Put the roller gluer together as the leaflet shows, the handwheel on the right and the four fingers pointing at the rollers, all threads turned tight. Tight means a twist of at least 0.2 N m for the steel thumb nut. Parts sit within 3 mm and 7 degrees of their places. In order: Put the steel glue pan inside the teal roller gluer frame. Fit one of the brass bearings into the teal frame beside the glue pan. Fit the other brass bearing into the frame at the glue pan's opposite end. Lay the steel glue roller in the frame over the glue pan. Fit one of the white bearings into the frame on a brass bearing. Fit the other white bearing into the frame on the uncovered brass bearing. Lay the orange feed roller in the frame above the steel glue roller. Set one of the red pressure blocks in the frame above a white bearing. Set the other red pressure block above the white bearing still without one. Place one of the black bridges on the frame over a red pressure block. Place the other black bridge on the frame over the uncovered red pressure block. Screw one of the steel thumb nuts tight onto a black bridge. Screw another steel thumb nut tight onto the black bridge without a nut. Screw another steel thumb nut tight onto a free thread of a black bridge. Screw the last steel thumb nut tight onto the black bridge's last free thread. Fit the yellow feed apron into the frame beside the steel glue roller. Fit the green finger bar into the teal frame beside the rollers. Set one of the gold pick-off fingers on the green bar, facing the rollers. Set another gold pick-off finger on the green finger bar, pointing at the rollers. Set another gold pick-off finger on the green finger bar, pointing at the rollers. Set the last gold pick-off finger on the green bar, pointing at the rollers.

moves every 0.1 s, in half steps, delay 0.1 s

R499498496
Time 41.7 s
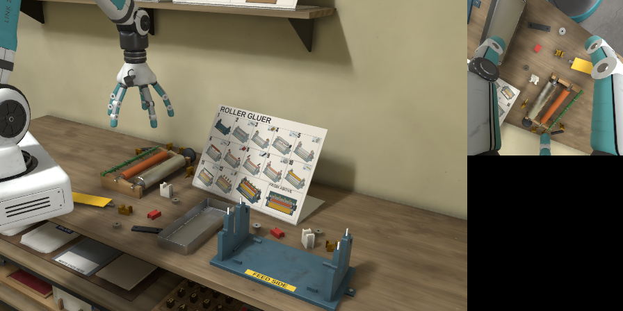C523 R435587544500600500440500580158t500410647i585472647m553573647r447573647l415472647e401471464

B504502500
B512505500
R502500500 B518508500
B517507500
hold
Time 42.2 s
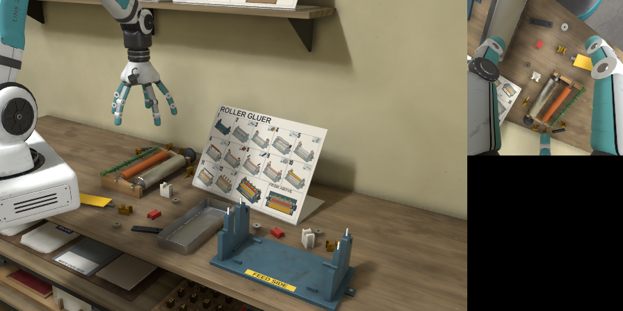C523 R439588551500600499440500580158t500410647i585472647m553573647r447573647l415472647e405471469

hold
hold
hold
R501500502
hold
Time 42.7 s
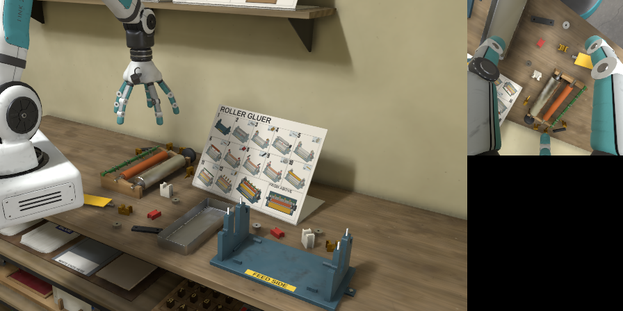C523 R438587549500600500440500580158t500410647i585472647m553573647r447573647l415472647e405471469

hold
hold
hold
R499502498
R500514498e500516502
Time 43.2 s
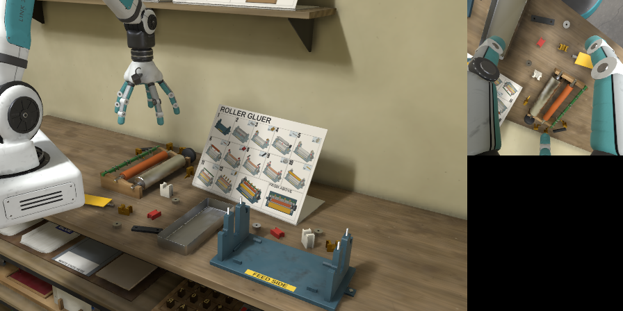C523 R438587550500600500440500580158t500410647i585472647m553573647r447573647l415472647e405471470

R500530498e500534500
R499542496e500544500
R499550496e501544504
R499546496e501542504
R500542498e501542502
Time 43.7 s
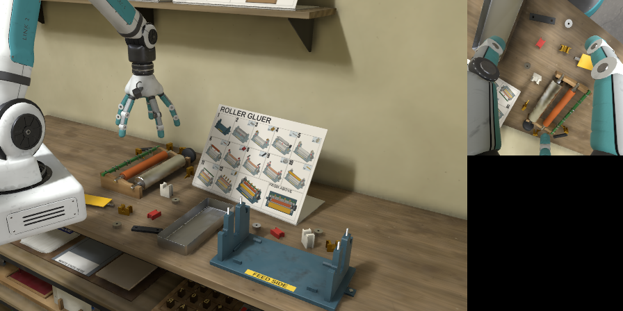C523 R438599550500600500440500580158t500410647i585472647m553573647r447573647l415472647e405481470

R500538498e500542500
R499540496e500542500
R499540496e500542500
R499540498e500542500
R500538498e500542500
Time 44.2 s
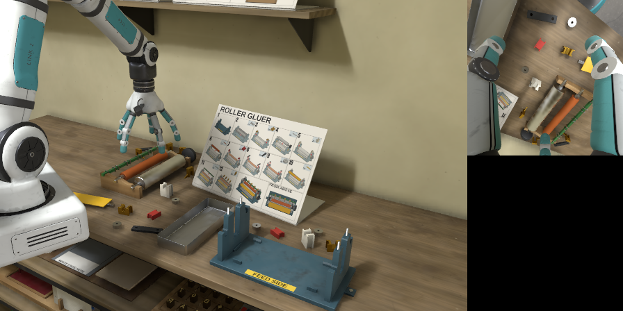C523 R438610550500600500440500580158t500410647i585472647m553573647r447573647l415472647e405493471

R500530498e499540498
R501518496e497532493
hold
hold
R499498498
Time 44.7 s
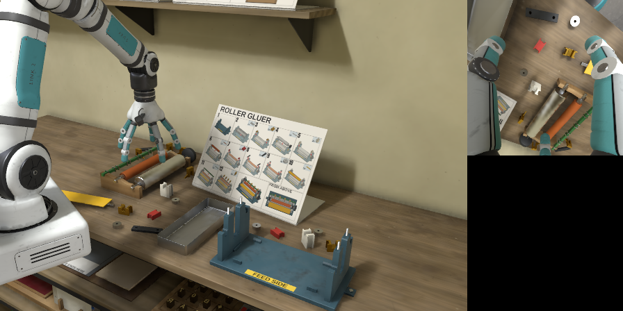C523 R438615550500600500440500580158t500410647i585472647m553573647r447573647l415472647e405499469

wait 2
Ri501500499l499500499
Ri508498496l492498496
Ri516495491l484495491
Ri520493489l480493489
Ri518494488l482494488
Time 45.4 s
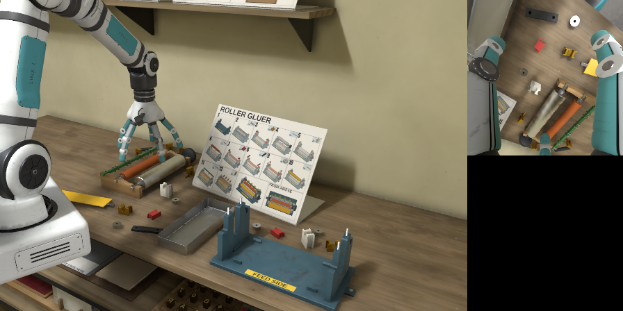C523 R438615550500600500440500580158t500410647i599468640m553573647r447573647l401468640e405499470

Ri513496490l487496490
Ri505498495l495498495
Ri503499498l497499498
hold
R506504493500498500500t500503500i505499495m498498500r502498500l495499495
R519514482500494500500t500505500i504499496m497496500r503496500l496499496
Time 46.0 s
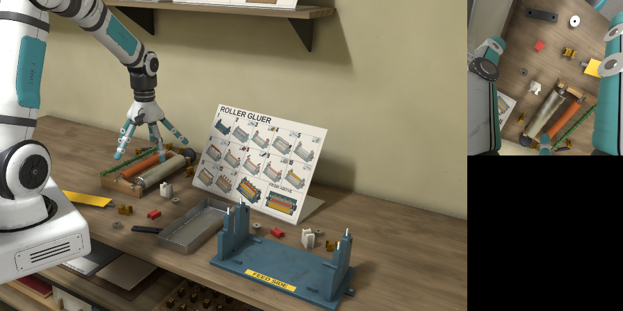C523 R439615549500600500440500580158t500411647i610464632m552572647r448572647l390464632e405499470

R533526471500490500500t500505500
R548538460500484500500
R558546452500482500500t500508502i499500501m496494502r504494502l501500501
R563550449500480500500t500499500i500499500m500499500r500499500l500499500
R565550449502480499500t500501501i500499500m499498501r501498501l500499500
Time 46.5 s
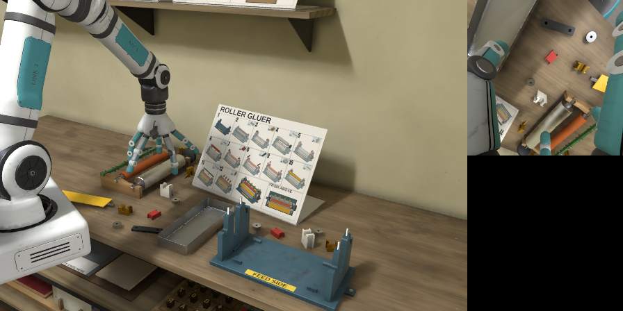C523 R452626539499600499429500570147t500419648i612463629m548566648r452566648l388463629e411501471

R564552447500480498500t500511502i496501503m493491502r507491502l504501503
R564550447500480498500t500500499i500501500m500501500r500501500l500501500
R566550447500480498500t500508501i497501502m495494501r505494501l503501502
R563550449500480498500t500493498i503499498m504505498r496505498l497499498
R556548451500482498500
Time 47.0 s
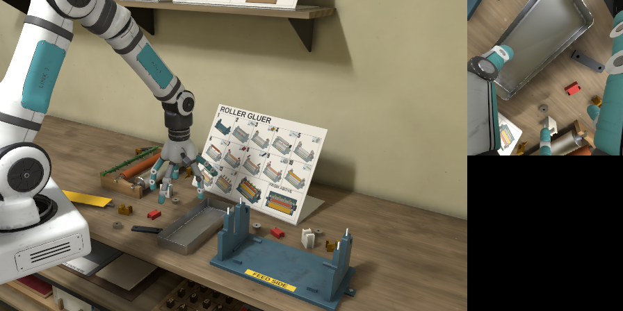C523 R468639527500600500418500557138t500423648i610464631m545562649r455562649l390464631e422505473

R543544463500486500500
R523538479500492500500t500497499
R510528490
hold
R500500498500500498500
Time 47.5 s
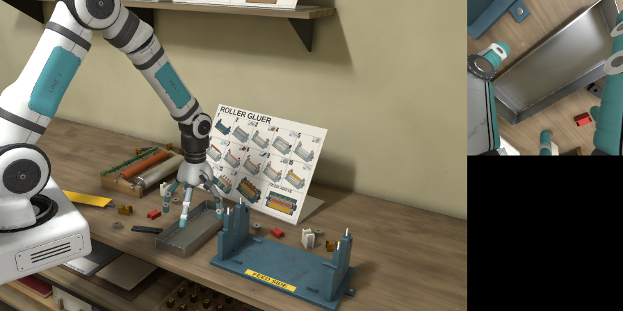C523 R476649521499600500413499550149t500417647i613463629m549567647r451567647l387463629e429509476

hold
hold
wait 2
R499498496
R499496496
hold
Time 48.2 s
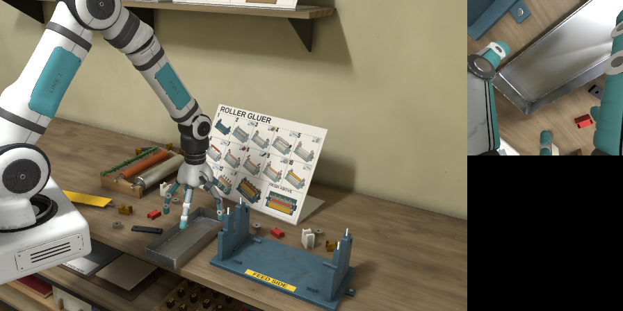C523 R476649521500600500413500550149t500417647i613463629m549567647r451567647l387463629e428508476

hold
hold
R492494480
R485490460
R479484440
R477484431500502500500
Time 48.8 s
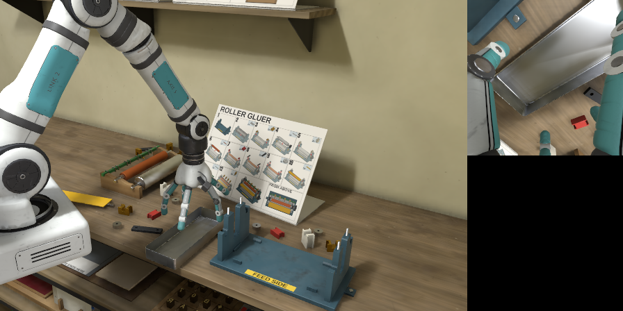C523 R473647514500600500413500550149t500417647i613463629m549567647r451567647l387463629e426505471

R482500446
R490516471
R496516489
hold
hold
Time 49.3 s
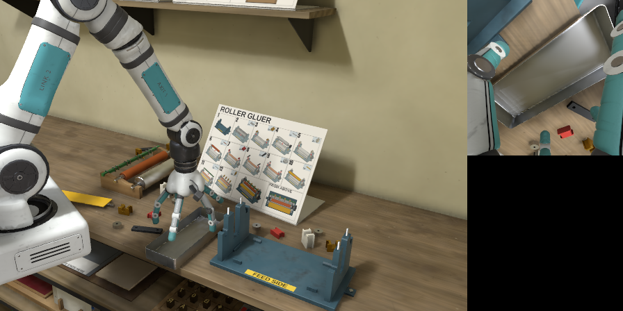C523 R471649507500600500414500551149t500417647i613463629m549567647r451567647l387463629e425504468

hold
R500512498t500504500m498498500r502498500
R500528498t500508500m496495500r504495500
R499538498t500511500m495493500r505493500
R499540498t500510500m494492500r506492500
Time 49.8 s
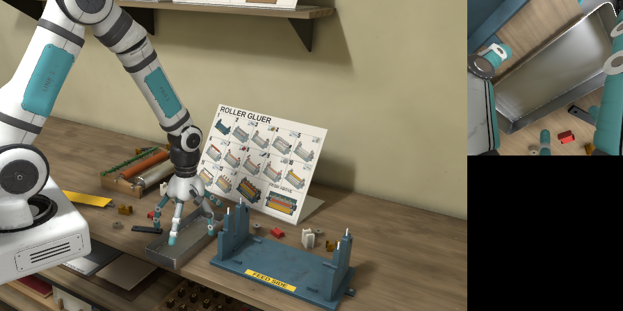C523 R471654507500600500414500551137t500424647i613463629m545562647r455562647l387463629e428506471

R499534498t500507500m494491500r506491500
R499522496t500505500m494491500r506491500
R499510496t500504500m494491500r506491500
Rt500505500m494491500r506491500
R500498498t500507500m494493500r506493500
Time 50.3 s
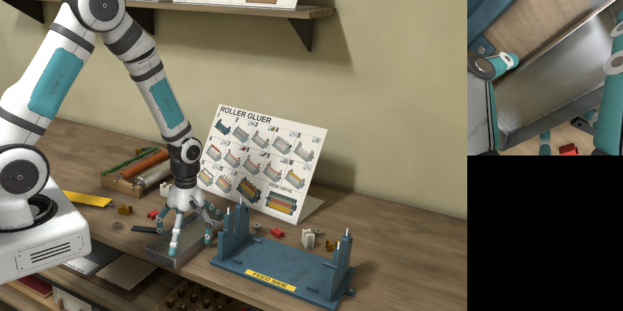C523 R470660506500600500414500551109t500435647i613463629m536549647r464549647l387463629e431509474

Rt500508500m501502500r499502500
Rt500501500m499498500r501498500
Rt500509500i497501503m494490499r506490499l503501503
Rt500517498i494502505m488482497r512482497l506502505
Rt500521498i494502505m488481497r512481497l506502505
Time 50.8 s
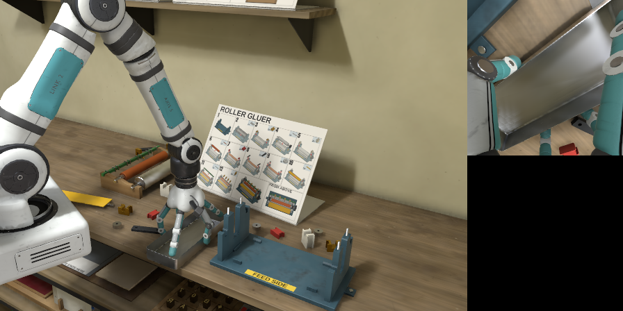C523 R471660507500600500414500551103t500436647i609464632m533547647r467547647l391464632e431509474

Rt500525497i494502505m488481496r512480496l506502505
Rt500526496i494502505m489480496l506502505
Ri494502505l506502505
Ri494502504m490480496r510480496l506502504
R499494498i494502504l506502504
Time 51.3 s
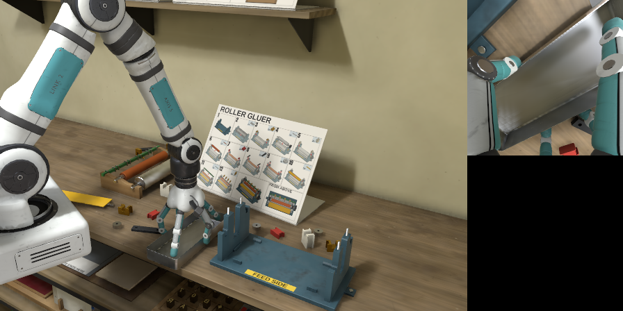C523 R471660507500600500414500551102t500437647i602467639m532547647r468547647l398467639e431509474

R500478498
R503454497i494502504m491480496r509479496l506502504
R505424495
R506402493498500500500
R508392494m492479496r508478496
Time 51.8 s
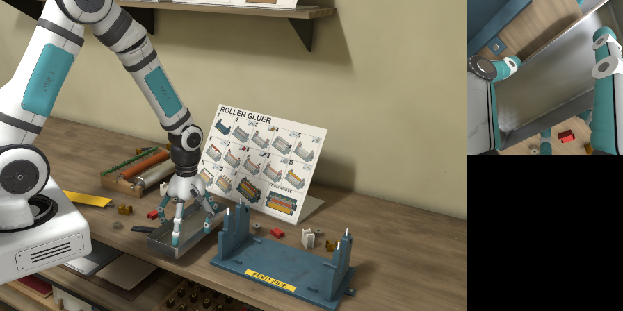C523 R472643506500600500414500551102t500437647i594469643m532546647r468547647l406469643e423503466

R510392494
R512392494
R516392491500504500500
R535406483500520500500
R555426474500536500500i501500499m493479496r507478496l499500499
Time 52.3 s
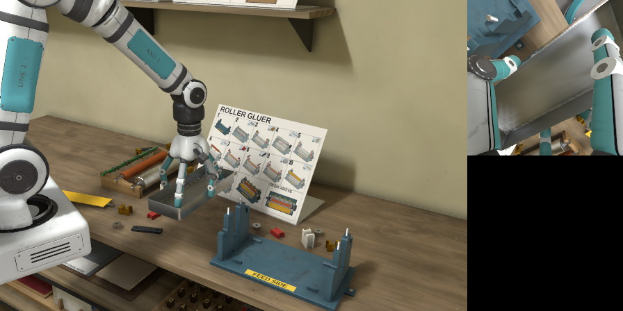C523 R478617503500600500419500559101t500436647i594469644m532546646r467546647l406469644e410496455

R572458465500550500500
R579482461500558500500i500500499m494478496l500500499
R581496461500562500500i498501501l502501501
R581496461500562500500i497501502r507478496l503501502
R581496461500562500500i496502502m494479496r506478496l504501502
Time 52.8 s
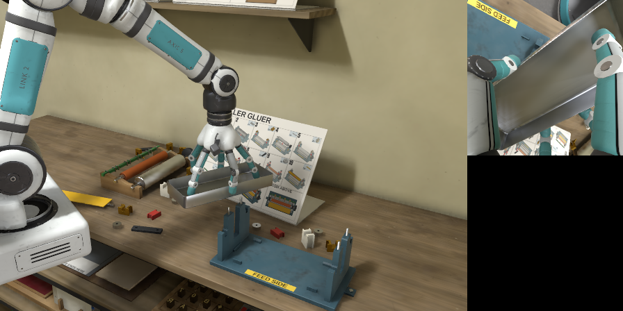C523 R497614495499600500457500590101t500436646i592470644m532545646r467545647l407470644e419499455

R579496459499562498500
R579496461499562498500i499500500m495479496l501500500
R579496461499560498500i499500500r505478496l501501500
R581496461500560498500
R579498461500560498500
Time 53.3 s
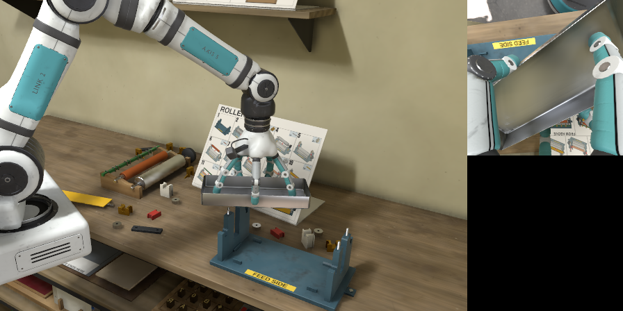C523 R521613484499600500519500598101t500435647i589471645m532544646r467545647l411471645e433505456

R576506462500558500500
R570516465498552500500m496479497r505479496
R547526476499536498500
R524530487500518498500
R507518496500506498500m497479496r504479496
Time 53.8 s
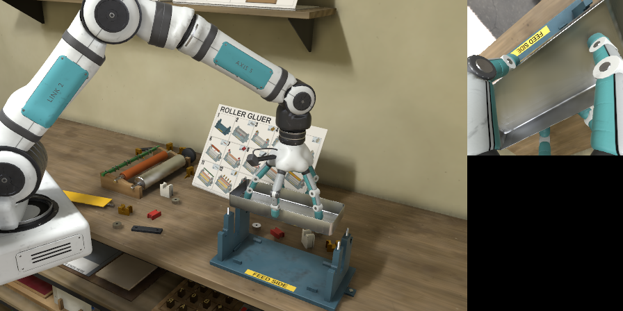C523 R534619478499600500550500586101t500434647i589471645m532544647r467544647l411472645e446512455

hold
hold
hold
hold
R496496499m498479496r503479496
hold
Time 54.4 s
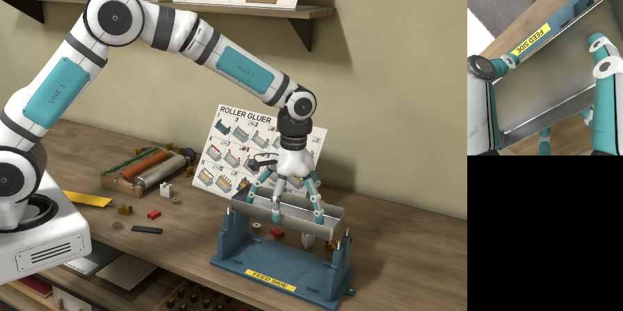C523 R535620478500600500551500586101t500434647i589471645m533544647r467544647l411472645e446512455

hold
R498496500
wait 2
R498514508m499480496r501479496
R499536514498500501500
R499568512
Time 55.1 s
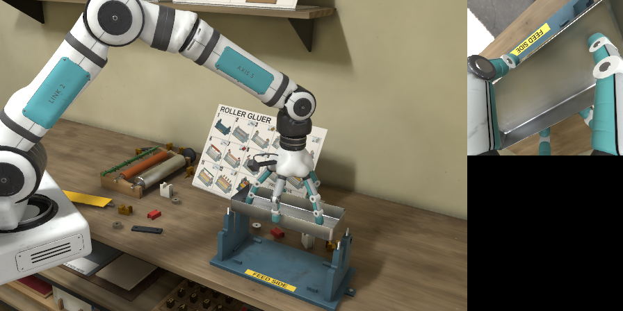C523 R535623479500600500551500586101t500434647i589471645m533543647r467544647l411472645e448514457

R501588504500500500500
R499598498
R497592495
R497572497
R498548500m500480496r501479496
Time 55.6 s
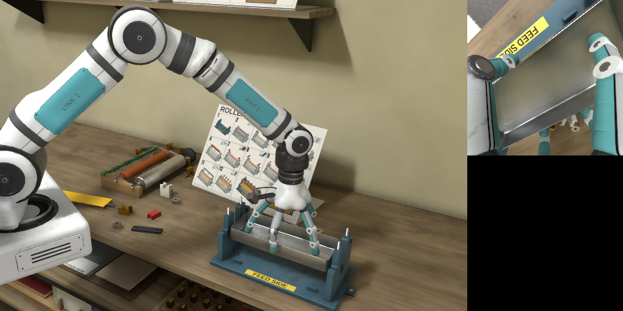C523 R535649480499600499551501586101t500434647i589471645m533543647r467543647l411472645e457524459

R498522500
R498504500
hold
Rm501480496r500479496
R498496500
R500500500
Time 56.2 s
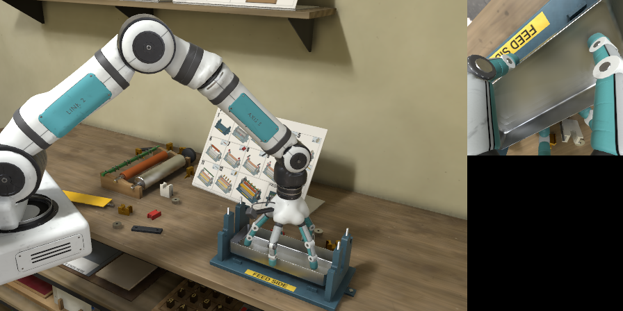C523 R535652480499600499551501586101t500433647i589471645m533543646r467543646l411472645e459525460

R500504498
R500508498
R499508498
R498506500
R498504500m502480496r499480496
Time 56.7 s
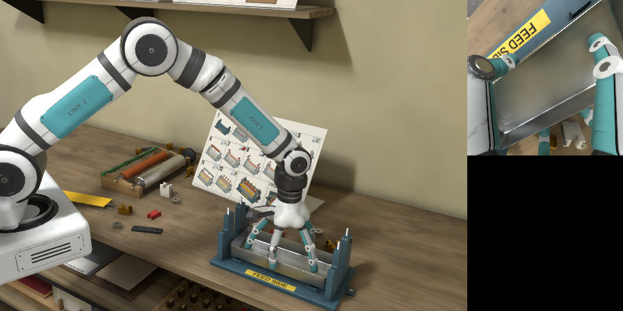C523 R535655480499600499551501586101t500433647i589471645m533543646r467543646l411472645e460527460

R498504500
R498504500
R498504500
hold
hold
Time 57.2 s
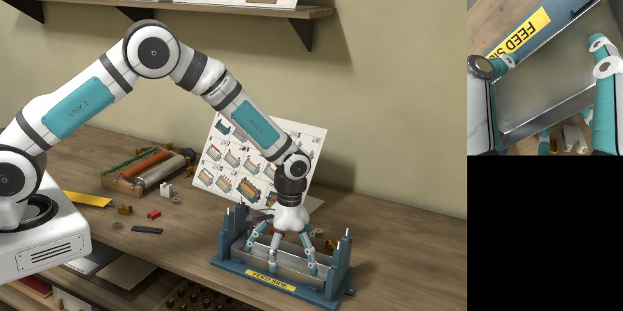C523 R535657480500600499551501586101t500433647i589471645m534543646r467543646l411472645e461528460

R499500498t500521498m501487498r499486498
Rt500506500m500496500r500496500
R496498499t500499500m501500500r499500500
Rm501500500r499501500
Rm501501500
R499498498t500500501m501501500r499501500
Rt500497500m503502500r497502500
Rt500493500i509497495m506508500r494508500l491497495
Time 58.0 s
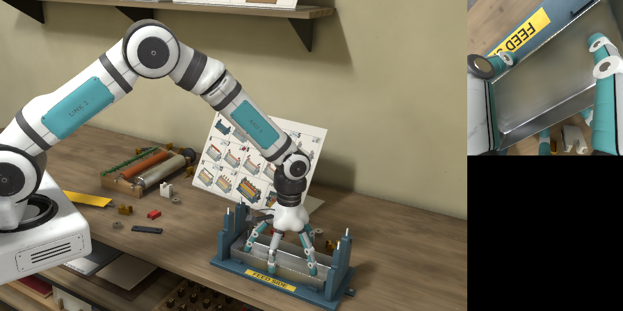C523 R535657480499600499551501586108t500429647i589471645m535546646r465546646l411471645e461528460

Ri516495491m508512500r492512500l484495491
Rt500497500i516495491m506510500r494510500l484495491
Ri515495490m503506500r497506500l488496491
Rt500502500i510497492m500502500l491497492
Rt500503500i505498495l493497494
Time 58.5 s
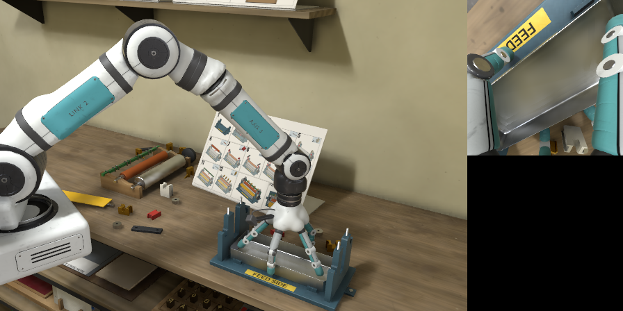C523 R535657480499600499551501586128t500425647i609465633m542556647r458557647l393466634e461528460

Rt500503500i504499496
Rt500503500i503499497l497499498
Rt500503500
R498496500
Ri504499496
R498496500i503499497
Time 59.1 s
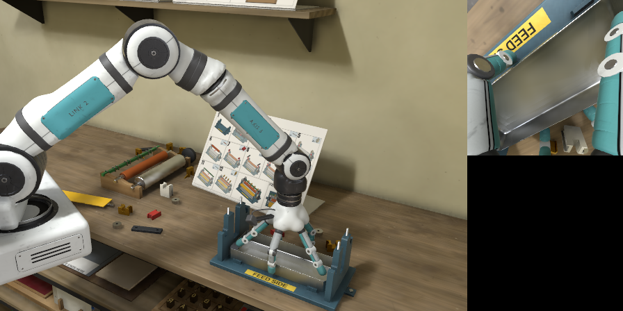C523 R535657480499600499551501586125t500429647i611464631m541557647r458557647l388464630e460528460

R498494500
R499490498i503499497
R499478498
R500460500
R500432500
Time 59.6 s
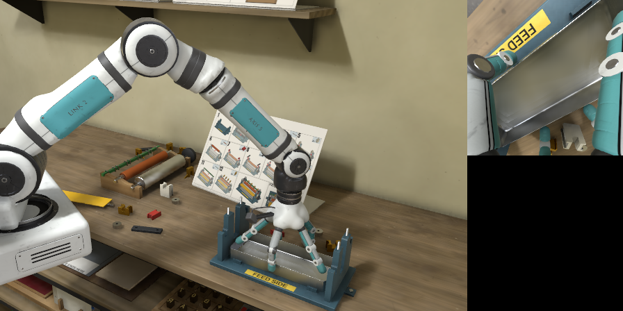C523 R535654480499600499551501586125t500429647i611464630m541557647r458557647l388464630e459525460

R498408500
R498394500
R498398500
R498416500500500500500
R499440498
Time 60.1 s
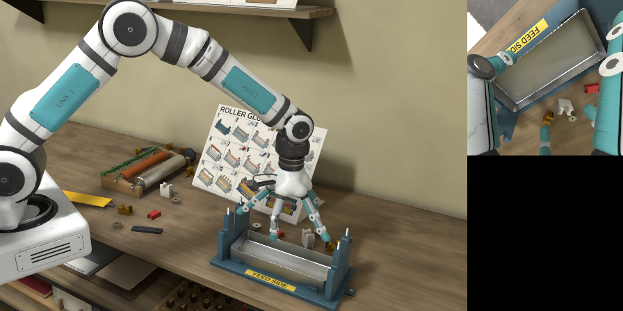C523 R535629480500600499551501586125t500429647i612464630m541557647r458557647l388464630e449515457

R499470498
hold
hold
R498498500
Ri501500499
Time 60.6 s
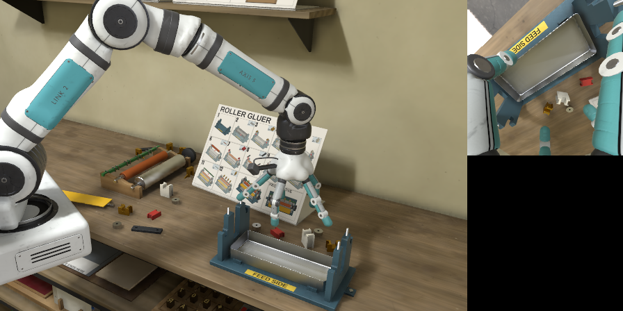C523 R535624480500600499551501586125t500429647i612464630m541557647r458557647l388464630e448514457

R489492504t500504500m498497500r502497500
R473482512500498500500t500507500m496494500r505494500
R449476527500496500500t500510500i502499498m494492500r506492500
R427478539500496500500t500509500m493491500r507491500
R413486548500496500500t500507500m493491500r507491500
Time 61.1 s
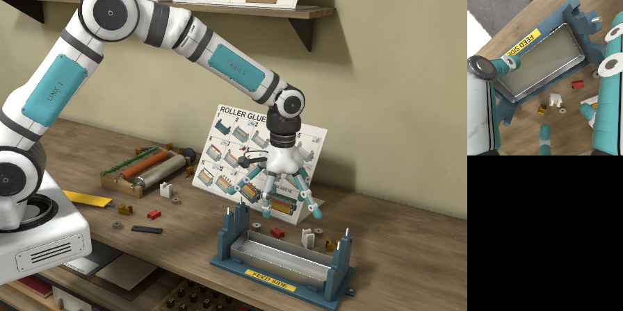C523 R525620485500600499549501587106t500439647i611464631m536549647r464549647l388464630e440509458

R406492550500496500500t500505500m493491500r507490500
R404496550500494500500t500505500m493490500r507490500
R406498550t500506500m493490500r507490500
R406500550501496502500t500508500m494491500r506491500
R406500550501494502500t500510500m497496500r503496500
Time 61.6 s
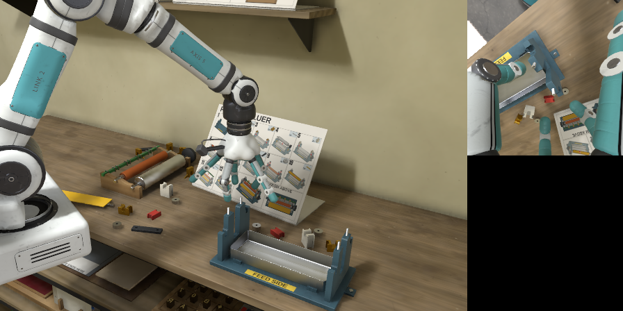C523 R500619499500600499545501589077t500448647i612464630m526536647r474536647l388464630e424501459

R404498550t500511500m498497500r503497500
R404498550502496500500t500504499m497496499r503497499
R407498548502494500500t500514496i498501501m491488496r509488496l502500501
R407498548t500502500i501500499m500499500r500499500l499500499
R406500550500496502500t500506499i501500499m498497499r502496499l500500499
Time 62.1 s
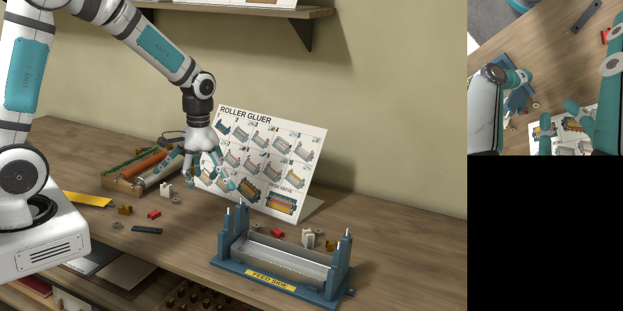C523 R474619513501600499541500591052t500463645i609465632m519527645r481527645l391464632e412497459

R406500550500494502500t500497502i504499496m504506502r496505502l496499496
R407500548501494502500t500498501
R407502548502496500500l496499496
R409512549502496500500i502499498
R409524547501494502500
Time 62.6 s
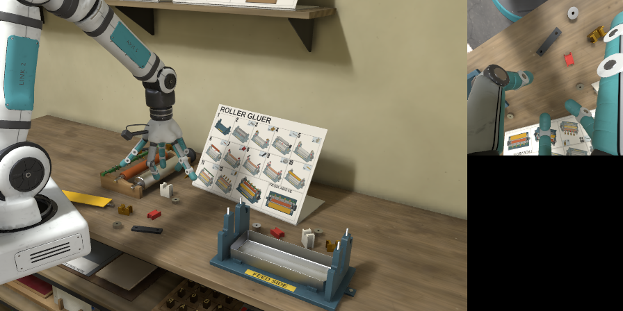C523 R449621527501600499537501593063t500460646i610465632m523532647r477531647l391465632e404496459

R416538544501494502500
R421552541501494502500i504499496
R427566539r500501500
R437576535502496500500
R444578530502494500500
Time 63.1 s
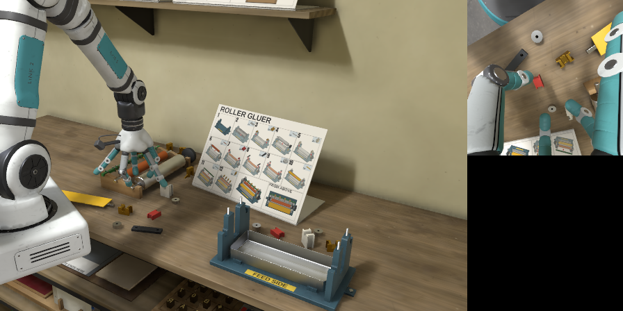C523 R428636538501600499533501594063t500460647i611465631m523532647r477532647l391465633e404500472

R449576527
R461566520502496500500
R479552510
R494530501
R499512498
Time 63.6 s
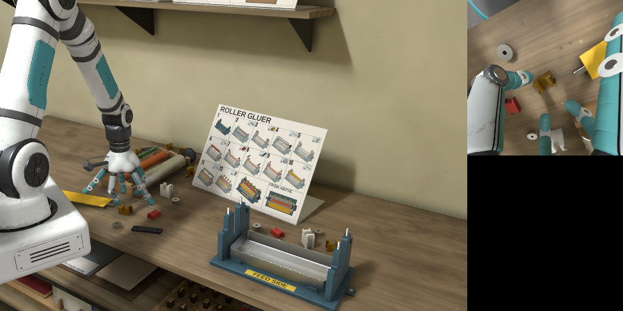C523 R420652543501600499530500595064t500460647i611465631m523532647r477532647l391465633e405506486

hold
hold
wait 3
R503498497
hold
hold
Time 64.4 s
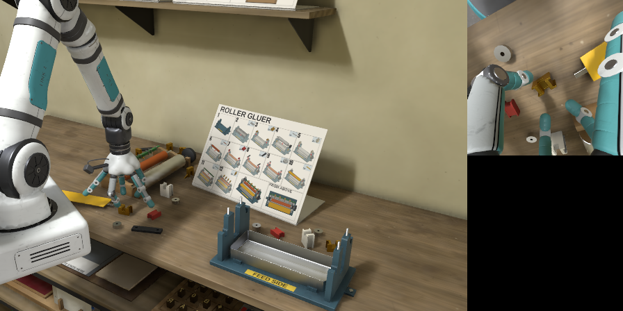C523 R420652542501600500530500595064t500460647i611465631m523532647r477532647l391465633e405506486

R499500498i502499498m500499500
R499512498t500504500m498497500r502497500
R499524498500502502500t500507500m496494500r504494500
R500534498t500510500m494492500r506491500
R500536498t500511500i502499498m493491500r507490500
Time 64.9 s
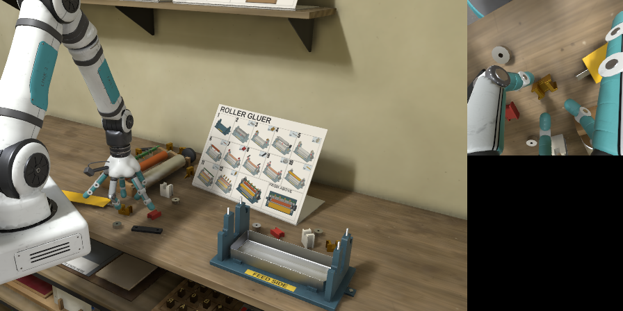C523 R420656542500600499531501595055t500465647i611464631m521529647r479529647l391465633e406509490

R500530498t500511500m493490500r507490500
R499520496t500511500m493490500r507490500
R501510496t500511500m493490500r507490500
Rt500511500m493490500r507491500
Rt500504498m497496498r503496498l497499497
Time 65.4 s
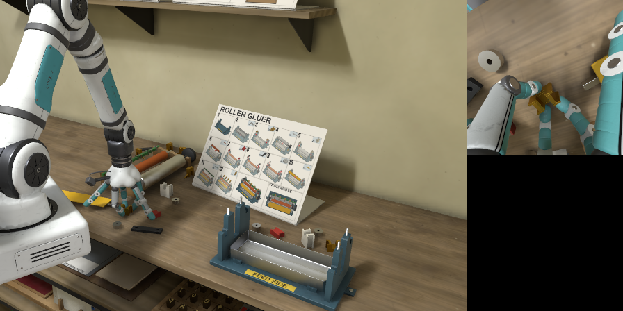C523 R420662542500600499531501595022t500481648i612463630m511515648r489515648l391465633e407511493

R499498498t500510493i497501502m495493494r505493494l500499499
Rt500516488i494502505m492488490r507488490l503501502
Rt500517489i492503507l505501504
Ri494502505m493488493r507487493l504501503
Rt500517491i497501502m494488493r506488493l503501502
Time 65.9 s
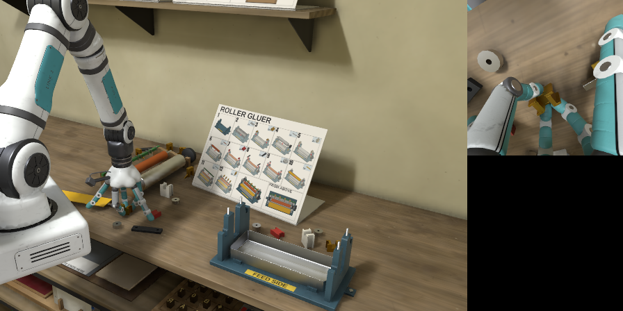C523 R420663542500600499531501595018t500482646i603466637m509514646r491514646l397467638e407511493

Ri498501502m495487493
Rr506487493
Ri497501502l498500499
hold
R500494498
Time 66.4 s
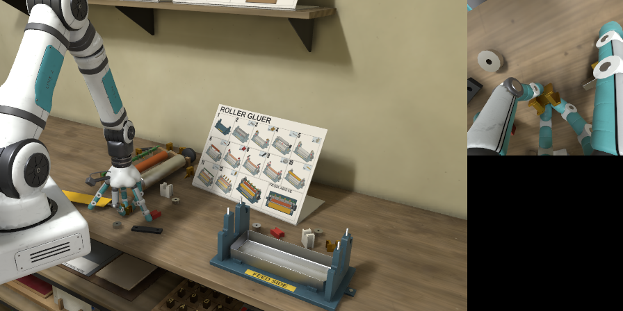C523 R420662542500600499531501595018t500482646i600468640m509514646r491514646l403468642e407511493

R505480495502498500500t500517490i498500501m495487493r505487493
R515466489502492500500
R537462474500482500500i498501501m496487493r504486493
R560466463500472498500i498501501
R572466455500466500500
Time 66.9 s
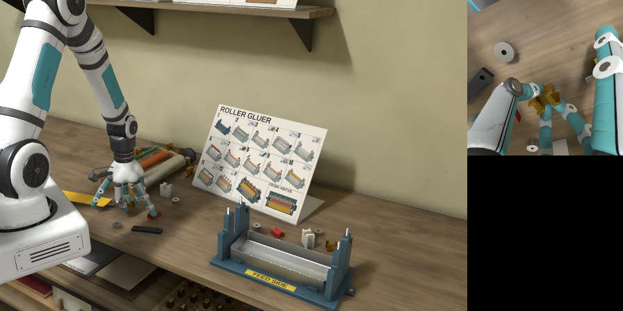C523 R428655538500600500519500598018t500482646i596469642m509514646r491514646l400468640e409507486

R574466456498466500500i497501502
R574466454499466498500
R574466454500464498500
R574466454500464500500i499500500m497486493r504486492
R574466454498466500500
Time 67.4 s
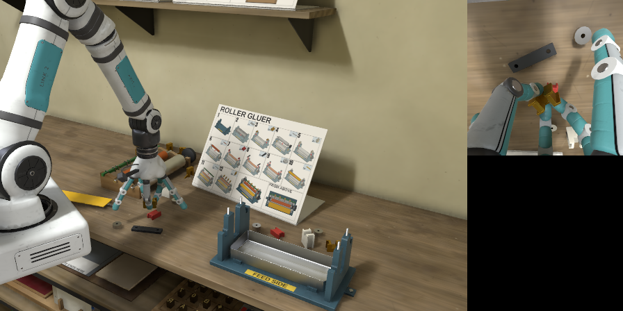C523 R448647526499600500486500599018t500482646i593470644m509514646r491514646l400468640e415503475

R574466456499466498500
R574466456500464498500i498501501r503486493
R574466454500464500500
R574466454498464500500
R574468454499464498500
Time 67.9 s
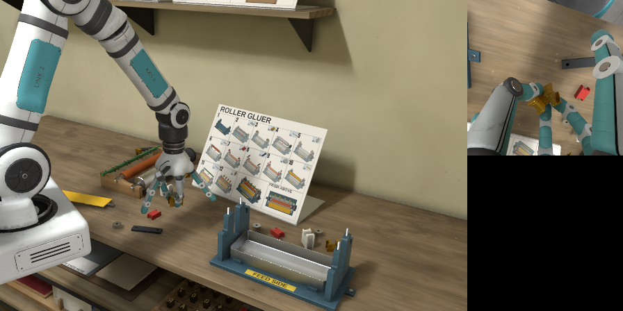C523 R468638515499600500455500589018t500482646i591471644m510514646r491514646l400468640e418501466

R574468456500466498500
R574466454500466500500i499500500m498486494r502485493
R574464454498464500500
R574466454499464498500
R572468455500466498500i499500500m498486493
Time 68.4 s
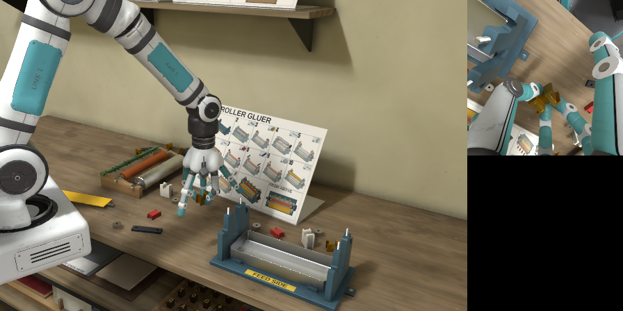C523 R488630503500600500428500569018t500482646i590471645m510514646r490514646l400468640e423501461

R570468457500468500500
R565472460498470500500
R546492472499478498500
R524512483500488498500
R508512492500494500500
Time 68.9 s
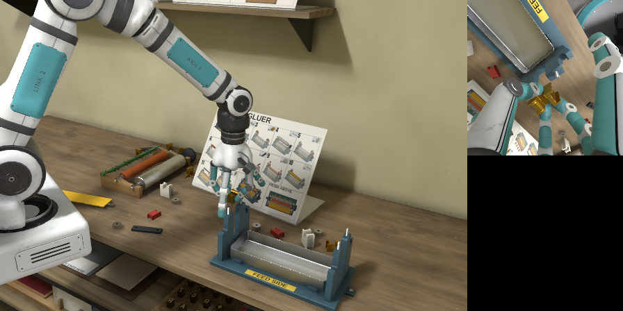C523 R502626495500600500414500552018t500482646i589471645m510513646r490513646l400468640e429503459

Rt500518489m499486493r501485493
hold
hold
hold
hold
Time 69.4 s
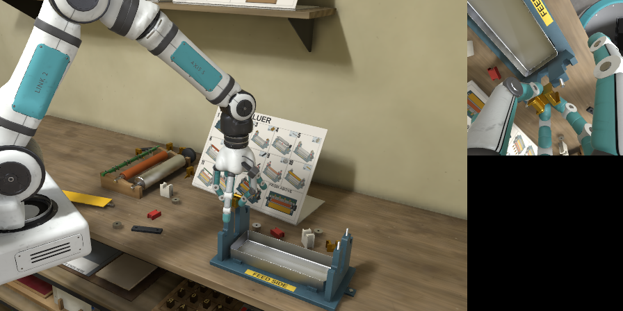C523 R503627495500600500414500550018t500481646i589471645m510513646r490513646l400468640e429503459

R498502500500500498500m500487494r501486493
R498506500499500496500
R498508501
R496508501499500496500
R498508500
R499508498
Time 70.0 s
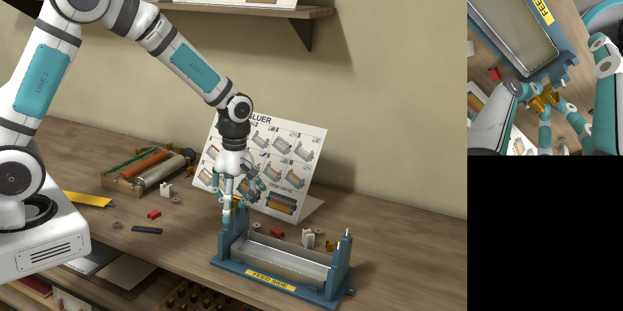C523 R503629495503600499414503550018t500481646i589471645m510513646r490513646l400468640e429503460

R499508498
R499508498
R500506498t500519489m501487495r500486494
R500506498
R500504498
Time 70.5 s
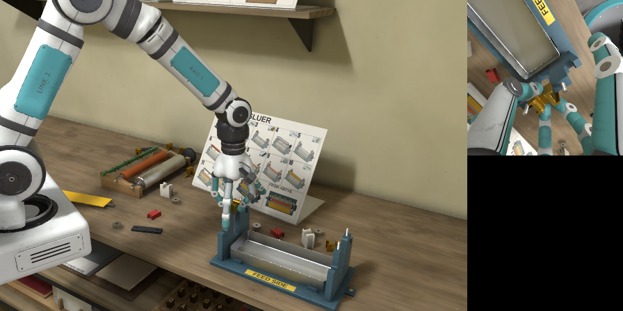C523 R503632495503600499414503550018t500481646i589471645m510513646r490513646l400468640e431504461

hold
R499498498
hold
R499498498
hold
R499500498
R499512498
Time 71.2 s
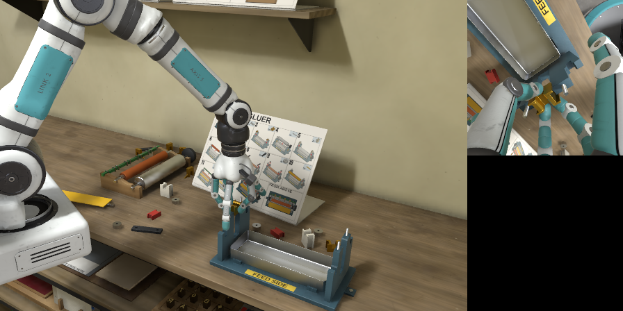C523 R503633495503600499414503550019t500481646i589471645m510513646r490513646l400468640e431504461

R499526498
R499544498t500519488m502486494r499486494
R499556498
R499556498
R499548498
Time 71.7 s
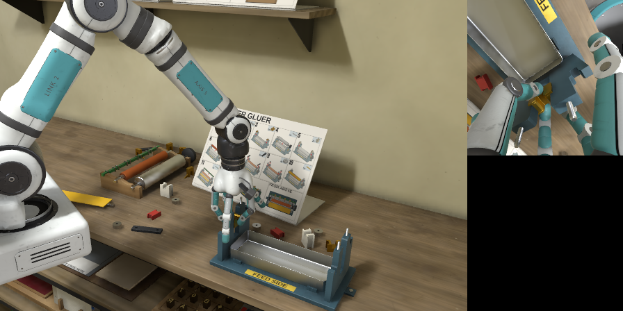C523 R503645495503600499414503550019t500481646i589471645m510513646r490513646l400468640e437509464

R499534498
R499522498
R499510498
hold
hold
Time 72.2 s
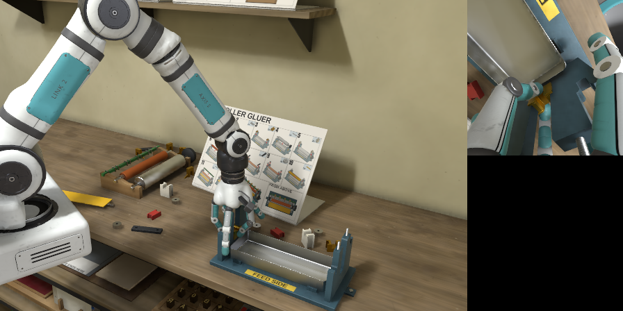C523 R503651495503600499414503550019t500481646i589471645m510513646r490513646l400468640e441511466

hold
Rt500510495m500494498r501494498
Rt500501500m500499500r500499500
R500496498t500499500m501500500r499500500
Rm501500500r499500500
Rt500500499m501500499r499500499
Rt500499499m501501499r499501499
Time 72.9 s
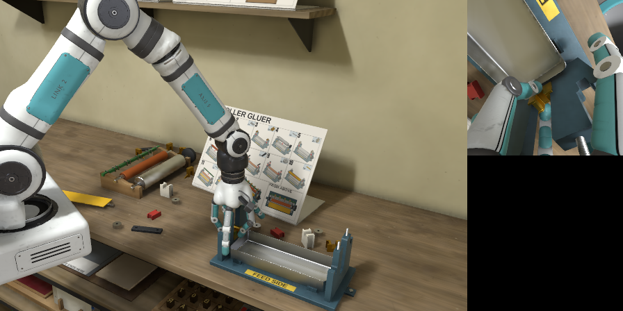C523 R503650495503600499414503550023t500479647i589471645m511515647r489515647l400468640e440511466

Rt500496499m504503499r497503499
Rm504504500r496504500
Rt500498500m503503500r497503500
Ri511496494l494498495
Ri513496492r500501500l495498496
Ri516495490m500501501l490496492
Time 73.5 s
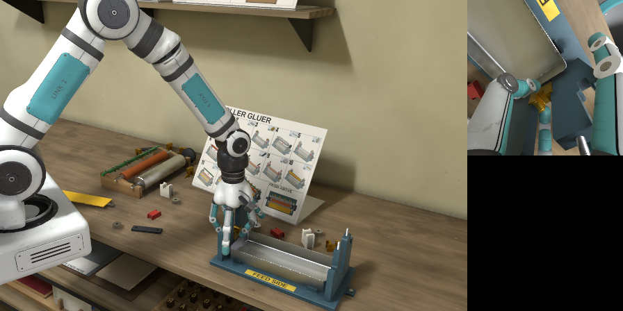C523 R503650495503600499414503550031t500476646i597468641m514519646r486519646l399467639e440511466

R499496498i514496490l490497492
Ri511497492l493498494
R499496498
R498496500i504499497l496498496
R498490500i502499498
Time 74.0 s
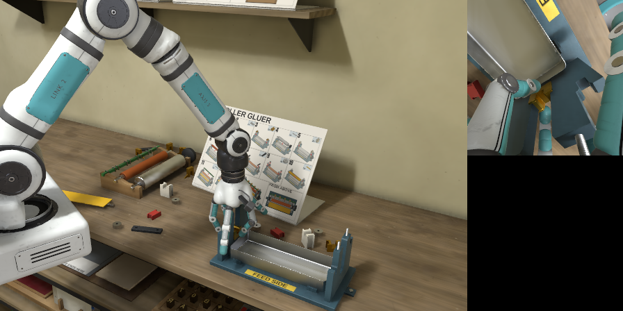C523 R503650495503600499414503550032t500476646i612464630m514520647r486519646l390465632e440511465

R499480498l497499497
R499460498
R499438498i502499498
R500420498
R500414498
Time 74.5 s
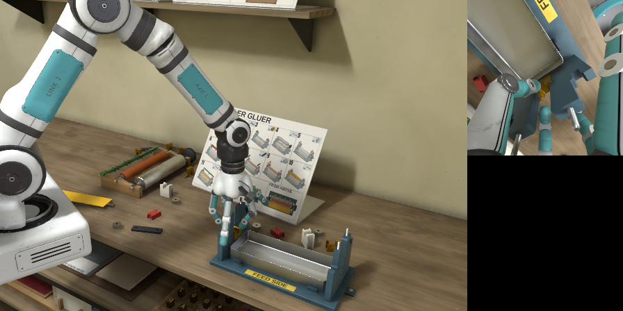C523 R503640495503600499414503550032t500476646i611464631m514520647r486519646l388464629e433506462

R500422498i501500499
R498440500
R498462500
Ri502499498
hold
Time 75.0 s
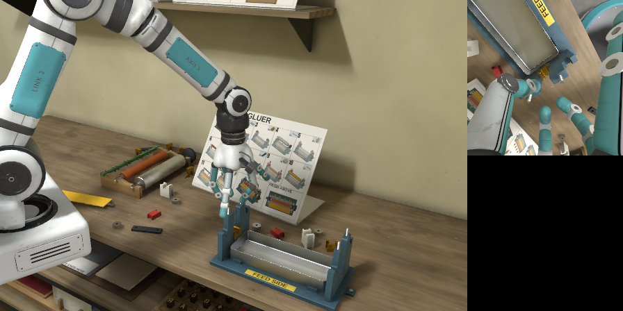C523 R503624495503600499414503550032t500476646i611464631m514520647r486519646l387464629e426502459

hold
Ri501500499
Rt500496501i504499496m502503500r497504501l501500500
Ri494502505
Rt500496500i484505513
Ri484505513
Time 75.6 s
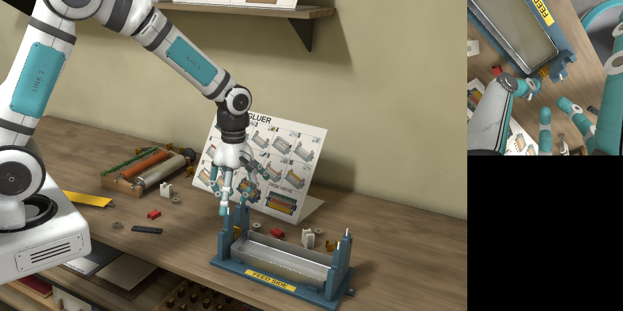C523 R503624495503600499414503550038t500473647i612464630m516522647r484522647l389464630e427502459

Ri484505511
Ri483506510
Ri482506509
Ri482506508
Ri481506506
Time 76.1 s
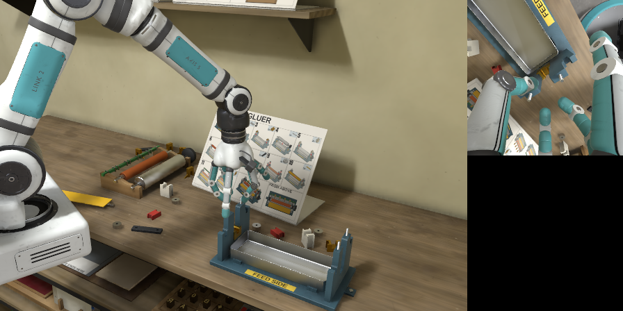C523 R503624495503600499414503550040t500471646i585472648m516523647r483523647l388464629e427502459

Ri481506505
Ri481506504
Ri483505502
Ri487504501
R503498497500502500500i491503500
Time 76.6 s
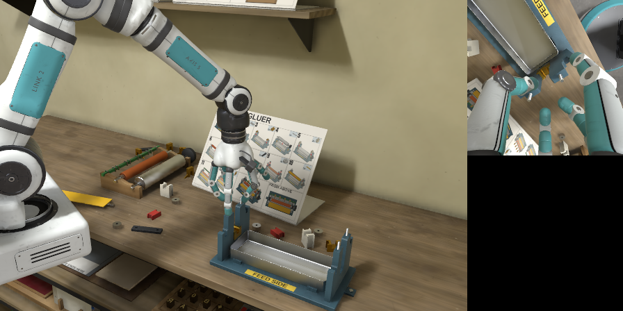C523 R503624495503600499414503550040t500471646i559481654m516523647r483523647l388464629e427502459

R521498499500508500500i493503499
R543500500500518500500i494502499
R568502499500526500500i494502499
R584502501502532500500i494502498
R592502501502536500500
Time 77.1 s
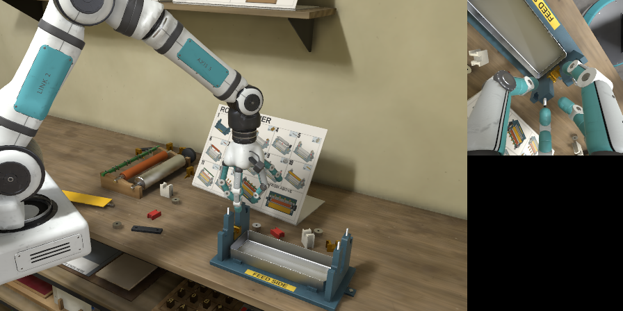C523 R516624496502600499424503565041t500471646i547485653m516523647r483523647l388464629e436507461

R594502501502538500500i495501498
R596502502502538499500i495501498
R594504501502538499500i495502498
R592510501500538500500i495502497
R588518500500538500500i495502497
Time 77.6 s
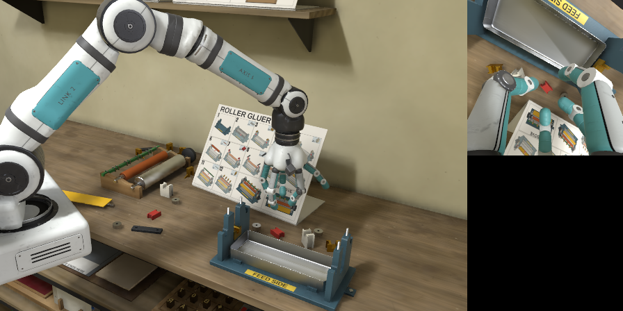C523 R542626497501600499452501588041t500471646i539487649m516523647r483523647l388464629e454522465

R584528501502538499500i496501497
R578536502502536499500
R569550502500536500500
R566562501500538500500
R559568501502536499500
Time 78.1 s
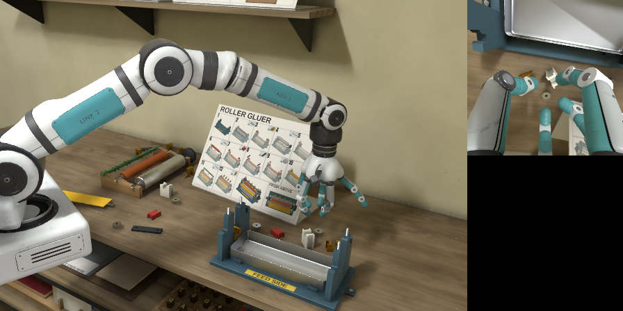C523 R563638498500600499485501599041t500471646i535489646m516523647r483523647l388464629e470546467

R551568502502532499500
R533558499500522498500
R516546500500512498500
R504522499
hold
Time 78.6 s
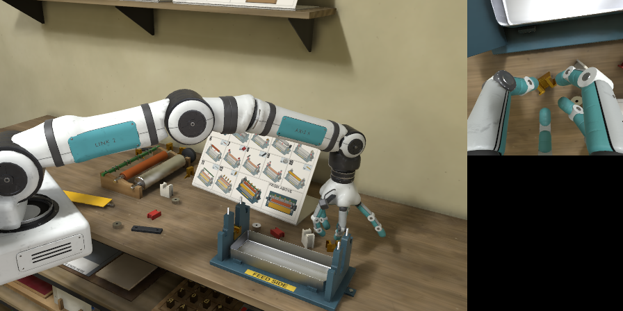C523 R571652498500600500503500600041t500471646i535488646m516523647r483523647l388464629e476565468

hold
R498498500500500500500
hold
hold
hold
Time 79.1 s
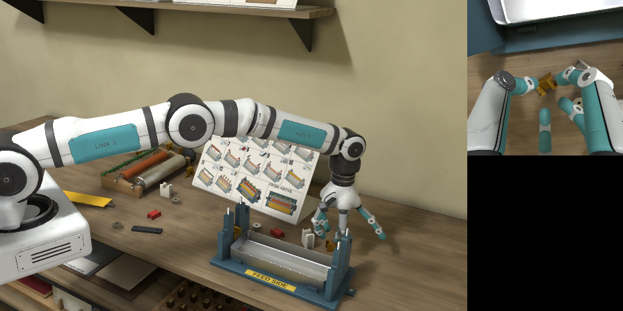C523 R571652498500600500503500600041t500471646i535489646m516523647r483523647l388464629e476566468

hold
R496498499
hold
R496496499
R496496499
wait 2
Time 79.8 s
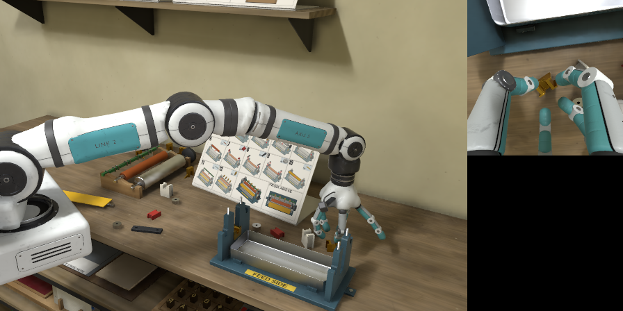C523 R571652498500600500503500600041t500471646i535488646m516523647r483523647l388464629e476565468

R498512500
R498526501
R498538501
R498538500
R498530500
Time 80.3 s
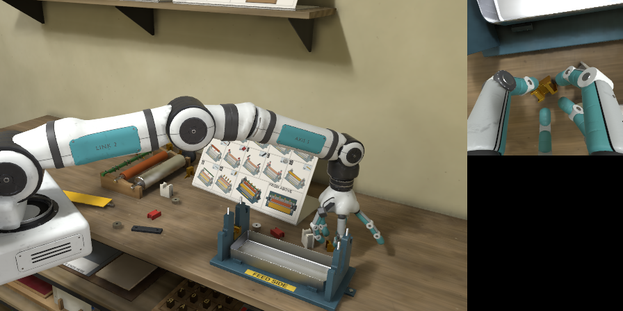C523 R571659499500600500503500600041t500471646i535488646m516523647r483523647l388464629e477570469

R498520500
R498510500
hold
hold
hold
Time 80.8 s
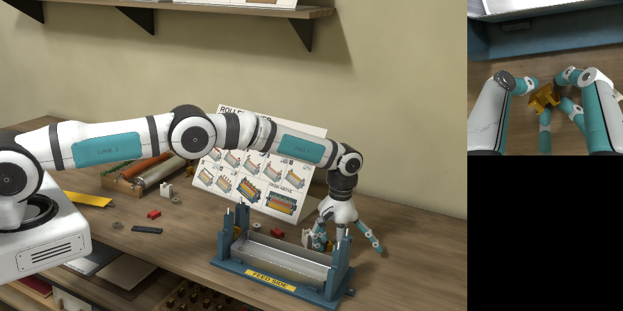C523 R571662499500600500503500600041t500471646i535488646m516523647r483523647l388464629e477572469

Rt500512501m495493501r505493501
hold
Rt500510500m495493500r505493500
Rt500505499m496494499r507491498
Rt500505498m496494497r507490496
Rt500507498m494491496r508489496
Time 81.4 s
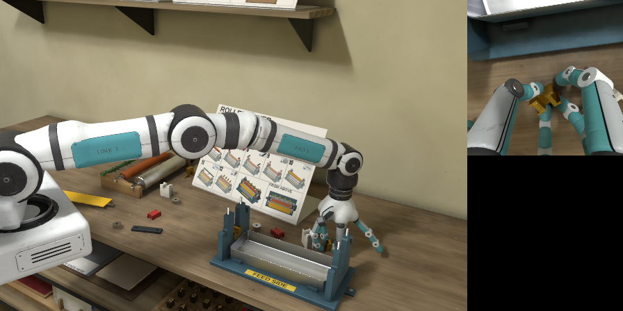C523 R571662499500600500503500600022t500482648i535488646m512516648r489516648l388464629e477572469

R497498497t500509496m492490494r508488493
Rt500511495m492489494r507487492
Rt500513492m493489493r504489493
Rt500516490m495488493r502490494
hold
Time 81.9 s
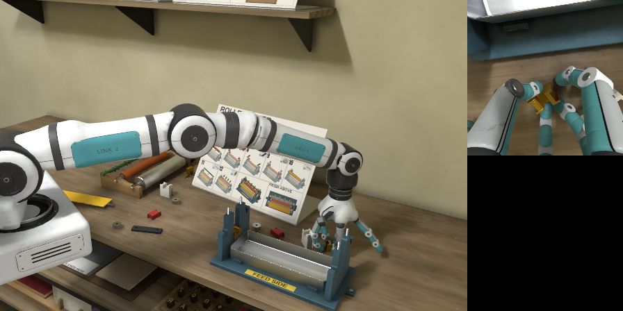C523 R571662499500600500503500600017t500481648i535488646m508513646r492513647l388464629e477572469

hold
R498482500
R498466500
R498458500
R496464499
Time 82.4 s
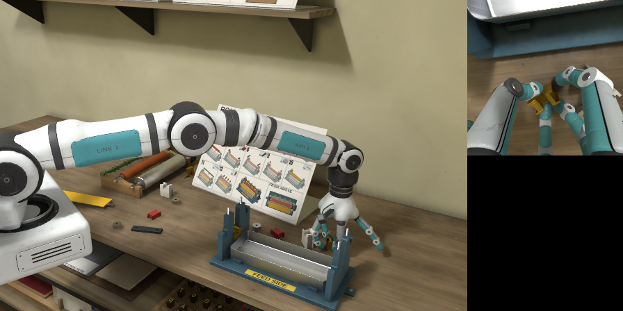C523 R571657499500600500503500600017t500481647i535488646m507513646r491513647l388464629e477568469

R496478499
hold
hold
hold
R496476491500490500500t500507496i564479493m499495497r503495497
R494452482500478500500t500514493i571477488m495490494r506490494l501501502
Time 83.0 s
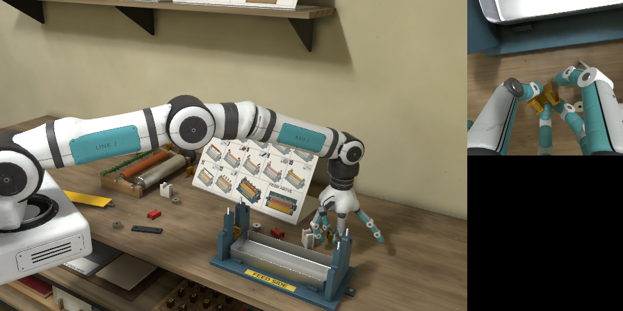C523 R571654498500600500500500600018t500481647i546485650m508514646r491513647l388464629e476565468

R494426474500466498500t500519489i555482489m492486491r509486491l504501504
R491414467500458500500i515495493l506502505
R491404461500452500500i496501502l506502505
R490404455500448500500i493502504r507487492l506502505
R487410442500446500500i495502503l506502504
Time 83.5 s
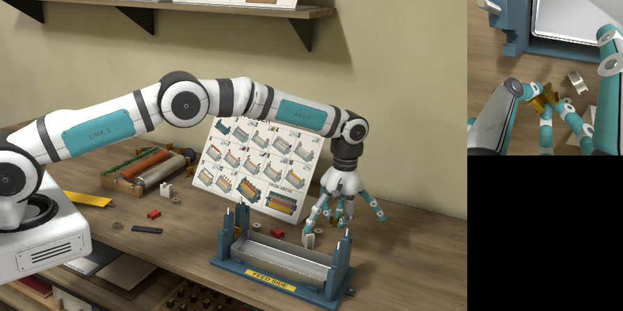C523 R569634490501600500466500594017t500481647i595469641m507513646r492513646l394466634e472548463

R484422428500444500500i495502503m493486492l506502504
R481448413498444501500l506502504
R479474405498446501500l506502504
R481502405500450500500
R482516416500456500500l506502503
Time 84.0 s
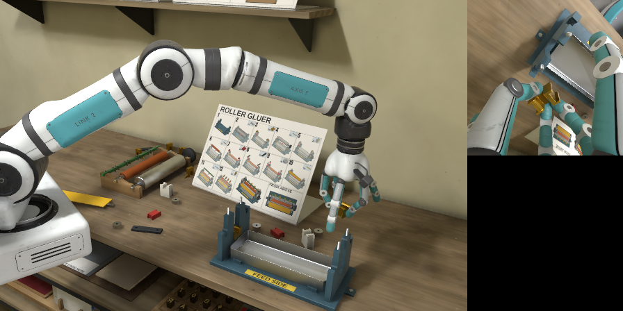C523 R565620469500600500424500566016t500481647i590471645m507513646r492513646l403468640e466534452

R488530446500472500500i499500500r506486492l506502503
R495532478498486500500
R497522495
Rm494486492l503501502
hold
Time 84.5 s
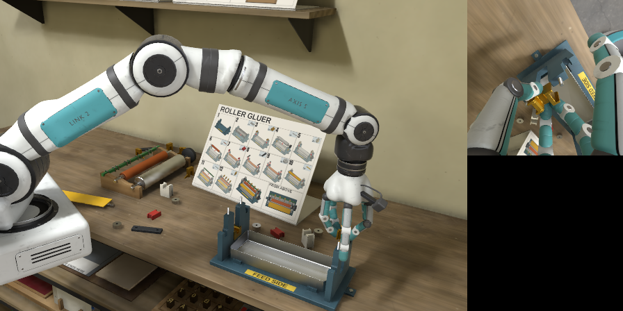C523 R564627459500600500414500551016t500481647i589471645m507513646r492513646l409470644e467533450

hold
R498498501
R498502501
R498506501497498497500
R496508501495496495500
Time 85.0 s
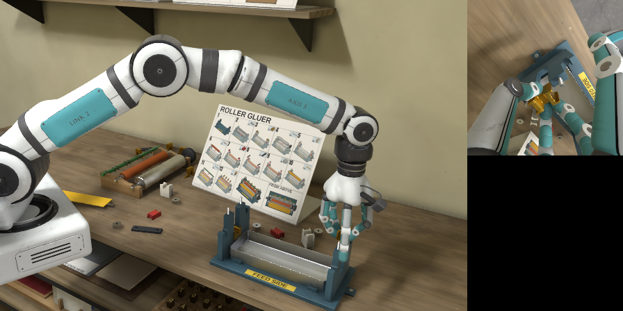C523 R564628459501600499414501550016t500481647i589471645m507513646r492513646l411471645e467533450

R496508501
R498506501
R498508500
R498508500
R498506500
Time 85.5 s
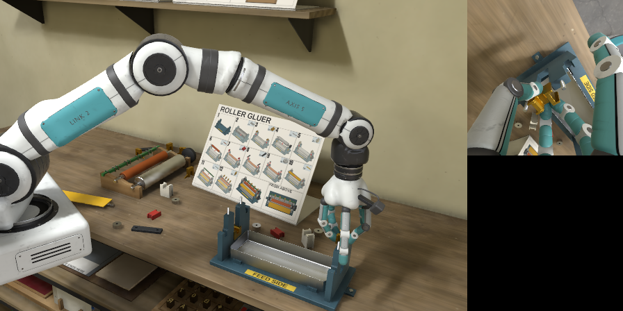C523 R564631460502600497413503549016t500481647i589471645m507513646r492513646l411471645e467533450

R498506500m495485492r506486492
hold
R496500499
hold
hold
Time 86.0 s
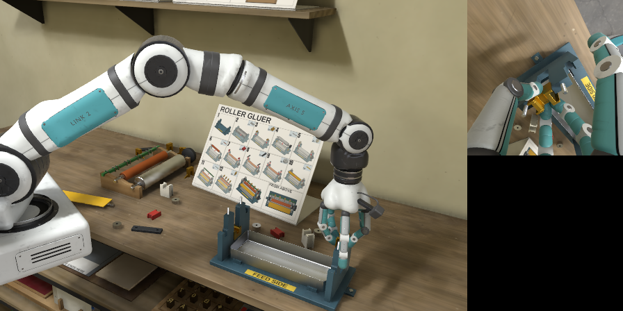C523 R564632460502600497413503549016t500481647i589471645m507513646r492513646l411471645e467534450

R498498500
R498510500
R498526500
R498544500
R498556500
R498556500m495485491r505486492
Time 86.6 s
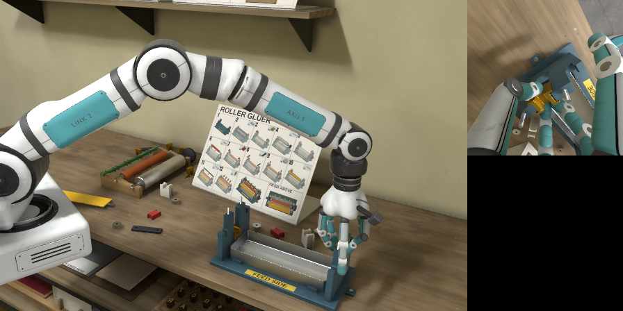C523 R564641460502600497413503549016t500481647i589471645m507513646r492513646l411471645e469538451

R498548500
R498534500
R496522499
hold
R498500500
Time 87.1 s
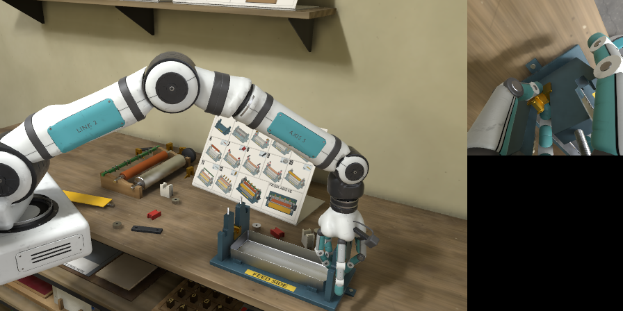C523 R563650460502600497413503549016t500481647i589471645m507513646r492513646l411471645e471541451

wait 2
Rt500515492m496489494r504489494
Rt500505497m499496498r501496498
R498496500t500499500m501500500r500501500
Rm500501500
Rm501501500r499501500
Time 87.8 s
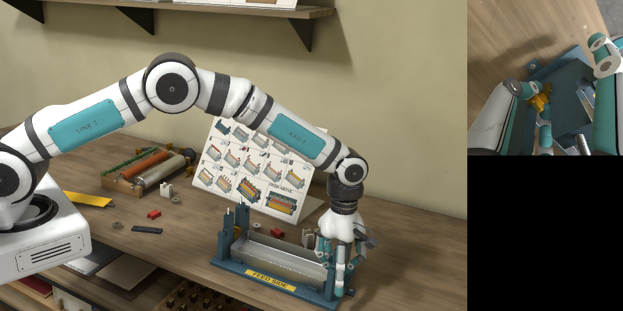C523 R564650460502600497413503549020t500479648i589471645m508514647r491514647l411471645e471542451

Rt500500499
Rt500498499i502500499m502502499r497502499l498499499
Rt500494499i509497495m506506500r494506500l491497495
Ri513496493r495505500l487496492
Rt500498500i517494490m505504501l487496492
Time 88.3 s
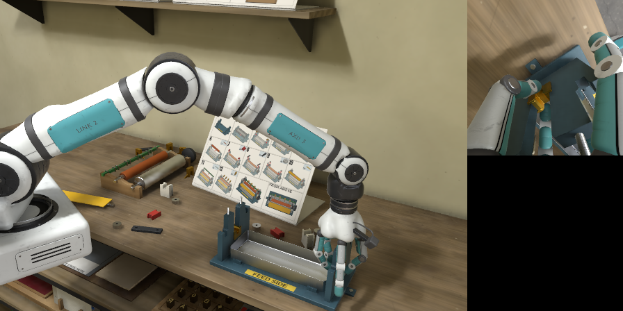C523 R564650460502600497413503549031t500474647i596469641m512519646r487518646l404469641e471542451

Rt500501500i514495490l488496492
R498496500t500502500i510497492m501500500l491497494
Rl492497494
Ri505499495l494498495
R498496500
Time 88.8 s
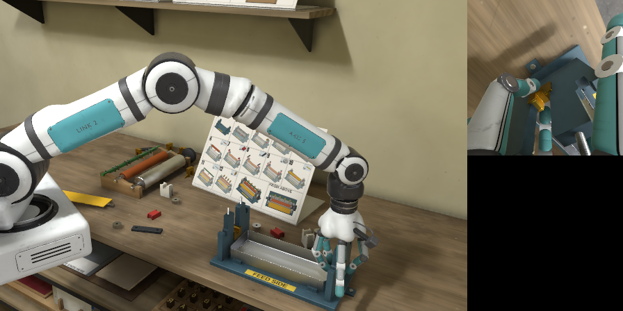C523 R564650460502600497413503549033t500475647i608465634m514520647r486520647l390464632e471541451

R498494500i502499498
R498492500i504498496l499500499
R496484501
R496472501
R498448500i503499498
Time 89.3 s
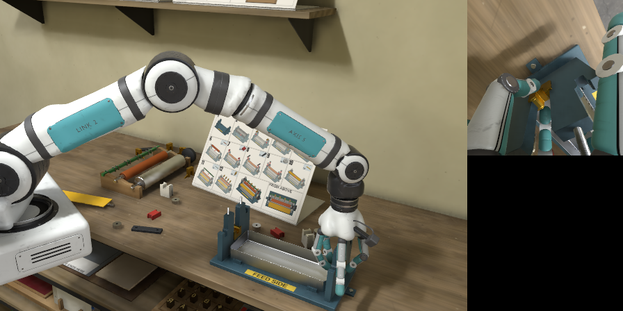C523 R564647460503600497413504549033t500475647i609464632m514520647r486520647l389464631e470540451

R498428500l498499498
R498416500i503499497
R498416500
R498430500l499500499
R498450500i501500499
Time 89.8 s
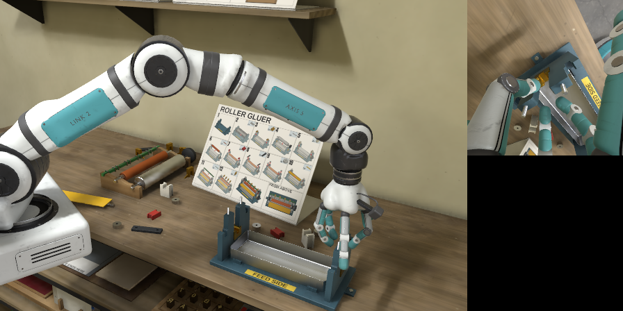C523 R564628460503600497413504549033t500475647i612463630m514520647r486520647l387463629e466532450

R496474499
hold
hold
Rl498499498
R496496501t500499500m501501500r499502500
R487484513t500495500m503504500r497504500
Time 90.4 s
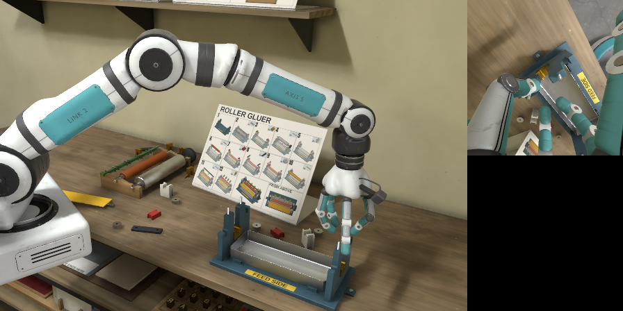C523 R563624460502600497413503549033t500475647i613463629m514520647r485520647l388464630e465531450

R473470529501500502500t500492500m505507500r495507500
R453466551503500505500t500490500m507509500r494509500
R437468570503500505500t500489500m507510500r493510500
R428478582503500507500t500489500m507510500r493510500
R425488583503500507500t500488500m507510500r493510500
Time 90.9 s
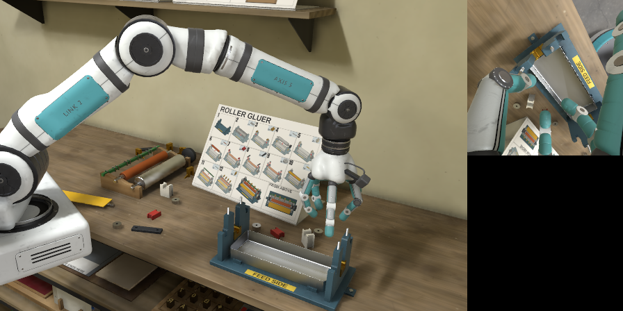C523 R551617474499600499413499549062t500461647i613463629m523531646r477531646l387463629e456522455

R425496583504500507500t500488500m507510500r493510500
R425496583504500507500t500489500m507510500r493510500
R425496583504500507500t500492500m506507500r494507500
R425498583504500507500m504505500
R425498583505498505500r498502500
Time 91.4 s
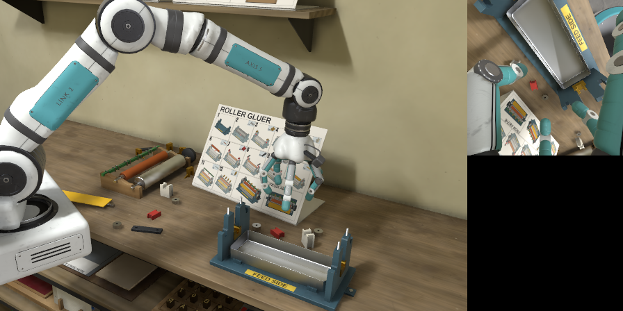C523 R530616497493600502413493549092t500446647i613463629m532543647r468543647l387463629e447515462

R425498583505498505500
R425498583504500507500
R425498583504500507500
R425498583504500507500
R428498582504500507500
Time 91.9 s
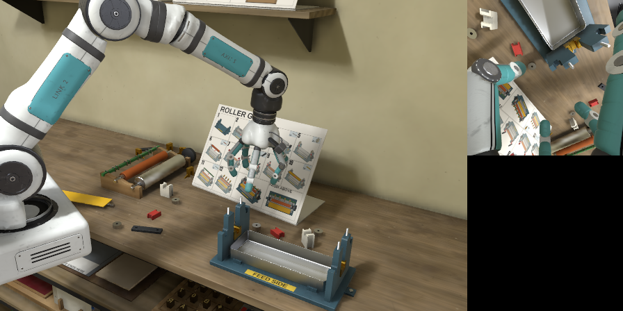C523 R512616518489599505413487548093t500445647i613463629m532545647r468544647l387463629e438511469

R426498581504500507500
R426498581504500507500
R426498581505500505500
R428498582505500505500
R428498582504500507500
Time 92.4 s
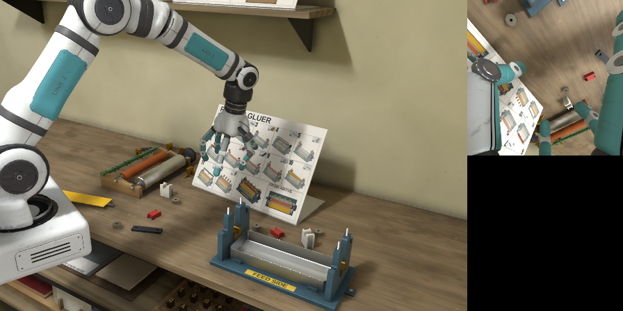C523 R492616541484598508414482548093t500445647i613463629m532545647r468544647l387463629e432510476

R426498581504500507500
R426498581504500507500
R428498582505498505500
R428498582505500505500
R426498581504500507500
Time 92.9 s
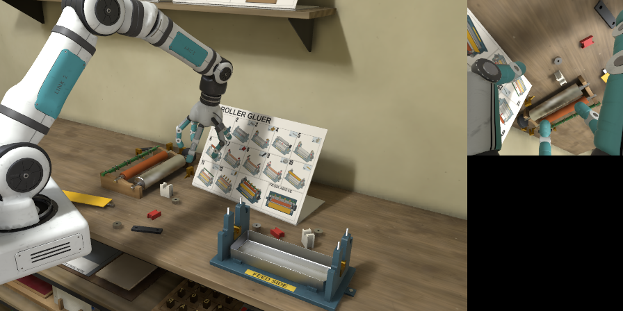C523 R472616563478597511415476547093t500445647i613463629m532545647r468544647l387463629e427513485

R426500579504500507500
R428504580507500506500
R428516580507500506500
R431530576504500507500
R437550570504500507500
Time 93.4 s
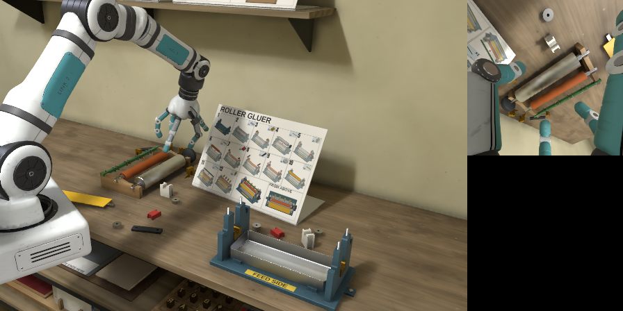C523 R452619586473595515417469546093t500445647i613463629m532545647r468544647l387463629e423519497

R445566561504500507500
R453574553507500506500
R459576544505500505500
R473564527503500503500
R487546511
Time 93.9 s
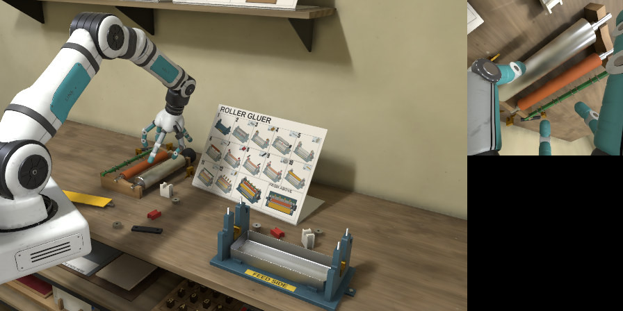C523 R439638601468593517418463545093t500445647i613463629m532545647r468544647l387463629e423532509

R498522500
R501506496502500500500
hold
hold
hold
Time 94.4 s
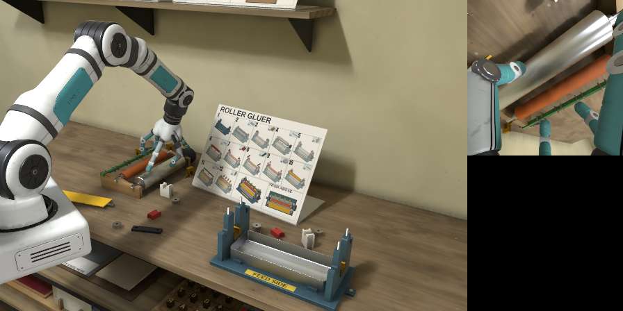C523 R438642602467593518418463544093t500445647i613463629m532545647r468544647l387463629e423533510

hold
R501498496
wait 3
R501516496t500504500m498497500r502497500
R501536496t500507500m496494500r504494500
R501550496t500510500m494492500r506492500
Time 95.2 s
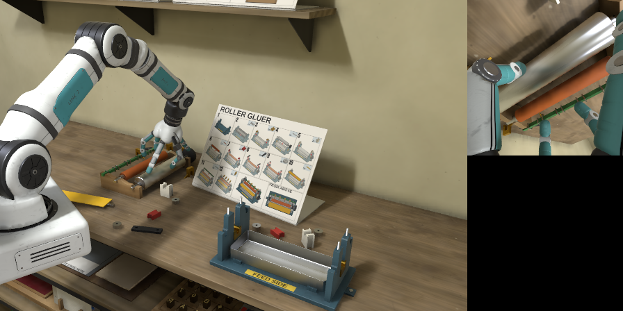C523 R438647602467593518418463544088t500449647i613463629m531542647r469542647l387463629e424535511

R501552496t500511500m493491500r507491500
R501544496t500511500m493490500r507491500
R501530496t500511500m493490500r507490500
R500512498t500511500m493490500r507490500
Rt500508500m493490500r507490500
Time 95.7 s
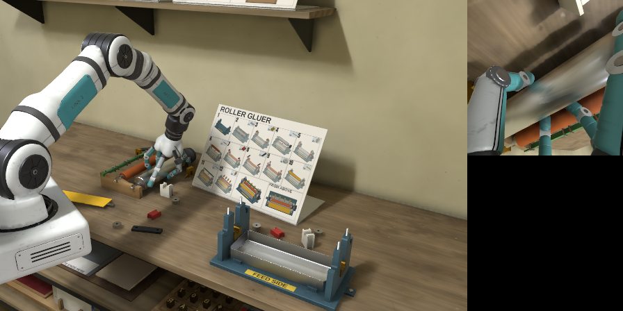C523 R439657602467593518419463544053t500466647i613463629m521528647r480528647l387463629e425540513

Rt500501500m499498500r501499500
Rt500512495i498501502m495493496r505493496l502501502
Rt500523488i494502505m490485491r510485491l504502504
Rt500531483m486479487r514479487l507502506
Rt500529484i494502505l507502506
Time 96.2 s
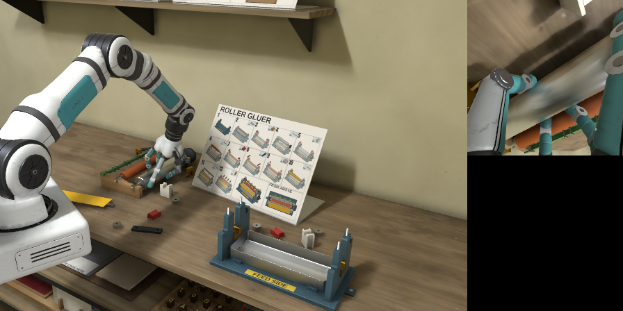C523 R439657602467593518418463544048t500468646i608465633m517527646r483527646l390465632e425541513

Rt500529484i494502505m488479489r512479489l506502505
Ri494502505m490479489r510479489l506502505
Ri494502504l506502505
Ri494502504m491478489r509478489
Ri494503504
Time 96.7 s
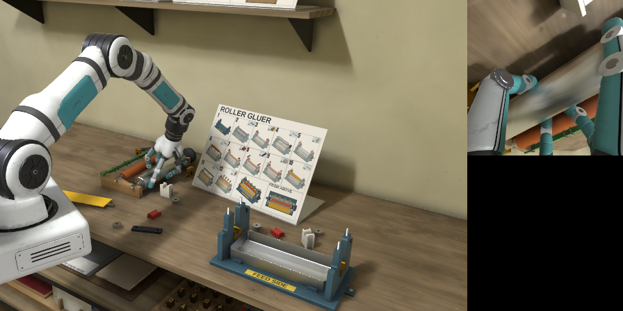C523 R439657602467593518419463544047t500468646i601466638m517527645r483527645l397465638e425540513

Ri494503504
hold
Ri494503504m492477489r508477489
hold
Ri494504504
hold
Ri494504504m493476489r507477489
hold
R500482498
R500460498i494504504m494476490r506476490
R501428496
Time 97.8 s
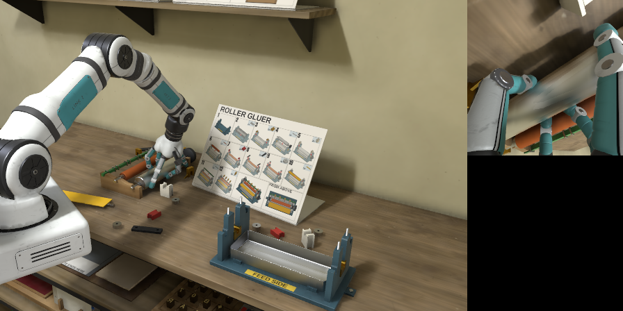C523 R439655602467593518419463544047t500468646i595466642m517526646r482526646l398464638e425539513

R504394491
R509378490
R509376488i497504502m495476489
R507380489
R507380489
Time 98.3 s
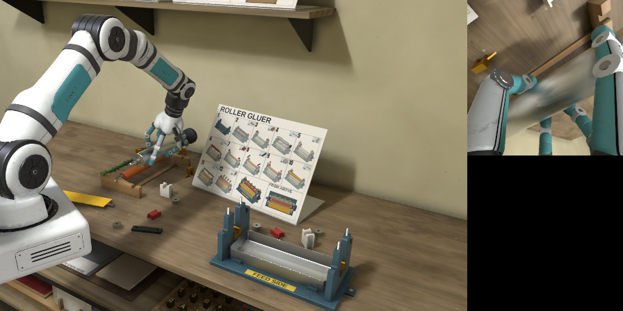C523 R440630600467593518419463544047t500468646i594466642m517526646r482526646l398464638e422526504

R507380487500502500500m496476489r505476489
R510382482
R516396465498506500500
R529422437494516501500i496504502m497475489
R537452412490524500500
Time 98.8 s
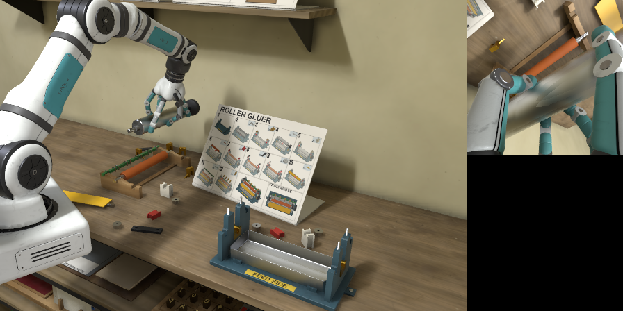C523 R444601592468593517422464551047t500468646i594467642m517526646r482526646l398464638e419515493

R542476399488528499500
R543490395486530497500i495504503m498475489r504476489
R543494395486532497500
R543492395486532497500
R543492395488530497500
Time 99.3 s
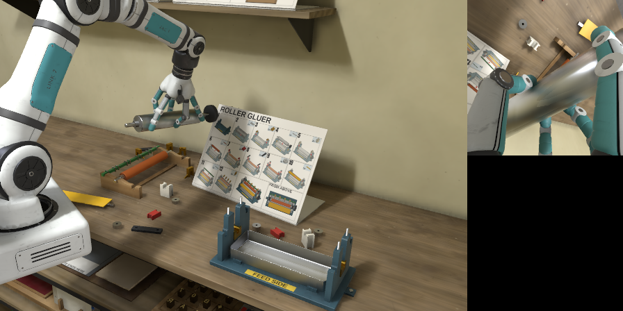C523 R456599565474595514439472575047t500468646i593466643m517526646r482526646l398464638e417505477

R547492396488530497500m499475490
R549492396488532497500
R551492397487532495500
R552492399489532495500m500475490r503476490
R557492402489532495500
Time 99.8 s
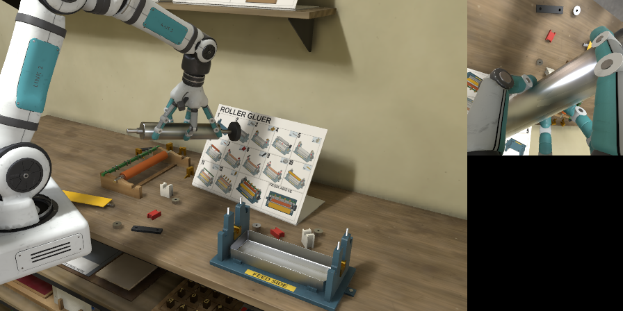C523 R468599541479597511461481590047t500468646i593467643m517526646r482526646l398464638e415499464

R561492405489532495500
R564492408489532495500
R568492409489534493500
R574492412489534493500m501474490r502476490
R577492417491534494500
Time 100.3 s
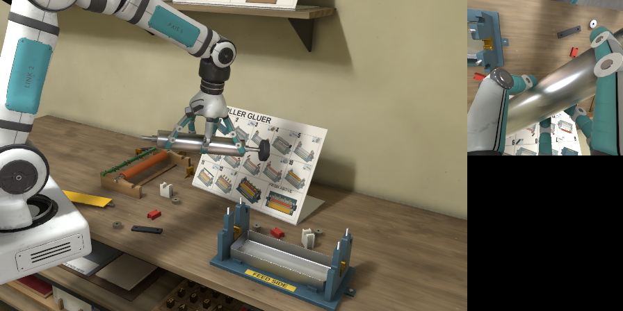C523 R485599517486599508490491599048t500468646i592467643m517526646r482526646l398464638e417498458

R582492422491534494500
R585492425492532492500
R586492430492532492500
R588492432494532492500m502474490r501476490l502503502
R589492434494532492500
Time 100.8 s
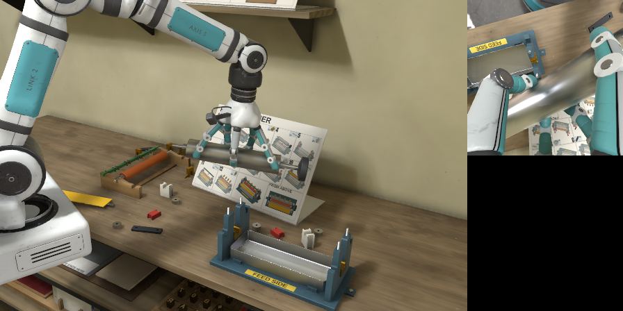C523 R508599497492600504521498598048t500468646i592467643m518526646r482526646l398464638e426501456

R589492434494532492500
R587502436494532492500
R582518439494530490500
R563544451496522493500
R536574469497512495500m503474490r500476490
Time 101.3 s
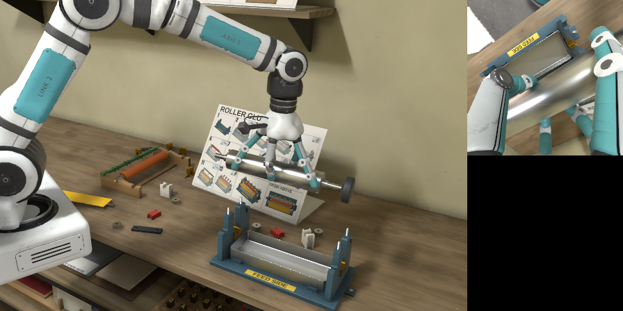C523 R533605479499600501549500587048t500468646i592466643m518526646r482526646l398465638e440508454

R516596483
R506604493
R501602496500500498500
R499598498
R496580499m504474490
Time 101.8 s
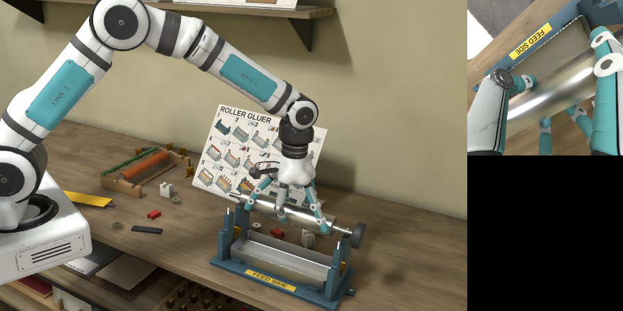C523 R536633477499600501551500586048t500468646i592466643m518526646r482526646l399465638e451517456

R496558499
R498528501
R496506499
hold
R498490500m505473490r499475490
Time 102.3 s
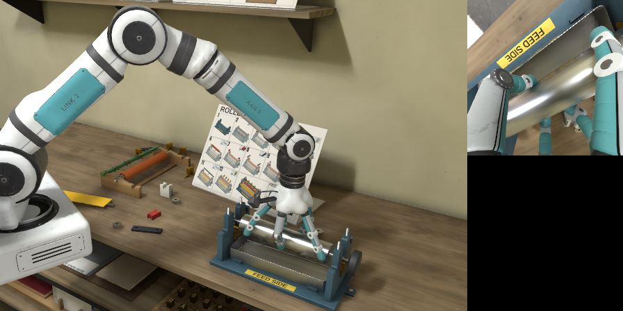C523 R535643477499600501551500586048t500468646i592466643m518526646r482526646l399465638e455521457

hold
R498494501499500498500
R498498500497498495500
R498500500497498495500
R498502501
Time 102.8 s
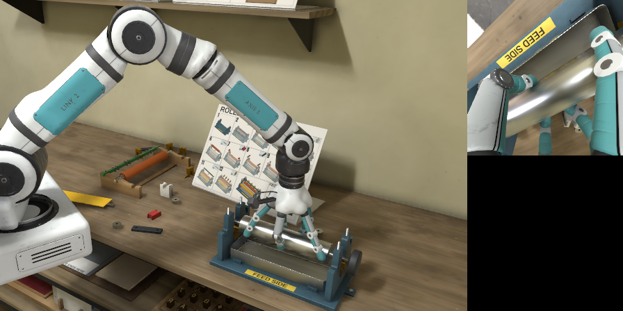C523 R535644477501600500550500587048t500468646i592466643m518526646r482526646l399465638e455521457

R498502500
R498502500
R497502497r498475490
R496502499
R498502500
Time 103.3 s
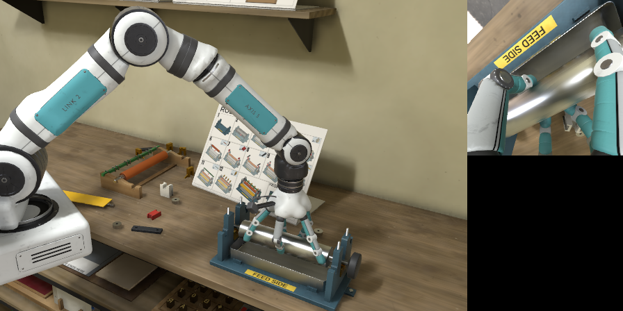C523 R535647477501600499550500587048t500468646i592466643m518526646r482526646l399465638e456522458

R500502500
R498502500
R498498500
hold
R498492500
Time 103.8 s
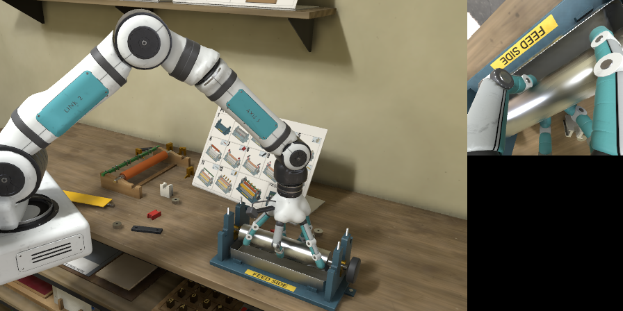C523 R535650477501600499550500587048t500468646i592466643m518526646r482526646l399465638e457523458

hold
Rm506474490r497474490
R498498500t500515494i498502501m499488496r499487496l500501501
Rt500499500i500500501m500499500r501500500l500499500
Ri500501500m501500500r500501500l501500500
Ri500501500m501500500r499500500l500501500
Rt500500499i500501500m502500500r498500500l500501500
Ri499501500m502500500r498500500l497500498
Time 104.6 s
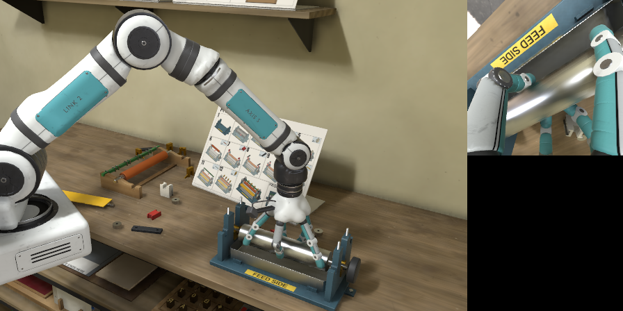C523 R535650477502600499550500587053t500465647i593465642m519528647r481528647l399464638e457523458

Rt500496500i501501500m504504500r496504500
Rt500492500i509501496m507507499r493507499l493500495
Ri513500493r494506499l492500494
Rt500496500i518499488m503503500r497503500l492500494
Ri515499488l495499495
Rt500501500i511499491l497499497
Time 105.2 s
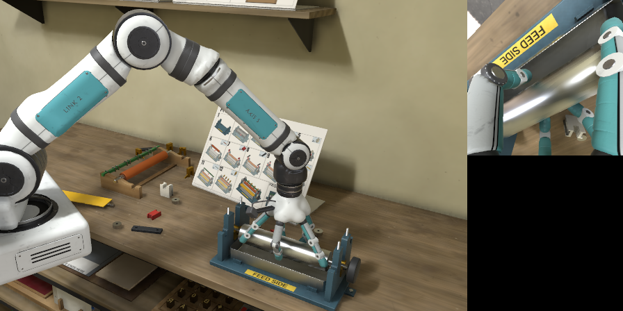C523 R535650477502600499550500587069t500457646i608465634m525535646r475534646l390464631e457523458

R499496498i503499497
hold
hold
R498496500l497499498
hold
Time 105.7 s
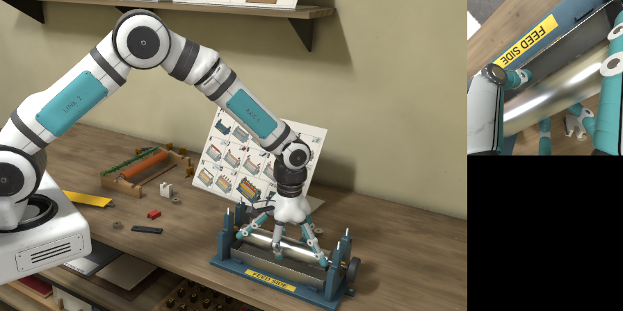C523 R535649477502600499550500587068t500458646i612464630m525534647r475534647l391464632e457523458

R498494500l496499497
R499488498
R499480498
R498462500
R498440500
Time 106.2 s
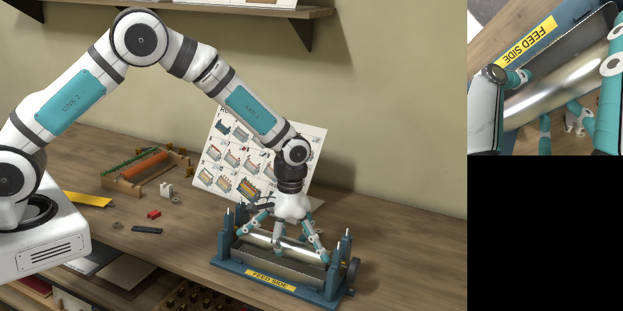C523 R535645477502600499550500587068t500458646i612464630m525534647r475534647l388463630e455521458

R498422500
R498416500
R498424500
R498442500
R499464498
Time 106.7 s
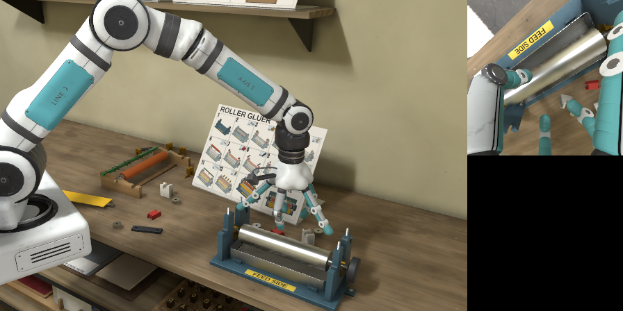C523 R535626477502600499550500587068t500458646i612464630m525534647r475534647l388464630e447514456

R499484498
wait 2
R498498500
hold
R498500500
hold
R498500500
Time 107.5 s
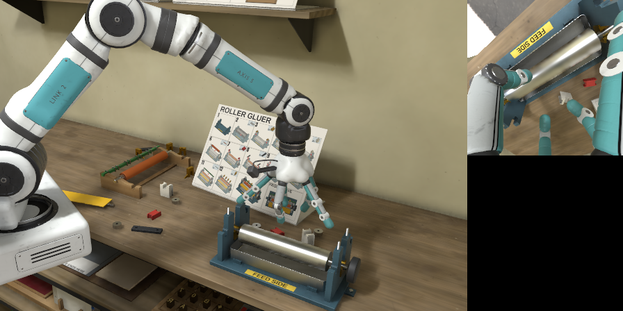C523 R535624477502600499550500587068t500458646i612464630m525534647r475534647l388464630e447513456

hold
hold
R484492515t500501500i501499499m499499500r501499500l499500499
R466486533t500506499i499500500m496495499r504495499l501500500
R446484555t500501500i501499499m499499500r501499500l499500499
R434490571t500505499m497496499r503496499l499500499
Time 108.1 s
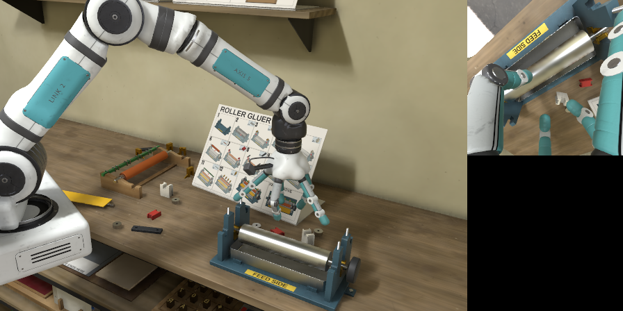C523 R529622484502600499550500587061t500462646i611464630m523532646r477531646l391464632e442510458

R426494581t500498500m501501500r499501500
R423498583l496499496
R424498581t500498501
R424498581
R424498581
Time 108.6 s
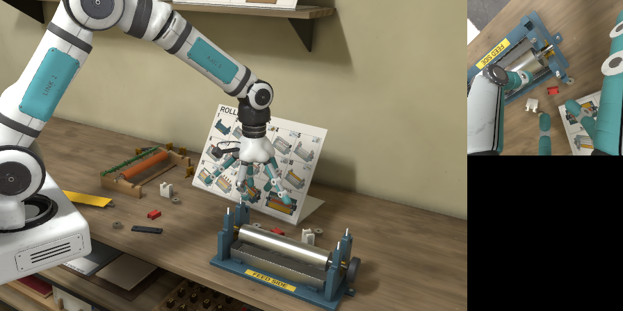C523 R511622504502600498550500587063t500460646i613463629m523532646r476532646l390465632e432506464

R424500581501500502500
R424498581
R424500581
R424500581
R424498581
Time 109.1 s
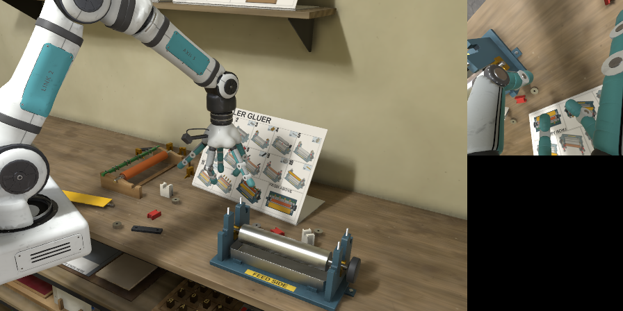C523 R490622526502600499550500587064t500460647i613463629m523532646r476532646l390465632e424505471

R424498579
R426498579
R426502579
R424508579
R427518577503500503500
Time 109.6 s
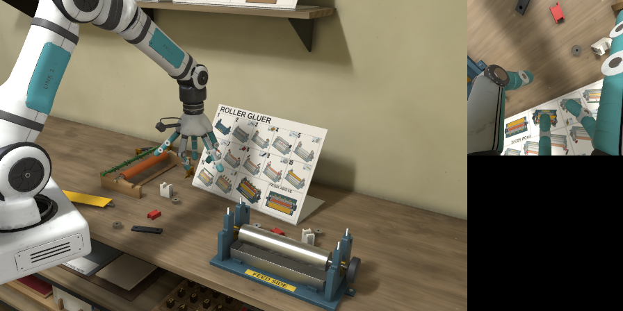C523 R468623551502600498550501587064t500460647i613463629m523532646r476532646l390465632e418506480

R429532576
R437550570
R443566561
R451574550
R458576542
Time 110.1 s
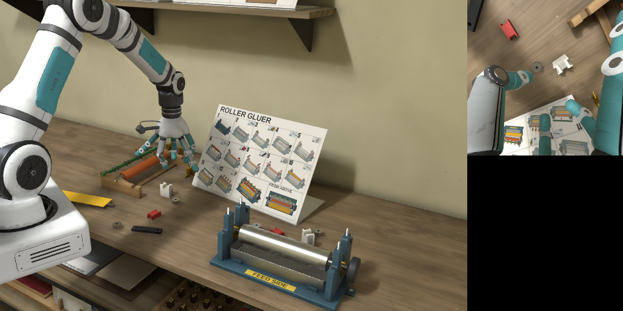C523 R451638569500600499550501586064t500460647i613463629m524532646r476532646l390465632e417515494

R473564527
R487546511
R496522501
hold
hold
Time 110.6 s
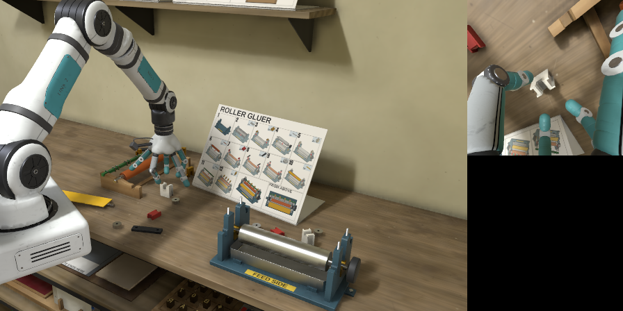C523 R447649573500600500550500587064t500460647i613463629m524532646r476532646l390465632e417520501

hold
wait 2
R501498496
hold
R501498496
hold
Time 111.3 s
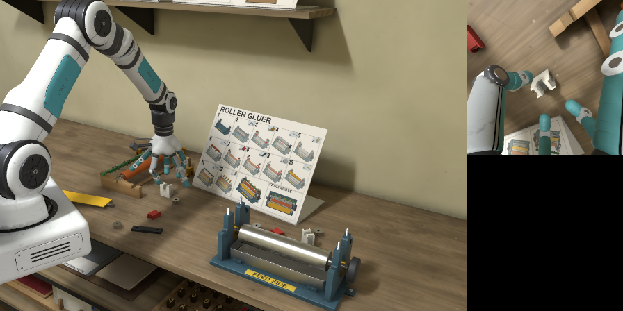C523 R447649573500600500550500587064t500460647i613463629m524532646r476532646l390465632e417520501

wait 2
R501510496t500504500m498498500r502498500l497499497
R501522494t500507500m496495500r504495500
R501532494t500510500m495492500r506493500
R501536496t500511500m494491500r507491500
R499530498t500511500m493491500r507491500
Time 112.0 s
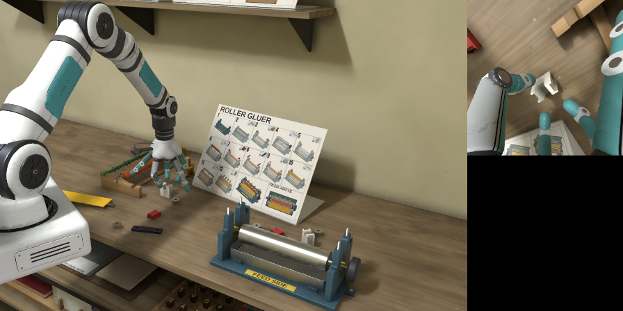C523 R448655572500600500550500587046t500470647i613463629m519526646r481526646l390464632e419523503

R499518498t500511500m493491500r507491500
R499508498t500511500m493491500r507491500
Rt500511500m493490500r507490500
R500498498t500506500m494492500r504493500
Rt500504497m499497498r501497498
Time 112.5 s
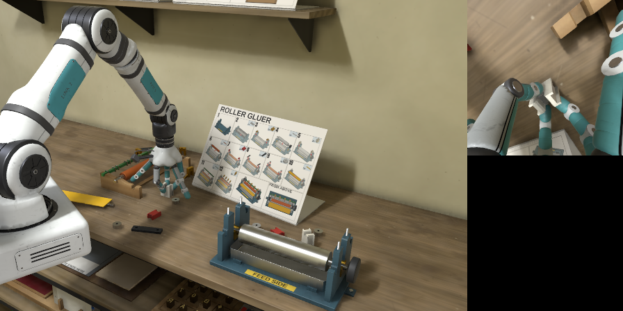C523 R448658573500600500550500587022t500482649i613463629m511516648r489516648l390464632e419525504

Rt500511492i497501503m496493494r504493494l500499500
Rt500518489i494502505m493489491r508488491l503501503
Rt500518489i493503506m492488491r508487491l506502505
Rt500518490i494502505m493487492l507502506
Ri494502505l507502505
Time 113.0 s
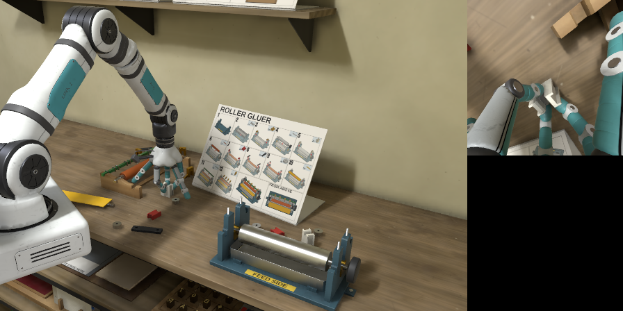C523 R448658572500600500550500587019t500483646i606465635m510515646r490515646l395466636e419525504

Ri494502505l505502504
Ri494502504l504502503
Ri495502503l504502503
R500492498m494487493r506487493l502500501
R501474496i495502503l502500501
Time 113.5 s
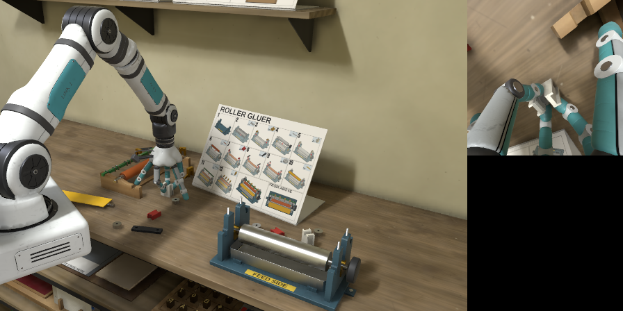C523 R448658572500600500550500587019t500483647i599468640m510515646r490515646l401468641e419525504

R501450494i494502503
R508426481500494500500i494502503l502501501
R520414468500486500500
R538430443500472500500i496501502l503501501
R552452424500458500500m495487492l503501502
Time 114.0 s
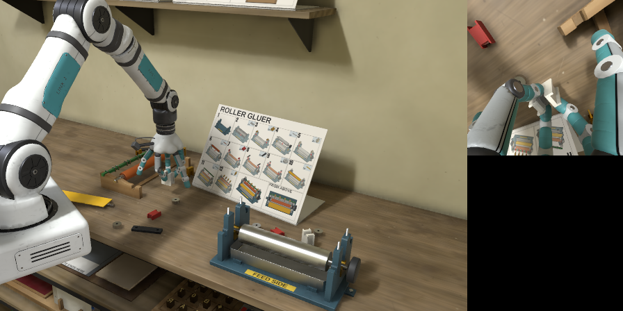C523 R451642568501600500543500590020t500484647i592470644m510515646r490516646l404469642e418514493

R559468413498452500500r506486492l504501502
R559472413498450500500
R559474413498450500500
R559472413500452500500m495487493l502501501
R557472415500452500500
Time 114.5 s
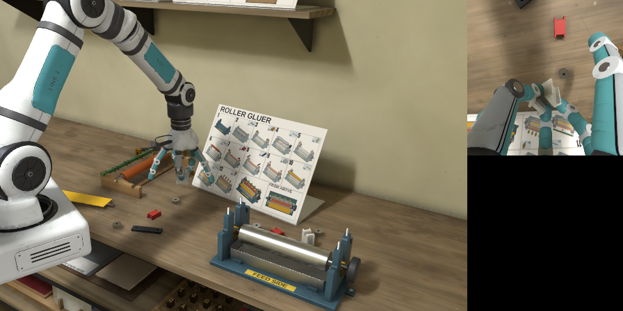C523 R468633543500600500496500600019t500483647i590471645m510515646r490515646l408470644e421507479

R557474415498450500500
R559474413498450500500
R559472413498450500500
R557472413498450500500t500518489r505486492l501500500
R557474413499450498500
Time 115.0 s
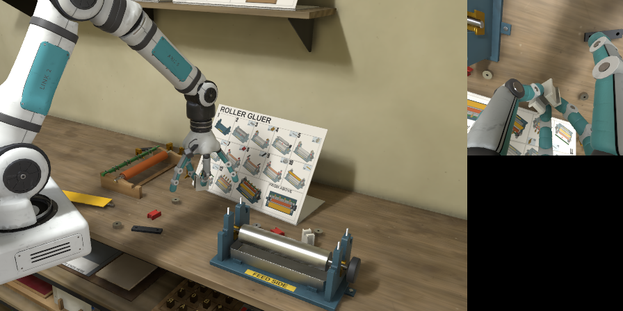C523 R484627521500600500451500587019t500483647i590471645m510515646r490515646l410471645e423503467

R559474413500450498500
R559474415498450500500
R556474417498452500500
R552478424498456500500
R538496443498468500500m496487493r504486493l501500500
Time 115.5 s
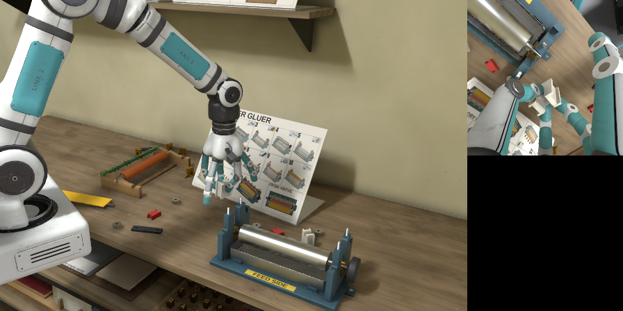C523 R498621501500600500421500561019t500483647i590471645m510515646r490515646l410471645e425501459

R520514468500482500500
R508512485
R501502494499498498500
hold
hold
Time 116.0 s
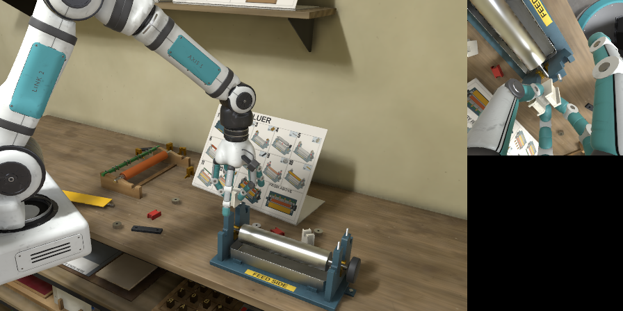C523 R503622495501600500414501551019t500483647i590471645m510515646r490515646l411471645e427502458

hold
hold
R498500500
Rm497486494r504485493
hold
hold
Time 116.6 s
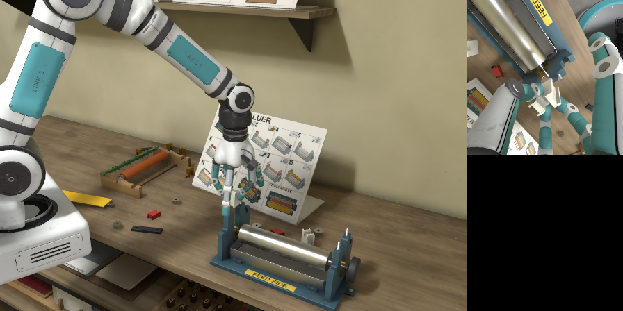C523 R503623495501600499414501551020t500483647i590471645m511515646r490515646l411471645e427502458

R499500498
R499506498500500498500
R500510498501500496500
R500510500501502496500
R498508500501502496500
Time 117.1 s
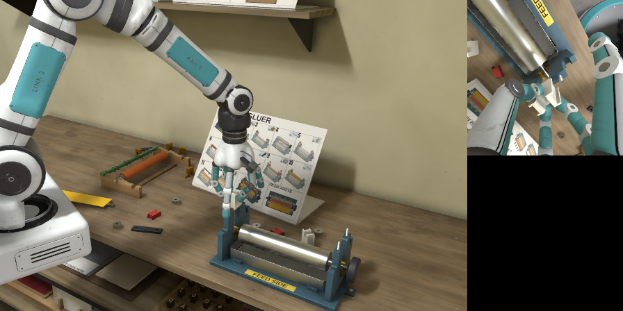C523 R503625495503600500414502551020t500483647i590471645m511515646r490515646l411471645e427502459

R499508498
R499508498
R500508498
R500508498
R500508498
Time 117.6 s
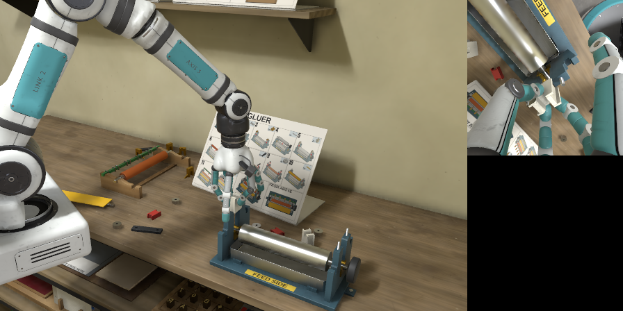C523 R503628495504600500414503551020t500483647i590471645m511515646r490515646l411471645e428503459

R499506498m497486493r503485492
R499502498
hold
hold
R499514498
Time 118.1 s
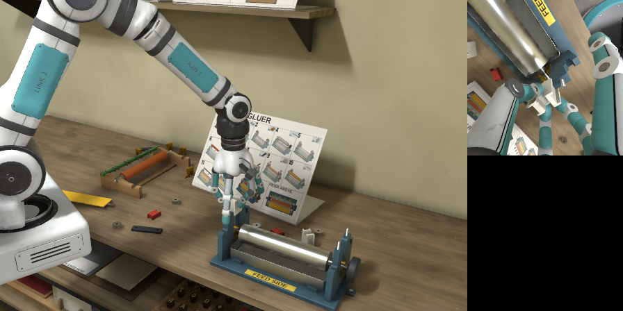C523 R503628495504600500414503551019t500483647i590471645m511515646r490515646l411471645e428503459

R499530498
R499544498
R499548498
R499538498
R499524498
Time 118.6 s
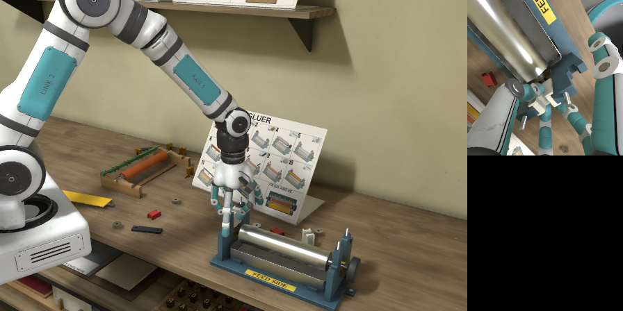C523 R503639495504600500414503551019t500483647i590471645m511515646r490515646l411471645e434506462

R499510498
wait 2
Rt500510495m499493497r501493497
Rt500501500m500499500r500499500
Rt500499500m500501500r500501500
Rm501501500r499500500
Rt500500499r499500499
Rt500499499i502500499r499501499l498500499
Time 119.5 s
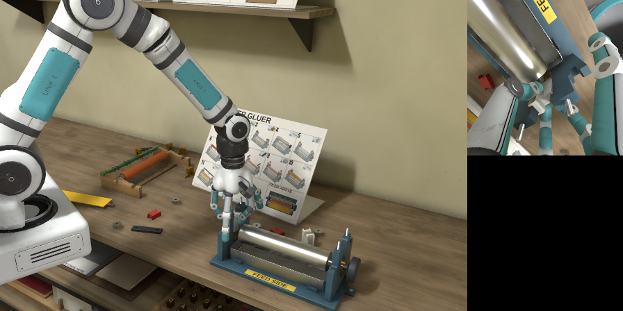C523 R503640495504600500414503551023t500481647i590471645m511517646r489516646l411471645e435507463

Rt500495500i503499499m504504500r496504500l497499499
Rt500493499i512496493m505505500r496505500l487496493
Rt500495500i513496492m503504500r497503501l484495491
Rt500499500i516495489m501501501r499501501l485495490
Ri512496491m499499500l488496491
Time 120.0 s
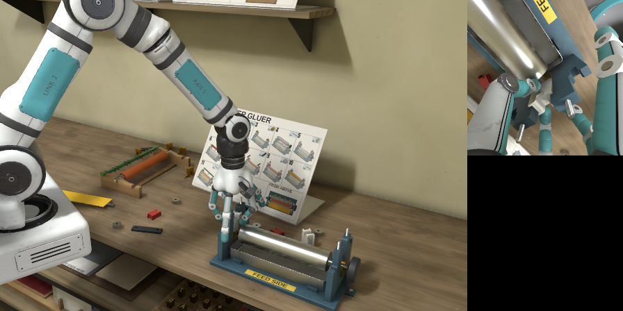C523 R503640495504600500414503551035t500475647i603467637m515521646r485521647l396466637e435507463

R499496498i509497493l492497493
Ri505498495
hold
R500496498l497499497
R500494498i504499496
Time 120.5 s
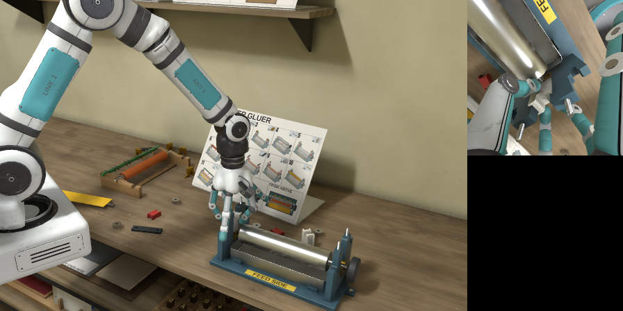C523 R503640495504600500414503551033t500476647i610464632m514520646r485520647l390464632e434507462

R499488498i504499496
R499480498
R499464498i504499496
R499442498i504499496
R498434500
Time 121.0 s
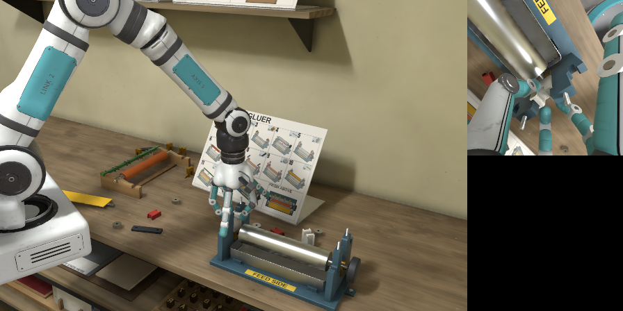C523 R503634495504600500414503551033t500476647i610465632m514520646r485520647l388463630e430504460

R498444500
R500464498
R500484498
hold
R499498498
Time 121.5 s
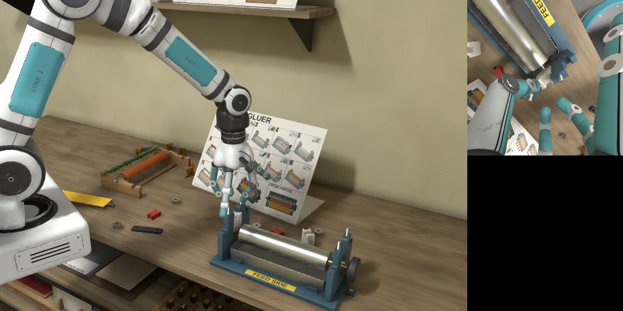C523 R503624495504600500414503551033t500476647i610465632m514520646r485520647l388463630e426502458

hold
hold
R518492500500492500500t500499500m501501500r499501500
R540486503498484500500t500495500m503504500r497503500
R568486509498476501500t500492500m505507501r495506500
R588490512498468501500t500489500m506509501r494508500
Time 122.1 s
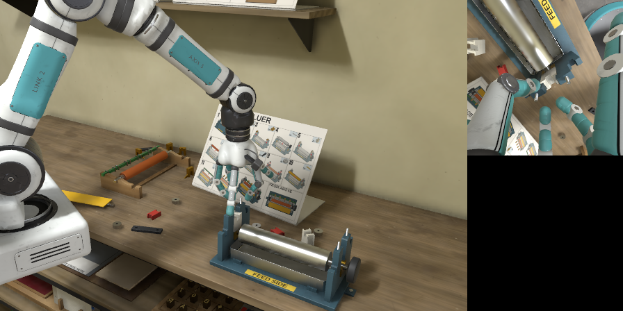C523 R509622496504600499410504544038t500473647i610465632m516521646r484522647l388463630e431504460

R600498513496464501500t500489500m507510500r493510500
R602508513496464501500
R595520514496464501500
R588534512496464501500
R580552510496464501500
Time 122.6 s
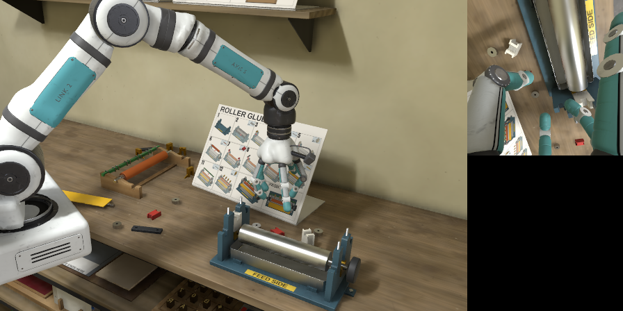C523 R537626501502600496400502509064t500460647i610465632m523532647r476532647l388463630e451520467

R572566508496464501500
R564574509498466501500
R554574508498470501500
R536564504498480500500
R516546502500490498500
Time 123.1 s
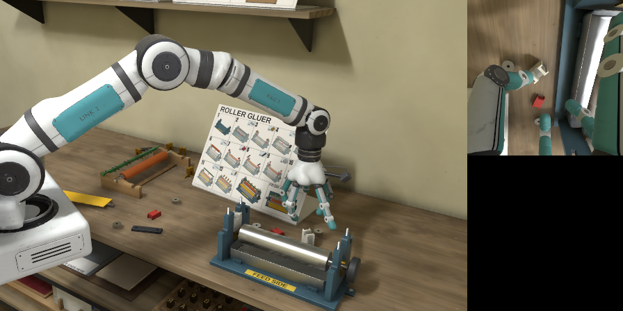C523 R553645503500600493402499481064t500460647i610465632m523533647r476533647l388463630e466541472

R502522499
hold
R498498500
hold
hold
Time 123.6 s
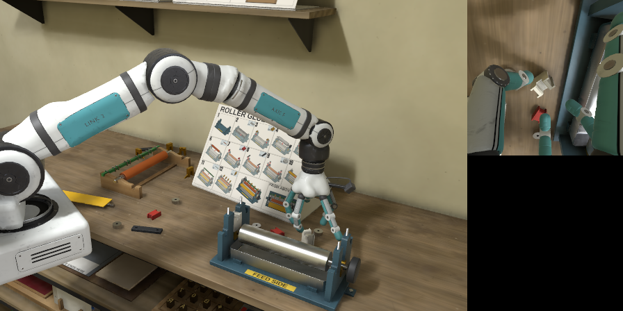C523 R554648503501600493402500479064t500460647i610465632m523533647r476533647l388463630e467543472

hold
R498512500t500504500i503499497m498497500r503497500l499500499
R498526500t500508500m496494500r505494500
R498538500500498500500t500511500m494492500r506491500
R498538500t500511500m493491500r507490500
R498532500t500511500m493490500r507490500
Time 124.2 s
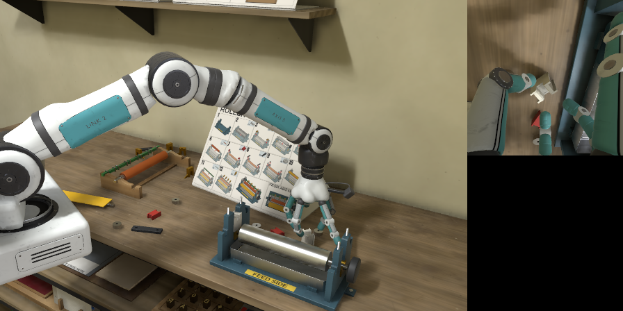C523 R554654503501600493402500479048t500469647i610465632m519527647r481526647l389464631e468547473

R499520498t500511500m493490500r507490500
R499510498t500511500m493490500r507490500
Rt500506499m493490499r506492499
Rt500502499m496495499r503496499
Rt500508496i502499498m497495497r504494496l499500499
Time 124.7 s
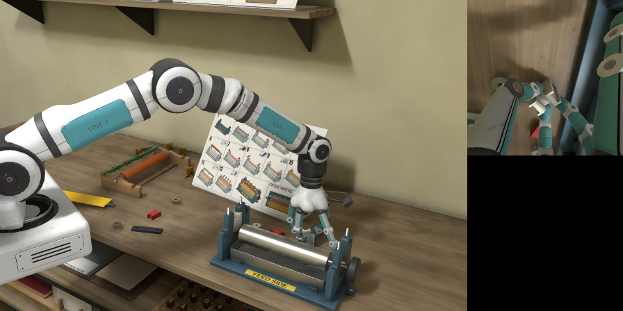C523 R554658503501600493402500479021t500480648i610465632m511515648r489515648l389464631e469548473

Rt500515492i499500501m495492494r506490493l502501501
Rt500521488i496501503m492488491r509487491l505502504
Ri494502505r508487491l506502505
Ri493502505m493487492r507486492l504501503
Ri494502505l502501502
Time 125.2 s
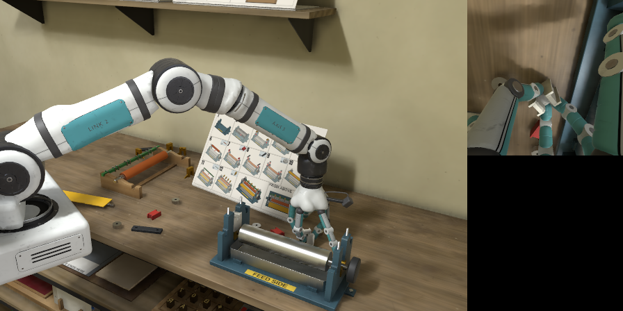C523 R554658503501600493402500479019t500483647i604466637m509515646r491515647l398467639e469548473

Rt500518490i494502504m494487492l501500501
Ri494502504
Ri497501502l501500500
R498494500i496501502
R498476500m495486492r506485491
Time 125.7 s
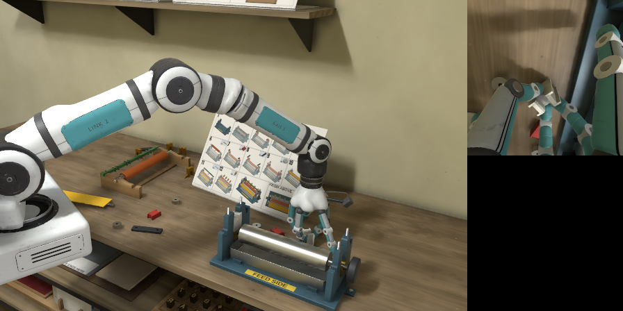C523 R554658503501600493402500479019t500483647i598468641m509515646r491514647l402468641e469548473

R499450498
R499422498t500519489i497501502r505485492
R499400498
R499390496500502500500
R499392487500506502500
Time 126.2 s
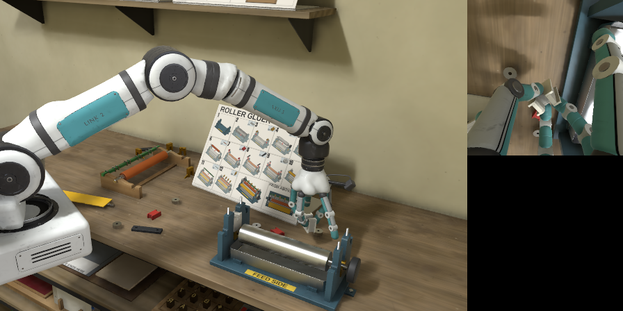C523 R554637503502600494402500479018t500482647i593470644m510514646r491514647l405469643e464538471

R499418461500518502500
R499448432500530500500i501500499r504485492
R499472416500536500500
R499484414500538500500
R503490415500538500500i498500501m496486493
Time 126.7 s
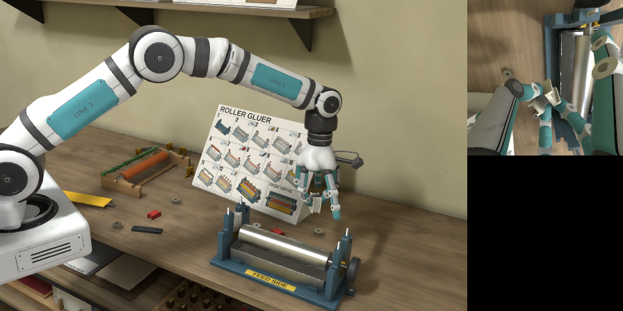C523 R554624486500600494400500505018t500482647i593470643m510514646r490514647l405469643e461529462

R509488418500538500500
R517486420500538502500
R522486423500536502500
R531488429498536500500
R537488439498534500500
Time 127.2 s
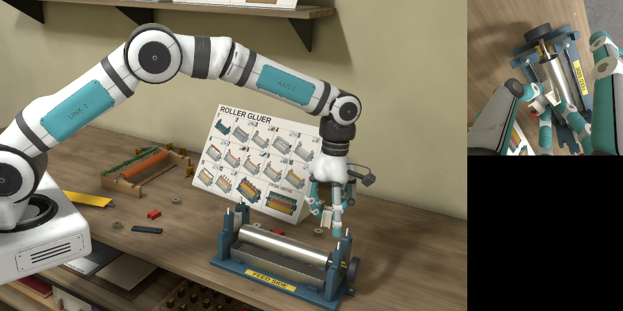C523 R558621467497600494407499536019t500482647i591470645m510514646r490514647l405469643e464531454

R530502458500524500500
R518516475500514500500m497485492r503484492
R505512489
R499504496
hold
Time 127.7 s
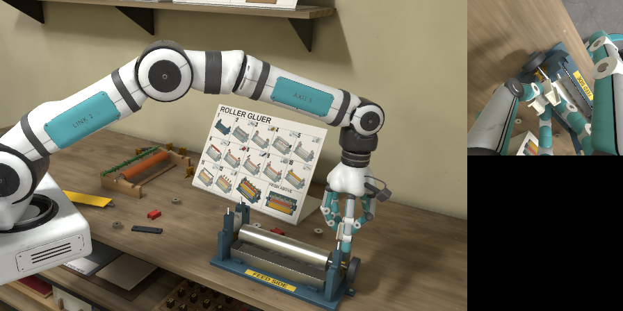C523 R564623459496600494414499550019t500482647i591470645m510514646r490514647l405469643e468536451

hold
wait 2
R496496501
hold
R498496501t500520488m498485493r502484493
hold
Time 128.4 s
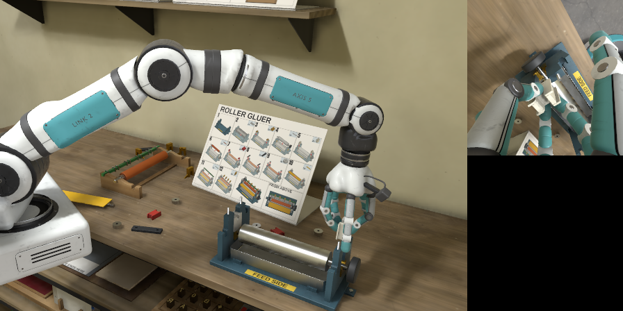C523 R564623460496600494414500550019t500482647i591470645m510514646r490514647l405469643e468536451

hold
hold
R496502499499500498500
R496506499499498496500
R498510501499498494500
R498510501
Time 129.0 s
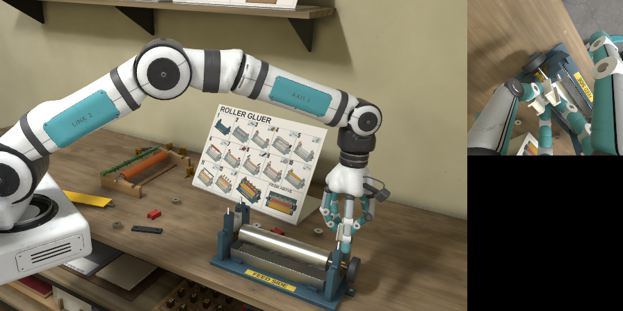C523 R564624460499600494413502549019t500482647i591470645m510514646r490514647l405469643e467534451

R496508499
R498506500500498498500
R498506500
R498506500m499485493r501484492
R496508499
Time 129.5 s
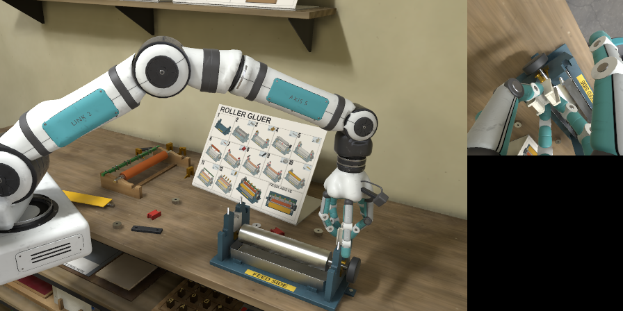C523 R564627460500600494413503549019t500482647i591470645m510514646r490514647l405469643e467534451

R496506499
hold
hold
R498514500
R498530500
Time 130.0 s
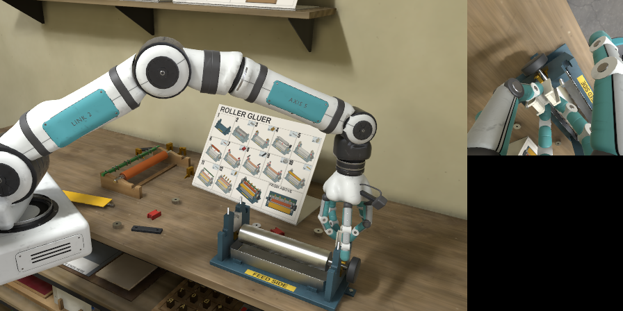C523 R564628460500600494413503549019t500482647i591470645m510514646r490514647l405469643e467535451

R498544500
R498546500
R498538500
R498524500
R498508500m500485494r500484493
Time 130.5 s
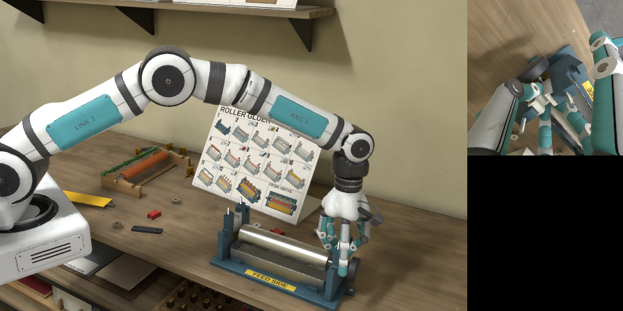C523 R564640460500600494413503549019t500482647i591470645m510514646r490514647l405469643e470539452

hold
hold
Rt500516491m500489495r503490495l496499498
Rt500506497m500496498r500496498l499500499
Rt500499500m500501500r499500500l501500500
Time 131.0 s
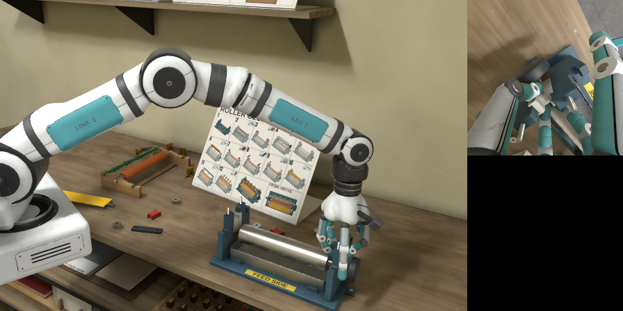C523 R564640460500600494413503549019t500482647i591470645m511514647r490514647l404469642e470539452

Rr499500500l501500501
Rt500499500m501500500r499500500
Rm502500500r499500500
Rt500498499i504499498m503502499r497503499l498499499
Rt500495499i510497494m505505500r495506500l493498495
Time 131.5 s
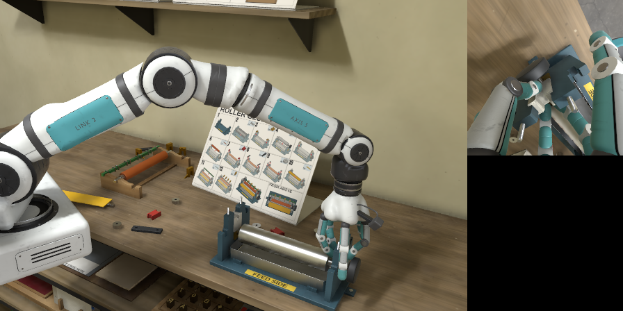C523 R564640460500600494413503549024t500479648i591470644m512516647r489516647l404469643e470539452

Rt500495499i515495490m504505500r496505500l492497494
Rt500497499i515495489m502503500r498503500l488496491
Rt500498500i511497492m500501500
Ri508498493l492498494
R498496500t500499501
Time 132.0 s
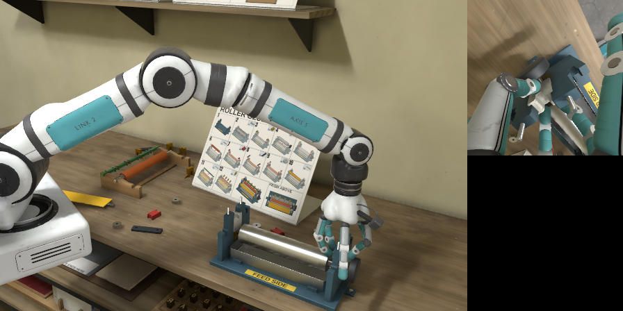C523 R564640460500600494413503549033t500476646i610464631m515520646r485520647l393465635e470539452

Ri502499498l496499497
R498496500t500499501i504499496l496499496
R498496500t500499501i504499496l496499496
R498492500i503499497
R498484500i504499496
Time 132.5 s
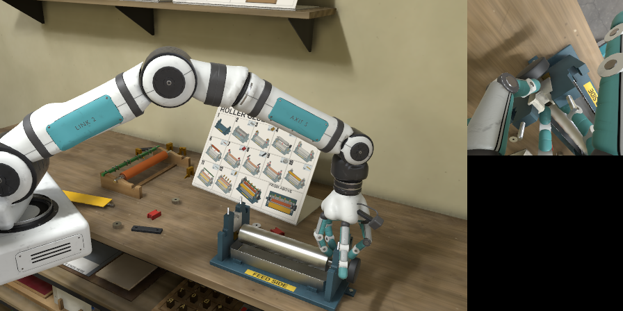C523 R564639460500600494413503549034t500475647i610464632m515520646r485520647l391465633e470539452

R498472500t500501500i504499496
R498452500
R498436500i503499497
R496436499
R498450500
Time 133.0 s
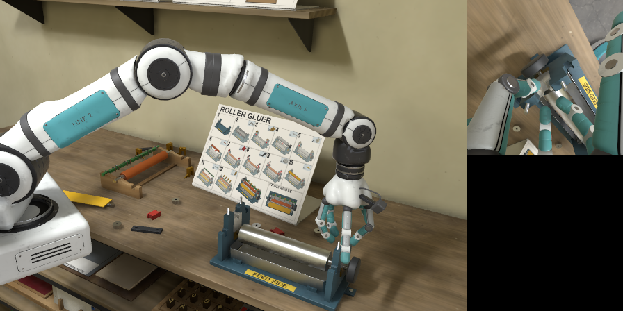C523 R564627460500600494413503549033t500476647i611464631m515520646r485520647l391465633e467534451

R498474500
R498490500i502499498
hold
hold
R488486509500510500500t500498500i500500499m501501500r499501500
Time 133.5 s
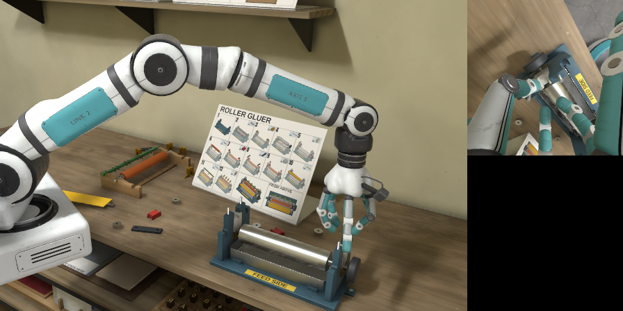C523 R564624460500600494413503549033t500476647i613463629m515520646r485520647l391465633e466533451

R476474523502520500500t500495500m503504500r497504500
R460470542502528500500t500492500m505507500r495507500
R447472553501534502500t500490499i503499497m506509500r494508500
R438478564501538502500t500489499i504499496m507509500r493509500
R435486569503540503500t500488500i504499496m507510500r493510500
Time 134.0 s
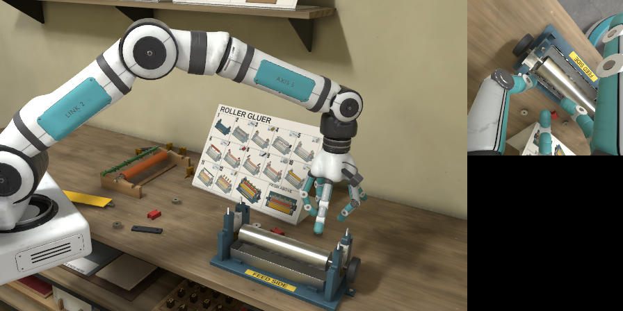C523 R553618471498600495429502570054t500464646i610464632m521528646r479528646l391465633e459524455

R432492571503542505500t500490500i504499496m506508500r494508500
R432496571501542504500t500494500
R432498571501540504500
R430498570501540504500
R430498570501540504500
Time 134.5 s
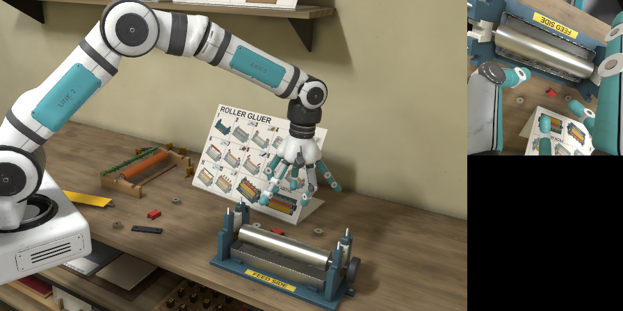C523 R535617490493600498461499592074t500455646i611464631m527536646r474536647l391465633e449516461

R430498572501540504500
R432498573501540506500
R432498571501540506500
R432498571501540506500
R432498571501542504500
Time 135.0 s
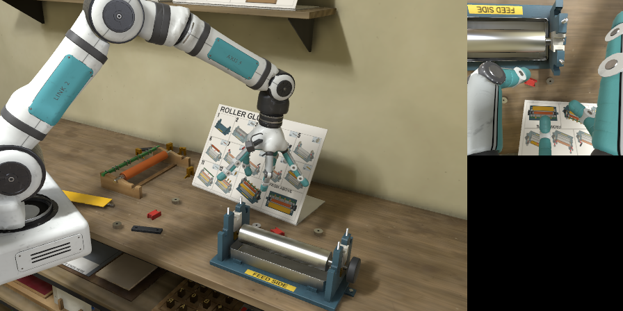C523 R515617512489599501501499600074t500455646i611464631m527536646r474536647l391465633e441512467

R432498571499542506500
R433498569499540506500
R432498571499540506500
R430498570498540508500
R433498569498540508500
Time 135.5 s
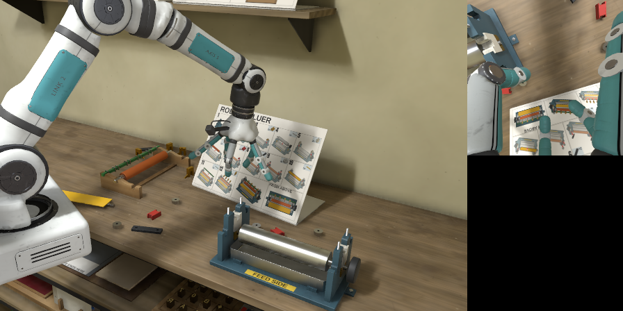C523 R498617530485599504535502594074t500455646i611464631m527536646r474536647l391465633e434510472

R433498569498540508500
R432498571498540508500
R432498571498540508500
R433498569498540508500
R433498569498540508500
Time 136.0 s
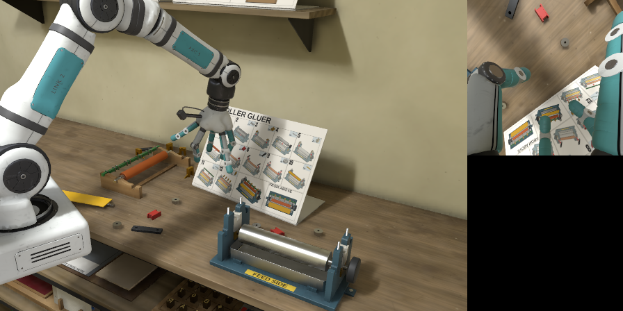C523 R478617551481598508570508571074t500455646i611464631m527536646r474536647l391465633e428510479

R433498569496540507500
R432498571496540509500
R433498569496538509500
R433498569496538509500
R433498569496540509500
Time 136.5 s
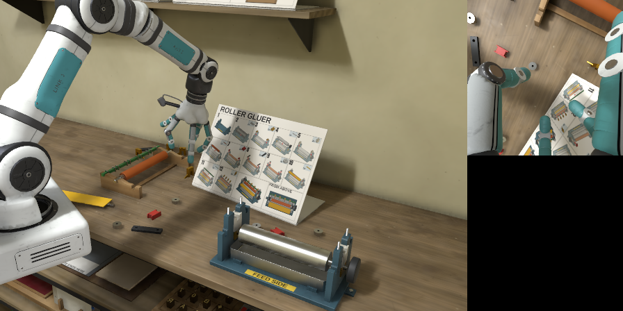C523 R461617569477597510588516544074t500455646i611464631m527536646r474536647l391465633e424512486

R433498569496540509500
R433498569494540509500
R433500569493538511500
R435508567495538511500
R438514564493540511500
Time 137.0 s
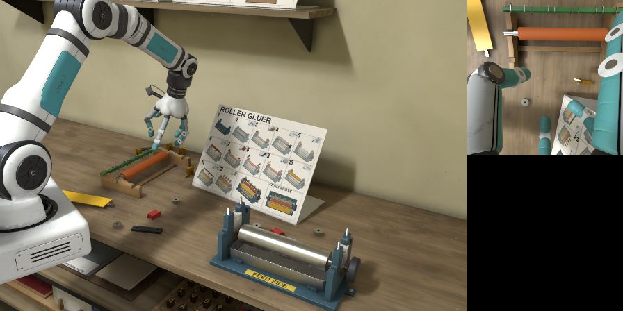C523 R443618588473595513596526509074t500455646i611464631m527536646r474536647l391465633e419517496

R441524558493540511500
R446536555493538511500
R451550550493538511500
R454560547493538511500
R458566542493536511500
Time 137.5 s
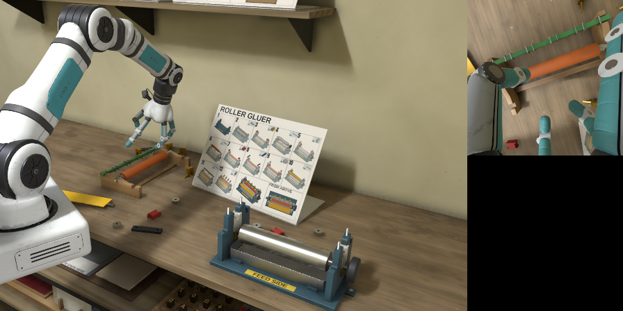C523 R429630603469594516590534472074t500455646i611464631m527536646r474536647l391465633e417526507

R463566537494532509500
R475558521496522507500
R488544509499512504500
R498522500
hold
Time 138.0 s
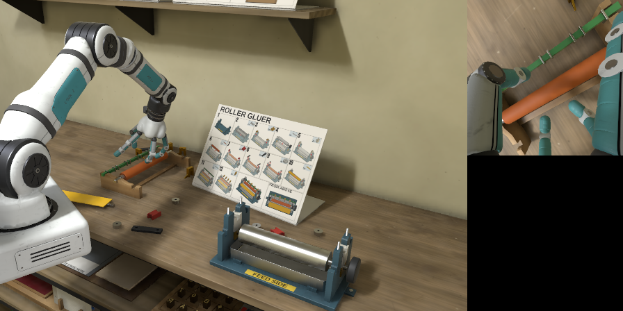C523 R423643609467593518581537455074t500455646i611464631m527536646r474536647l391465633e416535513

hold
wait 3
R501498496
R501498494
hold
hold
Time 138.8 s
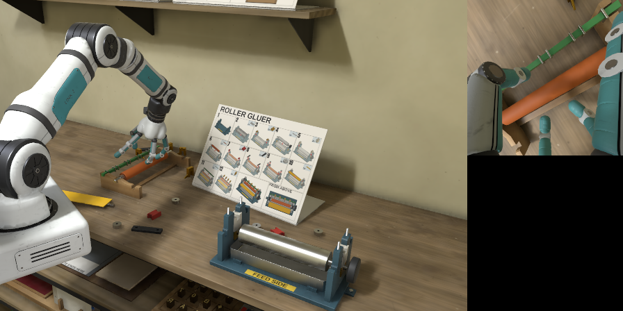C523 R423643609467593518581538456074t500455646i611464631m527536646r474536647l391465633e416535513

hold
R499512496t500503500i502499498m498497500r502497500
R499528496t500506500m496495500r504495500
R501542496t500509500m494492500r506492500
R501542496t500511500m493491500r507491500
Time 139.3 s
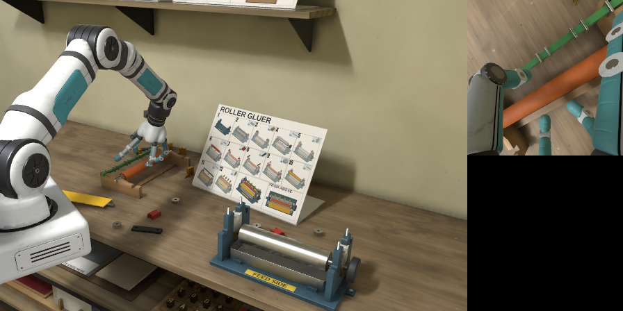C523 R423649609467593518581538455063t500460646i611464631m523532647r477532647l391465633e417537515

R501534496t500511500m493490500r507490500
R499522496t500511500m493490500r507490500
R499510498t500511500m493490500r507490500
Rt500511500m493490500r507490500
Rt500502499m498498499r502498499
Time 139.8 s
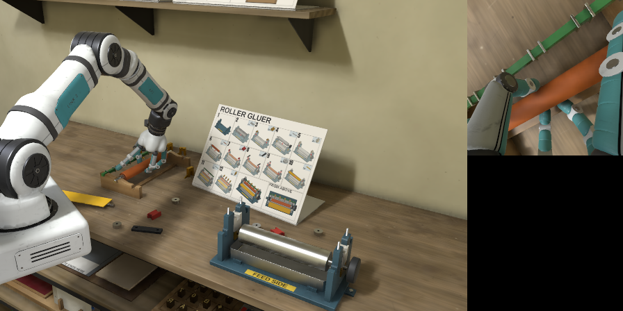C523 R424655609467593518581538455033t500476647i612464631m514520648r486520648l391465633e418540516

Rt500509494i499500501m494492494r506492494l499499499
Rt500519487i496501503m490485488r511485488l502500501
Rt500522486i493502506m488483487r512482487l505501504
Ri493502505m489484489l506502505
Rt500522487i494502505m489483489r511482489l504502503
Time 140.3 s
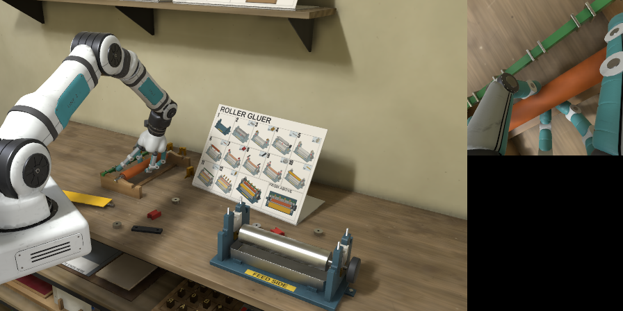C523 R423655609467593518581537455029t500477645i606466635m513519645r488519646l397466638e418540516

Ri494502505l503501502
Ri494502504m490482489
Ri497501502l503501502
Rl504501502
hold
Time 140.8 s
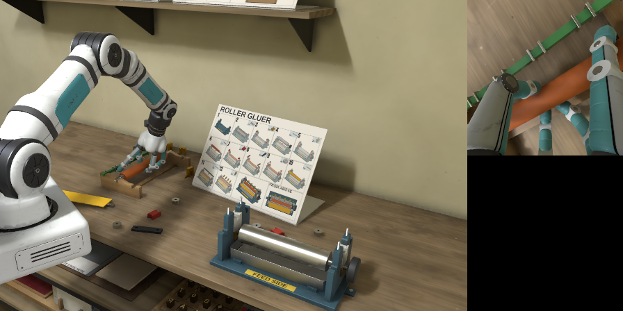C523 R423655609467593518581538455029t500477645i597469642m513519645r487519646l404469642e418540516

Ri503499498l503501502
R501492496l504502502
hold
Rr510481488l503501501
R500494498l503501501
Rm491482489l504501502
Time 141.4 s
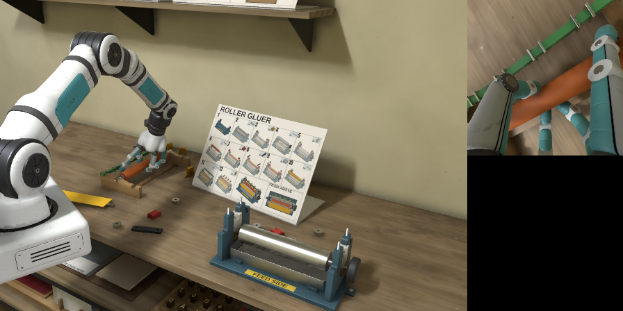C523 R423655609467593518581538455029t500477645i598468642m513519645r487519646l408470644e418540516

hold
R501482496
R501460496
R509436486500496498500
R524414469501488494500
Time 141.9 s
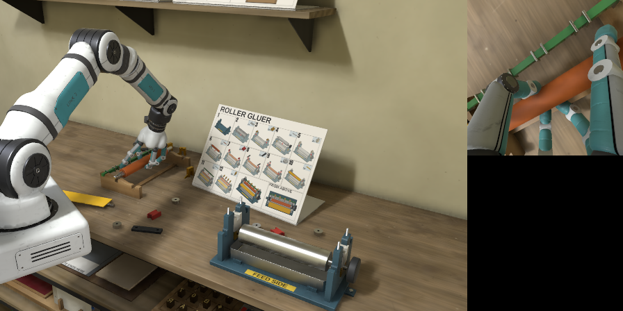C523 R425646607468593517583537457029t500477645i598468642m513519645r487519646l411471645e417536514

R537404453504480491500m491481489r509480488
R543402446504476491500
R544408442504476491500
R547410439504474491500
R550418434504474491500
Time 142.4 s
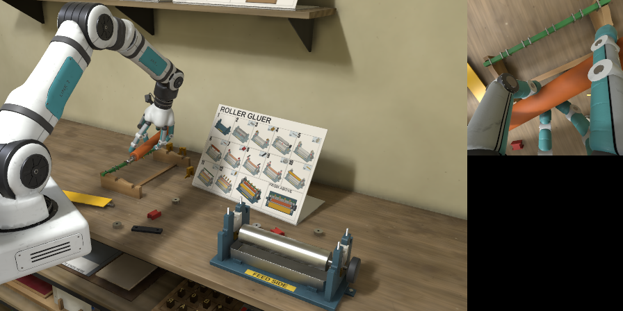C523 R436624594472595516592531476029t500477645i598468642m513519645r487518646l411471645e418520500

R558428427503474488500
R563444422502472490500
R568460417502472490500
R572476412502472490500
R572486410502474490500
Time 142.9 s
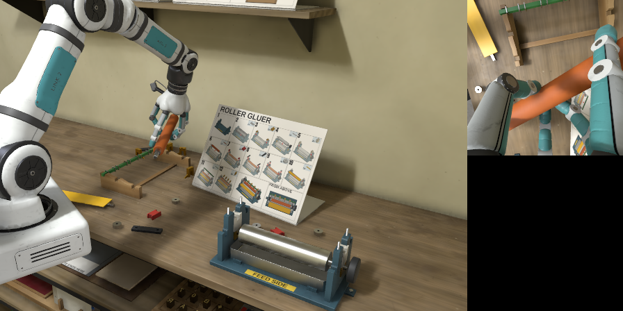C523 R453612574477597513597523501029t500477645i598468642m513519645r487518646l411471645e419510486

R570492409502474490500m492481490
R570494409500474492500
R572496410500476492500
R574496412500476492500
R572496410500474492500
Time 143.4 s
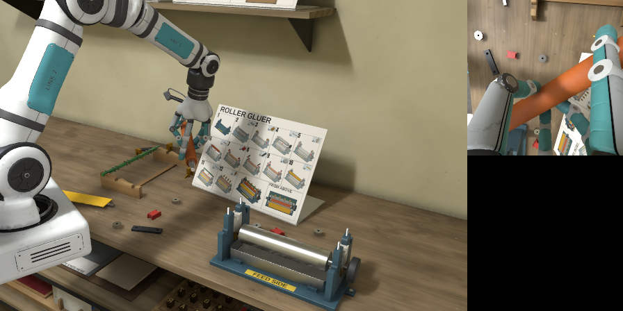C523 R473612550482598509596515524029t500477645i598468642m513518646r487518646l411471645e423506475

R572494410500474492500
R572494410500474492500
R572494410500474492500m493481489r508480489
R570496409500474492500
R570496411500476492500
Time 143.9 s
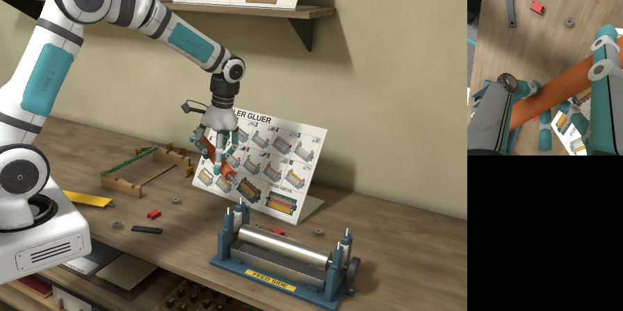C523 R492611527487599507588508547029t500477645i598468642m513518646r487518646l411471645e427505467

R572496412500476492500
R572496410498474491500
R572496410498474491500
R572494412497474493500
R572496412497474493500
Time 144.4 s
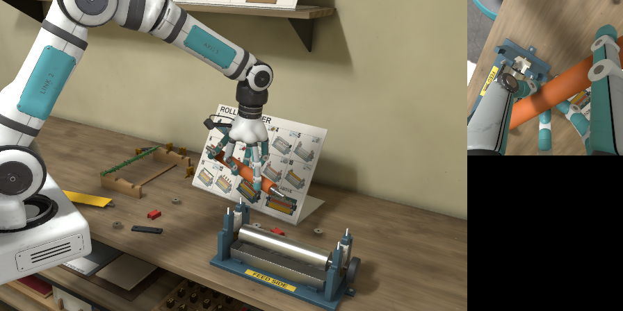C523 R512611504493600504575503566029t500477645i598468642m513518646r487518646l411471645e433506461

R570500411497474493500
R567512413497474493500
R566524417498474491500
R558544427497474493500
R544566444497478493500
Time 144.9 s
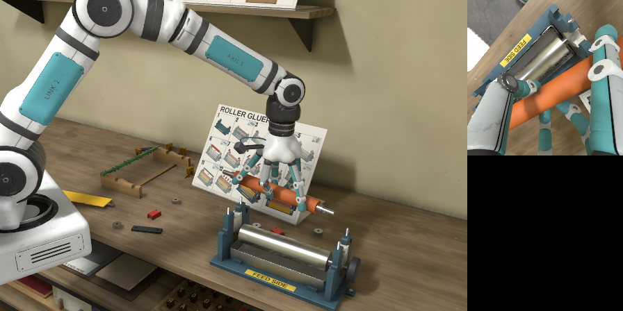C523 R530617482498600501556500583029t500477645i598468642m513518646r487518646l411471645e443511456

R527572465497486495500
R509558486
R500534498499498498500
R498512500
R498498500
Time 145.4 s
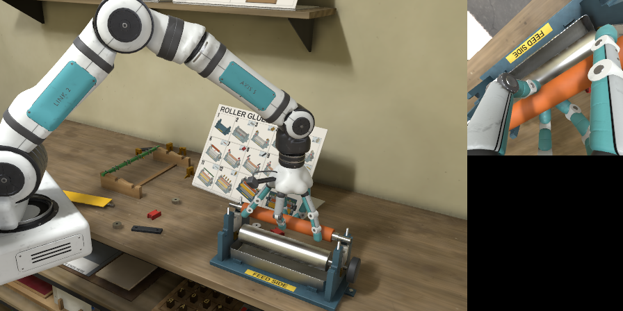C523 R534631477500600500550501586029t500477645i598468642m513518646r487518646l411471645e450516456

hold
Rt500523486m494481489r507480489
hold
hold
R496498501
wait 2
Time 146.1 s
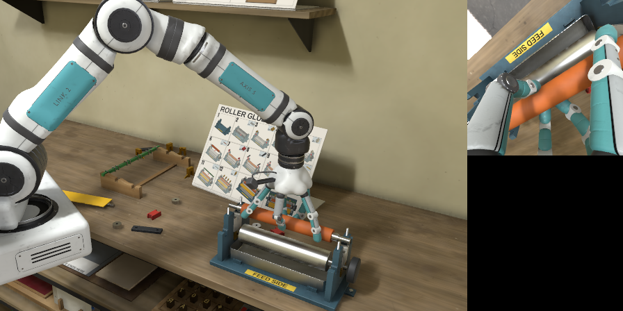C523 R534632477500600499551500586029t500477645i598468642m513518646r487518646l411471645e450516456

R498496500
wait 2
R498498500
R498504500
R498508500
R500508500
R500506500m494481490r506480489
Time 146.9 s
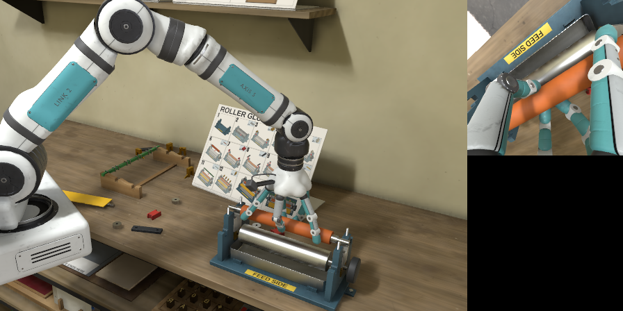C523 R534634478500600499551500586029t500477645i598468642m513518646r487518646l411471645e451516457

R498506500
R498506500
R498506500
R498504500
R498506500
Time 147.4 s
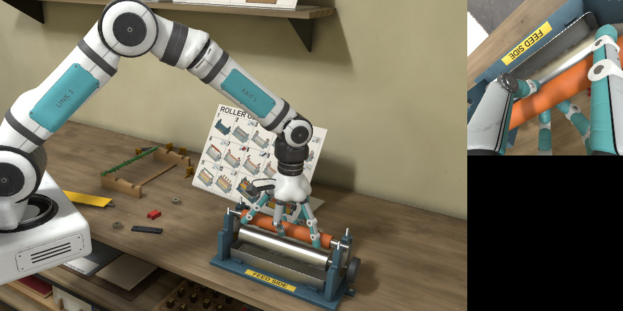C523 R534637478500600499551501586029t500477645i598468642m513518646r487518646l411471645e452518457

R498506500
R498506500
R498504500
hold
R499496498
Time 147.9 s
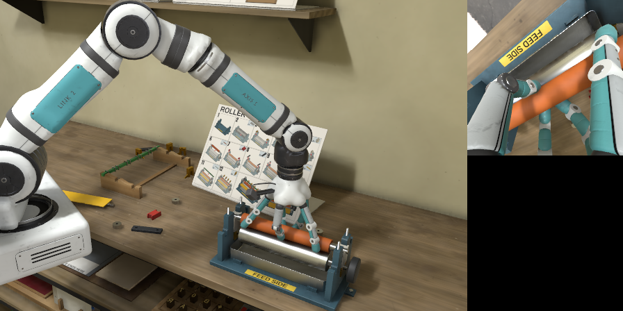C523 R534639478500600499550500586029t500476645i598468642m513518646r487518646l411471645e453518457

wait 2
Rm493483491r507482490
R498498500t500511494i501500499m497491496r503491496
Rt500499500i501500500m500499500r500499500
Rm501500500r499500500
R498498500502500500500m501501500r499501500
Rt500500499
Rt500500499i499500501m501501499r499501499
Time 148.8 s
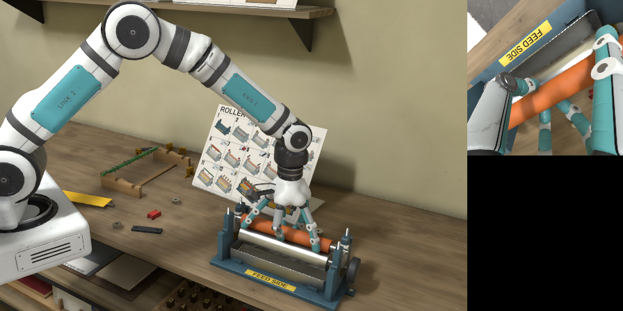C523 R534639478500600500551500586033t500474646i598468641m514519646r486519646l411471645e453519457

Rt500495500i501499499m504505500r496505500l497499499
Rt500490500i508497494m507509500r493510500l487496493
Rt500487501m508511501r492511501l484495490
Ri509497493m506509501r494509501l484495489
Rt500496501i508498493l488496490
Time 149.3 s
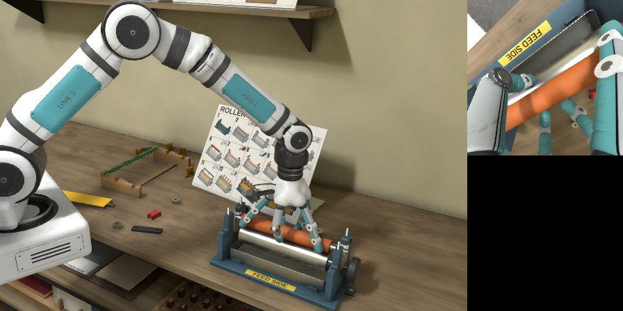C523 R534639478500600500551500586056t500463646i604466637m521528646r479528646l399467639e453519457

R499498498t500499500i507498494l491497493
Rr499501500
R499496498i503499497l497499497
hold
R498496500
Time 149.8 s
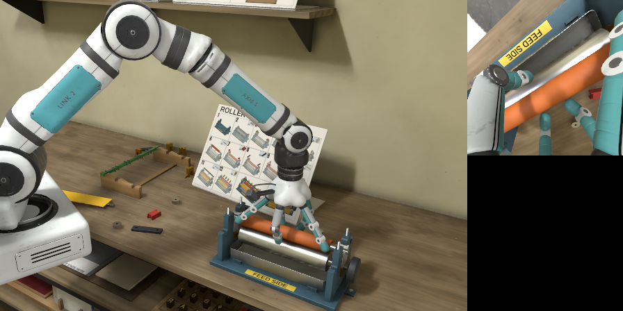C523 R534639478500600500551500586063t500460646i612464630m523532647r477532647l388464630e453518457

R498496500
R498494500
R498484500
R499468498
R496444499
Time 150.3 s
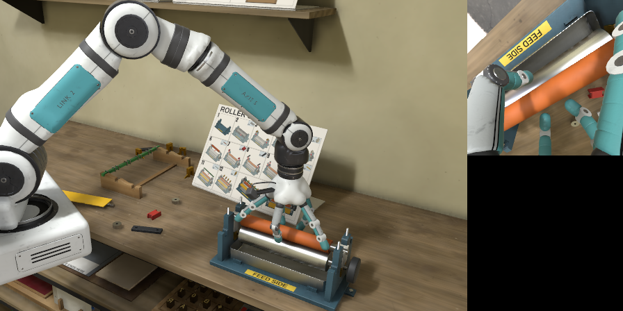C523 R534635478500600500551500586063t500460646i613464629m523532647r477532647l388464629e451517457

R491418504500496500500
R474414516500486500500
R450426531500476500500
R428450545500468500500
R416472552500464500500
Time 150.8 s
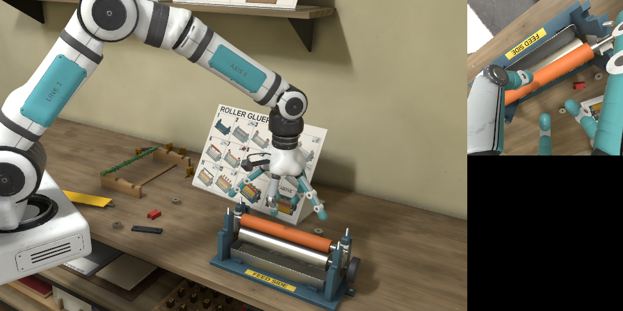C523 R527618483500600500539500592063t500460646i613464629m523532647r477532647l388464629e438507456

R411488555500464500500
R411494557500466500500
R409498557500466502500
R409498557500466502500
R411498557500466502500
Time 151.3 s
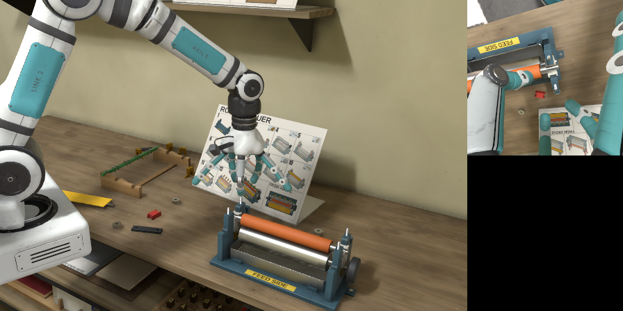C523 R503615498501600500507500600063t500460646i613464629m523532647r477532647l388464629e423501458

R411498557502466500500
R409500555502466500500
R409502555501466502500
R411508555500464502500
R416518554500464500500
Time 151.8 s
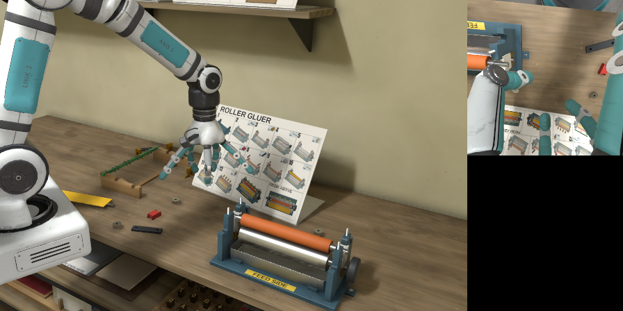C523 R479616514501600500475500597063t500460646i613464629m523532647r477532647l388464629e412498459

R420530551502464500500
R424542546501464502500
R430556543501464502500
R435566540502464500500
R440576537502466500500
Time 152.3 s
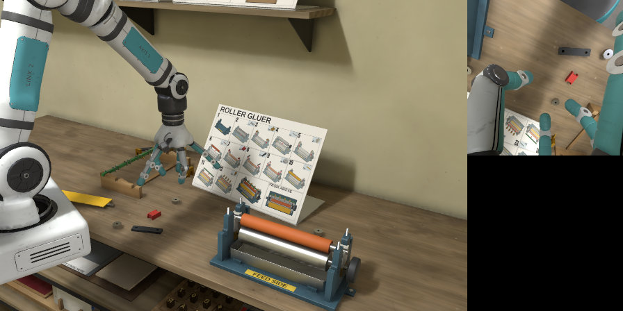C523 R458627527501600500444501583063t500460646i613463629m523532647r477532647l388464629e411499467

R443580534500466500500
R446580531500468500500
R450576530502468500500
R462564522501476502500
R479550512502488500500
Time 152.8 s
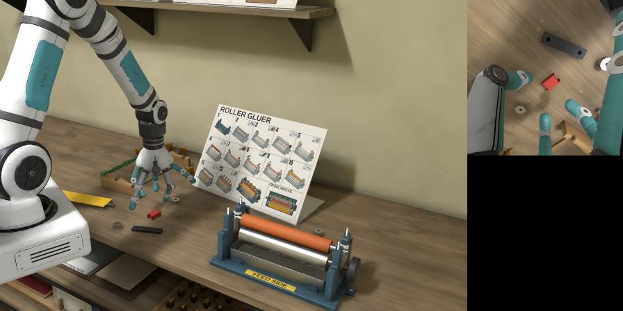C523 R443650537500600499421501561063t500460646i613463629m523532647r477532647l388464629e414506482

R493530503502496500500
R499510498
hold
hold
hold
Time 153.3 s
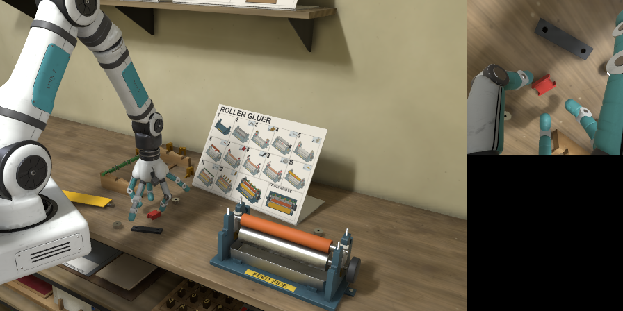C523 R442654538500600500420500560063t500460646i613463629m523532647r477532647l388464629e415508485

hold
hold
R501498496
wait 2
R500500498m500499500
R500510498t500503500m498497500r503497500
R500520498t500507500m496494500r505494500
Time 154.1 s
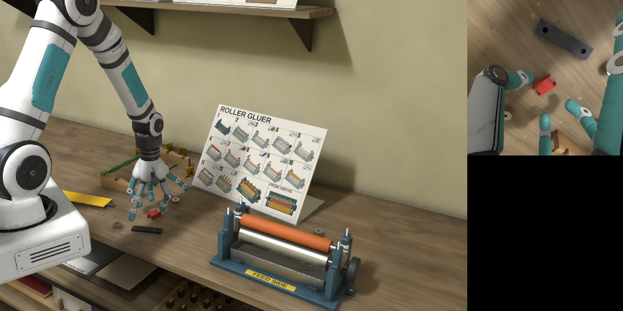C523 R442655538500600500420500560063t500460646i613463629m523531647r477532647l388464629e416509486

R500528498t500510500m494492500r506491500
R500530498t500511500m493491500r507490500
R500524498t500511500m493490500r507490500
R499516496t500511500m493490500r507490500
R499506496t500511500m493490499r507490499
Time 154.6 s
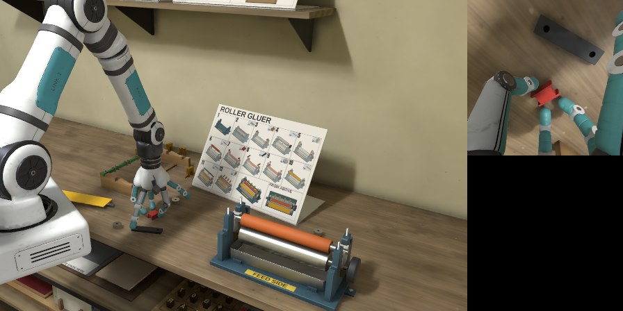C523 R442662538500600500420500560034t500475646i613463629m515520647r485520647l388464629e418512490

Rt500511500m493491499
Rt500501500m498497499r502497499
Rt500505496i499500501m497496496r503495496l501500501
R500500498t500511492i495501504m494491493r506491493l503501503
R500500498t500516490i494502505m493489492r508489492l506502505
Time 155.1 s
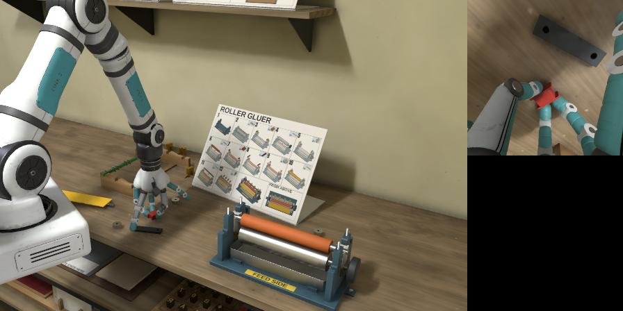C523 R442662538500600500420500560020t500480647i612464629m510515646r490514646l388464629e418513491

Ri494502505m495490494r506490494l506502505
Ri494502505m496490495l506502505
Ri494502505m497490495r504489495l506502505
Ri494502504l506502504
Ri494502504r504488494l506502504
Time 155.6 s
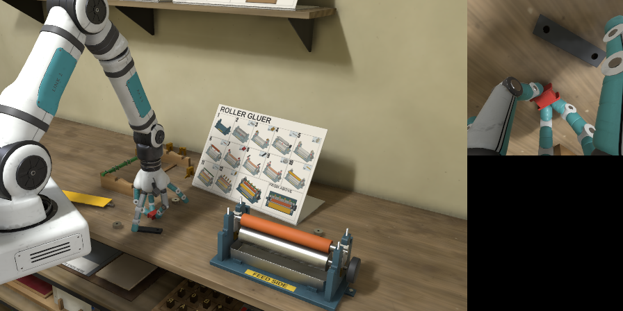C523 R442663538500600500420500560018t500482646i602467638m508513645r492514646l397467637e418513491

Ri494502504l507502504
R500494498500502500500i493502504m498490495r503488494l507502504
R503478495500506500500i493502504l507502504
R508462492500514500500i493502504r503488494l505502503
R516452485500534500500i495502503m498489495l505502503
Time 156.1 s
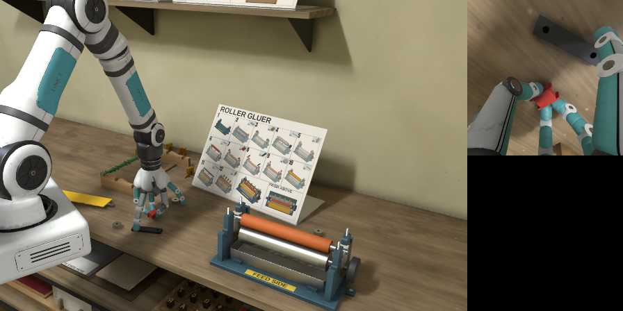C523 R443660537500600500422500562018t500482646i594469643m508514645r491514646l406469642e417510488

R525452479500554500500
R533454475500562500500
R537458472500564500500m499489495r502487494l502500501
R540462468500566500500
R543466467500566500500
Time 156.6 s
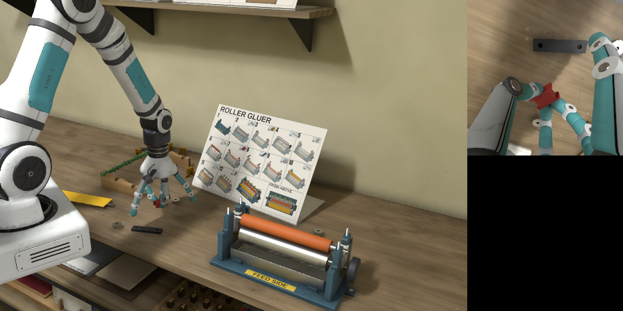C523 R451648532500600500463500593018t500482646i590471645m509514645r491514646l410471645e417505478

R545470465500564500500
R545474465500564500500
R547476464500566500500
R547476464500566500500i499500500m500488496r501487494
R549476464500564500500
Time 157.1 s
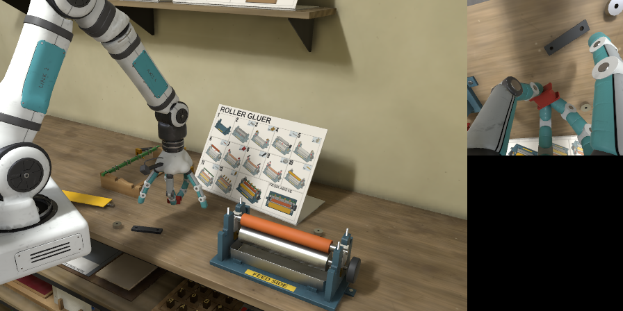C523 R463641523500600500523500597018t500481646i590471645m509514645r491514646l411471645e419502470

R549476464500564500500
R548478462498566500500
R548478462499566498500
R548478462500564498500
R550476462500564500500m501488495r500487494
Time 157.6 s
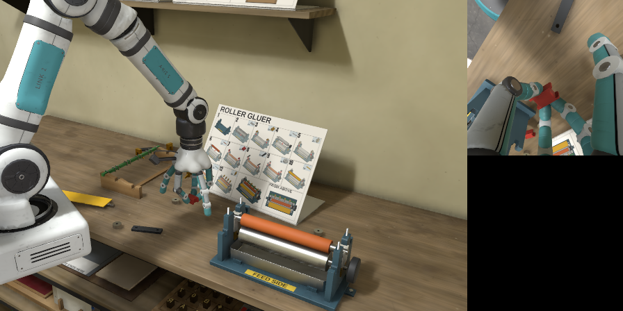C523 R478635513500600500579500562018t500481646i589471645m509513646r491513646l411471645e421502465

R550476462500566500500
R547478464500566500500
R547478464500564500500
R548478462500564500500
R550478462500566500500t500516491m502488495r500488495
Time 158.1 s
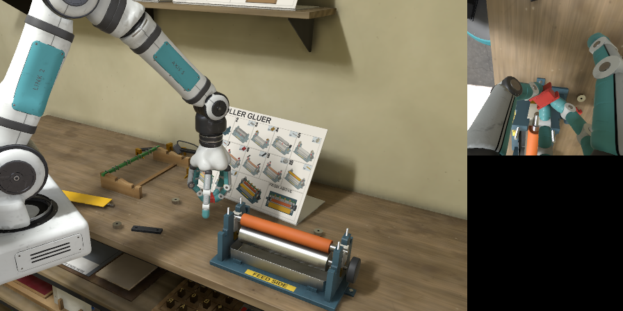C523 R491629503500600501600500505018t500481646i589471645m509513646r490513646l411471645e424502461

R548478462498566500500
R545478465498562500500
R542482469500556498500
R530500476500542498500
R518514484500526500500m503489496r499487495
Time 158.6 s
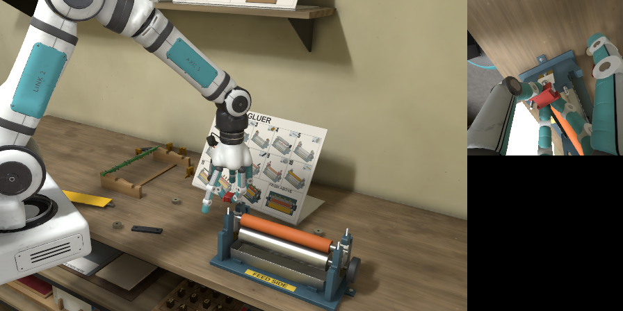C523 R502625496500600500590500456018t500481646i589471645m509513646r491513646l411471645e428503459

R506514491
R501504496
hold
hold
R498500500
R500506498m504489496r498487495
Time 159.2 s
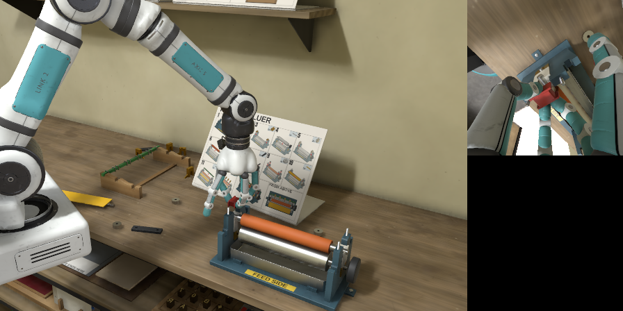C523 R504627494500600500586500450018t500481646i589471645m509513646r490513646l411471645e430504459

R500510498501502502500
R500510498
R500508498
R499508498
R499508498
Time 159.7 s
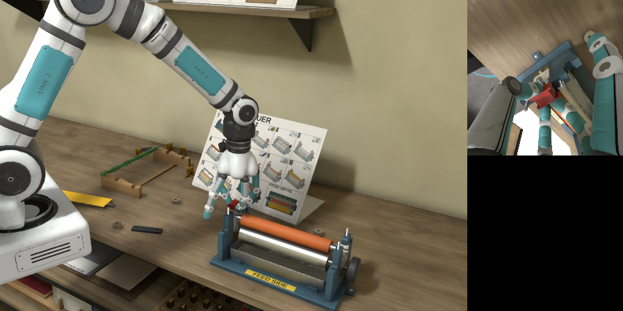C523 R504630495499600501586501449018t500481646i589471645m510513646r490513646l411471645e432505460

R499508498
R499508498
R499508498t500517490m504489496r497487495
R500508498
R500506498
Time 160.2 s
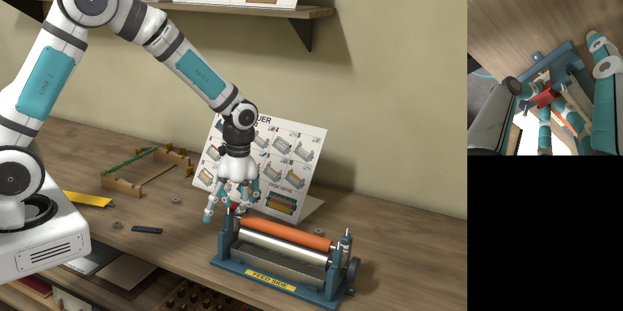C523 R504633494499600501586502449018t500481646i589471645m510513646r490513646l411471645e433506461

R500506498
R499508498
hold
hold
R498500500500500502500t500514492m501493497r500492496
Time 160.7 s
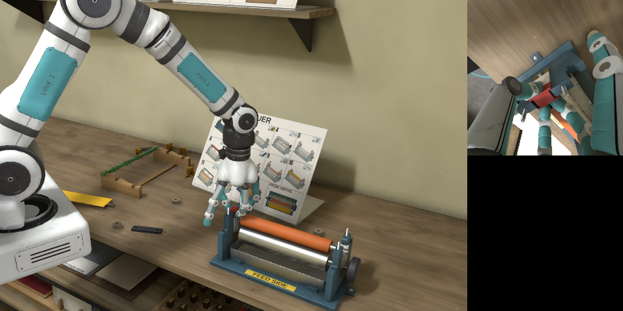C523 R504634494499600501586501449018t500481646i589471645m510513646r490513646l411471645e434506461

Rt500505497m501497499r499496499
R499498498t500499500m501500500r499500500
Rm501500500
Rm501501500r499501500
Rt500500499m501501500
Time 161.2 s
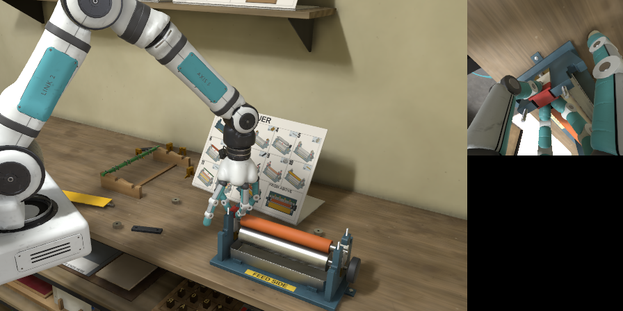C523 R504634494498600500586502449021t500478647i589471645m510514646r490514646l411471645e434506461

Rt500498500m502502500r498502500
Rt500496500m503504500r497503500
Rm504504500
Rt500499500m504504501
Rt500502500m503504501
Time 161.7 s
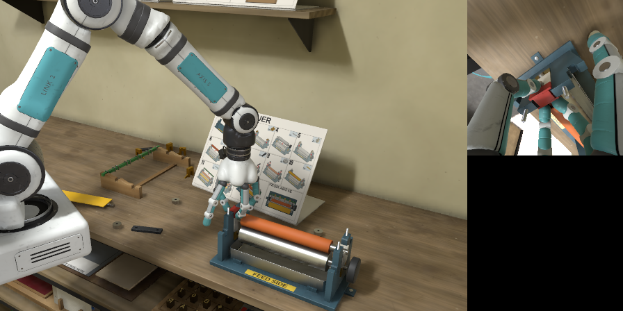C523 R504634494498600500586502449028t500475647i589471645m512516645r487517646l411471645e434506461

hold
hold
R500498498m500502501
R500496498
hold
R499492498m499501501
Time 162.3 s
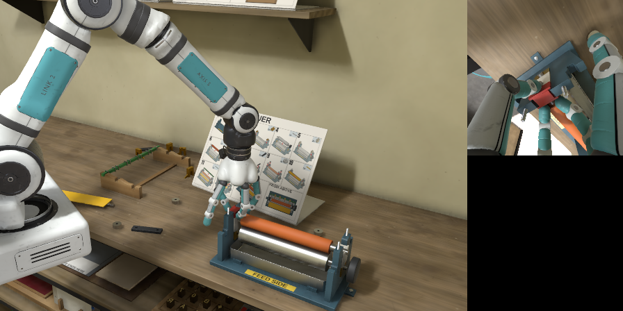C523 R504634495498600501586502449029t500477647i589471645m514518646r487517646l411471645e434506461

R499482498
R499470498i503499499l497499499
R499456498t500499500i512496493r499502500l488496493
R499450498i516495491m501500500l487496492
R499466498i515495490m501501500l487496492
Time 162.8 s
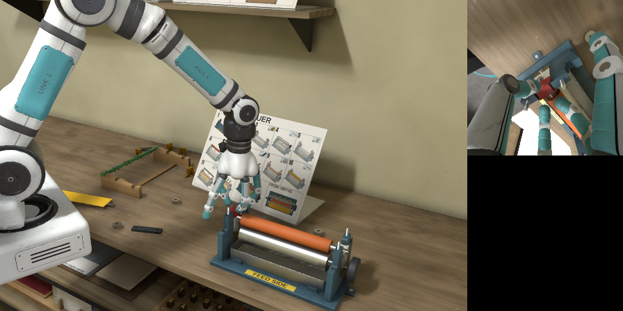C523 R504627494498600501586502449030t500477647i595469642m513519647r486518646l405469642e430503459

Ri512496491l488496491
R498498500i509497493r500501500l490497492
Rl493498494
R499498498i503499497
Ri501500499
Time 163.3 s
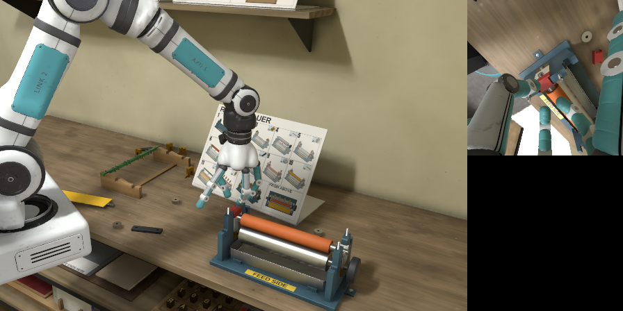C523 R504624495498600500586502449032t500476647i611464631m514520647r486519646l389464631e429503459

Rt500495500i506498494m502503500r498504500l506502505
Ri506498494l516505512
Ri506498494m502503500l516505512
Rt500499500l517506511
Ri501500499l518506509
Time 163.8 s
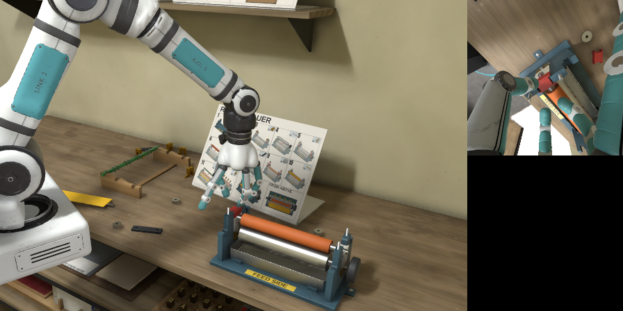C523 R504624494498600501586502449040t500471647i616462626m516522647r484523646l402468641e429503459

Rl518506508
Rl518506507
Rl519506505
Ri499500500l519506504
Rl519506503
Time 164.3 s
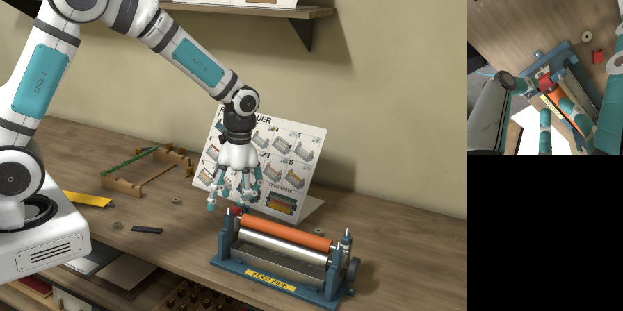C523 R504624494498600501586502449041t500471647i616462626m517523647r484523646l429477652e429503459

Ri498500501l518506501
Ri497501503l514505500
Rl510503499
R506492501500494500500l508502498
R516476510500484498500l507502498
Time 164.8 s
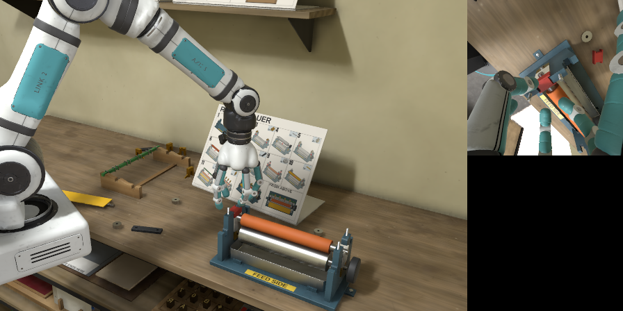C523 R504623495498600500587502450041t500471647i612463629m517523647r484523646l452484652e429503459

R534464522502472499500l507502498
R555460535500458500500l506502498
R572474545500446500500l506502497
R577504551500440498500l505502497
R572538545500440498500l505502497
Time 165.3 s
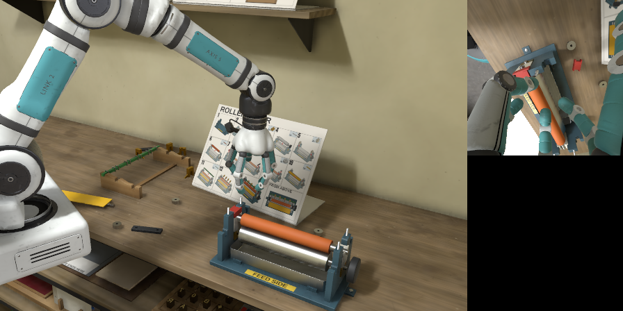C523 R520618505499600500599501489041t500471647i612464629m517523647r484523646l462487649e439510464

R557568536500440498500
R543586526500442498500
R534594522501444496500
R528596519501448496500
R525592516500450498500
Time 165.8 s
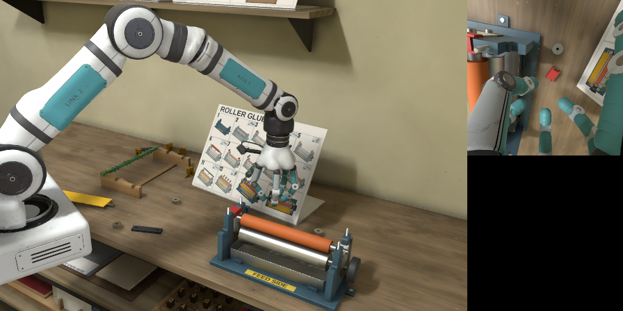C523 R532640513500600499591501541041t500471647i612464629m517523647r484523646l465489647e454526473

R520580511500460498500
R511560505502478499500
R504536501502492499500
R500514498
hold
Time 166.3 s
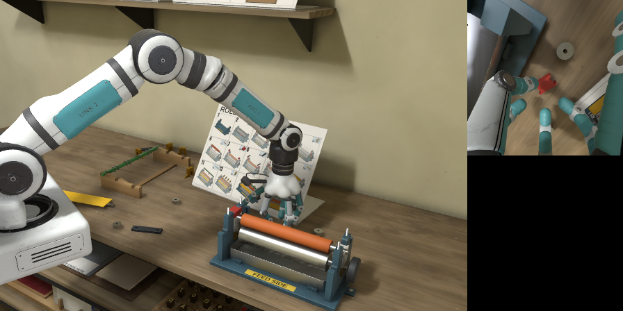C523 R535654515500600500581500558041t500471647i612464629m517523647r484523646l465489647e460534476

hold
R498498500
hold
R496498499
hold
R498498500
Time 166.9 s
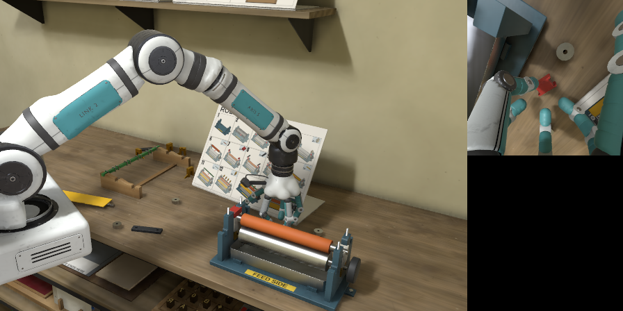C523 R535654515500600500582500558041t500471647i612464629m517523647r484523646l465489647e459534476

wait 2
R499508498
R499520496
R499530496
R500530498
R500524498
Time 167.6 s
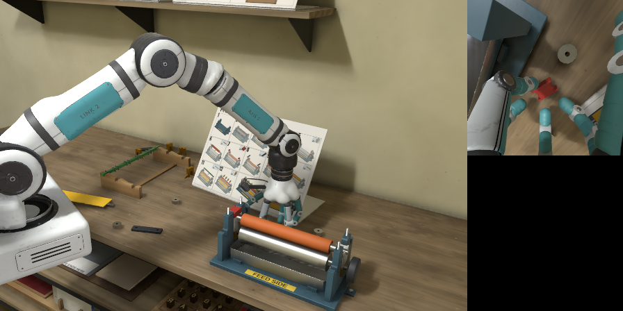C523 R535659515500600500582500558041t500471647i612464629m517523647r484523646l465489647e461537477

R499516498
hold
R498500500
hold
hold
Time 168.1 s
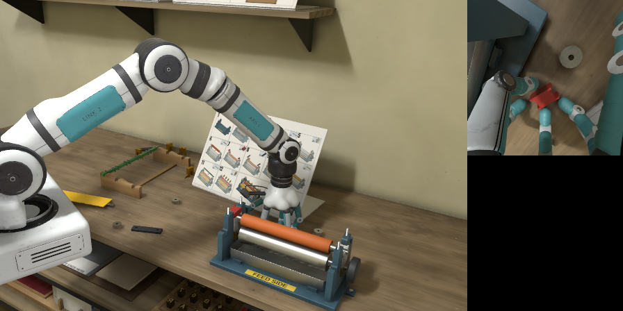C523 R535662515500600500582500558041t500471647i612464629m517523647r484523646l465489647e462539477

Rt500510500m495494501r504493501
Rt500512500
Rm495493501r504493501
Rm495493499r505494499
Rt500503500m496494499r504494499
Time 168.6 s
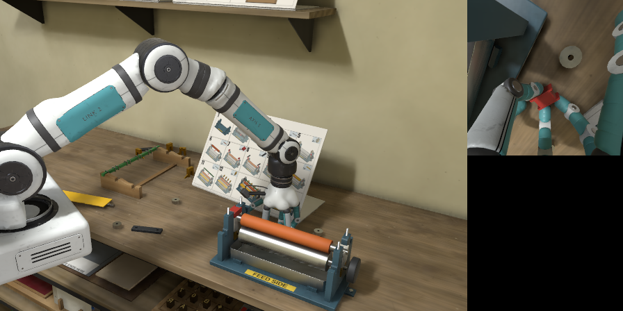C523 R535662515500600500582500558024t500482647i612464629m512517648r488517648l465489647e462539477

Rt500504499m494491496r506491497
Rt500507498m493489495r507490496
Rt500509496m493488493r507488494
Rt500512494m494488492r507488493
Rt500515492m497490494r504489494
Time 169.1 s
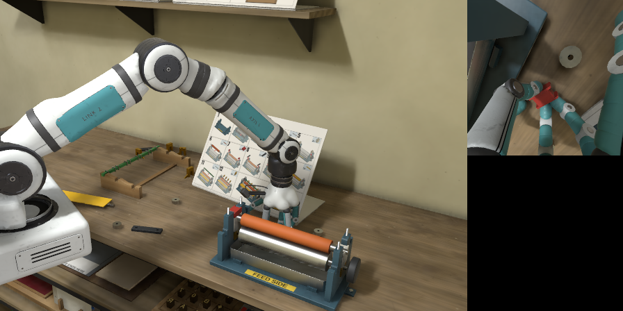C523 R535662515500600500582500558017t500480649i612464629m508513646r492512647l465489647e462539477

Rt500518489m498491494r501491494
hold
hold
hold
R499476498
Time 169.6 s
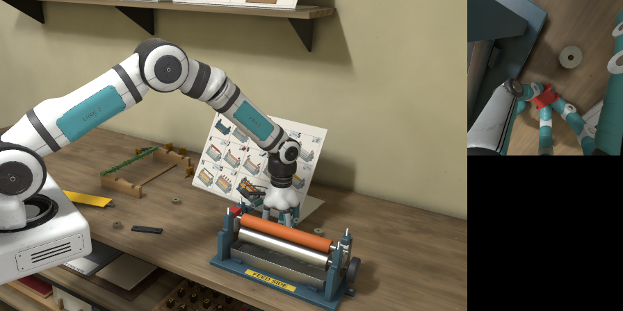C523 R535663515500600500582500558018t500482647i612464629m508514646r492514646l465489647e462539477

R499456498
R500448498
R499458498
R499474498
hold
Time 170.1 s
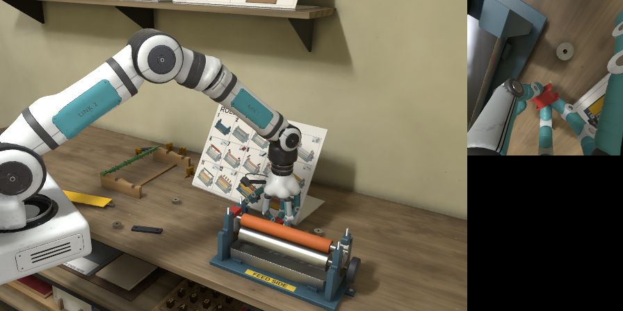C523 R535652515500600500582500558018t500482647i612464629m508514646r492514646l465489647e459533476

hold
R500498500
R500494500t500503499i501500500m501498500r499498500l468490504
R501476496t500509495i498501502m498494497r502494497l426476486
R501452494t500515492i495502505m495490494r505490494l437479488
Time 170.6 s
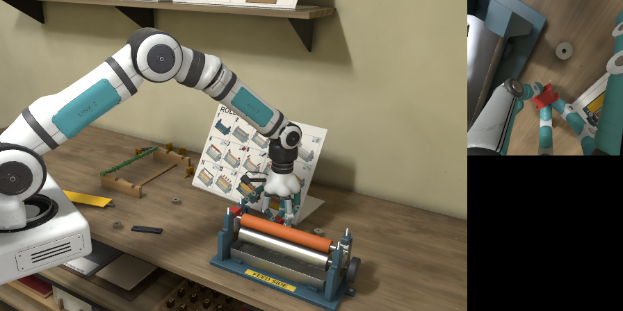C523 R535649515500600500582500558019t500481647i612464630m508515646r492514646l418474648e458532476

R502426490500498500500t500517490i494502505m494488493r507488493l467489489
R506410483500492500500i494502505r506488493l499499499
R514414464498472500500i494502505
R524432448498452501500i494502505l506502503
R530460439500440502500i494502504r505488493l505502503
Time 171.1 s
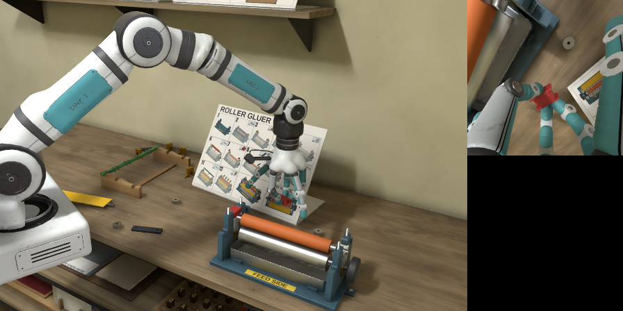C523 R539629507500600499564500577017t500482647i603467638m508514646r493514646l406469643e454524470

R533480436500436500500i494502504l505502503
R531490435500436500500i494502504
R531490437500434500500i493502504
R529490437500434500500
R529490437498434500500
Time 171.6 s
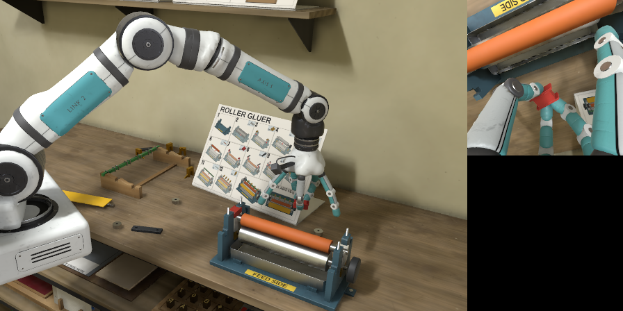C523 R547627492500600500515500599017t500482647i594469643m508514646r493514646l410471645e457525463

R531490437498434500500i497501501r504488494l501500500
R531492437500434500500i497501501m495488493
R529492437500434500500i497501501
R529492437500434500500
R531490437498434500500
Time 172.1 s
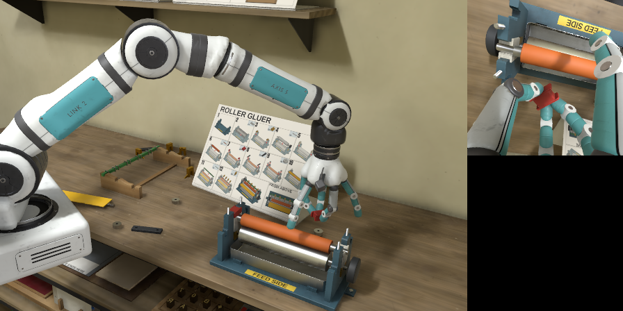C523 R557625473500600500450500586017t500482647i590471645m508514646r492514646l411471645e462528456

R529490437498436500500
R528492441500438500500
R525494446500442500500
R517508461500458498500
R509518478500476498500
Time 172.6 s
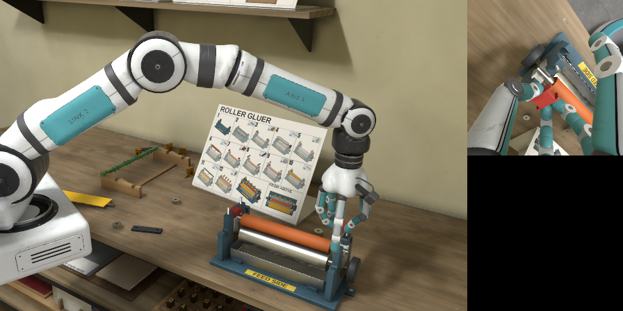C523 R564625460500600500415500553017t500482647i590471645m508514646r492514646l411471645e466532450

R502514490498490500500m496488494r503487493
hold
hold
R498498500
hold
R498502500500498498500
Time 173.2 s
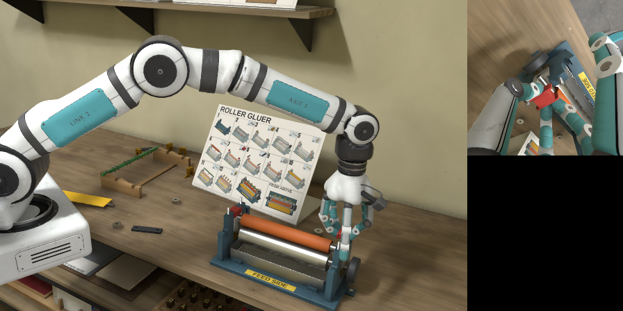C523 R564627459500600499414501551017t500482647i590471645m508514646r492514646l411471645e467534450

R496506499499496496500
R496508499497496495500
R496510499
R496508499499498498500
R496508499
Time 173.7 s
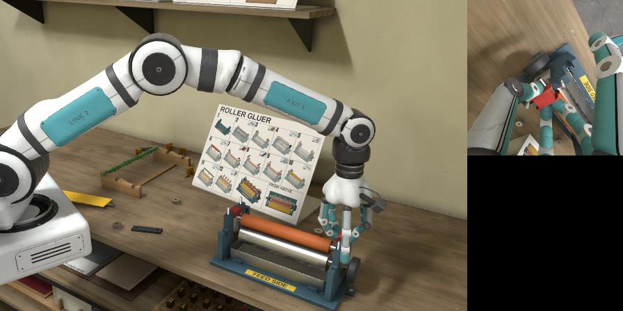C523 R564629459503600498413503549017t500482647i590471645m508514646r492514646l411471645e466533450

R498506500
R498508500
R498508500m497487494
R498508500
R498506500
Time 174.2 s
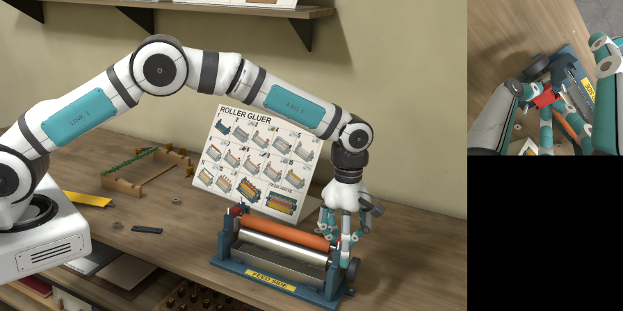C523 R564632459503600498412504548017t500482647i590471645m508514646r492514646l411471645e467534450

R498506500
R498506500
R498506500
hold
hold
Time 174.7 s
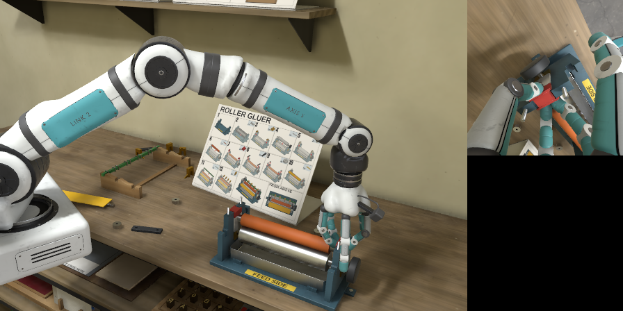C523 R564634459503600498412504548017t500482647i590471645m508514646r492513645l411471645e467534450

Rt500511494m498492496r502492496
Rt500503499m499498499r500498499
Rt500499500m500501500r500501500
Rm501501500r499501500
Rt500500499
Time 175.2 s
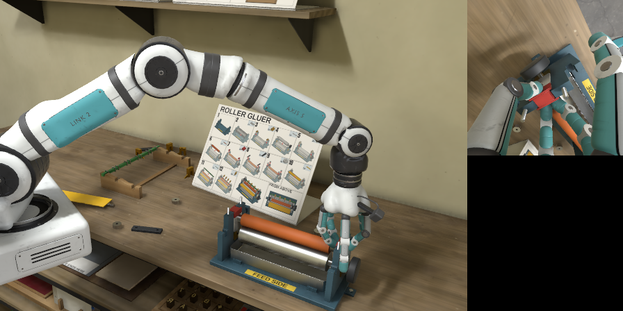C523 R564634459503600498412504548020t500480648i590471645m508515646r492514646l411471645e467534450

Rt500499499m501500500r499501500
Rt500497500m503503500r497503501
Rt500495500i510497495m506505500r494506501l490497495
Rt500496500i513496492r493506501l487496492
Rt500499500i513496492m504502501r492507502l487496492
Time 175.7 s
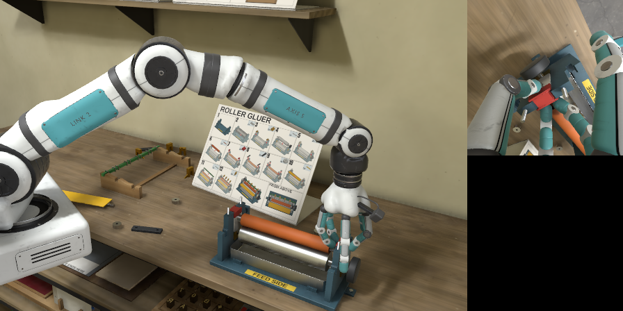C523 R564634459503600498412504548029t500475647i597469641m513519646r489517645l404469642e467534450

Ri512496491l487496491
R498496501i509497493r494506502l490497493
Ri507498494r495506503l492497493
R496496501i505498496r497504502l494498495
R496494499i503499498r500502501
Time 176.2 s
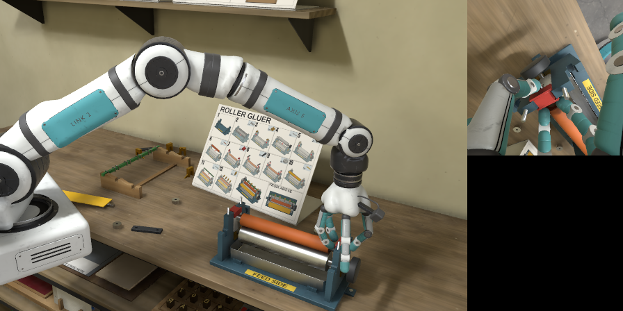C523 R564634459503600498412504548036t500476647i611464630m515520647r482522647l388464630e467534450

Ri502499499r502501500
R498490500i501500499r503500500
R498478500r504500500
R498464500r503498500
R498454500i503499497r502498499
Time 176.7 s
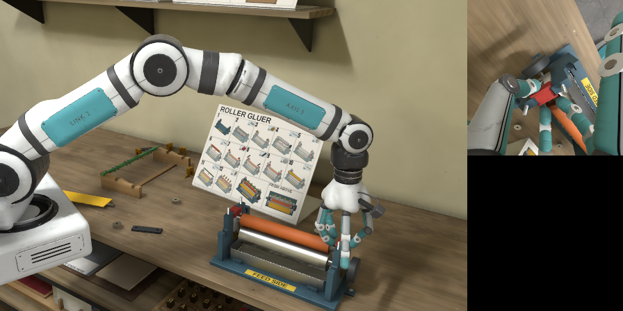C523 R564628459503600498412504548034t500476647i609465633m515520647r485522647l387463629e466533450

R496454499i504499496r501498499
R498472500i504499496
R498490500i504499496r500499500
hold
Ri504498496
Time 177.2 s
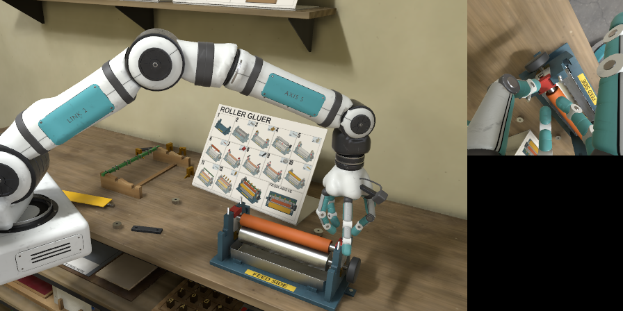C523 R564624459503600498412504548033t500476647i610465632m515520647r486520647l387463629e465531450

R491494502500502500500t500498500m501501500r499501500
R477482509500508500500t500495500m503504500r497504500
R456470521502514500500t500492500m505507500r495507500
R429468533502520500500t500490500m506509500r494509500
R408474542500524500500t500490500i501500499m506509500r494509500
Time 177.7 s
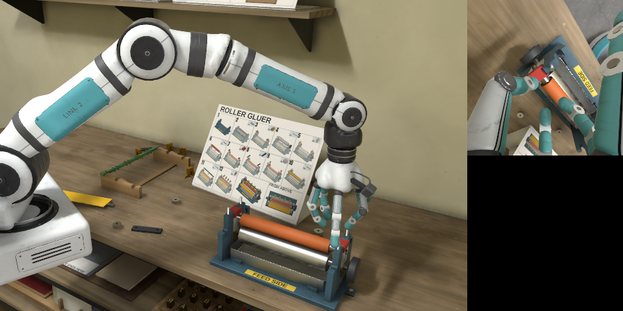C523 R553619464503600498419504558051t500466647i612463630m520527647r481527647l387463629e458522451

R401482547500526500500
R398490548502526500500r497503500
R397496548502524500500
R396498550501524502500i502499498
R396498550501526502500
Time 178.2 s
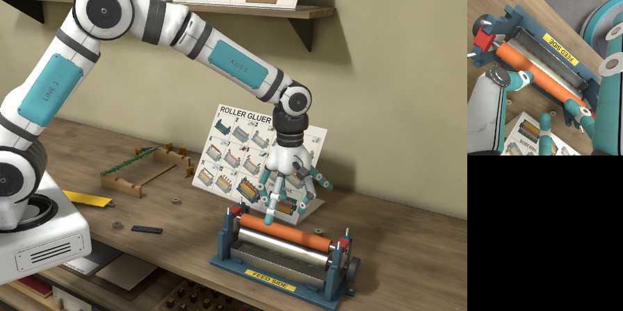C523 R525617478503600498435503576061t500461647i612464630m523532647r477531647l387463629e439507454

R397500548501526502500
R397498546502526500500i501500499
R399498546502524500500
R398498548501524502500
R398500548501526502500
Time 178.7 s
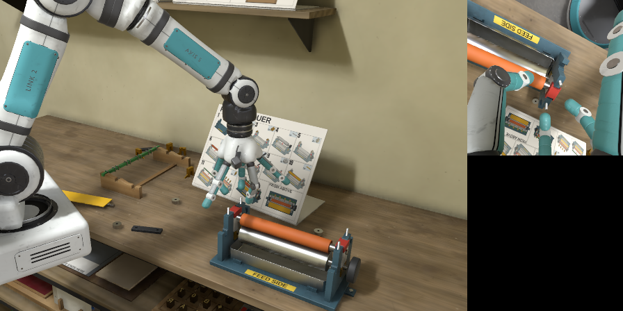C523 R501617489503600498453503588062t500461647i612464630m523532647r477531647l387463629e421499455

R397498548501526502500
R397500546503524503500i502499498
R399506546503524503500
R401518547501526502500
R405532546501528502500i501500499
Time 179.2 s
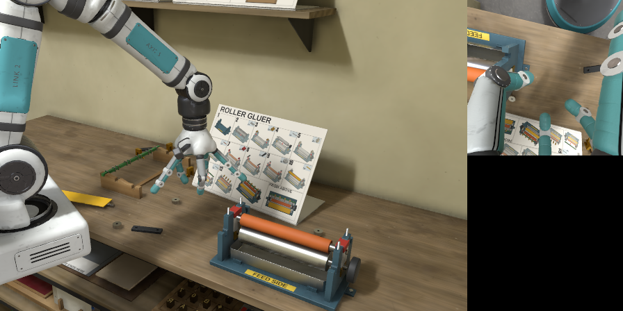C523 R473619502502600499475502597062t500461647i613463629m523532647r477531647l387463629e408496453

R410548543502528500500
R418562536501528502500
R426574534503526503500
R433582532503526503500
R438586529502526500500
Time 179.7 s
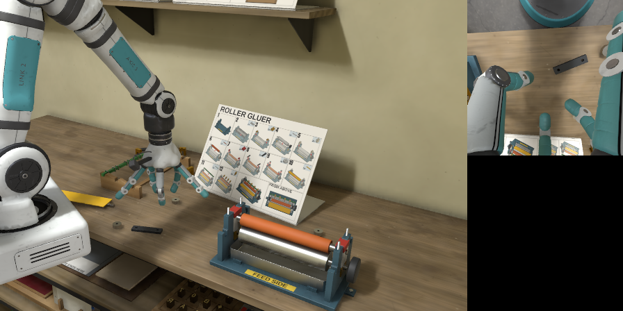C523 R451637513501600499501501600062t500461647i611464631m523532647r477531647l387463629e409497461

R440586527502524500500i502499498
R448578523501520502500
R468562515501512502500
R488544506502506500500
R496522499
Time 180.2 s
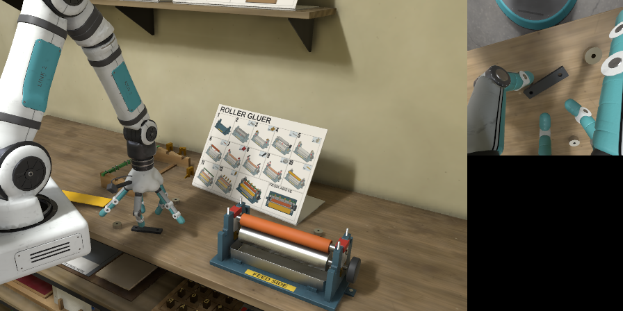C523 R441656518500600499516501599062t500461647i613463629m523532647r477531647l387463629e414504476

R499504498
hold
hold
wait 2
R501500496
hold
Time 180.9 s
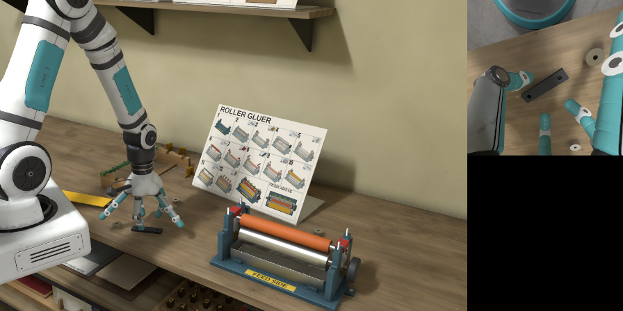C523 R441656518500600500516500599062t500461647i613463629m523532647r477531647l387463629e415504477

R501498496
hold
R500498498
Rt500502500m499499500r501499500
R500506498t500506500m497496500r503497500
R500514498t500506500m497495500r503496500
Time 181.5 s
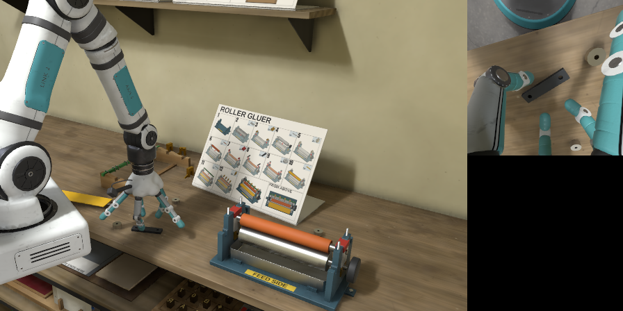C523 R441657518500600500516500599059t500463647i613463629m522531647r478530647l387463629e415504477

R500522498t500506500m497495500r503496500
R500526498502500500500t500506500m497495500r503496500
R500522498t500506500m496495500r503496500
R500516498t500506500m496495500r503496500
R499508498t500506500m496495500r503496500
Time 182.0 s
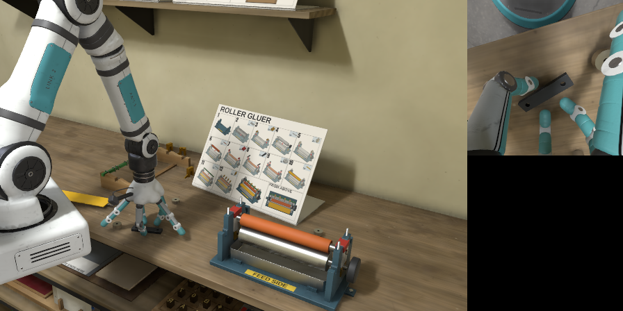C523 R441663518500600500516500599041t500473647i613463629m517523647r482525647l387463629e418507482

Rt500506500m496495500r503496500
Rt500506500m496495500r503496500
Rt500506500m496495500r503495500
Rt500506500m496495500r503495500
Rt500506500m496495500r503495500
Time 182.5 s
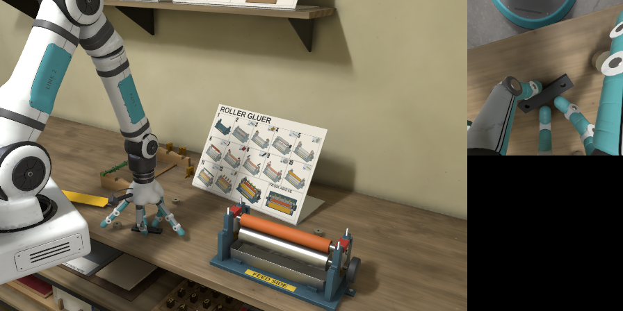C523 R441663518500600500516500599024t500482647i613463629m511516647r487518647l387463629e418507482

Rt500506499m496495499r504495499
R500504498t500501499m500499499r504495500
Rm500499499r502497500
Rt500512494i499501501m494491495r504494496l501500501
Rt500524486i496501504m488482488r510486489l504501503
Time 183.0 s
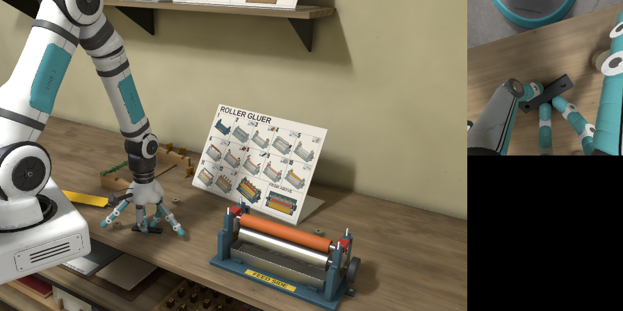C523 R441663518500600500516500599018t500483647i612464630m510514647r490515647l388463630e418507482

Rt500533477i493502506m483476481r515478482l506502506
Rt500532476m484475480r514478482l506502505
Ri494502505m487475482r510479485l506502505
Rt500527480i494502505m487477482r511479484l506502505
Ri494502505l506502505
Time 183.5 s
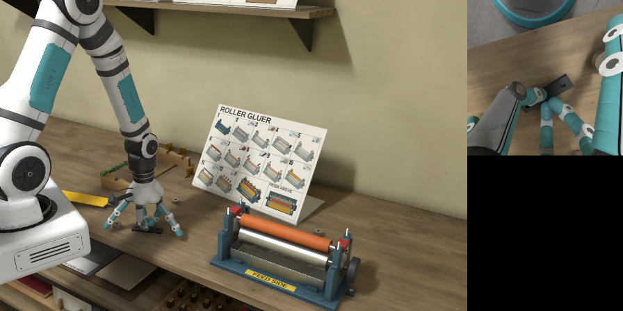C523 R441662518500600500516500599008t500490643i605466636m505512645r494513644l396466636e418507482

Ri494502504l506502504
hold
hold
R503486495500498500500i496501502l504501502
R512462491500496500500i495502503r511480484l505502503
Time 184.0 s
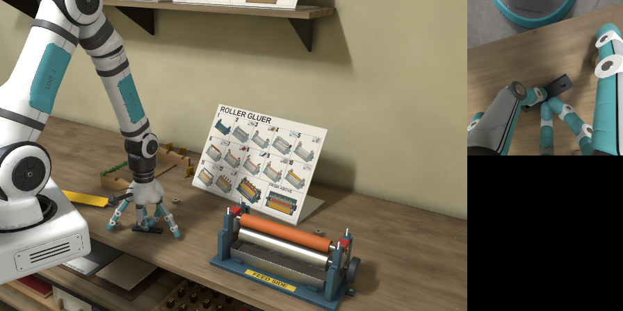C523 R442660518500600500515500599009t500490644i597468641m505512645r494512644l403468641e418507481

R531436482500488500500
R548422472500482500500t500525480i496502502l504502502
R559416468500478500500
R561414469500476500500i497501501l502501501
R563414469500476500500i497501501l503501501
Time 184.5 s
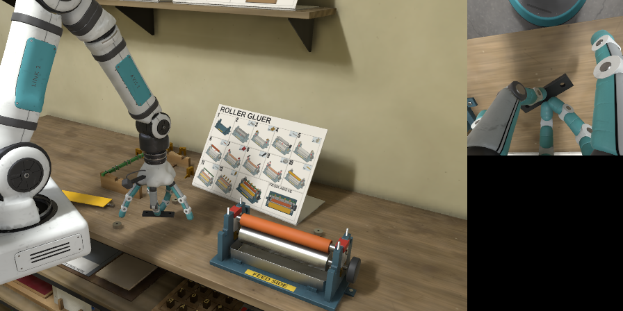C523 R455639511500600501497499600009t500490644i591471644m505512645r494512644l408470644e412499464

R563414467499476498500
R568418464499474498500
R573426461498474500500
R582440457498474500500
R588452455498474500500
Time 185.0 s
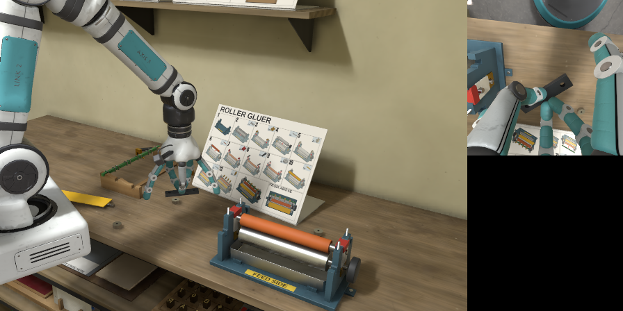C523 R473622503500600501475500597009t500490644i589471645m505512645r494512644l411471645e409496454

R593468454500474500500
R597482453500476500500
R600492451499476498500
R598496449499476498500
R598498451500476498500
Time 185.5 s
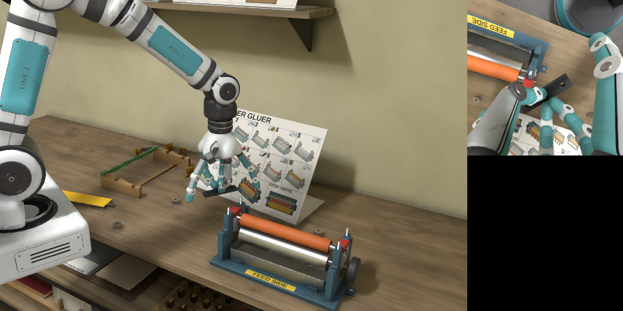C523 R499617491500600500454499589009t500490644i589471645m505512645r494512644l411471645e421499455

R598500451500476500500
R598500451499476498500
R598498451499476498500
R596498450500476498500
R596498450500476498500
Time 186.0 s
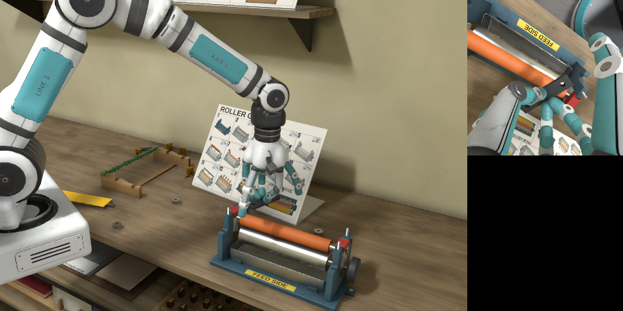C523 R525617478499600501435499576009t500489644i589471645m505512645r494513644l411471645e438507454

R598498451499478498500
R598498451499478498500
R596500450500476498500
R595500452500476498500
R593500454500478498500
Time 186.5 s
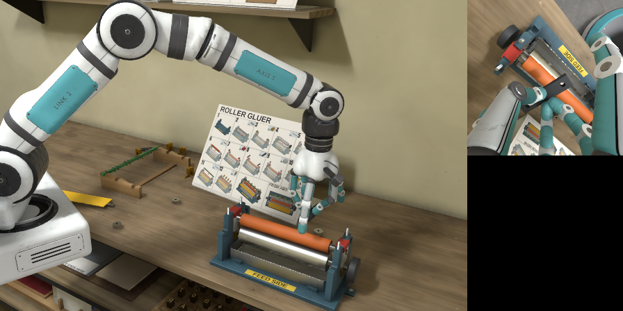C523 R552617465500600501420499560009t500489644i589471645m505512645r494513644l411471645e457521451

R584504458500480498500
R551518473499486498500
R521528488499492498500
R502520499
hold
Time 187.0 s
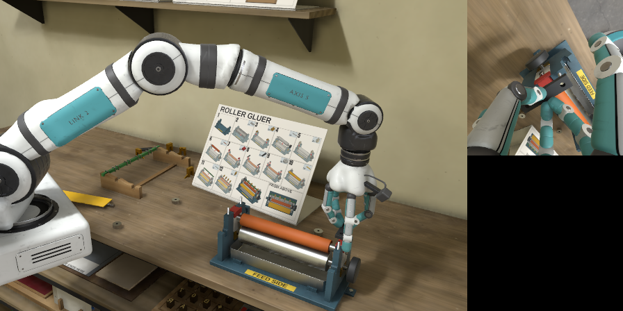C523 R565622459500600500413500550009t500489644i589471645m505513645r494513644l411471645e466533449

hold
hold
hold
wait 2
R496496501
hold
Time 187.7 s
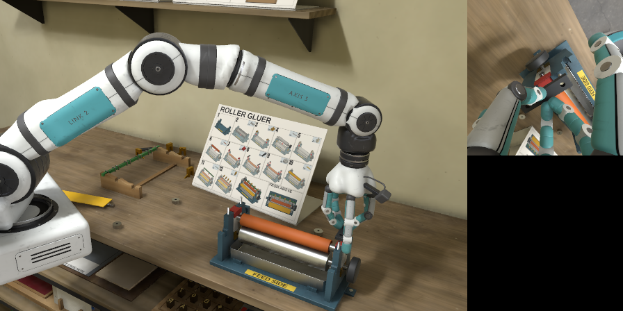C523 R564622459500600500414500550010t500489644i589471645m505513645r494513644l411471645e466532449

R496498501
hold
hold
R498500500
R498504501496500501500
R496508501494500501500
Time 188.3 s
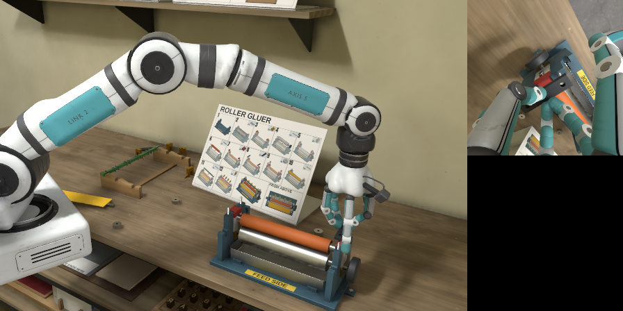C523 R564622459500600499414501550009t500489645i589471645m505512645r494513644l411471645e466533450

R496510501494498499500
R496508499496500499500
R498508500
R498510500
R498510500
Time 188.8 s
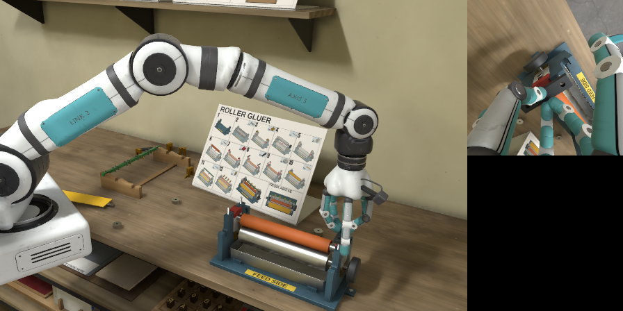C523 R564626460500600496414502550009t500489645i589471645m505512645r494513644l411471645e467534451

R496508499
R498508500
R498508500
R498508500
R498508500
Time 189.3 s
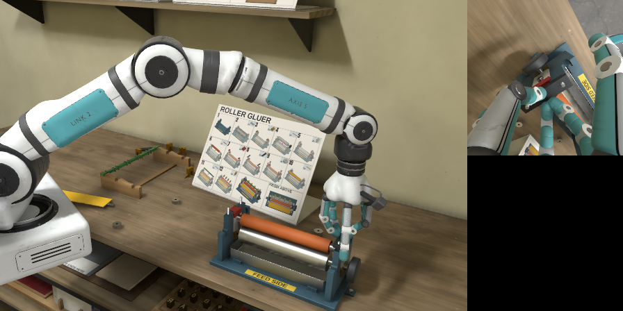C523 R564629460500600496414502550009t500489645i589471645m505512645r494513644l411471645e467534451

R498508500
hold
R498498500
hold
hold
R496498499
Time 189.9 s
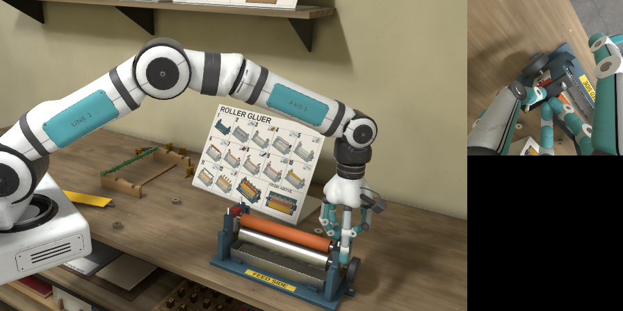C523 R564630460500600496414502550010t500489644i589471645m505512645r494513644l411471645e468535451

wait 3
Rt500520485i504498498m491482487r508484489l495498498
R498496500t500503495i512496493m500495496r500496497l487496493
Rt500488501i518494489m508506501r492506502l480493487
Rt500485502i516495489m510509502r491509503
Rt500485504i511496491m510511503r492510504l488496490
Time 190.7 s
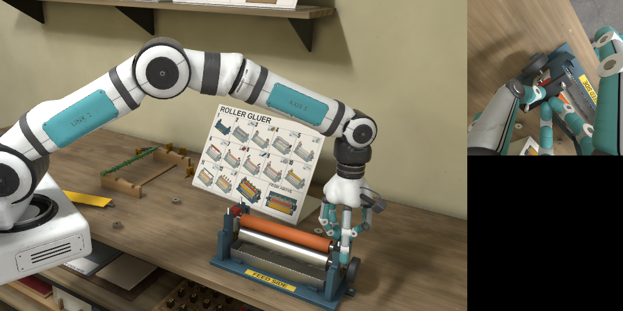C523 R564629460500600496413502550016t500484644i603467637m509513644r491514644l396466637e467535451

Rt500493502i508497493m505506502r496505502l493498494
Rt500499500i505498496
Rt500501500
hold
hold
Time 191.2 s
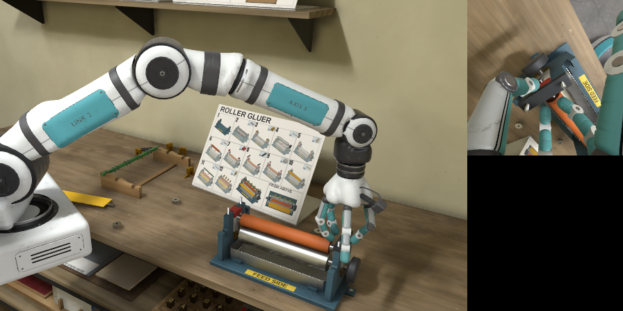C523 R564629460500600496414502550036t500474647i613463629m516521647r485521647l387463629e467535451

R496496499
hold
R498496500
R498496500
R498496500
R498494500
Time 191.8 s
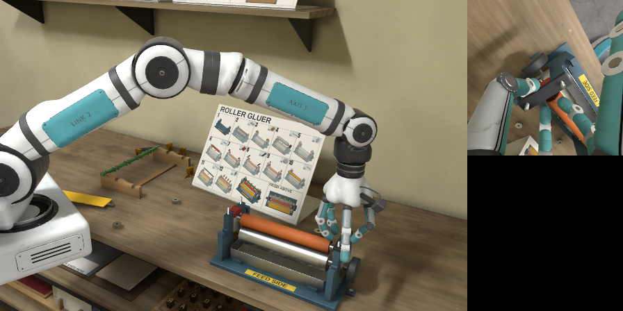C523 R564629460500600496414502550036t500474647i613463629m516521647r485521647l387463629e467534451

R498490500
R498486500
R498480500
R498474500
R498478500
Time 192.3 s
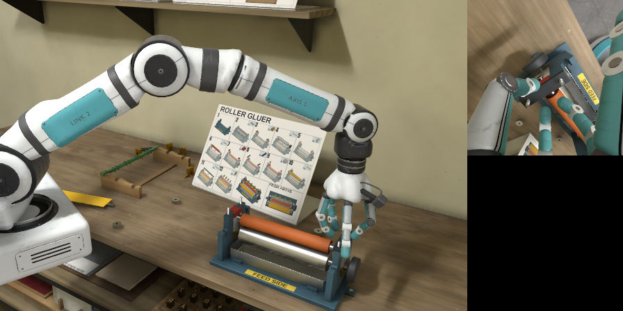C523 R564624460501600496414502550036t500474647i613463629m516521647r485521647l387463629e466533451

hold
hold
hold
R496488499
R496480499
R498482500
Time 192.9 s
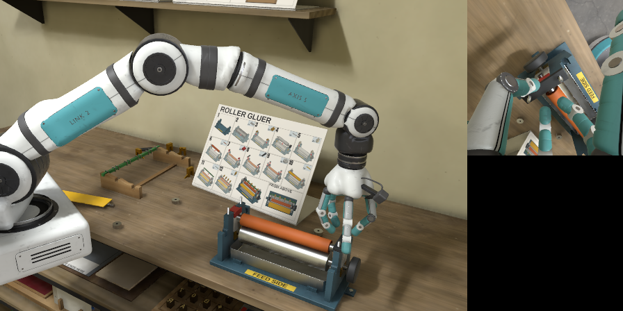C523 R564622459500600496413502550036t500474647i613463629m516521647r485521647l387463629e466532451

hold
hold
hold
Rt500487500i504499496m505507499r495507499l498499498
Rt500481501i495502504m507510501r494508500l507502506
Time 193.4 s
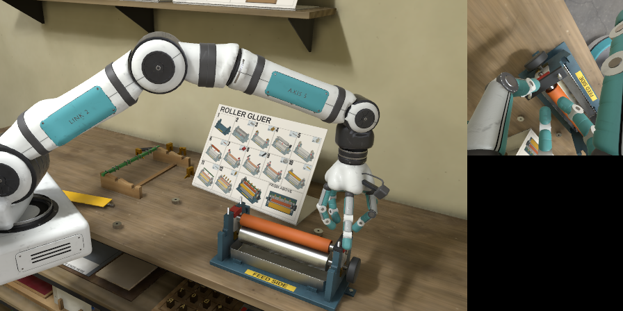C523 R564621460500600496413502550044t500468647i614463628m518524647r483523646l386463628e466532451

Rt500480500i484505513m511515504r494509500l516505513
Rt500478499i484505513m511515503r492510501
Rt500484499i484505511m511515502r492511501l517505511
Ri487504508m511516501r492511501l517506510
Rt500496500i490503506m511516500r492511500l518506509
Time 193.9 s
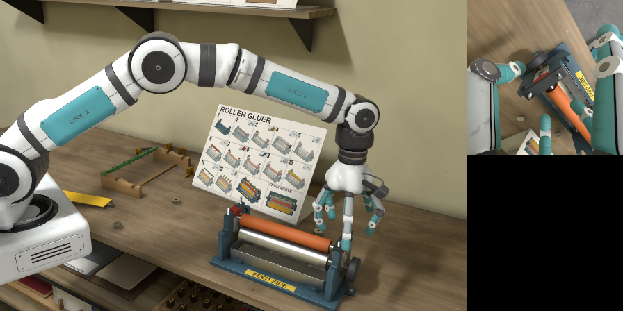C523 R564621460500600496413502550089t500442646i594469643m532544650r473537648l407470644e466532451

Ri491503504m511516498r493511499l518506508
Ri494502502m511515497r494508499l519506506
Ri497501501m509512498r496505499l519506505
Ri495502501l519506504
Ri494502501m504506499l519506502
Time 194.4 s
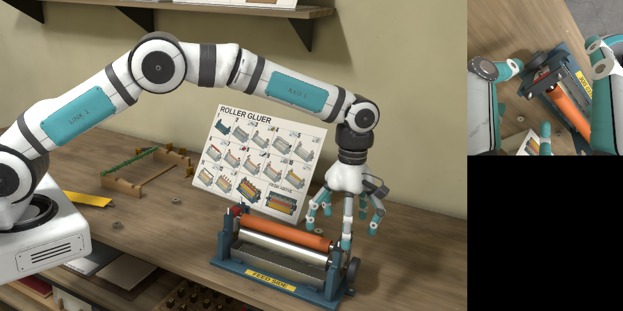C523 R564621460500600496413502550116t500441647i584473648m547565648r465547647l437479654e466532451

Rm504505499l519506501
R498488500i494502501m504505499l519506500
R498480500i493502501m504505499l519506499
R496484499i493502501m503504499l519506497
Ri494502500l519506496
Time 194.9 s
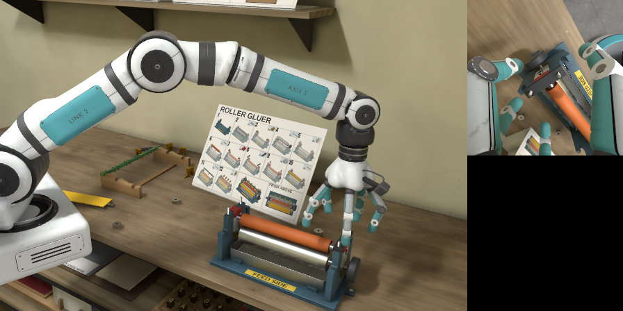C523 R564619459500600496413502550122t500441647i573476649m553572647r465548647l466489653e465531450

Ri494502500l518506495
Ri494502500l518506494
Ri494502500l517506493
Ri494502499l517506492 B498504500
R498496500i494502499l516505490 B495511500
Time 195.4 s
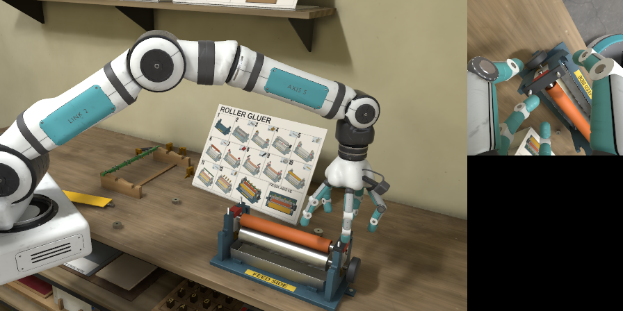C523 R564619460500600496413502550123t500441647i565479649m553573647r465548647l489497645e465531451

Ri495502499l515505490 B492520500
Ri494502499l515505489 B488528500
Ri495502498l514504488 B485535501
Rl513504487 B482542501
Rl512504486 B480548501
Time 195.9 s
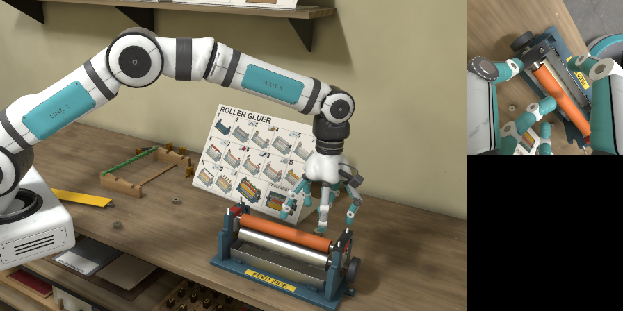C523 R549619469500600496413502550123t500441647i557482647m553573647r465548647l511503628e450531460

Rl509503488 B478552500
Rl506502490 B477555500
Rl503501492 B476558501
Rl502501493 B475560501
Rl501500494 B474560501
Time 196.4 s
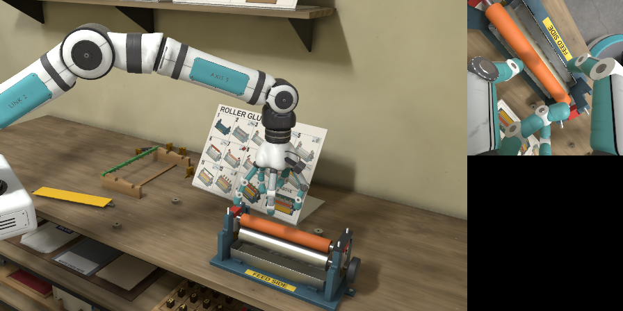C523 R517619488500600496413502550123t500441647i556482646m553573647r465548647l520507612e422531476

Rl501500494 B475559501
Rl501500494 B476557501
Rl500500494 B477554500
Rl500500494 B479550500
Rl500500494 B482544501
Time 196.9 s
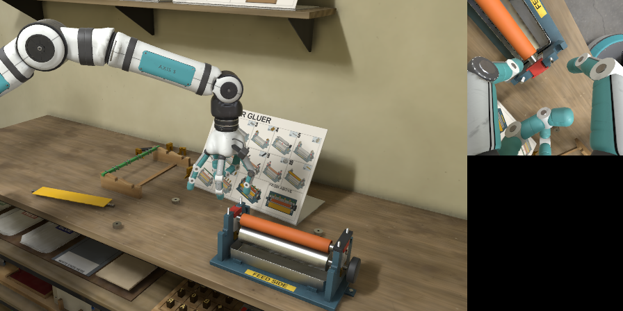C523 R492619502500600496413502550123t500441647i556482646m553573647r465548647l521507604e394532493

Rl500500494 B484538501
Rl499500494 B487531500
Rl499500494 B490523500
Rl499500495 B494515500
B497507500
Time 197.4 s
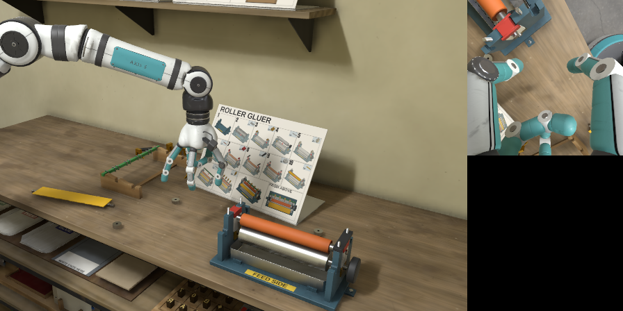C523 R478619511501600496413503549123t500441647i556482646m553573647r465548647l520507594e380532501

hold
hold
hold
hold
hold
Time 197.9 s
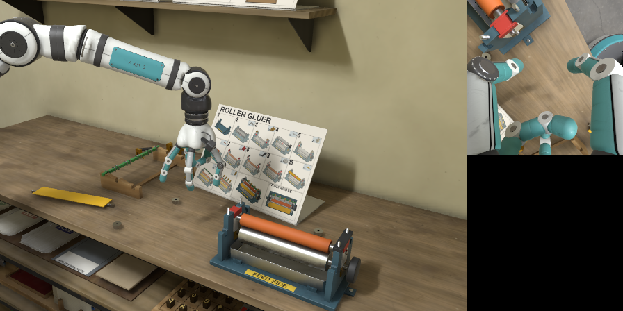C523 R478619511500600496413502549123t500441647i556482646m553573647r465548647l520507594e379531501

hold
hold
Rt500518500r509489500
Rt500519502r506492502
Rt500519501r506492502
Rt500519499r506492501
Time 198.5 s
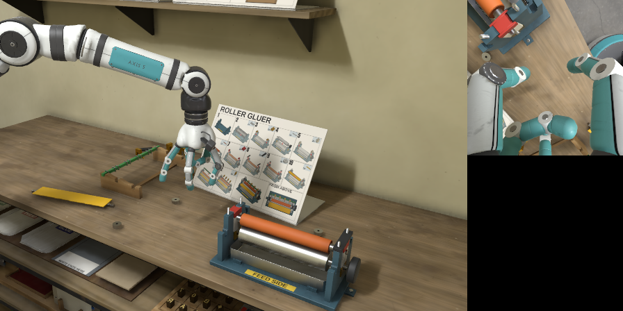C523 R478619511500600496413502549102t500461648i556482646m553573647r471540648l520507594e379531501

Rt500515498r507490500
Rt500510499r507490500
Rr507490499
Rr507490498
hold
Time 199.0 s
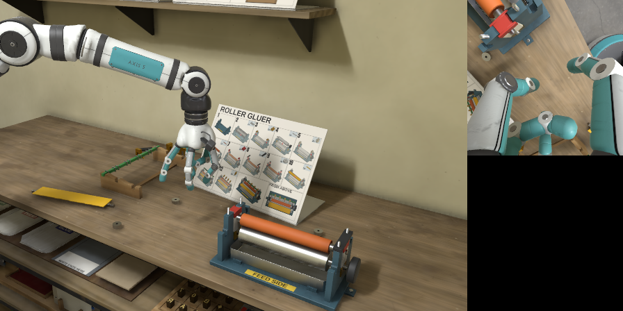C523 R478619511500600496413502549082t500473647i556482646m553573647r482525647l520507594e379531501

Rr504495499
hold
hold
R486502525502514499500
R475506554503530497500
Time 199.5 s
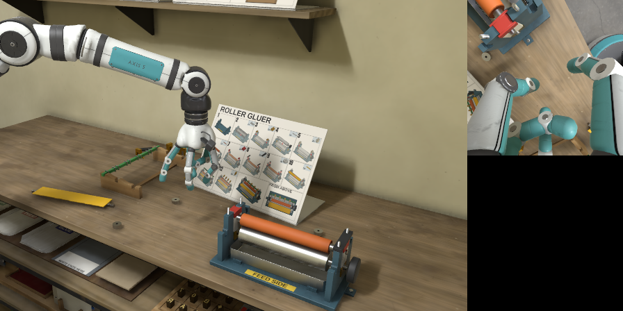C523 R477619513501600497415502553079t500473647i557482646m553573647r485522647l520507594e379531502

R464510578503542495500
R458514591505548495500
R457514597507552496500
R457514597507552496500
R455514596509552496500
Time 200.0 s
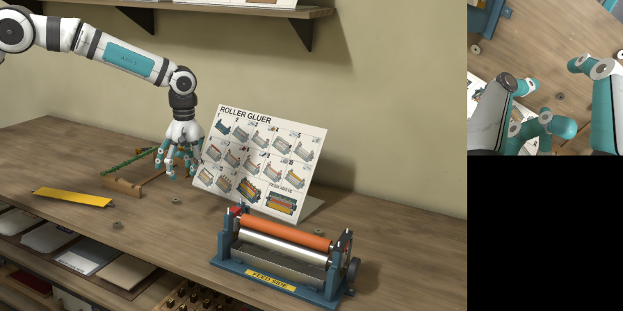C523 R467623537504600500446502584079t500473647i557482646m553573647r485522647l520507594e372525511

R455514596509554496500
R458514595509554496500
R457514597509552498500
R457514597511552498500
R458514595511554498500
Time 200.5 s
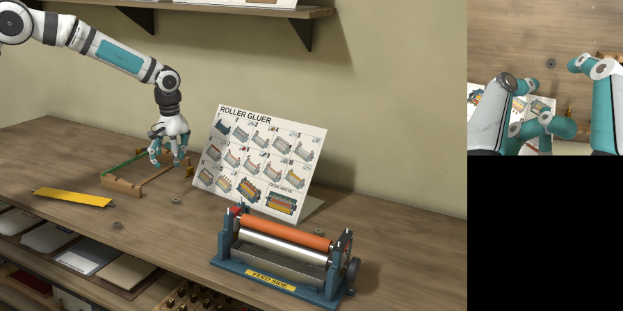C523 R456628563509600505492496600079t500473647i557482646m553573647r485522647l520507594e366522520

R458514595513554499500
R458516595513552499500
R458516595512552501500
R458514595512552501500
R458514595512552501500
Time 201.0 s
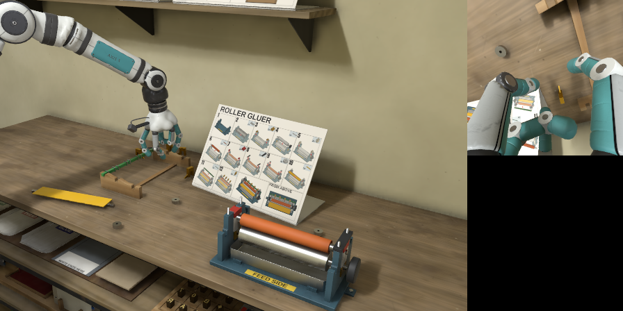C523 R444632590513599509541486590079t500473647i557482646m553573647r485522647l520507594e362524531

R458514595514552501500
R458514595514552501500
R459514595516552502500
R458514595516552504500
R458514593516552504500
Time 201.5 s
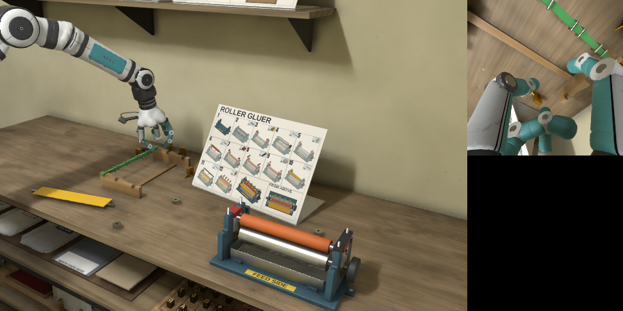C523 R432637619517597514581478555079t500473647i557482646m553573647r485522647l520507594e358529543

R458514593516552504500
R458514595516552504500
R458514595518552504500
R458514593518550504500
R460514593519550506500
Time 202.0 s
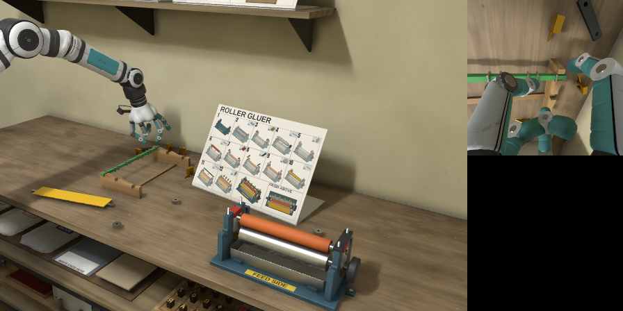C523 R422641642521596518596476512079t500473647i557482646m553573647r485522647l520507594e353539555

R460516593519550506500
R458518593519550506500
R459522589519550506500
R465536578519548506500
R473548564517542506500
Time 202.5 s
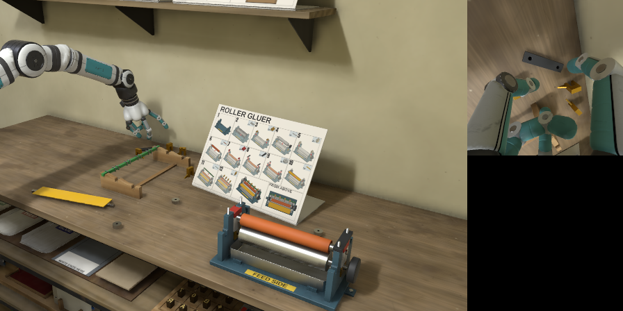C523 R412648667525594523592485464079t500473647i557482646m553573647r485522647l520507594e349558567

R483548537511528505500
R492538515508514502500
R498520501
hold
hold
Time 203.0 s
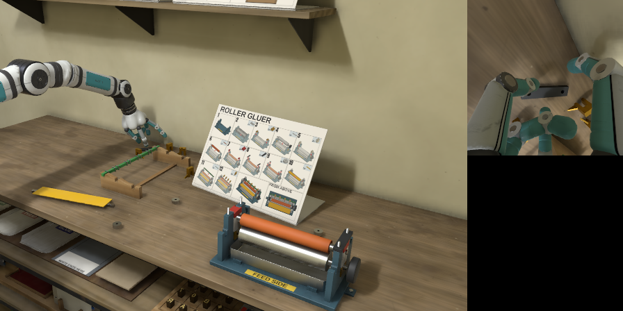C523 R409656673526593525587489451079t500473647i557482646m553573647r485522647l520507594e348568570

hold
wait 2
R501496494
hold
hold
R499496496
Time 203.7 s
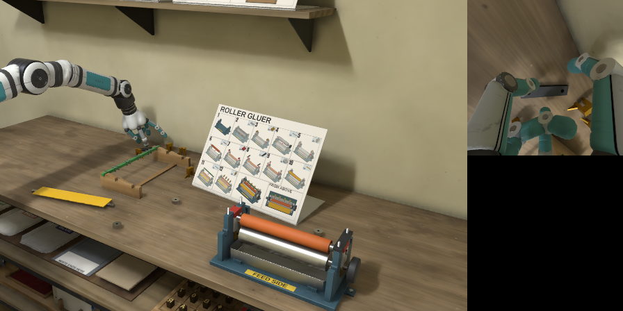C523 R410656672526593525587489451079t500473647i557482646m553573647r485522647l520507594e348567570

hold
R499498496
R497508495
R497518493
R497522493
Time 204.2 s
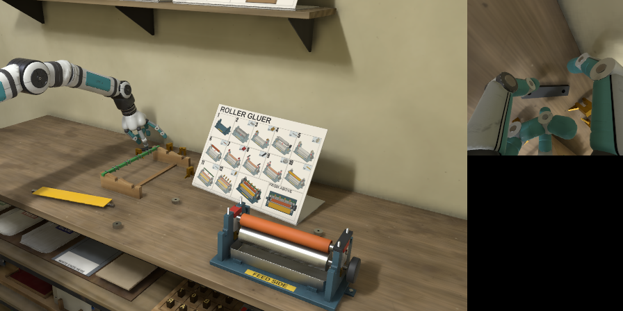C523 R409659672526593525587489451079t500473647i557482646m553573647r485522647l520507594e348568570

R497518495
R499510498
R499502498
R499498496
hold
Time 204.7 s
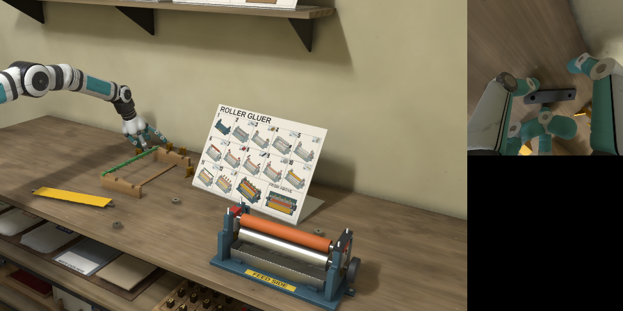C523 R409661672526593525587489451079t500473647i557482646m553573647r485522647l520507594e348569570

Rt500508500r505493500
Rt500512500
Rr505493500
Rr504494500
Rt500503500
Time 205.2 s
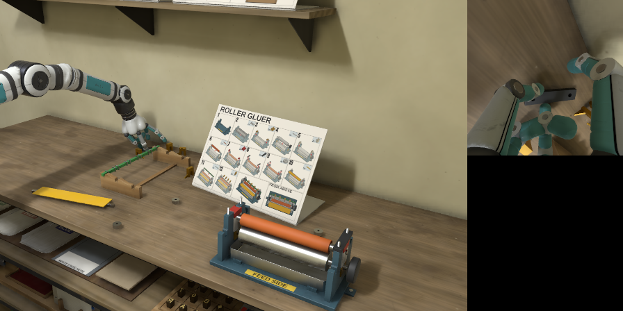C523 R409661672526593525587489451066t500484647i557482646m553573647r489515647l520507594e348569570

Rt500504499r505493499
Rt500504498r506491497
Rt500504498r506490496
Rr504491495
Rt500502498r501493495
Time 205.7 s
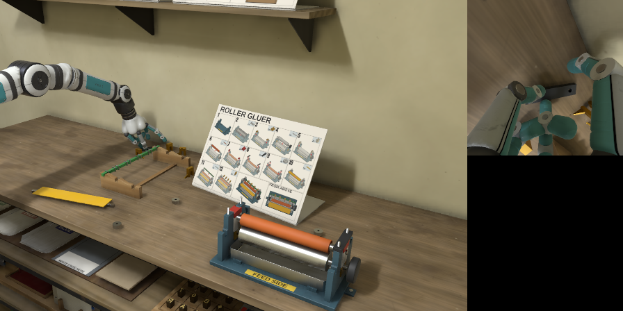C523 R409661672526593525587489451061t500487647i557482646m553573647r494510647l520507594e348569570

Rt500501499r498497497
hold
hold
R483500504t500499501r500502501
R464502512t500498502r500504502
R453502516t500497503r500505503
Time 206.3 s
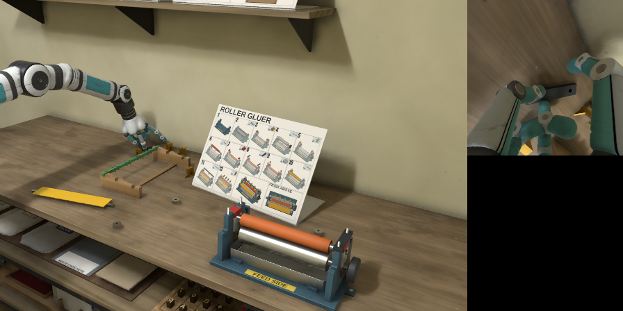C523 R407661673526593525587489451061t500487646i557482646m553573647r492511646l520507594e346569571

R450502513t500496503
R447502506r496499502
R449502500t500501499r492494501
R450500493t500502498r490492500
R467502490t500503497r490492499
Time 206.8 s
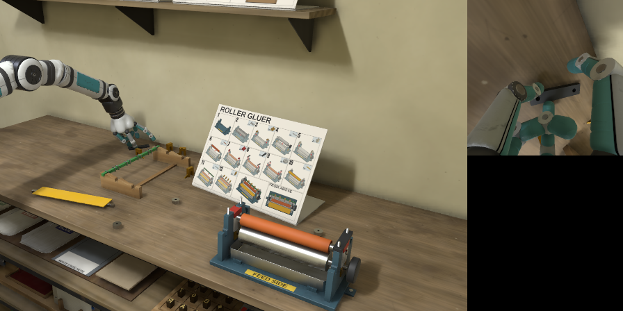C523 R394661675526593525587488451065t500484649i557482646m553573647r495514647l520507594e340562572

R485502492t500504496r490492498
Rt500505496r491494498
Rr495497499
R499496498500500500500t500503499r500501500
Rt500503501r506504501
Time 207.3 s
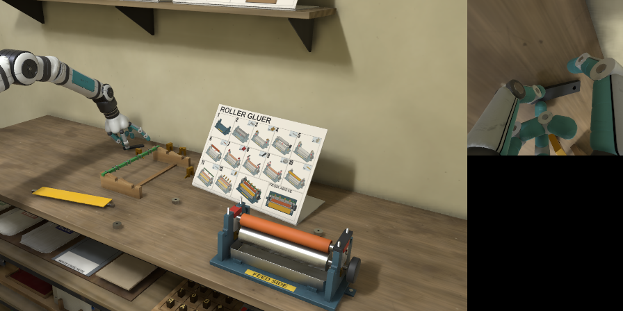C523 R391661675526593525587489452063t500487645i557482646m553573647r486508646l520507594e340561572

Rt500502502r511507501
R501498496
Rt500496501r501499500
Rt500489499r492504500
hold
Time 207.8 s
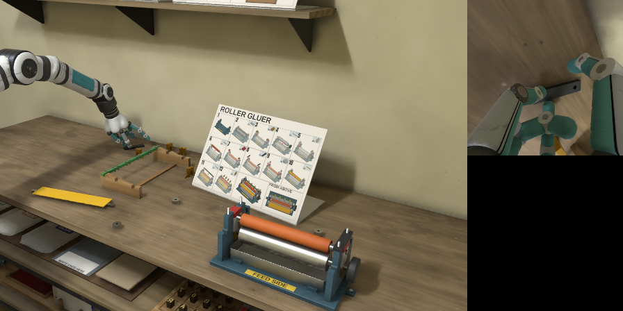C523 R391661674526593525587489452062t500488646i557482646m553573647r494514647l520507594e340561572

Rt500489498r494505500
Rt500489500r495506500
Rt500494501
Rt500498502
hold
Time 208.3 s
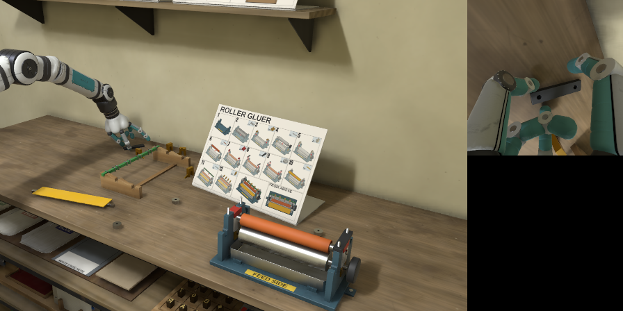C523 R391661674526593525587489452080t500472646i557482646m553573647r485521647l520507594e340561572

hold
Rt500501500
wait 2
R499488498
R499478498
R499472498
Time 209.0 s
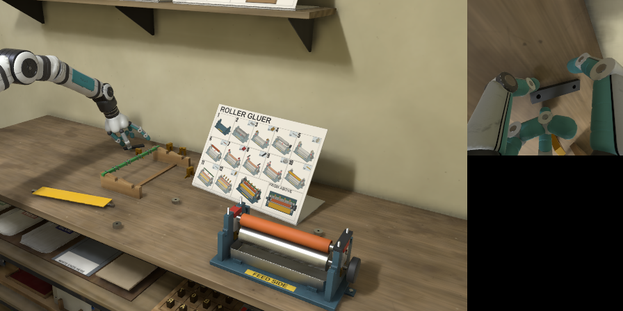C523 R391659675526593525587489452079t500473647i557482646m553573647r485522647l520507594e340560572

R499472496
R493478488497500505500
R482490479489500512500
R472494469484500517500
R463494463479500522500
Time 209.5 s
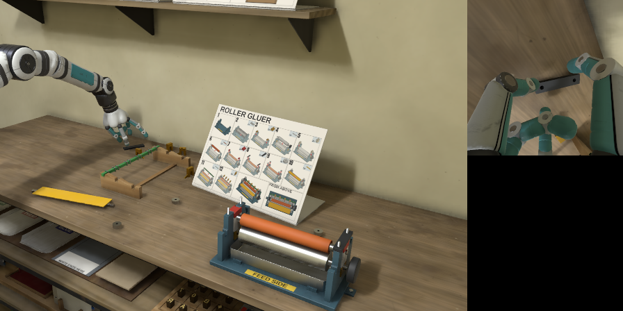C523 R387656670517597517588492452079t500473647i557482646m553573647r485522647l520507594e340557571

R460494458478500526500
R462494460478500524500
R471494467481500520500
R479496477486500515500
R489498485
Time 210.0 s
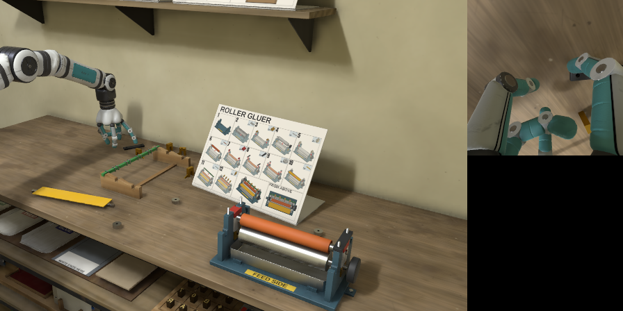C523 R379655662501600501588500453079t500473647i557482646m553573647r485522647l520507594e341560571

hold
hold
hold
hold
hold
R499482496
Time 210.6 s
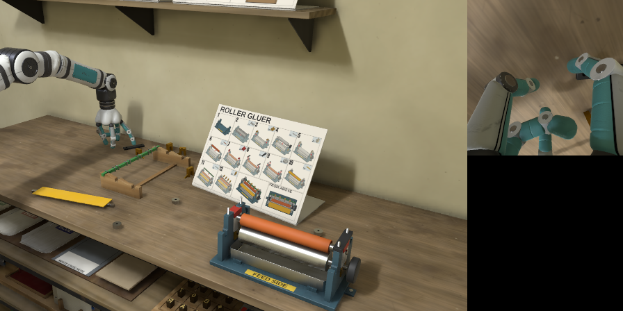C523 R378655661500600500588500453079t500473647i557482646m553573647r485522647l520507594e341560571

R499466496
R499460498
R499466498
R500478498
hold
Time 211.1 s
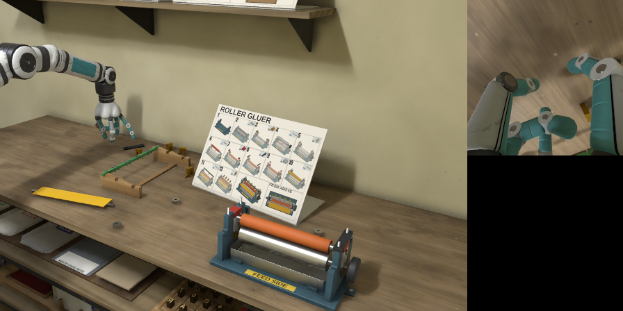C523 R378647662500600501588500453079t500473647i557482646m553573647r485522647l520507594e340556570

R499498496
hold
Rt500487500i510497500m499499499r494507499l499500509
Rt500479502m498497500r492510502l495498514
Rt500476502i508497500m497497500r491512503l494498515
Rt500474501m496495501r490514503l493497514
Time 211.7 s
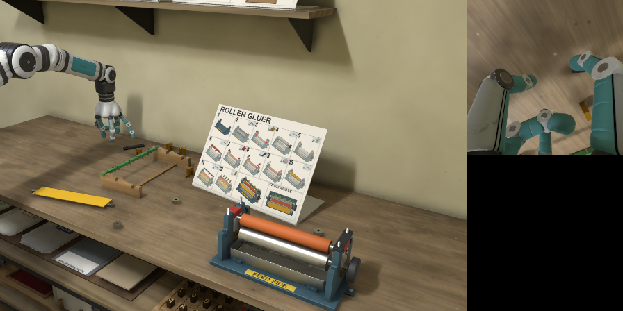C523 R378647661500600500588500453097t500455648i565479646m551570647r478530648l517505605e340556570

Rt500476498m496495501r491512501l492497514
Rm496494501r492511500l491497514
Rm496495500r492511499l490497513
Rm497495500r492511499l489497513
Rm497495500r492511498l488496512
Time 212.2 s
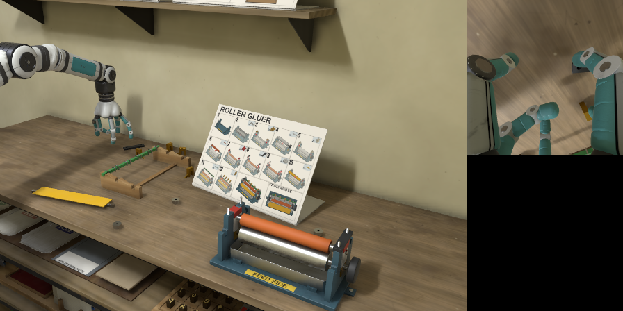C523 R378647661500600500588500453120t500431647i566479646m545562647r466547649l504501625e340556570

Rm497495499r493509498l487496511
Rm497495499l486495510
Rr498503499l485495510
Rm499499500l485495509
Rl484495508
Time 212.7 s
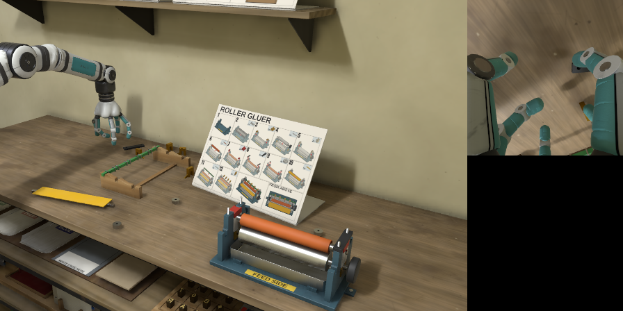C523 R378647661500600500588500453122t500431646i566479646m541556647r459556647l486495640e340556570

Rl483495507
Rl483495506
Rl482494504
Rl482494503
Rt500510500i508498500m505507500r505494500l505501498
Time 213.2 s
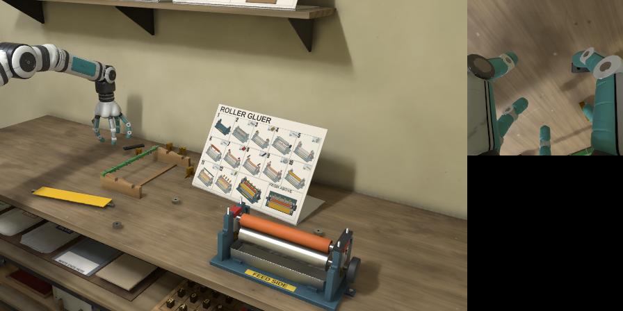C523 R378647661500600500588500453123t500431646i566479646m541556647r459556647l461488650e340556570

Ri503499502m502503501r506492500l508502502
Ri503499502m502503501l518506496
Ri502499501m502503501l517506494
Ri505498500l517506494
Ri506498500m503504500l516505492
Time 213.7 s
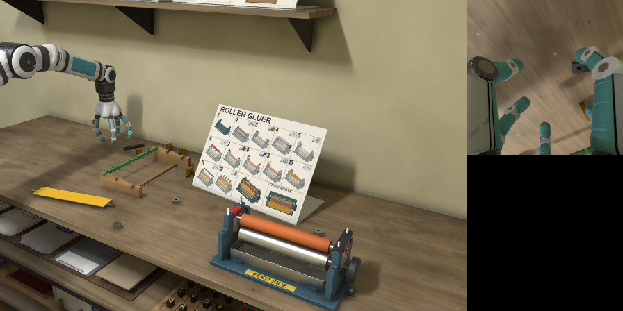C523 R378647661500600500588500453115t500441646i571477648m545562648r465549647l476492646e340556570

Ri505498500m503504500l516505491
Ri505498500m503504500l515505491
Ri505498500m503504500l514505490
Ri506498499m503505499l513504489
Ri506498499m504505499l513504488
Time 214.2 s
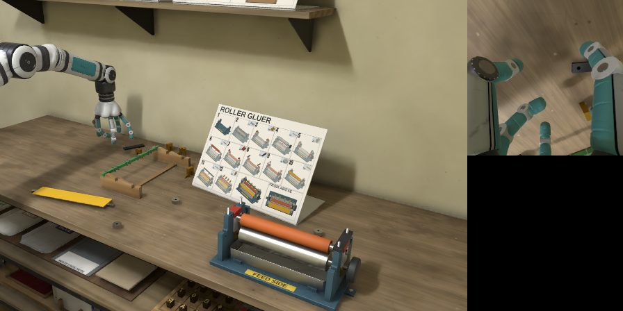C523 R378647661500600500588500453120t500441646i581473648m550569648r465548647l500500632e340556570

Ri504499499l512504487
Rl511504487
R500498498l510503486
R507500504503502497500l509503486
R516504512506506493500l508502485
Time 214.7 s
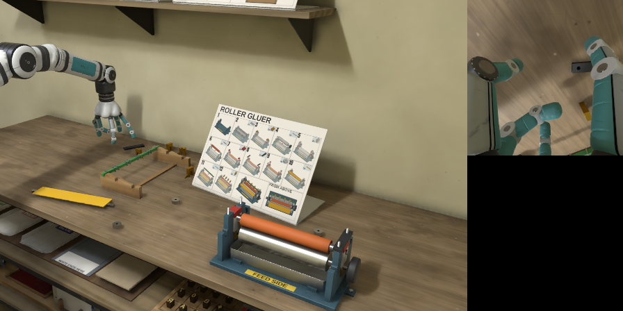C523 R379648662501600501588500452123t500441646i585472647m553573647r465548647l516505612e340556571

R524506520509512488500l505502488
R533508528512516482500l503501490
R537512533513516480500l501500493
R539514536515516479500l500500494
R537516533517516479500l499500494
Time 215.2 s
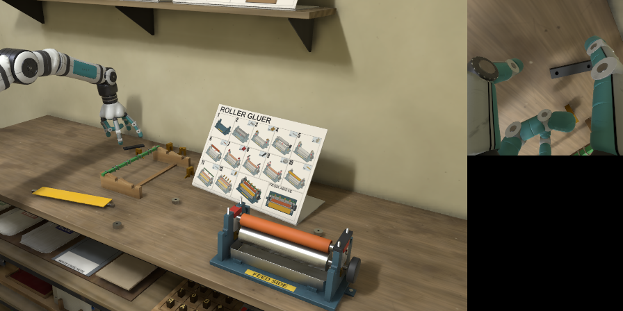C523 R388651671516598510580493441123t500441646i585472647m553573647r465548647l521507597e340563573

R534514530516516483500l499500496
R524520520511510488500
R512524509506504493500
R504516501503502497500
hold
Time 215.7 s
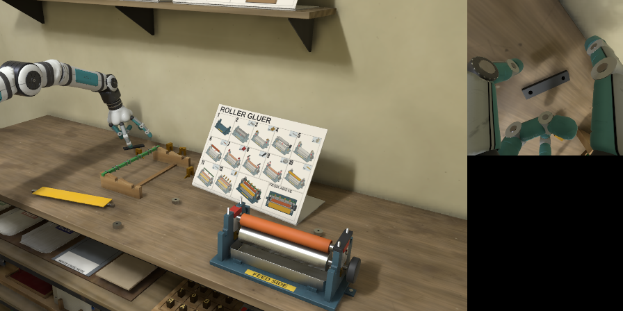C523 R394657676526595516574491434123t500441646i585472647m553573647r465548647l520507593e340571574

R499498496
hold
Rt500508500r505493500
Rt500519502r506491502
Rr506492502
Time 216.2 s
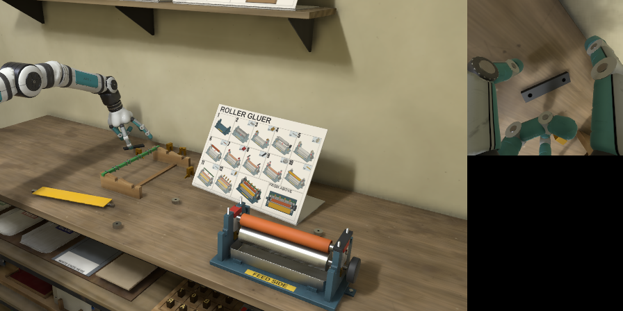C523 R394657676526595516574491434118t500445647i585472647m553573647r467545647l520507593e340571574

Rt500518501r506492502
Rt500520499r507490501
Rt500516498r507490500
Rr508489499
Rr508489498
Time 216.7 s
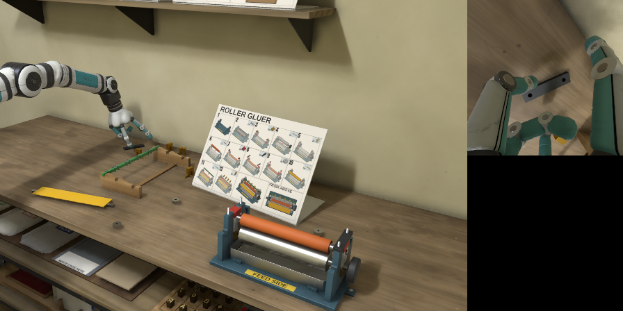C523 R394657676526595516574491434086t500475647i585472647m553573647r478531649l520507593e340571574

Rr508489498
hold
hold
hold
R497508495
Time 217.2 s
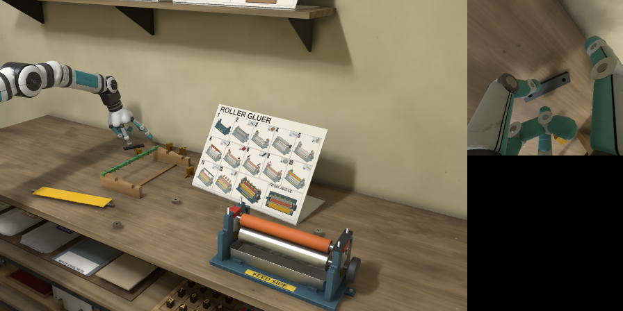C523 R394657676526595516574491434077t500476646i585472647m553573647r486520647l520507593e340571574

R496518493
R497524493
R499518496
R499510496
R499500498500500500500
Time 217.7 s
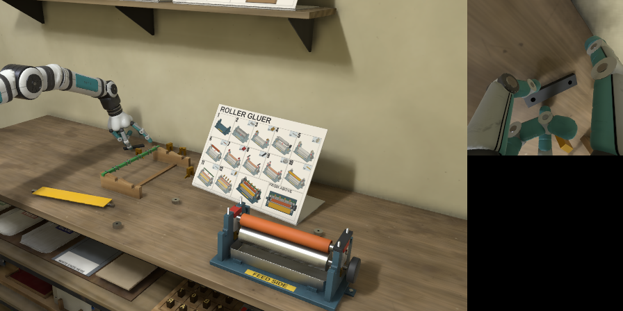C523 R394662676526595516574491433076t500476646i585472647m553573647r486520647l520507593e340573574

hold
hold
Rt500510500r505493500
Rt500511501
Rt500512500
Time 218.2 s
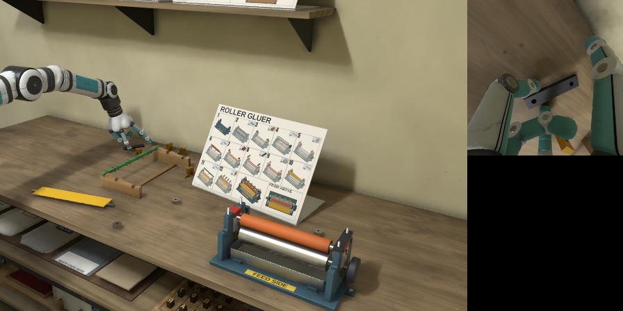C523 R394662676526595516574491434071t500480647i585472647m553573647r487517647l520507593e340574574

Rr505493500
Rt500510498
Rt500512497
Rt500514495r504491499
Rt500511494r504490497
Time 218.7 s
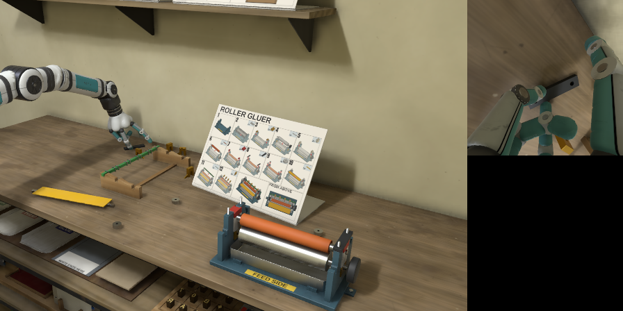C523 R394661676526595516574491433061t500492647i585472647m553573647r491515650l520507593e340573574

Rt500507494
Rt500504493
hold
hold
R487502487
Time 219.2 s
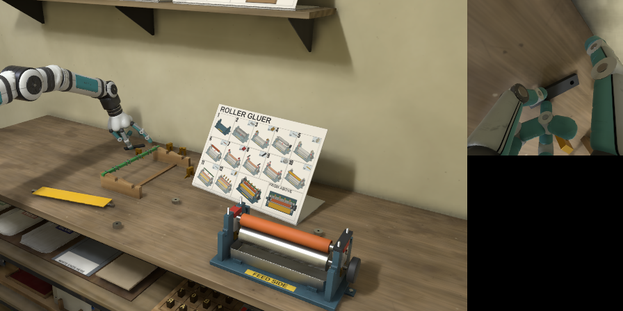C523 R394661676527595516574491433062t500490645i585472647m553573647r492514651l520507593e340574574

R475502476
R468502470
R468500468
R466500470
R466500470
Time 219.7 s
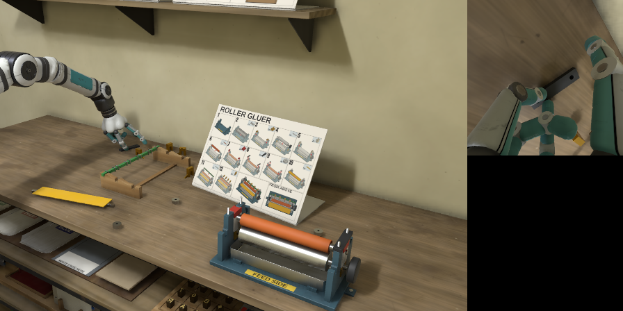C523 R387661670527595516574491433061t500490644i585472647m553573647r495515650l520507593e337558572

R467500472
R468500470
R468500470
R467500472
R469500472
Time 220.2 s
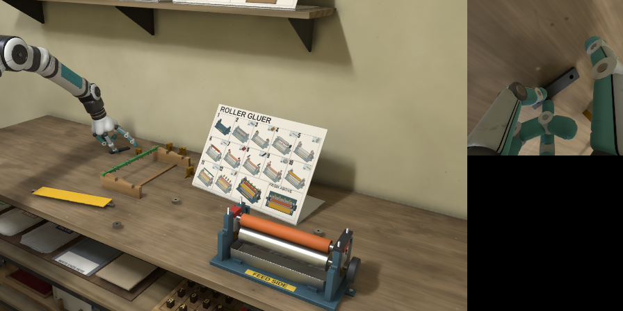C523 R378662663527595516574491434061t500491644i585472647m553573647r495515650l520507593e333548570

R473500475
R483500484
hold
hold
hold
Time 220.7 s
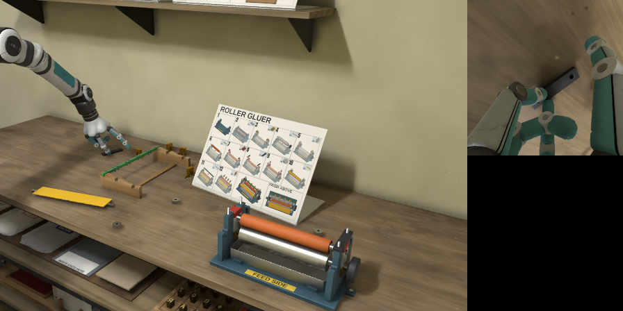C523 R374662660527595516574491434061t500491644i585472647m553573647r495515650l520507593e332544569

Rt500489499r494506501
hold
Rt500489498r493505501
Rt500492501r494506500
Rt500498502r494507501
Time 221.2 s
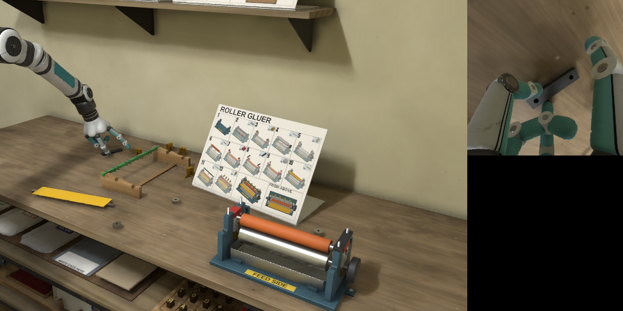C523 R374662660526595516574491434073t500477643i585472647m553573647r491519649l520507593e332544569

hold
Rt500502501r497505503
Rt500502500r501500502
Rr506494500
hold
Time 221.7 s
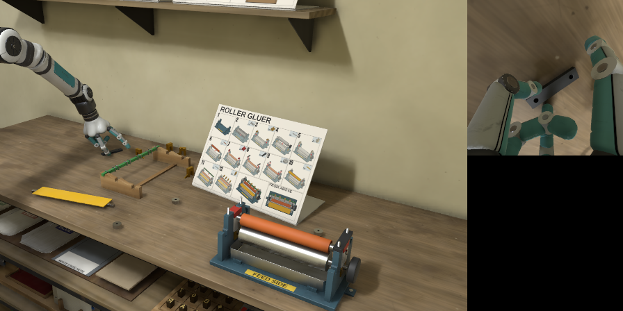C523 R374661659526595516574490433072t500479644i585472647m553573647r491520650l520507593e332544569

Rr506494499
Rr503496500
Rr499499501
Rr494503501
Rr492504501
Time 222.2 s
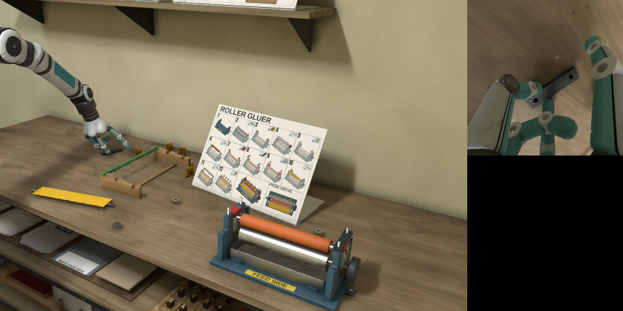C523 R374662660526595516574491434068t500480644i585472647m553573647r495515650l520507593e332545569

R501492496r491504501
R501484496r492504500
R500476498r495505500
R499470498t500498501r498503499
R500474498497500503500t500497502r500501498
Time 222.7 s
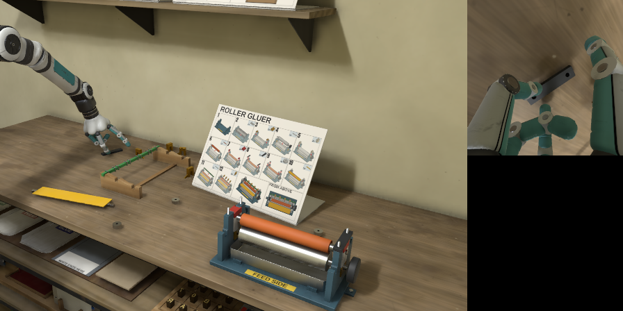C523 R374657659526595516574491434075t500479645i585472647m553573647r486520650l520507593e332542568

R504486499494500507500t500497502r500500498
R510494502491500514500t500498501r500500498
R513494505487500522500
R515490508486500525500t500499500
R513492507486500525500r499500499
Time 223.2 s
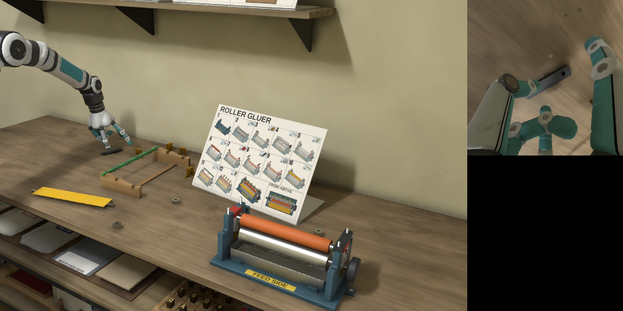C523 R377655661510599505575496434076t500476646i585472647m553573647r486520647l520507593e336550570

R511492505489500520500
R508494502492500515500
R504494499496500509500
hold
hold
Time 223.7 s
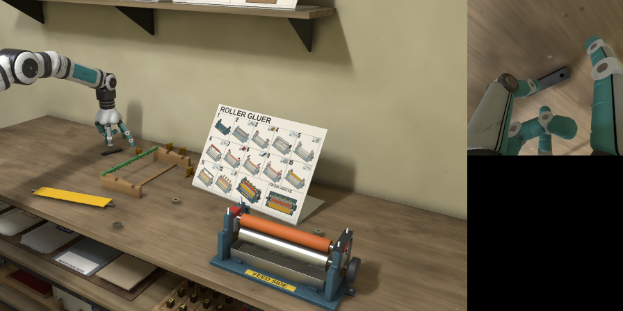C523 R378655662500600500576500434077t500476646i585472647m553573647r486520646l520507593e341561572

hold
R499496498
R499482496
R499468496
R499462496
R500466498
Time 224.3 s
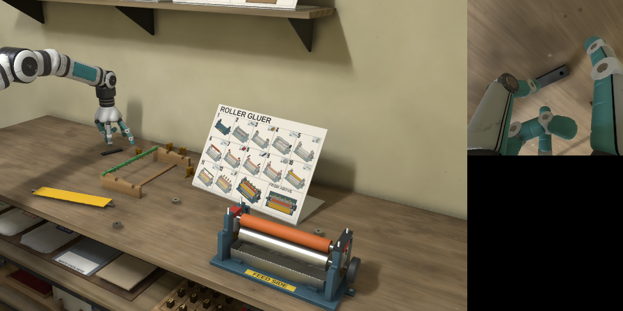C523 R378650662500600500575500434077t500476646i585472647m553573647r486520646l520507593e340557571

R500478498
hold
hold
hold
Rt500483500i497501500m498498499r495507499l497499512
Rt500477503m498498500r492512503l494498515
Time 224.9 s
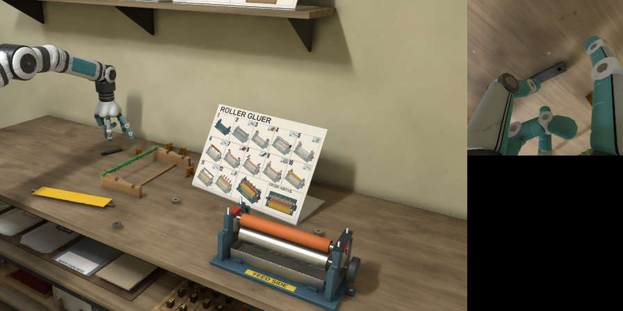C523 R378647662500600500575500434077t500475646i585472647m553573647r485520646l520507593e340557571

Rt500476503i497501500m498498500r491513503l494498515
Rt500474501i496502500m497495501r490514503l492497514
Rt500477498i495502500r491512501l491497514
Rt500482497i495502500m497495500r492511500l491497513
Ri494502500m497496500r492511499l490497513
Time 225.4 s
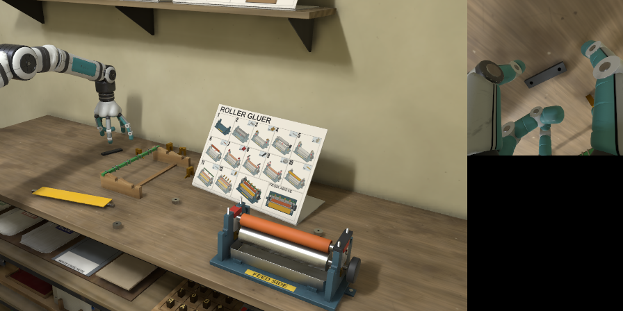C523 R378647662500600500575500434113t500436648i578475647m549567647r472538649l510503616e340557571

Ri494502500m496496500r492511499l489496512
Ri494502500m496495500r492511498l488496512
Ri494502500m496495500r492510498l487496511
Ri494502499m496495499l486496510
Rm497496499l485495509
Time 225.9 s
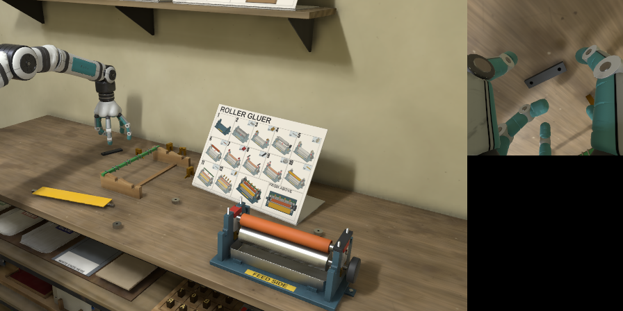C523 R378647662500600500575500434124t500430646i568478647m543559647r460554647l491497636e340557571

Rl485495508
Rl484495508
Rl484495506
Rl483494505
Rl483494504
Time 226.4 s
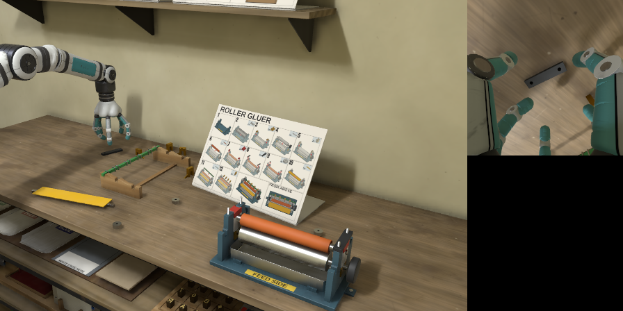C523 R378647662500600500575500434123t500430646i566479646m541556646r459556647l468490647e340557571

R499498496t500506500i519494499m499498500r501499500l458486503
R499504498500506500500t500509500i547485483m497495500r503497500l424475481
R498512500500512500500t500512500m495493500r505494500
R500520502500514500500t500512500m494491500r506492500
R500526502500516500500t500511500m493491500r507491500
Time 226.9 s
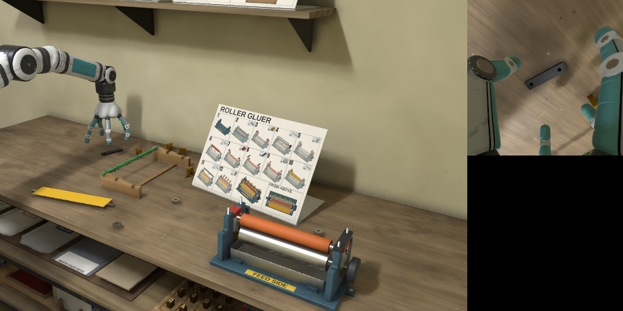C523 R378649662500600500572500430108t500441646i608465633m537551646r462552647l395465636e340559572

R500528500500512500500t500506500m493491500r507490500l496499496
R499528498502506500500t500499500i501499499m493490500r507490500
R499518498t500499500m493490500r507490500
R499506496500502500500t500503500m493490500r507490500
Rt500508500m497496500r503496500
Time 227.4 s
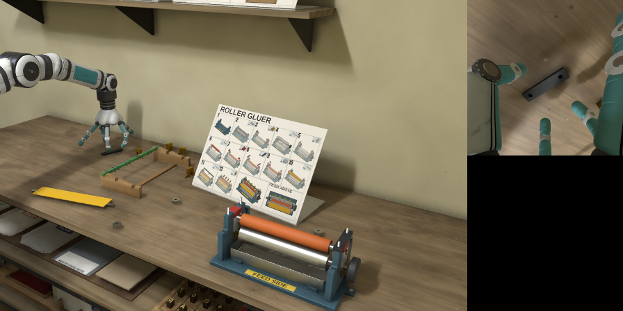C523 R378656663500600500566500425082t500447647i613463629m527537646r472538647l387463629e341563572

Rt500511500m497496500r503496500
Rm500500501r500499500
Rt500507498i498501502m495493498r506492498l502501502
Rt500501500i500501500m499499500r501499500l500500501
Rt500503500i501500500m499499500r501499500
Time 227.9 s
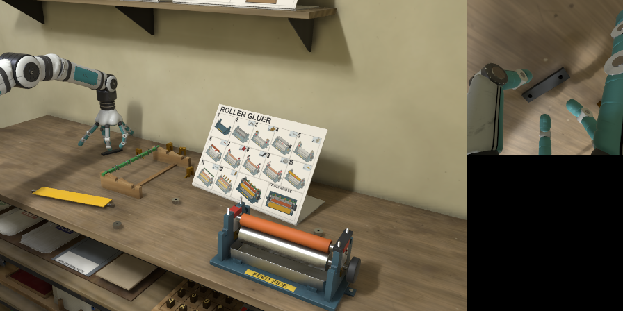C523 R378656663500600500566500425062t500459646i612463630m523531646r478531646l388464630e341563572

Rt500509498i499500501m496494498r504494498l502501502
Rt500500501i500499500m500501500r500501500l501500500
Rt500501501m500500501r500500501l499500499
R500506498t500501501i501500499m499499501r501499501l497499497
R500516498t500504500
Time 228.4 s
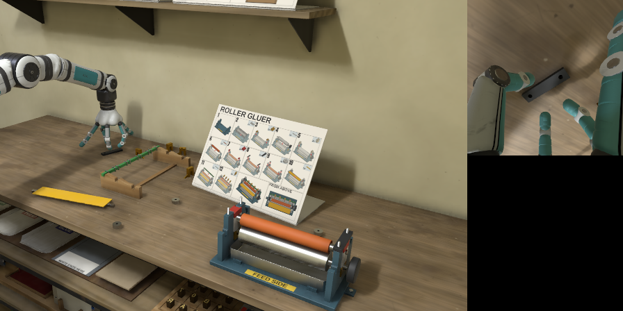C523 R378657663500600500566500425058t500463647i612463630m522530647r479530647l391465632e341564573

R501524496t500505500m497496500r503496500
R499524496t500504500m497496500r503496500
R499522496t500504500r503496500
R499514498t500505500m497496500r503496500
Rm497496500r503496500
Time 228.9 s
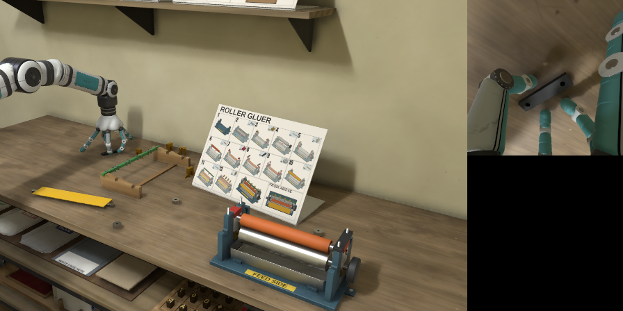C523 R378663663500600500566500425045t500469646i611464631m518525646r482525647l390464632e341568573

Rt500504500r503496500
Rt500505500m497496500r503496500
Rm497496500r503496500
Rt500505500m497496500r503496500
Rt500505500m497496500r503496500
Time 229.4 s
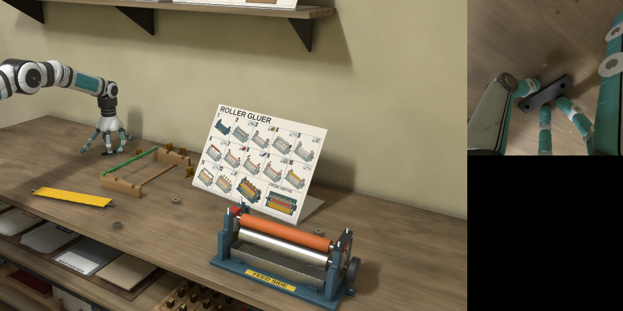C523 R378663663500600500566500425032t500476646i611464631m514520647r486519647l390464632e341568573

Rt500505500m497496500r503496500
Rt500505500m497496500r503496500
Rt500505500m497496500r503496500
Rt500503500m497496500r503496500
Rt500505497m497496497r503495497
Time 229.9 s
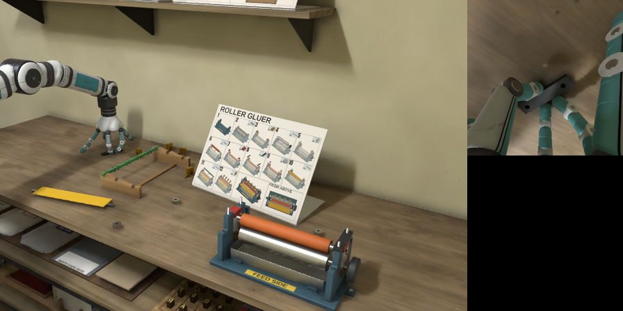C523 R378663663500600500566500425020t500482647i611464631m511515647r490515647l390464632e341568573

Rt500517490i499500500m491487491r509487491l500500499
Rt500528480i496501503m486480483r515479483l503501502
Rt500530477i494502505m486478482r515477481l505502504
Rt500529478i495502504m489479485r512478483l505501504
R499504496t500522483i497501502m489481485r512481484l503501502
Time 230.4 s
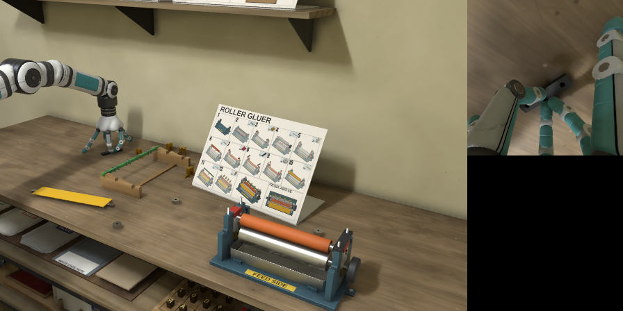C523 R378662663500600500566500425008t500489643i601467639m506511644r494511644l399467639e341568573

Ri498500501m488481485r512480484l501500501
hold
Rt500523482i502499499l503501502
Rl502501501
hold
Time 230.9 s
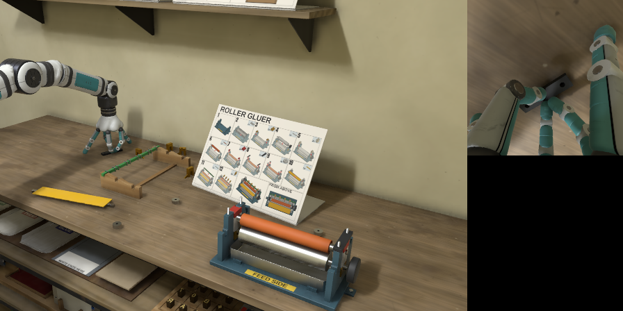C523 R378662663500600500566500425009t500489643i599467641m506512644r494512644l402468641e341568573

R499502496i501500499l502501501
R499488496l504501502
R499474496i499501501l505501503
R499462496i497501502l504501502
R499464496l504501502
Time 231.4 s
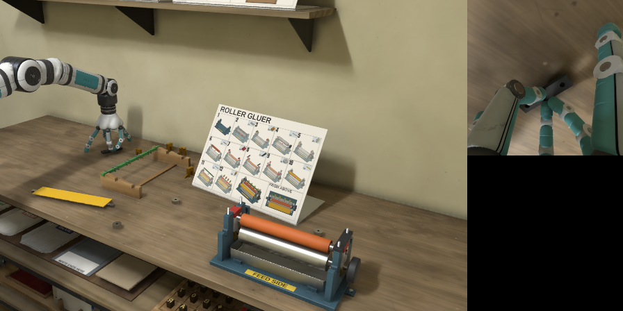C523 R378657663500600500566500425009t500489643i598468641m506512644r494512645l406469643e341565573

R499476496i499500500m488480484
Ri500500499l502501501
Ri499500500l502501501
Ri496501502l502501501
R499494496i494502503l502501501
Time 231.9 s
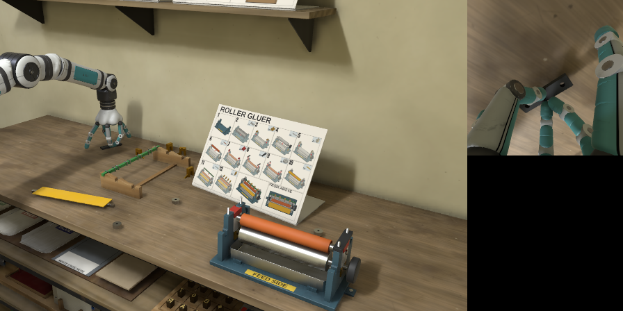C523 R378656663500600500566500425009t500489643i595469643m506512644r494512645l409471645e341563572

R496478491
R494458482
R492434473i497501501r512479483
R489418467
R488408464
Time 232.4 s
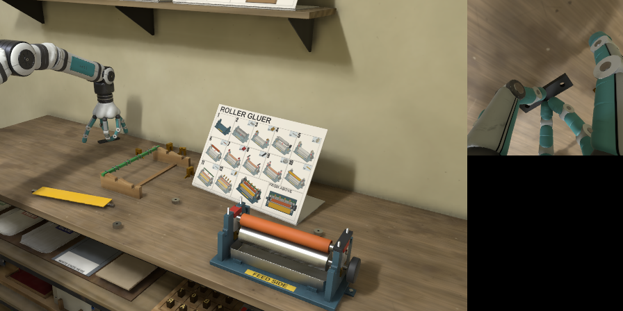C523 R377643658500600500566500425009t500489643i589471645m506512644r494512645l410471645e339549568

R488404462
R488404462
R486404464
R488408464
R489414467
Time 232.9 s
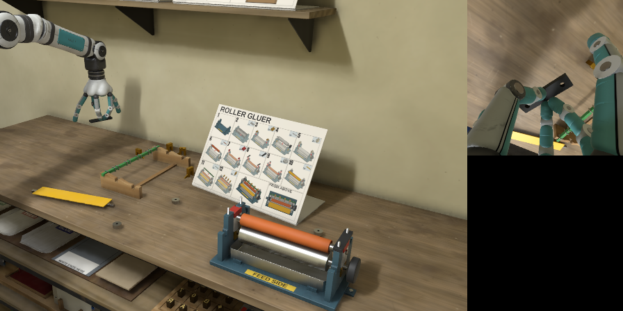C523 R373616648500600500566500425009t500489643i588471645m506512644r494512645l410471645e335529558

R492434473
R492454480
R496476489
hold
hold
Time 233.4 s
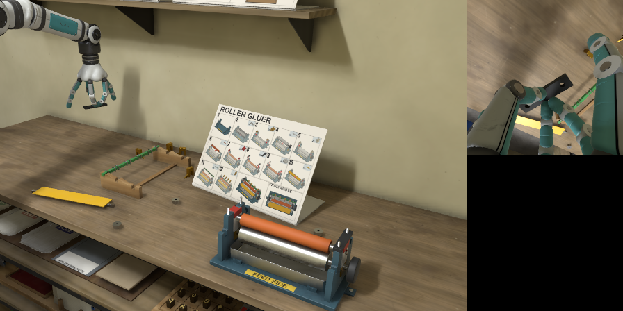C523 R372608645500600500566500425009t500489643i588471645m506512644r494512645l410471645e333523553

hold
hold
B502496500
B505488500
B509478500
R504496493 B513470500
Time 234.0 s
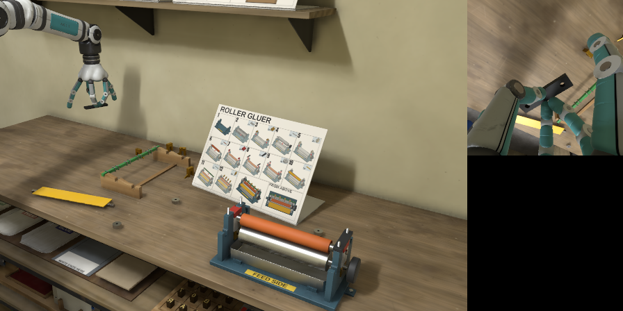C523 R375608644500600499566500425010t500489643i588471645m506512644r494512645l410471645e338523551

B516462500
B519455500
B522449500
B524445500
B525441500
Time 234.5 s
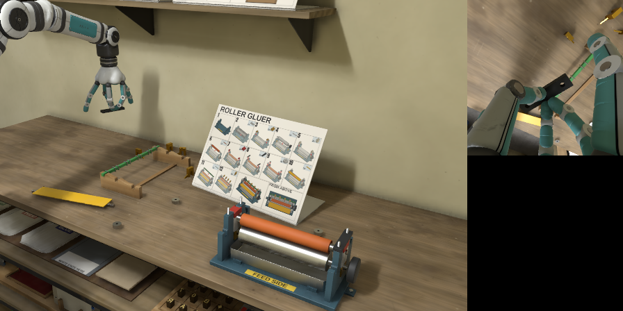C523 R400608629500600500566500425010t500489643i588471645m506512644r494512645l410471645e361523537

B526437501
B527435501
B528435500
B527437500
B526439500
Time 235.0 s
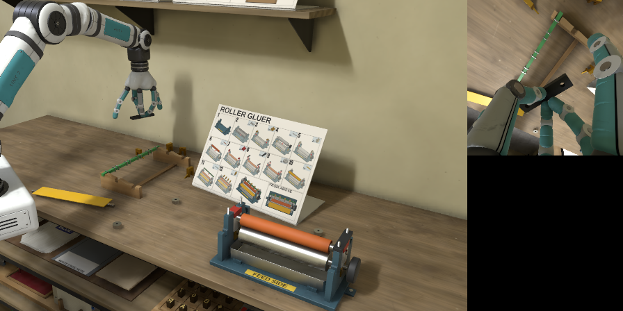C523 R429608613500600500566500425010t500489643i588471645m506512644r494512645l410471645e393523519

B525442500
B523446500
B520452500
B517459500
B515466500
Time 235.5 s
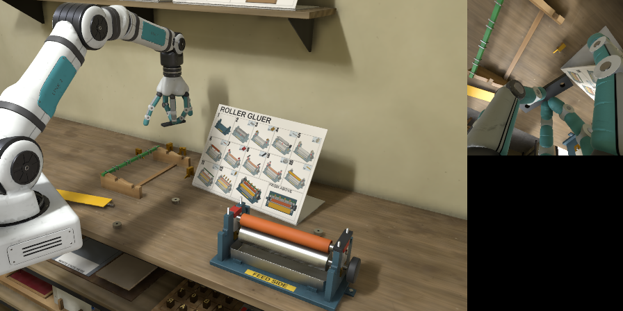C523 R456608597500600500566500425010t500489643i588471645m506512644r494512645l410471645e419523504

B511474500
B507483500
B504492500
hold
hold
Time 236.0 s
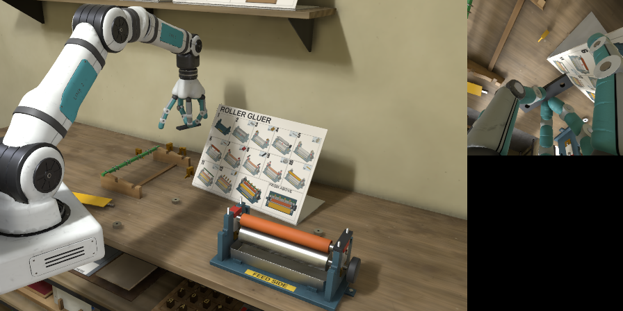C523 R465608592500600500566500425010t500489643i588471645m506512644r494512645l410471645e426523500

hold
hold
R511500470500498500500
R522504441500494500500
R532504415500492500500
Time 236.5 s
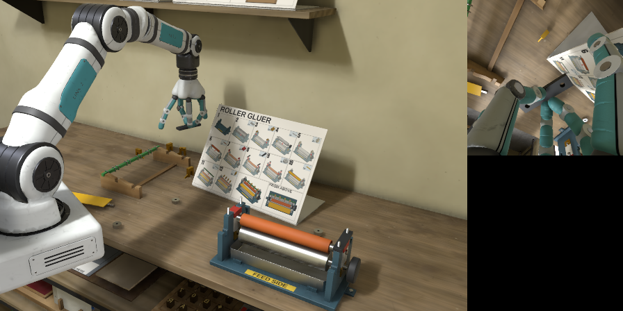C523 R467609588500600499567500426010t500489643i588471645m506512644r494512645l410471645e427520496

R537506402500492500500
R538508396500492500500
R539508394500490500500
R541508394500490500500
R541510393500490500500
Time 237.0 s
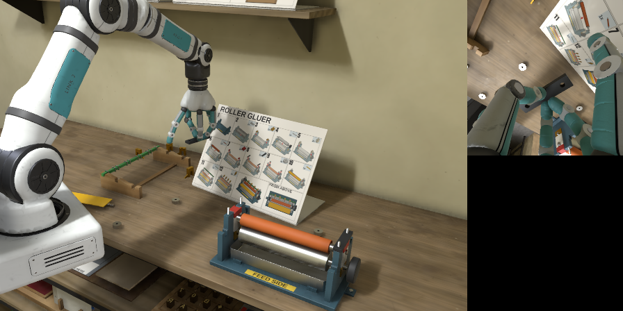C523 R477611562500600500573500432010t500488643i588471645m506512644r494512645l410471645e427509480

R541510393500490500500
R541508394498490500500
R541508394498490500500
R539510394500490500500
R539510392500490500500
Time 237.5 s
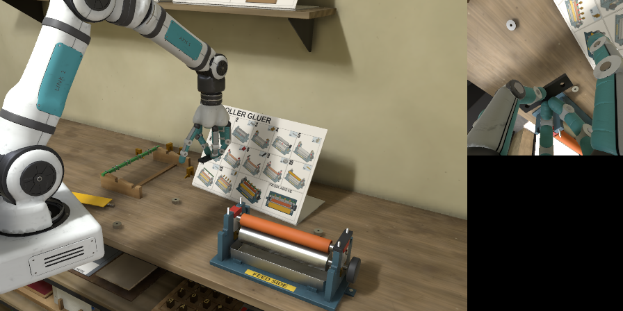C523 R488614535500600500579501439010t500488643i588471645m506512644r494512645l410471645e428503467

R541508393498490500500
R541508393498492500500
R541510394500492500500
R538510398500490498500
R536510406499490498500
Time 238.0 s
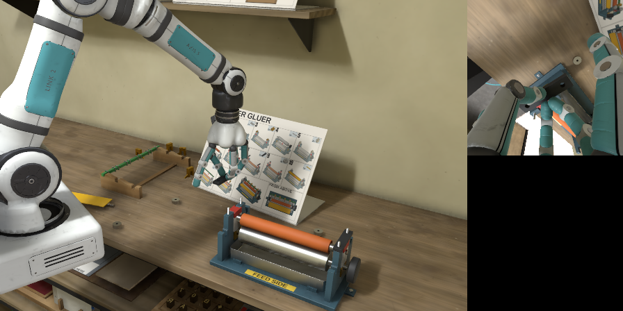C523 R499618507499600501584501446010t500488643i588471645m506512644r494512645l410471645e428500457

R524518432498494500500
R515526462
R505518487
R499504496
hold
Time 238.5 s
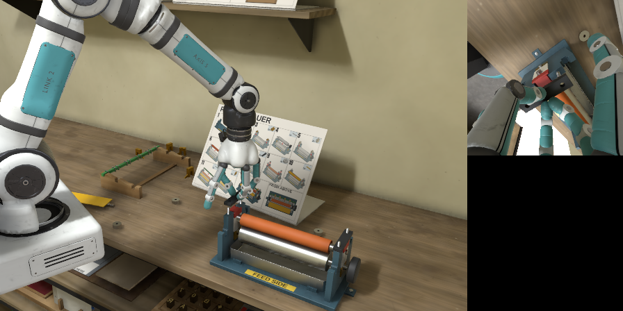C523 R504622494500600500586501449010t500488643i588471645m506512644r494512645l410471645e431501455

hold
hold
hold
R500500500
hold
hold
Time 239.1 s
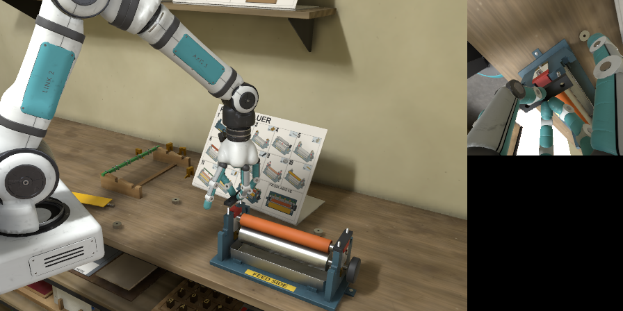C523 R504622495500600500586500449010t500488643i588471645m506512644r494512645l410471645e431501455

hold
R498502500
R496506499500498498500
R496508499
R496508499500500498500
R499510498500500498500
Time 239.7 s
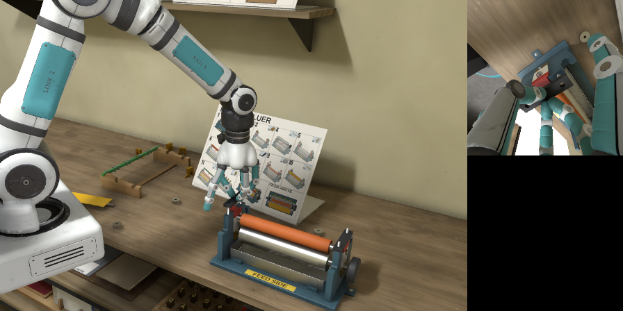C523 R504624495501600500587499450010t500488643i588471645m506512644r494512645l410471645e431501456

R499510498
R499498498
hold
hold
hold
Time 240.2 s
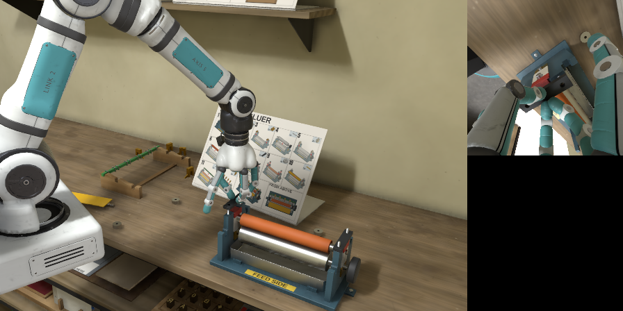C523 R504625495502600500587499450010t500488643i588471645m506512644r494512645l410471645e431501456

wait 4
R499496498
R499498498
R499504498
R499508498
R500508498
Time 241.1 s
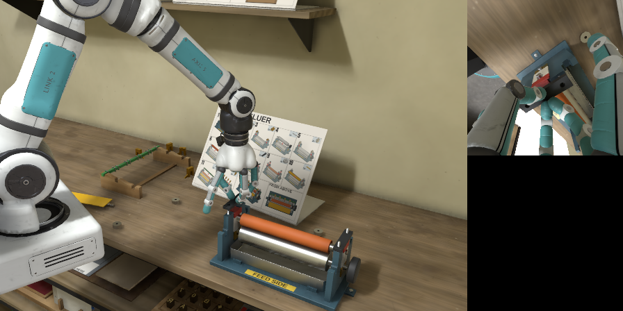C523 R504626495501600500587499450010t500488643i588471645m506512644r494512645l410471645e432501456

R500508498
R499510498
R499510498
R499508498
R500508498
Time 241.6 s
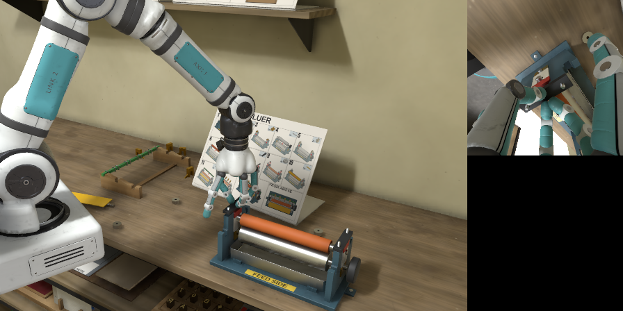C523 R504629495501600500587499450010t500488643i588471645m506512644r494512645l410471645e433502457

R500508498
R499506498
R499498498
hold
hold
hold
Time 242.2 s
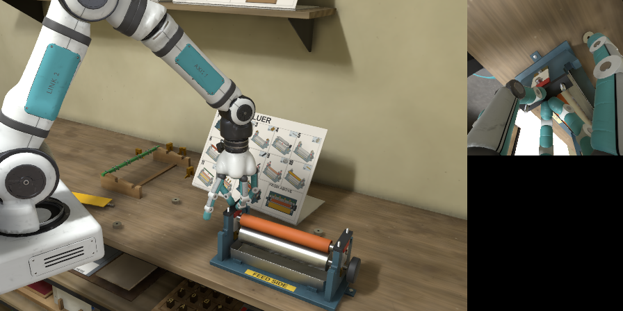C523 R504630495501600500587499450010t500488643i588471645m506512644r494512645l410471645e434502457

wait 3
Rt500520485i504499499m491482487r510482486l498499499
Rt500506495i511497494m498493495r502493495l488496493
Rt500491502i517495490m507505501r493505501l487496492
Rt500486503i513496492m509509502r491509502l480494486
Rt500484504i512496491m510511503r491510503l488496491
Rt500488503i510497492m506507502l490497492
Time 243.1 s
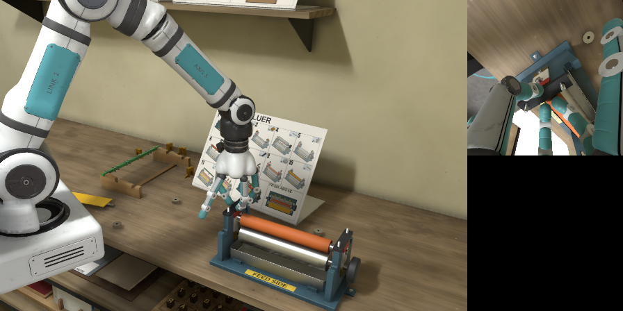C523 R504630495502600500587499450030t500476646i605466636m513519646r487518646l391465633e434502457

Rt500497501m502502501r498503501l496498496
Rt500501500
hold
R499496498l498499498
Rt500501500l497499497
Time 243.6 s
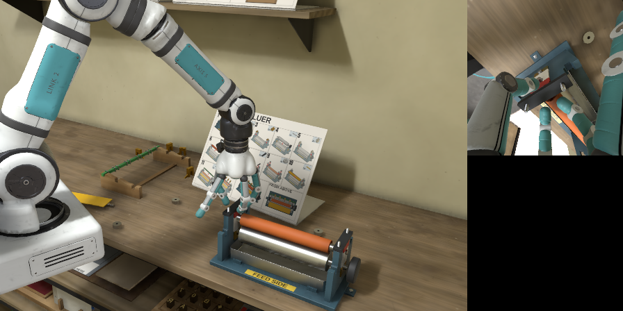C523 R504629495501600500587499450036t500473647i613464629m515521647r485521647l389464631e434502457

R499496498
Rl499500499
R500496498l498500498
R500496498
R500494498
R499492498
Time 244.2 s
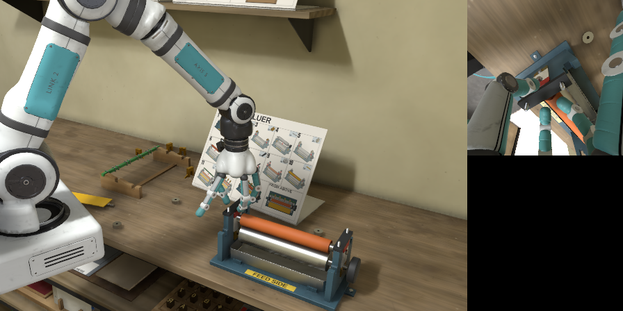C523 R504629495502600500587499450036t500474647i613464629m515521647r485521647l389464631e433502457

R499488498
R499482498
R499474498
R499478498
hold
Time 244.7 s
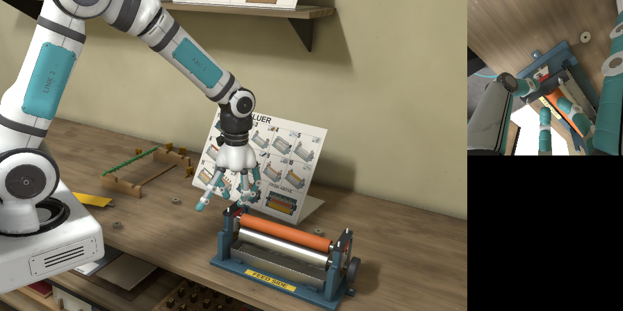C523 R504624495502600500587499450036t500474647i613464629m515521647r485521647l389464631e431501455

hold
hold
Rt500496501i498500501m502503501r498503501l499499499
Rt500479505i491503507m512517505r488516505l506502505
Rt500458505i482506513m526535505r474535505l516505511
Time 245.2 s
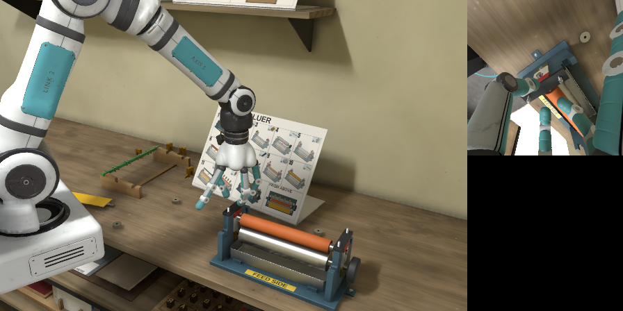C523 R504624495501600500587499450046t500468649i610464632m518525648r482525649l390464632e431501455

Rt500447499i477507514m533545499r467545499l523507514
Rt500456495i481506511m527537495r473537494l520506511
Rt500476495i488504506l512504506
Rt500490497r493509496
hold
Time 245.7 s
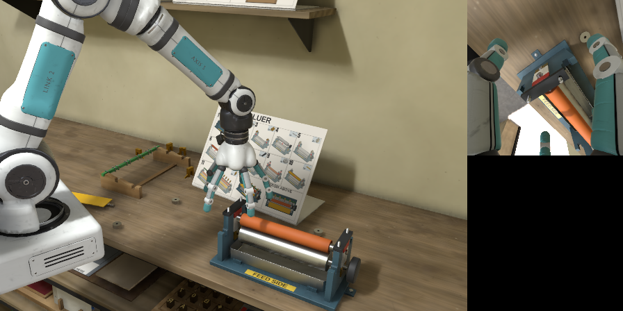C523 R504624495501600500587499450158t500411647i586472646m552572647r448572647l414472646e431501455

hold
R500478498t500501500i498500500r501499500l501500500
R502454499t500509500i495501500m498497500r503496500l504501500
R510430502500498500500t500512500i492502500m496494500r505494500l507502500
R525424508500494500500t500511500i491503500m494492500r506492500l509503500
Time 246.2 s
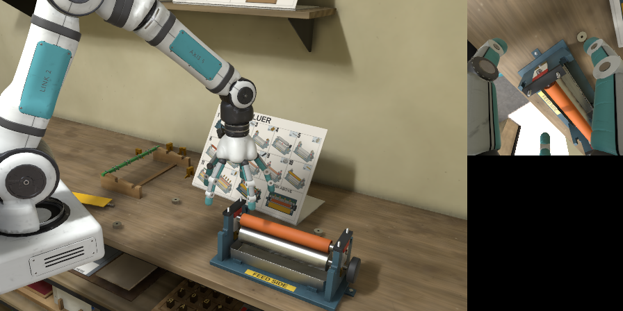C523 R505613496502600500587499451148t500420647i579474647m549568647r451567647l420474647e428499454

R556446517500486500500t500508500i490503500m494492500r506492500l510504500
R584476528500478502500t500505500i490504500m494492500r506491500l510504500
R599494533500476502500t500504500i490504500m494492500r506491500l511504500
R599500533500476500500t500504500i490504500m494492500r507491500l511503500
R597500533500476500500t500505500i489503500m494492500r507491500l511503500
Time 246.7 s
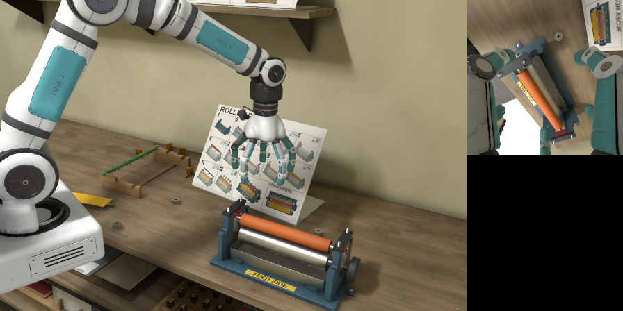C523 R526608503500600500594500467124t500428647i566479647m541557647r460555647l434479647e442507460

R595498532500474500500t500506500i489503500m494492500r507491500l511503500
R597498533500474498500t500507500i489504500m494491500r507491500l511504500
R595500532500476498500t500508500i489504500m493491500r507490500l511504500
R589500531500478498500t500509500i489504500m493491500r507490500l511504500
R582500527500480500500t500509500i489504500m493491500r507490500l511504500
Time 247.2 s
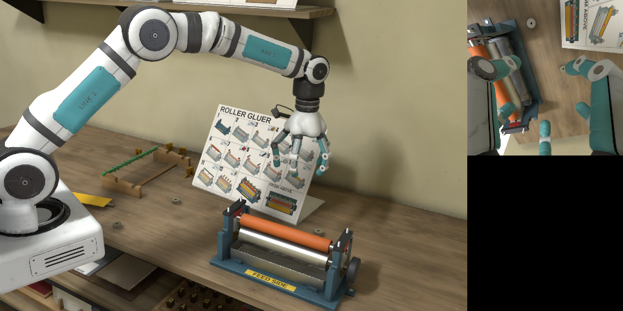C523 R551609512500600500599500489095t500439647i550484647m532544647r470542647l450484647e462525469

R571518523500482498500t500508500i489503500m493491500r507491500l512504500
R553552518500486498500t500509500i495501500m493491500r503496500l505501500
R534580512500492498500t500510500i495501500m497495500r503496500l505501500
R514596503t500511500i497501500m497496500r501498500l503501500
R502600499t500502499i498501499m498497499
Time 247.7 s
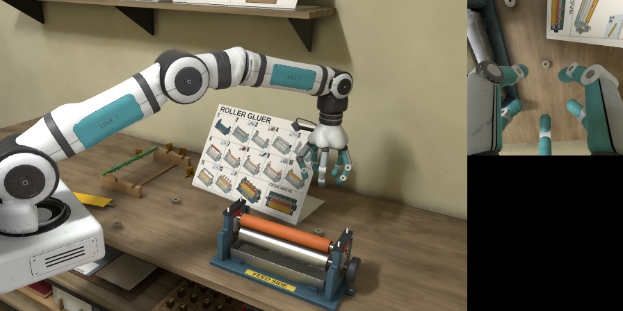C523 R564627517499600499600501500068t500455647i539487647m524533647r476533647l461487647e473545474

R497602497t500509497i486505496m491488495r508488496l514505496
R498600500t500503500i499500500m500499500r500499500l501500500
R498596500t500504500i497501500m498497499r502497499l504501499
R499578498t500501501i506498502m504505502r496505501l494498501
R499556498
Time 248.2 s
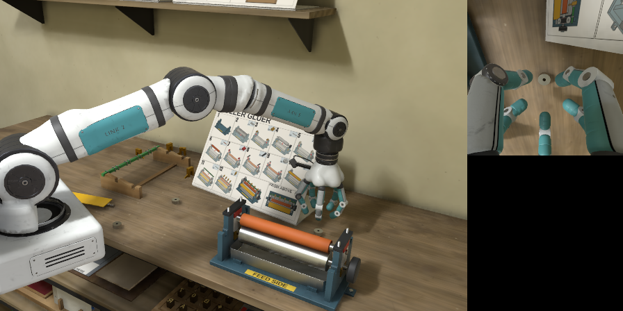C523 R564650517500600499600500500059t500459646i535489646m521529646r479529646l466489646e477555475

R499532498l496499501
hold
hold
hold
hold
hold
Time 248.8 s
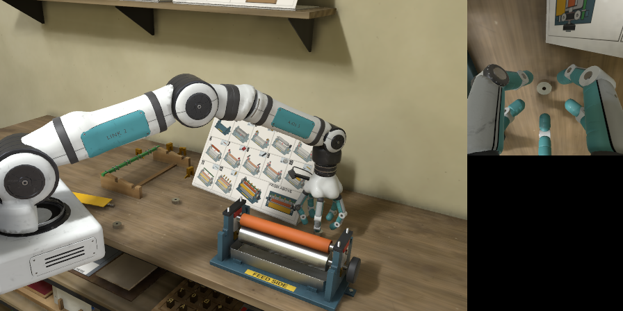C523 R564655517500600500600500500063t500460646i538488647m523532647r476532646l462488647e477557475

hold
R497498497
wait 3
R499508498t500503500i497501500m498497500r502498500l503501500
R499520498t500507500i493502500m496495500r504496500l507502500
R499530496t500509500i490503500m494492500r506493500l510503500
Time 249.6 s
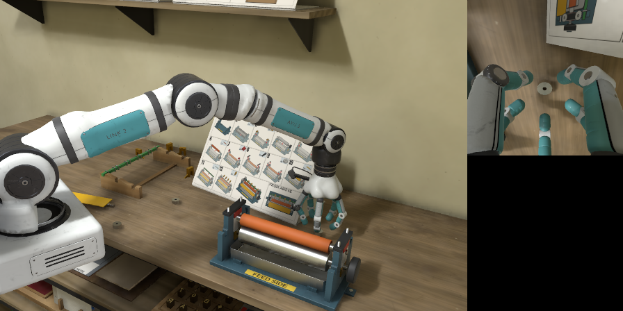C523 R564657517500600500600500500058t500463646i536488647m522530647r478530646l464489647e478558476

R501530496t500511500i489504500m493491500r506491500l511503500
R500524498t500511500i489504500m493490500r506491500l511504500
R498516500t500511500i489504500m493490500r506491500l512504500
Rt500511500i488504500m493490500r507491500l512504500
Rt500511500i488504499m493490499r507491500l512504499
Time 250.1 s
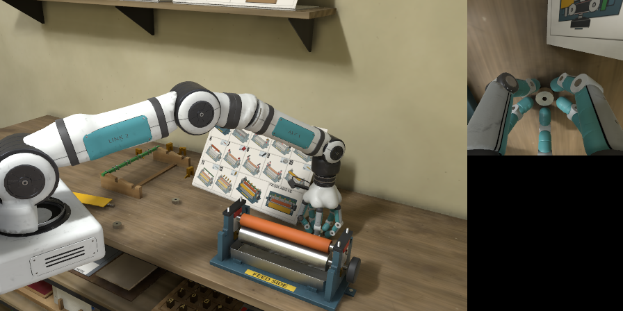C523 R564663517500600500600500500029t500478647i522493647m513518647r486519646l479493647e478561476

R499500498t500505500i494502499m496495499r506492500l506502499
Rt500502499i496501498m497496498r502498499l504501498
Rt500506495i491503494m494491494r505493494l510503494
Rt500511494i485505491m490487491r508489491l516505491
Rt500512493i484506490m490486490r509487491l517505490
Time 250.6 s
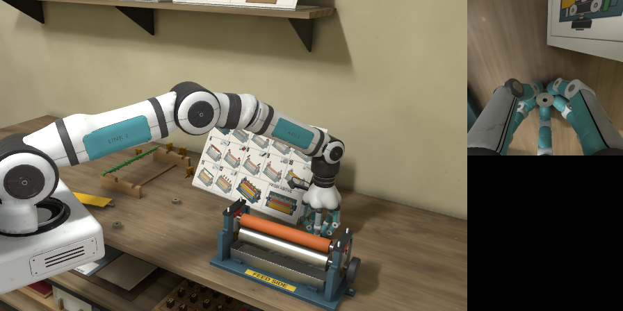C523 R564663516500600500600500500020t500482647i517494647m510514647r489515646l483495647e478561476

hold
Ri485506491
hold
hold
R499476498
R499450496500496500500
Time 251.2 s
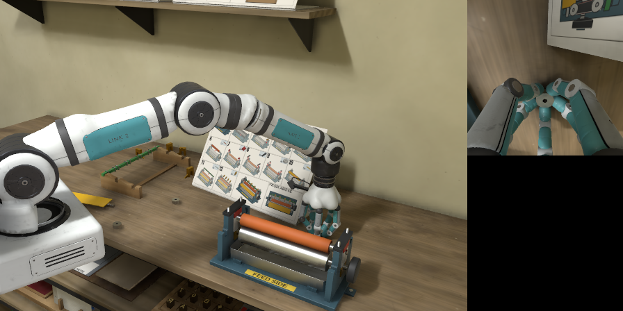C523 R564661516500600500600500500020t500483646i516494647m510514647r489515646l483495647e478560476

R502422484500484500500
R500412471500466500500
R502424457500438500500
R502446449500416500500
R502460445500408502500
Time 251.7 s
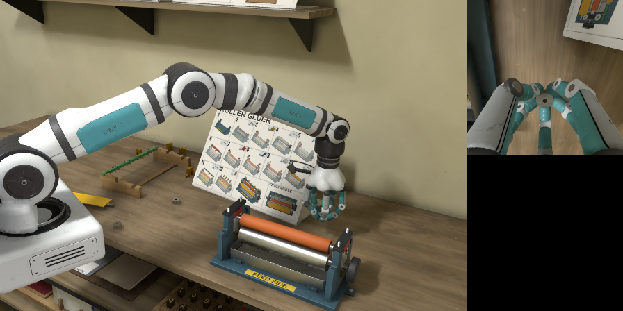C523 R564644510500600500594500534020t500483646i516494647m510514647r489515646l483495647e475547471

R504464446500406502500
R504468446500404500500
R502470445500404500500
R502468445500404500500
R502468445500404500500
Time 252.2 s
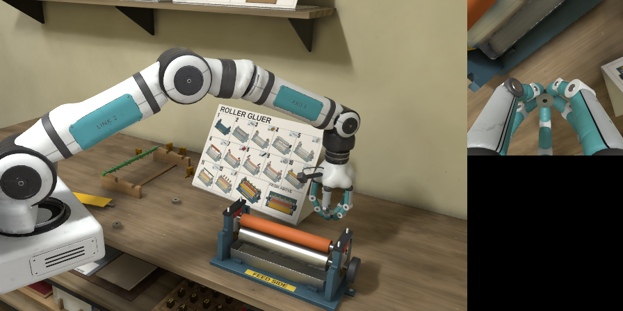C523 R566636495500600500534500594020t500483646i516494647m510514647r489515646l483495647e474539463

R502468445498406500500
R502468445498406500500
R502468447500404500500
R502468447500404500500i486507492
R504468448498406500500
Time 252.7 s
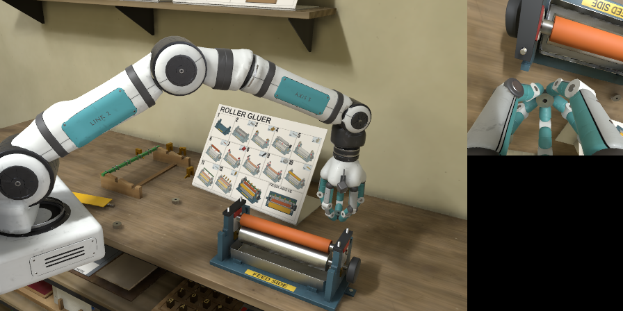C523 R567627481500600500449500586020t500483646i516494647m510514647r489515646l483495647e472533456

R504468446498406500500
R502470447500408500500
R501476451500414500500
R500492465500438500500
R499510479500462500500
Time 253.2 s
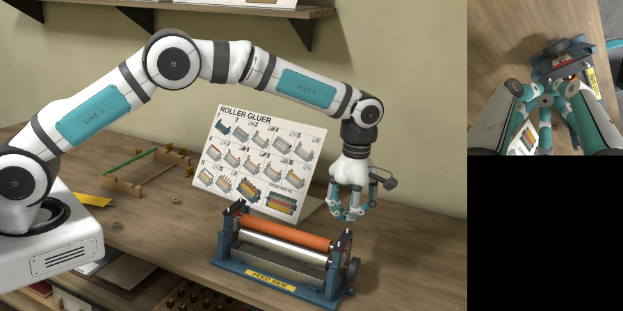C523 R569621467500600500402500517020t500483646i516495647m510514647r489515646l483495647e471530451

R500512492500482500500
hold
hold
hold
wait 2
R498502500500498502500
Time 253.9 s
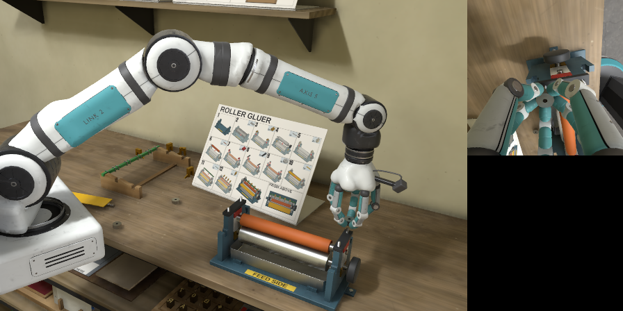C523 R569623466500600500400500510020t500483646i516495647m510514647r489515646l483495647e472531450

R499508498501498502500
R499510498503500503500
R499508498i486506492m491486490r508487491l517504490
R498506500
R498506500
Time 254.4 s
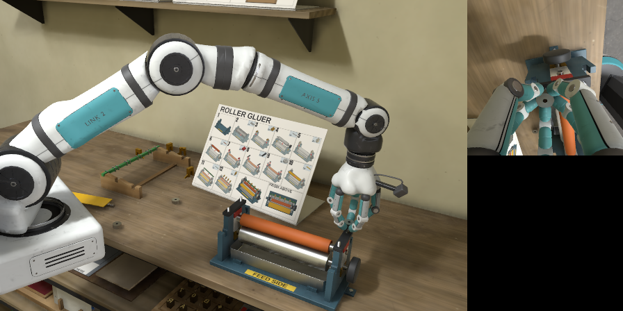C523 R569625466498600502400498509020t500483646i516495647m510514647r489515646l483495647e473533450

R498508500
R496508499
R498508500
hold
hold
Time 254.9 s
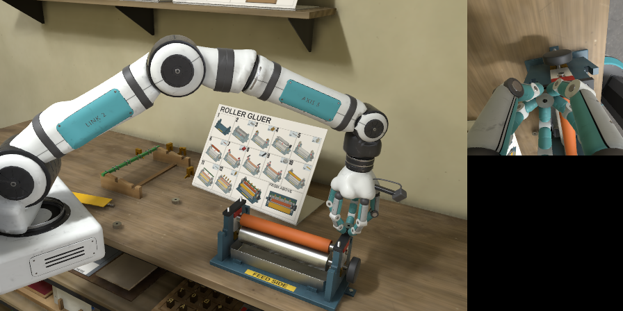C523 R569627466498600501400498509020t500483646i516495647m510514647r488515646l483495647e474534450

hold
R498496500498514500500
R496496499499534498500
R496496499499564498500
R496496499499588498500
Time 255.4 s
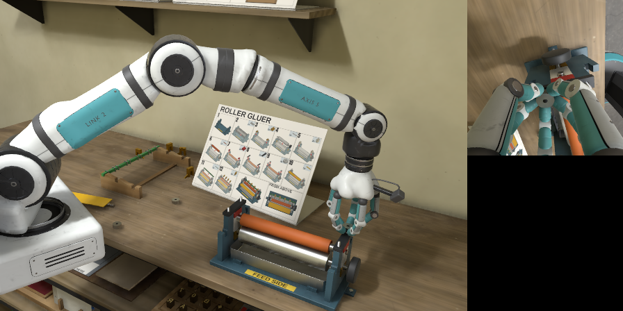C523 R569627466500600501406499534020t500483646i516495647m510514647r489515646l483495647e473533450

R496494501498600500500
R498496501500604500500
R498496500500606500500
R498494500500606500500
R498496500500604500500
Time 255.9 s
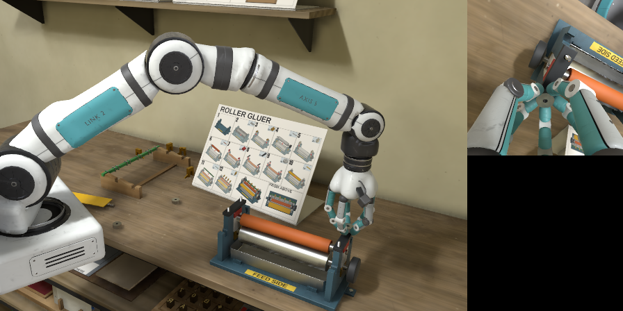C523 R569627466500600500464500593020t500483646i516495647m511514647r489515646l483495647e473532451

R498496500500604500500
R498496500500604500500
R498496500500604500500
R498496500500606500500
R498496500500606500500
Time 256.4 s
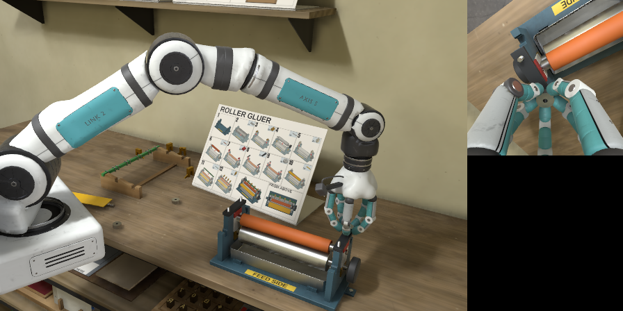C523 R568627466500600500556501583020t500483646i516494647m511514647r489515646l483495647e473533451

R498496500500604498500
R498496500500604498500
R498496500500606500500
R498496500500606500500
R499494498500604500500
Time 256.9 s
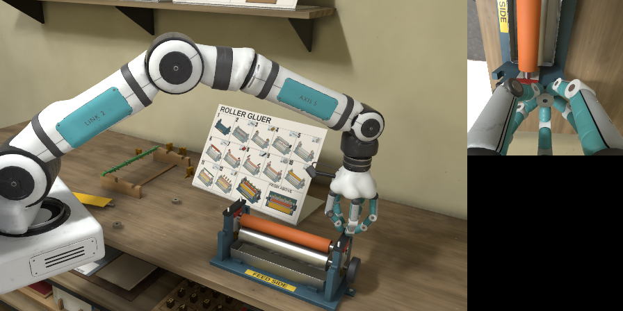C523 R568627466499600500600501499020t500483646i516494647m511514647r489515646l483495647e473532451

R499494498500604498500
R499496498500604498500i486508491m490486491r508488492l517503490
R498496500500606500500
R499496498500606500500
R499496498500604500500
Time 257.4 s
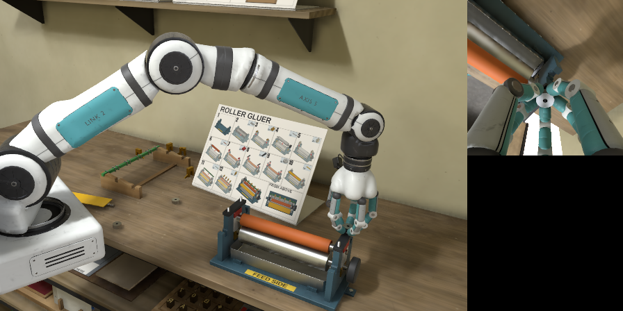C523 R569627466500600500547500412020t500483646i517495647m510514647r489515646l483495647e473533451

R497494497500604500500
R497496497500606500500
R496496499500606500500
R496496499498604500500
R496496499498604500500
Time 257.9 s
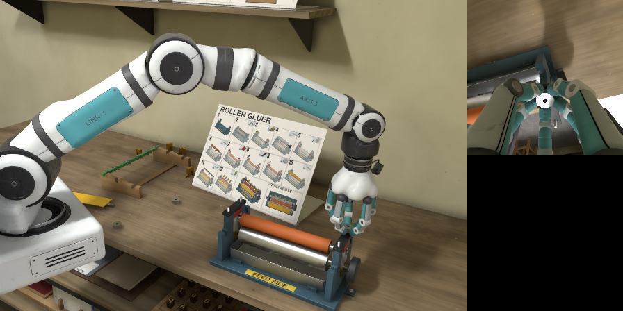C523 R569627466500600500454500411020t500483646i517495647m511514647r489515646l483495647e473532451

R496496499500604500500
R496496499500604500500
R496496499500578500500
R496494499500536500500
hold
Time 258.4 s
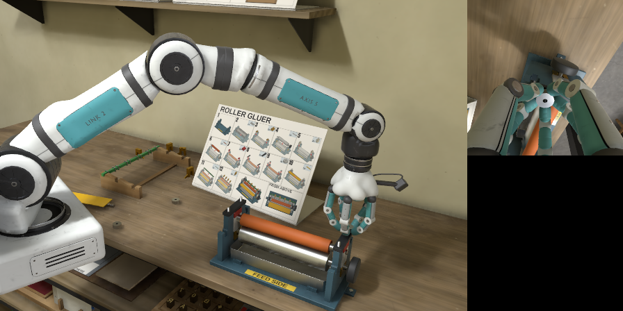C523 R569627466500600500407500464020t500483646i517495647m510514647r489515646l483495647e473532450

hold
R496498499500500500500
hold
hold
hold
R498498500500500500500
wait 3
R496496499500498500500t500509495i487506493m492487492r507489494l516503492
R496494499500494500500t500504498i494503497m496494497r503495498l507502497
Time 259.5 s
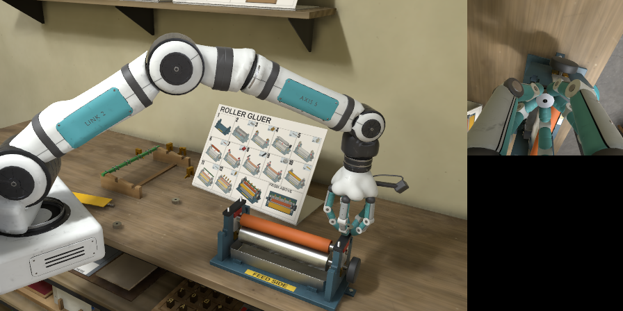C523 R569628466500600500406500466020t500483646i516495647m510514647r489515646l483495647e473533450

R496496499500486500500t500500499i500501500m500501500r500501500l500501500
R496496499500474500500t500499500i501500500l499500500
R496496499500444500500m501500500r500501500
R498496500500412500500i501500499m501500499r500501499l500500499
R498498500500396500500t500499499i501499499m502501499r499502499l499500499
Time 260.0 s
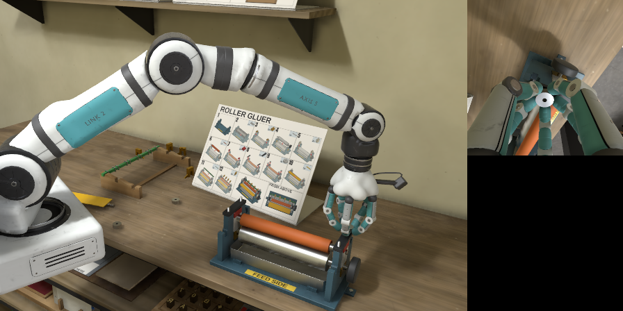C523 R569627466500600500428500430024t500480647i518495647m511516647r488516646l481493648e473532450

R498498500500394500500t500495499i506498499m504505499r496505500l494499499
R498498500500394500500i507497500m504505500l493499499
R498498500500394500500t500496500i505498500r498503501l495499499
R498498500500394500500l498499500
R498498500500394500500
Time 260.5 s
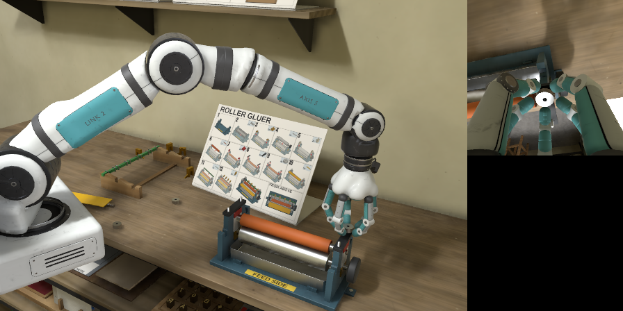C523 R569627466500600500519500402035t500475646i525492646m515521647r485521646l475492646e473533451

R498498500500394500500
R496498499500394500500i499500500
R496498499502394500500
R498498500502394500500
R498498500500394500500
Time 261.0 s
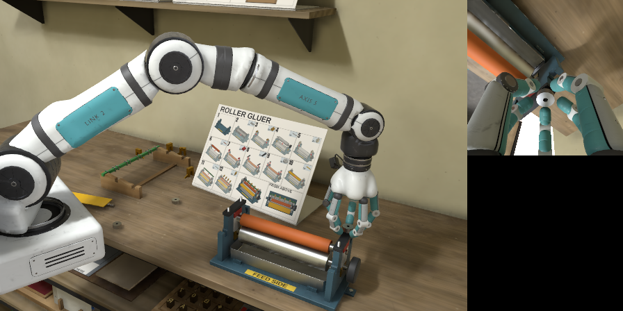C523 R568627466500600500592500461035t500475646i524492646m515521647r485521646l475492646e473532450

R498498500500394500500
R498496500500394500500
R498498500500394500500
R498498500500394500500
R498498500500394500500
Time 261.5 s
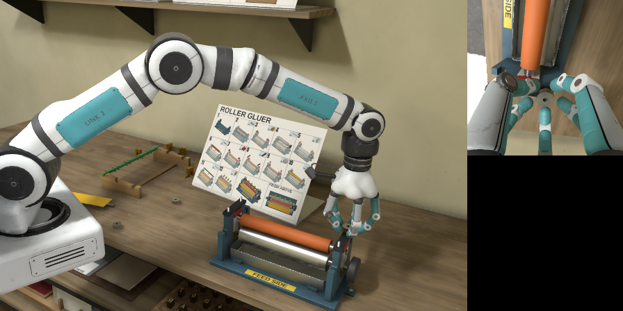C523 R569627466500600500583500555035t500475646i524492646m515521647r485521646l475492646e473532451

R498498500500394500500
R498498500500394500500
R498498500500394500500
R498498500500394500500
R496498499500394498500
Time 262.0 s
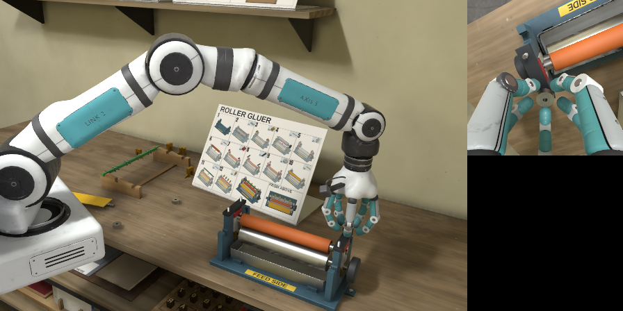C523 R569627466499600500500500600035t500475646i524492646m515521647r485521646l475492646e473533451

R496498499500394498500
R498496500500394500500
R498498500500394500500
R498498500500394500500
R499498498500394500500
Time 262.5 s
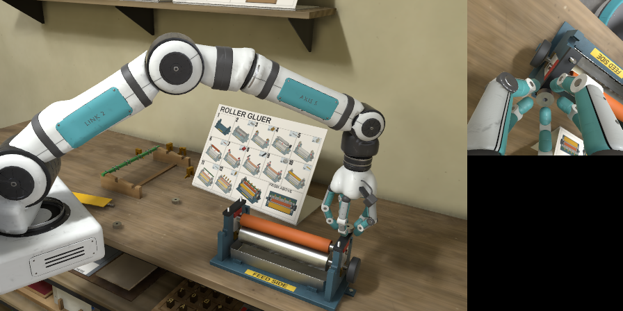C523 R568627466500600500422500563035t500475646i524492646m515521647r485521646l475492646e473532451

R498498500500394500500
R498498500500422500500
R498496500500464500500
hold
hold
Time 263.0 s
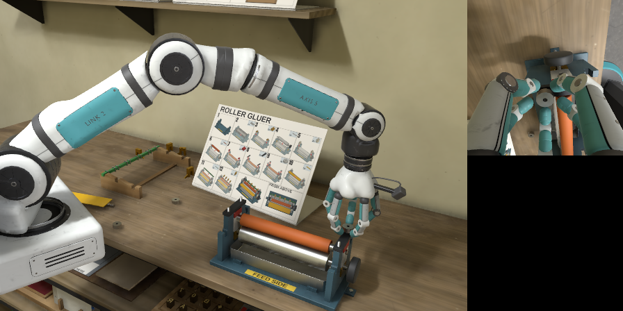C523 R569627466499600500400499503035t500475646i524492646m515521647r485521646l475492646e473533451

Rt500499500
Rt500503500i497501500m498497500r502497500l503501500
Ri496501500m497496500r502496500l504502500
R498500500500502498500t500504500i496501500m497496500r503496500l504502500
R498500500500506498500t500504501i496501500m497496500r503496500l505502500
R496498499500512500500t500504501i496501500m497497500r503497500l505501500
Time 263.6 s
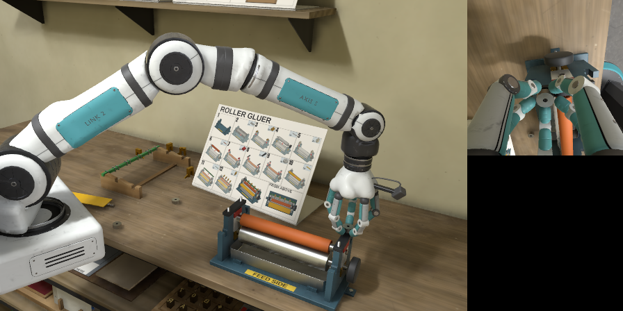C523 R569627466500600500400500506025t500479647i519493647m512517647r488517647l480494647e473532451

R496498499500524500500t500502499i496502498m497496498r503496498l505501498
R498498500500556500500t500510494i485505492m490486491r509487492l515505492
R498498500500588500500t500513492i482506489m488484488r511484489l518506489
R498496500500604500500t500514492i481506488m487483487r511484488l519506488
R498496500500606500500t500518488i475509482m484478481r514478482l525508482
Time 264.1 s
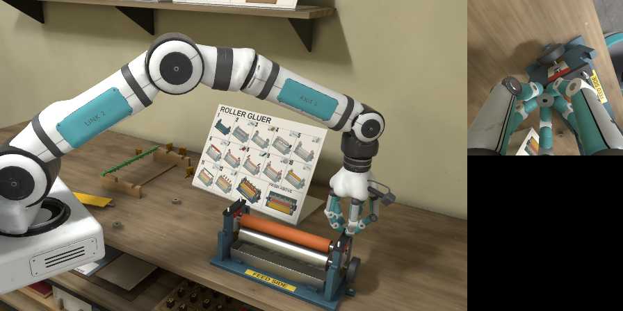C523 R568628466500600500420500560019t500481645i516494645m510514646r491515645l483495645e473532451

R498496500500606500500t500519488i475509482m484477481r514477482l526508482
R498494500500606500500t500520487i473510480m482476479r515476480l527508480
R498494500500606500500t500521486i471511478m482475477r516474478l529509478
R498494500500606500500m482474477
R498494500500606500500
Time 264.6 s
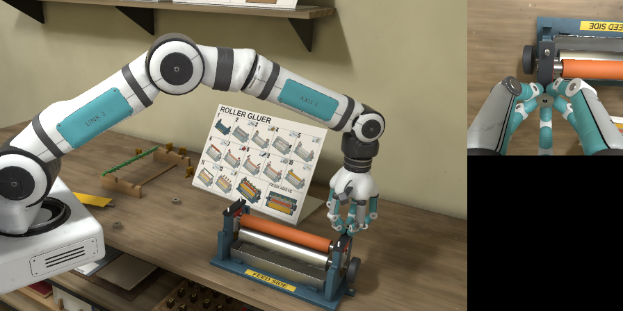C523 R569628466499600500506500600018t500482645i516494645m510514645r491514645l484495645e473533451

R498494500500606500500t500522486i471511477
R498494500500606500500i470511477r516473477l530509477
R498494500498606500500m482473476
R498494500498608500500
R496494499500608498500
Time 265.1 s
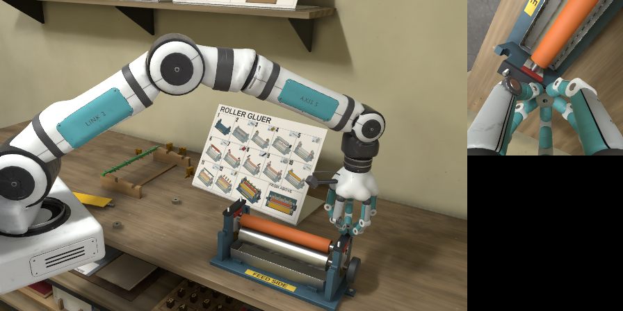C523 R569628466500600500591501541018t500482645i516494645m510514645r491514645l484494645e473533451

R496494499500606498500
R498494500500606500500i471511477m482474477r515473478l529510478
R498494500500606500500
R498494500500606500500
R498494500500606500500
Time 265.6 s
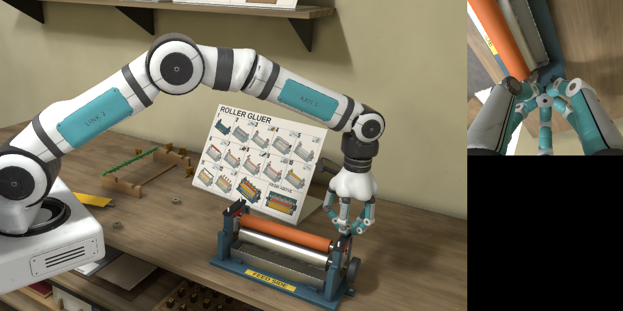C523 R569628466500600500590500456018t500482645i516494645m510514645r491514645l484495645e473533451

R498494500500606500500
R498494500500606498500
R498494500500606498500t500521486m483473477r515473478
R498494500500606500500
R498494500500606500500
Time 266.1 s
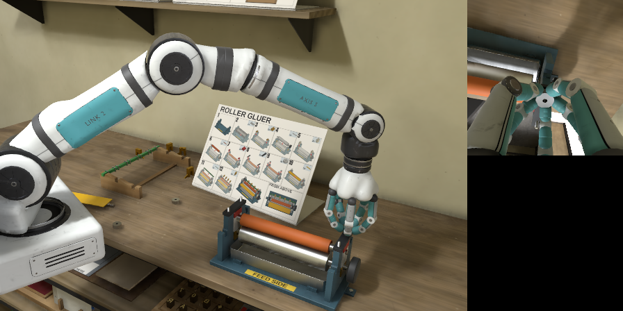C523 R569628466500600500513500401018t500482645i516494645m510514645r491514645l484494645e473533451

R498494500500606500500
R498494500500606500500
R498494500500608500500
R498494500498608500500
R498494500498606500500
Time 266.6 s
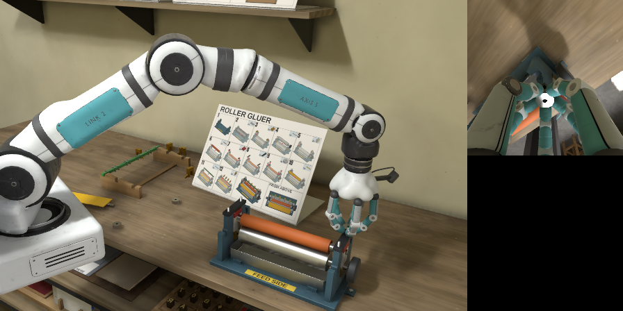C523 R569628466499600500424499435018t500482645i516494645m510514645r491514645l484495645e473533451

R498494500500578498500m484473477r514472477l529510477
R498494500500536498500
hold
hold
R498494500500498500500t500516491i478508485m488479485r511480485l522507485
R498494500500494500500t500505498i493503497m496493497r503493497l507502497
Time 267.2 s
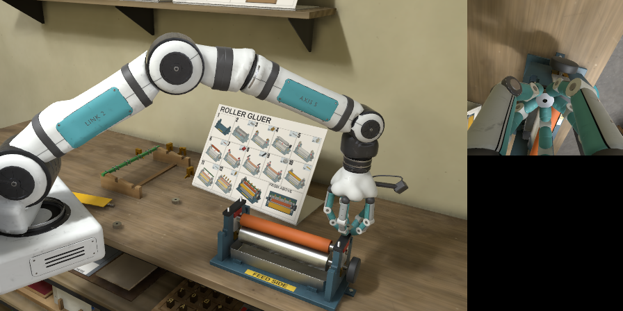C523 R568628466500600500406500465018t500482645i516494645m510514645r491514645l484494645e473532451

R498494500500488500500t500499500i501500500m501500500r499500500l499500500
R498496500500474500500
R498496500500442500500t500499499m500500499r500500499
R498498500500412500500i500499499m500500499r500500499l500500499
R498498500500398500500t500497500i502498499m501501499r499502499l498500499
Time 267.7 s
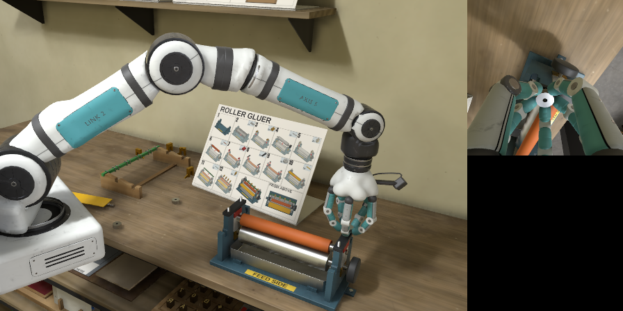C523 R569627466500600500422500437023t500480645i518494646m511516646r488515646l482493646e473533451

R498498500500394500500t500498500m502501499
R496498499500394500500t500499500r500502499l498501499
R496498499500394500500m501501500l499500500
R498498500500394500500t500499501i502500501m501502501r499502501l498499501
R498498500500394500500t500498501i503500501m501502501l497499501
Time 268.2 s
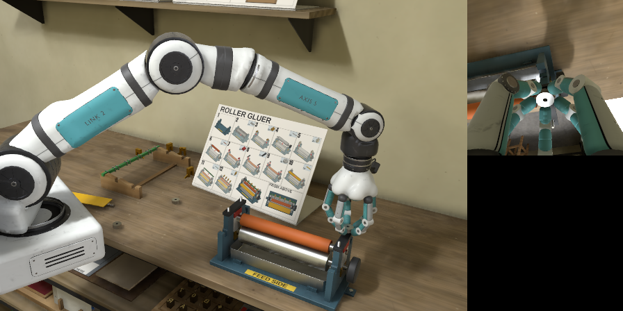C523 R569627466500600500509500400027t500478645i520492645m513517645r488518645l479493645e473532451

R498498500500394500500t500497501m502503501r498502501l497499501
R498498500500394502500i503500501r498502501
R498498500500394502500l499500501
R498498500500394500500l499500501
R496498499502394500500
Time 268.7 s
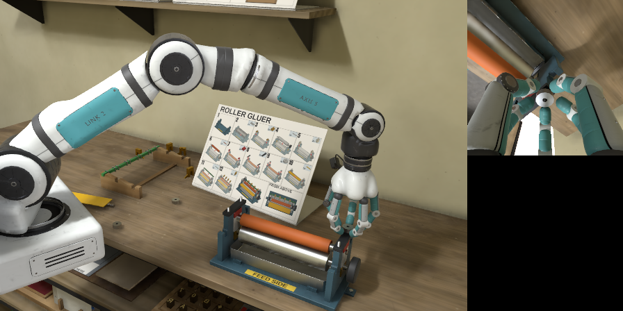C523 R569628466500600500588500452034t500475646i523493646m515520646r486520646l476492646e473533451

R496498499500394500500
R499498498500394500500
R498498500500394500500
R498498500500394500500
R498498500500394500500
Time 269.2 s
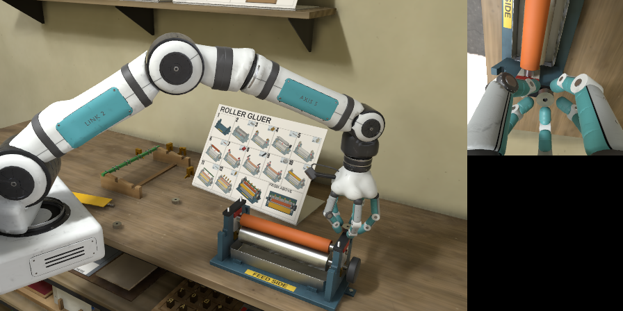C523 R569628466500600500588500547034t500475646i524493646m515520646r485520646l476492647e473532451

R498498500500394500500
R498498500500394500500
R498498500500394500500
R498498500500394500500
R496498499500394500500
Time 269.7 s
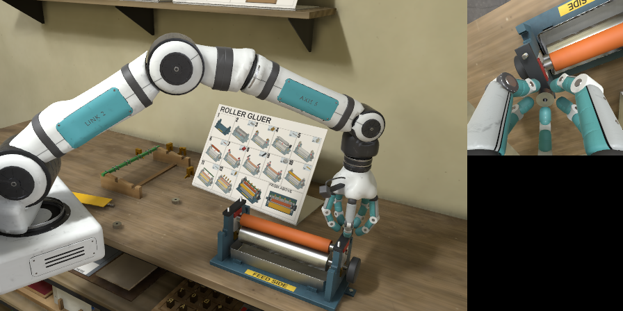C523 R569628466500600500510500599034t500475646i524493646m515520646r485520646l476492647e473533451

R496496499500394500500
R498496500500394500500
R498498500500394500500
R498500500500394500500
R498498500500394498500
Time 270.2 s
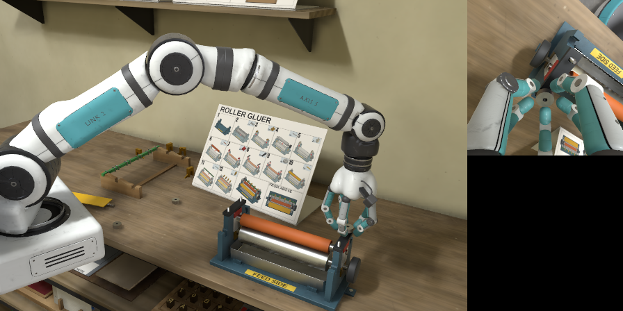C523 R569628466499600500417500555034t500475646i524493646m515520646r485520646l476492647e473533451

R498496500500394498500
R498496500500420500500
R498498500500464500500
R498500500500492500500
hold
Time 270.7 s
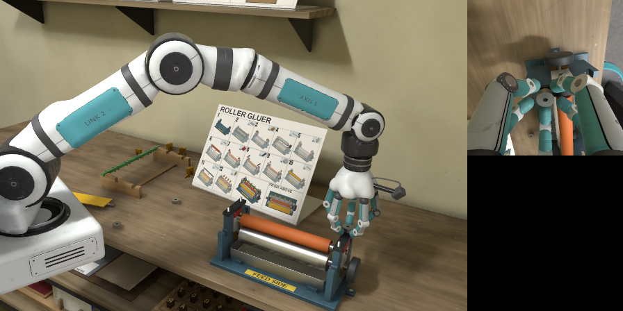C523 R569628466500600500400500503034t500475646i524493646m515520646r485520646l476492647e473533451

Ri501499501
Rt500503501i498500501m498497501r502498501l504501500
Rt500504500i496501500m498497500r502497500l505502500
R498496500500502500500t500505500i495502500m497496500r503496500l505502500
R496496499500504500500t500505500i495502500m497496500r503495500l505501500
R496498499500510500500t500504498i494502497m496494497r504494497l506502497
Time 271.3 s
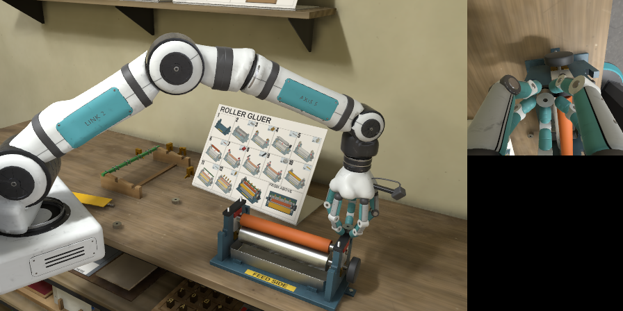C523 R569627466500600500400500504026t500479646i520493647m513517647r488517647l480494647e473532451

R499498498500516500500t500514493i481506489m488483489r512483489l520506489
R499498498500542500500t500514492i481506488m488483488r512484488l520507487
R498496500500578500500r510485489l519506488
R498496500500600500500t500516490i479507486m486481485r512482486l522507485
R499496498500604498500i478507486m485481485r512481486l523508485
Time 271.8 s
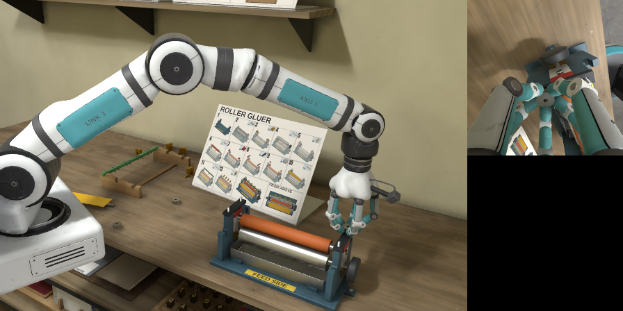C523 R569628466499600500411500545019t500482646i517495645m511515646r491514645l484494646e473533451

R497496497500606498500l522508485
R496496499500606500500t500517490i477507485m484479483r513480485l523508484
R498496500500606500500i477507484r514480484l524509483
R498496500500606500500
R496496499500606500500
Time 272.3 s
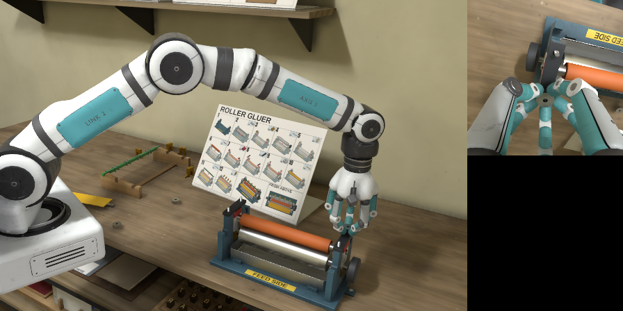C523 R569628466500600500498500600019t500483645i517495645m511515646r491514645l484494645e473532451

R496496499500606500500
R498496500500608500500
R498496500500608500500
R496496499500606500500
R498496500500606500500
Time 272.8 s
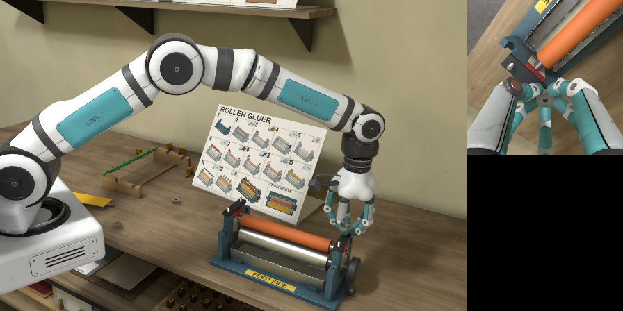C523 R569628466500600500576500565019t500483645i517495645m511515646r491514645l484495645e473533451

R498496500500606500500
R498496500500606500500i477506485r513480485
R498496500500606500500
R498496500500606500500
R498496500500606498500
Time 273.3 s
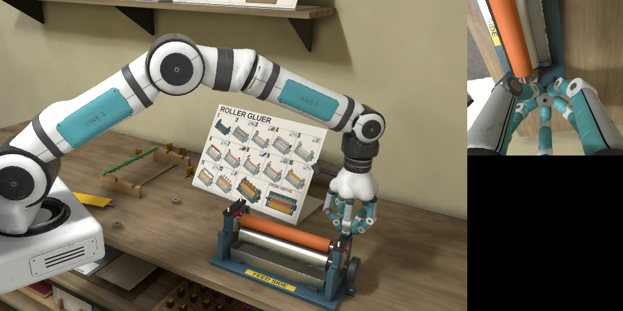C523 R569628466499600500596501472019t500483645i517495645m511515646r491514645l484495645e473533451

R498496500500606498500
R498496500500606500500
R498496500500606500500
R498496500500606500500
R498496500500606500500
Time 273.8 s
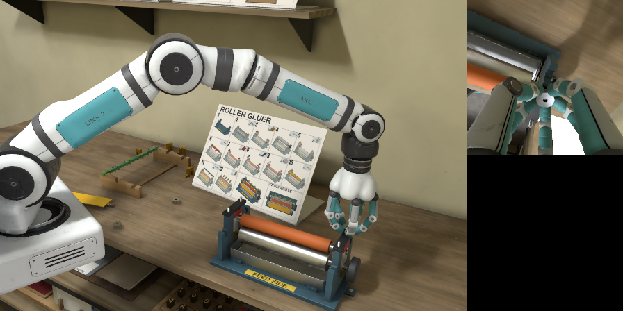C523 R568628466500600500530500405019t500483645i517495645m511515646r490514645l484495645e473533451

R498496500500608500500
R498496500500608500500
R498496500500606500500
R498496500500606500500
R498496500498606500500
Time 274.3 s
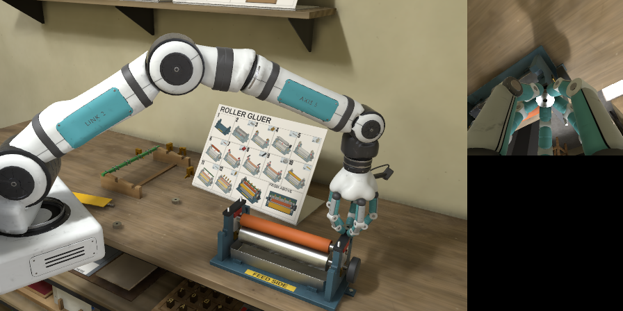C523 R568628466499600500437500422019t500483645i517495645m511515646r490514645l484495645e473533451

R498496500498592500500i478507486r512480485l523509484
R498496500500554500500
hold
hold
hold
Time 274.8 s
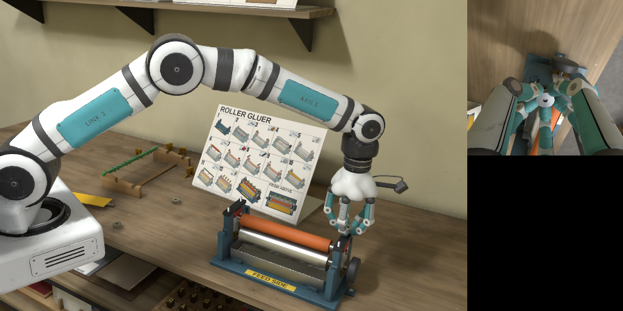C523 R569628466499600500406499465019t500483645i517495645m511515646r490514645l484494645e473533451

hold
hold
R498494500
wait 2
Rt500512494i485504492m489485490r508487492l516507491
R498494500500496498500t500503498i496501498m497496498r502497498l504502498
R498494500500488498500t500499500i501500500m500501500r500501500l499500500
R498496500500474500500
R498496500500442500500t500499499m501500499r500500499l500500499
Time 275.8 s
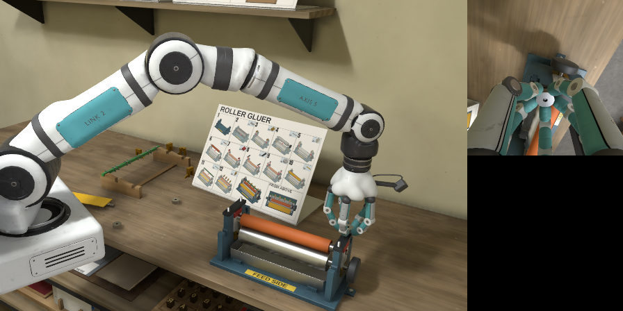C523 R569628466500600500410500456023t500481646i519495646m511517646r489515646l482494646e473532451

R496496499500412500500i500499499m501500499r500500499l500500499
R496498499500398500500t500496500i503498499m502502499r499502499l497499499
R498498500500394500500r499503499
R498500500500394500500
R498498500500394500500i502499501m501502501r498502501l497499501
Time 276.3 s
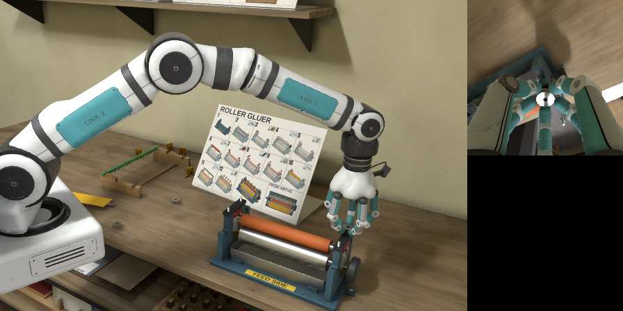C523 R569627466500600500479500402029t500477645i521493645m513518645r487518645l479493645e473532451

R496498499500394500500t500498500i502499501m501502501r498502501
R498498500500394500500t500498501m501502501r498502501l498500501
R498498500500394500500i502499501m501501501r499502501l498500501
R498498500500394500500t500499501
R498498500500394500500
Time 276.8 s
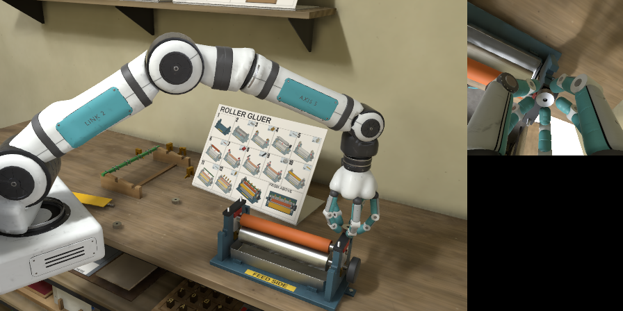C523 R569627466500600500570500429034t500475646i524492646m514520647r485520646l476492647e473532451

R498498500500394500500
R496498499500394500500
R496498499500394500500
R499498498500394500500
R499498498500394500500
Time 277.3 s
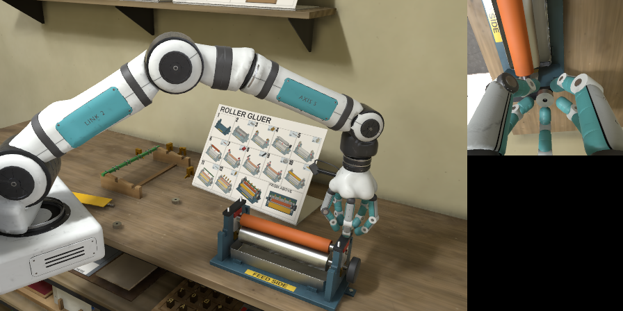C523 R568627466500600500598500519034t500475647i524492646m515520647r485520646l476492647e473532451

R498498500500394500500
R498498500500394500500
R498498500500394500500
R498498500500394500500
R498498500500394500500
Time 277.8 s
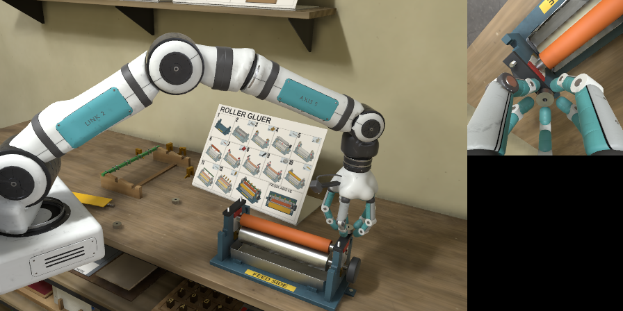C523 R569628466500600500529500596034t500475647i524492646m515520647r485520646l476492647e473533450

R498498500500394500500
R498498500500394500500
R498496500500394500500
R496496499500394498500
R496498499500394498500
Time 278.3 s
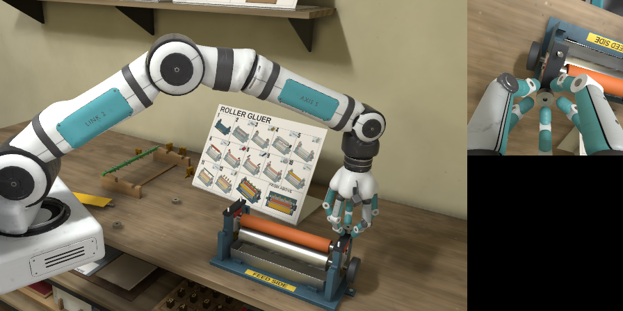C523 R568627466500600500437500577034t500475647i524492646m515520647r485520646l476492647e473532451

R498498500500394500500
R498498500500394500500
R498498500500394500500
R498498500500420500500
R498498500500462500500
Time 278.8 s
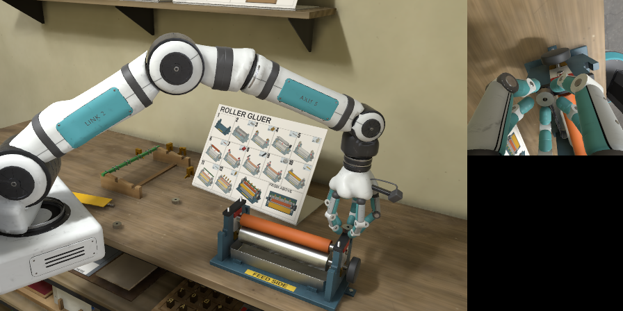C523 R569628466499600500400499504034t500475647i524492646m515520647r485520646l476492647e473533451

hold
hold
Rt500502500i499500500m499498500r501499500l502501500
R498498500500504498500t500505500i496501500m497496500r502497500l505502500
Rt500505500m497496500r502496500
R498498500500504500500t500505500i496501500m497496500r502496500l505501500
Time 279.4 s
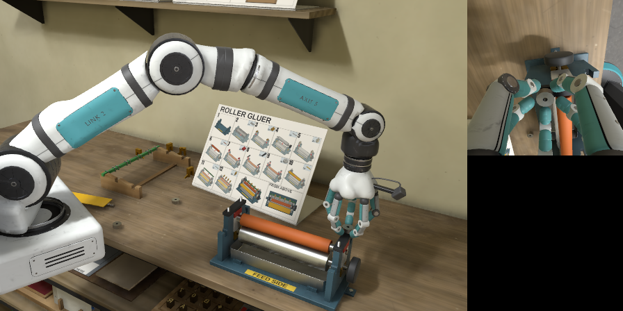C523 R569628466500600500400500504029t500478647i522493646m513518647r486519646l479493647e473532451

R498498500500512500500i496502500r503496500
R498498500500526500500t500504498i495502498m496495497r503496498l506502497
R496498499500556500500t500510494i486505492m490487491r509489492l515505491
R498498500500588500500t500514492i481506489m487483488r511485489l520506488
R498496500500602500500t500511494i485505491m490487491r508488492l516504491
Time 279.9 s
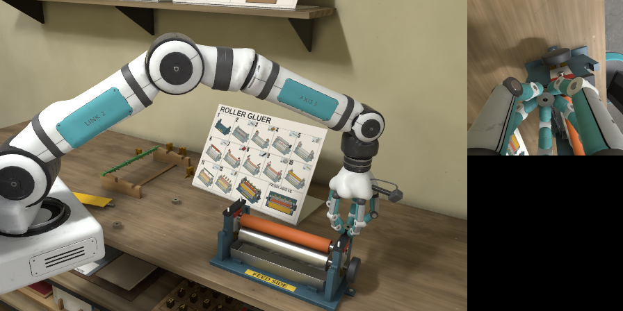C523 R569628466500600500410500543019t500483645i518494645m511514646r490514645l483495646e473533451

R498496500500606500500t500514492i481507488m487483487r511485489l520505487
R498496500500606500500t500517490i477508485m484480484r513482486l524506484
R496496499500606500500
R496496499500606500500
R498496500500606500500i478508485r514483486l524505484
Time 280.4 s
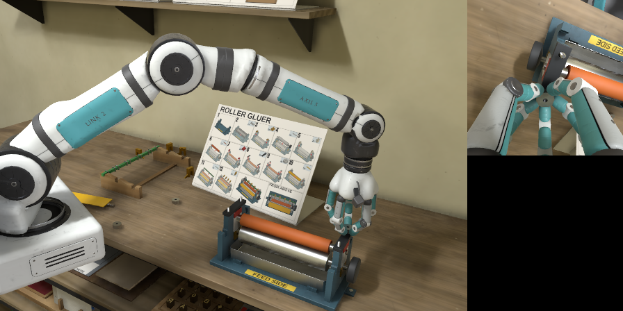C523 R569628466500600500486500599018t500483645i517494645m510514646r489513645l483496645e473533451

R498496500500606500500
R498496500500606500500
R498496500500608500500t500516491i479508486m485481485r513483487l524504485
R498496500500608500500
R498496500500606500500
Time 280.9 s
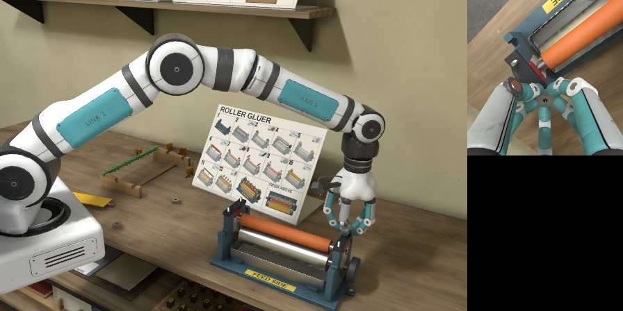C523 R569628466499600500568500573018t500483645i517494645m510514646r489513645l483495645e473533451

R498496500500606500500
R498496500500606500500t500515491i479507487m485482486r513485488l523504486
R498496500500606500500
R498496500498606500500
R498496500498606500500i480507487m486483486l522504486
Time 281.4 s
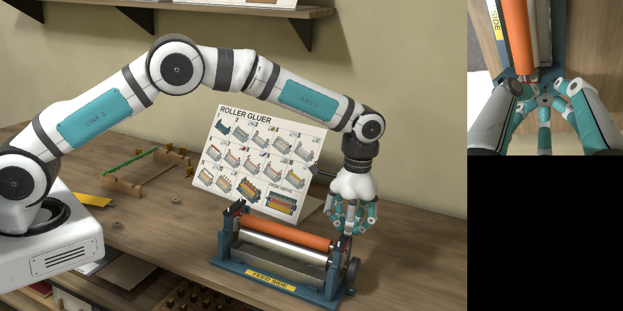C523 R569628466499600500599501484018t500483645i517494645m510514646r489513645l483495646e473533451

R498496500500606498500
R498496500500606498500r513486488
R498496500500606500500
R498496500500606500500
R498496500500606498500
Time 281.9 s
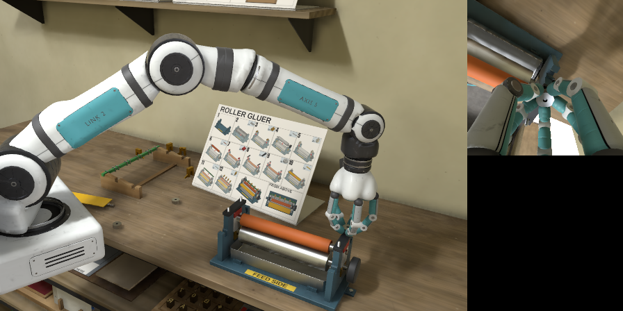C523 R569628466499600500532500405018t500483645i517494645m510514646r489513645l483495646e473533451

R498496500500606498500
R498496500500608500500
R498496500500608500500
R498496500500606500500
R498496500500606500500
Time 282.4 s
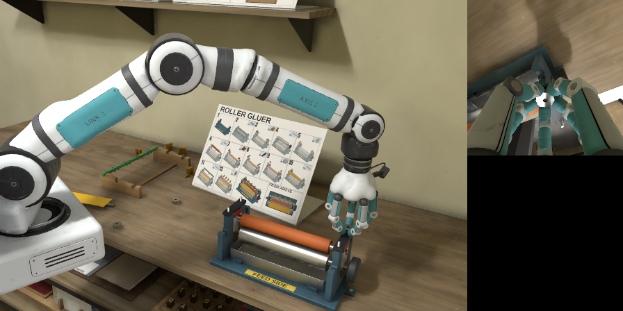C523 R569628466500600500446500416018t500483645i517494645m510514646r489514645l483495646e473533451

R498496500500606500500
R498496500500578500500
R498496500500536500500
Rt500513493i482505489m488485489r512489491l520502489
Rt500510495i486504492m490488492r510492494l516501492
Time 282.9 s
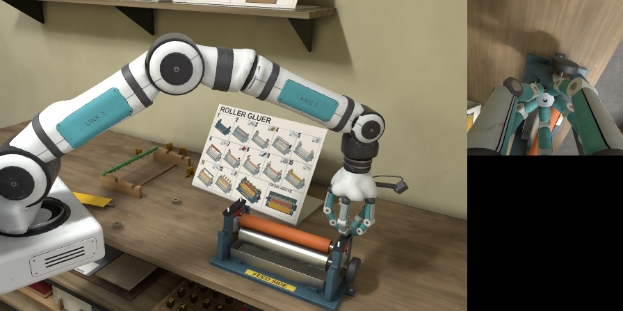C523 R569628466500600500406500465018t500483645i517494645m510514646r489514645l483495646e473533450

Rr509492494
Rt500505497i493502496m495494496r504496497l508501496
R498496500500498500500t500500499i500501500m500499500r500499500l501500500
R498496500500490500500t500499500i501500500m500500499r500500499l500500499
R498496500500482500500l500500499
R498498500500458500500t500499500i500500499m500500499r500500499l500500499
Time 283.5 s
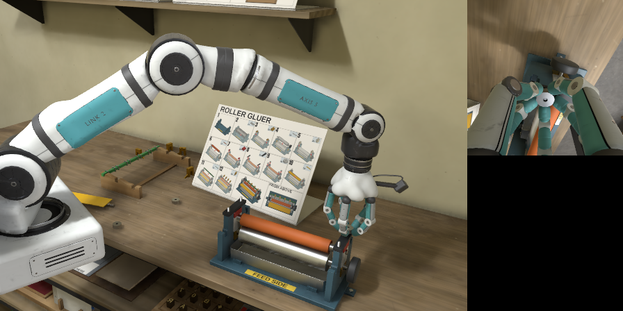C523 R569628466500600500409500459022t500481646i519494646m511516646r488515645l482494646e473533451

R498498500500424500500i501499500m501501500r500501500l499500500
R496498499500402500500t500496500i504498500m503503500r499504500l496499500
R496498499500396500500t500496499i503499500
R498498500500394500500t500497500i501500500r499502500
R498498500500394500500t500498500i501500500m502502500r499501500l498499500
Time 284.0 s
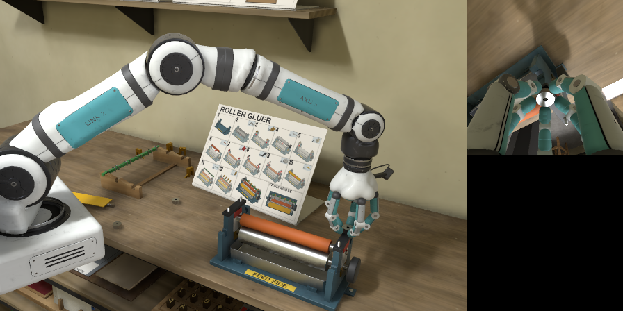C523 R569628466500600500471500404030t500477645i522493646m514519646r486518645l478493646e473533451

R498498500500396500500i502500501r499501501l498499501
R498498500500396500500t500498501r499502501
R498498500500396500500
R498498500502396500500
R498498500502396500500i501499500l499500500
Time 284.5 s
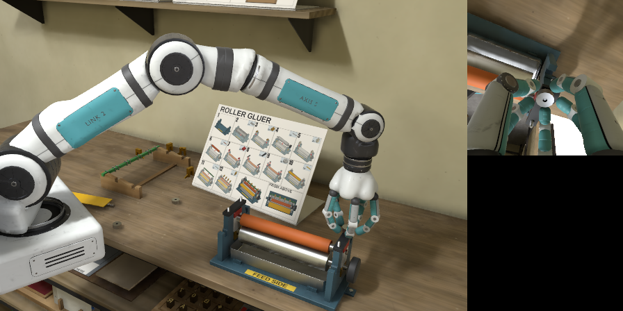C523 R569628466500600500570500428034t500475647i523493646m515520646r485520646l477492647e473533451

R497498497500394500500
R497498497500394500500
R498498500500396500500
R498498500500396500500
R498498500500396500500
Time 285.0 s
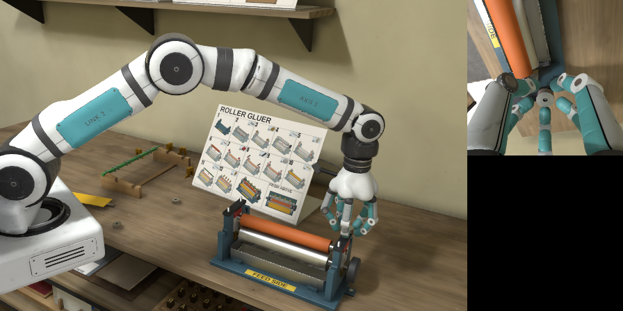C523 R569628466500600500600500508034t500475647i524492646m515520646r485520646l476492647e473533451

R498498500500396500500
R498498500500396500500
R498498500500394500500
R498496500500394500500
R498498500500396500500
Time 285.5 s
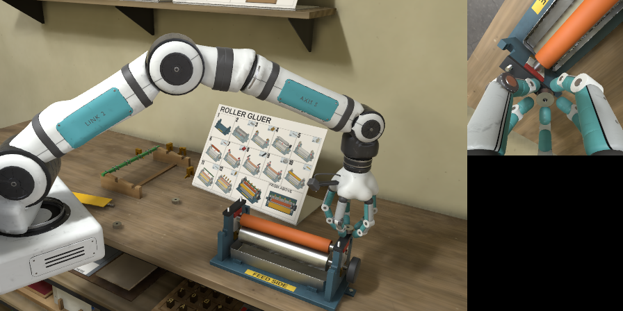C523 R569628466500600500550500587034t500475647i524492646m515520646r485520646l476492647e473533451

R498498500500396500500
R498498500500396500500
R498496500500396500500
R496498499500396500500
R496498499500394500500
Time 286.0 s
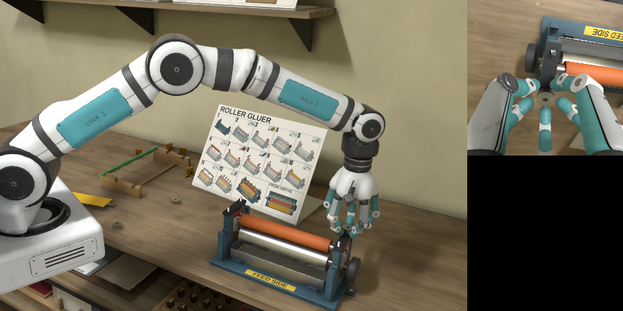C523 R569628466500600500457500590034t500475647i524492646m515520646r485520646l476492647e473533451

R498498500500394500500
R498498500500396500500
R498498500500396500500
R498498500500408500500
R498498500500446500500
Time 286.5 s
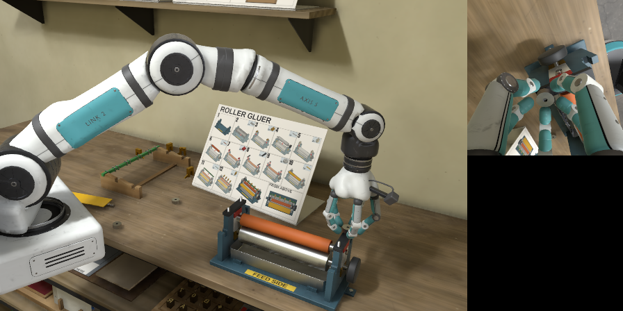C523 R569628466500600499402500518034t500475647i524492646m515520646r485520646l476492647e473533451

hold
hold
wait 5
Rt500502500i498501500m499499500r501499500l502500500
Rt500505500i496502500m498497500r502497500l505501500
R498498500502502499500
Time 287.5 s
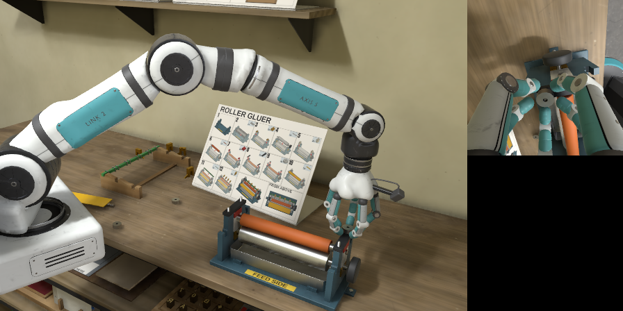C523 R569628466500600499401500511033t500476647i524492646m515520646r486520646l477492647e473533451

R498498500502506499500t500505500i496501500m498497500r503497500l505502500
R496498499500512500500t500504500i495501500m497497500r503497500l504502500
R496498499500524500500i496501500m497497500r503497500l503501500
R498498500500554500500t500505497i494502497m497496497r503495497l506502496
R498500500500586500500t500514492i482506488m489485489r510484489l519506488
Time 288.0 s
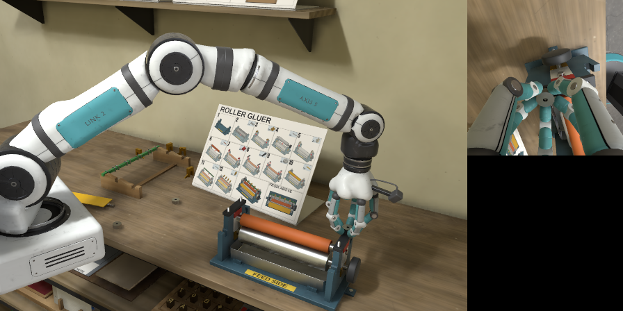C523 R569628466500600500406500533022t500481647i518493647m511516646r489516647l482495647e473532451

R498500500500600500500t500521487i473510480m484478481r516476480l528508480
R498496500500602500500i475510482m485479483r515477482l526507482
R498496500500602500500t500521487i473511480m484478481r516476480l528507480
R496496499500602500500m483478481
R496496499500602500500i474512480r516476480l528506480
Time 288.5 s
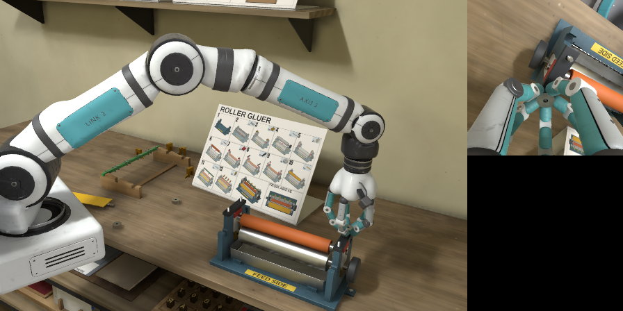C523 R569628466500600500462500592018t500483646i516493645m511514645r490514645l484497645e473533451

R496496499500604500500l528505480
R496496501500604500500
R498494501500602500500
R498494501500602500500t500520487i475513481m483479482r516477481l528504481
R498494501500602500500
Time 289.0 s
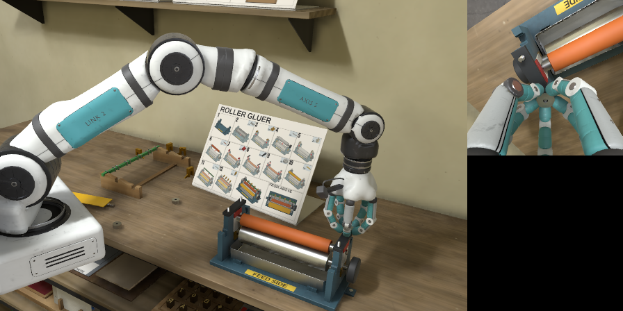C523 R569628466500600500561500579018t500483646i516493645m510514645r490514645l484496645e473533451

R498494501500602500500
R498494501500600500500
R498494500500586498500
R498494500500570498500
R498494500500562500500
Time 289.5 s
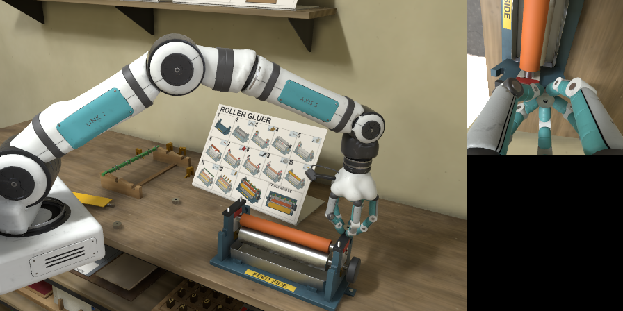C523 R568628466500600500599500515018t500483646i516494645m510514645r489514645l484496645e473533451

R498494500500562500500
R498494501500562498500
R498494501500560498500
R498494500500560500500i475514481r517477480l528503481
R500494500500562500500
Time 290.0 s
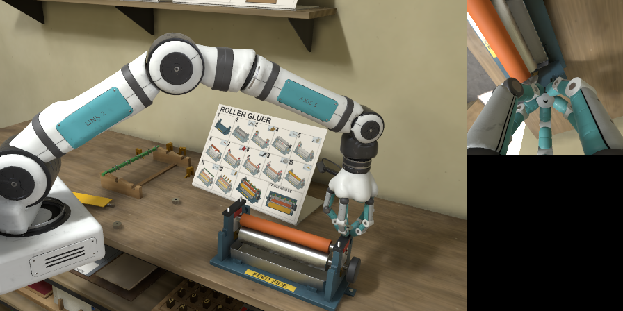C523 R568628466500600500591500459018t500483645i516493645m511514645r490515645l484497645e473533451

R500494500500562498500i475516480m482480482r515476480l529501481
R500494500500562498500
R500494500500562500500i476518480m480482482l529499481
R500494500500562500500i476519480m479482482r512475481l529497481
R500494500500562498500i477521480m478483482l529496481
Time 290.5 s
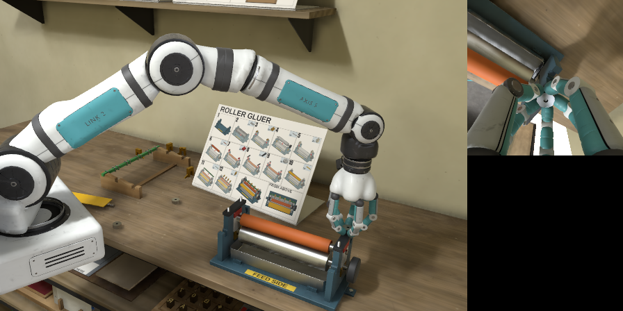C523 R568628466499600500551500414018t500484645i515490645m513512644r493516645l484499645e473533451

R500494500500560498500i477522479m477483481r511474480l530494480
R498498500500480500500
Ri477523479m475484481r509472480l531491480
hold
hold
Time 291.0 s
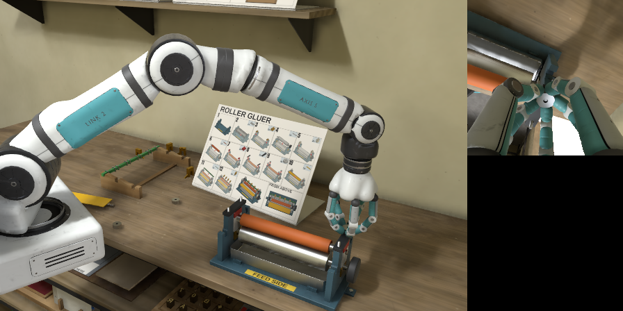C523 R568628466499600500550500413018t500484645i516493645m511513644r490514645l483497645e473533451

hold
Rt500511494i485512490m488489492r508485491l519498490
Rt500501499i498501499m499499499r501499499l502500499
R496496499t500499500i500499500m500501500r500501500l500499500
Ri501500500l500499500
Rt500500499m499501499r500500499l500499499
Rt500499499i501501499m500501499r499500499l500499499
Rt500496499i504500499m501503499r497503499l496497499
Rt500490501i510500500m504509501r493507501l490494501
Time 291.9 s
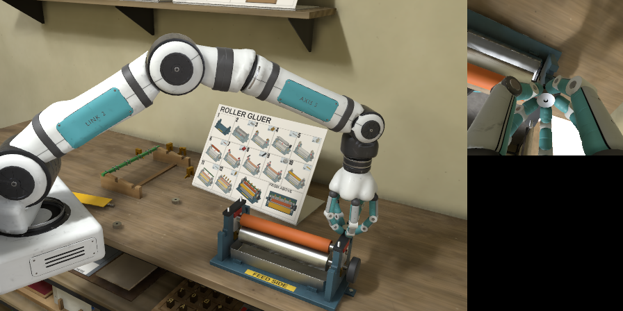C523 R568628466499600500549500413025t500480645i519491645m514516645r489517645l481496645e473533451

Rt500487501i515499500m507513501r492510501l487493501
Rt500487502i514497502m508513502r492511502l487494502
Rt500488501i512496501m508511501r492510501l488496501
Ri507497501m505506501
Rt500495500m502503500l495498500
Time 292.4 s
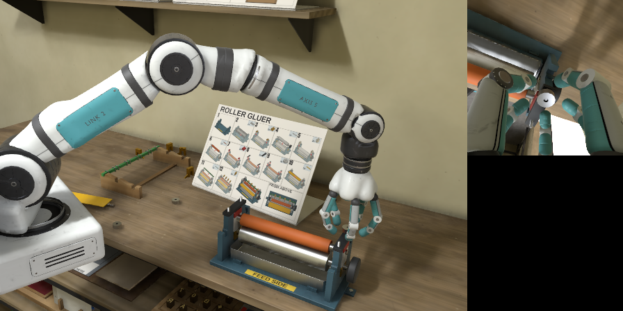C523 R568628466499600500549500413058t500463647i535488646m522531646r479530646l465489647e473533451

Ri502500500l498499500
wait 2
R498496500
hold
R498496500
R498494500
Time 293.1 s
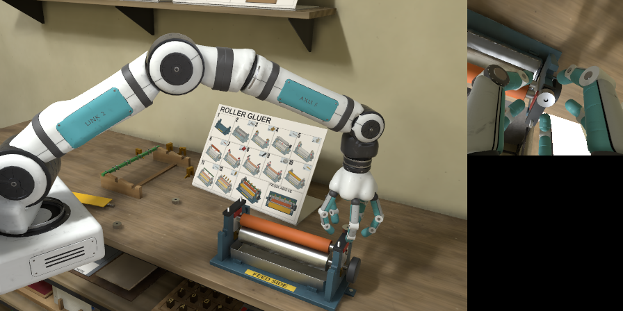C523 R568628466499600500549500413064t500460647i538488646m523532646r476532647l462488647e473533451

R498486500
R498470500
R493454504500488500500
R482444516500466500500
R470450530500442500500
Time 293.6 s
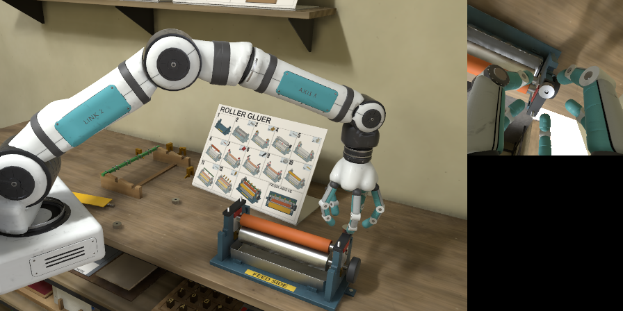C523 R567620468499600500558500419064t500460647i538488646m523532646r476532647l462488647e470529451

R464470541500422500500
R461488544500410500500
R461496544502408500500
R461498544501406502500
R461498542500406502500
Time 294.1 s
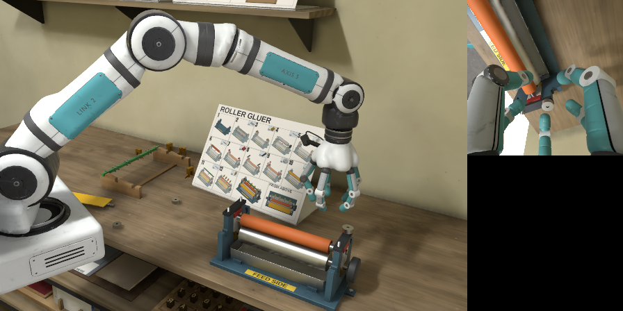C523 R557616479499600500599501486064t500460647i538488646m523532646r476532647l462488647e463522455

R461498542500406500500
R461498544502406500500
R461498544502406500500
R461498544500406500500
R460498542500406500500
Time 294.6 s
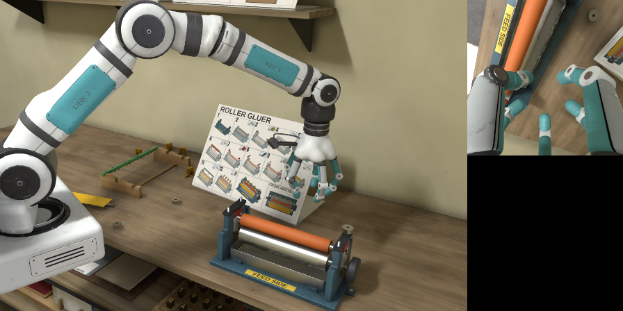C523 R547616491500600500574500567064t500460647i538488646m523532646r476532647l462488647e457517459

R459498544500406500500
R461498544502406500500
R461498542502406500500
R461498542500406500500
R461498542500406500500
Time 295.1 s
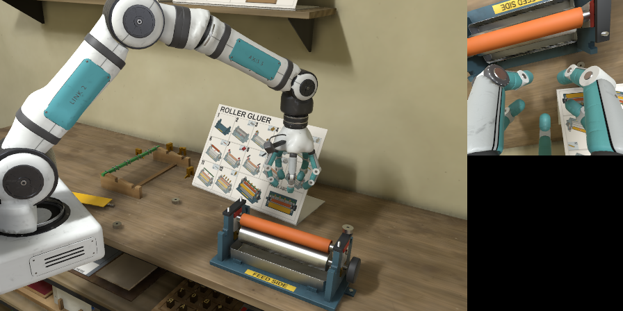C523 R536616504500600500487500599064t500460647i538488646m523532646r476532647l462488647e451514463

R461498542500406500500
R461498542500406500500
R461500542500406500500
R461506544501406502500
R464524541501414502500
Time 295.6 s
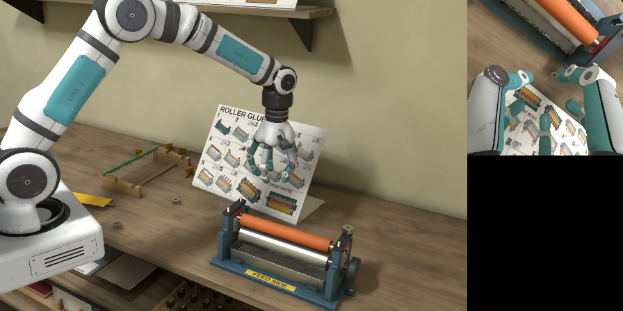C523 R526617517499600500416500554064t500460647i538488646m523532646r476532647l462488647e447512467

R467558536500428500500
R473586527500450498500
R484600517502478500500
R490604508502496500500
R493602504
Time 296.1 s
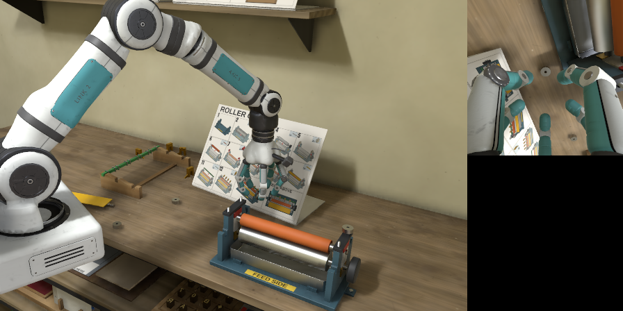C523 R521639522499600500404499527064t500460647i538488646m523532646r476532647l462488647e452519474

R493588503
R496566501
R498540500
hold
R499500498
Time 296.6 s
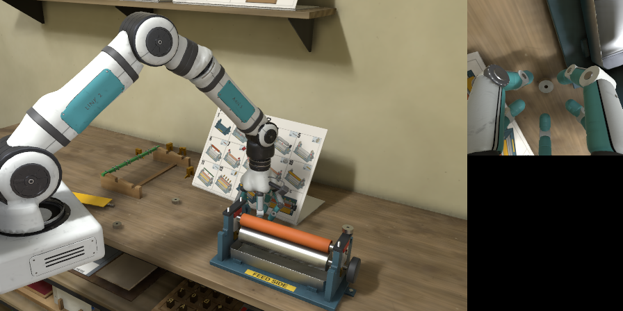C523 R520655523500600500404500527064t500460647i538488646m523532646r476532647l462488647e456526478

hold
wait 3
R501498496
hold
hold
hold
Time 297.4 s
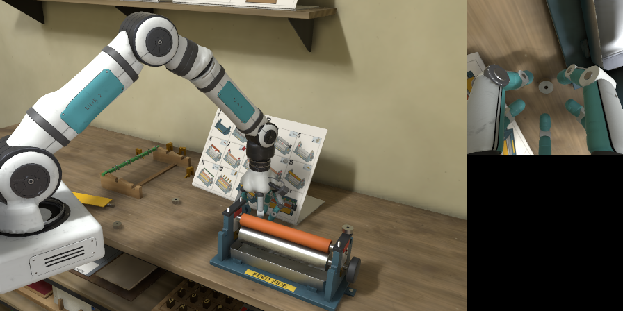C523 R520654523500600500404500527064t500460647i538488646m523532646r476532647l462488647e456526478

R499510498500498500500t500503500i497501500m499498500r502498500l503501500
R499522498t500507500i494502500m497495500r504495500l507502500
R499530498t500510500i491503500m495493500r506492500l510503500
R499530498t500511500i489503500m493491500r507491500l511503500
R499524498t500511500i489504500m493491500r507490500l511504500
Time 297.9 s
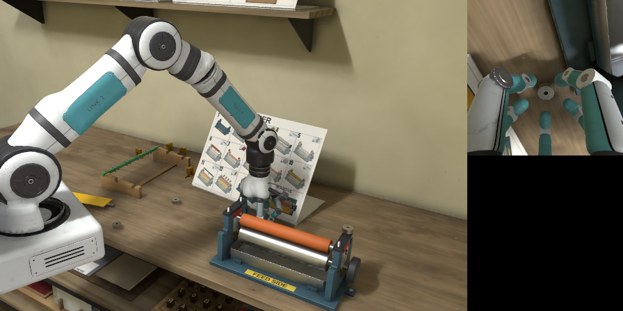C523 R520660523500600500403500526047t500470647i530490647m519526646r481525647l471490647e458529479

R499516498t500511500i488504500m493491500r507490500l511504500
R500506498t500511500i488504500m493491500r507490500l512504500
Rt500511500i488504500m493490500r507490500l512504500
Rt500506500i494502500m494491500r504495500l506502500
Rt500503499i497501499m499498499r502497499l503501499
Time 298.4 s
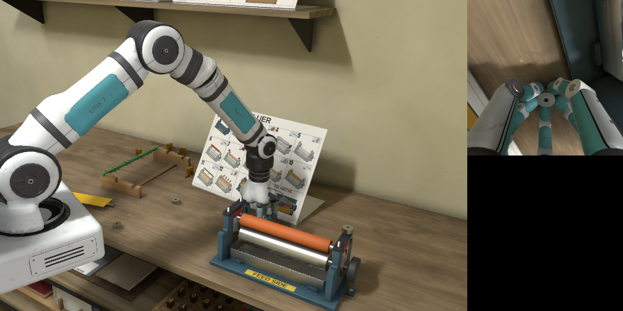C523 R520662523500600500403500526022t500482649i518494649m512516649r489515649l483495649e459530480

R499504498t500507495i491503494m495493494r506492494l508502494
Rt500511493i485505491m492489491r509488491l514504491
Rt500513492i482506489m490485489r511485489l516505489
Ri483505490m491486491l515506491
hold
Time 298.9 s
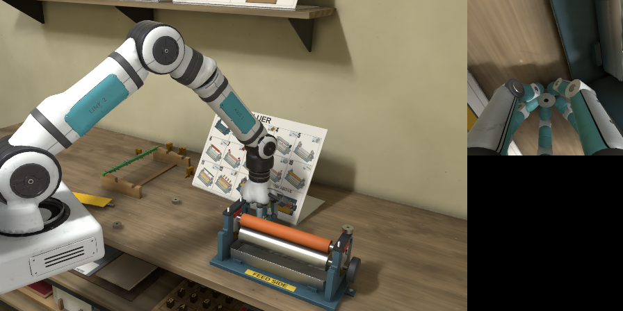C523 R520663523500600500403500526020t500483647i517495647m511516647r490514647l485495646e459530480

Rt500512494r510486491
Rm492485491l514506492
R499500498
R499496498
R499480498
R499456496
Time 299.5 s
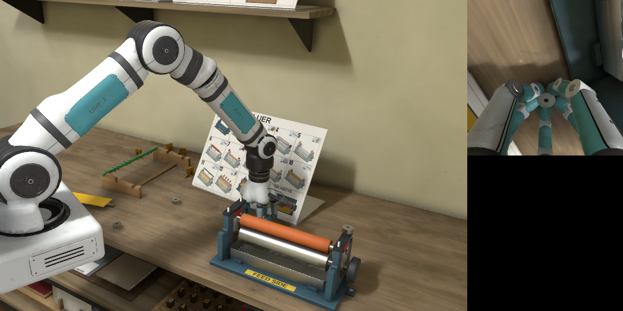C523 R520661523500600500403500526020t500483647i517495647m511516647r490514647l485495647e459529480

R497428493
R494408490
R493398488500498500500
R491396484500494500500
R484408474500484502500
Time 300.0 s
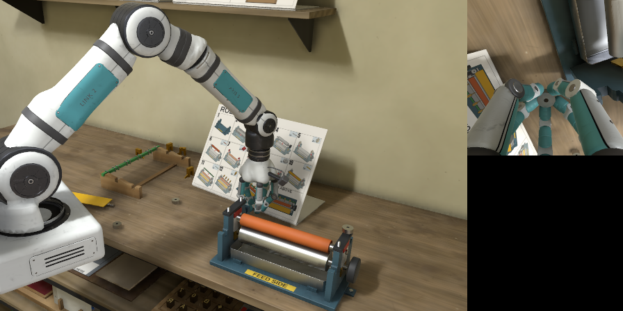C523 R518638521500600500403500524020t500483647i517495647m511516647r490514647l485495647e449517473

R478424462500474502500m493485491l514507492
R475444457500468500500
R475460457500466500500
R475470457498464501500
R475474457498464501500
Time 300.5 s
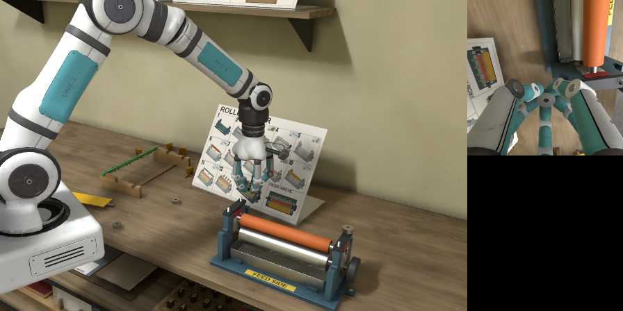C523 R513625511500600500400500499020t500483647i517494647m511516647r490514647l485495647e440507464

R476476460500466500500
R478480462500470500500
R484496472500478500500
R490512483500486500500
R496512491
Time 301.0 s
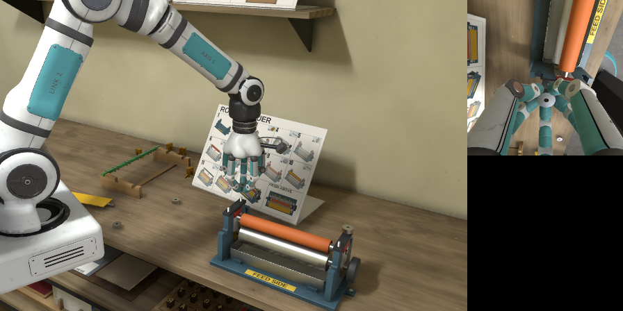C523 R508621503500600500404500473020t500483647i517494647m511516647r490515647l485495647e434503459

hold
R499498498
hold
hold
R500502498
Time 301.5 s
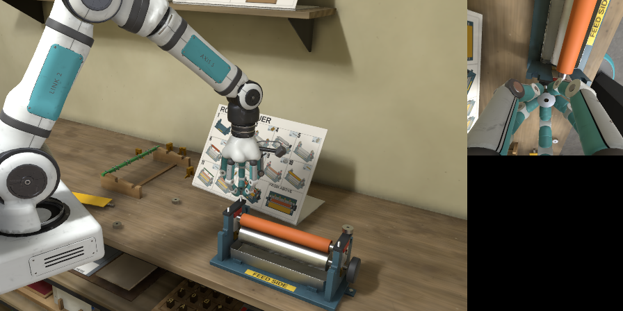C523 R507623502500600500404500472020t500483647i517494647m511516647r490515647l485495647e434503459

R500508498501500502500
R500510500
R500508500
R499508498
R499508498
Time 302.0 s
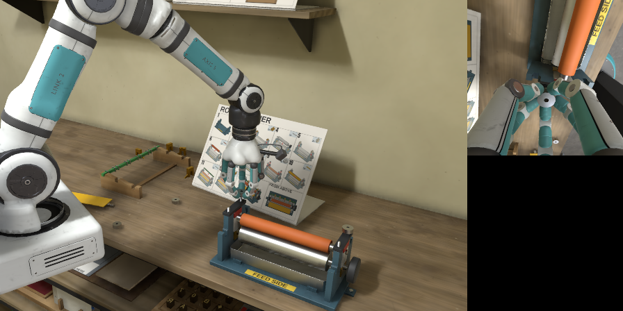C523 R507625502499600500404499472020t500483647i517494647m511516647r490515647l485495647e436504460

R499508498
R500506498
R500506498
R499504498
hold
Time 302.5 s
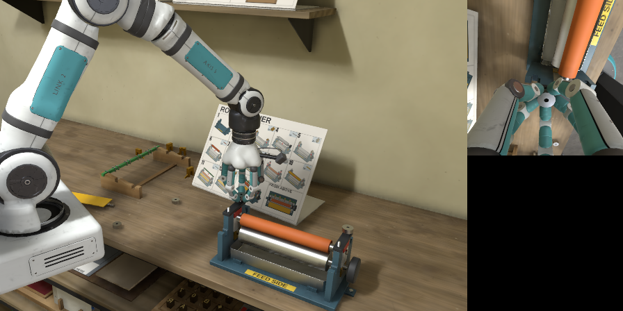C523 R507627502499600500404499472020t500483647i517494647m511516647r490515647l485495647e437504460

Rt501512494i483506490m493484491r508485491l513506493
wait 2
R499498498500512500500
R499498498500528500500
R499498498500556500500
R497496497500584500500
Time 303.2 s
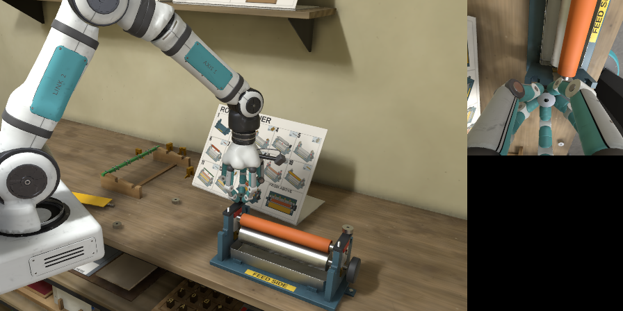C523 R507627502499600500401499486020t500483647i517494647m512515647r490515647l485495647e437504460

R497496497498600500500
R497496497498604500500
R497496497500606500500
R497496497500606500500
R497496497500606500500
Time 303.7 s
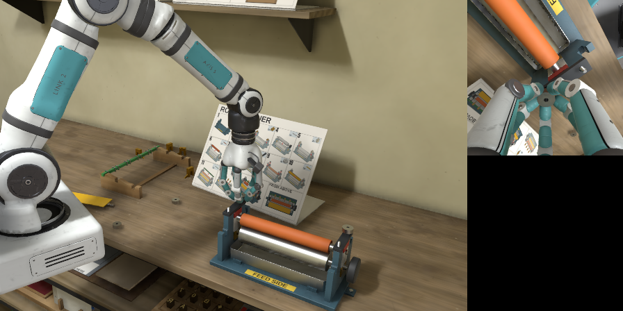C523 R508627502500600500437500577020t500483647i517494647m512515647r490514647l485495647e436504460

R496498499500604500500
R496496499502604500500t501513493i483507490m492486491l514506491
R496496499502606500500
R496498499500606500500
R498496501500604502500
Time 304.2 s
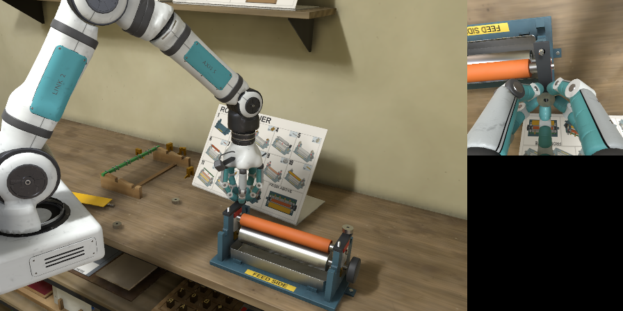C523 R508627502500600500519500598020t500483647i517494647m511515647r490514647l485495647e436504460

R498496501500604500500
R498496501500606500500
R498496501502606500500
R498496501502606500500
R500496502500604498500
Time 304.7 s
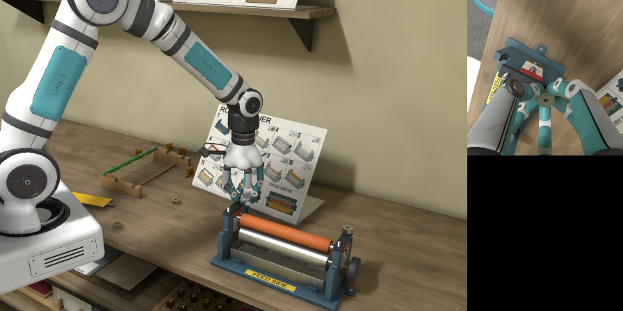C523 R507627502499600500595501530020t500483647i517495647m511516646r489514647l485495647e437504460

R500496502500604500500
R500496502500606500500
R500496500500606498500
R500496500500604498500
R500496500502604499500
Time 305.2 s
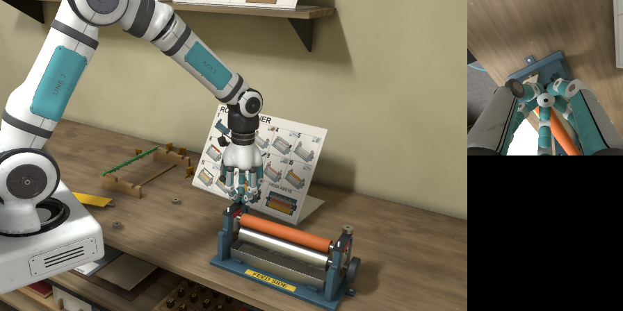C523 R507627502500600499579500439020t500483647i517495647m511516647r489514647l485495647e437504460

R500496500502606500500
R500496500500606500500
R502496500500604500500
R500496498500604498500
R500496498500606498500
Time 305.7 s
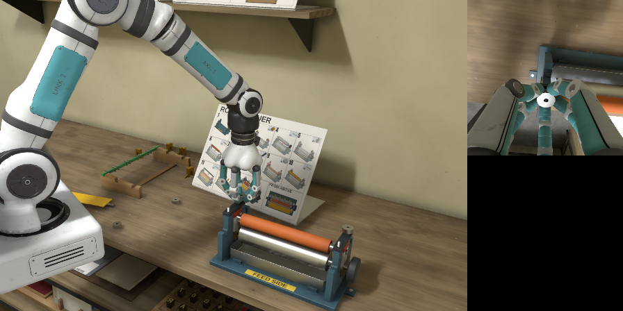C523 R507627502499600500503500400020t500483647i517495647m511516647r489514647l485495647e437504460

R500496498500606500500
R500496498500604500500
R500496498500586500500t501512493m494485492l513506492
R499496498500546500500
hold
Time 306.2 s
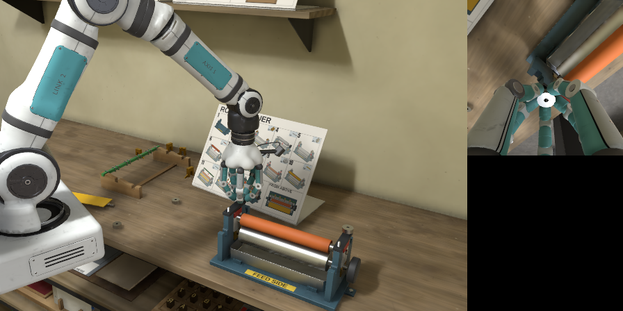C523 R507627502500600500426500433020t500483647i517495647m511516647r489514647l485495647e437504460

hold
R499496496500496500500t501510495i486505492m495487493r507488493l510505494
R499496496500494500500t500504498i494502497m498495498r503495498l504502498
R499496498500488500500t500499500i501500500m501500500r500501500l499500500
R499498498500474500500m501501500
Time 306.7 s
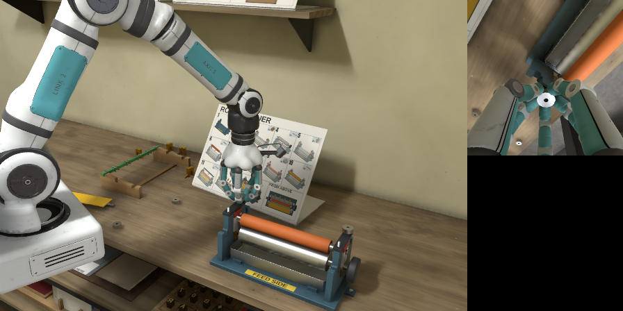C523 R507627502500600500427500432021t500482647i518495647m511516647r489515648l484494647e437504460

R499498498500442500500r500501500
R500498498500412500500t500500499i500500499m501500499r500501499l499500499
R500498498500398500500t500497499i502499499m502502499r498502499l498500499
R499498498500394500500t500494500i505497499m504505500r496506499l493499499
R499498496502394500500t500494500i506497499r496506499l492498499
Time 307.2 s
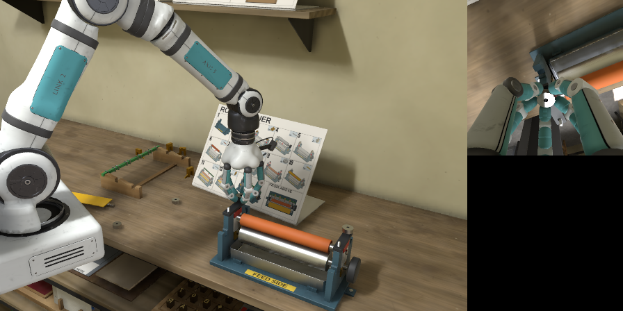C523 R507627502500600499486499401026t500480646i520494647m513518646r487517647l482494647e437504460

R499498498502394500500i504498500m502502500r497504500l495498500
R499500498500394500500t500498500m499500500r499501500
R499500498500394500500m499499500
R500498498500394500500r501499500
R500498498500394500500i499500500
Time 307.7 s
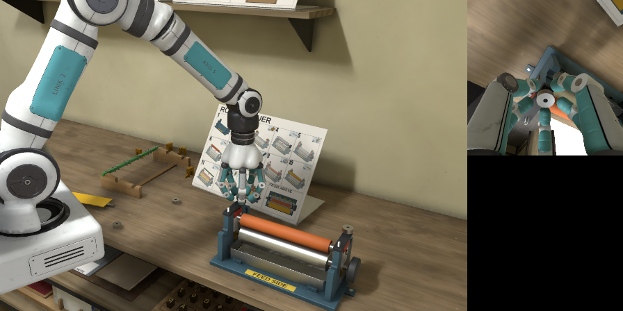C523 R507627502500600500575500434036t500475647i525492646m515521647r484521646l476492646e437504460

R499498498500394500500
R499498498500394500500
R499498498500394500500
R500498498500394500500
R500498498500394500500
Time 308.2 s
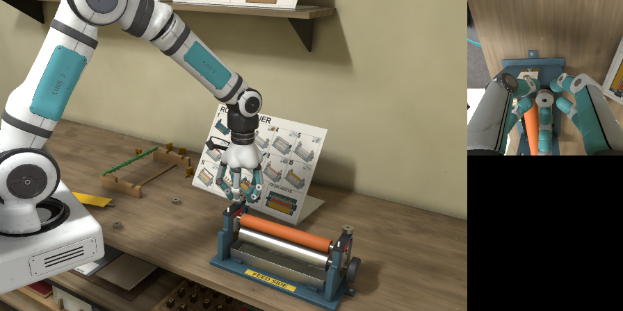C523 R507627502500600500597500526035t500474647i524492646m515521647r485521646l476492646e436504460

R499498498500394500500
R499498498500394500500
R499498498500394500500
R499498498500394500500
R499500498500394500500
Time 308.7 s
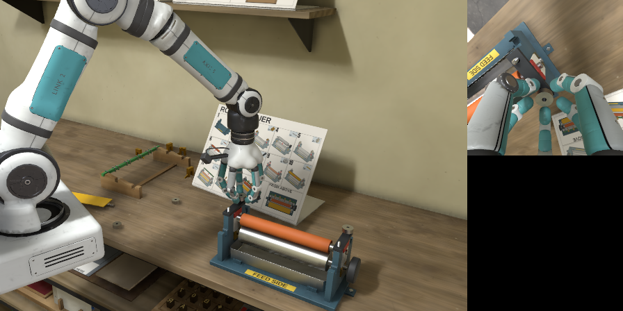C523 R507627502500600500532500595035t500474647i524492646m515521647r485521646l476492646e436504460

R500498498500394500500
R500498498500394500500
R499498498500394500500
R499498498500394500500
R499498498500394500500
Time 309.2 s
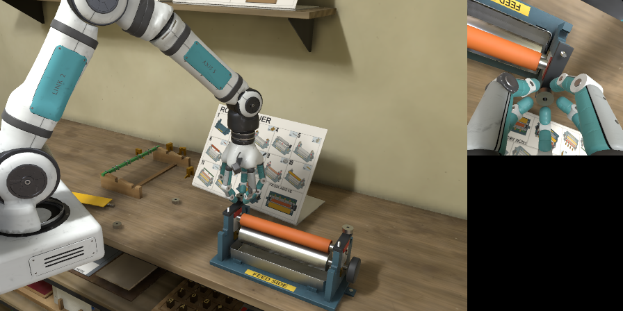C523 R507627502500600500439500579035t500474647i524492646m515521647r485521646l476492646e436504460

R499498498500394500500
R499500498500394500500
R500498498500394500500
R500498498500394500500
R499498498500422500500
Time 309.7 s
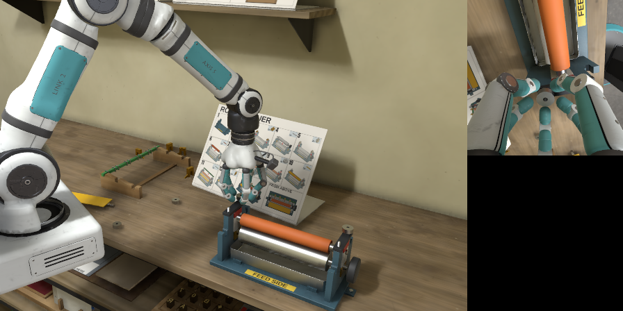C523 R507627502500600500400500492035t500474647i524492646m515521647r485521646l476492646e437504460

R499498498502464500500
hold
hold
hold
Rt500504500i497501500m498497500r502497500l503501500
R499500496t500505500i496502500m497496500r503496500l504502500
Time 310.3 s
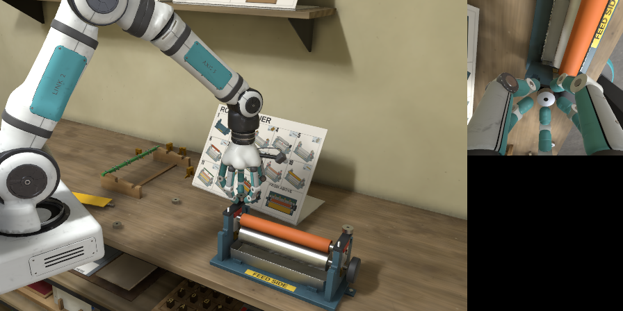C523 R507627502499600500406500467035t500475647i524492646m515521647r485520646l476492646e437504460

R499500496500502500500t500505500i496502500m497496500l504502500
R501500496500506500500t500505500i495502500m497496500r503496500l504502500
R500498498500512500500t500501500i499500500m499499500r501499500l501500500
R499498498500524500500t500508496i490503495m493491494r507491495l510503495
R499498498500556500500t500512493i483505490m489485489r511485490l517505490
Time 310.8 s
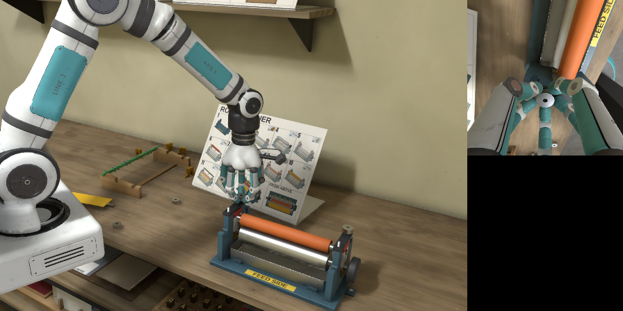C523 R507627502499600500403499474023t500481647i519494647m512516647r488516647l480494646e437504460

R499498498500588500500t500510494i486505492m491487491r508488492l514504492
R499496498500604500500t500512494i484505491m489486490r510486490l516505491
R499496498500606500500t500515492i480507488m485483487r512482487l520507488
R499496498500606500500t500519489i476508483m483479483r515479483l524509484
R499496498500606500500t500518489i477507484m483480484r514480484l522509485
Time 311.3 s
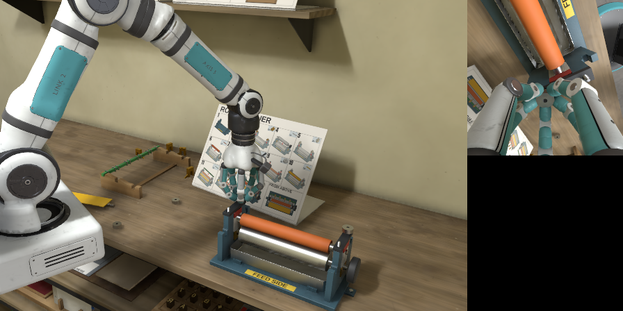C523 R507628502500600500422499562018t500483646i516495645m511514645r490514645l483494645e437504460

R500496498500606500500t500516490i478506486m484481485r514481485l521509486
R500496500500606500500t500515491i479506487m485482486r513481486l520508487
R500496500500606500500
R500496498500606500500i480506487m485483486r512482486l519508488
R500496498500606500500r512482487
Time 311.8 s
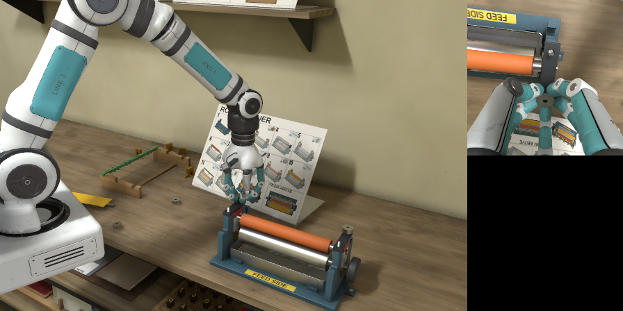C523 R507628502500600500499500600018t500483645i517495645m511514646r490514645l483494645e437504460

R500496498500606500500r512483487l518508488
R500496498500608500500t500514492i480505488m485484487
R500496498500608500500
R500496498500606500500
R500496498500606500500
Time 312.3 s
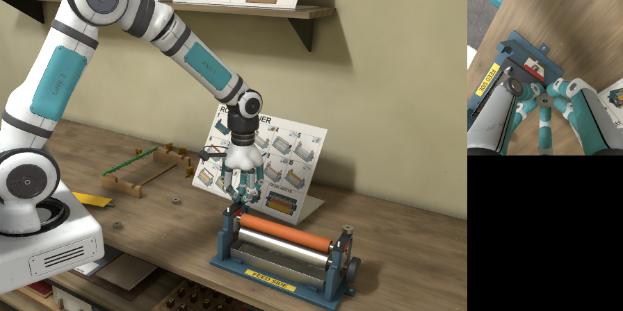C523 R507628502500600500583500556019t500483646i516495645m511514646r490514645l483494645e437504460

R500496498500606500500
R500496498500606500500
R500496498500606500500i481505488m485485487r511483488l517508489
R500496498500606500500
R499496498500606498500
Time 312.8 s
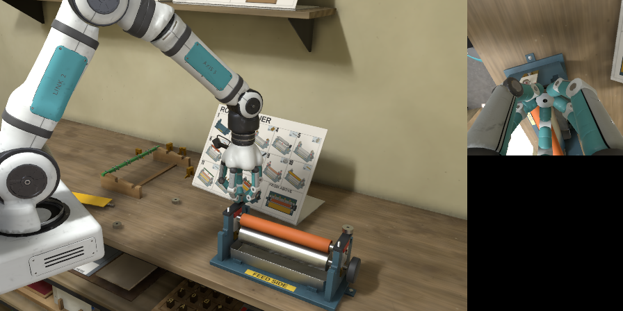C523 R507628502499600500593500462019t500483646i516495645m511514646r490514645l483494645e437505460

R499496498500606498500
R499496498500606500500
R500496498500606500500
R499496498500606500500
R499496498500606500500
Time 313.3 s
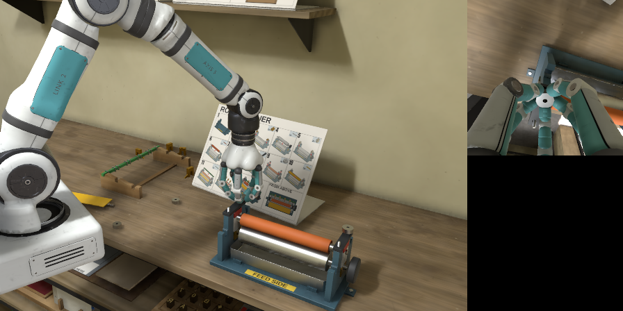C523 R507628502500600500520500402019t500483646i516495645m511514646r490514646l483494645e437504460

R499496498500608500500
R499496498500608500500i482505489m485485488
R499496498500606498500
R499496498500578498500
R499496498500536500500
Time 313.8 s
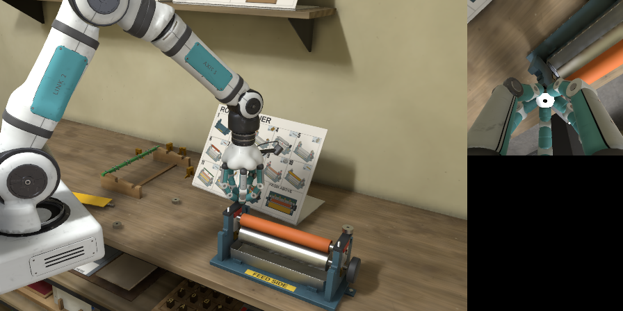C523 R507628502500600500431500428019t500483646i516495645m511514646r490514646l483494645e437504460

Rt500512493i485503491m486488490r510486490l514507491
Rt500509495i488502493m488491492r508489492l511507493
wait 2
Rt500510495i487503493m488490492r509488492l513506493
hold
Rt500511494i486503492m487489491r509487491l513506492
hold
Rt500510494i487502493
Rm488490492r509488492l513507493
Rt500507496i491502495m491493494r506491494l509505495
R497494497500498500500t500502499i497501499m497498499r502497499l503501499
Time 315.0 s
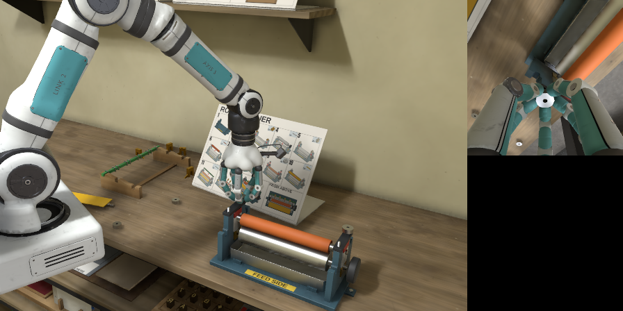C523 R507628502500600500425500434019t500483646i517495645m511515646r489514646l482494645e437504460

R497494497500494500500t500499500i501500500m500501500r500501500l500500499
R499496498500488500500r500501500l499500500
R499496498500474500500i500500499m500501499r500501499
R499498498500440500500t500500499i500500499m500501499r499501499l499500499
R499498498502410500500t500497500i502499500m502503500r498503500l497500500
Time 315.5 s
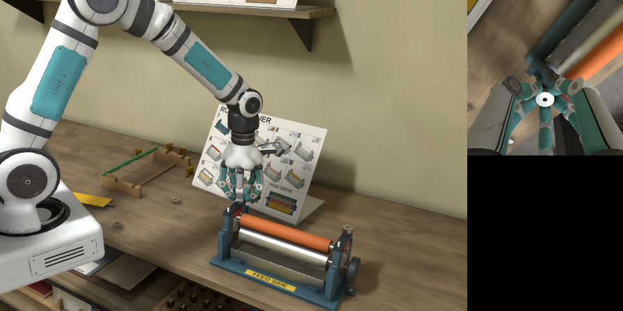C523 R507627502500600500451500413024t500480646i520495646m511516646r488516645l481493645e437504460

R498498500502396500500t500496500i503498499m503503500r497504500l496499500
R499498498500394500500t500496499r498503500l498499500
R500498498500394500500t500497500i502499500m502502500r499502500l499500500
R500498498500394500500i502499502r499501501l499500501
R499500498500394500500t500499501m501501501l498500501
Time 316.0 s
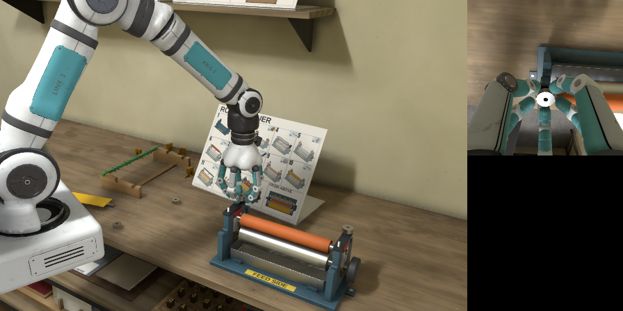C523 R507627502500600500536500407032t500475646i523493646m514520646r486519646l478493646e437504460

R499500498500394500500i501499501r499501501
R499498498502394500500i501500500
R500498498502394500500
R500498498500394500500
R499498498500394500500
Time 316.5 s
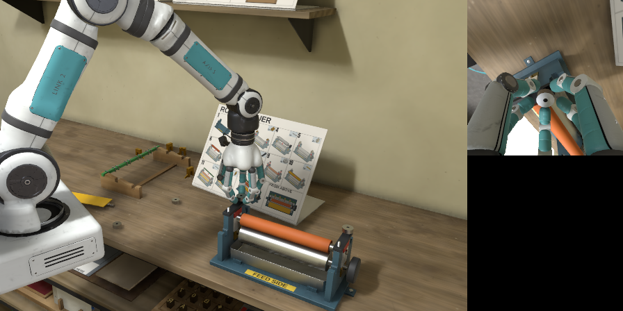C523 R507627502500600500598500479034t500475646i524492647m515520647r485520646l476493646e437504460

R499498498500394500500
R499498498500394500500
R500498498500394500500
R500498498500394500500
R499498498500394500500
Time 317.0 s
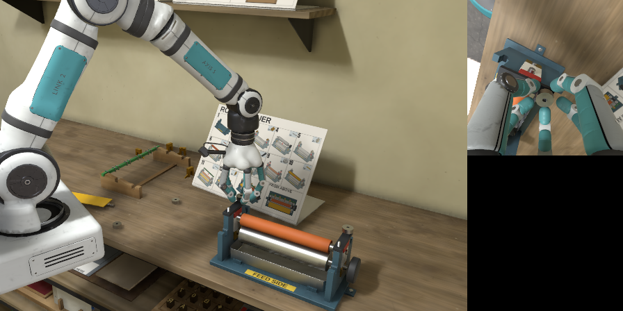C523 R507627502500600500572500570034t500475646i524492647m515520647r485520646l476493646e437504460

R499498498500394500500
R499498498500394500500
R499498498500394500500
R499498498500394500500
R500498498500394500500
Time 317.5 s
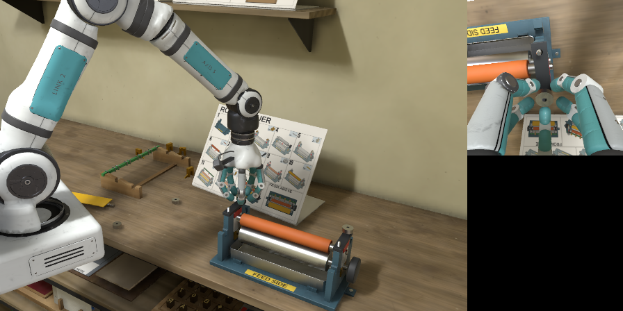C523 R507627502500600500481500598034t500475646i524492647m515520647r485520646l476493646e436504460

R500498498500394500500
R499500498500394500500
R499500498500394500500
R499498498500394500500
R499498498502394500500
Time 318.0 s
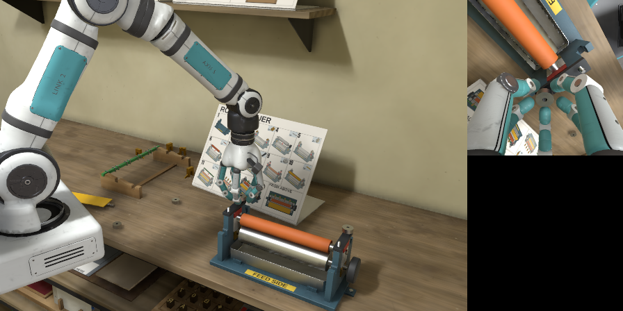C523 R507627502500600500404500530034t500475646i524492647m515520647r485520646l476493646e437504460

R499498498502394500500
R501498496500394500500
R500498498500424500500
R499498498500468500500
R499498498
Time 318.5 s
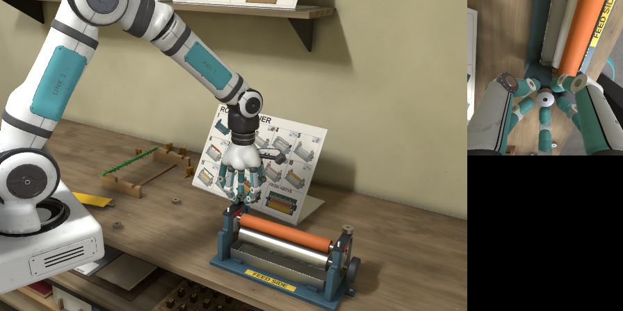C523 R507627502499600500406499467034t500475646i524492647m515520647r485520646l476493646e437504460

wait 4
R500500498
hold
hold
Ri499500500m499499500
Rt500504500i496501500m497496500r503497500l503501500
R499498498500502500500i495501500r503496500l504501500
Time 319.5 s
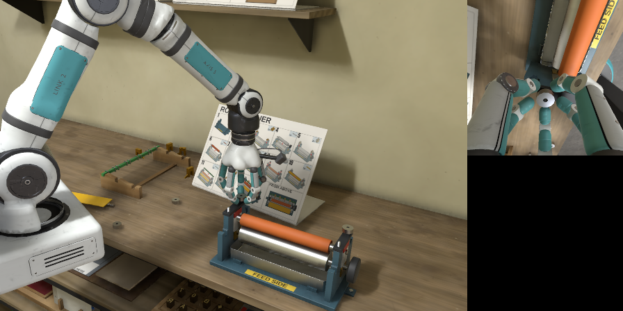C523 R507628502500600500405500467034t500475646i524493647m515520647r485520647l476493646e437504460

R499498498500504500500t500504500i495501500m497496500r503496500l504501500
R499498498500512500500t500504500i496501500m497497500r503496500l504501500
R499498498500524500500t500504498i494502497m496495497r504495497l505502497
R499498498500556500500t500512493i482506489m489485489r511485489l517505490
R500500498500588500500t500515491i478508486m486481485r513481486l521506487
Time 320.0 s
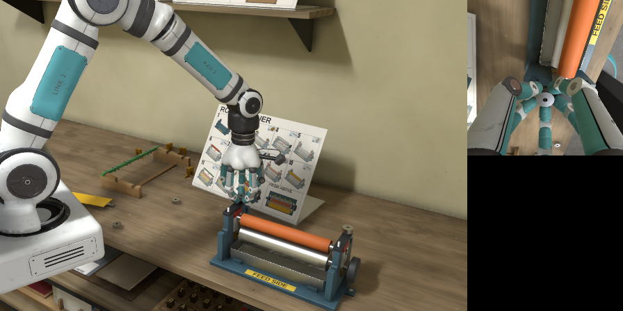C523 R507628502499600500402499482021t500481646i518493646m511515646r489515646l482495645e437504460

R500498498500604498500t500516491i477509484m485481484r514480485l522506486
R499496498500606498500t500522486i469512476m480474476r519474476l530508478
R499496498500606500500t500523485i468513474m479473474r520473474l531508476
R500496498500606500500t500522485i469513475r520474475l531508477
R500496498500606500500i471514476m480474476r520474476
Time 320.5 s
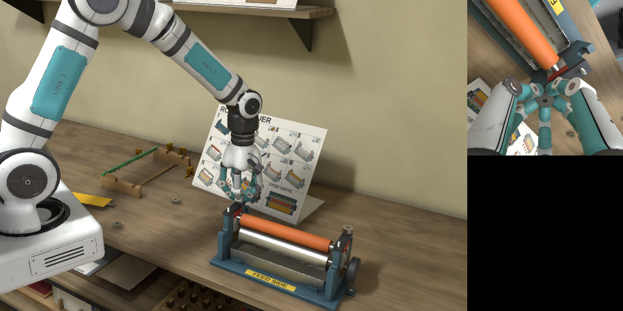C523 R507628502500600500428500569018t500483645i516492645m510513645r489514645l484496644e437504460

R499496498500606500500t500521486r519475476l530506478
R499496498500606500500m480475476
R499496498500606500500
R499496498500608500500
R499496498500608500500
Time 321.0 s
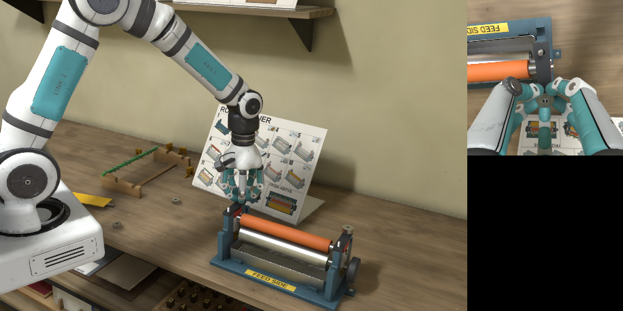C523 R507628502500600500518500598018t500483645i516493645m510513645r489514645l484496644e437504460

R499496498500606500500
R499496498500606500500i471514477r520475477l530506478
R499496498500606500500
R499496498500606500500
R499496498500606500500
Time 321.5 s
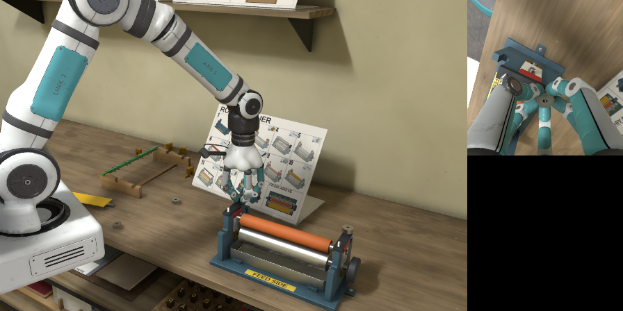C523 R507628502499600500595501530018t500483645i516493645m510513645r489514645l484496644e437504460

R499496498500606500500i472515477l530505479
R499496498500606500500
R499496498500606500500
R499496498500606500500
R499496498500606500500
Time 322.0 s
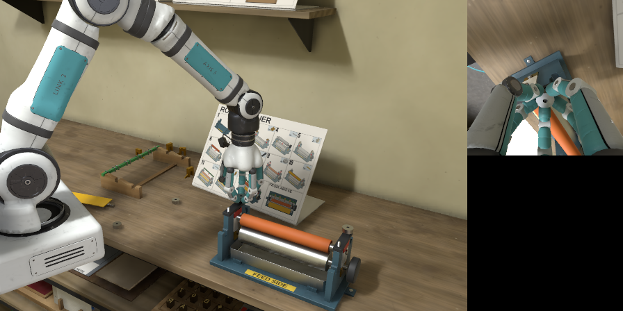C523 R507628502499600500584500445018t500483645i516494645m510514645r489513645l484495644e437504460

R499496498500606500500
R499496498500608500500
R499496498500608500500
R499496498500606500500i472515477m481475477r521476477l530505478
R499496498500606500500
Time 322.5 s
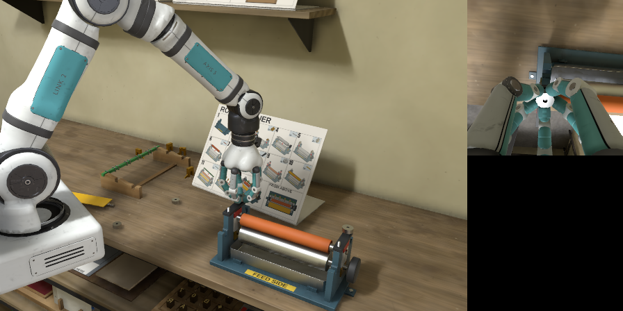C523 R507628502499600500490500400018t500483645i516494645m510514645r489513645l484495644e437504460

R499496498500606500500
R499496498500606500500
R499496498500578500500
R499496498500536500500
Rt500518489i475515481m483477481r519479481l526504482
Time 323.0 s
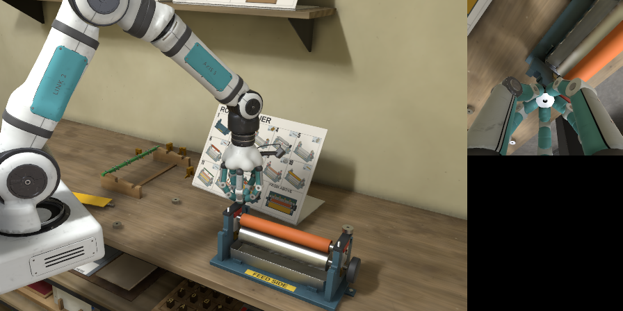C523 R507628502500600500426500433018t500483645i516494645m510514645r489514645l484495644e437504460

Rt500514492i481513486m486482486r516484486l521502487
R499496498500500500500
hold
Rt500510495i485508491m490487491r512488491l515502492
R499496498500498500500t500503499i495503498m497496498r504496498l505501498
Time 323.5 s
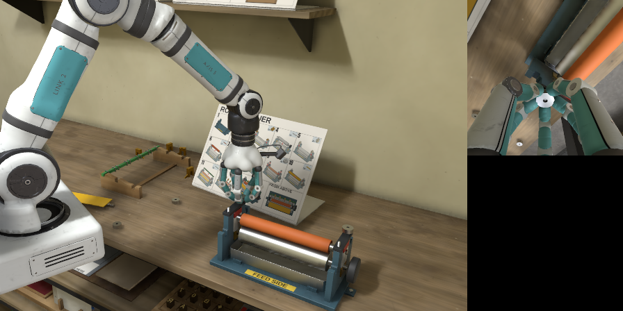C523 R507628502500600500425500434019t500482645i517494646m510514646r489514645l484495645e437504460

R499496498500494500500t500500499i500501500m500501500r499500500l499500500
R500498498500486500500t500500499i500500499
R500498498500472500500t500500499i500500499m500500499r500500499l500500499
R499498498500440500500t500499499i501500499m501500499r500501499l500500499
R499498498500410500500t500497500i503499500m502502499r500503499l498499499
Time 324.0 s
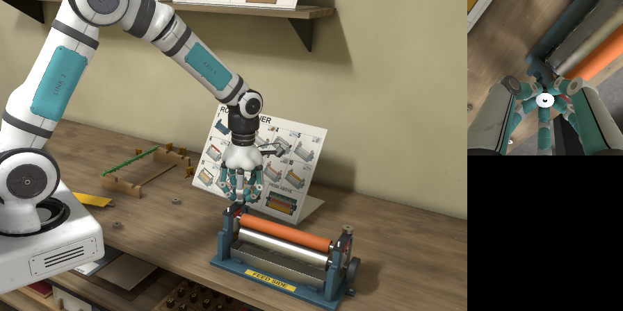C523 R507628502500600500451499413024t500480645i519493645m511516646r487516646l482494645e437504460

R499498498502396500500t500497500i503499500m503502500l497499500
R499498498502394500500i502499500r499502500l497499500
R499498498500394500500i502499500l499500500
R500498498500394500500t500499501i502500501m501502501r499502501l498500501
R500498498500394500500t500498501i503500501m501502501r499502501
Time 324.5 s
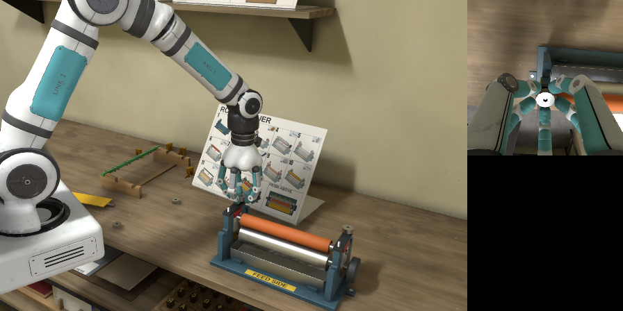C523 R507628502500600500546500411030t500477646i522492646m513519646r486518646l478493645e437504460

R499500498500394500500t500498501m501502501r499502501l498499502
R499498498502394500500l498499501
R499498498502394500500m501501500
R500498498500394500500
R500498498500394500500t500499500
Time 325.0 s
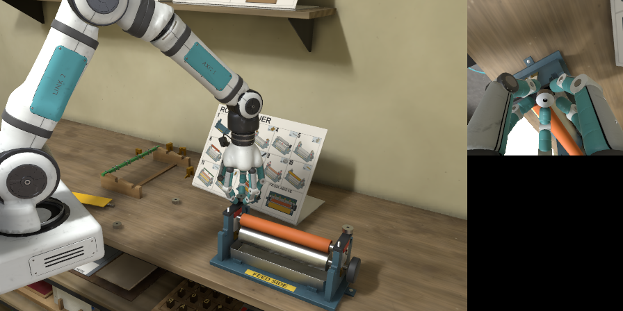C523 R507628502500600500598500479033t500476646i524492646m515520646r486520646l476492646e437504460

R499498498500394500500
R499498498500394500500
R499498498500394500500
R500500498500394500500
R499500498500394500500
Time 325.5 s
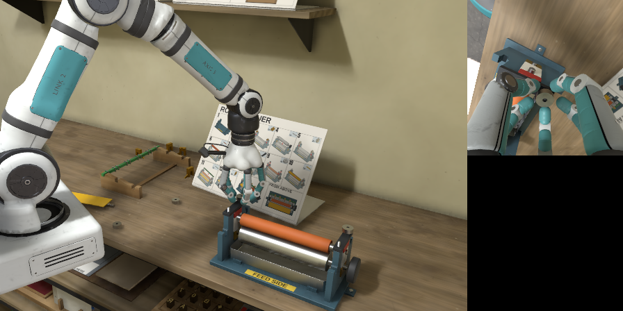C523 R507628502500600500571500570034t500475646i524492646m515520646r486520646l476492646e437504460

R499498498500394500500
R499498498500394500500
R500498498500394500500
R500498498500394500500
R499498498500394500500
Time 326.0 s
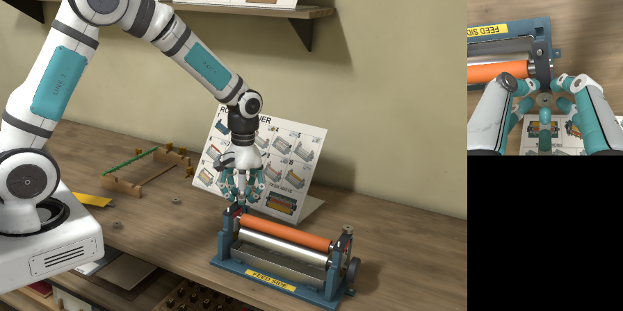C523 R507628502500600500481500598034t500475646i524492646m515520646r486520646l476492646e437504460

R499498498502394500500
R499498498502394500500
R499498496500394500500
R499498498500394500500
R499498498500394500500
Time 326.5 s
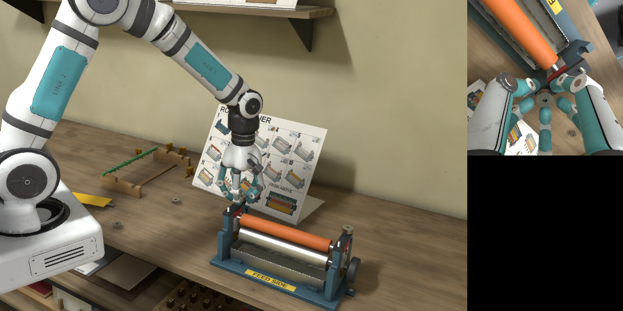C523 R507628502499600500408499539034t500475646i524492646m515520646r486520646l476492646e437504460

R500498498500394500500
R500498498500396500500
R499498498502426500500
R499500498502466499500
R499498498500492498500
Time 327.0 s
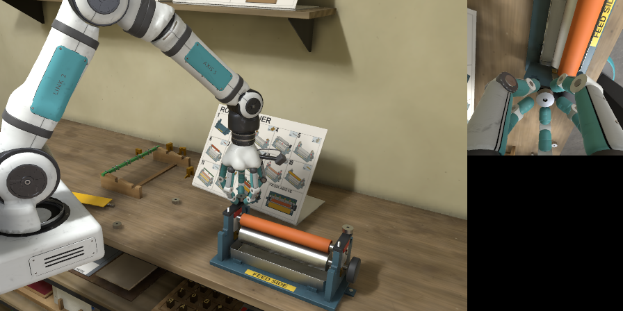C523 R507628502500600500406500467034t500475646i524492646m515520646r486520646l476492646e437504460

R499498498
hold
Rt500503500i496501500m498497500r502497500l503501500
R500498498500502500500t500504500m497496500l504501500
Ri496501500r503497500
R500498498500504500500t500504500i496501500m497496500r503496500l504501500
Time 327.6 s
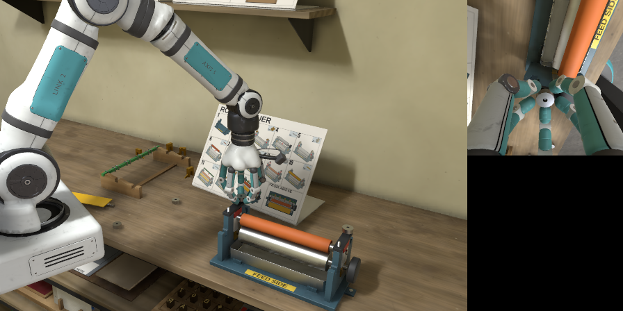C523 R507628502500600500405500467027t500478646i521493647m513517647r487517646l479493646e437504460

R499498498500510500500t500504500r502497500l504501500
R499498498500518500500t500504498i492503496m495493496r504494496l507503496
R499498498500546500500t500512493i481506488m488483488r512484488l519506488
R500498498500580500500t500517489i476508483m485479483r515479483l523508484
R500496498502600500500t500518489i475509482m484479482r515478482l524508483
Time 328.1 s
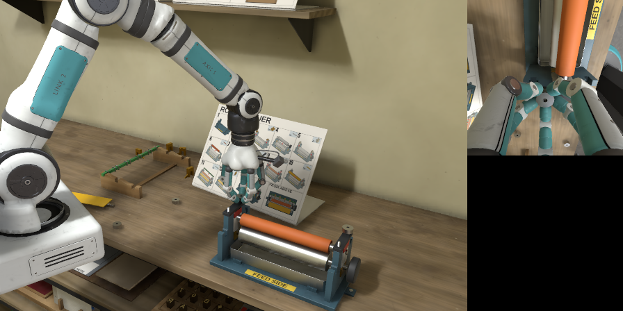C523 R507628502500600499400500502019t500482645i516494645m511514645r491515645l484495645e437505460

R500496498502606500500t500521486i471511478m481475477r517474477l529509478
R500496498500606500500t500523484i469513474m479473473r517471473l532508474
R500496498498606500500r517470473
R500494500500606500500t500523484i469514473m478473472r517469473l533507474
R500494498500606500500t500524483i468514471m478472471r517468471l534508472
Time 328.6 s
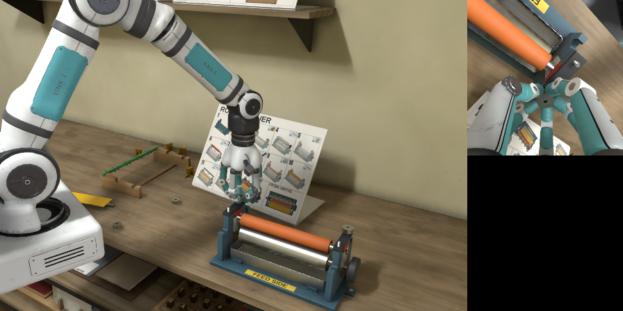C523 R507628502499600500455500589018t500483644i515493645m510513645r492515644l484496644e437505460

R500494498500608500500i467515471
R500494498500608500500
R500494498500606498500t500525482m478472470r517468471l535508471
R500494498500606500500
R500494498500606500500
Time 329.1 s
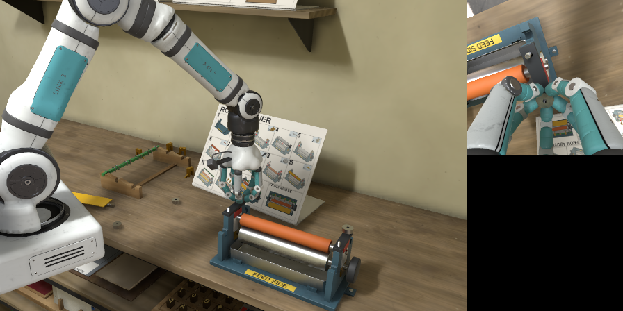C523 R507628502499600500550500587018t500483644i515493644m510513645r492515644l484495644e437505460

R500494498500606500500
R500494498500606500500i468516471r516467471l535508471
R500494498500606500500
R500494498500606500500
R499494498500606500500
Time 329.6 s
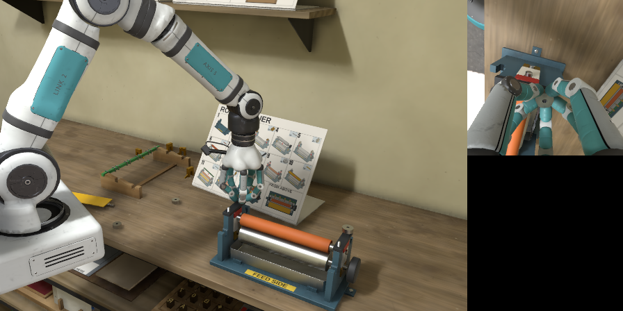C523 R507628502499600500599501517018t500483644i515494644m509513644r491514645l484495644e437505460

R499494498500606500500
R499494498500606500500
R499494498500606498500
R499494498500608498500i468516471m479471471r516467470
R499494498500608500500
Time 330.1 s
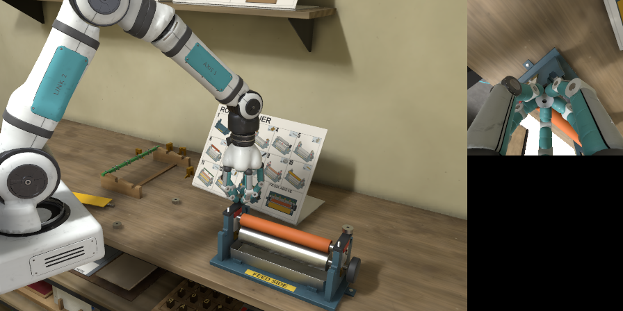C523 R507628502500600500568500427018t500483644i515494644m509514644r491514645l484495644e437505460

R499494498500606500500
R499494498500606500500
R499494498500606500500
R499494498500606500500i466505473m489466473r524474472l528521473
R497492497500606500500i469497477m500465477r528478473l520529477
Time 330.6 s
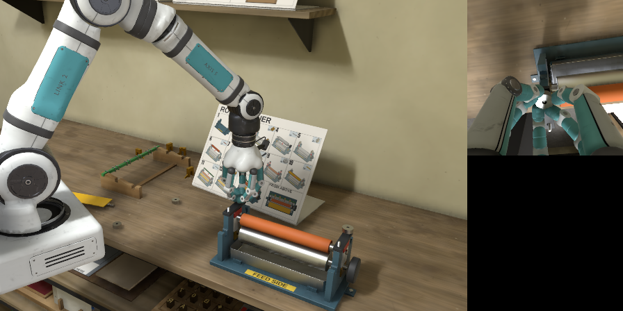C523 R508629502499600500467500406020t500484643i512509640m493517640r481505643l492485642e437505460

R495492497500606500500t499523484i471491480m505465480r530482475l518531478
R496492499500590500500t499522484i471489480m507465480r530483475l517533478
R496492499498550500500t499522485i470488480m508464480r531483476l516535478
Rt499523484i468488478m507463479r530483475l515536477
Rt499524483i465489475m505462476r529481474l516537475
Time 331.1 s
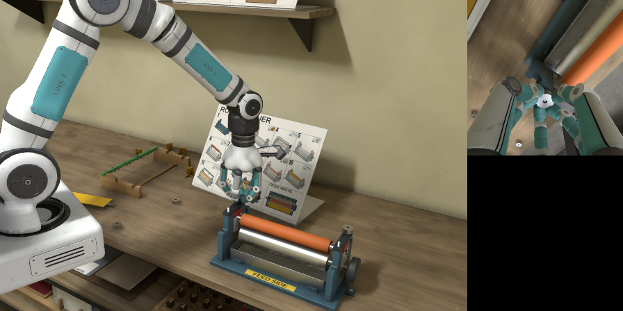C523 R507628502500600500425500434017t500483644i517503644m501516643r486509644l489488643e437505460

hold
Rt499515491i473499484m493475484r515484486l519514485
R505498497502498500500t500504498i494509497m494497498r494492500l504483503
R500498498502492500500t500501499i507514502m490506500r483496505l494478509
R499500498500484500500t500500499i508513502m491506500r482497505l490485509
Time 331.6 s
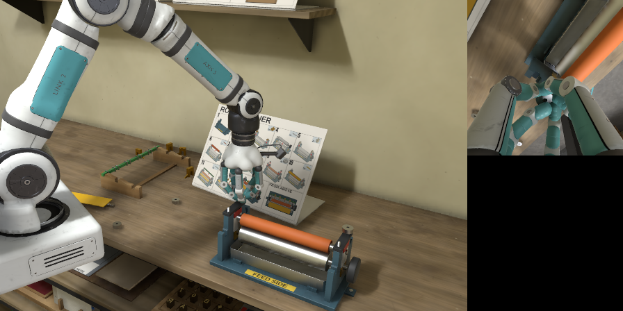C523 R508627501500600500426500433018t500482644i512489644m512512645r501517642l495501637e437504460

R498504501500466500500t500499499i505508500m495503499
R497506503502432500500i503503499m498502499r492497500l492493505
R497506503502404500500t500498500i504503499m498504499r493498500l488491506
R498506501500394500500i504503499m497504498l486489507
R498506500500392500500i503503500m496504498r495497499l485488508
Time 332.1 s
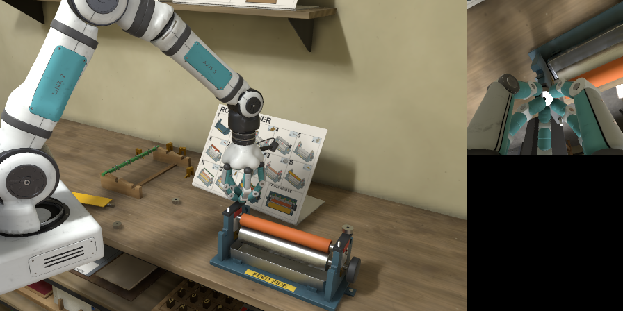C523 R508627502500600500482500402024t500479644i520499644m505519644r486514645l492496638e437504460

R498506500500392500500t500501500i501501500m497503499r496497499l485487509
R496506499500392500500m499501500r498498499l484485509
R496506499500392500500m501499501l484484509
R494508499500392502500t500501500r502500500l483483509
R495508497500392502500r503501501l482484510
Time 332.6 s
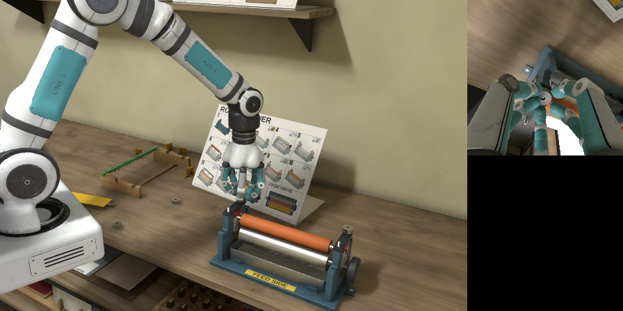C523 R508627502500600500578500438025t500479644i521500644m504520644r483512644l490488639e437504460

R493510496500392502500
R493510494500392500500r502501500l480486510
R491510494500392500500l479487510
R494510492500392502500l478488511
R494512490498392501500l476489511
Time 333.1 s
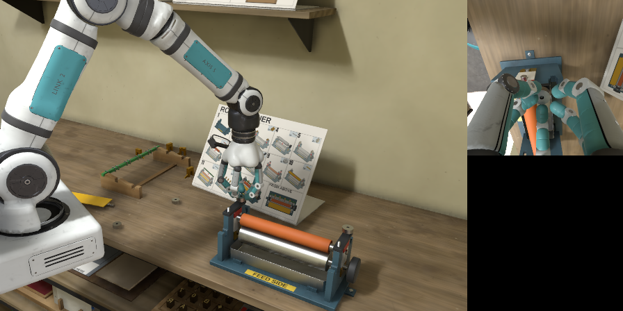C523 R508626503500600501598500521025t500478645i521500644m504520644r485513644l490486640e436504460

R496512491498418500500
R496512491500460500500l474489511
Rl473490511
Rl472490511
Rl471490512
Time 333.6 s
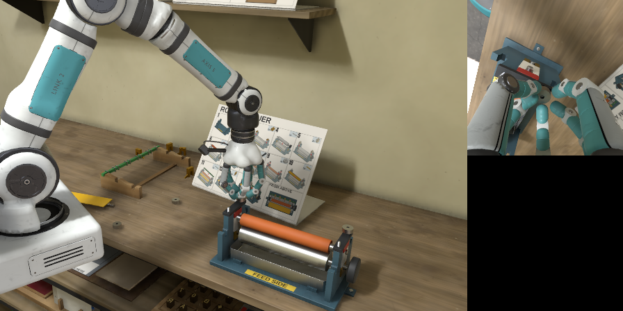C523 R507626503500600500584500555025t500478645i521500644m504520644r485513644l490486641e436504460

Rt500498502i502492503m509498503r501506503l471500512
R498514491500500502500t500502501i498493502m507496502r503503502l487506508
Rt500503501i497495502m505495502r504501502l491507506
R502514492500502500500t500505500m500496501r503497501l493506506
R501512496500504500500i496501500r502497500l493505506
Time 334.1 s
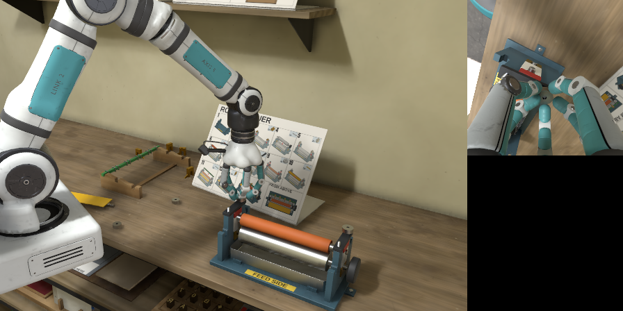C523 R507626502500600500584500554023t500480647i519494646m511516647r489516647l492490640e436504460

R500512498500510500500t500509495i488504493m493490493r507490493l499507500
R500514498502518500500t500519488i475508483m484478481r516478481l512512490
R500514498502534500500t500520487i475508481m483477479r517476479l515513488
R499510496500550500500t500515491i484507489m489485488r512482486l508505494
R499512494500560502500t500509495i487507491m491488491r510485489l499499501
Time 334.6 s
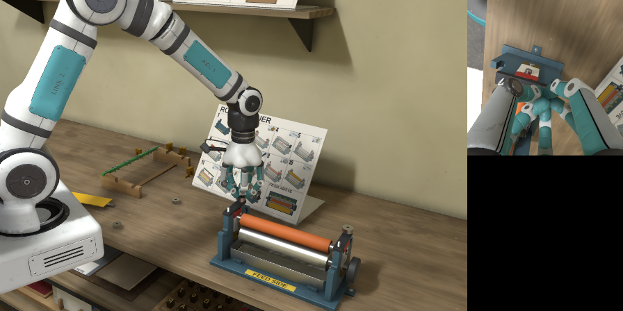C523 R507626503500600500595500531012t500486643i512493643m508510643r491513644l500500635e436504460

R497512493500564500500t500510494i486507490m490487490r511484488l499500501
R497512493500564500500i485508489m490487489l501501499
R497512493500564500500t500512493i484508488m489486488r512483486l503501498
R497512495500564502500i483508487m489485487r513482485
R495512495500564502500t500513492i482509486m488484486r513481485l504501497
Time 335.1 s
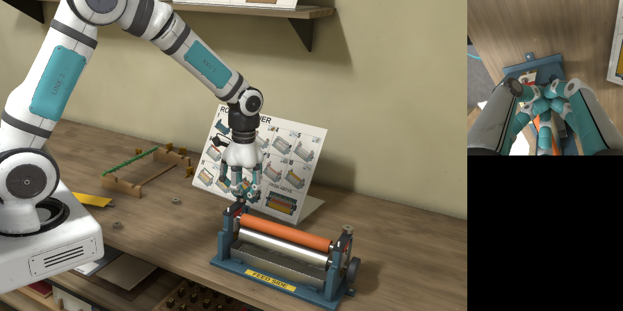C523 R508626502500600500596500473012t500486643i512493643m507510643r491513644l499500635e437504460

R495512495500564500500t500514491i481509485m488483485r514480483l505502496
R495512495500562500500
R495512497500562500500t500515490i479510483m486482483r515479481l506502495
R495512497500564502500
R495512497500564502500t500517489i477510482m485480482r516477480l507503494
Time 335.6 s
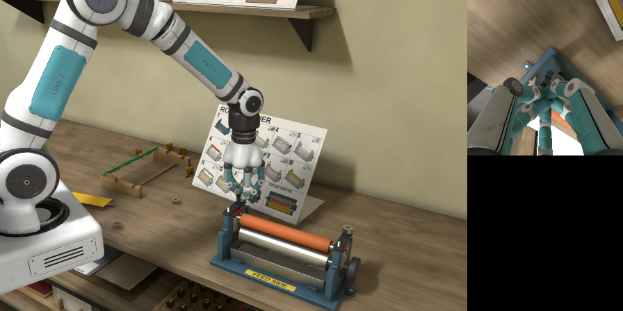C523 R508626502500600501561500421012t500486643i512493643m507510643r491513644l500500635e437504460

R494512499500564502500i476510481m485480481r517477479l508503494
R494512499500564500500t500518488i476511480m484479480r517476478l509503493
R494512499500564500500t500519487i475511479m484478479r518475477l509504492
R494512501500564502500i474511478m483477478r518474476l510504491
R496512501500562502500
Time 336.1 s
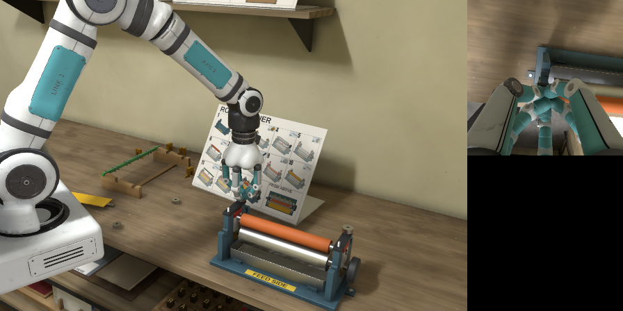C523 R508626502500600500506500400012t500486643i512493643m507510643r491513644l501500635e437504460

R496512501500542502500
hold
Ri475511479m484478479r518475477l509504492
R496512501500500500500
hold
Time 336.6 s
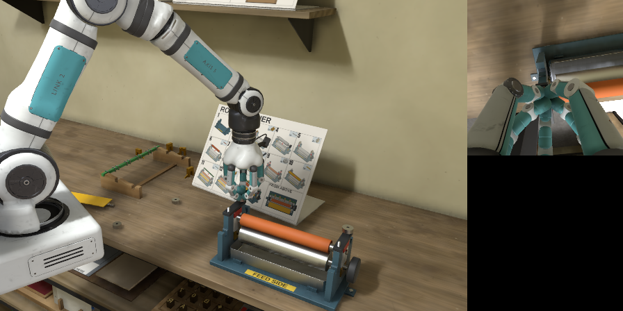C523 R508626501500600500494500400012t500486643i512493643m507510643r491513644l501500635e437504460

R500500500
hold
hold
hold
R499498498500500500500
hold
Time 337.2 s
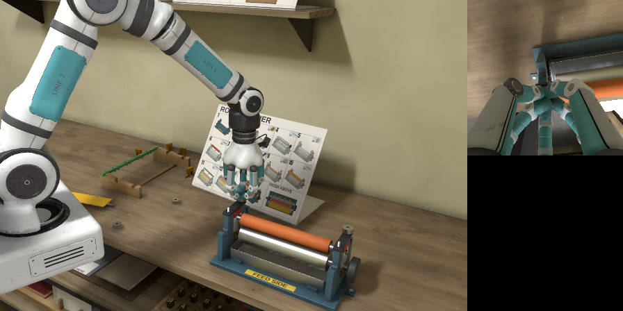C523 R508626501500600500493500400012t500486643i512493643m507510643r491512644l501500635e437504460

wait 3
Rt500517488i477510481m485480481r516477479l507503493
Rt500506495i490506492m493491492r508488490l495499502
Rt500492502i507500501m505507501r497504500l479494510
Rt500485503i515498503m510514503r492511502l473492511
Rt500484504i518497504m511516504r491513503l477492509
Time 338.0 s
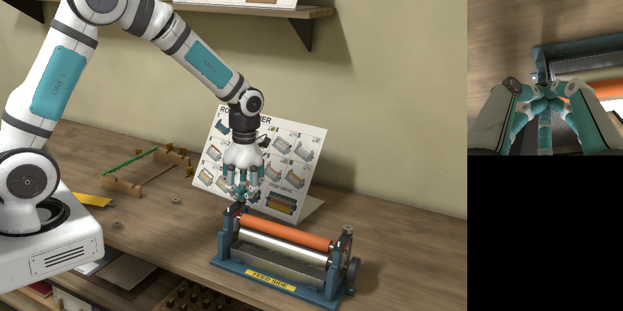C523 R508626501500600500494500400028t500476645i520493644m513517644r487517645l485495642e436504460

Rt500488503i512497504m507510504r493510503l484495506
Rt500497501i505499501r497504501l486495505
Rl495498501
Rt500502500l499500500
hold
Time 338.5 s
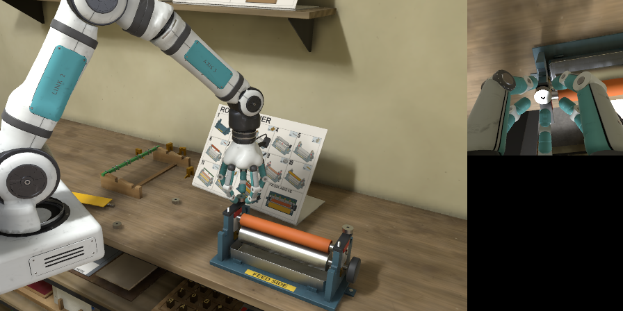C523 R508626501500600500494500400043t500471647i528491646m517524647r483524646l471491647e436504460

hold
R498502500l501500500
R496504501
R496504501
hold
hold
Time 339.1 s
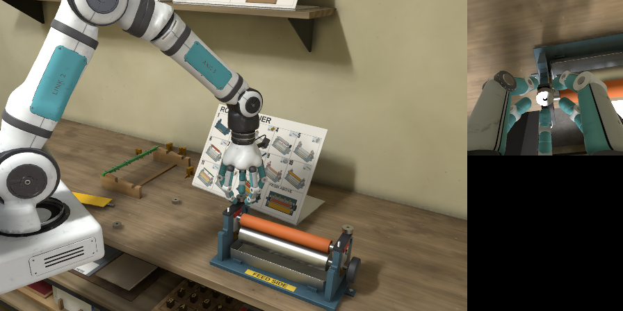C523 R507627502500600500494500400042t500471647i528491646m517524647r483524646l472491647e437504460

hold
R499502496
R499504496
hold
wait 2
R499498498500498500500t500503500i497501500m498497500r502498500l503501500
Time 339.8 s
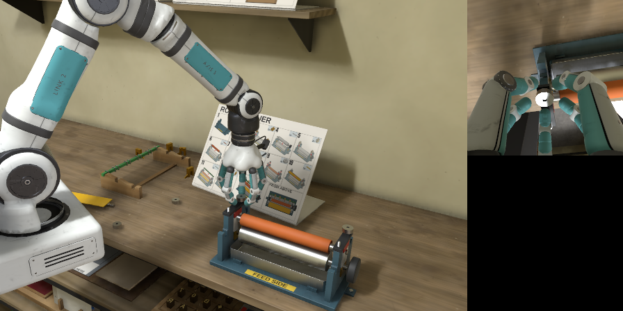C523 R507628502500600500494500400042t500471647i528491646m517524647r483524646l472491647e437504460

R499498498500496500500t500504499i496501499m497495498r503496499l505502499
R500498498500488500500t500514494i483505492m489484491r511485492l518506492
R500500498502474500500t500501500i499500500m499499500r501499500l501501500
R499500498502444500500t500504498i495502498m496495498r503495498l506502497
R499498498500414500500t500494503i507498504m505506504r496506504l493498503
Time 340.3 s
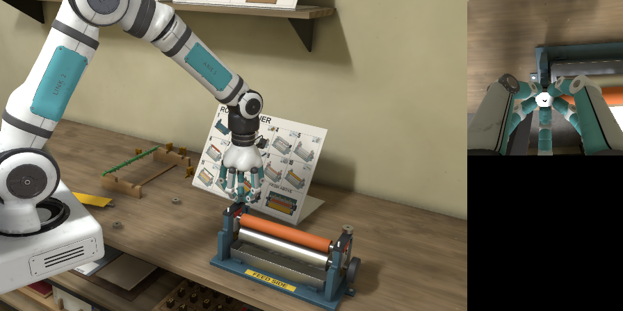C523 R507628502499600500517500401027t500478645i520493644m512517644r488517644l480494644e437504460

R499498498500400500500t500496502i504499503r497504503
R500498498500396500500t500496502
R500498498500396500500m501502501r499501501l498499501
R499498498500396500500
R499500498502396500500
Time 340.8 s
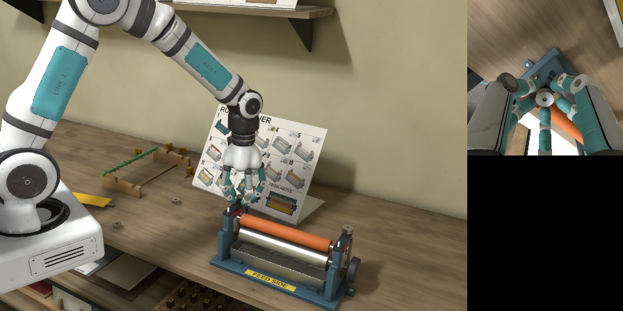C523 R507628502500600500594500465035t500474647i524492647m515521647r485521647l475492646e437504460

R499498498502396500500
R499498498500398500500
R499498498500396500500
R500498498500396500500
R500498498500396500500
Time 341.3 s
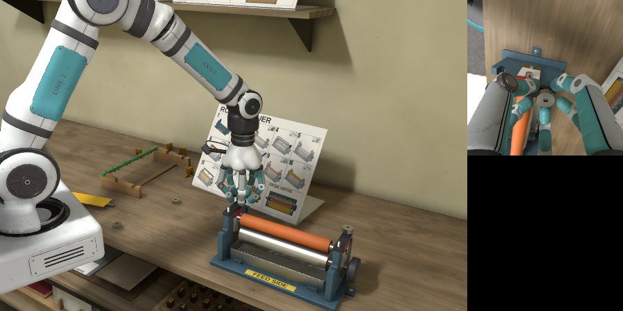C523 R507628502500600500587500549035t500474647i524492647m515521647r485521647l475492646e437504460

R499500498500396500500
R499500498500396500500
R499498498500398500500
R500498498500398500500
R500498498500396500500
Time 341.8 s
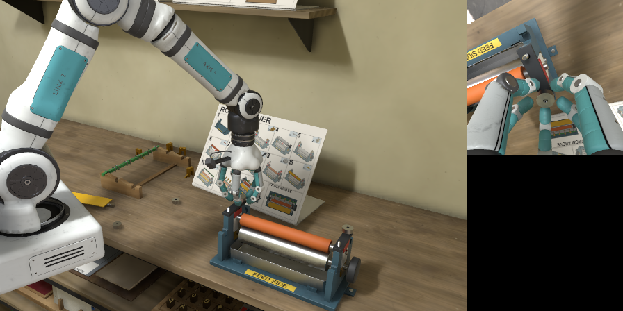C523 R507628502500600500510500599035t500474647i524492647m515521647r485521647l475492646e437504460

R499498498500396500500
R499498498500396500500
R499498498500396500500
R499498498500396500500
R499498498502396500500
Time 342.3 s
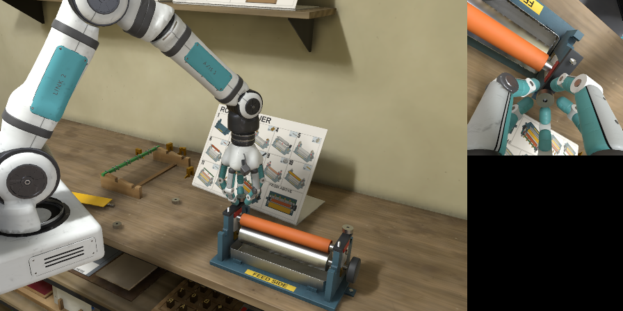C523 R507628502500600499424500565035t500474647i524492647m515521647r485521647l475492646e437504460

R499498498502396500500
R500498498500396500500
R500498498500396500500
R499500498500404500500
R499500498500440500500
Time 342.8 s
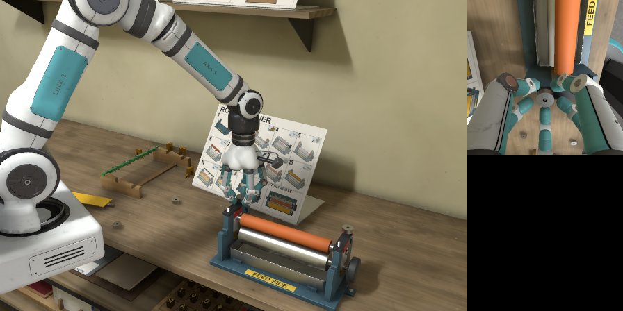C523 R507628502500600500403499476035t500474647i524492647m515521647r485521647l475492646e437505460

R499498498500478500500
hold
hold
Rt500502500i497501500m499498500r502498500l501501500
Rt500506500i494502500m497495500r503495500l504502500
R500498498500504500500r504495500
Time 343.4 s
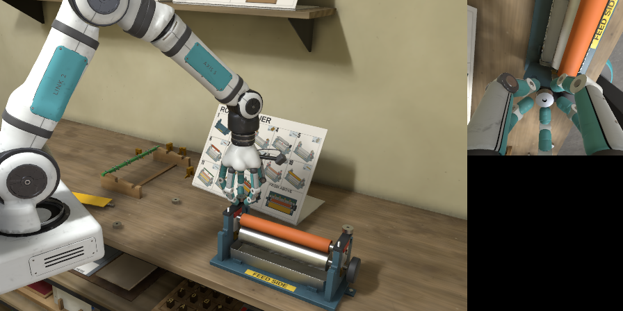C523 R507628502500600499406499467031t500476647i522493647m514519647r486519647l476493646e437505460

R500498498500506500500t500506500i494502500m496495500r504495500l505501500
R499498498500512500500l505501500
R499498498502524500500t500501500i498500499m499499499r501498499l501500500
R499500498500556498500t500506497i491503495m495493495r506492495l507502496
R499500498500586498500t500511494i485505491m490488491r509487491l513504492
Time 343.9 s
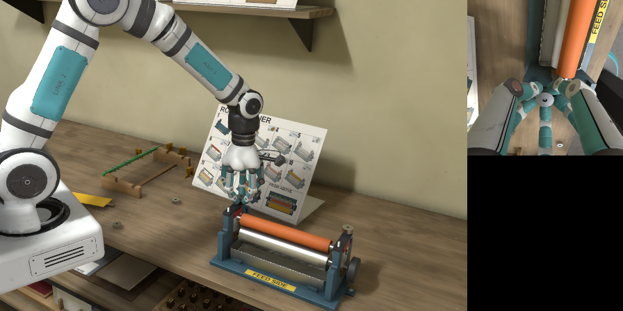C523 R507628502500600500401500490022t500481647i517494647m512515647r489515647l481494646e437504460

R499498498500602500500t500511493m490488491r509486490l514504492
R500496498500606500500t500512493i484506491m489487491r510485490l514505492
R500496498500606500500t500513492i482506489m488486489r512483488l516506490
R500496498500604500500t500516490i478507485m485482486r514480484l520508487
R500496498500604500500t500517490i477507484m485481485r515479483l521508486
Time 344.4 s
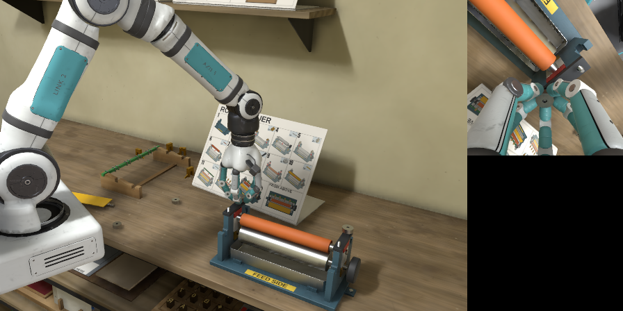C523 R507628502499600500442500581019t500483645i516495646m511513646r490515646l483494645e437505460

R500496498500606500500i476507483m484481484r515478482
R500496498500606500500t500518489i475507483m483480483r515477482l522508485
R500496498500604500500
R500496498500604500500
R500496498500606500500
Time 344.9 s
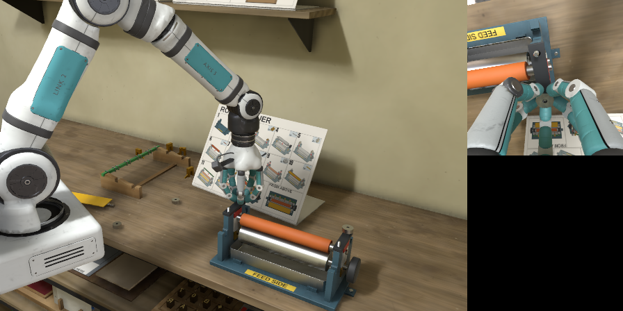C523 R507628502499600500535500594019t500483646i516495646m512513645r491515646l483495645e437505460

R501496496500606500500
R500496498500606500500i476510483m480483484
R501494496498606500500i478513483m478485483r509474482l523501485
R501494496498606500500i481517484m478487484r505473483l524496486
R501494496500606498500i483519485m477489485r503472483l524493486
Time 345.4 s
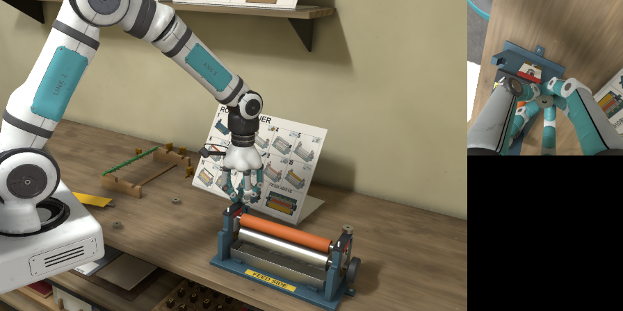C523 R507629502499600499594501533018t500483645i511489645m514509645r497517645l482501644e437505461

R499494496500602498500i484520486m477490486r502471484l525491487
R499494494500588500500i485522486m476491486r501471484l525490487
R499498498500496500500t501517490i485523485r500470483l525489486
Rt501517490i486524485m475492486r499469483l526488486
hold
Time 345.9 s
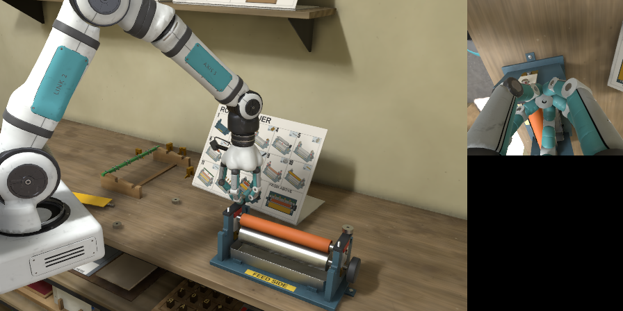C523 R507629502500600500600500499017t500483646i513491645m509512645r494516646l482495645e437505461

Rt501517490i485523485m480489486r501470483l526494485
hold
Rt501516491i484519486m487486489r504472484l524500486
Rt500507496i492507495m492495495r503488494l511500495
Rt500499500i500499500m499500500r501500500l501500500
Rm500501500r499500500l500499500
R499498496t500499500i501501500r499500500l500499500
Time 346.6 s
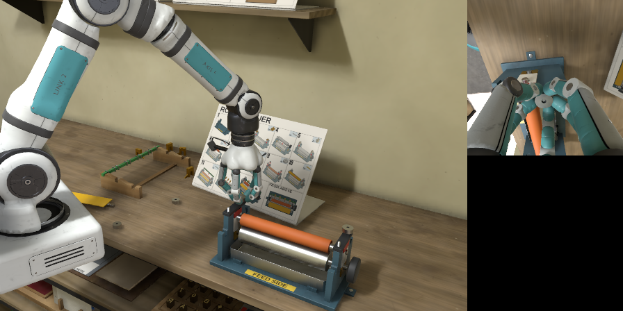C523 R507628502500600500600500499021t500481646i514490646m511514646r494518646l480495646e437505460

Ri501501499m499501499r498500499l499498499
Rt500498499i502501499m500501499r498500499l499498499
Rt500494500i507500500m502505500r494504500l494497500
Rt500490500i514500500m506510500r489507500l491496500
Rt500488501i516499501m508512501r488509500l488496501
Rt500488501i514498501m509512501r490509501l488496501
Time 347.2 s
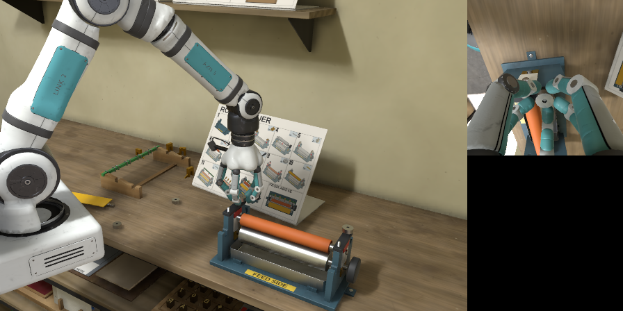C523 R507628502500600500600500498036t500473646i523490645m514520645r487523646l474491645e437505460

Rt500489501i512497501m508510501r492508501l488496501
Rl493498501
Rt500496500
Ri502500500l499500500
hold
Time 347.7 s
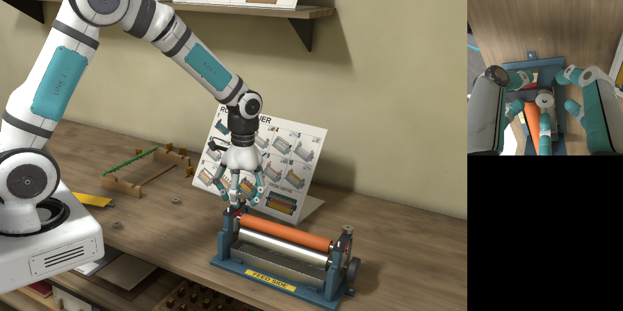C523 R507628502500600500600500498063t500460647i538488646m523532646r477532647l462487647e437505461

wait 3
R499496498
hold
R499496498
R499494498
R499484498
R498470500500496500500
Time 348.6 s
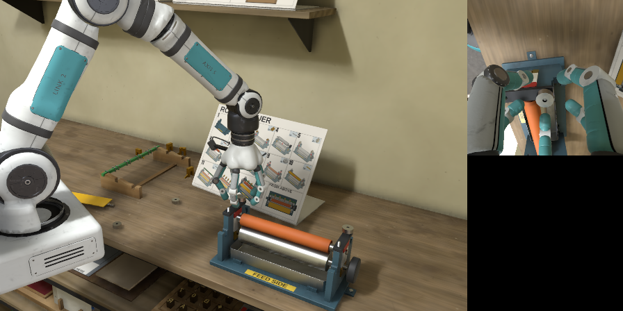C523 R507627502500600500600500498063t500460647i538488646m523532646r477532647l462487647e436504460

R479468522500472500500
R453480551500442500500
R436492571500422500500
R431496576502414500500
R431496576502412500500
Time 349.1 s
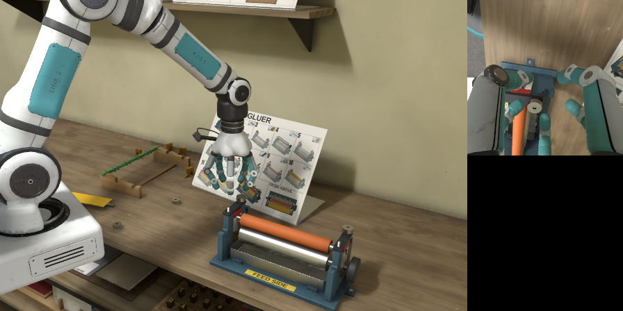C523 R495622516500600500587500549063t500460647i538488646m523532646r477532647l462488647e430502463

R431496576500412500500
R433500577500412500500
R433506575501412502500
R436516571501412502500
R440526566502412500500
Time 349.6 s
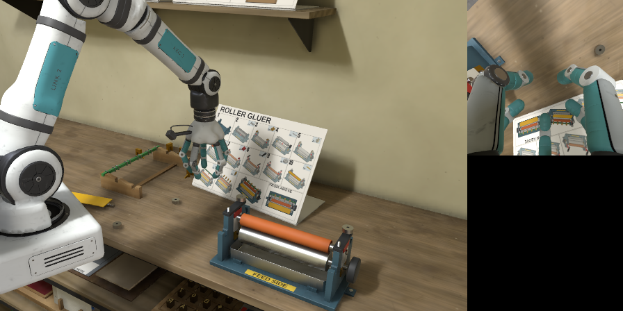C523 R477624537500600500523500597063t500460647i538488646m523532646r477532647l462488647e425503471

R442540563502410500500
R447550560502410500500
R451562554500412500500
R454572549502412500500
R459576544502416500500
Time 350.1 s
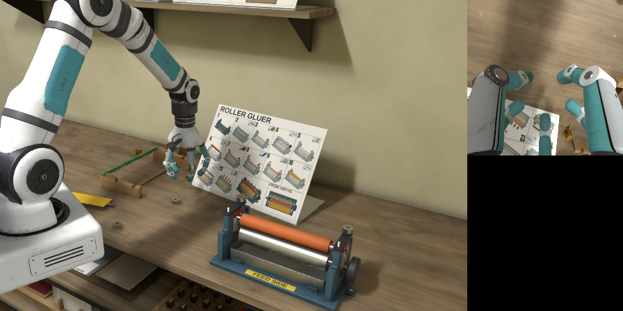C523 R463639553500600500443500582063t500460647i538488646m523532646r477532647l462488647e426511484

R462574540502422500500
R472562531502444500500
R485546513502470500500
R496526501
hold
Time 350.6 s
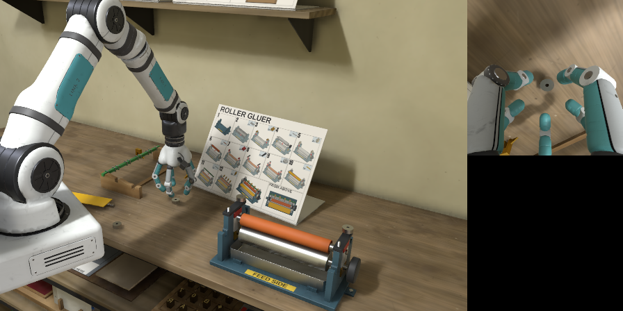C523 R457654560500600500414500551063t500460647i538488646m523532646r477532647l462488647e427519495

hold
hold
hold
hold
R499508498500498500500t500503500i498501500m499498500r502498500l502501500
R497520497t500506500i495502500m497495500r504495500l506502500
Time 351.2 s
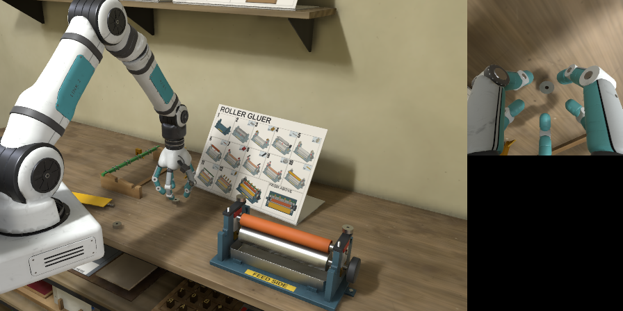C523 R457656560500600500414500551061t500462647i537488646m523531646r477531647l462488647e427519495

R497530497t500509500i492503500m495493500r506492500l509503500
R499532498t500511500i490503500m493491500r506491500l511503500
R499526498t500511500i489503500m493491500r507490500l511503500
R499516498t500512500i489504500m493490500r507490500l511504500
R499506496t500511500i489504500m493490500r507490500l511504500
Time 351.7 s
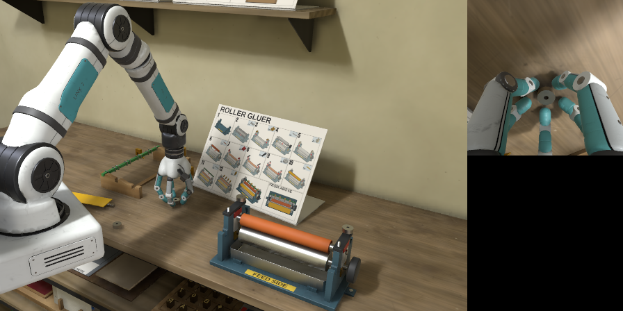C523 R456663560500600500414500551033t500476647i525492647m515521647r486520647l475492647e428523498

Rt500511500i489504500m493490500r507490500l512504500
Rt500506500i490503500m496495500r504495500l506502500
Rt500500499i499500499m500500499r501499499l506502499
Rt500506496i493502495m495493495r505493495l507502495
Rt500511494i488504492m492488492r509488491l512504492
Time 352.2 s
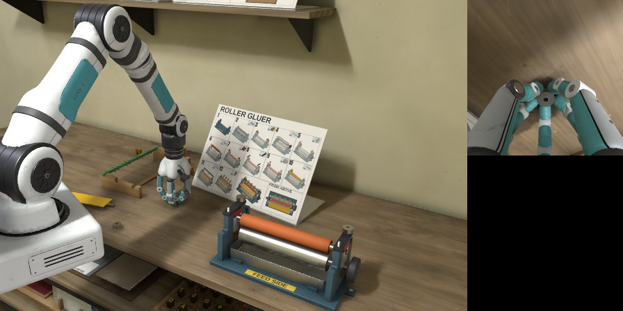C523 R456662560500600500414500551021t500482647i519494647m512516647r489514648l483495648e428523498

Rt500514493i482505490m489484490r511485490l516505490
hold
Rl515504492
Rm489486491
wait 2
R501478496
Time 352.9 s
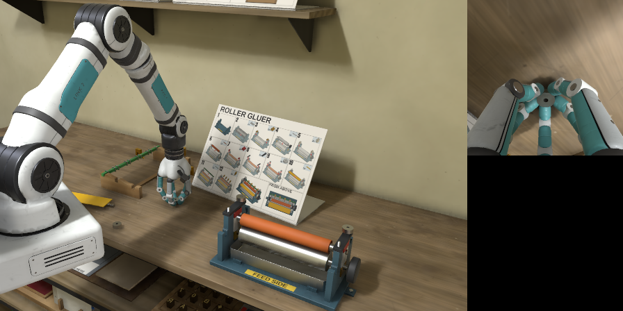C523 R456663560500600500414500551019t500483647i518495647m511515647r490513647l483495647e428523498

R501452494500498500500
R508426485500496498500
R515414471500494498500
R531424446500486500500
R544442424500478502500r512487491
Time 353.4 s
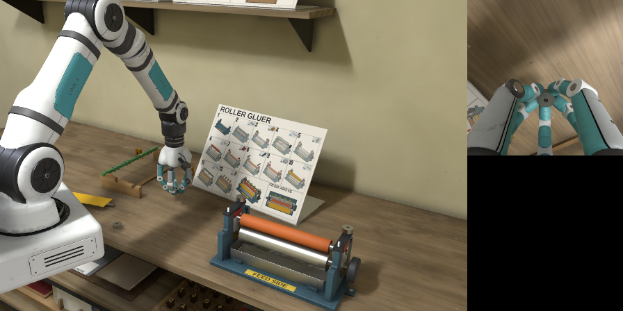C523 R459647555501600501412500547019t500483647i518495647m511515647r489513647l483495647e426512487

R551458413498474501500
R552462409498474500500
R552464409500472500500
R552462407500472500500
R552464407498474500500
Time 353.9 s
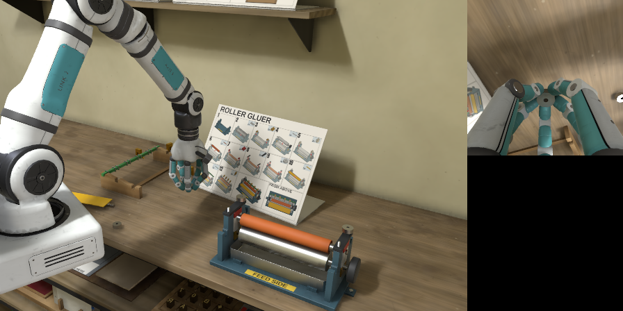C523 R473636532499600501403499524019t500483647i518495647m511515647r490514647l484495647e427504471

R552464409499474498500
R554464410499472498500i483503491r512487490l515503491
R554462408498472500500
R552464407498472500500
R552464409500474500500
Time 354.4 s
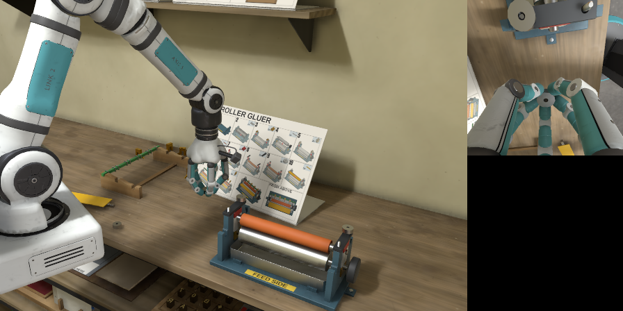C523 R487627508500600500400500499019t500483647i518495647m511515647r490514647l484495646e425499458

R551464413500474500500
R546470418498476500500
R534490442498482500500
R518510467498490500500
R508512485
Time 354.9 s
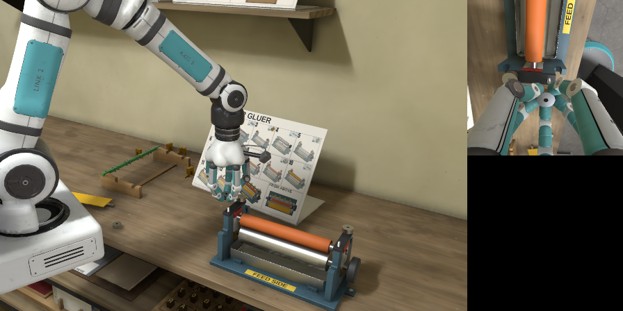C523 R499621489499600501402500479019t500483647i518495647m511515647r490514647l484495646e426499452

R501504494
hold
Rm488486490l515502492
hold
R498502500
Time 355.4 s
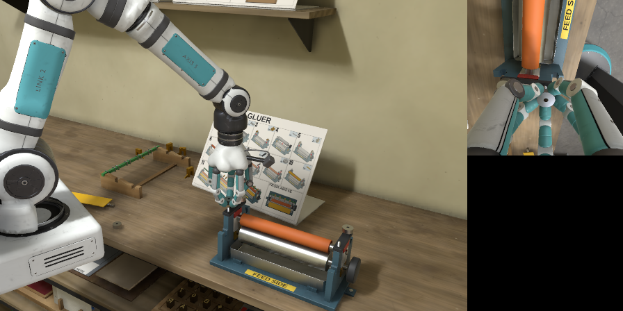C523 R499623488500600500402500478019t500483647i518495647m511515647r490514647l484495646e427499452

R498508500502500500500
R498510500501500502500
R500510498
R500508498
R499508498
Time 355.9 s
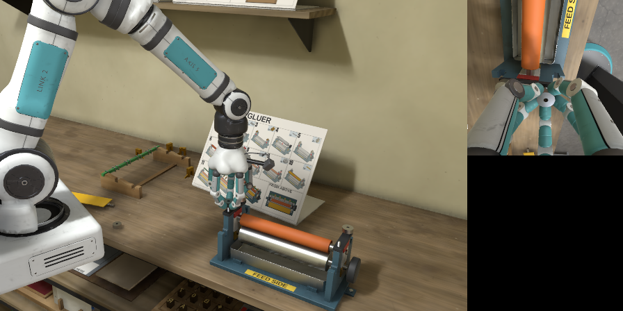C523 R499625488499600500402499478019t500483647i518495647m511515647r490514647l484494646e429499453

R499506498
R499508498
R499506498
R499504498
hold
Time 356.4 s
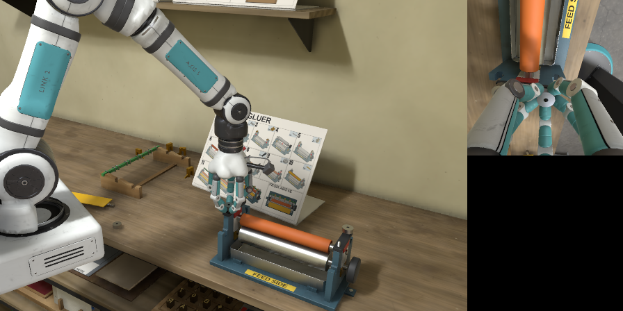C523 R499627488499600500402499478019t500483647i518495647m511515647r490514647l484494646e429500453

Rl514503492
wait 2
R500498498500512500500
R499498498500528498500
R499498498500556498500
R499496498500584498500
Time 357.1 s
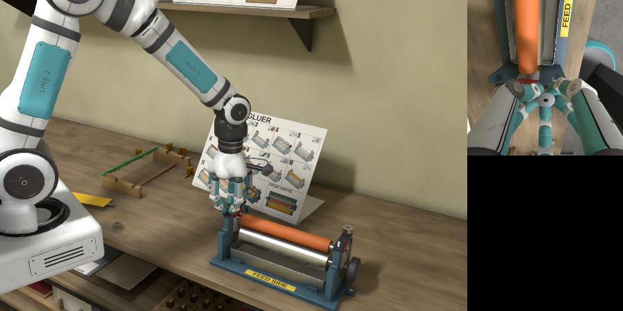C523 R499627488500600500400500493019t500483647i518494647m511514647r490514647l484495646e429500453

R499496496500600500500
R499496498500604500500
R499496498500606500500
R499496498500606500500
R499496498500604500500
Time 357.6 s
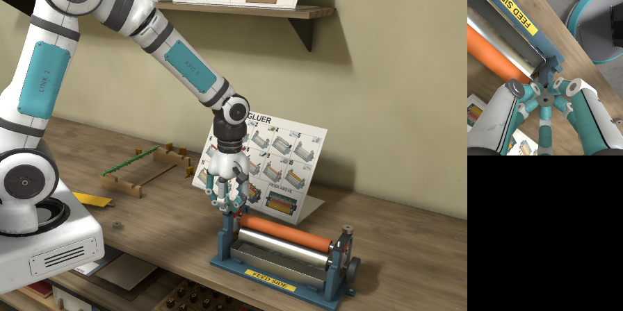C523 R499627488500600500435500576019t500483647i518494647m511514647r490514647l484495646e429500453

R499496498502604500500
R499496498502606500500
R499496498500606500500
R498496500500604500500
R498496500500604500500
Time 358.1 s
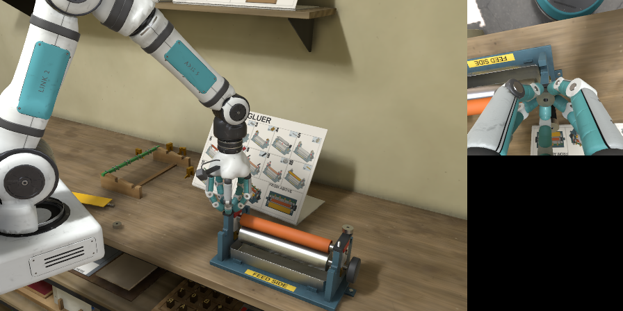C523 R499627488500600500535500594019t500483647i518494647m511514647r490513647l483495646e429500453

R498496500502606500500
R498496500502606500500
R498496500500606500500t501513493m488488491r511487491l515503493
R498496500500604500500
R498496500502604500500
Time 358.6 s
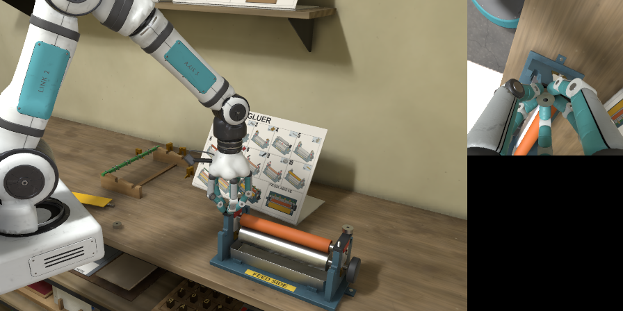C523 R499627488500600500597500524019t500483647i518494647m511515647r490513647l483494647e429500453

R498496500502606500500
R500496500500606500500
R500496500500604500500
R500496500502604499500
R500496500502606499500
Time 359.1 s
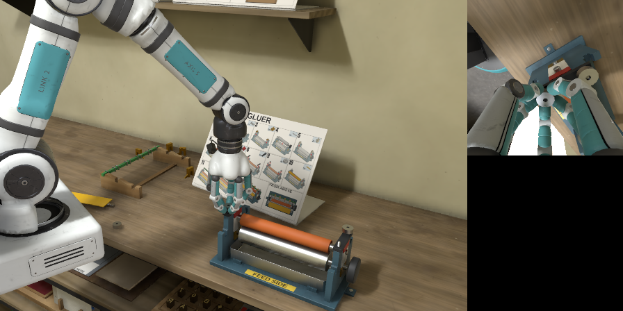C523 R499627488500600500575500433019t500483647i518494647m510515647r489513647l483494647e429500453

R500496500500606500500
R500496500500606500500
R500496500500606498500
R500496498502604499500
R500496498502604500500
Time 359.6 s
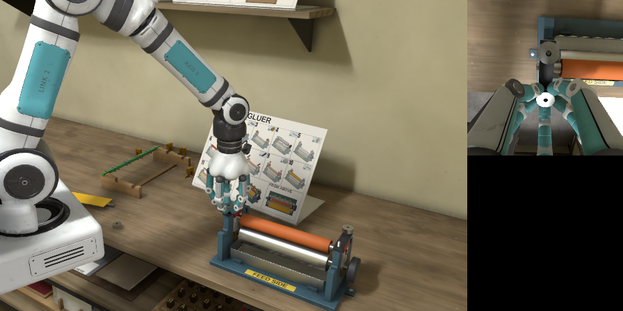C523 R499627488500600500496500400019t500483647i518494647m511515647r489513647l483494647e429500453

R500496498500606500500
R500498498500606500500
R500496498500586498500
R500496498500544498500
R500496498500512500500i484504492m489486491r512487490l516503491
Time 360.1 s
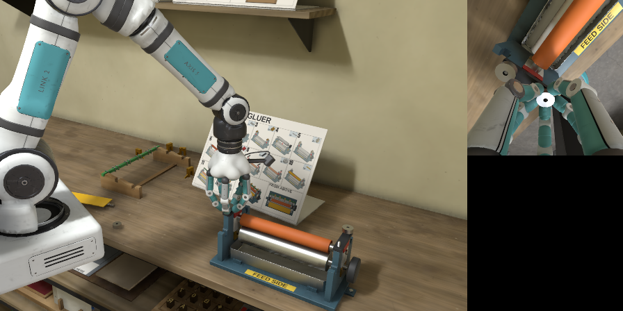C523 R499627488500600500421500438019t500483647i518494647m511515647r490513647l483494647e429500453

hold
hold
R499498498
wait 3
R500498498500498500500t500509496i489502494m492491494r508491494l510502495
R500498498500494500500t500502499i497500499m498498499r502498499l502501499
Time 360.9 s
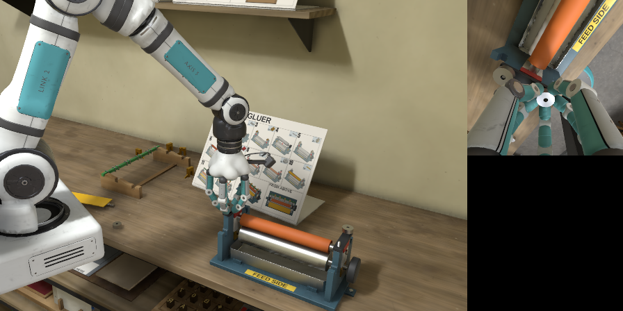C523 R499627488500600500420500439019t500483647i518495647m511515647r490513647l484494647e429500453

R500496498500488500500t500499500i501500500m501500500r500501500l499500500
R500498498500476500500m501500500
R499498498500444498500t500499500i501500500m501500500r500501500
R499498498500412498500m501500499r500501499l499500499
R499498496500396500500t500496500i503498500m502503499r499503499l497499500
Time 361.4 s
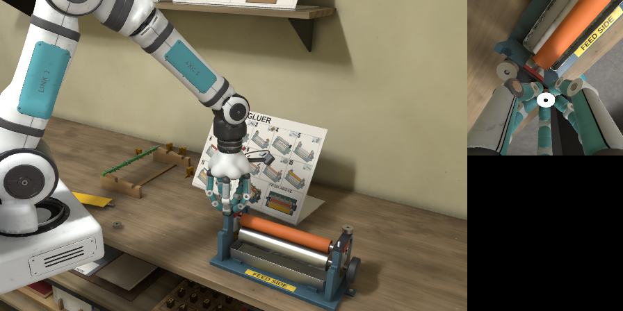C523 R499627488501600500451500413024t500481648i520495648m512517648r487516648l482494647e429500453

R501500496500394500500t500492499i506497500m504505499r497506499l494498500
R499498498500394500500t500493499i505498499m504505499r497506499l494498500
R499498498500394500500t500497499i502499499m502503499r498503499
R499498498500394500500r499501500
R499500498500394500500m499499500
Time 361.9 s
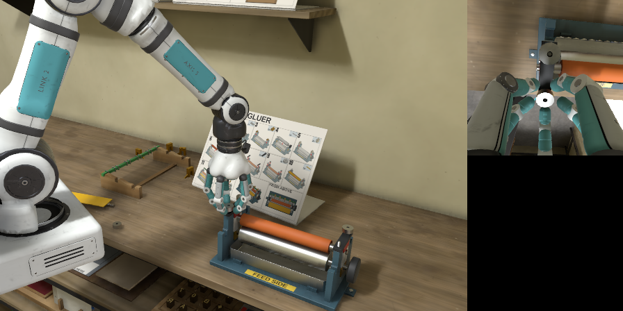C523 R499627488500600500537500407036t500474647i524492647m516521646r485521646l476492647e429500453

R499498498500394500500
R499498498500394500500
R499498498500394500500r501500500
R499498498500394500500
R499498498500394500500
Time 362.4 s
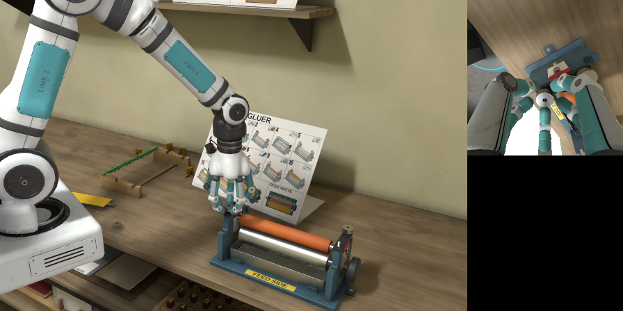C523 R499627488500600500598500480035t500474646i524492646m515520646r485521647l475492647e429500453

R500498498500394500500
R500498498500394500500
R499498498500394498500
R499498498500394498500
R499498498498394500500
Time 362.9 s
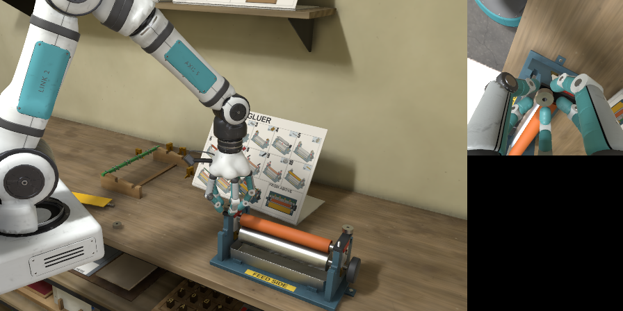C523 R499627488500600501571499570035t500474646i524492646m515520646r485521647l475492647e429500453

R499500498498394500500
R499500498500394500500
R499498498500394500500
R499498498500394500500
R499498498500394500500
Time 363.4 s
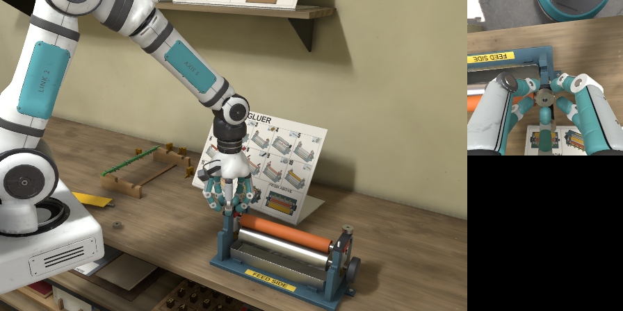C523 R499627488500600500481500598035t500474646i524492646m515520646r485521647l475492647e429500453

R500498498500394498500
R500498498500394498500
R499498498500394500500
R499498498500394500500
R499498498500394500500
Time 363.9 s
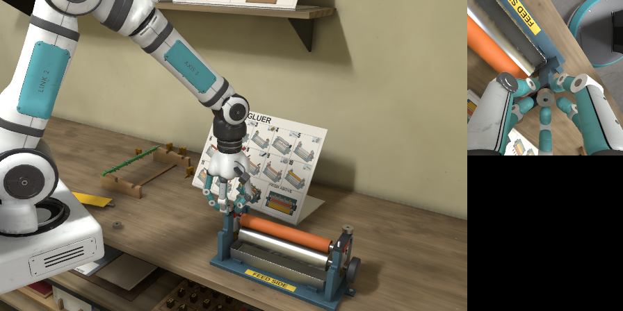C523 R499627488500600500404500529035t500474646i524492646m515520646r485521647l475492647e429500453

R499498498500394500500
R499498498500420500500
R499498498500462498500
hold
hold
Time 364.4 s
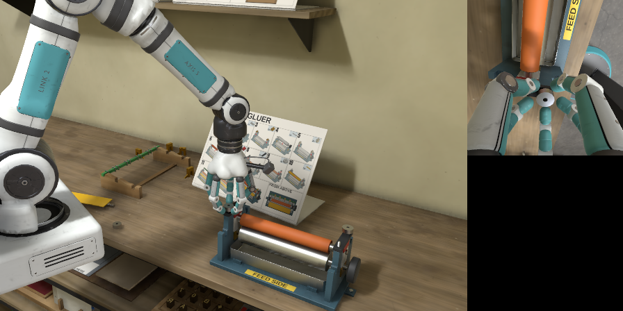C523 R499627488500600500404501473035t500474646i524492646m515520646r485521647l475492647e429500453

R499500498500502500500t500502500i498500500m499499500r501498500l503501500
Rt500505500i495501500m497496500r503496500l505502500
R500500498500504500500r503496500l505502500
R500498498500506500500t500505500i495502500m497496500r503495500l506502500
R499498498500512500500t500502499i496502498m498497498r503496498l505501498
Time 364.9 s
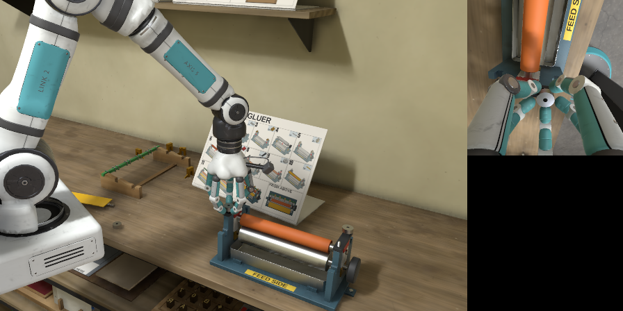C523 R499627488500600500403500476026t500479646i520493647m512517647r488517647l480494647e429500453

R499498498500524500500t500512494i483506491m490486491r510485490l518506490
R499498498502556500500t500518489i475508483m485479483r516478482l525508482
R500498498502588500500t500521487i472510479m483477480r517475479l528509479
R500496498500604500500t500521487i471511478m482476479r517474478l529508478
R499496498500606500500t500521486i471512477m481476478r518473476l530508477
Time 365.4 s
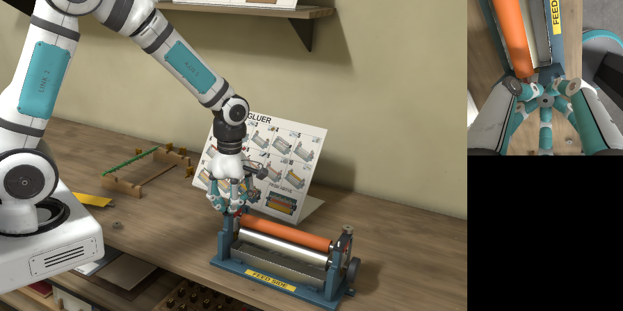C523 R499628488500600500406500534019t500483645i516493645m511514644r490515645l484496645e429500453

R499496498500606500500
R499496498500606500500r517473477l530507478
R499496498500606500500i472513478
R499496498502606500500
R500496500502606500500
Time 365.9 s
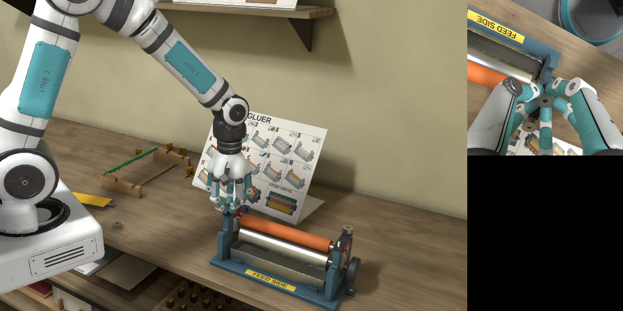C523 R499628488500600500476500597018t500483645i516493645m510514644r490515645l484496645e429500453

R500496500500606500500r517472476l531507477
R500496500500606500500
R500496500502606500500
R500496498502608500500i472514477m482476479
R500496498500608500500
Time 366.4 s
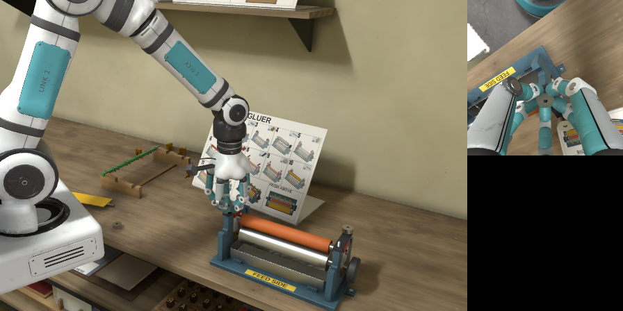C523 R499628488500600500560500580018t500483645i516493645m510514644r490514645l484495645e429500453

R500496500500606500500
R500496500502606500500
R500496498502606500500
R500496498500606500500
R500496498500606500500
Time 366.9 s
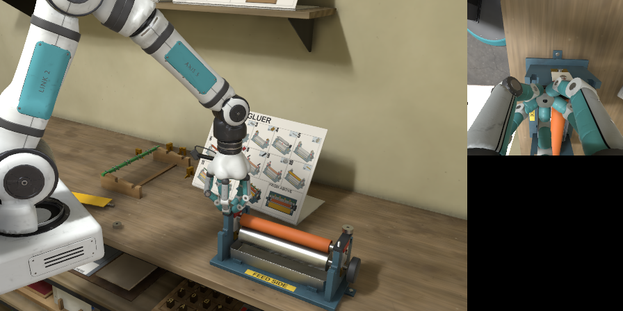C523 R499628488500600500600500494018t500483645i516494645m510514644r489514645l484495645e429500453

R500496498500606498500i472514477l531506477
R500496498500606498500
R500496498502606500500
R500496498502606500500
R500496498500606500500
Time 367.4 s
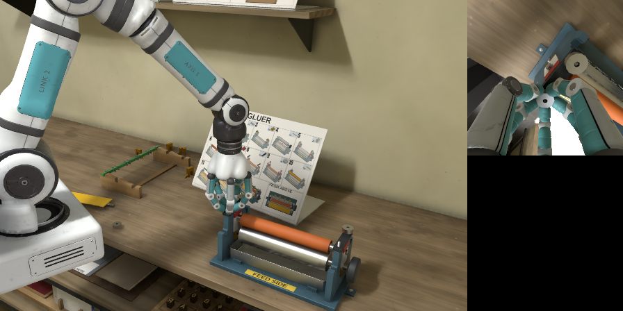C523 R499628488500600500541500409018t500483645i516494645m510514644r489514645l484495645e429500453

R500496498500606500500m482476479r519474477
R500496498500606498500
R499496498500606498500
R499496498500606500500
R500496498502606500500
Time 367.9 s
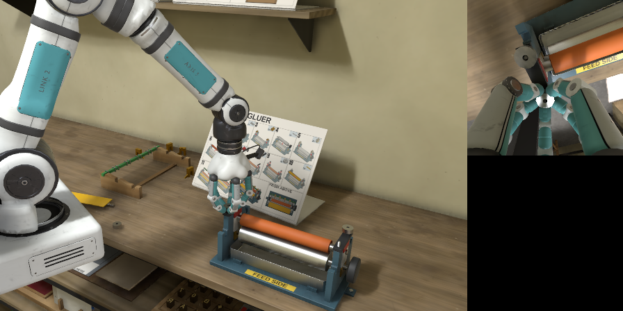C523 R499628488500600500456500410019t500483645i516494645m509514644r490515645l484495645e429500453

R499496498500580500500
R499496498500538500500
hold
hold
Ri473514478m483476479l530507477
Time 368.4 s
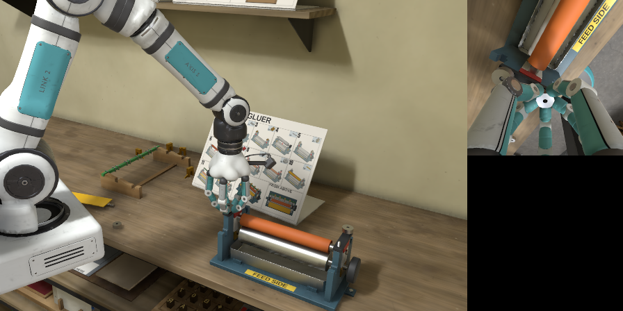C523 R499628488500600500420500440019t500483645i516495645m509514644r490515645l484495645e429500453

hold
R499494498
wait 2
R499492498500498498500t500515491i479510486m488482487r513480485l522506486
R499494498500494498500t500505498i494503497m496494497r504494497l507502497
R499494498500488500500t500499500i501500500m500501500r500501500l499500500
R498494500500476500500
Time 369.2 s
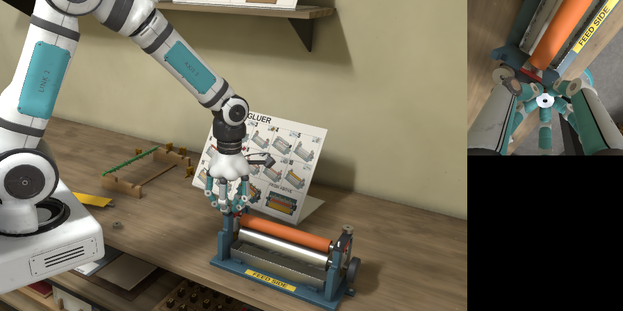C523 R499628488500600500425500434022t500481646i518494646m510516646r488516646l482494646e429500453

R498496500500444500500t500500499i500500499m500500499r500500499l500500499
R499496498500412500500t500500499i500500499m500500499r500500499l500500499
R499498498500396500500t500498499i502499499m502501499r498502499l497499499
R500498498500394500500t500497499r499502500
R499498498500394500500t500498500m502500499r499502500
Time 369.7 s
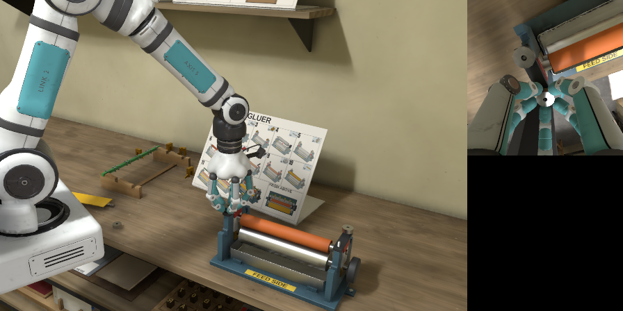C523 R499627488500600500489500401026t500479644i520494645m511518645r488517645l480493645e429500453

R499498498500394500500m501500500
R499500498500394500500i501499501m501501501r499501501l498500501
R499500498500394500500t500498501i502499501m502502501r498502501l498499501
R499498498500394500500t500497502i503499502m502502502l497499502
R499498498500394500500
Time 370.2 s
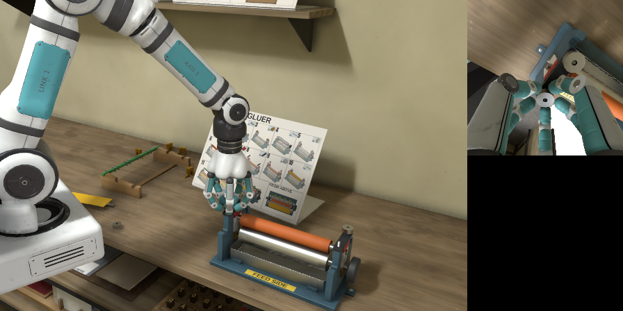C523 R499627488500600500583500444032t500476646i522493646m514520646r486520646l477492646e429500453

R500498498500394498500t500498501m501501501
R500498498500394498500i501500500l499500500
R499498498500394500500i501500500
R499498498500394500500
R499498498500394500500
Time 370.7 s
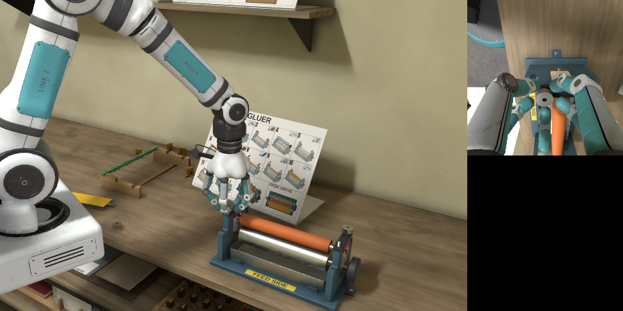C523 R499627488500600501593499538034t500475646i524492646m514520646r486520646l476492646e429500453

R499498498498394500500
R499498498498394500500
R499498498500394500500
R499498498500394500500
R499498498500394500500
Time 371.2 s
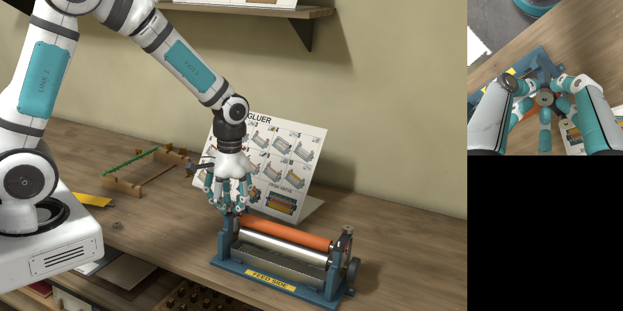C523 R499627488500600500520500598034t500475646i524492646m514520646r486520646l476492646e429500453

R499498498500394500500
R500500498500394500500
R500500498500394500500
R499498498500394498500
R499498498500394498500
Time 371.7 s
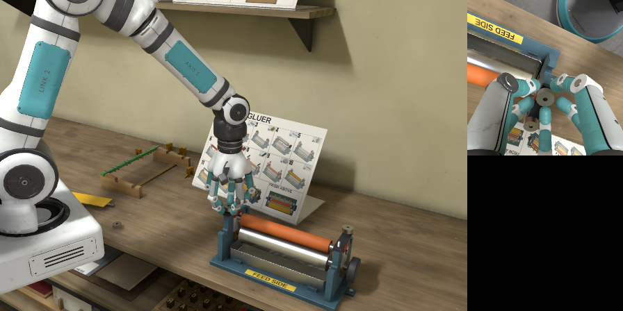C523 R499627488500600500437500577034t500475646i524492646m514520646r486520646l476492646e429500453

R499498498500394500500
R499498498500394500500
R499498498500394500500
R499498498500394500500
R499498498500420500500
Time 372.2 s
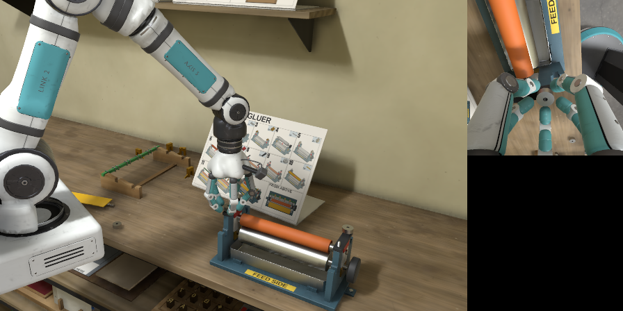C523 R499627488500600500402500482034t500475646i524492646m514520646r486520646l476492646e429500453

R500498498500464498500
R500498498500492498500
R499498498
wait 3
R499500498
hold
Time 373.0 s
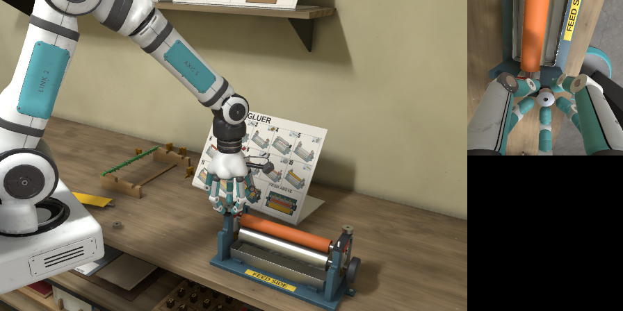C523 R499627488501600500403501474034t500475646i524492646m514520646r486520646l476492646e429500453

R499500498
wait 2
Rt500502500i498500500m499498500r501499500l501500500
Rt500505500i496501500m497496500r502497500l504501500
R500498498500502500500i496501500
R501498496500506500500t500505500i495502500m497496500r502496500l504502500
R499500496500512500500t500502500i498501500m499499500r501498500l502501500
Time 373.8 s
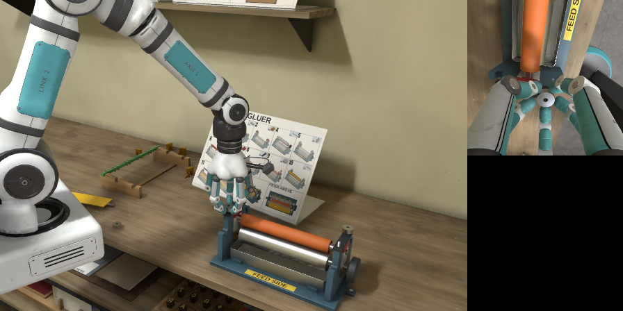C523 R499627488500600500403500476025t500480647i520493647m512517647r487517646l480493646e429500453

R499498498500524500500t500507496i490503495m494491494r506492495l510503495
R498498500500556500500t500513492i482506488m488483488r511485489l518506489
R499498498502588500500t500512493i484505490m489485489r510486490l516505490
R499496498502604500500t500514492i482506488m487483487r510484488l518506489
R500496498500606500500t500519488i476509482m483477481r514478482l525507483
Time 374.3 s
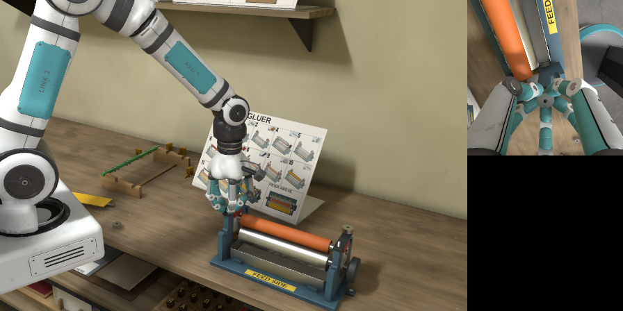C523 R499628488500600500410500543020t500482645i516494644m511514645r490515645l483495645e429500453

R500496498500606500500t500523484i471511477m480473475r517473477l530509477
R500496498500606500500t500523484i471511477r517473477
R500496498500606500500t500523484i471511476m480473474r516473476l530509476
R500496500500606500500t500524483i470511475m480472473r517472475l531509475
R500496500502606500500i470512475r517471475
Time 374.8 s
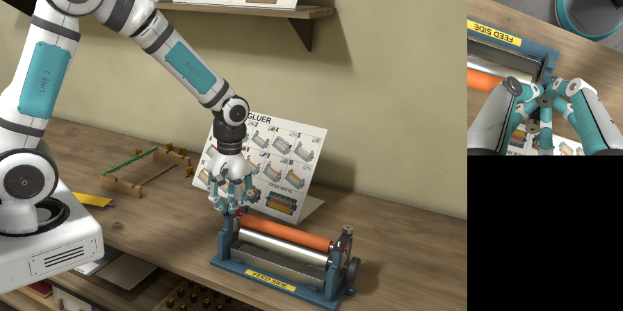C523 R499628488500600500476500597018t500483645i515494644m510514645r491515644l484495644e429500453

R500496498502606500500
R500496498500606500500i469513474m479472472r516471474l532509474
R500496498500606500500t500525483r516470474
R500496498500608500500l532508474
R500494498500608498500
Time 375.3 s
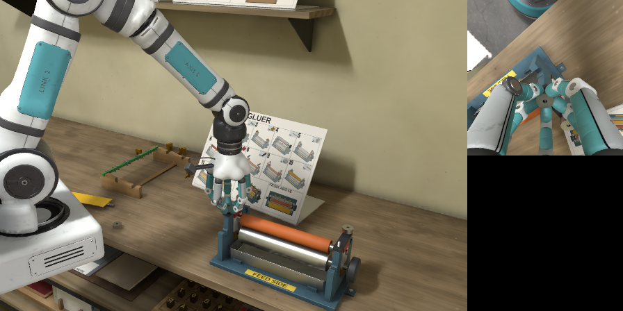C523 R499628488500600500568500573018t500483645i515494644m510514645r491515644l484495644e429500453

R500496498500606498500
R500496498502606500500
R500494498502606500500
R501496496500606500500
R501496496500606500500i470513474m480472473r515470474
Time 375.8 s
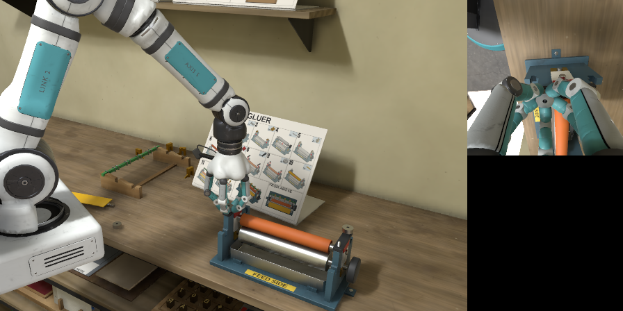C523 R499628488500600500599500484018t500483645i515494644m510514645r491514644l484494644e429500453

R500494498502606499500
R501496496500606498500
R501496496500606500500i470511475m482470473r517472475l531512474
R499494498500606500500t500524483i469507475m486469474r520475476l528518475
R499494498502606500500i470504476m490468475r523477476l527521475
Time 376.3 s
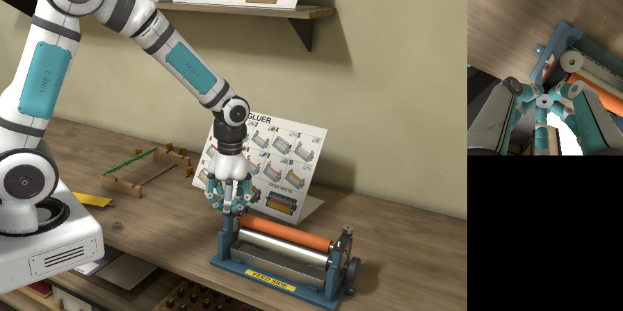C523 R499628488500600500532500405018t500483644i516500643m504517644r485510644l486490644e429500453

R499494498502606500500i470503478m491467476r523478477l526522476
R499494498500606500500i469503477m491467475l527522475
R499494498500606500500
R499494498500606500500i468504475m489467474r521476476l527520475
R500496498500606500500
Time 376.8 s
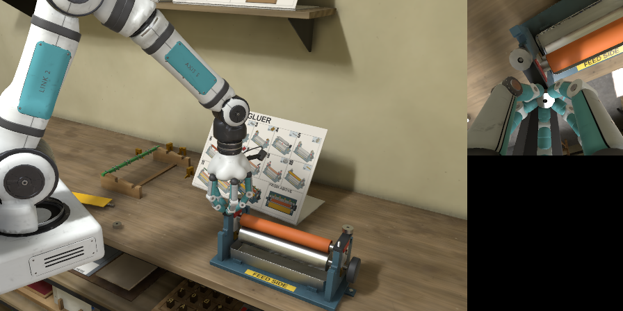C523 R499628488500600500447500415018t500483644i516496645m509515645r490513644l485494644e429500453

R500496498500580500500
R501496496500538500500i467507474m485468473r517473476l527515476
hold
hold
R499498498500500500500i467509473m483469472r515472476l528513476
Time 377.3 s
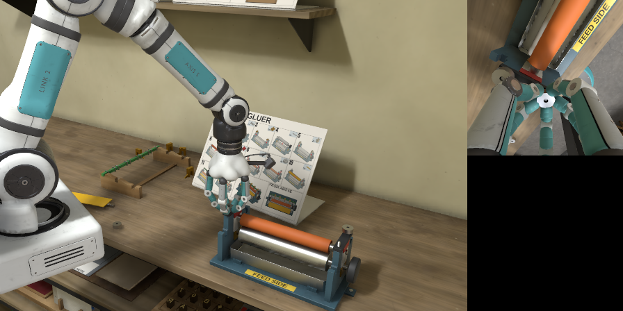C523 R499628488500600500420500440018t500483645i516494645m511514645r492515644l485496644e429500453

hold
hold
R501498496
Rt500520487i472508479m484474479r513477482l523511482
R501496496502498500500t500508496i488503494m494489494r505490495l510505495
R501496496502494500500t500499500i500500501m500499500r501500500l500501500
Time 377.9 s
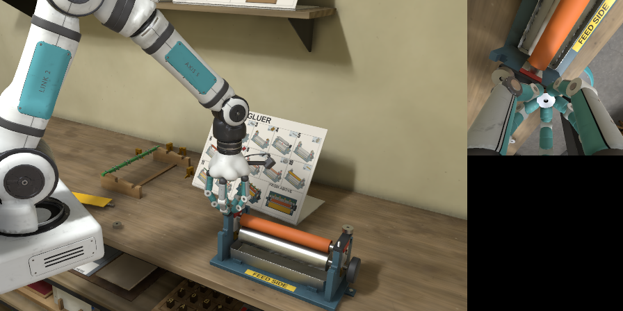C523 R499628488500600500420500440019t500483645i517494645m511515645r491515644l485495644e429500453

R501496496502486500500i500499500m501500500r500501500l499500500
R501496496500476500500t500499499i500499499
R501498496500446500500i500499499m501500499r500500499l500501499
R499498498500414498500t500498500i502499500m502501499r500501499l499501499
R499498498500398498500t500498500i502499500r500501499
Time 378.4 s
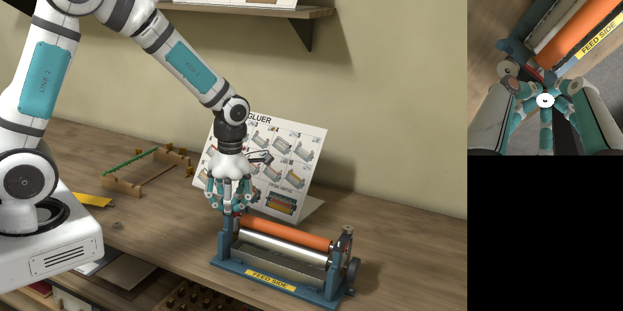C523 R499628488501600500459500409025t500480645i519493645m513517645r489517645l481494645e429500453

R499498498500394500500l499501498
R499498496500394500500r500501499l500501498
R499498496500394500500l500500499
R499498498500394500500r500499500
R500500498500394500500r500499500l501501500
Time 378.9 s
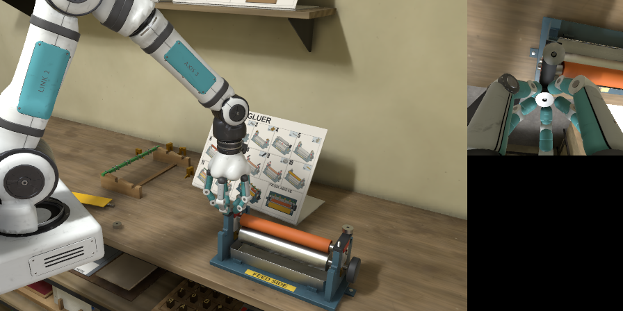C523 R499628488500600500553500415027t500479645i520493645m513517645r489518644l480494643e429500453

R499500498500394500500
R499498498500394500500
R499498498500394500500t500501500l501500500
R500498498500394500500
R500498498500394500500
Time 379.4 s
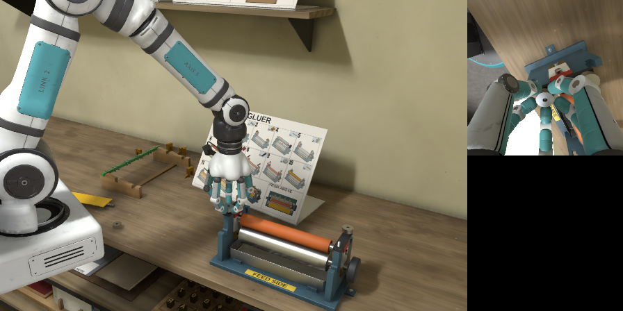C523 R499628488500600500599500488026t500479645i520493645m513518645r489517644l481494644e429500453

R499498498500394500500
R499498498500394500500
R499498498500394498500
R499498498500394498500
R499498498498394500500
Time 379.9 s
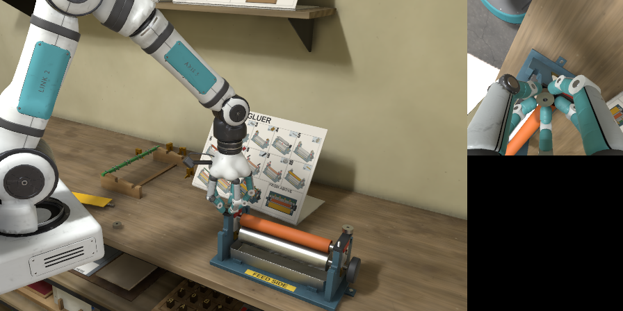C523 R499628488500600501565499576026t500479645i520493645m513518645r489517644l481494644e429500453

R500498498498394500500
R500500500500394500500
R499500498500394500500
R499498498500394500500
R499498498500394500500l499500500
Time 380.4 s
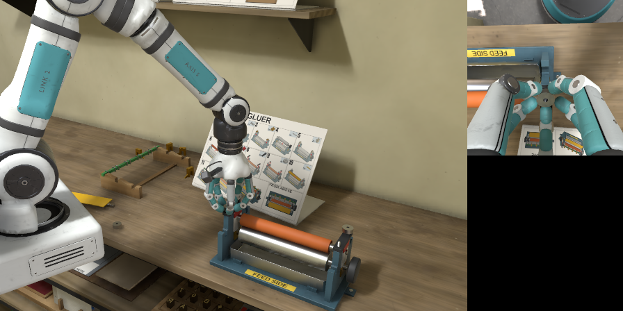C523 R499628488500600500473500596026t500479645i520493645m513518645r489517644l481494644e429500453

R499498498500394500500t500499500i501500500m501501500r500501500
R499498498500394498500
R499498498500394498500
R499498498500394500500t500498501i502500501m501501501r498501502l498499502
R499498498500394500500t500497501i502499501m501502501r497502502l497499502
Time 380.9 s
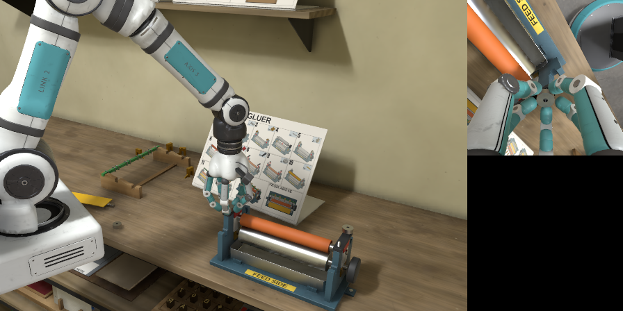C523 R499628488500600500405500531028t500478645i521493645m514518645r489518644l480494644e429500453

R499498498500394500500i502499501l497499502
R499498498500418500500t500498501i502500501r498501501l497499501
R499498498500458500500
Rt500499501
Ri501500500r499501500
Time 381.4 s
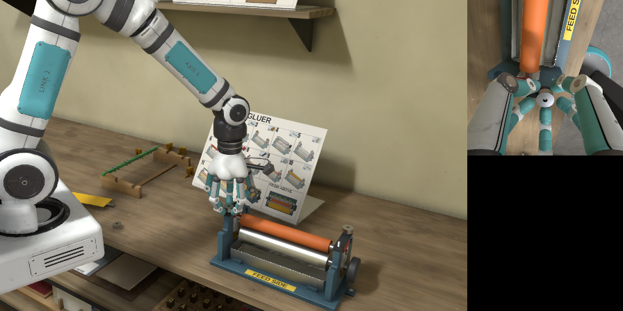C523 R499628488500600500404500473033t500475646i523493647m515520646r486520646l476493646e429500453

hold
Rt500503500i497501500m498498500r502497500l503501500
R500498498500502498500t500505500i495501500m497497500l504501500
Rt500505500l504501500
R499500498500504500500t500505500i495501500m497497500r503496500l504501500
R499500498500508500500t500501500i499500500m500499500r500499500l501500500
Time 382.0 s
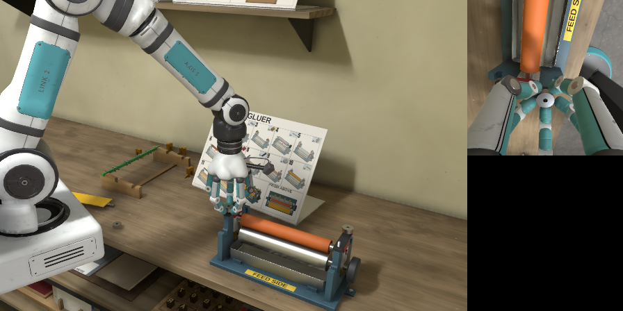C523 R499628488500600500403500475025t500480647i519494647m512517646r488517647l480494646e429500453

R500498498500516500500t500508496i490504495m494492495r506491495l510503495
R499498498500540500500t500514492i481507488m488484489r512483488l519506489
R499498498502574500500t500517490i477508485m485480485r514480485l523507485
R499496498502596500500t500517490i477507484m485481485r514480484l522508485
R499496498500604500500i477507485r514480485
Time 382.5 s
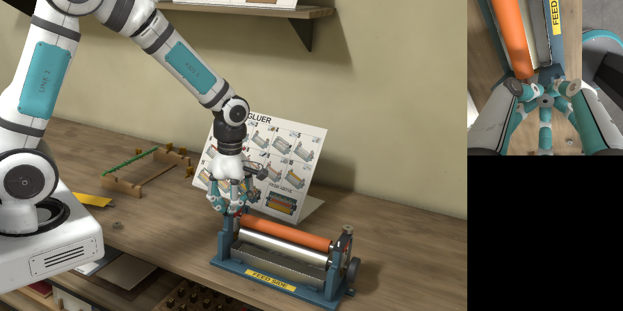C523 R499628488500600500406500534019t500483645i516495645m511514645r490515645l484494645e429500453

R500496500500606500500i478507485m485482486l521508486
R500496500500608500500t500516491
R500496500500608500500t500515491m485483486r513481486
R500496500502606500500
R500496500502606500500i479506486l519508487
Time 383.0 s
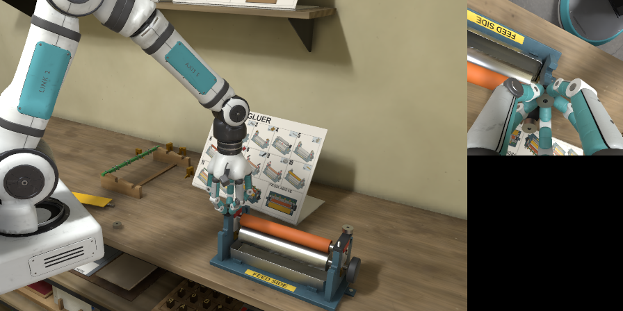C523 R499628488500600500467500594019t500483645i516495645m512514645r490515645l484494645e429500453

R500496500500606500500
R500496500500606500500
R500496500500606500500
R500496498502606500500
R502496499502606499500m485484487r513482486l519509487
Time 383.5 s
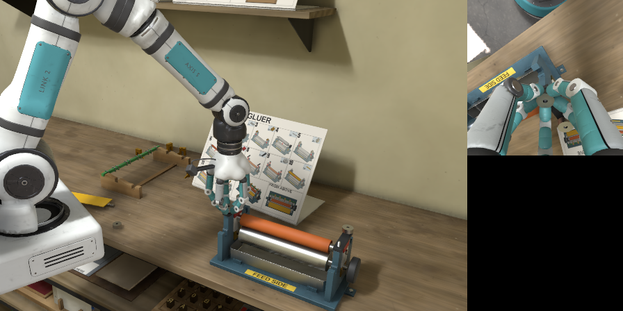C523 R499628488500600500568500573019t500483645i516495645m512514645r490515645l484494645e429500453

R502496499500606498500
R502496499500606500500
R502496499502606500500
R502496499502606500500
R502496499500606500500
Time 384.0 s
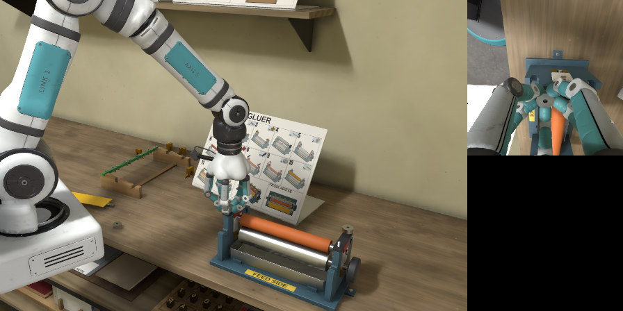C523 R499628488500600500599500484019t500483645i516495645m512514645r490515645l484494645e429500453

R502496499500608500500
R502496499500608498500
R501496496500606498500
R501496496500606500500
R501496496502606500500i479506487m484484487r513481486
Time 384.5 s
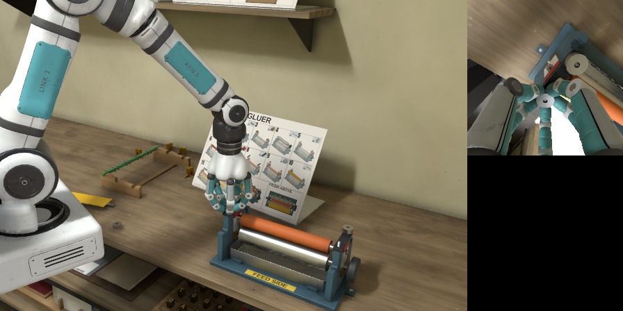C523 R499628488500600500550500413019t500483645i516495645m511514645r490515645l484494645e429500453

R501496496502606500500
R501496496500606500500
R501496496500606500500
R500496498500606500500
R499496498500606500500
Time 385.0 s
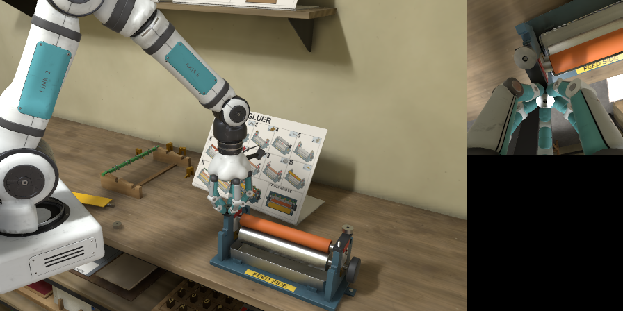C523 R499628488500600500455500411019t500483645i516495645m511514645r490515645l483494645e430500453

R499496498500596500500t500514492i480505487m484485487r513482486l518509488
R499496498500558500500
R499496498500520500500
hold
hold
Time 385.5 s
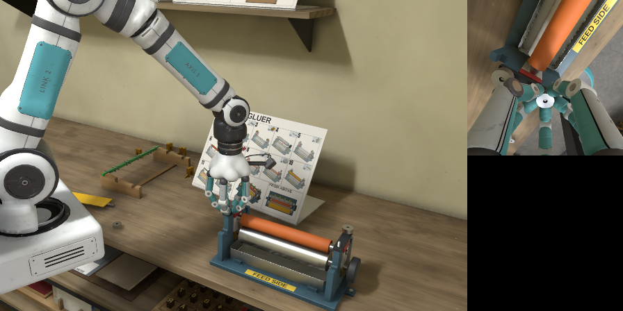C523 R499628488500600500421500439019t500483646i516495645m511514645r489515645l483494645e429500453

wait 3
R499494498
hold
Ri480504488r512482487l517509489
hold
Rt500513493i481504489m486486488r512483488
Rt500506497i491502495m493493495r506492495l508505495
R499494498500498500500t500500499i500501500m500500501r501500500l501500500
R499494498500492500500t500499500i501500500m500501500r500501500l499500500
R498496500500482500500m500501500
R499498498500456500500t500500499i500500499m500500499r500500499l500500499
R499498498500424500500t500499499i500499499m501501499r499501499l499500499
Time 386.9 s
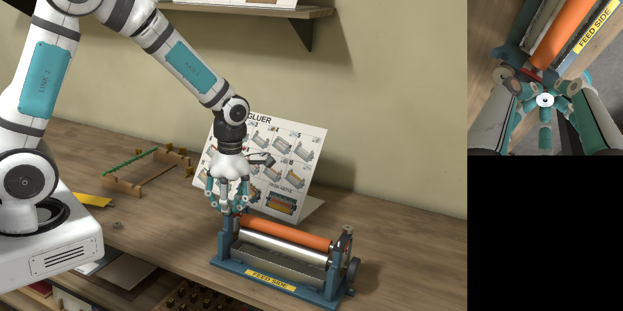C523 R499628488500600500432500427023t500481646i519495646m512516646r488516646l481493646e429500453

R499498498500404500500t500496499i503498499m502503499r498503499l496499499
R499498498500396500500t500495500i503498499m502503500r498504499
R499498498500394500500t500497500m501501500l498500500
R500498498500396500500t500498501i503499501m501501501r499502501l499500501
R500498498500396500500t500499501m501501501l499500501
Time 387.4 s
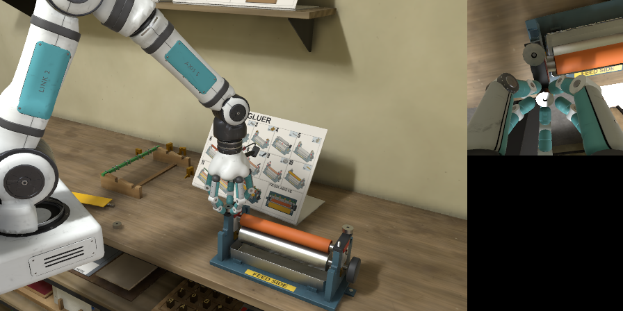C523 R499628488500600500509500400031t500477645i521493645m514518645r486520645l478493645e429500453

R499500498500396500500t500498501m501502501l498500501
R499500498500396500500i501500501r499500501
R499498498500396500500i501500501
R499498498500394500500
R499498498500394500500
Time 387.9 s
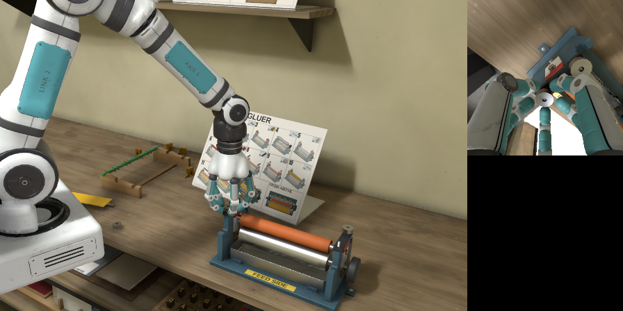C523 R499628488500600500587500451034t500475646i524492647m515520646r485520647l476493646e429500453

R499498498500396500500
R499498498500396500500
R499498498500396500500
R500498498500396500500
R500498498500396500500
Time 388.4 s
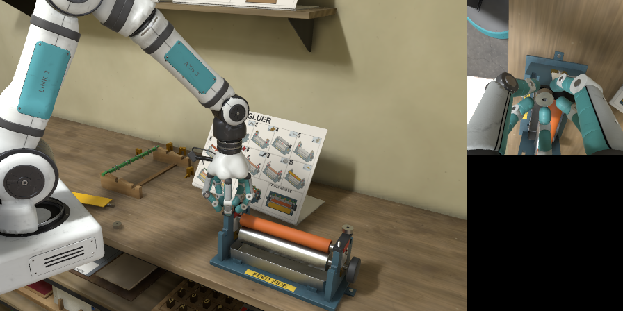C523 R499628488500600500589500545034t500475646i524492647m515520646r485520647l476493646e429500453

R499498498500396500500
R499498498500396500500
R499498498500394500500
R499498498500394500500
R499498498500396500500
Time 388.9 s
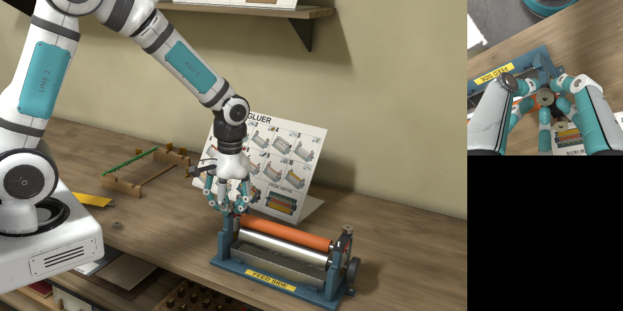C523 R499628488500600500513500599034t500475646i524492647m515520646r485520647l476493646e429500453

R499498498500396498500
R499500498500396498500
R499498498500396500500
R500498498498396500500
R500498498500396498500
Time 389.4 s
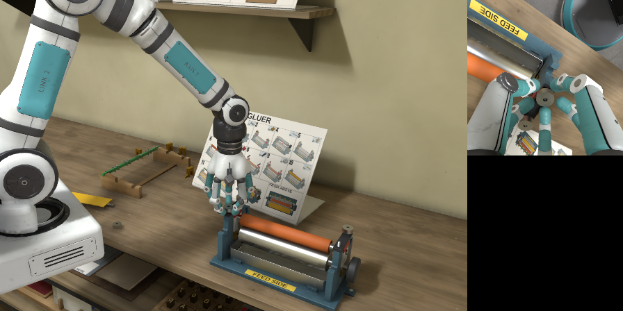C523 R499628488500600500426500567034t500475646i524492647m515520646r485520647l476493646e429500453

R499500498500396500500
R499498498500396500500
R499498498500408500500
R499498498500446500500
hold
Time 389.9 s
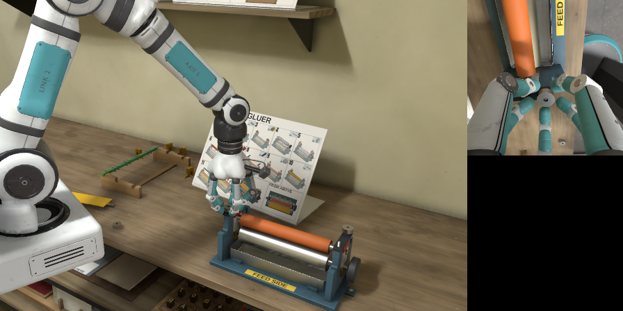C523 R499628488500600500401500485034t500475646i524492647m515520646r485520647l476493646e429500453

hold
hold
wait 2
R499500498
hold
hold
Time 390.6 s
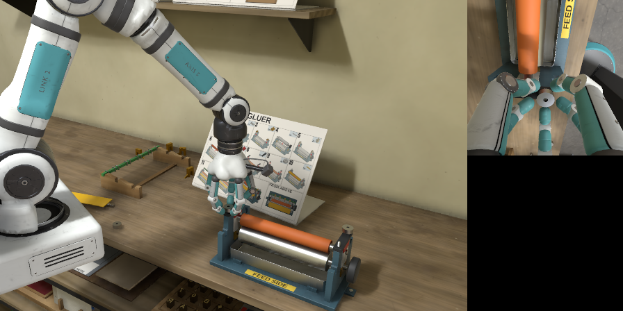C523 R499628488500600500402500482034t500475646i524492647m515520646r485520647l476493646e429500453

Ri499500500r501500500
Rt500504500i496501500m498497500r503497500l503501501
R500498498500502498500i495502500r503496500
R500498498500506498500t500504500i495502500m497496500r503496500l504501500
R499498498500512500500t500504500i495502500m497496500r503495500l505501500
R499498498500524500500i498500499m499498500r501498499l503501499
R499500498502554500500t500507497i489504494m494492495r507491494l511503495
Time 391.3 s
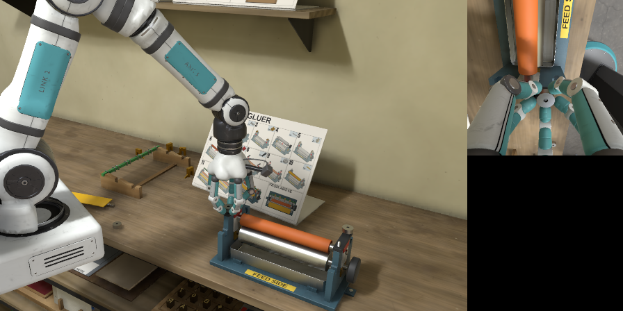C523 R499628488500600500401500489024t500480646i519494647m512516647r488516647l481494647e429500453

R499500498502584500500t500515491i477508484m486481485r514480484l522507485
R499498498500600500500t500517488i473510480m483478481r516477481l526508481
R500496498500602500500t500518488i471510478m482478480r517476479l528509479
R500496498500602500500t500521486i467511474m479475476r519473475l531510475
R500496498500602500500t500523483i464512469m477473471r521470470l534511471
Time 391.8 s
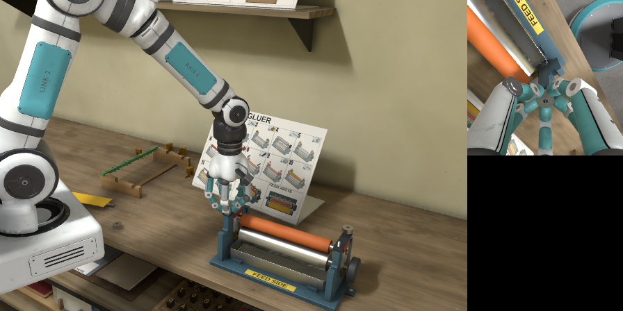C523 R499628488500600500430500571018t500484644i516494645m512513645r490514645l484495645e429500453

R500494500502602500500t500524482i463512468m476472470r521469469l535512470
R500494500502602500500
R500494500500602500500m475473470r521469469l534513470
R500494500500602500500
R500494500500602500500i463512467
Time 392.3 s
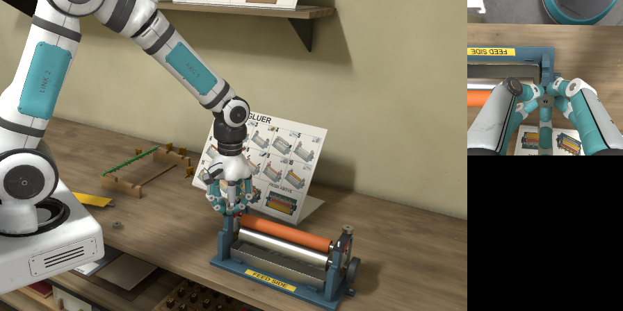C523 R499629488500600500507500600017t500484644i516494645m512512645r491514645l485494644e430500453

R500494500500602498500
R500494500500602498500
R500494500502600500500
R502494500502586500500
R502494500500570500500
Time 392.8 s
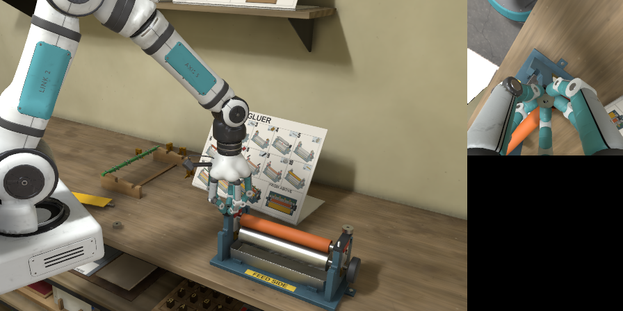C523 R499629488500600500588500548017t500484644i516494645m512512645r491514645l485494644e430500453

R502494500500562498500m474474470l534514470
R502494500500562498500
R502494499500562500500
R502494499500560500500
R502494499502560499500
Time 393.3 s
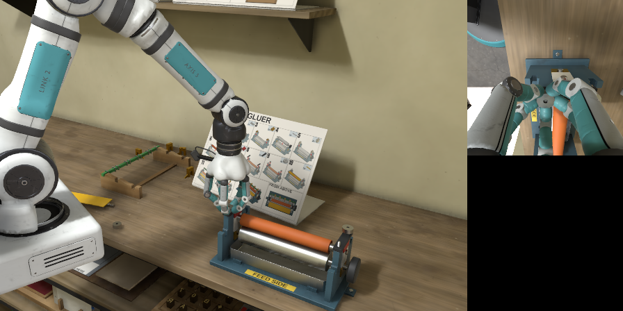C523 R499629488500600500600500498018t500484644i516493645m513512645r491515645l484495644e430500453

R502494499502560499500m472475470r519467469l534511471
R502494499500562500500
R504494501500562500500
R502494499500562500500t501524483i464515468m470476470l535508471
R502494499500560498500
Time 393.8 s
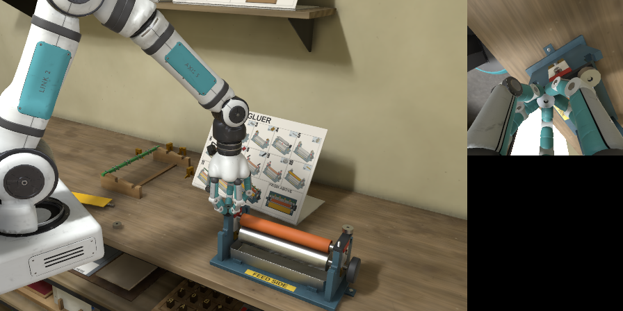C523 R499629488500600500584500445018t500484644i515492645m514511644r493516645l484497644e430500453

R504494499500546498500t501524483i465517468m468477469r516465468l535506471
R504494499500530500500
R501494496502522500500t501524483i469520470m468480471r514463468l538501470
R501492496502520499500t501523483i470521471m468482472r512463469l538499470
R501492496500520498500
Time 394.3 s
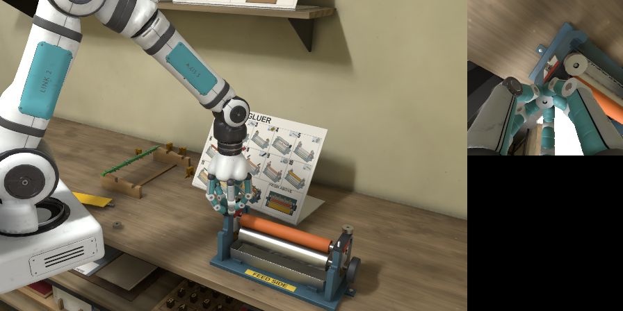C523 R499629488500600500560500420017t500484644i511490644m515508644r495517644l483500644e430500453

R501494496500524500500t501523484i472522472m466484473r511462469l539496470
R499494496500538500500t501523483i473524472m466485472r510461468
R499498498500498500500t501523483i474525472m465486472l540493469
Rt501523484i475526473m464487473r509460468l540492469
Rt501523484r509460468
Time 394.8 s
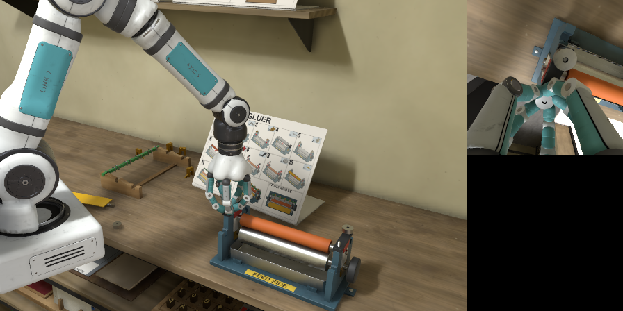C523 R499629489500600500554500416017t500484644i511490644m514508643r494517645l482497645e430500454

Rt501522484i475525473l540501468
Rt502522484r510460467l539504468
Rt501520486i475521475m468485474r512462468l537506470
Rt501510495i487508491m486490490r507481489l519502490
Rt500499500i500499500m500499500r501500500l501500500
R497498495m500501500r499500500l500499500
Ri500501500r499500500l500499500
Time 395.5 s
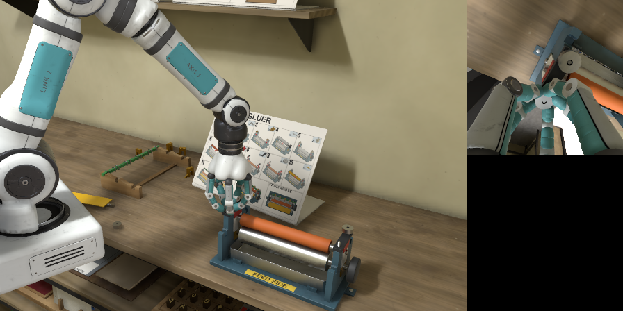C523 R499629488500600500554500416020t500483644i513490645m515508644r493518645l481494646e430500454

Rt500500499i500501499m498501499l500499499
Rm498501499
R499498498i500502499r499499499
Ri499502499m497501499l501499499
R499496498r499498499
Rt500501500i499502499m497500499r499498500l501499500
R499494496m496500499
R499494498i498502499
R499490498t500502499m496499499r500498499
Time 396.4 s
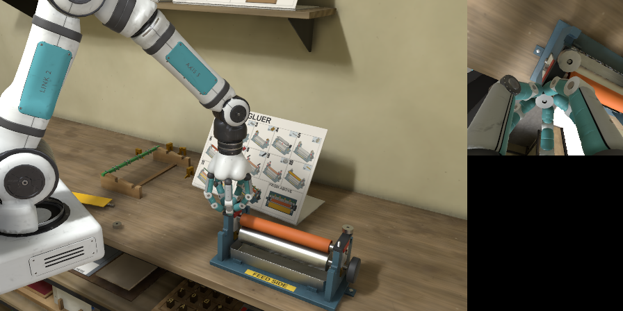C523 R499628488500600500554500416022t500481644i514490644m515511644r491519645l480492646e430500453

R499484498i498502499r500497499
R499476498i497502499
R499470498m497497498
R500478498t500499501i503500501m501502501r499501501l499501500
R500490498t500496502i507500502m502506502r497502501l498501501
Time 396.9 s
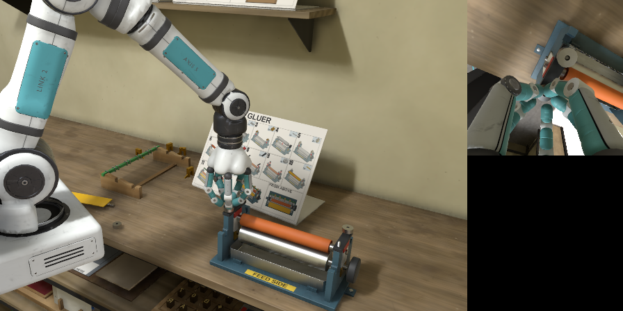C523 R499623488500600500554500416017t500483643i512492644m511510643r491516645l481492646e427499452

Rt500495502i508500502m502507503r496502501
R499498498t500496502i506500502m501506502r497501501
Rt500497501i504500501m501504501r497501501l498500500
R489490502500488500500t500494501i506499501m503506501r496504501l495499500
R476480507500468500500t500492501i509498501m505507501r495507501l492498501
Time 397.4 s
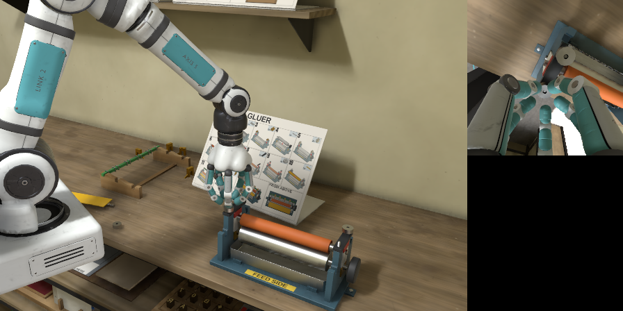C523 R499623488500600500554500416029t500478646i521492646m514518646r487518646l479493646e426498452

R456472514500444500500t500489500i511497500m506509500r494509500l490497500
R437472522500424500500t500489500i512497500m507510500r493509500l489496500
R425478530500414500500t500490500i511497500m506509500r493509500l490497500
R421486533502410500500i507498500
R416492534502408500500l496499500
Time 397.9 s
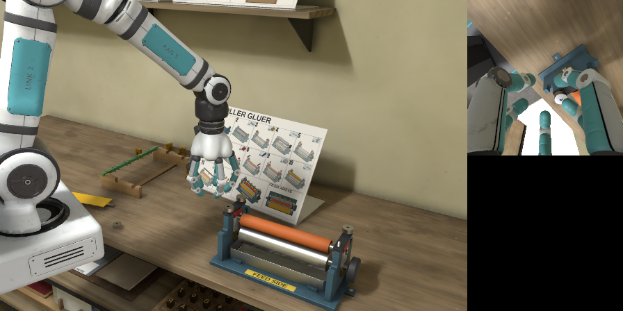C523 R484617494501600500593499464059t500462647i536488647m522530646r478530647l465489647e413495448

R414496535500408502500
R412498535500408502500
R412500535500408502500
R414504534502408500500
R419510532502408500500
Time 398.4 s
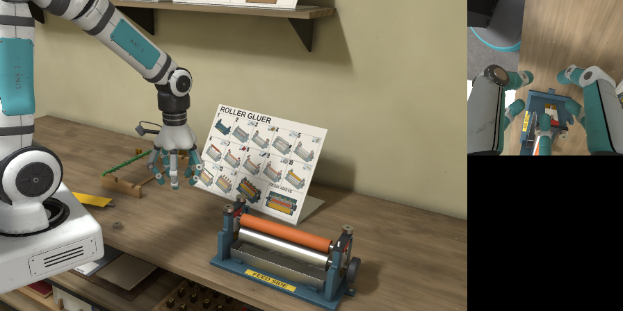C523 R461616504501600500588499547063t500460647i538488646m523532647r476533647l462488647e404494443

R423518531500408502500
R425528530500408502500
R430538529500408502500
R434546526501408502500
R441556525502408500500
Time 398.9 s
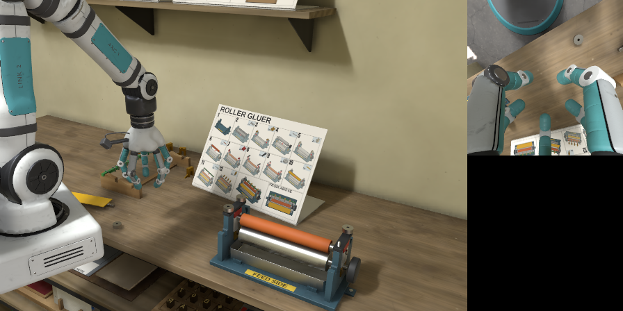C523 R441624513501600500521500598063t500460647i538488646m523532647r476533647l462488647e404494446

R443564524502410500500
R444570522500410500500
R446572520500408500500
R448572521502410500500
R452568520501416502500
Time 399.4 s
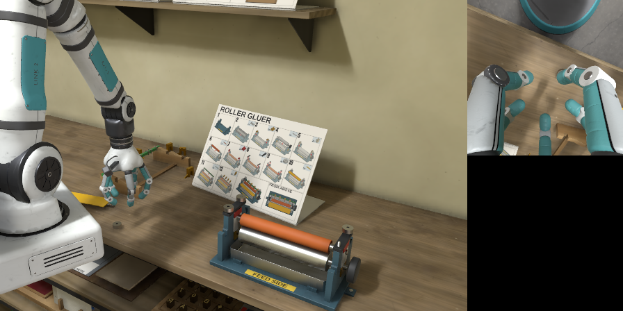C523 R425642519501600500440501580063t500460647i538488646m523532647r476533647l462488647e408498464

R464560512500438500500
R482548506502466500500
R494528501502488500500
hold
hold
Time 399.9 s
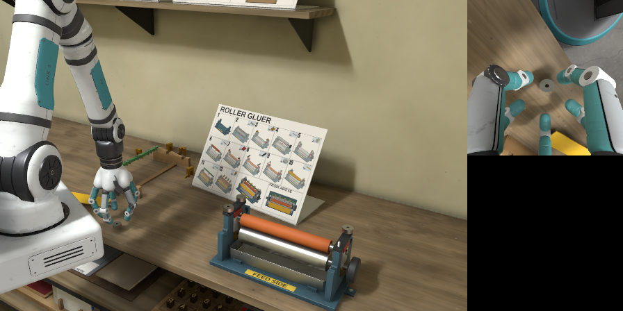C523 R419655522501600500414500551063t500460647i538488646m523532647r476533647l462488647e408502475

R499498498
hold
R500502498t500503500i498501500m499498500r502498500l502501500
R501512496500498502500t500506500i495502500m497495500r504495500l505502500
R499522494t500509500i491503500m495493500r506492500l509503500
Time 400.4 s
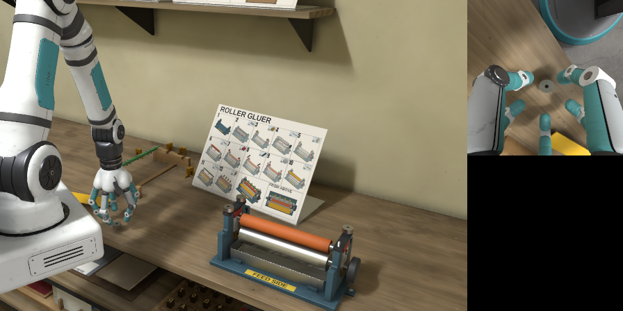C523 R419656522500600501414500551059t500463647i536488646m522530647r478531647l464489647e409502476

R499530494500498502500t500510500i490503500m493491500r507491500l511503500
R499530496t500511500i489503500m493491500r507490500l511503500
R499524496t500511500i489504500m493490500r507490500l511503500
R499514498t500512500i488504500m493490500r507490500l512504500
R500506498t500512500i488504500m493490500r507490500l512504500
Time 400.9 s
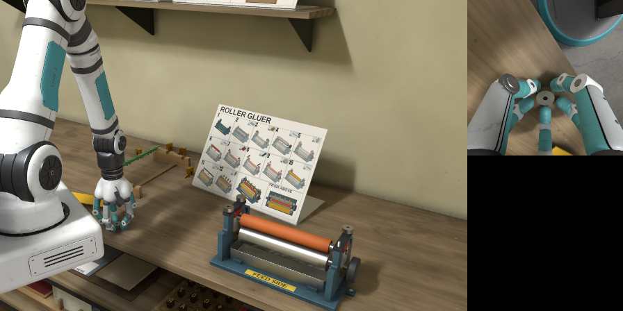C523 R418663522499600500414499550026t500479647i521493647m513518647r488517647l479493647e410506483

Rt500503499i496501498m497497498r503496498l504501498
Rt500505496i492502495m494493495r505492495l508503495
Rt500509493i486504491m491488490r509487490l513504491
Rt500510494i485504491m491487491l514505491
Ri486504492m491488492l513504492
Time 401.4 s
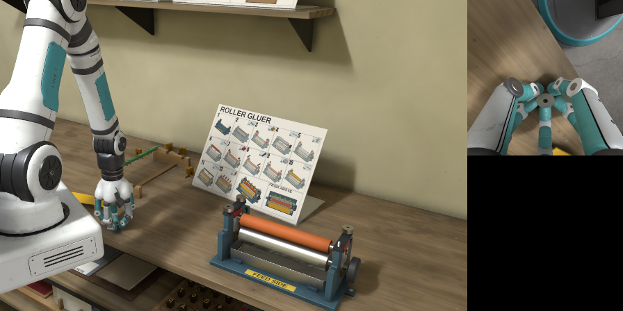C523 R418663522499600500414499550019t500483646i518495646m511514646r490514646l483494646e410506483

hold
Rm491489493
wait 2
R505478495
R512454491500498500500
R533432481500496500500
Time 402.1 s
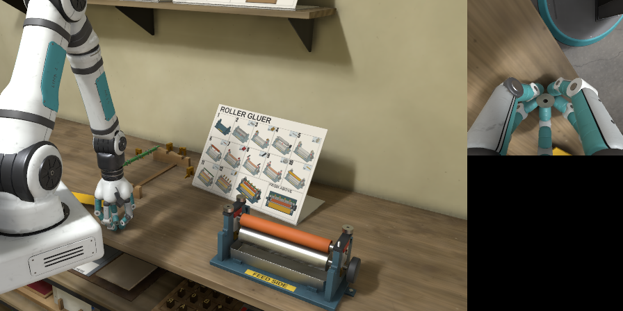C523 R419660521499600500414499550019t500483646i518495646m511514646r490514646l483494646e410504478

R552420471500494500500
R561412467500494500500
R563412465498494500500
R568416464499494498500
R571422459499492498500
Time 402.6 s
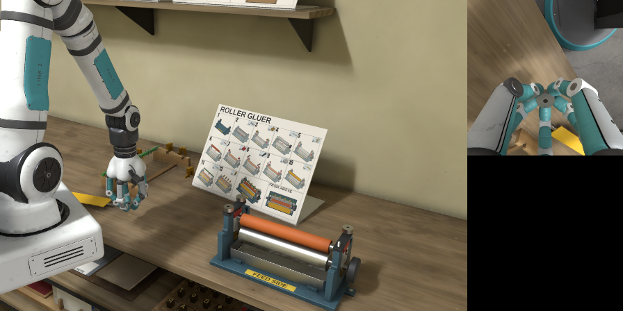C523 R434639514499600500411499546019t500483646i518495646m511514646r490514646l483494646e408495454

R577434450500492500500
R584446446500492500500
R588462438498494500500
R589474434498494500500i486502492m491489492r509489492l513504493
R592484431499492498500
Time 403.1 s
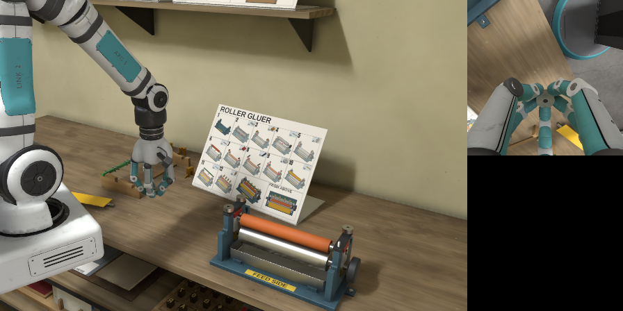C523 R455624500499600501408498540019t500483646i518495646m511514646r490514646l483494646e405494443

R594492431499492498500
R595496434499494498500
R599494437499494498500
R600494441498492500500
R601496443498492500500
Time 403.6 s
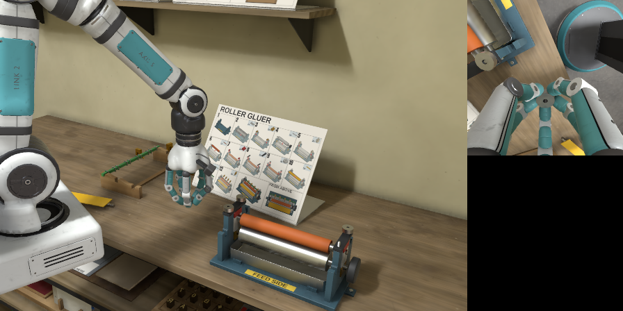C523 R480622483499600501406499534019t500483646i517494646m511514646r490514646l483494646e413495445

R602498448499494498500
R604496450499494498500
R605496453499494498500
R607496455499492498500
R606496457499492498500
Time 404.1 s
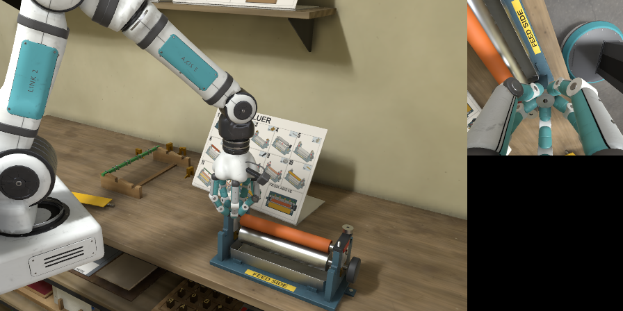C523 R511621470499600500404499527019t500483646i517494646m511514646r490514646l483494646e431500447

R606496459500494498500i486503493m490490493l513503493
R606496461500494500500
R604496460498494500500
R604496460499494498500
R603494462500494498500
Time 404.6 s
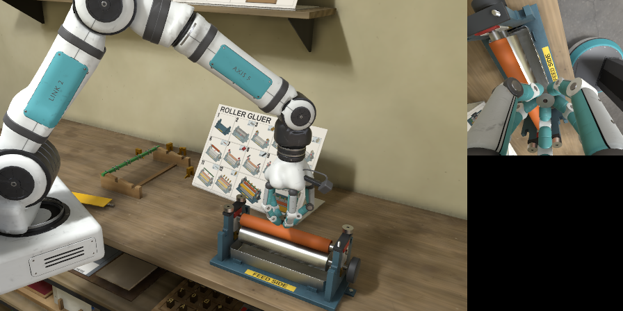C523 R540620459499600500402499521019t500483646i518494646m511514646r490514646l483494646e451510446

R601494464500494498500
R592498466500494498500
R563510476
R534522487500498498500
R511516496
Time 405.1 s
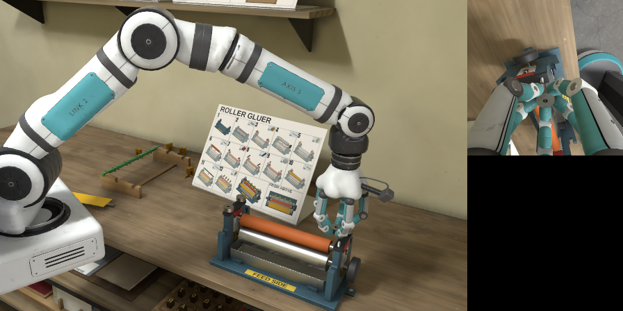C523 R560622452499600501401499517019t500483646i518494646m511514646r490514646l483494646e466523444

hold
R498496500
hold
hold
R498502501
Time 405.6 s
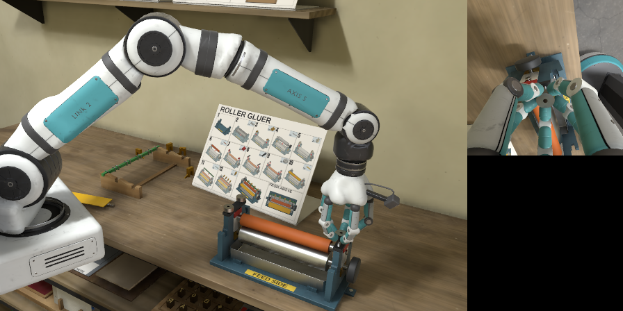C523 R561623452500600501401500517019t500483646i518494646m511514646r490514646l483494646e466523444

R496508501
R496510501
R498508500
R498508500
R498508500
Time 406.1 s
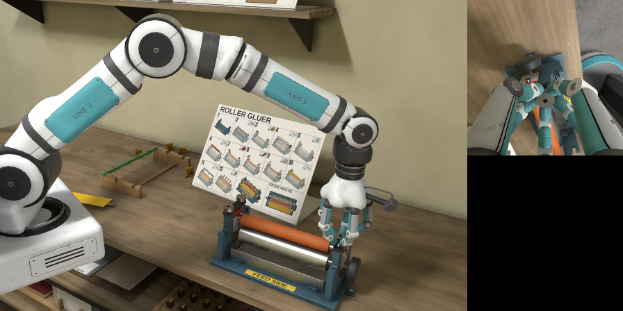C523 R561626452500600501401500517019t500483646i518494646m511514646r490514646l483494646e467524444

R498508500
R498508500
R498504500
hold
hold
R498498500498514500500
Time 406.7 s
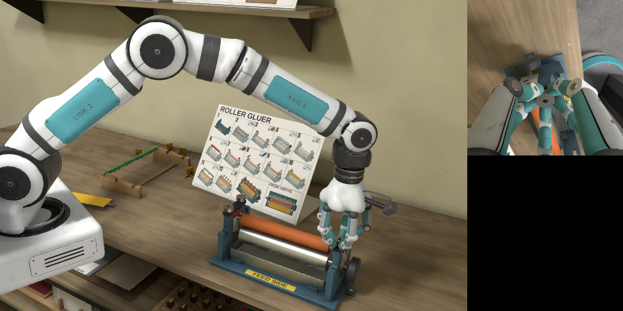C523 R561628452500600500401500517019t500483646i518494646m511514646r490514646l483494646e467524444

R498496500498534500500
R498496500500564500500
R498494500500590500500
R498494500500602498500
R498494500500604498500
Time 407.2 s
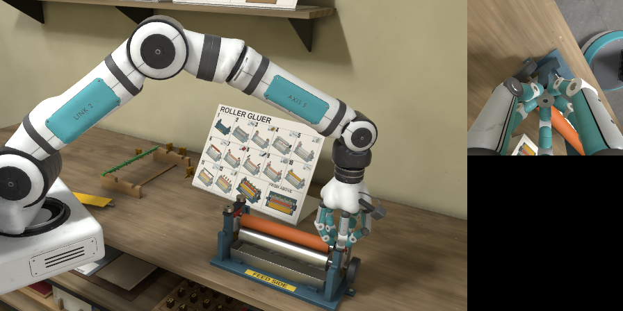C523 R561628452500600500430500572019t500483646i518494646m511514646r490514646l483494646e467524445

R498494500500606500500
R498494500500606500500
R498494500500604500500
R498494500500604500500
R498496500500604500500
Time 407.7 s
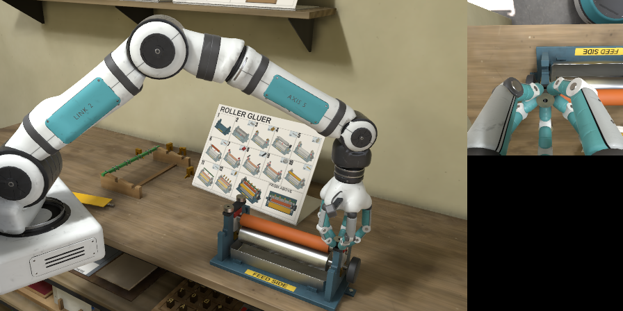C523 R561628452499600500510500599019t500483646i518494646m511514646r490514646l483494646e467524444

R498496501500604498500
R498494501500606500500
R498494501500606500500
R498496500500604500500
R498494500500604500500
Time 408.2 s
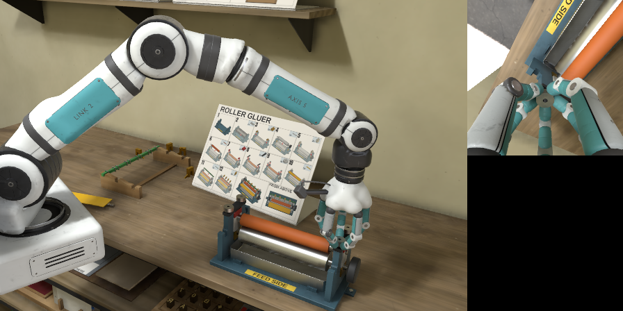C523 R561628452500600500588500547019t500482646i517494646m511514646r490514646l483494646e467524444

R498494500500604500500
R498496501498604500500
R498494501499606498500
R498494501500606498500
R498496500500604498500
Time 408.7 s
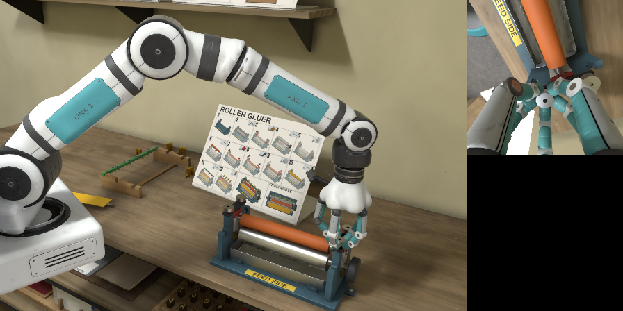C523 R560628452500600500584500446019t500482646i517494646m511514646r490514646l483494646e467524445

R498496500500604500500
R498494500500604500500
R498494500500604500500
R498494500500606498500
R498496500500606498500t500511494r508489493l513503493
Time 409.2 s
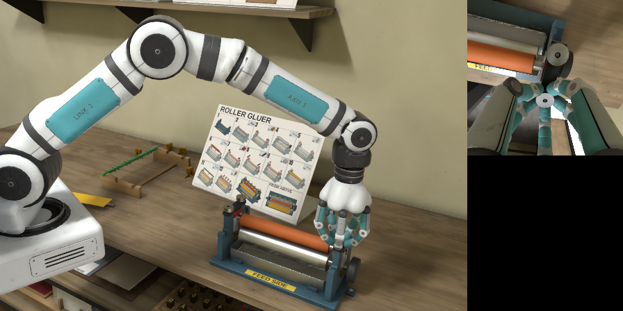C523 R560628452500600500503500400019t500482646i517494646m511514646r490514646l483494646e467524444

R498496500500604500500
R500496500500604500500
R498496500500604500500
R498494500500604498500
R498496500500604500500
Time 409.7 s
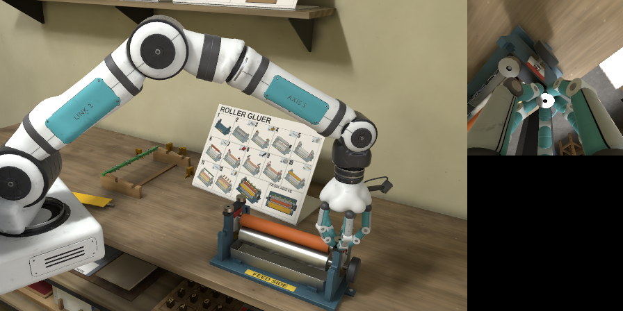C523 R560628452500600500425500433019t500483646i517494646m511514646r489514646l483494646e467524444

R498496500500578500500
R498494500498538500500
hold
hold
R498498500500500500500t500510495m491489492
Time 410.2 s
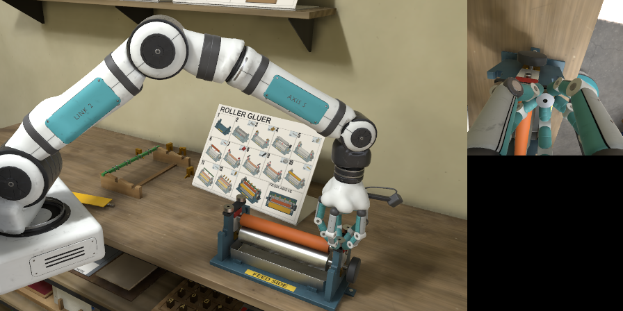C523 R560628452500600499404499474019t500483646i517494646m511514646r489514646l483494646e467524445

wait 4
R498496500500498500500t500506497i492501496m495494496r505494496l507502497
R498494500500494500500t500501500i499500500m499499500r501499500l501500500
R498496500500486498500t500499500i501500500m500501500r500501500l499500500
R498496500500474498500r500501500
R498496500500444500500t500499499i500499499m501500499r500500499l499500499
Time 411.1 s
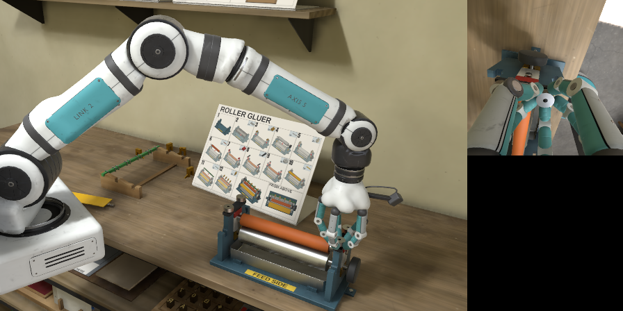C523 R561627452500600500406500466022t500481647i519494647m511516647r488515647l481493647e467524445

R498498500500412502500t500499499i500499499m501500499r500501499
R498498500500396500500t500495500i504498500m503503500r498503499l496499500
R498498500502394500500t500494500m504504500r497505499l495499500
R498498500500394500500i504499501m503504500r498504500l496499501
R498500500500394500500
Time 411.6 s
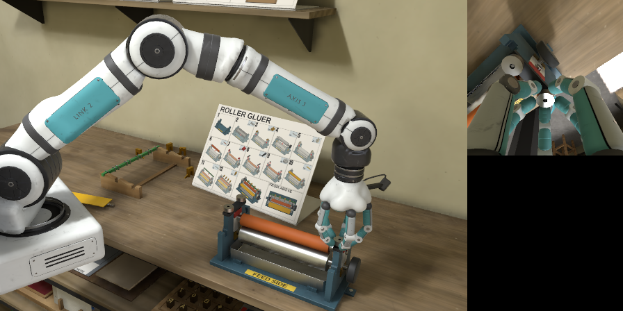C523 R561627452500600500472500404033t500475646i523492646m515520646r485519646l477492646e467524445

R496498499500394500500t500499501
R496498499500394500500i501500500l499500500
R498498500500394500500
R498498500500394502500
R498498500500394502500
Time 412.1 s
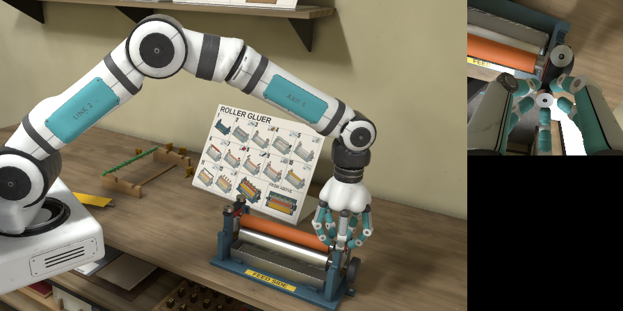C523 R561627452500600500564500423035t500474647i524492647m515521646r485520646l476492646e467524445

R498498500500394500500
R498498500500394500500
R498496500500394500500
R498498500500394500500
R498498500500394500500
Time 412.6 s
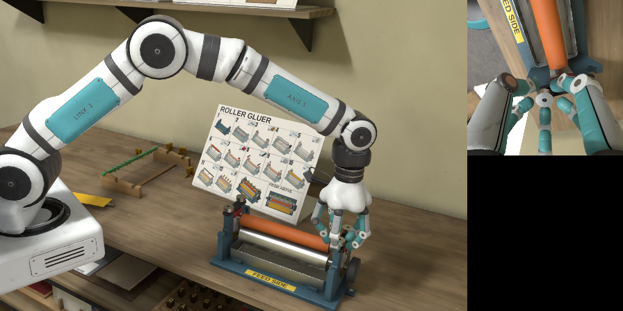C523 R561627452500600500599500511035t500474647i524492647m515521646r485520646l476492646e467524445

R498498500500394500500
R498498500500394500500
R496498499500394502500
R496498499500394502500
R498498500500394500500
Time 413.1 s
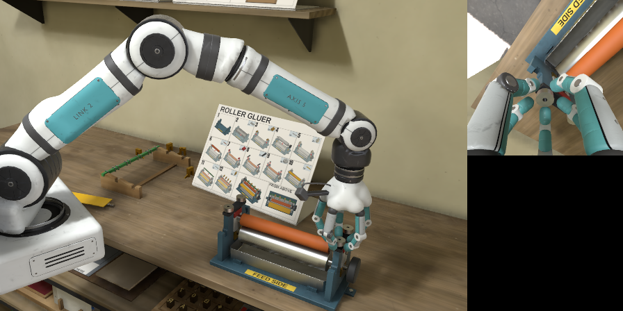C523 R560627452499600500546501589035t500474647i524492647m515521646r485520646l476492646e467524445

R498498500500394500500
R498496500500394500500
R498498500500394500500
R498498500500394500500
R498498500500394500500
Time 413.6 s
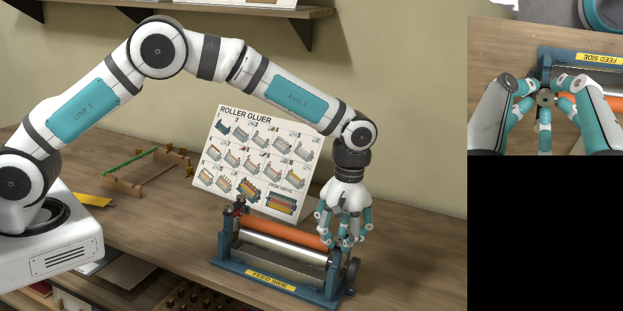C523 R561627452500600499451500587035t500474647i524492647m515521646r485520646l476492646e467524445

R498498500500394500500
R498498500502394500500
R498498500502394500500
R498498500500422500500
R498498500500464500500
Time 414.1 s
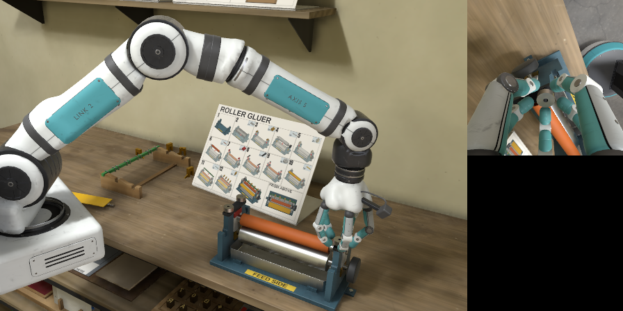C523 R561627452499600500401499515035t500474647i524492647m515521646r485520646l476492646e467524444

hold
hold
R496496499500500498500
hold
Rt500503499i498501500m499499500r500499500l502501500
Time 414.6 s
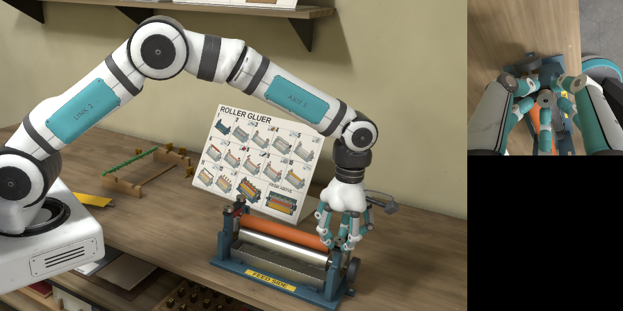C523 R561627452500600500401500511035t500474647i524492647m515521646r485520646l476492646e467524444

Rt500506499i495501500m497497500r502497500l504501500
R498498500500502500500t500505500l505501500
R498498500500504500500t500504500i495502500m497497500r502497500l505501500
R498498501500506500500t500503500m498496500r503497500l504501500
R498498501500512500500t500501500i499501500m499498500r501499500l501501500
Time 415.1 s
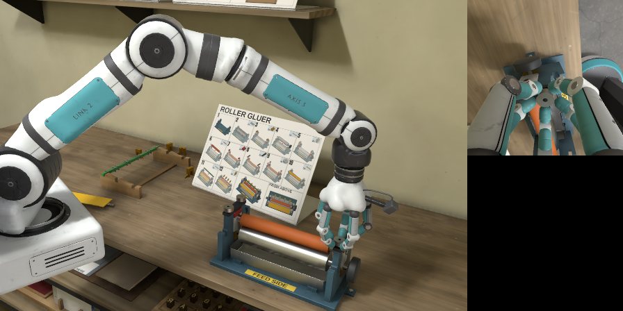C523 R561627452500600500401500513026t500480646i519494647m513518646r487517646l481493647e467524444

R498498500500526500500t500507496i489503494m494492495r506492495l510504494
R496498499500560500500t500513493i482506489m490486490r510486490l517506490
R496498499500590500500t500513493i481507488m490486490r510485490l517505489
R498496500500604500500t500514492i479509486m488484488r512483488l520505487
R498496500500606500500t500518489i475511482m485480484r514479484l525507483
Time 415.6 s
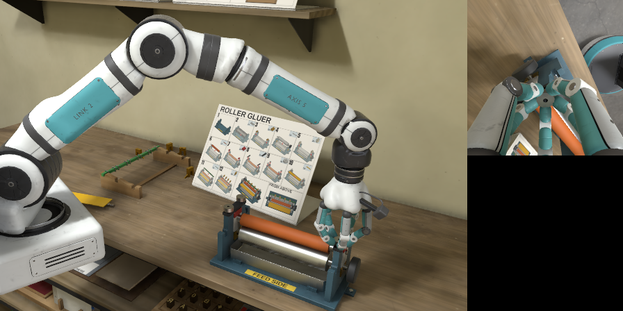C523 R561628452500600500420500560020t500483645i516493646m511514645r489515645l484495645e467524444

R496494501500606500500t500519488i472512479m483478482r516477481l527507481
R496494501500606500500
R498494501500606500500i473512480m484479482r516478482l527506481
R498494501500606500500i474513480r516479482
R498494501500606500500
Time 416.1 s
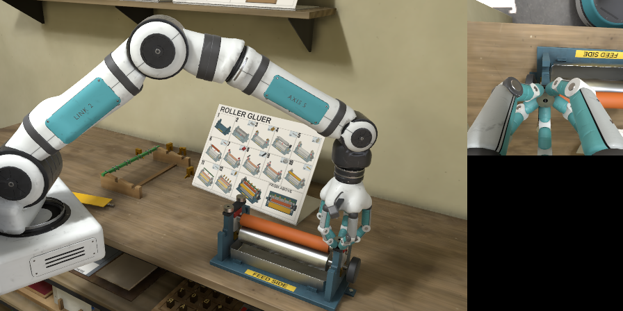C523 R561628452500600500515500599019t500483645i516493645m511514645r489514645l484496645e467524444

R498494501500606500500m484480483l526505482
R498494501500606500500
R498494501500608498500
R498494501499608498500
R498494501500606500500
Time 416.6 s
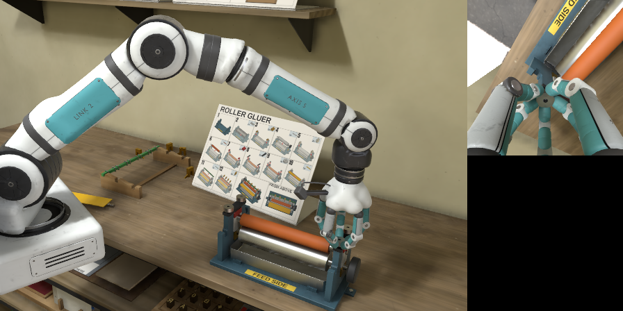C523 R560628452500600500587500550019t500483645i516493645m510514645r489514645l484495645e467524445

R500494502500606500500
R500494502500606500500
R498494501500606498500i474514480r517480482
R498494500500606498500l527504481
R500494500500606498500
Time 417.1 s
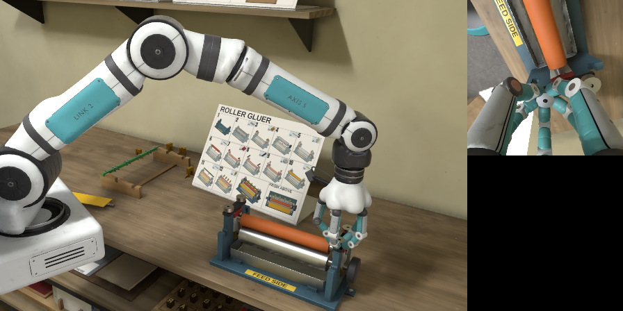C523 R560628452500600500590500456019t500483645i516494645m510514645r489514645l484495645e467524444

R500494500500606500500
R500494500500606500500
R498494500500606500500
R498494500499606498500
R498494500499608498500
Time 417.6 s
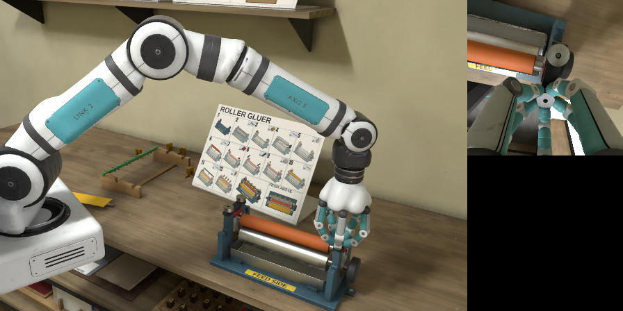C523 R560628452500600500503500400019t500483645i516494645m510514645r489514645l484495645e467524445

R498494500500608500500
R498494500500606500500
R498494500500606500500
R498494500500606500500
R498494500500604500500i474514479m485479483r518480482l527504482
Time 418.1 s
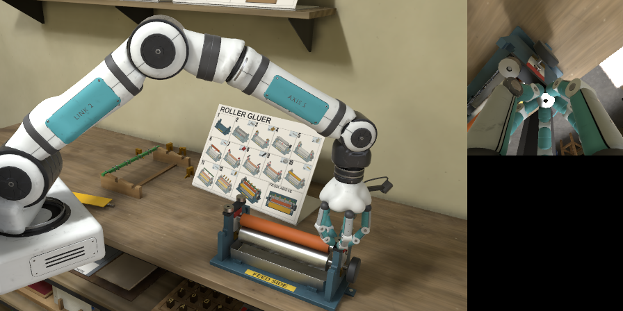C523 R561628452499600500424500435019t500483645i516494645m510514645r489514645l484495645e467524444

R498494500498574500500
R496494499498534500500
Rt500518489i475514481m486480484r518481483l526504483
Rt500512493i482513487m490486490r513487489l519502489
hold
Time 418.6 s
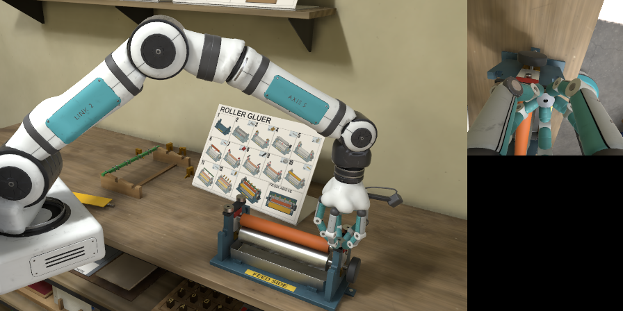C523 R561628452500600499404499473019t500483645i516494645m510514645r489514645l484495645e467524445

Rt500513492i481513486
Rt500509495i486508491m493490493r509490492l514502492
R496496499500498500500t500502499i497502498m498497498r502497498l503500498
R496496499500492500500t500499500i500499500m501500500r500499500l499500500
R496496499500486500500i501500500r500501500
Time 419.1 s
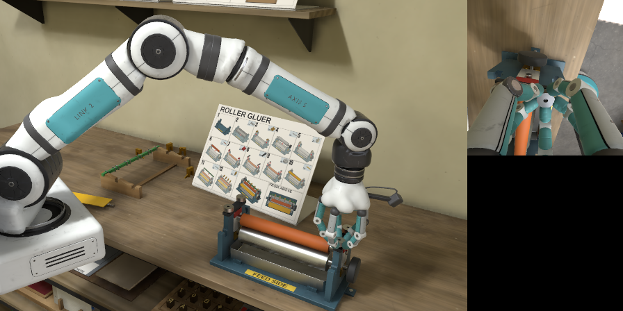C523 R561628452500600499404499472021t500482645i517494646m511515645r489516645l483495645e467524445

R498496500500470500500t500500499m501500500r500501500
R498496500500436500500t500500499i501500499m501501499l500500499
R498498500502408500500t500497499i503499499m502503499r499503499l497499499
R496498499502396500500i503499500
R496500499500394500500r499501500
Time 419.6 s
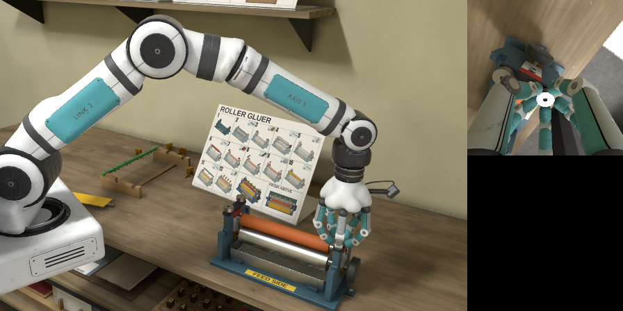C523 R560627452499600500440500420028t500479645i520493645m513518645r487518645l480493645e467524444

R498498501500394500500t500499501i502499501m500500501l498500501
R498498501500394500500t500498501i503499500m501501501r499501501l498499501
R498498500500394500500t500498501i503499500m501501501l497499501
R498498500500394500500t500498501i502500500m501501501r499502501l498499501
R498498500500394500500i501500501m501501501
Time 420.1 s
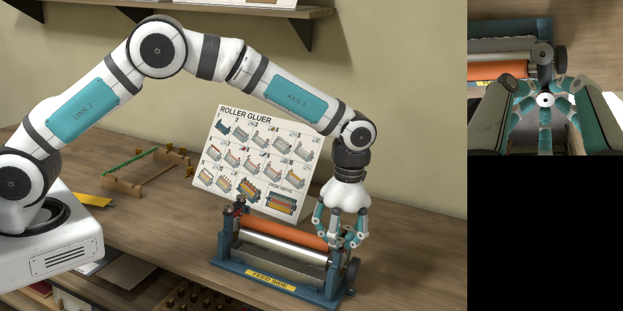C523 R560627452500600499533500406032t500476646i523492646m514519646r486519646l477492646e467524445

R498498500500394500500t500499501m501501501r499501501l499500501
R498498500500394500500
R498498500500394500500
R499498498500394500500
R499498498500394502500
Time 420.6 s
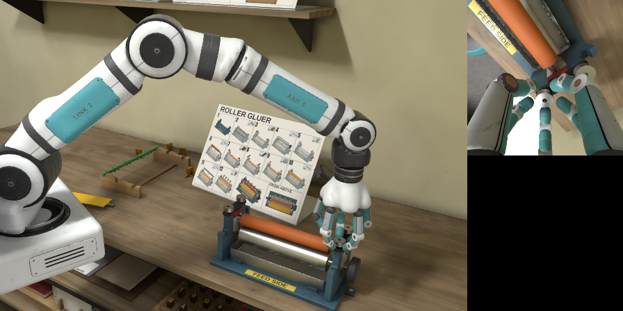C523 R561627453500600500594500466034t500475647i524492647m515520647r485520647l476492647e467524445

R498498500500394502500
R498498501500394500500
R496496499500394500500
R496496499500394500500
R498498500500394500500
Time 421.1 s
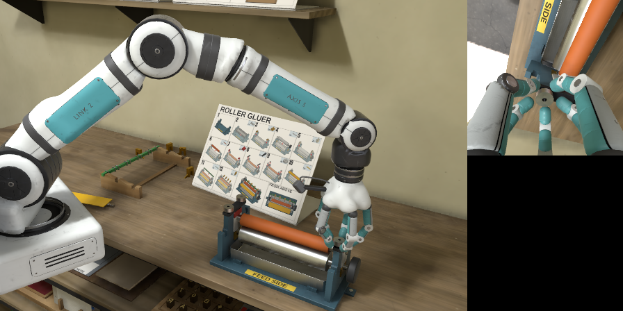C523 R560627452500600500580500560034t500475647i524492647m515520647r485520647l476492647e467524445

R498498500500394500500
R498498500500394500500
R498498500500394500500
R498498500500394500500
R498498500500394500500
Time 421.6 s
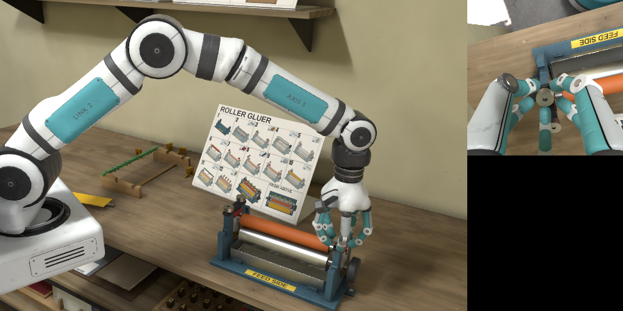C523 R561627452500600500494500600034t500475647i524492647m515520647r485520647l476492647e467524444

R498498500500394500500
R498498500500394500500
R498498500500394500500
R496498499500394500500
R496498499500396500500
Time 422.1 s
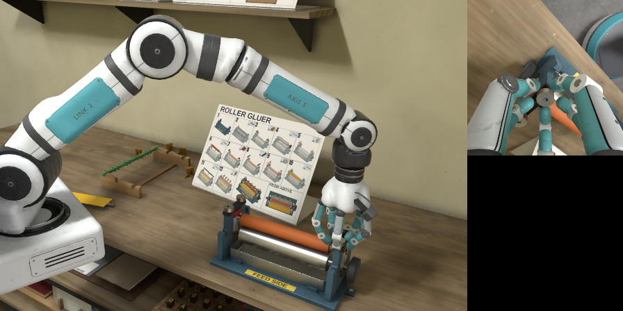C523 R560627452500600500409500542034t500475647i524492647m515520647r485520647l476492647e467524444

R498498500500428500500
R498498500500470500500
hold
hold
hold
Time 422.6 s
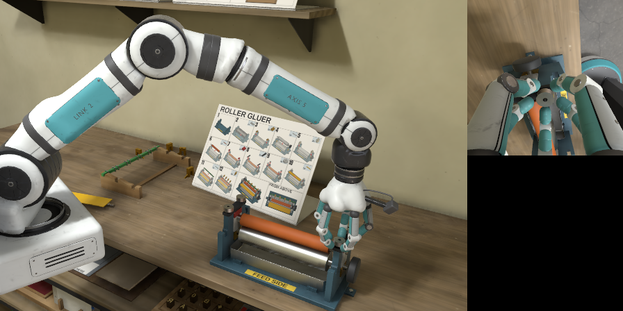C523 R560627452500600500401500511034t500475647i524492647m515520647r485520647l476492647e467524445

hold
hold
R498496501
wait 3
R498500500t500503500i497501500m498498500r502498500l503501500
R498500500500502500500t500505500i495502500m497496500r503496500l505502500
R498498500500504500500t500506500i495502500r503496500
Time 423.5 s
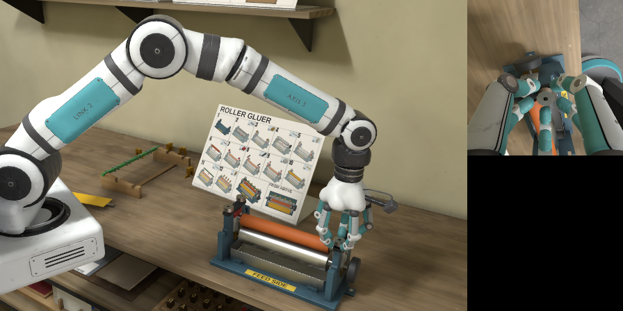C523 R560627453500600500401500511032t500476647i523493647m514520647r486520647l477493647e467524445

R499498498500506500500t500505500i495502500m497496500r503496500l505502500
R499498498500512500500t500508496i489503495m494491495r506491495l511503495
R498498500500524500500t500513492i481506488m489484489r511485489l518506489
R498498500500556498500t500509494i487504492m492488492r508489492l513504492
R498496500500588498500t500509495
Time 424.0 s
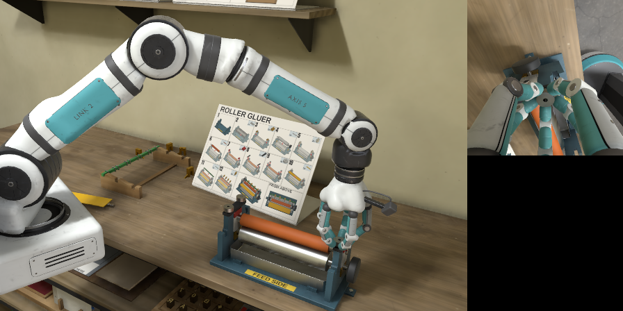C523 R561628452500600500406500534020t500482645i517494646m511515646r491514645l484495645e467524445

R498496500500602500500t500511495i484505491m490486491r508487492l514504492
R498496500500606500500t500515491i479508486m486482486r511483487l520507487
R498496500500606500500t500518489i476509483m484479483r513480485l523508484
R496496499500606500500t500516490i477508484m485480484r512482486l522507485
R496496501500606500500i477508485m486480485l521507486
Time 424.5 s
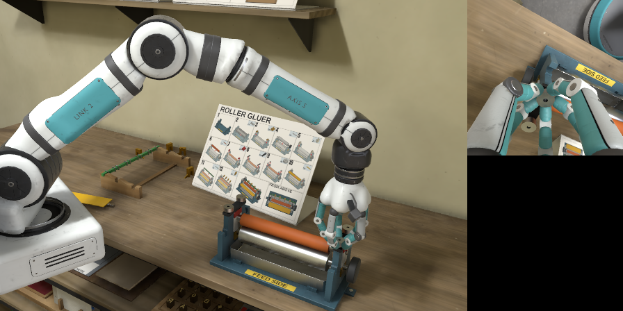C523 R561628452500600500475500597019t500483645i517495645m510515645r491514645l484495645e467524444

R498496501500606500500
R498496501500606500500
R498496501498606500500
R498496501498606500500
R498496501500606498500
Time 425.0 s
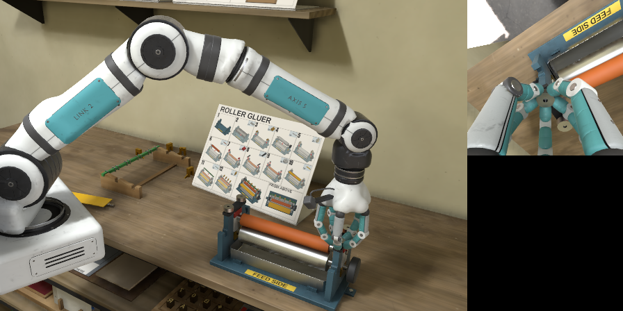C523 R561628452499600499559501581019t500483645i517495645m510515645r490514645l484494645e467525445

R498496501500606498500t500517490m487479484r512482486l521509485
R498496501500608500500
R498496501500608500500
R498496501500606498500
R498496501500606498500
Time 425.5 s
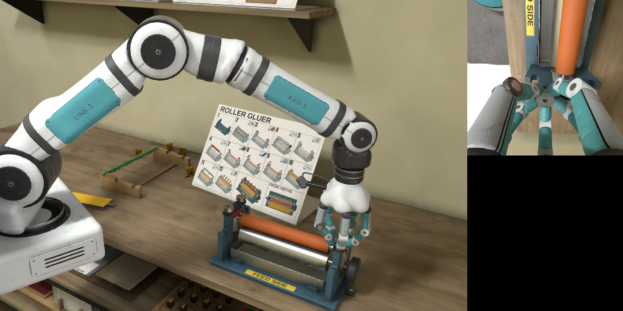C523 R560628452500600500599500486019t500483645i517495645m511515645r490514645l484495645e467524445

R498496501500606500500
R498496501500606500500
R498496501500606500500
R498496501500606498500
R498496501500606498500
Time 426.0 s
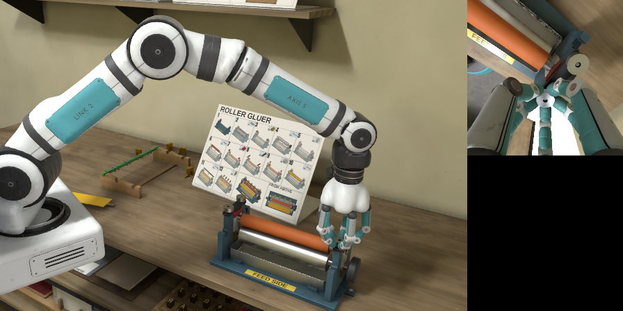C523 R560628452500600500543500410019t500483645i517495645m511515645r490514645l484495645e467524445

R500496502500606500500
R500496500500606500500
R498496500500606500500
R498496500500606498500
R498496500500606500500
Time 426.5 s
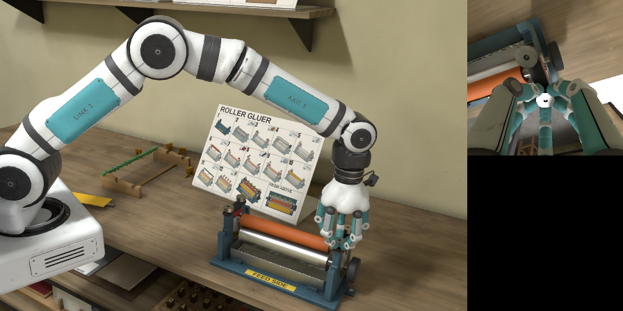C523 R560628452499600500457500410019t500483645i517495645m511515645r491514645l484495645e467524444

R498494500500606500500
R498496500498606500500
R498496500498580500500
R498496500500538500500
Rt500516490i477507485m486480484r511482487l521508486
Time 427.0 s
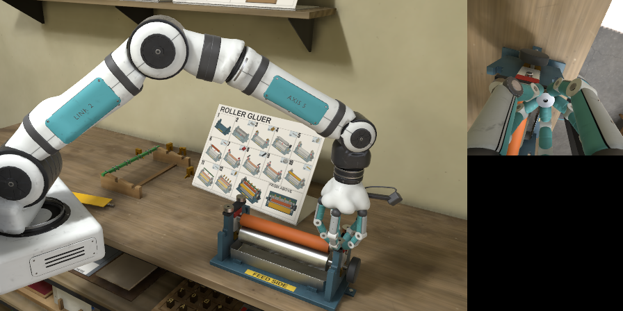C523 R560628452500600500404499472019t500483645i517495645m511515645r491514645l484495645e467524445

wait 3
R498494500
Rm486479484r511481487
hold
hold
R498494500500498500500t500512493i483505490m489484489r508486491l515506490
R498494500500496500500t500504499i495502498m497495498r503496498l505502498
R498494500500488498500t500499500i501500500m501500500r500501500l499500500
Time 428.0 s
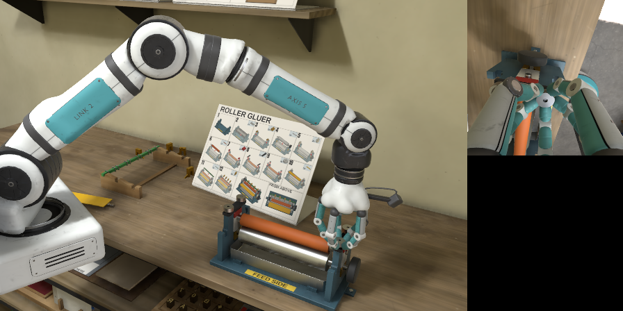C523 R560628452499600500404499472019t500483645i517495646m511515646r490514645l484495645e467524445

R498494500500474498500
R498496500500442500500t500499499i500499499m500500499r500500499l500500499
R498496500500412502500i500499499m500500499r500500499l500500499
R496498499500398500500t500497499i502498499m502503499r499502499l498500499
R498500500500394500500t500497500i503498499r499503499l497500499
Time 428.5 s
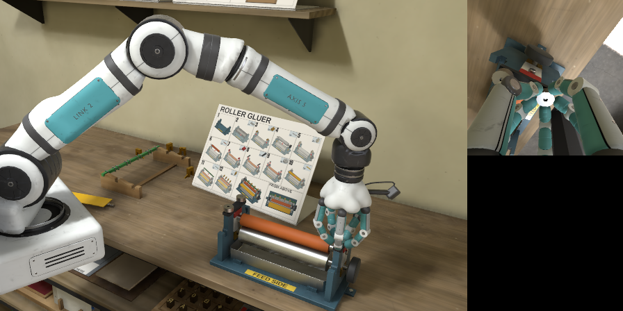C523 R561627452500600500430499429024t500481645i519494646m512517646r488516646l482494645e467524445

R498498500500394500500i503499500m502502500r499503499l497499500
R498498500500394500500t500498501r499502501l497499501
R496498499500394500500t500497501i502500501m501501501r498502501l497499501
R496500499500394500500i502500501
R498498500500394500500t500498501m501501501r499501501l498499501
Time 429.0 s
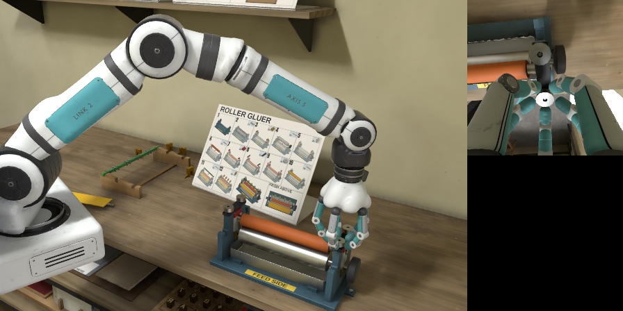C523 R560627452500600500520500402031t500476646i522493646m514519646r486519646l478493646e467524445

R498498500500394502500m501501501
R498498500500394502500
R498498500500394500500
R498498500502394500500
R498498500500394500500
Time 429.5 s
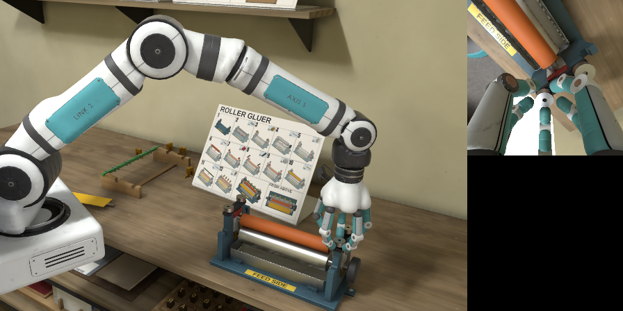C523 R561627452500600500593500463034t500475647i523493646m515520647r485520646l476492646e467524445

R498498500500394500500
R498496500500394500500
R498498500500394500500
R498498500500394500500
R496498499500394500500
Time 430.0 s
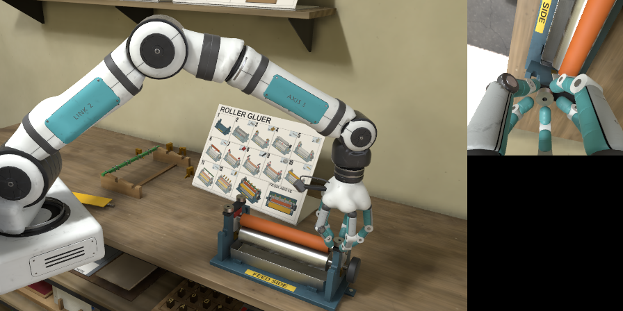C523 R561627452500600500582500557034t500475647i523493646m515520647r485520646l476492646e467524445

R496498499500394500500
R498498500500394500500
R498498500500394500500
R498498500500394500500
R498498500500394500500
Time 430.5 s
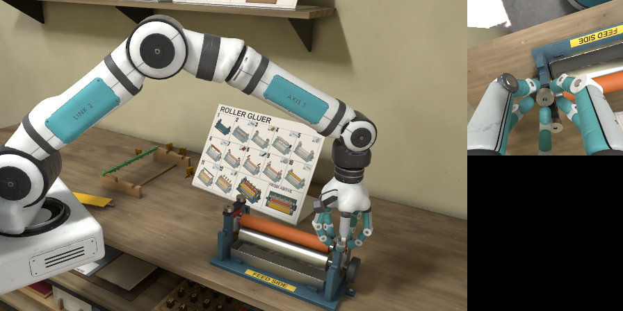C523 R560628452500600500488500599034t500475647i523493646m515520647r485520646l476492646e467524444

R498498500500394500500
R498498500500394500500
R498498500500394500500
R498498500500394500500
R498498500500394500500
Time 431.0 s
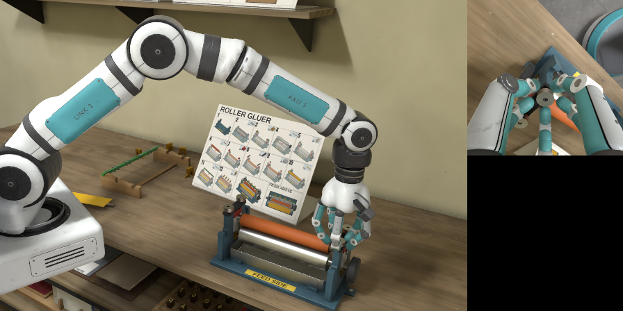C523 R561628452499600500411499545034t500475647i523493646m515520647r485520646l476492646e467525445

R498496500500420498500
R496496499500464498500
R496498499500492500500
hold
Rm499500500
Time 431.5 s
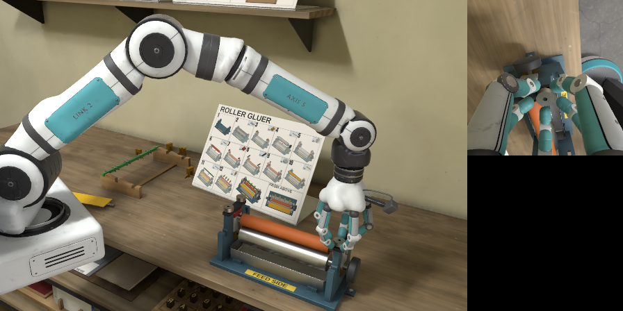C523 R560627452500600500401500511034t500475647i523493646m515520647r485520646l476492646e467524445

Rt500504500i497501501m497497500r502497500l503501500
Rt500505500i496501501m497496500r503496500l504502500
R498498500500502500500t500505500m497496500l504502500
R500498500500504500500t500504500i495501500m497496500r503496500l505502500
R498498500500510500500t500504498i493502497m496495497r503495498l505502498
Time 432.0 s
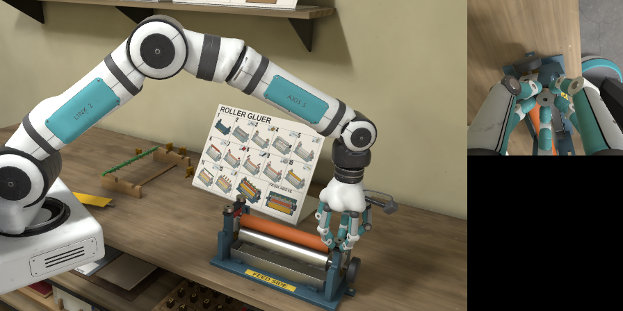C523 R561628452499600500401500512024t500481647i520494647m512516647r488517647l480494647e467524445

R498498500500516500500t500511494i483505491m490486491r509487492l515505492
R498498500500542498500t500512493i482506489m490485489r510486490l516505490
R498498500500578498500t500510495i485506491m491488492r508489492l513503492
R498496500500600500500
R498496501500606500500t500511494i483507489m489487490r510487490l516503491
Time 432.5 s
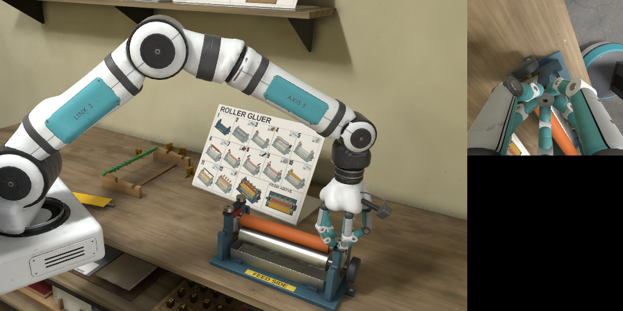C523 R561628452500600500415500552019t500483645i517494646m511514646r489514645l483495645e467524444

R498496501500606500500t500514492i479508486m487483487r512484488l519504488
R498496501500606500500i478509486m486483487r513483488l520505488
R498496500500606500500t500515492
R498496500500606498500
R498496500500606498500i479509486r513484487l520504488
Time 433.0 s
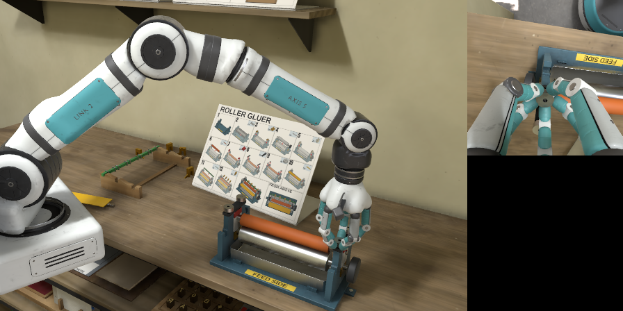C523 R560628452499600500496500600018t500483646i517494646m510514645r489514645l483495645e467524444

R500496502500606500500t500514492i480508487m487484488r513485488l519504489
R500496502500606500500t500513493i481508488m488485489r512486489l518503490
R500496502500606500500l517503490
R498496500500606500500t500512493i482508489m489486490r511487490
R498496500500606500500m489487490
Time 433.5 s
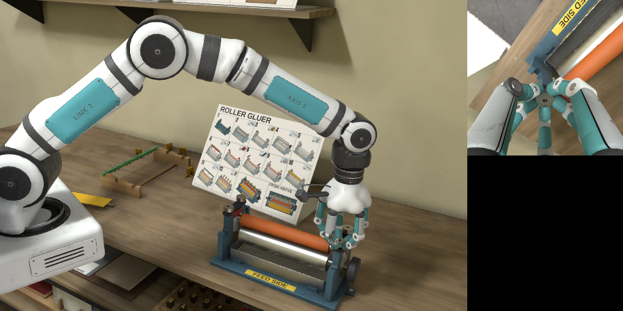C523 R560628452499600500586501551018t500483646i517494646m510514645r489514645l483495645e468525445

R498496500500606498500i483507490m490487491r511488491l516503491
R498496500500606498500
R500496500500608500500i482507489r512488490
R500496502500608500500m489487490l517503490
R498496501500606500500
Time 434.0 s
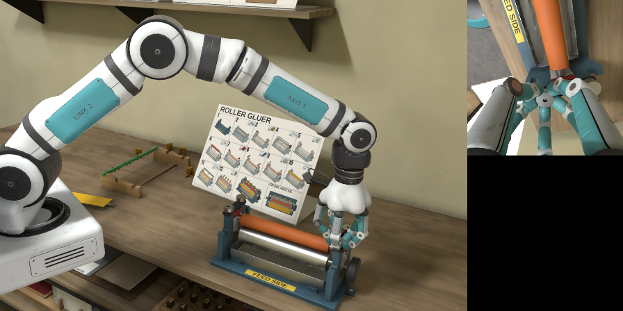C523 R561628452499600500593501464019t500483646i517494646m510514646r489514645l483495645e468525445

R498496500500606498500
R500496500500606500500
R498496500500606500500t500513493m489486490r512487490
R498496500498606500500
R498496500498606500500
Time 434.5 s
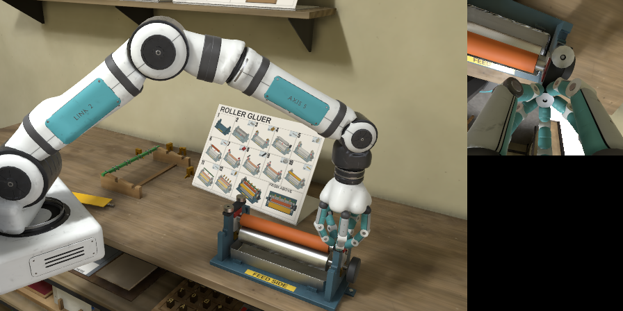C523 R560628452499600500522500403019t500483646i517494646m510514646r489514645l483495645e468525445

R498496500500606498500
R498496500500606498500
R498496500500606500500
R498496500500606500500
R498496500500606500500
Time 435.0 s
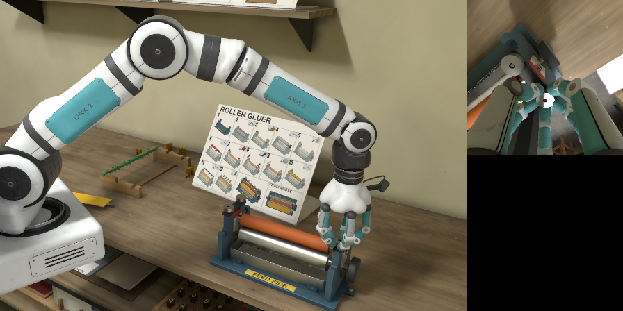C523 R561628452500600500431500427019t500483646i517494646m510514646r489514646l483495645e467524444

R498496500500594500500
R498496501500554500500t500512493i483508489m490486491
R498496501500518500500
Rt500509495i486506492m492489493r510491492l513501493
Rt500508496i488505493m493491494r509492494l511500495
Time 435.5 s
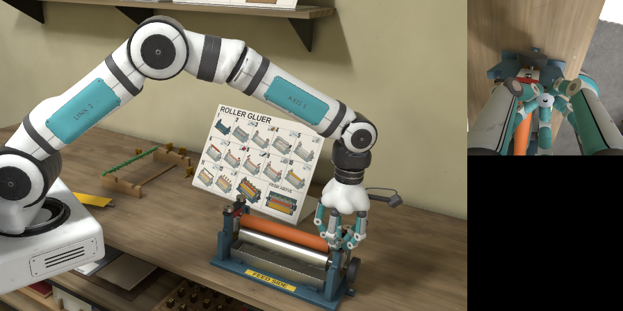C523 R561628452499600500404499473019t500483645i517494646m510514646r489514646l483495645e468525444

Rt500505497i492504495m495494496r506495496l507500496
R498496500500498500500t500501499i498501499m499498499r501498499l502500499
R498496500500494500500t500499500i500500499m500500499r499500500l499500500
R498496500500486498500i500500499m500500499
R498498500500468498500i500500499m500500499r500501500
R498498500500436500500t500499500i501500500m501500500l499500500
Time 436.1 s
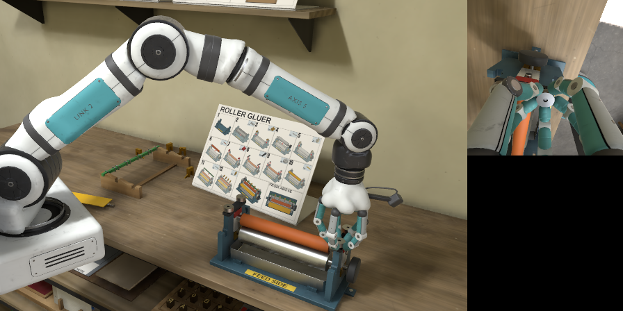C523 R561628452500600500408500461023t500481646i519494646m511516646r487516646l482494646e467524444

R498498500500410500500t500496500i503499500m502502500r499503499l497499500
R498498500500398500500t500495500i504499501m503503500r499504499l496499500
R498498500500394500500m503503500l498499500
R496498499500394500500i502499500r499502500l498499500
R496498499500396500500t500499500i502499500r499501501
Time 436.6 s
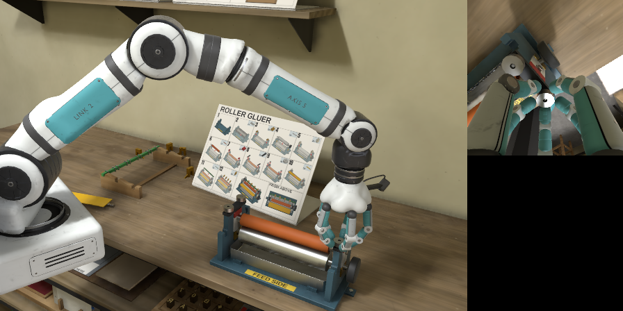C523 R561628452500600500475500403032t500476646i523493646m515520646r486520645l479493646e467524445

R498498500500396500500t500499500l498499501
R498498500500396500500l498499501
R498498500500394500500t500499501
R498498500500394500500
R498498500500396500500
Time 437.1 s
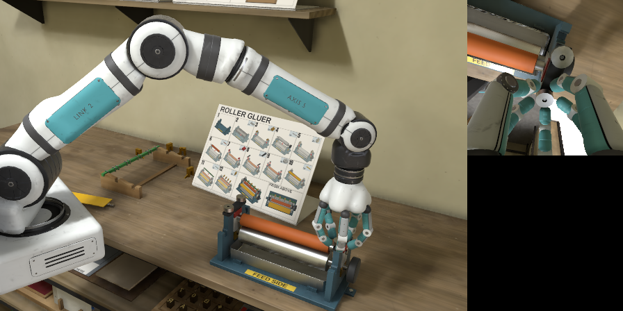C523 R561628452500600500566500425034t500475647i524492646m515520646r485520646l476492646e467524445

R498498500500396500500
R498498500500396500500
R498498500500396500500
R496498499500394502500
R496498499500394502500
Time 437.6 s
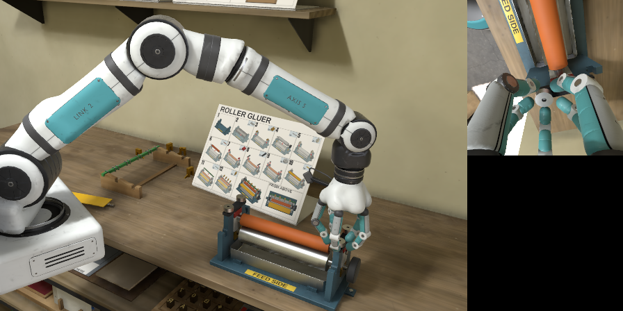C523 R561628452500600500599500512034t500475647i524492646m515520646r485520646l476492646e467524445

R498498500500396500500
R498498500500396500500
R498498500500394500500
R498498500500394500500
R498498500500396500500
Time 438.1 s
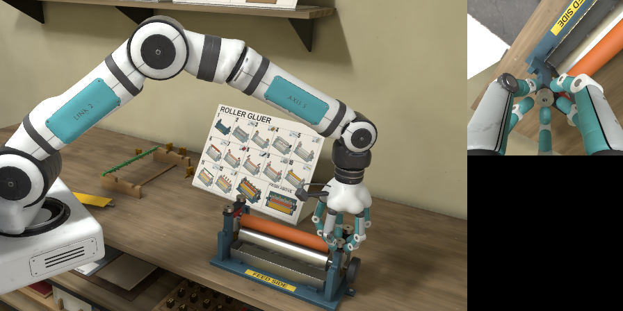C523 R561628452500600500554500584034t500475647i524492646m515520646r485520646l476492646e468525445

R498496500500396500500
R498496500500396500500
R498498500500396500500
R498498500500394500500
R498498500500394500500
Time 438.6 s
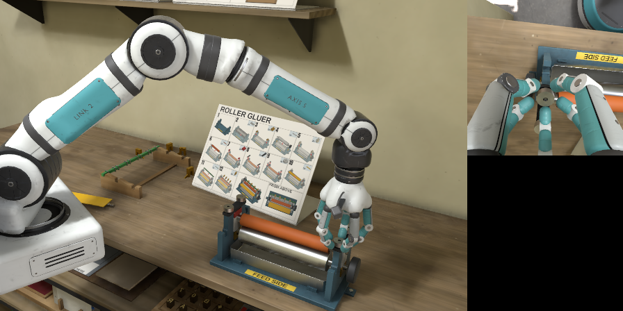C523 R561628452500600500462500592034t500475647i524492646m515520646r485520646l476492646e468525445

R498498500500396500500
R496498499500396500500
R496498499502398500500
R498498500502430500500
R498498500500472500500
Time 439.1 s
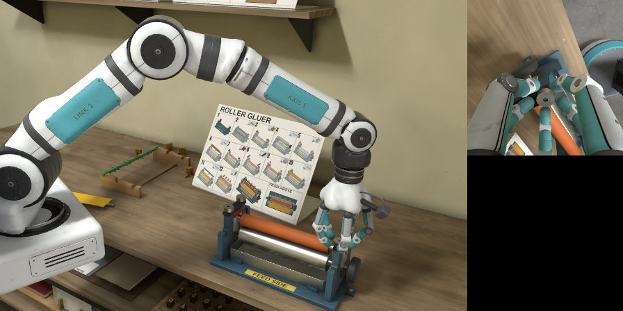C523 R561628452499600500403499523034t500475647i524492646m515520646r485520646l476492646e468525445

hold
hold
hold
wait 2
R498500500
hold
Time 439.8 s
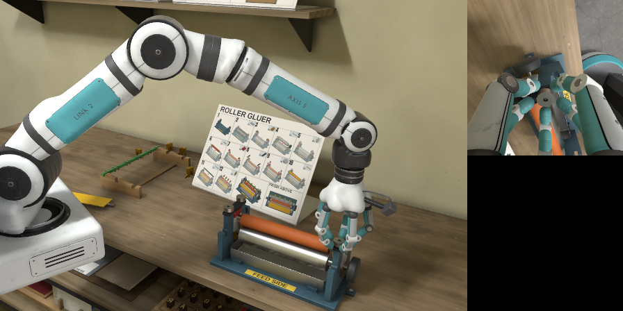C523 R561628452499600500402500518034t500475647i524492646m515520646r485520646l476492646e468525445

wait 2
Rt500504499i498501500m499498500r501498500l502501500
Rt500506499i496501500m497497500r502496500l504501500
R498498500500502500500t500505500i496501500m497497500
R498498500500504500500t500504500i495501500m497496500r503496500l505501500
R498498500500512500500t500503500i495501500m497496500r503497500l505501500
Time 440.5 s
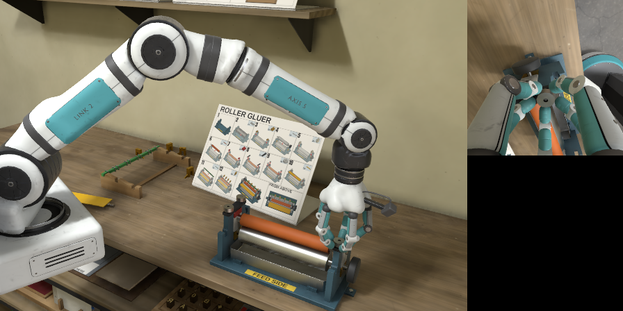C523 R561628452499600500402499520025t500480647i520493647m512517646r487517646l480493647e468525445

R498498500500524498500t500503498i496501498m498497498r503497498l504501498
R498498500500556498500t500513493i483506490m490486490r511486490l516506490
R498498500500586500500t500520487i473510480m483477480r516476480l526509480
R498496500500600500500t500520487r516476480
R496496501500602500500t500522485i471512477m480475477r518473476l529508478
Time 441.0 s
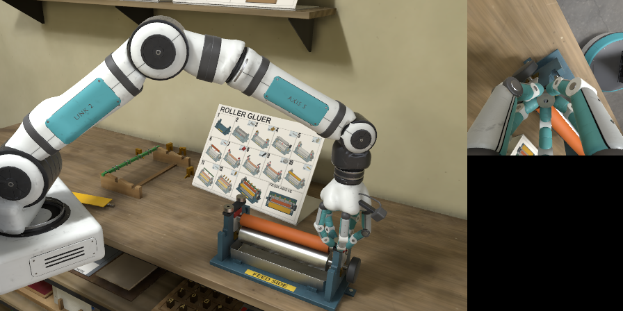C523 R561629452500600500422500563019t500483645i516493645m511514645r490515645l485496644e468525445

R496494501500602500500t500523484i470514474m478474474r519472474l530507476
R496494501500602500500t500525482i468515472m477473472r520471472l532507474
R498494501500602500500
R498494501500604500500l533507473
R498494501500604498500m477472471r521471471l533506473
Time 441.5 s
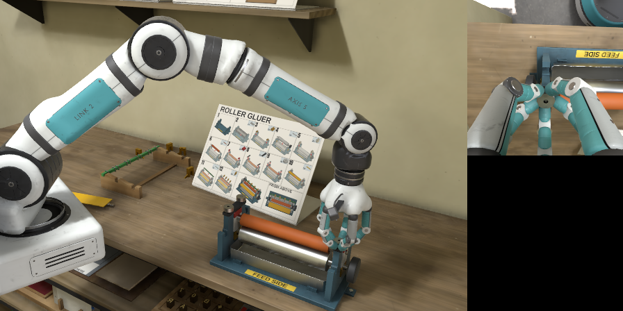C523 R561629452499600500506500600018t500484645i515492645m511514645r489513645l485496644e468525444

R498494501500602498500t500525482i468516471
R497494503500602500500
R499494504500604500500
R500494502500604500500
R500492502500600500500r524473471
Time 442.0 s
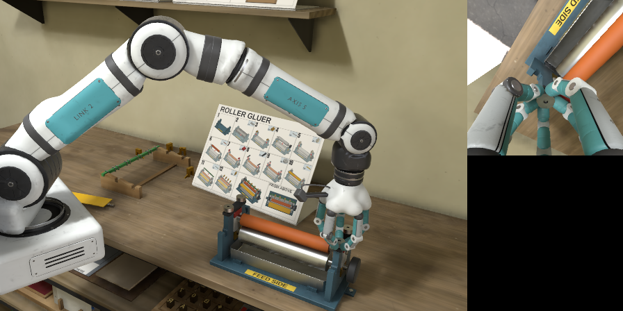C523 R560629452499600500585501552018t500484645i515493644m510514645r488512644l485495644e468525444

R500492502500584498500
R500494502500570498500
R500492502500562500500
R500492502500562500500i468516471r524474471l534505473
R500492502500562498500
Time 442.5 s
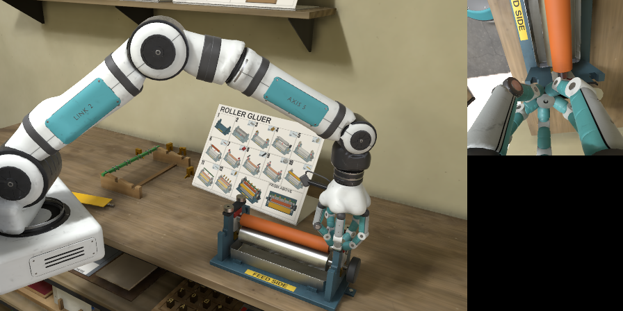C523 R560629452499600500599501484018t500484645i515492644m511514645r489513644l485496644e468525444

R500492502500560498500
R501492502500560500500i469519471m475474471l534503473
R501492502500562500500m473475471r520471472l534500474
R501492502499562498500t500525482i470522471m471476470l535498474
R501492502499560498500i470523470r518470471l535497473
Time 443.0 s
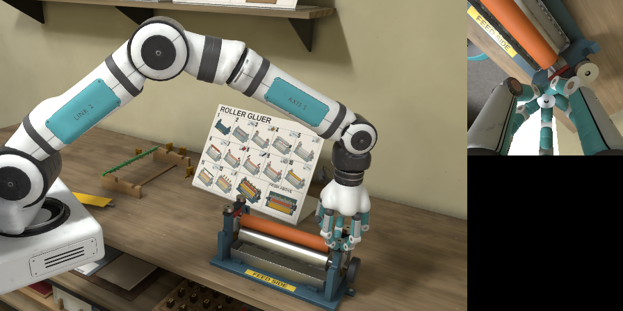C523 R560629452499600500575501434018t500484644i514490644m514512644r492515644l485498644e468525445

R501492502500546498500
R501492502500530498500i470524470m470476469r517469471l535495473
R498498500500490500500i471525470m469477469l536494473
Ri471526470m468477469l536493473
hold
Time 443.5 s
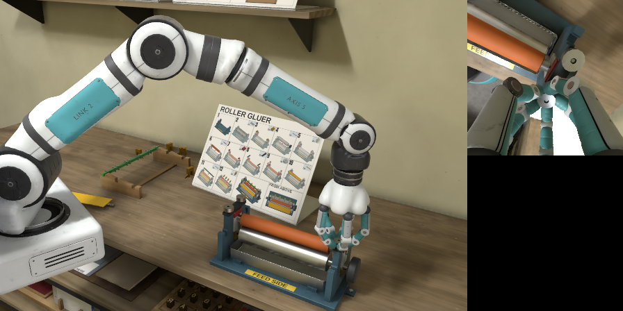C523 R560629452499600500562500421017t500484644i515491644m513512644r491514644l485497644e468525445

hold
Ri471526470m469477469r518469471l536493473
Rt500516490i479518482m481482482r512479484l525499484
Rt500503499i496503498m496497498r502496498l505499498
R498496500t500499500i501500500m500500501r500501500l500499500
Rm500501500l500499500
Rt500500499r500500499l500499499
Rt500500499i500501499r500499499l500499499
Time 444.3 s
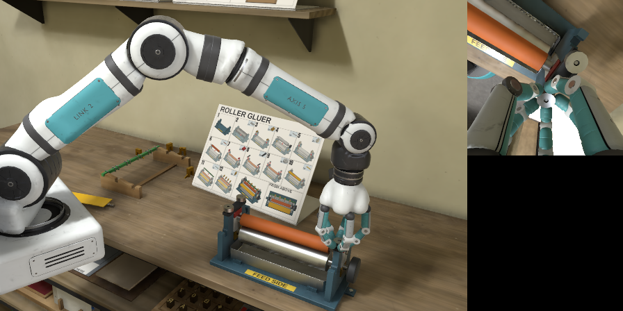C523 R560629452499600500561500421023t500481645i517489645m515514645r490516645l482497644e467525445

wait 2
R498496500l502499499
Rm498500499
R498494500i499502500r500498499l502499500
Rt500501499
R498490500m498500499
R496486499i499502499l503499499
R496480499t500502500i498502499l503500499
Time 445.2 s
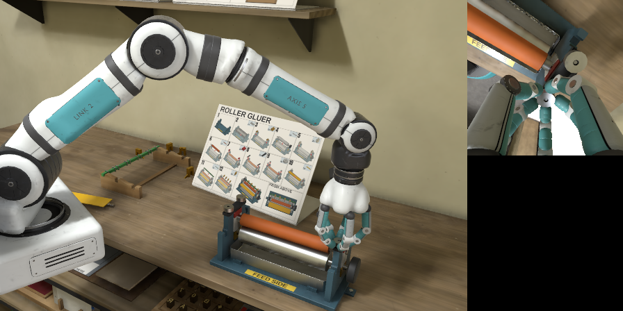C523 R560627452499600500561500421022t500482644i517490645m514515645r489515644l482496645e467524444

R498474500r501499499
R498474500t500499501i500501500r500501500l499500500
R498484500t500496502i503501502m500502502r498502502l496499502
Rt500495502i505501502m500503502r497503502l495498502
R498498500m500503502r497503502l496498502
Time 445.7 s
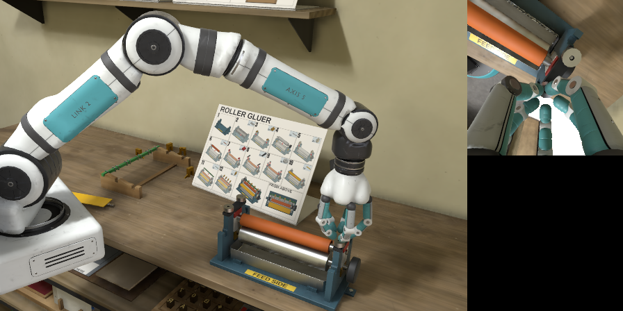C523 R560623452499600500561500421025t500480646i518492646m513516646r489516645l481495645e466523444

Rt500498501i503501501m500502501l497498501
Rt500497501i504500501m502503501r498503501l496498502
Rt500484505i514496505m509513505r491513505l482494505
Rt500464506i549485505m523532506r477531507l446482504
Rt500443501i579475489m530542502r467545502l429476494
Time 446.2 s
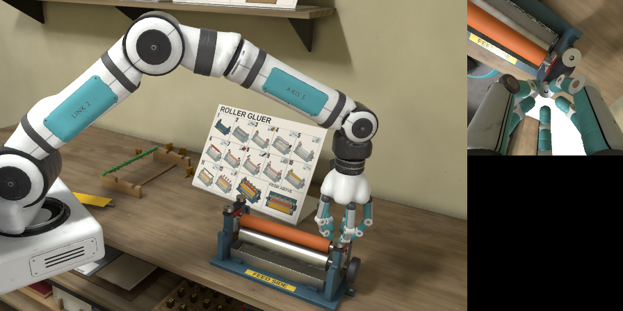C523 R560623452499600500561500421044t500469649i528491649m518524649r483524649l470491650e466523444

Rt500448496i576476478m531543496r469542496l432478483
Rm521529494r479528493
Rt500486496l480494487
Ri508497494l491497493
Rl492497493
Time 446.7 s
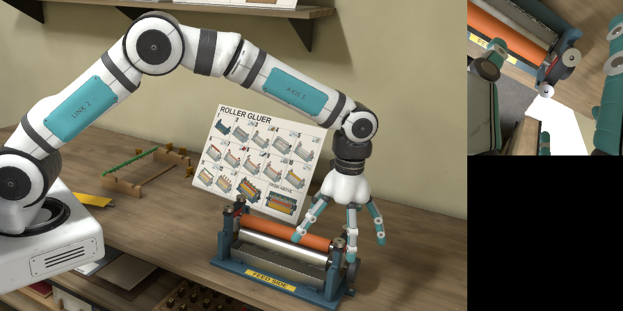C523 R560623452499600500561500421158t500410647i611464630m552572647r448572647l393466635e466523444

hold
R488490506500498500500t500508500m498498500r502497500
R474478515500490500500t500512500m496495500r505494500
R452468528500482500500t500511499m494492499r506492500
R428468543500476500500t500509499m494492499r506492500
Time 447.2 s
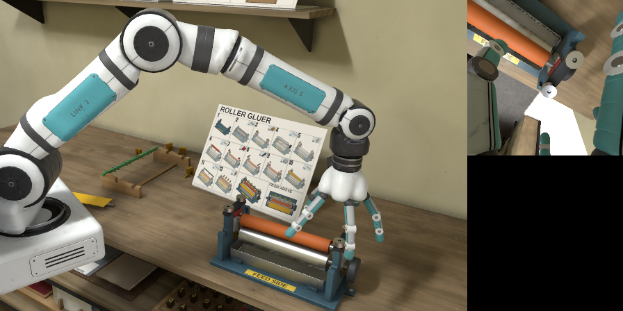C523 R555619455499600500567500425147t500421647i613463629m549567647r452566647l388464630e461518445

R412476553500472500500t500506500m494492499r506492500
R405486556500470500500t500505500m494492500r507491500
R403494558500470500500t500505500m494492500r507491500
R403498558500470502500t500505500m494491500r507491500
R403498558501470502500t500506500m493491500r507491500
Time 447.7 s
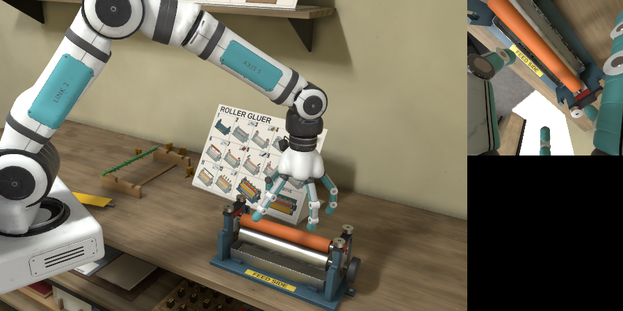C523 R533616469500600499583499444122t500429647i613463629m540556647r460555647l388464630e443505449

R404498558501470502500t500507500m493490500r507490500
R405498556500472502500t500508500m493490500r507490500
R405500556500472500500t500508500m493490500r507490500
R403498556502472500500t500508500m493490500r506491500
R403498556501470502500t500508500m497496500r503496500
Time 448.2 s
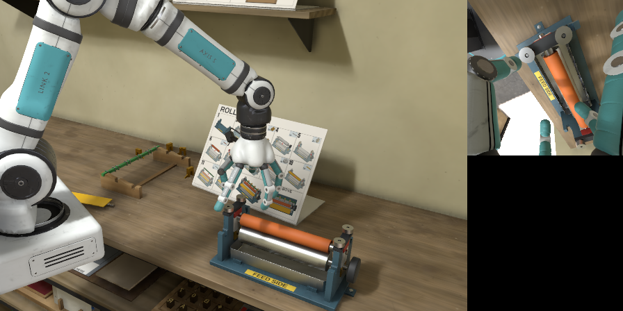C523 R507616484500600499595499468092t500440647i613463629m530542647r471541647l388464630e426498451

R405498556501470502500t500509500m497496500r502497500
R404500558501472502500t500510500
R405498556501472502500t500501500m499499500
R405498556502470500500t500508498i498501502m494492498r506492498l501500501
R405498556502470500500t500502500i500500499m499499500r501499500l500500499
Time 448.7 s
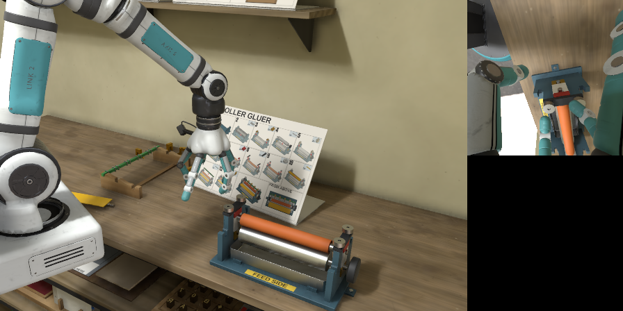C523 R481616500500600499600500495078t500450647i613463629m527537647r473537647l388464630e413495449

R405500556500472502500t500504500i501500499
R405500556500472502500t500501501m502503501l499500499
R404500558501470502500l496499496
R406498558501470502500r499501500l496499496
R407498556501472502500
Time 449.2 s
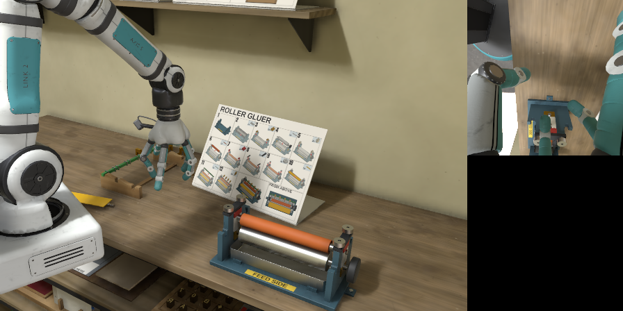C523 R453616517501600499597500526073t500455647i613463629m526536647r474536647l390464631e407495449

R407498556501472502500l498499498
R405498556501470502500
R404498558501470502500
R406498558501472502500l497499497
R406498558501472502500
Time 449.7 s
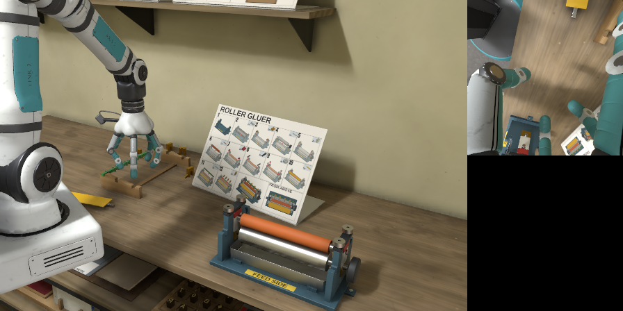C523 R430616531501600499588500548073t500455647i613463629m526536647r474536647l389464631e405495453

R404500558501470502500
R406504558501470502500
R407510556501470502500
R409524555501470502500
R414538554501468502500
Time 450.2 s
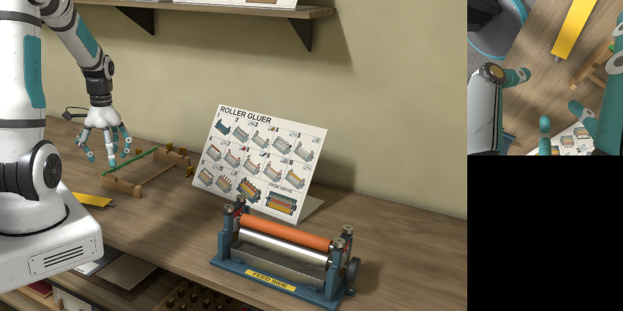C523 R404618546500600499571500571073t500455647i613463629m526536647r474536647l389464631e401498465

R420554551501468502500
R426566544502470500500
R433578540500470500500
R438584537500470502500
R442586536501472502500
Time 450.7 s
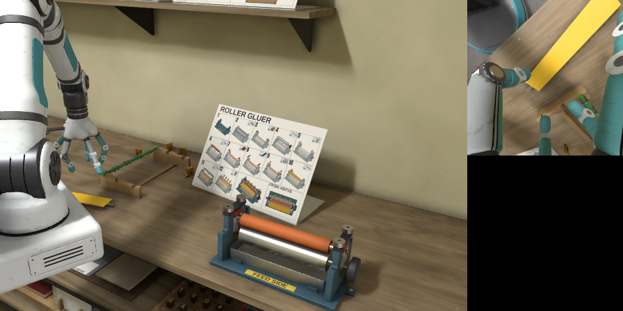C523 R384635559501600499548501588073t500455647i613463629m526536647r474536647l389464631e394507485

R447582533503472503500
R459572525502478500500
R476556515502488500500
R490536506
hold
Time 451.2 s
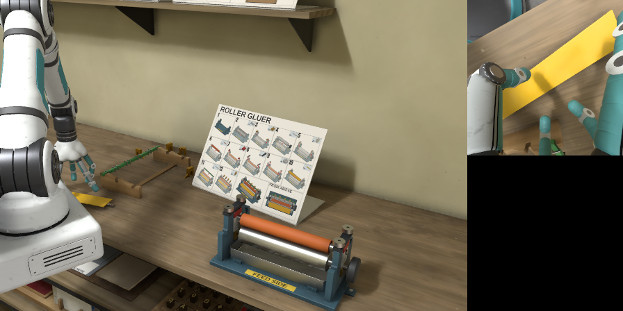C523 R373654565501600499530501595073t500455647i613463629m526536647r474536647l389464631e388517498

hold
hold
R500500498
hold
hold
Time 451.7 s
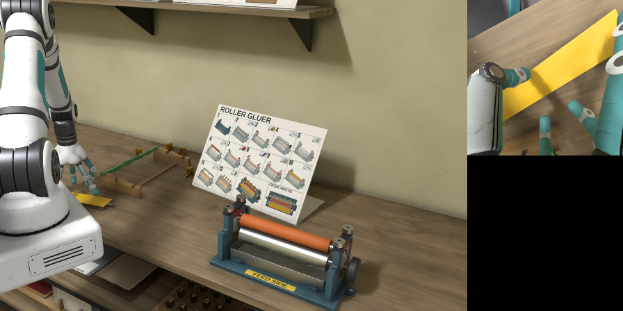C523 R373656565500600500531500595073t500455647i613463629m526536647r474536647l389464631e388518498

R503500497
hold
hold
hold
R496506491500498500500
R493516486
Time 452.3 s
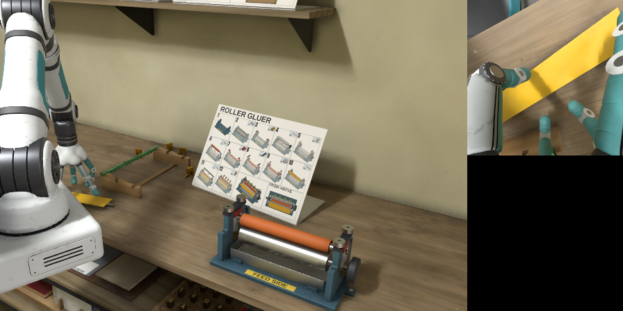C523 R373656565500600500531500595073t500455647i613463629m526536647r474536647l389464631e388518498

R495522487
R498522491
R499518496
R499512498
R500506498
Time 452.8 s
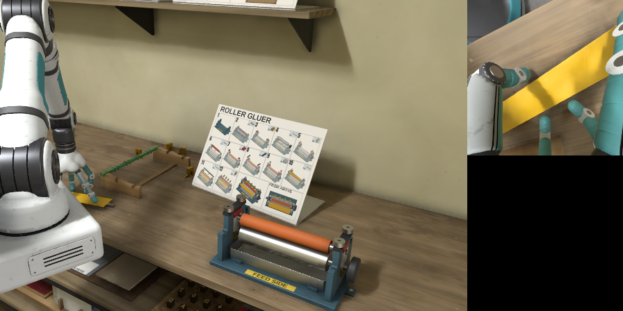C523 R372662563500600499530500595073t500455647i613463629m526536647r474536647l389464631e387520500

hold
hold
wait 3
R500496498
hold
hold
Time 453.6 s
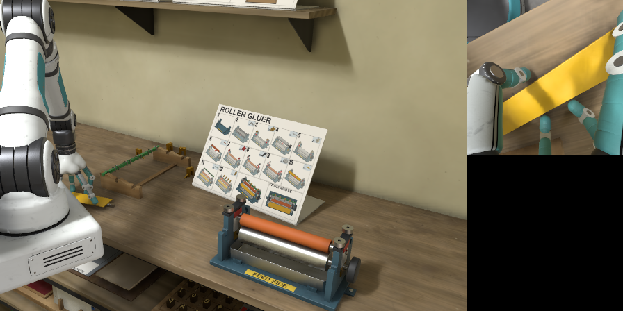C523 R372662563500600500530500595073t500455647i613463629m526536647r474536647l389464631e387520500

hold
Rt500512500m494492500r506492500
hold
Rm495493500
Rt500505500
Rt500507499m499497500r502497500
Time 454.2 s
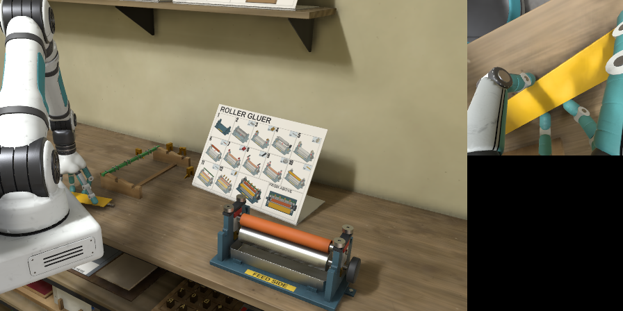C523 R372662563500600499530500595055t500466648i613463629m521530647r479530647l389464631e387520500

Rt500510498m498496499r503495499
Rt500512496m497495498r504494498
Rt500513495m497493497r504492497
Rt500513494m497491497r504490497
Rt500513493m497490496r504489496
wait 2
R500492498
R500484498
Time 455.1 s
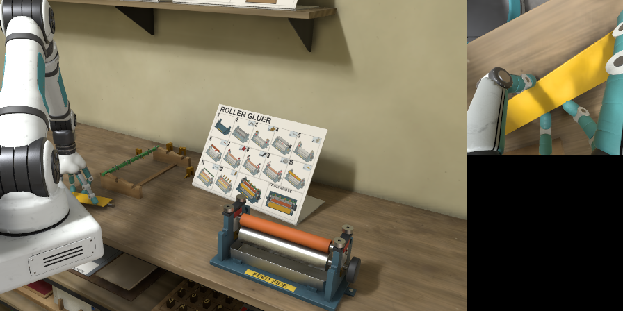C523 R372662563500600499530500595054t500466646i613463629m520529646r480529647l389464631e387520500

R503468495
R510452490502500500500
R530430478504502499500
R547416466505502497500
R555410459505502497500
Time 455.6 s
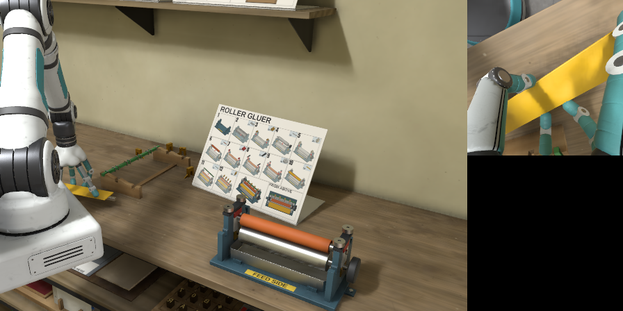C523 R376650560501600502531498595054t500466646i613463629m520529646r480529647l389464631e391510489

R557412458503504497500
R560414454503504497500
R565420451505504497500
R569432442505504497500
R575446435505504495500
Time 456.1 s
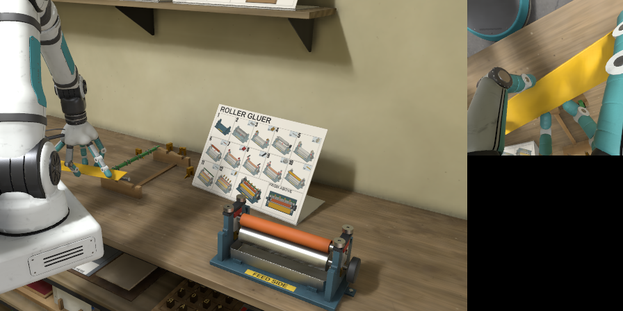C523 R395627547503600507534493594054t500466646i613463629m520529646r480529647l389464631e399498465

R578462430505504495500
R581476426503504497500
R581488424503504497500
R582494422505504497500
R582496422505504495500
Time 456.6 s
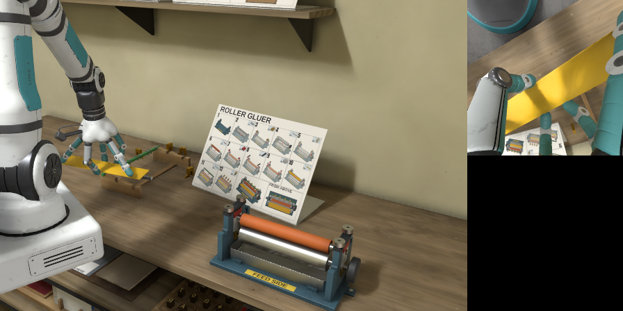C523 R414622530506599511537488592054t500466646i613463629m520529646r480529647l389464631e401494443

R584496423503504495500
R585498425503504497500
R573498441503504497500
R542496469
hold
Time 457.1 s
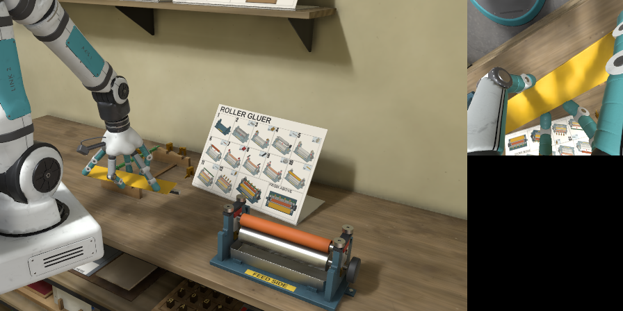C523 R435622512508599515539483590054t500466646i613463629m520529646r480529647l389464631e397494432

hold
hold
hold
hold
R517484488
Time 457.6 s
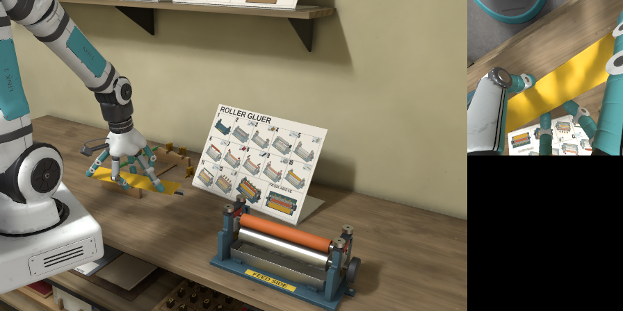C523 R435622512509599514539483590054t500466646i613463629m520529646r480529647l389464631e398494432

R536470476502502499500
R560466461504504499500
R579472451505504497500
R593480445505504497500
R596490442505502497500
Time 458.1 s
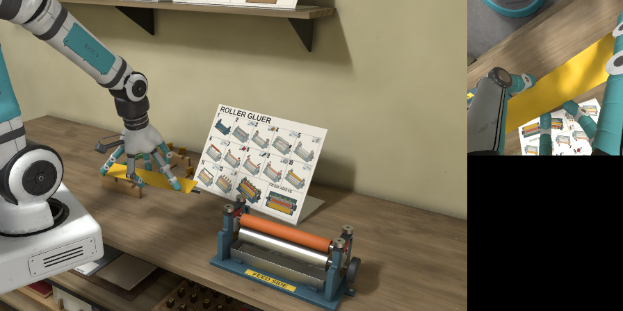C523 R452615503510598518541479589054t500466646i613463629m520529646r480529647l389464630e391495428

R598496441505502497500
R598498439505504497500
R598498439505504497500
R598498441503504497500
R598498441503504497500
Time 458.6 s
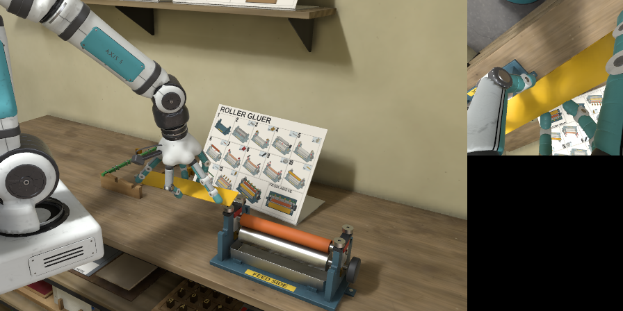C523 R478615487512597523543474586054t500466646i613463629m520529646r480529647l389464630e397494437

R598498441505504495500
R598500441505504495500
R598500441505504497500
R596504440505504497500
R596510440505504497500
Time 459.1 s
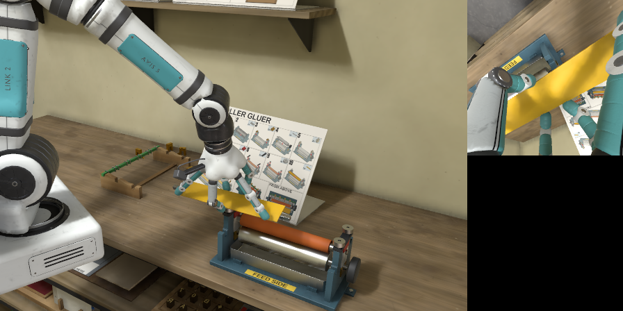C523 R504615472515595528545469584054t500466646i613463629m520529646r480529647l389464630e414495441

R591526443505504497500
R582542449505504497500
R562564461503504497500
R543578473503504497500
R520570486
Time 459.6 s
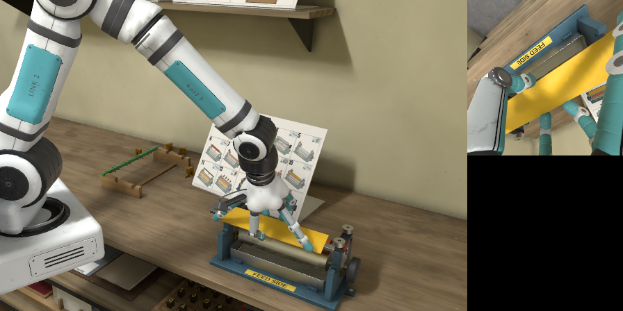C523 R524629461517593531547464581054t500466646i613463629m520529646r480529647l388464630e438502440

R503550495
R496524501
hold
hold
hold
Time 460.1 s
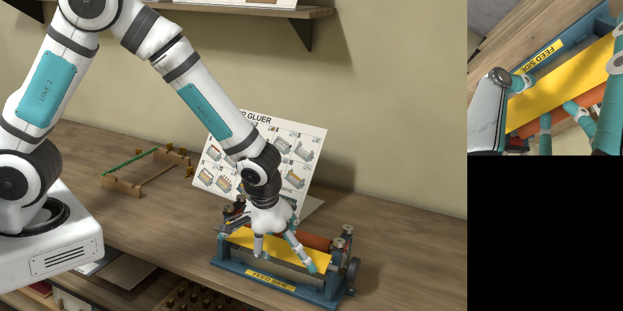C523 R525636460518593531547464580054t500466646i613463629m520529646r480529647l388464630e443504440

hold
hold
hold
R496496499
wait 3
R506496512
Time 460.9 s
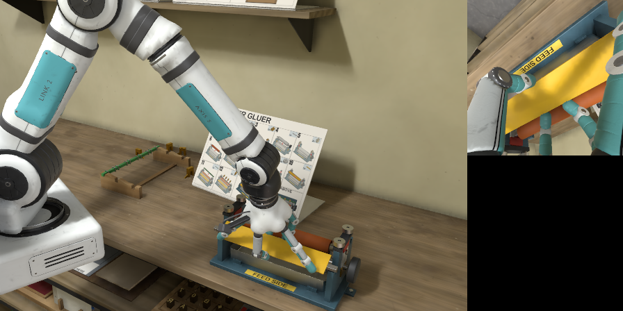C523 R524636461518593531547464580054t500466646i613463629m520529646r480529647l388464630e442504440

R511496523500502498500
R510500521
R504504511
R501502504
hold
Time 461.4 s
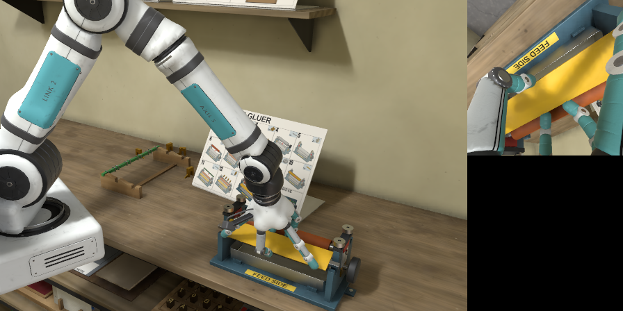C523 R527637465519593531548464580054t500466646i613463629m520529646r480529647l388464630e444505441

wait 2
R499498498
R499502498
R498506500
R498506500
R498504500
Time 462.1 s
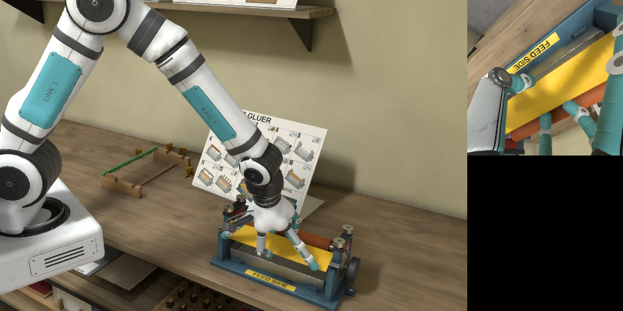C523 R527639465519593531548464580054t500466646i613463629m520529646r480529647l388464630e445506441

R499504498
R499502498
hold
R498498500
hold
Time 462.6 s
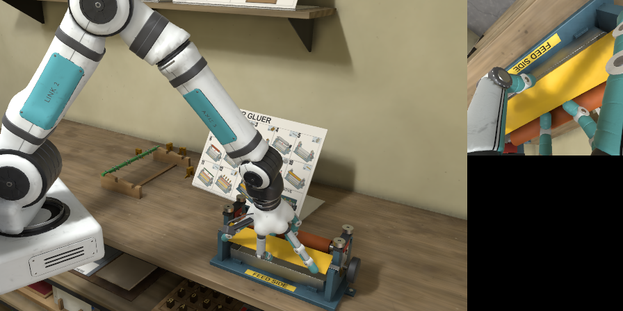C523 R527640465519593531548464580054t500466646i613463629m520529646r480529647l388464630e446506441

hold
Rt500482500m502503500r498503500
Rt500481499m503504500r497504500
Rt500481499m504506500r496506500
R496500499t500492500m502503500r498503500
Rt500501501m500500501r500499500
R498498500t500505501m499498501r501497500
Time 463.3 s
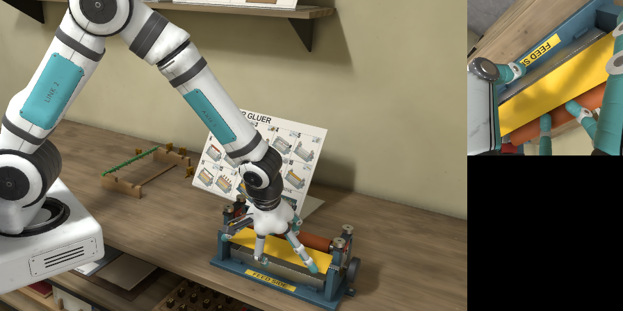C523 R527640465519593531548463580071t500448646i613463629m523532646r477532646l388464630e446506441

Rt500505501m498496501r502496500
Rt500503500m498496500r501499500
R499500498m499499500
R499498498m500501499
R499498498m501502499
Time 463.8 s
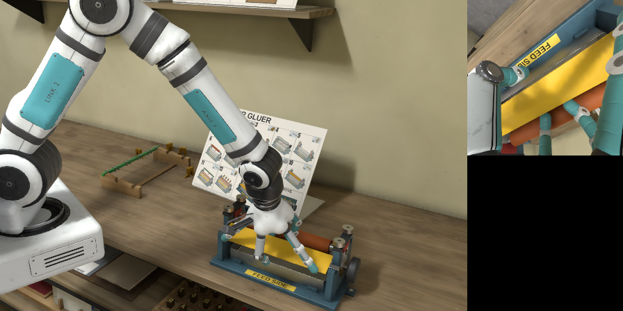C523 R527640465519593531548464580066t500452646i613463629m522531647r478531647l388464630e446506441

Rm502502498r499500500
R498500500m501501500
hold
R498494500m500499501
R499486498m499499501
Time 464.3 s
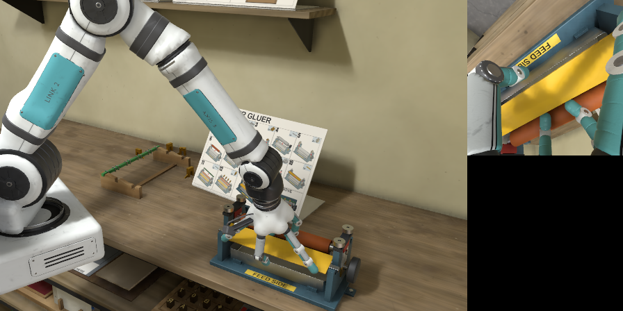C523 R527640465519593531548464580067t500452646i613463629m523531646r477531647l388464630e446506441

R495484495
R492486490
R493494488t500499500m501500500
R496504493
R497512497m501501500
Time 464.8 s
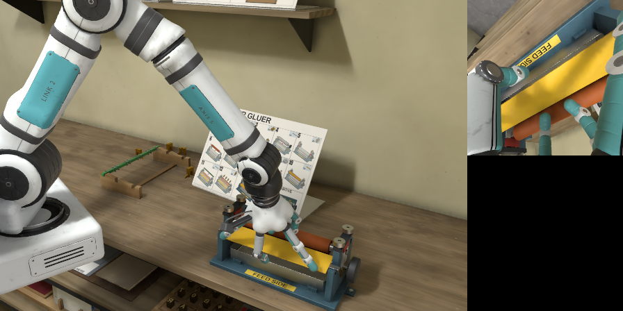C523 R526638463519593531548463580067t500451646i613463629m523531647r477531647l388464630e444505441

R497514497
R499512498
R498510500
R499498498
R495480495
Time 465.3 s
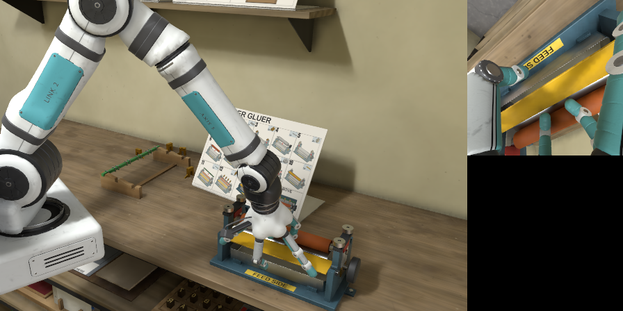C523 R526641463519593531548464580068t500451646i613463629m523531647r477531647l388464630e446506441

R495474495
hold
hold
hold
hold
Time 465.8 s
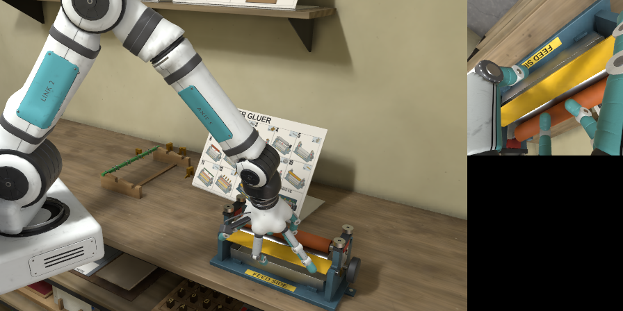C523 R525638462519593531548464580068t500451646i613463629m523532647r477531647l388464630e444505440

R496476501t500501500m499498500r501499500
R492452506500504502500t500505500m497496500r503496500
R480430524501510504500t500508500
R465422545501516506500t500510500
R452430565498522508500t500511500
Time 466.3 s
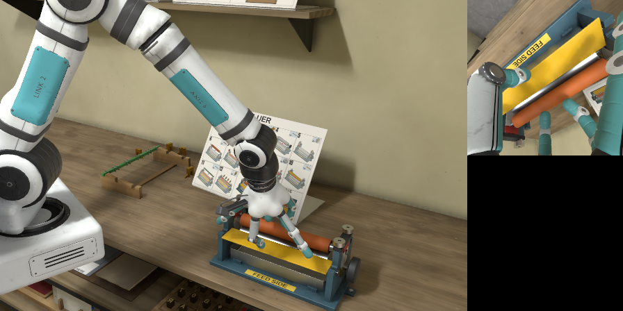C523 R522625468519594530554465576057t500459646i613463629m521528647r480528647l388464630e433500442

R441446577500524510500t500503500i499500501m497496499r503496499l499500499
R437464584500524510500t500512495i495501504m492489495r508489495l501500501
R435480588500524510500t500501500i499500500m499500500r500501500l499500499
R434492589500524510500t500503500i499500500m499499500r501499500
R434496589500522508500t500509498i498501502m496495498r503496498l501500500
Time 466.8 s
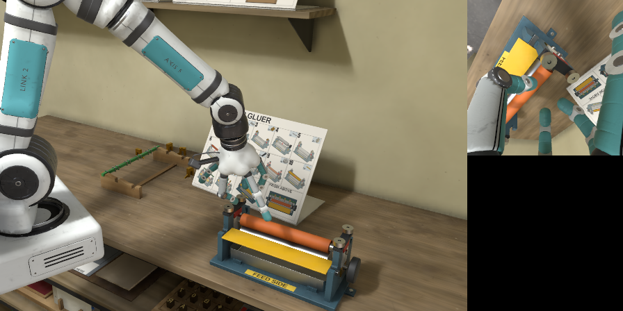C523 R505617490517596524573471563044t500467645i611464630m517524645r483524645l389464631e418496446

R434498589500522508500t500499501i501500500m503503501r497503501l497499497
R434498589500522508500t500497502
R432498589500524508500i502499498l496499496
R432498589500524508500l496499496
R434498589500522508500
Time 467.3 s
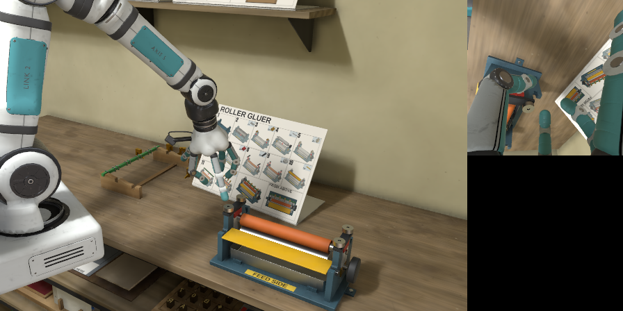C523 R485616517515597519587478544050t500467647i612463630m519526646r481526646l390464632e414495450

R434500589500522508500i501500499l498499498
R434498589500524508500l498499498
R435498588498524508500l497499497
R435498588499524506500
R433498587501522506500
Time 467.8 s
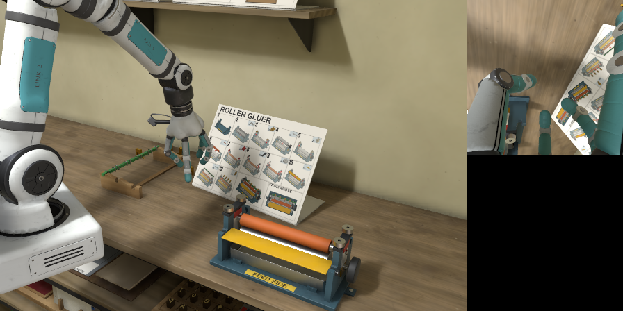C523 R469617539513598514595483527050t500467647i612464629m520526646r480526646l390464632e414497460

R433498587501522506500
R435498588499524506500
R434498589499524506500l497499497
R434498589499522506500
R435498588499522506500
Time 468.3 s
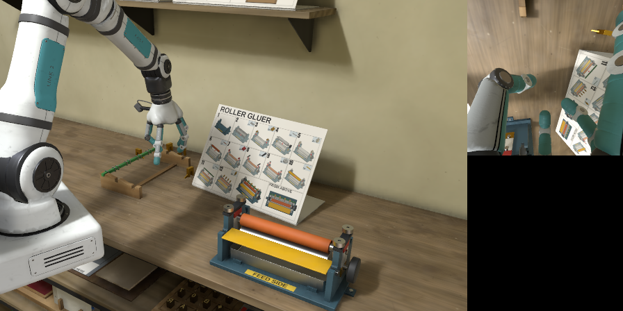C523 R451617563511599509599488506050t500467647i612464629m520526646r480526646l389464631e414502475

R435498588499524506500
R433498587499524504500
R433498587499522504500
R435500588499522504500
R435506586499524504500
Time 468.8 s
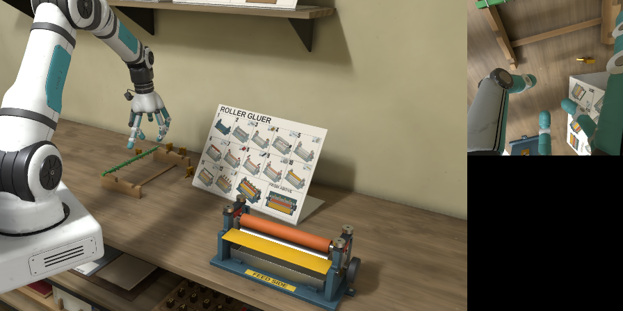C523 R431617590509600504598492482050t500467647i612464629m520526646r480526646l389464631e410513493

R436518584497526503500
R438530582497526503500
R444550575497524503500
R450564566500524502500
R456574558500522502500
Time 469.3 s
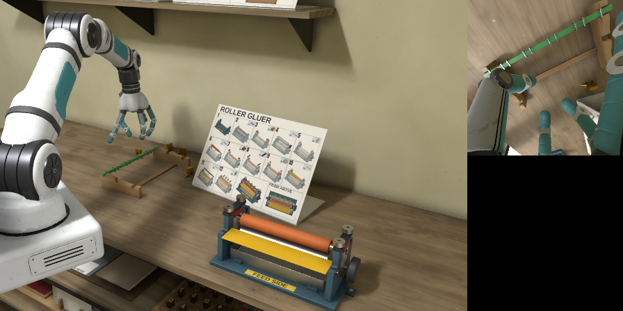C523 R417628609507600498592493462050t500467647i612464629m520526646r480526646l389464631e406533512

R463574547500520502500
R477564530500514502500
R489546512
R498522501502502500500
hold
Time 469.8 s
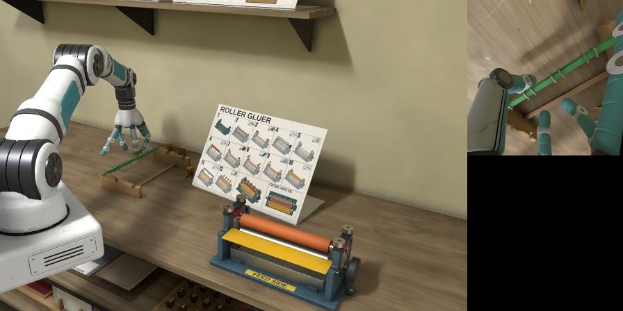C523 R411643616506600496587493452050t500467647i612464629m520526646r480526646l389464631e404549521

R500498498
hold
hold
hold
R501496494
hold
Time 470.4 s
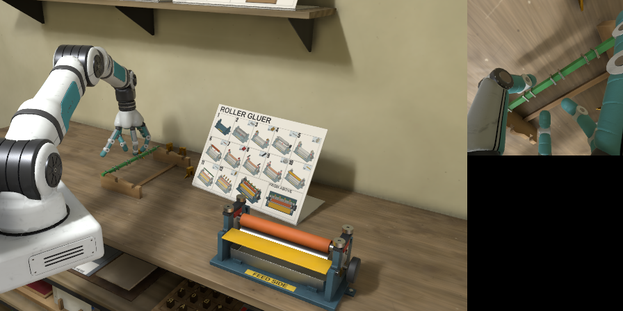C523 R411643616506600497587493452050t500467647i612464629m520526646r480526646l389464631e404548521

hold
R499496496
hold
hold
R499510496t500504500m498498501r502498501l498499498
R499524494t500506500m497497501r503497501
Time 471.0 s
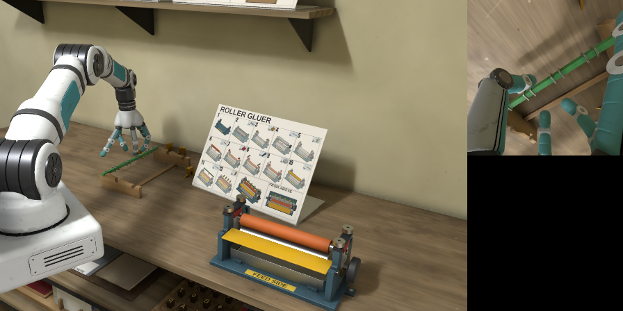C523 R411643616506600497587493452050t500467647i612464629m520526646r480526646l389464631e404548521

R499534494498500500500m497496500
R499536496t500506500m496495500r504495500l499500499
R499530498t500506500m496495500r504495500
R499518498t500506500m497495500r504495500
R499508496t500506499m496495499r504495499
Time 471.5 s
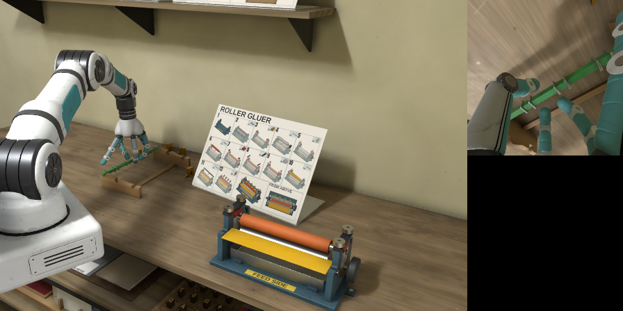C523 R411651616506600496587493452034t500476647i612464629m515521647r485521647l389464631e404553522

Rt500506499m496495499r504495499
Rt500505500m496495500r503495500
Rt500504500m497496500r503496500
Rt500504500m497496500r503496500
Rt500505500m497495500r503495500
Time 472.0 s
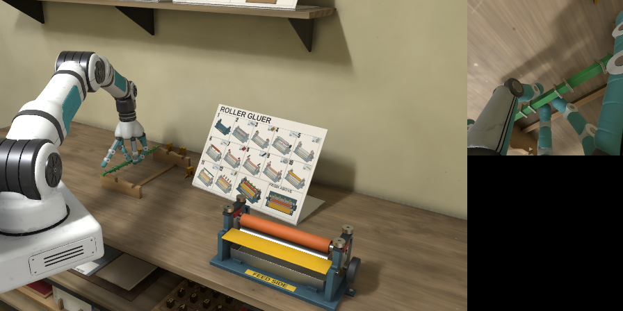C523 R411652616506600496587493452017t500484646i612464629m510514647r490514647l389464631e404553522

Rm497495500r503495500
Rm497495499r503495499
Rt500499499m496495499r504495499
Rt500505497m497496497r503496497
Rt500514492i496501503m493490493r507490493l501500501
Rt500523486i494502505m489485488r511485488l504501503
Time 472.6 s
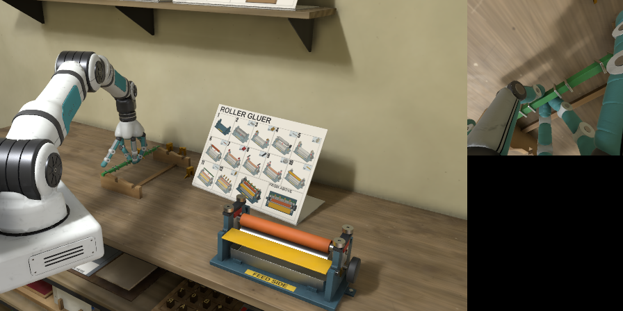C523 R411652615506600496587493452008t500486646i612464629m507509647r493509647l389464631e404553522

Rt500523484i494502505m488484486r512484486l506502505
Rt500522485i494502505m488483486l507502505
Ri494502505l506502505
Ri494502504m489483487l506502504
Ri494502504l506502504
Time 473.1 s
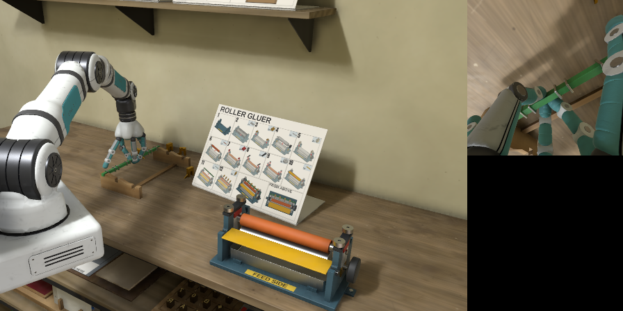C523 R411653616506600496587493452006t500489646i604466637m506509646r494509646l397466637e404553522

Ri494502504r511483487
Ri493502504l506502503
R500492498i493502504l506502503
R500472498i494502504l506502503
R503450495i495502503r510483487l506502503
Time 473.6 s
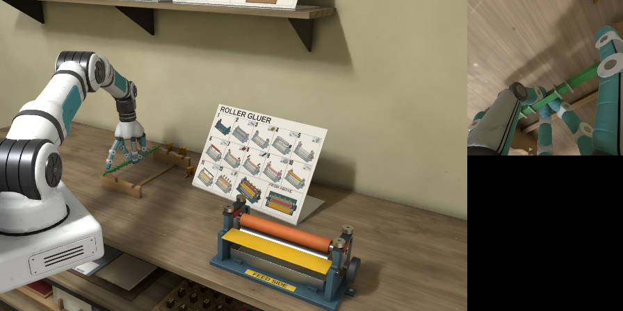C523 R411651616506600496587493452006t500489646i593470643m506509646r494509646l407470643e404552522

R515426479502508500500
R531412462502518500500
R544404453502522500500
R549410448500524500500
R556418443500528500500
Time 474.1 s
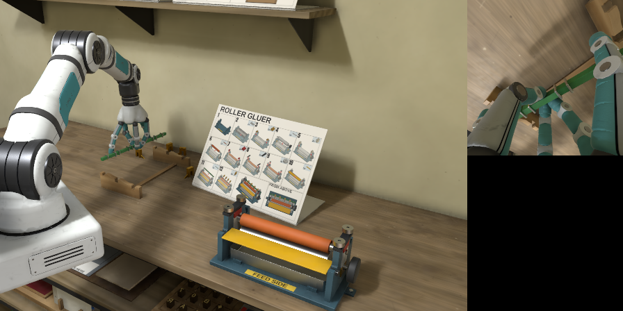C523 R418632608505600497581494441006t500489646i590471645m506509646r494509646l411471645e408533512

R561428438500528500500
R567440431500528500500
R573456424500528500500
R576472421500528500500
R578484420498526500500i499500501m490482486
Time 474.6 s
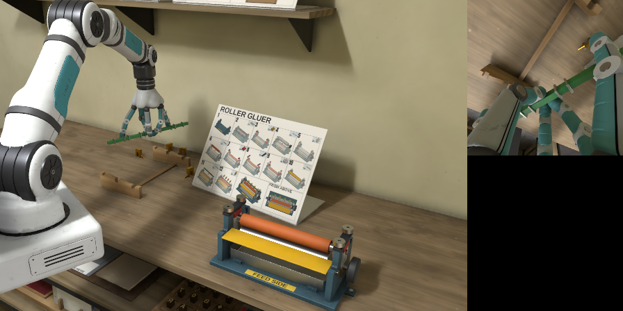C523 R436617591504600496563495422006t500489646i590471645m506509646r494509646l411471645e414517498

R578492420498526500500
R578496420500526500500
R578496420500526500500
R579494418500524500500
R578494420500524500500
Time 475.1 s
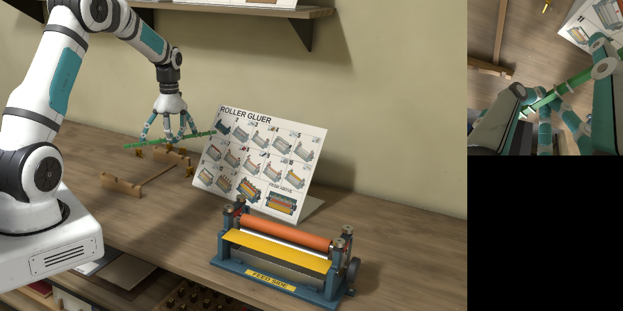C523 R458616570502600495542495409005t500489646i590471645m506509646r494509646l411471645e421510485

R578496420500526500500
R578496420498526500500
R579496418498526500500
R579496418500526500500
R578496420500524500500
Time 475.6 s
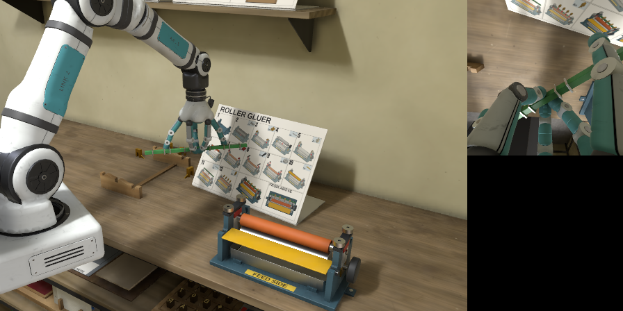C523 R479616549501600495519495402005t500489646i589471646m506509646r494509646l411471645e428507476

R578496420498524500500
R578496420498526500500
R578496420498526500500
R578496420499526498500
R578496420500526498500i500500499m491482486r509483487
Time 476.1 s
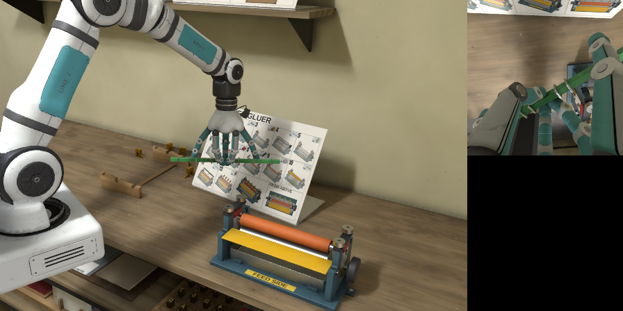C523 R500616528499600494496494400005t500489646i589471646m506509646r494509646l411471645e435507469

R579496418500524500500
R579496418498524500500
R578496420498526500500
R578498420498526500500
R578502420499526498500
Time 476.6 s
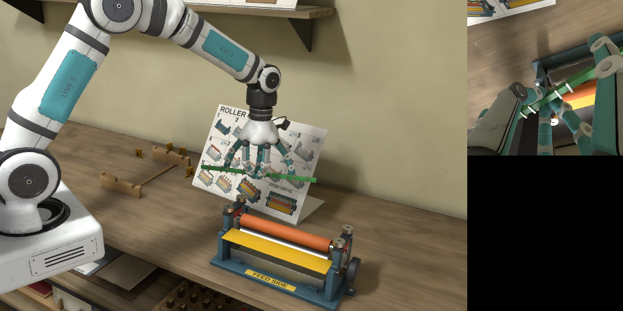C523 R522615507497600494472494404005t500489646i589471645m506508646r494508646l411471645e445510463

R576514421499526498500
R570528426498526500500
R554554445498522500500
R532574466499516498500
R512570484
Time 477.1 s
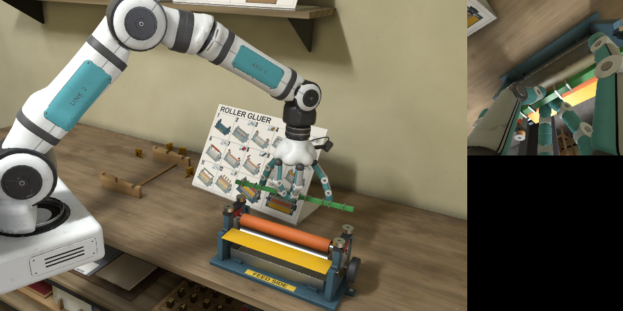C523 R541627489496600494450493414005t500489646i589471645m506508646r494508646l411471645e458518460

R501548494
R498522500
Rm492482487r508483488
hold
hold
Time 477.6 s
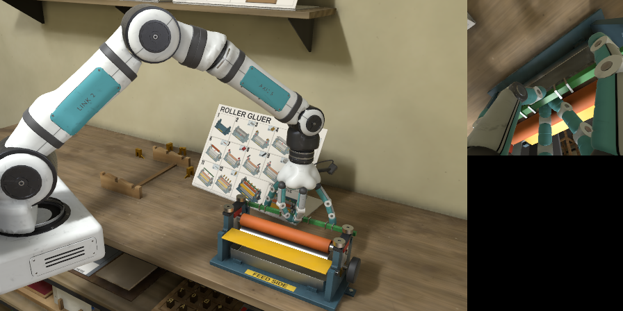C523 R541634488497600493450493414005t500488646i589471645m506508646r494508646l411471645e460521461

hold
hold
R496498501
hold
hold
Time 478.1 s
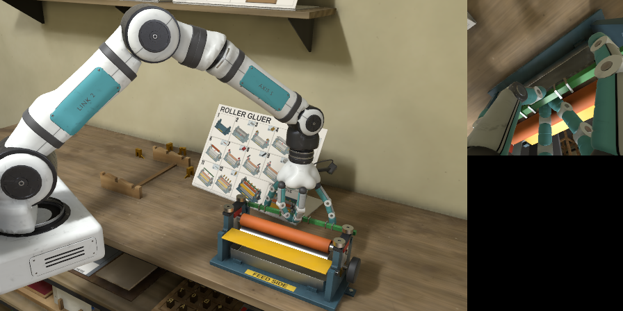C523 R541635488497600493450493414005t500488646i589471645m506508646r494508646l411471645e460520461

hold
R499498498
R499504498502502500500
R498508500
R498508500501502502500
R498506500
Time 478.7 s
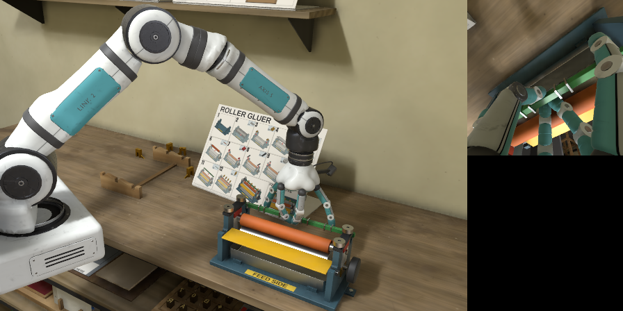C523 R541636489496600494449493414005t500488646i589471645m506508646r494508646l411471645e461521461

R499506498
R499506498
R499506498
R499506498
R499506498
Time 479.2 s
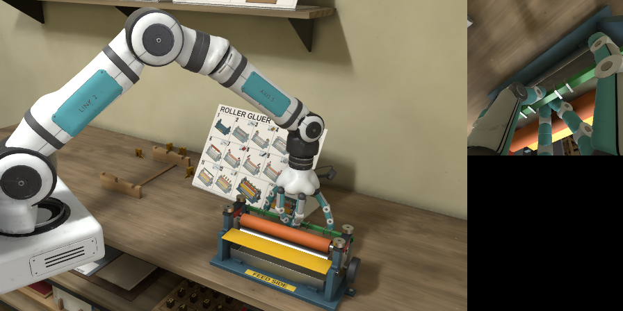C523 R540639488495600495449493414005t500488646i589471645m506508646r494508646l411471645e462522462

R498506500
R498506500
R498504500
hold
R499498498
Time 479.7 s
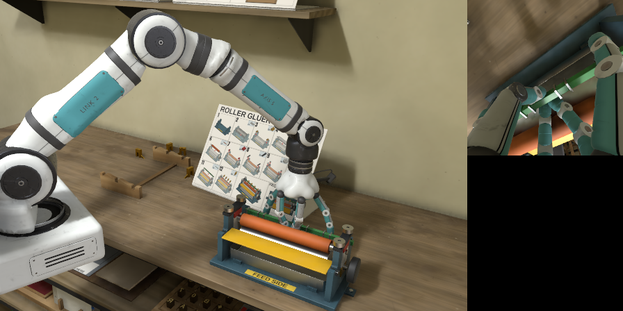C523 R540641488496600495449493414005t500488646i589471645m506508646r494508646l411471645e463523462

hold
hold
R498498500t500515491m495488493r505488493
Rt500504498m499497498r501497498
Rt500499500m500501500r500501500
hold
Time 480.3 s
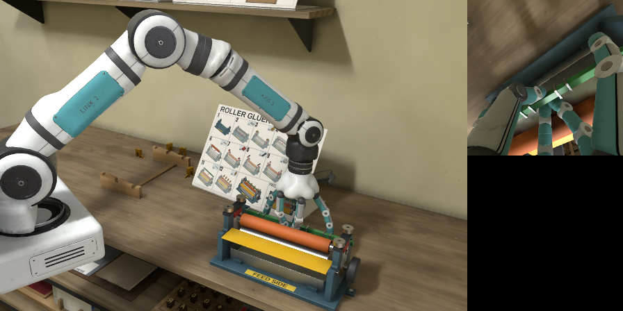C523 R540641488496600495449493414008t500487647i589471645m507510646r493510646l411471645e462523462

Rt500499499m500500499r499500499
R499498498m501500499r499500499
Rt500496499i502500499m503503499r497503499l498500499
Rt500496500
Rt500497500
Rt500499501i510496495m501502501r499502501l489496494
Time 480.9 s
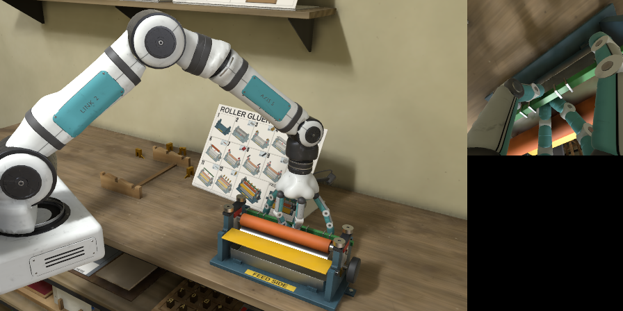C523 R540641488496600495449493414016t500483646i591471644m510512645r491513645l410471644e463523462

Ri512495493r499501501l484494490
Ri515495490l485495490
R498496500i512496491l488496491
Ri509497493l492497493
R499496498i506498495l494498495
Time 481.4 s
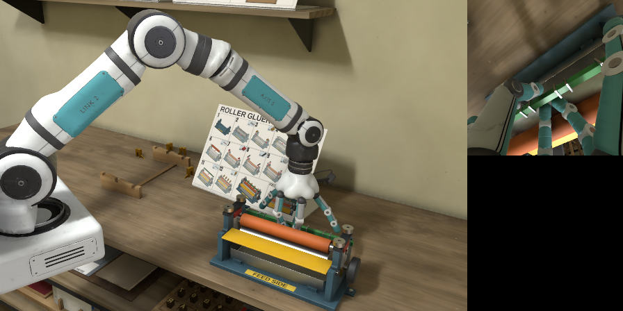C523 R540641488496600495449493414019t500482647i609465633m510514646r490514646l391464632e462523462

R499496498i504499497
R499492498
R498486500
R498478500
R500464500
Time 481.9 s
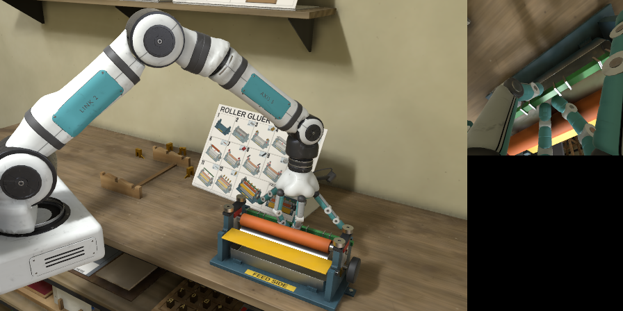C523 R540639488496600495449493414019t500482647i613464629m510514646r490514646l387463629e461522461

R500454498
R499454498
R499464498
R498482500
hold
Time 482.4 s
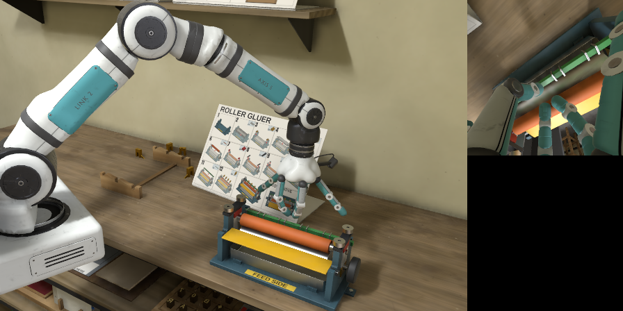C523 R540629488496600495449493414019t500482647i613464629m510514646r490514646l387463629e458519460

hold
hold
R481490512504494499500t500497500m502502500r498502500
R461482526507488497500t500495500m503504500r497504500
R441472544512480494500
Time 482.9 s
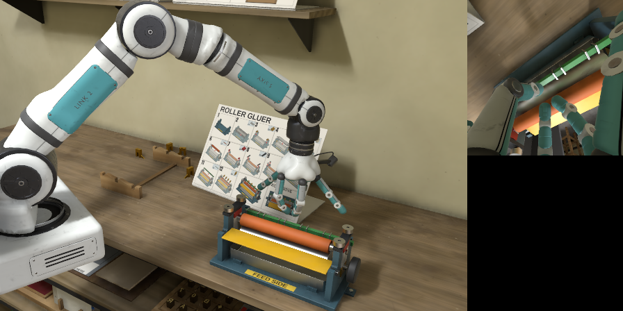C523 R537627491497600497452496412023t500480647i613464629m511515646r488515646l387463629e455516460

R426466555514474493500
R418462561514472493500
R416462561514472493500
R416466563514472493500
R415470565514472493500
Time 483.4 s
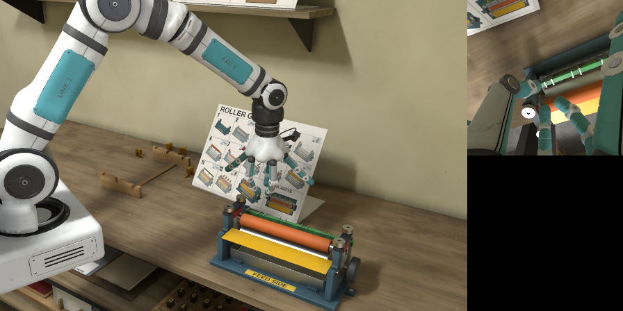C523 R518619506503600508474508404029t500477647i613464629m513518646r487518646l387463629e437504459

R417478567513472495500
R417488567512472494500
R418496569511470496500
R418502571509470496500
R418506571509472496500
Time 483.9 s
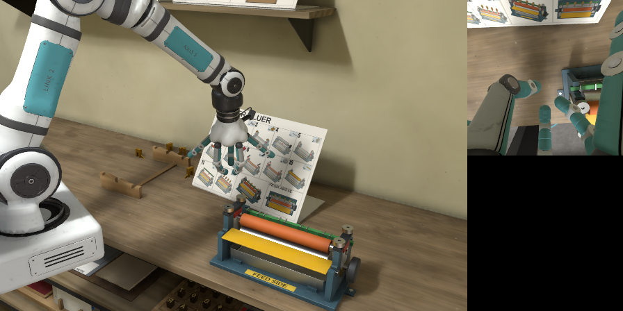C523 R493616527505598520504520402029t500477647i613464629m513518646r487518646l387463629e425500459

R416506571509472496500
R418504569511472496500
R418504569511472496500
R418504569510472494500
R418506571510472494500
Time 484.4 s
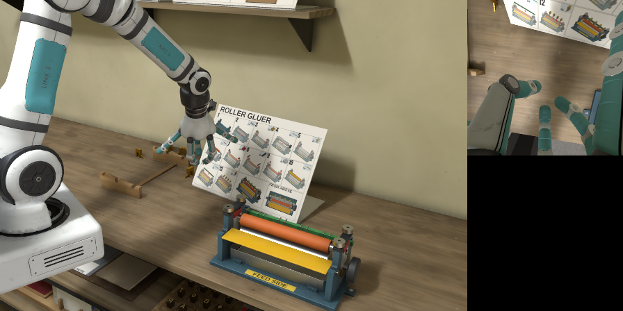C523 R471618547503596529530526408029t500477647i613464629m513518646r487518646l387463629e419499463

R420506572510472494500
R423508575508472492500
R428512580504472491500
R435516586499470487500
R444518590495470487500
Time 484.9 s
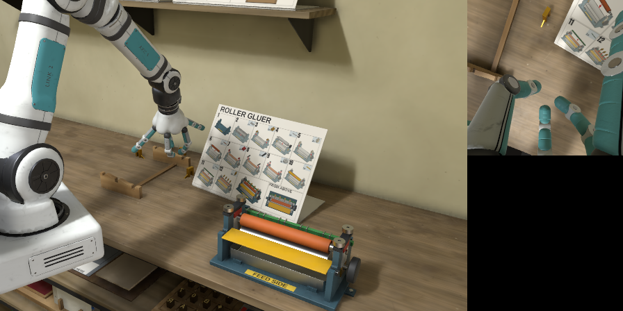C523 R453621566503594533553527419029t500477647i613464629m513518646r487518646l387463629e416502473

R450522593493472486500
R457526597491474486500
R468530595487474487500
R498538590481478492500
R531546581479484495500
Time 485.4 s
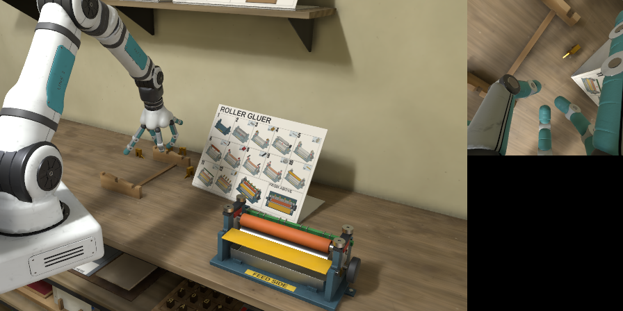C523 R442629595508597522575509435029t500477647i613464629m513518646r487518646l387463629e415516496

R555548566478492499500
R566546550477496503500
R563540537481498504500
R554534531485500503500
R545528527487500501500
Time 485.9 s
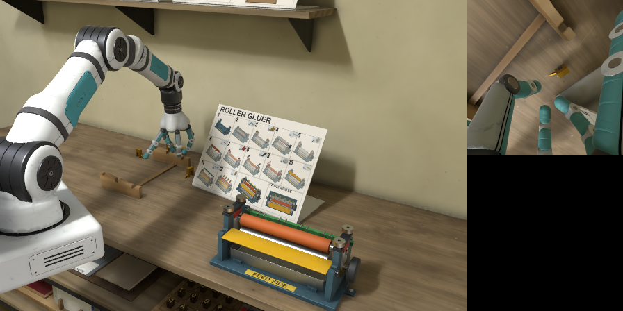C523 R456641607506600503578498438029t500477647i613464629m513518646r487518646l387463629e425544515

R538530521488500499500
R526534512492500500500
R513530505
hold
R499500498
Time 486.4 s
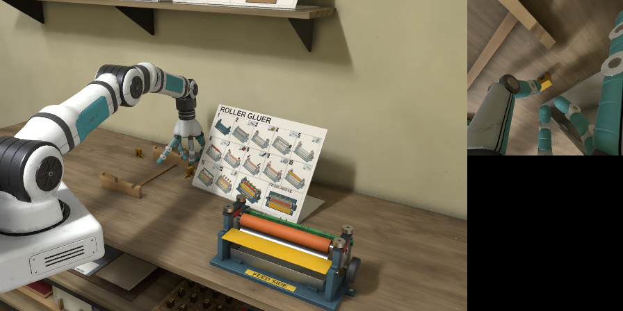C523 R464650612505600495578493438029t500477647i613464630m513518646r487518646l387463629e429562521

hold
hold
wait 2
R501496494
hold
hold
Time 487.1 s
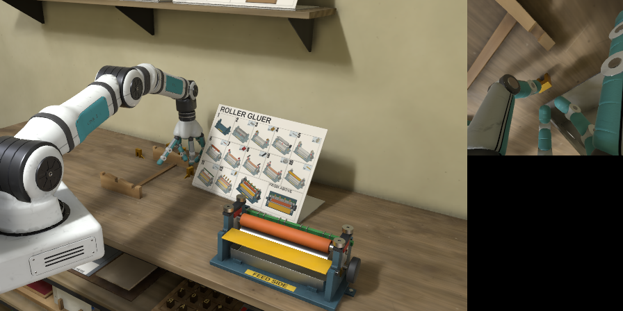C523 R464649611505600496578493438029t500477647i613464630m513518646r487518646l387463629e429561520

hold
R497510495
R497522495500502498500
R499532496
R499532498500502500500
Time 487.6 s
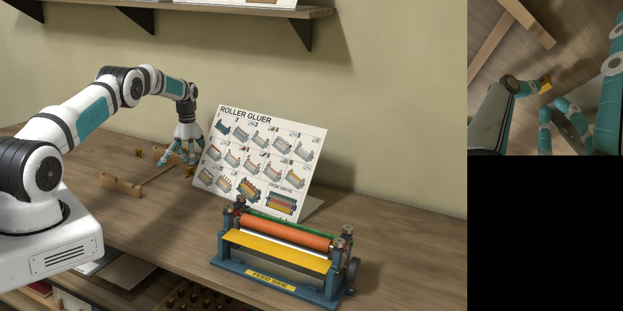C523 R463653611506600495578493437029t500477647i613464629m513518646r487518646l387463629e428563521

R501526496
R501518496
hold
R499502498
R499498498
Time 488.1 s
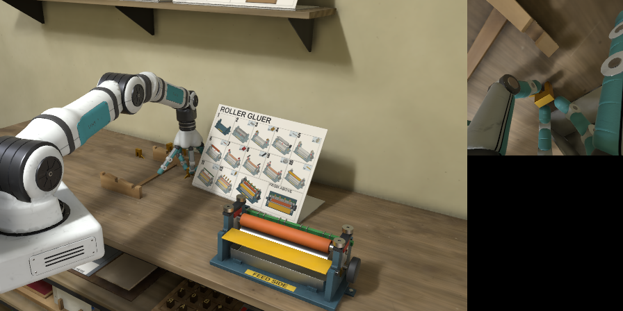C523 R464658611505600495577493437029t500477647i613464630m513518646r487518646l387463629e429566521

hold
Rt500502500m499499500r501499500
Rt500505500m497496500r503497500
hold
Rt500505500m497496500r503496500
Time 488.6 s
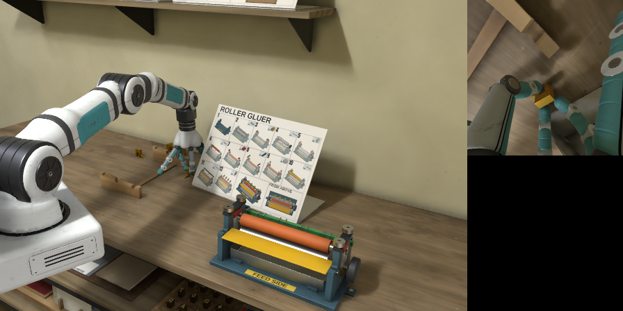C523 R463659611505600495577493437024t500480647i613464630m512516647r488517647l387463629e429566521

Rt500505500m497496500r503496500
Rt500505500m497496500r503496500
Rt500505500m497496500r503496500
Rt500501500m497496500r503496500
Rt500501499m499499499r501499499
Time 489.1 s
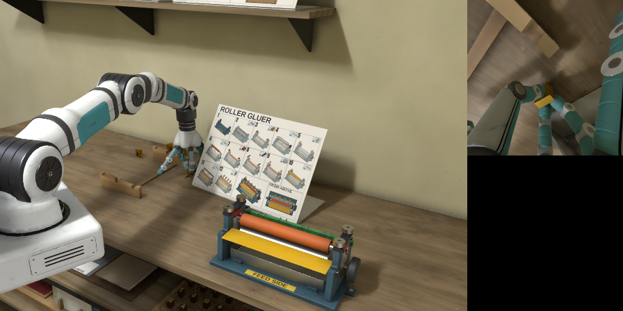C523 R463659611505600495577493437012t500486647i613464630m508512648r492512647l387463629e429566521

R499498496t500506497m497496497r502496497l501500501
Rt500511494i496501503m495493495r504494495l504501503
Rt500514492i493502506m494491493r505491494l507502506
Rt500512493m495490494l506502505
Ri494502505l506502505
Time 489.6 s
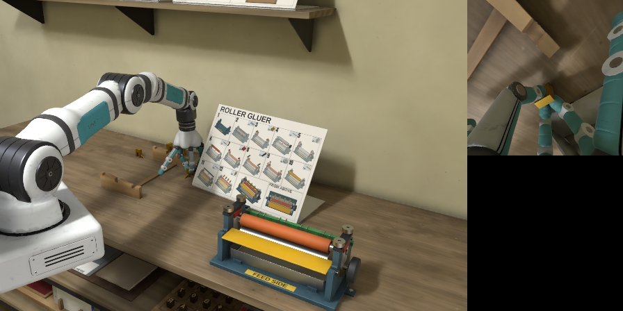C523 R463659611505600495577493437009t500488646i607465634m507511646r493511646l393465634e429566521

Ri494502505l506502505
Rt500512493i494502505l506502505
Ri494502504l506502504
R499494496i497501502l503501502
R493476494500498498500
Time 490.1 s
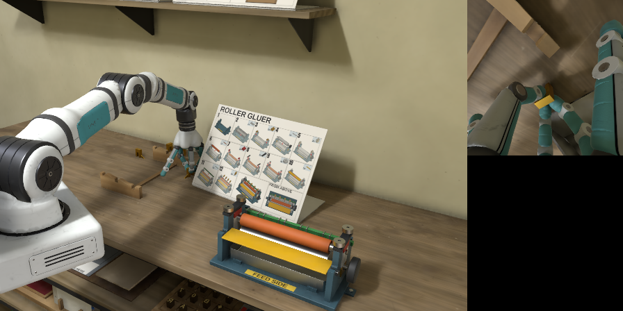C523 R463659611505600495577493437009t500487646i599468640m507511646r493511646l401467640e429566521

R484456490503496495500i497501501l503501502
R469446483509492490500
R457446474511490486500i496501502
R448446469512488484500i495502503
R439438463512486482500i494502503
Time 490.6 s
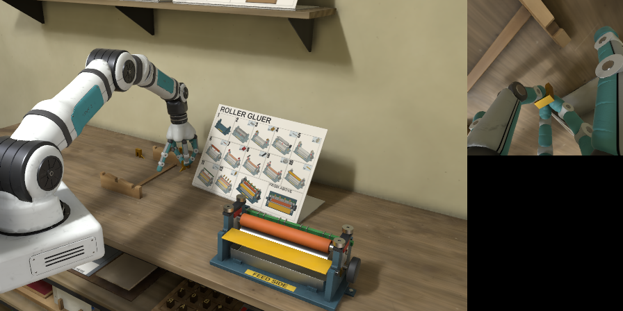C523 R456648608514599502580490441009t500487646i595469642m507511646r493511646l404468642e421541515

R435428452513486480500
R454424434511486486500
R481430415505488495500
R509438406501492506500i499500500m497490495r503491496
R529446402497494514500
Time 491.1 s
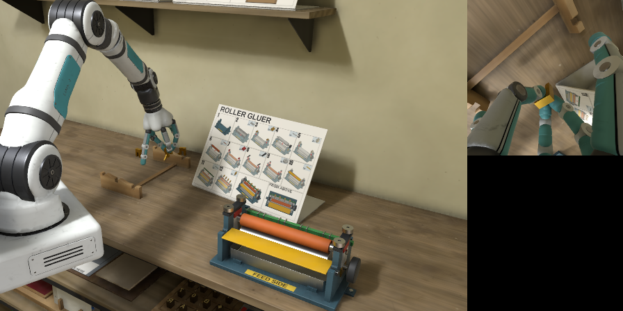C523 R446630592524596514586486450009t500487646i590471645m507511646r493511646l404469642e413515495

R538450400494496517500
R538452400494496517500
R537452402494498517500
R543454401494498515500
R551460403493498513500
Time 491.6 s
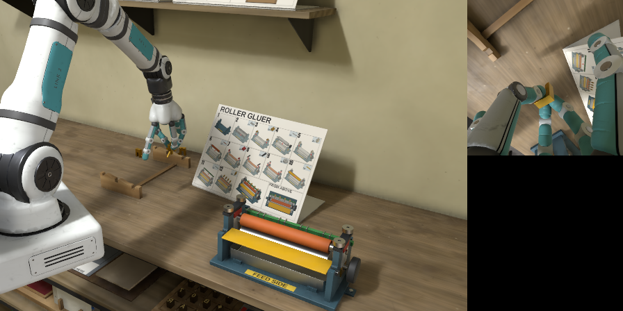C523 R456616563508599511589498454009t500487646i589471645m507510646r493510646l404469642e416503475

R559466407492498508500
R564472410491500504500
R568474411489502502500
R572476412489502502500
R574478412489502502500
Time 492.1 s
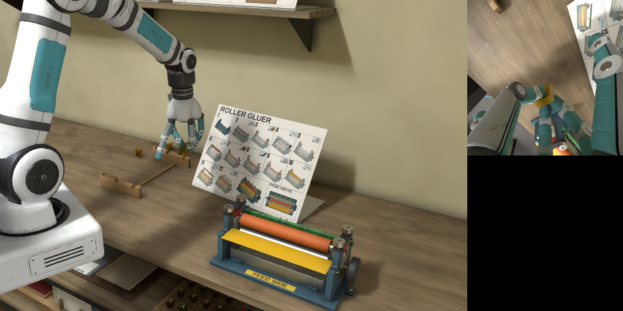C523 R471609542504600505589499455009t500487646i589471645m507510646r493510646l404469642e418499463

R575482415491502502500
R577488417492500500500
R582500422494502499500
R587510428494502499500
R590520432496502499500
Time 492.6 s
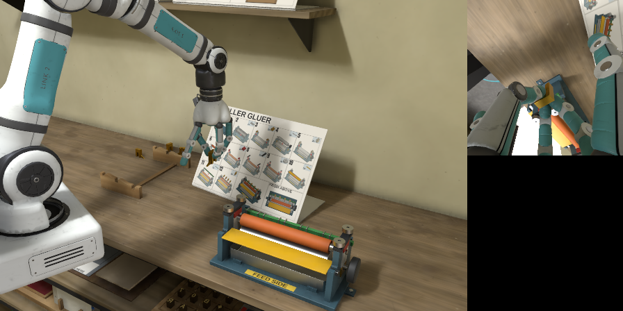C523 R492607520503600499589497454009t500487646i589471645m507510646r493510646l404469642e424500460

R591526435499502498500
R591530437
R591528437499502496500
R591528437499504496500
R590528439
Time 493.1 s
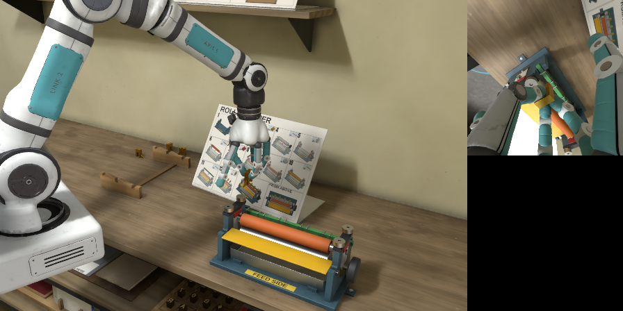C523 R517615504504600497588495452009t500487646i589471645m507510646r493510646l404469642e438505460

R590528439499502498500
R588528438499502498500
R586528440499502498500
R578528446499502496500
R554530461m498490495r502490495
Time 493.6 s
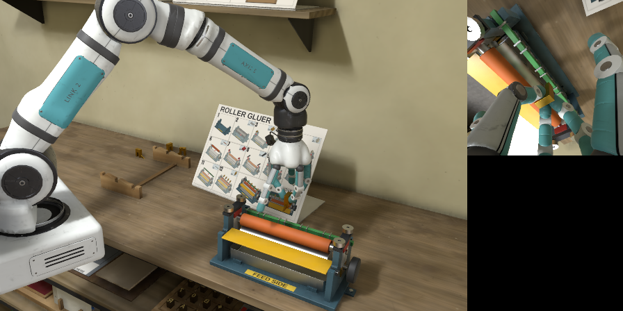C523 R541623488505600496586494450009t500487646i589471645m507510646r493510646l404469642e454515458

R527530480
R510518494
hold
hold
hold
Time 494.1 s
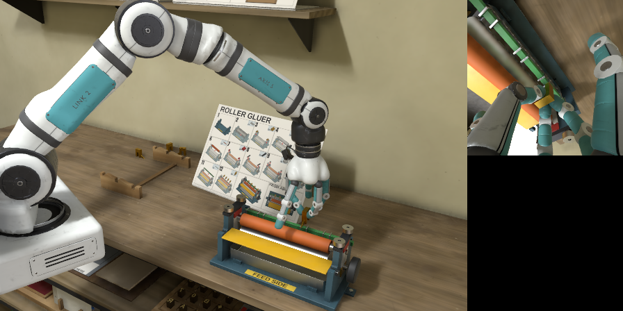C523 R547628484506600496586493450009t500487646i589471645m508510646r493510646l404469642e458518458

hold
hold
R498500500
hold
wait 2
R500506500503502507500
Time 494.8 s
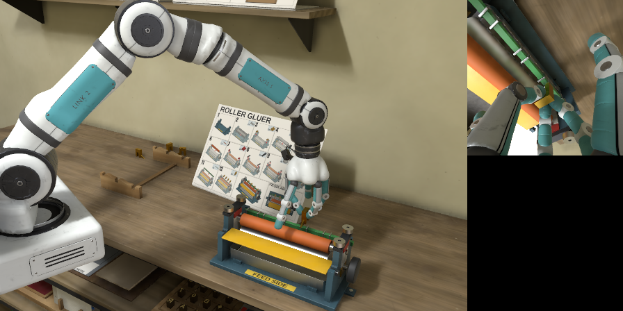C523 R547629484506600496586492450009t500487646i589471645m508510646r493510646l404469642e458518458

R500514502503504513500
R502512500
R500504498501502504500
hold
hold
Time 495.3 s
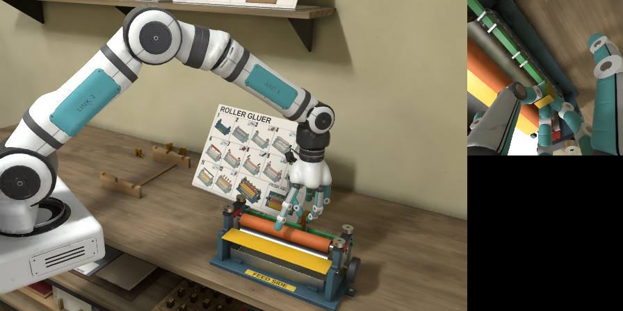C523 R547631485499600497585499448009t500487646i589471645m508510646r493510646l404469642e461521459

hold
hold
R498500500498500500500
R498504500
R498506500
R499508498
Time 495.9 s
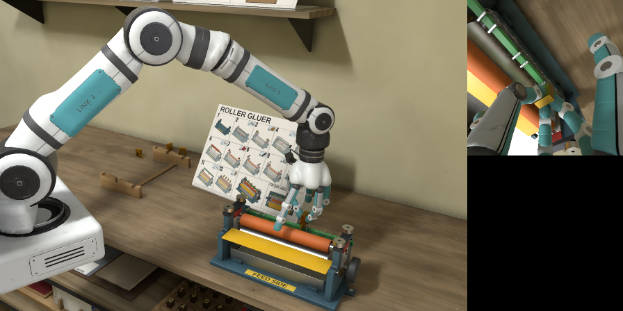C523 R547632485500600497585499448009t500487646i589471645m508510646r493510646l404469642e462522459

R499508498
hold
R498498500
hold
hold
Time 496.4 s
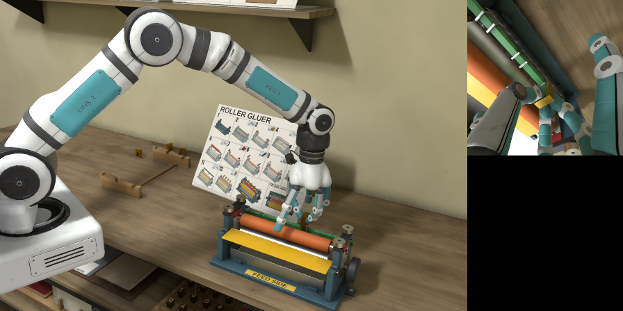C523 R548632485500600497585499448009t500487646i589471645m508510646r493510646l404469642e462522459

hold
hold
hold
R497494497
R497490497
hold
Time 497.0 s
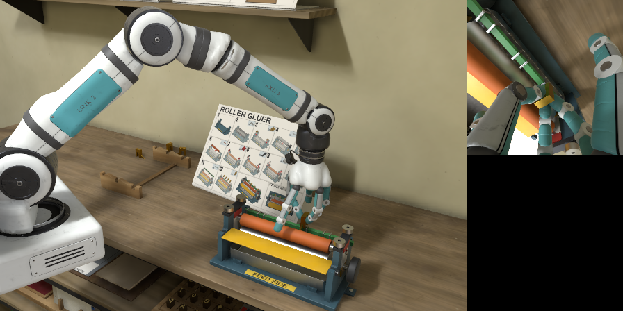C523 R547632485500600497585499448009t500487646i589471645m508510646r493510646l404469642e462521459

hold
hold
R500496500499500498500
R500496500499498496500
hold
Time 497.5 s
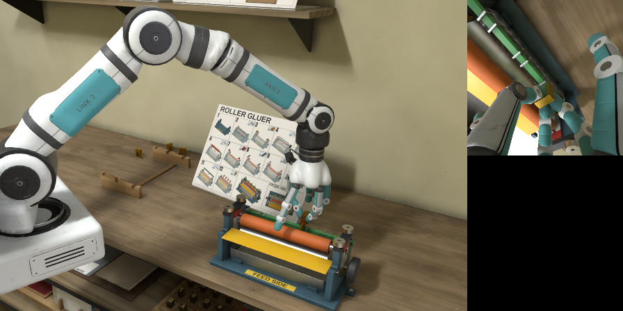C523 R547631485501600496586497448009t500487646i589471645m508510646r493510646l404469642e461521459

hold
hold
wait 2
R500502498
R500506498
R499508498
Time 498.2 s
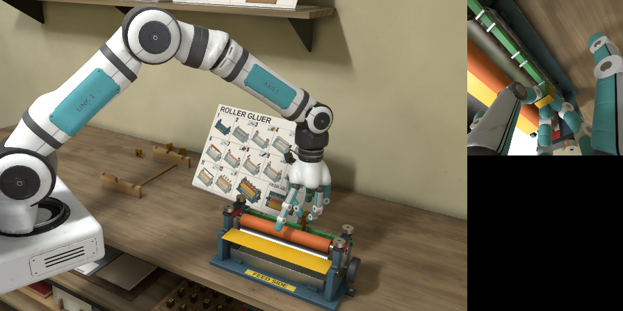C523 R548632485501600496586497449009t500487646i589471645m508510646r493510646l404469642e461521459

R498508500
R499498498
R499496498
hold
hold
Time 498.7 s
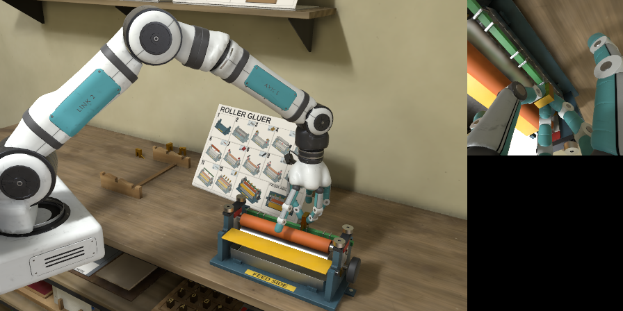C523 R548632485501600496586497449009t500487647i589471645m508510646r493510646l404469642e461521459

hold
hold
R498494500
R498490500m499491496r501490495
hold
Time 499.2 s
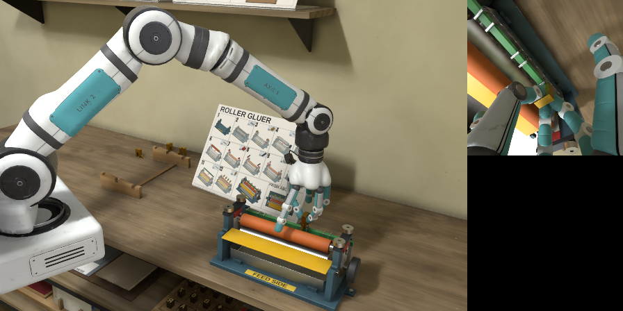C523 R548631485501600496586497449009t500487647i589471645m508510646r493510646l404469642e461521459

R499494498
hold
hold
R498498500502500500500
R499500498501500502500
R499500498503500505500
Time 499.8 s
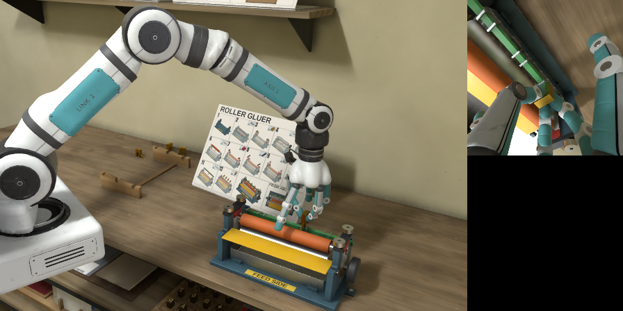C523 R548631485501600497586498449009t500487647i589471645m508510646r493510646l404469642e461521459

R499504498
R499508498
R499510498
R498508500
hold
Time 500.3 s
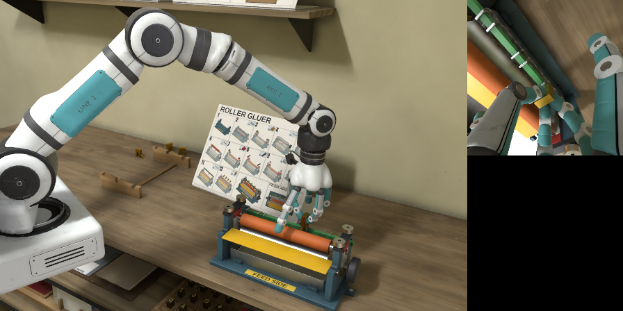C523 R548633485499600498586500449009t500487647i589471645m508510646r493510646l404469642e463522459

hold
hold
R499504498
R499510498502500500500
R499512498t501514492
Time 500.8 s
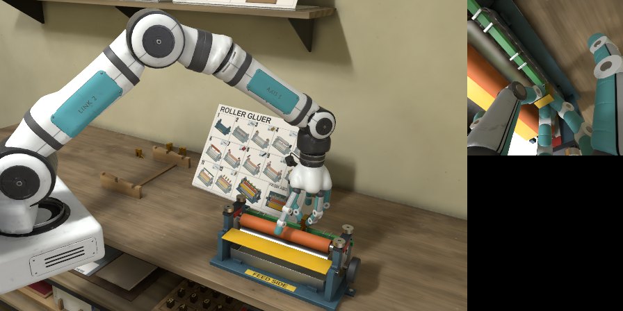C523 R548635485499600498586500449009t500487647i589471645m508510646r493510646l404469642e463523459

R499508498
R498504500
hold
hold
Rt500507496m499495498r500495498
Rt500499500m500499500r500499500
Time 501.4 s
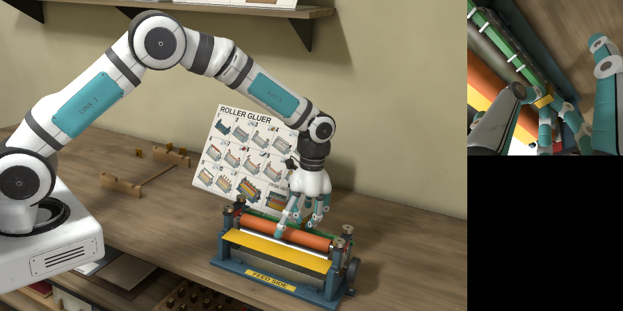C523 R548636485499600498586500449009t500487647i589471645m508510646r493510646l404469642e464523459

Rm500501500r500501500
Rm501501500r499501500
Rt500500499
Ri502500499m502501500r498502500l499500499
Rt500496499i503499499m503504499r496505500l498499499
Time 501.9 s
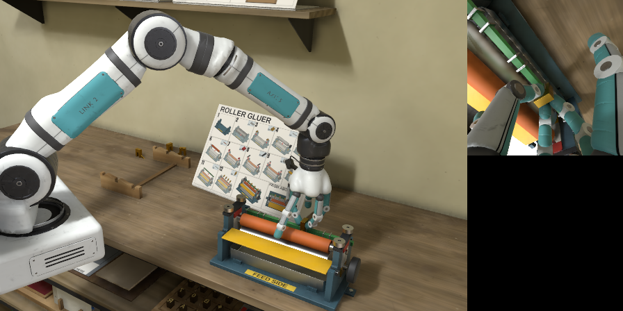C523 R548636485499600498586500449013t500484647i589471645m509511647r492511646l404469642e464523459

Rt500493500i513496493m504506500r494508501l491497493
Rt500494500i516495491r496506501l490497493
Rt500497500i515495490r498503501
Ri512496491l494498495
Ri508497493l492497493
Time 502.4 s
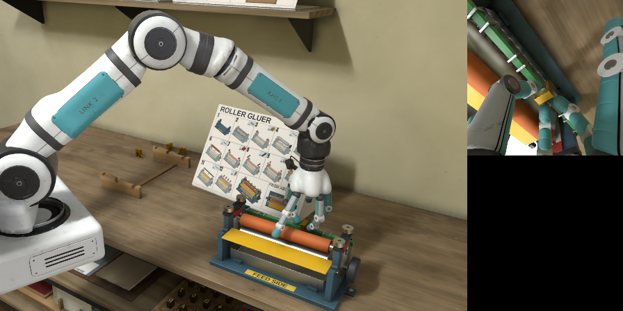C523 R548636485499600499586500449027t500478646i607465634m513517647r487517647l395466636e464523459

hold
R499496498l493498494
Ri502500498
R498496500
R498496500i502499498
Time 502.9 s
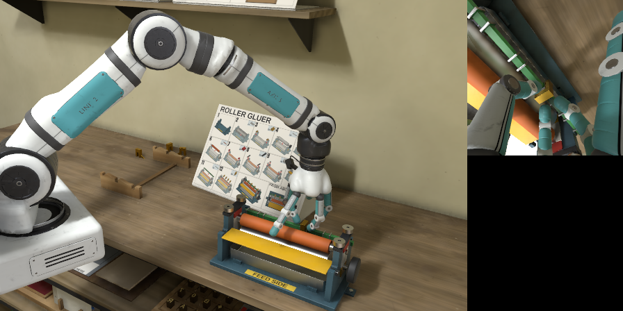C523 R548636485499600499586500449027t500478646i611464631m513517647r487517647l388463630e463523459

R498494500i503499497
R499488498
R499478498i501500499
R498460500i501499499
R498440500
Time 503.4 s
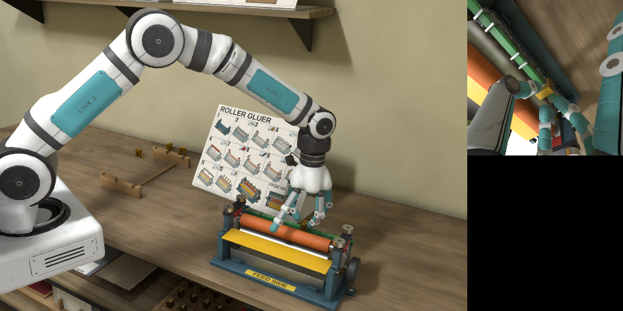C523 R548631485499600499586500449027t500478646i611464631m513517647r487517647l387463629e462521458

R498434500i502499498
R499442498i501500499
R500460498
hold
R498496500
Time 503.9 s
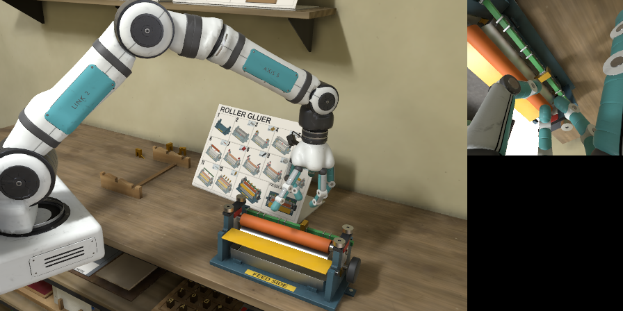C523 R548619485499600499586500449027t500478646i613463629m513517647r487517647l387463629e458518457

hold
hold
B499503500
B496510500
B491521500
B486532500
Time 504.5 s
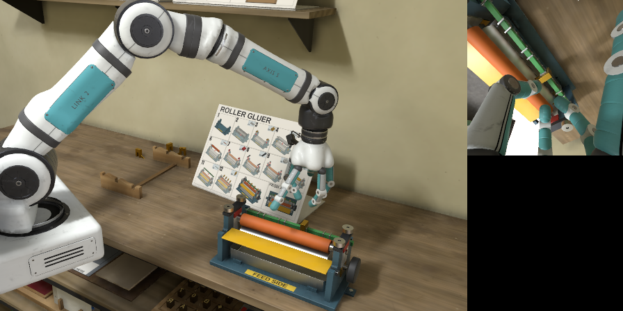C523 R546620486498600499586501449027t500478646i613463629m513517647r487517647l387463629e454518459

B482540500
B480547500
B478551500
B478552500
B478550500
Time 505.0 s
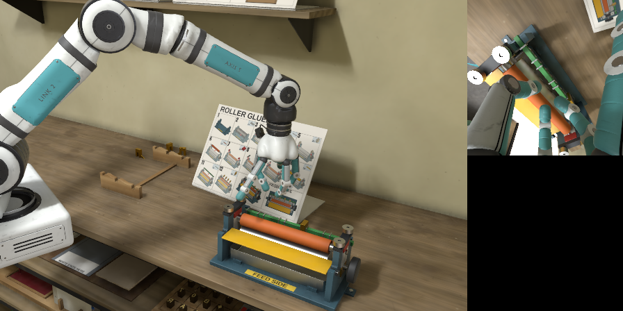C523 R520619501499600499586500449027t500478646i613463629m513517647r487517647l387463629e431518473

B480547500
B482540500
B486532500
B491522500
B496511500
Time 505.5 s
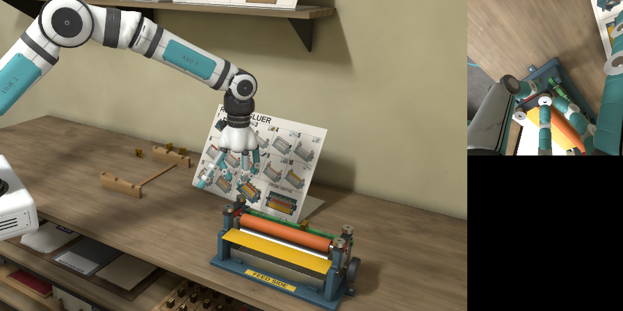C523 R501619511499600498586500449027t500478646i613463629m513517647r487517647l387463629e412518483

hold
hold
hold
hold
hold
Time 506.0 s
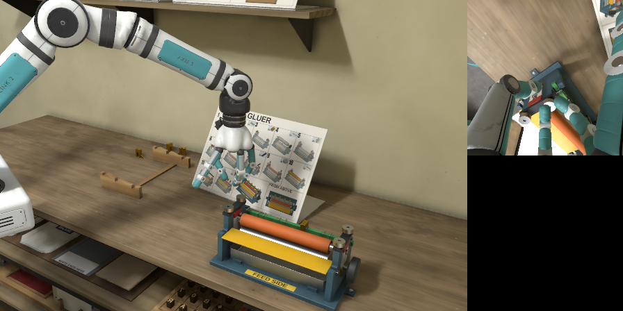C523 R501619511499600499586500449027t500478646i613463629m513517647r487517647l387463629e412518484

hold
hold
R482502525502492500500t500498500m501502500r498502500
R464508551502484500500t500494500m503505500r496505500
R450512573502480499500t500491500m505508500r494508500
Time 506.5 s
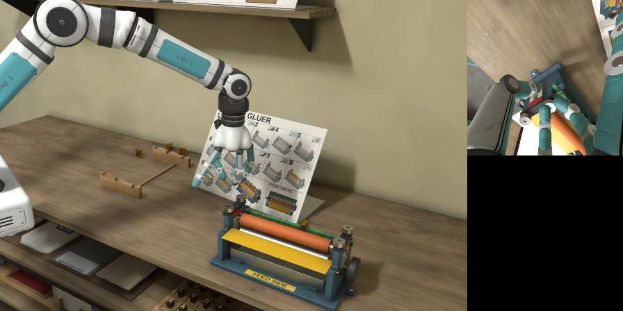C523 R497620517499600499589501454031t500476646i613463629m514519647r486519647l387463629e410517486

R446512582502476499500t500490500m507509500r494509500
R443512587504474499500m505507500
R441514587504474499500t500496500
R441514587504474499500
R440514589504474499500
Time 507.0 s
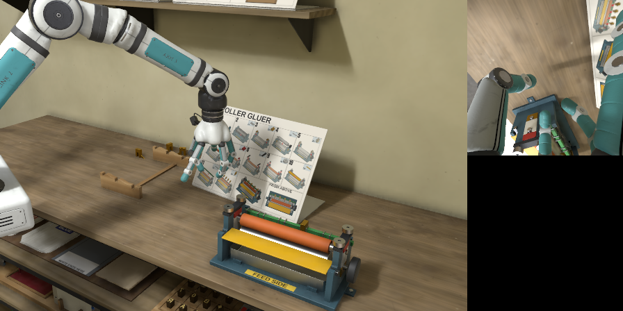C523 R482624540500600502597500476052t500466646i613463629m520528647r480528647l387463629e404515494

R440516589504474499500
R441516587504474499500
R441514587504474499500
R441514587504474499500
R441514587504474499500
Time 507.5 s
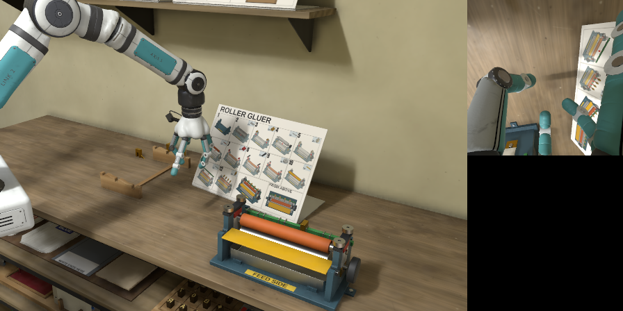C523 R468628562501600504600500497052t500466646i613463629m520528647r480528647l387463629e398516504

R443516587504474499500
R443514587505474497500
R441514587503474497500
R441514587503474497500
R443514587505474497500
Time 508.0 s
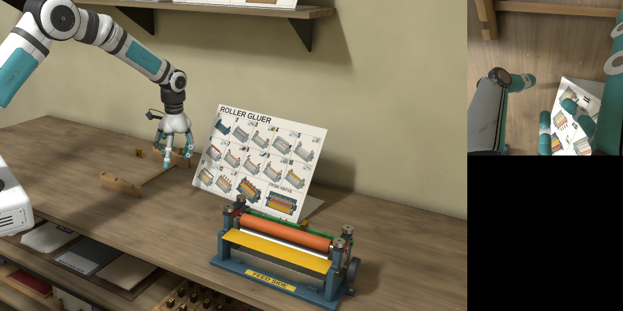C523 R452633586502600507598497522052t500466646i613463629m520528647r480528647l387463629e394521515

R443514587504474499500
R441514587504472499500
R441514587505472497500
R441514587505474497500
R441514587503474497500
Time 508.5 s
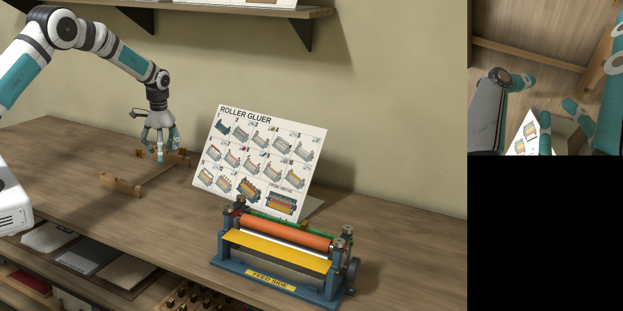C523 R436638611502600510589494545052t500466646i613463629m520528647r480528647l387463629e389529527

R443514585503474497500
R443514587505474495500
R441514587505474495500
R441514587505474497500
R443514585503474497500
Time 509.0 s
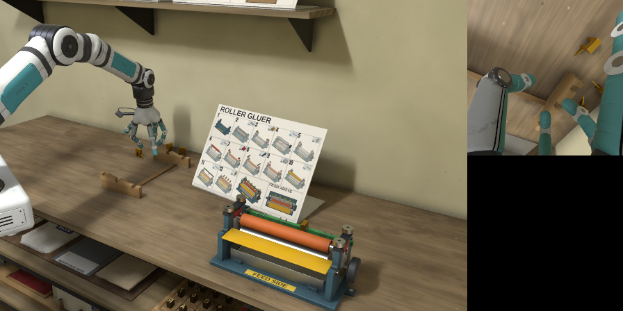C523 R419642637502599513573489567052t500466646i613463629m520528647r480528647l387463629e383544540

R446514582503476497500
R448514576505478497500
R463520553505484497500
R482526527503492497500
R494520507502496499500
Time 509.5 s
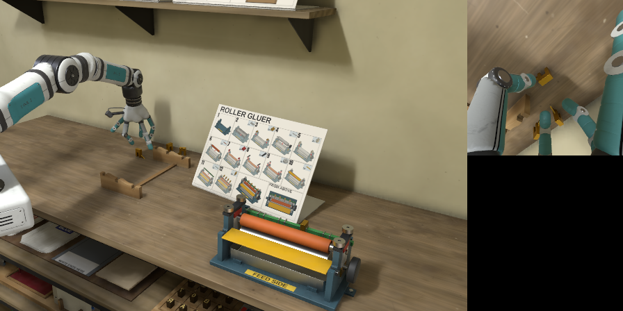C523 R408647654503599515561487578052t500466646i613463629m520528647r480528647l387463629e378564549

R498508500
hold
hold
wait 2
R501496494
R502494492
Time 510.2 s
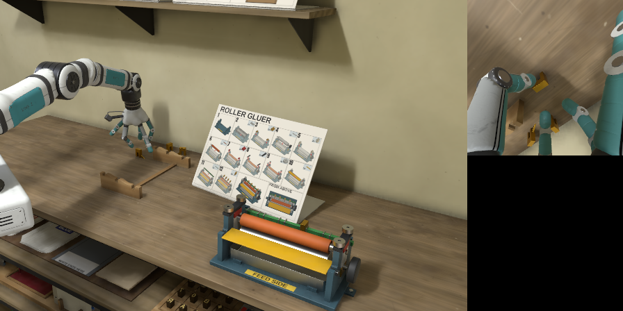C523 R408650655503599516560486579052t500466646i613463629m520528647r480528647l387463629e378565549

hold
R499496496
hold
Rt500501500m499499500r501499500
R499508496t500504500m497496500r503496500
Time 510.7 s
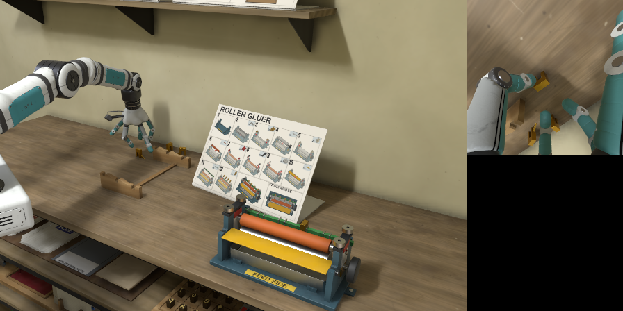C523 R408649655503599516560486579052t500466646i613463629m520528647r480528647l387463629e378564549

R499520496498502500500t500505500
R499530496t500505500m497496500r503496500
R499534496t500505500m497496500r503495500
R499530496t500505500m497496500r503496500
R501520496t500505500m497496500r503495500
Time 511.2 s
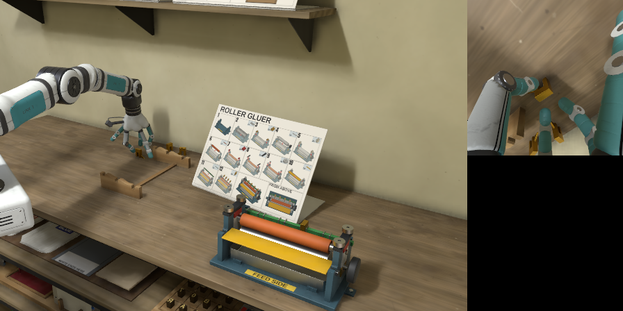C523 R408658654503599514561487578036t500474646i613463629m516521647r485521647l387463629e378569550

R501510496t500505500m497496500r503495500
Rt500505500m497496500r503495500
Rt500505500m497495500r503495500
Rt500505500m497495500r504495500
Rt500505500m497495499r504495499
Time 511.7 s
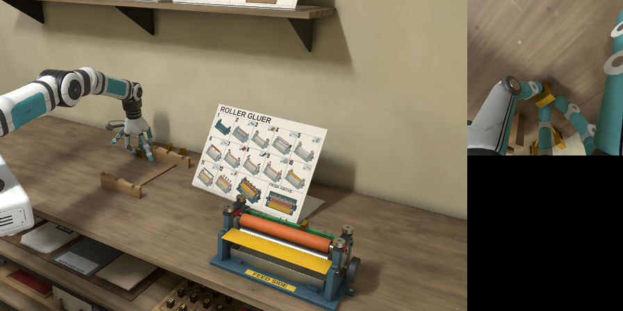C523 R408659654503599515561486578021t500482647i613463629m511515647r489514647l387463629e378571550

Rt500505500m496495499r504495499
Rt500505500m496496500r504495500
Rt500505500m497496500r503496500
Rt500499500m497496500r500500499
Rt500502499m499498499r502497499
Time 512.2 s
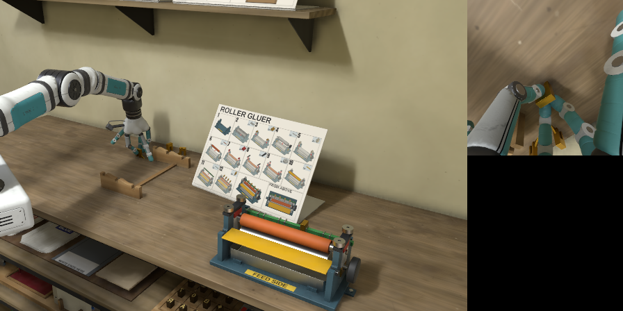C523 R408659654503599515561486578012t500485647i613463629m508511647r492511647l387463629e378570550

Rt500507496i498501502m497496497r504494496l501500501
Rt500513493i494502505m496493495r506491495l504501504
Rt500514492m494491494r507490493l508503507
Ri494502505
Rt500512493i494502505r506490494l506502505
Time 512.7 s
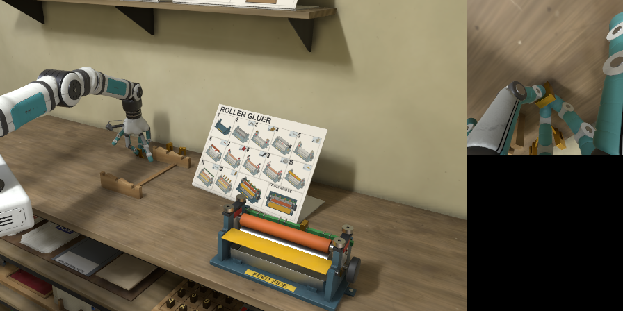C523 R408659654503599515561486578009t500487646i607465634m507510646r494510647l394466636e378571550

Ri494502505l506502505
Ri494502504r505490494l506502505
Ri494502504l504501503
Ri493502504
R499494496i493502504
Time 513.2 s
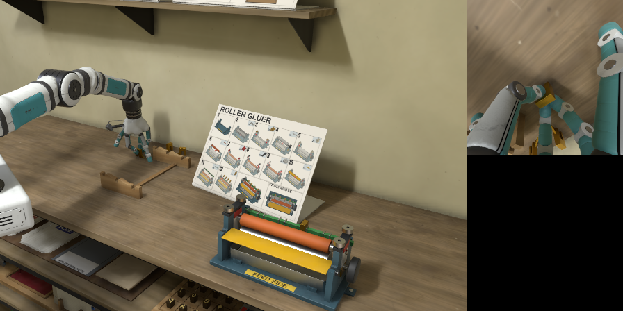C523 R408659654503599515561486578009t500487646i598468640m507510646r493510647l401468640e378571550

R501480494i493502504
R505458489500502500500i494502503
R517436471500508502500
R531420454500516502500
R539412445500518502500
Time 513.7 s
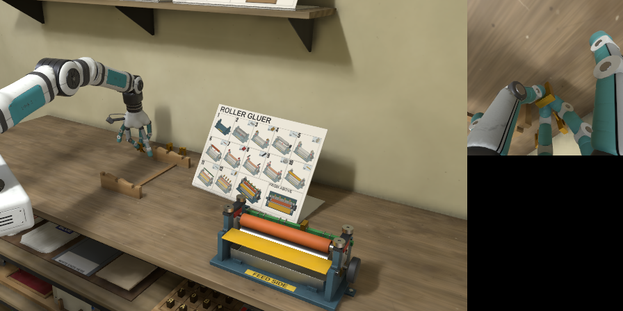C523 R413645648504599514567487573009t500487646i590471644m507510646r493510647l400467640e380557546

R540410444498520501500
R542412442498520501500
R542412442498520500500
R545416439498520500500
R548422433498520501500
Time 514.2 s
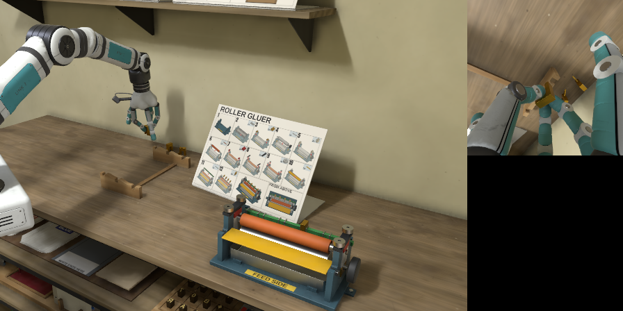C523 R423624635506599513578488561009t500487646i590471645m507510646r493510647l400467640e382535535

R554434426498522501500
R559448421498522501500
R563464416498522501500
R563478412498520500500
R566488411498520500500
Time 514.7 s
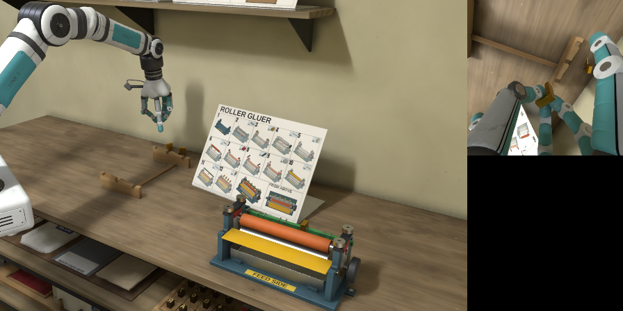C523 R440613614507599510589489545009t500487646i590471645m507510646r493510647l400467640e386522522

R566494411498520500500
R566498409498520500500
R566498409498520500500
R568496411498520500500
R566496411498520500500i499500501m496491494r504490494
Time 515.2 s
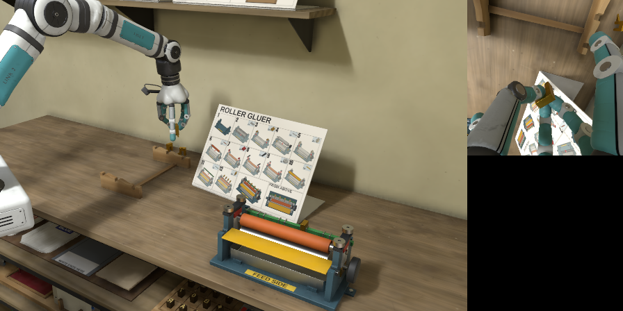C523 R458612590508599508596490527009t500487646i590471645m507510646r493510647l400467640e391516511

R566498409500520500500
R566498409500520500500
R568496411499520498500
R568496411499520498500
R566498411500518500500
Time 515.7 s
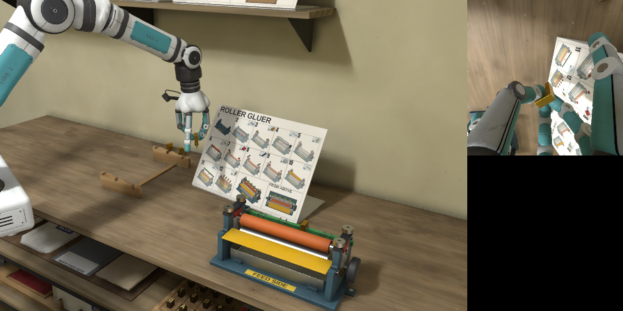C523 R478612564510599506599489507008t500486647i589471645m507510646r493509646l400467640e397514502

R566498409500518500500
R566498409499520498500
R566498411499520498500
R566498411500520498500
R566496411500520498500t500513493m496492496
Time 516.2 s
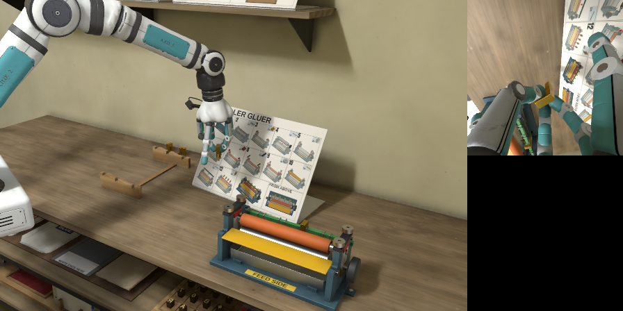C523 R495612543512599504599489491008t500486647i589471645m507510646r493509646l400467640e404515494

R566496411499520498500
R566496411499520498500
R566498411500520498500
R566498411500520498500
R566500411500520498500
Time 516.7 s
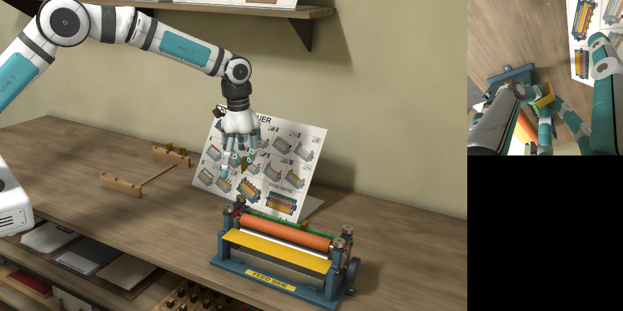C523 R513612519513599502596488473008t500486647i589471645m507510646r493509646l400467640e413520486

R565502412500520498500
R563512412500520498500
R563524416499522498500
R554544426499520496500
R543560440501518496500t500513492r503491495
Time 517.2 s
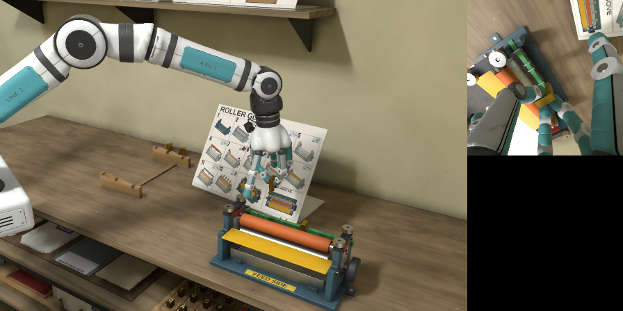C523 R532620496515599499588487454008t500486647i589471645m507510646r493509646l400467640e424530479

R527560461500512498500
R513548480500508498500
R501526494
hold
hold
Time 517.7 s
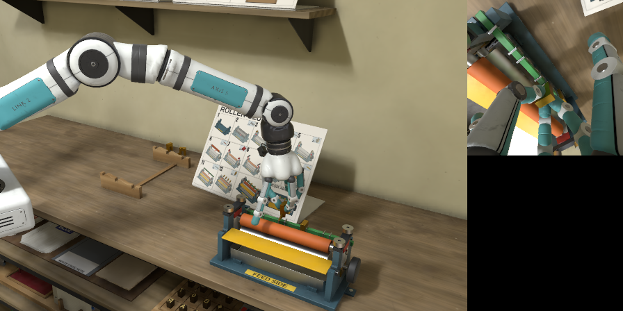C523 R535629492515599499585486449008t500487647i589471645m507510646r493509647l400467640e429536477

R498496500
hold
hold
R498498501
hold
R498498501
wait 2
R496506499502496509500
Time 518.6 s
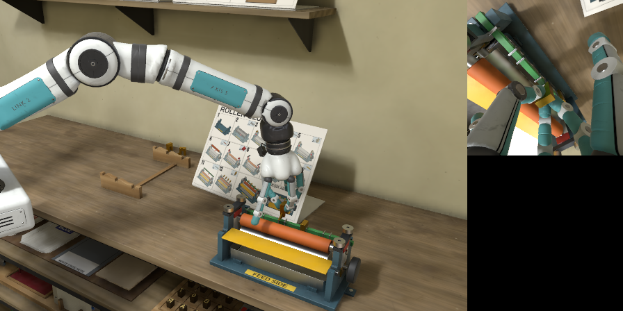C523 R535629492516599499585486449008t500487647i589471645m507510646r493509647l400467640e429536477

R497514497507494516500m497491495
R499512498505496513500
hold
hold
R496498501
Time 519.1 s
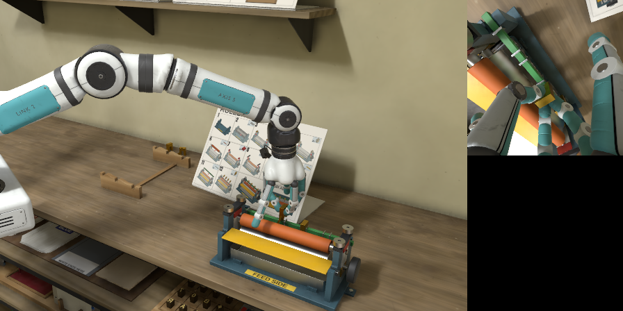C523 R534631492507600502587495452008t500486647i589471645m507510646r493509646l400467640e432542477

hold
R498500500
R498500500498502500500
R498504500
R498506500
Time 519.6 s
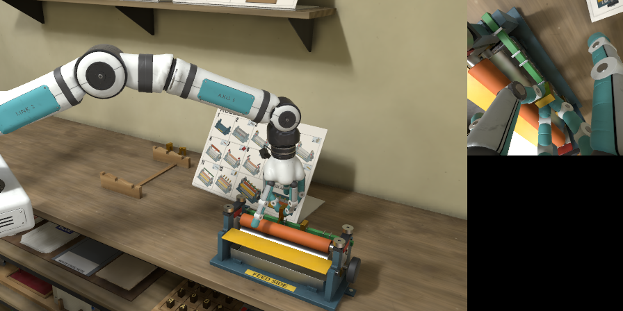C523 R534632492507600501587494451008t500486647i589471645m507510646r493509646l400467640e432543477

R498508500
R498506500
R498504500
hold
hold
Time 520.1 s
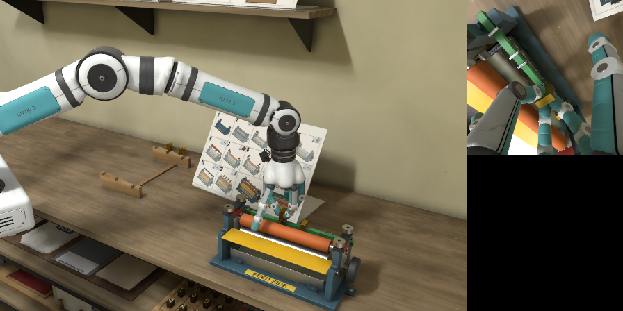C523 R535634492507600501587494451008t500486647i589471645m507510646r493509646l400467640e433543477

hold
R496502499502500500500
R496506499
R498508500502500500500
R498508500
hold
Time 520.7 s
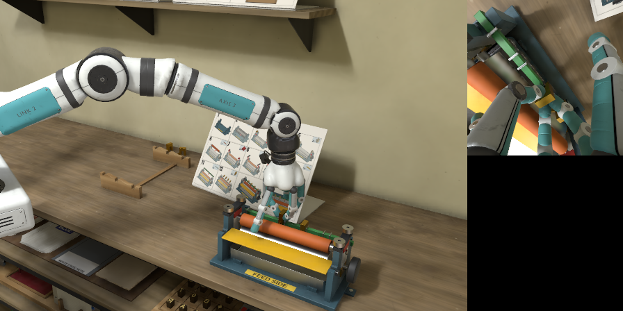C523 R535636492507600502587495451008t500486647i589471645m507510646r493509646l400467640e433544477

hold
hold
Rt500507496m498495497r501495498
Rt500499500m500499500r500499500
Rm500501500r500501500
Rm501501500r500501500
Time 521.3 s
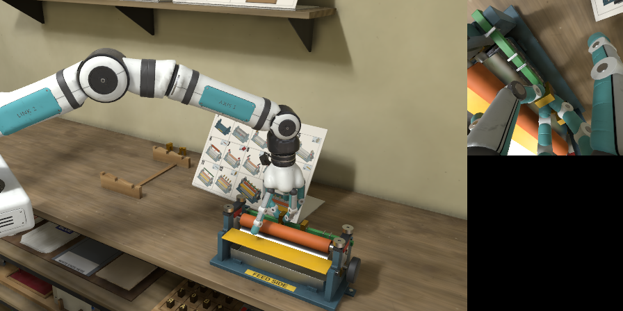C523 R534636492507600502587495451010t500485647i589471645m507510647r493510647l400467640e433544477

Rt500500499r499501499
Rm501501499r499501499
Rt500495499i502500499m503504499r496504499l499500499
Rt500492500i512496493m505506500r495507500l494498495
Rt500494500i513496492l491497493
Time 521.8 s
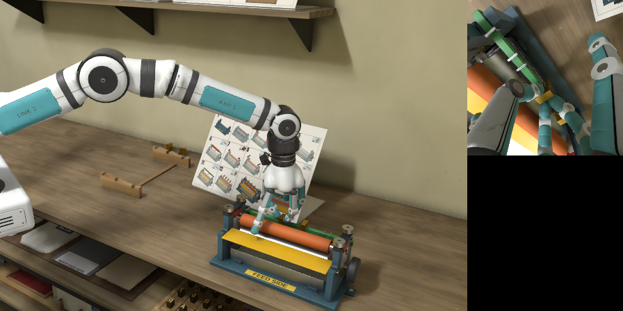C523 R534636492507600502587495451020t500480646i592470644m510514646r490514646l401468641e433544477

Rt500498500i513496492r498504501l491497493
Rt500501500i512496491
R498496500i511497491l493498494
Rl494498495
R498496500
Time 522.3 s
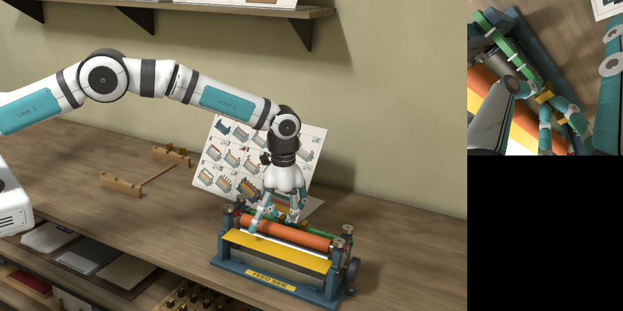C523 R535636492507600502587495451027t500478646i609465632m513517646r487518647l391464632e433544477

R498494500i502499498
Rl498499498
R496490499
R496484499
R498474500l499500499
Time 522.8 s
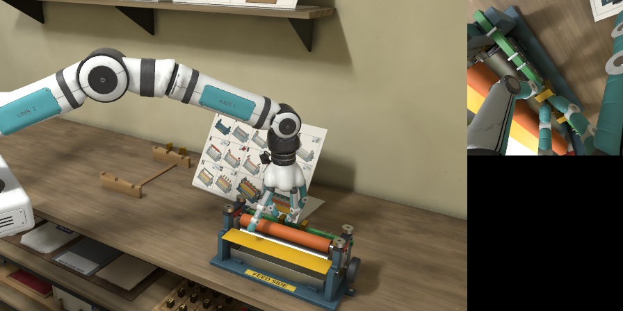C523 R534635492507600502587495451027t500479646i612464630m513517646r487518647l388463629e433543477

R498468500
R498470500
hold
hold
hold
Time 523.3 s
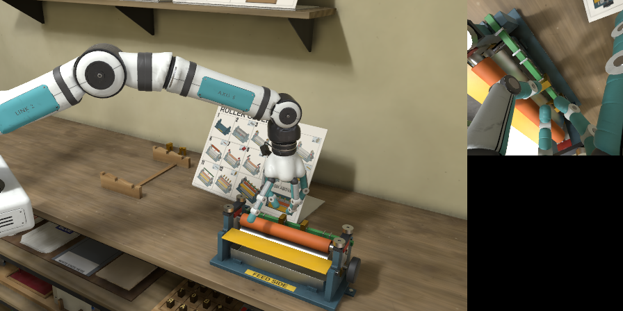C523 R535629492507600502587495451027t500479646i612464630m513517646r487518647l387463629e432542477

hold
Rt500488500m505507499r495506499l499500498
Rt500483501i491503507m505507500l508503506
Rt500482501i484505512m506508501r494507500l516505512
Rt500479500i484505512m507510501r493510501l516505512
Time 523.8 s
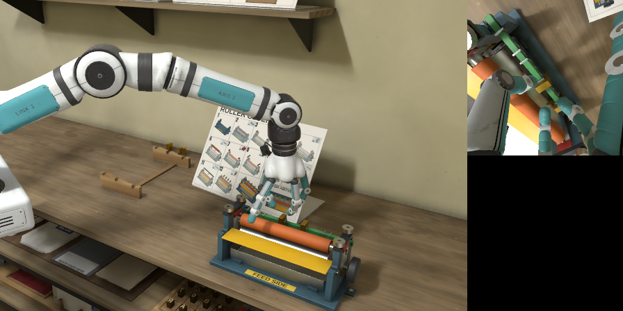C523 R535629492507600502587495451047t500463647i605466635m517523646r483523646l393466634e432542477

Rt500479499i483505510m507510501r493511501l517505510
Rt500483499i483506509m507510501r493511501l517506509
Ri486505506m508511501r492511501l518506508
Ri489504504m508511500r492511500l518506507
Ri492503502m508510499r492511499l519506505
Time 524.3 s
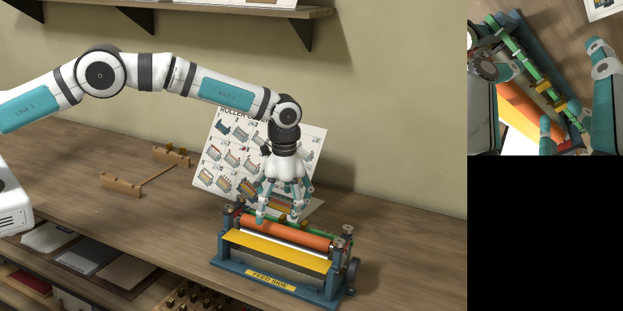C523 R535629492507600502587495451086t500441646i583473648m528538648r473538648l419474648e432542477

Ri492502502m507510499r493510499l519506504
Ri493502501l519506503
Ri493502501l519506502
R496494501i494502500l519506500
R489480512502498499500i494502500l519506499
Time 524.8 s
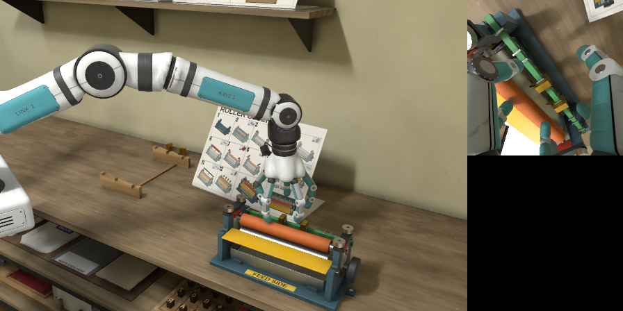C523 R534629492507600502587495451102t500441646i572477649m535548647r466548647l447483653e432542477

R481460528503498497500i495502500l519506498
R470442549506498493500i495502499l518506497
R458436564508498494500i495502499l518506495
R448440576510498494500i495502499l517506494
R444452583510498492500i494502499l517505493
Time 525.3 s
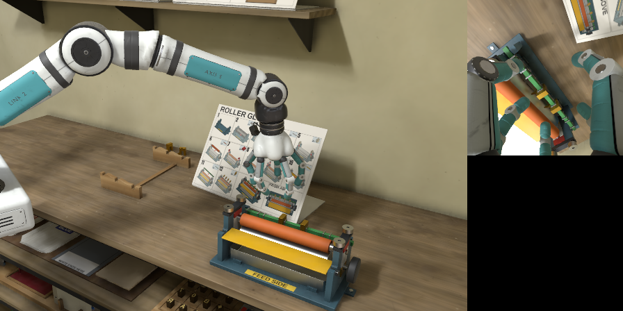C523 R526616506512599508588493452102t500441647i564480648m535548647r466548647l474492647e422528480

R439470588510498492500i494502499l516505492
R436484592510498494500i494502498l516505491
R434492591508498494500i496501499l515505490
R434496591508498494500l514505489
R434498591510498494500l513504488
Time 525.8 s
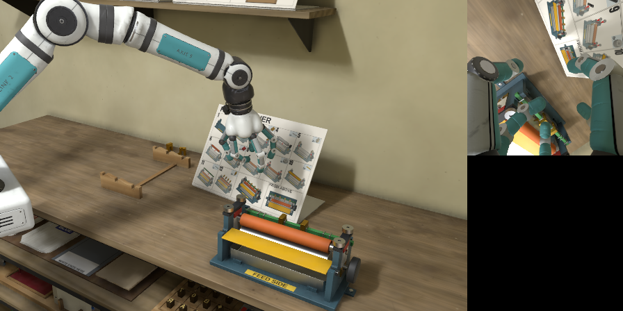C523 R509612531519597516588491453102t500441647i556482647m535548647r466548647l498499634e408516486

R434498591510498494500l512504488
R436498590510498494500l511504487
R438498592510498494500l511503486
R438500592510498494500l510503486
R440498593508498494500l509503485
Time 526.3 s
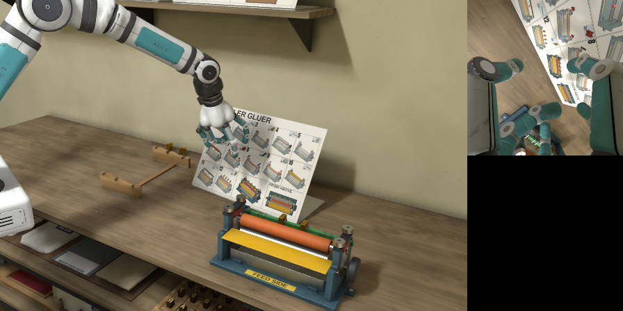C523 R492612556524594524588489454102t500441647i556482647m535548647r466548647l515505615e398511493

R441498593508498494500l507502486
R443498596510498494500l504501489
R443498596510498494500l501500492
R445500596510498492500l500500493
R449498597510498492500l499500494
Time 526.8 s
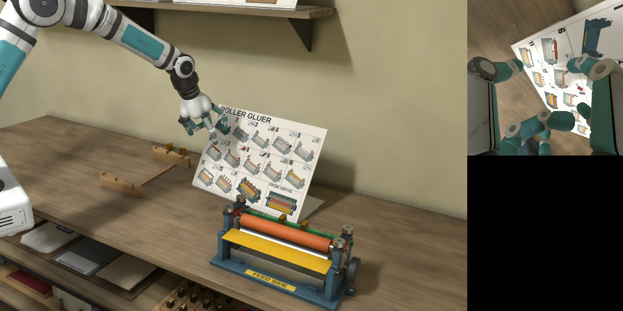C523 R477612583530590531588487454102t500441647i556482647m535548647r466548647l521506598e391510501

R449498597508498494500l499500495
R450500599508498494500
R454498600510498492500
R455498598510498492500
R454498600510496492500
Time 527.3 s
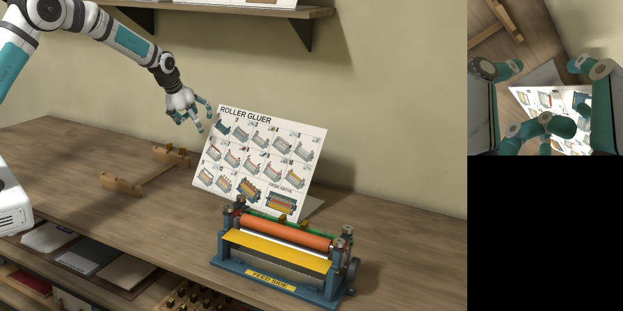C523 R463612613536585538588484454102t500441646i556482647m535548647r466548647l520506593e388515512

R454500600508496492500
R456500601508498494500
R457504599510498494500
R457514597510498492500
R456528592510498490500
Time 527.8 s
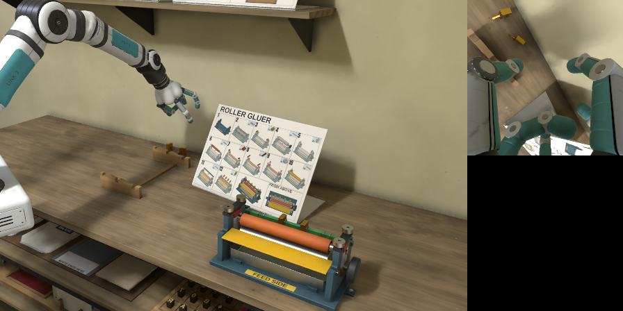C523 R453614638540580544587482455102t500441646i556482647m535548647r466548647l520506593e385525526

R455544588510498490500
R459560581510498492500
R461572571510498492500
R465580564510498492500
R466584560510498492500
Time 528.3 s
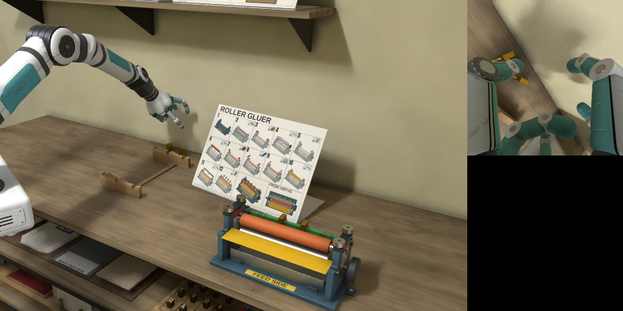C523 R442631660545574551586479454102t500441647i556482647m535548647r466548647l520506593e381543540

R467584556508498492500
R470580549508498492500
R481564530
R493546513
R500522502
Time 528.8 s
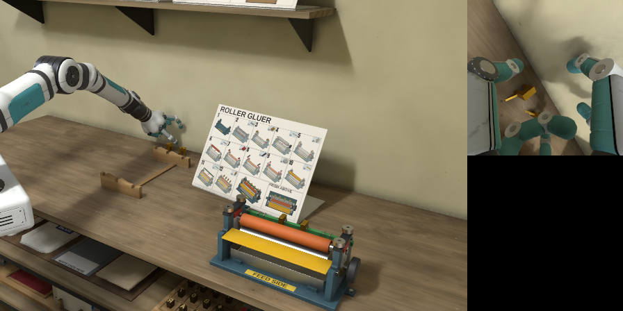C523 R435650672548569555586477454102t500441646i556482647m535548647r466548647l520506593e379563548

hold
R499498496
hold
Rt500512500i488504500m493490500r507490500
Rt500517503i487504500m492489500r505493503
Ri487504500m492489500r504494503
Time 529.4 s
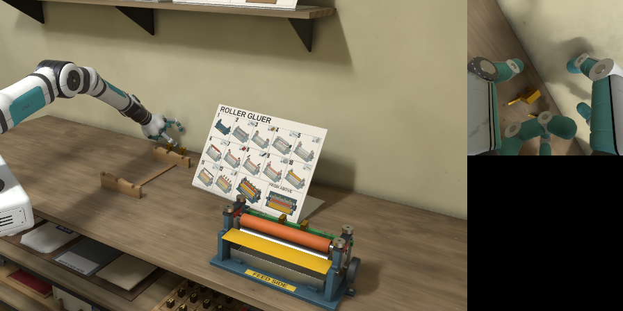C523 R435651672548569555586477454092t500447647i551483647m532544647r468544647l520506593e379564549

Rt500516502i488504500m492490500r504494503
Rt500519499i490503500m494491500r506491501
Rt500521497r507490500
Rr508489499
Rr508489499
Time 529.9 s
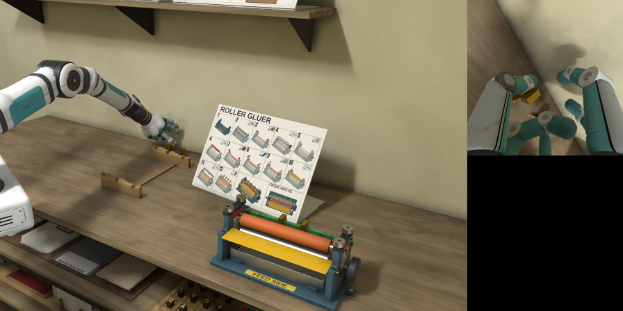C523 R435651672548569555586477454053t500475648i536488647m522530647r476533650l520506593e379564549

Rr508489499
Rr508489498
Rr506491498
Rr504494498
hold
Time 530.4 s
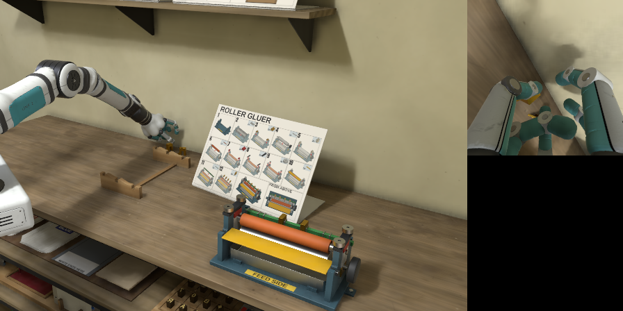C523 R435651672548569555586477454037t500480646i535488647m522530647r487518648l520506593e379564549

hold
hold
R499496496
R501496494
hold
hold
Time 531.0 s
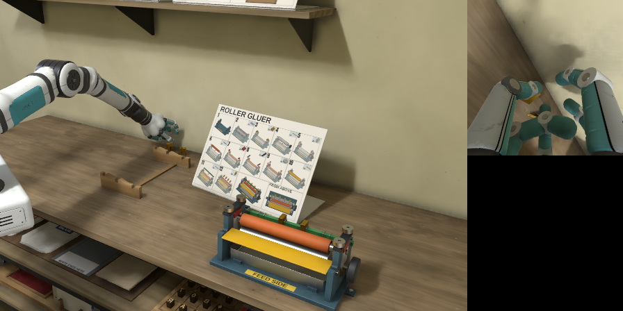C523 R436651671548569555586477454036t500480646i535488647m522530647r488517647l520506593e379563548

hold
R499512496
R499526494
R499534494
R501526496502500499500
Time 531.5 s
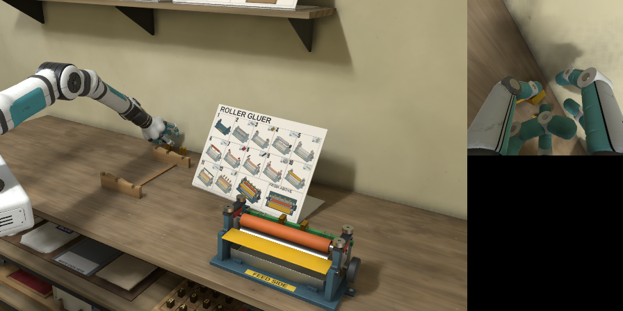C523 R436656671548569555586477454036t500480646i535488647m522530647r488517647l520506593e379566549

R499516496
hold
hold
hold
Rt500509501r505493500
Rt500511501
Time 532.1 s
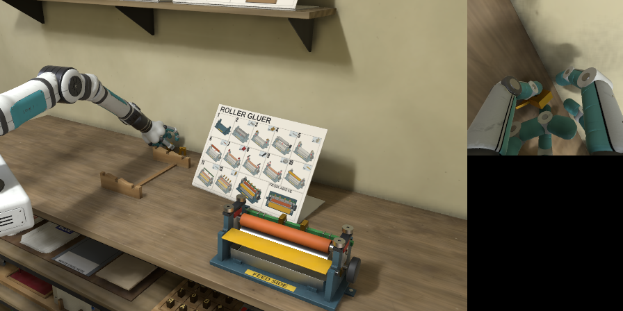C523 R436658671548568556586477454034t500481647i535488647m522530647r489516647l520506593e379568549

Rt500511500
Rr505494499
Rt500507497r505493499
Rt500509496r504493499
Rt500512494r504491498
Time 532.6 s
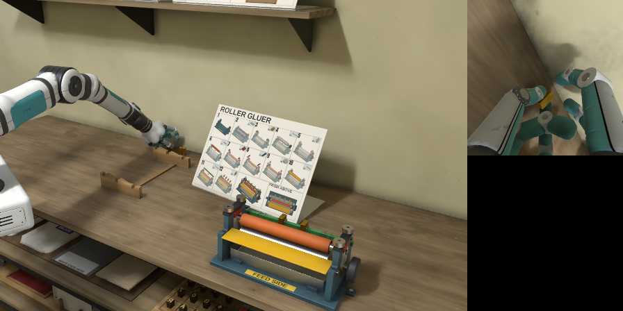C523 R436658671548568556586477454025t500489648i535488647m522530647r493512650l520506593e379568549

Rt500513493r504489496
Rt500512492
Rt500511492
hold
hold
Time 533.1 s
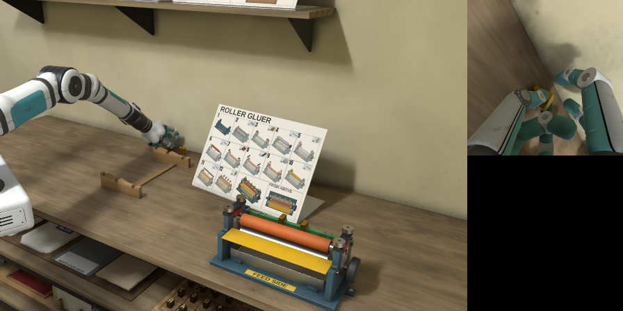C523 R436658671548568555586477454023t500495645i535488647m522530647r491515652l520506593e379568549

R502476490
R506454481500498502500
R514432464500494502500
R520428449500492502500
R524422442498492500500
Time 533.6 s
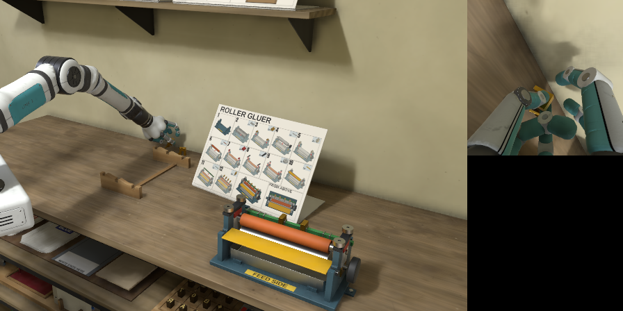C523 R438648666546569557587477457023t500496644i535488647m522530647r490515652l520506593e381553545

R525426438498492500500
R526432432498492501500
R527440426498492501500
R527450420500492502500
R525462418500492502500
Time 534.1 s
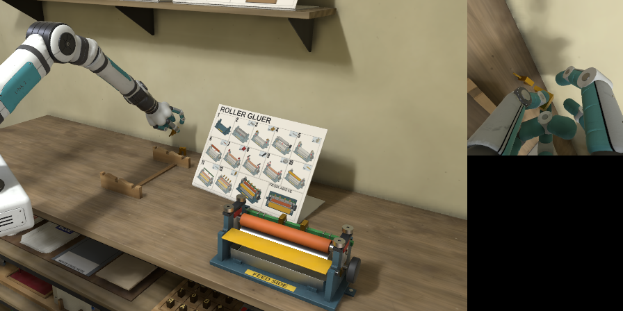C523 R445631649541569559590477464023t500496644i535488647m522530647r490515652l520506593e384531531

R519476435498494500500
R510488455498496500500
R505496468500496500500
R507496469
R508494467500498500500
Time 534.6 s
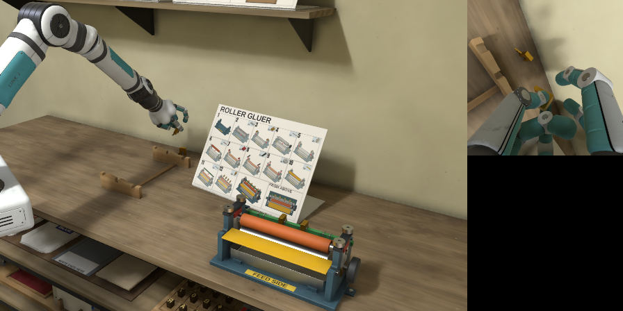C523 R449627636538570561592477469023t500496644i535488647m522530647r490515652l520506593e386524524

R508496467498498501500
R507496471500498502500
R505496477500496502500
R505496481
R504496482
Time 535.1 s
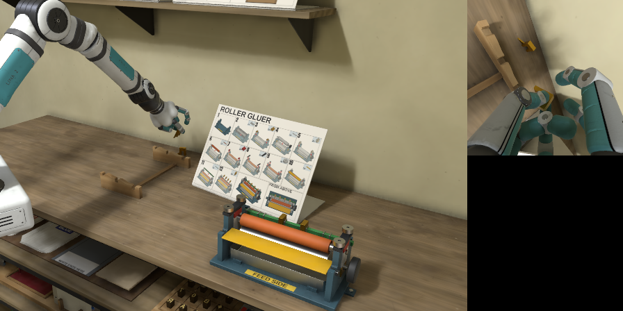C523 R451626629537570561593477470023t500496644i535488647m522530647r490515652l520506593e386521520

R503496486
hold
R501498496
hold
hold
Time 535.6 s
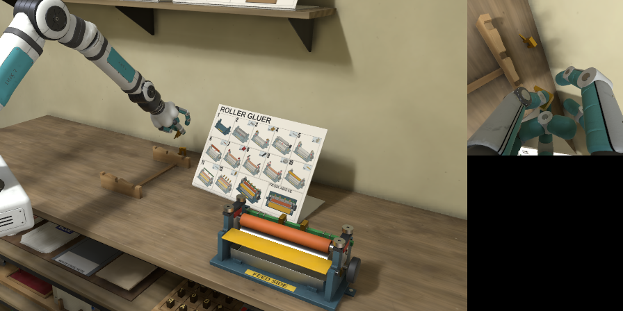C523 R451626627537570561593477470023t500496644i535488647m522530647r490515652l520506593e386520520

hold
R509498479498498500500
R519500461496498499500
R530502441492500498500
R537504429490500500500
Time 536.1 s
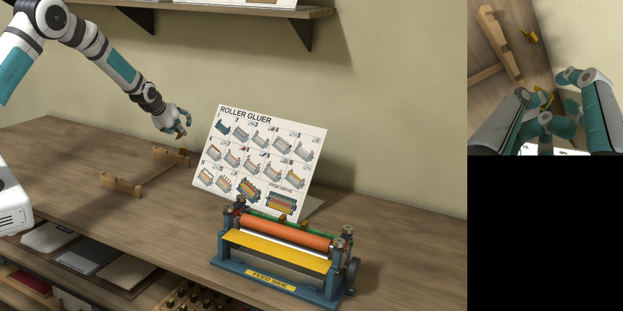C523 R454627622538571559592475471023t500496644i535488647m522530647r490515652l520506593e387518517

R540506417488500499500
R537510412488500499500
R533512411485498501500
R529516408485498501500
R527516408485498501500
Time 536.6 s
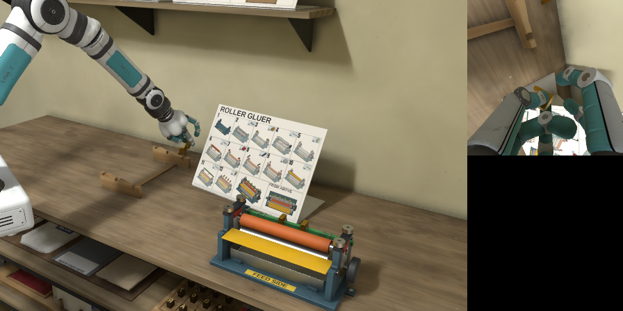C523 R463630601538578550592471474023t500496644i535488647m522530647r490515652l520506593e390514509

R522518406485498503500
R518520406487496503500
R515520407487496505500
R511522406487494505500
R507522407488494506500
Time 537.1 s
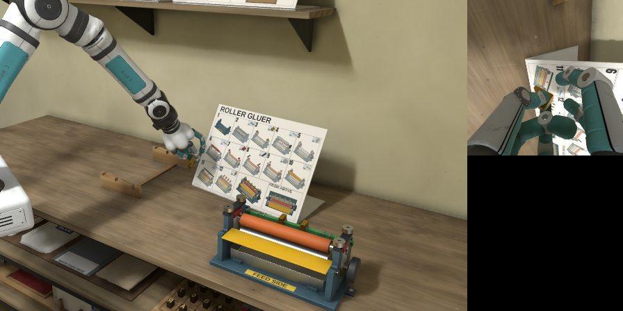C523 R469636577534585541594471481023t500496644i535488647m522530647r490515652l520506593e393511501

R504520411490492508500
R503518417490490508500
R503516423494488507500
R502512431497488505500
R504508439499486506500
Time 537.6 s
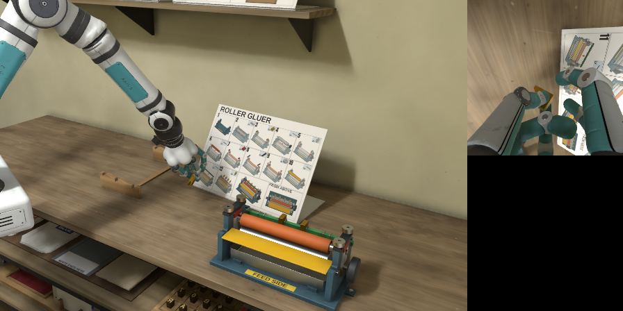C523 R470641553525589537597476493023t500496644i535488647m522530647r490515652l520506593e397510493

R507502450501484504500
R509500459505484503500
R512498466508482502500
R515498471510480500500
R518500475512480501500
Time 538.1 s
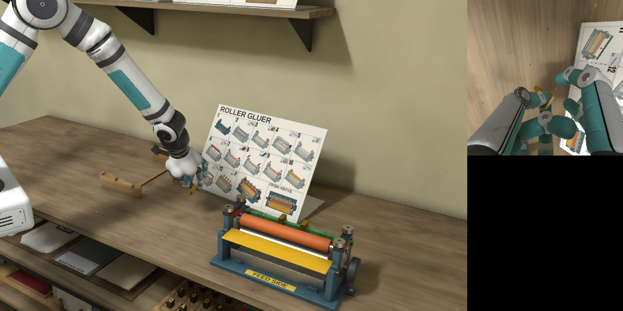C523 R473642543516588545597478508023t500496644i535488647m522530647r490515652l520506593e401510487

R521502482516480500500
R522504485519478498500
R525504487522478495500
R527504490524480493500
R530508493525482489500
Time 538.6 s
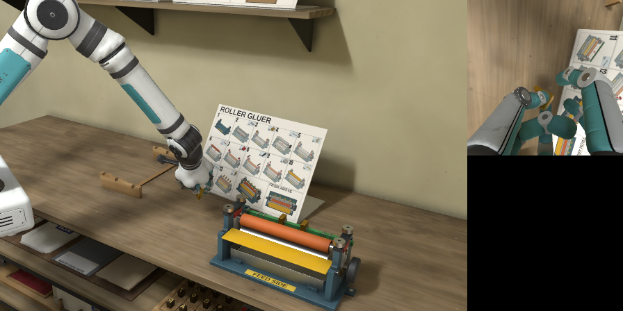C523 R478643540508579561594474521023t500496644i535488647m522530647r490515652l520506593e411517482

R532514495525484487500
R531524497522486485500
R530536497520488484500
R519544498
R508548500505498495500
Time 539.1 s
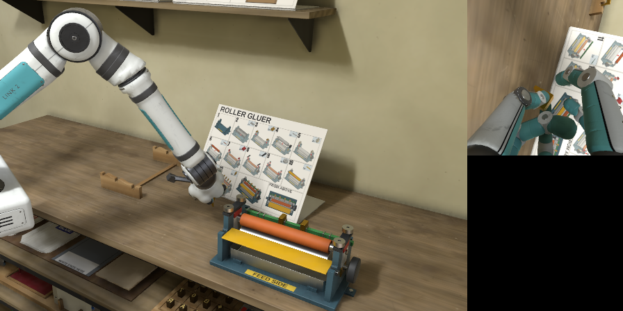C523 R487651540507564576587459527023t500496644i535488647m522530647r490515652l520506593e423529480

R498540501
R496528499
R499512498
hold
hold
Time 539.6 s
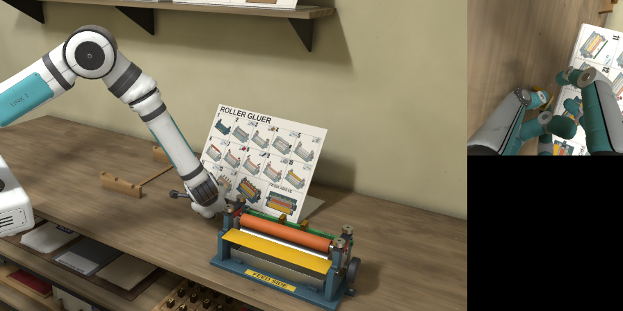C523 R487658540508564577586457527023t500496644i535488647m522530647r490515652l520506593e426533480

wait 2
R498498500
R498498501
hold
R498500501
hold
R498498500
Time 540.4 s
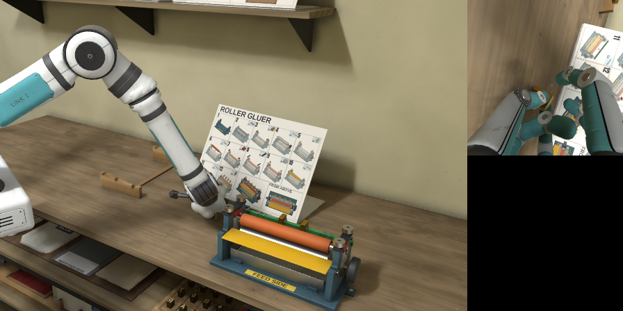C523 R487658541508564577586457527023t500496644i535488647m522530647r490515652l520506593e426533481

hold
R499498498
R499502498
hold
hold
hold
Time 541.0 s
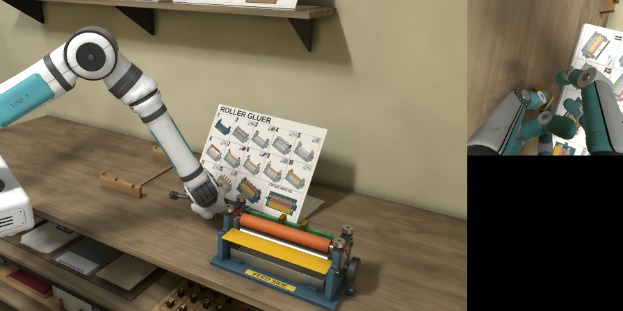C523 R487658540508564577586457527023t500496644i535488647m522530647r490515652l520506593e426534481

Rt500489500r494506501
Rr493505501
Rt500489500
Rt500488501r495506500
Rt500495502r496507500
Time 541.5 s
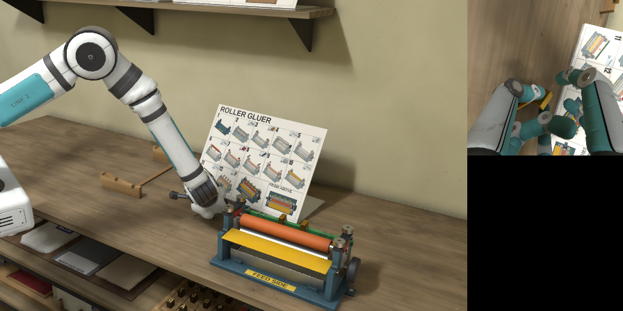C523 R487658540508564577586457527039t500481644i535488647m522530647r483521653l520506593e426534481

Rr496507500
Rt500501502r498505499
Rt500501501r500501498
Rr501499498
Rr503497497
Rr503496497
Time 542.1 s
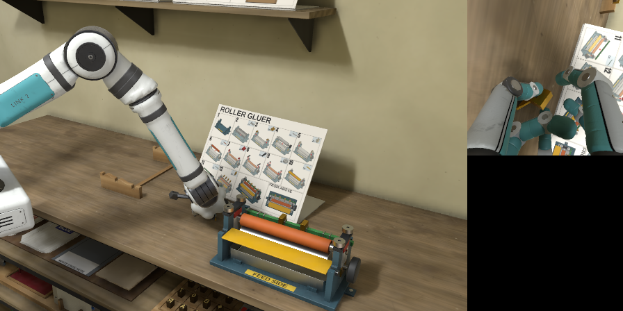C523 R487658540508564577586457527039t500481646i535488647m522530647r484522649l520506593e426534481

Rr503496497
R498496500r502497497
R498486500
R498472500
R498462500
R498462500498500501500
R500472502483500502500
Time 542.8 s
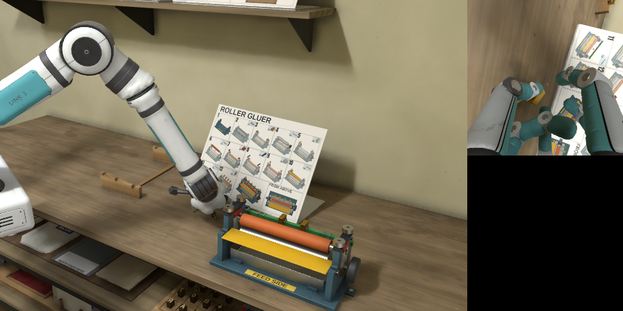C523 R487652540508564576587458527037t500481646i535488647m522530647r486520646l520506593e423529480

R500484502466500504500
R499490504458500505500
R501492504454500504500
R501490506454500506500
R501492506454500506500
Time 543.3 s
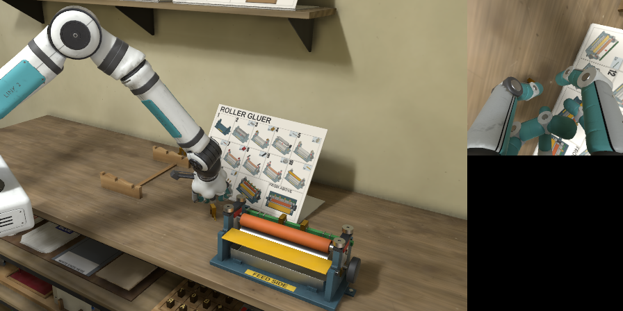C523 R487650541504588548588474540037t500481646i535488647m522530647r486520646l520506593e416523487

R501492504452500505500
R501492504452500505500
R501492504454500504500
R501494502458500503500
R500496500467502503500
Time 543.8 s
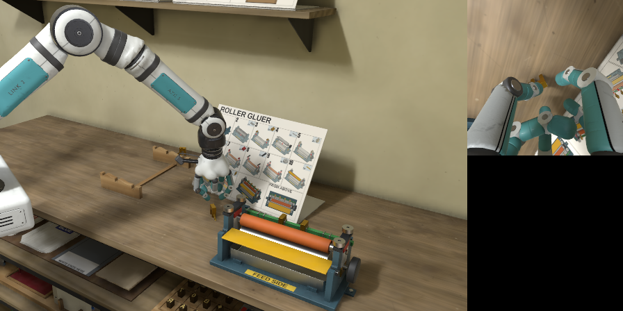C523 R487648541501599512588493547037t500481646i535488647m522530647r485520646l520506593e414526497

R498498500481502502500
R499498498
hold
hold
hold
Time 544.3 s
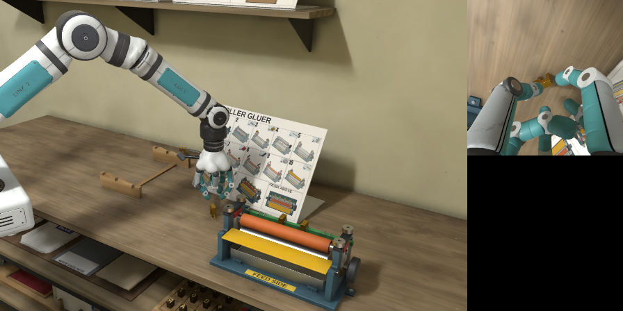C523 R488648541500600500589500546037t500481646i535488647m522530647r485520646l520506593e414527500

Rt500496500i506498500m503505500r497505500l500500506
Rt500486500i516495502m510514502r494508500l496499512
Rt500480503i517495502m510515502r491512503l494498515
Rt500477503i517495501m510514501r490513503l493498515
Rt500475502i514495499m509512499r490513502l492497514
Rt500477500i513496498m508511499r492512501l491497514
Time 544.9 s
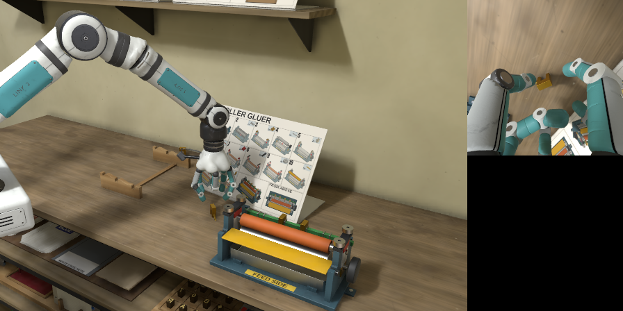C523 R488648541500600500589500546075t500459649i553483649m533545649r476533649l514505610e414527500

Rt500478498i511496498m507510498r492512500l490497513
Rt500484497r492511499l489496513
Rt500490498m502503499r492511498l488496512
Rr492510498l487496511
Rr494509498l486496511
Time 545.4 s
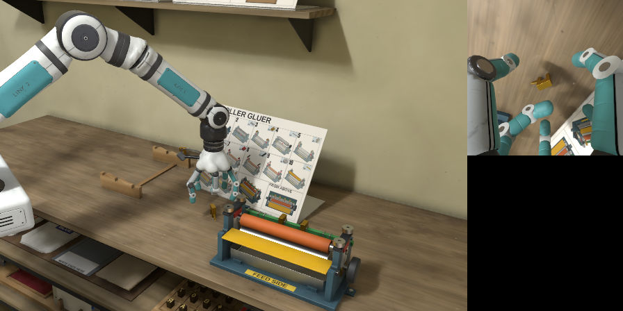C523 R488648541500600500589500546118t500431647i566478647m541556647r463551648l497499631e414527500

Rl486495510
Rr498503499l485495509
Rl484495508
Rl484495507
Rl483495506
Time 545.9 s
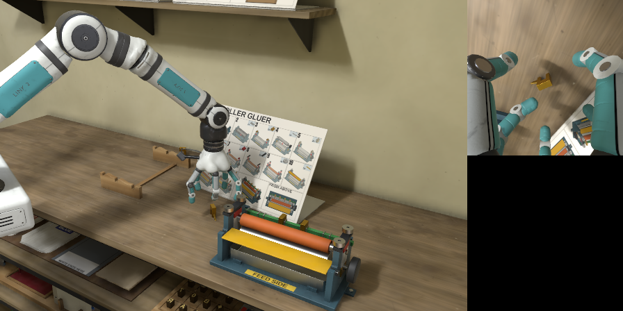C523 R488648541500600500589500546122t500431647i566478647m541556647r459556647l475492645e414527500

Rl483494505
Rt500505500i518494498m500499500r501499500l457486503
R499496498500504500500t500509500i547485482m497496500r503496500l422475481
R498494500500510500500t500512500m495494500r505493500
R500494500500512500500t500512500m494492500r506491500
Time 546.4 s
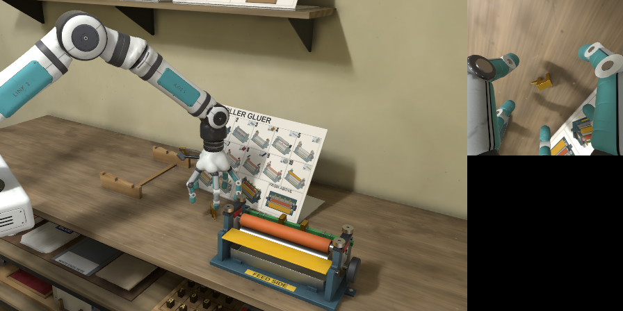C523 R488648541500600500590500544115t500437647i595469641m539554647r461554646l414472647e414527500

R500494500500514500500t500511500m493491500r507491500
R500496498500514500500t500506500m493490500r507490500l496498496
R499498498500514500500t500499500m493490500r507490500
R499506498500512500500t500499500m493490500r507490500
R499514498500508500500t500503500m493490500r507490500
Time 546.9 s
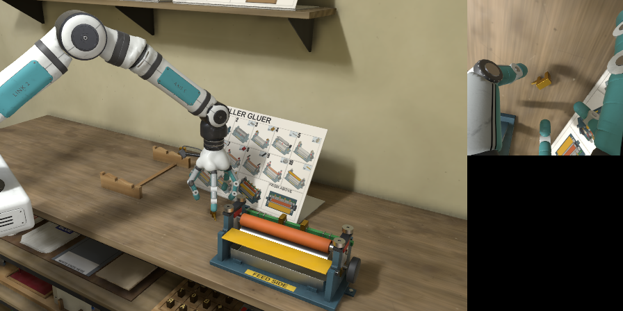C523 R488647541500600500595500533086t500447647i613463629m529541647r471540647l388463630e414527500

R500512498500504500500t500508500m493490500r507490500
Rt500511500m494491500r506492500
Rt500511500m497496500r503496500
Rt500511500m498497500r502497500
Rt500507498i499500502m495493498r505494498l501501501
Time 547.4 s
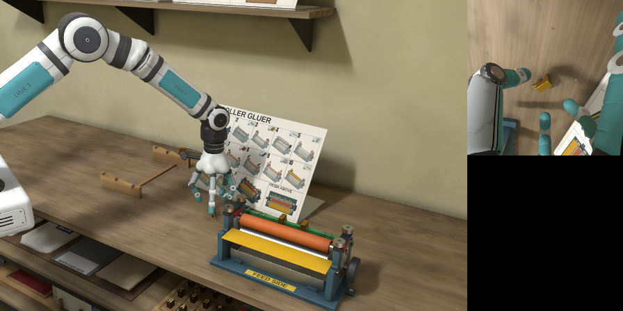C523 R488650541500600500595500530058t500461647i613463629m521529647r479529647l388463629e415528500

R498498500t500501500i500500501m499499500r501499500l499500500
Rt500502500
Rt500508498i498501502m497496498r503496498l502500502
Rt500501500i499500500m501501500r499501500l501500500
Rt500500501i502499498
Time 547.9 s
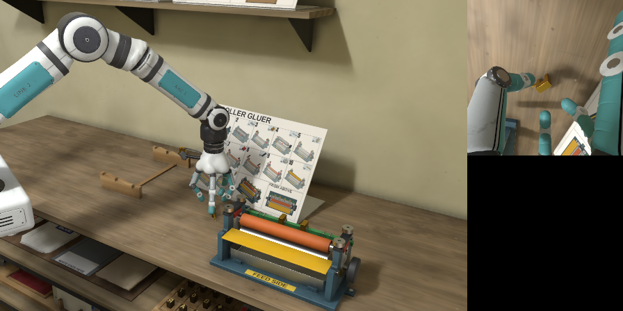C523 R488650542500600500595500530046t500469645i610464632m518525645r482525645l389464631e415528500

hold
Rl496499496
Ri502500498l496499496
hold
hold
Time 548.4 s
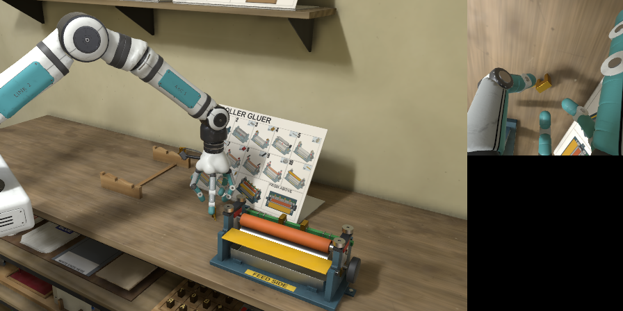C523 R488650542500600500595500530052t500466647i612464630m520527646r480528646l390464632e415528500

R499510498t500503499m500499500l497499497
R499524496500502500500t500506499i502499498m497497500r502497500
R499532496t500506500r502497501
R500532498m497497500
R499528498t500504500m498496500r503497500
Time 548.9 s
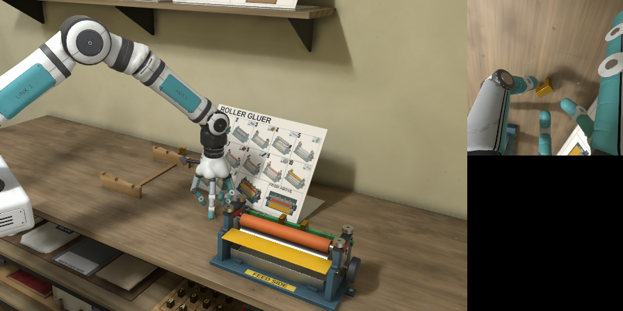C523 R488655541500600500596500529045t500471647i611464631m518525646r481526647l391464632e417531501

R499520498t500505500m498496500r503496500
Rt500505500m498496500r503495500
Rt500505500m497496500r503496500
Rt500505500r503495500
Rt500505500m497496500r503495500
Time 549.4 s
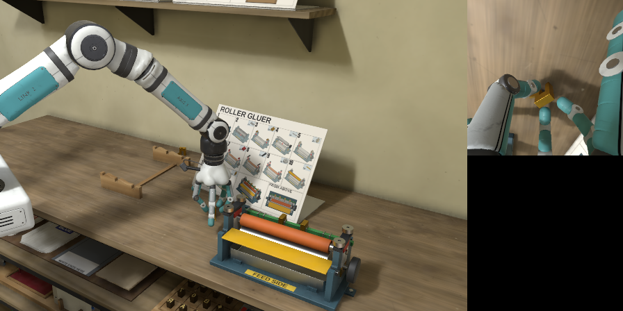C523 R488659541500600500596500529032t500478647i612464630m515520646r485520647l391464632e418533502

Rt500505500m497496500r503495500
Rt500505500m497496500r504495500
Rt500505500m497496500r504495500
Rt500505500m497496500r504495500
Rt500505500m497496500r504495500
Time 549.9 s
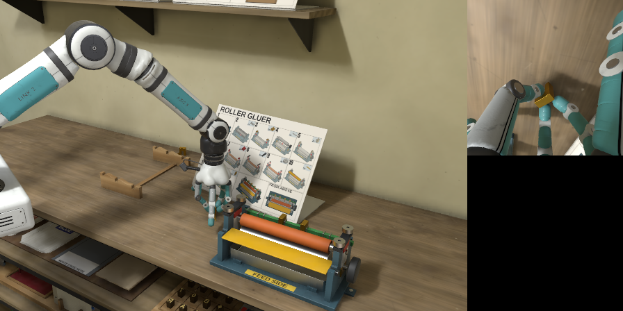C523 R488659541500600500596500529017t500486647i612464630m511515647r490513647l391464632e418533502

Rt500501500m497496500r504495499
Rt500500499m497496500r501499499
Rt500506497m498498498r503496497
Rt500511494i499500501m497495496r504493495l499500499
Rt500515492i495501504m495493494r506490494l503501502
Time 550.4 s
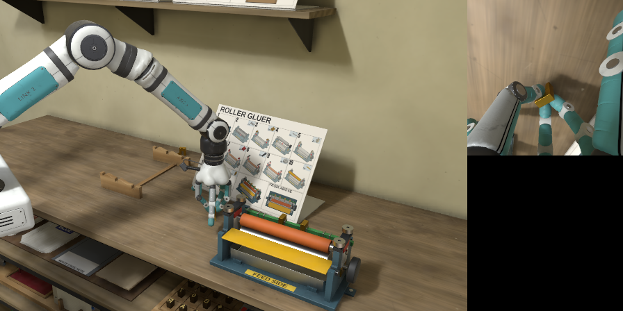C523 R488659541500600500596500529011t500487647i611464631m508512647r493511647l390464632e418533502

Ri493502506m495491494r506489493l505502505
Ri493502506r505489494l505502504
Ri494502505m496491495l504501503
Ri495502504l504501503
Ri496502503l504501503
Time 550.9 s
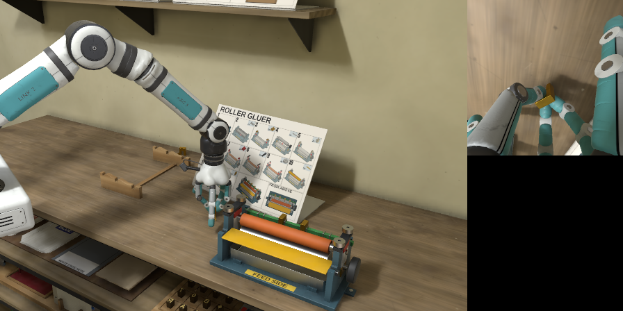C523 R488659541500600500596500529009t500488647i602466638m508511646r493511647l398467639e418533502

Rm497491495r504489494l502501501
hold
R500486498i498500501
R503466495500502500500
R507442487500510500500i498501501
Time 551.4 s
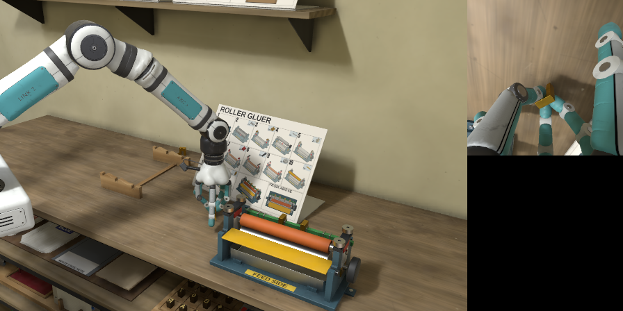C523 R488657541500600500596500529009t500488647i599468640m508511646r493511647l404469643e417531501

R516418477500520500500i497501502r503488494
R524404469500526500500
R527398465500528500500i497501502
R527400465500530500500i499500500
R529400462500530500500
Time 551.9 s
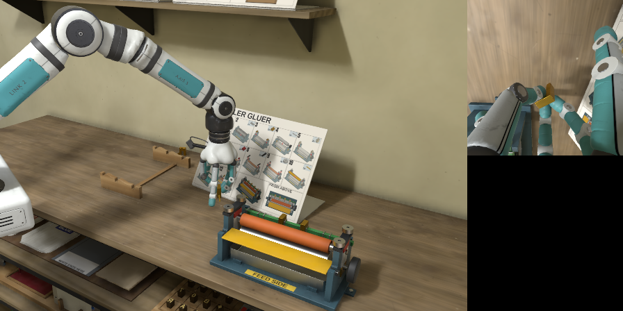C523 R494632534500600500600500506009t500488647i595469643m508511646r493511647l405469643e412522494

R535406455500532500500i499500500m498491495
R542418444500534500500i497501501
R550440434500534500500
R559464423500532500500i496501502r503488494
R564492416500530500500
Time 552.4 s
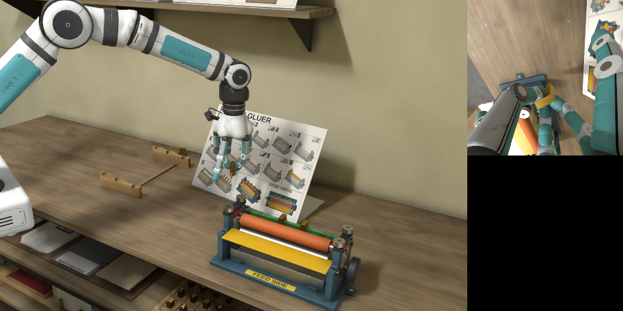C523 R507613518500600500597500476009t500488647i592470644m508511646r493511647l405469643e414521486

R564518416500530500500
R558542425498530500500
R547560439498530500500
R532562458500522500500
R516552477500512498500
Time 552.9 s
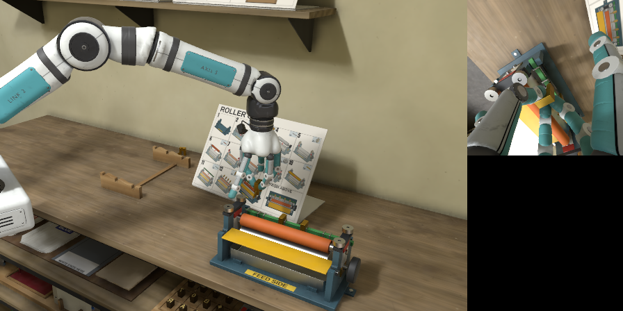C523 R520623501499600500588501452009t500488647i590470645m508511646r493511647l405469643e426533481

R504532491
hold
Ri499501500m499491496r502488494
hold
hold
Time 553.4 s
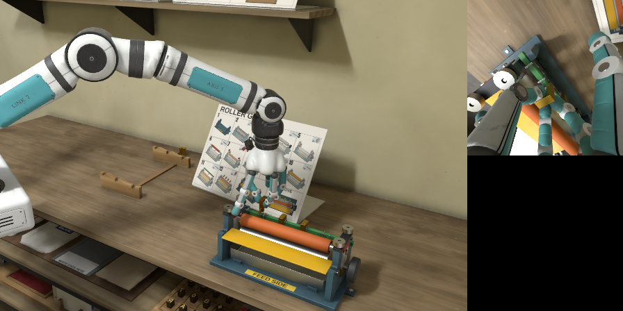C523 R522629500500600500586500450009t500488647i589471645m508511646r493510647l405469643e427534480

R498506501495500505500
R497512503491498510500
R497510503494498509500
hold
hold
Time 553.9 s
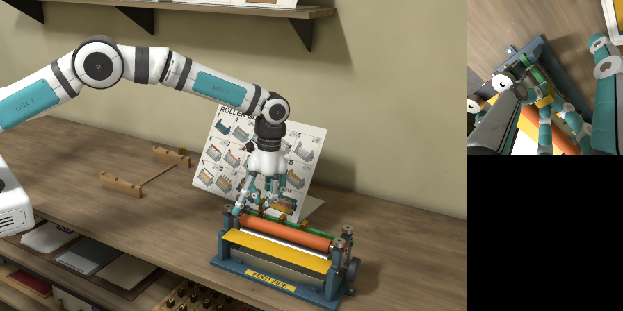C523 R522631500495600496587503451009t500488647i589471645m508511646r493510647l405469643e429539482

hold
hold
hold
R498500500500500498500t500514492m500491496r501487494
R498502500
R498504500
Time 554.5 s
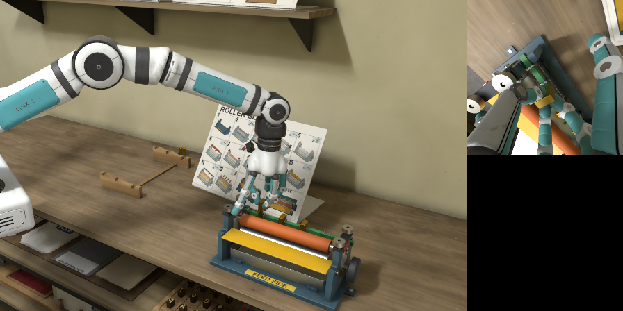C523 R522631500495600496587502450010t500488647i589471645m508511646r493510647l405469643e429538482

R498506500
R498508500
R498506500
hold
hold
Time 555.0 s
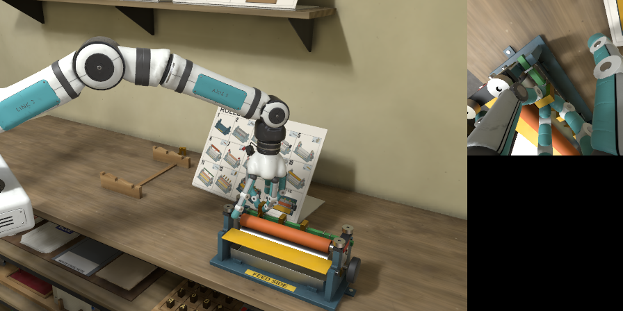C523 R522634500495600496587502450010t500488647i589471645m508511646r492510647l405469643e429539482

hold
R499502498502500499500
R499508498504498499500
R499510498504498501500
R498510500
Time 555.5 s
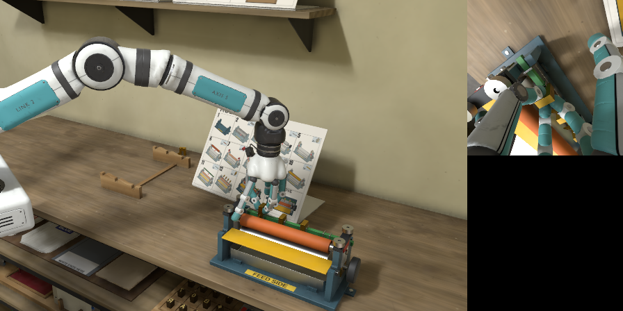C523 R522635500496600498587503451010t500488647i589471645m508511646r492510647l405469643e430540481

hold
hold
hold
Rt500507496m500496498r501494497l498499499
Rt500499500m500499500r500499500l499500500
Rm500501500r499500500
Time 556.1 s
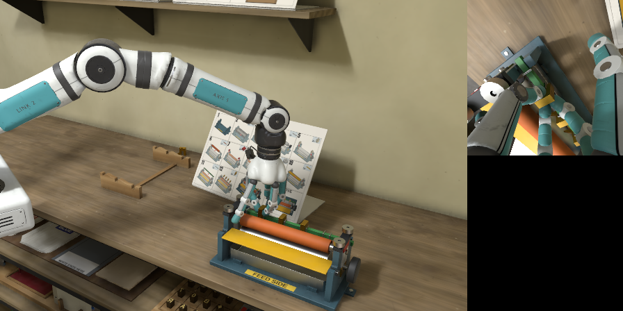C523 R522636500495600498587503451010t500487647i589471645m508511646r492510647l405469643e430540481

Rm501501500r499501500
Rt500500499
Ri502499499m502501500r499501500l498499499
Rt500495499i506498497m504504500r496504499l495498496
Rt500491499i514495492m505506500r495506499l490496493
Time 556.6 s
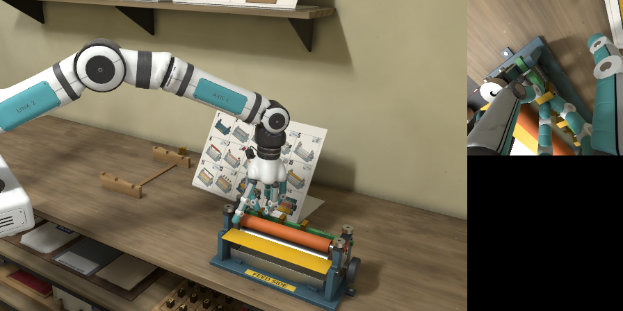C523 R522636500495600498587503451014t500485647i590471645m510513646r491512647l405470643e430540481

Rt500493500i516495490r496505500l486495490
Rt500497500i515495490m502503500l487496490
Ri511496492m500501500l491497492
Ri507498494m499499501l496499496
R496496499l496499496
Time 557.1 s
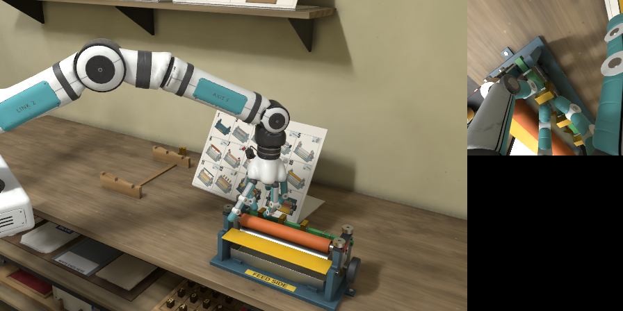C523 R522636500495600498587503451028t500478647i611464631m513518646r487517647l391465633e430540481

Ri502499498
R498494500l496499496
R499494498
R499490498l496498496
R498484500l496498496
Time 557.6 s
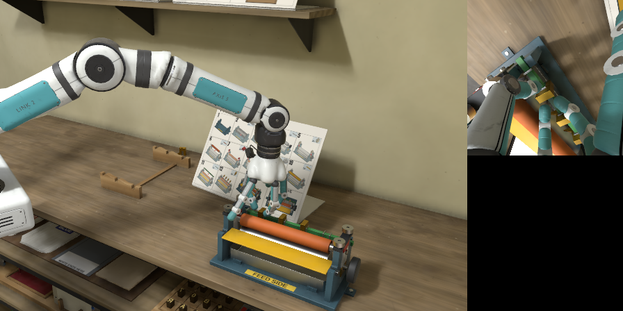C523 R522635500495600498587503451027t500478647i613463629m513517647r487517647l391465633e430539481

R498476500
R498468500l496499496
R498472500
R498484500
hold
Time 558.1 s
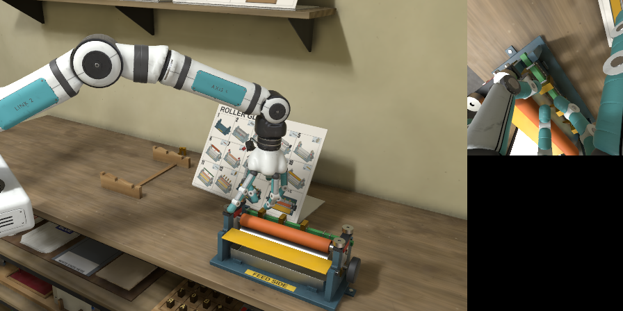C523 R522629500495600498587503451027t500478647i613463629m513517647r487517647l390464632e429537481

hold
hold
R498482500
R498466500
R496460499
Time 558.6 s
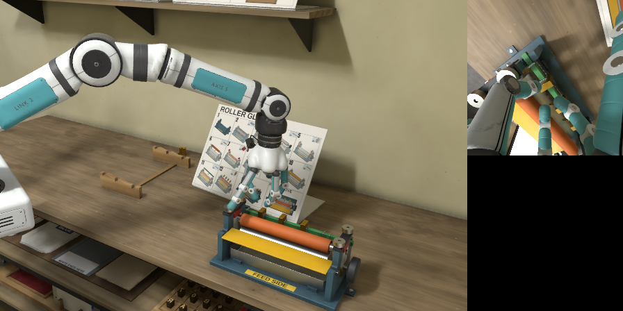C523 R522626500495600498587503451027t500478647i613463629m513517647r487517647l390464632e428536481

R496468499
R498480500
hold
hold
hold
Rt500489500i502500498m505507499r496507499l494498494
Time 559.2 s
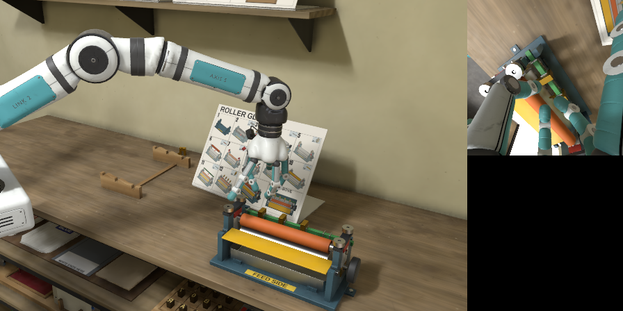C523 R522622500495600498587503451027t500478647i613463629m513517647r487517647l390464632e427535481

Rt500483501i493503506l501500500
Rt500482501i484505512m505507500r495508500l513504510
Rt500479500i484505512m507510501r493509501l513504510
Rt500479499i483505511m507510501r492510501l516505511
Rt500483499i483506509m507510501r492510501l517506510
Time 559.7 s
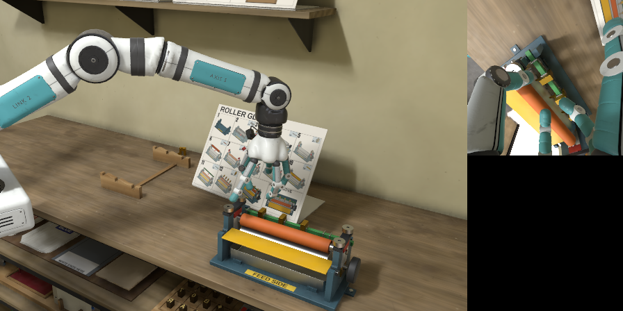C523 R522622500495600498587503451059t500454647i599468640m520527647r481527647l403468642e427535481

Ri485505507m507511501r492511501l518506509
Ri489504504m508511500r492511500l518506508
Ri491503502m508511500r492511500l519506506
Ri493502502m508510499r493510499l519506505
Ri492502501l519506504
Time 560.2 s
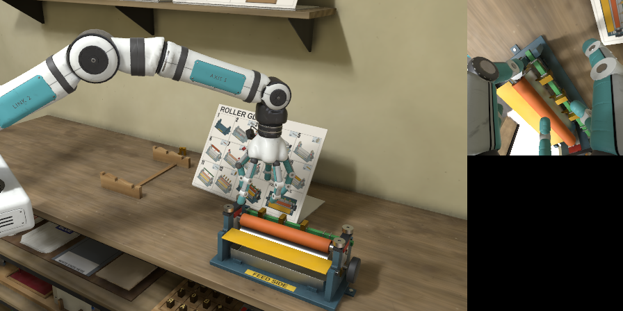C523 R522622500495600498587503451093t500441647i580474648m531542648r469543647l430477654e427535481

Ri493502501l520506502
R498494500i494502500l520506501
R495474505i494502500l520506500
R489454514502498499500i494502500l519506498
R469448536505496497500i494502500l519507497
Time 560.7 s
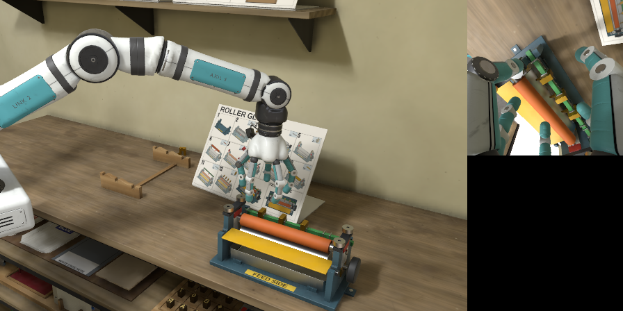C523 R521619501495600498587503451102t500441647i570477649m535547647r465548647l459486657e426533481

R449454560509492498500i494502499l519506496
R436472580511490498500i495502499l519506495
R433490587513488497500i495502499l518506493
R430498589515488497500i494502499l518506492
R429498586515488497500i494502498l517506491
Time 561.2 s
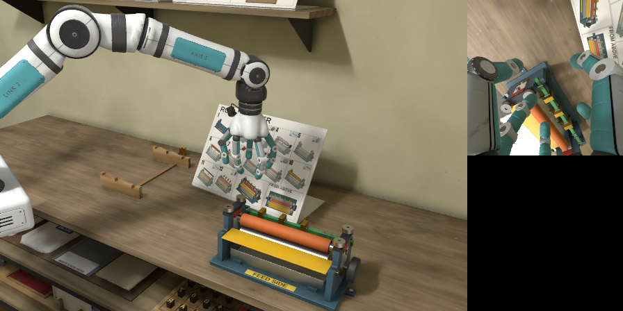C523 R505611522498600509592505460102t500441647i560480648m535547647r465548647l489496649e413520485

R431498587513488497500l516505490
R432498589513488495500l516505489
R436498592515488495500l514505489
R440498593515488495500l511503490
R443500594513488495500l507502492
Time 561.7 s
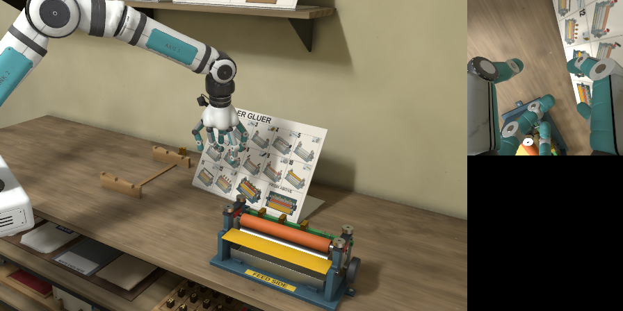C523 R488611547501598521596505472102t500441647i556482646m535547647r465548647l511504634e403513491

R447498597513488495500l504501494
R451498597513488495500l503501494
R453498598516488493500l503501494
R456498601516488493500l503501494
R460498602514488493500l502501494
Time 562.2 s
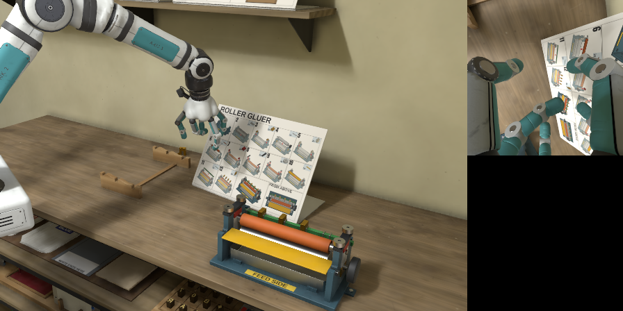C523 R475612572503595532598503482102t500441647i556482646m535547647r465548647l517505625e397512498

R462500602514488493500l502501494
R464500603514488493500l502501494
R468496603514488491500l502501494
R470498604514488491500l501500494
R474498605514490491500l501500494
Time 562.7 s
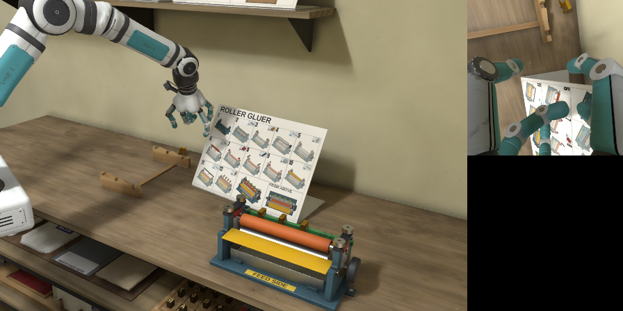C523 R465612604506590544600497494102t500441647i556482646m535547647r465548647l520507615e395517508

R476498605514490491500l501500494
R476498605514490491500l501500494
R474498605514490491500l500500494
R474498605514490491500l500500494
R476498605513490489500l500500494
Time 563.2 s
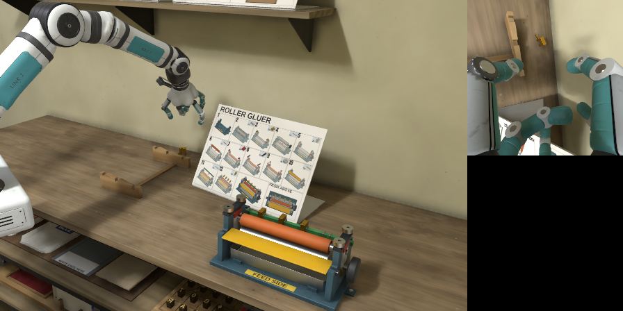C523 R459612630508584554599490502102t500441647i556482646m535548647r465548647l521507606e395527521

R476502605513490489500l500500494
R477510601513490489500l500500494
R481540582512492493500l499500494
R485572558510496494500l499500494
R492596533505498497500l499500495
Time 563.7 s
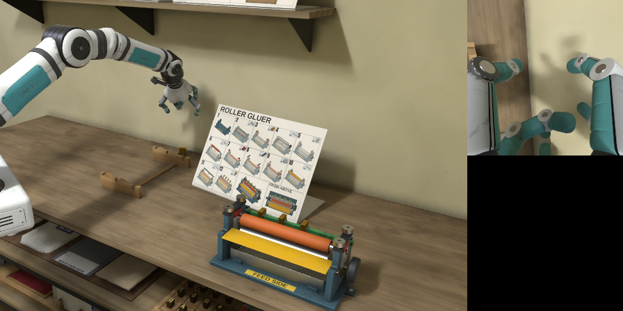C523 R453618656510578562598481509102t500441647i556482646m535548647r465548647l521507597e395544534

R494606515
R499608506
R497600503
R498578501
R499552498
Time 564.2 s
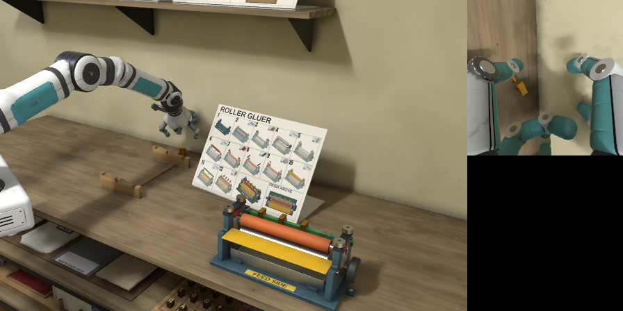C523 R451645661510577563598480509102t500441647i556482646m535548647r465548647l520507593e397560540

R499524496
hold
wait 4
R501496496
hold
hold
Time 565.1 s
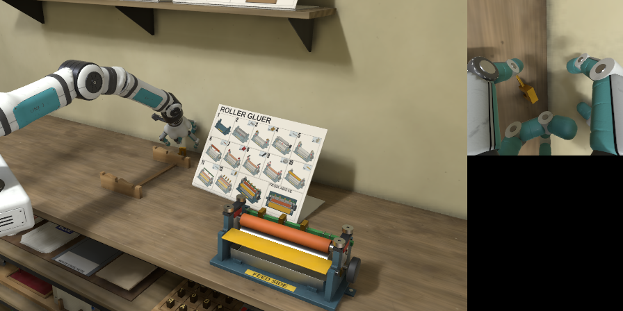C523 R451651661510577563598480509102t500441647i556482646m535547647r465548647l520507593e398562540

R499496496
hold
hold
Rt500522500m491489500r508489500
Rt500520501r507490501
Rt500520500m492489500r507491501
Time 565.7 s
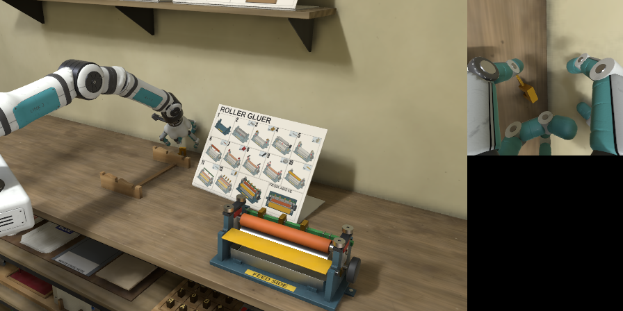C523 R451650661510577563598480509088t500451647i556482646m531543647r468543647l520507593e397562540

Rt500515499m493489500r506491501
Rt500511499m494492500r507491500
Rr507490500
Rr507490499
Rr506492499
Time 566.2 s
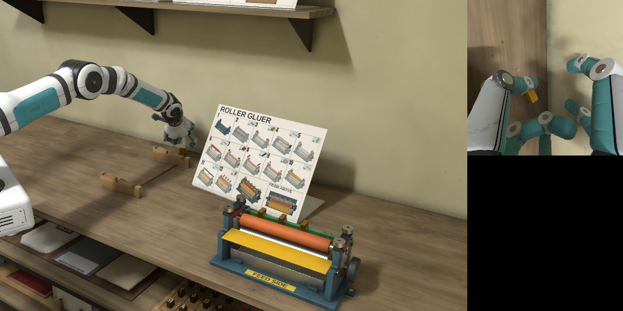C523 R451650661510577563598480509053t500471646i556482646m522530647r478530648l520507593e397562540

hold
hold
hold
R499512496
R499528494
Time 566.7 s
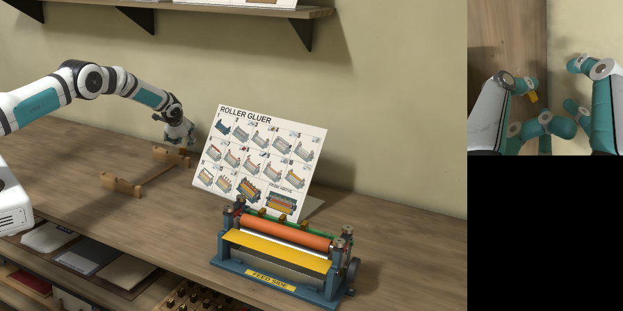C523 R451651661510577563598480509047t500471646i556482646m521530647r483523647l520507593e398562540

R499536494
R501530496
R500516498
R499504496
hold
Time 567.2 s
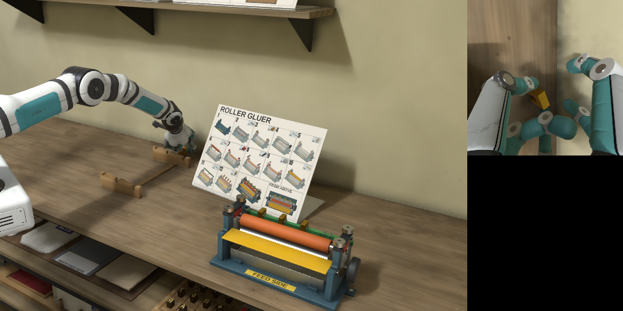C523 R451658661510577563598480509046t500471646i556482646m521530647r483523647l520507593e398567541

hold
Rt500510501r505493501
Rt500513501
Rt500513500
Rt500509499r506492499
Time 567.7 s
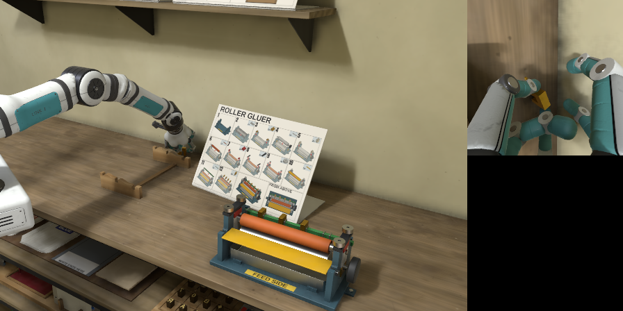C523 R451658660510577563598480509036t500481648i556482646m521530647r487519648l520507593e398567541

Rt500509498r505492499
Rt500511496
Rt500513494r505488496
Rt500513491
Rt500512490r505486495
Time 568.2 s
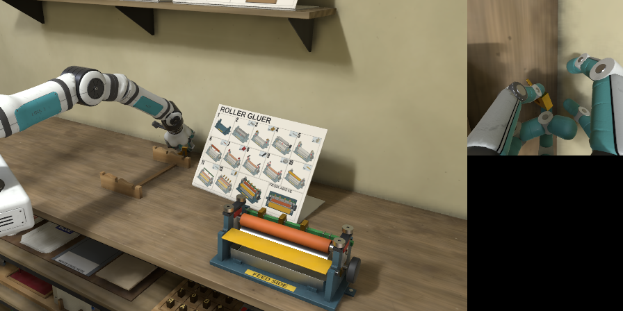C523 R451658660510577563598480509033t500487647i556482646m521530647r488521651l520507593e398566541

Rt500510490
hold
hold
hold
hold
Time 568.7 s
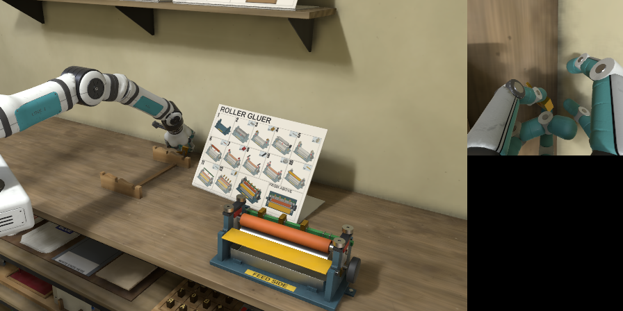C523 R451658660510577563598480509033t500490642i556482646m521530647r487523652l520507593e398566541

R502476490
R505454481
R512432466
R516426448
R520422441
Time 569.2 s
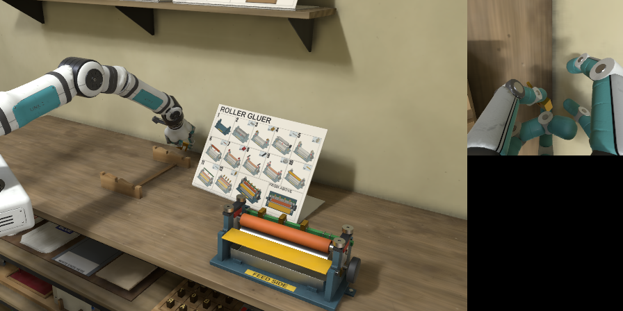C523 R453648656510577563598480509033t500490642i556482646m521530647r486522652l520507593e398553536

R518422440500500500500
R518424440
R519428437
R521436429
R520444423
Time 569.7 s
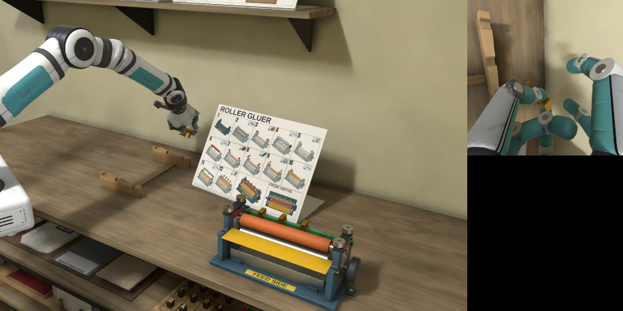C523 R458629640510576564598480508033t500490642i556482646m521530647r486522652l520507593e398533524

R519454416
R519466410
R517478408
R516488405
R516494405
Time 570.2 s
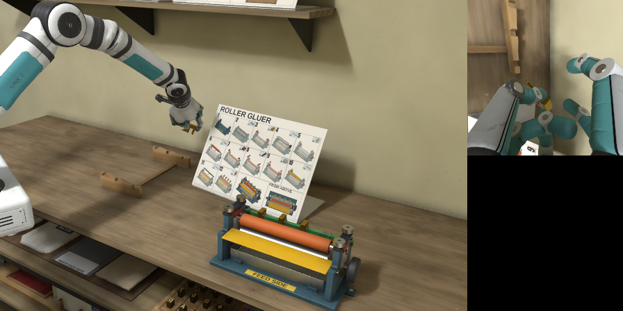C523 R464620617510576564598480508033t500490642i556482646m521530647r486522652l520507593e397520511

R518496404
R522498405
R528498406
R533498409
R537498412
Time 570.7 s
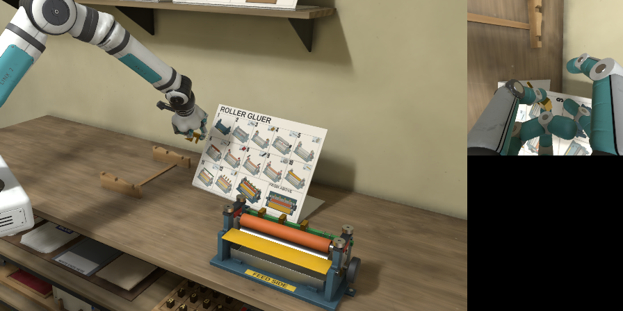C523 R471620590510576564598480509033t500490642i556482646m521530647r486522652l520507593e398513499

R543500413
R547502414
R546514418
R545526420
R540538423
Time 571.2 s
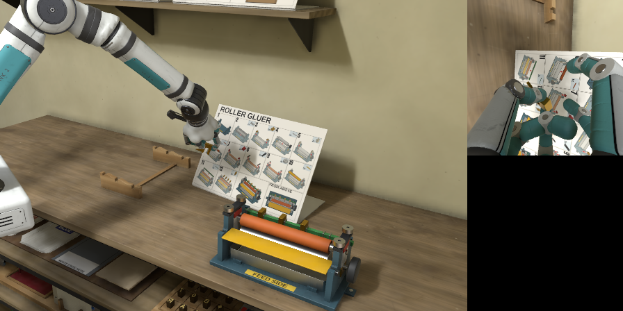C523 R482622570510577564598480509033t500490642i556482646m521530647r486522652l520507593e404514491

R533548428
R527560435
R523566437
R520570439
R520570441
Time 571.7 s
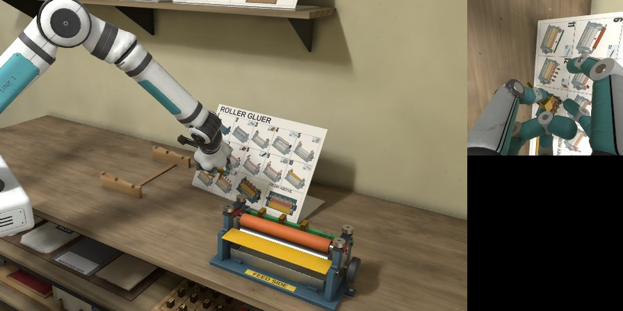C523 R490637552510577563598480509033t500490642i556482646m521530647r486522652l520507593e415521486

R519572445
R516568450
R508556465
R504538484
R501520496
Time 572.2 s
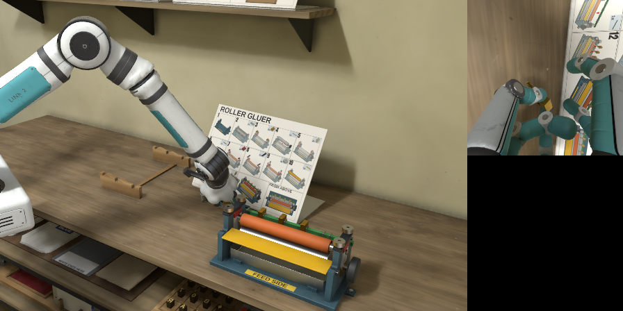C523 R495655540510577564598480509033t500490642i556482646m521530647r486522652l520507593e424531483

R499510498
hold
hold
hold
hold
hold
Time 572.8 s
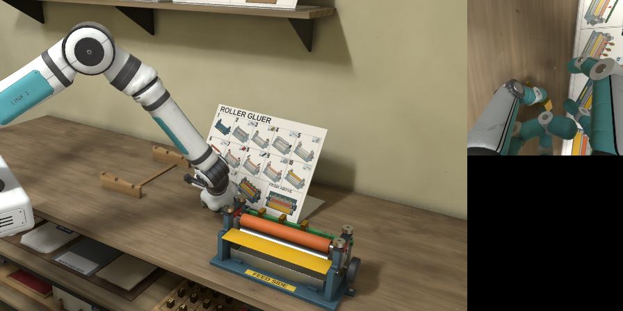C523 R495657540510577563598480509033t500490642i556482646m521530647r486522652l520507593e424532484

R498498501
hold
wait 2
Rt500489498r493505500
hold
Rt500489498r492504500
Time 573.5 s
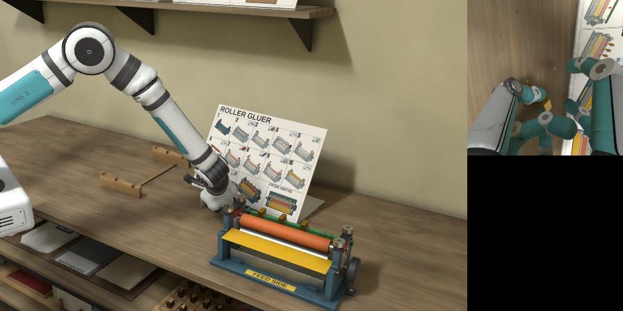C523 R495657540510577563598480509042t500481640i556482646m521530647r481525652l520507593e424532484

Rt500490500r495506499
Rt500494504r499504499
Rt500496506r502502498
Rt500498505r504498497
Rt500499503r503496497
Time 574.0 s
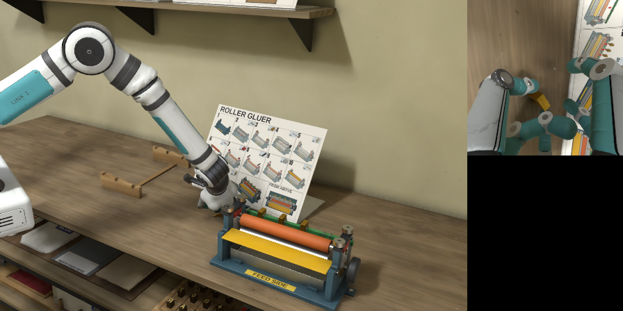C523 R495657540510577563598480509049t500473645i556482646m521530647r480528650l520507593e424532484

Rr503496497
Rr502497498
hold
Rt500499500
hold
R498486500
R498472500
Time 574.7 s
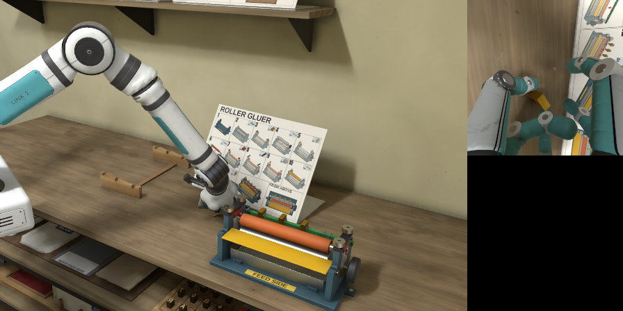C523 R495657540510577563598480509047t500471646i556482646m521530647r483523647l520507593e424531484

R498460500
R498460500498500501500
R498472500487498503500
R498488501474498504500
R499492504462500506500
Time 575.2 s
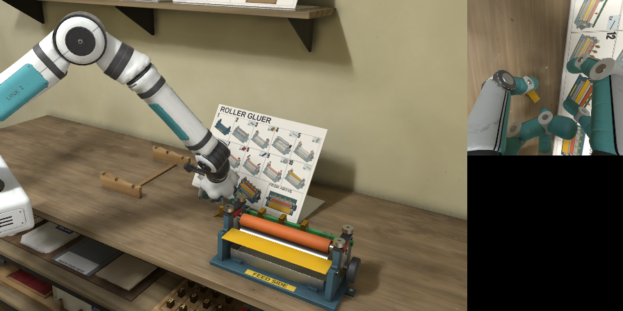C523 R494649540508584553598484512047t500471646i556482646m521530647r483523647l520507593e419526485

R499492504455500506500
R499492504453500508500
R499494504451500507500
R501494504449502507500
R500494502455502506500
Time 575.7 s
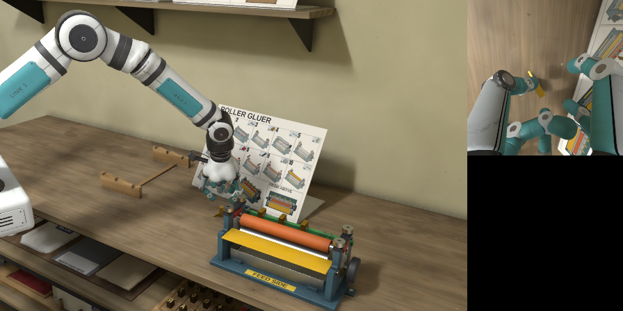C523 R494649540503599516599495516047t500471646i556482646m521530647r483523647l520507593e417528495

R500494500466500504500
R499498498479500503500
R499498498
hold
hold
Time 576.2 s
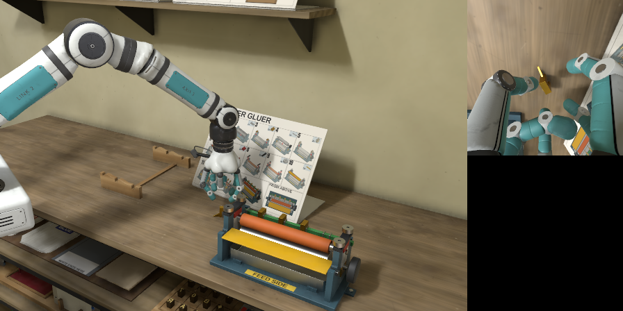C523 R495648540500600499599500516047t500471646i556482646m521530647r483523647l520507593e418531499

Rt500480501i510497500m508511501r494508500l497499511
Rt500474503m511514502r491512502l494498515
Rt500474502m511514502r491513503l494498515
Rt500475499m510513500r490513502l492497514
Rm508512499r491512501l491497514
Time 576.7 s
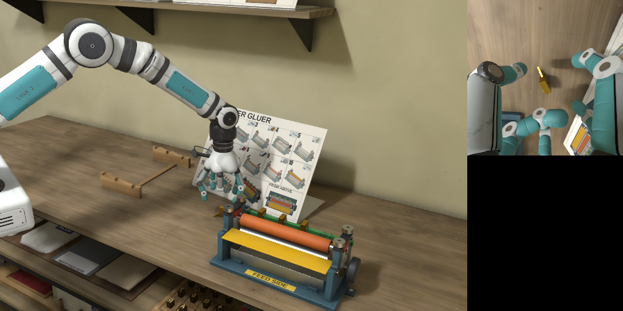C523 R495648540500600500599500516090t500441649i565479646m533545649r474536650l514505609e418531500

Rm508511498r492511499l491497514
Rm506508498r493511498l490497513
Rr493510498l489496512
Rr493510498l488496512
Rl487496511
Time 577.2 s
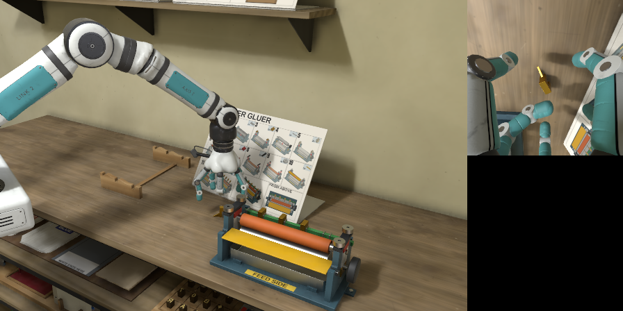C523 R495648540500600500599500516120t500431647i565479646m541556647r461553647l497499631e418531500

Rl486496510
Rl485495509
Rl485495508
Rl484495508
Rl484495506
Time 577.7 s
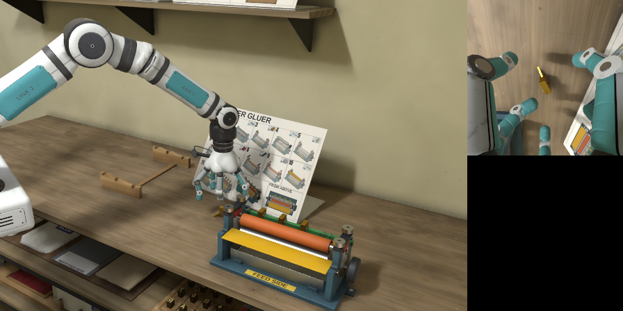C523 R495648540500600500599500516122t500431647i565479646m541556647r460556647l478493643e418531500

Rl483494505
Rl483494504
R500498498500498500500t500505500i519494498m499499500r500499500l458486503
R500498498500482500500t500509500i547485483m497496500r502497500l424476481
R500496498500462500500t500511500m495493500r504494500
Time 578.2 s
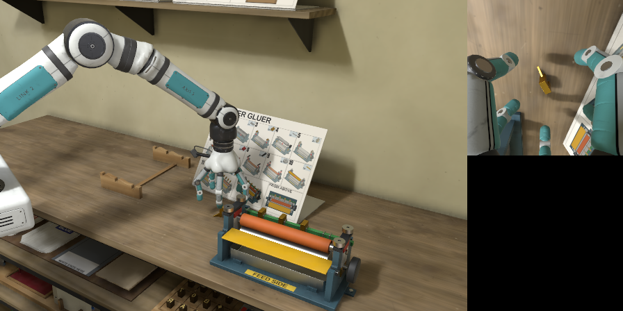C523 R495648540500600499598500521118t500435647i584473645m540555646r460555647l429477650e418531500

R499494498500442500500t500511500m494491500r506492500
R500494498500428500500t500510500m493491500r507491500
R500496500500422500500t500504500m493491500r507491500
R500496498500422500500t500499500m493490500r507491500
R500496498500422500500t500500499m493490500r507490500
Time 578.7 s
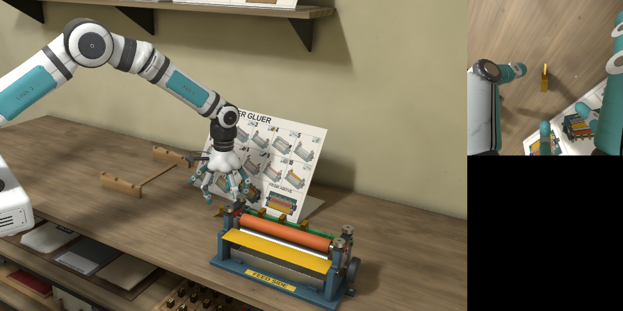C523 R495647540500600500566500576090t500446647i612464630m531542647r469543647l388464629e418531499

R500496498500424500500t500505500m493490500r507490500
R500500498500426500500t500509500m493491500r507490500
R500502498500430500500t500511500m494491500r507491500
R500508498500446500500t500511500m497496500r503495500
R498512500500464500500t500511500m497497500r503496500
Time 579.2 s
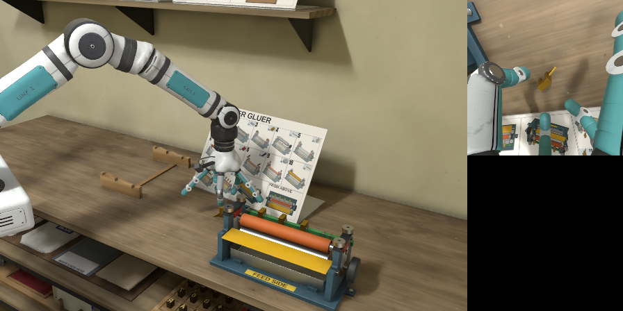C523 R495648540500600500507500600061t500458647i612464630m522529647r478530647l387464629e418532499

R498510500500482500500t500503499m498497499r503496499
R499502498500494500500t500512496i497501503m492489496r508489496l503501503
Rt500502500i501500499m500499500r500500499l500499500
R499498498t500506499i500500501m498497499r502497499l501500501
Rt500497502i502499498m503505502r496505502l499499499
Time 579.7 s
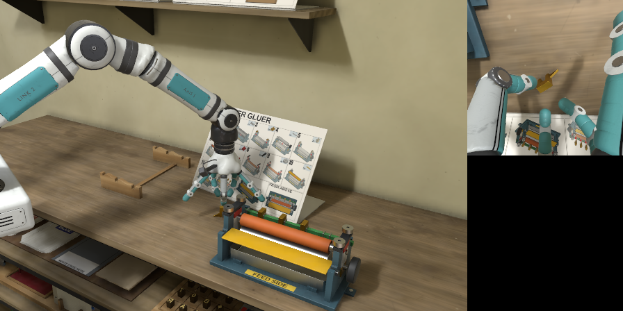C523 R495649540500600500499500600046t500467645i612464630m518525645r482525645l388464630e419532500

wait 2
Ri502499498
Ri503499497
Rt500501500i502499498m500499500r501499500
R499508498t500504500m498496500r503496500
R499520498
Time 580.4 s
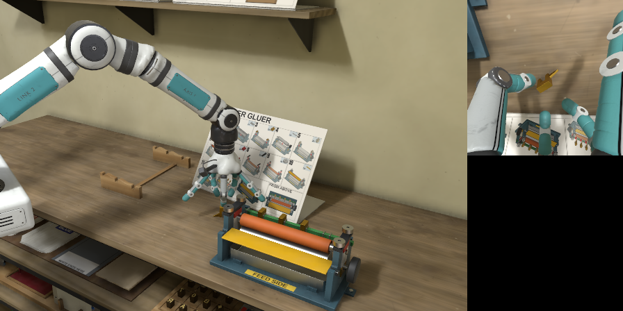C523 R495650540500600500499500600050t500467646i612464630m520527646r481527647l387463629e419533500

R499530498t500504500m497496500r503496500
R500534498t500504500m497496500r503496500
R500530498t500504500m497496500r503496500
R499522498t500504500m497496500r503496500
R498510500t500504500m497496500r503496500
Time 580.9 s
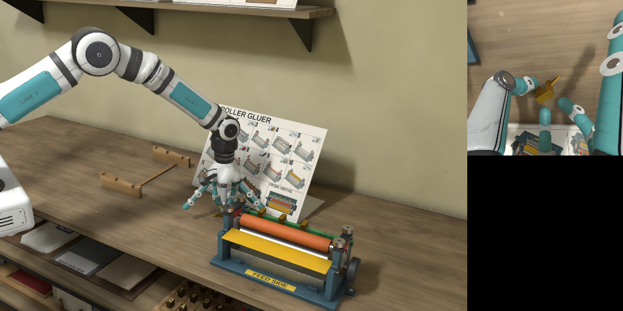C523 R496658540500600500499500600036t500473646i612463630m515521647r485521647l387463629e421537501

Rt500504500m497496500r503496500
Rt500504500m497496500r503496500
Rt500504500m497496500r503495500
Rt500504500m497496500r504495500
Rt500504500m497496500r504495500
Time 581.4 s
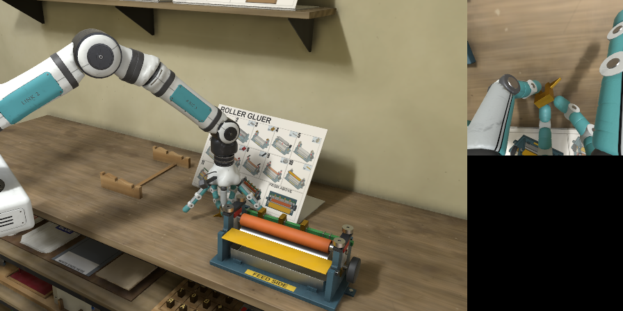C523 R495659540500600500499500600023t500479646i612463630m511515647r489515647l387463629e421537501

Rt500505500m497496499r504495499
Rt500505500m496496499r504495499
Rt500505500m497496500r504495500
Rt500505500r503496500
Rt500499500m497496500r500500499
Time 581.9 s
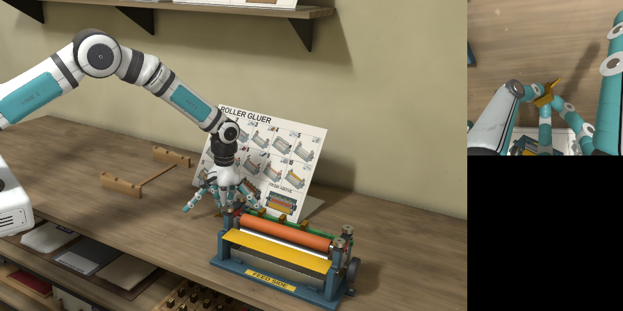C523 R495659540500600500499500600011t500485647i612463630m508511647r493510648l387463629e421537501

Rt500503498m498498498r502496497
Rt500507496i499500501m496495496r505493495l503501503
Rt500513493i496502504m495493494r507490494l506502505
Rt500513492i493503506m494492494r508490493l506502505
R499498496t500512493i492503506l506502505
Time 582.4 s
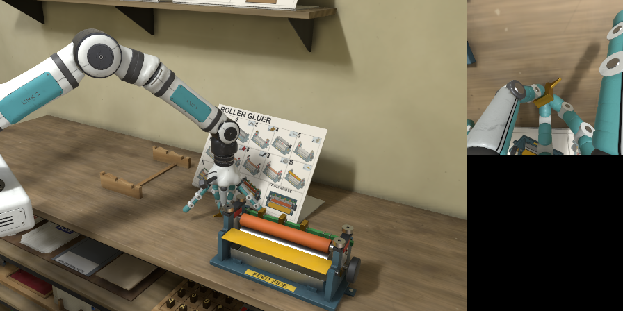C523 R495659540500600500499500600008t500486646i608465633m507509646r494509647l392465634e421537501

Ri493502505l506502505
Ri494502504r506489494l506502505
Ri494502504l506502504
Ri493502504r506489493l506502504
R500492500i493502504
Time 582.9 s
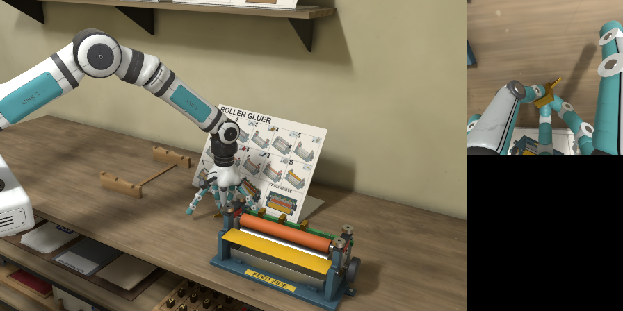C523 R495659540500600500499500600008t500486646i599468640m507509646r494509647l400467640e421537501

R500478500i493502504l505502503
R499464498i494502503
R499462498
R499470498i497501501l503501502
R499484498
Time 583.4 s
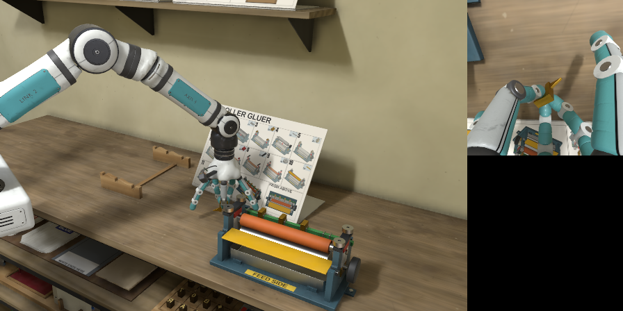C523 R495653540500600500499500600008t500486646i590471645m507509646r494509647l405469643e419534500

hold
hold
R500480500
R500460500t500511494r506489493l499500499
R499438498
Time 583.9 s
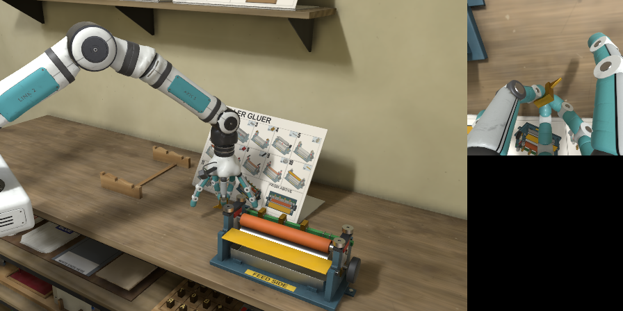C523 R496649540500600500499500600008t500486646i589471645m507509646r494509647l408470644e418532499

R499426498
R499418498l502500501
R499422498
R499440498
R500460500
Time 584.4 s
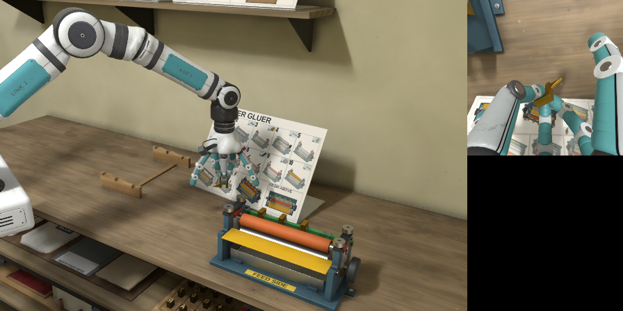C523 R495630540501600500499500600008t500486646i589471645m507509646r494508647l409470644e413524497

R500478500
hold
hold
hold
R499498498 B501497500
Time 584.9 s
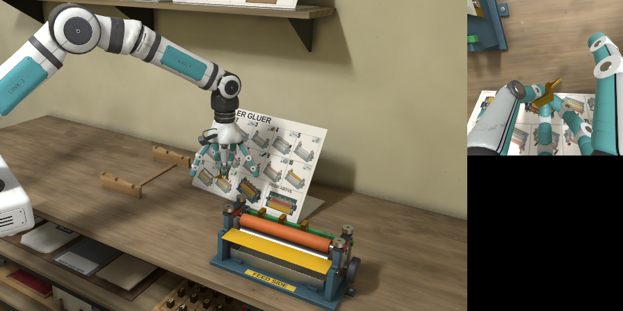C523 R495626540500600500499500600008t500486646i589471645m507509646r494508647l409470645e412523496

Rm495493495r506488492 B506487500
B512473500
B517459500
B520450500
B522446500
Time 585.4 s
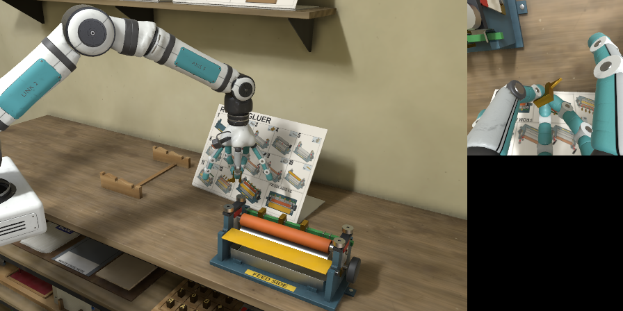C523 R514627529500600500499500600008t500486646i589471645m507509646r494508647l409470645e428524488

B522447500
B520452500
B517461500
B512473500
B505487500
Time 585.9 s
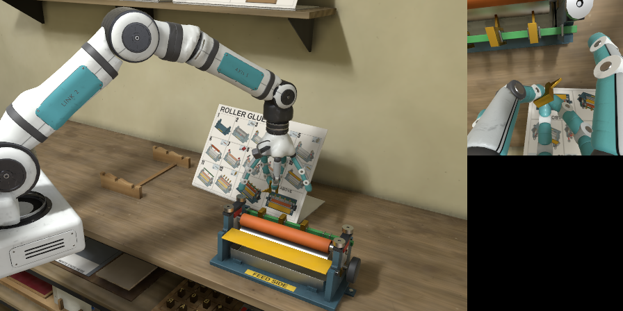C523 R533627518500600500499500600008t500486646i589471645m507509646r494508647l409470645e449523475

hold
hold
hold
hold
Rm496493496
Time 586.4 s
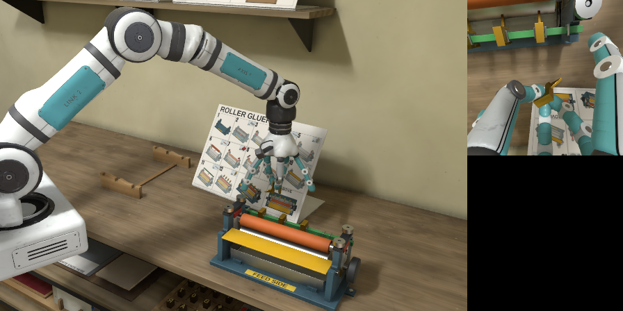C523 R533626518500600500499500600008t500486646i589471645m507509646r494508647l409470645e449523475

hold
hold
R505490487500490500500
R517482473500478500500
R529480453500466500500
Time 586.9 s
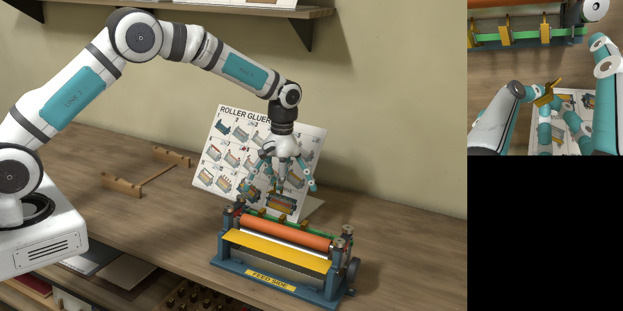C523 R535624515500600500488500599008t500486646i589471645m507509646r494508647l409470645e450523473

R537486439500458500500
R543490428500452500500
R548492425500450500500
R549496423500448500500
R549498423500448500500
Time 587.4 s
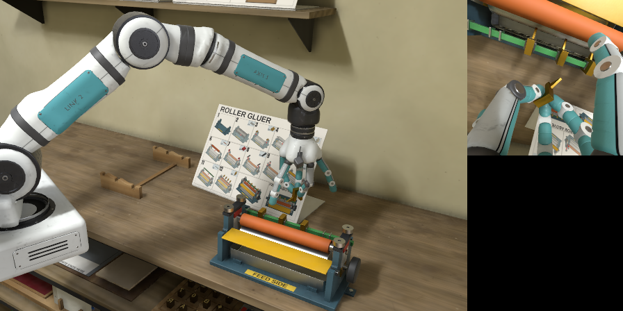C523 R546623498500600500450500586008t500486646i589471645m507509646r494508647l409470645e455526466

R549500423500448500500
R546502424500448498500
R543508430500450498500
R536516443499458498500
R520526466498474500500
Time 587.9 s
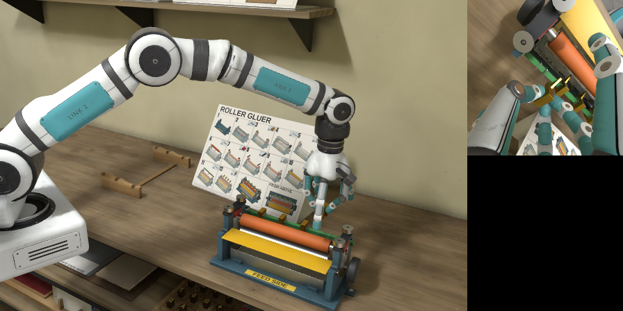C523 R559625479500600500417500555008t500486646i589471645m507509646r494508647l409470645e463533459

R508528485500488500500
R499518496r505487492
hold
hold
hold
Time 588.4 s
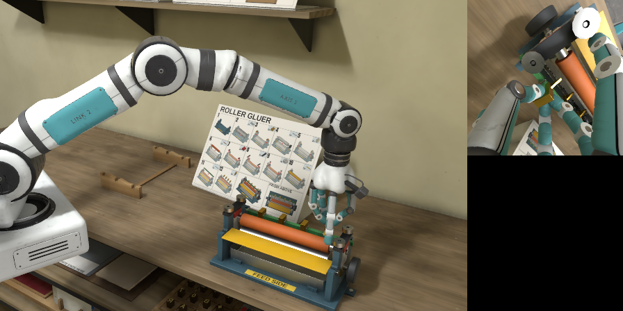C523 R560629477500600500414500551008t500485647i589471645m507509646r494508647l409470645e465535458

hold
hold
R498496501
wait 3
R494506501499494496500
R492512500499490494500
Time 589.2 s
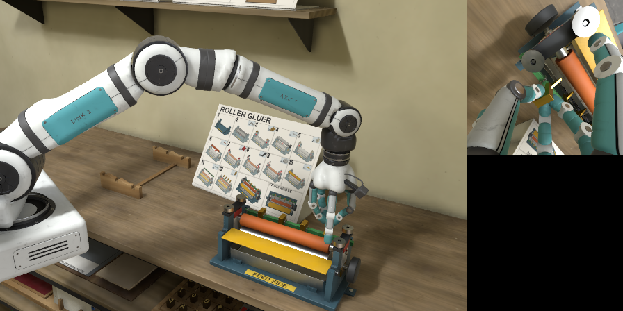C523 R560629478500600500414500551008t500485647i589471645m507509646r494508647l409470645e464534458

R494508501499492496500
hold
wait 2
Rt500512493m497494496
R498500500
R498502500
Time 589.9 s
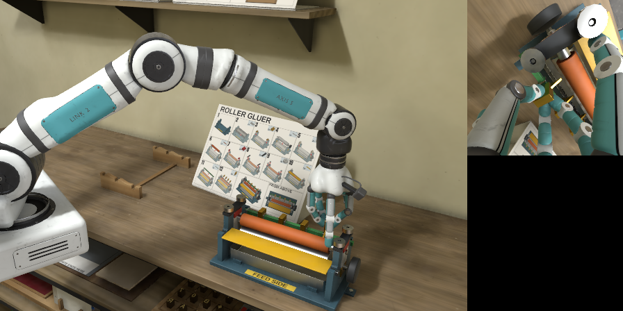C523 R559631478503600500411503546008t500485646i589471645m507509646r494508647l409470645e463534459

R498506500
R499508498
R499508498
R498506500
hold
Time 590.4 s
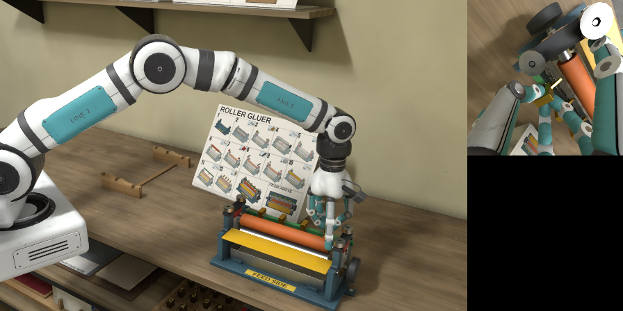C523 R559634478503600500411503546008t500485646i589471645m507509646r494508647l409470645e464535459

hold
hold
R498502500502500500500
R498506500
R499510498502500499500
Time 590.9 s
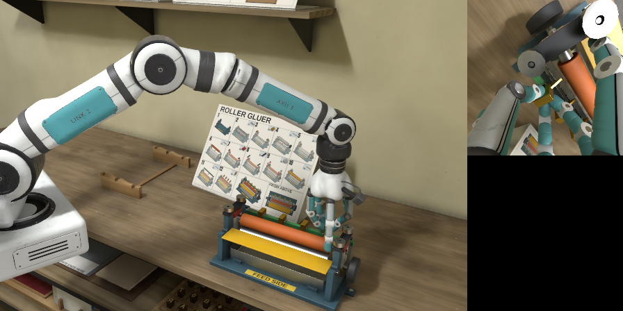C523 R559635478502600500411502546008t500485646i589471645m507509646r494508647l409470645e464535459

R498508500
hold
R496500499
hold
hold
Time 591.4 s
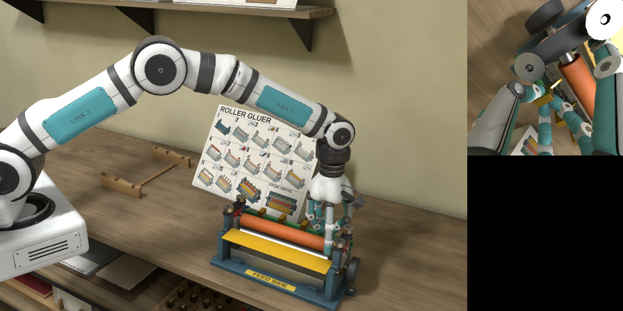C523 R559636478503600501411502546008t500485647i589471645m507509646r493507646l409470645e464535458

Rt500510495m498496498r505491494
R498498500t500503498m499499499r502497498
Rt500499500m500501500r500501500
Rm500501500
Rm501501500r499501500
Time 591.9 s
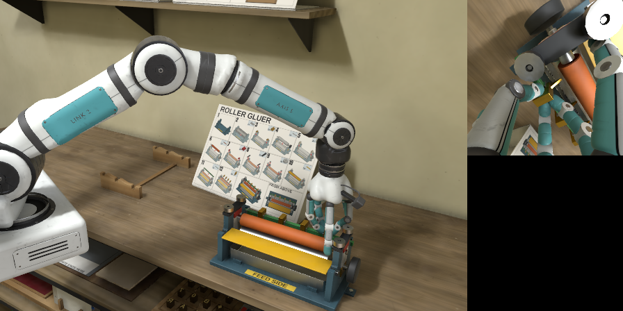C523 R559636478503600501411502546011t500483647i589471645m508510646r493509647l409470645e464535458

Rt500500499m501501500
Rt500497499m502502499r498502499
Rt500493499i508497496m504506500r494507499l493498496
Rt500490500i513496493m506509501r492511500l487496492
Rt500490500i513496492m507511501r492512501l487496492
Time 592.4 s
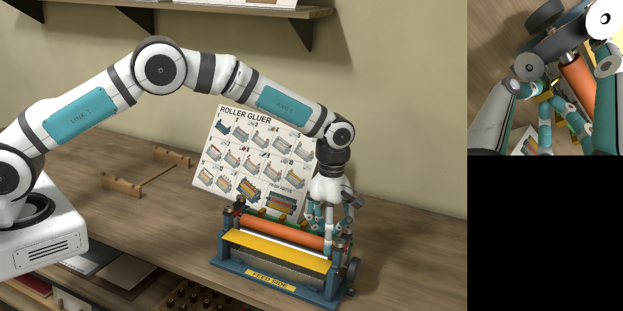C523 R559636478503600501411502546024t500477646i595469642m511515646r488514646l404468642e464535458

Rt500490501i513496491m507511501r493511501l488496491
Rt500490500i511496492m507510500r493510500l491497493
Rt500489500i510497493m508510500r493510500l493498494
Rt500489500m508510500r493510500l494499495
Rt500488500m508510500r493510500
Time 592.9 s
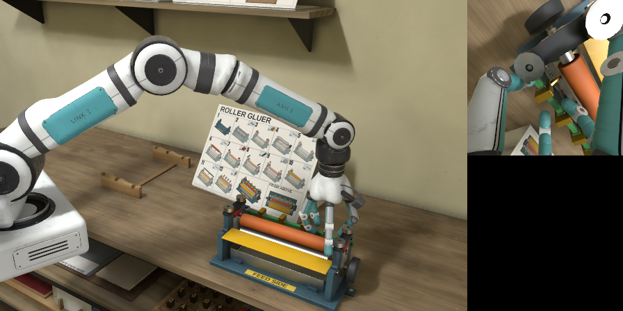C523 R559636478503600501411502546059t500461647i611464631m522530646r478530646l390464631e464535458

Rt500490500i502499498m506509500r494509500l497499497
Rt500494500m504506500l499499498
Rt500499500i502499498
Rl498499498
Rl498499498
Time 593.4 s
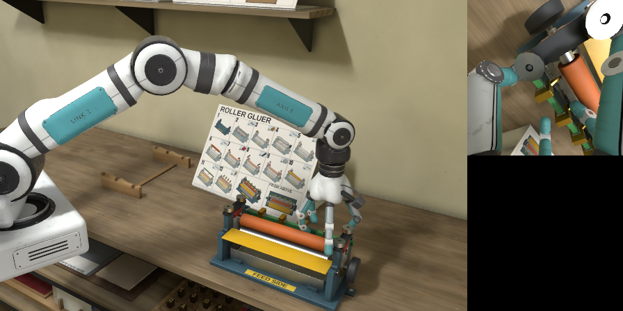C523 R559636478503600501411502546079t500452647i613463629m528538647r472538647l390464631e464535458

R498496500
Rl498500498
R498494500l499500499
hold
R499492498
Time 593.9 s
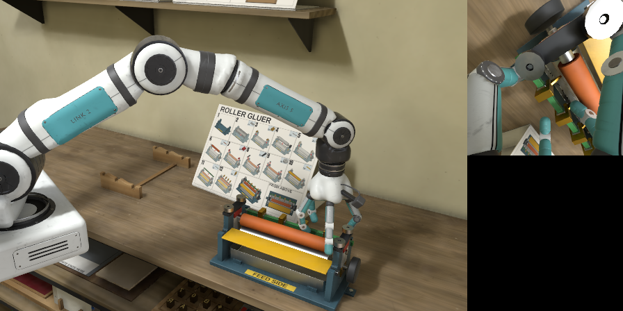C523 R559636478503600501411502546079t500452647i613463629m528538647r472538647l387463629e464535458

R499482498
R496466499
R484444496
R469428493
R443434487
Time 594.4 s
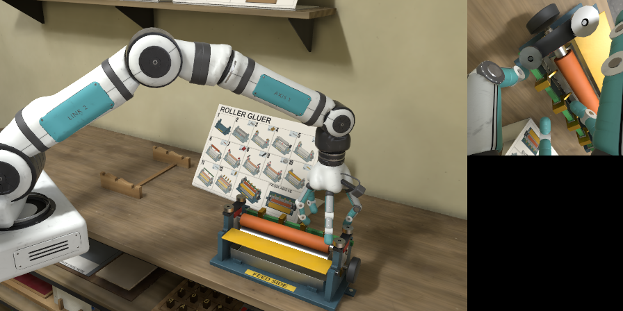C523 R556625477503600501411503546079t500452647i613463629m528538647r472538647l387463629e460528457

R422450482
R416460481
R424466482
R442476486
R460484489
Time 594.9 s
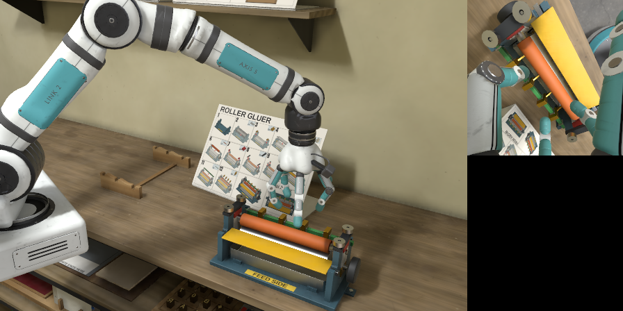C523 R537615473504600501411503546079t500452647i613463629m528538647r472538647l387463629e443512454

R479490493
hold
hold
hold
hold
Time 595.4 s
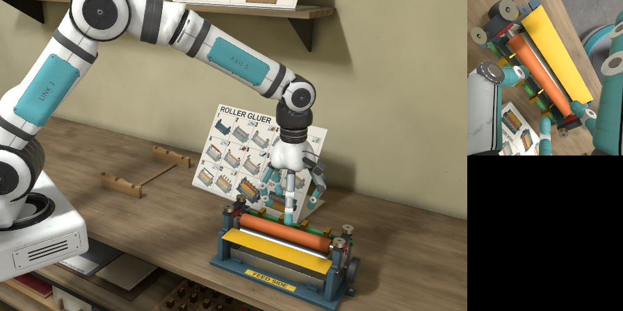C523 R535614472503600501411502546079t500452647i613463629m528538647r472538647l387463629e441510453

hold
hold
hold
hold
hold
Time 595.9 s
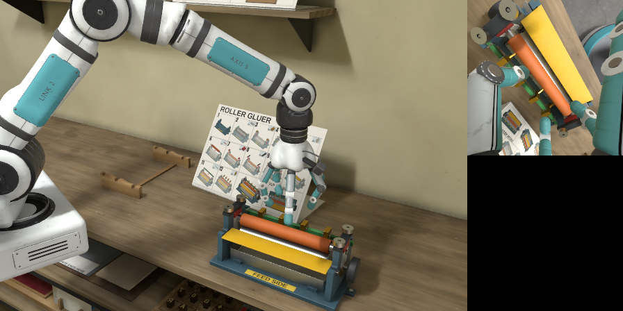C523 R535614472503600501411502546079t500452647i613463629m528538647r472538647l387463629e441510453

hold
hold
hold
hold
hold
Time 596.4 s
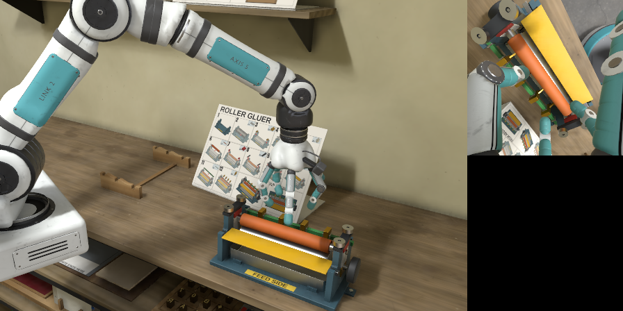C523 R535614472503600501411502546079t500452647i613463629m528538647r472538647l387463629e441510453

done
